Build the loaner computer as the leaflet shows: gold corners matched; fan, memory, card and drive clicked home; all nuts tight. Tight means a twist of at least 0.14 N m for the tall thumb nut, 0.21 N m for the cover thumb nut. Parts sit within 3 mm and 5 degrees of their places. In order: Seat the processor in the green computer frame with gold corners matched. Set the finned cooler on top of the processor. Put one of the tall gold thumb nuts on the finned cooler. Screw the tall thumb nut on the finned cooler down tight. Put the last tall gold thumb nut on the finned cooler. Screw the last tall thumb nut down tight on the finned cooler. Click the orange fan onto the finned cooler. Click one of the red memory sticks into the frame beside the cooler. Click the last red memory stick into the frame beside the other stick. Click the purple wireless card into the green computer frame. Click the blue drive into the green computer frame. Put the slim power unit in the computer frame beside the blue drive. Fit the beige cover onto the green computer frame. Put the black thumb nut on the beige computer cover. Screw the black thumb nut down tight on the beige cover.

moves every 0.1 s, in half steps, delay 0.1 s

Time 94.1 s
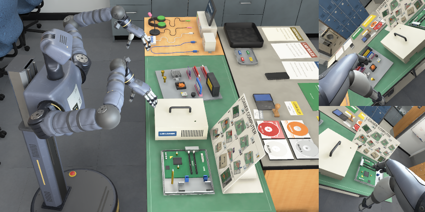C540 R480776586500600500599500484096t515488623i521606624m504606625r487607622l472604602e451734509 L470766692500600500401500516096t515512623i521394624m504394625r487393622l472396602e375746721

hold
R500494500 L500494500
R500482500e500482500 L500482500e500482500
R499466499e500464500 L500466500e500464500
R499452499e500454500 L499452499e500454500
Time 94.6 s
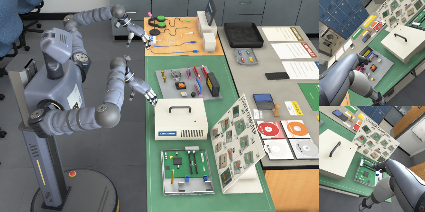C540 R480772586500600500599500484096t515488623i521606624m504606625r487607622l472604602e450730509 L470762693500600500401500516096t515512623i521394624m504394625r487393622l472396602e375742722

R499446499e499452501 L499446499e503456500
R500452500e499456501 L500452500e503458500
R500460500e500460500 L500460500e500460500
R500464500e501462499 L500464500e497460500
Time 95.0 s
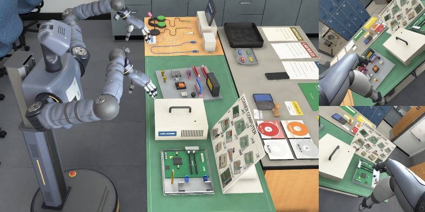C540 R480762586500600500599500484096t515488623i521606624m504606625r487607622l472604602e450720509 L470751692500600500401500516096t515512623i521394624m504394625r487393622l472396602e376732722

R500474500e503468500 L500474500e494462500
hold
hold
hold
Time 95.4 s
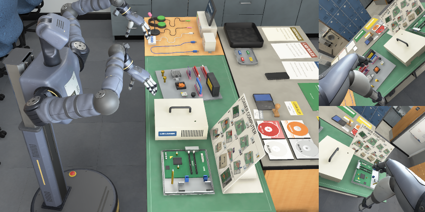C540 R480758586500600500599500484096t515488623i521606624m504606625r487607622l472604602e451716509 L469748692500600500401500516096t515512623i521394624m504394625r487393622l472396602e375727721

hold
hold
hold
Li499500500m500510500r500504501
Li497500500m500534493r500524499l501512505
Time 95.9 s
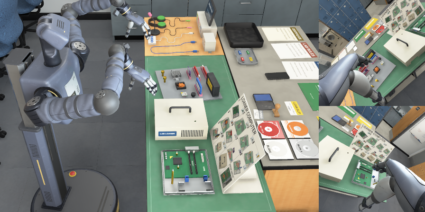C540 R480758586500600500599500484096t515488623i521606624m504606625r487607622l472604602e451716509 L470748692500600500401500516096t515512623i521394624m504394625r487393622l472396602e375728721

Li495500500m501555471r501558481l505543504
Li495500500m502549457r502560455l507563481
Lm502527461r502538451l505550456
Lm501508479r502511467l503523458
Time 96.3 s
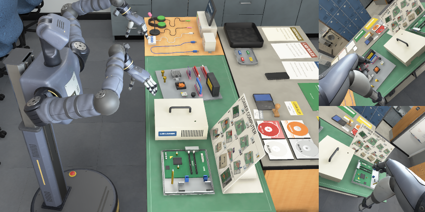C540 R480758586500600500599500484096t515488623i521606624m504606625r487607622l472604602e451716509 L470748692500600500401500516073t515512623i516395624m505453591r489457591l477452597e375728721

Lm500502493l501502477
Lm500500495l500499491
Lm500500496r500500498l500499496
Lr500499496l500499497
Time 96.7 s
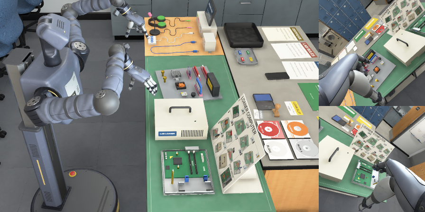C540 R480758586500600500599500484096t515488623i521606624m504606625r487607622l472604602e451716509 L470748692500600500401500516072t515512623i515395624m506456576r490460570l479462561e375728721

hold
Lr500500498
Lr500500499
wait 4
R490500460 L518522499500496500500t500497501i500502501
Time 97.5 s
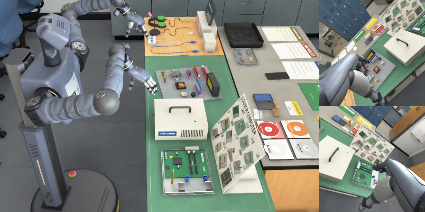C540 R480758586500600500599500484096t515488623i521606624m504606625r487607622l472604602e451716509 L470748692500600500401500516072t515512623i515395624m506456574r490460566l479461560e375728721

R479500421 L541546500500492500500t500496501i500506502
R474500401 L555562498500488500500t500496501
R475500396 L564570498501486499500t500495501i500507501
R472500396 L566578501501484499500t500494500
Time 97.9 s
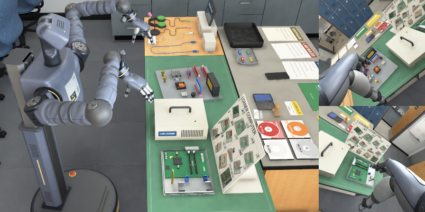C540 R476758569500600500599500484096t515488623i521606624m504606625r487607622l472604602e445718495 L479759693500600500400500509065t515508624i515400626m506456574r490460566l479461560e380728723

R472500398 L566582504500484500500i500504500
R472500398 L566582504500486500500t500496500i500504500
R472500396 L566580501501486499500t500495500i500504500
R473500394 L565580500501486499500t500494500i500504500
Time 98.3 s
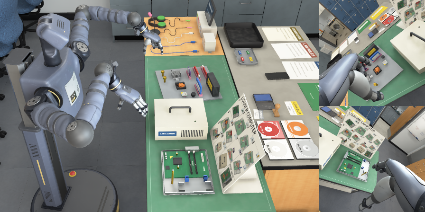C540 R469759547500600500599500484096t515488623i521606624m504606625r487607622l472604602e431723474 L493776693499600500400499499055t515502624i515406626m506456574r490460566l479461560e394731725

R472502396 L566582501500484497500i500503499
R473502397e391532438 L565584503500484497500t500495496i500503496
R473500397 L564584504501486499500t500495493i500507490
R472498398 L564584504501486499500t500496493i500505492
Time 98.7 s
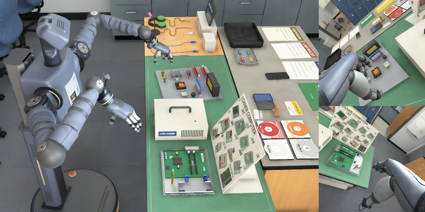C540 R463759524500600500599500484096t515488623i521606624m504606625r487607622l472604602e409731458 L508794694500600500401500488045t516494623i515412623m506456574r490460566l479461560e408741726

R470500397 L564584501501486499500t500495491i500504492
R472500396 L562584503500486500500t500495491i500504493
R473500397 L559586502500486500500t500495491i500504492
R473500397 L559588502501486499500t499496498i500503499
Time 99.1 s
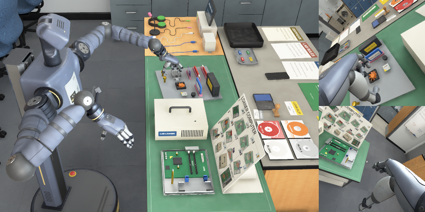C540 R457759501500600500599500484096t515488623i521606624m504606625r487607622l472604602e383740451 L521813694499600499403499478035t516488611i515419612m506456574r490460566l479461560e422756722

R473500397 L559588502501486499500t500487498i501512498m500500497r500500498l500500498
R474502401 L557588502501488499500t500496499i500503499m500500499r500500499l501500500e550554462
R475502408 L551588502501490499500t501491497i502509496m500500498r500500498l500500498
R480500426 L540576502500492497500t500506498i499494498m500500502r500500501l500500501
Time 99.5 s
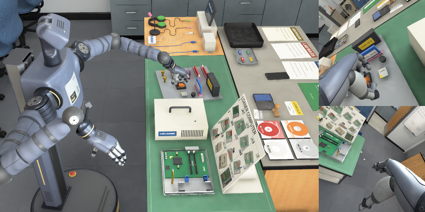C540 R450759477500600500599500484096t515488623i521606624m504606625r487607622l472604602e360747452 L535834694499600500405499468022t516479608i516427608m506456573r490460565l479461559e436772712

R485500446 L525564501501494499500
R491500473 L513538502501496499500i499493500
L504514502
hold
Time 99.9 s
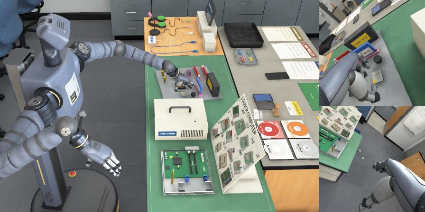C540 R448759469500600500599500484096t515488623i521606624m504606625r487607622l472604602e356748453 L538843694500600500406500465030t516484607i516422608m506456574r490460566l478461559e439777708

hold
R500500500 L500508497
L499520496
L499524496
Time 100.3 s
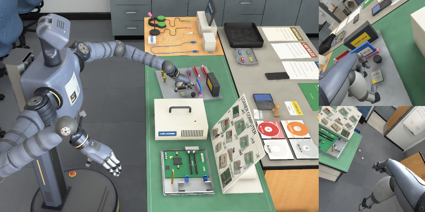C540 R448759469500600500599500484096t515488623i521606624m504606625r487607622l472604602e356748453 L538845694500600500406500465030t516484607i516422608m506456574r490460566l478461559e439777708

L500522500
L500520500
L500518500
L500514500
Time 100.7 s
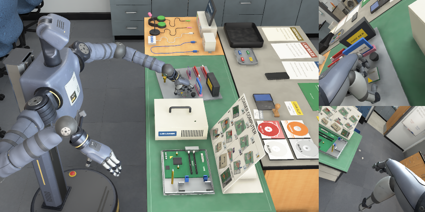C540 R448759469500600500599500484096t515488623i521606624m504606625r487607622l472604602e356748453 L538850694500600500406500465030t516484607i516422608m506456574r490460566l478461559e440780707

L500512500
L500510500
L500508500
hold
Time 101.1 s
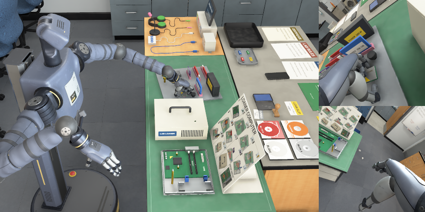C540 R448759469500600500599500484096t515488623i521606624m504606625r487607622l472604602e356748453 L538852694500600500406500465030t515484607i516422608m506456574r490460566l478461559e440781706

hold
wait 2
Lt501497500i501504500
L500500500t501495499i501505500
hold
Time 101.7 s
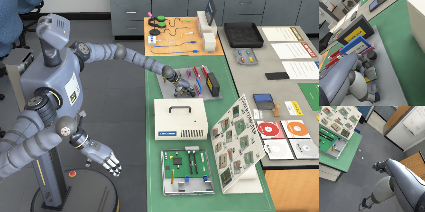C540 R448759469500600500599500484096t515488623i521606624m504606625r487607622l472604602e356748453 L538852694500600500406500465029t516483607i516423608m506456574r490460566l478461559e440781706

Lt500495500i500505500
Lt500497500i500505500
Li500505500
Lt500501500i500501500
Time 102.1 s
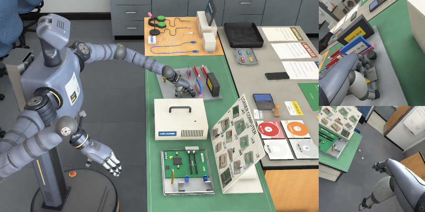C540 R448759469500600500599500484096t515488623i521606624m504606625r487607622l472604602e356748453 L538852694500600500406500465021t516479607i517428608m506456574r490460566l478461559e440781706

Lt500499499i500503498m500500497r500500498l500500498
Lr500500497l501500497
Lt501495499i501504499m500500497
L500500500m500500497r500500497l501499498
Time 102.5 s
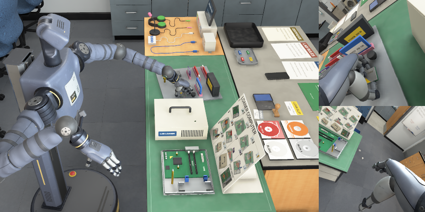C540 R448759469500600500599500484096t515488623i521606624m504606625r487607622l472604602e356748453 L538852694500600500406500465021t516479606i517429607m506456572r490460563l479461557e440781706

Lm500500497r500500497l500500498
Li500503500m500500497l500500498
L500498500t500498500i500503500m500500497r500500497l500500498
L500492500t500498500m500500497l500499498
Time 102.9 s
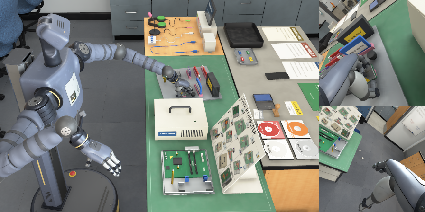C540 R448759469500600500599500484096t515488623i521606624m504606625r487607622l472604602e356748453 L538852694500600500406500465016t517475606i517433607m506456568r490460560l479460554e440781706

L500484500t500497500i500504499m500500497r500499498l500499498
L499478501t500497500m500499498
L497476500t500498500r499499499
L499464496i500502500m500500501r499499500
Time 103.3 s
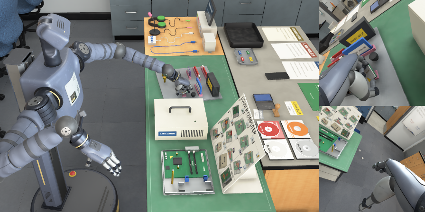C540 R448759469500600500599500484096t515488623i521606624m504606625r487607622l472604602e356748453 L538849694500600500406500465012t517473606i518436607m506456565r490459558l479459553e440780707

L499452487t500499500l500500501
L497438470500502503500t500498500i500502500
L495428450i500502501m500501509r500501508l500502507
L494434437500504503500t500496500i500504501e513480499
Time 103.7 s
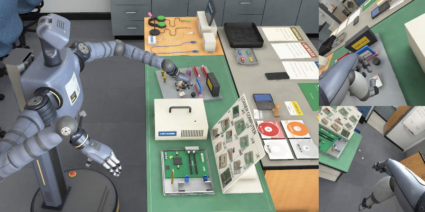C540 R448759469500600500599500484096t515488623i521606624m504606625r487607622l472604602e356748453 L537835688499600500406499466008t517470606i518438607m506456568r490459560l478460555e440775709

Re503502500 L496464460t500496501i500504501l501501505
Lt501496500i501505500
L499502501501500501500t501497500i501505500
Lt501497500i501505500
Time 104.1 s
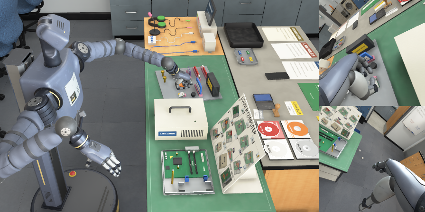C540 R448759469500600500599500484096t515488623i521606624m504606625r487607622l472604602e356748453 L537831682498600501406499467001t517466606i519442608m506457574r490460566l479461560e441774709

Li500505500
Lt500497500i500504500
Lt499497500
L500502503t499500500i499495500
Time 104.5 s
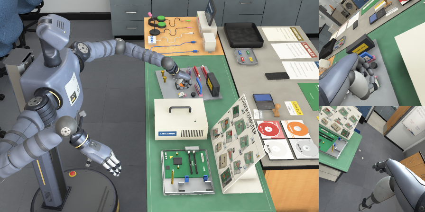C540 R448759469500600500599500484096t515488623i521606624m504606625r487607622l472604602e356748453 L536830683498600501406499467000t518463607i519448608m506457575r490460566l479461560e441774708

L497508508500502500500t500501500
L495514513500504500500t500505500i499492500
L495516513500504500500t500504500
L497516511499504499500t500506501i499494500
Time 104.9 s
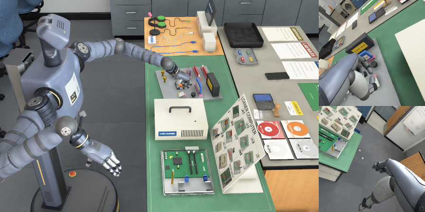C540 R448759469500600500599500484096t515488623i521606624m504606625r487607622l472604602e356748453 L536833685498600501405499469002t517466606i518440608m506457575r490460566l479461560e440774709

L497516511499506499500t500504500
L495514513t500506501i499494499
L495514513500504500500t500504500
L495516513500504500500t500506501i500495500
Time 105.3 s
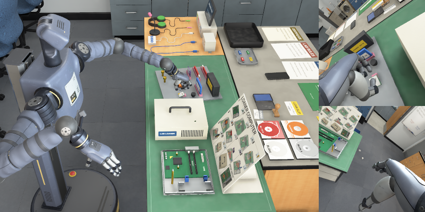C540 R448759469500600500599500484096t515488623i521606624m504606625r487607622l472604602e356748453 L535836687499600501404499472010t517471607i517435608m506457575r490460566l479461560e438774710

L497516511499506499500t500504499
L497514511t499506499i499495500
L495514513500504500500
L495516513500504500500t499506500i499494500
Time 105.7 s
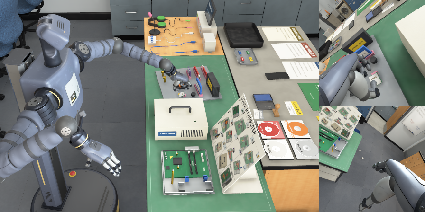C540 R448759469500600500599500484096t515488623i521606624m504606625r487607622l472604602e356748453 L534839689499600500403499476019t517477606i517430608m506457575r490460566l479461560e437774711

L495516513500504500500
L497514511500506497500t499505501i499494500
L497514511
L495512510500504500500
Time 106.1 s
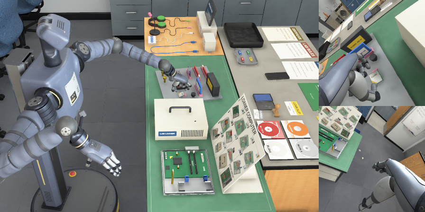C540 R448759469500600500599500484096t515488623i521606624m504606625r487607622l472604602e356748453 L534843692500600500402500479028t516483607i516423608m506457575r490460566l479461560e435775712

L498506504t500501500
hold
hold
hold
L499508501
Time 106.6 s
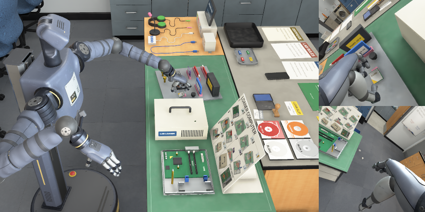C540 R448759469500600500599500484096t515488623i521606624m504606625r487607622l472604602e356748453 L533844693500600500402500481030t516484607i516422608m506457575r490460566l479461560e435775712

L499518501
L500522503
L500520503
L497516503
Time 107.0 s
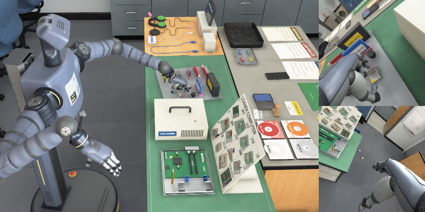C540 R448759469500600500599500484096t515488623i521606624m504606625r487607622l472604602e356748453 L533848694500600500402500481030t516484607i516422608m506457575r490460566l479461560e435776711

L494510500
L492504497
L487502498
L485500498
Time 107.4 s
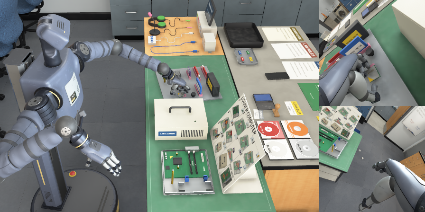C540 R448759469500600500599500484096t515488623i521606624m504606625r487607622l472604602e356748453 L532850693500600500402500481030t516484607i516422608m506457575r490460566l479461560e434777711

L485500498
L486500497
L486500497
L486500497
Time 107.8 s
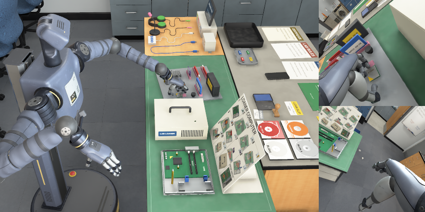C540 R448759469500600500599500484096t515488623i521606624m504606625r487607622l472604602e356748453 L528850693500600500402500481030t516484607i516421608m506457575r490460566l479461560e432775713

L486500497
L486498497
L485500498
L485500498
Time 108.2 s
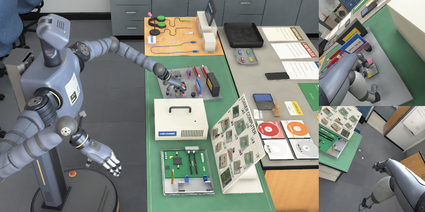C540 R448759469500600500599500484096t515488623i521606624m504606625r487607622l472604602e356748453 L525849692500600500402500481030t516484607i516421608m506457575r490460566l479461560e430775714

L486500497
L486500497
L485500498
L485500498
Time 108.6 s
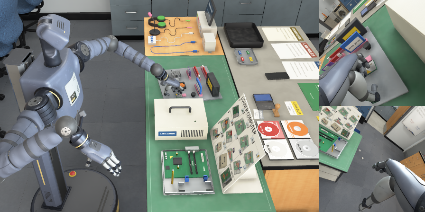C540 R448759469500600500599500484096t515488623i521606624m504606625r487607622l472604602e356748453 L522850691500600500402500481030t516484607i516421608m506457575r490460566l479461560e428773716

L486500497
hold
L497500500
hold
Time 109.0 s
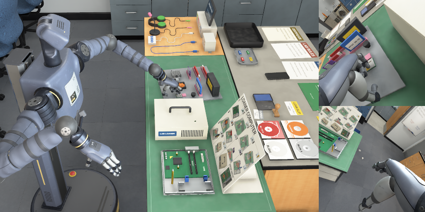C540 R448759469500600500599500484096t515488623i521606624m504606625r487607622l472604602e356748453 L520850691500600500402500481030t516484607i516421608m506457575r490460566l479461560e427772717

hold
L501500516
L502500531
L500502538500502500500
L500504533
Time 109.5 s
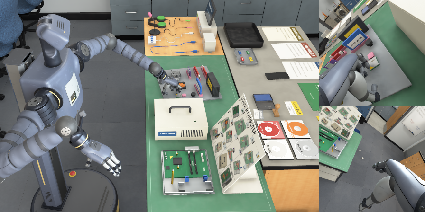C540 R448759469500600500599500484096t515488623i521606624m504606625r487607622l472604602e356748453 L520850695500600500402500481030t516484607i516421608m506457575r490460566l479461560e426771717

L502508517
L503512503
L502508490
L502502485
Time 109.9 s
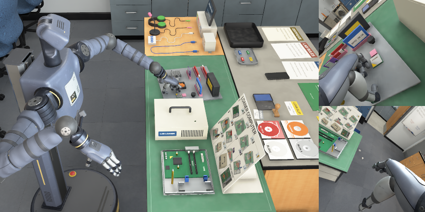C540 R448759469500600500599500484096t515488623i521606624m504606625r487607622l472604602e356748453 L520852698500600500402500482030t516484607i516421608m506457575r490460566l479461560e426771718

L505500482
L505500482
L504500480
L504500480
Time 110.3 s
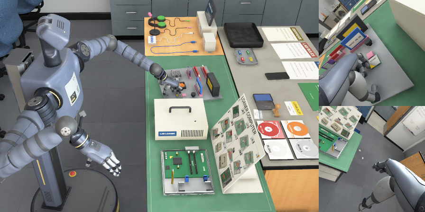C540 R448759469500600500599500484096t515488623i521606624m504606625r487607622l472604602e356748453 L521852694500600500402500481030t516484607i516421608m506457575r490460566l479461560e427773716

L504500480
L502498482
L502494487
L503488494
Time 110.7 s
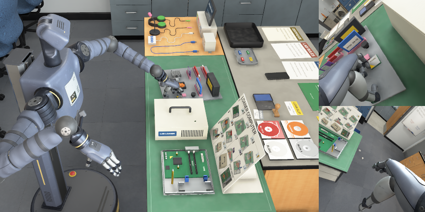C540 R448759469500600500599500484096t515488623i521606624m504606625r487607622l472604602e356748453 L522851690500600500402500482030t516484607i516421608m506457575r490460566l479461560e428774716

L507484496
L514482492
L523486487e519502491
L530492483
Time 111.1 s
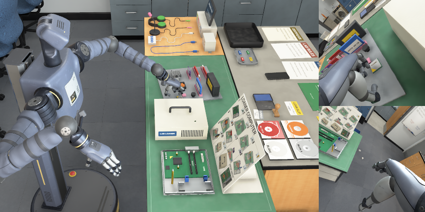C540 R448759469500600500599500484096t515488623i521606624m504606625r487607622l472604602e356748453 L524848689500600500402500481030t516484607i516421608m506457575r490460566l479461560e429774715

L533494483
L529496484
L519496491
hold
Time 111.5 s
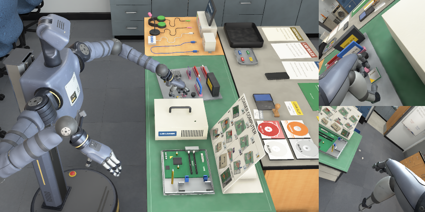C540 R448759469500600500599500484096t515488623i521606624m504606625r487607622l472604602e356748453 L531847685500600500402500482030t516484607i516421608m506457575r490460566l479461560e434777712

hold
hold
L500510503499498499500
L500518506499496499500
L500522506500496500500
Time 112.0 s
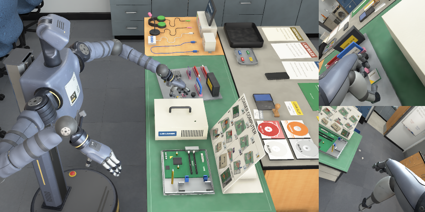C540 R448759469500600500599500484096t515488623i521606624m504606625r487607622l472604602e356748453 L531848685500600500402500481030t516484607i516421608m506457575r490460566l479461560e435777711

L500520503
L500516500
L500510500
hold
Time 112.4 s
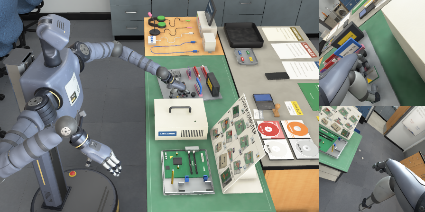C540 R448759469500600500599500484096t515488623i521606624m504606625r487607622l472604602e356748453 L531852686500600500402500479030t516484607i516421608m506457575r490460566l479461560e435779710

L500502500
hold
hold
Lt501496499i501505500
hold
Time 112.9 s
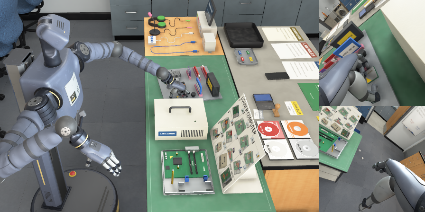C540 R448759469500600500599500484096t515488623i521606624m504606625r487607622l472604602e356748453 L531852686500600500402500479030t516484607i516422608m506457575r490460566l479461560e435779710

Lt501495500i501505500
Lt500496500i500505500
Lt500497500i500505500
Li500505500
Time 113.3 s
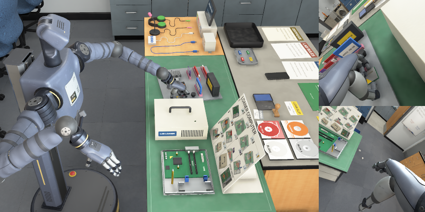C540 R448759469500600500599500484096t515488623i521606624m504606625r487607622l472604602e356748453 L531852686500600500402500479022t516479607i517427608m506457575r490460566l479461560e435780710

Lt501499500i501505500
Lt500503500i500501500
Lt500500499i500502499m500500498r500500499l500500499
Lt500498499i501503499m500500497r500500497l500500497
Lt500496499i501505499m500500497l501500497
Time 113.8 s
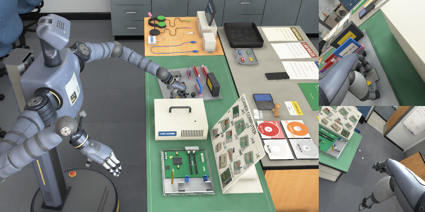C540 R448759469500600500599500484096t515488623i521606624m504606625r487607622l472604602e356748453 L531852686500600500402500479021t517479606i517431607m506457574r490460566l479461559e435780710

Lm500500497r500500497
Lm500500497r500500497l501499498
L500502500m500500497l500500498
Lm500500497r500500497l500500498
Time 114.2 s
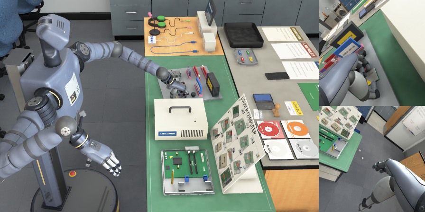C540 R448759469500600500599500484096t515488623i521606624m504606625r487607622l472604602e356748453 L531852686500600500402500479020t517478607i517430608m506457570r490460562l479460556e435779710

L500498500m500500497r500500497l500500498
L500490500
L500480500m500500497r500499498l500499498
L500476500
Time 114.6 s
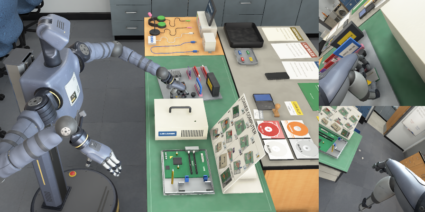C540 R448759469500600500599500484096t515488623i521606624m504606625r487607622l472604602e356748453 L531851686500600500402500479020t517478607i517430608m506457566r490460559l479460553e435779710

L500468497
L500456494m500499499r500499499l500499500
L501440486
L498422472499502501500
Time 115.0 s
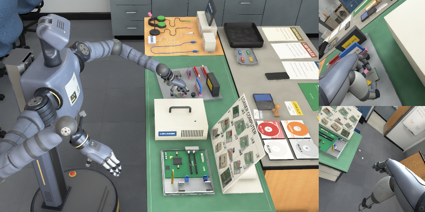C540 R448759469500600500599500484096t515488623i521606624m504606625r487607622l472604602e356748453 L531844685501600500402500479020t517478607i517430608m506456564r490459558l478459552e434776712

L498416450
L496422430500504500500
L495434415500504500500e526494487
L495446406499504501500e535498479
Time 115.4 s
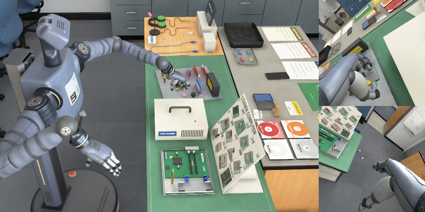C540 R448759469500600500599500484096t515488623i521606624m504606625r487607622l472604602e356748453 L530826673501600500402501481020t517478607i517430608m506456564r490458557l478459552e438772711

L494460399499504501500e541512468
L496470395499504499500
L494476394499506499500
L493482392499506501500
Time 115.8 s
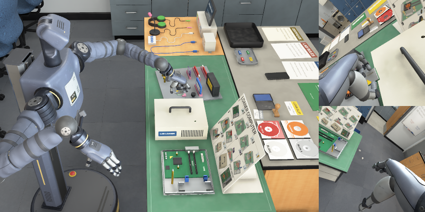C540 R448759469500600500599500484096t515488623i521606624m504606625r487607622l472604602e356748453 L529817651501600499401501484020t517478607i517430608m506456564r490458557l478459552e447776703

L495490391499504501500
L495496391500504500500
L495502391500506500500e545518434
L495506391497506500500e542514431
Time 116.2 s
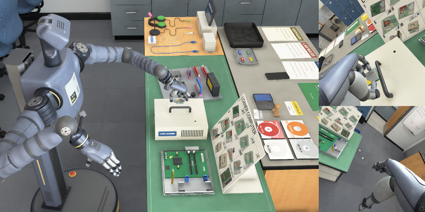C540 R448759469500600500599500484096t515488623i521606624m504606625r487607622l472604602e356748453 L528815630500600498401500487020t517478607i517430608m506456564r490458557l478459552e455780692

L493510392497504500500
L493516392499504499500
L493520392499506499500
L494522394500506500500
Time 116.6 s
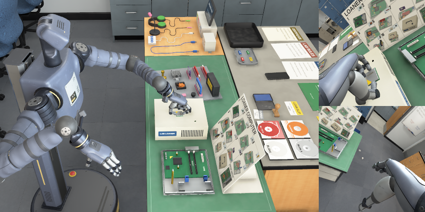C540 R448759469500600500599500484096t515488623i521606624m504606625r487607622l472604602e356748453 L526818606501600497400500491020t517478607i517430608m506456564r490458557l478459552e463784676

L494528396500504500500e520512416
L494534396497504500500e515510419
L494542399497504500500
L494548405499504499500
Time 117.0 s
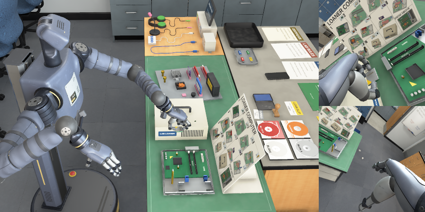C540 R448759469500600500599500484096t515488623i521606624m504606625r487607622l472604602e356748453 L525825580500600496400500495020t517478607i517430608m506456564r490458557l478459552e468788652

L494558411499504499500
L495568418499504499500
L497572438499504499500
L497570462e486514461
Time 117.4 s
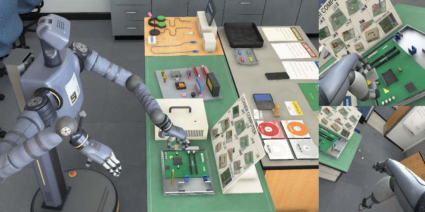C540 R448759469500600500599500484096t515488623i521606624m504606625r487607622l472604602e356748453 L524836563500600496400500498020t517478607i517430608m506456564r490458557l478459552e466792639

L498554483
L500524497
hold
hold
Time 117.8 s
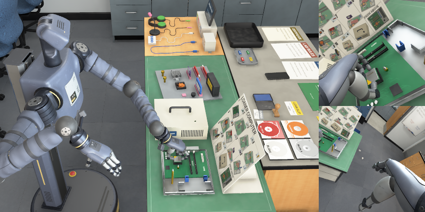C540 R448759469500600500599500484096t515488623i521606624m504606625r487607622l472604602e356748453 L523848557500600496400500499020t517478607i517430608m506456564r490458557l478459552e464794633

L500500500
L500502500
L499504501
L500508503501498499500
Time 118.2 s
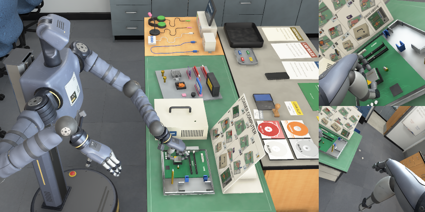C540 R448759469500600500599500484096t515488623i521606624m504606625r487607622l472604602e356748453 L523848557501600495400501499020t517478607i517430608m506456564r490458557l478459552e464794633

L500510503
L500510500
L500510500
L500508500
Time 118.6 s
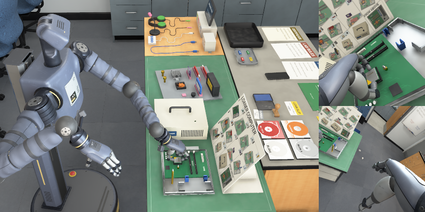C540 R448759469500600500599500484096t515488623i521606624m504606625r487607622l472604602e356748453 L524850558501600496400501498020t517478607i517430608m506456564r490458557l478459552e463795633

L499508501
hold
hold
L501502501
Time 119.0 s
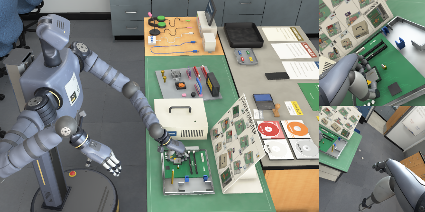C540 R448759469500600500599500484096t515488623i521606624m504606625r487607622l472604602e356748453 L523851558501600496400501498020t517478607i517430608m506456564r490458557l478459552e463795632

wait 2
Lt499499500i500503499
L500502500t500501500i500501500
Lt500502500i500498500
Lt500503500i500497500
Lt499504500i500495500
Lt498505501i499493500m500501503r500500502l500500502
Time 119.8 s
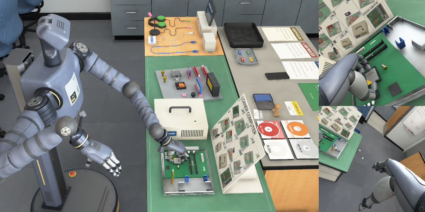C540 R448759469500600500599500484096t515488623i521606624m504606625r487607622l472604602e356748453 L523851558501600496400501498022t517479606i517429608m506456564r490458557l478459552e463795632

Lt498505501i499493500m500501506r500502503
Lt500502500i499497500m500501507r500501506l501503503
L500494500m500500506l501502503
L500484500t501499499i500501500m500500504r500500504l500500503
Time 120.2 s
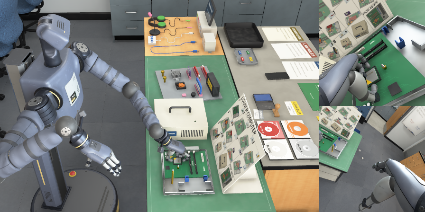C540 R448759469500600500599500484096t515488623i521606624m504606625r487607622l472604602e356748453 L523852558501600496400501498030t515485607i516422608m506457569r490460561l478459555e463795632

L501472501m500500503l500500503
L501462501r500500502
L500452500
L499442499r500500501l501500501
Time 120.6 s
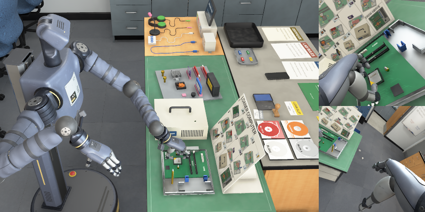C540 R448759469500600500599500484096t515488623i521606624m504606625r487607622l472604602e356748453 L524846558501600496400501498028t516483607i516423608m506457574r490460565l478461558e464794633

L500450500
L500476500l500500501
hold
hold
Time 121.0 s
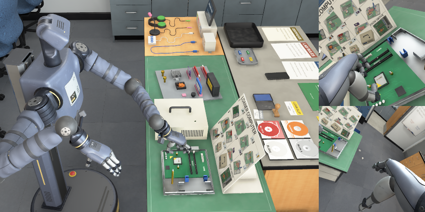C540 R448759469500600500599500484096t515488623i521606624m504606625r487607622l472604602e356748453 L523837558501600496400501498028t516483607i516423608m506457574r490460566l479461559e466791634

Lt500500501i500499502m500500501
Lt501504508i500493510m500499512
Lt502513515i502483516m499490532
Lt498523515i504476513m499462546
Lt499523508i507481506m500440537
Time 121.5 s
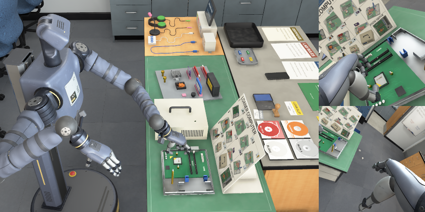C540 R448759469500600500599500484096t515488623i521606624m504606625r487607622l472604602e356748453 L524837558501600496400501498038t517488615i516414619m506456588r490460566l478461560e466791634

Lt499515502i506491501m501454518
Lt500506500i504497500m501472503
Lt499503500m501489500
hold
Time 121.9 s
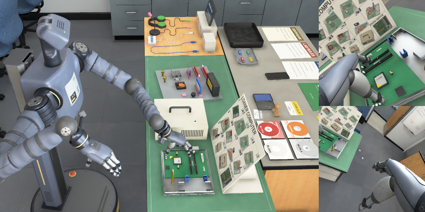C540 R448759469500600500599500484096t515488623i521606624m504606625r487607622l472604602e356748453 L524837558501600496400501498096t516511623i523395624m506400626r490460566l478461560e466791634

hold
hold
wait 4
L500472511e511486512
L500442524m500500499
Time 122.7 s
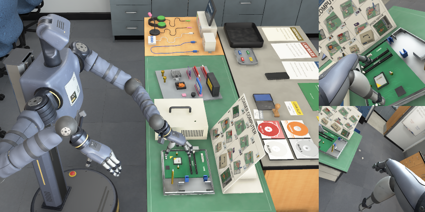C540 R448759469500600500599500484096t515488623i521606624m504606625r487607622l472604602e356748453 L523836558501600496400501498096t515512623i524396625m506394626r490460566l478461560e467790635

L502430547500498500500
L501434569t500498501i500501500m500502500
L502442588501498501500
L502454596501498501500t500497501i500501500m500503500e504484584
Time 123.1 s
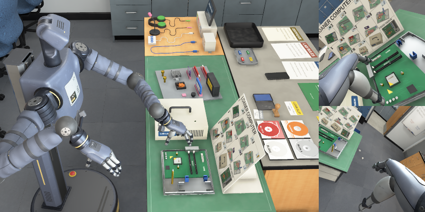C540 R448759469500600500599500484096t515488623i521606624m504606625r487607622l472604602e356748453 L524823567501600496400501497096t515512623i524397625m506394625r490460566l478461560e469787644

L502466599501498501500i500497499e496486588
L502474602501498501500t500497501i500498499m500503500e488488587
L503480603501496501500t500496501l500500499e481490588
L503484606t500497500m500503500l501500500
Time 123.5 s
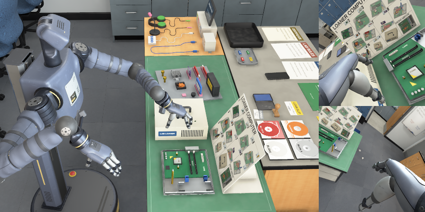C540 R448759469500600500599500484096t515488623i521606624m504606625r487607622l472604602e356748453 L524815589501600497400501495095t515509624i523401626m506397625r490460566l478461560e468785663

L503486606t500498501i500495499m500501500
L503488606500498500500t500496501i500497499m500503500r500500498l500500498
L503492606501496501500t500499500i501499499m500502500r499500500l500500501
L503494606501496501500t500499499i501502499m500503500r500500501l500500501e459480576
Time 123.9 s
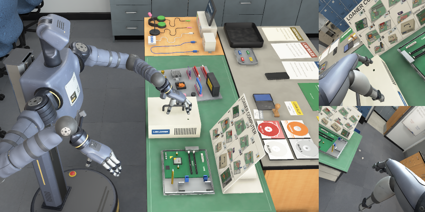C540 R448759469500600500599500484096t515488623i521606624m504606625r487607622l472604602e356748453 L525812615501600497400501493089t515504625i523400626m506401625r490460565l479461559e459782686

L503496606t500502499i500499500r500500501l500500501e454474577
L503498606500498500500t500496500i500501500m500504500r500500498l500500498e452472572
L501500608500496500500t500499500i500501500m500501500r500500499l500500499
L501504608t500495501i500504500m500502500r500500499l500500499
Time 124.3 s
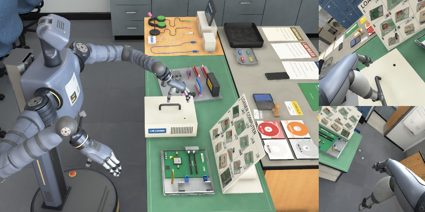C540 R448759469500600500599500484096t515488623i521606624m504606625r487607622l472604602e356748453 L526811638501600498400500491085t515503625i524401626m506404625r490460565l478461559e449776702

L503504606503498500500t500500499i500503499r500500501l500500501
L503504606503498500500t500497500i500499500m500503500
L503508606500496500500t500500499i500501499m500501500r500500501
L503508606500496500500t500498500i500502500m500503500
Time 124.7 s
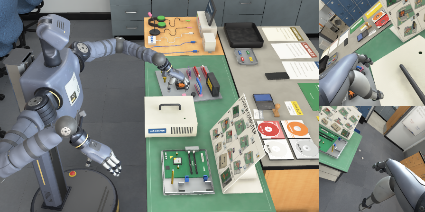C540 R448759469500600500599500484096t515488623i521606624m504606625r487607622l472604602e356748453 L526812659501600499401500489081t516500625i524404625m506405625r490460565l478461559e440771710

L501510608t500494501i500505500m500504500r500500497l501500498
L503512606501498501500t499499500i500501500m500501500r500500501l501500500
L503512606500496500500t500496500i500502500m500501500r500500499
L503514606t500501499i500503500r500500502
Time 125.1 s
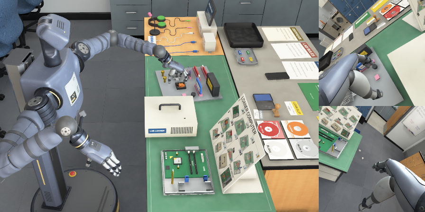C540 R448759469500600500599500484096t515488623i521606624m504606625r487607622l472604602e356748453 L527814682500600499401500487073t515496625i524407625m506409625r490460564l479461558e430765717

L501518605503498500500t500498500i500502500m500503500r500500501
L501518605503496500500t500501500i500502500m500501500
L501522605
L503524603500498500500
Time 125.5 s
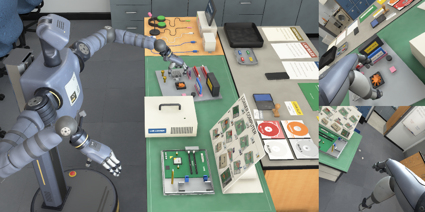C540 R448759469500600500599500484096t515488623i521606624m504606625r487607622l472604602e356748453 L527818708500600499401500485071t515496625i524409625m506410625r490460566l479461559e424761721

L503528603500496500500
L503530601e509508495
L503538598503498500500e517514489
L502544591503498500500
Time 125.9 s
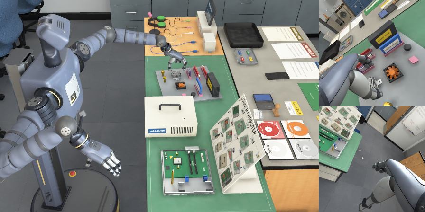C540 R448759469500600500599500484096t515488623i521606624m504606625r487607622l472604602e356748453 L528824728500600499401500483072t515497625i524410625m506410625r490460566l479461559e425762720

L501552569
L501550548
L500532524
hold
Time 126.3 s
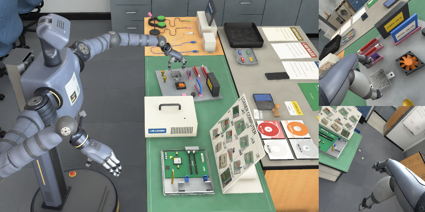C540 R448759469500600500599500484096t515488623i521606624m504606625r487607622l472604602e356748453 L528834744500600499402499482072t515497625i524410625m506410625r490460566l479461559e431768716

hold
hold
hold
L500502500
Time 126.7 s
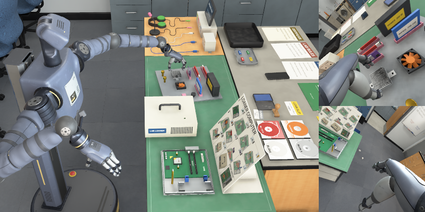C540 R448759469500600500599500484096t515488623i521606624m504606625r487607622l472604602e356748453 L528835744500600500402500482072t515497625i524410625m506410625r490460566l479461559e432769715

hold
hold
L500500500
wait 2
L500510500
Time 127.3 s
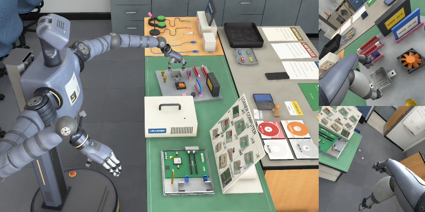C540 R448759469500600500599500484096t515488623i521606624m504606625r487607622l472604602e356748453 L528836745500600500402500482072t515497625i524410625m506410625r490460566l479461559e432769715

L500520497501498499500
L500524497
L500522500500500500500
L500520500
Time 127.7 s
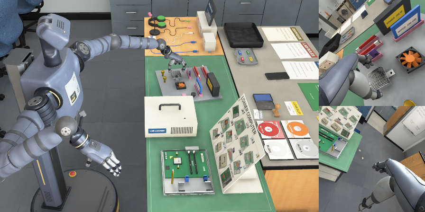C540 R448759469500600500599500484096t515488623i521606624m504606625r487607622l472604602e356748453 L528839744500600501402500481072t515497625i524410625m506410625r490460566l479461559e432771715

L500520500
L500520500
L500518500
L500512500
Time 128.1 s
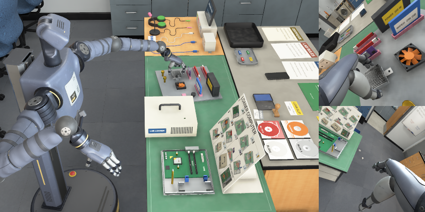C540 R448759469500600500599500484096t515488623i521606624m504606625r487607622l472604602e356748453 L528844744500600500402500482072t515497625i524410625m506410625r490460566l479461559e434773713

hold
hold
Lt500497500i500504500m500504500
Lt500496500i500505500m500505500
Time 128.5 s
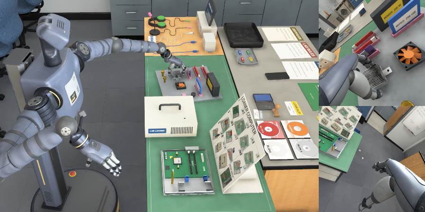C540 R448759469500600500599500484096t515488623i521606624m504606625r487607622l472604602e356748453 L528845744500600500402500482072t515496625i524410625m506410625r490460566l479461559e434774712

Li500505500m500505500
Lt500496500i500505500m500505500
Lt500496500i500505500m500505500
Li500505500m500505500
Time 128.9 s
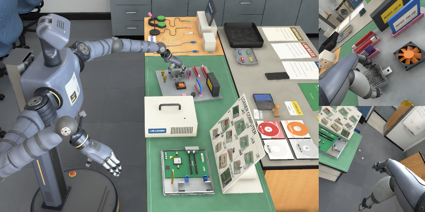C540 R448759469500600500599500484096t515488623i521606624m504606625r487607622l472604602e356748453 L528845744500600500402500482059t515491625i524417625m506417625r490460566l479461559e434774712

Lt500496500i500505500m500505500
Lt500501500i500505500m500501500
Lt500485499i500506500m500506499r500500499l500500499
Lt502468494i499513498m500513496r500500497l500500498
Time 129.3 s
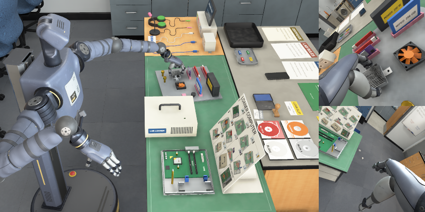C540 R448759469500600500599500484096t515488623i521606624m504606625r487607622l472604602e356748453 L528845744500600500402500482056t515491625i524421625m506420625r490460566l479461559e434774712

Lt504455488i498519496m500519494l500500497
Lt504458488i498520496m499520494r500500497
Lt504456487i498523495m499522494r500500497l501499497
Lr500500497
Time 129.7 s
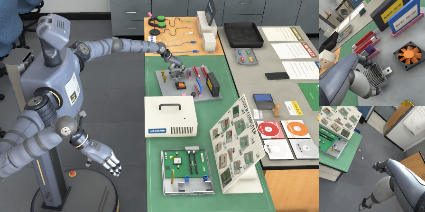C540 R448759469500600500599500484096t515488623i521606624m504606625r487607622l472604602e356748453 L528845744500600500402500482052t515487625i523421625m506421625r490460563l479461556e434774712

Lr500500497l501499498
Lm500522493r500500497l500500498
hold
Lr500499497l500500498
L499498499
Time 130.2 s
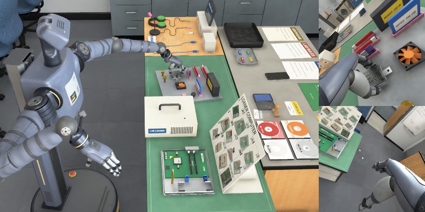C540 R448759469500600500599500484096t515488623i521606624m504606625r487607622l472604602e356748453 L528845744500600500402500482051t515487625i524421625m506421625r490460559l479460553e434774712

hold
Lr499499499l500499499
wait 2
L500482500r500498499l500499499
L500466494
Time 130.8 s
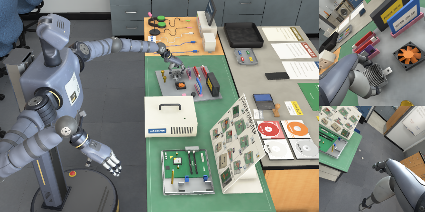C540 R448759469500600500599500484096t515488623i521606624m504606625r487607622l472604602e356748453 L528845744500600500402500482051t515488625i524421625m506421625r490459556l478459551e433774713

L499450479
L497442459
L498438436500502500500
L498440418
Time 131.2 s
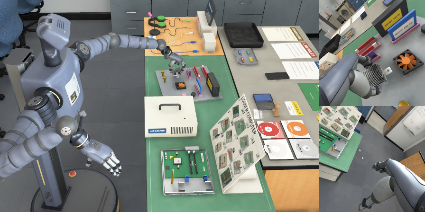C540 R448759470500600500599500484096t515488623i521606624m504606625r487607622l472604602e356748453 L528836740500600500402500481051t515488625i524421625m506421625r490457556l478458550e429768717

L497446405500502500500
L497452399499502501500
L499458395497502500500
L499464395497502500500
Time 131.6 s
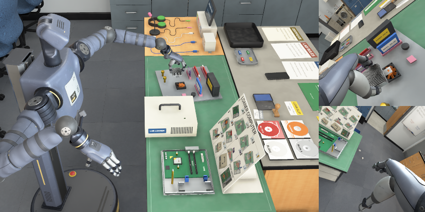C540 R448759469500600500599500484096t515488623i521606624m504606625r487607622l472604602e356748453 L528824720500600501401500483051t515488625i524421625m506421625r490457556l478458550e425761720

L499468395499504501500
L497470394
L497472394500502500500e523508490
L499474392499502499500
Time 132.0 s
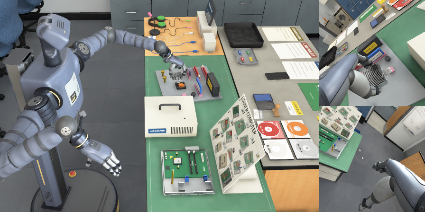C540 R448759469500600500599500484096t515488623i521606624m504606625r487607622l472604602e356748453 L527817697500600500401500485051t515488625i524421625m506421625r490457556l478458550e427762720

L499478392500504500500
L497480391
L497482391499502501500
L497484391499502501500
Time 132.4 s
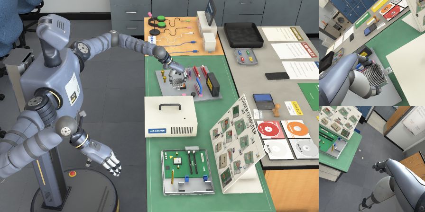C540 R448759469500600500599500484096t515488623i521606624m504606625r487607622l472604602e356748453 L527812674500600501401500487051t515488625i524421625m506421625r490457556l478458550e434767715

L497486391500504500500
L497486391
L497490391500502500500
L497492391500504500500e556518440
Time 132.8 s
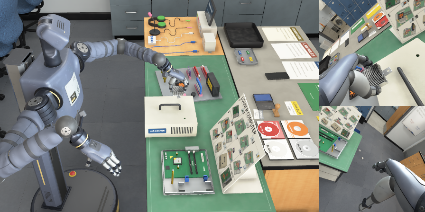C540 R448759469500600500599500484096t515488623i521606624m504606625r487607622l472604602e356748453 L526809650500600501401500489051t515488625i524421625m506421625r490457556l478458550e446774705

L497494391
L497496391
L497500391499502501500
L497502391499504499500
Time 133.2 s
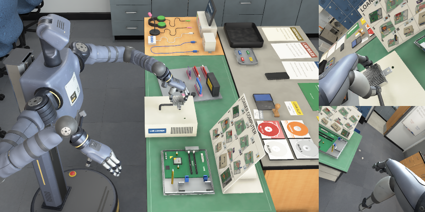C540 R448759469500600500599500484096t515488623i521606624m504606625r487607622l472604602e356748453 L525808626500600501400500490051t515488625i524421625m506421625r490457556l478458550e458778690

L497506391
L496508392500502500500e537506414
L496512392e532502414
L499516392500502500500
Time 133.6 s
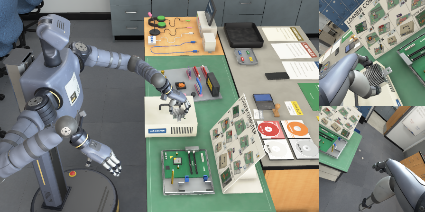C540 R448759469500600500599500484096t515488623i521606624m504606625r487607622l472604602e356748453 L525810599500600500400500492051t515488625i524421625m506421625r490457556l478458550e468781667

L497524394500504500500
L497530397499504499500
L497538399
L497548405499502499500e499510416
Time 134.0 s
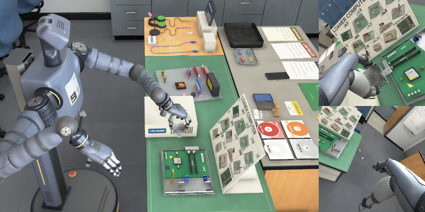C540 R448759469500600500599500484096t515488623i521606624m504606625r487607622l472604602e356748453 L524814579500600500400500494051t515488625i524421625m506421625r490457556l478458550e471783651

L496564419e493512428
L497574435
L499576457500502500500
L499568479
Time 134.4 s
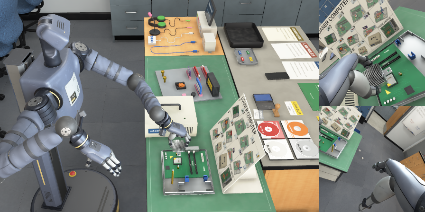C540 R448759469500600500599500484096t515488623i521606624m504606625r487607622l472604602e356748453 L524828560500600500400500495051t515488625i524421625m506421625r490457556l478458550e469786635

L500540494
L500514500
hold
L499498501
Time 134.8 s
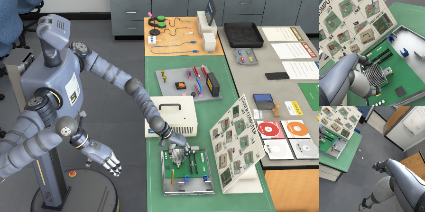C540 R448759469500600500599500484096t515488623i521606624m504606625r487607622l472604602e356748453 L524837557500600501400500496051t515488625i524421625m506421625r490457556l478458550e466790631

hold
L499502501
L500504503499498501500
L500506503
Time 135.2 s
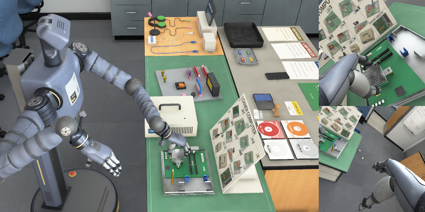C540 R448759469500600500599500484096t515488623i521606624m504606625r487607622l472604602e356748453 L524838557500600500400500495051t515488625i524421625m506421625r490457556l478458550e466790631

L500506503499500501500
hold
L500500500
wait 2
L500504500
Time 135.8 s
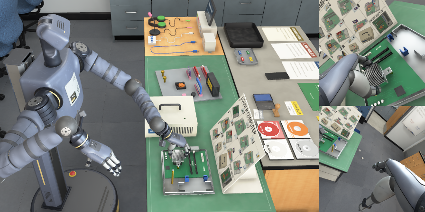C540 R448759469500600500599500484096t515488623i521606624m504606625r487607622l472604602e356748453 L524839558499600499400499495051t515488625i524421625m506421625r490457556l478458550e466790631

L500510500
L499514501
L499512501
L500510500
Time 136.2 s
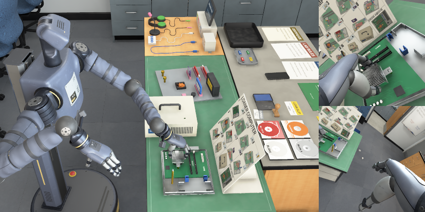C540 R448759469500600500599500484096t515488623i521606624m504606625r487607622l472604602e356748453 L524841558499600499400499495051t515488625i524421625m506421625r490457556l478458550e465791631

L500508500
hold
hold
L500502500t503466492i499518497m499517496
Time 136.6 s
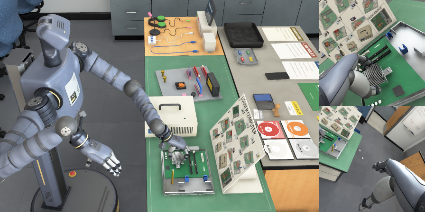C540 R448759469500600500599500484096t515488623i521606624m504606625r487607622l472604602e356748453 L524843558499600499400499495051t515488625i524421625m506421625r490457556l478458550e465792631

L500502500500500503500t501488499i500506499m500506499
Lt500501500i500499500m500499500
Lt500502500i500498500m500498500
Lt500503500i500497500m500497500
Lt500503500i500496500m500496500
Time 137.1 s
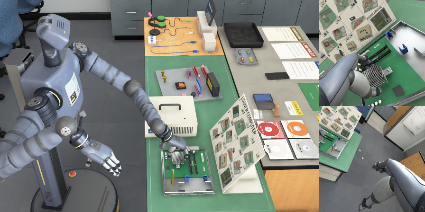C540 R448759469500600500599500484096t515488623i521606624m504606625r487607622l472604602e356748453 L524843558498600499400498495057t515490625i524419625m506419625r490457556l478458550e465792631

Lt500509499i500490500m500489500r500502504l500502504
Lt500506499i500492500m500492500r500501504l500501503
Lt500503500i500496500m500496500r500502507l501502506
Lr500500504l501501502
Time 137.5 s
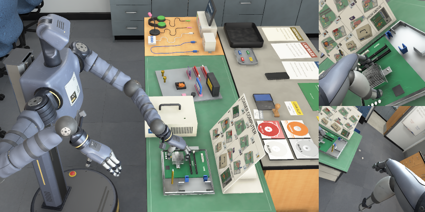C540 R448759469500600500599500484096t515488623i521606624m504606625r487607622l472604602e356748453 L524843558498600499400498495072t515497624i524410626m506410625r490458559l478460553e465792631

Lt500499500m500501500r500500504l500500502
Lr500500502l500500502
Lt500499500r500500502
Lr500500502
Lr500500501l500500502
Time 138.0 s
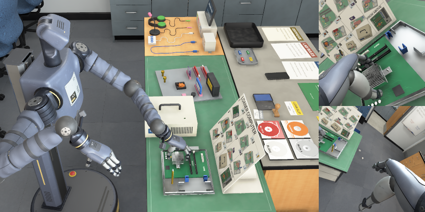C540 R448759469500600500599500484096t515488623i521606624m504606625r487607622l472604602e356748453 L524843558498600499400498495071t515496624i524410626m506410625r490459565l478460558e465792631

L499496501t500499500r500501501
L500474503t500494500i499502500m500503500r500501500l501500501
L501448507t500497500i500503500r500501501e515480513
L498428521500498500500t500491500i499504500m500505500r500500499e520474528
L496420539500496500500t501480499i499510500m500510499r500500497l500500498
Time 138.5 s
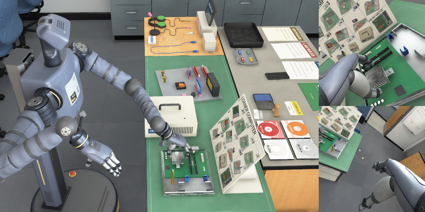C540 R448759469500600500599500484096t515488623i521606624m504606625r487607622l472604602e356748453 L524837558498600499400498495065t516492624i524412626m506412625r490460566l479460559e467790632

L495424559500496500500t500497500i500502500m500502500r500500501l500501500
L493434578501494501500t500490499i500507500m500507499r500500499l500500499
L492446592501492501500t499509500i501499500m500498500r500500502l500500502
L492458600500492503500t499506500i500501500m500500501l500500501e498490586
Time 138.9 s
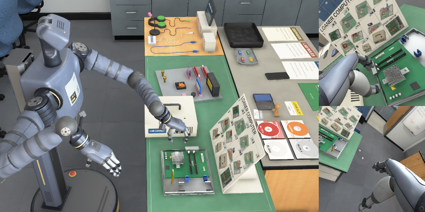C540 R448759469500600500599500484096t515488623i521606624m504606625r487607622l472604602e356748453 L522821570499600499400499492049t516482624i523418626m506418625r490460565l479461559e470786644

L492470603500490503500m500498501e492490589
L490476604500488503500t500501500i500501500m500501500e487492586
L490480604500488503500
L491484606500486503500i501500500
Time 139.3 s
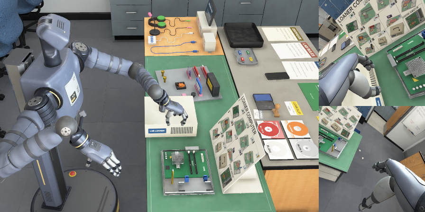C540 R448759469500600500599500484096t515488623i521606624m504606625r487607622l472604602e356748453 L520814592498600499401498484054t515487624i523419626m506418626r490460566l479461560e468784663

L490490607500484503500t501491499i500504499m500504499r500500499l500500499
L490492607500482503500t500497500i500503500m500503500r499500500l501500500
L490496607500482503500t501488498i499506499m500506499r500500499l500500499e464486574
L491498606500480503500t499501500i500502500m500502500r500500501l500500501e462482573
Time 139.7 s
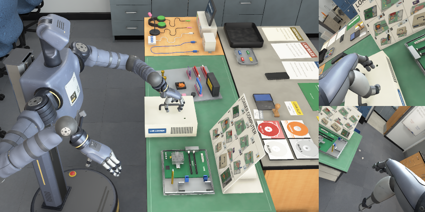C540 R448759469500600500599500484096t515488623i521606624m504606625r487607622l472604602e356748453 L518811616496600498404496473045t516482624i524422625m506422625r490460566l479461559e461783680

L490500607500478503500t500494500i500503500m500503500r500500499l500500499
L490502607500478503500t499504501i500499501m500499501r500500501l500500501
L490502607500476503500t500497500i500502500m500501500r500500499l501500500
L491504606500476503500t500502500i501500500m500499500r500500501
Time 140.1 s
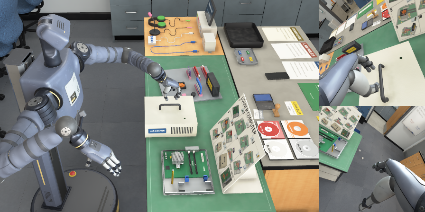C540 R448759469500600500599500484096t515488623i521606624m504606625r487607622l472604602e356748453 L516811639495600497409494458038t515478624i524425625m506425625r490460565l478461559e452780696

L491506606500474503500i500501500m500501500
L490510607498472504500t500501500i500502500m500502500e451470550
L490510607498472504500t500493500i499504500m500503500r500500499e453466546
L490510607498470504500t500499500i500502500r500499500e453470541
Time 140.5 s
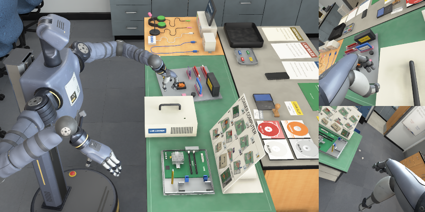C540 R448759469500600500599500484096t515488623i521606624m504606625r487607622l472604602e356748453 L514812662494600494420492441039t515480624i524426625m506425625r490460566l479461559e441775708

L490512604497468503500t500492499i500504499m500503499r500500499e458470534
L491516606497468503500t500503500i500499500m500500501r500500501
L490516607499466501500
L489518606499464501500t500505501m500499501
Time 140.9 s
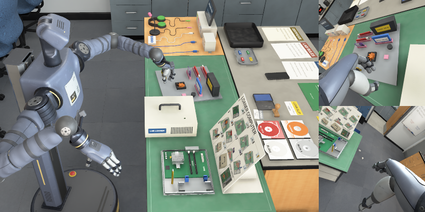C540 R448759469500600500599500484096t515488623i521606624m504606625r487607622l472604602e356748453 L512815686493599491436488424030t515474624i524430625m506428624r490460566l479461559e431768716

L490518604497464503500
L492520603497464503500
L490522602497464503500
L489522597497464503500
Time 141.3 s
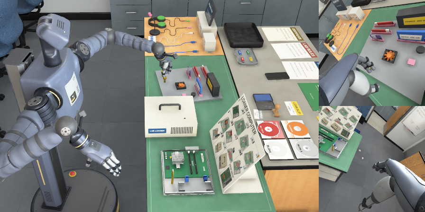C540 R448759469500600500599500484096t515488623i521606624m504606625r487607622l472604602e356748453 L510819709494599486459485410036t515479624i523428625m506427626r490460566l479461559e426764720

L489524594496464501500
L491526593497462500500
L491530590497462500500
L492536583497466500500
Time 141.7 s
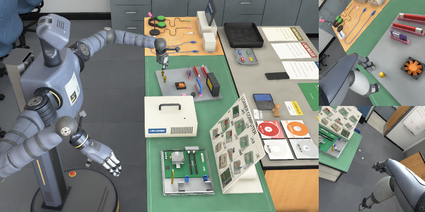C540 R448759469500600500599500484096t515488623i521606624m504606625r487607622l472604602e356748453 L508825729497598482486482403036t515479624i523428625m506427626r490460566l479461559e425764720

L493540569497470500500
L494540552499476501500
L497526530500488500500
L500510508
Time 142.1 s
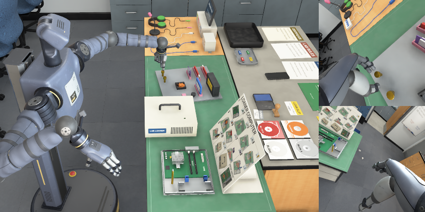C540 R448759469500600500599500484096t515488623i521606624m504606625r487607622l472604602e356748453 L506833745501598479508479403036t515479624i523428625m506427626r490460566l479461559e428768717

hold
hold
L500508500
L500520500
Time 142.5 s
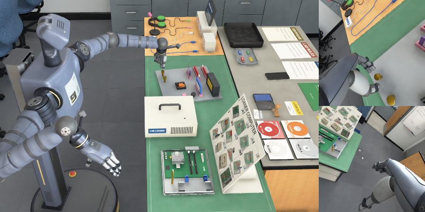C540 R448759469500600500599500484096t515488623i521606624m504606625r487607622l472604602e356748453 L506834746502598479509479403036t515479624i523428625m506427626r490460567l479461559e429769717

L500524500
L500520500
L500520500
L499518499
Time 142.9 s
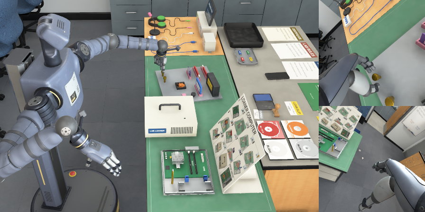C540 R448759469500600500599500484096t515488623i521606624m504606625r487607622l472604602e356748453 L506839746502598479509479403036t515479624i523428625m506427626r490460567l479461559e429771716

L500510500
hold
L500500500
Lt500495500i500504500m500505500
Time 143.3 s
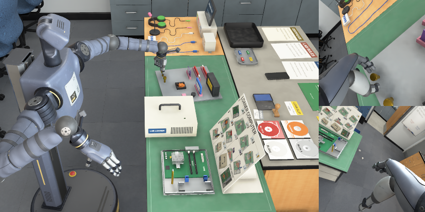C540 R448759469500600500599500484096t515488623i521606624m504606625r487607622l472604602e356748453 L506841746502598479509479403036t515479624i523428625m506427626r490460567l479461559e429772716

Lt500494500i500505500
Lt500494500i500505500m500506500
Lt500495500i500505500m500506500
Lt500496500i500505500m500506500
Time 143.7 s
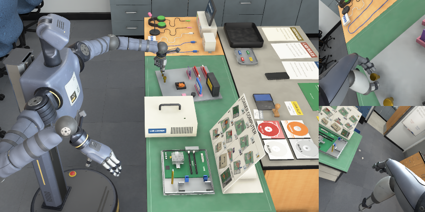C540 R448759469500600500599500484096t515488623i521606624m504606625r487607622l472604602e356748453 L506841746502598479509479403025t515473624i523433625m506433626r490460567l479461559e429772716

Lt500496500i500505500m500506500
Lt500496500i500505500m500506500
Lt499500500i500505500m500501500
Li500503500m500500499
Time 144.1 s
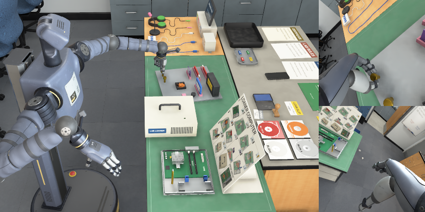C540 R448759469500600500599500484096t515488623i521606624m504606625r487607622l472604602e356748453 L506841746502598479509479403017t515471625i524438626m506439626r490460567l479461559e429772716

Lt501487496i499504498m500506497r500500498l500500499
Lt502477492i499508497m499512495r500500497l500500497
Lt503477493
Lt502480494i498509497r500500497l501500497
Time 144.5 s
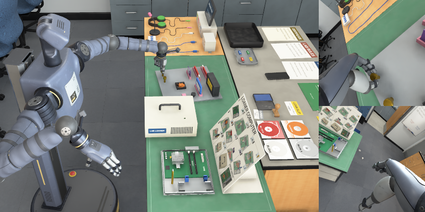C540 R448759469500600500599500484096t515488623i521606624m504606625r487607622l472604602e356748453 L506841746502598479509479403014t515468624i524439625m506439626r490460564l479461557e429772716

Li498510497r500500497l501499498
Lr500500497l501499498
Lr500500497l500500498
hold
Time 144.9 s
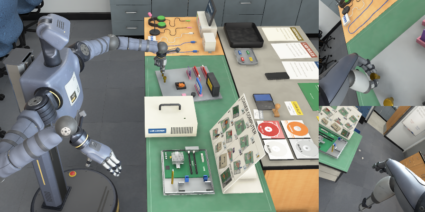C540 R448759469500600500599500484096t515488623i521606624m504606625r487607622l472604602e356748453 L506841746502598479509479403014t516468624i524439626m506439626r490460561l479460555e429772716

L500498500i498510496r500499497l500500498
L500490500
L500480500
L500476500r499499498l500499499e498484507
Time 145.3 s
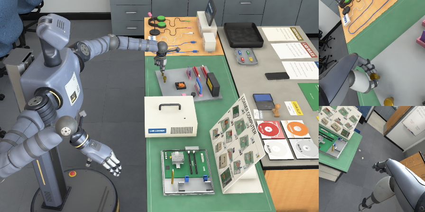C540 R448759469500600500599500484096t515488623i521606624m504606625r487607622l472604602e356748453 L506840746502598479509479403014t516468624i524439625m506439626r490459558l479460553e429772716

L500476500
L499476499t501478492i498511496m500512495l500499499
L500478500t501481493i498510496m500511495r500499499l500499499
L500486500r500498499
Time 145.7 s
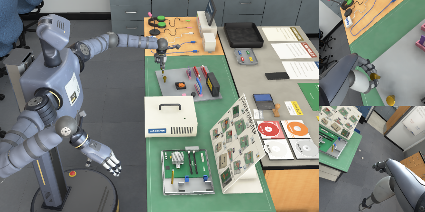C540 R448759469500600500599500484096t515488623i521606624m504606625r487607622l472604602e356748453 L506834746502598479509479403014t516468624i523439625m506439626r490459556l478459551e428768717

hold
hold
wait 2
Le506484503
L500500500e507474505
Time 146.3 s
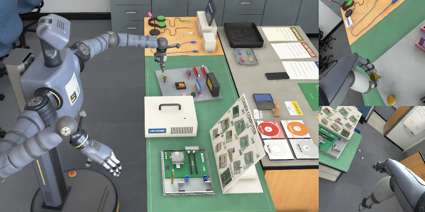C540 R448759469500600500599500484096t515488623i521606624m504606625r487607622l472604602e356748453 L506834746502598479509479403014t516468624i523439625m506439626r490457556l478458551e428768718

Le507472505
Le506478503
Le504482502
Le507482502
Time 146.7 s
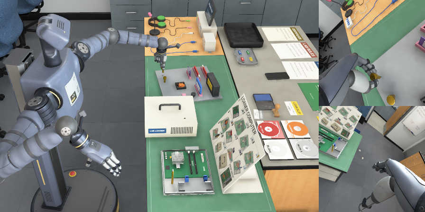C540 R448759469500600500599500484096t515488623i521606624m504606625r487607622l472604602e356748453 L506834746502598479509479403014t516468624i523439625m506439626r490457556l478458551e430762718

Le507480502
Le504482502
Le506482500
Le506482500
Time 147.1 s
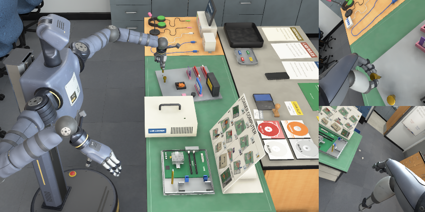C540 R448759469500600500599500484096t515488623i521606624m504606625r487607622l472604602e356748453 L506834746502598479509479403014t516468624i523439625m506439626r490457556l478458551e431758718

L499500501e506484500
Le507482499
hold
Le510484499
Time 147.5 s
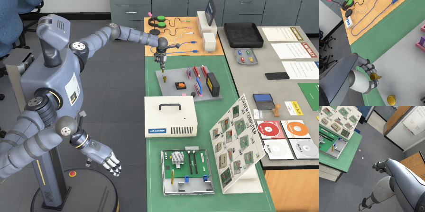C540 R448759469500600500599500484096t515488623i521606624m504606625r487607622l472604602e356748453 L506834746502598479509479403014t516468624i523439625m506439626r490457556l478458551e432755718

Le510480499
Lt500481494i499510497e511478498
hold
Re500498500 Le510482496
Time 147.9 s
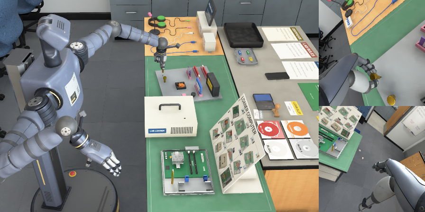C540 R448759469500600500599500484096t515488623i521606624m504606625r487607622l472604602e356748453 L506834746502598479509479403014t515468624i523439625m506439626r490457556l478458551e433751718

L499502501501498501500
hold
L499500499500500500500
hold
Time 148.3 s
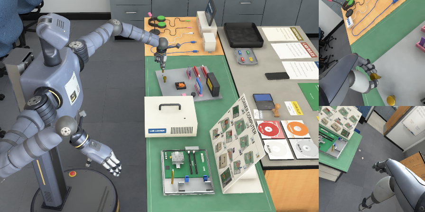C540 R448759469500600500599500484096t515488623i521606624m504606625r487607622l472604602e356748453 L506834746502598480510480403014t515468624i524440625m506439626r490457556l478458551e435748717

hold
L501480477500502500500
L505460452500504500500
L507452425500506500500
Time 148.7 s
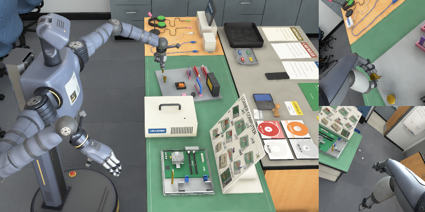C540 R449759470500600500599500484096t515488623i521606624m504606625r487607622l472604602e356748453 L507831743502598480509479403014t515468624i524440625m506439626r490457556l478458551e433747718

L509454407500508500500
L510458398500508500500t501479493
L511464397499510501500t502477491i498511496m500513494
L513468396499510501500t502474490i497513495m500514493
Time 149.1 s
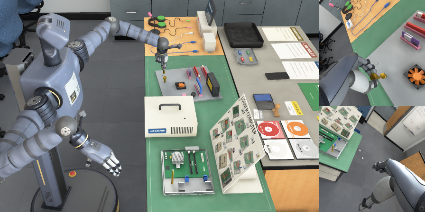C540 R448759469500600500599500484096t515488623i521606624m504606625r487607622l472604602e356748453 L508821722501598480503480402014t515468624i524440625m506439626r490457556l478458551e432745718

L511470394500508500500t502473489m499515493
L510470393500508500500
L510472393499510501500e536482477
L511474394499510501500t502477491i498512495m500513494e541478473
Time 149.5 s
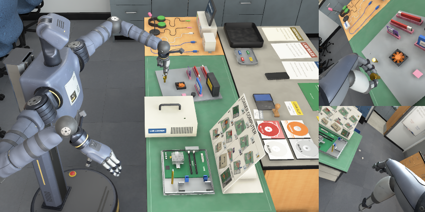C540 R448759469500600500599500484096t515488623i521606624m504606625r487607622l472604602e356748453 L510816702500598480497480402013t515468624i523439625m506439626r490457556l478458551e437744716

L511474394499510501500t501482494i499510496m501511495e548482467
L510476393499510501500e548482464
L510480393500508500500i499510497
L511482391500508500500
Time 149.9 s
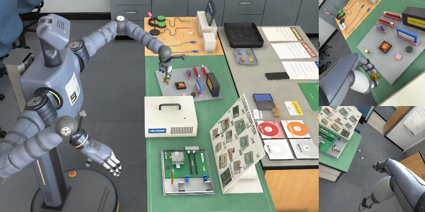C540 R448759469500600500599500484096t515488623i521606624m504606625r487607622l472604602e357749453 L513810679498598480490480403014t515468624i524440625m507439626r490457556l478458551e447740709

L511484391499510501500
L511484391497510500500e552478441
L510484393499510499500e551474434
L510486393500510500500e550482430
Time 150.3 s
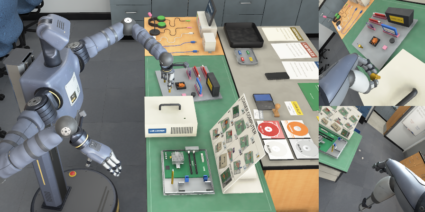C540 R448759469500600500599500484096t515488623i521606624m504606625r487607622l472604602e357749453 L515806655497598480483479404014t515469624i524440625m507439626r490457556l478458551e459736697

L511490391499510501500t502479493e548494426
L511494391499508501500t502480494e546496420
L511496391500508500500t502478492i498511496m499512495e540496417
L511500391499510499500t502475490i497512495m498513494e538500411
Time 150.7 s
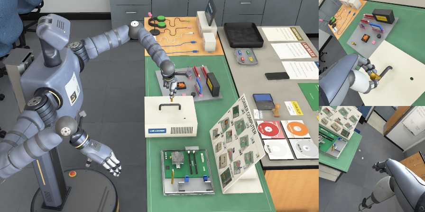C540 R448759469500600500599500484096t515488623i521606624m504606625r487607622l472604602e357749453 L517804631495598480477479405014t515469624i524440625m507439626r490457556l478458551e469734681

L510504390499510499500t503472489i497513495m498514493
L510508390500510500500t503473489m499515493
L510512393500510500500i498514495
L511520394499510499500e515516404
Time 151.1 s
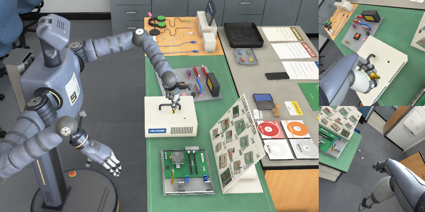C540 R448759469500600500599500484096t515488623i521606624m504606625r487607622l472604602e357749453 L520805607493598481470480407013t515468624i523439625m505440626r490457556l478458551e476735661

L510526396499508499500e510528404
L511538400499508499500
L509552407499508499500
L509568421499508499500
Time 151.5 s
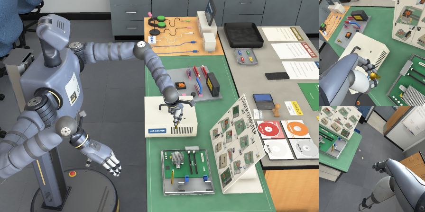C540 R448759469500600500599500484096t515488623i521606624m504606625r487607622l472604602e357749453 L522813582492598481463479409013t516468624i524439625m507439626r490457556l478458551e478744634

L507578437500506500500
L504578461e484570450
L502570482499502499500e488570475
L500544497e495542494
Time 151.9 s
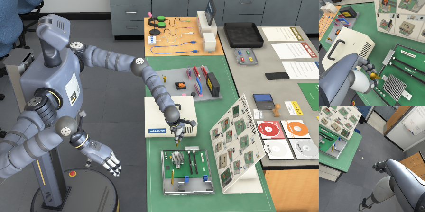C540 R448759469500600500599500484096t515488623i521606624m504606625r487607622l472604602e357749453 L523827570491598481460479411013t516468624i524439625m507439626r490457556l478458551e476755622

L501514501t501477492i498513495m499513494
Lt501481493i498511496m499512495
Lt501482494m499511495
L500498500501500499500
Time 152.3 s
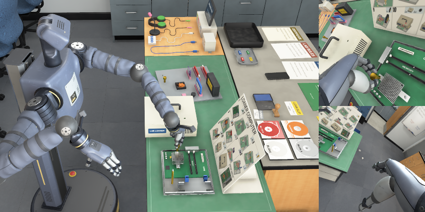C540 R448759469500600500599500484096t515488623i521606624m504606625r487607622l472604602e357749453 L523833569491598481460479411013t516468624i524439625m506439626r490457556l478458551e475760621

L500500500506500497500i498510496
L499502499509500498500e494510481
L497504497511500498500
L497504497511500498500
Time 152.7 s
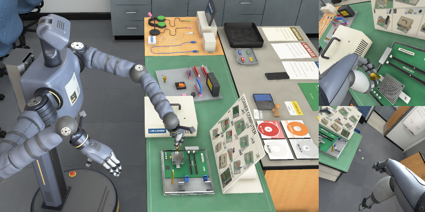C540 R448759469500600500599500484096t515488623i521606624m504606625r487607622l472604602e357749453 L523833569492598484459483410014t516468624i524440625m506439626r490457556l478458551e474761619

L497502497507500499500
hold
hold
hold
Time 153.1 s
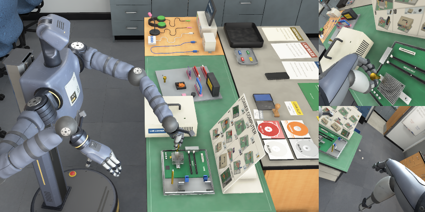C540 R448759469500600500599500484096t515488623i521606624m504606625r487607622l472604602e357749453 L523833569493599490459488409014t516468624i524440625m506439626r490457556l478458551e473762616

L500504503e498512507
L500506503499500501500e498520507
L499510501
L500512500
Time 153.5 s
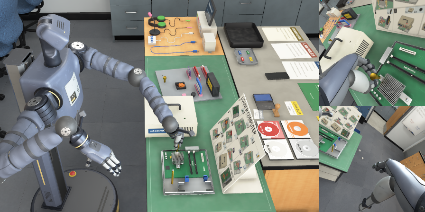C540 R448759469500600500599500484096t515488623i521606624m504606625r487607622l472604602e357749453 L523834569493599489459487410014t516468624i524440625m506439626r490457556l478458551e472765617

L500512500
L500508500
L500504500
hold
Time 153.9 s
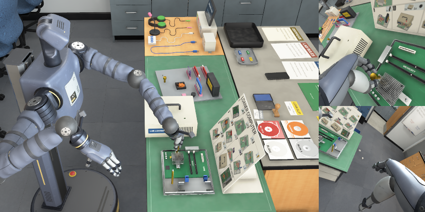C540 R448759469500600500599500484096t515488623i521606624m504606625r487607622l472604602e357749453 L523836569493599489459487410014t516468624i524440625m506440626r490457556l478458551e472766616

hold
L499502501500518500500e505514520
L501502501500542500500t500480493i498510496
L501502501500568500500
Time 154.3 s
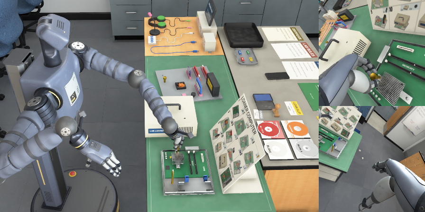C540 R448759469500600500599500484096t515488623i521606624m504606625r487607622l472604602e357749453 L523836569492599490451487414014t516468624i524440625m506440625r490457556l478458551e472767617

L501502501500590500500t500477492i498512496m500512495
L501502501500600500500t501474490i498513495m500513494
L501502501500600500500t501473489i497514495e514484580
L501502501500602500500
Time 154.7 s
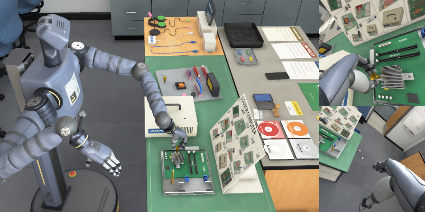C540 R448759469500600500599500484096t515488623i521606624m504606625r487607622l472604602e357749453 L523836569487599497408487462013t516468624i524440625m507440625r490457556l478458551e476766632

L500502500501602501500e506484565
L500502500500602500500
L501502501499600501500
L500502503499592501500t500474490i498514495e500496535
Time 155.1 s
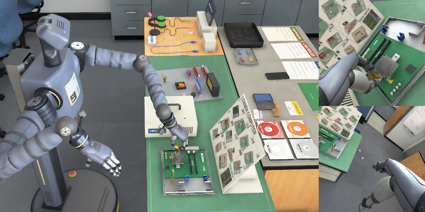C540 R448759469500600500599500484096t515488623i521606624m504606625r487607622l472604602e357749453 L523836569489599507407487535013t516468624i523439625m507440625r490457556l478458551e478763646

L500502503500586500500
L501502501500582500500t500476491i498513495
L501502501500578500500
L500502503499576499500t500481494i498510497m499510496
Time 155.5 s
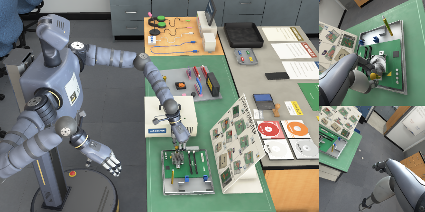C540 R448759469500600500599500484096t515488623i521606624m504606625r487607622l472604602e357749453 L523836569495599513447486583013t516468624i524440625m507440625r490457556l478458551e477763651

L501502501497566500500t500493498i499504499m499504499
L501502501501550501500t500501500i500499500m500499500
L501502501507514505500t500502500i500498500m500498500
L501500499514474509500t499503500i500497500m501497500e507478475
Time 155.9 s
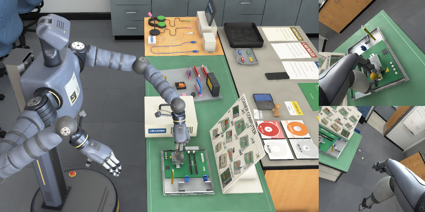C540 R448759469500600500599500484096t515488623i521606624m504606625r487607622l472604602e357749453 L523836569499599515484485598017t517470624i524438625m507438626r490457556l478458551e477767647

L501500499512442508500t499504500i500496500m501496500
L503500500504422502500t499504500i499495500m500493500r500501502l500501501
L501498501500414500500i499497500m499495500r500502506l501502505e501488513
L501498501499410501500t499501500m499498500r500501504l500501504e497514506
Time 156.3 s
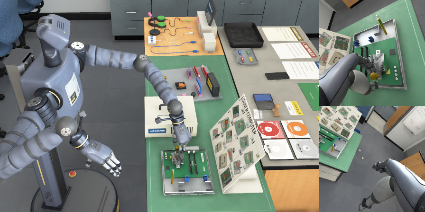C540 R448759469500600500599500484096t515488623i521606624m504606625r487607622l472604602e357749453 L523837569488598518444479580026t516474624i524433625m507433626r490458557l478459551e478762646

L501500501500406500500r500503504l500501503
L501500501500402500500r500502504l501502503
L503498500499400499500
L501498501500400500500l501501503
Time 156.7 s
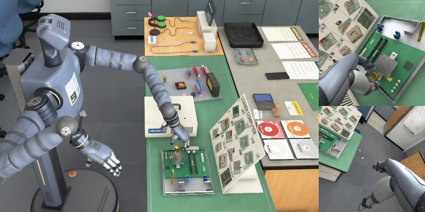C540 R448759469500600500599500484096t515488623i521606624m504606625r487607622l472604602e357749453 L523836569479598505405479524027t515475624i523433625m507432626r490461563l479461557e477764645

L500498503500400500500r500499502
L500500503500398500500e494506443
L498502504500398500500t500495500i500505500m500506500l500499501
L500500503500400500500
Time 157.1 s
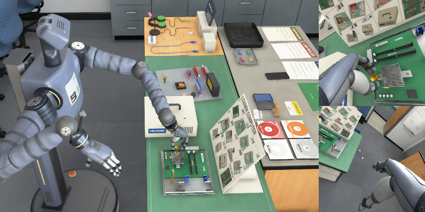C540 R448759469500600500599500484096t515488623i521606624m504606625r487607622l472604602e357749453 L523836569482598489415479453027t515474624i523433625m507432626r490460565l479462559e476766636

L497500503501410501500t500495500i500505500m500506500
L497500503501432501500t500499500m500502500
L499500501500468500500t501490497i500504499m499505498r500500499l500500499
L500500500500510500500t502481493i499507497m499509495r500500497l501500497e504492504
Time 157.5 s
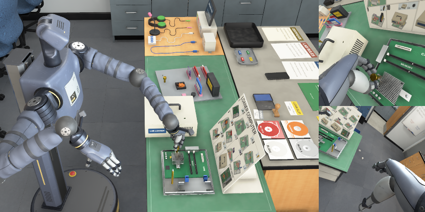C540 R448759469500600500599500484096t515488623i521606624m504606625r487607622l472604602e357749453 L523836569490598481455479413018t515471625i524438625m506438626r490460565l479461559e473769623

L503500500500548500500t503476491i498510496m499512494e512486530
L504500499500582500500r500500497l501499497
L504498499500602500500t502475490i498511496m500513494r500500497l501500498
L501498499500608500500t501474490i499512496l500500498e513486570
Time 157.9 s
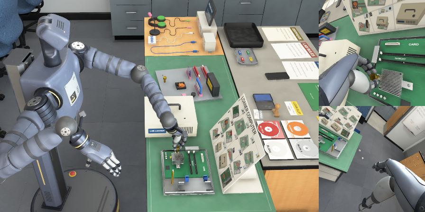C540 R448759469500600500599500484096t515488623i521606624m504606625r487607622l472604602e357749453 L523836569482598489418479447014t516469624i523439624m506439625r490460562l479460556e476767632

L501498499499610499500r500500497l500500498
L500498497499610501500l500500498
L500498497500608500500e502492547
L499500499499606499500r500499498l500499498
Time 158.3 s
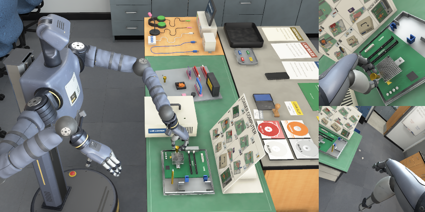C540 R448759469500600500599500484096t515488623i521606624m504606625r487607622l472604602e357749453 L523836569479598504403478514014t516469624i524440624m506439625r490460559l479461553e477765642

L499500499497602500500e502492526
L499500499499596501500
L499498499500592500500t500474490r499499499l500499499
L497498500499592499500
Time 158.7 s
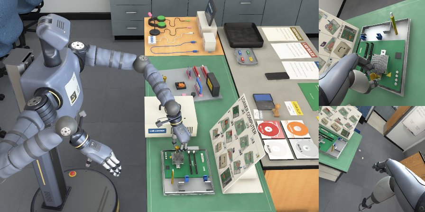C540 R448759469500600500599500484096t515488623i521606624m504606625r487607622l472604602e357749453 L523836569486598517438478575014t516468624i524440625m506439625r490459557l478460552e477764647

L497500500499592499500
L499498501500582500500t500487496i499506498m500506498
L499500501499564501500t500501500i500501500m500501500r501500500
Lt500502500i500499500m500499500
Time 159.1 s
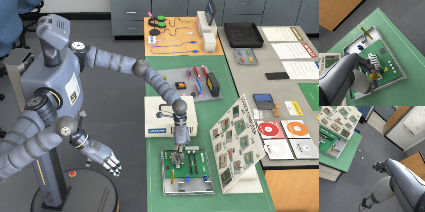C540 R448759469500600500599500484096t515488623i521606624m504606625r487607622l472604602e357749453 L523836569499598521494479598015t516469624i525440625m507439625r490459557l478459551e476769643

L501500501500488500500t500503500i500497500m500497500e503490506
L501500501501452499500t499503500i500496500m500496500
L503498503500426500500i500496500m500496500
L503500503500414500500t500502500
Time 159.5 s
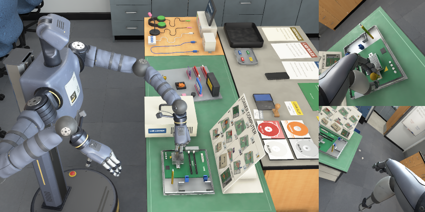C540 R448759469500600500599500484096t515488623i521606624m504606625r487607622l472604602e357749453 L523836569496598521478479595022t516472624i525436625m507435625r491459557l478459551e477767644

L501500499500412500500t500501500m500498500r499501502l500501501e501496516
L501500499499412501500t499501500i499499500e494524508
L501500501499404501500r500501506l501502505e490540498
L503500503500396500500i499499500
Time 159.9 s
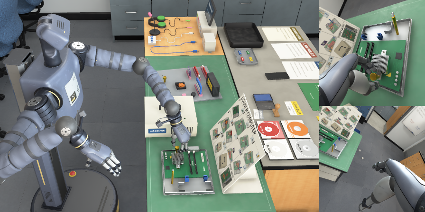C540 R448759469500600500599500484096t515488623i521606624m504606625r487607622l472604602e357749453 L523837569483598513424479562025t516474624i524434625m507433625r490460559l478460552e476768648

L503500503501394499500i500499500r500500503
L501498501501394499500m500499500r500500502l500500502
L500500503500392500500r500500502l500500502
L498500504500392500500t500499500m500502500r500500503l500500503e496506436
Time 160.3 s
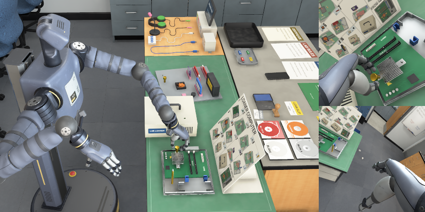C540 R448759469500600500599500484096t515488623i521606624m504606625r487607622l472604602e357749453 L523836569479598497403479489027t515474624i524433625m507432625r490460563l479461557e475772642

L498500504500392500500t500496500i500503500m500505500
L498498504500394500500
L497500503501410501500t499496500i500504500m500505500e487498433
L497500500503434500500t500501500i500504500m500504500e492484447
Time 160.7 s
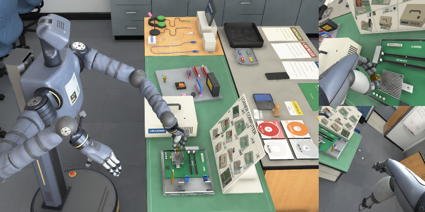C540 R448759469500600500599500484096t515488623i521606624m504606625r487607622l472604602e357749453 L523836569488598482445479419020t515472624i524436625m507437625r490460566l479461559e472774625

L499500501501462499500
L500500500500486500500i500504501m499500500
Lt501492498i499501499m499504498
Lt501485496i499503498m499507497r500500497l500500497
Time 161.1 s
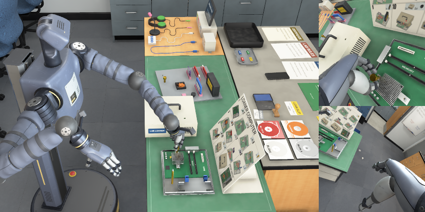C540 R448759469500600500599500484096t515488623i521606624m504606625r487607622l472604602e357749453 L523836569492598481460479411018t515472624i524440625m506438626r490460566l479461559e472773621

Ll501500497
L500500500500514500500t501486497i499504499m500508497r500500497
L501498501500534500500t501484495i499506498m500509496r500500497l501499497
L503498500500562500500t501483495i499507498m500510496e514492544
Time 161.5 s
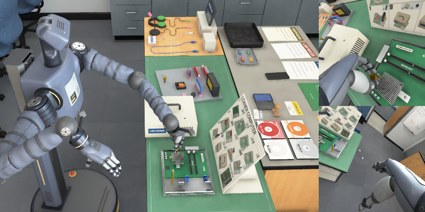C540 R448759469500600500599500484096t515488623i521606624m504606625r487607622l472604602e357749453 L523836569490598482453480414015t516469624i523439624m506439625r490460563l479461556e472773622

L503500500500588500500t500482494m500511495r500500497
L501500499499600501500t500479493i499509497m500512495r500500497l500500498
L501500499499602501500t500476491i499510497m499513494l500500498e511488566
L501500499500604500500t500474490i498511496m499514493r500499497
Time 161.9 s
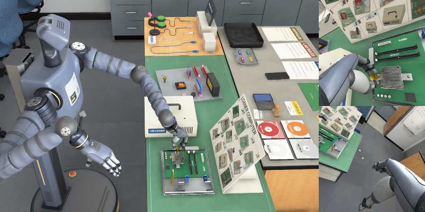C540 R448759469500600500599500484096t515488623i521606624m504606625r487607622l472604602e357749453 L523836569481598492411479460014t516469624i524440624m506439625r491460559l479460553e475771634

L500500497500604500500l500499498
L500500497500604500500e501492548
L499500499499604501500r499499499
L499500499499600501500e500494524
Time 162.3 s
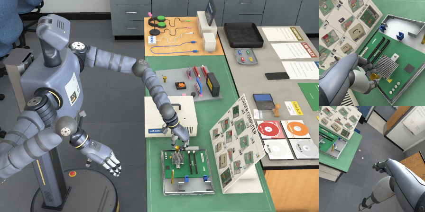C540 R448759469500600500599500484096t515488623i521606624m504606625r487607622l472604602e357749453 L523836568481598508409479535014t516469624i523440624m506440625r491459557l479459551e476769645

L499500499499594501500
L499500501500590500500r500498499l500499500e500500500
L499500501500590500500
L499500501500586500500t499482494i499507498m500510496r500499500
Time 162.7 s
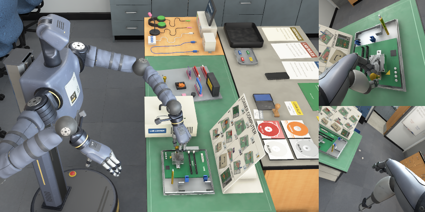C540 R448759469500600500599500484096t515488623i521606624m504606625r487607622l472604602e357749453 L523836568490598519454479586014t517468624i523440624m506440625r490458556l478459551e476769647

L499500501499570501500t500495499i500502500m500503499r500501500l500501500
L500500503499546501500t500501500i500499500m500499500
L501500501500506500500t500502500i500498500m500498500r500501500
L503500503501466501500t499503500i500497500m500497500e502490514
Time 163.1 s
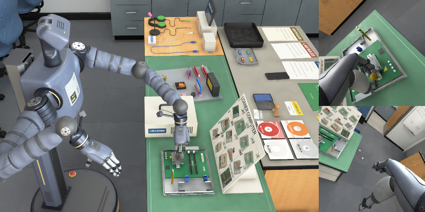C540 R448759469500600500599500484096t515488623i521606624m504606625r487607622l472604602e357749453 L523836568499598521492479598018t517471624i524438625m506438625r490458556l478459551e476771643

L504500502501434501500t499504500i500496500m500496500
L504500502500418500500
L500500500497408500500t500502500e495516521
L501500501497402500500t499501500m500498500r500502503l500500503e493530507
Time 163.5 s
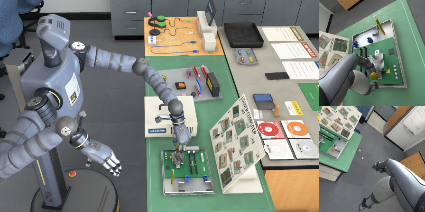C540 R448759469500600500599500484096t515488623i521606624m504606625r487607622l472604602e357749453 L523836569489598518448479583025t516474624i524435625m506434625r490458556l478459551e476769647

L501500501500400500500t499500500i500499500r500501506l501501503
L501498501500398500500i500498500r500501505l501501506
L501500501500396500500l500500504
L501500501500394500500i500499501r500500502l500500503
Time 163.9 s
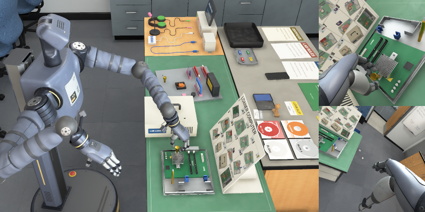C540 R448759469500600500599500484096t515488623i521606624m504606625r487607622l472604602e357749453 L523836569480598505405479524026t516474624i524433625m506433625r490460562l479460556e475773646

L500500503500394500500r500500502l500500502e497506443
L498500504500396500500t499499500m500502500r500500504l501501503
L498500504501396501500t499495500i500506500m500505500
L497502503501396501500
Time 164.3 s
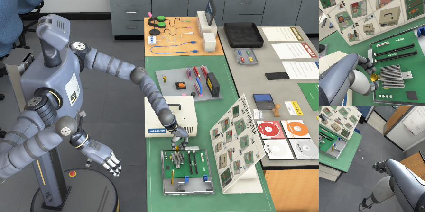C540 R448759469500600500599500484096t515488623i521606624m504606625r487607622l472604602e357749453 L524836569483598489416479450026t515474624i524433626m506433625r490460565l479461559e474775636

L496500501500412500500t501500500i500506500m500505500e491492435
L499500501500438500500t501498499i500501499m500501499
L501500501500478500500t502490497i499504498m500504498r500500499l500500498
L500500500501520501500t502480494i498508497m500508496r500500497l500500497
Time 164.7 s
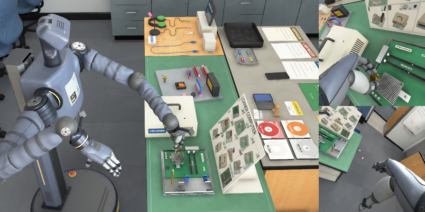C540 R448759469500600500599500484096t515488623i521606624m504606625r487607622l472604602e357749453 L523836569491598481456479413019t515472624i524439625m506437625r490460566l479461560e472775623

L500500500500558500500t501485496i499506498m500507497l501500497
L503500500500588500500t501484495i499507498m500508497r500500497l501499497e516494564
L503500500500602500500t500481494i499508497m500509496r500500497
L501500499500604500500t500478492i498509497m500510496r500500497l500500498
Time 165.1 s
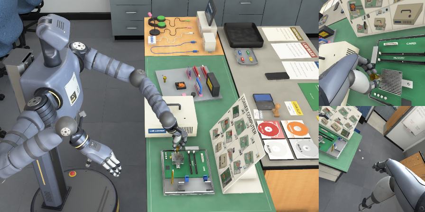C540 R448759469500600500599500484096t515488623i521606624m504606625r487607622l472604602e357749453 L523836569483598488420479443015t516469624i523440624m506439624r490460562l479460556e473774630

L501500499500606500500t500476490i498511496m500510495r500500497l500500498e509490563
L500500497500606500500t500476490m499511495r500500497l500500498
L499500499499606501500l500499498
L500500500499606501500t500476491r500499498l500499498e503492538
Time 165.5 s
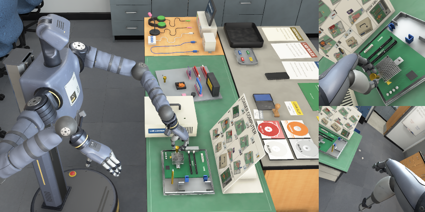C540 R448759469500600500599500484096t515488623i521606624m504606625r487607622l472604602e357749453 L523837568480598504404479516014t517468623i523440624m506439624r491460559l479460554e475773643

L500500500500602500500
L500500500499598499500
L500500500499596501500t499477491r499499499l500499499
L501500501499594501500
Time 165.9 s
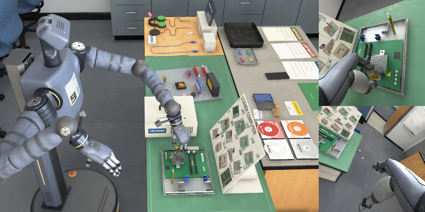C540 R448759469500600500599500484096t515488623i521606624m504606625r487607622l472604602e357749453 L523837568487598517441479578013t517468623i523440624m505439624r491459557l479459552e475772648

L501500501499588499500t499486495i499507498m500507497
L501500501499570499500t500497500i500501500m500501500r501500500l500501500
L501500501500540500500t500501500i500499500m500499500r501501501
L503500500500498500500t499502500i500498500m500497500l500501501e501490501
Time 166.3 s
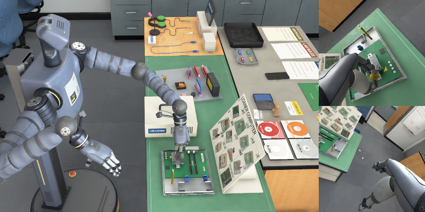C540 R448759469500600500599500484096t515488623i521606624m504606625r487607622l472604602e357749453 L523836568499598521492479598015t518469624i524439625m505439625r490459557l478459552e475773643

L504500502500460500500t499503500i500497500m500496500e502490520
L503500503500430500500i500497500
L501500501499412501500t499502500e490526525
L503500500499404501500i499499500e487534515
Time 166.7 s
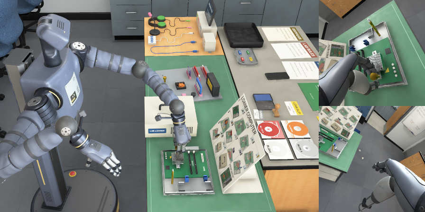C540 R448759469500600500599500484096t515488623i521606624m504606625r487607622l472604602e357749453 L523836569491598519459479589022t517472624i524436625m505435625r491460558l478459552e475772646

L504500502500400500500i500499500r500500502l501500501
L503498503501398499500t499501500i500498500m501499500r500501503
L501500501500396500500m501498500r499499504l501502503e500502476
L501500501500396500500i500498500r499500504l500501505
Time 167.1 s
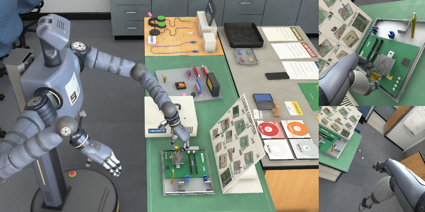C540 R448759469500600500599500484096t515488623i521606624m504606625r487607622l472604602e357749453 L523837569480598506406479527025t516473624i524434625m506433625r491460561l479460554e474777645

L501500504500396500500e499502452
L500502503500396500500r500500502l500500503
L500500503500396500500t499497500i500503500m500503500r500500503l500500502
L497500503500396500500t499496500m500504500
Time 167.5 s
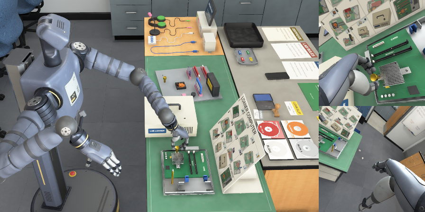C540 R448759469500600500599500484096t515488623i521606624m504606625r487607622l472604602e357749453 L524837569481598491410479462026t516474624i524433625m506432625r490460564l479461558e473778638

L497500503500400500500e490494430
L497500503501420501500t500502500i500503500m500504500e495480442
L499498501501444501500i500503500m500504500e499476457
L499498501500470500500i500503500m500504500
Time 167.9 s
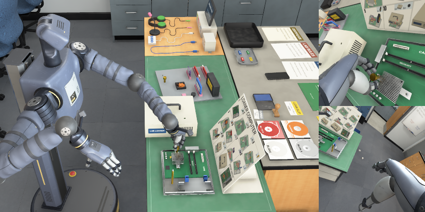C540 R448759469500600500599500484096t515488623i521606624m504606625r487607622l472604602e357749453 L523836569490598481456479413021t515473624i524437625m506438625r490460566l478461559e471776622

Li500503500m500499500
Lt501489498i499502499m500504498r500500499
Lt502479494i499507497m500509496r500500497l501500497
Lt503472490i498510496m499513494
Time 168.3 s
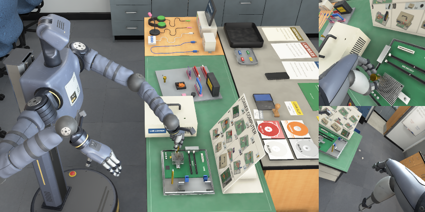C540 R448759469500600500599500484096t515488623i521606624m504606625r487607622l472604602e357749453 L523836569491598481460479411016t515470624i523439624m506439625r490460565l478461559e471775621

L501500501500504500500t503476491i498511496r500500497
L501500501500520500500t502476491i498512496m499513494r500500497l501499498e508492514
L503500500500540500500l501499498
L503500500500568500500t502476491r500500497l500500498
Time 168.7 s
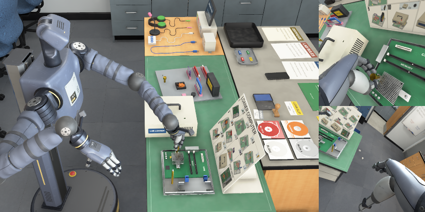C540 R448759469500600500599500484096t515488623i521606624m504606625r487607622l472604602e357749453 L523836569489598482450479416014t515469623i523440624m505439624r490460561l479460556e472775623

L503500497500592500500r500500497l500500498e514492566
L503500497500602500500
L501500499500604500500r500499498l500499498
L500500497500604500500e508490558
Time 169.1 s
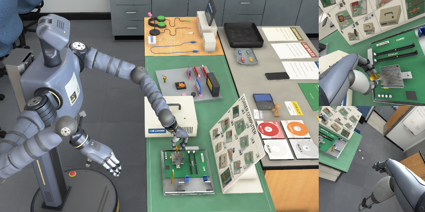C540 R448759469500600500599500484096t515488623i521606624m504606625r487607622l472604602e357749453 L523836569481598493408479466014t515469624i523440624m506440624r490460559l479460553e474773635

L500500497500604500500
L499500499499602501500t501475491r500499499l500499499
L499500499499602501500
L499502499500600500500e501494518
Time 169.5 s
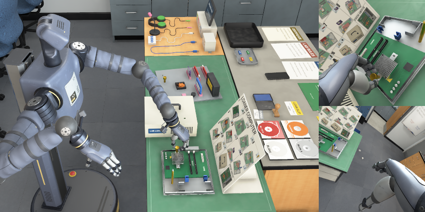C540 R448759469500600500599500484096t515488623i521606624m504606625r487607622l472604602e357749453 L523836568482598511415479548014t516469624i523440624m506440625r490459557l478459552e475772647

L497502500500596500500r499499499
L499500501500594500500
L499502501499594501500t500477491i499511496
L499502501499582501500t500489497i499505499m500506498
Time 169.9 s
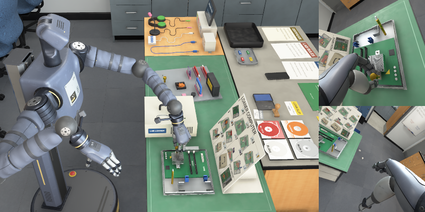C540 R448759469500600500599500484096t515488623i521606624m504606625r487607622l472604602e357749453 L523836568492598519460479589014t516469624i523440624m506439625r490458556l478458551e475772647

L499500501500562500500t500501500i499500500m500499500r501500500
L501502501501526501500t500502500i499498500m500498500
L501502501501484501500t500503500i500498500m500497500
L503502503500448500500t499503500i500497500m500496500
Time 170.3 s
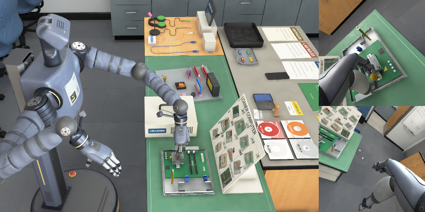C540 R448759469500600500599500484096t515488623i521606624m504606625r487607622l472604602e357749453 L523837568498598521488479597019t516471624i523437625m506437625r491458556l478458551e475773643

L503500503499422501500i500497500
L501500501499408501500e492524521
L503498500500402500500
L503500500500400500500m500499500r500501501
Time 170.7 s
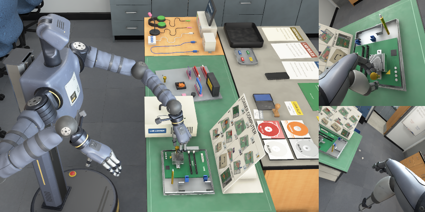C540 R448759469500600500599500484096t515488623i521606624m504606625r487607622l472604602e357749453 L523837569486598516439479576024t516473624i523435625m506434625r491458556l478458551e474775648

L503500500500398500500i500499500r500502503l500500502
L500502503500396500500m500499500r499501506l500501503e501502469
L500500503500396500500i501498500m500499500r499501505
L501498501500396500500l501502505
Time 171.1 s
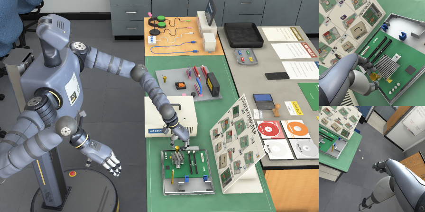C540 R448759469500600500599500484096t515488623i521606624m504606625r487607622l472604602e357749453 L523837569479598502403479512025t516474624i523434625m506433625r490460561l478459554e474777645

L500500503500396500500r500500502e495504439
L498500504500396500500t499496500i500503500m500504500r500500504l501501505
L498498504500396500500
L497500503501404501500i500504500m500504500e489494429
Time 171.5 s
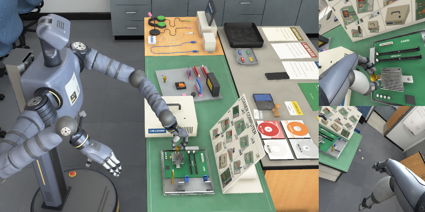C540 R448759469500600500599500484096t515488623i521606624m504606625r487607622l472604602e357749453 L523836569484598487423479440023t515473624i524434625m506435625r490460565l479461559e473778633

L499502501501428501500t501502500i500504500m500504500e495478445
L499500501500460500500m501504500
L500500500500504500500i500504500e506488503
L501500499500544500500t501492499i499501500m500502499r500500499l500500499e512492530
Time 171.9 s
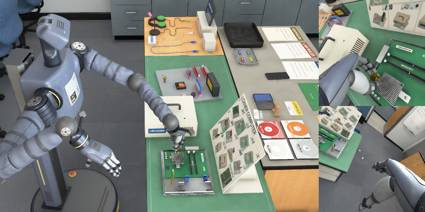C540 R448759469500600500599500484096t515488623i521606624m504606625r487607622l472604602e357749453 L523837569491598481455479413020t515474624i524438625m506438625r490460566l479461560e471776622

L501498499500576500500t501482496i499505498m499506497r500500497l500500497
L502500496500596500500t502475492i498508497m499510495
L502500496500604500500t501481494m500509496r500500497l501500497e513492567
L501500499500604500500t501480493i499509497m500510495r500500497l501499497
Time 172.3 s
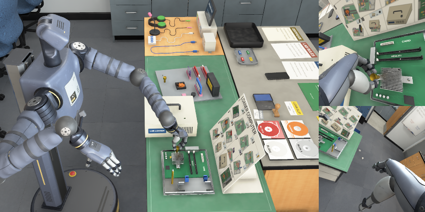C540 R448759469500600500599500484096t515488623i521606624m504606625r487607622l472604602e357749453 L523837569481598492410479462014t516469624i523440625m506439625r490460563l479461557e474774636

L500500497499604501500t501477491i499510496m500511494
L500500497499604501500t500476491i498511496m499512495r500500497l500500498e505490547
L500500497500604500500r500499497l500500498
L499500499500602500500l500500498
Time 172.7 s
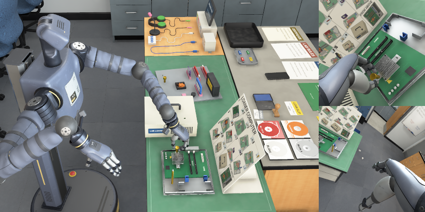C540 R448759469500600500599500484096t515488623i521606624m504606625r487607622l472604602e357749453 L523837569480598506406479528014t517469624i523440624m506440624r490460560l479460554e475773644

L497500500499598501500
L497500500499594501500t499476491r500499498l500499498
L499500501500594500500
L499500501500592500500t499481493i499509497m500509496
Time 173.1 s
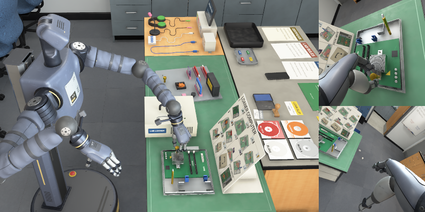C540 R448759469500600500599500484096t515488623i521606624m504606625r487607622l472604602e357749453 L523837568489598518449479584014t517468624i523440625m505440625r490459558l479459552e475772648

L499500501500576500500t499493498i500503499m500504499r500500501l500500501
L501500501499554501500t500501500i500499500m500499500
L501500501499514501500t500502500i500498500m500498500l500501501e502494493
L501502501501472501500t499503500i499497500m500497500
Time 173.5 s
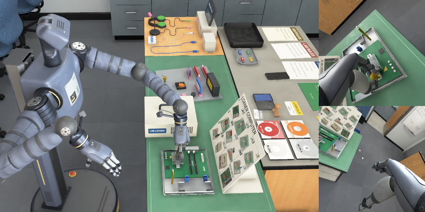C540 R448759469500600500599500484096t515488623i521606624m504606625r487607622l472604602e357749453 L523837568499598520494480598017t518470624i523438625m505439625r490459558l478459552e475774643

L503502503501438501500t499503500i500497500m500496500
L501500501500416500500i500497500e495516527
L503498500500406500500i500498500e488534516
L501500501500402500500i500499500m500498500r500501501l501500501
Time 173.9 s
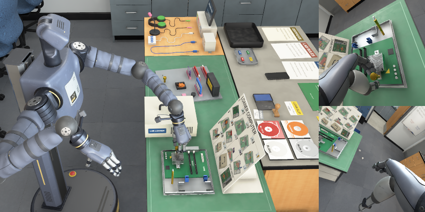C540 R448759469500600500599500484096t515488623i521606624m504606625r487607622l472604602e357749453 L523837569489598518449479583023t517473624i523435625m505435625r490459558l478460553e475774647

L501500501500400500500t499501500i500499500r500502503l501501504
L503500503500398500500m501498500r500502503e499502482
L503500503500396500500t498501500i500499500r500500505l500500502e501496469
L503500503500396500500l500500502
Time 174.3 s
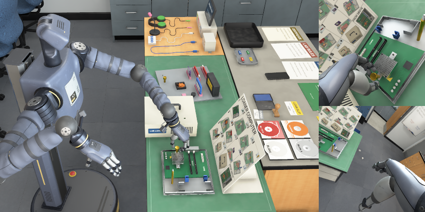C540 R448759469500600500599500484096t515488623i521606624m504606625r487607622l472604602e357749453 L523837569480598506406479525026t516474624i523433625m506433625r490461561l479461556e473778646

L501500501500396500500r500499503
L499500501500396500500i501499500r500500503l500500503e494504437
L497500503500396500500t500496500i501503500m500504500
L498500504500396500500
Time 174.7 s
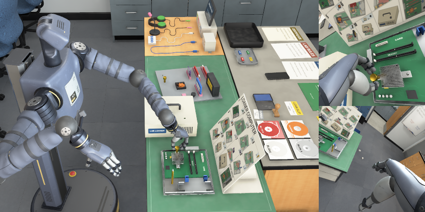C540 R448759469500600500599500484096t515488623i521606624m504606625r487607622l472604602e357749453 L523837569483598487420479443026t515474624i524433625m506433625r490460566l478461559e472779632

L497500503500410500500t500496500m500504500e490492436
L496500501501434501500t500501500i500503500m500505500e498474453
L500500503501462501500i500503500
L501500501500484500500i500503500m501500500
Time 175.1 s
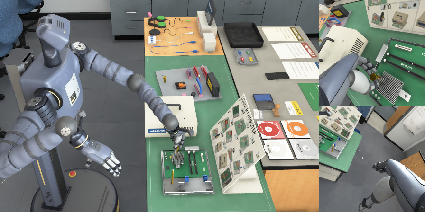C540 R448759469500600500599500484096t515488623i521606624m504606625r487607622l472604602e357749453 L523837569491598481458479411020t515473624i524437625m506438625r490460566l478461559e471776621

Lt500499500m500501500
Lt501491498i499502499m500504498r500500498l501500499
Lt501486497i499503499m499507498r500500497l501500497
L500498500500514500500m499507497e507490513
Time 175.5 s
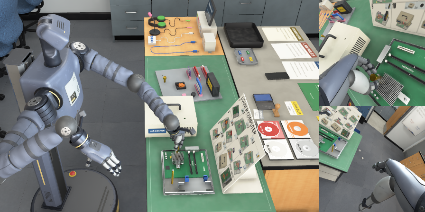C540 R448759469500600500599500484096t515488623i521606624m504606625r487607622l472604602e357749453 L523837569491598481460479411017t515471624i524440624m506438625r490460565l479461559e471776621

L500498500500534500500t501487497i499504499m499508497r500500497
L503500500500562500500t501485495i499506498m500510496r500500497l500500498
L503500500500590500500t500483494i499508497m500511495l500500498e516496564
L503500497500606500500i499507498m500510496r500500497l500499498
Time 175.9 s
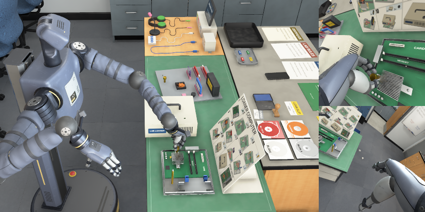C540 R448759469500600500599500484096t515488623i521606624m504606625r487607622l472604602e357749453 L523837569485598485432479430015t516469624i523440624m506439625r491460562l479461556e472775626

L502500496500610500500t500480493i499508497m500511495r500500497l500499498
L500500497499610501500t500477492i498509497m500512495l500499498e509488565
L500500497499610501500t500475490i498510496m499513494r499499498l500499498
L499500499500608500500m499513494r499499498l500499498
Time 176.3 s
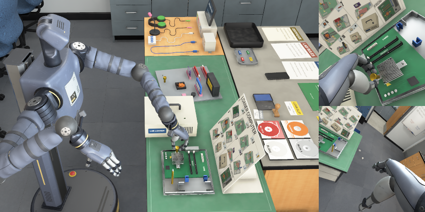C540 R448759469500600500599500484096t515488623i521606624m504606625r487607622l472604602e357749453 L523837569479598501402479502014t517469624i523440624m507440625r491460559l479459553e475773641

L499500499500604500500
L499500499499600501500t499476491r500499499e499494523
L499500501499596501500
L499500501499592501500
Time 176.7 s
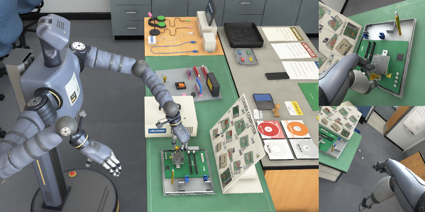C540 R448759469500600500599500484096t515488623i521606624m504606625r487607622l472604602e357749453 L523837568486598515432479570014t517468624i523440624m506440625r490459557l478459552e475772648

L499500501500592500500t498476491r500498499
L499500501500592500500t498477491r500499499
L499500501499580501500t499489497i499505499m500506498
L500500503500564503500t500501500i500499500m500500501r500501501
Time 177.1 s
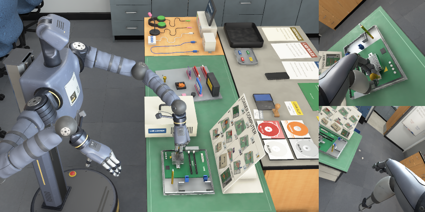C540 R448759469500600500599500484096t515488623i521606624m504606625r487607622l472604602e357749453 L523837568500598520498480598014t517469624i523440624m506439625r490458556l478459551e475773642

L501500501501528501500t500502500i500498500m500498500
L501500501501482501500t500503500i500497500m500497500
L503500503500446500500t499503500i500497500m500496499e504496531
L504500502500422500500i500497500
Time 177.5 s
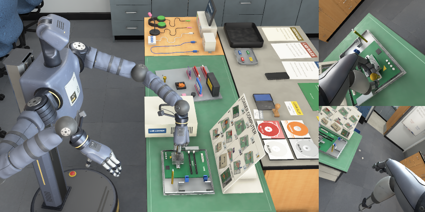C540 R448759469500600500599500484096t515488623i521606624m504606625r487607622l472604602e357749453 L523837569500598521499479598020t517472624i524437625m506437626r490459557l478459551e475773640

L503500500500410500500e499502534
L500500500499406501500e493518525
L501500501499404501500m500498500r500500501l500501501
L504500502500400500500t499501500r500502503l500501504
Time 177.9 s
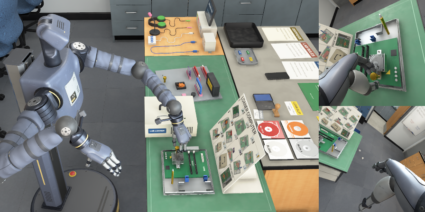C540 R448759469500600500599500484096t515488623i521606624m504606625r487607622l472604602e357749453 L523837569485598515432479570024t517473624i524434624m506434625r490459557l478459552e474775648

L503500503500396500500i500499500r500501506l500501503
L501500501500392500500t499501500i500498501l501501506
L501500501500390500500r500501503
L500500503500388500500t499500500r500500502e495506445
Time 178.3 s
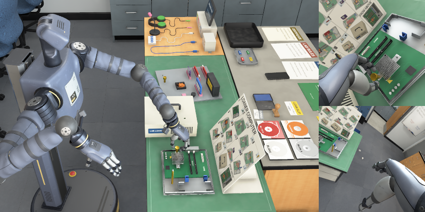C540 R448759469500600500599500484096t515488623i521606624m504606625r487607622l472604602e357749453 L523837569479598502403479510026t516474624i524433625m506433625r490460563l479460557e474776645

L498500504500388500500t499498500i500502500m500502500r500500503l500500502
L498498504501388501500t499496500i500505500m500504500
L497500503501390501500t500496500i500505500
L496502501501410501500t500499500i500505500m500504500e491486435
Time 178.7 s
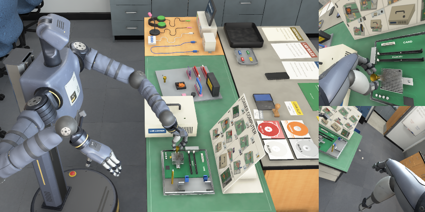C540 R448759469500600500599500484096t515488623i521606624m504606625r487607622l472604602e357749453 L523836569485598485427479435022t515472624i524436625m506435625r490460566l479460560e472778632

L497502503501436501500t500501500i500504500m500504500e499472455
L500498503500480500500t500498500i500501500m500501500e508474488
L500500500500526500500t501487497i499505498m500505498r500499498l500500498
L501500499500566500500t502482495i499507497m500506497r500500497
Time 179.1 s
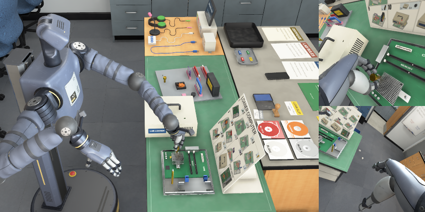C540 R448759469500600500599500484096t515488623i521606624m504606625r487607622l472604602e357749453 L523837569490598482452479415018t515472624i524439626m506437625r490460566l479460560e472774623

L501500499501594501500t501487496i499505498m500505497l501500497
L501500499500608500500t501486496i499506498m500506497r500500497
L501500499500612500500t500483495i498508498m500507497r500500497l501499498
L501500499500612500500t500481493i498509496m500508496r500500497l500500498e507490564
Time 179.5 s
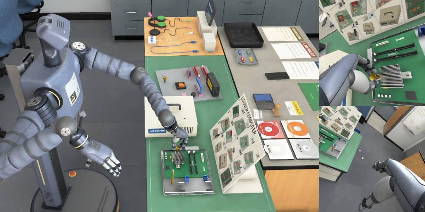C540 R448759469500600500599500484096t515488623i521606624m504606625r487607622l472604602e356749453 L523837569480598493408479466015t516469624i524440625m506438624r490460562l479460557e474774635

L500500497500610500500t500478492i498511496m500510496r500500497l500500498
L499500499500608500500t501476490i498512495m500511495r500500497l500500498
L500500500499604501500l500499498
L500500500499600501500t500476491r499499498l500499498
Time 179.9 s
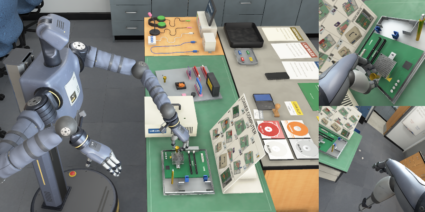C540 R448759469500600500599500484096t515488623i521606624m504606625r487607622l472604602e356749453 L523837568482598512417479552014t516468624i523440625m507439624r491460559l479460553e475773647

L500500500500596500500l500499498e501496504
L500500500500592500500
L499500501499592501500r500499499
L499500501499592501500t499480492i499510496m499509496
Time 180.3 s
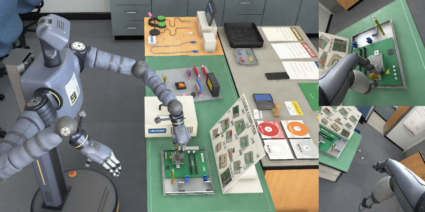C540 R448759469500600500599500484096t515488623i521606624m504606625r487607622l472604602e357749453 L523837568492598520463478590014t516468624i523440625m507439624r490459557l478459552e475772647

L501500501500578500500t500491498i500504499m500504499
L501500501500558500500t500501500i500499500m500499500r500501501
L501500501499520501500t500502500i499498500m500498500
L503500500499476501500t499503500i499497500m500497500
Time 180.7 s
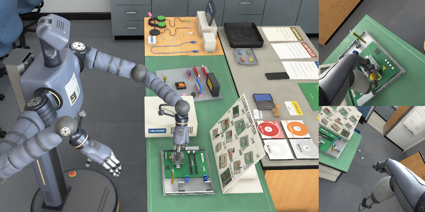C540 R448759469500600500599500484096t515488623i521606624m504606625r487607622l472604602e357749453 L523837569503598521511479597017t517470624i524438625m507438624r490459557l478459552e475774639

L504500502500440500500t499503500i499497500m500496500e503492535
L503500503500420500500m500498500
L501498501500410500500i500498500e496510534
L501500499500406500500e491524519
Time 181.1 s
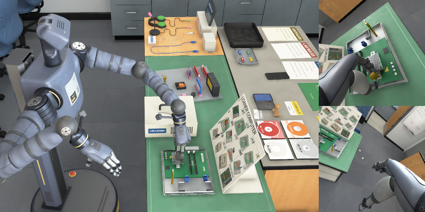C540 R448759469500600500599500484096t515488623i521606624m504606625r487607622l472604602e357749453 L523837569491598519458479588023t517473624i523435625m507434624r490460558l478459552e475774647

L503500500500402500500t500501500l500500501
L504500502500398500500t499501500m500499500r500500502l500501502
L503500503500396500500r500500503l501502502
L501500501500392500500i500499500r500500504l501502503
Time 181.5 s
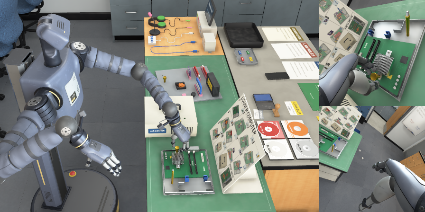C540 R448759469500600500599500484096t515488623i521606624m504606625r487607622l472604602e357749453 L523837569481598510413479544025t516474624i523434625m507434624r490460559l478459553e474776647

L500500503500390500500e498506456
L500500503500388500500m500499501r500499503
L500498503500388500500t499497501i501502501m500503501r500500505l500500504
L497500503500388500500t499496501i501503501r500500504l500500504e489502426
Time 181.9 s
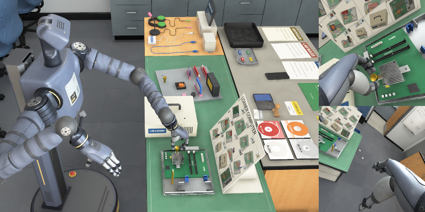C540 R448759469500600500599500484096t515488623i521606624m504606625r487607622l472604602e357749453 L523837569480598492408479466026t516474624i523433625m507433625r490460563l479461556e473778638

L496500504501394501500t499495500i500504500m500505500
L497500503501414501500i500506500m500505500e491484437
L497502503501440501500t501492498i499503499m500503499r500500499e499476457
L501500501501470499500t502483495i499507498m499506497r500500497l500499498
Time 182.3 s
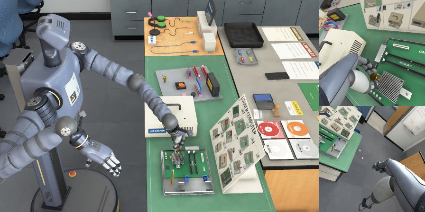C540 R448759469500600500599500484096t515488623i521606624m504606625r487607622l472604602e357749453 L523837569490598482452479415018t514471625i524438626m507438626r490460566l479461559e471777624

L500500500500490500500t504475491i498510496m499510495l501500497
Lm499510495r500500497l501500497
Lt505474490i498511496m500511495r500500497l501499498
L501498501500504500500r500500497l500500498
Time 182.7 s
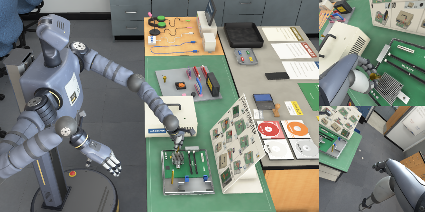C540 R448759469500600500599500484096t515488623i521606624m504606625r487607622l472604602e357749453 L523837569491598481460479411014t514468624i523439625m506438625r490460562l479460556e471775621

L501498501500522500500r500500497l500500498e508492517
L504498502500544500500m499511495r500500497l500500498
L506498500500574500500
L504500499500598500500t503474489r500499498l500499498e516492570
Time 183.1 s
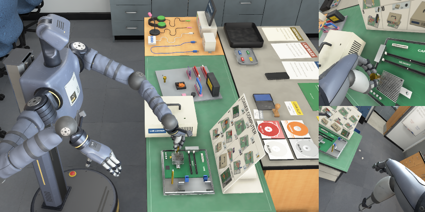C540 R448759469500600500599500484096t515488623i521606624m504606625r487607622l472604602e357749453 L523837569486598485434479428014t515468624i523439625m506439624r490460559l479460554e473775627

L504500499500610500500
L503500497499612501500
L501500499499612501500r499499498l500499499e507490564
L500498497500612500500
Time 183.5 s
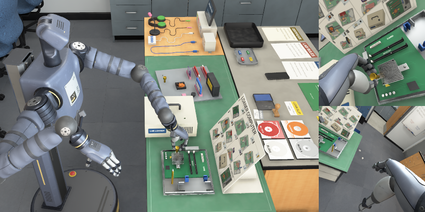C540 R448759469500600500599500484096t515488623i521606624m504606625r487607622l472604602e357749453 L523837569479598498403479489014t515468624i523439625m506439624r491459558l479459552e475773639

L500500497499608499500
L500500497497604500500r500498499l500499499
L499498499499600501500
L499500499500596500500e503496497
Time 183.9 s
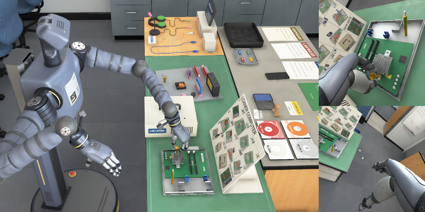C540 R448759469500600500599500484096t515488623i521606624m504606625r487607622l472604602e357749453 L523837569484598514424479562014t515468624i523439625m506439624r490457556l478458551e475772647

L499500499500594500500t501475490i498512495
L499498499500594500500
L499500499499590501500t500481494i499510497m500508497
L499498499499576501500t500493498i500503499m500503499
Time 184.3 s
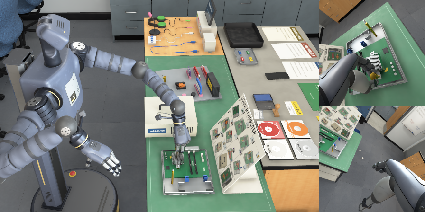C540 R448759469500600500599500484096t515488623i521606624m504606625r487607622l472604602e357749453 L523837569496598521482478596014t516468624i523438625m506439624r490457556l478458551e475772645

L500498500500554500500t500501500i500499500m500499500
L500500500500512500500t500502500i499498500m500498500
L500500500500468500500t499503500i499497500m500497500
L501500501500436500500t499503499i500496500m500496500e503496538
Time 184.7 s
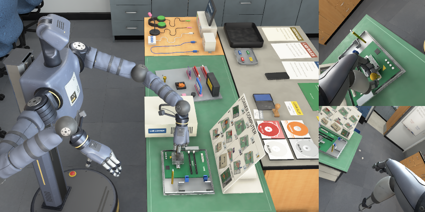C540 R448759469500600500599500484096t515488623i521606624m504606625r487607622l472604602e357749453 L523837569500598521500479598019t516471624i523436625m506437625r490457556l478458551e475773641

L503500500500416500500
L503500500499408499500t500502500m500499500e496512534
L503500500499406499500i500498501
L501500501499402501500m500499500r500501502l500501501
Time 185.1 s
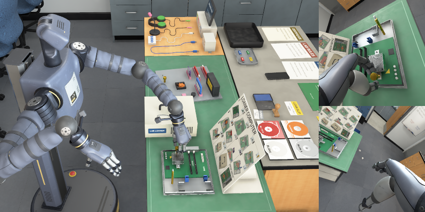C540 R448759469500600500599500484096t515488623i521606624m504606625r487607622l472604602e357749453 L523837569489598518447479582024t516473624i523434625m506434625r490457556l478458551e475773647

L501500501499398501500m500499500
L503502503500394500500
L503502503500390500500r500500501l500500501
L501500504500390500500l501500501
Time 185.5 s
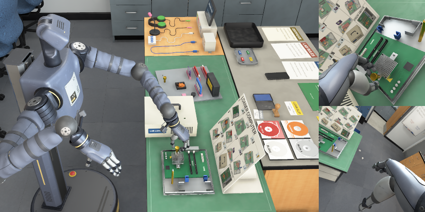C540 R448759469500600500599500484096t515488623i521606624m504606625r487607622l472604602e357749453 L523837569480598505405479522025t516474624i523434625m506433625r490458557l478459552e474775646

L500500503500390500500r500500502l501501502
L500500503500388500500t499496501i500505500m501504501r500502508l501502507e492504429
L497500503501388501500
L497500503501396501500t500495500i500506500m500504500e488494424
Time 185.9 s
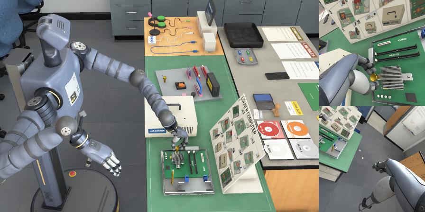C540 R448759469500600500599500484096t515488623i521606624m504606625r487607622l472604602e357749453 L524837569483598488420479444023t515473625i523435626m506435625r490459563l479460556e473778634

L496502501500420500500t501497499i500501499m500501499e494484443
L499498501500452500500t501490497i500504498m500504498r500500499e503474468
L501498501500498500500t502480493i499508497m500509496r500500497l500500498
L503498500500542500500t503473489i498513495m499513494l501500497e512490530
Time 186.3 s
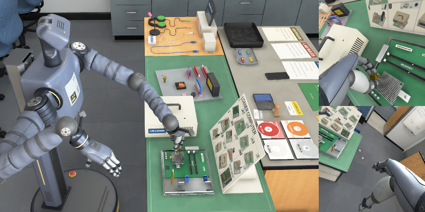C540 R448759469500600500599500484096t515488623i521606624m504606625r487607622l472604602e357749453 L523837569491598481455479413017t515469624i524438625m507437625r490460565l479461559e471775622

L503498500500580500500i498512496r500500497
L503498500500602500500t503474490m499512495r500500497l501499498
L503498500500610500500l500500498
L501498499500612500500r500500497l500500498
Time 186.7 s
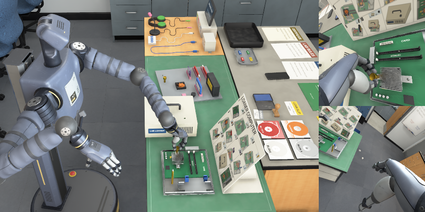C540 R448759469500600500599500484096t515488623i521606624m504606625r487607622l472604602e357749453 L523837569482598490413479454014t516468624i523440624m506439624r490460561l479460556e474774632

L501498499500614500500l500500498
L501500499500612500500t501474490r500499497l500499498
L500500497500608500500e501490540
L499498499499604501500l500499498
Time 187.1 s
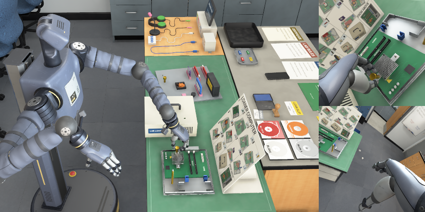C540 R448759469500600500599500484096t515488623i521606624m504606625r487607622l472604602e357749453 L523837568480598508408479533014t516468624i523440624m506439624r490459558l479460553e475773645

L500500500499600501500r499499498
L500500500499596499500
L500498500499594499500
L500500500500594500500t500475490r500498499l500499499
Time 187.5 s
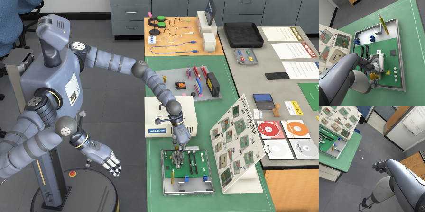C540 R448759469500600500599500484096t515488623i521606624m504606625r487607622l472604602e357749453 L523837569490598519453479586014t516468624i523439625m506439625r490458556l478459552e475772647

L500500500500588500500t499483494i499508498m500508497r500499500
L500500500499572501500t500496499i500502499m500502499r500501500l500500501
L500498500497546500500t500501500i500499500m500499500l500501501
L501500501499502499500t500502500i500498500m500497500r500501500e503494503
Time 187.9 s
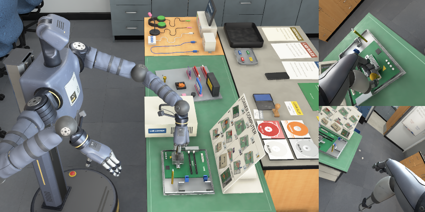C540 R448759469500600500599500484096t515488623i521606624m504606625r487607622l472604602e357749453 L523837569501598521508479597015t517469624i524439625m506438625r490458556l478458551e475774640

L503500500500462500500t499503500i500497500m500496500
L503498500500432500500t499503500i500496500m500496500
L503500500500414500500m500498500
L501500501500408500500e495516530
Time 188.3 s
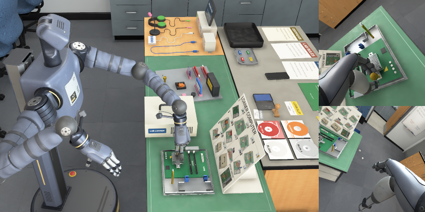C540 R448759469500600500599500484096t515488623i521606624m504606625r487607622l472604602e357749453 L523837569495598520475479595023t516472624i524435625m506434625r490459556l478459552e475773644

L501500501500404500500t500502500
L503500503500400500500t500501500r500501502l501500501
L504500502500398500500
L501500501500394500500t499500500m500499500l500500502
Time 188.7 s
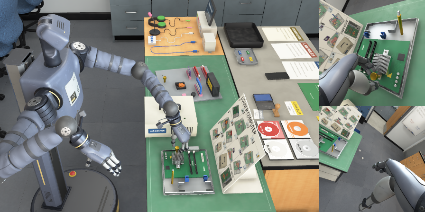C540 R448759469500600500599500484096t515488623i521606624m504606625r487607622l472604602e357749453 L523837569483598512419479554025t516474624i524434625m506434625r490459557l478459552e474775648

L501500501500390500500i500499500r500500502
L501500504500390500500
L500500503500390500500r500500502l500500502e494506440
L500500503500388500500t500495500i500503501m501504501r500500507l501502506
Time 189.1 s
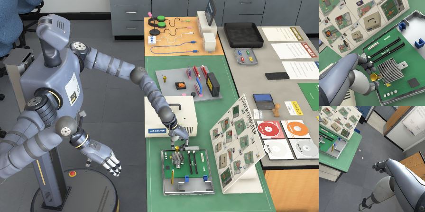C540 R448759469500600500599500484096t515488623i521606624m504606625r487607622l472604602e357749453 L523837569480598495405479478026t515474624i524433625m506433625r490460560l478459554e473778640

L498500504500388500500
L494502503501400501500t500498500i500504500m500504500e487494427
L496502501501424501500i500504500m500503500e494478443
L499500501500452500500t501492498i499504499m500503498r500500499l501500499
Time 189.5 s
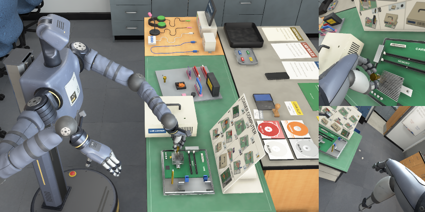C540 R448759469500600500599500484096t515488623i521606624m504606625r487607622l472604602e357749453 L523837569489598482447479418020t515471625i524437625m506437626r490460566l478461560e471778626

L500498503500478500500t502482495i499507498m500508497r500500497l501500497e501488486
Li499506497
Lt501483495i499507498m499508497r500500497l501500497
Lt502481493i499507497m499509496r500500497l501500497
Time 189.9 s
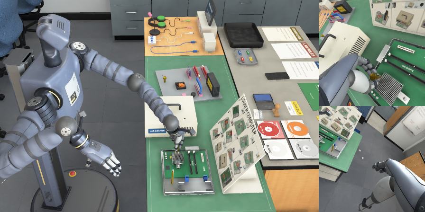C540 R448759469500600500599500484096t515488623i521606624m504606625r487607622l472604602e357749453 L523837569492598481460479411015t515469624i524440625m507438625r490460563l479461557e471775621

L501498501500510500500t502477491i498509497m499510495
L501498501500530500500t503475490i498510496m500511495r500500497l500500498e510492523
L503498500500558500500t502476491r500500497l500500498
L504498499500588500500t501477491l500500498
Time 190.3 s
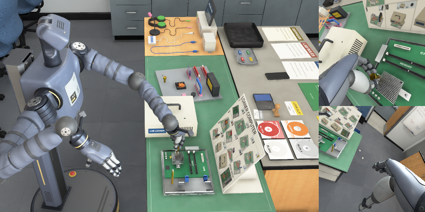C540 R448759469500600500599500484096t515488623i521606624m504606625r487607622l472604602e357749453 L523837569489598483447479418014t516468624i523440625m506439625r490460560l479461554e472774623

L504498499500608500500r500499498l500499498
L503500497500614500500e512486576
L501500499499614501500
L500498497499614501500t500477491i499509497m499509496r500499499l500499499
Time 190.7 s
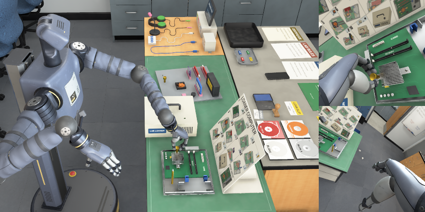C540 R448759469500600500599500484096t515488623i521606624m504606625r487607622l472604602e357749453 L523837569479598498403479490014t518468624i523439625m506439624r490459558l479460552e475772640

L500498497499604499500
L500498497499580499500t497478491l500499499e502492531
L501498499499550499500t495478491i498510496r499499499
L501498499499524501500
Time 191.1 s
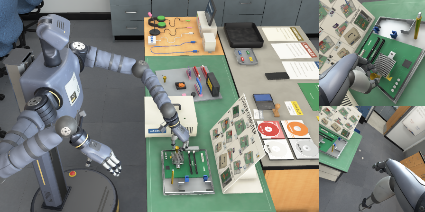C540 R448759469500600500599500484096t515488623i521606624m504606625r487607622l472604602e357749453 L523837569482598510412479543013t520467624i524439625m505440624r490459557l478459551e475772646

L501498499499508501500
Lt493479492r500499499
hold
Lt495488496i499506498m501504498
Lt500499500i500501500m500501500r500501500
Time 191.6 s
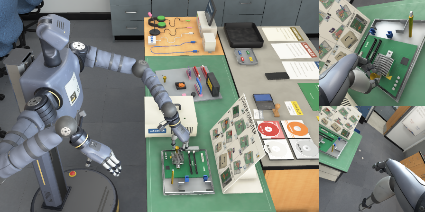C540 R448759469500600500599500484096t515488623i521606624m504606625r487607622l472604602e357749453 L523837569482598510415479548013t520468624i523439624m505440624r490457556l478459551e475771647

Lt500501500i500499500m500499500
Lt500502500i500497500m500497500
Lt499503500i500496500m500496500
hold
Lt499502499i500499500
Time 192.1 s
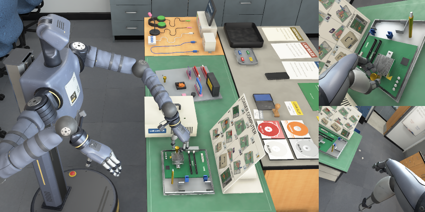C540 R448759469500600500599500484096t515488623i521606624m504606625r487607622l472604602e357749453 L523837569482598510415479548019t521471624i524436625m505438624r490458556l478459551e476771647

Lt498501500m500497500r500501502l500501501
L499500501500492500500t496501500i500499500r500501504l501502505
L500500503500474500500t496501501m501497501r500501507l500501504
L500500503500452500500i500498501l500501503
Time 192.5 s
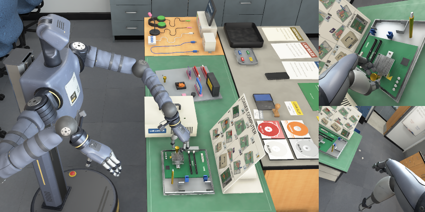C540 R448759469500600500599500484096t515488623i521606624m504606625r487607622l472604602e357749453 L523837569482598510414479546024t519473624i524434625m505434624r490459558l478460552e476771647

L500500500500426500500t498501501r500500504l500500502
L500500503500420500500t499501500r500500502e500502465
L500502503500434500500r500500502l501500502
L503502503501458499500t499493500i500505500m500505500r500500502l501501503
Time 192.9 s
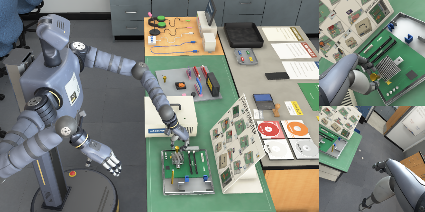C540 R448759469500600500599500484096t515488623i521606624m504606625r487607622l472604602e357749453 L523837569479598500402479502026t516474625i524433625m506433625r490460564l478460556e475772642

L500500500500482500500t499494500
Lt499494500i500506500m500505500l500500502
Lt500500499i500506500m500505500
Li500506500m500506500
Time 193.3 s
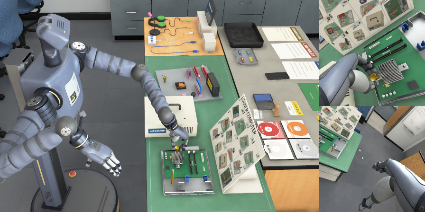C540 R448759469500600500599500484096t515488623i521606624m504606625r487607622l472604602e356749453 L523837569480598496404479483018t515471625i524438626m506437626r490460566l479461559e475773640

Lt501491498i500503499m500503499
Lt502474492i498509496m500509495r500500498l500500498
L497500500t504460483i497515493m499515491r500500497l501500497
L499500501500508500500t505458478i496519491m499519489
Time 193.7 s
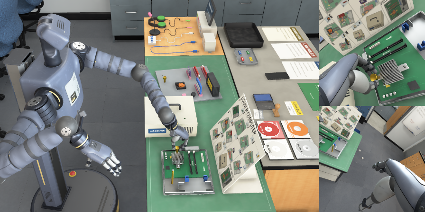C540 R448759469500600500599500484096t515488623i521606624m504606625r487607622l472604602e357749453 L523837569480598496404479483015t515470625i524440626m506439626r490460566l479461559e475773640

L501500501500524500500t505459479i496520491r500500497l501499497
L501500499501548501500m498520490r500500497
L499500496501576501500m496519490l500500498e503490530
L499500496500582500500r500500497l500500498
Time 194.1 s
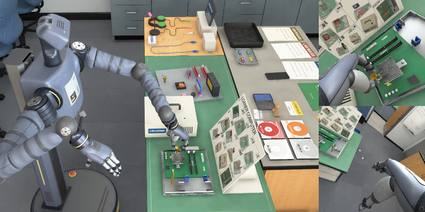C540 R448759469500600500599500484096t515488623i521606624m504606625r487607622l472604602e357749453 L523837569479598500402479501014t519469625i522440625m509440625r490460562l479460555e475773642

L497500497499566499500
L496498496499542499500t496459479i498522491m496516491r500499497l500499498
L496498496499520501500
Lt492461479i499523490l500499498
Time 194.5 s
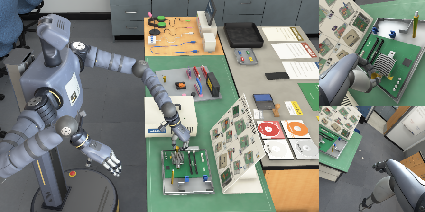C540 R449759470500600500599500484096t515488623i521606624m504606625r487607622l472604602e357749453 L524837569482598510414480546012t524467624i520439625m507442625r490460559l479460553e475771647

Lt493462480i501525489r500499498
hold
L501500501t492462480i503526489r499499499l500499499
Lt496468485i499520492m502513493
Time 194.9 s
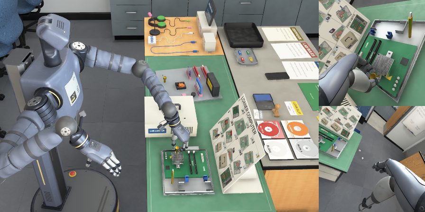C540 R448759469500600500599500484096t515488623i521606624m504606625r487607622l472604602e357749453 L523837569482598510415479549010t522466624i523440625m503443624r490458556l478459551e475772647

Lt496488496i497506498m501505498r500499500
Lt501501500i496496501m500499500r501500500l500501501
Lt501502500i497495501m500498500
Lt500503500i498495500m500497500
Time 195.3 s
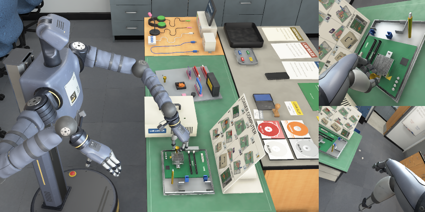C540 R448759469500600500599500484096t515488623i521606624m504606625r487607622l472604602e357749453 L523837568482598510415479548013t522468624i522438626m502441625r491458556l478459551e475772647

Lt499503500i499495500m500496500
Lt496508500i500491500m501491500r500502503l501501502
Lt494507500i502490500m502493500r499502506l501503503
Lt495504500i502490500m503495501l501501505
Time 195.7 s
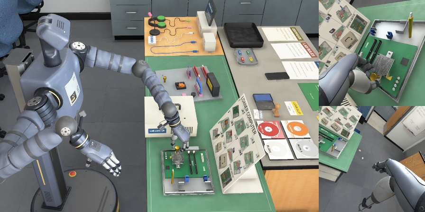C540 R448759469500600500599500484096t515488623i521606624m504606625r487607622l472604602e357749453 L523837569482598510415479548021t521472624i520434625m502436625r491459557l478459552e475772647

Lt497501500i503492500
Lt498500500i503494500m502499500r500500502l500500502
Lr500500502l500500502
Li502496501r500500502
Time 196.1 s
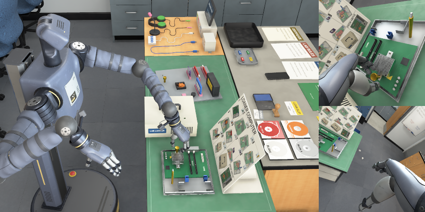C540 R448759469500600500599500484096t515488623i521606624m504606625r487607622l472604602e357749453 L523837569482598510415479548032t516476624i523427625m505431625r490460562l479461557e475771647

Li502497501r500500502l500500502
Li501498501r500500502
L499500499
L499480501i500499501
L498454507
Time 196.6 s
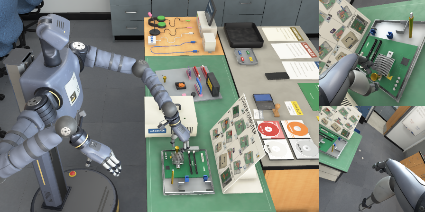C540 R448759469500600500599500484096t515488623i521606624m504606625r487607622l472604602e357749453 L523836569482598510415479548033t515476624i525426625m506431625r490460566l478461559e475771647

L499432525i499504500e507462534
L495424548t500499500i499502500
L493432572500498500500t499500500i499504499m500499500
L492444589t500501500
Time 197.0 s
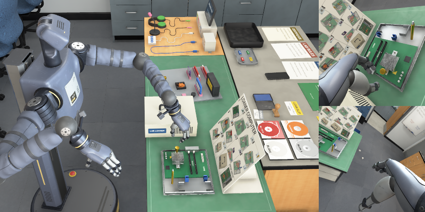C540 R448759469500600500599500484096t515488623i521606624m504606625r487607622l472604602e357749453 L523822576482598510415480548032t515476624i524428626m506431625r490460566l478461559e477765655

L490458599t500501500i500502500
L492466603e474478590
L491476606501498501500e468478586
L491482606m500499500
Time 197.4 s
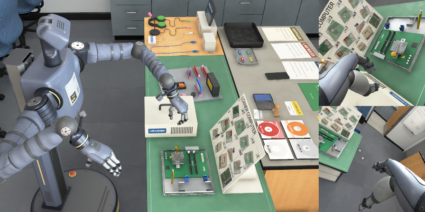C540 R448759469500600500599500484096t515488623i521606624m504606625r487607622l472604602e357749453 L521813598482598510414480547032t515477624i524430626m506430625r490460566l478461559e472760674

L490486607501498501500
L490490607i500499500
L490494607500498500500
L490496607
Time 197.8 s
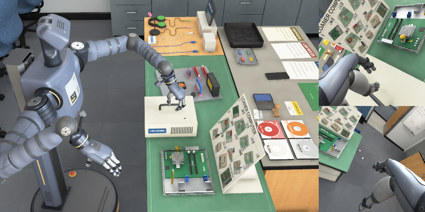C540 R448759469500600500599500484096t515488623i521606624m504606625r487607622l472604602e357749453 L519810621482598510414480546032t515477624i524430626m506429625r490460566l478461559e463757693

L490498607499498501500e442488561
L491500609t500501500m500499500e441484557
Re499498499 L491504609501498501500
L491506606
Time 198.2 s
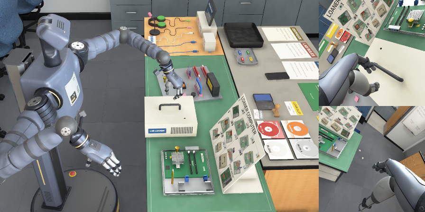C540 R448759469500600500599500484096t515488623i521606624m504606625r487607622l472604602e357749453 L517810645482598509413480545033t515477624i524429626m506429625r490460566l478461559e449755707

L490508607500498500500
L491510609t500501500i500499500
L491512609500498500500
L491514606
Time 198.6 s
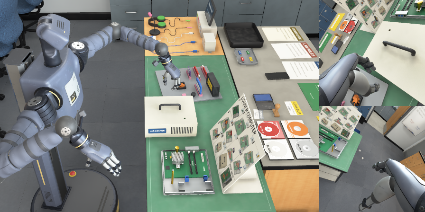C540 R448759469500600500599500484096t515488623i521606624m504606625r487607622l472604602e356749453 L515812669481598509413480544034t515478624i524429626m506428625r490460566l478461559e436753716

L490518607501498501500
L491518606
L490522604500498500500
L490524604
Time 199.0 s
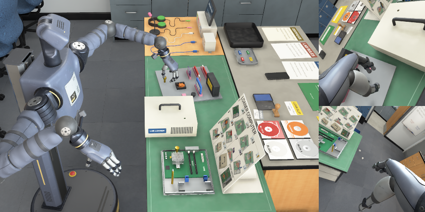C540 R448759469500600500599500484096t515488623i521606624m504606625r487607622l472604602e356749453 L513816695481598509412479543035t515478624i524428626m506428625r490460566l478461559e425752721

L490528604501498499500
L492534603
L493542599500498500500
L492548592500498500500
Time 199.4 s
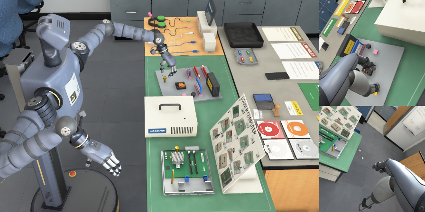C540 R448759469500600500599500484096t515488623i521606624m504606625r487607622l472604602e356749453 L511823714481598508411480542035t515478624i524428626m506428625r490460566l478461559e423752722

L494554571
L495554548
L498536524
hold
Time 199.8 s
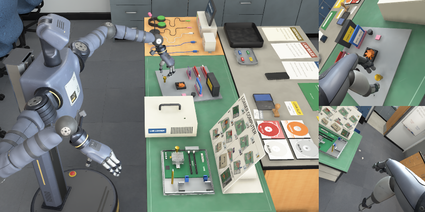C540 R448759469500600500599500484096t515488623i521606624m504606625r487607622l472604602e356749453 L510834728481598508411480541035t515478624i524428626m506428625r490460566l478461559e425755721

hold
hold
L499508499501498501500
L500518497
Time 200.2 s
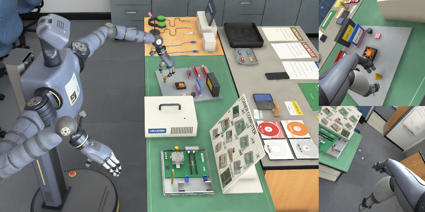C540 R448759469500600500599500484096t515488623i521606624m504606625r487607622l472604602e356749453 L510834728481598508411480541035t515478624i524428626m506428625r490460566l478461559e426756721

L500524497
L499522499501500499500
L499520499
L500518500
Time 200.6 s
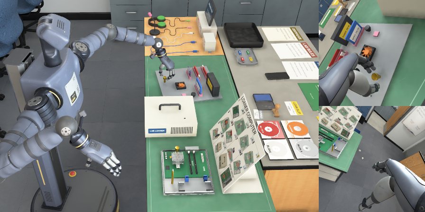C540 R448759469500600500599500484096t515488623i521606624m504606625r487607622l472604602e356749453 L510839728481598509411479540035t515478624i524428626m506428625r490460566l478461559e427757720

L500512500
hold
hold
Lt500495500i500506500m500505500
hold
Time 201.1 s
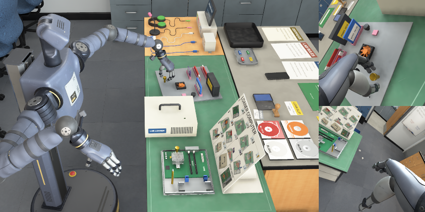C540 R448759469500600500599500484096t515488623i521606624m504606625r487607622l472604602e356749453 L510841728481598509411479540035t515478624i524428626m506428625r490460566l478461559e427758720

Lt500495500i500506500
Lt500496500i500506500m500505500
Lt500496500i500506500
Lt500496500i500506500m500505500
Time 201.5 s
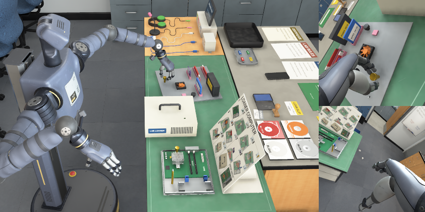C540 R448759469500600500599500484096t515488623i521606624m504606625r487607622l472604602e356749453 L510841728481598509411479540023t515473624i524435626m506434625r490460566l478461559e427758720

Lt500496500i500506500m500505500
Lt500501500i499501499m500505500
Lt501494498i499504498m500502499
Lt502483495i498509497m500506497r500499498l501500498
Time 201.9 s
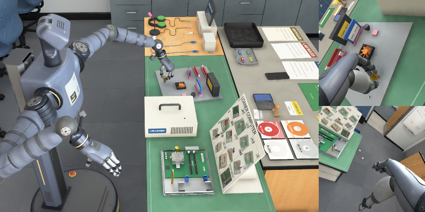C540 R448759469500600500599500484096t515488623i521606624m504606625r487607622l472604602e356749453 L510841728481598509411479540017t515472625i524440626m506439626r490460566l478461559e427758720

Lt503473491i498513496m499509495r500500497
Lt502480493i498511496m499508496l501499497
Lt502480494i498512496m500509496r500500497
Lm500510496r500500497l501500498
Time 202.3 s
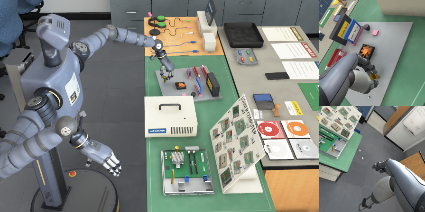C540 R448759469500600500599500484096t515488623i521606624m504606625r487607622l472604602e356749453 L510841728481598509411479540014t515468624i524440626m506438625r490460563l479461557e427758720

Lt502480493m500510495l500500498
Lr500500497l500500498
Lt502479492i497512495m500511495l500500498
L500496500t502478492i497513495r500499497l500499498
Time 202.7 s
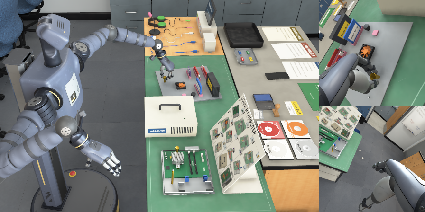C540 R448759469500600500599500484096t515488623i521606624m504606625r487607622l472604602e356749453 L510841728481598509411479540014t515468624i525441626m506439625r490460560l479460554e427758720

L500488500l500499498
L500480500t502477491m499512495
L500478500t502476491r500499499l500499499
L499476499t503476491i496513495l500499499
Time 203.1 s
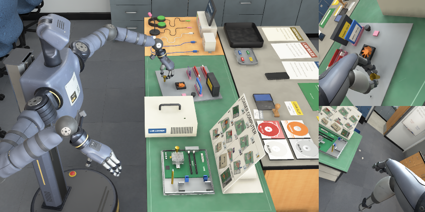C540 R448759469500600500599500484096t515488623i521606624m504606625r487607622l472604602e356749453 L510839728481598509411479540013t515468624i525441625m507438625r490459557l479459552e427758720

L500470497t503474489i496514494m499514493r499499499
L500458500r499499499
L500444500i497515494
L500436500t504475490r500498499
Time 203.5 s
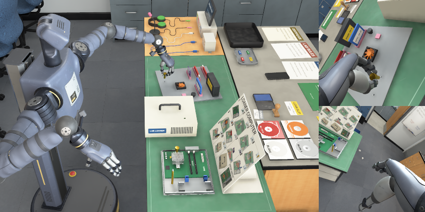C540 R448759469500600500599500484096t515488623i521606624m504606625r487607622l472604602e356749453 L510832728481598509411479540013t515468624i524441625m506438625r490458556l478458551e425755721

L500434500
L500452500
L500478500
hold
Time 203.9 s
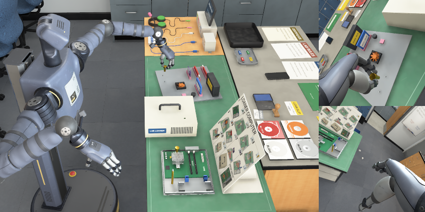C540 R448759469500600500599500484096t515488623i521606624m504606625r487607622l472604602e356749453 L510819728481598509411479540013t515468624i524441625m506439625r490457556l478458551e422752722

hold
hold
B500500504
B500500515
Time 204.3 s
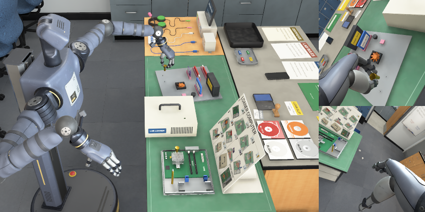C540 R448759469500600500599500484096t515488623i521606624m504606625r487607622l472604602e356749453 L510819728481598509411479540013t515468624i524441625m506439625r490457556l478458551e422752722

B500500531
R503498503 L498500504 B500500546
B500500558
L497500503 B500500566
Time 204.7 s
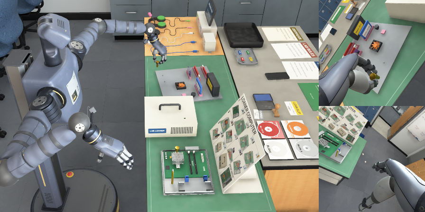C540 R461759478500600500600500494096t515488623i521606624m504606625r487607622l472604602e368749453 L494819742480598507407479530013t515468624i524441625m506439625r490457556l478458551e411752726

L497500500500498500500 B500500569
R500500500 L497500500 B500500568
B500500564
B500500556
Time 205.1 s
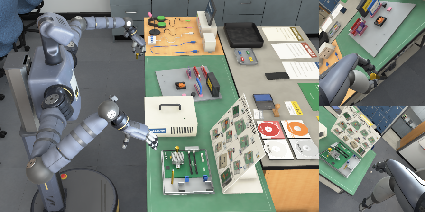C540 R483759500500600500599500515096t515488623i521606624m504606625r487607622l472604602e397748455 L460819765479598503403479510013t515468624i524441625m506439625r490457556l478458551e382752732

B500500544
R499500499 L503498497 B500500529
R497502497 B500500514
R497502494 L506498497500502500500 B506500503
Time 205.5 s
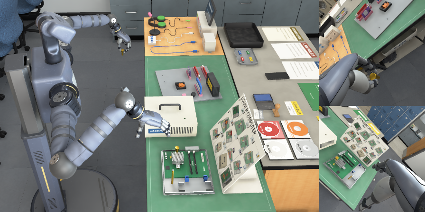C540 R492759514500600500596500527096t515488623i521606624m504606625r487607622l472604602e416748460 L439819774479598500402479498013t515468624i524441625m506439625r490457556l478458551e362752732

B519500499
B534500499
B546500500
B554500501
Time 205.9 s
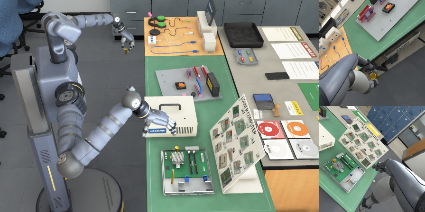C540 R501759516501600500596499527096t515488623i521606624m504606625r487607622l472604602e423749462 L448819777480598500402480499013t515468624i524441625m506439625r490457556l478458551e370752734

B558500501
L499498499 B556500501
B550500501
B539500501
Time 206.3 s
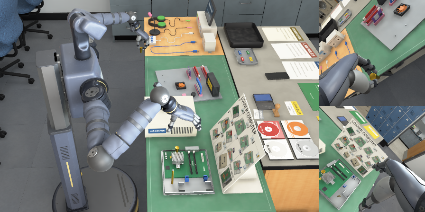C540 R529759524500600500596500527096t515488623i521606624m504606625r487607622l472604602e452749470 L475819784479598500402479499013t515468624i524441625m506439625r490457556l478458551e398752742

B525500501
B511500499
B502500492
R492496497 B499500479
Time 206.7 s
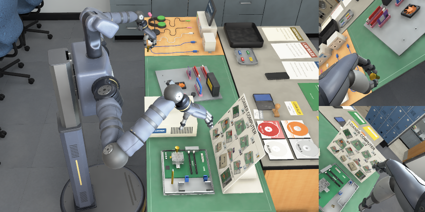C540 R536759526500600500596500527096t515488623i521606624m504606625r487607622l472604602e459749472 L482819786479598500402479499013t515468624i524441625m506439625r490457556l478458551e404752744

R497498497 L500498497 B499500463
R503502497 L507500496 B500500450
B500500440
L503498497 B500500433
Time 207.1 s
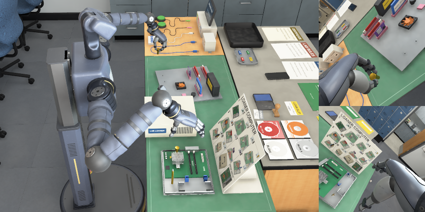C540 R525759511500600500599500515096t515488623i521606624m504606625r487607622l472604602e445749468 L503819776479598503403479510013t515468624i524441625m506439625r490457556l478458551e418752744

B500500429
R497498497 L500498500 B500500428
R499500499 B500500431
R500500500 B500500437
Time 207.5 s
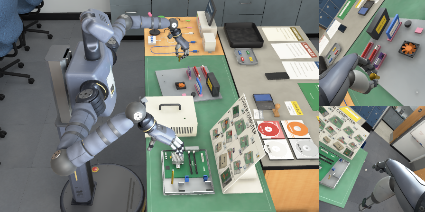C540 R502759489500600500600500493096t515488623i521606624m504606625r487607622l472604602e416749464 L538819752480598507407479531013t515468624i524441625m506439625r490457556l478458551e448752740

L499500501 B500500446
B500500458
R501500501 L497500503 B500500471
B500500486
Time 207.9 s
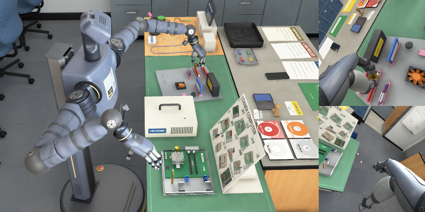C540 R483759477500600500598500478096t515488623i521606624m504606625r487607622l472604602e392749466 L559819731481598510413479545013t515468624i524441625m506439625r490457556l478458551e470752732

R503500503 L497500506
hold
L499500501
hold
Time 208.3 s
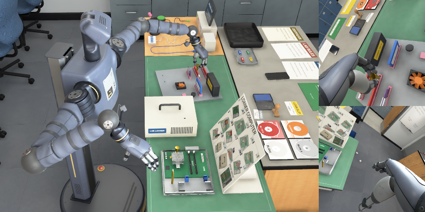C540 R482759476500600500597500477096t515488623i521606624m504606625r487607622l472604602e389749466 L561819730482598510414479546013t515468624i524441625m506439625r490457556l478458551e473752730

hold
hold
hold
L494494470500498500500
L487486439500494500500
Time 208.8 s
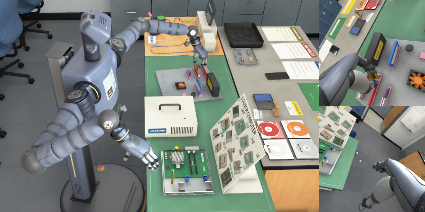C540 R482759476500600500597500477096t515488623i521606624m504606625r487607622l472604602e389749466 L561819730482598510414479546013t515468624i524441625m506439625r490457556l478458551e473752730

L484484414500492500500
L480486402500490500500
L479490394500490500500
L482492395500490500500
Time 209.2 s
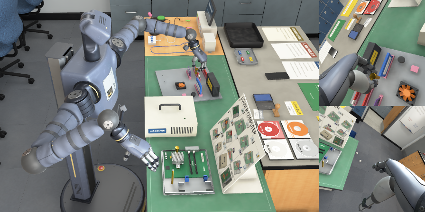C540 R482759476500600500597500477096t515488623i521606624m504606625r487607622l472604602e389749466 L557816713481598510411479541013t515468624i524441625m506439625r490457556l478458551e469750732

L480494393497490500500
L480494393497490500500
L479492394499490501500
L479494394499490501500
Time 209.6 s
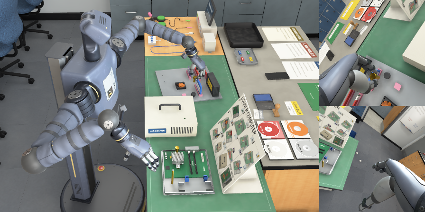C540 R482759476500600500597500477096t515488623i521606624m504606625r487607622l472604602e389749466 L553815690481598508408479534013t515468624i524441625m506439625r490457556l478458551e470751732

L479496394499490501500
L480496393500490500500
L480496393500490500500e555518471
L479498394499490501500e559518464
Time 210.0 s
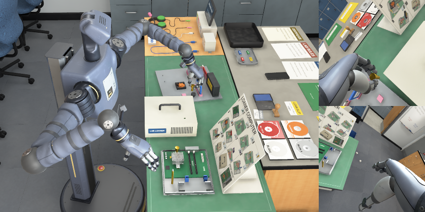C540 R482759476500600500597500477096t515488623i521606624m504606625r487607622l472604602e389749466 L548814667480598506406479527013t515468624i524441625m506439625r490457556l478458551e478755728

L479498394499492501500e564522457
L477500393500492500500t502475490m499515492e570526446
L480500393500490500500
L480500393500490500500
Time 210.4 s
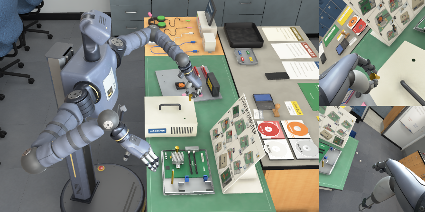C540 R482759476500600500597500477096t515488623i521606624m504606625r487607622l472604602e389749466 L543813643480598505404479521013t515468624i524441625m506439625r490457556l478458551e492759718

L479502394500490500500
L479502394500490500500
L479502394500490500500e562520408
L479504394500490500500e556514399
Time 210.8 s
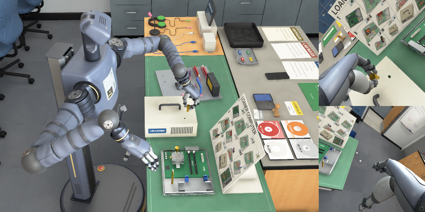C540 R482759476500600500597500477096t515488623i521606624m504606625r487607622l472604602e389749466 L539814620479598503403479513013t515468624i524441625m506439625r490457556l478458551e507766701

L480506396500490500500
L479508394500490500500
L479508394500490500500
L479510394499492499500
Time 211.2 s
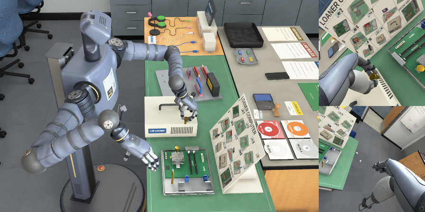C540 R482759476500600500597500477096t515488623i521606624m504606625r487607622l472604602e389749466 L534815597479598502402479506013t515468624i524441625m506439625r490457556l478458551e518770678

L480514396499492499500e513510390
L479516397500490500500e506508391
L479518397500490500500e496512392
L479524397499490499500e487512395
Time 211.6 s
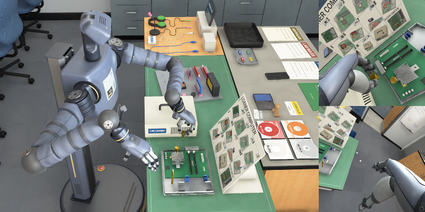C540 R482759476500600500597500477096t515488623i521606624m504606625r487607622l472604602e389749466 L530818574479598500402479499013t515468624i524441625m506439625r490457556l478458551e521773654

L480534402497492500500
L482542410497492500500
L487550433500494500500e480502431
L492552459500496500500e486496456
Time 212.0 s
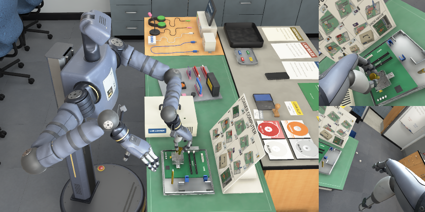C540 R482759476500600500597500477096t515488623i521606624m504606625r487607622l472604602e389749466 L525825552479598498403479492013t515468624i524441625m506439625r490457556l478458551e516776632

L498534483499498499500e492500480
L499512496
hold
hold
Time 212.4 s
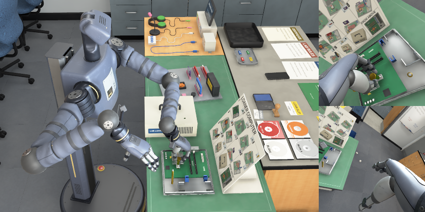C540 R482759476500600500597500477096t515488623i521606624m504606625r487607622l472604602e389748466 L524833546479598498403479491013t515468624i524441625m506439625r490457556l478458551e514776626

L499502501499500493500
L497506500496500487500
hold
L499500501500500497500
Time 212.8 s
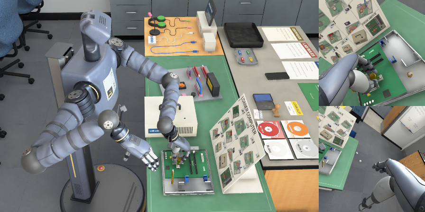C540 R482759476500600500597500477096t515488623i521606624m504606625r487607622l472604602e389748466 L524833546484599497402484491013t515468624i524441625m506439625r490457556l478458551e514777626

hold
hold
L500506500
L500512500
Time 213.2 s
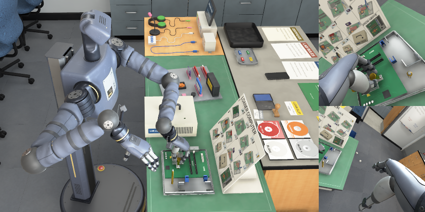C540 R482759476500600500597500477096t515488623i521606624m504606625r487607622l472604602e389748466 L524834546485599497402485491013t515468624i524441625m506439625r490457556l478458551e514777626

L500514500
L500512500
hold
hold
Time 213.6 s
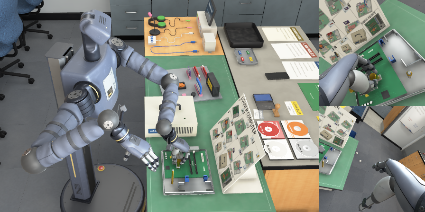C540 R482759476500600500597500477096t515488623i521606624m504606625r487607622l472604602e389748466 L524836546485599497402485491013t514468624i524442625m506439624r490457556l478458551e513778626

hold
L500500500500520500500
L499500499500542500500
L499502499500568500500e521482540
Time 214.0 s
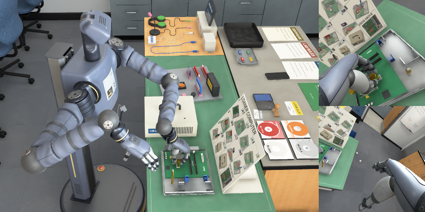C540 R482759476500600500597500477096t515488623i521606624m504606625r487607622l472604602e389748466 L524836546485599499401485501013t514468624i524442625m505439624r490457556l478458551e514778627

L497502500500590500500
L497500500500600500500
L497502500499600501500e518476546
L496502501499598501500
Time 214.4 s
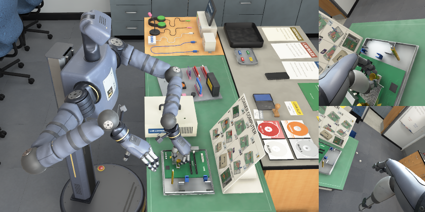C540 R482759476500600500597500477096t515488623i521606624m504606625r487607622l472604602e389749466 L524836546488599508423485562013t514468624i524442625m505439624r490457556l478458551e518774636

L497502503499596501500
L499502501500590500500e510472507
L499502501500584500500
L499502501500582500500
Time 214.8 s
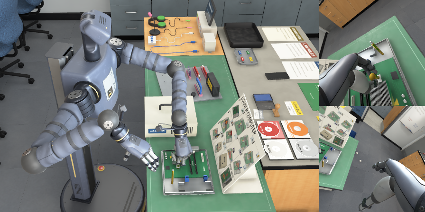C540 R482759476500600500597500477096t515488623i521606624m504606625r487607622l472604602e389749466 L523836546497599514488485598013t515468624i524442625m505439624r490457556l478458551e521767641

L500502503500582500500
L500502503501586501500
L500502503501592501500
L500502503500594500500t502481494i497511496m500511495
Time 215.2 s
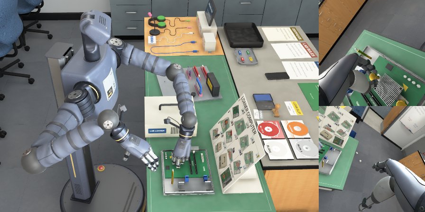C540 R482759476500600500597500477096t515488623i521606624m504606625r487607622l472604602e389749466 L523836546505599514542485589013t515468624i524442625m505439624r490457556l478458551e520770637

L500502503500578500500t501493499i499504499m500504499
L500500503500552500500t500501500i500499500m500499500
L500500500505512493500t500502500i500498500m500498500e499488487
L500500497508472488500t499503499i500497499m500497499
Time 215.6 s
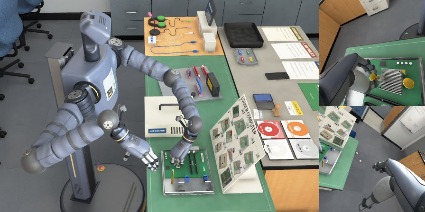C540 R482759476500600500597500477096t515488623i521606624m504606625r487607622l472604602e389749466 L523836546511599510579485560016t515470624i524440626m505438625r490457556l478458551e516772627

L502498496505434490500t499503500i500496500m500496500
L503498497502410496500t500504500i500493500m500495501r500502504l500502504e516486547
L503498500500404500500t500502500i499493500m501497501r500501503l500501503
L501500499499406501500i499496500r500502507l501502506
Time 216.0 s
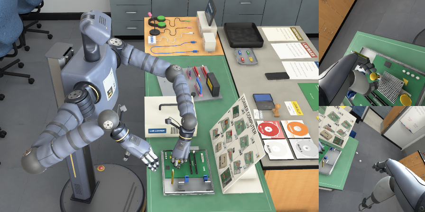C540 R482759476500600500597500477096t515488623i521606624m504606625r487607622l472604602e389749466 L524836546509598520538478590025t515474624i524434625m505433625r490458558l478460553e519769633

L499502499499406501500i500499500r500501504e502516526
L501500499500404500500i500501500r500500504l500500503e489552521
L504498502500402500500r500500502l500500502
L504498502500400500500r500500502l500500502
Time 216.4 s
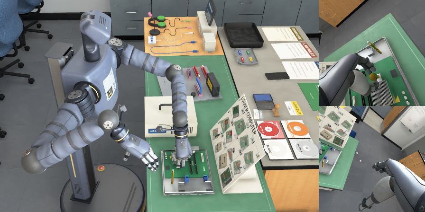C540 R482759476500600500597500477096t515488623i521606624m504606625r487607622l472604602e389749466 L524836546493598520470479593027t515474624i524432625m506433625r490459563l478460557e519772638

L504500502500398500500
L503500500500396500500t500500501i500501500m500502500r500501502
L501500501500398500500t500497501i500505500m500505500
L501500501501400499500t500496500
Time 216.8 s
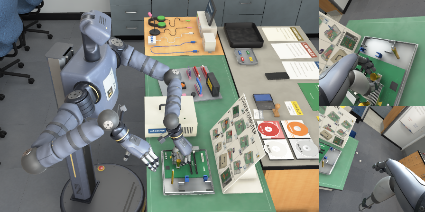C540 R482759476500600500597500477096t515488623i521606624m504606625r487607622l472604602e389749466 L524836546480598508410479538025t515474625i524433625m506435625r490460566l478461559e516779633

L500502503501414499500t500494500i500505500m500505500
L500500503500438500500t500495500i500505500m500504500
L499500501501478501500t501493498i500503499m500503498
L500502500503522500500t503483494i499507497m499508496r500500497l501500498e507488507
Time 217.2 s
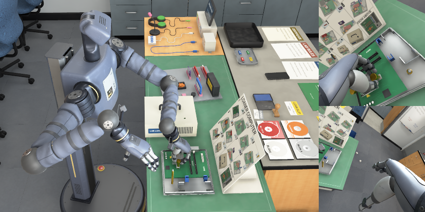C540 R482759476500600500597500477096t515488623i521606624m504606625r487607622l472604602e389749466 L524836546479598499402479495017t514470625i524439626m506438626r490460566l478461559e512782627

L499502499500562500500t504477491i498509496m499511494
L499500499500590500500t502482494i498507498m500508497r500500497l501499497
L497498497500604500500t501480493i498509497m500510496r500500497e522478542
L497500497500606500500t500482494m500509497r500500497l501500498
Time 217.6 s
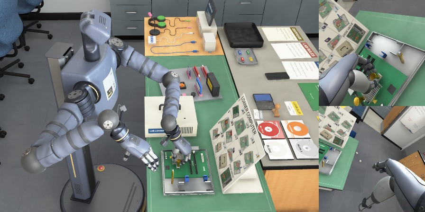C540 R482759476500600500597500477096t515488623i521606624m504606625r487607622l472604602e389748466 L524836546482598510412479543014t516468624i523439625m506439624r490460563l479460557e515779632

L497500497499606501500i499509497r500500497l500500498
L496500498500604503500t500478492i499510497m500510496r500500497l500500498
L496500498500600500500t501475490i498511496m500512495l500500498e510474505
L497500500500598500500t501474490i498512496r500499497l500499498
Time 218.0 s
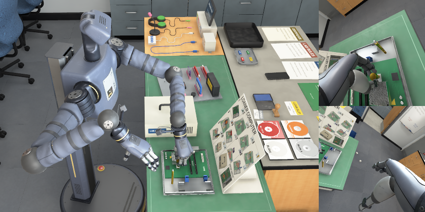C540 R482759476500600500597500477096t515488623i521606624m504606625r487607622l472604602e389748466 L524836546493598520469479592014t516468624i524439625m506439625r490460559l479460554e518775639

L496500501500596500500l500499498
L496500501500596500500
L497500503500598500500t500478492i498509497m499510496r499499499l500499499
L497500503500604500500t500482494i498507498m499508497l500499499e488494449
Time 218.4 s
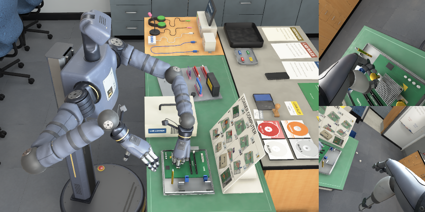C540 R482759476500600500597500477096t515488623i521606624m504606625r487607622l472604602e389748466 L524836546508598519538479590014t516468624i524440625m507439625r490459557l478459552e518773635

L497500503500602500500t500487496i499505499m500506498r500499499
L499500501500582500500t500496499i500502499m501502499r501500500l500501500
L499500501500550500500t500501500i501500500m501499500
L499500501501506499500t500502500i500498500m500498500r500501501e500492494
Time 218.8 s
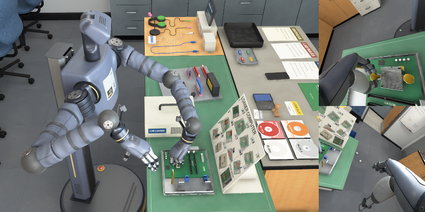C540 R482759476500600500597500477096t515488623i521606624m504606625r487607622l472604602e389749466 L523836546517598510585480549016t516470624i524439625m507439625r491458556l478459551e515772625

L500500500501464499500t499503500i500497500m500496500e510494520
L503500500500426500500t500503500i500495500m500495500l501500501
L504500499500404500500t500503500r500501502l501502502
L503500500500400500500t500502500i500497500m500497500r500499505l501501505
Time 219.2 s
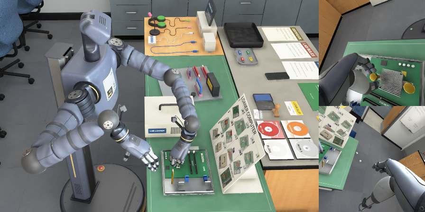C540 R482759476500600500597500477096t515488623i521606624m504606625r487607622l472604602e389749466 L524836546513598516563479575024t516473624i524435625m507434625r490459557l478459552e517772628

L501498499500404500500r500500505l500500504e514488539
L501498499500406500500r500500503l500500503e504508534
L501500499499404499500i500499500r500500502l500500502e489548526
L503502500499398499500r500500502e481560515
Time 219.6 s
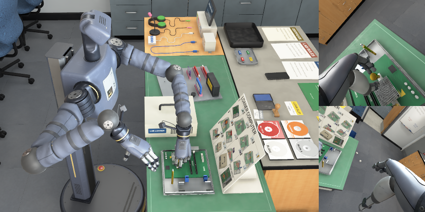C540 R482759476500600500597500477096t515488623i521606624m504606625r487607622l472604602e389748466 L524836546500598522498478598027t515475624i524433625m507432625r491460562l478460557e519772637

L506500500500394500500l500500502
L504498502500392500500r499500502
L501500501500392500500t500499500r499500502l500500502
L503500503500392500500t500495500i500504500m500505500
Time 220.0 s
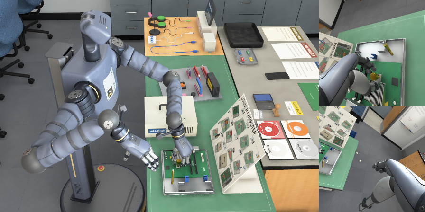C540 R482759476500600500597500477096t515488623i521606624m504606625r487607622l472604602e389749466 L524836546483598512422479560027t515475624i524432625m507432625r490459565l478461559e515783636

L503500503500392500500e479514451
L500500503503406500500t499495500e489490453
L500500503503430500500t499498500i499504500m500505500e500472459
L500500503501460499500t500501500i500504500m499500500e504474475
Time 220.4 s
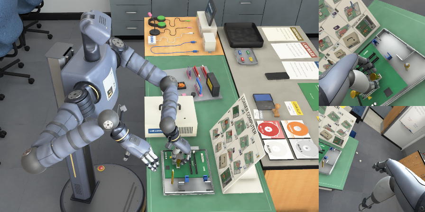C540 R482759476500600500597500477096t515488623i521606624m504606625r487607622l472604602e389749466 L524836546479598500402479503019t515471625i524436625m507436625r490459566l478460560e512784629

L501500501501484499500
Lt501491498i500501500m500503499l501500499
Lt502481495i498505498m500508497r500500497l501500498
Lt502483495l501500497
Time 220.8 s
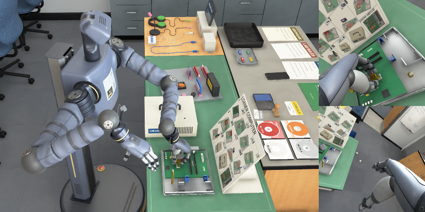C540 R482759476500600500597500477096t515488623i521606624m504606625r487607622l472604602e389748466 L524836546480598498403480490017t515470624i524439625m506438625r490459566l479460559e512781626

L500500500500512500500i499506498
L500500500500532500500t502482494i499507497m499508496r500500497l501500498
L501500499501560501500t501481494i499508497m499509496l501500498
L500500497500588503500r500500497l500500498e522480542
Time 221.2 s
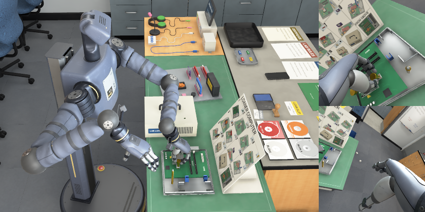C540 R482759476500600500597500477096t515488623i521606624m504606625r487607622l472604602e389748466 L524836546480598502402480507015t516468624i523439625m506438625r490460562l479460556e513780628

L499500499499604501500t501480493r500499497l500500498
L497500497500608500500t501477492i499510497m500510496l500500498
L497500497500606500500t501475490i498511496m500511495r500499497l500499498e514478530
L497500500499604501500t501474489m500512495l500499498
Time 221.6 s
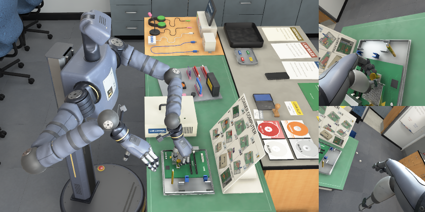C540 R482759476500600500597500477096t515488623i521606624m504606625r487607622l472604602e389749466 L524836546486598516435479572014t516468624i524440624m505439624r490459559l479460554e517776636

L497500500499602501500i498511496r500499498l500499498e509478510
L497500500499598501500
L497500500500594500500
L497500500500596500500
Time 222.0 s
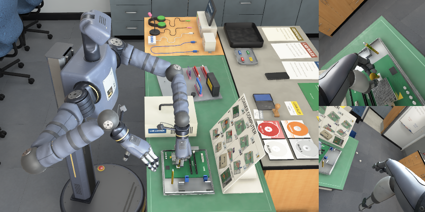C540 R482759476500600500597500477096t515488623i521606624m504606625r487607622l472604602e389749466 L524836546501598521502479598013t516467624i524439624m505439624r490458557l478459551e519772638

L497500500501598501500
L499500501501602501500
L499500501501602501500t499481493i498509497m500509496r500499499l500499500
L499500501501584501500t500493498i499503499m500503499l500499500e484490447
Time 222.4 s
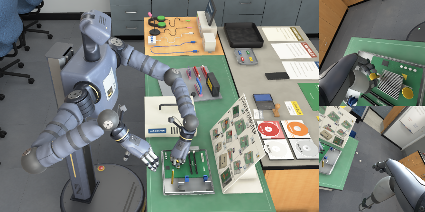C540 R482759476500600500597500477096t515488623i521606624m504606625r487607622l472604602e389748466 L524836546515598515568479571013t516467624i524439625m505439625r490458557l478459551e517773631

L499500501501556501500t500501500i500499500m500499500r500501500l500501500
L499500499500510500500t500502500i500498500m500498500r500501501l500501500
L499500499500468500500t499503500i500497500m500497500
L501500499500430500500t499503500i500496500m500496500
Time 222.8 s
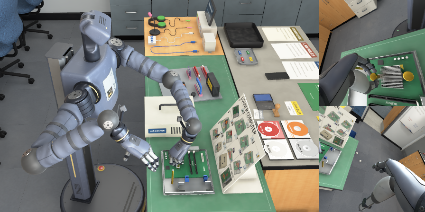C540 R482759476500600500597500477096t515488623i521606624m504606625r487607622l472604602e389749466 L523836546517598511581479555019t517471624i524437625m505437625r490458557l478459551e515773625

L501500499500404500500e519498553
L501500499500398500500t500503500i500499500r500500502l501500501
L501498499499400501500t499502500i500499500r500502503l501501503
L501500499499400501500m501499501r500501506e497532535
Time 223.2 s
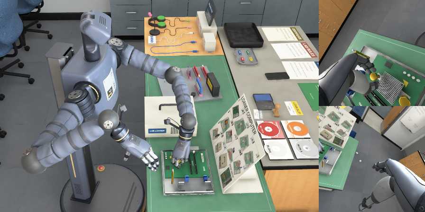C540 R482759476500600500597500477096t515488623i521606624m504606625r487607622l472604602e389749466 L524836546505598520524479595025t516474624i524434625m505434625r490459559l478460553e519772636

L503500500500398500500i500499501l501501506e485554525
L503500500500396500500r500500503
L504498502500394500500i500499500r500500502
L503500500500392500500r500500502l500500502
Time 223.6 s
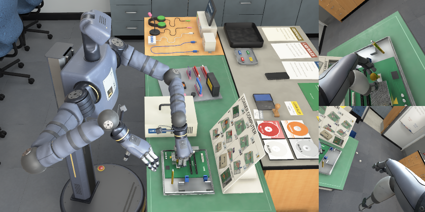C540 R482759476500600500597500477096t515488623i521606624m504606625r487607622l472604602e389748466 L524836546491598519460479589026t515474624i524433626m506433626r490460563l479461558e517779639

L501500501500390500500t500498500i500502500m500502500r500500503
L503500503500390500500t500495500i500504500m500506500
L501500504501392501500e479514451
L500502503501410501500t500496500i500505500m500506500e491490451
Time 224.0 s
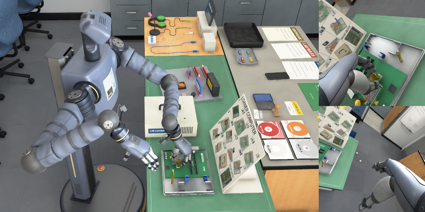C540 R482759476500600500597500477096t515488623i521606624m504606625r487607622l472604602e389748466 L524836546480598506407479532021t515471624i524435625m506436626r490460566l479461559e513785634

L500500503501434499500t500501500i500504500m500501499e501472463
L500500503503476500500t500499500i499500500m500502499
L500500500503520500500t501487497i499503499m500507497r500500498l500500499e511482506
L499500499501560501500t502477492i498508497m499512495r500500497l500500497
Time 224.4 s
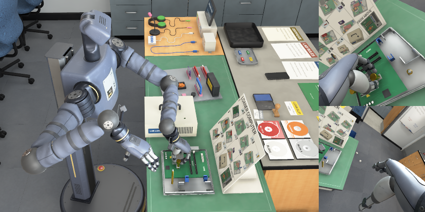C540 R482759476500600500597500477096t515488623i521606624m504606625r487607622l472604602e389748466 L524836546479598500402479498018t515471625i524438625m506437626r490460566l479461559e512781627

L497500497500590500500t502476491i499510496m499512494l501500497
L497500497500604500500t501480493i499510497m499512495r500500497
L499498499499608501500t501478492i499510497m500513495r500500497l501499498
L499500499499606501500t500481494i498509498m500511496l501500498
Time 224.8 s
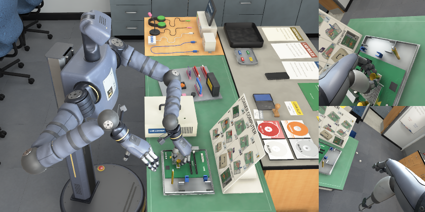C540 R482759476500600500597500477096t515488623i521606624m504606625r487607622l472604602e389749466 L524836546484598513422479560014t516468624i524440625m506439625r490460563l479461556e516778634

L496500498500604500500t500478492i498510497m500512495r500500497l500500498
L497500500500602500500t501474490i498511496m499514494l500500498
L497500500500600500500t501473489i498512495r500500497l500500498
L496500501500598500500l500499498
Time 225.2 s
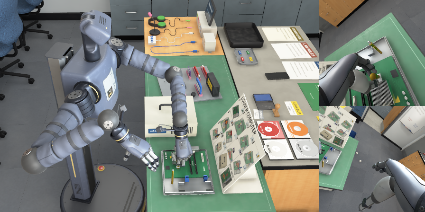C540 R482759476500600500597500477096t515488623i521606624m504606625r487607622l472604602e389749466 L524836546497598521487479597014t516468624i524440625m505440625r490460560l479460554e518775639

L497500503500598500500i498511496r500499498
L499500501501600501500t500473489l500499499
L499500501501604501500e487488447
L497500503500600500500t499482494i498507497m500509496
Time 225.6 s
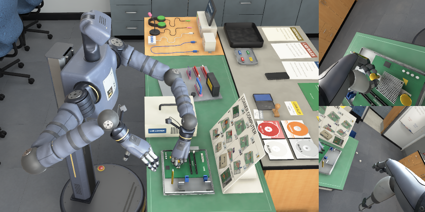C540 R482759476500600500597500477096t515488623i521606624m504606625r487607622l472604602e389749466 L523837546512598517556479580013t516468624i524440625m505440625r491459557l479459552e517775633

L499500501500578500500t500496499i500502499m500502499
L500500500501546499500t500501500i500499500m500499500
L500500500501502499500t500502500i500498500m500497500e502492493
L500500500501462499500t499503500i500497500m500496500
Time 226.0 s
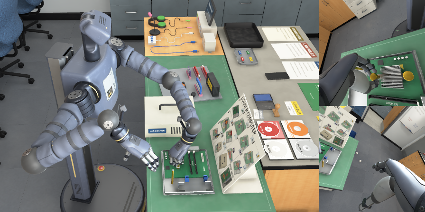C540 R482759476500600500597500477096t515488623i521606624m504606625r487607622l472604602e389749466 L523836546518598509586479547017t517471625i524439625m505439625r491459557l479459552e514773624

L503500500500424500500t499504499i500495500m500494500r500501501l500501501
L503500500500402500500t498504499i500495500m501495500r500501502
L503500500500398500500t499502500r500501506l500501505e516494550
L501500499500400500500e510502540
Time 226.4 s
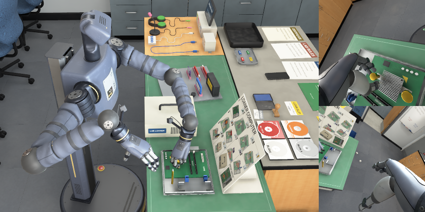C540 R482759476500600500597500477096t515488623i521606624m504606625r487607622l472604602e389749466 L524837546510598519546479586026t516475624i524433625m505433625r491460559l478460553e517774632

L500500497499400501500i500499501e493538531
L501500499499398501500t499499500r500500502l500500502e484554521
L504498502500396500500r500500502l500500502
L504498502500394500500
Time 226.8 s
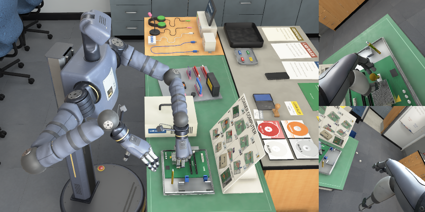C540 R482759476500600500597500477096t515488623i521606624m504606625r487607622l472604602e389748466 L524837546494598520474479594027t515474624i524432626m506432625r491460564l478461557e517779639

L503500500500392500500r499499502l501500502
L503502500500390500500t500497500i500505500m500503500
L503500503501390499500t500496500i500506500m500505500
L501500504503394500500t500496500i500507500e486498450
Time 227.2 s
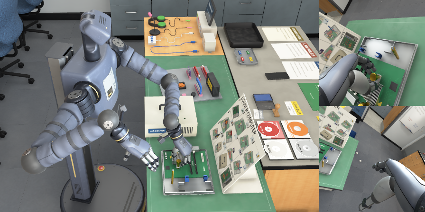C540 R482759476500600500597500477096t515488623i521606624m504606625r487607622l472604602e389748466 L524836546481598507409479537022t515472624i524436626m506434625r490460566l479461560e512786633

L500500503501414501500t500496500i500505500m500505500e502470455
L500500503501440499500t500496500m500505500e501472466
L500500503501468499500t501497499i499503499m500502499
Lt502486496i498508497m500506497r500500498l500500498
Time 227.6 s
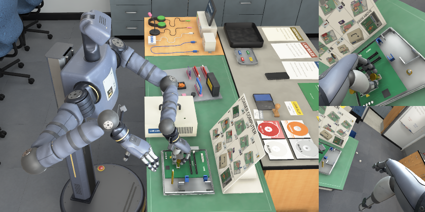C540 R482759476500600500597500477096t515488623i521606624m504606625r487607622l472604602e389748466 L524836546480598498402480491017t514470625i524439626m506437626r490460566l479461560e512782626

Lt503476491i497512495m500511494r500500497
Lt503473490i497514495m500513494l500500497
Lt503473489i497515494m499513494r500500497
L501498501500518500500i498515495r500500497l501499498
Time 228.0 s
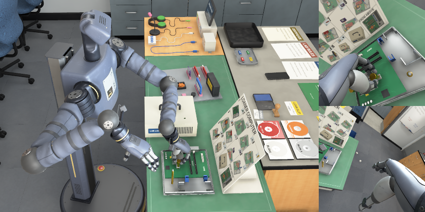C540 R482759476500600500597500477096t515488623i521606624m504606625r487607622l472604602e389748466 L524836546480598498403480491014t515468624i524440625m506438625r490460563l479460557e512782626

L500500500500540500500l501499498
L500500500501568501500r500500497l501499498
L499500499500594503500e525478545
L499500499499606501500t502475490i496513495r500499497l500500498
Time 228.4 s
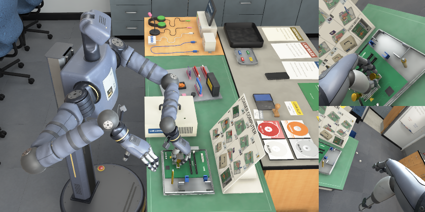C540 R482759476500600500597500477096t515488623i521606624m504606625r487607622l472604602e389748466 L524837546481598508409479537013t515468624i525442626m505439625r490460560l479459554e515779632

L499500499500608500500
L497500500500608500500t502476491i497512495m501511495r500499497l500500498
L497500500500606500500t502477491l500499498e511480517
L499500501499600501500m500511496r500499498e511472503
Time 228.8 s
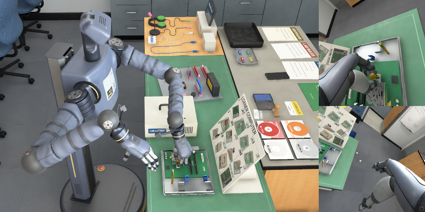C540 R482759476500600500597500477096t515488623i521606624m504606625r487607622l472604602e389749466 L523837546491598519455479587013t515468624i524441626m506439625r490459557l479459552e518776638

L499500501499596501500
L499500501500596500500r500498499
L499500501500598500500
L499500501500600500500
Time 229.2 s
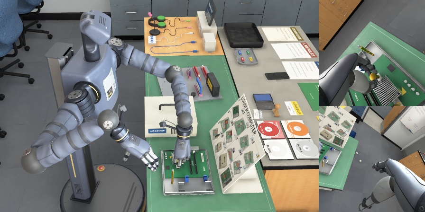C540 R482759476500600500597500477096t515488623i521606624m504606625r487607622l472604602e389749466 L523836546506598521524479595013t516468624i524441625m505439625r490457556l478458551e519773637

L499500501500604500500e487492444
L499500501501598501500t500486496i498507498m500506498
L500500500501576501500t500498500i500501500m500501500
L500500500500542500500t500501500i500499500m500499500
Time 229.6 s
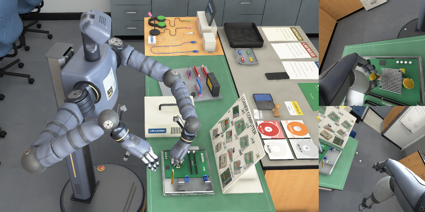C540 R482759476500600500597500477096t515488623i521606624m504606625r487607622l472604602e389748466 L523836546518598511584479551015t516469624i524440626m505439625r490457556l478458551e515772624

L501500499500498500500t500502500i500498500m500497500
L501500499500456500500t499503500i500497500m500496500e512498527
L501500499500422500500t499505500i500493500m500494500r500501501l500501501
L504500499500404500500i499493499m501496500r500501502l500500503
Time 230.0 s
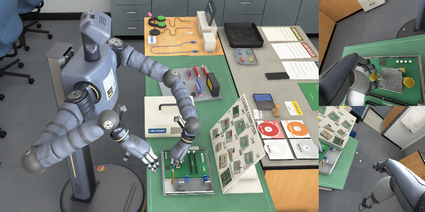C540 R482759476500600500597500477096t515488623i521606624m504606625r487607622l472604602e389748466 L523837546516598514573479564021t516472624i525437626m505435625r490457556l478458551e516772626

L501500499499402501500t499502500r500502506l500501504e518490549
L501500499499404501500i499498500r500501504l501503504
L501500499500404500500r500503504l501502504e500520533
L501500499500402500500t500499500i500501500r500501505l501501504e486554524
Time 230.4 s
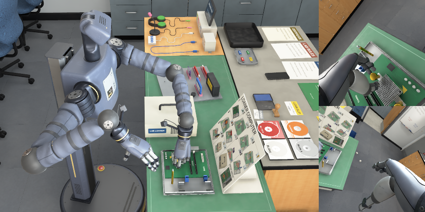C540 R482759476500600500597500477096t515488623i521606624m504606625r487607622l472604602e389749466 L524837546501598521503479598028t515475625i524431625m506432625r491459561l479461556e519773638

L503500500500400500500i500501500
L504498502500398500500
L503500500500394500500l500500501
L501500501500392500500t500498500i500502500m500502500r500500501
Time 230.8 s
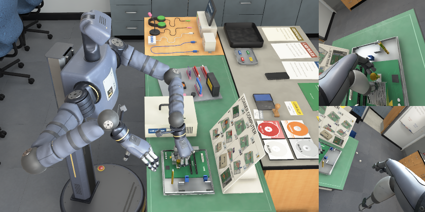C540 R482759476500600500597500477096t515488623i521606624m504606625r487607622l472604602e389749466 L524836546487598517442479579027t515474625i524432625m506432625r490460565l479461559e517778639

L503500503501392499500t500495500i500505500m500505500
L503500503501392499500t500495500i500505500e478516450
L500500503500410500500t500495500i500505500m500505500e486496453
L500500503500434500500t500499500i500501500m500501500
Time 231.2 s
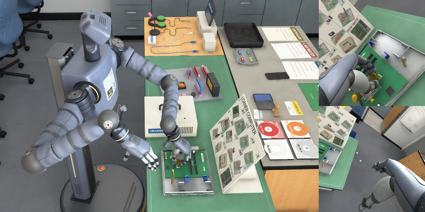C540 R482759476500600500597500477096t515488623i521606624m504606625r487607622l472604602e389749466 L524837546479598502403479514019t515471625i524437625m506436625r491460566l479461560e513783631

L501500501503476500500t501490497i499504499m500504498r500500499l500500499
L500500500503520500500t502479493i499508497m500509496r500500497l500500497e508490506
L499500499501560501500t503472489i498512495m499512494l501500497
L499500499500590500500t503474489r500500497
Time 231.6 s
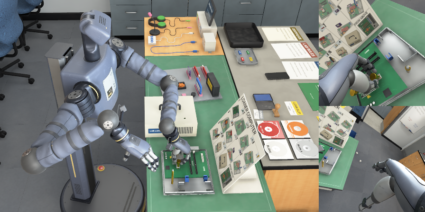C540 R482759476500600500597500477096t515488623i521606624m504606625r487607622l472604602e389749466 L524837546479598504403479516014t515468624i524439625m506438625r491460564l479461557e514781630

L500500497500606500500t502473489i498513495m500513494r500500497l501499497
L499498499500608500500i498512496
L499498499499606501500m500512495r500500497
L497500497499606501500r499500497l500500498
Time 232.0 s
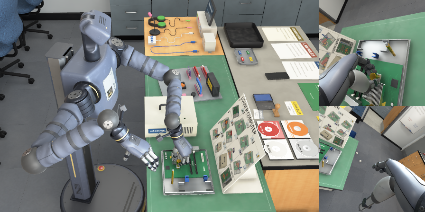C540 R482759476500600500597500477096t515488623i521606624m504606625r487607622l472604602e389749466 L524837546487598516436479574014t516467624i524439625m507438624r491460561l479460555e517779636

L497500500499602501500
L497498500500600500500r500499498l500500498
L497500500500600500500
L497500500500598503500
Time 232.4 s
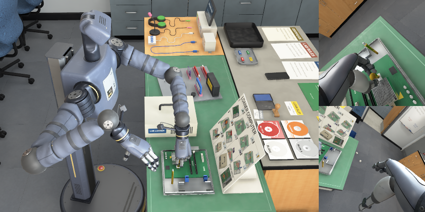C540 R482759476500600500597500477096t515488623i521606624m504606625r487607622l472604602e389749466 L523837546502598521504479598014t516468624i523439625m506439624r490460558l479460553e518776638

L499500501500598503500t500474489r499499499l500499499
L499500501500604500500e488490446
L499500501500600500500t500483494i499508497m500508497r500499499
L499500501500580500500t500496499i500502499m500502499r501500500l500501500e488484446
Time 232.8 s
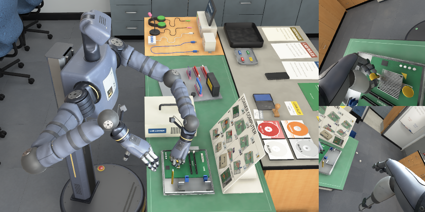C540 R482759476500600500597500477096t515488623i521606624m504606625r487607622l472604602e389749466 L524837546515598514570479568014t516467624i523439625m506439625r490459557l478459552e516775630

L499498501500548500500t500501500i500499500m500499500r501501501
L500500500501502501500t500502500i500498500m500497500
L500500497501458501500t499503500i500497500m500496500
L501500499500424500500t499503500i500496500m500496500
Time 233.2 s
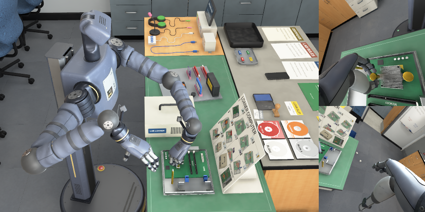C540 R482759476500600500597500477096t515488623i521606624m504606625r487607622l472604602e389749466 L524837546517598512579479557020t517471624i524437625m506436625r491460558l478460552e515774626

L501500499500404500500t499503500m500498500e519500556
L501500499500398500500m500499500r500500502l501500502
L501498499500400500500r499500504l501501503e508506541
L501498499500400500500t499501500i500499500m501499500r499501504e493538534
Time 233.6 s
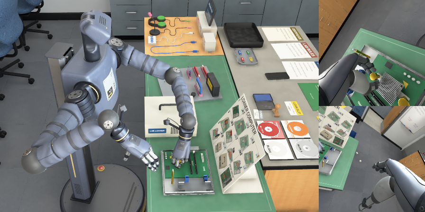C540 R482759476500600500597500477096t515488623i521606624m504606625r487607622l472604602e389749466 L524837546505598521521479595025t516474624i524433625m506433625r491460560l479461553e518774636

L503500500500398500500r499499504l500500505
L504502502500394500500r500500504l500500504
L503500500500392500500r500499503
L500500500500392500500r500500502l500500502
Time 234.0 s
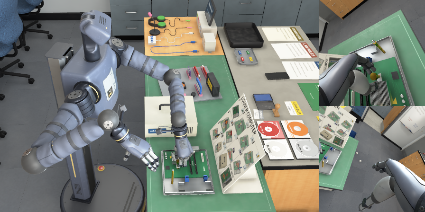C540 R482759476500600500597500477096t515488623i521606624m504606625r487607622l472604602e389749466 L524837546490598519456479587026t515474624i524433625m507433625r490460564l479461558e517780639

L503500500500392500500t500497500i500502500m500502500r500500502
L503500503500392500500t500495500i500503500m500504500
L501500504501394499500e484504453
L500500503501414499500t500496500i500503500m500504500e496476455
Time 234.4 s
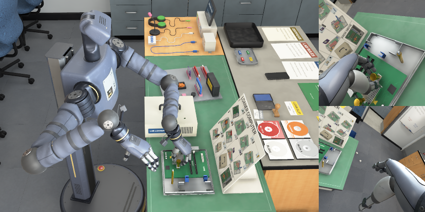C540 R482759476500600500597500477096t515488623i521606624m504606625r487607622l472604602e389749466 L524837546479598504404479519020t515470624i524435625m507436625r490460566l479461559e512785631

L501500501501438499500t500501500i500503501m500504501e500474465
L501500501501466501500i500503501m500499501
Li500504500
Lt501491498i499502499m499504498r500500499
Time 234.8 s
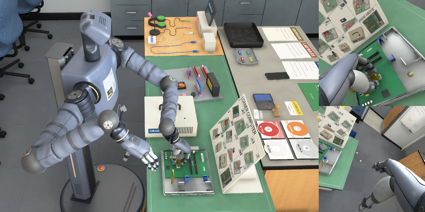C540 R482759476500600500597500477096t515488623i521606624m504606625r487607622l472604602e389749466 L524836546479598498403479490019t515472625i524438626m507436626r490460566l479461559e512781626

Lt501485496i499504498m499508497r500500497l501500497
L499500501500502500500i499504498
L500500500500518500500t501485496i499506498m500507497r500500497
L500500500500540500500t501483494i499508497m500509496r500500497l501500497
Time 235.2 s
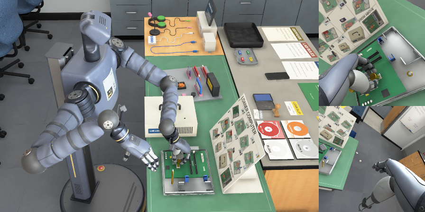C540 R482759476500600500597500477096t515488623i521606624m504606625r487607622l472604602e389749466 L524837546479598498403479493015t515468624i524439625m506438625r490460564l479461557e512782626

L500500500500568500500t501481494r500500497
L500500497500594500500i499509497m500510496r500500497e522478542
L497500497500606500500t501479493r500500497l500500498
L497500497499608501500t501476491i498510496m500511495
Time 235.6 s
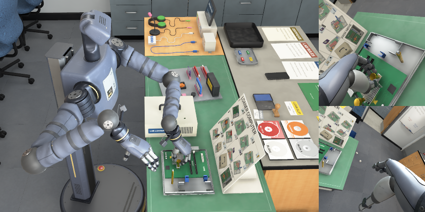C540 R482759476500600500597500477096t515488623i521606624m504606625r487607622l472604602e389749466 L524837546482598511414479546014t516468624i524439625m506438625r490460560l480461554e516779633

L497500497499606501500t501474490i498512496m499513495r500499497l500499498e516476529
L497500500500604500500m499513494
L497500500500600500500t501473489l500499499e508478503
L497500500500596500500r499499499l500499499
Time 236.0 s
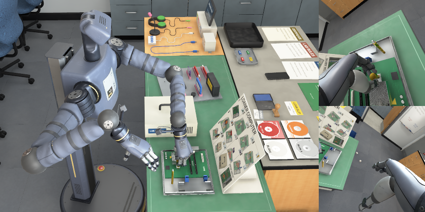C540 R482759476500600500597500477096t515488623i521606624m504606625r487607622l472604602e389749466 L524837546494598521473479594013t516468624i524440625m506438625r491459557l479460552e519774638

L497500500499594501500
L499500501499596501500
L499500501500600500500r500499499l500499500
L499500501501604499500
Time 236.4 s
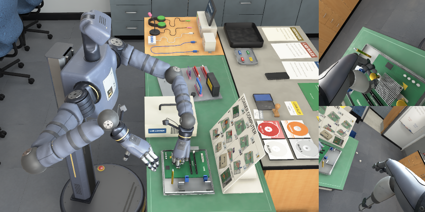C540 R482759476500600500597500477096t515488623i521606624m504606625r487607622l472604602e389749466 L524837546511598518549479585013t516467624i524440625m506438625r490458557l479459551e518774633

L499500501501598499500t500484495i498507498m500508497
L499500501501576501500t500497500i500501500m500501500r500501500l500501500e484490450
L499500501501542501500t500501500i500499500m500499500
L500500500501498499500t499502500i500498500m500497500
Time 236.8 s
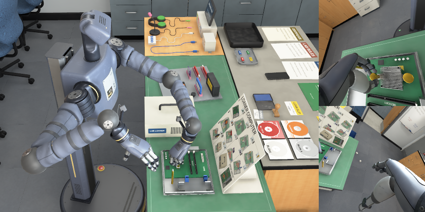C540 R482759476500600500597500477096t515488623i521606624m504606625r487607622l472604602e389749466 L523836546518598510585480548016t517469625i525439625m506438625r490458556l478459551e515773625

L500502500501458499500t499503499i500497499m500496499
L501500499500422500500t499504500i500495500m500495500r500500502l501500501
L501500499500402500500t499504499m500497500r500500504l501502503e519496556
L501500499500398500500t499502500i499497501r500501503l501501505
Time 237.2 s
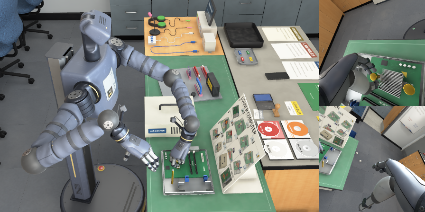C540 R482759476500600500597500477096t515488623i521606624m504606625r487607622l472604602e389748466 L524837546513598516560479577024t516473624i525435625m506433625r490459557l478459552e516774629

L501500499500400500500t499501500r500501506e507508540
L501500499499400501500l500500502e492546532
L503500500499398501500r500500504l500500502e485552522
L504500502500394500500r500500502
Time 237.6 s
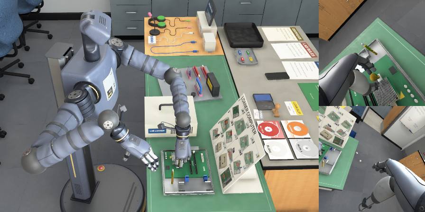C540 R482759476500600500597500477096t515488623i521606624m504606625r487607622l472604602e389749466 L523837546498598521491479597027t515475624i524433626m506433625r490460564l479461556e518777638

L504498502500392500500r500500502l500500502
L503500500500392500500l500500502
L503500500500392500500t500496500i500505500m500503500
L503500503501392499500t500495500i500506500m500504500e479518457
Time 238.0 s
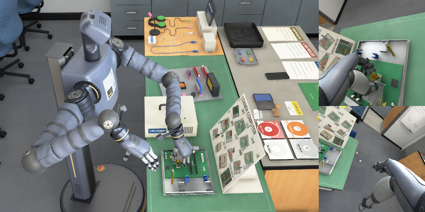C540 R482759476500600500597500477096t515488623i521606624m504606625r487607622l472604602e389748466 L524837546483598512424479561027t515474624i524433626m506433625r490460566l478461559e515783637

L501500504503396500500i500506499e488494449
L500500503503416500500t500496500i500504499m501504500e499472455
L500500503501444499500t500501500i500501500m501504500e501476469
L501500501500490500500t500499500m501500500
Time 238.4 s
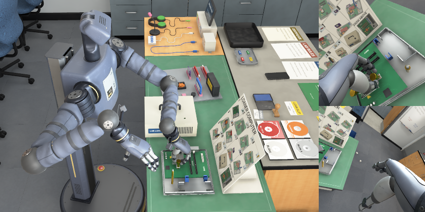C540 R482759476500600500597500477096t515488623i521606624m504606625r487607622l472604602e389749466 L524837546479598500402479499018t515470625i524439625m506437625r490460566l478461559e512783628

L500500500501534501500t502489497i499505499m499504498r500499499l501500499
L499500499501570501500t503478493i498510497m499508496r500500497l501500497
L497500497500596500500t502480493
L497500497500606500500t501480493i498510496r500500497
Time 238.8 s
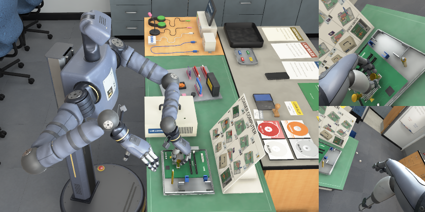C540 R482759476500600500597500477096t515488623i521606624m504606625r487607622l472604602e389749466 L524837546480598507407479530015t516468624i524439625m506438624r490460564l479461557e514780630

L499500499499608501500t501478492i498511496m500509496r500500497l500500498
L497500500499606501500t501476491i498512495m500510496r500500497l501499498
L497500500500602500500t501475490i498513495r500500497l501499498
L497500500500600500500m499511495r500500497l500499498
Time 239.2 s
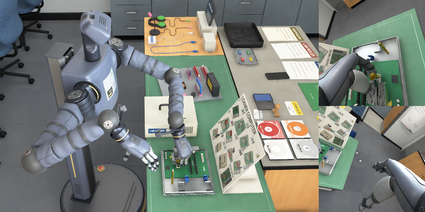C540 R482759476500600500597500477096t515488623i521606624m504606625r487607622l472604602e389749466 L524837546491598519457479588014t516468624i523440625m506438624r490460561l479460555e518777638

L497500500499600501500l500500498
L497500500499598501500r500499498l500500498
L499500501500598500500
L499500501500600500500
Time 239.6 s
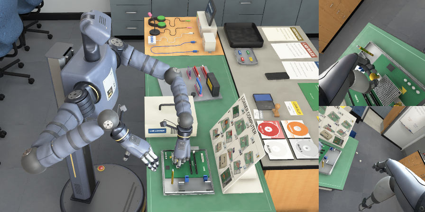C540 R482759476500600500597500477096t515488623i521606624m504606625r487607622l472604602e389749466 L523837546508598519536479591013t516468624i524440625m505439624r491459558l479460552e517776635

L499500501500604500500t500475490m500510496r499499499l500499499e490482442
L499500501500594500500t500487496i499506498m500505498r500500499
L499500501500572500500t500501500i500501500m500501500r500501500l500500501
Lt500502500i500499500m500499500r500501501l500501501
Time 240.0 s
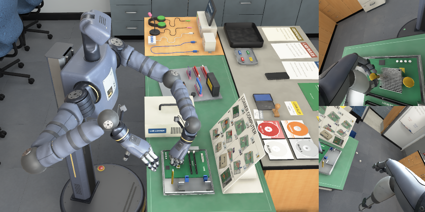C540 R482759476500600500597500477096t515488623i521606624m504606625r487607622l472604602e389748466 L523837546517598511582480554014t517468624i524439625m505439624r490459557l479459551e516774627

L500500500503490500500t499502500i500497500m500497500r500500501
L501500499503448500500t499502500i500496500m500496500
L503500497501416499500t499502500m500496500e516500550
L501500499500400500500t500502500i500498500m500499500
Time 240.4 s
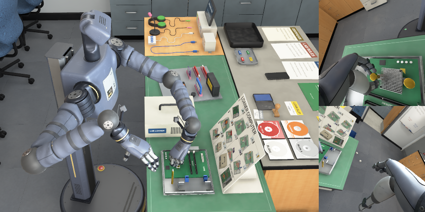C540 R482759476500600500597500477096t515488623i521606624m504606625r487607622l472604602e389748466 L524837546515598515571479567021t516472624i524436625m505435624r491460558l478460552e515774626

L501498499500398500500t499502500i500498500m500499500r500500502l500500502
L500500500499400501500i500498500l501501504e505514541
L501500499499400501500m501498501r499499504l500501503e490546531
L503500500500398500500i500499500r500500504e484550518
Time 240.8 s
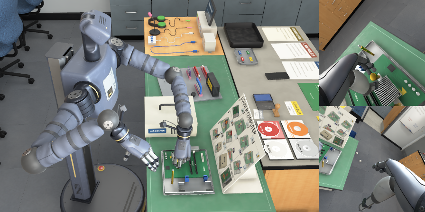C540 R482759476500600500597500477096t515488623i521606624m504606625r487607622l472604602e389749466 L523837546499598521497479598025t516474624i524433625m506434625r490459560l479461555e517778638

L504500502500394500500r500500504l500500502
L504500502500392500500r500500502
L503500500501392499500r500500502
L503498500501392499500t499496500i500505500m500505500r500500502l501500503
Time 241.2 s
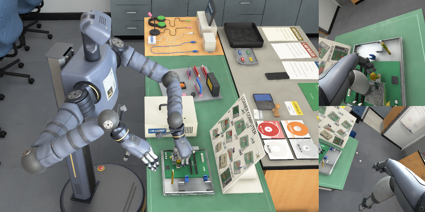C540 R482759476500600500597500477096t515488623i521606624m504606625r487607622l472604602e389748466 L524837546485598515435479573026t516474624i524433625m506432625r490459564l478461557e515783639

L501500501500392500500e479516454
L501502504500398500500t500496500i500505500m500505500e491490451
L501500504503420500500t500496500i500505500m500505500e502470458
L500500503503448500500t501493498i499503499m500504498l500500499
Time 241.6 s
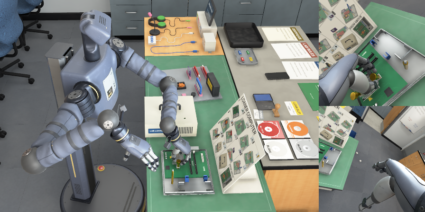C540 R482759476500600500597500477096t515488623i521606624m504606625r487607622l472604602e389749466 L524837546479598501402479507018t515471624i524438625m506437626r490459566l479461560e512785630

L500500503501474499500t502483494i498507497m499508496r500500497l500500497
L499500501500492500500t504473489i498511495m499512493
Lt503475490m499512494r500500497l501500497
L501498501t502483495i499508498m500509497r500500497l501500498
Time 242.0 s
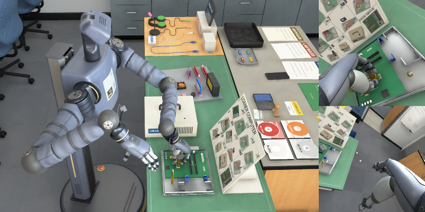C540 R482759476500600500597500477096t515488623i521606624m504606625r487607622l472604602e389749466 L524837546480598498403479490014t515468624i524440624m506438624r490459563l479461557e511783626

Ll501499498
Lr500500497l500500498
L500498500500514500500t502482494r500500497l500500498e507490507
L500500500500536500500
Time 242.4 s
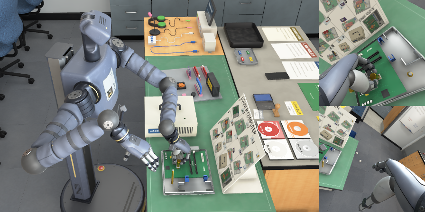C540 R482759476500600500597500477096t515488623i521606624m504606625r487607622l472604602e389749466 L524837546479598499402479494015t515469624i524440625m506438625r491460560l479460554e512783627

L499500499500564500500m499509496r499499497l500499498
L500500497501590501500t501481493
L497500497501604501500i498508497e524476543
L497500497499606501500t501478492i498509496m500510495r500499499l500499499
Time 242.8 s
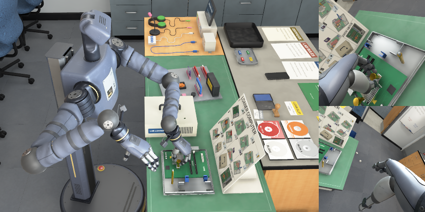C540 R482759476500600500597500477096t515488623i521606624m504606625r487607622l472604602e389749466 L524837546482598512417479552014t516468624i524440625m506438625r490459557l479459552e516779634

L499500499499606501500t502476491i498511496m500512495
L497500500500604500500t502474490i498512496r500499499l500499499
L497500500500600500500m500512495r500499499e511472506
L497500500499596501500
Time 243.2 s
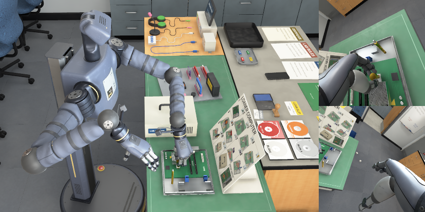C540 R482759476500600500597500477096t515488623i521606624m504606625r487607622l472604602e389749466 L524837546494598520469479593014t516468624i524440625m506439625r490458556l478458551e518776639

L497500500500596500500t501475490
L497500500500596500500
L499500501501598501500
L497500503501604501500e487494447
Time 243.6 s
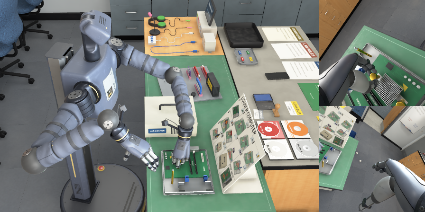C540 R482759476500600500597500477096t515488623i521606624m504606625r487607622l472604602e389749466 L523837546508598519537479590014t516468624i524440625m506439625r490458556l478458551e518774636

L497500503501602501500t500482493i499508497m499509496
L499500501500580500500t500495498i500502499m500503499e485490448
L499500501500550500500t500501500i500499500m500499500
L500498500503508500500t500502500i499498500m500497500
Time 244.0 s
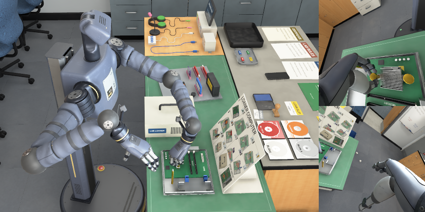C540 R482759476500600500597500477096t515488623i521606624m504606625r487607622l472604602e389748466 L523837546518598510585480549015t517469624i524439625m506439625r490458556l478458551e515773625

L500500500503464500500t499503500i499497500m500496500
L501500499500426500500t499504500i500496500m500496500e518498546
L501500499500404500500i500495500m500497500r500502503l500501501
L501500499500400500500t499502500i500497500m500498500r500502506l501502505
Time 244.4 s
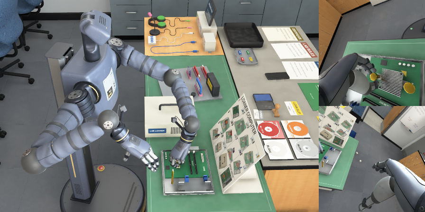C540 R482759476500600500597500477096t515488623i521606624m504606625r487607622l472604602e389749466 L524837546512598518555479580025t516473624i524434625m506434625r490458556l478458551e518772631

L500500500499404501500l500502504
L501500499499406501500l500500504e503516533
L501500499500404500500r500500502l500501504e488548525
L503500500500400500500r500500502l501501504
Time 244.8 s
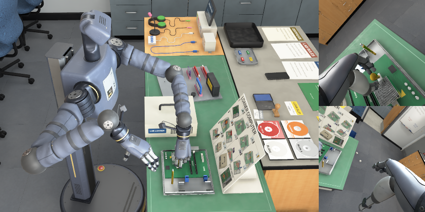C540 R482759476500600500597500477096t515488623i521606624m504606625r487607622l472604602e389749466 L524837546500598521498479598026t515474624i524433625m506433625r490460562l478460556e519773637

L504500502500398500500r500500502
L504500502500396500500r500500502
L501500501500392500500r500500502
L501500501500392500500t500496500i500504500m500505500r500500502
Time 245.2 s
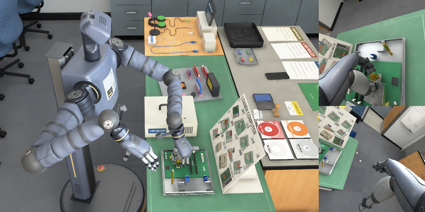C540 R482759476500600500597500477096t515488623i521606624m504606625r487607622l472604602e389748466 L524837546485598514430479569026t515474624i524433625m506433625r490460564l479461559e516780638

L501500501500392500500
L501500504503404500500i500504500m500505500e485498451
L498500504503428500500t500499500i500504500m500505500e496482460
L500500503t500502500i500504500m501500500e502480479
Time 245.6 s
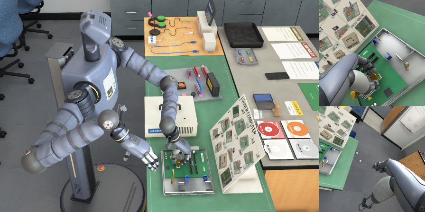C540 R482759476500600500597500477096t515488623i521606624m504606625r487607622l472604602e389748466 L524837546479598499402479499019t515471624i524437625m506437626r490460566l479461559e512782628

L500502500501512501500t500497499i500501500m500502499e508486503
L499502499501554501500t501487497i499503499m500506497r500500498l500499498
L497500497500586500500t501484496i499505498m499508497r500500497l501500497
L497500497500602500500t501483495i499507497m499508497l501500497e522478545
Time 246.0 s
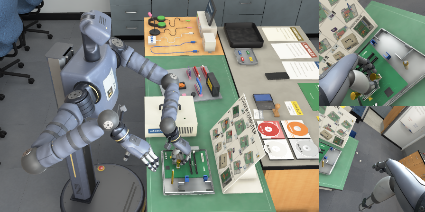C540 R482759476500600500597500477096t515488623i521606624m504606625r487607622l472604602e389749466 L524837546480598507407479531015t516469624i523439625m506438625r490460564l479461558e515779632

L497500497500606500500t500483494i499508497m499509496r500500497l501500497
L497500500500606500500r500500497
L497500500499604501500t500481493i499508497m500510496l500500498
L497500500499602501500t500478492i498510497m500512495r500500497l500500498
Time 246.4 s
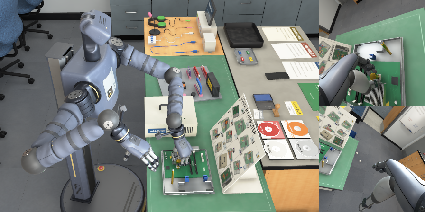C540 R482759476500600500597500477096t515488623i521606624m504606625r487607622l472604602e389749466 L524837546489598518449479583014t516468624i524440624m505439625r490460561l479461555e518776637

L497498500500600500500t500476491i498511496l500500498
L497500500500598500500t500475490i498512496m500513494r500499497l500499498
L499500501500598500500
L499500501500600500500i498511496l500499499
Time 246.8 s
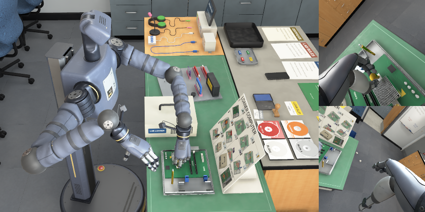C540 R482759476500600500597500477096t515488623i521606624m504606625r487607622l472604602e389749466 L523837546504598521519479596014t516468624i524440624m506439625r491459558l479460553e518775637

L497500503501604501500r499499499l500499499e488492449
L497500503501602501500t500481493i498508497m500510496
L499500501500584500500t500493498i500503499m500504499r500500499e485488446
L499500501500556500500t499501500i500499500m500499500r501501501l500501501
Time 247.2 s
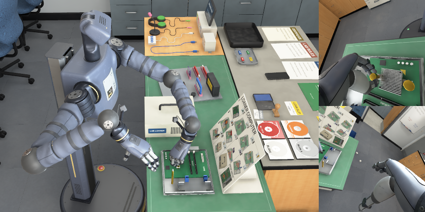C540 R482759476500600500597500477096t515488623i521606624m504606625r487607622l472604602e389749466 L523837546516598512579480558014t518469624i523440625m506440625r490459557l478459552e516774628

L499500501501512499500t498502500i500499500m500497500
L500500500501468499500t497503500i500498500m500496500
L503500500501430499500t498503500i500497500m500496500e515500543
L503500500500404500500i500497500m500497500
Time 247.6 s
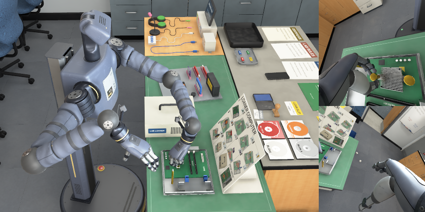C540 R482759476500600500597500477096t515488623i521606624m504606625r487607622l472604602e389748466 L524837546516598515571479567021t517472624i524437625m506436625r491460558l478460552e516773628

L503498500499398501500
L501500499499400501500t499500500i500498500m500498500r500500502l501500502
L500500497500400500500t499500500l500500503e499526534
L501500499500398500500i500498500r499499504l500501503e486550524
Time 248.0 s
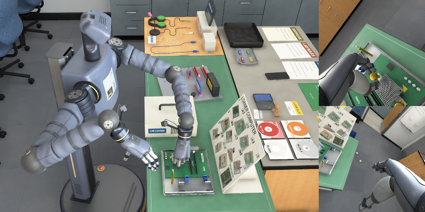C540 R482759476500600500597500477096t515488623i521606624m504606625r487607622l472604602e389748466 L524837546504598521515479597025t516474624i524434625m506434625r491460559l479460553e519773636

L503500500500396500500t499501500r499500504
L504498502500394500500r499500504l500500502
L504500502500392500500r500501503l500500502
L504500502500392500500t500499500r500500503l501500504
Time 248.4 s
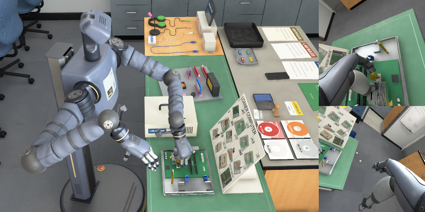C540 R482759476500600500597500477096t515488623i521606624m504606625r487607622l472604602e389748466 L524837546487598517442479579026t515474624i524433625m506433625r490460564l478461556e516780639

L503500503500392500500t500496500i500503500m500504500
L500500503501392499500e479512451
L500502503503408500500t499496500i500503500e491488451
L500500503503434500500t499497500i500503500m500504500e502472460
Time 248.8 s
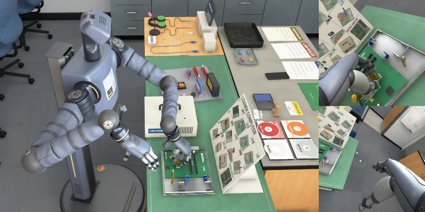C540 R482759476500600500597500477096t515488623i521606624m504606625r487607622l472604602e389748466 L524837546479598502403479514020t515471624i524435625m506436625r490460566l479461560e512785631

L500500503501462499500t500501500i500503500m500499500
L501500501500484500500i500503500e502490490
Lt501499500m500501500
Lt501488497i499503499m500506498r500500498l500500498
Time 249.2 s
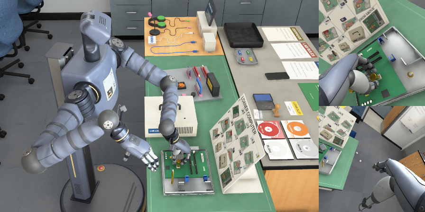C540 R482759476500600500597500477096t515488623i521606624m504606625r487607622l472604602e389749466 L524837546479598498403479490020t515472624i524438625m506436625r490460566l479461560e512781626

Lt502483495i499505498m500509497r500500497
L500500500500516500500t501487497i499504499m500506498l501500497
L500498500500534500500t501486496i499505498m500506498r500500497l501500497
L500498497500562500500t501484495i499507498m499507497r500500497
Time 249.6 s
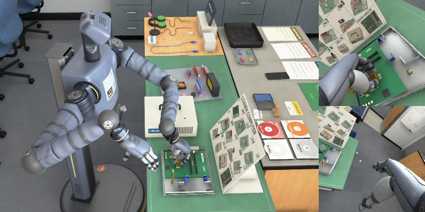C540 R482759476500600500597500477096t515488623i521606624m504606625r487607622l472604602e389749466 L524837546479598500402479498015t516469624i524439625m506438625r490460564l479461557e513781627

L499500496500588500500t500483494m499508497r500500497l500500498e521480540
L497500497500600500500t499481493i499509497r500500497l500500498
L497500497500604500500t498479492i498510497m500509496l500500498
L497500497499604501500t497478492i498511496r500499497l500499498
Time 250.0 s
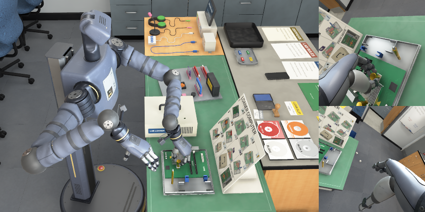C540 R482759476500600500597500477096t515488623i521606624m504606625r487607622l472604602e389749466 L524837546485598514427479565013t519467624i524439625m505440624r490460560l479461554e517777636

L496498498499604501500t496478492l500499498e512480522
L496498498500588500500r500499498l500499498
L499500499500564500500t495479492m501509496
L499498499500538500500t494479491r499499499l500499499
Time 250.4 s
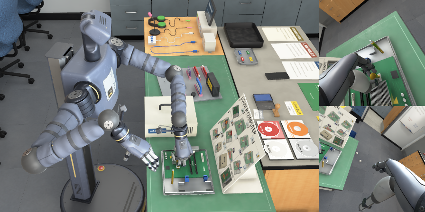C540 R482759476500600500597500477096t515488623i521606624m504606625r487607622l472604602e389749466 L524837546495598521476479595013t520467624i523439625m505440624r490459557l479459552e519774639

L499498499500516500500
Lt492479491
Lm500508496r500499499
Lt495481493i499509497m500507497
Lt496491498i499504499m500503499
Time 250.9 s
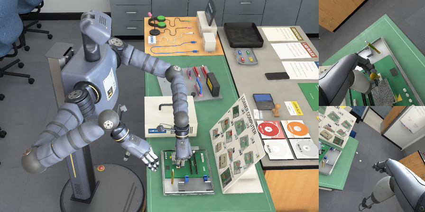C540 R482759476500600500597500477096t515488623i521606624m504606625r487607622l472604602e389749466 L524837546497598521486479597013t520467624i524439625m505440624r490458556l478459551e519774639

Lt500501500i500499500m500499500r500501500
Lt500502500i500498500m500498500
Lt500502500i500497500m500497500
Lt499503500i500496500m500496500
Li500498500
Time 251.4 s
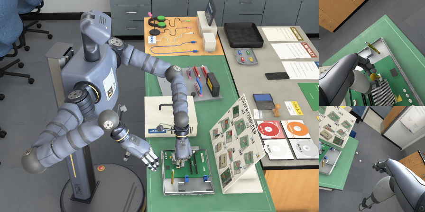C540 R482759476500600500597500477096t515488623i521606624m504606625r487607622l472604602e389749466 L524837546497598521487479597018t521471624i524437625m505438625r490459556l478459551e519774638

hold
Lt498501500i500499500m501498500r500501504l500501501
L501500501500488500500t497501500m501498500l501502505
L501500501500468500500t496501500i500498500r500499505l500501504
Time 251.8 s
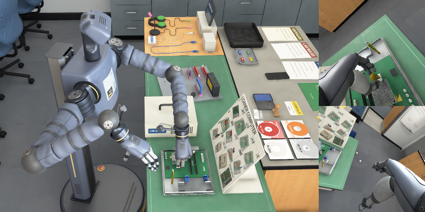C540 R482759476500600500597500477096t515488623i521606624m504606625r487607622l472604602e389749466 L524837546497598521484479596024t519473624i524434625m506434625r490460559l478460553e519774638

L501502501500442500500i500498501m500498501r500500505l500501503
L501502501500420500500r500500504l500500502
L501500501500422500500t499501500r500501503e495506488
L501498501500440500500t499499500i500502500m500502500r500500503l501500504
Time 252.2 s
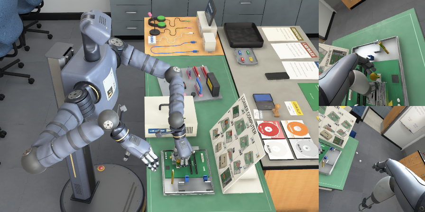C540 R482759476500600500597500477096t515488623i521606624m504606625r487607622l472604602e389749466 L524837546488598517444479580026t516473624i524432626m506432625r490459564l478461556e518775638

L503500500500466500500t499496501i500506500m500505500r500500502
L500500500500488500500m500505500
Lt500495500i500506500m500505500
Lt500494500i500506500m500505500
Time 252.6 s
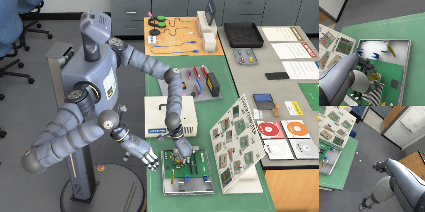C540 R482759476500600500597500477096t515488623i521606624m504606625r487607622l472604602e389748466 L524837546484598514428479566019t515471625i524437626m506437626r490460566l479461560e518776636

Lt500498500i500502500m500503500
Lt501487496i499506497m500505497r500500499l500500499
Lt503471488i497513494m500512493r500500497l500500497
Lt505459479i496520491m499519490
L499500499500512500500t505460479i497521492r500500497l501500497
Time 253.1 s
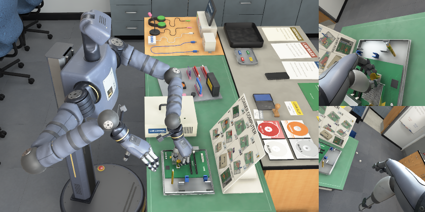C540 R482759476500600500597500477096t515488623i521606624m504606625r487607622l472604602e389748466 L524837546484598514428479566013t515468624i523439625m506439625r490460564l479461557e518776636

L499498499500532500500i497521491r500500497l501499498
L499498499500558500500r500500497l501499498
L499500499500580500500i495519492m501518491r500500497l500500498
L499500499500578500500r500500497l500500498e507484505
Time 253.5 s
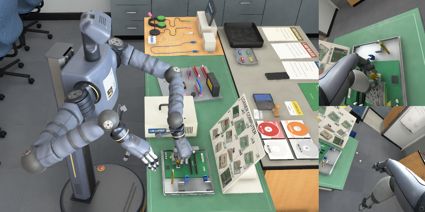C540 R482759476500600500597500477096t515488623i521606624m504606625r487607622l472604602e389748466 L524837546490598519452479585011t519467624i524440625m504441624r490460561l479460555e518775638

L497498497499560501500t499462480i496521491l500500498
L496498498499536501500t496462480m500515492r500499497l500499498
hold
L496498498t493463480i497524490m501513492l500499498
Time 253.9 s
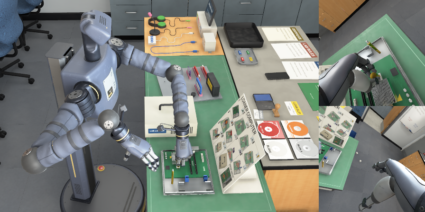C540 R482759476500600500597500477096t515488623i521606624m504606625r487607622l472604602e389749466 L524837546497598520487480597009t523465624i522438626m503444624r490459558l479459552e519773639

hold
Lt497467483i497521491r500499499
Lt495484495i496509497m500506497
Lt499500500i497498500m499500500r500500501l500500501
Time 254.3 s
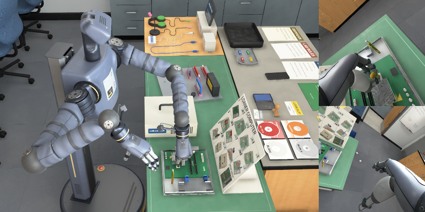C540 R482759476500600500597500477096t515488623i521606624m504606625r487607622l472604602e389748466 L524837546497598520487480597010t523465624i524439626m504443625r490458556l478459551e519773639

Lt499502500i498498500m499499500r500501501
Lt500502500i499497500m499497500
Lt499503500i499496500m499496500
Lt497508500i500492500m500491500r500500502l500500501
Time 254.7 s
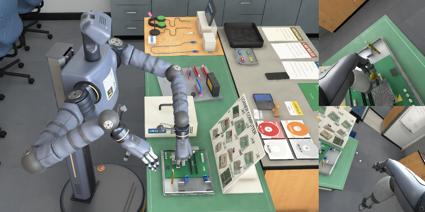C540 R482759476500600500597500477096t515488623i521606624m504606625r487607622l472604602e389748466 L524837546497598520487480597016t523469624i523436626m503440625r491459557l478459552e519773639

Lt493509500i500495500m502490500l501502505
Lt494505500m503493500r500501506
Lt495501500i501501500l500501502
Lm502500500l500500502
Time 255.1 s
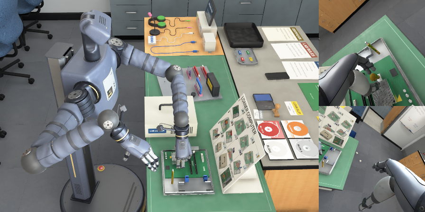C540 R482759476500600500597500477096t515488623i521606624m504606625r487607622l472604602e389748466 L524837546497598520487480597031t517476624i523430626m505431625r491460562l479461556e519773639

Lr500500502
Lr500500502l501501503
Ll500500502
hold
Lr499500501l500500501
L500482506500502500500
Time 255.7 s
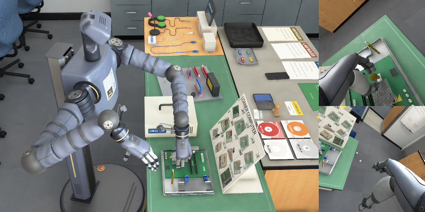C540 R482759476500600500597500477096t515488623i521606624m504606625r487607622l472604602e389748466 L524837546497598520487480597030t515476624i524431626m506431625r491460565l479461559e519773639

L501460513500504500500t500501500i500498500m500498501
L503448538500510500500
L503448568497516500500t500502500m500498500
L505452591497522500500t500504500i500497500m500497500
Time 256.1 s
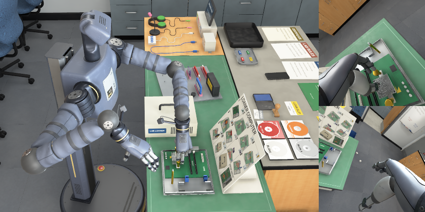C540 R482759476500600500597500477096t515488623i521606624m504606625r487607622l472604602e389748466 L524828552499598520492480598032t515476624i524429626m506429626r490460566l479461560e521770643

L506460601497526500500t500502500i500499500m500499500e506474598
L506466604497526503500t500504500i500496500m500496500
L506470606497526503500t500501500i500499500m500499500
L507474608499528501500t500505500i500495500m500495500
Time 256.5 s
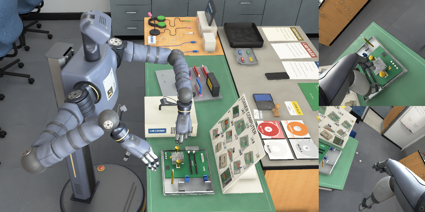C540 R482759476500600500597500477096t515488623i521606624m504606625r487607622l472604602e389749466 L525819576502599517513483598039t515480624i524426626m506426625r490460566l479461560e521765670

L507476608499528501500t500501500i500499500m500499500
L505480609497528503500t500505500i500495500m500495500
L505482609497528503500t500501500i500499500m500499500
L505484609497528503500t500505500i500495500m500495500e460484583
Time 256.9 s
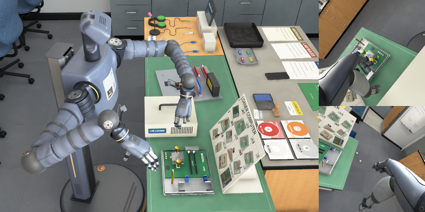C540 R482759476500600500597500477096t515488623i521606624m504606625r487607622l472604602e389749466 L527815597505599514531485594046t515483624i524423626m506422626r490460566l479461560e517763686

L507486611497528503500t500501500i500499500m500499500
L508488609497528503500t500505500i500495500m500495500
L505490609498528504500t500501500i500499500m500499500
L507492611498528504500t500506500i500495500m500495500
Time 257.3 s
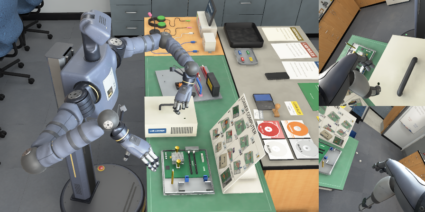C540 R482759476500600500597500477096t515488623i521606624m504606625r487607622l472604602e389748466 L528812620506599510550489586053t515487624i524419626m506419626r490460566l479461560e507761703

L508494609497528503500t500501500i500499500m500499500
L508496609499528501500t500505500i500495500m500495500e457484545
L507496611500528503500t500501500i500499500m500499500e460480539
L507500611498528504500t500505500i500495500m500495500
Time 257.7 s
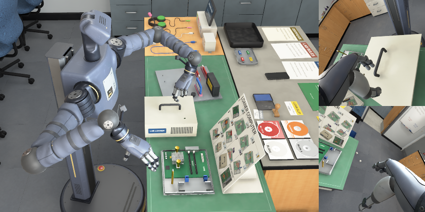C540 R482759476500600500597500477096t515488623i521606624m504606625r487607622l472604602e389749466 L530810644507600506567491573060t515491624i524415626m506415626r490460566l479461560e497758715

L508502609498528504500t500502500i500499500m500499500
L508506609500528503500t500506500i500495500m500495500
L507510611500528503500t500502500i500498500m500498500
L508514609500528503500t500505500i500495500m500495500
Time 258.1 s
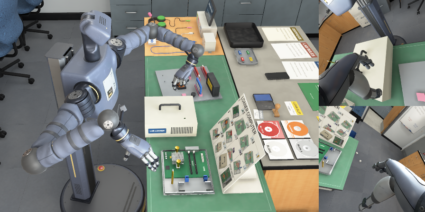C540 R482759476500600500597500477096t515488623i521606624m504606625r487607622l472604602e389749466 L531811668505600503582494558068t515495624i524412626m506411626r490460566l479461560e489756722

L508518609501528504500
L507524608501528504500
L507530605500528503500e497496503
L507540602501526504500
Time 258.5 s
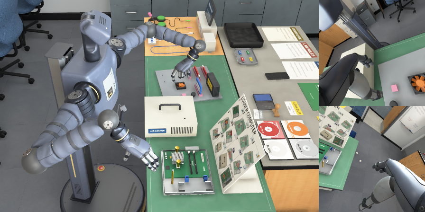C540 R482759476500600500597500477096t515488623i521606624m504606625r487607622l472604602e389749466 L533815691503600501592497539075t515498624i524408626m506408626r490460566l479461560e485756724

L507550597501524504500
L506566584501522501500
L507578572501520501500
L505582550501514501500
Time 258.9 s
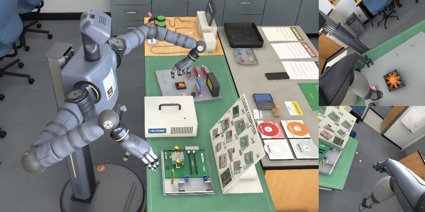C540 R482759476500600500597500477096t515488623i521606624m504606625r487607622l472604602e389748466 L534827711501600499597500523076t515499624i524408626m506408626r490460566l479461560e485757724

L503576527503508500500
L501552513
L500520503
L500502500
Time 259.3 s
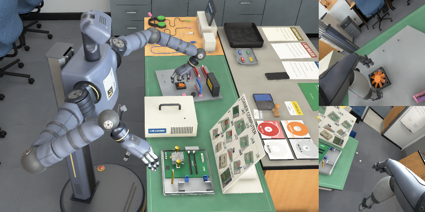C540 R482759476500600500597500477096t515488623i521606624m504606625r487607622l472604602e389748466 L534840717500600500598500518076t515499624i524408626m506408626r490460566l479461560e489763720

hold
L500500500500500500500
L500506500
L500516497
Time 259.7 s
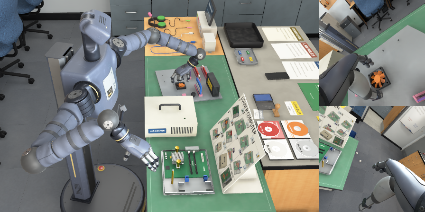C540 R482759476500600500597500477096t515488623i521606624m504606625r487607622l472604602e389748466 L534841717500600500598500518076t515499624i524408626m506408626r490460566l479461560e489763720

L500522497
L501522499
L500520500
L500520500
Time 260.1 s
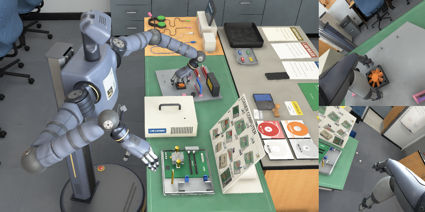C540 R482759476500600500597500477096t515488623i521606624m504606625r487607622l472604602e389748466 L535846716500600500598500518076t515499624i524408626m506408626r490460566l479461560e490765719

L500514500
hold
hold
Lt500495500i500503500m500505500
hold
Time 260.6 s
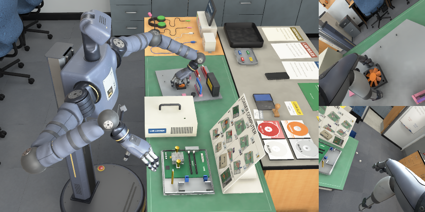C540 R482759476500600500597500477096t515488623i521606624m504606625r487607622l472604602e389748466 L534847716500600500598500518076t515499624i524408626m506408626r490460566l479461560e490766718

Lt500495500m500505500
Lt500496500i500503500m500505500
Lt500496500i500503500m500505500
Lt500496500i500503500m500505500
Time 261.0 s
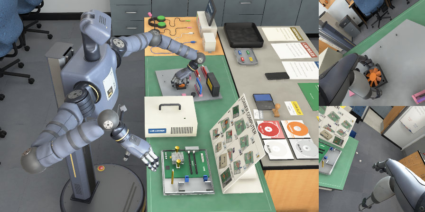C540 R482759476500600500597500477096t515488623i521606624m504606625r487607622l472604602e389748466 L535847716500600500598500518066t515493624i524411626m506414626r490460566l479461560e490766718

Lt500496500i500503500m500505500
Lt500496500i500503500m500505500
Lt500501500i500504500m500500499
Li500504500
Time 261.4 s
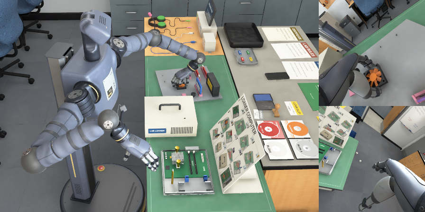C540 R482759476500600500597500477096t515488623i521606624m504606625r487607622l472604602e389748466 L535847716500600500598500518059t515490624i524415626m506418626r490460566l479461560e490766718

Li500504500
Li500504500
Lt500496500i499501499m500501500
Lt501476497i499509498m500511498r500499498l500500498
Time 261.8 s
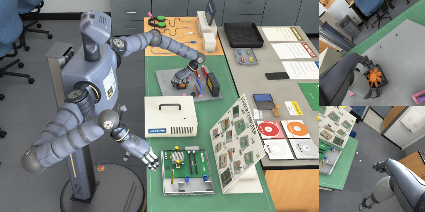C540 R482759476500600500597500477096t515488623i521606624m504606625r487607622l472604602e389748466 L535847716500600500598500518059t515492624i524419626m506417625r490460566l479461560e490766718

Lt503458490i498518497m499519496r500500497l501500497
Lt505451484i498525495m499523493
Lr500500497l501499497
Lt505451483i498528494m500526492r500500497
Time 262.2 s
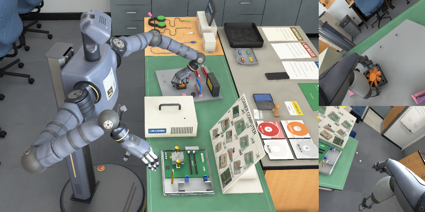C540 R482759476500600500597500477096t515488623i521606624m504606625r487607622l472604602e389748466 L535847716500600500598500518053t515487624i524419625m506419625r490460563l479461557e490766718

Ll500500498
Lr500500497l500500498
hold
L500496500i497527494r500499497l500499498
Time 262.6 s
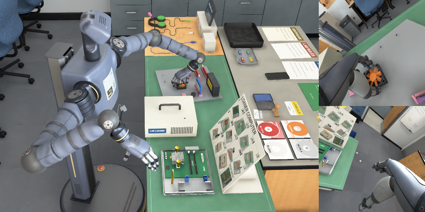C540 R482759476500600500597500477096t515488623i521606624m504606625r487607622l472604602e389748466 L535847716500600500598500518053t515488625i524420625m507420625r490460559l479460554e490766718

L499482499
L499466496
L498448486499502499500r500499498l500499498
L498436472e488468516
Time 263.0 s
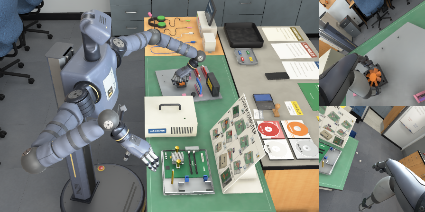C540 R482759476500600500597500477096t515488623i521606624m504606625r487607622l472604602e389748466 L534842716500600500598500517053t515488625i524420625m507420625r490459558l478459553e489764719

L498428448
L495430426r500498499
L492440415500502503500
L494450408
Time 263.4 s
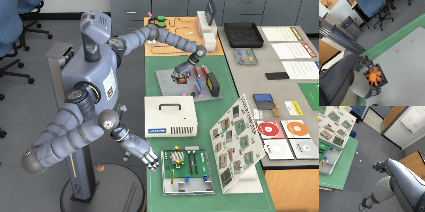C540 R482759476500600500597500477096t515488623i521606624m504606625r487607622l472604602e389749466 L533827703501600500599499517053t515488625i524420625m507420625r490458556l478458551e487759722

L494458402500502500500
L493462401500502500500
L494468399499502501500
L494472396499504501500e538498470
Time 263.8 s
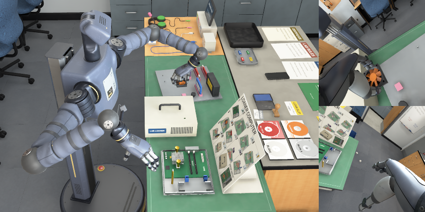C540 R482759476500600500597500477096t515488623i521606624m504606625r487607622l472604602e389749466 L532817679500600501599500514053t515488625i524420625m507420625r490457556l478458551e492759719

L493476395
L493480395499502499500
L491484396499502499500
L491484396
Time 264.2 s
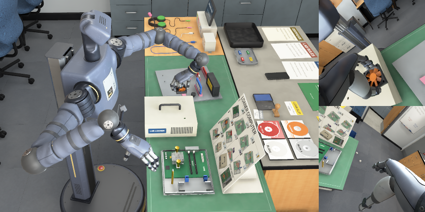C540 R482759476500600500597500477096t515488623i521606624m504606625r487607622l472604602e389749466 L530813659501600501599499512053t515488625i524420625m507420625r490457556l478458551e499759713

L493486395500502500500
L494490394500504500500e546506438
L494494394e547504430
L493496395499502501500e541506429
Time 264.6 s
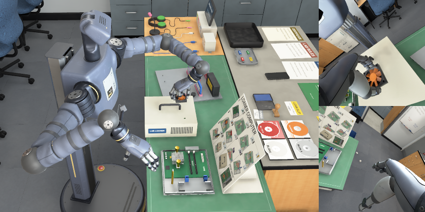C540 R482759476500600500597500477096t515488623i521606624m504606625r487607622l472604602e389749466 L529811636501600501599499510053t515488625i524420625m507420625r490457556l478458551e509761700

L492498394497502500500e538508424
L492500394499504499500e534508419
L493502395e530508415
L493506395500502500500e526508408
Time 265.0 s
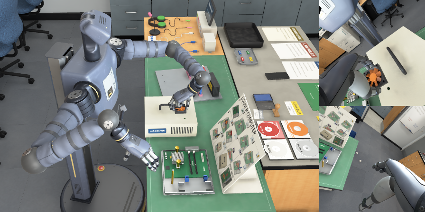C540 R482759476500600500597500477096t515488623i521606624m504606625r487607622l472604602e389748466 L527810609501600500600499508053t515488625i524420625m507420625r490457556l478458551e520763678

L493510395500502500500e519508409
L493514395499502499500e515506402
L491518396499502499500
L493522398499504499500
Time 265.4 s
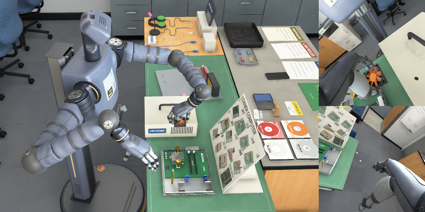C540 R482759476500600500597500477096t515488623i521606624m504606625r487607622l472604602e389749466 L525813589501600501600499507053t515488625i524420625m507420625r490457556l478458551e523764662

L493530401
L493538403499502499500
L494552411499502499500e478514403
L495560426e474518413
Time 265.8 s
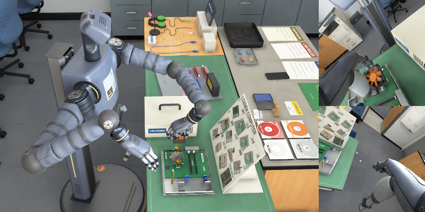C540 R482759476500600500597500477096t515488623i521606624m504606625r487607622l472604602e389749466 L524822565501600501600499504053t515488625i524420625m507420625r490457556l478458551e519768634

L496564452499502499500e474522437
L498558474
L500532492
hold
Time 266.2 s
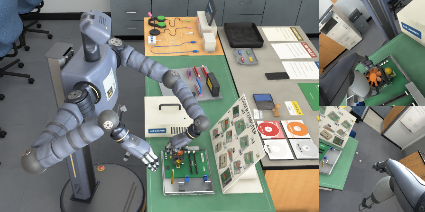C540 R482759476500600500597500477096t515488623i521606624m504606625r487607622l472604602e389748466 L523833558501600501600499504053t515488625i524420625m507420625r490457556l478458551e515772624

hold
hold
L500502500
L500506500
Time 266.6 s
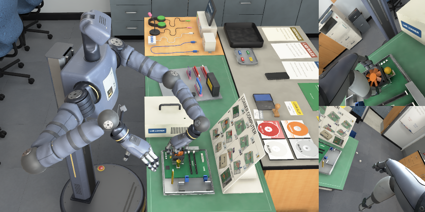C540 R482759476500600500597500477096t515488623i521606624m504606625r487607622l472604602e389748466 L523833558501600500600499504053t515488625i524420625m507420625r490457556l478458551e515772624

L499512501
L499514501
L500512500
L500508500
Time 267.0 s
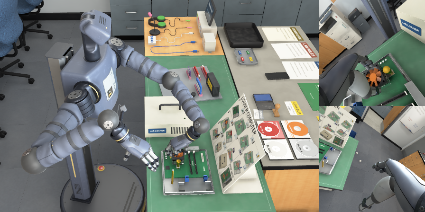C540 R482759476500600500597500477096t515488623i521606624m504606625r487607622l472604602e389748466 L523836558501600500600499504053t515488625i524420625m507420625r490457556l478458551e514773624

L500506500
L500506500
L499504501t506450482i498526495m498526492
hold
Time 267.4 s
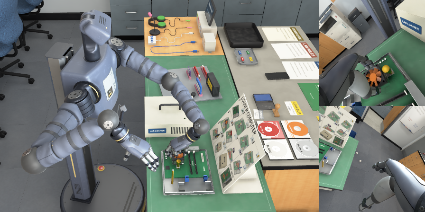C540 R482759476500600500597500477096t515488623i521606624m504606625r487607622l472604602e389748466 L523837558501600500600499504053t515488625i524420625m507420625r490457556l478458551e514774623

hold
L500508500
L500514500
L501520501
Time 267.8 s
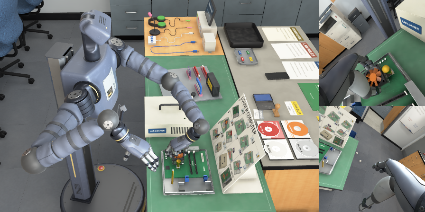C540 R482759476500600500597500477096t515488623i521606624m504606625r487607622l472604602e389748466 L523837558501600500600499503053t516488625i524420625m506420625r490457556l478458551e514774623

L501526501
L501530501501500499500t504450482i497526494m500525493
L501532501
L501534501
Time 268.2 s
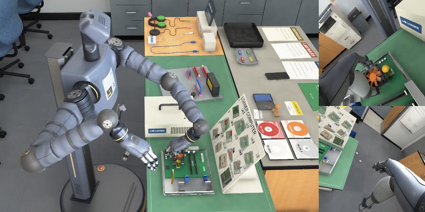C540 R482759476500600500597500477096t515488623i521606624m504606625r487607622l472604602e389748466 L523838558502600500600498503053t516488624i524420625m506420624r490457556l478458551e513774622

L501536501
hold
L501536501
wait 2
L503528503
L503518503
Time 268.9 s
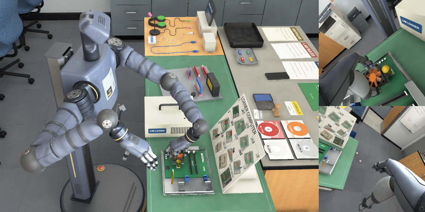C540 R481759476500600500597500477096t515488623i521606624m504606625r487607622l472604602e389749466 L523838558502600500600498503053t515489624i523421625m506421624r490457556l478458551e513775622

L503506500
L501496501
L501494501
hold
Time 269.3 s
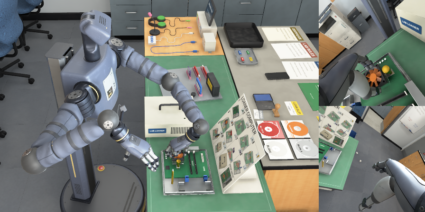C540 R482759476500600500597500477096t515488623i521606624m504606625r487607622l472604602e389749466 L523837558501600500600498503053t515488624i523420625m506420625r490457556l478458551e514775623

hold
L501498501t502473495i499513498m500513497
L501500501t501500500i500500501m500501500
Lt500501500i500498500m500499500
Lt500502500i500498500m500498500
Lt500503500i500497500m500497500
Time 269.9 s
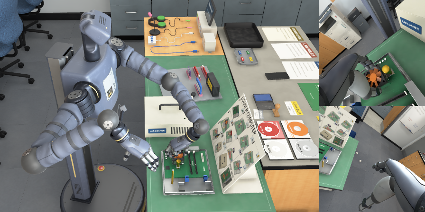C540 R482759476500600500597500477096t515488623i521606624m504606625r487607622l472604602e389748466 L523837558502600500600498503058t515491624i523418625m506418625r490457556l478458551e514775623

Lt500508499i500493500m500493500r500501502l500501501
Lt500509500i500489500m500488500r500503503l501503503
Lt500505500i500493500m500492500r500502506l501502505
L499496501t500498500i500501500m500501500r500501504
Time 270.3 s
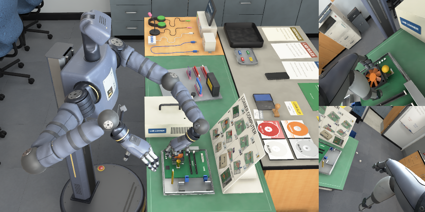C540 R482759476500600500597500477096t515488623i521606624m504606625r487607622l472604602e389748466 L523837558502600500600498503072t515498624i523411626m506411625r490458557l478460552e514774623

L501478507500496500500t500495500r500500503
L505458520500490500500t500495500i500503500r500500505l500500504e522480539
L514454547500478500500t500494500i500504500m500505500e531480581
L520458574500464500500t500494500i500504500m500505500e532488615
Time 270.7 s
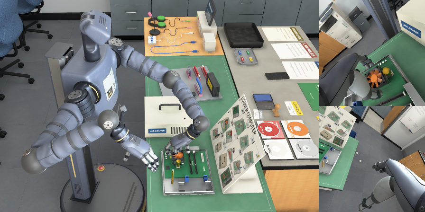C540 R482759476500600500597500477096t515488623i521606624m504606625r487607622l472604602e389749466 L523833560502600501600498507069t515495624i523411626m506412625r490460563l479461557e516772627

L526466593499456501500t500495500i500504500m500505500e523496634
L527472600499452501500t500495500i500504500m500505500e511496636
L527480603500450500500t500496500i500505500m500505500e497498636
L526482602500450500500t500496500m500505500e486494630
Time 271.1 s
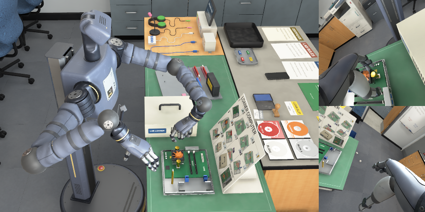C540 R482759476500600500597500477096t515488623i521606624m504606625r487607622l472604602e389749466 L529824581502600501591498541056t515488624i523417626m506418625r490460566l478461559e521770662

L527484603501450501500t500496500i500505500e477488625
L528486602501450501500t500495500i500503500m500503500
L528488602500450500500t501480497i499510499m500510498r500500498l501500498
L527490603500450500500t500496500i500505500m500504500r499500500l501500500
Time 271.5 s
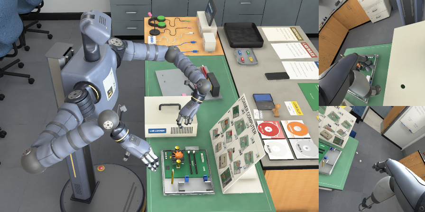C540 R482759476500600500597500477096t515488623i521606624m504606625r487607622l472604602e389749466 L535821601502600502572497569047t515484624i523422626m506422625r490460566l478461559e517768682

L528490604500450500500t500491499i500507499m500506499r500500499
L530490603500452500500t499505501i501501500m500499501r500500501e444474590
L528492602500450500500t500498500i500502500m500502500
L528494602503450500500t499504501i500498501m500499501
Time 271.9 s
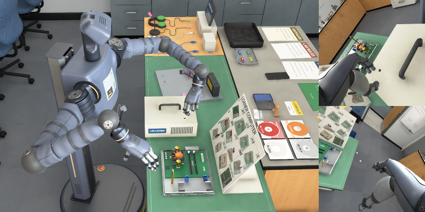C540 R482759476500600500597500477096t515488623i521606624m504606625r487607622l472604602e389749466 L541819624501600502541497591030t516474623i523429625m506429625r490460565l479461559e505765704

L528496604503450500500t500496500i500502500m500503500
L528496604500450500500t500500501m500502500
L527496603500450500500t501491498i500506499m500505499r500500499
L527498603501450499500t500500501i500502500m500502500r500500501
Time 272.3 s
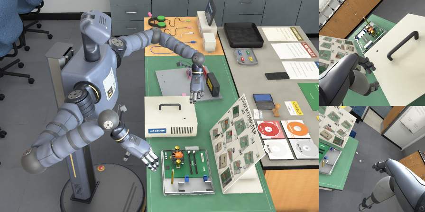C540 R482759476500600500597500477096t515488623i521606624m504606625r487607622l472604602e389749466 L547818646500600503504497600028t515474624i523430625m506431625r490460566l479461559e492760719

L530498603501450499500t500494499i500502500m500503500r500500499
L530500603501450501500t501486496i499506499m500507498r500500497l500500498
L528500604501450501500t500497499i500501500m500501500r499500500l500500501
L528502604501450499500t500492498i500505499m500504499r500500498l500500498
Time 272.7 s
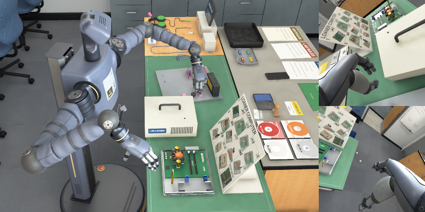C540 R482759476500600500597500477096t515488623i521606624m504606625r487607622l472604602e389749466 L554817669498600503466496594017t516467623i523434625m506435624r490460565l479461559e480756727

L527502603501450499500t499510503i501499501m500497502r500500502l500500501
L528504602500450500500t499508502m500498501l500500501
L530506603500450500500
L530508603503450500500
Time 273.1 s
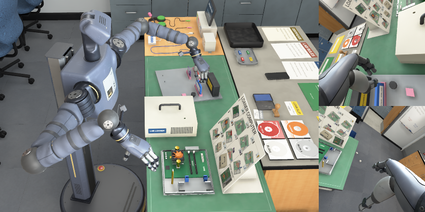C540 R482759476500600500597500477096t515488623i521606624m504606625r487607622l472604602e389749466 L560818692497600502433496574018t515469624i524436625m506435625r490460565l479461559e473753730

L527508603503450500500
L527510603500452500500
L528514604501452499500
L528518602503450500500
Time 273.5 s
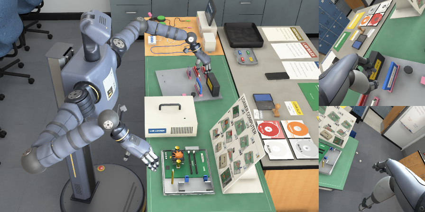C540 R482759476500600500597500477096t515488623i521606624m504606625r487607622l472604602e389749466 L566820714496600501411496545022t515472624i524435625m506434625r490460566l479461560e471752731

L529522599501450501500e523506492
L529526599500452500500
L529532596501454499500
L523544587503458500500
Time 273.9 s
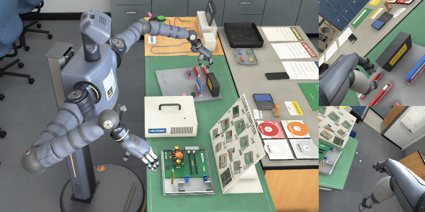C540 R482759476500600500597500477096t515488623i521606624m504606625r487607622l472604602e389749466 L572824737495600499400495509022t515472624i524435625m506434625r490460566l479461560e475754729

L519552564503468500500
L513554540503480500500
L506536519503490500500
hold
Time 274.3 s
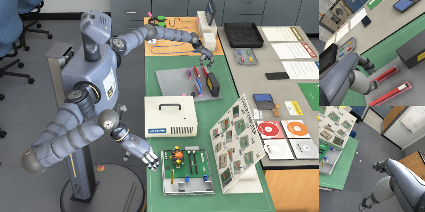C540 R482759476500600500597500477096t515488623i521606624m504606625r487607622l472604602e389749466 L576835751495600499401495484022t515472624i524435625m506434625r490460566l479461560e484761724

L500500500500500500500
hold
hold
hold
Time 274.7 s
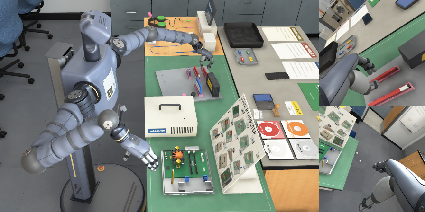C540 R482759476500600500597500477096t515488623i521606624m504606625r487607622l472604602e389749466 L576836752495600499402495482022t515472624i524435625m506434625r490460566l479461560e485762723

hold
L499508499
L499518499
L500522497
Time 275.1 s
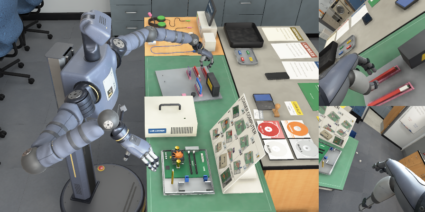C540 R482759476500600500597500477096t515488623i521606624m504606625r487607622l472604602e389749466 L576837752495600499402495482022t515472624i524435625m506434625r490460566l479461560e485763723

L501520499
L500518500
L500516500
L500510500
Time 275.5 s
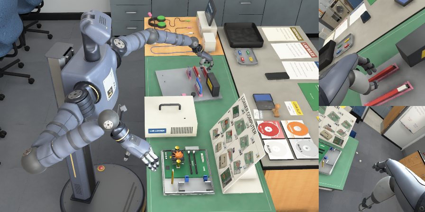C540 R482759476500600500597500477096t515488623i521606624m504606625r487607622l472604602e389749466 L577841752495600499402495482022t515472624i524435625m506434625r490460566l479461560e486765722

L500504500
hold
Lt500496500i500504500m500504500
Lt500495500i500505500m500505500
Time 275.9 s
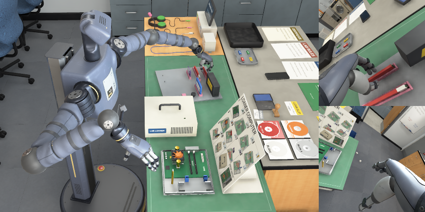C540 R482759476500600500597500477096t515488623i521606624m504606625r487607622l472604602e389749466 L577843752495600499402495482022t515472624i524435625m506434625r490460566l479461560e487765721

Li500505500m500505500
Lt500496500i500505500m500505500
Lt500496500i500505500m500505500
Li500506500m500505500
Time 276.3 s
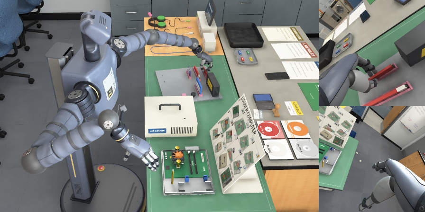C540 R482759476500600500597500477096t515488623i521606624m504606625r487607622l472604602e389749466 L577843752495600499402495482010t515466624i524442626m506441625r490460566l479461560e487765721

Lt500496500i500506500m500505500
Lt500501500i500503500m500505500
Lt500499499m500501499
Lt502481493i497510496m499508495r500500499l500500499
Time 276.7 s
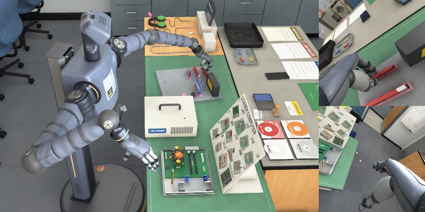C540 R482759476500600500597500477096t515488623i521606624m504606625r487607622l472604602e389749466 L577843752495600499402495482005t515466625i524446626m506446626r490460566l479461560e487765721

Lt505464483i495517492m499515491r500500497l501500497
Lt507455473i494524487m498521487
Lr500500497l501499497
Lt509458474i498525487r500500497l501499497
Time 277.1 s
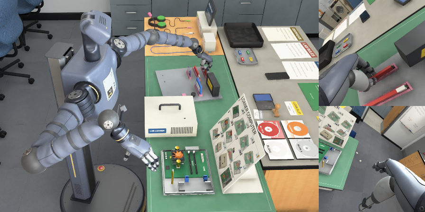C540 R482759476500600500597500477096t515488623i521606624m504606625r487607622l472604602e389749466 L577843752495600499402495483000t514462623i521446626m504446625r490460563l479461557e487766721

hold
Lr500500497l500500498
hold
L499498499t506459475i494524487r500499497l500500498
L499486499500500500500
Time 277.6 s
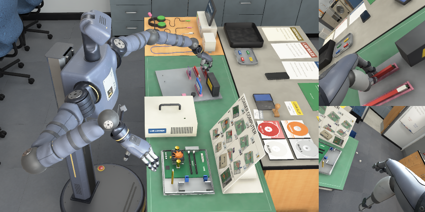C540 R482759476500600500597500477096t515488623i521606624m504606625r487607622l472604602e389749466 L577843752495600499402495482000t516461623i524446626m507446625r490460560l479460554e487765721

L499472499
L497464500r499499498l500499499
L499460499
L499446493
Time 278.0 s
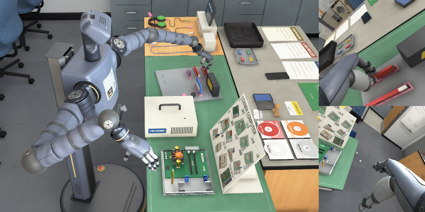C540 R482759476500600500597500477096t515488623i521606624m504606625r487607622l472604602e389749466 L576838752495600499402495482000t515461623i523446626m507446625r490459557l479460552e485763723

L498432483r500498499l500499499
L493422463
L488420440500502500500
L486430420
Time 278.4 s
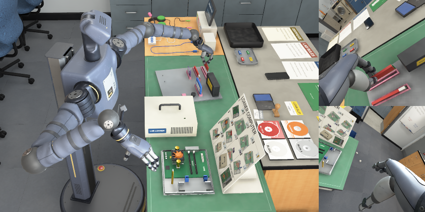C540 R482759476500600500597500477096t515488623i521606624m504606625r487607622l472604602e389749466 L576824748495600499402495482000t515461623i523446626m507446625r490457556l478458551e479756727

L484444406499502499500
L483458399
L482466397500502500500
L482472395500504500500
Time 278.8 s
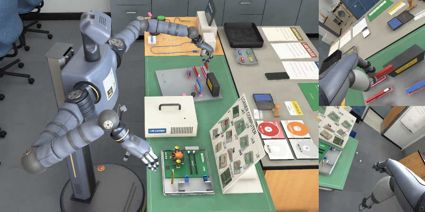C540 R482759476500600500597500477096t515488623i521606624m504606625r487607622l472604602e389749466 L572811729496600500401496483000t515461623i523446626m507446625r490457556l478458551e471751731

L479480392
L479486392497502500500
L479490392497502500500
L480492390t505459475m498521486
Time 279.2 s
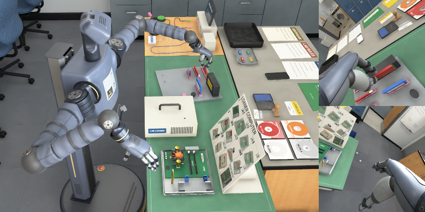C540 R482759476500600500597500477096t515488623i521606624m504606625r487607622l472604602e389749466 L567806702497600500401497485000t515461623i523446626m507446625r490457556l478458551e471750731

L480494390500504500500e530504488
L480498390e536506486
L480500393e545506481
L480502393499502501500e549514474
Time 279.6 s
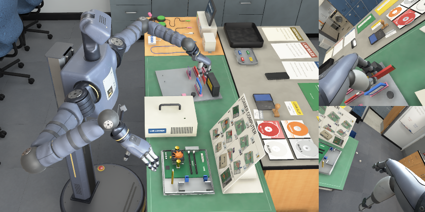C540 R482759476500600500597500477096t515488623i521606624m504606625r487607622l472604602e389748466 L563805681497600500401497487000t515461623i523446626m506446625r490457556l478458551e477751729

L480502390e555518468
L479508392500504500500e560518461
L480506393e561518457
L479508392e566518447
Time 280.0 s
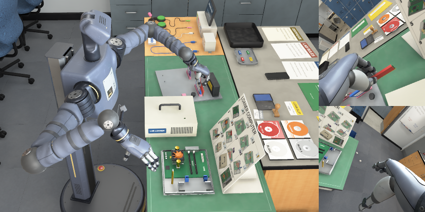C540 R482759476500600500597500477096t515488623i521606624m504606625r487607622l472604602e389748466 L558806655498600500401498489000t515461623i523446626m506446625r490457556l478458551e492756719

L479510392500502500500
L480512393499504499500
L480516393
L480516393500502500500
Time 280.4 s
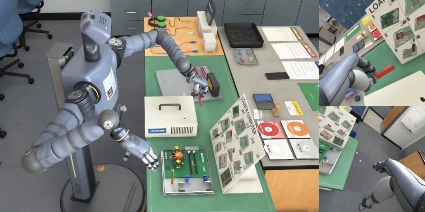C540 R482759476500600500597500477096t515488623i521606624m504606625r487607622l472604602e389749466 L554809631498600500400498491000t515461623i523446626m506446625r490457556l478458551e506761705

L480518393500502500500e556516410
L480520393
L479518394499502499500
L479522394499504499500
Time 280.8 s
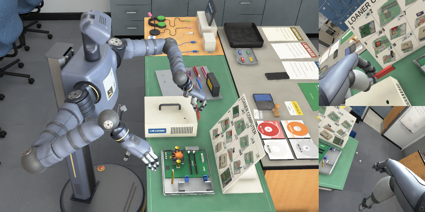C540 R482759476500600500597500477096t515488623i521606624m504606625r487607622l472604602e389748466 L549813608498600500400498492000t515461623i523446626m506446625r490457556l478458551e517766684

L480524396t505460476
L480528396501502499500e521516399
L480530396500502497500
L480532396499502499500
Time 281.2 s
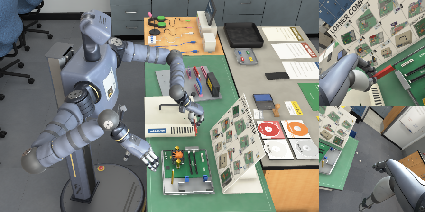C540 R482759476500600500597500477096t515488623i521606624m504606625r487607622l472604602e389748466 L545818588499600500400499494000t515461623i523446626m506446625r490457556l478458551e521769667

L480536399499502499500
L481542403499502499500e488522405
L482548410499502499500e484520412
L486554431e480524431
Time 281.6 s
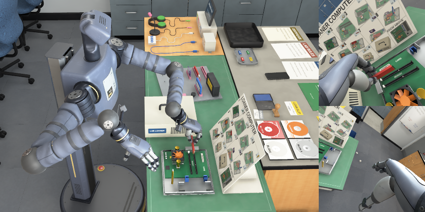C540 R482759476500600500597500477096t515488623i521606624m504606625r487607622l472604602e389748466 L541826565500600500400500495000t515461623i523446626m506446625r490457556l478458551e520775645

L491554454499502499500
L497534479
hold
hold
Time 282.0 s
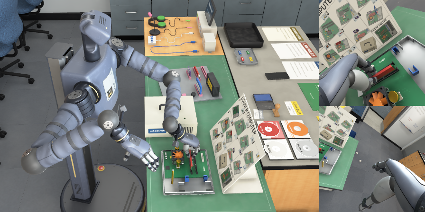C540 R482759476500600500597500477096t515488623i521606624m504606625r487607622l472604602e389749466 L539836554500600500400500496000t515461623i523446626m506446625r490457556l478458551e516779634

hold
L499502501
L499504501500498497500
L499504501499498496500
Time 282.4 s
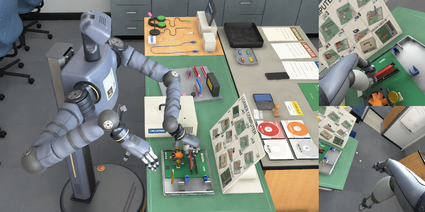C540 R482759476500600500597500477096t515488623i521606624m504606625r487607622l472604602e389749466 L539836554501600499400500496000t515461623i523446626m506446625r490457556l478458551e516779635

L499504501499500496500
hold
L500500500
hold
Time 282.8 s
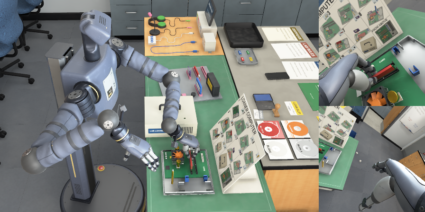C540 R482759476500600500597500477096t515488623i521606624m504606625r487607622l472604602e389749466 L539837554503600499400503496000t515461623i523446626m506446625r490457556l478458551e516780635

hold
L500502500500500497500
L500502497
L500504497500498497500t504460476
L500504497
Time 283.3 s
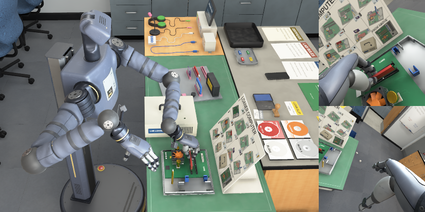C540 R482759476500600500597500477096t515488623i521606624m504606625r487607622l472604602e389749466 L539837554504600499400504496000t515461623i523446626m506446625r490457556l478458551e515780634

L500504500
L500504503
L500504506
L498504504
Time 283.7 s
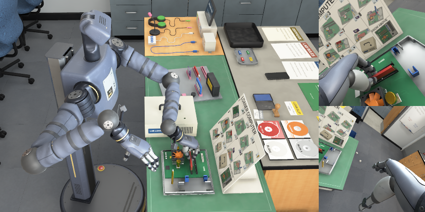C540 R482759476500600500597500477096t515488623i521606624m504606625r487607622l472604602e389749466 L539838554505600499400505495000t514461623i523447626m506446625r490457556l478458551e515781634

L500504500
L500506500
L500508500
L500510500
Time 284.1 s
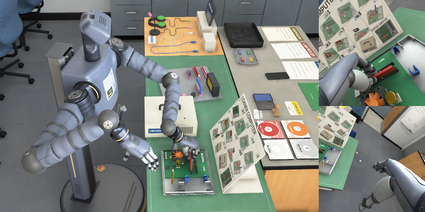C540 R482759476500600500597500477096t515488623i521606624m504606625r487607622l472604602e389749466 L539839554505600499400505495000t514461623i523447626m506446625r490457556l478458551e515781634

L500512500
L500512500
hold
hold
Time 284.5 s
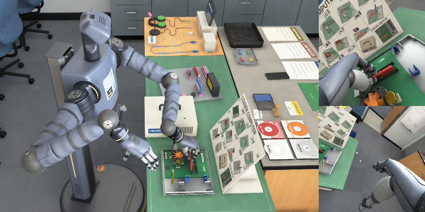C540 R482759476500600500597500477096t515488623i521606624m504606625r487607622l472604602e389748466 L539840554506600499400506495000t514461623i523447626m506446625r490457556l478458551e515782634

L499506499
L499500499503498500500
L500494497
L500490497503498497500
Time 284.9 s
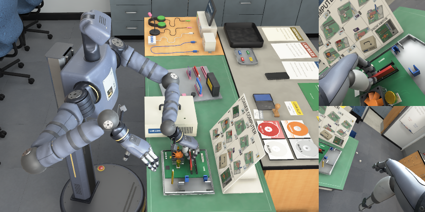C540 R482759476500600500597500477096t515488623i521606624m504606625r487607622l472604602e389749466 L539839554506600500400506494000t514461623i523447626m506446625r490457556l478458551e515782633

L500486500503496497500
L500486500
L500490500
hold
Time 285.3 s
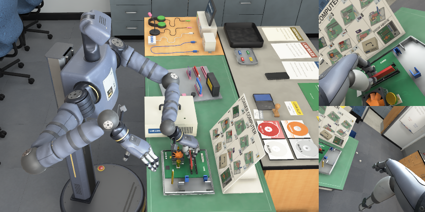C540 R482759476500600500597500477096t515488623i521606624m504606625r487607622l472604602e389749466 L539837554507600501401507492000t514461623i523447626m506446625r490457556l478458551e515781632

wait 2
L500502500
L501506501499498501500
L501506501
L500506500497498503500e501496501
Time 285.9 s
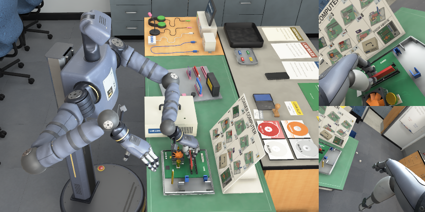C540 R482759476500600500597500477096t515488623i521606624m504606625r487607622l472604602e389749466 L539837554506600501401506492000t514461623i523447626m506446625r490457556l478458551e514781632

hold
L500504500
L500506500
L499504501
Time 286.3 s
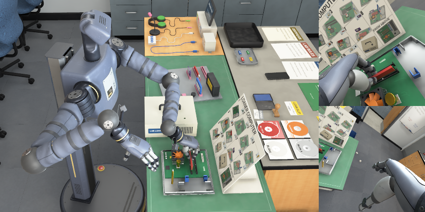C540 R482759476500600500597500477096t515488623i521606624m504606625r487607622l472604602e389748466 L539838554505600500401505491000t514461623i523447626m506446625r490457556l478458551e515780632

L500504503
L500504503t505461477i494524487m499522486
L500506500
L500508500
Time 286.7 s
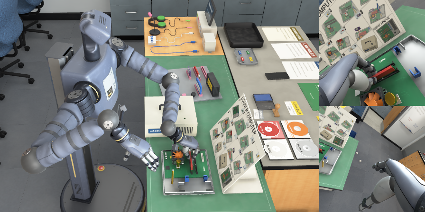C540 R482759476500600500597500477096t515488623i521606624m504606625r487607622l472604602e389748466 L539839554505600500401505491000t514461623i523447626m506446625r490457556l478458551e514781632

L499510499
L500512497
L500512497
L497514497
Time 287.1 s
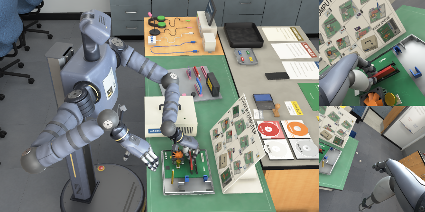C540 R482759476500600500597500477096t515488623i521606624m504606625r487607622l472604602e389748466 L539840554506600500401506491000t514461623i524447625m506446625r490457556l478458551e514781632

hold
hold
hold
L500502500501500499500
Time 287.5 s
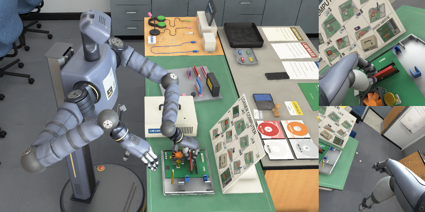C540 R482759476500600500597500477096t515488623i521606624m504606625r487607622l472604602e389748466 L539840554506600499401506491000t514461623i524447625m506446625r490457556l478458551e514782632

L500496500501500499500
L501490499504500499500
L501486499
L501482499503498497500
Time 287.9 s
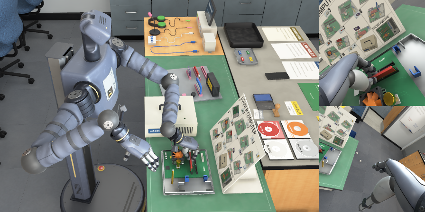C540 R482759476500600500597500477096t515488623i521606624m504606625r487607622l472604602e389748466 L539840554506600502401506491000t514462623i524447625m506446625r490457556l478458551e514781631

L500482500
L499492499t506461477i493523487m499523485
L500498500
hold
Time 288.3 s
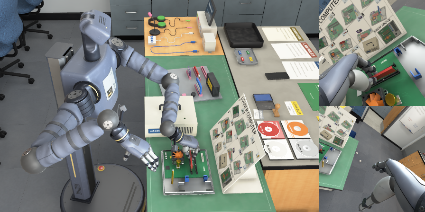C540 R482759476500600500597500477096t515488623i521606624m504606625r487607622l472604602e389748466 L539837554507600503401508490000t514461623i524447625m506445625r490457556l478458551e514780630

hold
L500502503
L500504503499498501500
L500504503499496501500
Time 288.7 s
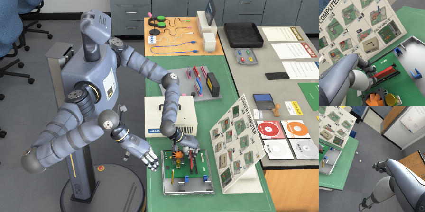C540 R482759476500600500597500477096t515488623i521606624m504606625r487607622l472604602e389748466 L539837554507600503401508490000t514462623i524447625m506446625r490457556l478458551e514780630

L500504503
L500504500
L499504499
L499504499
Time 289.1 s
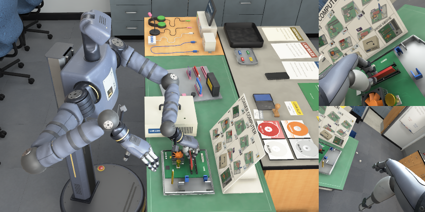C540 R482759476500600500597500477096t515488623i521606624m504606625r487607622l472604602e389748466 L539838554507600502401507488000t514462623i524447625m506446625r490457556l478458551e514781630

L500504503
L500504503
L500504503
L500506503
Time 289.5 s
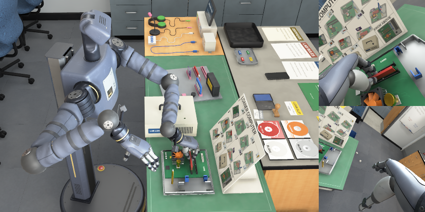C540 R482759476500600500597500477096t515488623i521606624m504606625r487607622l472604602e389748466 L539839554507600502401507488000t514462623i524447625m506446625r490457556l478458551e514781631

L500508503
L500510503
L500512503
L500514503
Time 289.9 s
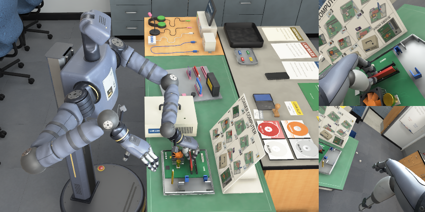C540 R482759476500600500597500477096t515488623i521606624m504606625r487607622l472604602e389748466 L539839554507600502401507488000t514462623i524447625m506446625r490457556l478458551e513782630

L500514503
hold
hold
Lt507461477
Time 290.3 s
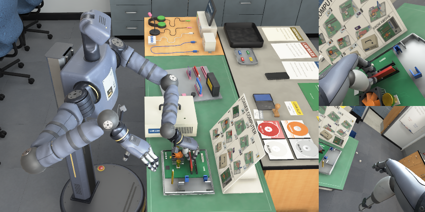C540 R482759476500600500597500477096t515488623i521606624m504606625r487607622l472604602e389748466 L539840554507600502401507488000t514462623i524447625m506446625r490457556l478458551e513782630

hold
L500508503
L500514503
L501518501501500499500
L499524501
L499528501500500500500
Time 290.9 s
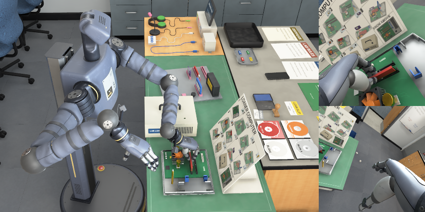C540 R482759476500600500597500477096t515488623i521606624m504606625r487607622l472604602e389748466 L539841554508600502401508488000t514462623i524447625m506446625r490457556l478458551e513782630

L501532501t508458474i494522488m499521487
L501536501
L500536503
L501534501e497506497
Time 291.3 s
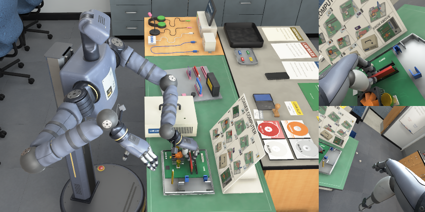C540 R481759476500600500597500477096t515488623i521606624m504606625r487607622l472604602e389748466 L539842554509600501401509488000t514461623i523447625m506445625r490457556l478458551e512783630

hold
hold
hold
L500524503
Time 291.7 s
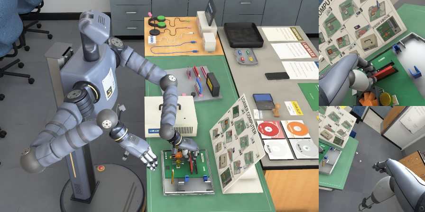C540 R481759476500600500597500477096t515488623i521606624m504606625r487607622l472604602e389749466 L539842554509600501401509488000t514461623i523447625m506445625r490457556l478458551e513783630

L500516503
L501506501
L500498503
L500496503
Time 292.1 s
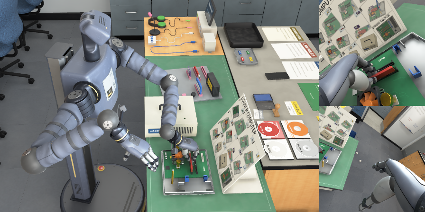C540 R482759476500600500597500477096t515488623i521606624m504606625r487607622l472604602e389749466 L539842554508600502401508488000t514461623i523446626m506445625r490457556l478458551e513782630

hold
hold
L500504503499500496500
L499510501497502494500
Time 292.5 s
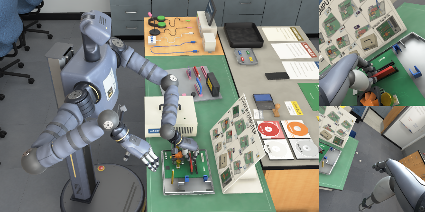C540 R482759476500600500597500477096t515488623i521606624m504606625r487607622l472604602e389749466 L539842554508600502401508488000t514461623i524446626m506445625r490457556l478458551e513782630

L500516503
L500524503
L500528503
L500534503
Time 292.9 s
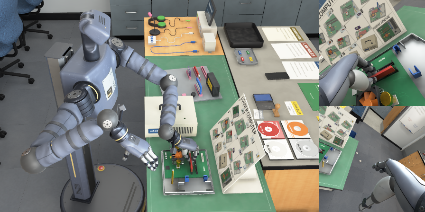C540 R481759476500600500597500477096t515488623i521606624m504606625r487607622l472604602e389748466 L539842554511599500401511489000t514460623i524446626m506445625r490457556l478458551e513783631

L500536503
L500540503
hold
hold
L501530504
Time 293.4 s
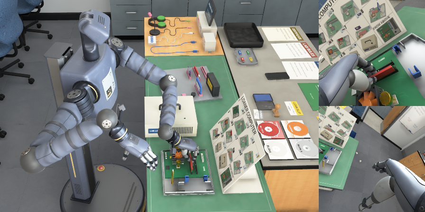C540 R481759477500600500597500477096t515488623i521606624m504606625r487607622l472604602e389748466 L539842554512599500401512489000t514460623i524446626m506445625r490457556l478458551e513784631

L501520504
L501508504
L500498503
L500496503e504490499
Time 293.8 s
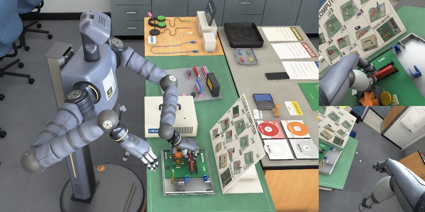C540 R482759476500600500597500477096t515488623i521606624m504606625r487607622l472604602e389749466 L539842554511599501401511489000t515460623i524446626m506445625r490457556l478458551e513784631

hold
hold
hold
L499504501499500496500
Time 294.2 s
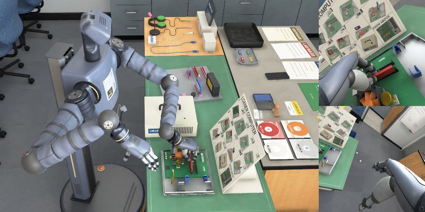C540 R482759476500600500597500477096t515488623i521606624m504606625r487607622l472604602e389749466 L539842554510599501401510489000t515460623i524446626m506444625r490457556l478458551e513782631

L497512503499500493500
L497520503500502494500
L500528503
L500534503
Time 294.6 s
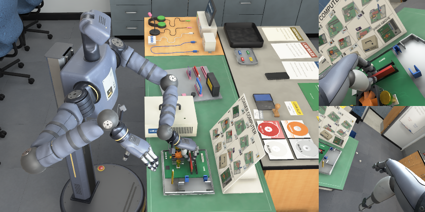C540 R482759476500600500597500477096t515488623i521606624m504606625r487607622l472604602e389748466 L539842554514599500402514490000t515460623i524446626m506444625r490457556l478458551e513783631

L500540503
L500544503
L500548503
hold
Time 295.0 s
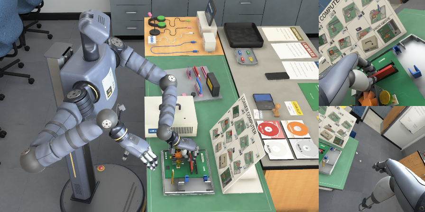C540 R481759477500600500597499477096t515488623i521606624m504606625r487607622l472604602e389748466 L539842554515599500402515490000t514460622i524446626m506444625r490457556l478458551e513783631

hold
L498546504t507463477i494526487m498524486
L498544504501500504500
L498542504
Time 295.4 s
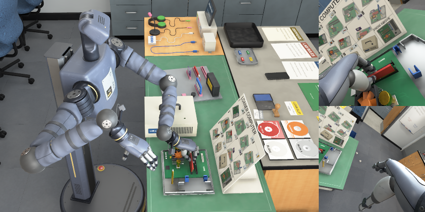C540 R481759477500600500597500477096t515488623i521606624m504606625r487607622l472604602e389748466 L539843554516599500402516490000t514457621i524444626m507442626r490457556l478458551e512784630

L498532504
L497522503
L499508501
L497496503
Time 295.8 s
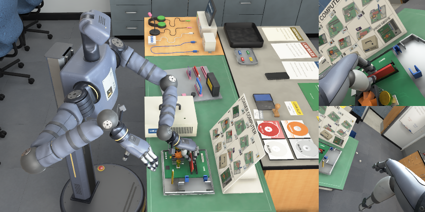C540 R482759476500600500597500477096t515488623i521606624m504606625r487607622l472604602e389749466 L539843554515599500402515490000t515457621i524443626m507442626r490457556l478458551e513784631

L497494503
hold
hold
L496490501500500494500t506462476
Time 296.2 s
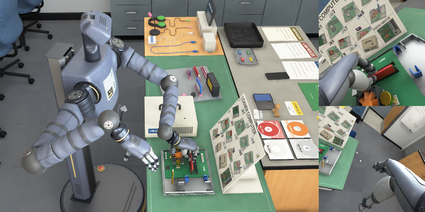C540 R482759476500600500597500477096t515488623i521606624m504606625r487607622l472604602e389749466 L539842554514599501401514490000t515458622i524444626m507443626r490457556l478458551e513784631

L496484501498502489500e504490499
L497480503498502486500
L497476503498502486500
L499474501498502486500t507460474i494524487m497522486
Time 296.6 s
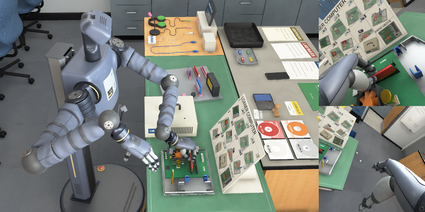C540 R483759476500600500597500477096t515488623i521606624m504606625r487607622l472604602e389748466 L539841554522597500403522491000t515459622i524445626m507444626r490457556l478458551e513783631

L497476500498502486500t507461475
L497492500
L500500500500500497500
Lt507460474i494524488
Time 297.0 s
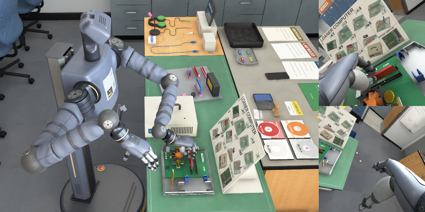C540 R482759476500600500597500477096t515488623i521606624m504606625r487607622l472604602e389748466 L539837554529596499405529491000t515459622i524445626m507444626r490457556l478458551e514782631

hold
hold
hold
L499502499501500501500
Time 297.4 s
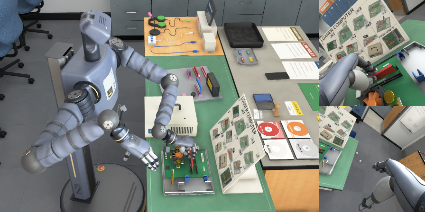C540 R482759476500600500597500477096t515488623i521606624m504606625r487607622l472604602e389748466 L539837555529596499405529491000t515459622i524445626m507444626r490457556l478458551e514782631

L497502497
L496502498503498500500
L496502498504498502500
hold
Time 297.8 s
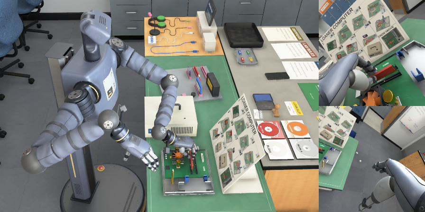C540 R482759476500600500597500477096t515488623i521606624m504606625r487607622l472604602e389748466 L539838554528596501405528491000t515459622i524445626m507444626r490457556l478458551e513782630

hold
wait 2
L500502500
L500504500
L500504497e494512500
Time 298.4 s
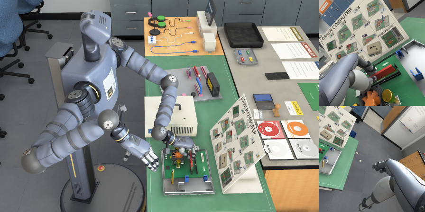C540 R482759476500600500597500477096t515488623i521606624m504606625r487607622l472604602e389748466 L538838554528596501404528491000t515459622i524445626m507444626r490457556l478458551e513782630

L500504500e493516504
L500506503e494516505
L500504503499500499500e497510506
L500504503
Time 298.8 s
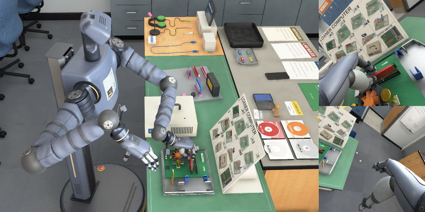C540 R482759476500600500597500477096t515488623i521606624m504606625r487607622l472604602e389748466 L538839554528596501404528491000t515459622i524445626m507444626r490457556l478458551e512785630

L500506500
L500508500
L500510500
L500512500
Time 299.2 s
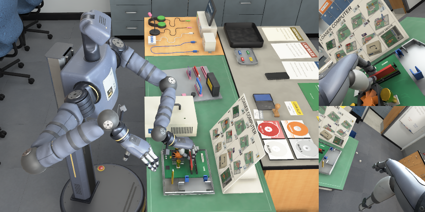C540 R482759476500600500597500477096t515488623i521606624m504606625r487607622l472604602e389749466 L538840554529596501405528491000t515459622i524445626m507443626r490457556l478458551e512786630

L499512499
L499514499
hold
hold
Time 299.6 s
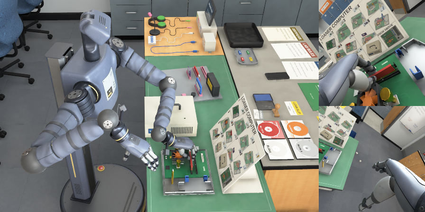C540 R482759476500600500597500477096t515488623i521606624m504606625r487607622l472604602e389749466 L538840554529596501405529491000t515458622i524444626m507443626r490457556l478458551e511786630

hold
hold
L499518499502500496500
L496526498502500493500e485522495
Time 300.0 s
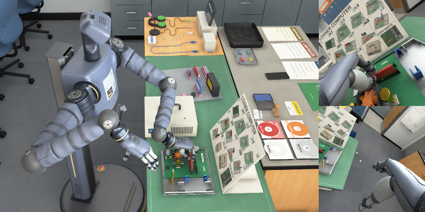C540 R482759476500600500597500477096t515488623i521606624m504606625r487607622l472604602e389749466 L539840554528596501404528491000t515458622i524444626m507443626r490457556l478458551e511786630

L494532500503500494500m497525485e480530496
L496540501t507464477i494527486e482530498
L497546500e480530499
L496550501e479532501
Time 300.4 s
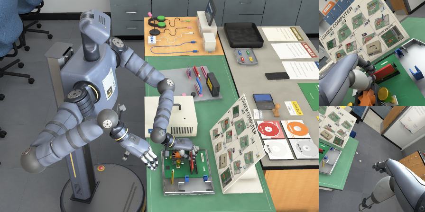C540 R482759477500600500597500477096t515488623i521606624m504606625r487607622l472604602e389748466 L539841554531595501406531490000t514455621i524442627m507441627r490457556l478458551e509789630

L493552501e479532501
L493556501e479532501
hold
hold
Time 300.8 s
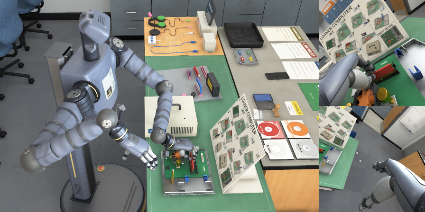C540 R481759477500600500597500477096t515488623i521606624m504606625r487607622l472604602e389748466 L539842554531595500405531490000t514453620i524440627m507439628r490457556l478458551e507792631

hold
hold
L493538501e483524502
L493526501e480528505
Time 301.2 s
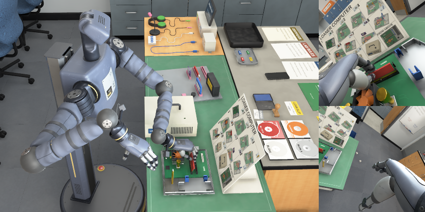C540 R481759477500600500597500477096t515488623i521606624m504606625r487607622l472604602e389749466 L539842554531595500405531490000t514451620i524438628m507438628r490457556l478458551e507793631

L493512501
L492500500
L492498500
hold
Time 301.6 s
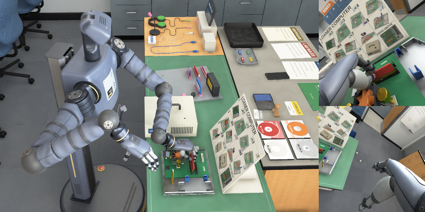C540 R482759476500600500597500477096t515488623i521606624m504606625r487607622l472604602e389749466 L539842554531595502405531490000t515452620i524439627m507439628r490457556l478458551e506795631

hold
hold
L494498500499502493500
L492494500499502484500
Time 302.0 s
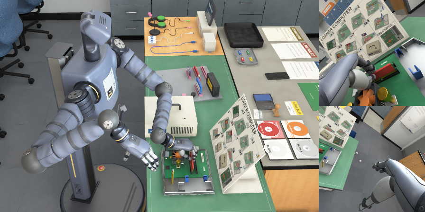C540 R482759476500600500597500477096t515488623i521606624m504606625r487607622l472604602e389748466 L539841554531595502405531491000t515453621i524440627m507439628r490457556l478458551e506795631

L490490501498502480500i494529486
L492488500497504481500
L493488501498504483500
L496490501499502484500t507466477i494527488m498527484
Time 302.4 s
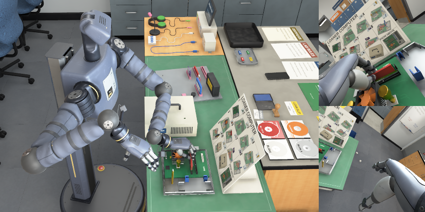C540 R482759476500600500597500477096t515488623i521606624m504606625r487607622l472604602e389748466 L538839554542591500410542492000t514455621i524441627m507440628r490457556l478458551e506796632

L499494501500500489500
L500498500
hold
hold
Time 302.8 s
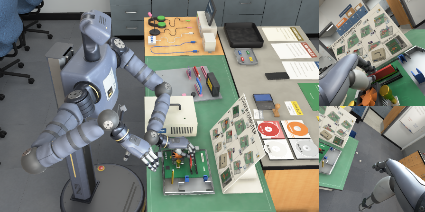C540 R482759476500600500597500477096t515488623i521606624m504606625r487607622l472604602e389748466 L538837554550587499413549492000t514455621i524442627m506441628r490457556l478458551e505796631

L500502500500498503500
L501504499498496504500e493510498
L501506499500496506500t508464476m499525485e489514500
L503506500500496506500
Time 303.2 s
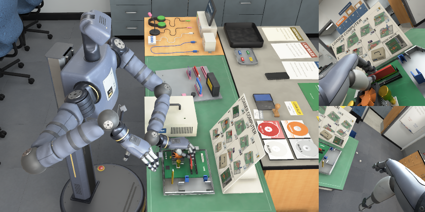C540 R482759476500600500597500477096t515488623i521606624m504606625r487607622l472604602e389749466 L538838554548588500412547490000t514455621i524442627m506441628r490457556l478458551e505796631

hold
hold
hold
L497500500498498504500
L497502500498496507500
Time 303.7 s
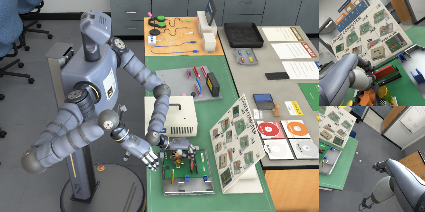C540 R482759476500600500597500477096t515488623i521606624m504606625r487607622l472604602e389748466 L538839554546589500412545489000t514455621i524442627m506440628r490457556l478458551e504798631

L499504499
hold
L500506500
L499508501
L498508504
L498510504t508464475
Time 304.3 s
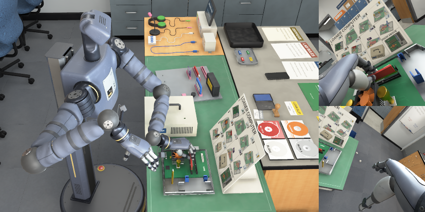C540 R482759476500600500597500477096t515488623i521606624m504606625r487607622l472604602e389748466 L538839554543590500411543487000t514455621i525442627m506440628r490457556l478458551e503798631

L500514503
L499516501
L499518501
L499520501
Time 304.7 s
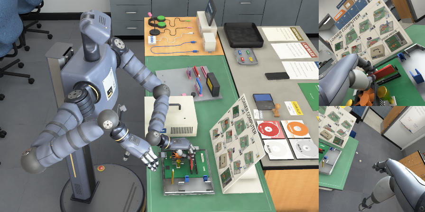C540 R482759476500600500597500477096t515488623i521606624m504606625r487607622l472604602e389748466 L538839554543590500410543487000t514454621i525442627m506440628r490457556l478458551e503798630

L499522501
L499524501503500500500t507467478i493529485m498528483
hold
L500524503
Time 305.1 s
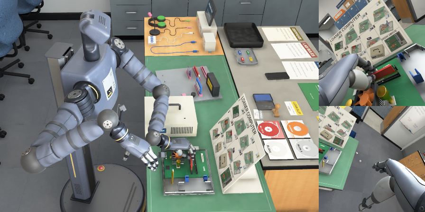C540 R482759476500600500597500477096t515488623i521606624m504606625r487607622l472604602e389748466 L538839554543590500410542487000t514454621i525442627m506440628r490457556l478458551e503798630

hold
hold
L500518503501498499500
L499512501503494497500
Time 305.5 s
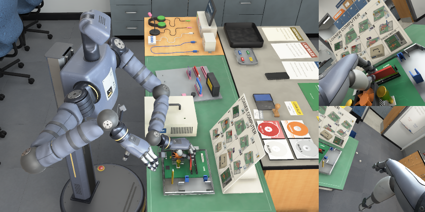C540 R482759476500600500597500477096t515488623i521606624m504606625r487607622l472604602e389748466 L538839554542591500410542487000t513454621i525443627m507440628r490457556l478458551e503798630

L499506501502494496500
L499500501500494494500
L497496500499494496500
L497490500500494497500
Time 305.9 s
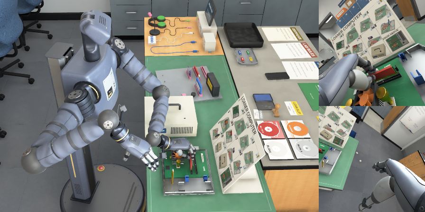C540 R482759476500600500597500477096t515488623i521606624m504606625r487607622l472604602e389749466 L538839554543590502411543483000t513455621i525443627m507440628r490457556l478458551e502799629

Lt508465477i493526487m497527483
hold
hold
hold
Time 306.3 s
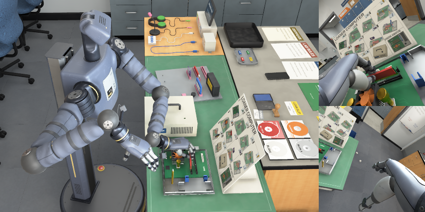C540 R482759476500600500597500477096t515488623i521606624m504606625r487607622l472604602e389748466 L537838554544590503412544481000t513456621i525444626m507440628r490457556l478458551e502798628

hold
L500502497501490501500
L502504496504482504500
L500504494504488504500
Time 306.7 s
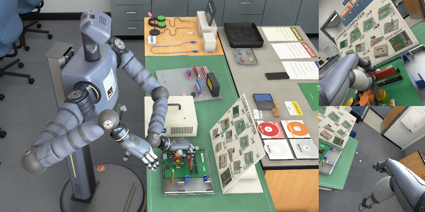C540 R482759476500600500597500477096t515488623i521606624m504606625r487607622l472604602e389748466 L537838554543590506413543477000t513456621i525444626m507440628r490457556l478458551e501798626

L500504497501496501500
L500504503
L501504504
L501506504
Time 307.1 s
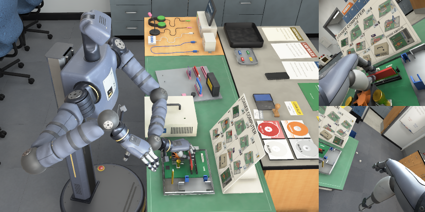C540 R482759476500600500597500477096t515488623i521606624m504606625r487607622l472604602e389748466 L538839553542591509413542474000t513456621i525444626m507440628r490457556l478458551e499798623

L500508503
L499508501
L499510501
L499514501
L499516501
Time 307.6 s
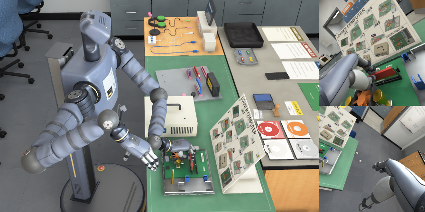C540 R482759476500600500597500477096t515488623i521606624m504606625r487607622l472604602e389748466 L538839554542591508413542474000t513455621i525444626m507440628r490457556l478458551e499799623

L499518501
L499520501
hold
L499520501
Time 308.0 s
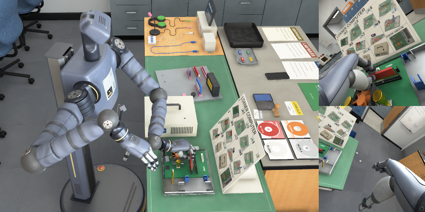C540 R482759476500600500597500477096t515488623i521606624m504606625r487607622l472604602e389748466 L538839553541591508413542474000t513455621i525444626m507440628r490457556l478458551e499799623

hold
hold
L499514501
L499508501501498499500
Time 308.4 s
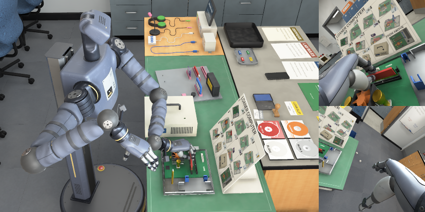C540 R482759476500600500597500477096t515488623i521606624m504606625r487607622l472604602e389748466 L538839553541591508413542474000t513455621i525444626m507439628r490457556l478458551e499799623

L499502501
L497496500500498497500
L497490500500498497500
L497488500500498497500
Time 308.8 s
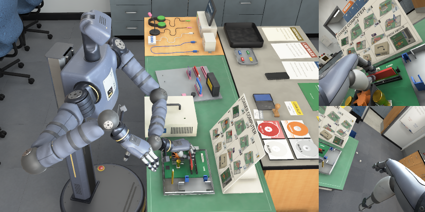C540 R482759476500600500597500477096t515488623i521606624m504606625r487607622l472604602e389749466 L538839553541591509413542473000t513455621i525444626m507440628r490457556l478458551e499799623

L500490500
hold
hold
hold
L500504500
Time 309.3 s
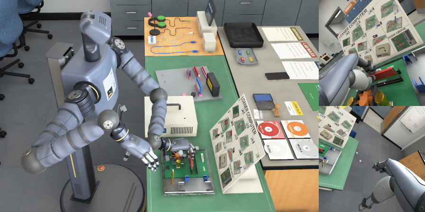C540 R482759476500600500597500477096t515488623i521606624m504606625r487607622l472604602e389748466 L538837553542590509414543472000t513455621i525444626m507440628r490457556l478458551e499798623

L500506500499500501500
L499506501
L500506503
L500506500
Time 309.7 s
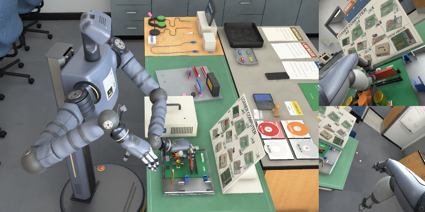C540 R482759476500600500597500477096t515488623i521606624m504606625r487607622l472604602e389748466 L537838553541591509414542472000t513455621i525444626m507440628r490457556l478458551e499799623

L501504499
L499504499
L499504501
L500506503
L500508503
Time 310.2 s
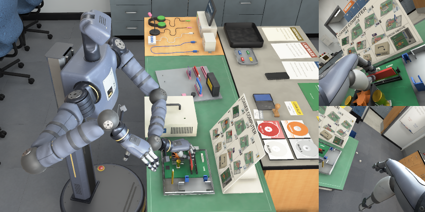C540 R482759476500600500597500477096t515488623i521606624m504606625r487607622l472604602e389748466 L538839553541591508414542472000t513455621i525444626m507440628r490457556l478458551e499799623

L499510501
L499512501
L499516501501500501500
L499518501
L499520501
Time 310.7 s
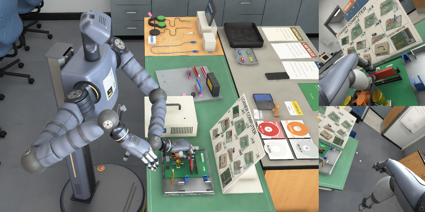C540 R482759476500600500597500477096t515488623i521606624m504606625r487607622l472604602e389748466 L538839553541591508414542472000t513455621i525444626m507439628r490457556l478458551e498799623

L499522501
hold
hold
L500516503501498499500
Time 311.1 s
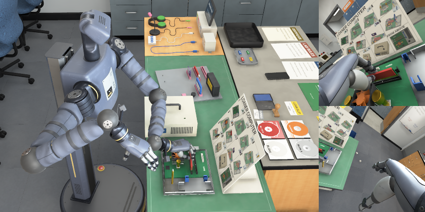C540 R482759476500600500597500477096t515488623i521606624m504606625r487607622l472604602e389748466 L538839553541591508413541471000t512454621i525444626m507439628r490457556l478458551e498799623

L500510503
L499504501502498496500
L499498501502498496500
L499492501502498496500
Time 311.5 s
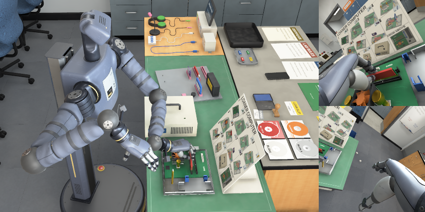C540 R482759476500600500597500477096t515488623i521606624m504606625r487607622l472604602e389749466 L538839553541591508414541470000t512455621i525444626m507439628r490457556l478458551e498799623

L497488500500498497500
Le504492496
L500496500
hold
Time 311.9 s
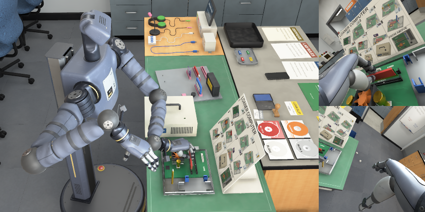C540 R482759476500600500597500477096t515488623i521606624m504606625r487607622l472604602e389748466 L537838553542590509415542470000t513455621i525444626m507439628r490457556l478458551e499799622

hold
L501502501
L501504501500498500500
L500506503
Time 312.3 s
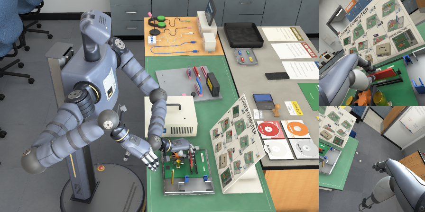C540 R482759476500600500597500477096t515488623i521606624m504606625r487607622l472604602e389748466 L538838554542590509415543469000t513455621i525444626m507439628r490457556l478458551e499798622

L500506500
L500506500
L499504499
L500504500
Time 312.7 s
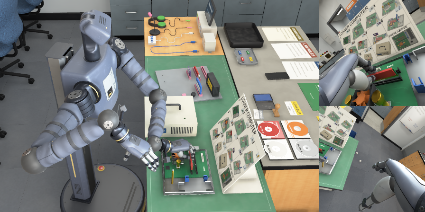C540 R482759476500600500597500477096t515488623i521606624m504606625r487607622l472604602e389748466 L538839553542590510415543469000t512455621i525444626m507439628r490457556l478458551e498799621

hold
L500506503
L500508503
L500510503
L499514501
L499516501503500500500
L499518501
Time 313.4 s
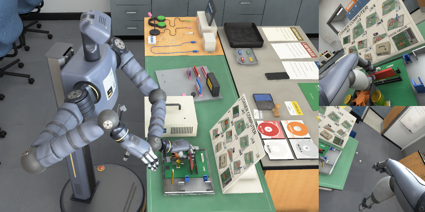C540 R482759476500600500597500477096t515488623i521606624m504606625r487607622l472604602e389748466 L538839553542590509415543468000t512455621i525444626m507439628r490457556l478458551e498799621

L500520503
L500522503
hold
L500522503
hold
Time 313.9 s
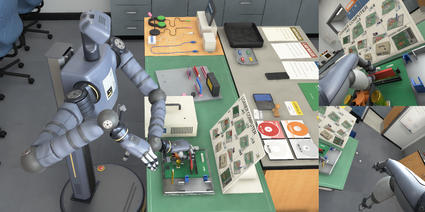C540 R482759476500600500597500477096t515488623i521606624m504606625r487607622l472604602e389748466 L538839553541591509415542469000t512454621i525444626m507439628r490457556l478458551e498799621

hold
L499516501501498499500
L499510501
L499504501
L499498501502500496500
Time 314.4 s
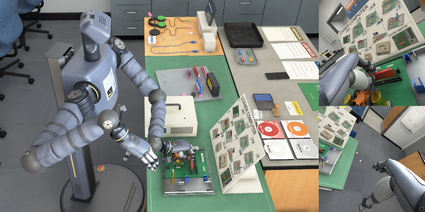C540 R482759476500600500597500477096t515488623i521606624m504606625r487607622l472604602e389748466 L538839553541591510415542468000t512455621i525444626m507439628r490457556l478458551e498799621

L499492501
L499488501502498496500
L500490500
hold
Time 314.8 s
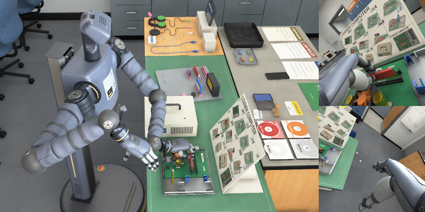C540 R482759476500600500597500477096t515488623i521606624m504606625r487607622l472604602e389748466 L537838554543590511416544468000t512455621i525444626m507439628r490457556l478458551e498799621

hold
hold
L500502500499502501500
L500504500
L499506501
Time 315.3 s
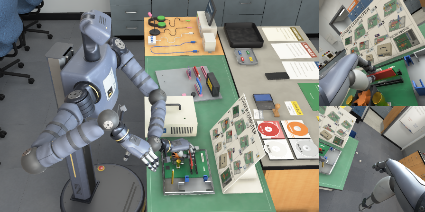C540 R482759476500600500597500477096t515488623i521606624m504606625r487607622l472604602e389748466 L538838553543590510416543468000t512455621i525444626m507439628r490457556l478458551e498799621

L500506500500500503500
hold
L500504500
hold
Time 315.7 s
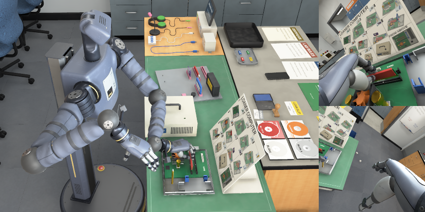C540 R482759476500600500597500477096t515488623i521606624m504606625r487607622l472604602e389748466 L538839553541591510415542468000t512455621i525444626m507439628r490457556l478458551e498799621

L499504501
L500506503
L500508503
L500510503
L499512501
L499516501
L499518501
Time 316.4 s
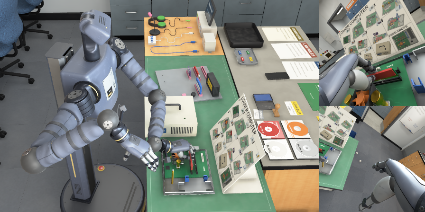C540 R482759476500600500597500477096t515488623i521606624m504606625r487607622l472604602e389748466 L538839553541591510415542468000t512455621i525444626m507439628r490457556l478458551e497799621

L499520501
L499522501
hold
hold
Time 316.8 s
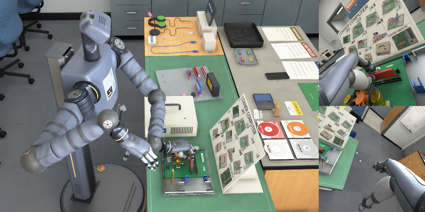C540 R482759476500600500597500477096t515488623i521606624m504606625r487607622l472604602e389748466 L538839553541591509415542467000t512454621i525444626m507439628r490457556l478458551e497799621

L500516503
L500510503501500499500
L499504501502500496500
L499498501e503496497
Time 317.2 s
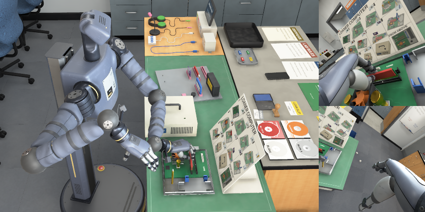C540 R482759476500600500597500477096t515488623i521606624m504606625r487607622l472604602e389748466 L538839553541591509415541467000t512455621i525444626m507439628r490457556l478458551e497799621

L499492501500498497500e506492497
L499488501500498497500
hold
hold
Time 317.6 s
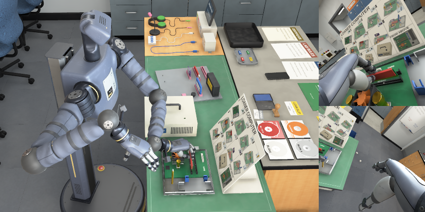C540 R482759476500600500597500477096t515488623i521606624m504606625r487607622l472604602e389749466 L537838553542590510416543467000t512455621i525445626m507439628r490457556l478458551e498798621

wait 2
L500504500
L500506500
L500504500
L500504500
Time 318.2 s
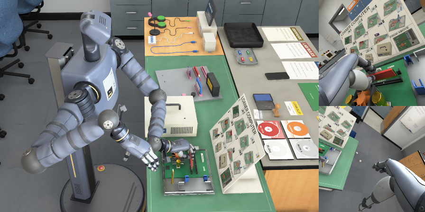C540 R482759476500600500597500477096t515488623i521606624m504606625r487607622l472604602e389748466 L538838553543590510416543467000t512455621i525445626m507439628r490457556l478458551e498799621

L500504497
L500504500
L500504503
L500506503501500501500
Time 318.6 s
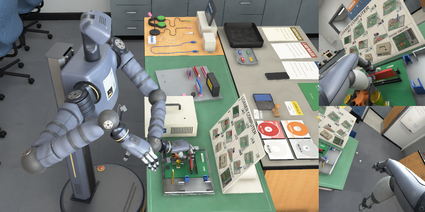C540 R482759476500600500597500477096t515488623i521606624m504606625r487607622l472604602e389748466 L538839553543590510416543467000t512455621i525444626m507439628r490457556l478458551e498799621

L498508504
L500510503
L500512503
L500514503
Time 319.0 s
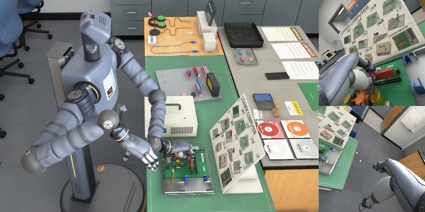C540 R482759476500600500597500477096t515488623i521606624m504606625r487607622l472604602e389748466 L538839553542590510416543467000t512455621i525444626m507439628r490457556l478458551e497799620

L500518503
L499520501
hold
L498522504
hold
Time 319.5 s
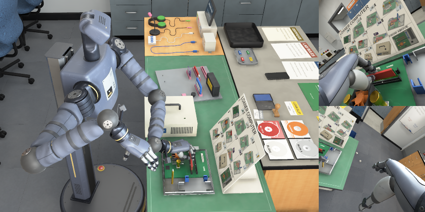C540 R482759476500600500597500477096t515488623i521606624m504606625r487607622l472604602e389748466 L538839553542590510416542467000t512454621i525444626m508439628r490457556l478458551e497799620

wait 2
L499514501
L499508501
L499502501
L497498503502498496500
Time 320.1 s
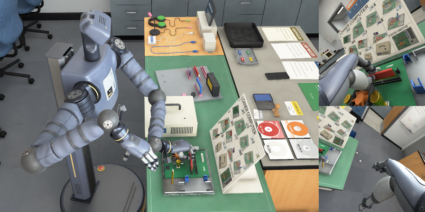C540 R482759476500600500597500477096t515488623i521606624m504606625r487607622l472604602e389749466 L538839553541591510415542467000t512454621i525444626m508439628r490457556l478458551e497799620

L499492501
L499488501
L500488500
hold
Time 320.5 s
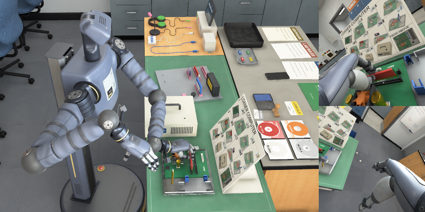C540 R482759476500600500597500477096t515488623i521606624m504606625r487607622l472604602e389749466 L537838553542590511416543467000t512455621i525445626m507439628r490457556l478458551e497799620

hold
hold
L499502501
L499506501
L500508500499502501500
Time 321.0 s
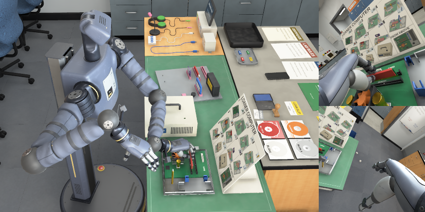C540 R482759476500600500597500477096t515488623i521606624m504606625r487607622l472604602e389748466 L538837553543590511417544467000t512455621i525445626m507439628r490457556l478458551e498799620

L500506500
L500504500
L500504500
L500504500
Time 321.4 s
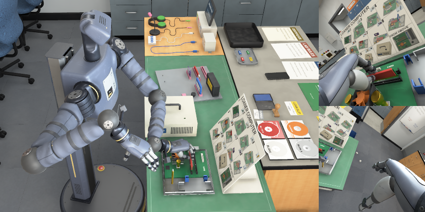C540 R482759476500600500597500477096t515488623i521606624m504606625r487607622l472604602e389748466 L537839553542590510416543467000t512455621i525445626m507439628r490457556l478458551e497799621

L499506501
L500508503
L498510504
L500512503501500501500
L499514501
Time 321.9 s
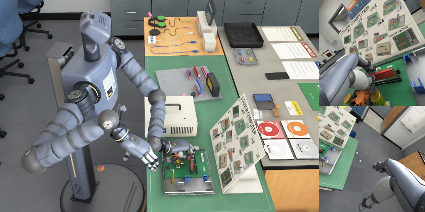C540 R482759476500600500597500477096t515488623i521606624m504606625r487607622l472604602e389748466 L538839553542590509416543467000t512455621i525444626m507439628r490457556l478458551e497799621

L499516501
L499518501
L499522501
hold
L497522503
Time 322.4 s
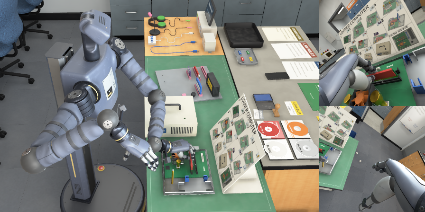C540 R482759476500600500597500477096t515488623i521606624m504606625r487607622l472604602e389748466 L538839553542590509416542467000t512454621i525444626m508439628r490457556l478458551e497799620

hold
hold
L497516503
L497510503503498497500
L499504501
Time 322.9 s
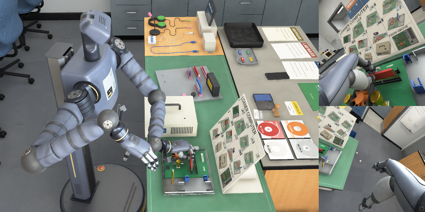C540 R482759476500600500597500477096t515488623i521606624m504606625r487607622l472604602e389748466 L538839553541591509416542466000t512454621i525444626m508439628r490457556l478458551e497799621

L499500501502498496500
L499494501
L497490500500498497500e506492497
L497490500
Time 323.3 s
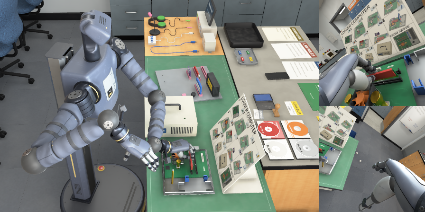C540 R482759476500600500597500477096t515488623i521606624m504606625r487607622l472604602e389749466 L537839553542590511417543466000t512455621i525445626m507439628r490457556l478458551e497799620

hold
hold
L501500501
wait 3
L501500501
hold
hold
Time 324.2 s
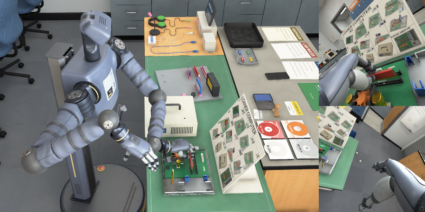C540 R482759476500600500597500477096t515488623i521606624m504606625r487607622l472604602e389749466 L538838553543590511417544465000t512455621i525445626m507439628r490457556l478458551e498798620

hold
L500488500
L500476500
L499472501
L499474501
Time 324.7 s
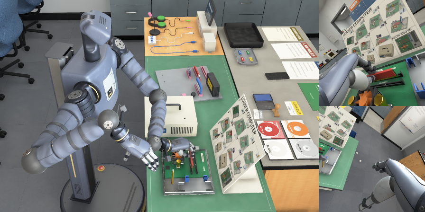C540 R482759476500600500597500477096t515488623i521606624m504606625r487607622l472604602e389749466 L538835553543590511417544465000t512455621i525445626m507439628r490457556l478458551e498798620

L500484500
hold
hold
hold
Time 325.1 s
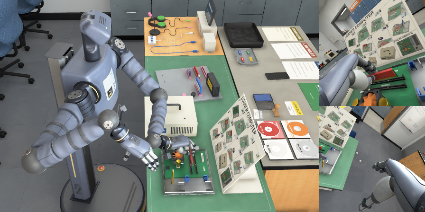C540 R482759476500600500597500477096t515488623i521606624m504606625r487607622l472604602e389749466 L537832553543590511417544465000t512455621i525445626m507439628r490457556l478458551e499797620

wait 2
Le517476498
Le530454494
Le533446491
Le529446487
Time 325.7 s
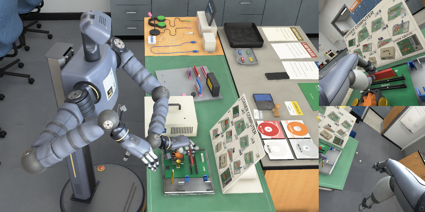C540 R482759476500600500597500477096t515488623i521606624m504606625r487607622l472604602e389748466 L537832553543589511417544465000t512455621i525445626m507439628r490457556l478458551e503792619

Le525446485
Le520444484
Le518442481
L501500501e512452484
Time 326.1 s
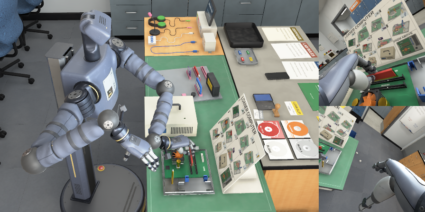C540 R482759476500600500597500477096t515488623i521606624m504606625r487607622l472604602e389748466 L537832553543589511417544465000t512455621i525445626m507439628r490457556l478458551e508780616

Le505474490
hold
hold
L503498506
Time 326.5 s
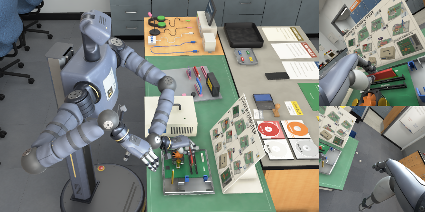C540 R482759476500600500597500477096t515488623i521606624m504606625r487607622l472604602e389748466 L538832553543589511417544465000t512455621i525445626m507439628r490457556l478458551e509774614

L514488527e516508532
L528478551e526516563
L539474575e532520588
L547472590e534504599
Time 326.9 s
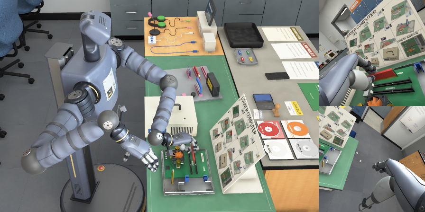C540 R482759476500600500597500477096t515488623i521606624m504606625r487607622l472604602e389748466 L540829559543590511417544465000t512455621i525445626m507439628r490457556l478458551e513775621

L548474597e534486599
L546474597e529476596
L543476597500498500500e522474597
L543476597
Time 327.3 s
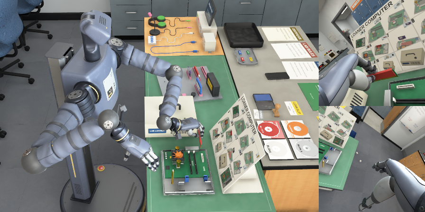C540 R482759476500600500597500477096t515488623i521606624m504606625r487607622l472604602e389749466 L551824579543590511417544465000t512455621i525445626m507439628r490457556l478458551e520773643

L541476601
L540478602501498501500
L537480602
L536480601501498499500
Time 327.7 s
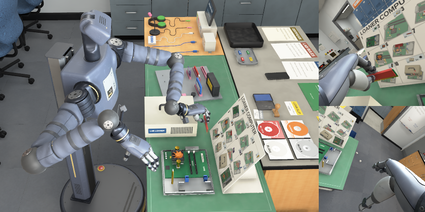C540 R482759476500600500597500477096t515488623i521606624m504606625r487607622l472604602e389749466 L560819601543590511417544464000t512455621i525445626m507439628r490457556l478458551e521768665

L534480602e478474594
L531482605500498500500e472468594
L528484604e465470592
L527484606500498500500e458474587
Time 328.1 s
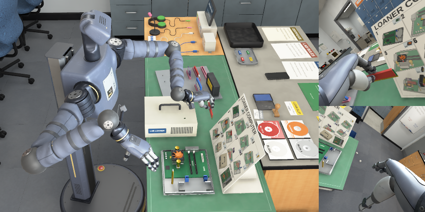C540 R482759476500600500597500477096t515488623i521606624m504606625r487607622l472604602e389749466 L568814623543590512418544463000t512455621i525445626m507439628r490457556l478458551e517762686

L524484606500498500500e453476582
L523486607500498500500e446480580
L520488607500498500500e443478574
L518488608
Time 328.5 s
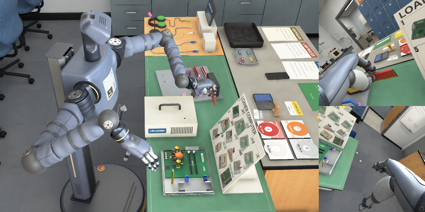C540 R482759476500600500597500477096t515488623i521606624m504606625r487607622l472604602e389748466 L574811650542590513418544462000t512455621i525445626m507439628r490457556l478458551e503756709

L517490607500496500500
L515492608
L511494609500498500500
L508494609500498500500
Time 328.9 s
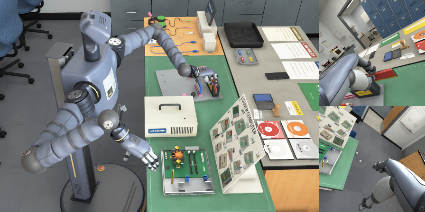C540 R482759476500600500597500477096t515488623i521606624m504606625r487607622l472604602e389748466 L577809670542590513419544461000t512455621i525445626m507439628r490457556l478458551e493754719

L505496609500496500500
L505500609
L503504609500498500500
L500506609500496500500
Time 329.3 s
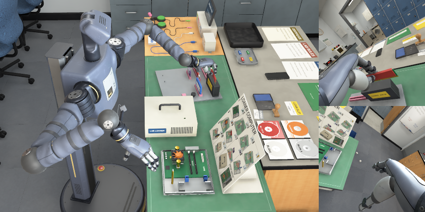C540 R482759476500600500597500477096t515488623i521606624m504606625r487607622l472604602e389748466 L579809698541590514420543459000t512455621i525445626m507439628r490457556l478458551e476751729

L498510608
L497516609500498500500
L494522606500496500500
L493528604
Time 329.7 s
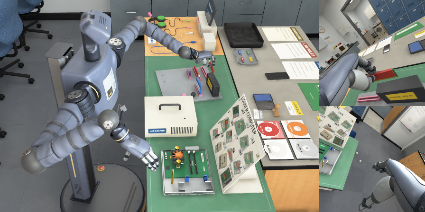C540 R482759476500600500597500477096t515488623i521606624m504606625r487607622l472604602e389748466 L578812722541590515420543457000t512455621i525445626m507439628r490457556l478458551e468750732

L490538602501496499500
L490550596
L490566583500498500500
L490576566500498500500
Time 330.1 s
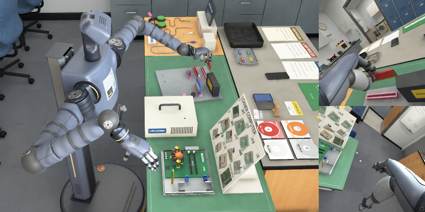C540 R482759476500600500597500477096t515488623i521606624m504606625r487607622l472604602e389748466 L577819741541590516422544456000t512455621i525445626m507439628r490457556l478458551e467751733

L494578541e536518489
L498568521500498500500e537518485
L501536507
L496514501
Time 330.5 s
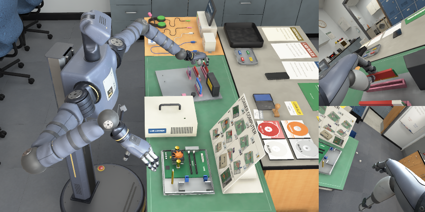C540 R482759476500600500597500477096t515488623i521606624m504606625r487607622l472604602e389749466 L576835751541590516422543455000t512455621i525445626m507439628r490457556l478458551e473754730

L497500500
hold
hold
hold
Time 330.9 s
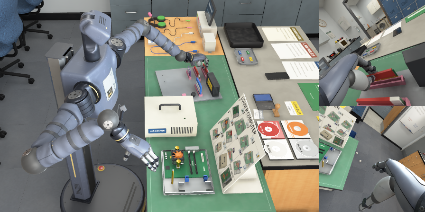C540 R482759476500600500597500477096t515488623i521606624m504606625r487607622l472604602e389749466 L575837751541590516422543455000t512455621i525445626m507439628r490457556l478458551e474755730

L501498499
hold
hold
Lt508465477i493524488m497528484
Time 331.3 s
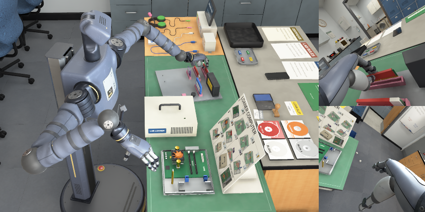C540 R482759476500600500597500477096t515488623i521606624m504606625r487607622l472604602e389749466 L575837751541590516422543455000t512455621i525444626m507439628r490457556l478458551e474755730

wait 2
L500504500
L499508499
L499512499
L500514500
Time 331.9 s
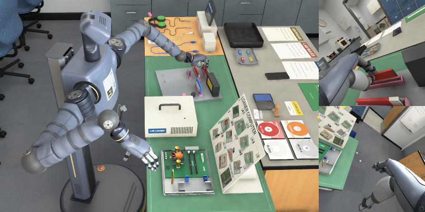C540 R482759476500600500597500477096t515488623i521606624m504606625r487607622l472604602e389749466 L575838751541590516422543455000t511455621i524444626m507439628r490457556l478458551e475755729

L500514500
L500514500
L500512500
L500510500
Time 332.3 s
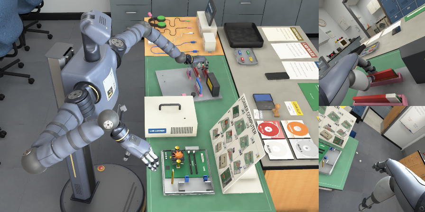C540 R482759476500600500597500477096t515488623i521606624m504606625r487607622l472604602e389749466 L575841751541590516422543455000t511455621i524444626m507439628r490457556l478458551e476757729

L500510500
L500510500
hold
hold
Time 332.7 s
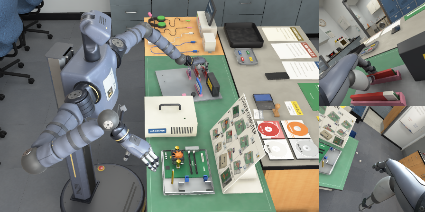C540 R482759476500600500597500477096t515488623i521606624m504606625r487607622l472604602e389749466 L575843751541590516422543455000t511455621i524444626m507439628r490457556l478458551e477758728

hold
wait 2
L497502500
hold
hold
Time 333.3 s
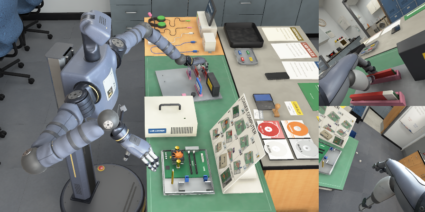C540 R482759476500600500597500477096t515488623i521606624m504606625r487607622l472604602e389749466 L575844751541590516422544455000t511455621i524444626m507439628r490457556l478458551e477758728

hold
Lt504481490i497513495m499515493
Lt500501500i500501500m500501500
Lt500501500i500499500m500499500
Lt500502500i500497500m499497500
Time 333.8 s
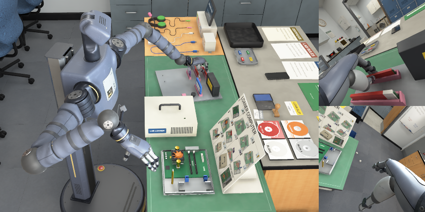C540 R482759476500600500597500477096t515488623i521606624m504606625r487607622l472604602e389749466 L575844751541590517422544455001t511457621i524443627m507438628r490457556l478458551e477758728

Lt500503500i499497499m499497499
Lt501509501i500492499m499495498r500501502l500501501
Lt503515503i499491499m500495498r500502505l501503503
Lt504518504i500495499m500499498r500501504l500501504
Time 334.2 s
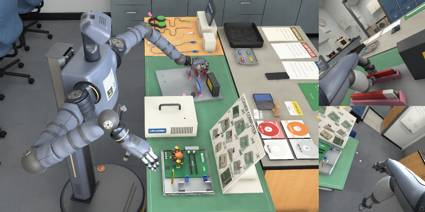C540 R482759476500600500597500477096t515488623i521606624m504606625r487607622l472604602e389749466 L575844751541590516422543455009t512459620i524437626m506433627r490457557l478459551e477758728

Lt503513503i500499500m500502499r500502506l500501503
Lt501503501r500501505l500499504
Lt500498500l501501504
Lm500501500r500500502l501501504e496506501
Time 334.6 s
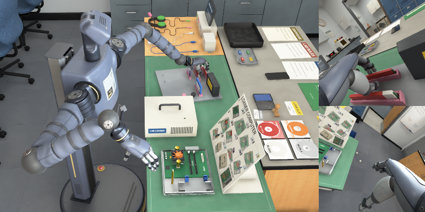C540 R482759476500600500597500477096t515488623i521606624m504606625r487607622l472604602e389749466 L575844751540590516422543455024t515473624i524434626m506434626r490459564l478460557e477758728

Lr500500502e487514504
hold
Le491510502
L501498499e489512502
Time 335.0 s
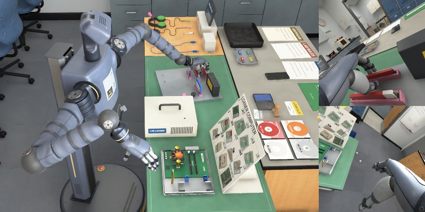C540 R482759476500600500597500477096t515488623i521606624m504606625r487607622l472604602e389749466 L575844751540590516422543455022t515472624i524434626m506434626r490460566l479461559e476760728

Le489512502
Le489514502
hold
Le490512501
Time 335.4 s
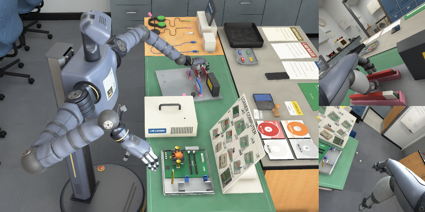C540 R482759476500600500597500477096t515488623i521606624m504606625r487607622l472604602e389749466 L575844751540590517422543455022t515472624i524434626m506434626r490459566l479461559e473763729

L501498499e487516501
Le487518501
Le487518501
Le487518501
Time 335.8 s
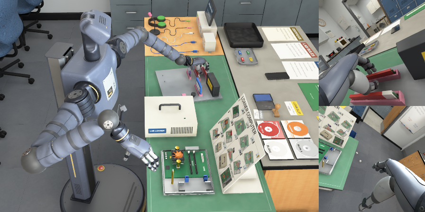C540 R482759476500600500597500477096t515488623i521606624m504606625r487607622l472604602e389748466 L575844751540590516422543455022t515472624i524434626m506434626r490459566l479461559e471766729

Le489518500
Le489520500
Le487522498
L501500499e486526497
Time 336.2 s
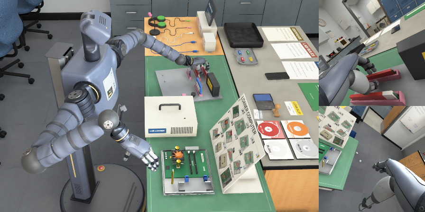C540 R482759476500600500597500477096t515488623i521606624m504606625r487607622l472604602e389749466 L575844751540590517422543455022t515472624i524434626m506434626r490459566l479461559e468770729

Le485528495
Le485530495
Le486528494
Le486532491
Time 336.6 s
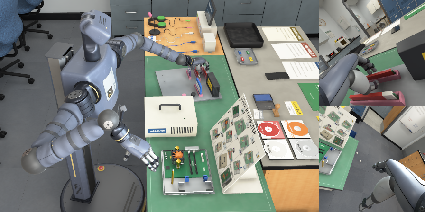C540 R482759476500600500597500477096t515488623i521606624m504606625r487607622l472604602e389749466 L575844751540590516422543455022t515472624i524434626m506434626r490459566l479461559e465775728

L500498500e485536489
L500500500e485538487
Le486538485
Le489538483
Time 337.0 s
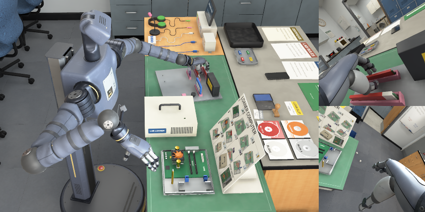C540 R482759476500600500597500477096t515488623i521606624m504606625r487607622l472604602e389749466 L575844751540590516422543454022t515472624i524434626m506434626r490459566l479461559e461785725

Le491538481
Le491538478
L500496500500502503500e495526486
L503488500498508507500e505484509
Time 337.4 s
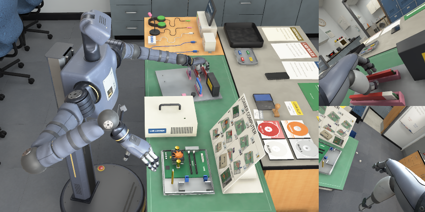C540 R482759476500600500597500477096t515488623i521606624m504606625r487607622l472604602e389748466 L575844751540590516422542454022t515472624i524434626m506434626r490459566l479461559e460791722

L506482500498514513500
L507482502496518520500
L507486505495520524500
L504488510496518525500
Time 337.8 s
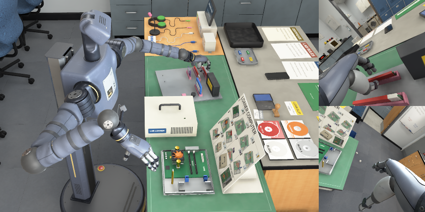C540 R482759476500600500597500477096t515488623i521606624m504606625r487607622l472604602e389748466 L576841751529595509411530465022t515472624i524434626m506434626r490459566l479461559e466776728

L502488511496518525500
L504488507495520524500e529498490
L507486502493524525500
L506492497495520521500
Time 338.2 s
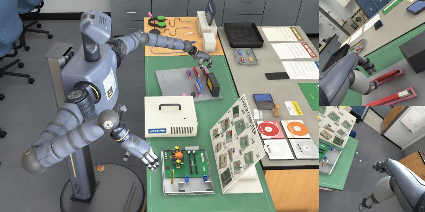C540 R482759476500600500597500477096t515488623i521606624m504606625r487607622l472604602e389749466 L576839752514599504404514476022t515472624i524434626m506434626r490459566l479461559e471771727

L503496497498510510500
hold
hold
hold
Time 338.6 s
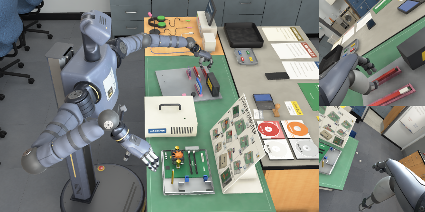C540 R482759476500600500597500477096t515488623i521606624m504606625r487607622l472604602e389749466 L577838752507600501402507482022t515472624i524434626m506434626r490459566l479461559e476773725

L497510500
L494520500
L494524500
L497520500
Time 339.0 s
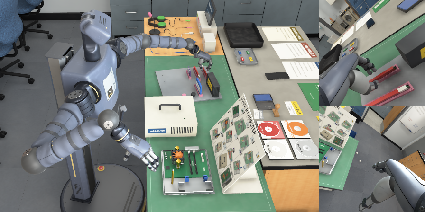C540 R482759476500600500597500477096t515488623i521606624m504606625r487607622l472604602e389749466 L576841752507600502402507482022t515472624i524434626m506434626r490459566l479461559e475775724

L499512499
hold
L500500500
Lt500497501i500505500m500505500
Lt500496501i500506500m500506500
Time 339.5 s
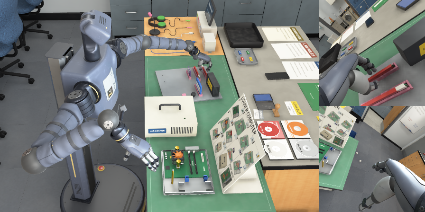C540 R482759476500600500597500477096t515488623i521606624m504606625r487607622l472604602e389749466 L575843752507600502402507482022t515472624i524434626m506434626r490459566l479461559e476776724

Lt500496500i500506500m500506500
Lt500494500i500506500m500506500
Lt500494500i500506500m500506500
Lt500495500i500507500m500506500
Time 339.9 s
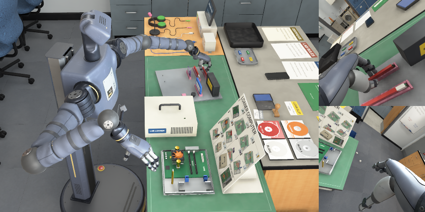C540 R482759476500600500597500477096t515488623i521606624m504606625r487607622l472604602e389749466 L576843752507600502402507482011t515467625i524441626m506441626r490459566l479461559e476776724

Lt500494499i500502499m500501499
Lt500497499i499503499m500503499
Lt502480492i497511495m499510494r500500498l500499499
Lt505465482i495520491m498519489r500500497l501500497
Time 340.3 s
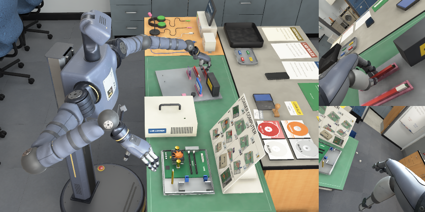C540 R482759476500600500597500477096t515488623i521606624m504606625r487607622l472604602e389749466 L576843752507600502402507482004t515463625i524444626m506444626r490459566l479461559e476776724

Lt507456472i494526487m498524485
Lr500500497l501500497
Lr500500497
Ll500500498
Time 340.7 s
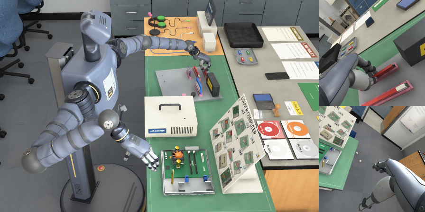C540 R482759476500600500597500477096t515488623i521606624m504606625r487607622l472604602e389749466 L576843752507600502402507482000t515460624i524445626m507445625r490460563l479461556e476776724

Lt507458473r500500497l500500498
L499498501
L500486500i494526486r500499497l500499498
L500472500
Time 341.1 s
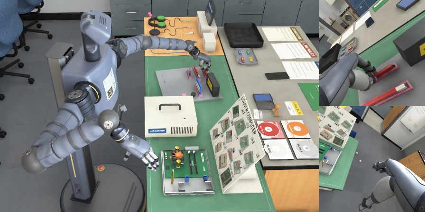C540 R482759476500600500597500477096t515488623i521606624m504606625r487607622l472604602e389749466 L576843752507600501402507482000t515460624i524445626m506445626r490460560l479461554e476776724

L497464500
L497460500r500499498l500499499
L500446494
L499430484
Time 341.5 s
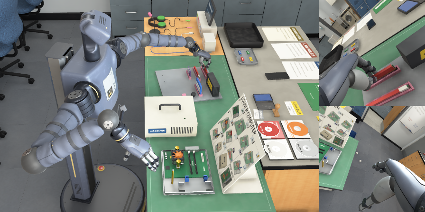C540 R482759476500600500597500477096t515488623i521606624m504606625r487607622l472604602e389749466 L575836752507600502402507482000t515460624i524445626m506445625r490459558l479460552e474772726

L493420463r499499499l500499499
L488418440499502501500
L483430420
L483444407499502501500
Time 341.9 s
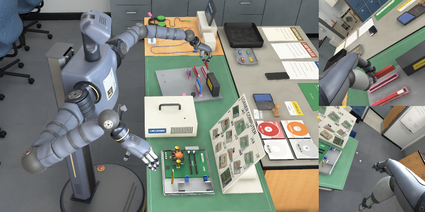C540 R482759476500600500597500477096t515488623i521606624m504606625r487607622l472604602e389749466 L574820744507600502402507483000t515460624i524445626m506445625r490458556l478458551e469759731

L481458400
L483466396497502500500
L482474395499504501500
L480478393
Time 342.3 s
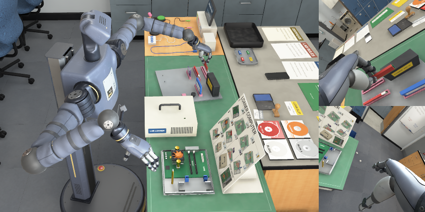C540 R482759476500600500597500477096t515488623i521606624m504606625r487607622l472604602e389749466 L570810723506600502402507484000t515460624i524445626m506445625r490457556l478458551e465748733

L482482392499502501500
L482488392499502501500
L482492392499504501500
L480494393
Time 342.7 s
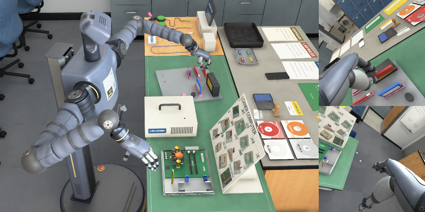C540 R482759476500600500597500477096t515488623i521606624m504606625r487607622l472604602e389749466 L566806699506600501401506486000t515460624i524445626m506445625r490457556l478458551e467753732

L480496390499502501500
L480500390
L480502390500504503500
L480504390e556562448
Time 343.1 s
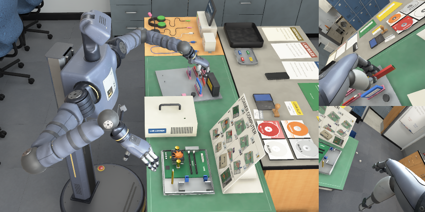C540 R482759476500600500597500477096t515488623i521606624m504606625r487607622l472604602e389749466 L561805673505600501401505487000t515460624i524445626m506445625r490457556l478458551e478773724

L480506390
L480506393500502500500t507459474
L480508393499504501500
L479510392
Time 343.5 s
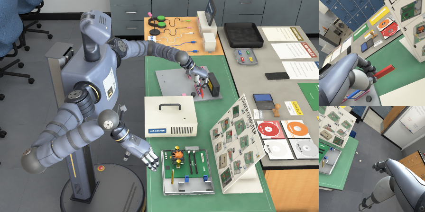C540 R482759476500600500597500477096t515488623i521606624m504606625r487607622l472604602e389748466 L557806652504600501401504489000t515460624i524445626m506445625r490457556l478458551e487782714

L479512392501502501500
L482514392501502501500
L482516392e543528414
L480518393499504501500
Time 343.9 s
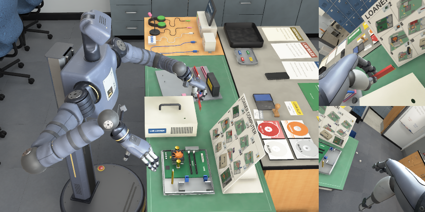C540 R482759476500600500597500477096t515488623i521606624m504606625r487607622l472604602e389748466 L553808628503600501400503491000t515460624i524445626m506445625r490457556l478458551e498792695

L479518394
L479520394
L482522395500502500500
L482524395
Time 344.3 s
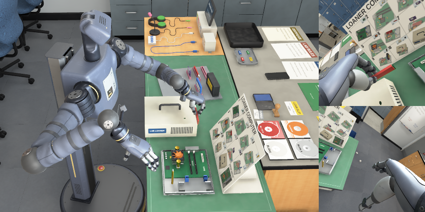C540 R482759476500600500597500477096t515488623i521606624m504606625r487607622l472604602e389749466 L548813602503600500400503493000t515460624i524445626m506445625r490457556l478458551e506798670

L480528396499502501500e508508411
L480530396499504501500e505504414
L482532397e498504412
L481538400500502500500
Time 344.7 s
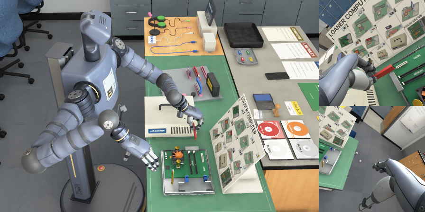C540 R482759476500600500597500477096t515488623i521606624m504606625r487607622l472604602e389749466 L544819581502600500400502494000t515460624i524445626m506445625r490457556l478458551e507799655

L481544403500502500500
L482550410
L486556431499502501500
L492554456e491500470
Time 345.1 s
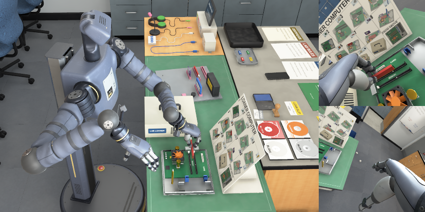C540 R482759476500600500597500477096t515488623i521606624m504606625r487607622l472604602e389748466 L540828560502600501400502496000t515460624i524445626m506445625r490457556l478458551e503800637

L497534481e502494490
L499510496
hold
hold
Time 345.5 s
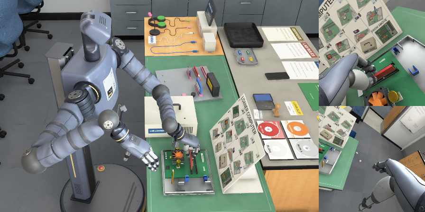C540 R482759476500600500597500477096t515488623i521606624m504606625r487607622l472604602e389748466 L539836554501600501400501496000t515460624i524445626m506445625r490457556l478458551e502800633

L501502501500500497500
L501504501502500496500
L500506503502498496500
L499504501502498496500
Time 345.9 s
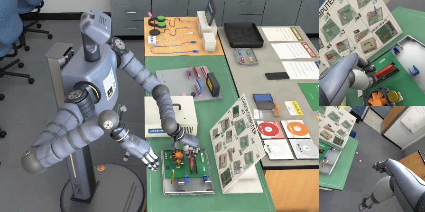C540 R482759476500600500597500477096t515488623i521606624m504606625r487607622l472604602e389748466 L539836554503600501400503496000t515460624i524445626m506445625r490457556l478458551e502800633

L499502501500500497500
hold
hold
hold
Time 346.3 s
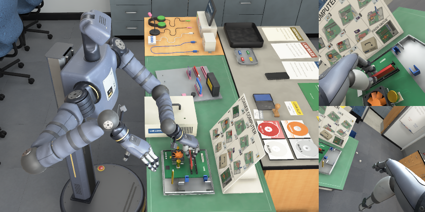C540 R482759476500600500597500477096t515488623i521606624m504606625r487607622l472604602e389748466 L539837554505600501400505496000t515460624i524445626m506445625r490457556l478458551e502801633

L500502500
L500506500
L499506499
L499504499
L501502499
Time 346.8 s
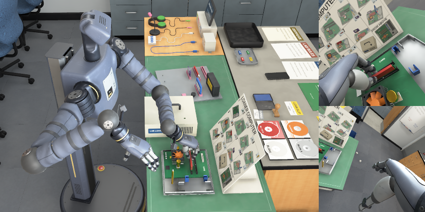C540 R482759476500600500597500477096t515488623i521606624m504606625r487607622l472604602e389748466 L539838554505600501400505496000t515460624i524445626m506445625r490457556l478458551e501801633

L501500499e509490498
L500500497e513484499
Le511486498
L501502499
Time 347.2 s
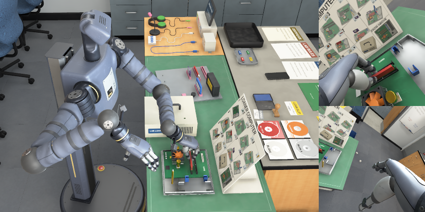C540 R482759476500600500597500477096t515488623i521606624m504606625r487607622l472604602e389748466 L539838554505600501400505496000t515460624i524445626m506445625r490457556l478458551e503799633

L500504500
L500504500497500500500
L499506501
L499506501497500500500
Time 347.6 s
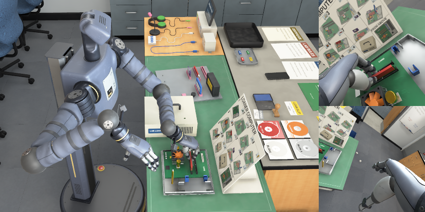C540 R482759476500600500597500477096t515488623i521606624m504606625r487607622l472604602e389748466 L539839554505600500400505496000t515460624i524445626m506445625r490457556l478458551e503799633

L499506501494500500500t507460475i493526485
hold
L500506500
hold
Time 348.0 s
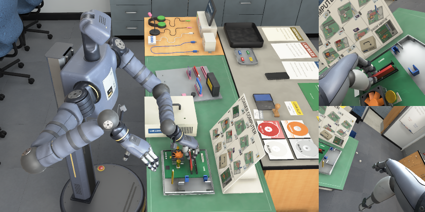C540 R482759476500600500597500477096t515488623i521606624m504606625r487607622l472604602e389748466 L539839554505600497400505495000t515461624i524446625m506445625r490457556l478458551e503800635

hold
L500500500500498500500
L500498500501496499500
hold
L500502500499500499500
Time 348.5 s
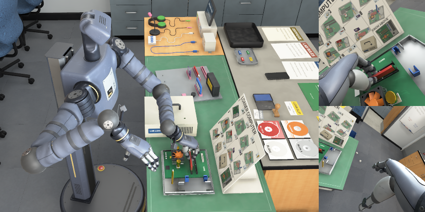C540 R482759476500600500597500477096t515488623i521606624m504606625r487607622l472604602e389748466 L539839554506600498400506494000t514461624i524446625m506445625r490457556l478458551e502800634

L500504500
L500506500
L500508500
L499510499
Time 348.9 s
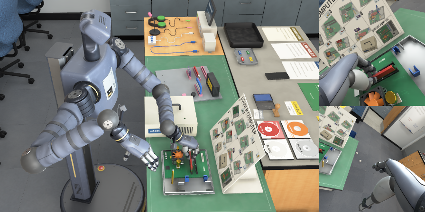C540 R482759476500600500597500477096t515488623i521606624m504606625r487607622l472604602e389748466 L539839554507600497400506494000t514461624i524446625m506445625r490457556l478458551e502800634

L499512499
L499512499
hold
hold
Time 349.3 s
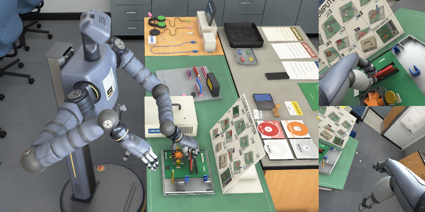C540 R482759476500600500597500477096t515488623i521606624m504606625r487607622l472604602e389748466 L539840554507600497400507494000t514461624i524446625m506445625r490457556l478458551e502801635

L500504500501498501500
L501492501500496503500
L500492503499496501500
hold
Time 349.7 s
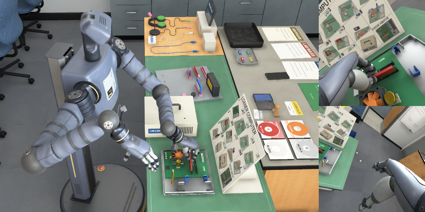C540 R482759476500600500597500477096t515488623i521606624m504606625r487607622l472604602e389748466 L539840554505600498400505492000t514461624i524446625m506445625r490457556l478458551e502801634

L500496503501500499500
L501500501503500500500
L500502500503500500500e506492495
L500504500506500500500
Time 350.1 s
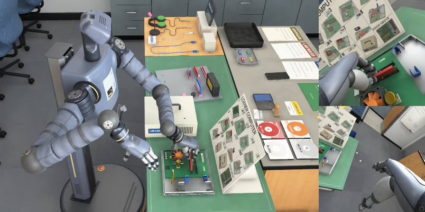C540 R482759476500600500597500477096t515488623i521606624m504606625r487607622l472604602e389748466 L539840554506600498401506492000t514461624i524447625m506445626r490457556l478458551e502801634

L501506499
Lt508459475i493525486
L499506499
hold
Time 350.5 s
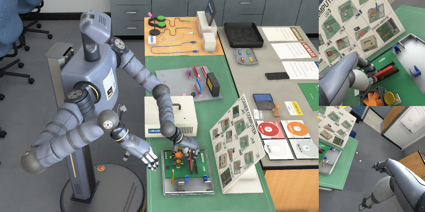C540 R482759476500600500597500477096t515488623i521606624m504606625r487607622l472604602e389748466 L539840554506600501401506492000t514461624i524446625m506445626r490457556l478458551e503799633

hold
L500502500501498501500
L500498500501496501500e507490493
L500496500e513484496
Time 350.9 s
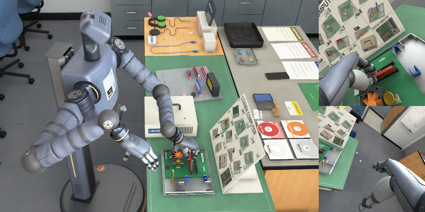C540 R482759476500600500597500477096t515488623i521606624m504606625r487607622l472604602e389748466 L539840554505600501401505491000t514461624i524446625m506445626r490457556l478458551e502799632

L500496500500498500500e511486498
hold
hold
L500492500t509459475m498524484
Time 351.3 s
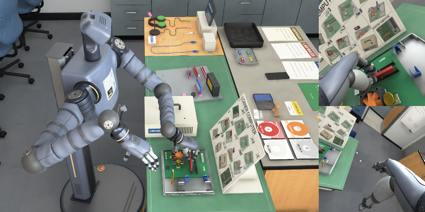C540 R482759476500600500597500477096t515488623i521606624m504606625r487607622l472604602e389748466 L539840554505600502401505490000t514461624i524447625m506445626r490457556l478458551e505797632

L500490500500502500500
L500490500500504500500
L500490500
L499496501500502500500
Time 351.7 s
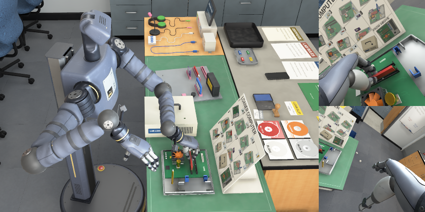C540 R482759476500600500597500477096t515488623i521606624m504606625r487607622l472604602e389748466 L539838554505600501401505491000t515461624i524446625m506445625r490457556l478458551e505796632

L500498500500502500500
L500500500500502500500
hold
hold
L500498503500498497500
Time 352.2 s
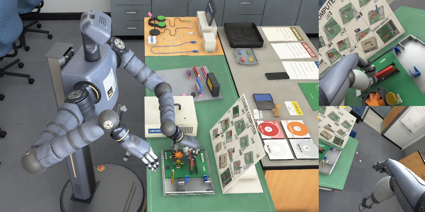C540 R482759476500600500597500477096t515488623i521606624m504606625r487607622l472604602e389748466 L539838554505600501400506493000t515461624i524446625m506445625r490457556l478458551e505796632

L498498504500496497500
L497502503
L499504501
hold
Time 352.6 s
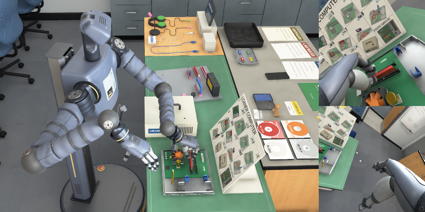C540 R482759476500600500597500477096t515488623i521606624m504606625r487607622l472604602e389748466 L539838554507600501401507491000t515461624i524446625m506445625r490457556l478458551e505797632

hold
hold
L501500499499498501500
L501502499497498503500
L501504499
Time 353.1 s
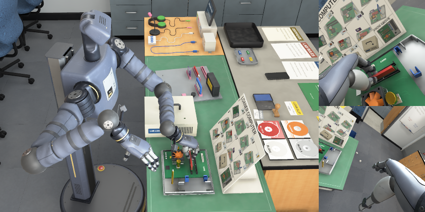C540 R482759476500600500597500477096t515488623i521606624m504606625r487607622l472604602e389748466 L539838554506600501401506490000t515461624i524446625m506445625r490457556l478458551e505797632

hold
L500504500
L500506500
L500506500
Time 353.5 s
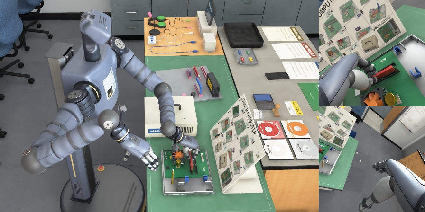C540 R482759476500600500597500477096t515488623i521606624m504606625r487607622l472604602e389748466 L539839554506600500401506490000t515461624i524446625m506445625r490457556l478458551e505797633

L500510500
L500512500
L500512500
hold
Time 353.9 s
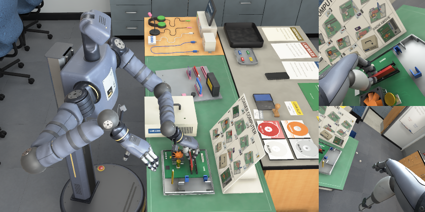C540 R482759476500600500597500477096t515488623i521606624m504606625r487607622l472604602e389748466 L539840554506600500401506490000t514461624i524446625m506445625r490457556l478458551e504797633

hold
L499504499
L497498500
L499498501500498500500
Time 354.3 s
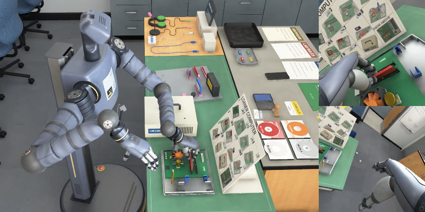C540 R482759476500600500597500477096t515488623i521606624m504606625r487607622l472604602e389748466 L539840554506600500401506490000t514461624i524446625m506445625r490457556l478458551e504798633

hold
L500504503
L500506503503500500500
L500508500506500500500e506490495
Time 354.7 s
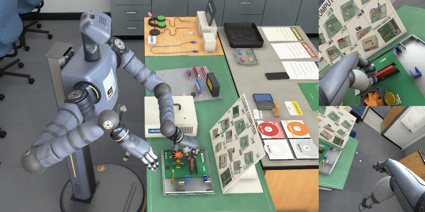C540 R482759476500600500597500477096t515488623i521606624m504606625r487607622l472604602e389748466 L539839554506600500401506489000t515461624i524446625m506445625r490457556l478458551e504798633

L500508500506500500500e509484492
L500510500504500502500e509488495
L500512500e506490495
L500512500
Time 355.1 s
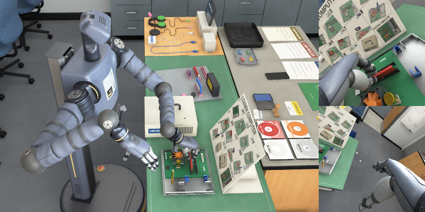C540 R482759476500600500597500477096t515488623i521606624m504606625r487607622l472604602e389748466 L539840554506600503401506490000t515461624i524446625m506445625r490457556l478458551e506795631

hold
hold
hold
L500508503499500501500
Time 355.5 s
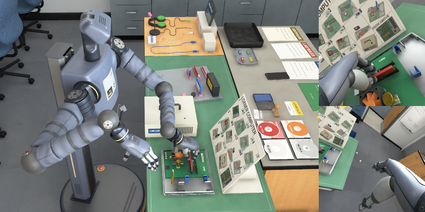C540 R482759476500600500597500477096t515488623i521606624m504606625r487607622l472604602e389748466 L539840554506600503401506490000t515461624i524446625m506445625r490457556l478458551e506794631

L500510503497500503500
L500514503497498503500
L500520503
L500524503
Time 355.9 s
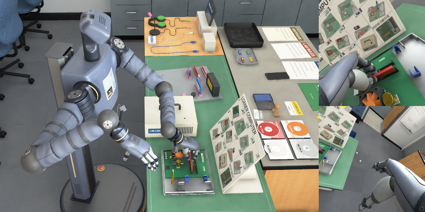C540 R482759476500600500597500477096t515488623i521606624m504606625r487607622l472604602e389748466 L539841554505600501401505489000t515461624i524446625m506445625r490457556l478458551e506795632

L500526503
L499530501t508457472i494523488m498523486
L499532501
L501534501
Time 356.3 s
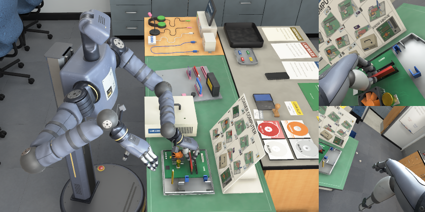C540 R482759476500600500597500477096t515488623i521606624m504606625r487607622l472604602e389748466 L539841554506600500401506489000t514461624i524446625m506445625r490457556l478458551e506795632

L501536501
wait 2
L499530501
L499534501
hold
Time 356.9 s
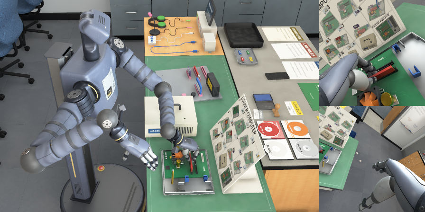C540 R481759477500600500597500477096t515488623i521606624m504606625r487607622l472604602e389748466 L539842554506600500401506489000t514460623i524446625m506445625r490457556l478458551e505796632

hold
L499524501
L499516501
L499510501
L499502501
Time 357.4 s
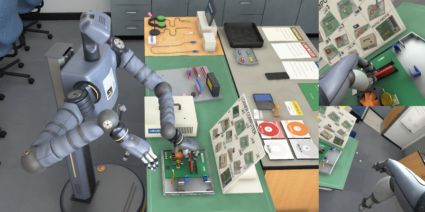C540 R482759476500600500597500477096t515488623i521606624m504606625r487607622l472604602e389748466 L539842554505600501401505489000t514460623i524446626m506444626r490457556l478458551e505796632

L499498501
L499494501
hold
hold
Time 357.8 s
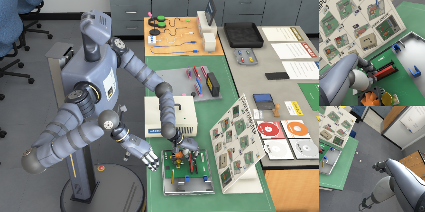C540 R482759476500600500597500477096t515488623i521606624m504606625r487607622l472604602e389748466 L539842554504600501401505489000t514460623i524446626m506444626r490457556l478458551e506796632

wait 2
L497498500499500496500
L496500501498500491500t505467482i495519491m498519489
L496502501t501488496i498507498m499507497
Lt500501500i499499500m500499500
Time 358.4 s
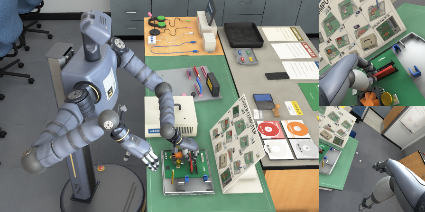C540 R482759476500600500597500477096t515488623i521606624m504606625r487607622l472604602e389748466 L539842554508600500401508489000t515460623i525446626m507444626r490457556l478458551e505796632

L499502499500500500500t500502500i499498500m499498500
L500502500t500503499i500497499m500497499
Lm500498500
L499500501
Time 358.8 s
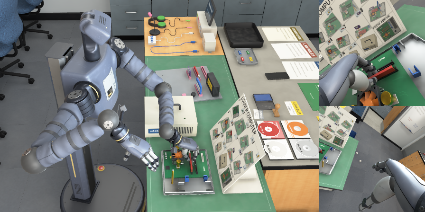C540 R482759476500600500597500477096t515488623i521606624m504606625r487607622l472604602e389748466 L539842554509600500401508489005t514462623i524443626m506441626r490457556l478458551e505796632

L499496501
L497488500t500504502i499501500m500502499r500502510l501503509
L497476500t501497500i499504499m500506497r500502509l501503507e511488500
L500470500t501492498i498506498m499507496r500501503l500501502
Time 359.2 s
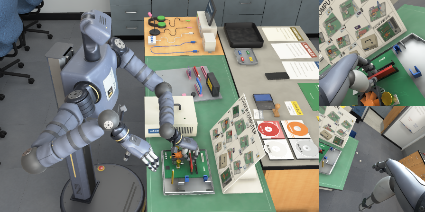C540 R482759476500600500597500477096t515488623i521606624m504606625r487607622l472604602e389748466 L539841554508600500401508489007t515463623i524441625m506440626r490458558l478459553e505796632

L501472501t501495498i499502499m500503498r500500501l500500501
L501478501t500504501i500496501m500496501r500500502
L500486500t499511502i501492501m500492502r500500502
Lt499510502i501493501m500493502r500500502l501500502
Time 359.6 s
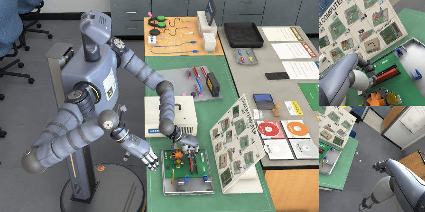C540 R482759476500600500597500477096t515488623i521606624m504606625r487607622l472604602e389749466 L539835554509600500401508489000t516459622i523444624m506445623r490460564l478461558e507794632

L500500500
Lt500502501
L500498500
L500478500
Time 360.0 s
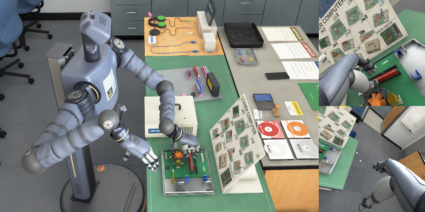C540 R482759476500600500597500477096t515488623i521606624m504606625r487607622l472604602e389749466 L539835554509600500401508489016t515469624i524438625m506438625r490460566l479461559e508793632

L500454500
L500438500
L500432500
L500438500e516470494
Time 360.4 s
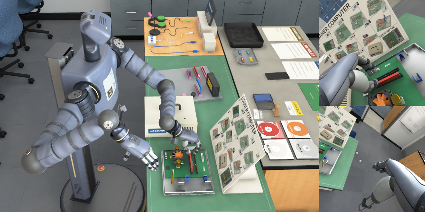C540 R482759476500600500597500477096t515488623i521606624m504606625r487607622l472604602e389749466 L539826554509600500401508489016t515469625i524438625m506438625r490460566l479461559e509790632

L500450500
L501470501
hold
hold
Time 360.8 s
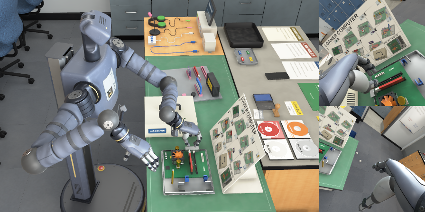C540 R482759476500600500597500477096t515488623i521606624m504606625r487607622l472604602e389749466 L539815554509600500401508489016t515469625i524438625m506438625r490460566l479461559e512786631

hold
B500500498
B500500492
B500500483
B500500474
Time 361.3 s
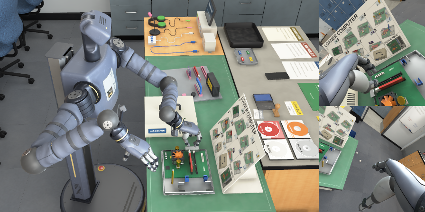C540 R481759476500600500597500476096t515488623i521606624m504606625r487607622l472604602e388749466 L539815553508600500401508490016t515469625i524438625m506438625r490460566l479461559e512786630

R496500498 L497500497 B500500466
B500500459
B500500452
B500500445
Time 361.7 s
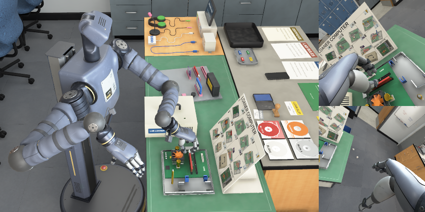C540 R468759469500600500594500467096t515488623i521606624m504606625r487607622l472604602e375749469 L533815541508600499400508499016t515469625i524438625m506438625r490460566l479461559e514786620

B500500438
R497500500 L499498499 B500500433
B500500428
L497500500 B500500424
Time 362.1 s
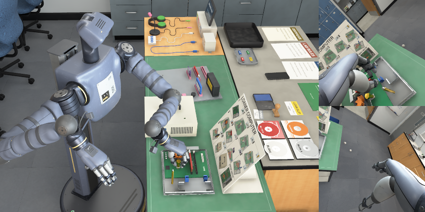C540 R443759461500600500587500450096t515488623i521606624m504606625r487607622l472604602e351749479 L520815520508600498402508517016t515469625i524438625m506438625r490460566l479461559e515786601

B500500421
B500500420
B500500419
L500498500 B500500418
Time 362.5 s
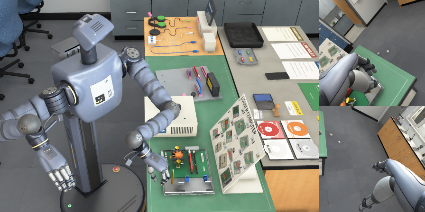C540 R408759458500600500573500431096t515488623i521606624m504606625r487607622l472604602e323749497 L497816497507600496409508540016t515469625i524438625m506438625r490460566l479461559e512786576

B500500418
B500500420
B500500422
B500500426
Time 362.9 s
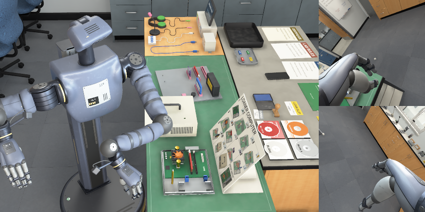C540 R373759463500600500553500415096t515488623i521606624m504606625r487607622l472604602e300749522 L468815479506600494421508561016t515469625i524438625m506438625r490460566l479461559e502786553

L501500501 B500500430
B500500435
B500500441
B500500448
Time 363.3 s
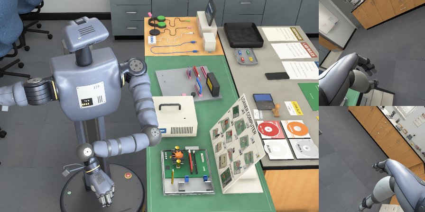C540 R343759475500600500534500406096t515488623i521606624m504606625r487607622l472604602e285749548 L440815470505600493436508577016t515469625i524438625m506438625r490460566l479461559e489786534

B500500455
L503500500 B500500462
R501498499 B500500470
R503500497 L503500500 B500500479
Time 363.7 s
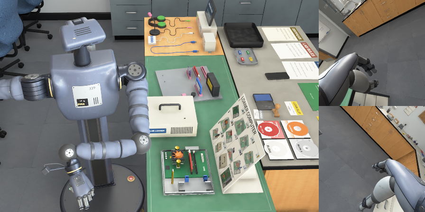C540 R326759486500600500520500402096t515488623i521606624m504606625r487607622l472604602e278749567 L421815467504600492448509585016t515469625i524438625m506438625r490460566l479461559e479786524

B500500487
R504500499 L503500500 B499500495
L503500500 B495500500
B487500501
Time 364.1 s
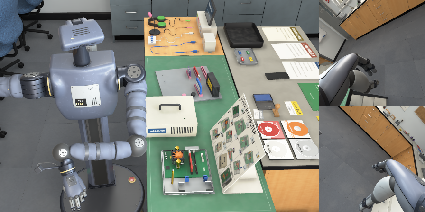C540 R321759490500600500516500401096t515488623i521606624m504606625r487607622l472604602e277749572 L415815467503600492452508587016t515469625i524438625m506438625r490460566l479461559e475786522

B479500501
B470500500
B462500500
B455500500
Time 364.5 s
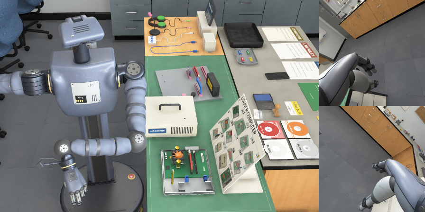C540 R320759498500600500516500401096t515488623i521606624m504606625r487607622l472604602e276749580 L414816475503600492452508587016t515469625i524438625m506438625r490460566l479461559e474786530

B449500500
B444500500
B439500500
B435500500
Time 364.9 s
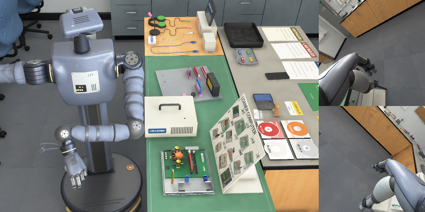C540 R316759523500600500516500401096t515488623i521606624m504606625r487607622l472604602e271749609 L410816500503600492452508587016t515469625i524438625m506438625r490460566l479461559e470786558

B432500500
B431500500
B430500500
B430500500
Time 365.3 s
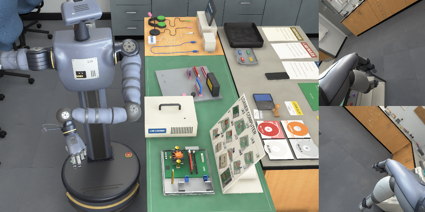C540 R312759549500600500516500401096t515488623i521606624m504606625r487607622l472604602e267749631 L406815526503600492452508587016t515469625i524438625m506438625r490460566l479461559e466786581

B432500501
B435500501
B439500500
B444500500
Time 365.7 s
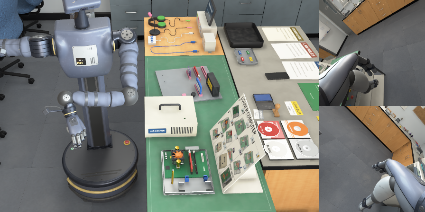C540 R307759579500600500516500401096t515488623i521606624m504606625r487607622l472604602e263749660 L401815556503600492452509587016t515469625i524438625m506438625r490460566l479461559e461786610

B449500500
B456500500
B463500500
L500502497500500500500 B470500500
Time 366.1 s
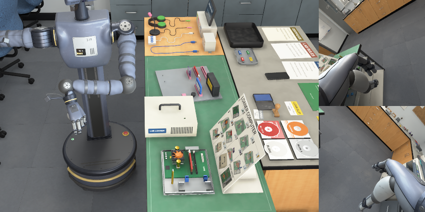C540 R303759601500600500516500401096t515488623i521606624m504606625r487607622l472604602e259749683 L397815578503600492452509587016t515469625i524438625m506438625r490460566l479461559e458786632

L502502496 B478500500
B487500500
B495500501
B500500509
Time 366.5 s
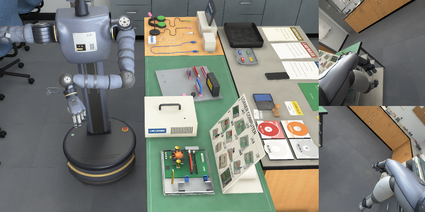C540 R302759611500600500516500401096t515488623i521606624m504606625r487607622l472604602e257749693 L396815588504600492452509587016t515469625i524438625m506438625r490460566l479461559e456786642

B501500524
R503500497 B500500540
R506498500 L504500502 B500500553
L506498503 B500500562
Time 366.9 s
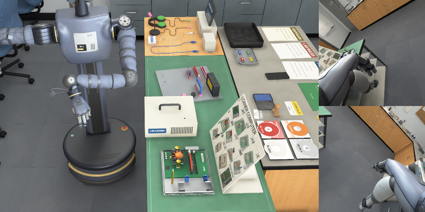C540 R309759605500600500522500403096t515488623i521606624m504606625r487607622l472604602e260749684 L404815588504600492446509584016t515469625i524438625m506438625r490460566l479461559e461786647

B500500568
R501500499 B500500571
B500500569
L501500501 B500500564
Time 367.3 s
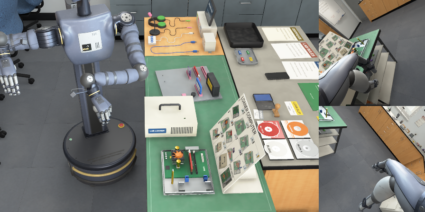C540 R335759590500600500542500409096t515488623i521606624m504606625r487607622l472604602e270749658 L432815594505600493430509571016t515469625i524438625m506438625r490460566l479461559e476786662

B500500556
L499500501 B500500544
L497500500 B500500530
B500500514
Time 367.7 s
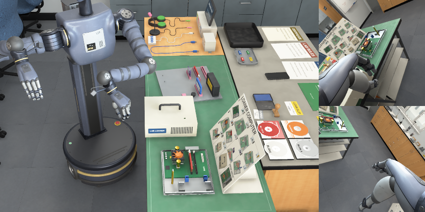C540 R359759583500600500557500418096t515488623i521606624m504606625r487607622l472604602e284749638 L454815603506600494419509558016t515469625i524438625m506438625r490460566l479461559e485786678

R496500501 L496498498
hold
hold
hold
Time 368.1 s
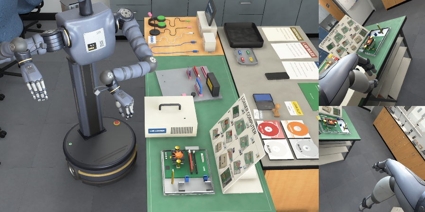C540 R362759582500600500559500419096t515488623i521606624m504606625r487607622l472604602e286749635 L456815604507600494418509556016t515469625i524438625m506438625r490460566l479461559e486786680

hold
L519500526500512500500
L539500554500524500500
L554502573501532501500
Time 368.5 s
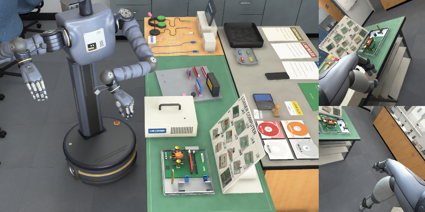C540 R362759582500600500559500419096t515488623i521606624m504606625r487607622l472604602e286749635 L457815606507600494420509559016t515469625i524438625m506438625r490460566l479461559e488786682

L560500580501536501500e595502594
L560502583501538501500e593494607
L559502582501538501500m500499500e583490617
L559504582501538501500e574482625
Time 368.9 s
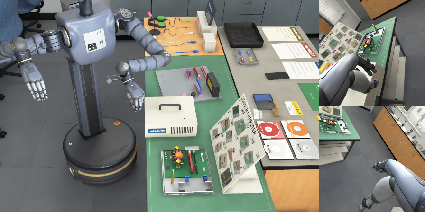C540 R362759582500600500559500419096t515488623i521606624m504606625r487607622l472604602e286749635 L471816625504600493441508580016t515469625i524438625m506438625r490460566l479461559e512787708

L560504583503538500500e567472632
L560504583503538500500e554464635
L562504582500538500500t500501500e541454642
L562504582500538500500
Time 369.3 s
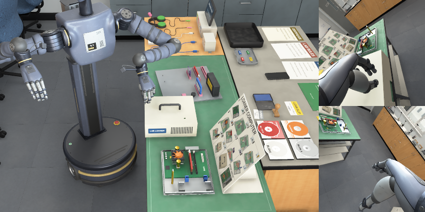C540 R362759582500600500559500419096t515488623i521606624m504606625r487607622l472604602e286749635 L483816640502600493463507593016t515469625i524438625m506437625r490460566l479461559e523782730

L559506582501538501500
L559506582501538501500
L560506583501538501500i500499500m500499500
L562506582501538501500
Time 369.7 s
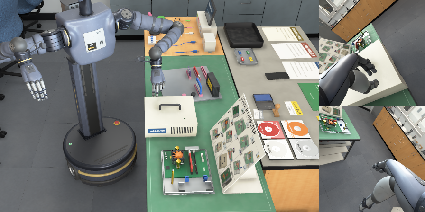C540 R362759582500600500559500419096t515488623i521606624m504606625r487607622l472604602e286749635 L496818658500600493491507599017t515470625i524438625m506437625r490460566l479461559e526769760

L562506579500538500500i500499500
L560508580501538499500
L562510582501538499500
L560508580500538500500
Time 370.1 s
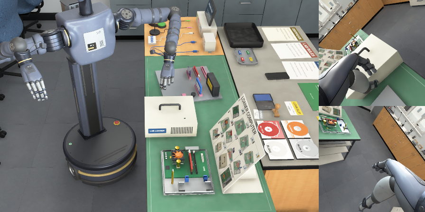C540 R362759582500600500559500419096t515488623i521606624m504606625r487607622l472604602e286749635 L511819679499600495523506597018t515470625i524437625m506436625r490460566l479461559e520753783

L559508582501538501500t500501500i500499500
L558510580503540500500
L558510580500540500500t500501500m500499500
L558512580500540500500
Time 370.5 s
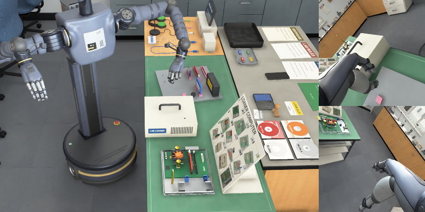C540 R362759582500600500559500419096t515488623i521606624m504606625r487607622l472604602e286749635 L522821694497600496546505589019t515470625i524436625m506436625r490460566l479461559e517749788

L559512582501540499500t500501500
L558512580501540499500
L558514580501540499500i500499500
L559516582501538499500
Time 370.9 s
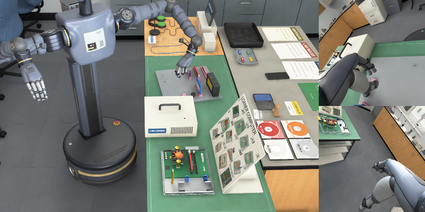C540 R362759582500600500559500419096t515488623i521606624m504606625r487607622l472604602e286749635 L537824714497600496572505569021t515471625i524436625m506435625r490460566l479461559e517748789

L559518582501538499500
L559520582501540499500
L559522579501540499500
L559524579504540499500
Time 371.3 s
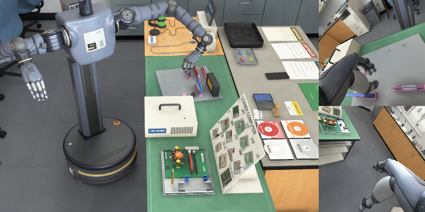C540 R362759582500600500559500419096t515488623i521606624m504606625r487607622l472604602e286749635 L550827732496600497589505546021t515471625i524435625m506435625r490460566l479461559e519752785

L558530577504538499500
L548536564501532499500
L535538550501524499500e517528462
L519526526503514497500e512512475
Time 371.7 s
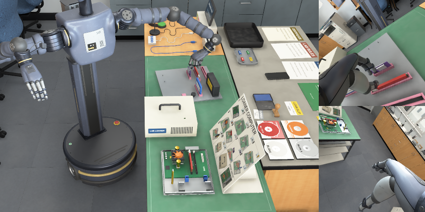C540 R362759582500600500559500419096t515488623i521606624m504606625r487607622l472604602e286749635 L561834747495600498597505522021t515471625i524435625m506435625r490460566l479461559e523759777

L507508507
hold
L500500500
hold
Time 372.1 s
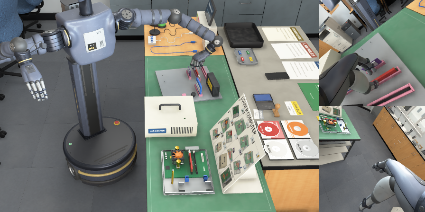C540 R362759582500600500559500419096t515488623i521606624m504606625r487607622l472604602e286749635 L563836749496600499598504518021t515471625i524435625m506435625r490460566l479461559e523759776

L500502500
L500510500
L500518500
L499520499500502500500
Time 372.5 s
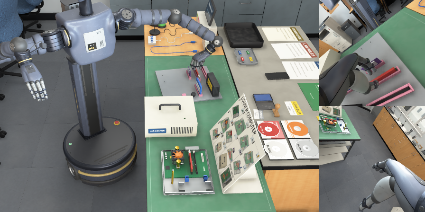C540 R362759582500600500559500419096t515488623i521606624m504606625r487607622l472604602e286749635 L563837750497600499598503518021t515471625i524435625m506435625r490460566l479461559e523760776

L499520499
L500520500
L500518500
L500510500
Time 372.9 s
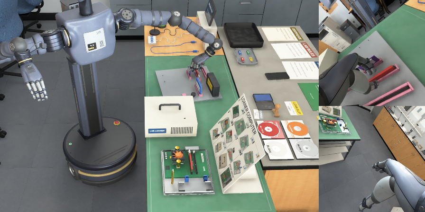C540 R362759582500600500559500419096t515488623i521606624m504606625r487607622l472604602e286749635 L563842749497600499598504518021t515471625i524435625m506435625r490460566l479461559e524762774

hold
hold
Lt500495500i500504500m500504500
Lt500494500i500505500m500505500
Li500505500m500505500
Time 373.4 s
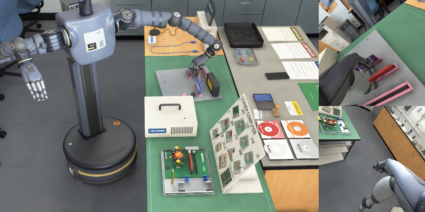C540 R362759582500600500559500419096t515488623i521606624m504606625r487607622l472604602e286749635 L563843749497600499598503518020t515471625i524435625m506436625r490460566l479461559e524763773

Lt500495500i500505500m500505500
Lt500495500i500505500m500505500
Lt500495500i500505500m500505500
Lt500495500i500505500m500505500
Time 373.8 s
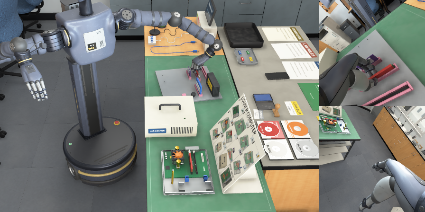C540 R362759582500600500559500419096t515488623i521606624m504606625r487607622l472604602e286749635 L563843749497600499598503518005t515463625i524443626m506443626r490460566l479461559e524763773

Lt500498499i500501499m500501499
Lt502480492i498508496m499508495r500500499l500500499
Lt505464481i496516492m499516490r500500497l500500497
Lt507455471i495522489m498522486l501500497
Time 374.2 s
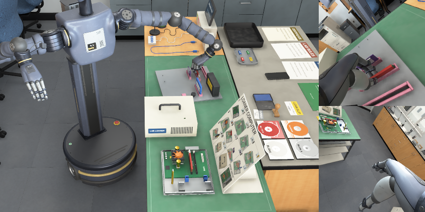C540 R362759582500600500559500419096t515488623i521606624m504606625r487607622l472604602e286749635 L563843749497600499598503518003t515462625i524444625m506444625r490460566l479461559e524763773

Li495522489r500500497
Li495522489r500500497l501499497
Lt508458473
Lt507458473i495523488r500500497
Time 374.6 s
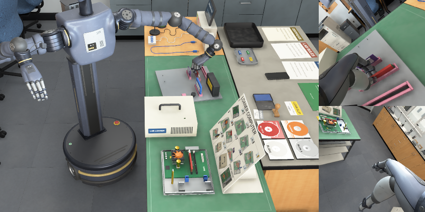C540 R362759582500600500559500419096t515488623i521606624m504606625r487607622l472604602e286749635 L563843749497600499598503517000t515460624i524444625m506444625r490460562l479461556e524763773

L500498500r500499497l500500498
L500486500
L500474500
L500468500r500499498l500499498
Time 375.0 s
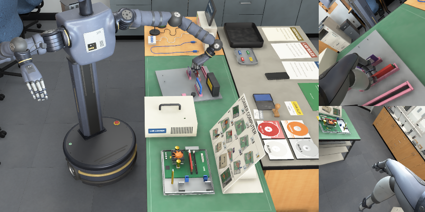C540 R362759582500600500559500419096t515488623i521606624m504606625r487607622l472604602e286749635 L563842749497600499598504517000t515460624i524444625m506444625r490459559l479460553e524762774

L497464497500498500500
L493454490500494500500
L487442480500490500500r500499499l500499499
L473434459500482500500
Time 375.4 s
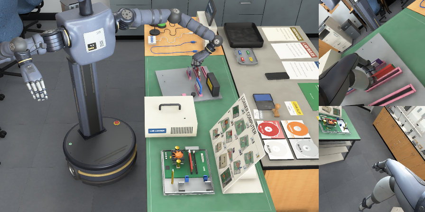C540 R362759582500600500559500419096t515488623i521606624m504606625r487607622l472604602e286749635 L562834748497600499598503519000t515460624i524444625m506444625r490458557l478459551e523758777

L461434443501474501500
L453440429500470503500
L449450422499466501500
L448460417499464501500
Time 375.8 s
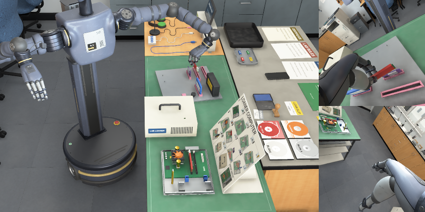C540 R362759582500600500559500419096t515488623i521606624m504606625r487607622l472604602e286749635 L554820737497600499593503536000t515460624i524444625m506444625r490457556l478458551e519751784

L447466416499462501500
L447470416499462501500
L447474416499462501500
L447478416497462500500
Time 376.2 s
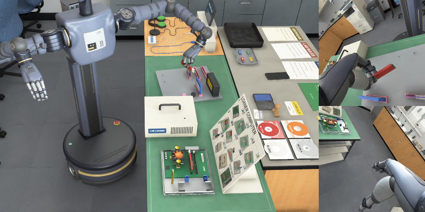C540 R362759582500600500559500419096t515488623i521606624m504606625r487607622l472604602e286749635 L543812719497600498580504560000t515460624i524444625m506444625r490457556l478458551e517748789

L445482414497462500500
L445484414499464501500
L447486416499464501500
L448488414497462500500
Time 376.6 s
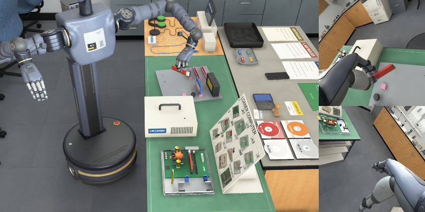C540 R362759582500600500559500419096t515488623i521606624m504606625r487607622l472604602e286749635 L531807700497600497560504580000t515460624i524444625m506444625r490457556l478458551e517747789

L447488416497462500500
L445488414497462500500
L445490414499462501500
L445492417499464501500e526528446
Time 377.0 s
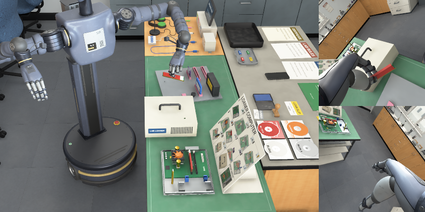C540 R362759582500600500559500419096t515488623i521606624m504606625r487607622l472604602e286749635 L519805682498600496536505593000t515460624i524444625m506444625r490457556l478458551e520751783

L445494417499464501500e528526433
L445496417500462500500
L447496416500462500500t506459474
L447496416497462500500
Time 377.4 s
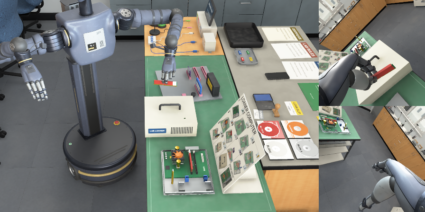C540 R362759582500600500559500419096t515488623i521606624m504606625r487607622l472604602e286749635 L506804661499600495506505600000t515460624i524444625m506444625r490457556l478458551e528760763

L447498416497462500500
L447500416497462500500
L447502416499462499500
L445502417500462500500
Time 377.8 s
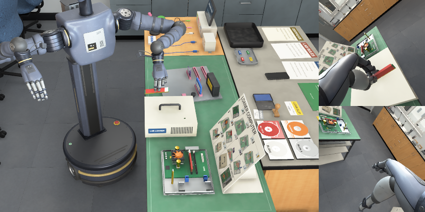C540 R362759582500600500559500419096t515488623i521606624m504606625r487607622l472604602e286749635 L495803645500600494481506598000t515460624i524444625m506445625r490457556l478458551e529767743

L444502416500462500500
L444506416499462499500e456516369
L445508417499462499500
L445510417499464499500
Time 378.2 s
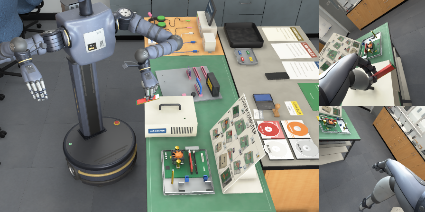C540 R362759582500600500559500419096t515488623i521606624m504606625r487607622l472604602e286749635 L484804627502600494454506589000t515460624i524444625m506445625r490457556l478458551e522773714

L447516419499466499500
L456524432499470499500
L465526448497476500500
L481518474e472502469
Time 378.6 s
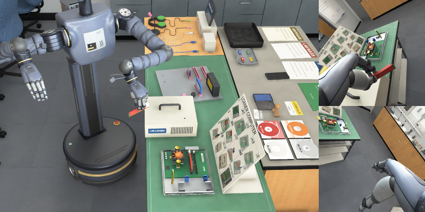C540 R362759582500600500559500419096t515488623i521606624m504606625r487607622l472604602e286748635 L473808610505600495433507574000t515460624i524444625m506445625r490457556l478458551e506776691

L495506494500496500500
hold
hold
hold
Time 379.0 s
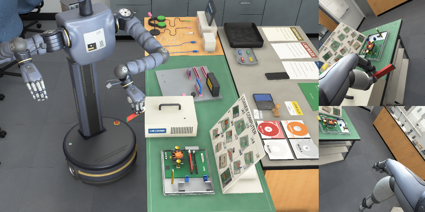C540 R362759582500600500559500419096t515488623i521606624m504606625r487607622l472604602e286749635 L470810606505600495429507570000t515460624i524444625m506445625r490457556l478458551e503776687

B500500493
B500500479
R499500501 L497498500 B500500464
B500500451
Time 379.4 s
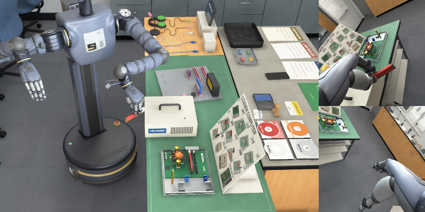C540 R359759583500600500557500418096t515488623i521606624m504606625r487607622l472604602e284749638 L468810604504600494431507572000t515460624i524444625m506445625r490457556l478458551e502776684

R493500501 L496498498 B500500441
L497500500500502500500 B500500433
B500500429
L500500500 B500500428
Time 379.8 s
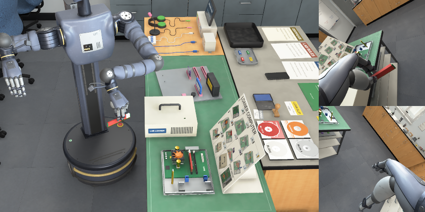C540 R335759591500600500542500409096t515488623i521606624m504606625r487607622l472604602e270749658 L445810593503600494444507583000t515460624i524444625m506445625r490457556l478458551e493776666

B500500429
B500500433
B500500441
L501498501 B500500452
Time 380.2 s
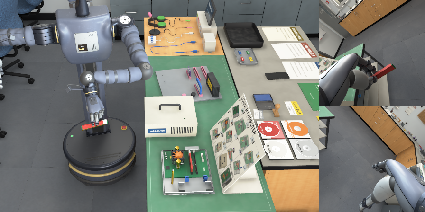C540 R305759608500600500519500402096t515488623i521606624m504606625r487607622l472604602e257749692 L412810584502600493466507594000t515460624i524444625m506445625r490457556l478458551e475776642

B500500464
R504500499 Lt505459474 B500500478
L504500499 B501500491
R503500497 L506500500 B504500499
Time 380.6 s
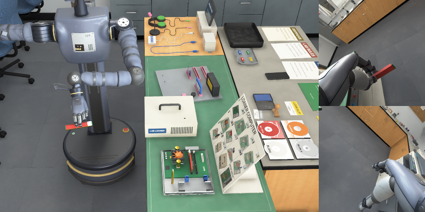C540 R294759617500600500510500400096t515488623i521606624m504606625r487607622l472604602e255749702 L399810583501600493475507596000t515460624i524444625m506444625r490457556l478458551e469776636

B511500501
R503500497 B519500501
L500504494500498500500 B527500501
L500504494 B533500500
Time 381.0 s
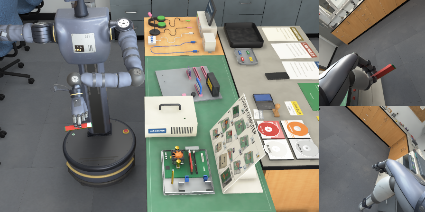C540 R295759613500600500509500400096t515488623i521606624m504606625r487607622l472604602e256749697 L400809579501600493475507596000t515460624i524444625m506444625r490457556l478458551e469776632

B540500500
B546500500
B552500500
B556500500
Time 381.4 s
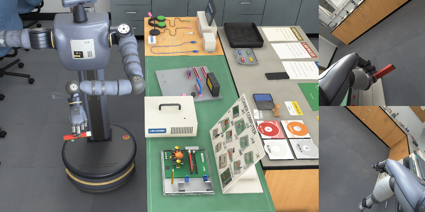C540 R297759596500600500510500400096t515488623i521606624m504606625r487607622l472604602e257749680 L402810562501600492474508596000t515460624i524444625m506444625r490457556l478458551e471776615

B561500500
B565500500
B568500500
B569500500
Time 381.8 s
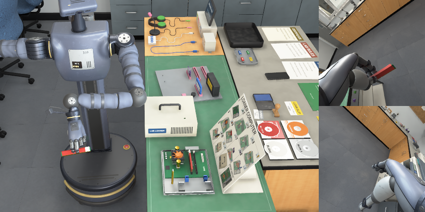C540 R300759566500600500509500400096t515488623i521606624m504606625r487607622l472604602e261749646 L405810532501600493474508596000t515460624i524444625m506444625r490457556l478458551e474776581

B570500500
B571500500
B571500500
B570500500
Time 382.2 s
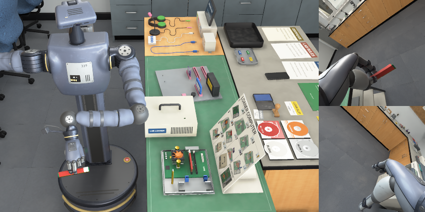C540 R303759535500600500509500400096t515488623i521606624m504606625r487607622l472604602e264749616 L408810501501600493474507596000t515460624i524444625m506444625r490457556l478458551e477776551

B568500500
B565500500
Lt505459475i494524487m498522486 B562500500
B557500500
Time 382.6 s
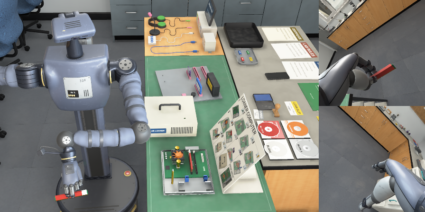C540 R305759509500600500510500400096t515488623i521606624m504606625r487607622l472604602e266749593 L410810475501600493474507596000t515460624i524444625m506444625r490457556l478458551e479776529

B552500500
B547500500
B541500500
B535500500
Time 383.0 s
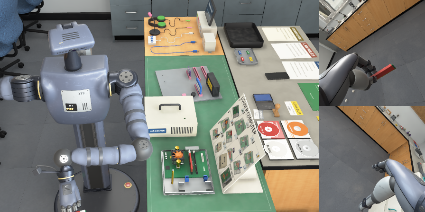C540 R308759483500600500510500400096t515488623i521606624m504606625r487607622l472604602e268749566 L413810449501600493474507596000t515460624i524445625m506444625r490457556l478458551e482776501

B528500500
B520500500
B512500500
B505500500
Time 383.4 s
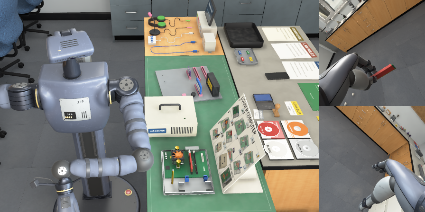C540 R309760472500600500510500400096t515488623i521606624m504606625r487607622l472604602e269749558 L414810439501600493474507596000t515460624i524445625m506444625r490457556l478458551e483776493

B501500503
B500500510
B500500518
B500500526
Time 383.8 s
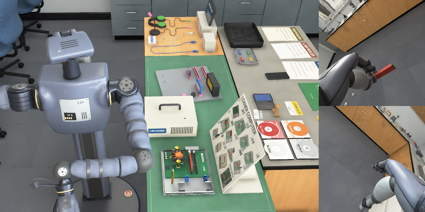C540 R310759471500600500511500401096t515488623i521606624m504606625r487607622l472604602e270749555 L415810438501600493473508596000t515460624i524445625m506444625r490457556l478458551e484776492

R503500497 B500500533
L503500500 B500500540
R503498500 B500500546
B500500552
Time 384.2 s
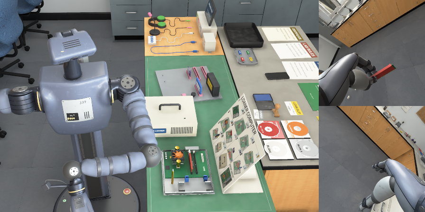C540 R321759462500600500520500402096t515488623i521606624m504606625r487607622l472604602e273749542 L429810439502600493464507593000t515460624i524445625m506444625r490457556l478458551e492776500

L503500500 B500500558
B500500563
B500500568
B500500572
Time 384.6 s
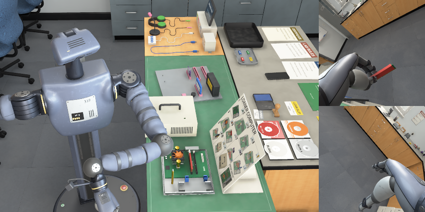C540 R342759448500600500537500407096t515488623i521606624m504606625r487607622l472604602e281749519 L453810445503600493448507585000t515460624i524445625m506444625r490457556l478458551e504776516

R503500500 L501498501 B500500576
B500500579
L501500501 B500500581
B500500582
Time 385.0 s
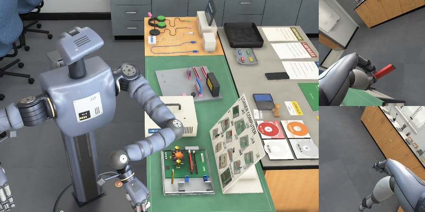C540 R378759436500600500559500420096t515488623i521606624m504606625r487607622l472604602e304749485 L486810462505600494428507569000t515460624i524445625m506444625r490457556l478458551e518776547

B500500583
B500500583
B500500583
B500500582
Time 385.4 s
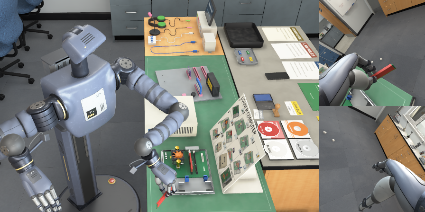C540 R410759434500600500576500435096t515488623i521606624m504606625r487607622l472604602e323749467 L510810482506600495415507552000t515460624i524445625m506444625r490457556l478458551e522776569

B500500580
B500500576
B500500573
B500500569
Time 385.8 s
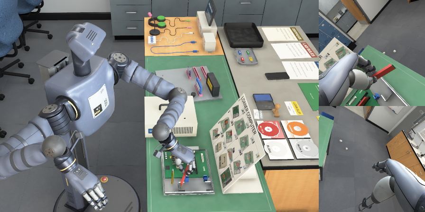C540 R445759439500600500589500455096t515488623i521606624m504606625r487607622l472604602e353749451 L530810510507600497405507529000t515460624i524445625m506444625r490457556l478458551e521776597

B500500565
B500500559
R497500500 B500500554
L499498499 B500500548
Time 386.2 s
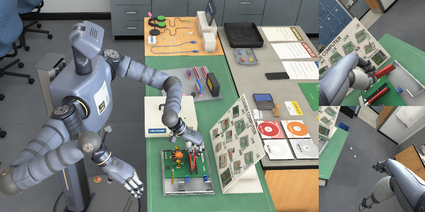C540 R472759450500600500596500473096t515488623i521606624m504606625r487607622l472604602e379749442 L541810536507600498401507510000t515460624i524445625m506444625r490457556l478458551e515776620

B500500541
B500500534
R499498499 B500500527
L499500499 B500500520
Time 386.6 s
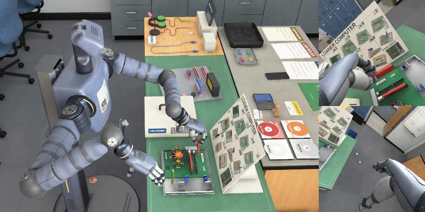C540 R488759459500600500599500486096t515488623i521606624m504606625r487607622l472604602e397749440 L545810554507600499400507497000t515460624i524445625m506444625r490457556l478458551e509776633

R499500499 B500500512
R496500498 L499500499
hold
hold
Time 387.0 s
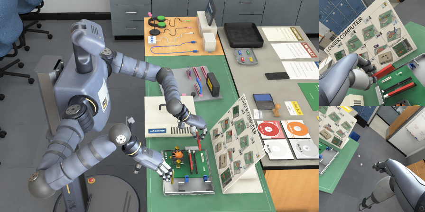C540 R493759462500600500600500490096t515488623i521606624m504606625r487607622l472604602e402749440 L546810559507600500401507493000t515460624i524445625m506444625r490457556l478458551e507776637

hold
R501500501
hold
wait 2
L499528496
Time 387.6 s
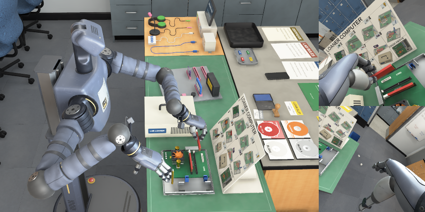C540 R493759462500600500600500490096t515488623i521606624m504606625r487607622l472604602e402749440 L546810559507600500401507493000t515460624i524445625m506444625r490457556l478458551e507776637

L496560490500502500500t505460475
L495584486500504497500
L496590484500504497500e483536491
L496586484e485532489
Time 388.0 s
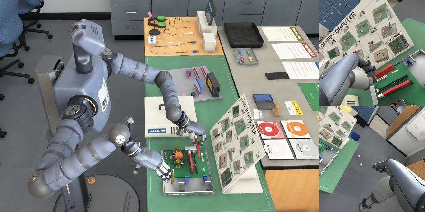C540 R493759462500600500600500490096t515488623i521606624m504606625r487607622l472604602e402749440 L546824556508600500400508495000t515460624i524445625m506445625r490457556l478458551e504784635

L498568489500502497500
L497540494
L499512499500502500500
hold
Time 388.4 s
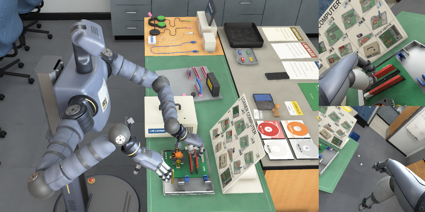C540 R493759462500600500600500490096t515488623i521606624m504606625r487607622l472604602e402749440 L545836554509600500401509496000t515460624i524445625m506445625r490457556l478458551e502788634

hold
hold
hold
L500502500497500500500
L501504501497498500500
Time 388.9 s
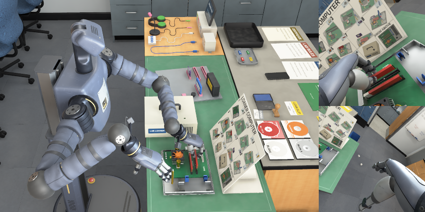C540 R493759462500600500600500490096t515488623i521606624m504606625r487607622l472604602e402749440 L545836554509600500400509497000t515460624i524445625m506445625r490457556l478458551e502788634

L500506503497498500500
L499506501
L499506501497498500500
L500504500
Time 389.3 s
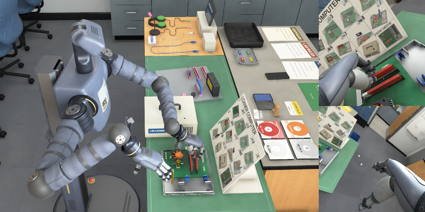C540 R493759462500600500600500490096t515488623i521606624m504606625r487607622l472604602e402749440 L545838555509600498401509495000t515460624i524445625m506445625r490457556l478458551e501789635

L500502500
Lt504460476i494525486
hold
hold
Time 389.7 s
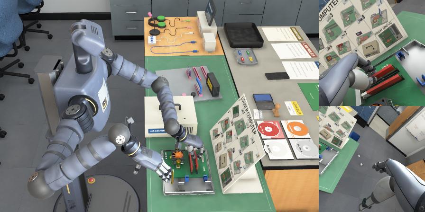C540 R493759462500600500600500490096t515488623i521606624m504606625r487607622l472604602e402749440 L545838555509600497401509495000t514460624i524445625m506445625r490457556l478458551e501789635

L499504501497500500500
L499506501496500501500
L500506503
L500504503
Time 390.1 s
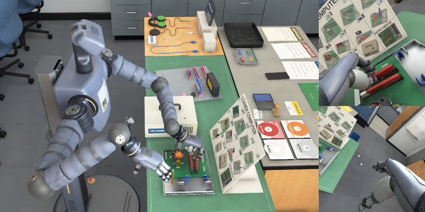C540 R493759462500600500600500490096t515488623i521606624m504606625r487607622l472604602e402749440 L545839555509600496401508494000t514460624i524445625m506445625r490457556l478458551e501790635

L500504503
L500502503
L500504503
L500506503503500500500
L501506501506500500500
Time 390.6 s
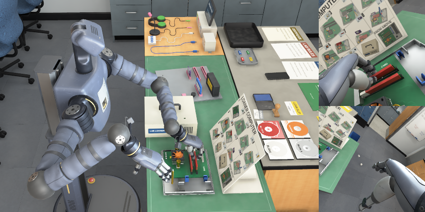C540 R493759462500600500600500490096t515488623i521606624m504606625r487607622l472604602e402749440 L545840555509600495401508495000t514460624i524445625m506445625r490457556l478458551e500790636

L501506499506500500500
L500508500
L500510500
hold
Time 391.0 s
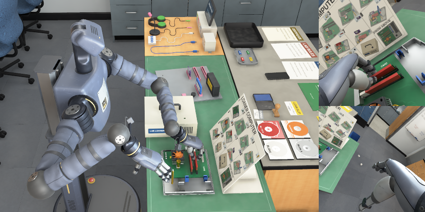C540 R492759462500600500600500490096t515488623i521606624m504606625r487607622l472604602e402749440 L545840555509600498401509495000t514460624i524445625m506445625r490457556l478458551e500790634

hold
hold
L501504499503500500500
L501504499504500499500
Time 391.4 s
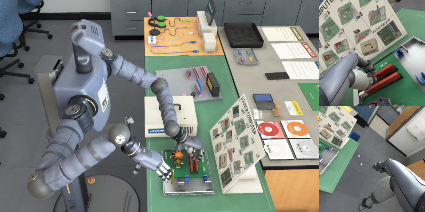C540 R493759462500600500600500490096t515488623i521606624m504606625r487607622l472604602e402749440 L545841555509600498401509495000t514460624i524445625m506445625r490457556l478458551e500790634

L501508499
L501510499
L501512499
L500514500
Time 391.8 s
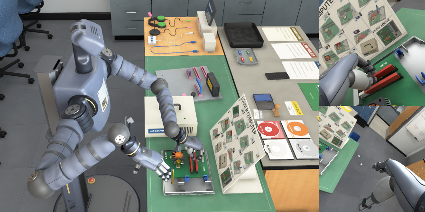C540 R492759462500600500600500490096t515488623i521606624m504606625r487607622l472604602e402749440 L545841554509600500401509495000t514460624i523445625m506445625r490457556l478458551e500790633

hold
hold
L501518501
L500522500
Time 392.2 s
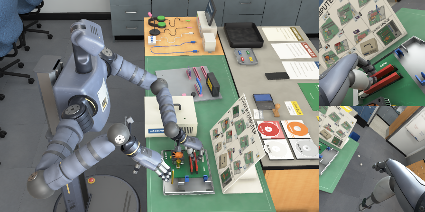C540 R492759462500600500600500490096t515488623i521606624m504606625r487607622l472604602e402749440 L545841554510600500401510495000t514460624i523445625m506445625r490457556l478458551e500790633

L499526501
L499526501499500501500
L499526501t508457472i495522489m498522487
L499528501
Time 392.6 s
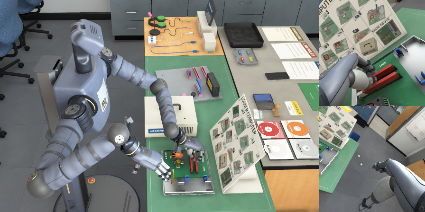C540 R492759462500600500600500490096t515488623i521606624m504606625r487607622l472604602e402749440 L545842554510599499401510495000t514460624i523445625m506445625r490457556l478458551e500791633

hold
L500528500
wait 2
L500520500e500500500
L500512500500500503500e501498501
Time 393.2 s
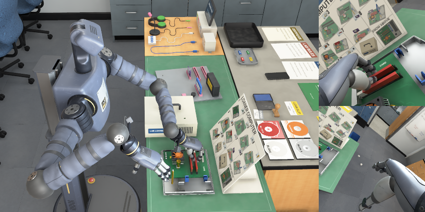C540 R492759462500600500600500490096t515488623i521606624m504606625r487607622l472604602e402749440 L545843554511599499401510495000t515459624i525445625m507444625r490457556l478458551e500791633

L500504500e501498504
L500496500499500501500e503496503
L500496500
L500496500
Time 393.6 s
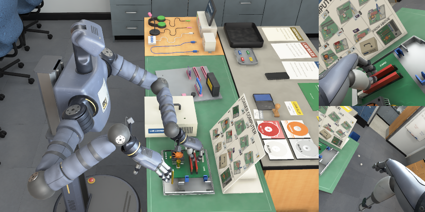C540 R493759462500600500600500490096t515488623i521606624m504606625r487607622l472604602e402749440 L545842555509600498401509494000t515460624i525445625m507444625r490457556l478458551e500790634

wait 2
L500498500
L500500500499500501500t505466481i495517492m498517490
Lt501488495i498506498m499506497
Lt500501500i501499500m500499500
Lt500502500i502498500m500498500
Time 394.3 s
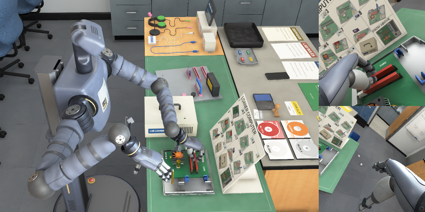C540 R493759462500600500600500490096t515488623i521606624m504606625r487607622l472604602e402749440 L545842554509600498401509495002t515461624i523444625m507444625r490457556l478458551e500790634

Lt500502500i501498500m500498500
hold
hold
L501496501i500501500
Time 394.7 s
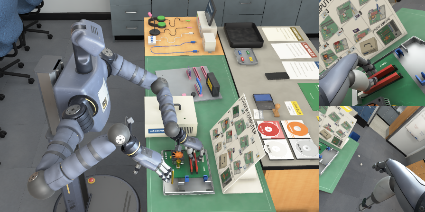C540 R493759462500600500600500490096t515488623i521606624m504606625r487607622l472604602e402749440 L545842555509600498401509494006t515463624i525442625m507441625r490457556l478458551e500790634

L501488501
L500478500
L500472500t500505500i500496500m500496500r500500501l500500501
L500472500r500500503l500501503
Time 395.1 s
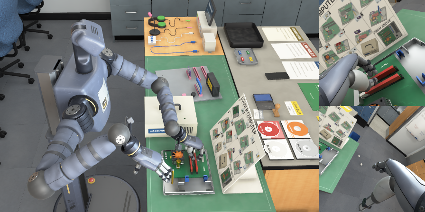C540 R493759462500600500600500490096t515488623i521606624m504606625r487607622l472604602e402749440 L545839555509600498401509494006t515463624i525442625m507441625r490457556l478458551e501789634

L499478501r500501503l501503504
L500488500i499498500r500502507l500501504
L501496501l500501502
Lr500500504l500500502
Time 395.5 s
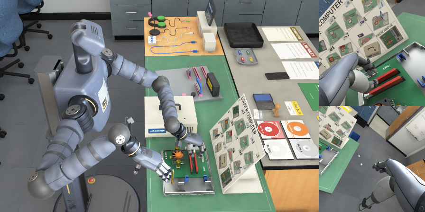C540 R493759462500600500600500490096t515488623i521606624m504606625r487607622l472604602e402749440 L545835555509600498401509495015t515468624i524438625m507437625r490459560l478461554e502788635

Lr500500502
L500496503r500500502l501500502
L501476518
L501456540l500500502
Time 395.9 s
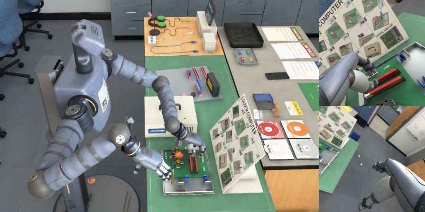C540 R493759462500600500600500490096t515488623i521606624m504606625r487607622l472604602e402749440 L545834555509600498401509495016t515468624i524438625m507437625r490460565l479461557e502787636

L501454569500498500500l500500502e504476567
L500462595500498503500t500501500e498476589
L501472608500498503500e486480600
L503480609i500499500m500499500e478482600
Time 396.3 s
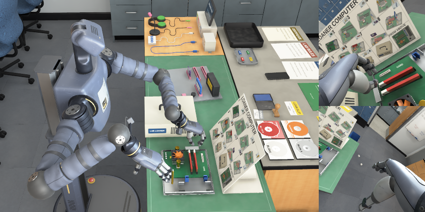C540 R493759462500600500600500490096t515488623i521606624m504606625r487607622l472604602e402749440 L546825569509600498401508493016t515469624i524438625m507437625r490459566l478461559e502783649

L503484609501498501500e471480598
L501486610e464480596
L501490610500498503500e455478596
L503494612500496503500t500501500e450474590
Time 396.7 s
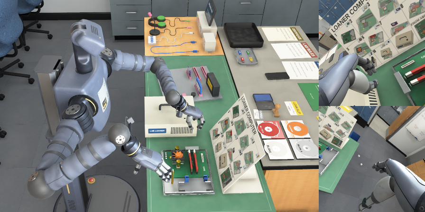C540 R493759462500600500600500490096t515488623i521606624m504606625r487607622l472604602e402749440 L546821596508600498401508492018t515469624i524437625m507437625r490459566l479461559e493778676

L503494612e446470586
L503494612501498501500
L503496612
L503498612500498503500i500499500m500499500
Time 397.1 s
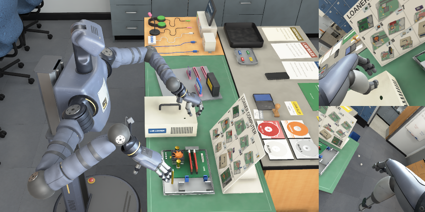C540 R493759462500600500600500490096t515488623i521606624m504606625r487607622l472604602e402749440 L547820617507600498401506490018t515470624i524437625m507436625r490459566l479461559e484773690

L501498610500498503500
L503498612501498501500
L503500612501496501500
L503502612t500501500
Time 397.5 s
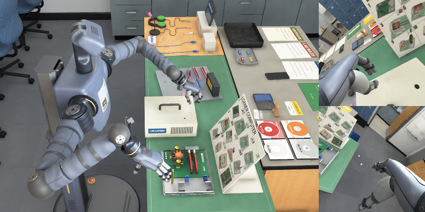C540 R493759462500600500600500490096t515488623i521606624m504606625r487607622l472604602e402749440 L547820642505600499401505489019t515470624i524436625m507436625r490459566l479461559e469766703

L503502609
L503502612501498501500
L503504612500496503500
L503504612i500499500
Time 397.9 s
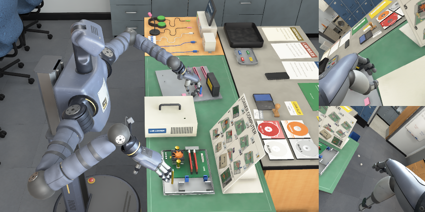C540 R493759462500600500600500490096t515488623i521606624m504606625r487607622l472604602e402749440 L548820670504600499401504487020t515471624i524436625m507436625r490459566l479461559e454757711

L501506610501498501500
L503506612501498501500
L504506611
L503506612501498501500m500499500
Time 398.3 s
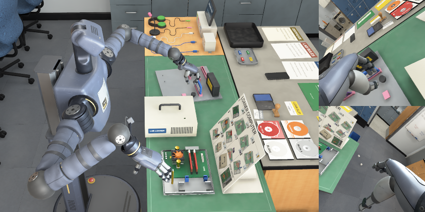C540 R493759462500600500600500490096t515488623i521606624m504606625r487607622l472604602e402749440 L548821691503600499401502486021t515471624i524435625m507436625r490459566l479461559e449754713

L501510610501496501500
L503510612
L503512612501498501500
L503514609501498501500e521506497
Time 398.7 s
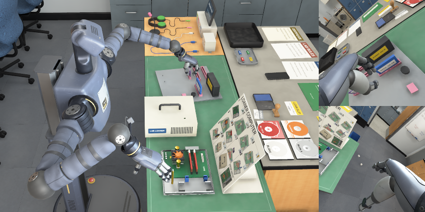C540 R493759462500600500600500490096t515488623i521606624m504606625r487607622l472604602e402749440 L549823715502600499401502484021t515471624i524435625m507435626r490459566l479461559e447753714

L501518608501498501500
L503518606
L501528589501498501500
L501530569
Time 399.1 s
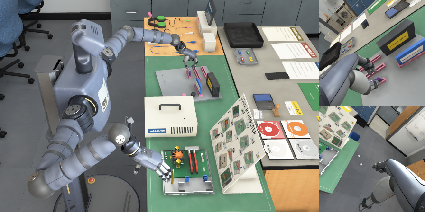C540 R493759462500600500600500490096t515488623i521606624m504606625r487607622l472604602e402749440 L549827739501600499402500483021t515471624i524435625m507435626r490459566l479461559e453757712

L500520538
hold
L500498500
hold
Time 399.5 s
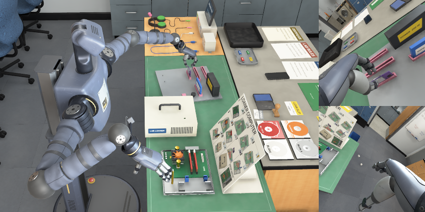C540 R493759462500600500600500490096t515488623i521606624m504606625r487607622l472604602e402749440 L550831748500600499402500482021t515471624i524435625m507435626r490459566l479461559e459761709

L500502500
L500512500
L499522499501500501500
L499526499
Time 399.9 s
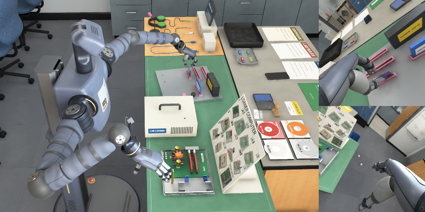C540 R493759462500600500600500490096t515488623i521606624m504606625r487607622l472604602e402749440 L550832748500600500402500482021t515471624i524435625m507435626r490459566l479461559e459762709

L499524499
L501522499
L500522500
L500514500
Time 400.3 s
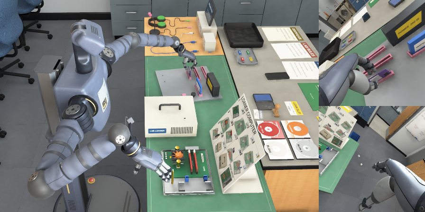C540 R493759462500600500600500490096t515488623i521606624m504606625r487607622l472604602e402749440 L550837748500600500402500482021t515471624i524435625m507435626r490459566l479461559e461764708

L500504500
hold
Lt500497501i500504500m500505500
Lt500496501i500505500
Lt500496500i500505500m500506500
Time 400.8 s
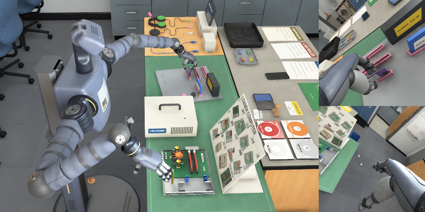C540 R493759462500600500600500490096t515488623i521606624m504606625r487607622l472604602e402749440 L549839748500600500402500482020t515471624i524436625m507435626r490459566l479461559e461765707

Lt500494500i500505500m500506500
Lt500494500i500505500m500506500
Li500505500m500506500
Lt500500499i500506499m500501499
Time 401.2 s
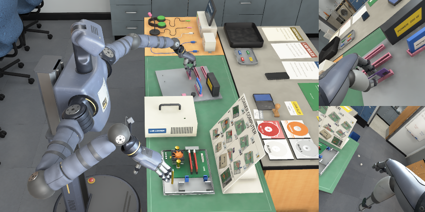C540 R493759462500600500600500490096t515488623i521606624m504606625r487607622l472604602e402749440 L549839748500600500402500482008t515465625i524442626m507443626r490459566l479461559e461765707

Lt501488496i499505498m499506497
Lt504469486i497512494m498513492r500500498l500500498
Lt507455475i495519491m498520488r500500497l501500497
Lt508454472i495522489m498523486
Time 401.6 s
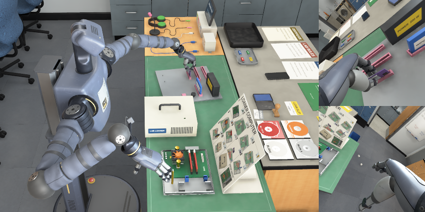C540 R493759462500600500600500490096t515488623i521606624m504606625r487607622l472604602e402749440 L550839748500600500402500482005t515464624i524444625m506444625r490459565l479461559e461765707

Lt507455472r500500497l501499498
Lr500500497l500500498
Ll500500498
Li494522488r500500497l500500498
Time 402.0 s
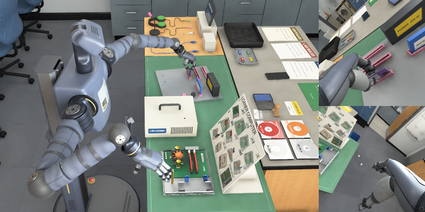C540 R493759462500600500600500490096t515488623i521606624m504606625r487607622l472604602e402749440 L550839748500600500402500482003t515463624i525444625m507444625r490459562l479460555e461765707

L500498500
L500486500r499499497l500499498
L500472500
L499464499
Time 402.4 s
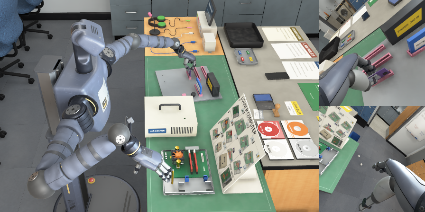C540 R493759462500600500600500490096t515488623i521606624m504606625r487607622l472604602e402749440 L550838748500600500402500482003t515463624i524444625m507444625r490459559l479460553e461765708

L499462493r500499498l500499499
L500454476
L500444456500502500500
L501444431
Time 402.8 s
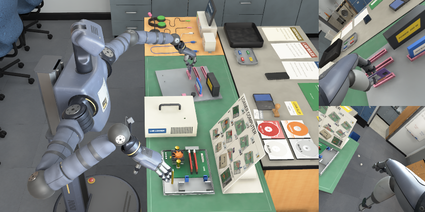C540 R493759462500600500600500490096t515488623i521606624m504606625r487607622l472604602e402749440 L550830746500600501402500482003t515463624i524444625m507444625r490458556l478459552e457760710

L504448410499502499500
L504456398499502499500
L503464394499502499500
L503470391499502499500
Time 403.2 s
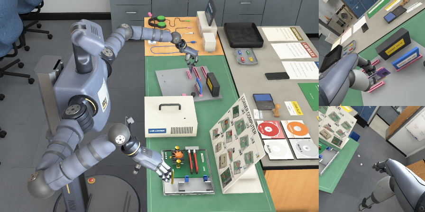C540 R493759462500600500600500490096t515488623i521606624m504606625r487607622l472604602e402749440 L550818728500600501401501483003t515463624i524444625m507444625r490458556l478459551e449753713

L504476390
L504480390499504501500
L504482390
L504486390500502500500
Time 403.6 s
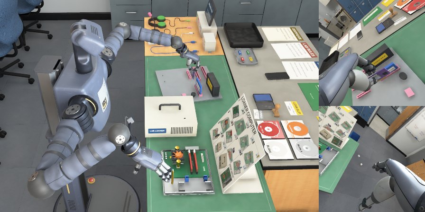C540 R493759462500600500600500490096t515488623i521606624m504606625r487607622l472604602e402749440 L551813704501600501401501485003t515463624i524444625m507444625r490458556l478459551e448752713

L503488388499502499500
L503488388499502499500e534510490
L503490388500504500500e547510484
L505494387
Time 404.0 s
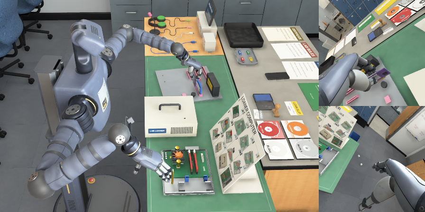C540 R493759462500600500600500490096t515488623i521606624m504606625r487607622l472604602e402749440 L551810680502600501401502487003t515463624i524444625m507444625r490458556l478459551e454755712

L503496388
L504496390500502500500
L504498390499504499500
L503500388
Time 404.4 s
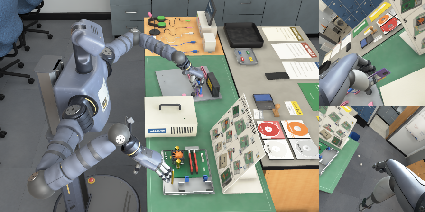C540 R493759462500600500600500490096t515488623i521606624m504606625r487607622l472604602e402749440 L552809655502600501401502488003t515463624i524444625m507444625r490458556l478459551e466759706

L503502388500502500500
L503504388500502500500e572520442
L503508388500504500500e569518436
L504508390e567520431
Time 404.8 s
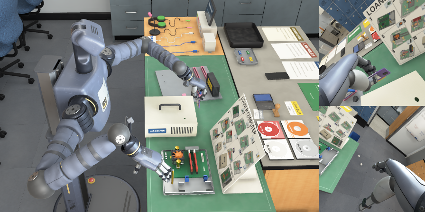C540 R493759462500600500600500490096t515488623i521606624m504606625r487607622l472604602e402749440 L553809628502600501400503490003t515463624i524444625m507444625r490458556l478459551e485766692

L503510391e563522423
L503514391499502499500e556522422
L504516390500504497500
L503520391
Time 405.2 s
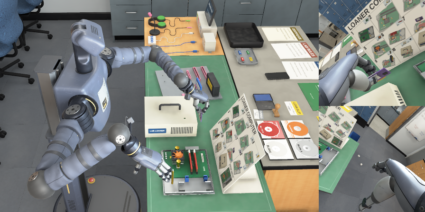C540 R493759462500600500600500490096t515488623i521606624m504606625r487607622l472604602e402749440 L554812607503600500400503492003t515463624i524444625m507444625r490458556l478459551e495769679

L503524391
L503532394499502499500e532520408
L501538398e525518409
L502548405499502499500e515524413
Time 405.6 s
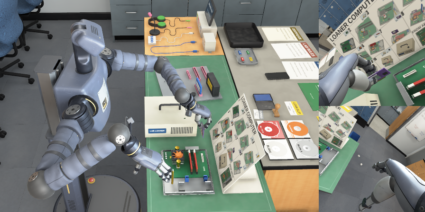C540 R493759462500600500600500490096t515488623i521606624m504606625r487607622l472604602e402749440 L555817583503600501400503494003t515463624i524444625m507444625r490458556l478459551e503774658

L502560414500504500500e506528418
L501566439e497530440
L501562466e493528463
L501538486499500499500
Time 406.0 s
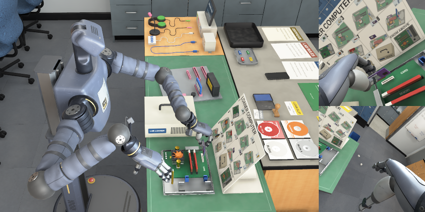C540 R493759462500600500600500490096t515488623i521606624m504606625r487607622l472604602e402749440 L555829564503600501400503495003t515463624i524444625m507444625r490458556l478459551e505780641

L500512497t507456473i494523488r500499499l500500499
hold
hold
L500500503
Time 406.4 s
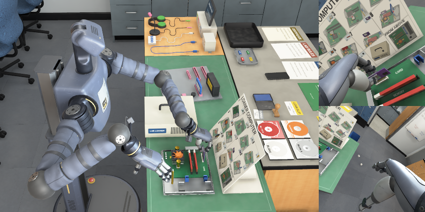C540 R493759462500600500600500490096t515488623i521606624m504606625r487607622l472604602e402749440 L555834563504600501400504495003t515463624i524445625m507444625r490457555l478458551e504782639

L500504503
L500504503501498499500
L499504501
L500502500
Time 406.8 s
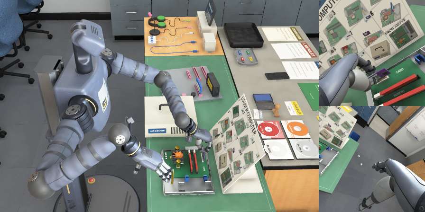C540 R493759462500600500600500490096t515488623i521606624m504606625r487607622l472604602e402749440 L555835563505600501400505495003t515463624i524445625m507444625r490457555l478458550e504783639

hold
hold
hold
L500504500
L499508499
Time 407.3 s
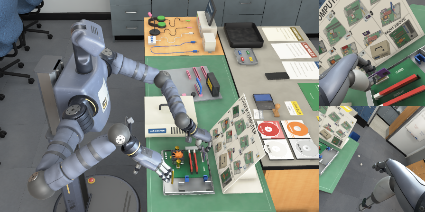C540 R493759462500600500600500490096t515488623i521606624m504606625r487607622l472604602e402749440 L555836563505600501400505495003t515463624i524445625m507444625r490457555l478458550e504783639

L499510499
L500508500
L500510500
L500510500
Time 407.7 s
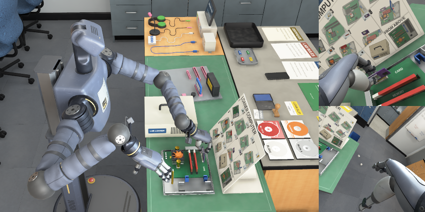C540 R493759462500600500600500490096t515488623i521606624m504606625r487607622l472604602e402749440 L555837563505600501400505494003t515463624i524445625m507444625r490457555l478458550e504784639

L499510501
hold
hold
hold
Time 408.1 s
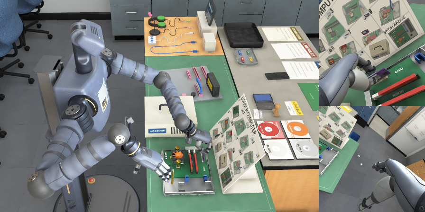C540 R492759462500600500600500490096t515488623i521606624m504606625r487607622l472604602e402749440 L555837563505600501400505494003t515463624i524445625m507444625r490457555l478458550e504784639

L499514499
L500518500
L499520501
L499524501
L500526500
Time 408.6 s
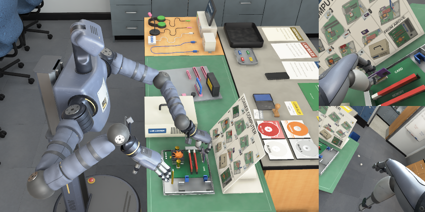C540 R492759462500600500600500490096t515488623i521606624m504606625r487607622l472604602e402749440 L555838563505600501400505495003t515463624i524445625m507444625r490457555l478458550e503784638

L499524501
L499526501t507456472i495522489
hold
hold
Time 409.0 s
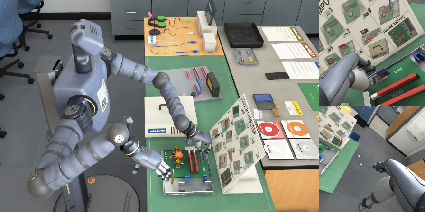C540 R492759462500600500600500490096t515488623i521606624m504606625r487607622l472604602e402749440 L555839563506600501400506495003t514462624i523444625m507444625r490457555l478458550e503785638

hold
L499518501
L499510501
L500502503
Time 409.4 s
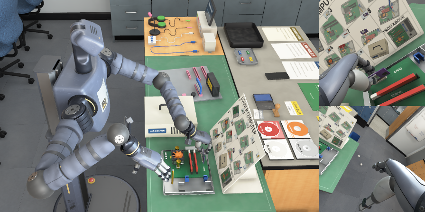C540 R492759462500600500600500490096t515488623i521606624m504606625r487607622l472604602e402749440 L555838562505600501400505495003t514462624i522444625m507444625r490457555l478458550e503785638

L500496503
L499494501
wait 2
L499498501t503476490i499512495m499513494
Lt499500500i500501500m500501500
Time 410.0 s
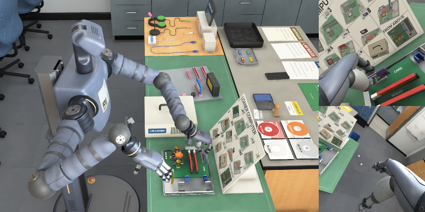C540 R493759462500600500600500490096t515488623i521606624m504606625r487607622l472604602e402749440 L555838563505600501400505495003t514462624i522444625m507444626r490457555l478458550e503785638

Lt500501500i500498500m500499500
L499500501t500502500i499497500m499497500
Lt500502499i499496499m500496499
Lt500507499i500493500m500493499r500501502l500501501
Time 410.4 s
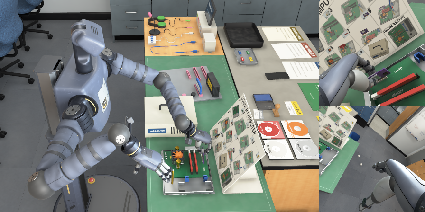C540 R493759462500600500600500490096t515488623i521606624m504606625r487607622l472604602e402749440 L555838563505600501400505495008t514465624i522442625m507442626r490457555l478458550e503785638

L500500500t500506500i501495500m500494499r500502506l501502505
Li502497501m499497500r500501505l501501504
L500496500t501501501i502500500r500501503l501502504
L500478506i501500500r500501505l500501504e505484512
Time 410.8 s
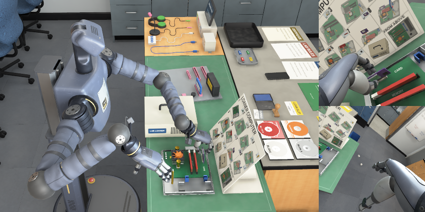C540 R493759462500600500600500490096t515488623i521606624m504606625r487607622l472604602e402749440 L555838563505600501400505495021t514471624i522436625m507435625r490459560l478460554e503785638

L501456518
L502450544r500500504l500499503
L504454572499498501500i500499500m500499500l501500502
L503464592
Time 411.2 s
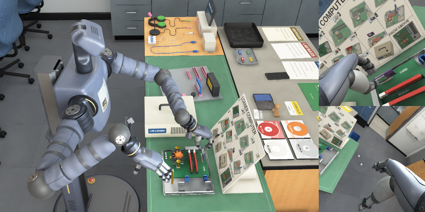C540 R493759462500600500600500490096t515488623i521606624m504606625r487607622l472604602e402749440 L555829569505600501400505494020t515471625i523436625m506435625r490460565l478461559e504780648

L504470602501498501500t500501500e485476590
L506478604501496501500e479472590
L506480604i500499500m500499500
L504484602500498503500
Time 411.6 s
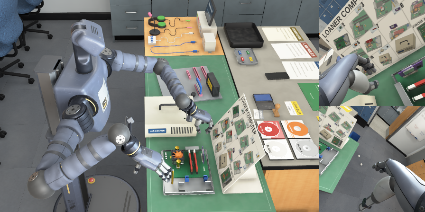C540 R493759462500600500600500490096t515488623i521606624m504606625r487607622l472604602e402749440 L556824589504600501400504492022t515472625i523435625m506435625r490460566l479461560e501776663

L504486605500498503500t500501500
L504488605499496501500
L504490605i500499500e453476573
L504492605501498501500e453474565
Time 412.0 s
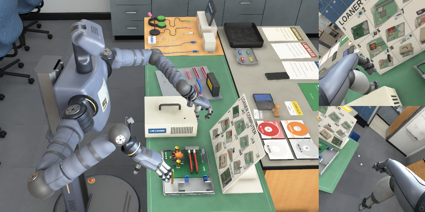C540 R493759462500600500600500490096t515488623i521606624m504606625r487607622l472604602e402749440 L558820614503600500401503490024t515473625i523434625m506434625r490460566l479461560e490771685

L506492606501498501500t500501500m500499500e451476559
L504494605499498501500e448474556
L506494606499496501500i500499500
L506496606
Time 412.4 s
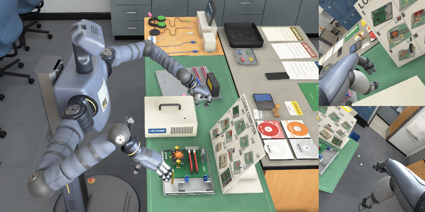C540 R493759462500600500600500490096t515488623i521606624m504606625r487607622l472604602e402749440 L558819634502600500401502489025t515473625i524433625m506433625r490460566l479461560e481767695

L504498605500498500500t500501500m500499500
L506498604500498500500
L506500606501496501500
L504504605
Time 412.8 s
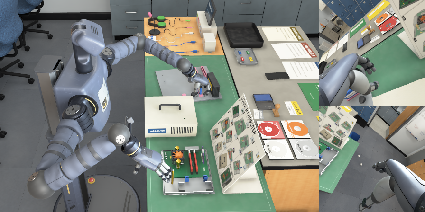C540 R493759462500600500600500490096t515488623i521606624m504606625r487607622l472604602e402749440 L560818658502600500401502487027t515474625i524432625m506432626r490460566l479461560e470762703

L504504605500498500500
L504506605500496500500
L504510605
L506516604499498501500
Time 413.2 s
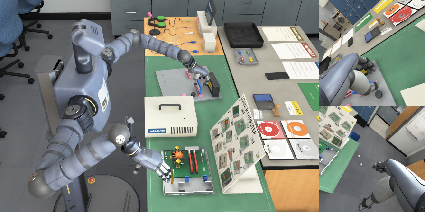C540 R493759462500600500600500490096t515488623i521606624m504606625r487607622l472604602e402749440 L561819681501600500401501485027t515474625i524432625m506432626r490460566l479461560e462759708

L506522598499498501500
L504530581e499496501
L503534557501498499500
L502522528
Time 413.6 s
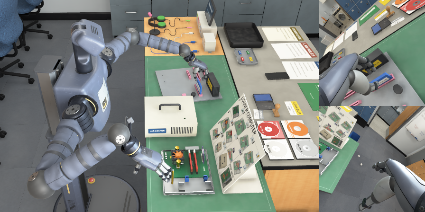C540 R493759462500600500600500490096t515488623i521606624m504606625r487607622l472604602e402749440 L562824701500600499401500484027t515474625i524432625m506432626r490460566l479461560e460759709

hold
hold
hold
L499512501500498503500
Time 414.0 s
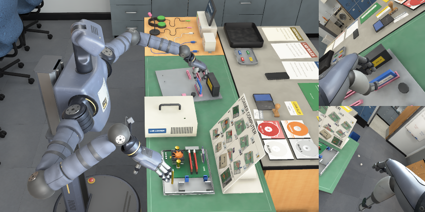C540 R493759462500600500600500490096t515488623i521606624m504606625r487607622l472604602e402749440 L562827705501600500401501483027t515474625i524432625m506432626r490460566l479461560e460759709

L499524501
L499528499
L499524499
L501522499
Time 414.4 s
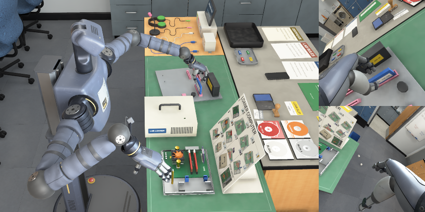C540 R493759462500600500600500490096t515488623i521606624m504606625r487607622l472604602e402749440 L562831705499600500402499482027t515474625i524432625m506432626r490460566l479461560e461760708

L500522500
L500514500
L500504500
hold
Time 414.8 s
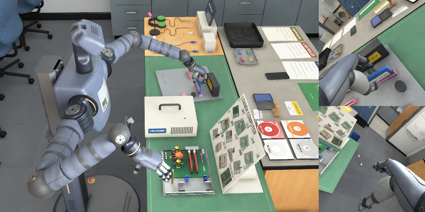C540 R493759462500600500600500490096t515488623i521606624m504606625r487607622l472604602e402749440 L562835705499600500402499482027t515474625i524432625m506432626r490460566l479461560e462762708

Lt500495500i500504500m500505500
Lt500494500i500505500
Lt500494500i500505500m500506500
Lt500495500i500505500m500506500
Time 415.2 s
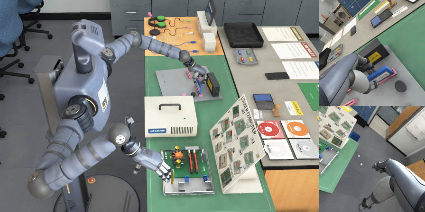C540 R493759462500600500600500490096t515488623i521606624m504606625r487607622l472604602e402749440 L562835705499600500402499482019t515470625i524436625m506436626r490460566l479461560e462762708

Lt500495500i500505500m500506500
Lt500495500i500505500m500506500
Lt500495500i500506500m500506500
Lt500499500i500506500m500501500
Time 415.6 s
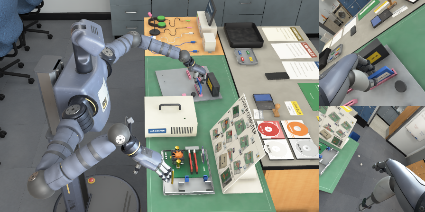C540 R493759462500600500600500490096t515488623i521606624m504606625r487607622l472604602e402749440 L562835705499600500402499482008t515465625i524442626m506442626r490460566l479461560e462762708

Lt500497499i500501500m500502499
Lt502479492i498508496m499510495r500500499l500499499
Lt505463481i496516492m499518490r500500497l500500498
Lt507454471i495523488m498523485l501500497
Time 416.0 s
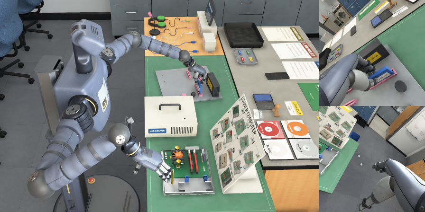C540 R493759462500600500600500490096t515488623i521606624m504606625r487607622l472604602e402749440 L562835705499600500402499482004t514463624i523444625m505444626r490460565l479461559e462762708

Lt508456472r500500497l501500497
Lr500500497
Lt507457473r500500497l500500498
Lr500500497l500500498
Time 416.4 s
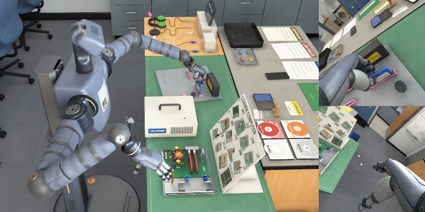C540 R493759462500600500600500490096t515488623i521606624m504606625r487607622l472604602e402749440 L562835705499600500402499482003t515462624i524444625m506444625r490460561l479461556e462762708

hold
L500496500r500499497l500499498
L500486500
L500472500
L499464499r499499498l500499498
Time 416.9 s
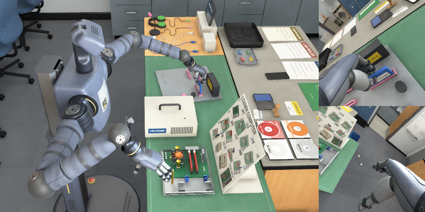C540 R493759462500600500600500490096t515488623i521606624m504606625r487607622l472604602e402749440 L562833705499600500402499482003t515462624i524444625m506444625r491459558l479460553e462761708

L497460494500502500500
L497452476500508500500
L498444456500512500500i495523488r500498499l500499499
L494446429500520500500
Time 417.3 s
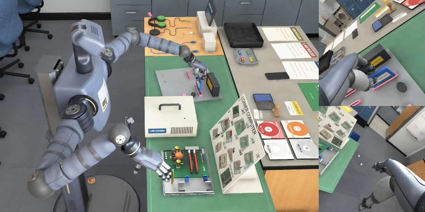C540 R493759462500600500600500490096t515488623i521606624m504606625r487607622l472604602e402749440 L562825703500600500401500484003t515462624i524444625m506444625r490458556l478459551e460759709

L491452408500526500500
L490458398500528500500
L490466395500528500500
L490474392500530500500
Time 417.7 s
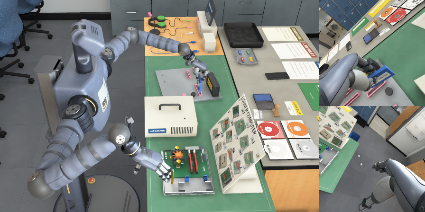C540 R493759462500600500600500490096t515488623i521606624m504606625r487607622l472604602e402749440 L560814682500600501400500505003t515462624i523444625m506444625r490457555l478458550e460757709

L489478391499532501500e527500488
L489482391499532501500e529500487
L490484389500530500500e533508483
L490486389500530500500e536512480
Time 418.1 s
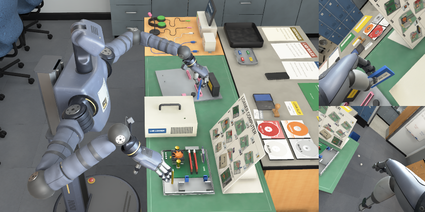C540 R493759462500600500600500490096t515488623i521606624m504606625r487607622l472604602e402749440 L557809658500600501404500528003t515462624i523444625m506444625r490457555l478458550e467758706

L489490391500530500500e541512476
L489492391499530499500e548508469
L489492388497532500500
L489494388499532501500
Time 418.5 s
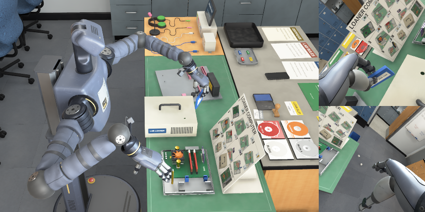C540 R493759462500600500600500490096t515488623i521606624m504606625r487607622l472604602e402749440 L555807636501600501411500546003t515462624i523444625m506444625r490457555l478458550e474760702

L489496391500530500500
L489498391499530499500
L490500389499530499500
L490502389500530500500e555508439
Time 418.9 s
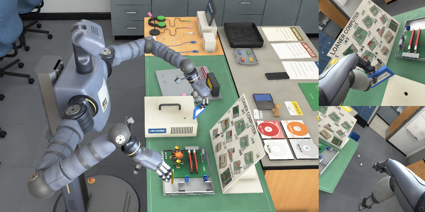C540 R493759462500600500600500490096t515488623i521606624m504606625r487607622l472604602e402749440 L552807609501600500427501568003t515462624i523444625m506444625r490457555l478458550e489764688

L489504391500530500500e551506437
L488506389499532499500e548508431
L488508389499532499500
L489508391499530499500
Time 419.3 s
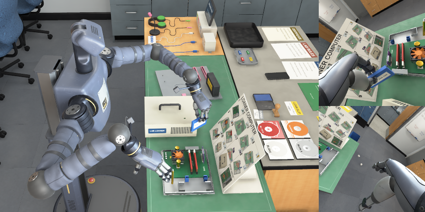C540 R493759462500600500600500490096t515488623i521606624m504606625r487607622l472604602e402749440 L550808588501600500442501582003t515462624i523444625m506444625r490457555l478458550e497765677

L489510391497530500500
L489516391500530500500
L490518392500530500500
L490522392499530499500
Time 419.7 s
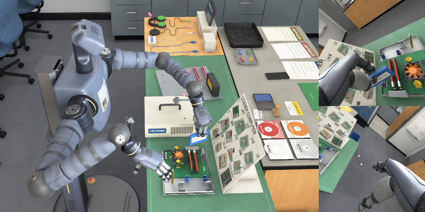C540 R493759462500600500600500490096t515488623i521606624m504606625r487607622l472604602e402749440 L548810563501600499463501593003t515462624i523444625m506444625r490457555l478458550e505768658

L489528393499530499500e514512400
L490536398499528499500e507512398
L492544406499526499500t506458474e498516401
L493554430499520499500
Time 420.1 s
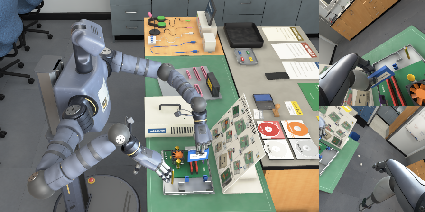C540 R493759462500600500600500490096t515488623i521606624m504606625r487607622l472604602e402749440 L545818537501600499487501599003t515462624i523444625m506444625r490457555l478458550e508772630

L495554456499512499500
L498534480
hold
hold
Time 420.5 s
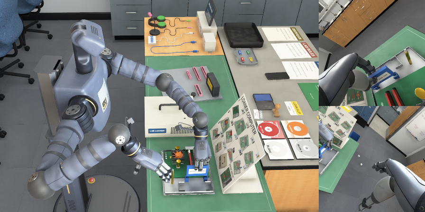C540 R493759462500600500600500490096t515488623i521606624m504606625r487607622l472604602e402749440 L544827529501600498495502600003t515462624i523444625m506444625r490457555l478458550e507775622

hold
hold
hold
L500502500500502500500
L499504501499502501500
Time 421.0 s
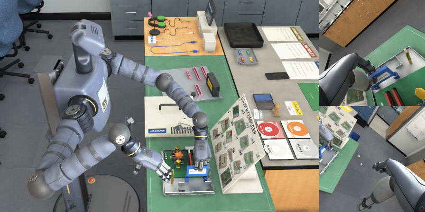C540 R493759462500600500600500490096t515488623i521606624m504606625r487607622l472604602e402749440 L544827529501600498495502600003t515462624i523444625m506444625r490457555l478458550e507775623

L499506501499502501500
L501506501
L500502500500502500500
hold
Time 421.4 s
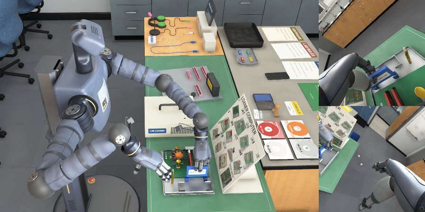C540 R493759462500600500600500490096t515488623i521606624m504606625r487607622l472604602e402749440 L544828529501600498497502600003t515462624i523444625m506444625r490457555l478458550e506776622

hold
L499506501
L499514501
L499518501499500501500
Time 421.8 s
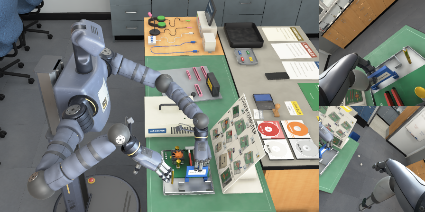C540 R493759462500600500600500490096t515488623i521606624m504606625r487607622l472604602e402749440 L544829529500600498497502600003t515462624i523444625m506444625r490457555l478458550e506777622

L500516500
L500516500
L500516500
L500516500
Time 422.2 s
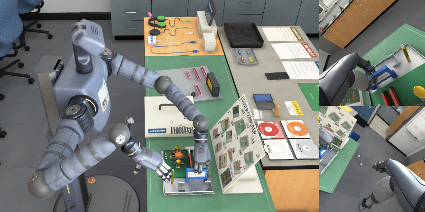C540 R493759462500600500600500490096t515488623i521606624m504606625r487607622l472604602e402749440 L544833529500600497497503600003t515462624i523444625m506444625r490457555l478458550e505779622

L500514500
L500510500
L500508500
hold
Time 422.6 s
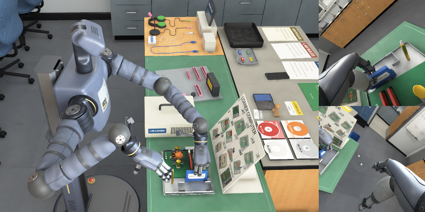C540 R493759462500600500600500490096t515488623i521606624m504606625r487607622l472604602e402749440 L544836529500600497497503600003t515462624i523444625m506444625r490457555l478458550e504780621

hold
hold
L499508501
L499512501t505458475m498523486
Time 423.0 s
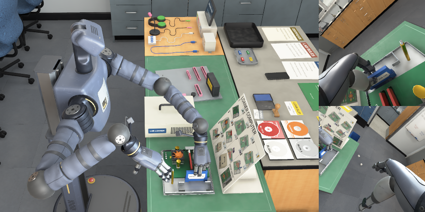C540 R493759462500600500600500490096t515488623i521606624m504606625r487607622l472604602e402749440 L544836529500600497497503600003t515462624i523444625m506444625r490457555l478458550e504781621

L500518503
L501522501
L501526501
L499528501
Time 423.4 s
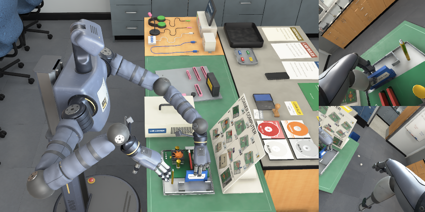C540 R492759463500600500600500490096t515488623i521606624m504606625r487607622l472604602e402749440 L544837529500600496497504600003t515462624i523444625m506444625r490457555l478458550e504781620

Lt507456472
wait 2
L500518500
L500510500
L500502500
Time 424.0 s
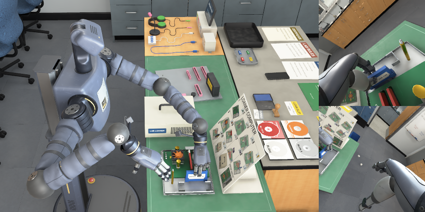C540 R492759463500600500600500490096t515488623i521606624m504606625r487607622l472604602e402749440 L544837529501600496497504600002t515462624i523444625m506444625r490457555l478458550e504781620

L499496501
L499494501
hold
hold
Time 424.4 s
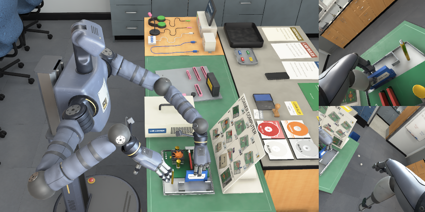C540 R493759462500600500600500490096t515488623i521606624m504606625r487607622l472604602e402749440 L544836529500600497497503600003t515462624i523444625m506444626r490457555l478458550e504781621

L500498500t503476490i498512495m499512494
L500500500t500501500i500501500m500501500
Lt500501500i500498500m500499500
Lt500502500i500497500m500497500
Lt500502499i500496499m500496499
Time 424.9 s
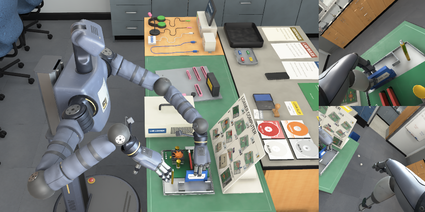C540 R493759462500600500600500490096t515488623i521606624m504606625r487607622l472604602e402749440 L544836529500600497497503600008t515465624i523442625m506442626r490457555l478458550e504781621

Lt500507500i500493500m500492500r500501502l500501501
Lt500509500i500493500m500492500r500504504l501502505
Lt500507501m500495500r500501505l500501504
Lt500503500r500501503l501502504
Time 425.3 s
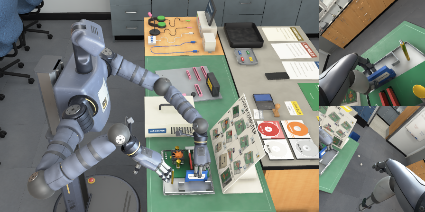C540 R493759462500600500600500490096t515488623i521606624m504606625r487607622l472604602e402749440 L544836529500600497497503600024t515473624i523434625m506434626r490459559l478460554e504781621

L499496501r500500506l501501504
L500478508500498500500l501501504
L505458520500494500500i500499500m500499500r500500504e513474534
L512452549500486500500r500500502
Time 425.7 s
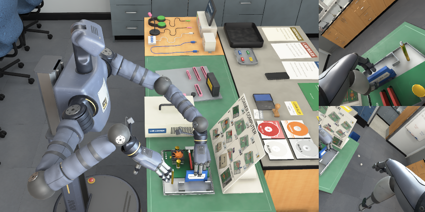C540 R493759462500600500600500490096t515488623i521606624m504606625r487607622l472604602e402749440 L544833530500600497496503600024t515473624i523434625m506434626r490460565l479461558e505780622

L517458577500480500500t500502500i500498500m500497500l500500501
L519470597500474500500i500498500m500498500
L521476603500472500500t500503500i500497500m500497500
L523480604501472501500
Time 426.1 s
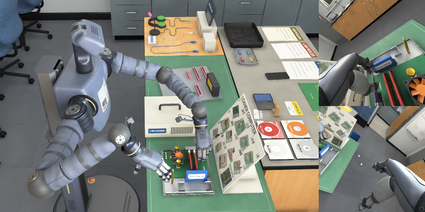C540 R493759462500600500600500490096t515488623i521606624m504606625r487607622l472604602e402749440 L548825547501600497480503598028t515475624i523432625m506431626r490460566l479461559e507776639

L523482604501472501500t500503500i500497500m500498500e485484590
L523486604501472501500e479484587
L523488604500472500500t500503500i500498500m500498500e474488581
L524490606500472500500e471488575
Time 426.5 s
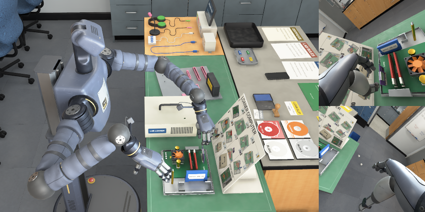C540 R493759462500600500600500490096t515488623i521606624m504606625r487607622l472604602e402749440 L553821570501600498459503591034t514477624i523428625m506429626r490460566l479461559e504773659

L524492606501470501500t501502500i500498500m500497500e469488570
L523492604501470501500e468486565
L523492604501472501500t500502500i500498500m500498500
L524492606501472501500
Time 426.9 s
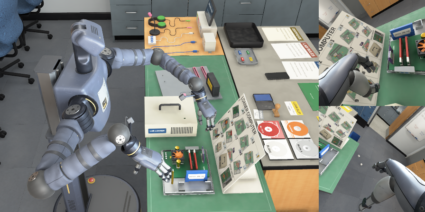C540 R493759462500600500600500490096t515488623i521606624m504606625r487607622l472604602e402749440 L558819593501600498440502580038t515479624i523426625m506426626r490460566l479461559e497770675

L523494607500472500500t500503500i500498500m500498500
L521498606500472500500
L523498604501470501500t500503500i500498500m500498500
L524496606501470501500e467482538
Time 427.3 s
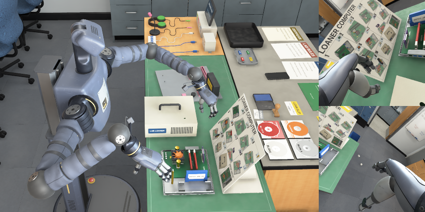C540 R493759462500600500600500490096t515488623i521606624m504606625r487607622l472604602e402749440 L564818617501600498424502565043t515482624i524424625m507424626r490460566l479461559e488768687

L524498606500472500500t500502500i500498500m500498499
L524498606500472500500
L524500606501472501500t500502500i500497500m500498500
L523500607503470500500i500498500
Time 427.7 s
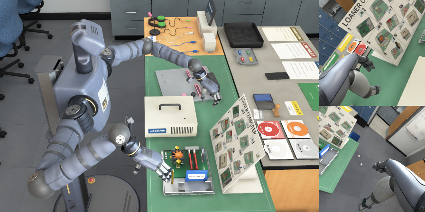C540 R493759462500600500600500490096t515488623i521606624m504606625r487607622l472604602e402749440 L570818643501600499410501544047t515484624i524422625m507422625r490460566l479461559e480765696

L523500604501470499500t500503500i500497500m500497500
L523500604500472500500t500502500m500498500
L524502606500472500500t500502500m500498500e488488511
L524504606501470501500
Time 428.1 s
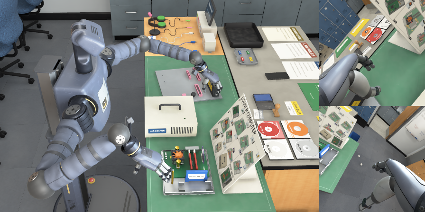C540 R493759462500600500600500490096t515488623i521606624m504606625r487607622l472604602e402749440 L574818663501600499404501526052t515487624i524419625m507420625r490460566l479461559e476764699

L524504606501470501500
L523506604500472500500
L523508604501472499500
L523510604501472499500
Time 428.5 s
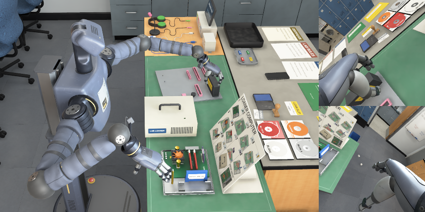C540 R493759462500600500600500490096t515488623i521606624m504606625r487607622l472604602e402749440 L579819686500600499400500504053t515487624i524419625m507419625r490460566l479461559e476763699

L523514601501472501500
L519522586501476501500
L514524563501482499500
L507518534501490499500
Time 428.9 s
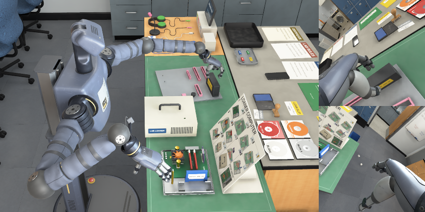C540 R493759462500600500600500490096t515488623i521606624m504606625r487607622l472604602e402749440 L584823706500600499401499485053t515487624i524419625m507419625r490460566l479461559e480765696

hold
hold
hold
L499510499
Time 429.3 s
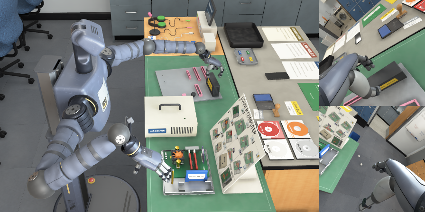C540 R493759462500600500600500490096t515488623i521606624m504606625r487607622l472604602e402749440 L584824709500600500402500482053t515487624i524419625m507419625r490460566l479461559e482766694

L500520497
L500524497
L500522497
L500520500
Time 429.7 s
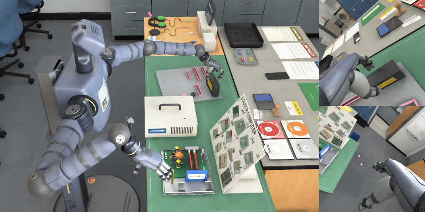C540 R493759462500600500600500490096t515488623i521606624m504606625r487607622l472604602e402749440 L584829709500600500402500483053t515487624i524419625m507419625r490460566l479461559e482768693

L499518501
L500512500
L500504500
hold
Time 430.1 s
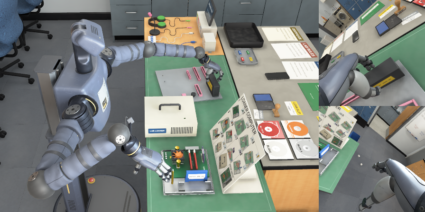C540 R493759462500600500600500490096t515488623i521606624m504606625r487607622l472604602e402749440 L584832709500600500402500483053t515487624i524419625m507419625r490460566l479461559e483769692

Lt500495500i500504500m500504500
Lt500494500i500505500m500505500
Li500505500m500505500
Lt500496500i500505500m500505500
Lt500496500i500505500m500505500
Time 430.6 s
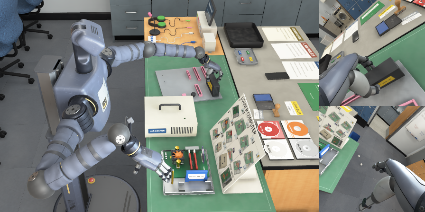C540 R493759462500600500600500490096t515488623i521606624m504606625r487607622l472604602e402749440 L584832709500600500402500483043t515482624i524424625m507424625r490460566l479461559e483769692

Li500505500m500505500
Lt500497500i501500500m499500500
Lt501500500i500501500m500501500
Lt501490498i499505499m500505498r500500499l500500499
Lt502481496i498511498m500511497r500500497l501500497
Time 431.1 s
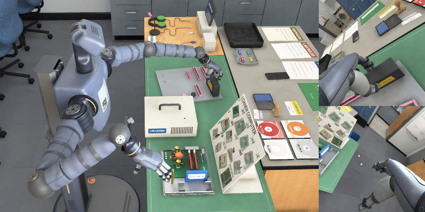C540 R493759462500600500600500490096t515488623i521606624m504606625r487607622l472604602e402749440 L584832709500600500402500483038t515479624i524426626m506426626r490460566l479461559e483769692

Lt502475494i499514497m499514496
Lt502477494m499513496r500500497l501499497
Lt502476493i499515497m499514496r500500497l501500497
Ll500500498
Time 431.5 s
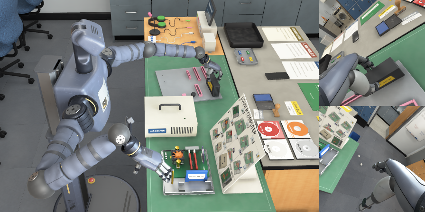C540 R493759462500600500600500490096t515488623i521606624m504606625r487607622l472604602e402749440 L584832709500600500402500483034t515477624i524427625m506427625r490460562l479461556e483769692

Lr500500497l500500498
L499498499r500500497l500500498
L499486496e498486507
L496472487501504501500r500499498l500499498
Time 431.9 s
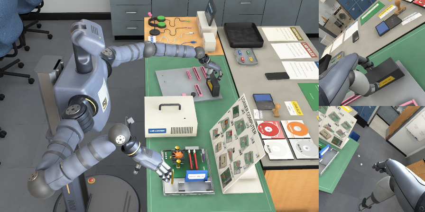C540 R493759462500600500600500490096t515488623i521606624m504606625r487607622l472604602e402749440 L584832709500600500402500483034t515477624i524428626m506428625r491460559l479461553e483769693

L493460463500510500500
L487454439499514499500
L481448417499520499500i498513497r499499499l500499499
L478450403500524500500
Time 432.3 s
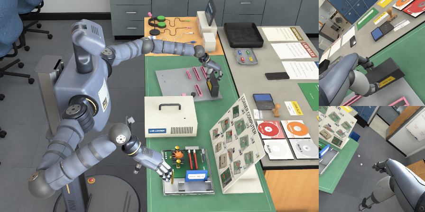C540 R493759462500600500600500490096t515488623i521606624m504606625r487607622l472604602e402749440 L582825699500600500400500491034t515478624i524428626m506428626r491459557l479460552e479765696

L479458397500526500500
L477462396500528500500r500499499l500499500
L476464394500528500500e498488504
L476466394499528501500e504488499
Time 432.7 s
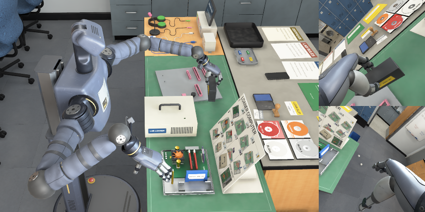C540 R493759462500600500600500490096t515488623i521606624m504606625r487607622l472604602e402749440 L577817677500600501401500511034t515478624i523428626m506428626r490458556l478458551e476763700

L476466394499528501500e510496493
L477468393499526501500e513496491
L477470393499526499500e520496487
L477472393499528499500e520500484
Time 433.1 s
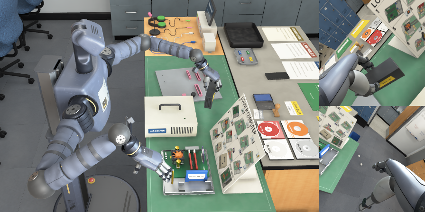C540 R493759462500600500600500490096t515488623i521606624m504606625r487607622l472604602e402749440 L572810651500600500406500533034t515478624i523428626m506428626r490458556l478458551e479761698

L475474393500528500500e526502478
L475474393500528500500e531500474
L475474393499528501500e537496469
L475476393499528501500
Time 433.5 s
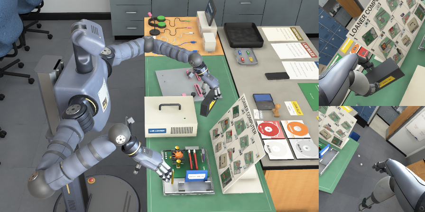C540 R493759462500600500600500490096t515488623i521606624m504606625r487607622l472604602e402749440 L567806630500600500413500550034t515478624i523428626m506428626r490458556l478458551e483762694

L477478393500526500500t501475493
L477480393500526500500
L476482391499528499500
L475482393499528499500
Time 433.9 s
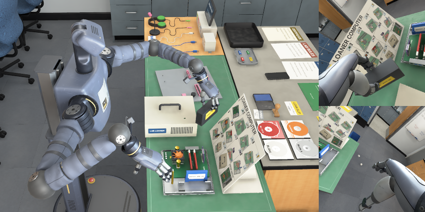C540 R493759462500600500600500490096t515488623i521606624m504606625r487607622l472604602e402749440 L562802607500600500426500567034t515478624i523428626m506428626r490458556l478458551e492762685

L475482393500528500500e542496439
L476486391500528500500e541494435
L476490391499528501500e537498434
L475492393500528500500e534500428
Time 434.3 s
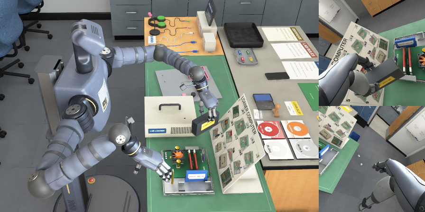C540 R493759462500600500600500490096t515488623i521606624m504606625r487607622l472604602e402749440 L556800580500600500444500583034t515478624i523428626m506428626r490458556l478458551e503762668

L475494393499528499500e533500421
L475498393499526499500e529502416
L475502393500526500500e523504413
L475504393499528499500e519504409
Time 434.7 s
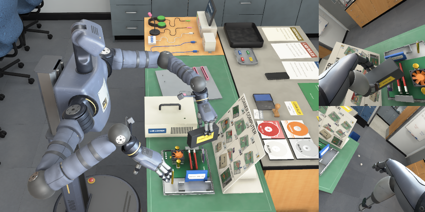C540 R493759462500600500600500490096t515488623i521606624m504606625r487607622l472604602e402749440 L551801556500600500462500593034t515478624i523428626m506428626r490458556l478458551e509763650

L476512394499528499500e512506407
L477520396500526500500e505508403
L477530399500526500500e498512401
L477540404499526499500e491518405
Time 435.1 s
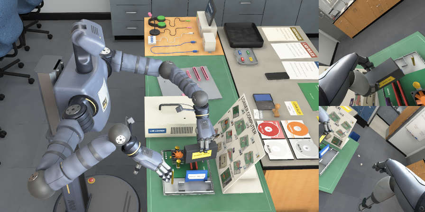C540 R493759462500600500600500490096t515488623i521606624m504606625r487607622l472604602e402749440 L547805536500600501480499598034t515478624i523428626m506428626r490458556l478458551e510764634

L481556417499522499500e486516415
L484570433499516499500e486504429
L489574459499510499500e486510450
L495564480499506499500e487518468
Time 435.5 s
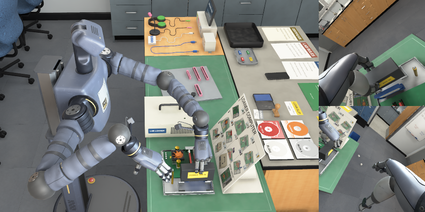C540 R493759462500600500600500490096t515488623i521606624m504606625r487607622l472604602e402749440 L543819519500600500495500600034t514478624i523428626m506428626r490458556l478458551e508767615

L499538496
hold
hold
hold
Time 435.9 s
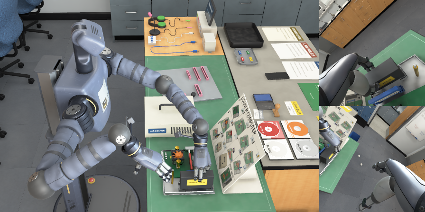C540 R493759462500600500600500490096t515488623i521606624m504606625r487607622l472604602e402749440 L542826517500600500497500600034t514478624i523428626m506428626r490458556l478458551e506770610

hold
hold
L499494501
L499492501
hold
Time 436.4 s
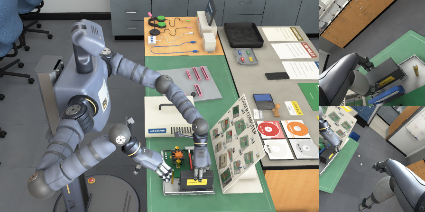C540 R493759462500600500600500490096t515488623i521606624m504606625r487607622l472604602e402749440 L542826517500600500496500600034t514478624i523428626m506428626r490458556l478458551e506770611

hold
Lt500475493i500513497
hold
L497498500
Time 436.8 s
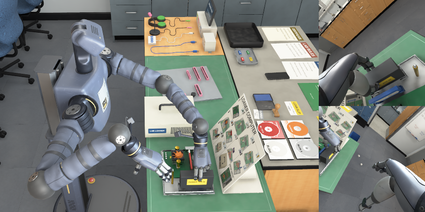C540 R493759462500600500600500490096t515488623i521606624m504606625r487607622l472604602e402749440 L542826517500600500496500600034t514478624i524428626m506428626r490458556l478458551e506770611

L494500500
L496502498
L500502500t503475493
L500502500
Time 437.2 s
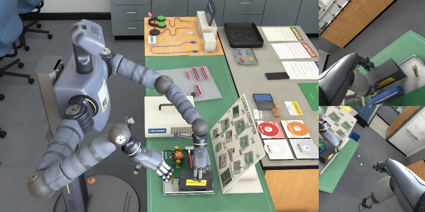C540 R493759462500600500600500490096t515488623i521606624m504606625r487607622l472604602e402749440 L542827517500600500496500600034t513478624i524429626m506428626r490458556l478458551e506770611

L499502501
L496506501
L496508501
L496510501t504475493i498512497
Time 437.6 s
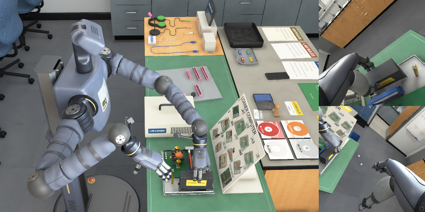C540 R493759462500600500600500490096t515488623i521606624m504606625r487607622l472604602e402749440 L542828517501600499496501600034t512478624i524429626m506428626r490458556l478458551e505771610

L499514501
L500518503
L503518503
L503512503
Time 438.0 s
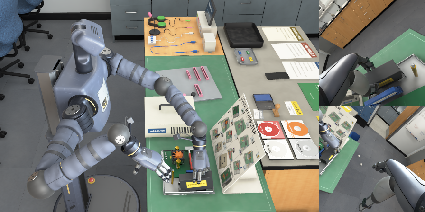C540 R492759462500600500600500490096t515488623i521606624m504606625r487607622l472604602e402749440 L541830517501600499497501600034t514478624i524429626m506429625r490458556l478458551e505772610

L503516503
L504518502
Lt503474493m500511497
hold
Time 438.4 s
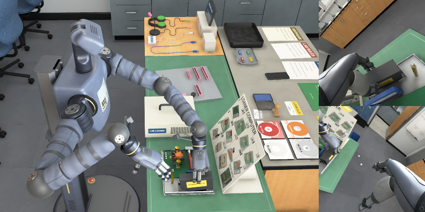C540 R492759462500600500600500490096t515488623i521606624m504606625r487607622l472604602e402749440 L541830517501600499497501600034t514479624i524430625m506429625r490458556l478458551e505772610

hold
L503508503
L503500503
L503494503
L501486501501500501500
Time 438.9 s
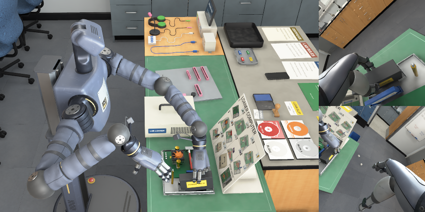C540 R493759462500600500600500490096t515488623i521606624m504606625r487607622l472604602e402749440 L542830517501600500497500600034t514479624i524429625m506429625r490458556l478458551e505772610

L501478501
L499476499
L499480501
hold
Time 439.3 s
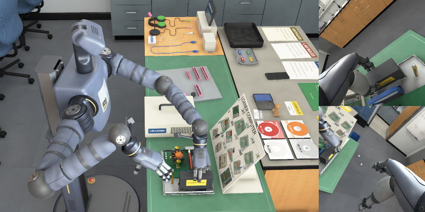C540 R493759462500600500600500490096t515488623i521606624m504606625r487607622l472604602e402749440 L542827517500600500497500600034t515478624i524429626m506428626r490458556l478458551e506771610

L500494500
hold
hold
L500498500501498501500
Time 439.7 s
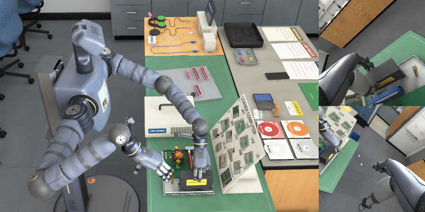C540 R493759462500600500600500490096t515488623i521606624m504606625r487607622l472604602e402749440 L542827517500600500497500600034t515478624i524429626m506428626r490458556l478458551e505770610

L501500499501496504500
L501502499
L501502501
L499502501
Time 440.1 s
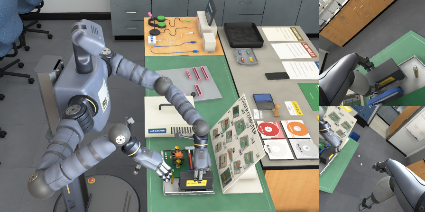C540 R493759462500600500600500490096t515488623i521606624m504606625r487607622l472604602e402749440 L542828517498600501495499600034t515478624i524429626m506428626r490458556l478458551e505771609

L499502501
L496502501
L497502500
L500504500
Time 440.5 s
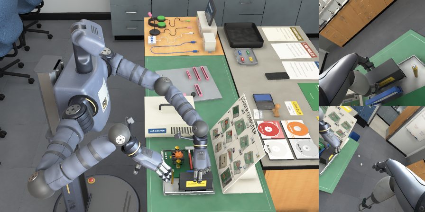C540 R493759462500600500600500490096t515488623i521606624m504606625r487607622l472604602e402749440 L542829517498600501495499600034t515478624i524429626m506428626r490458556l478458551e505772609

L501504501
L499504501
L497504500
L500506500t504474492
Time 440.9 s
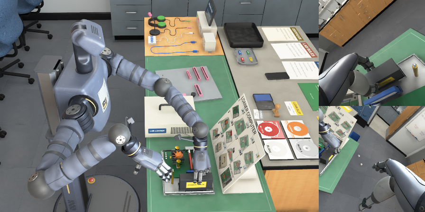C540 R493759462500600500600500490096t515488623i521606624m504606625r487607622l472604602e402749440 L542831517498600501495499600034t515478624i524429626m506428626r490458556l478458551e504773608

L500504500
hold
hold
hold
hold
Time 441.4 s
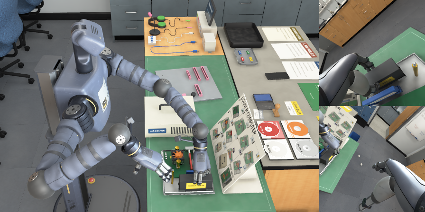C540 R493759462500600500600500490096t515488623i521606624m504606625r487607622l472604602e402749440 L542833517498600501495499600035t515478624i524429625m506428626r490458556l478458551e504773608

L499500501t501487497i499507498m500506498
Lt501500500i500501500m500501500
Lt500501500i500498500m500498500
L500500500t500502500i500497500m500497500
Lt500503500i500496500m500496500
Lt500507500i500493500m500493500r500501502l500501501
Li500495500m500495500r500503503l500500503
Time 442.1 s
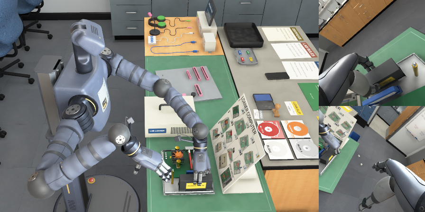C540 R493759462500600500600500490096t515488623i521606624m504606625r487607622l472604602e402749440 L542832517498600501495499600041t515481624i524425626m507425626r490458556l478458551e504773608

Lt500503500r500502506l500501503
Lr500501504l501502506
Lr500500503
Lr500500502l500500503
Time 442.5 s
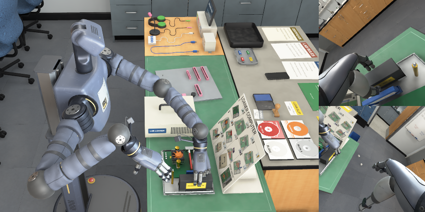C540 R493759462500600500600500490096t515488623i521606624m504606625r487607622l472604602e402749440 L542833517498600501495499600051t515486624i524420626m507420626r490460561l478460555e504773608

Lr500500502l500500502
Lr500500502
Lr500500502
Lr500500502
L500492500
L500480500
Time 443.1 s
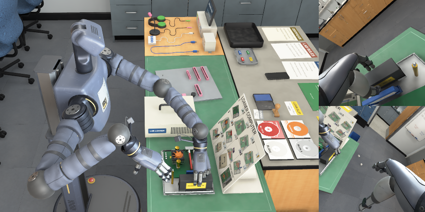C540 R493759462500600500600500490096t515488623i521606624m504606625r487607622l472604602e402749440 L542833517498600501495499600051t515486624i524420626m507420626r490460565l478461559e504774608

L500478500e507482505
hold
L499498501
hold
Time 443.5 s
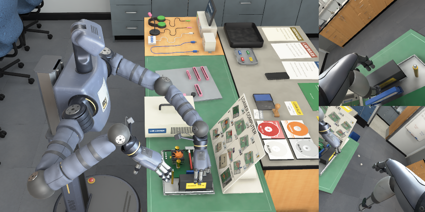C540 R493759462500600500600500490096t515488623i521606624m504606625r487607622l472604602e402749440 L542829517498600501495499600051t515486624i524420626m507420626r490460566l478461559e505771608

hold
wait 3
L500502500
hold
L500500500
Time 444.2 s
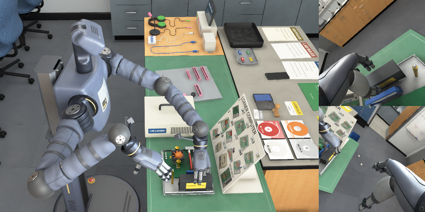C540 R493759462500600500600500490096t515488623i521606624m504606625r487607622l472604602e402749440 L542830517498600501495499600051t515486624i524420626m507420626r490460566l478461559e505771609

hold
R500498500 L500498500
R500490500e500492500 L500488500e501490499
R499474501e500474500 L500472500e500472500
R499458501e500460500 L499458501e500458500
R499450501e501454499 L499452501e500452500
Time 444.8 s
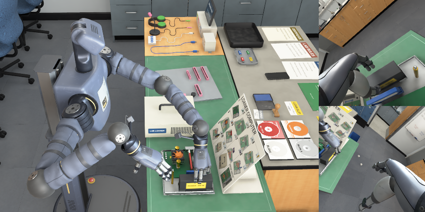C540 R493757462500600500600500490096t515488623i521606624m504606625r487607622l472604602e402746440 L542827517498600501495499600051t515486624i524420626m507420626r490460566l478461559e505768608

R499452501e501454499 L500452503e500454500
R501458501e497454500 L501458501e499458499
R501472501e497466500 L500474500e500470497
R500490500
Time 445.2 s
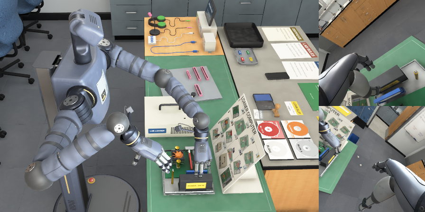C540 R493746462500600500600500490096t515488623i521606624m504606625r487607622l472604602e402736440 L542816517498600501495499600051t515486624i524420626m507420626r490460566l478461559e505758609

L500498500
hold
hold
hold
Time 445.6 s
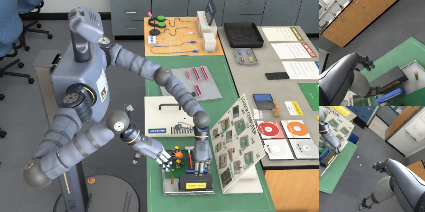C540 R493745462500600500600500490096t515488623i521606624m504606625r487607622l472604602e402734440 L542815517498600501495499600051t515486624i524420626m507420626r490460566l478461559e505757609

L493496531t500499500i500501500m500501500
L485492563
L478490588500498500500t501493500i500504500m500504499
L476490601t500497500i500503500m500503500
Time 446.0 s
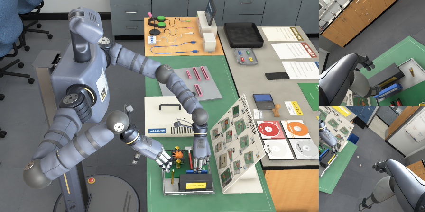C540 R493745462500600500600500490096t515488623i521606624m504606625r487607622l472604602e402734440 L540814523498600501495499600050t515486624i524421626m507421626r490460566l478461559e507757617

L473490606500498500500t500493499i500504499m500505499e505492618
L472490605t499500500i500501500m499500500e497488615
L473490604501498501500t500501500m500501500e487490610
L473492606t500501500e479492607
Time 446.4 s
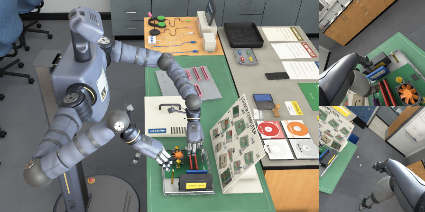C540 R493745462500600500600500490096t515488623i521606624m504606625r487607622l472604602e402734440 L535812546500600500493500600040t515480624i524425625m506425625r490460566l478461559e508756643

L473492606500498503500i500501500e472492602
L473492606e463490602
L473494606500498500500t500494499i500504499m500503499r500500499
L474494605t500498500i500502500m500502500r500499500
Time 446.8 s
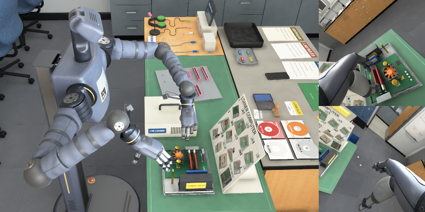C540 R493745462500600500600500490096t515488623i521606624m504606625r487607622l472604602e402734440 L529810569499600500492500600041t515481624i524425625m506425625r490460566l478461559e502754666

L474494605501498501500t500493499i499504499m500504499
L474494605501498501500t500501501i500501501m500501501r500500501
L474496605t500494500i500503500m500503500r500500499
L474496605500498500500t500502501i500500501m500500501r500500501e428478575
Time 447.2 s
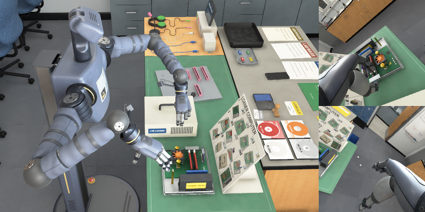C540 R493745462500600500600500490096t515488623i521606624m504606625r487607622l472604602e402734440 L523809595500600500490500599033t515477624i523429625m506428625r490460566l478461559e486751691

L474498605e424472570
L474500605500498500500i500499500m500499500r500500501
L474504605
L475510599501498501500
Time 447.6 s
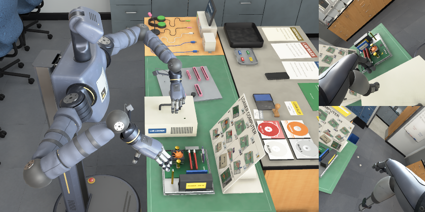C540 R493745462500600500600500490096t515488623i521606624m504606625r487607622l472604602e402734440 L518808615500600500488500599033t515477625i523429626m506429626r490460566l478461559e473746702

L480518584
L485524563
L493518534
L498508510500498500500
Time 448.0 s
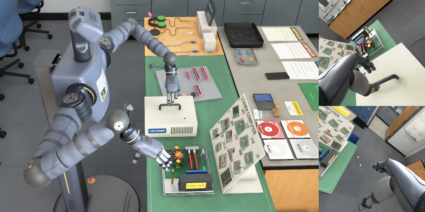C540 R492745462500600500600500490096t515488623i521606624m504606625r487607622l472604602e402734440 L513812633500600500488500599034t515478625i524429625m506429625r490460566l478461559e458743710

hold
L500500500
L500500500
L500510500
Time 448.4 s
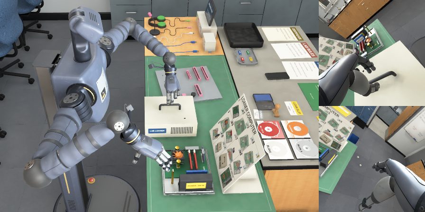C540 R493745462500600500600500490096t515488623i521606624m504606625r487607622l472604602e402734440 L513813635500600500487500599034t515478625i524429625m506428625r490460566l478461559e457743710

L500522497500502500500
L500526497
L500526500
L499524501
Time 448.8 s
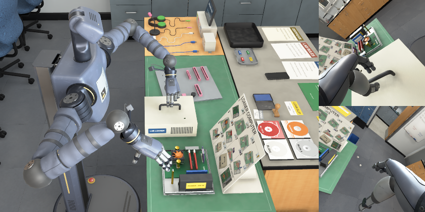C540 R493745462500600500600500490096t515488623i521606624m504606625r487607622l472604602e402734440 L513817634500600500488500599034t515478625i524429625m506428625r490460566l478461559e458744710

L499522501
L500522500
L501522499
L500514500
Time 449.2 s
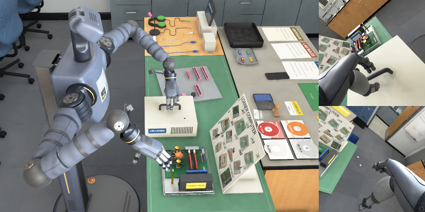C540 R493745462500600500600500490096t515488623i521606624m504606625r487607622l472604602e402734440 L513823634500600500488500599034t515478625i524429625m506428625r490460566l478461559e460746709

hold
hold
Lt500495500i500504500m500504500
Lt500494500i500505500m500505500
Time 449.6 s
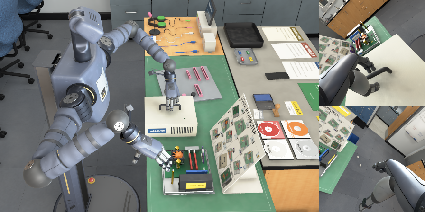C540 R493745462500600500600500490096t515488623i521606624m504606625r487607622l472604602e402734440 L513824635500600500488500599034t515477625i524429625m506429625r490460566l478461559e460747709

Lt500494500i500505500m500505500
Lt500495500i500505500m500505500
Lt500495500i500505500m500505500
Lt500495500i500505500m500505500
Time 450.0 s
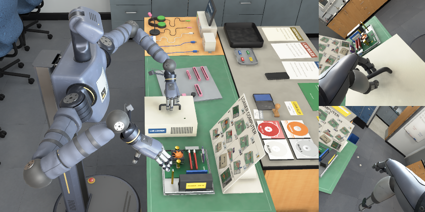C540 R493745462500600500600500490096t515488623i521606624m504606625r487607622l472604602e402734440 L513824635500600500488500599020t515470625i524435626m506435625r490460566l478461559e460747709

Lt500495500i500505500m500505500
Lt500495500i500505500m500505500
Lt500495500i500506500m500505500
Lt500495500i500506500m500505500
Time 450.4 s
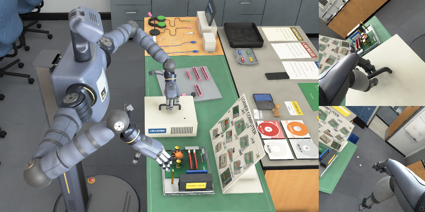C540 R493745462500600500600500490096t515488623i521606624m504606625r487607622l472604602e402734440 L513824635500600500488500599006t515464625i524442626m506442626r490460566l478461559e460747709

Lt500495500i500506500m500505500
Lt500495500i500505500m500506500
Lt500494498i499503499m500503499r500500499
Lt502477489i497511494m499509494r500500497l501500499
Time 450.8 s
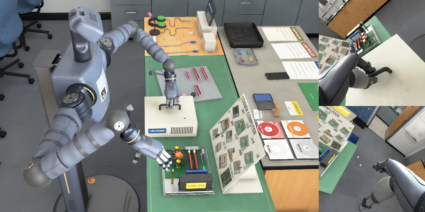C540 R493745462500600500600500490096t515488623i521606624m504606625r487607622l472604602e402734440 L513824635500600500488500599000t515461625i524447626m506448626r490460566l478461559e460746709

Lt505462477i495519489m498515489l501500497
Lt507458472i495522488m498518488r500500497
Lt506461474r500500497
Lt506463475i495522488r500500497l500500498
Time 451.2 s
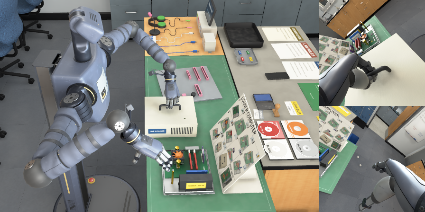C540 R493745462500600500600500490096t515488623i521606624m504606625r487607622l472604602e402734440 L513824635500600500488500599000t515455622i523448625m506451623r490460563l479461556e460747709

Lt506464476r500500497l500500498
L500492497r500500497l500499498
L500490497l501499498
L500490497r500499497l500499498
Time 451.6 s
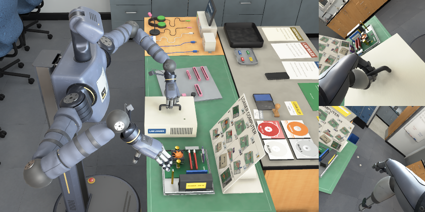C540 R493745462500600500600500490096t515488623i521606624m504606625r487607622l472604602e402734440 L513824634500600500488500599000t515455622i523448624m506451623r490460559l479460554e460747709

Ll500499498
hold
Lr499499499l500499499
L499494501l500499499
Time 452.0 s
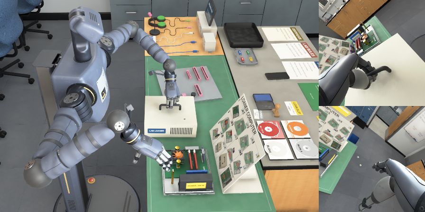C540 R493745462500600500600500490096t515488623i521606624m504606625r487607622l472604602e402734440 L513823634500600500488500599000t515455622i523448624m506451623r490459557l478459552e460747709

L499486501r499499499
L499478499r500499499
L499474499
L499468499
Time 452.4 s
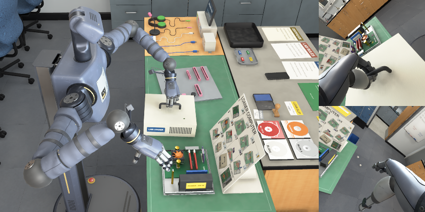C540 R493745462500600500600500490096t515488623i521606624m504606625r487607622l472604602e402734440 L513821634500600500488500599000t515454622i523448624m506451623r490458556l478458551e459746709

L500456500r500499500
L500448500
L500442500t506464477
L499442499
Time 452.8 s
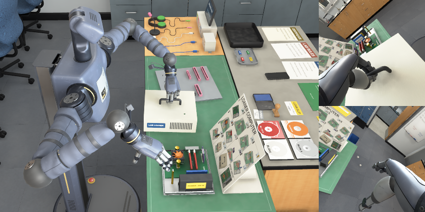C540 R493745462500600500600500490096t515488623i521606624m504606625r487607622l472604602e402734440 L513811634500600500487500599000t515454622i523448624m506451623r490457556l478458551e457743710

L499462499
L500484500
hold
Lt505464477
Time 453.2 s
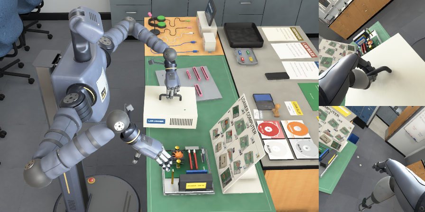C540 R493745462500600500600500490096t515488623i521606624m504606625r487607622l472604602e402734440 L513806634500600500488500599000t515455622i523448624m506451623r490457556l478458551e457742711

hold
hold
L499496499
L499500499
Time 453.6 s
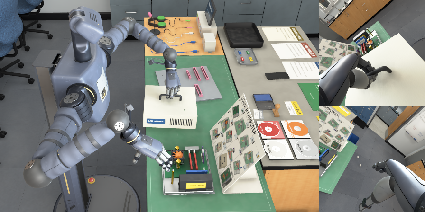C540 R493745462500600500600500490096t515488623i521606624m504606625r487607622l472604602e402734440 L513807634500600500488500599000t515454622i523449624m506451623r490457556l478458551e457742711

hold
hold
hold
B501500496
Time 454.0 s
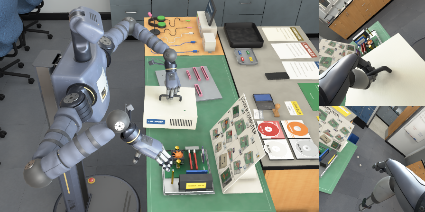C540 R493745462500600500600500490096t515488623i521606624m504606625r487607622l472604602e402734440 L513807634500600500488500599000t515454622i523449624m506451623r490457556l478458551e457742711

B506500482
R499500499 B512500465
R502502496 L503496494 B515499454
Lt505465477i495523487 B513499458
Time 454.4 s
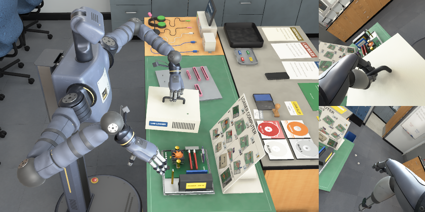C540 R487744457500600500599500483096t515488623i521606624m504606625r487607622l472604602e397734440 L520807627500600500494500600000t515454622i523448624m506451623r490457556l478458551e466742708

B509500473
L493494504
hold
hold
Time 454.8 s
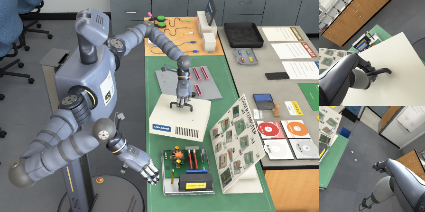C540 R482745450500600500597500476096t515488623i521606624m504606625r487607622l472604602e389734441 L527807617500600500502500600000t515454622i523449624m506451623r490457556l478458551e481742701

Li495522488m499517489
Lt505465478m499517488
R502502496
Lt505466478
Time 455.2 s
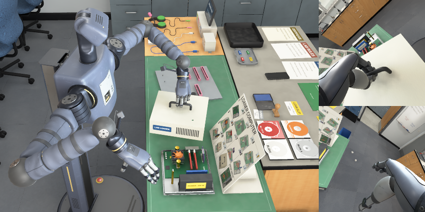C540 R483745450500600500597500477096t515488623i521606624m504606625r487607622l472604602e389734441 L526808618499600500501500600000t515454622i523449624m505452623r490457556l478458551e480742702

hold
hold
hold
L502478479500512500500
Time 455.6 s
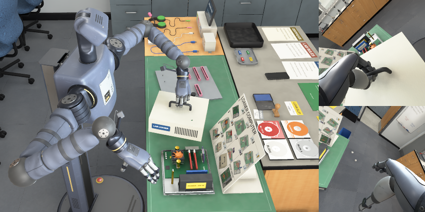C540 R483745451500600500597500477096t515488623i521606624m504606625r487607622l472604602e390734441 L526807618500600500501500600000t515454622i523449624m505452622r490457556l478458551e480742701

L505460455500524500500t505466479
L507454431499536499500
L509456415499546499500m499516488
L509460407500552500500
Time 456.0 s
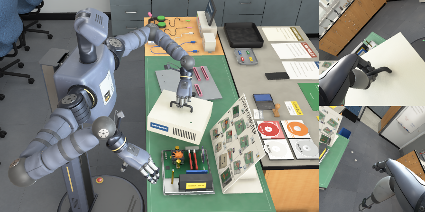C540 R483745451500600500597500477096t515488623i521606624m504606625r487607622l472604602e390734441 L527801607500600500522500598000t515454622i523449624m505452622r490457556l478458551e489744696

L510464404500554500500m499517488e593510409
L510468404499554499500
L508468405499552499500
L508470403499552499500
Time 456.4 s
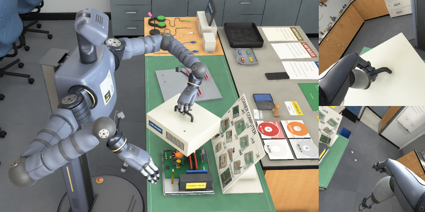C540 R483745450500600500597500477096t515488623i521606624m504606625r487607622l472604602e390734441 L530794587500600500559500581000t515454622i523449624m506452622r490457556l478458551e508748677

L508474403499554499500
L510478401500554500500e551490363
L510482401500554500500m499517487e538484359
L508488403499554499500e524484358
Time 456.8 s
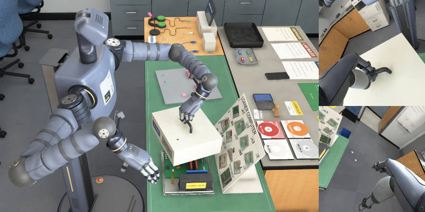C540 R483745450500600500597500477096t515488623i521606624m504606625r487607622l472604602e390734441 L532789563499600500589501546000t515454622i523449624m505452622r490457556l478458551e523747641

L508496408499552499500t505467479e510486357
L504510425500542497500e499492378
L504520448499530499500t505467480e492502412
L501516475499516499500e493506454
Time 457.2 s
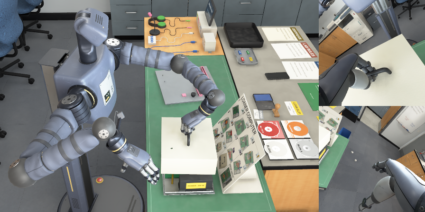C540 R483745450500600500597500477096t515488623i521606624m504606625r487607622l472604602e390734441 L533791547500600500598500518000t515454622i523449624m505452622r490457556l478458551e524745619

L500502494e499498484
Le501494501
hold
hold
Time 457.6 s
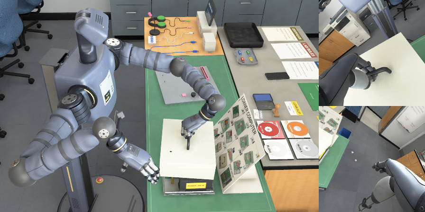C540 R483745451500600500597500477096t515488623i521606624m504606625r487607622l472604602e390734441 L534793545500600500599500513000t515454622i523449624m505452622r490457556l478458551e523746613

Lm499517487
L501500501500496500500
L504508504499490501500
L505518506499488501500
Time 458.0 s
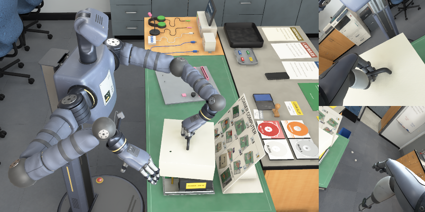C540 R483745450500600500597500477096t515488623i521606624m504606625r487607622l472604602e390734441 L534794545500600500599500516000t515454622i523450624m505452622r490457556l478458551e523746614

L504528504500490500500
L501538501500492500500
L499544501
L499544501
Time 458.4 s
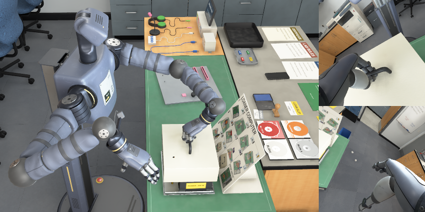C540 R483745450500600500597500477096t515488623i521606624m504606625r487607622l472604602e390734441 L535803546500600500597500523000t515454622i523450624m505452622r490457556l478458551e522751615

L497546500m499518486
L497546500e496518490
L500546500t505468481e495516491
L500532500e495514494
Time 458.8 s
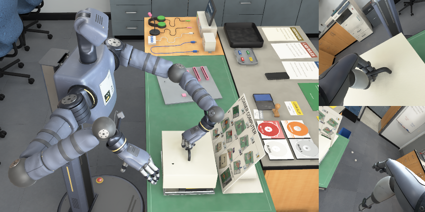C540 R483745450500600500597500477096t515488623i521606624m504606625r487607622l472604602e390734441 L535813546500600500597500522000t515454622i523450624m505452622r490457556l478458551e521755614

L499514501e499506499
hold
hold
hold
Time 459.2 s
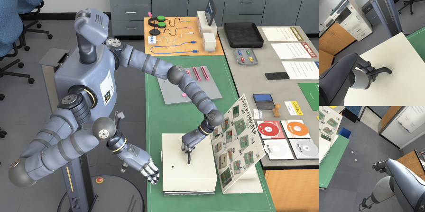C540 R483745450500600500597500477096t515488623i521606624m504606625r487607622l472604602e390734441 L535817546500600500597500523000t515454622i523450624m505453622r490457556l478458551e521757613

hold
hold
L500492500
hold
hold
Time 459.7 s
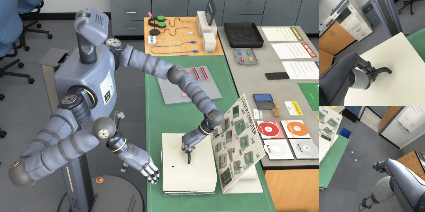C540 R483745450500600500597500477096t515488623i521606624m504606625r487607622l472604602e390734441 L535817546500600500597500523000t515454622i523450624m505453622r490457556l478458551e521757613

hold
Lm499518485
hold
hold
L499496499500498500500
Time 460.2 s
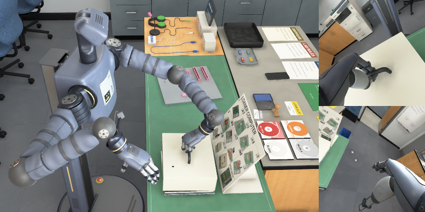C540 R483745450500600500597500477096t515488623i521606624m504606625r487607622l472604602e390734441 L535817546500600500597500523000t515454622i523450624m505453621r490457556l478458551e521757613

L499496496500496500500
L499496496
L497496497497498500500
hold
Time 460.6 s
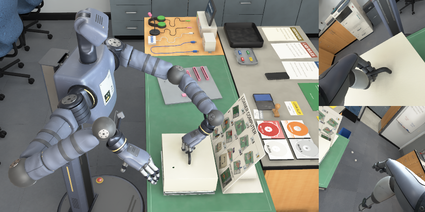C540 R483745450500600500597500477096t515488623i521606624m504606625r487607622l472604602e390734441 L535817545500600501597500524000t515454622i523450624m505453621r490457556l478458551e521757613

hold
Lm499518485
hold
hold
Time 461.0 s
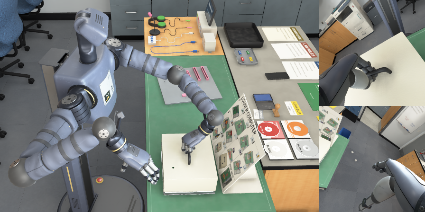C540 R483745450500600500597500477096t515488623i521606624m504606625r487607622l472604602e390734441 L535817545500600500597500525000t515454622i523450624m505453621r490457556l478458551e521757613

L500496503
hold
hold
hold
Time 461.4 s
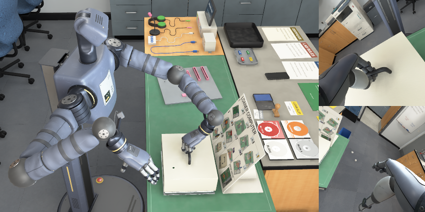C540 R483745450500600500597500477096t515488623i521606624m504606625r487607622l472604602e390734441 L535817545500600500597500525000t515454622i523450624m505453621r490457556l478458551e521757614

L497496500
L497500497
L497502497m499518485
L497502500
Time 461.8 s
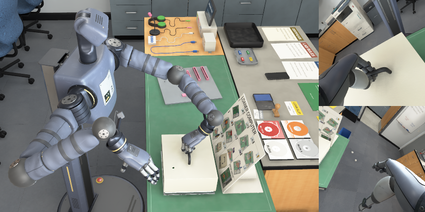C540 R483745450500600500597500477096t515488623i521606624m504606625r487607622l472604602e390734441 L535818545500600500597500525000t515454622i523450624m505453621r490457556l478458551e520758613

L499502501
L499502501
L497502503
L496502504
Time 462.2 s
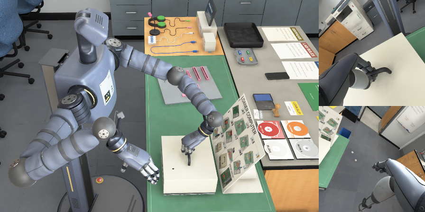C540 R483745450500600500597500477096t515488623i521606624m504606625r487607622l472604602e390734441 L535820545500600500597500525000t515454622i523450624m505453621r490457556l478458551e520759613

L498502504
L500502503
L499504501
L499504501m499519485
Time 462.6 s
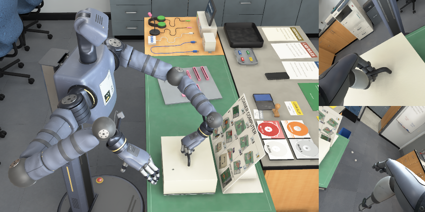C540 R483745450500600500597500477096t515488623i521606624m504606625r487607622l472604602e390734441 L535821546500600500597500525000t515454622i523450624m505453621r490457556l478458551e520759613

L499504501
L499504501
hold
L500498500t507463475i495519490m499516489
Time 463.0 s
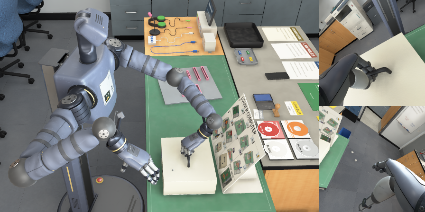C540 R483745450500600500597500477096t515488623i521606624m504606625r487607622l472604602e390734441 L535823546500600500597500525000t515454622i523450624m505453621r490457556l478458551e519760613

Lt507464476m499517488
Lt507463475m499516489
L499502501t504471484i496515493m499513491
Lt501490496i498505498m500505497
Lt500501500i501500500m500499500
Lt500502500i501499499m500498500
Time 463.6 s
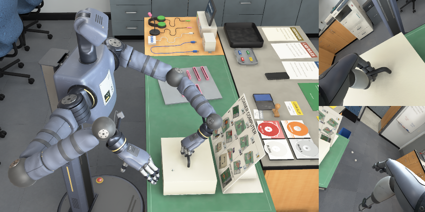C540 R482745450500600500597500477096t515488623i521606624m504606625r487607622l472604602e390734441 L535824546500600499597500525000t515454622i522448625m506453621r490457556l478458551e519761613

Lt499503500i500498500m500497500
L500500500t499504500i500496500m500497500
Lt499514501i501488500m500486502r500502503l501502502
Lt499517502i500486500m500484503r500503504l500501503
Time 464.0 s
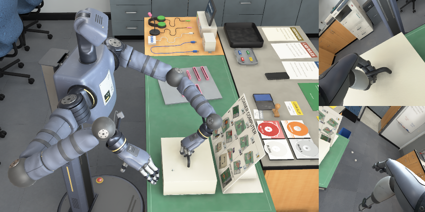C540 R482745450500600500597500477096t515488623i521606624m504606625r487607622l472604602e390734441 L534824546500600499597500525000t516457622i524446625m506449621r490457556l478458551e519761613

Lt500514502m500486503r500502507l500501504
Lt500508501m500492502l500501503
Li500498501r500501503l501503504
Lt500502500r500500502l501502503
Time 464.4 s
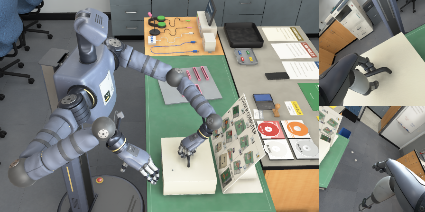C540 R482745450500600500597500477096t515488623i521606624m504606625r487607622l472604602e390734441 L534824546500600499597500525027t515474624i524432625m506432625r490460563l478460555e519761613

Lm501499500r500500502
Ll500500502
Lr500500502
Lr500500501
Ll500499501
hold
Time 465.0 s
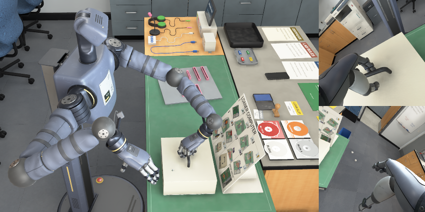C540 R482745450500600500597500477096t515488623i521606624m504606625r487607622l472604602e390734441 L534824546500600499597500525029t515475624i524431626m507431625r490460566l478461560e519761613

hold
L500474500
L500450506501498499500
L503440530501490499500
L506444560501482499500t500502500i500498500m500499500e516472586
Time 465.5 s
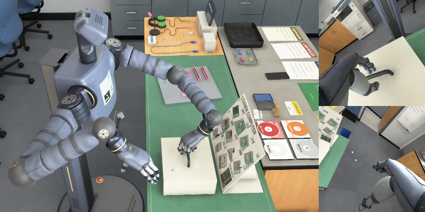C540 R482745450500600500597500477096t515488623i521606624m504606625r487607622l472604602e390734441 L535815548501600500596499528029t515475624i524431626m507431625r490460566l478461560e521757618

L511460585500474497500e510478614
L513476600502468496500t500502500m500498500e498490622
L511488604503464497500e487494621
L511494604503464497500t500501500i500499500e477492617
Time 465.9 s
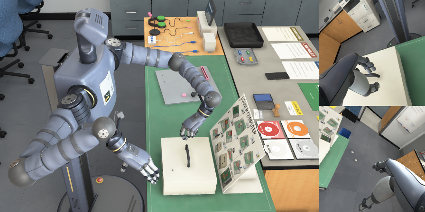C540 R483745451500600500597500477096t515488623i521606624m504606625r487607622l472604602e390734441 L537809568504600502587496549033t515477624i524429626m507429625r490460566l478461560e521754644

L511498604503466497500e469492611
L511502604503466497500t500502500i500498500m500499500e465490600
L513506602503466497500e458490596
L513508602503466497500m500498500e452488590
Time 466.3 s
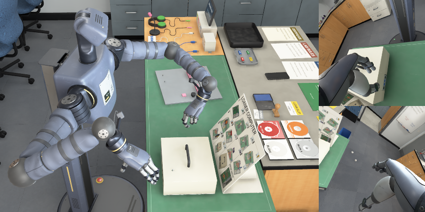C540 R482745450500600500597500477096t515488623i521606624m504606625r487607622l472604602e390734441 L540809591505600505571493570036t515479624i524427626m507428625r490460566l478461560e514752667

L513510602503466497500
L511510604504466499500t500501500i500499500
L513512602504466499500
L513516602504466499500t501502500i500499500m500499500
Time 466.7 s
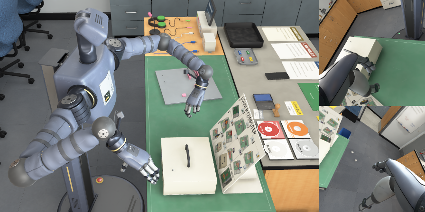C540 R482745450500600500597500477096t515488623i521606624m504606625r487607622l472604602e390734441 L543811611505600509553490584038t514479624i524427626m507426625r490460566l478461560e505750680

L513516602506466497500
L513518602506466497500i500499500m500499500
L513520602504466499500t500501500e453480541
L514520601504466499500t500501500i500498500m500499500
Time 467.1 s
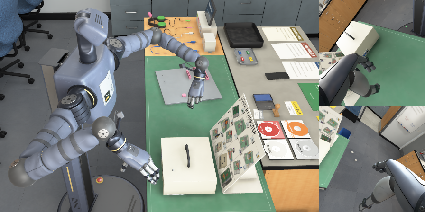C540 R482745451500600500597500477096t515488623i521606624m504606625r487607622l472604602e390734441 L545815634504599513530486595040t515481624i524426626m507425625r490460566l478461560e493748692

L514522601504466499500
L513524600504466499500t500501500m500498500
L513526600504468499500
L513530600506468500500
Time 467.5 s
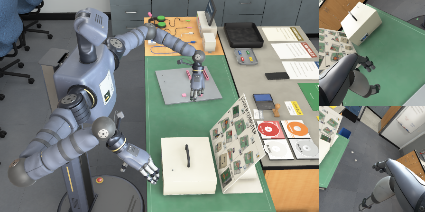C540 R482745451500600500597500477096t515488623i521606624m504606625r487607622l472604602e389734441 L548820656500599516504484599043t515482624i524424626m507424625r490460566l478461560e484745699

L513532600506468500500
L513536597506468500500
L513542594506468500500
L512546587506470500500
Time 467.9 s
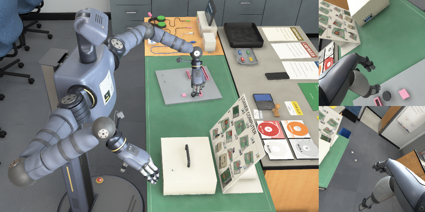C540 R482745450500600500597500477096t515488623i521606624m504606625r487607622l472604602e389734441 L551827678495598519480480596043t515482624i524424626m507423625r490460566l478461560e480745701

L510550567503478500500
L507550546503486500500
L503532521
L500510506501498499500e504496499
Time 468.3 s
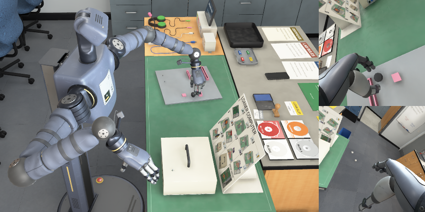C540 R482745451500600500597500477096t515488623i521606624m504606625r487607622l472604602e389734441 L553838691492597521466478591043t515482624i524424626m507423625r490460566l478461560e482749699

hold
hold
hold
L500510500
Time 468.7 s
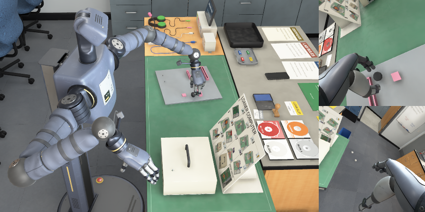C540 R482745450500600500597500477096t515488623i521606624m504606625r487607622l472604602e390734441 L553838691492598521466478591043t515482624i524424626m507423625r490460566l478461560e483749699

L500520497501500501500
L500524497
L499522499
L500520500
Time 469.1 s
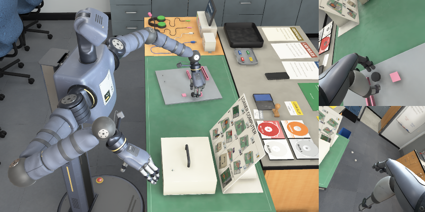C540 R482745450500600500597500477096t515488623i521606624m504606625r487607622l472604602e390734441 L553842691492597521466477591043t515482624i524424626m507423625r490460566l478461560e484751698

L500518500
L500512500
hold
hold
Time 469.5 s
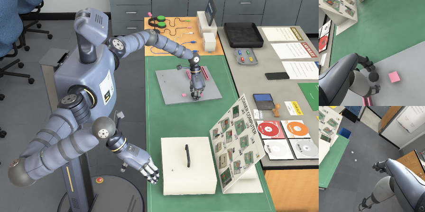C540 R482745451500600500597500477096t515488623i521606624m504606625r487607622l472604602e390734441 L553846691492597521466477591043t515482624i524424626m507423625r490460566l478461560e485753697

Lt500496500i500506500m499505500
Lt500495500
Lt500495500i500507500m500505500
Lt500496500i500507500m500505500
Lt500496500i500507500m500505500
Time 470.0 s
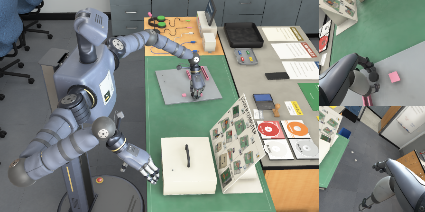C540 R482745451500600500597500477096t515488623i521606624m504606625r487607622l472604602e390734441 L553845691492597521466477591034t515478624i524430626m506428625r490460566l478461560e485753697

Li500507499m500505500
Lt500499500m500505500
Lt500501500i500502499m500505500
Lm500506500
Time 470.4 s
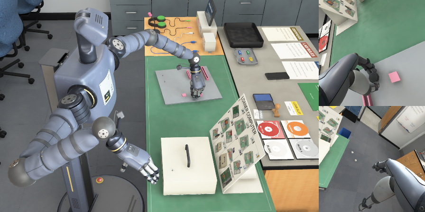C540 R482745450500600500597500477096t515488623i521606624m504606625r487607622l472604602e390734441 L553845691492597521466477591026t515476625i524436626m506434626r490460566l478461560e485753697

Lt501493499i499503499m500502499
Lt501481496i498508498m500505497r500500498l501500498
Lt501480495m500505497r500500497
Lt501480494i499509497m500508496l501500497
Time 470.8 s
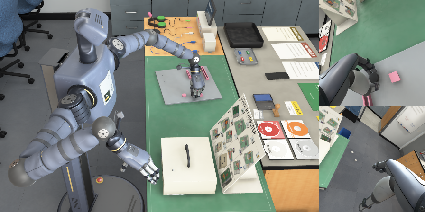C540 R482745450500600500597500477096t515488623i521606624m504606625r487607622l472604602e390734441 L553845691492597521466477591024t515476624i524437625m506436626r490460566l479461559e485753697

Lt502480494i499511497m499510496r500500497
Li498511496r500500497l501500497
Li498511496r500500497
Lt503480494i498512496r500500497l500500498
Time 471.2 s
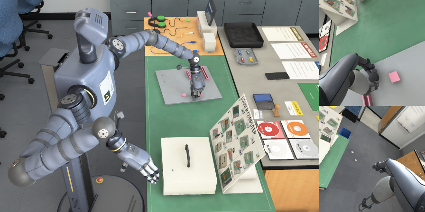C540 R482745450500600500597500477096t515488623i521606624m504606625r487607622l472604602e390734441 L553845691492597521466477591022t514474624i524437625m506436625r490460562l479461556e485753697

Lt503479493m500511495r500500497l500500498
Lt503478493l500500498
Lr500499498l500499498
L501502499i497512496
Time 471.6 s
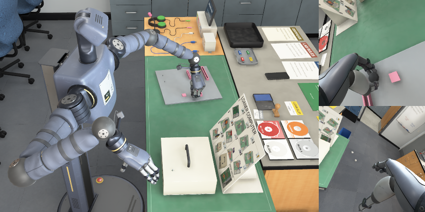C540 R482745450500600500597500477096t515488623i521606624m504606625r487607622l472604602e390734441 L553845691492597521466477591022t515473624i524438625m506436625r490460559l479461553e485753697

Lt503477493i497513496l500499499
Lt503475492i497513495m500512495r499499499l500499499
Lt504473491i498515495m500513495
Lr500499499l500499499
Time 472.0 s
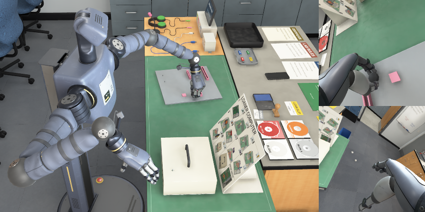C540 R482745450500600500597500477096t515488623i521606624m504606625r487607622l472604602e390734441 L553845691492597521466477591022t515474624i523438625m506436625r490459557l478459552e485753697

L500494497i498514495r500498499
L497480494
L495470483500496500500
L490464460500490500500
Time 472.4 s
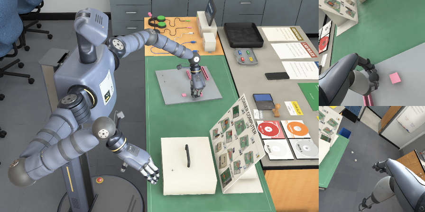C540 R483745451500600500597500477096t515488623i521606624m504606625r487607622l472604602e390734441 L553844690492597521466477591022t515474624i524438625m507436625r490457556l478458551e484752697

L486464434500484500500
L482462416500480500500
L481464406500480500500
L480464402497478500500
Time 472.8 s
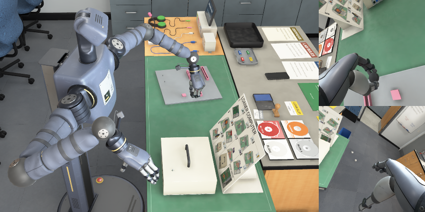C540 R482745451500600500597500477096t515488623i521606624m504606625r487607622l472604602e390734441 L550836677490597521456477587022t515474624i524438625m507436625r490457556l478458551e479746701

L479466400497476500500
L479470400499476501500
L479470400499478501500
L479472400499478501500
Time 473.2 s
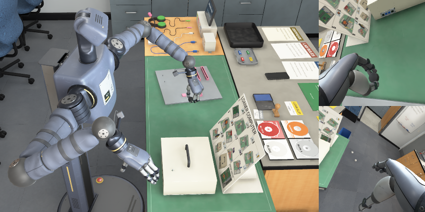C540 R482745451500600500597500477096t515488623i521606624m504606625r487607622l472604602e390734441 L545829655487597518442477579022t515474624i524438625m507436625r490457556l478458551e478743703

L480472399500476500500e526502487
L480474399500476500500
L479474400499476501500
L477476401499476501500
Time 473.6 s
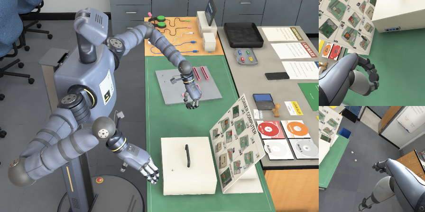C540 R482745451500600500597500477096t515488623i521606624m504606625r487607622l472604602e390734441 L541822633484597516430477568022t515474624i524438625m507436625r490457556l478458551e483744700

L479476400500476500500
L480478399500476500500
L480478399500476500500e565524440
L477478399500476500500e566522433
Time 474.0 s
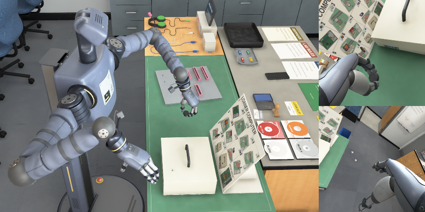C540 R482745451500600500597500477096t515488623i521606624m504606625r487607622l472604602e390734441 L535817609481597512418477553022t515474624i524438625m507436625r490457556l478458551e497751688

L477480399500476500500e565526423
L477482399500476500500e563528412
L479484397500478500500e559528402
L480484399500478500500e554522396
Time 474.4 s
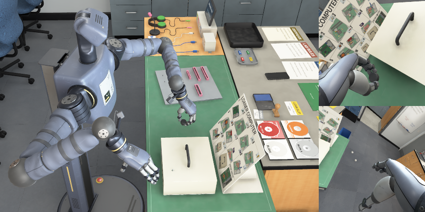C540 R482745451500600500597500477096t515488623i521606624m504606625r487607622l472604602e390734441 L530812586479597509410478537022t515474624i524438625m507436625r490457556l478458551e511757669

L477486399500476500500e547520392
L477488399500476500500e539518386
L479490397500476500500e529516381
L479490397500476500500e519514379
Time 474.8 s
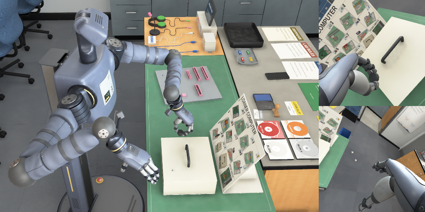C540 R482745450500600500597500477096t515488623i521606624m504606625r487607622l472604602e390734441 L526810567478597506405477523021t515474624i524438625m507436625r490457556l478458551e518760651

L477494399500478500500e509514380
L476500397499478499500e499512381
L477506399499478499500e489512385
L477516401500478500500e479512389
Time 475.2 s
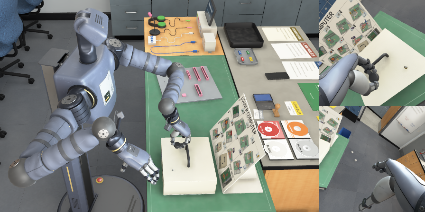C540 R482745450500600500597500477096t515488623i521606624m504606625r487607622l472604602e390734441 L520809541478597501403478504021t515474624i524438625m507436625r490457556l478458551e519763618

L481530417500480500500e474516407
L487542441499486499500e478514438
L493538469499492499500t505473491i497515494m499513494e487506466
L499518490e495500488
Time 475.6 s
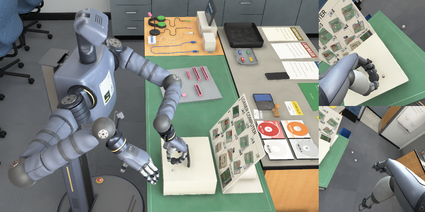C540 R482745450500600500597500477096t515488623i521606624m504606625r487607622l472604602e390734441 L517815526478597499403478492021t515474624i524438625m507436625r490457556l478458551e515765604

L500504500e500498500
hold
hold
L500502500500500497500
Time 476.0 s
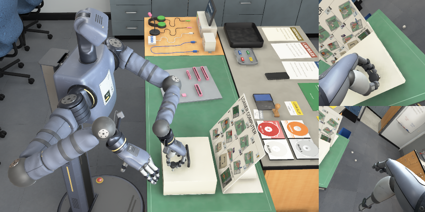C540 R482745451500600500597500477096t515488623i521606624m504606625r487607622l472604602e390734441 L517817524478598498403478490021t516474624i524438625m506437625r490457556l478458551e515765603

L499504499500500494500
L499506499502500493500
L500506500502500493500
L500506500502500493500
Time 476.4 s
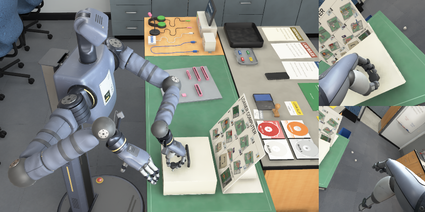C540 R482745450500600500597500477096t515488623i521606624m504606625r487607622l472604602e390734441 L517818524481598498402481490021t516474624i524438625m506437625r490457556l478458551e514766602

L499506499500500494500
L499504499502500496500
hold
hold
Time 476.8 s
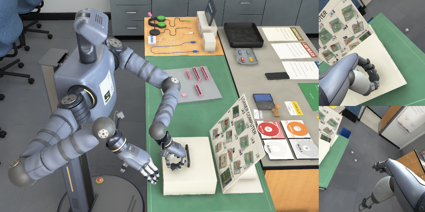C540 R482745450500600500597500477096t515488623i521606624m504606625r487607622l472604602e390734441 L517820524486599499402486490021t516474624i524438625m506437625r490457556l478458551e514766601

hold
L501504501
L501510501
L499512501t503473491m499512495
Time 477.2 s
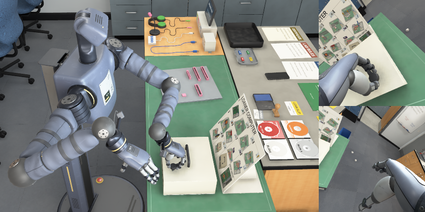C540 R482745450500600500597500477096t515488623i521606624m504606625r487607622l472604602e390734441 L517820524486599500402486490021t516474624i524438625m506437625r490457556l478458551e514766601

L499508501
L500504500
hold
hold
L500500500500520500500t503474492m500510496
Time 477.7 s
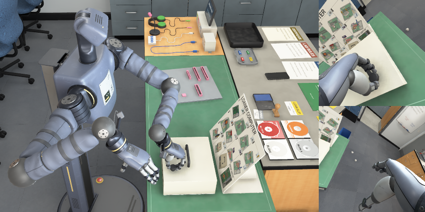C540 R482745450500600500597500477096t515488623i521606624m504606625r487607622l472604602e390734441 L517822524486599500402486490021t515474624i524438625m505437625r490457556l478458551e513767601

L500500500500546500500t502475492i498514495
L499500499500574500500e524476543
L499502499500596500500t502477493i498513495m500509496
L499502499500606500500e526468558
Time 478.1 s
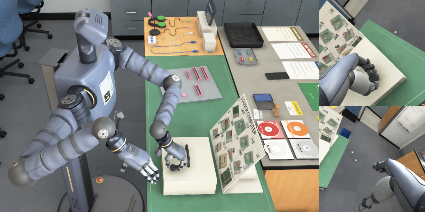C540 R482745450500600500597500477096t515488623i521606624m504606625r487607622l472604602e389734441 L516822523487599506406486531021t515474624i524438625m505437625r490457556l478458551e518763609

L497502500499608501500t502478493
L497502500499606501500
L496502501499604501500t502477493i498514495e517456528
L496502501500596500500t502475492i498515495m500511496
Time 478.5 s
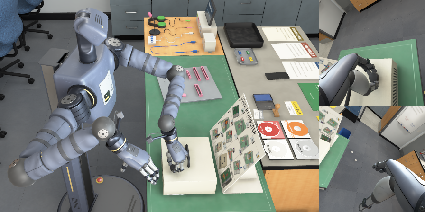C540 R482745450500600500597500477096t515488623i521606624m504606625r487607622l472604602e389734441 L516822523493599513448485584021t515474624i524438625m505437625r490457556l478458551e521758617

L499500501500588500500t502474491i497515494m500511495
L497500503499584501500
L497502503499584501500
L500502503500584500500i498516494
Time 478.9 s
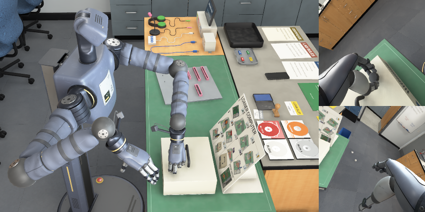C540 R482745450500600500597500477096t515488623i521606624m504606625r487607622l472604602e390734441 L515822523503599514513485598021t515473624i524438625m505437625r490457556l478458551e523752617

L500502503501590501500
L500502503501598501500
L500502506501604501500e483506437
L500502506500608500500t501476492i497515494
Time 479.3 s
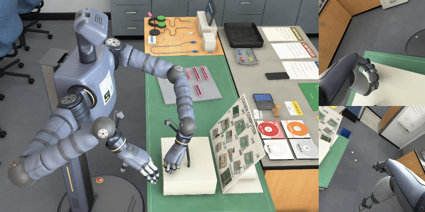C540 R482745450500600500597500477096t515488623i521606624m504606625r487607622l472604602e390734441 L515822524511599509572486568021t515473624i525438625m505437625r490457556l478458551e520756610

L501500504500594500500t500488497i498507498m500505498
L501500504501568501500t500501500i500499500m500501500
L499500501503528494500t500502500i500499500m500499500
L497500500505484485500t500503500i500498500m500498500
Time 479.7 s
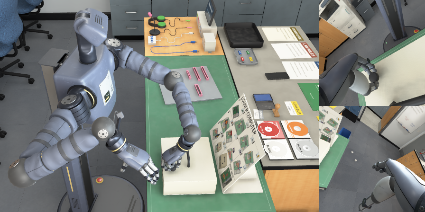C540 R482745450500600500597500477096t515488623i521606624m504606625r487607622l472604602e390734441 L515822524514599499599486506024t515475624i525436625m505436625r490457556l478458551e516756597

L499500499506444486500t500503500i500497500m500496500e509510533
L502500496505412493500t500506500i500491500m500492500r500501502l500501502
L503500494501396499500t500504500i499491500m501492500r500501504l500501503e515508552
L502500496500392500500t500502500i499494500m501495500r500503505l501502506
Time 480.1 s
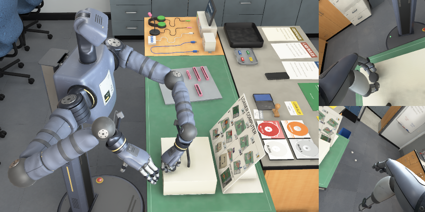C540 R482745450500600500597500477096t515488623i521606624m504606625r487607622l472604602e390734441 L515822524521597510588477541031t515478624i525432625m505431625r490457556l478458551e518757602

L503500497499394499500m501499500r500501506e515490549
L503498497497398500500r500500504l500500503
L500498497499400501500r500499503l500500502e497530532
L501500499500398503500r500500502l500500502e485560525
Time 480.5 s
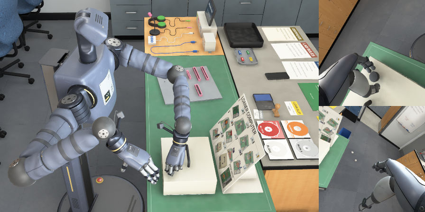C540 R482745450500600500597500477096t515488623i521606624m504606625r487607622l472604602e389734441 L516822523506597522524477594039t515480624i524426625m506427625r490459563l478460557e520758614

L506502500500394500500
L508500500500392500500r500501501
L506500500500392500500r500501501
L504500502500392500500
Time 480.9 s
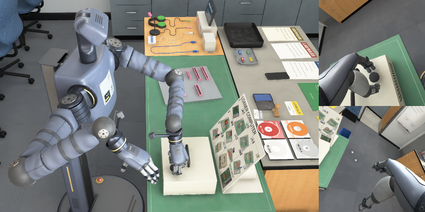C540 R482745451500600500597500477096t515488623i521606624m504606625r487607622l472604602e390734441 L516822523490597520458477588039t515480624i524426625m506427625r490459565l478460559e518765616

L503500503501390499500t500494500i500506500m500507500r500500501
L501500504501390499500t500497500i500503500m500503500
L503500506500400500500t500491499i499504500m500504499r500499499l501500499e476522454
L501502504501424501500t500497500i500505500m500505500r499500500l501501501e487502463
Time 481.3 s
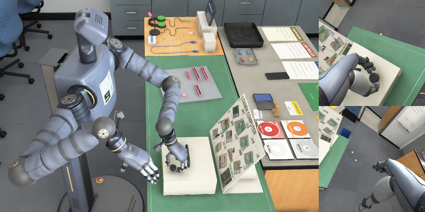C540 R482745450500600500597500477096t515488623i521606624m504606625r487607622l472604602e390734441 L517822524479597506407478530031t515477624i524430625m506431625r490460566l478460559e514771609

L500502503503458500500t500502500r499500500e500486476
L501500501501504499500i500505500m500504500r500500501
L500500497501548501500t501494499i500502499m500502499
L497502497501584501500t502483496i499505498m500506497r500500497l500500498
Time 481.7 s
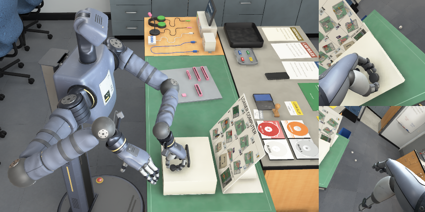C540 R482745450500600500597500477096t515488623i521606624m504606625r487607622l472604602e390734441 L517822524478598501403478505028t515478624i524435625m506435625r490460566l479461560e514770606

L496500496500606500500t501485497m500505498r500500497l501500497
L496500496500614500500t500486497i499505499m500506498r500500497
L496500498500614500500t500484496i499506498m500507497r500500497l501499497
L496500498499612501500t500481495i499508498m500509497r500500497
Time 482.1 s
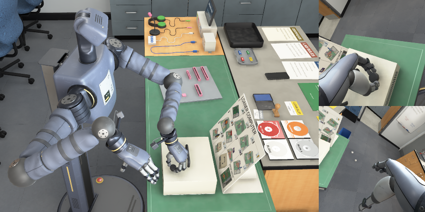C540 R482745451500600500597500477096t515488623i521606624m504606625r487607622l472604602e390734441 L516822523485597517434477572023t516474624i523436625m506435625r490460563l479461557e518765614

L496500498499608501500t500478493i499510497m499511496r500500497l500500498
L496500501500606500500t500475492i499511497m499512495r500500497l500500498
L496500501500604500500l500500498
L496500501501604501500t500474491i498513496m500514494r500499497l500499498
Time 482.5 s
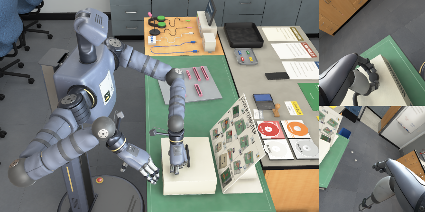C540 R482745451500600500597500477096t515488623i521606624m504606625r487607622l472604602e390734441 L516822523500597523498477597022t516473624i524436625m506436625r490460560l479461555e519762615

L497500503501604501500m500513495l500499498
L498500504500608500500
L497500506500612500500
L498502507501614501500t499474491r500499499l500499499e486486437
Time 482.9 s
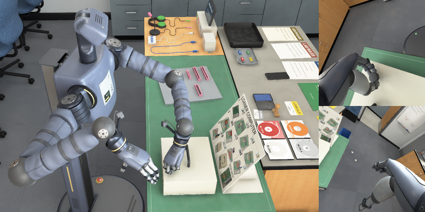C540 R482745450500600500597500477096t515488623i521606624m504606625r487607622l472604602e390734441 L515822524516597516568477570022t517473624i524437625m506436625r490459557l479459552e518762608

L500502506503614500500t499477493i498511497m500512496
L501500504503594500500t500490498i499504499m500505499
L501500504503566500500t500501500i500499500m500499500r500501501l500501501
L501502501503520500500t500502500i500498500m500498500
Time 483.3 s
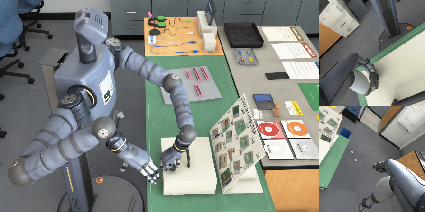C540 R482745450500600500597500477096t515488623i521606624m504606625r487607622l472604602e389734441 L515822524522597498597478495023t516474624i523436625m506435625r490458557l478459551e514758595

L501502499503474500500t500503500i500497500m500497500
L500500497500432500500t500503500i500496500m500496500e513508534
L500500497499402499500t499505500i500493500m500493500r500500502l500500502
L502500496500390500500i500494500e519508562
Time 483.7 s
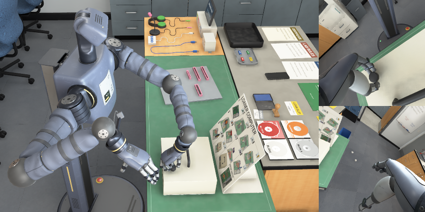C540 R482745450500600500597500477096t515488623i521606624m504606625r487607622l472604602e389734441 L515822524522597503596477513029t517477624i524433625m506432625r490460558l478460552e515759598

L502500496499388501500t499502500r500499505l501501505
L502498496499390501500m500499500r500500504l500500503
L502500496500392500500l500500503
L503500497500394500500r499500502l500500502e494532535
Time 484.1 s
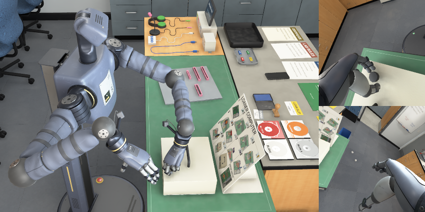C540 R482745450500600500597500477096t515488623i521606624m504606625r487607622l472604602e390734441 L516822524511597520547477585038t516480624i524427625m506426625r491459563l478460557e519761612

L504500499499396501500r499500502
L506500500499396501500r500500502
L506500500500394500500r500500502l501500501
L504500502500390500500
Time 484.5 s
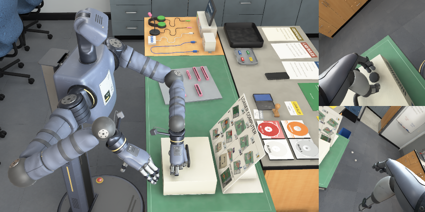C540 R482745450500600500597500477096t515488623i521606624m504606625r487607622l472604602e390734441 L516822523496597522482478596038t516480624i524427625m506426625r490460565l478460558e518767616

L504500502500386500500
L506500503501386499500t499493500i500506500m500507500l500501501
L504500504503386500500t499497500i500503500m500503500
L501500504500394500500t500490498i500504499m500505498r500500499l500500499e472524452
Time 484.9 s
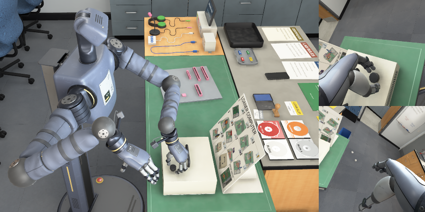C540 R482745450500600500597500477096t515488623i521606624m504606625r487607622l472604602e390734441 L517822523481597511417478551036t515479624i524428625m506428625r490460566l479461559e514773612

L500500503500418500500t502481495i499507498m500507497r500500497l501500497e485504460
L500500503503448500500t503473491i499511497m500511496e498488472
L503500503503476500500r500500497l501500497
Lt504475492i499509498m500511497r500500497
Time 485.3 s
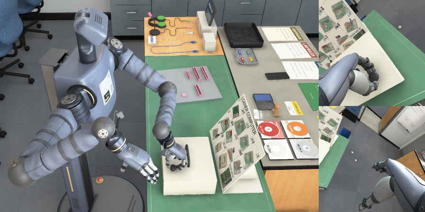C540 R482745450500600500597500477096t515488623i521606624m504606625r487607622l472604602e390734441 L516822524478597498403478494023t514472623i523435624m506434624r490460564l479461557e510775604

Li499509498l501500498
Lr500500497l500500498
L504500502501508501500t504474491m499510496l500500498e507488502
L504500499501526501500r500499497l500500498e516478512
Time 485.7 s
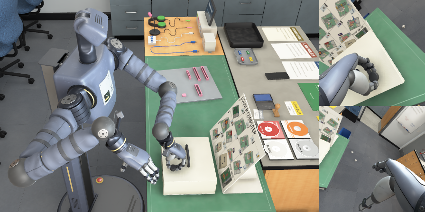C540 R482745451500600500597500477096t515488623i521606624m504606625r487607622l472604602e390734441 L516822524478598497403478491022t514472624i524436624m507435624r490460561l479461555e510774603

L503500497501554501500
L502500496501586501500r500499498l500499498
L502500496501608501500e527470544
L499502496500616500500
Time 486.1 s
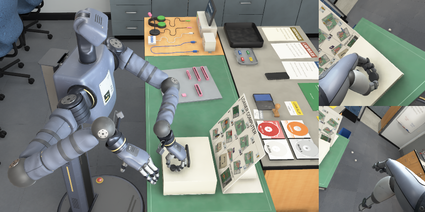C540 R482745451500600500597500477096t515488623i521606624m504606625r487607622l472604602e390734441 L516822524479597509410477537022t514472624i524436624m506435624r490459558l479460552e516768611

L499502496500614500500r500499499l500499499
L497500497500612500500e516470523
L497500497500612503500
L496502498500610503500t502474491r499499499l500499500
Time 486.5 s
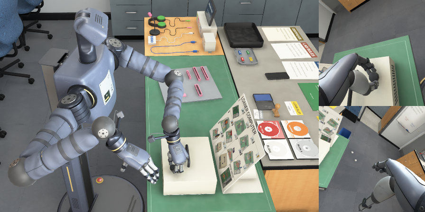C540 R482745451500600500597500477096t515488623i521606624m504606625r487607622l472604602e390734441 L516822524491597521459477588022t515472624i524436624m506435624r490458557l478459551e519764615

L496502498499606501500
L494500500500604500500
L496500501500606500500
L496502501501610501500
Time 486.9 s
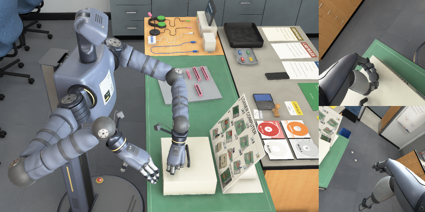C540 R482745451500600500597500477096t515488623i521606624m504606625r487607622l472604602e389734441 L516822524509597521534477591022t515472624i524435624m506435624r490457556l478458551e519761613

L496502504501612501500
L497502506501614501500
L497502506501614501500t500478493i499508498m500508497e483484440
L498500504501594501500t500491498i499503499m500504499
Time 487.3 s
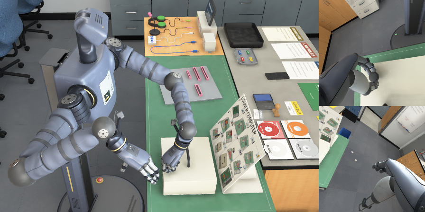C540 R482745450500600500597500477096t515488623i521606624m504606625r487607622l472604602e389734441 L516822524521597508591477536022t515472624i524435624m506435624r490457556l478458551e516761602

L498500504500566500500t500501500i500499500m500499500
L499500501500520500500t500502500i500498500m500498500
L500502500501474499500t500502500i500497500m500497500
L500502497501432499500t500503499i500496500m500496500e511506533
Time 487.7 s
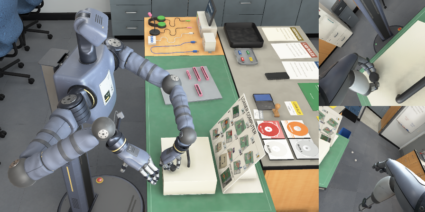C540 R482745450500600500597500477096t515488623i521606624m504606625r487607622l472604602e390734441 L515822524522597498597478494026t515475624i524434624m506433624r490457556l478458551e514759596

L499500496500402500500t500505500i500494501m500494501r500500503l501502502
L502498496499390501500i500496501m500496501r500501504l500501502
L504498496499386501500i500497501r500502507l501502506e517506560
L503500497500388500500m500499500l500500504
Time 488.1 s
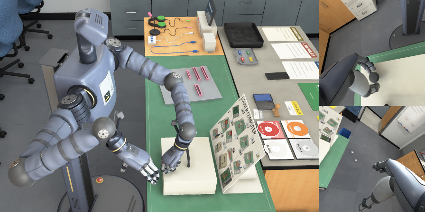C540 R482745450500600500597500477096t515488623i521606624m504606625r487607622l472604602e390734441 L515822524520597512583477551036t515479624i524428625m506428625r490458558l478460553e517761604

L502500496500394500500r500499504l500501502e505512544
L502500496499396501500r500500502l500500502e493536537
L504500499499396501500r500500502
L506500500500394500500
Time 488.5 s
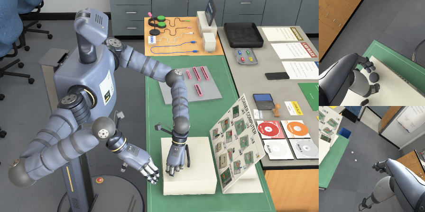C540 R482745450500600500597500477096t515488623i521606624m504606625r487607622l472604602e390734441 L516822523505597522520477595038t515480624i524427626m506427625r490459564l478460557e518764614

L506500500500392500500l501500501
L504500502500390500500r500501501l501500501
L504498502500388500500
L506500503501386499500t500493500i500506500m501506500l500500501
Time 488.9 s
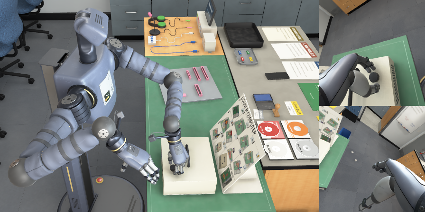C540 R482745450500600500597500477096t515488623i521606624m504606625r487607622l472604602e390734441 L516822523487597518445477580038t515480624i524427626m506427625r490459565l479460558e516769615

L504500504501386499500t500489500m501510500
L503500506500396500500i500506500m500506501
L501500504500420500500t501502500i500506500m500504500e485504460
L501500501503454500500t503492498i500504499m499502499e505476473
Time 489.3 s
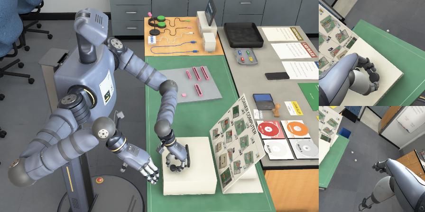C540 R482745450500600500597500477096t515488623i521606624m504606625r487607622l472604602e390734441 L517822524478597502404478514026t513475625i524433626m507434625r490460566l478460559e510776607

L501502499503502500500t504482495i499508498m499508497r500500497l501500498e517468495
L500502497501548501500t503474492i498509497m499510496e522474518
L499500496501584501500t503473491i498510497m500511496r500500497l501500497
L499500496500606500500t503472490i498511496m500511495r500500497
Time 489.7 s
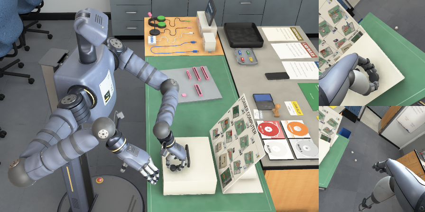C540 R482745450500600500597500477096t515488623i521606624m504606625r487607622l472604602e390735441 L516822524478597504404477519022t515474624i523436625m505436625r490460564l479460557e514770608

L497500497500616500500i499511496l501500498e524468543
L496500496500616500500r500500497l500500498
L494500497500612500500t502473490r500500497l500500498
L496500498500610503500
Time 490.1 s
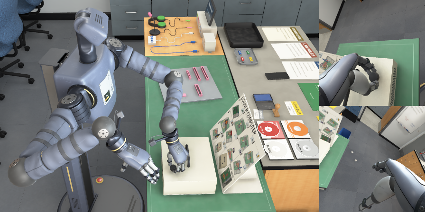C540 R482745451500600500597500477096t515488623i521606624m504606625r487607622l472604602e389734441 L516822523487597519442477578022t515473624i524436625m506436624r490460561l479460555e518765614

L496500498500608503500r500499497l500499498
L494500500500604500500t501474491l500499498
L496500501500604500500
L494500503500604500500
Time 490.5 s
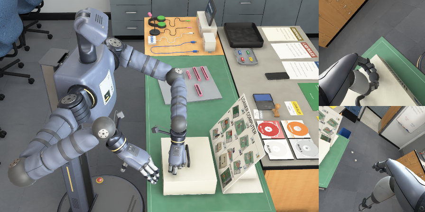C540 R482745451500600500597500477096t515488623i521606624m504606625r487607622l472604602e389734441 L516822524504597522516477596022t515473624i524436625m506436624r490460558l478460553e519762614

L496500504500608500500r500499499l500499499
L497500506500612500500
L497500506500616500500e487486439
L498500507501614499500t500478493i498510497m500510496r500499499
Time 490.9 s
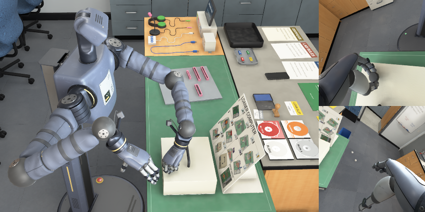C540 R482745450500600500597500477096t515488623i521606624m504606625r487607622l472604602e390734441 L515822524520598510586478546022t515473624i524436625m506436624r490459557l478458551e517760602

L500500506501594499500t500490498i499504499m500504499r500499500
L501500504500566500500t501500500i500499500m500499500r500501500
L500500503500520500500t501502500i500498500m500498500r500501501
L500500500501474499500t500502500i500497500m500497500
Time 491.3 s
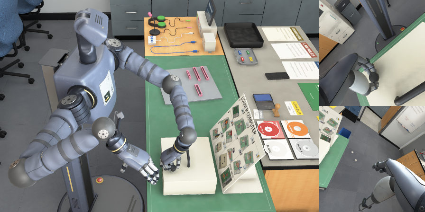C540 R482745450500600500597500477096t515488623i521606624m504606625r487607622l472604602e390734441 L515822524522598497597478489025t515475624i524435625m505435625r490459557l478458551e514759595

L500502497500432500500t500503500i500496500m500496500e513504534
L502500496499402499500t500505499i500494500m500494500r500500503l501502502
L502498496499388499500t500504500i500495500r500501503l500501503
L502500496499386501500m501497500l501502506
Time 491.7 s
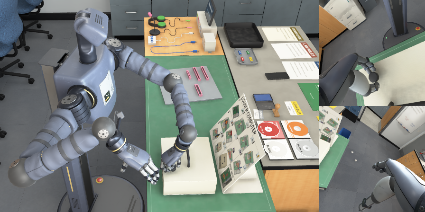C540 R482745450500600500597500477096t515488623i521606624m504606625r487607622l472604602e390734441 L515822524522597508592477532032t515478624i524431625m506430625r490459558l478459552e516760601

L503500494499390501500r500500505e513502553
L503500494500394500500i500499500r500500505l500500502e507508543
L503498497500396500500t500499500l500500502e494534535
L504500499499396501500r500500502l500500502
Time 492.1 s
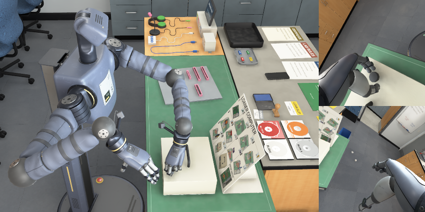C540 R482745450500600500597500477096t515488623i521606624m504606625r487607622l472604602e390734441 L516822523509597521538477589038t515480624i524427625m506428625r490460563l479461557e519762612

L506500500500394500500r500500502
L506500500500392500500
L504500502500390500500
L504500502500388500500
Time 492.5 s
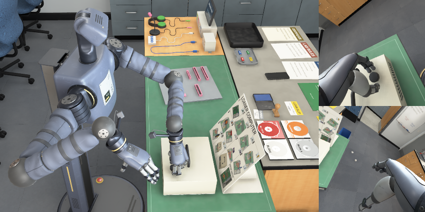C540 R482745451500600500597500477096t515488623i521606624m504606625r487607622l472604602e390734441 L516822524491597521463477590037t515480624i524427625m506427625r490460566l479461559e517768616

L504500502500386500500t500493500i500506500m500506500
L504500504501386499500t500497500i500503501m500502501
L503500506501394499500t501490498i499504499m500503499r500500499l500500499e472522452
L501500504501418499500t502481495i499507498m499507497r500500497l500500497e485504460
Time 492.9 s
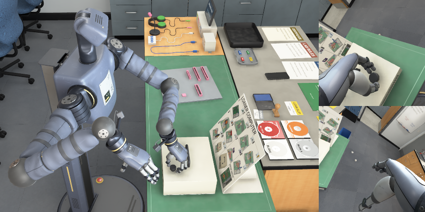C540 R482745450500600500597500477096t515488623i521606624m504606625r487607622l472604602e390734441 L517822524478597505405477523031t514477624i524430626m506431625r490460566l479461559e511776607

L500500503503448500500t503472491i499512497m499512496l501500497e498488472
L503500500501476501500t504475492i499509498m500509497r500500497
L506500500500492500500t504474491i499510497m500510497r500500497l501499498
Lt505474491i499510497l501499498
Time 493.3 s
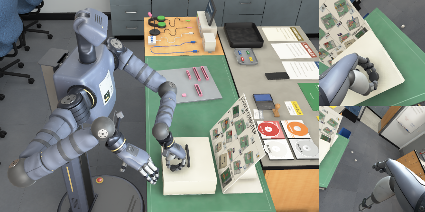C540 R482745450500600500597500477096t515488623i521606624m504606625r487607622l472604602e390734441 L516822524478597498403478491022t513472623i523435624m506435623r491460563l479461556e510775604

Lr500500497l500500498
L504500499501508501500r500500497l500500498e508486500
L504500499501528501500l500500498e518476511
L504500496501556501500r499499497l500499498
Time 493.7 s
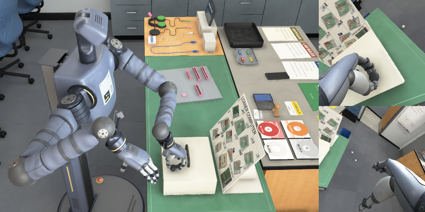C540 R482745450500600500597500477096t515488623i521606624m504606625r487607622l472604602e390734441 L516822524478598498403478492022t513472624i524435624m506435624r491460560l479460554e511774604

L503500494501586501500
L500500494501608501500e527470544
L499500493500616500500r500499499l500499499
L497500494500616500500
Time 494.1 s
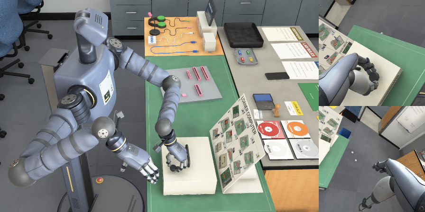C540 R482745451500600500597500477096t515488623i521606624m504606625r487607622l472604602e390734441 L516822524482597513420477556022t514472624i524435624m506436624r490459557l479459552e517767613

L496500496499614501500
L494500497500610503500r500498499e512474510
L494500497499606501500
L493502498500606500500
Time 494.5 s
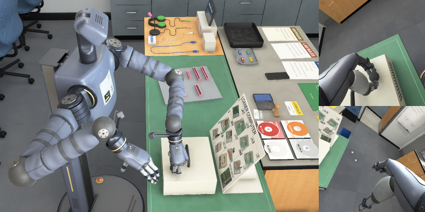C540 R483745451500600500597500477096t515488623i521606624m504606625r487607622l472604602e390735441 L516822524497597523488477597022t514472624i524435624m506435624r490458556l478458551e519762615

L494500500500604500500
L493500501501604501500
L494502503501608501500
L494502505500612500500
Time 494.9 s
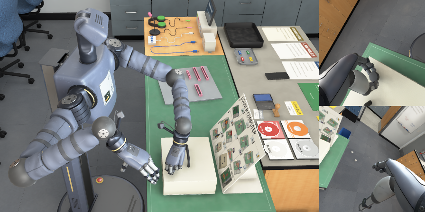C540 R483745451500600500597500477096t515488623i521606624m504606625r487607622l472604602e390735441 L516822524512597519552477583022t514472624i524435624m506436624r490457556l478458551e519761611

L495500507500616500500
L497500508503614500500t502477492i498509497m500508497e483482437
L498500507503594500500t501490498i499504499m500503499e485480448
L500500506501566499500t500501500i500499500m500499500
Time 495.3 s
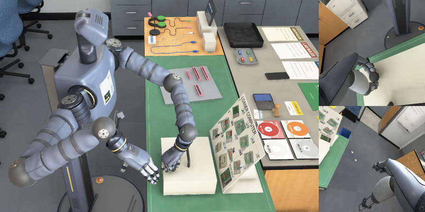C540 R483745450500600500597500477096t515488623i521606624m504606625r487607622l472604602e390734441 L516822524522597503596478516022t514472624i524435624m506436624r490457556l478458551e516760599

L498500504500520500500t500502500i501498500m500498500
L499500501500474500500t500502500i501497500m500497500
L500502500501434499500t500503499i500496500m500496500
L502502496501404499500t501505500i500496501m500495501r500501504l500502502e515510549
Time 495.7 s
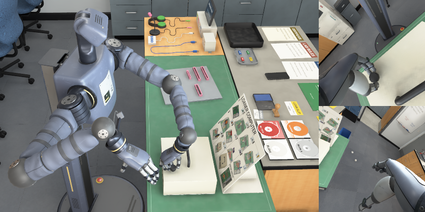C540 R482745450500600500597500477096t515488623i521606624m504606625r487607622l472604602e390735441 L515822524522598499597478498027t514476624i524433624m506434624r490457556l478458551e515759596

L503500494500388500500i500496501m500496501l501503503
L502498496497386500500m500497501r500502507l500502505
L503498497497388500500t500501500e516500553
L503500497499394501500m500498500r500499503l500500502e508506544
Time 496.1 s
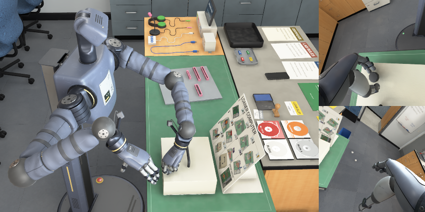C540 R482745450500600500597500477096t515488623i521606624m504606625r487607622l472604602e390734441 L515822524517597516570477567037t515480624i524428625m506428625r490459560l479461554e518761608

L503500497500396500500t500499500i500499500r500500502l501500502e493534534
L503500497500396500500m500499500r500500502
L504498499500394500500r500501503l500500502
L507500502500392500500r500501501l500500502
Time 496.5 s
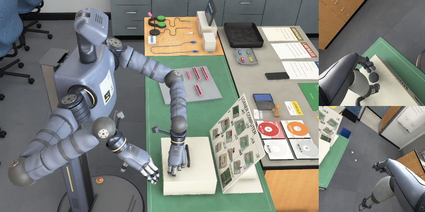C540 R482745450500600500597500477096t515488623i521606624m504606625r487607622l472604602e389734441 L516822523501597523501477597038t515480624i524427625m506427625r490459564l479461557e518766615

L507500502500390500500r500501501
L504500502500388500500
L504500502500386500500t500494500i500506500m500506500
L503500503500386500500t500497500i500503500m500503500
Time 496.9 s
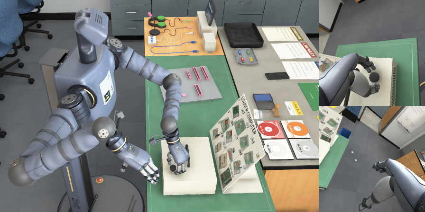C540 R482745450500600500597500477096t515488623i521606624m504606625r487607622l472604602e389734441 L516822524482597514423477559037t515479624i524427625m506427625r490460566l479461559e514773612

L503500506501394499500t501491498i499504499m500504499r500500499l500500499e475522452
L501500504501418499500t502481495i499508498m500507497r500500497l500500498e486504461
L501500501501456499500t503473491i498512497m500511496l501500497e504480475
L503500500503504500500t504475492r500500497l501499497e517468498
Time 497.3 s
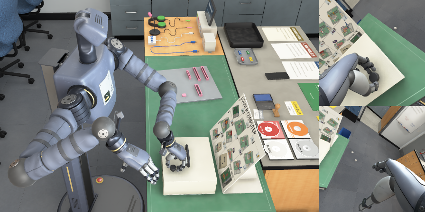C540 R482745450500600500597500477096t515488623i521606624m504606625r487607622l472604602e390734441 L516822524478597500403478501026t514474623i523433624m506432624r490460565l479461558e510776605

L504500499501546501500t504475492i499510498m500509498r500500497e523470519
L503500494501584501500i499510497r500500497l500499498
L500500494501608501500r500500497l500500498
L499500496501616501500t504474491m500508497r500500497l500500498
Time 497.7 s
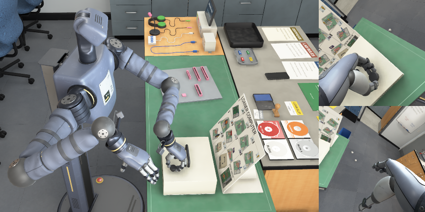C540 R482745451500600500597500477096t515488623i521606624m504606625r487607622l472604602e390734441 L516822524479598506407478528022t514473624i523435624m506435624r491460561l479460555e514770608

L497502494500616500500l500499498e521468535
L496502496499614501500t503474491r500499498l500499498
L494500497500610503500
L496500498501608501500
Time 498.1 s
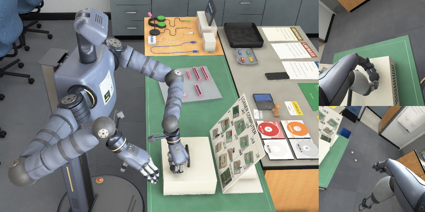C540 R482745451500600500597500477096t515488623i521606624m504606625r487607622l472604602e390734441 L516822524491597521459477588022t515472624i523435624m506435624r491460558l479459553e519764615

L496502498500606500500r499499499l500499499
L494502500499604501500
L494500503499604501500
L494502503500608500500t502475491r500499499
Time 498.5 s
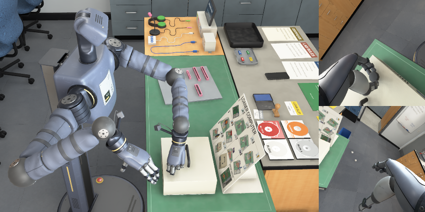C540 R482745451500600500597500477096t515488623i521606624m504606625r487607622l472604602e390734441 L516822524508597521535477591022t515472624i523435624m506435624r490459557l478458551e519761613

L496502504501612499500
L497502506501614499500
L497502506501614501500t501478493i499509498m500507497r500499499e483482437
L498500507501594501500t500491498i500504499m500503499
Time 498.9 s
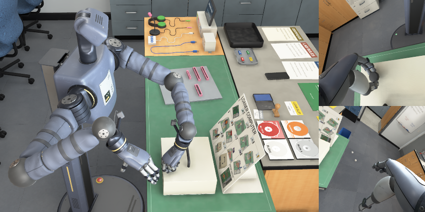C540 R482745450500600500597500477096t515488623i521606624m504606625r487607622l472604602e390734441 L516822524521597508590477536022t515472624i523435624m506435624r490458556l478458551e516761602

L500500506501566499500t500501500i500499500m500499500r500501500
L498502504501522499500t500502500i500498500m500498500r500501501
L499502501501476499500t500502500i500497500m500497500
L500500497501432499500t500503499i500496500m500496500
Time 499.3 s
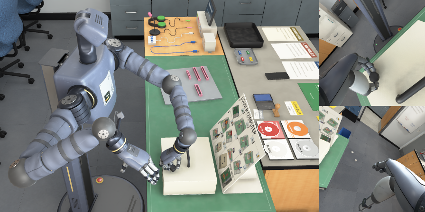C540 R482745450500600500597500477096t515488623i521606624m504606625r487607622l472604602e390734441 L515822524522597498597478493027t514475624i524433624m506433624r490458556l478458551e515759596

L502500496500402500500t501505500i500496501m500496501r500500503l500501503e518508552
L503500497500388500500i500496501m500496501r500501504
L503498497500386500500t501502501m500497501l501502506
L503498494499390499500i500498500r500501506l500501503
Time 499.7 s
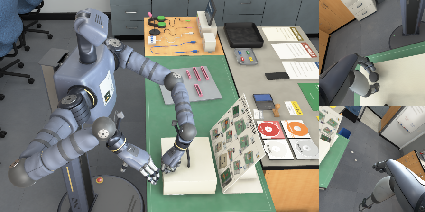C540 R483745450500600500597500477096t515488623i521606624m504606625r487607622l472604602e390734441 L515823524519597513583477551035t515479624i524429625m506429624r490459559l478459553e517760604

L503500494497394500500l500500503
L503500497499396501500m500499500r500500504l500500502e494534538
L504500499500396500500
L506500500500394500500r500500501
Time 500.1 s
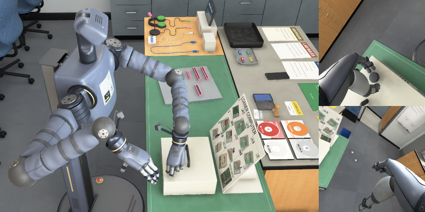C540 R482745450500600500597500477096t515488623i521606624m504606625r487607622l472604602e390734441 L516822523505597522521477595038t515480625i524427625m506427625r490460565l478460557e518764614

L506500500500392500500l500500501
L504500502500390500500
L504500502500388500500
L506500503500386500500t500494500i500506500m500506500l501501501
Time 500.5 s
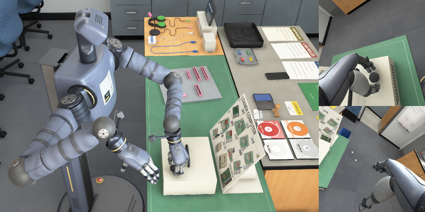C540 R482745450500600500597500477096t515488623i521606624m504606625r487607622l472604602e390734441 L516822524485597517437477575038t515480625i524427625m506427625r490460566l478460559e515771614

L504500504500384500500i500510500m500510500
L503500506501394499500t500494500i500505500e474522451
L501500504503420500500t500500499i500505500e486502458
L501500501503448500500t501494498i500502499m500500499e497488470
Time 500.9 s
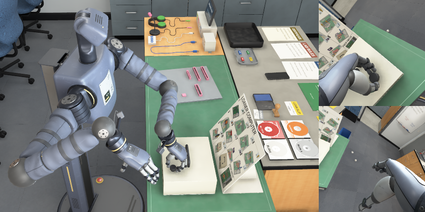C540 R482745450500600500597500477096t515488623i521606624m504606625r487607622l472604602e390734441 L517822524478597502404478514026t515476625i524435625m506435625r490460566l479461560e511776607

L500500500501474499500t502483495i499507498m500505497r500500498l500500498
Lt503472492i498510497m499510496r500500497
Lt504471491i498511497m499511496l501500497
Lt505472491i498512496m499512495r500500497
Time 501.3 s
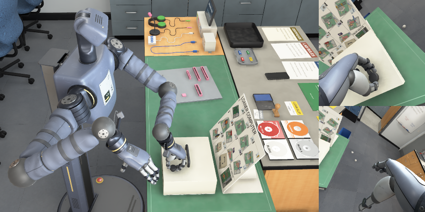C540 R482745450500600500597500477096t515488623i521606624m504606625r487607622l472604602e390734441 L517822524478598497403478490023t514474624i524437625m506435624r490460564l479461558e510775603

L503500500501510501500r500500497l501499497e510488505
L503500500501528501500
L501500499500554503500r500500497l500500498e522476526
L500500497500586503500m500511496l500500498
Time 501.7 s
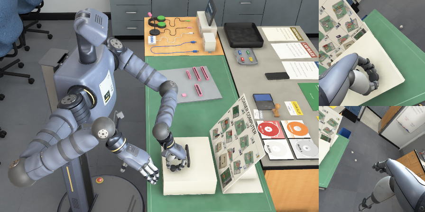C540 R482745450500600500597500477096t515488623i521606624m504606625r487607622l472604602e390735441 L517822524478598500402478499022t515473624i523437625m505436624r491460561l479460555e512773604

L499500496500608500500t503472490r500499497l500500498
L496500496500616500500e524470541
L496500496500616500500t502472490l500499498
L496500498500614500500r499499499
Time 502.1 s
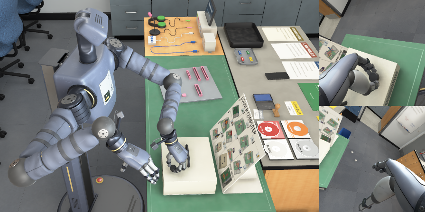C540 R482745451500600500597500477096t515488623i521606624m504606625r487607622l472604602e390734441 L516822523483597515426477564022t516473624i523437625m505436624r491459558l479460553e517767613

L494500500499610501500
L494500500499608501500
L496500501500606500500t501473490r500499499l500499499
L496500501500604500500
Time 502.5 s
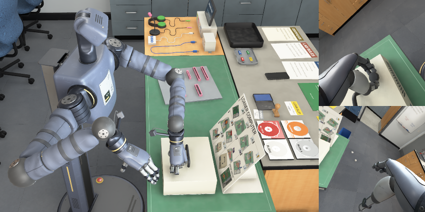C540 R482745450500600500597500477096t515488623i521606624m504606625r487607622l472604602e390734441 L516822523502597523507477597022t516473624i523436625m505436625r490459557l479459551e519762614

L497500503501604501500t500476492i499511496m500509496r500499499
L496500504500608500500t499482494i499509497m501507497r500499499
L497500506500612500500
L498500507500614500500t500479493i498510497m500509496e487486436
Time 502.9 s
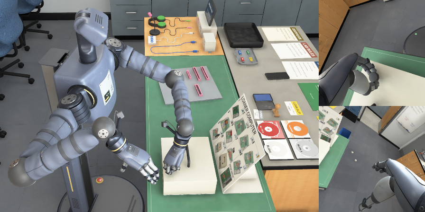C540 R482745450500600500597500477096t515488623i521606624m504606625r487607622l472604602e390734441 L515822524516597516568477570022t515473624i524437625m506436625r490458556l478458551e518762608

L500500506501614499500t500484496i499507498m500507498
L500500506501594499500t500493499i500503499m500503499
L501500504500566500500t500501500i500499500m500499500
L501500501500520500500t500501500i500498500m500498500
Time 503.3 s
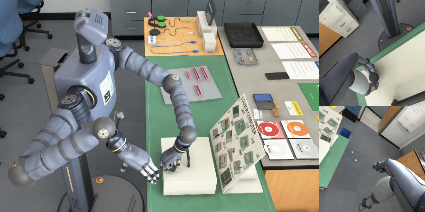C540 R482745450500600500597500477096t515488623i521606624m504606625r487607622l472604602e390734441 L515822524522597500597478501023t514474624i524437625m506435625r490457556l478458551e515759596

L500500500500474500500t500503500i500497500m500497500
L500502497499432499500t500503500i500496500m500496500e514506536
L502500496500402497500t500505499i500494500m500494500r500501504l500501503
L503498494500390500500t500503500i500494501
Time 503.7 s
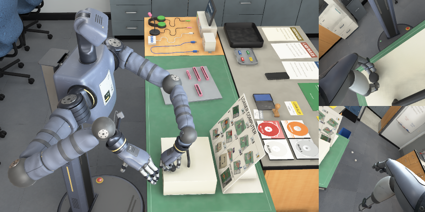C540 R482745450500600500597500477096t515488623i521606624m504606625r487607622l472604602e390734441 L515823524522597503597477513029t515477624i524433625m506432625r490457556l478458551e515760598

L502500496499386501500r500502507l501502506e516508559
L502500496499388501500r500501504l500501503
L502500496500394500500m500499501e507510546
L503500497500396500500r500500502l500500502e494534535
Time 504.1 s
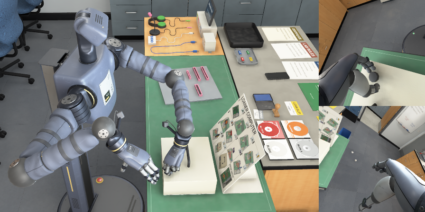C540 R482745450500600500597500477096t515488623i521606624m504606625r487607622l472604602e390734441 L516822524513597519555477580038t514480624i524427626m506427625r490459562l479460556e519761610

L504500499499396501500
L504500499500394500500r500500502
L506500500500392500500r500500502l500500502
L504500502500390500500
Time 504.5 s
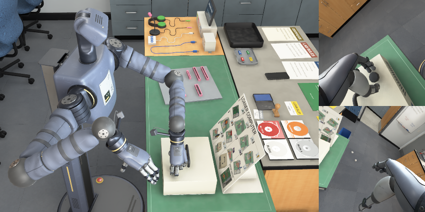C540 R482745450500600500597500477096t515488623i521606624m504606625r487607622l472604602e390734441 L516822523495597523482477596038t514480624i524427626m506426626r490459564l478460558e518767616

L504500502500388500500
L506500503501386499500t501493500i500506500m500507500l501500501
L504500504501386499500t501489500m500511500
L501500504501396499500t500495500i500507500m500506500
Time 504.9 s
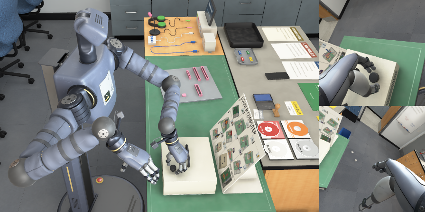C540 R482745450500600500597500477096t515488623i521606624m504606625r487607622l472604602e390734441 L517822524480597511417477551036t515479624i524428626m506428626r490459566l478461559e514773612

L501500504501420499500t500499499i499502499m500501499e485506460
L501500501500456500500t502490497i499505498m500504497r500500499l500500499e505478476
L501500499500502500500t503479494i498509497m499509496r500500497l500500497e517468498
L500500497501546501500t504472490i498512496m499512495e522472518
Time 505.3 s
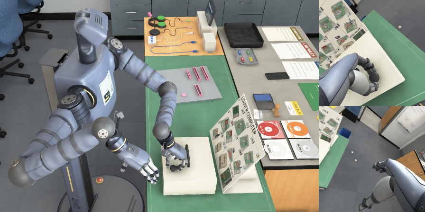C540 R482745450500600500597500477096t515488623i521606624m504606625r487607622l472604602e390734441 L517823524478598499403478497025t513475624i523435625m506435624r490459565l479461559e512773605

L500500497501584501500t504473491r500500497l501500497
L499500496501608501500t503473491i499512497m500511496r500500497l501499498
L499500496500616500500l501499498e524468541
L496500496500616500500r500500497l500500498
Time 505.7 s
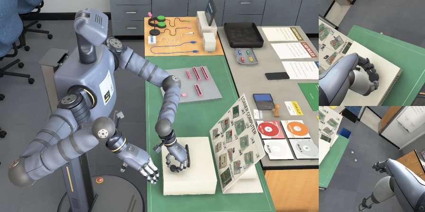C540 R482745451500600500597500477096t515488623i521606624m504606625r487607622l472604602e390734441 L516823523481597513420477555022t515473624i523436625m506436624r490459561l479460556e517767613

L494500497500614500500l500500498
L496500498500612500500r499500497l500500498
L494500500499608501500
L496500501500604503500r500499498l500499498
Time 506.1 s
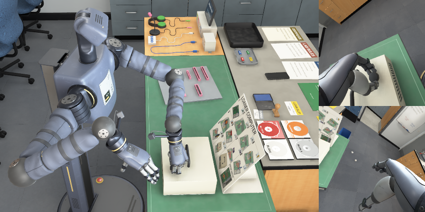C540 R482745451500600500597500477096t515488623i521606624m504606625r487607622l472604602e390734441 L516822523498597523488477597022t515473624i524437625m506436624r490460558l479460553e519762615

L496500501501604501500
L497500503500604500500
L496500504500608500500t500479493i499509497m500508497r499499499l500499499
L497500506500612500500
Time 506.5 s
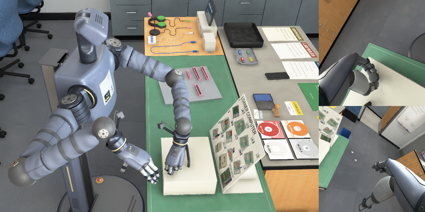C540 R482745450500600500597500477096t515488623i521606624m504606625r487607622l472604602e390734441 L515822524512597519552478582022t515473624i524436625m506436624r490459557l479459552e519762611

L498500507501614499500r499499499e485486440
L500500506500614497500t501483495i498507498m500507498
L500500506500594500500t501493498i499503499m500503499
L501500504500566500500t500501500i500499500m499500500
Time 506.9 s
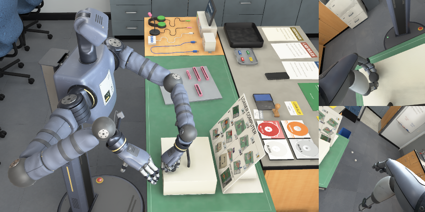C540 R482745450500600500597500477096t515488623i521606624m504606625r487607622l472604602e390734441 L515822524522597502597478507023t514473624i524436625m506435625r490458556l478458551e515759596

L501500501500520500500t500502500i501498500m500498500
L500500500501474499500t500502500i500497500m500497500e505500509
L500500497500432497500t500503500i500496500m500496500
L502500496499404499500t500505500i500493500m500494500r501502503l500501501e519508553
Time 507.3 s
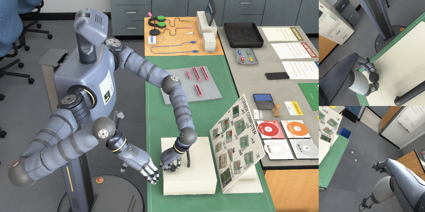C540 R482745450500600500597500477096t515488623i521606624m504606625r487607622l472604602e390734441 L515823524522598500598478498027t514476624i524434625m506433625r490458556l478458551e514759596

L502500496499390501500t501504500r500502506l501503503
L502500496500386500500t501502500r500501505l501502506
L503500494500388500500r500500503
L502500496499394501500r500500502l500500503
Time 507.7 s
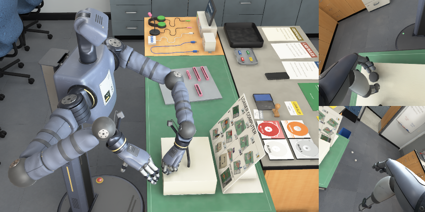C540 R482745451500600500597500477096t515488623i521606624m504606625r487607622l472604602e390734441 L516823524515597518563477574038t515480624i524427625m506427625r490460561l479460555e518761610

L503500497499396501500r500500502l500500502e496532539
L504500499500396500500r500500502l500500502
L506500500500394500500r500500502
L506498500499392499500r500500502
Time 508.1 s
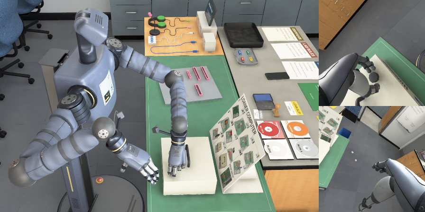C540 R482745450500600500597500477096t515488623i521606624m504606625r487607622l472604602e390734441 L516823523500597523502477597038t515480624i524427625m506427625r490460563l478460558e518766615

L504500502500390500500r500500502l500500501
L504500502500388500500
L504500502500386500500t500494500i499505500m501506500l501501501
L503500503500384500500t500497500i499502500m500502500
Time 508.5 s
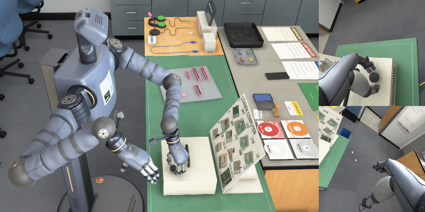C540 R482745450500600500597500477096t515488623i521606624m504606625r487607622l472604602e390734441 L516823524483597515430477567038t515480624i524427625m506427625r490460566l478460559e515771614

L503500506503394500500t501491499i499504500m500503500r500500499l501500499
L501500504503420500500t500500501i500504500m500504500r500500501l500500499e485504460
L500500503501448499500t500501500l499500500e500484473
L501500501501474499500i500503500m500504500r500500501l500500501
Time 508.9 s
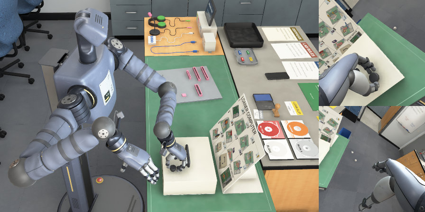C540 R482745450500600500597500477096t515488623i521606624m504606625r487607622l472604602e390734441 L517822524477597500403477501029t515476624i523432625m506432625r490460565l479461559e510776605

Li500504501m500503501
L499502501501500501500t501491498i500502499m500502499r500500499l501500500
L499500501t502480496i499506498m500507497r500500497l500500497
L500500500500508500500t502479495i499506497m500507496l501500497e508490503
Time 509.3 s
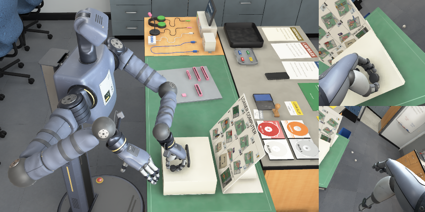C540 R482745450500600500597500477096t515488623i521606624m504606625r487607622l472604602e390734441 L517823524478598498403478490026t515477624i524436625m506435625r490460566l479461560e510774603

L501500499500528500500i499507498m499509497r500500497e516480512
L501500499500552500500t502480495i499508498m499510497r500500497l501499497
L500500497500580500500t501478493i499509497m499511496r500500497
L499500496501602501500t501475492i499510497r500500497e527470544
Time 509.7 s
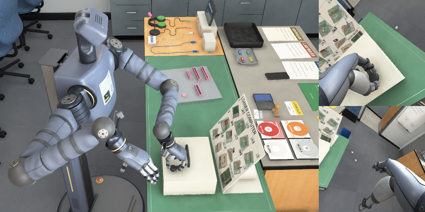C540 R482745450500600500597500477096t515488623i521606624m504606625r487607622l472604602e390734441 L517823524478598502403478510023t516474624i523436624m506436625r490460563l479461556e513772606

L496502496501610501500t499475492m500511495r500500497l500500498
L496500496499610501500t499476492l500500498
L494500497499610501500r500499497l500500498
L494500500499608501500e514474515
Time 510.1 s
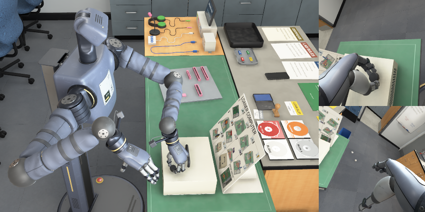C540 R482745450500600500597500477096t515488623i521606624m504606625r487607622l472604602e390734441 L516822523486597518439477576022t517473624i524437624m505437625r490460559l479460553e518766614

L494500500500606500500t497476492l500499498
L494502500500606500500
L493500501500606500500t494477492i498511497m501510496r499499499
L493500504499600501500
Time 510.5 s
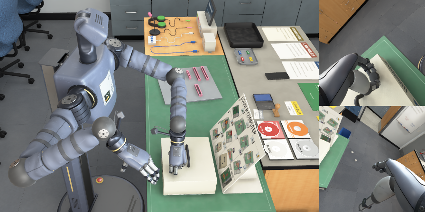C540 R482745450500600500597500477096t515488623i521606624m504606625r487607622l472604602e390734441 L516823523503597523511477597021t521473624i523436625m505438624r490459557l479459551e519761614

L493500504500582503500t490477492i499512496r500499499l500499500
L494500505501558501500t487478492m501508496r500498499
L497502503500532500500
Lt484478492
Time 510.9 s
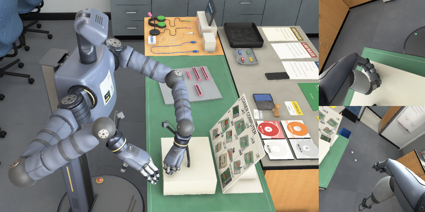C540 R482745450500600500597500477096t515488623i521606624m504606625r487607622l472604602e390734441 L515822523515597517563478574019t524471624i523436625m506438624r490458556l478458551e518761609

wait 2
Lt489484495i499507498m500505498
Lt496495499i500502499m500502499
L500500503t500501500i500499500m500499500
Lt500502500i500498500m501498500
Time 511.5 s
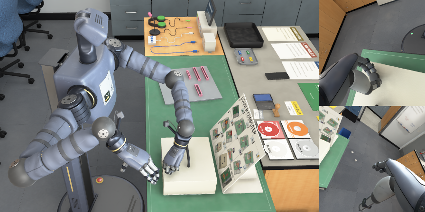C540 R482745450500600500597500477096t515488623i521606624m504606625r487607622l472604602e390734441 L515822523515598516567478571020t525472624i524436624m505438624r490457556l478458551e518762609

Lt499504500i500497500m501497500
Lt498505500i500495500m500495500
Lt493507501i500494501m500491501r500500503l500500503
Lt493504501i500495501m501491501r500502506l501502505
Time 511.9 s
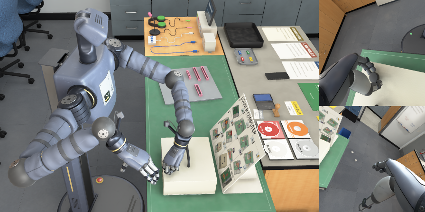C540 R482745450500600500597500477096t515488623i521606624m504606625r487607622l472604602e390734441 L515823524515598516567478571029t524476624i524432625m505433624r490457556l478458551e518762608

L500500500t493502501m501495501r500502504l501503505
Lt496500500i500498500r500502505l501502504
L500500500500496500500t497500500r500501505l500500503
L500500500500480500500l500500502
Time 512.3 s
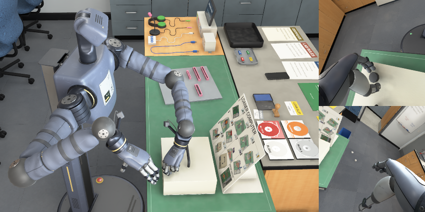C540 R482745450500600500597500477096t515488623i521606624m504606625r487607622l472604602e390734441 L515823524515598516567478571037t517479625i524427625m506426625r490459562l479461557e518762608

L501500499500458500500l500500502
L504500499500432500500e509492524
L504500499500418500500
L503498497500430500500
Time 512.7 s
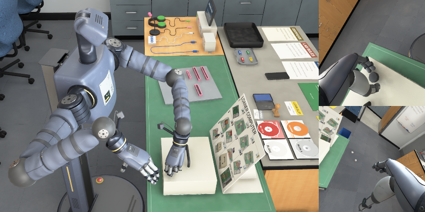C540 R482745450500600500597500477096t515488623i521606624m504606625r487607622l472604602e390734441 L516823524508597521536477591038t515480625i524427625m506427625r490460566l478461559e519761612

L501498499500450500500t500494500i500505500m500505500
L500500500500474500500
Lt500494500i500505500m500505500
L500500500t500498500i500505500m500505500
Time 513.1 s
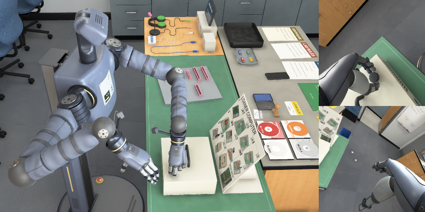C540 R482745450500600500597500477096t515488623i521606624m504606625r487607622l472604602e390734441 L516823523501597523506477597030t515476625i524431625m506431625r490460566l478461559e520761615

Lt500500499i500505500m500505500
Li500505500m500505500
Lt500497500i500501500m500501500
Lt501481496i499506498m500506497r500500499l500500499
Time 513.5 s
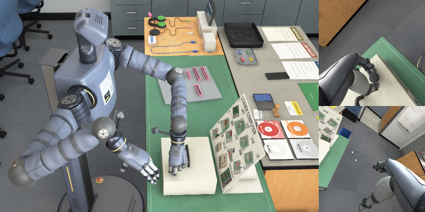C540 R482745450500600500597500477096t515488623i521606624m504606625r487607622l472604602e390734441 L516823523501597523506477597026t515476624i524435626m506435626r490460566l478461559e520761615

Lt503467489i498513495m499512494r500500497l501500497
Lt504460483i497517493m499517492
L500500500500504500500t504463483r500500497
L499500499500520500500t504462483i497518493m499518492r500500497l500500498
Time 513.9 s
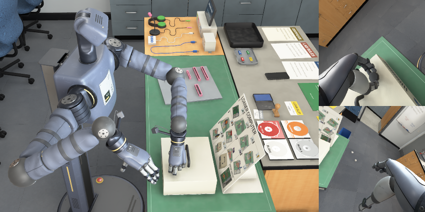C540 R482745451500600500597500477096t515488623i521606624m504606625r487607622l472604602e390734441 L516823524501597523507477597022t515472624i524436625m506436625r490460563l479461557e520761615

L497500500500540500500l500500498
L497500500500566500500r500500497l500499498
L496500501500582500500
L494500503500572500500t498464484i498520493m501515493r500499497l500499498
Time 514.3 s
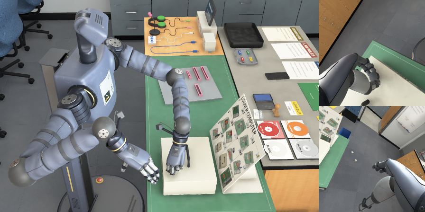C540 R483745450500600500597500477096t515488623i521606624m504606625r487607622l472604602e390734441 L516823523510597520541478588020t522471624i523435625m504438624r490460560l479460554e519761613

L493500504500552500500t493464484m501513494l500499498
L493500504503528500500t489465484i499522492r500499498l500499498
hold
Lt486466484r499499499l500499499
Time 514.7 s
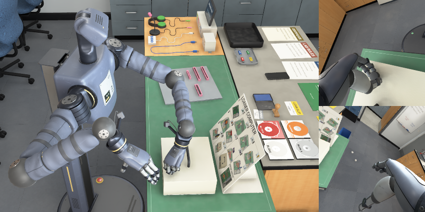C540 R483745450500600500597500477096t515488623i521606624m504606625r487607622l472604602e390734441 L516823523515597516566478572017t527469624i524435625m504440624r490459557l478459552e518761608

L494500503500504500500
Lt484466484r500499499
hold
Lt490474490i498515496m502509496r500499499
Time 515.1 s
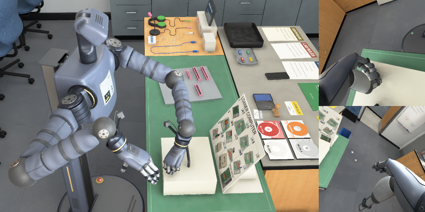C540 R483745450500600500597500477096t515488623i521606624m504606625r487607622l472604602e390734441 L516823523516598516566478572017t526470624i525435625m504440624r490458556l478458551e518761609

L494500503t496493498i499504499m501503499r499500500
Lt500501500i500499500m500499500
Lt499502500i500498500m499498500
Lt499503500i500497500m499496500
Lt498504500i500496500m500495500r500500501l500500501
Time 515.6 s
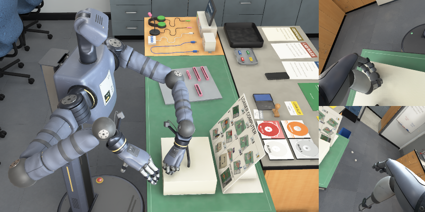C540 R482745450500600500597500477096t515488623i521606624m504606625r487607622l472604602e390734441 L516823523516598516567478571022t527472624i525433625m503438625r489458556l478458551e518761608

Lt493509500i500492500m501488500r500500502l500500503
Lt491507501i499495500m502487500r501502506l501502505
Lt492505500m503492500r501501504l501504504
Lt495501500m502498500l501503504
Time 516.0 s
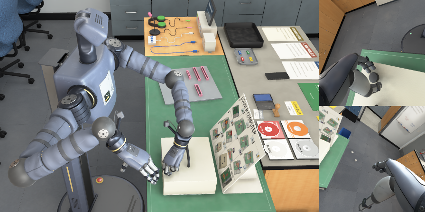C540 R482745450500600500597500477096t515488623i521606624m504606625r487607622l472604602e390734441 L515823524516597516567478570040t519480624i524426625m505424625r490459561l478460556e518761608

Lt497500500r500500502l501501503
Lt498500500
Lr500500502
Lt499500500r500500502l500500501
Lr500500502l500500501
L500492500
L500468500r500500502
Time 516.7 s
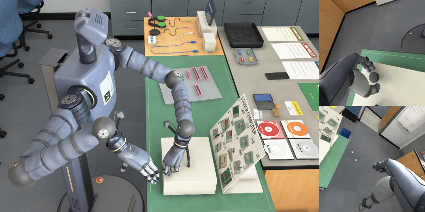C540 R482745450500600500597500477096t515488623i521606624m504606625r487607622l472604602e390734441 L515823524516597516567478571040t515481624i524426625m506425625r490459565l479461559e518761608

L499444501t500501500i500499500m500499500e513466502
L493428501
L482420501t500503500i500497500m500498500
L462418500
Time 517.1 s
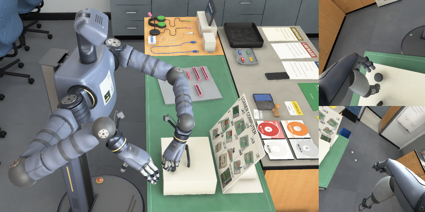C540 R482745450500600500597500477096t515488623i521606624m504606625r487607622l472604602e390734441 L515812524516597516567478570041t515481624i524425625m506425625r490459566l479461559e520755609

L445424499t500504500i500496500m500497500
L439436499
L446454498e503472492
L469476499
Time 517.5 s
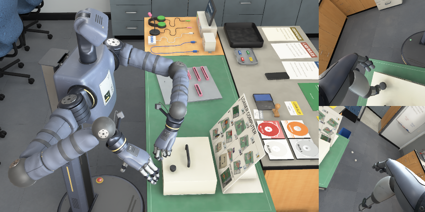C540 R482745450500600500597500477096t515488623i521606624m504606625r487607622l472604602e390734441 L504796523516597516567478570048t515485624i524421625m506422625r490459566l479461559e522748609

L492492500
hold
hold
hold
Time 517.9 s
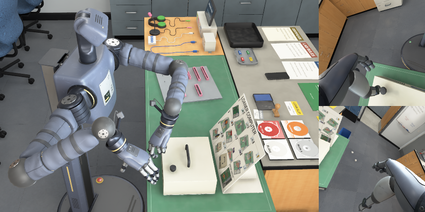C540 R482745450500600500597500477096t515488623i521606624m504606625r487607622l472604602e390734441 L500792523516597516567477570049t515485624i524421625m506421625r490459566l479461559e522746608

hold
hold
hold
hold
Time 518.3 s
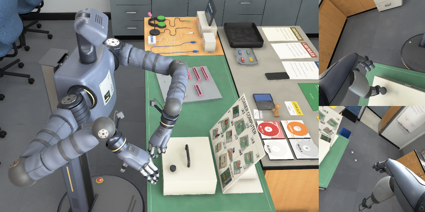C540 R482745450500600500597500477096t515488623i521606624m504606625r487607622l472604602e390734441 L500793523516597516567478570049t515485624i524421625m506421625r490459566l479461559e522746608

hold
hold
hold
hold
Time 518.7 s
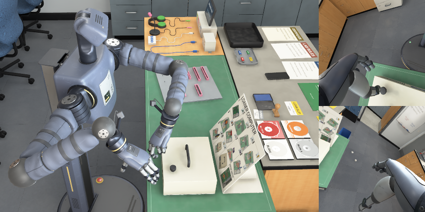C540 R482745450500600500597500477096t515488623i521606624m504606625r487607622l472604602e390734441 L500793523516597516567478570049t515485624i524421625m506421625r490459566l479461559e522746608

done
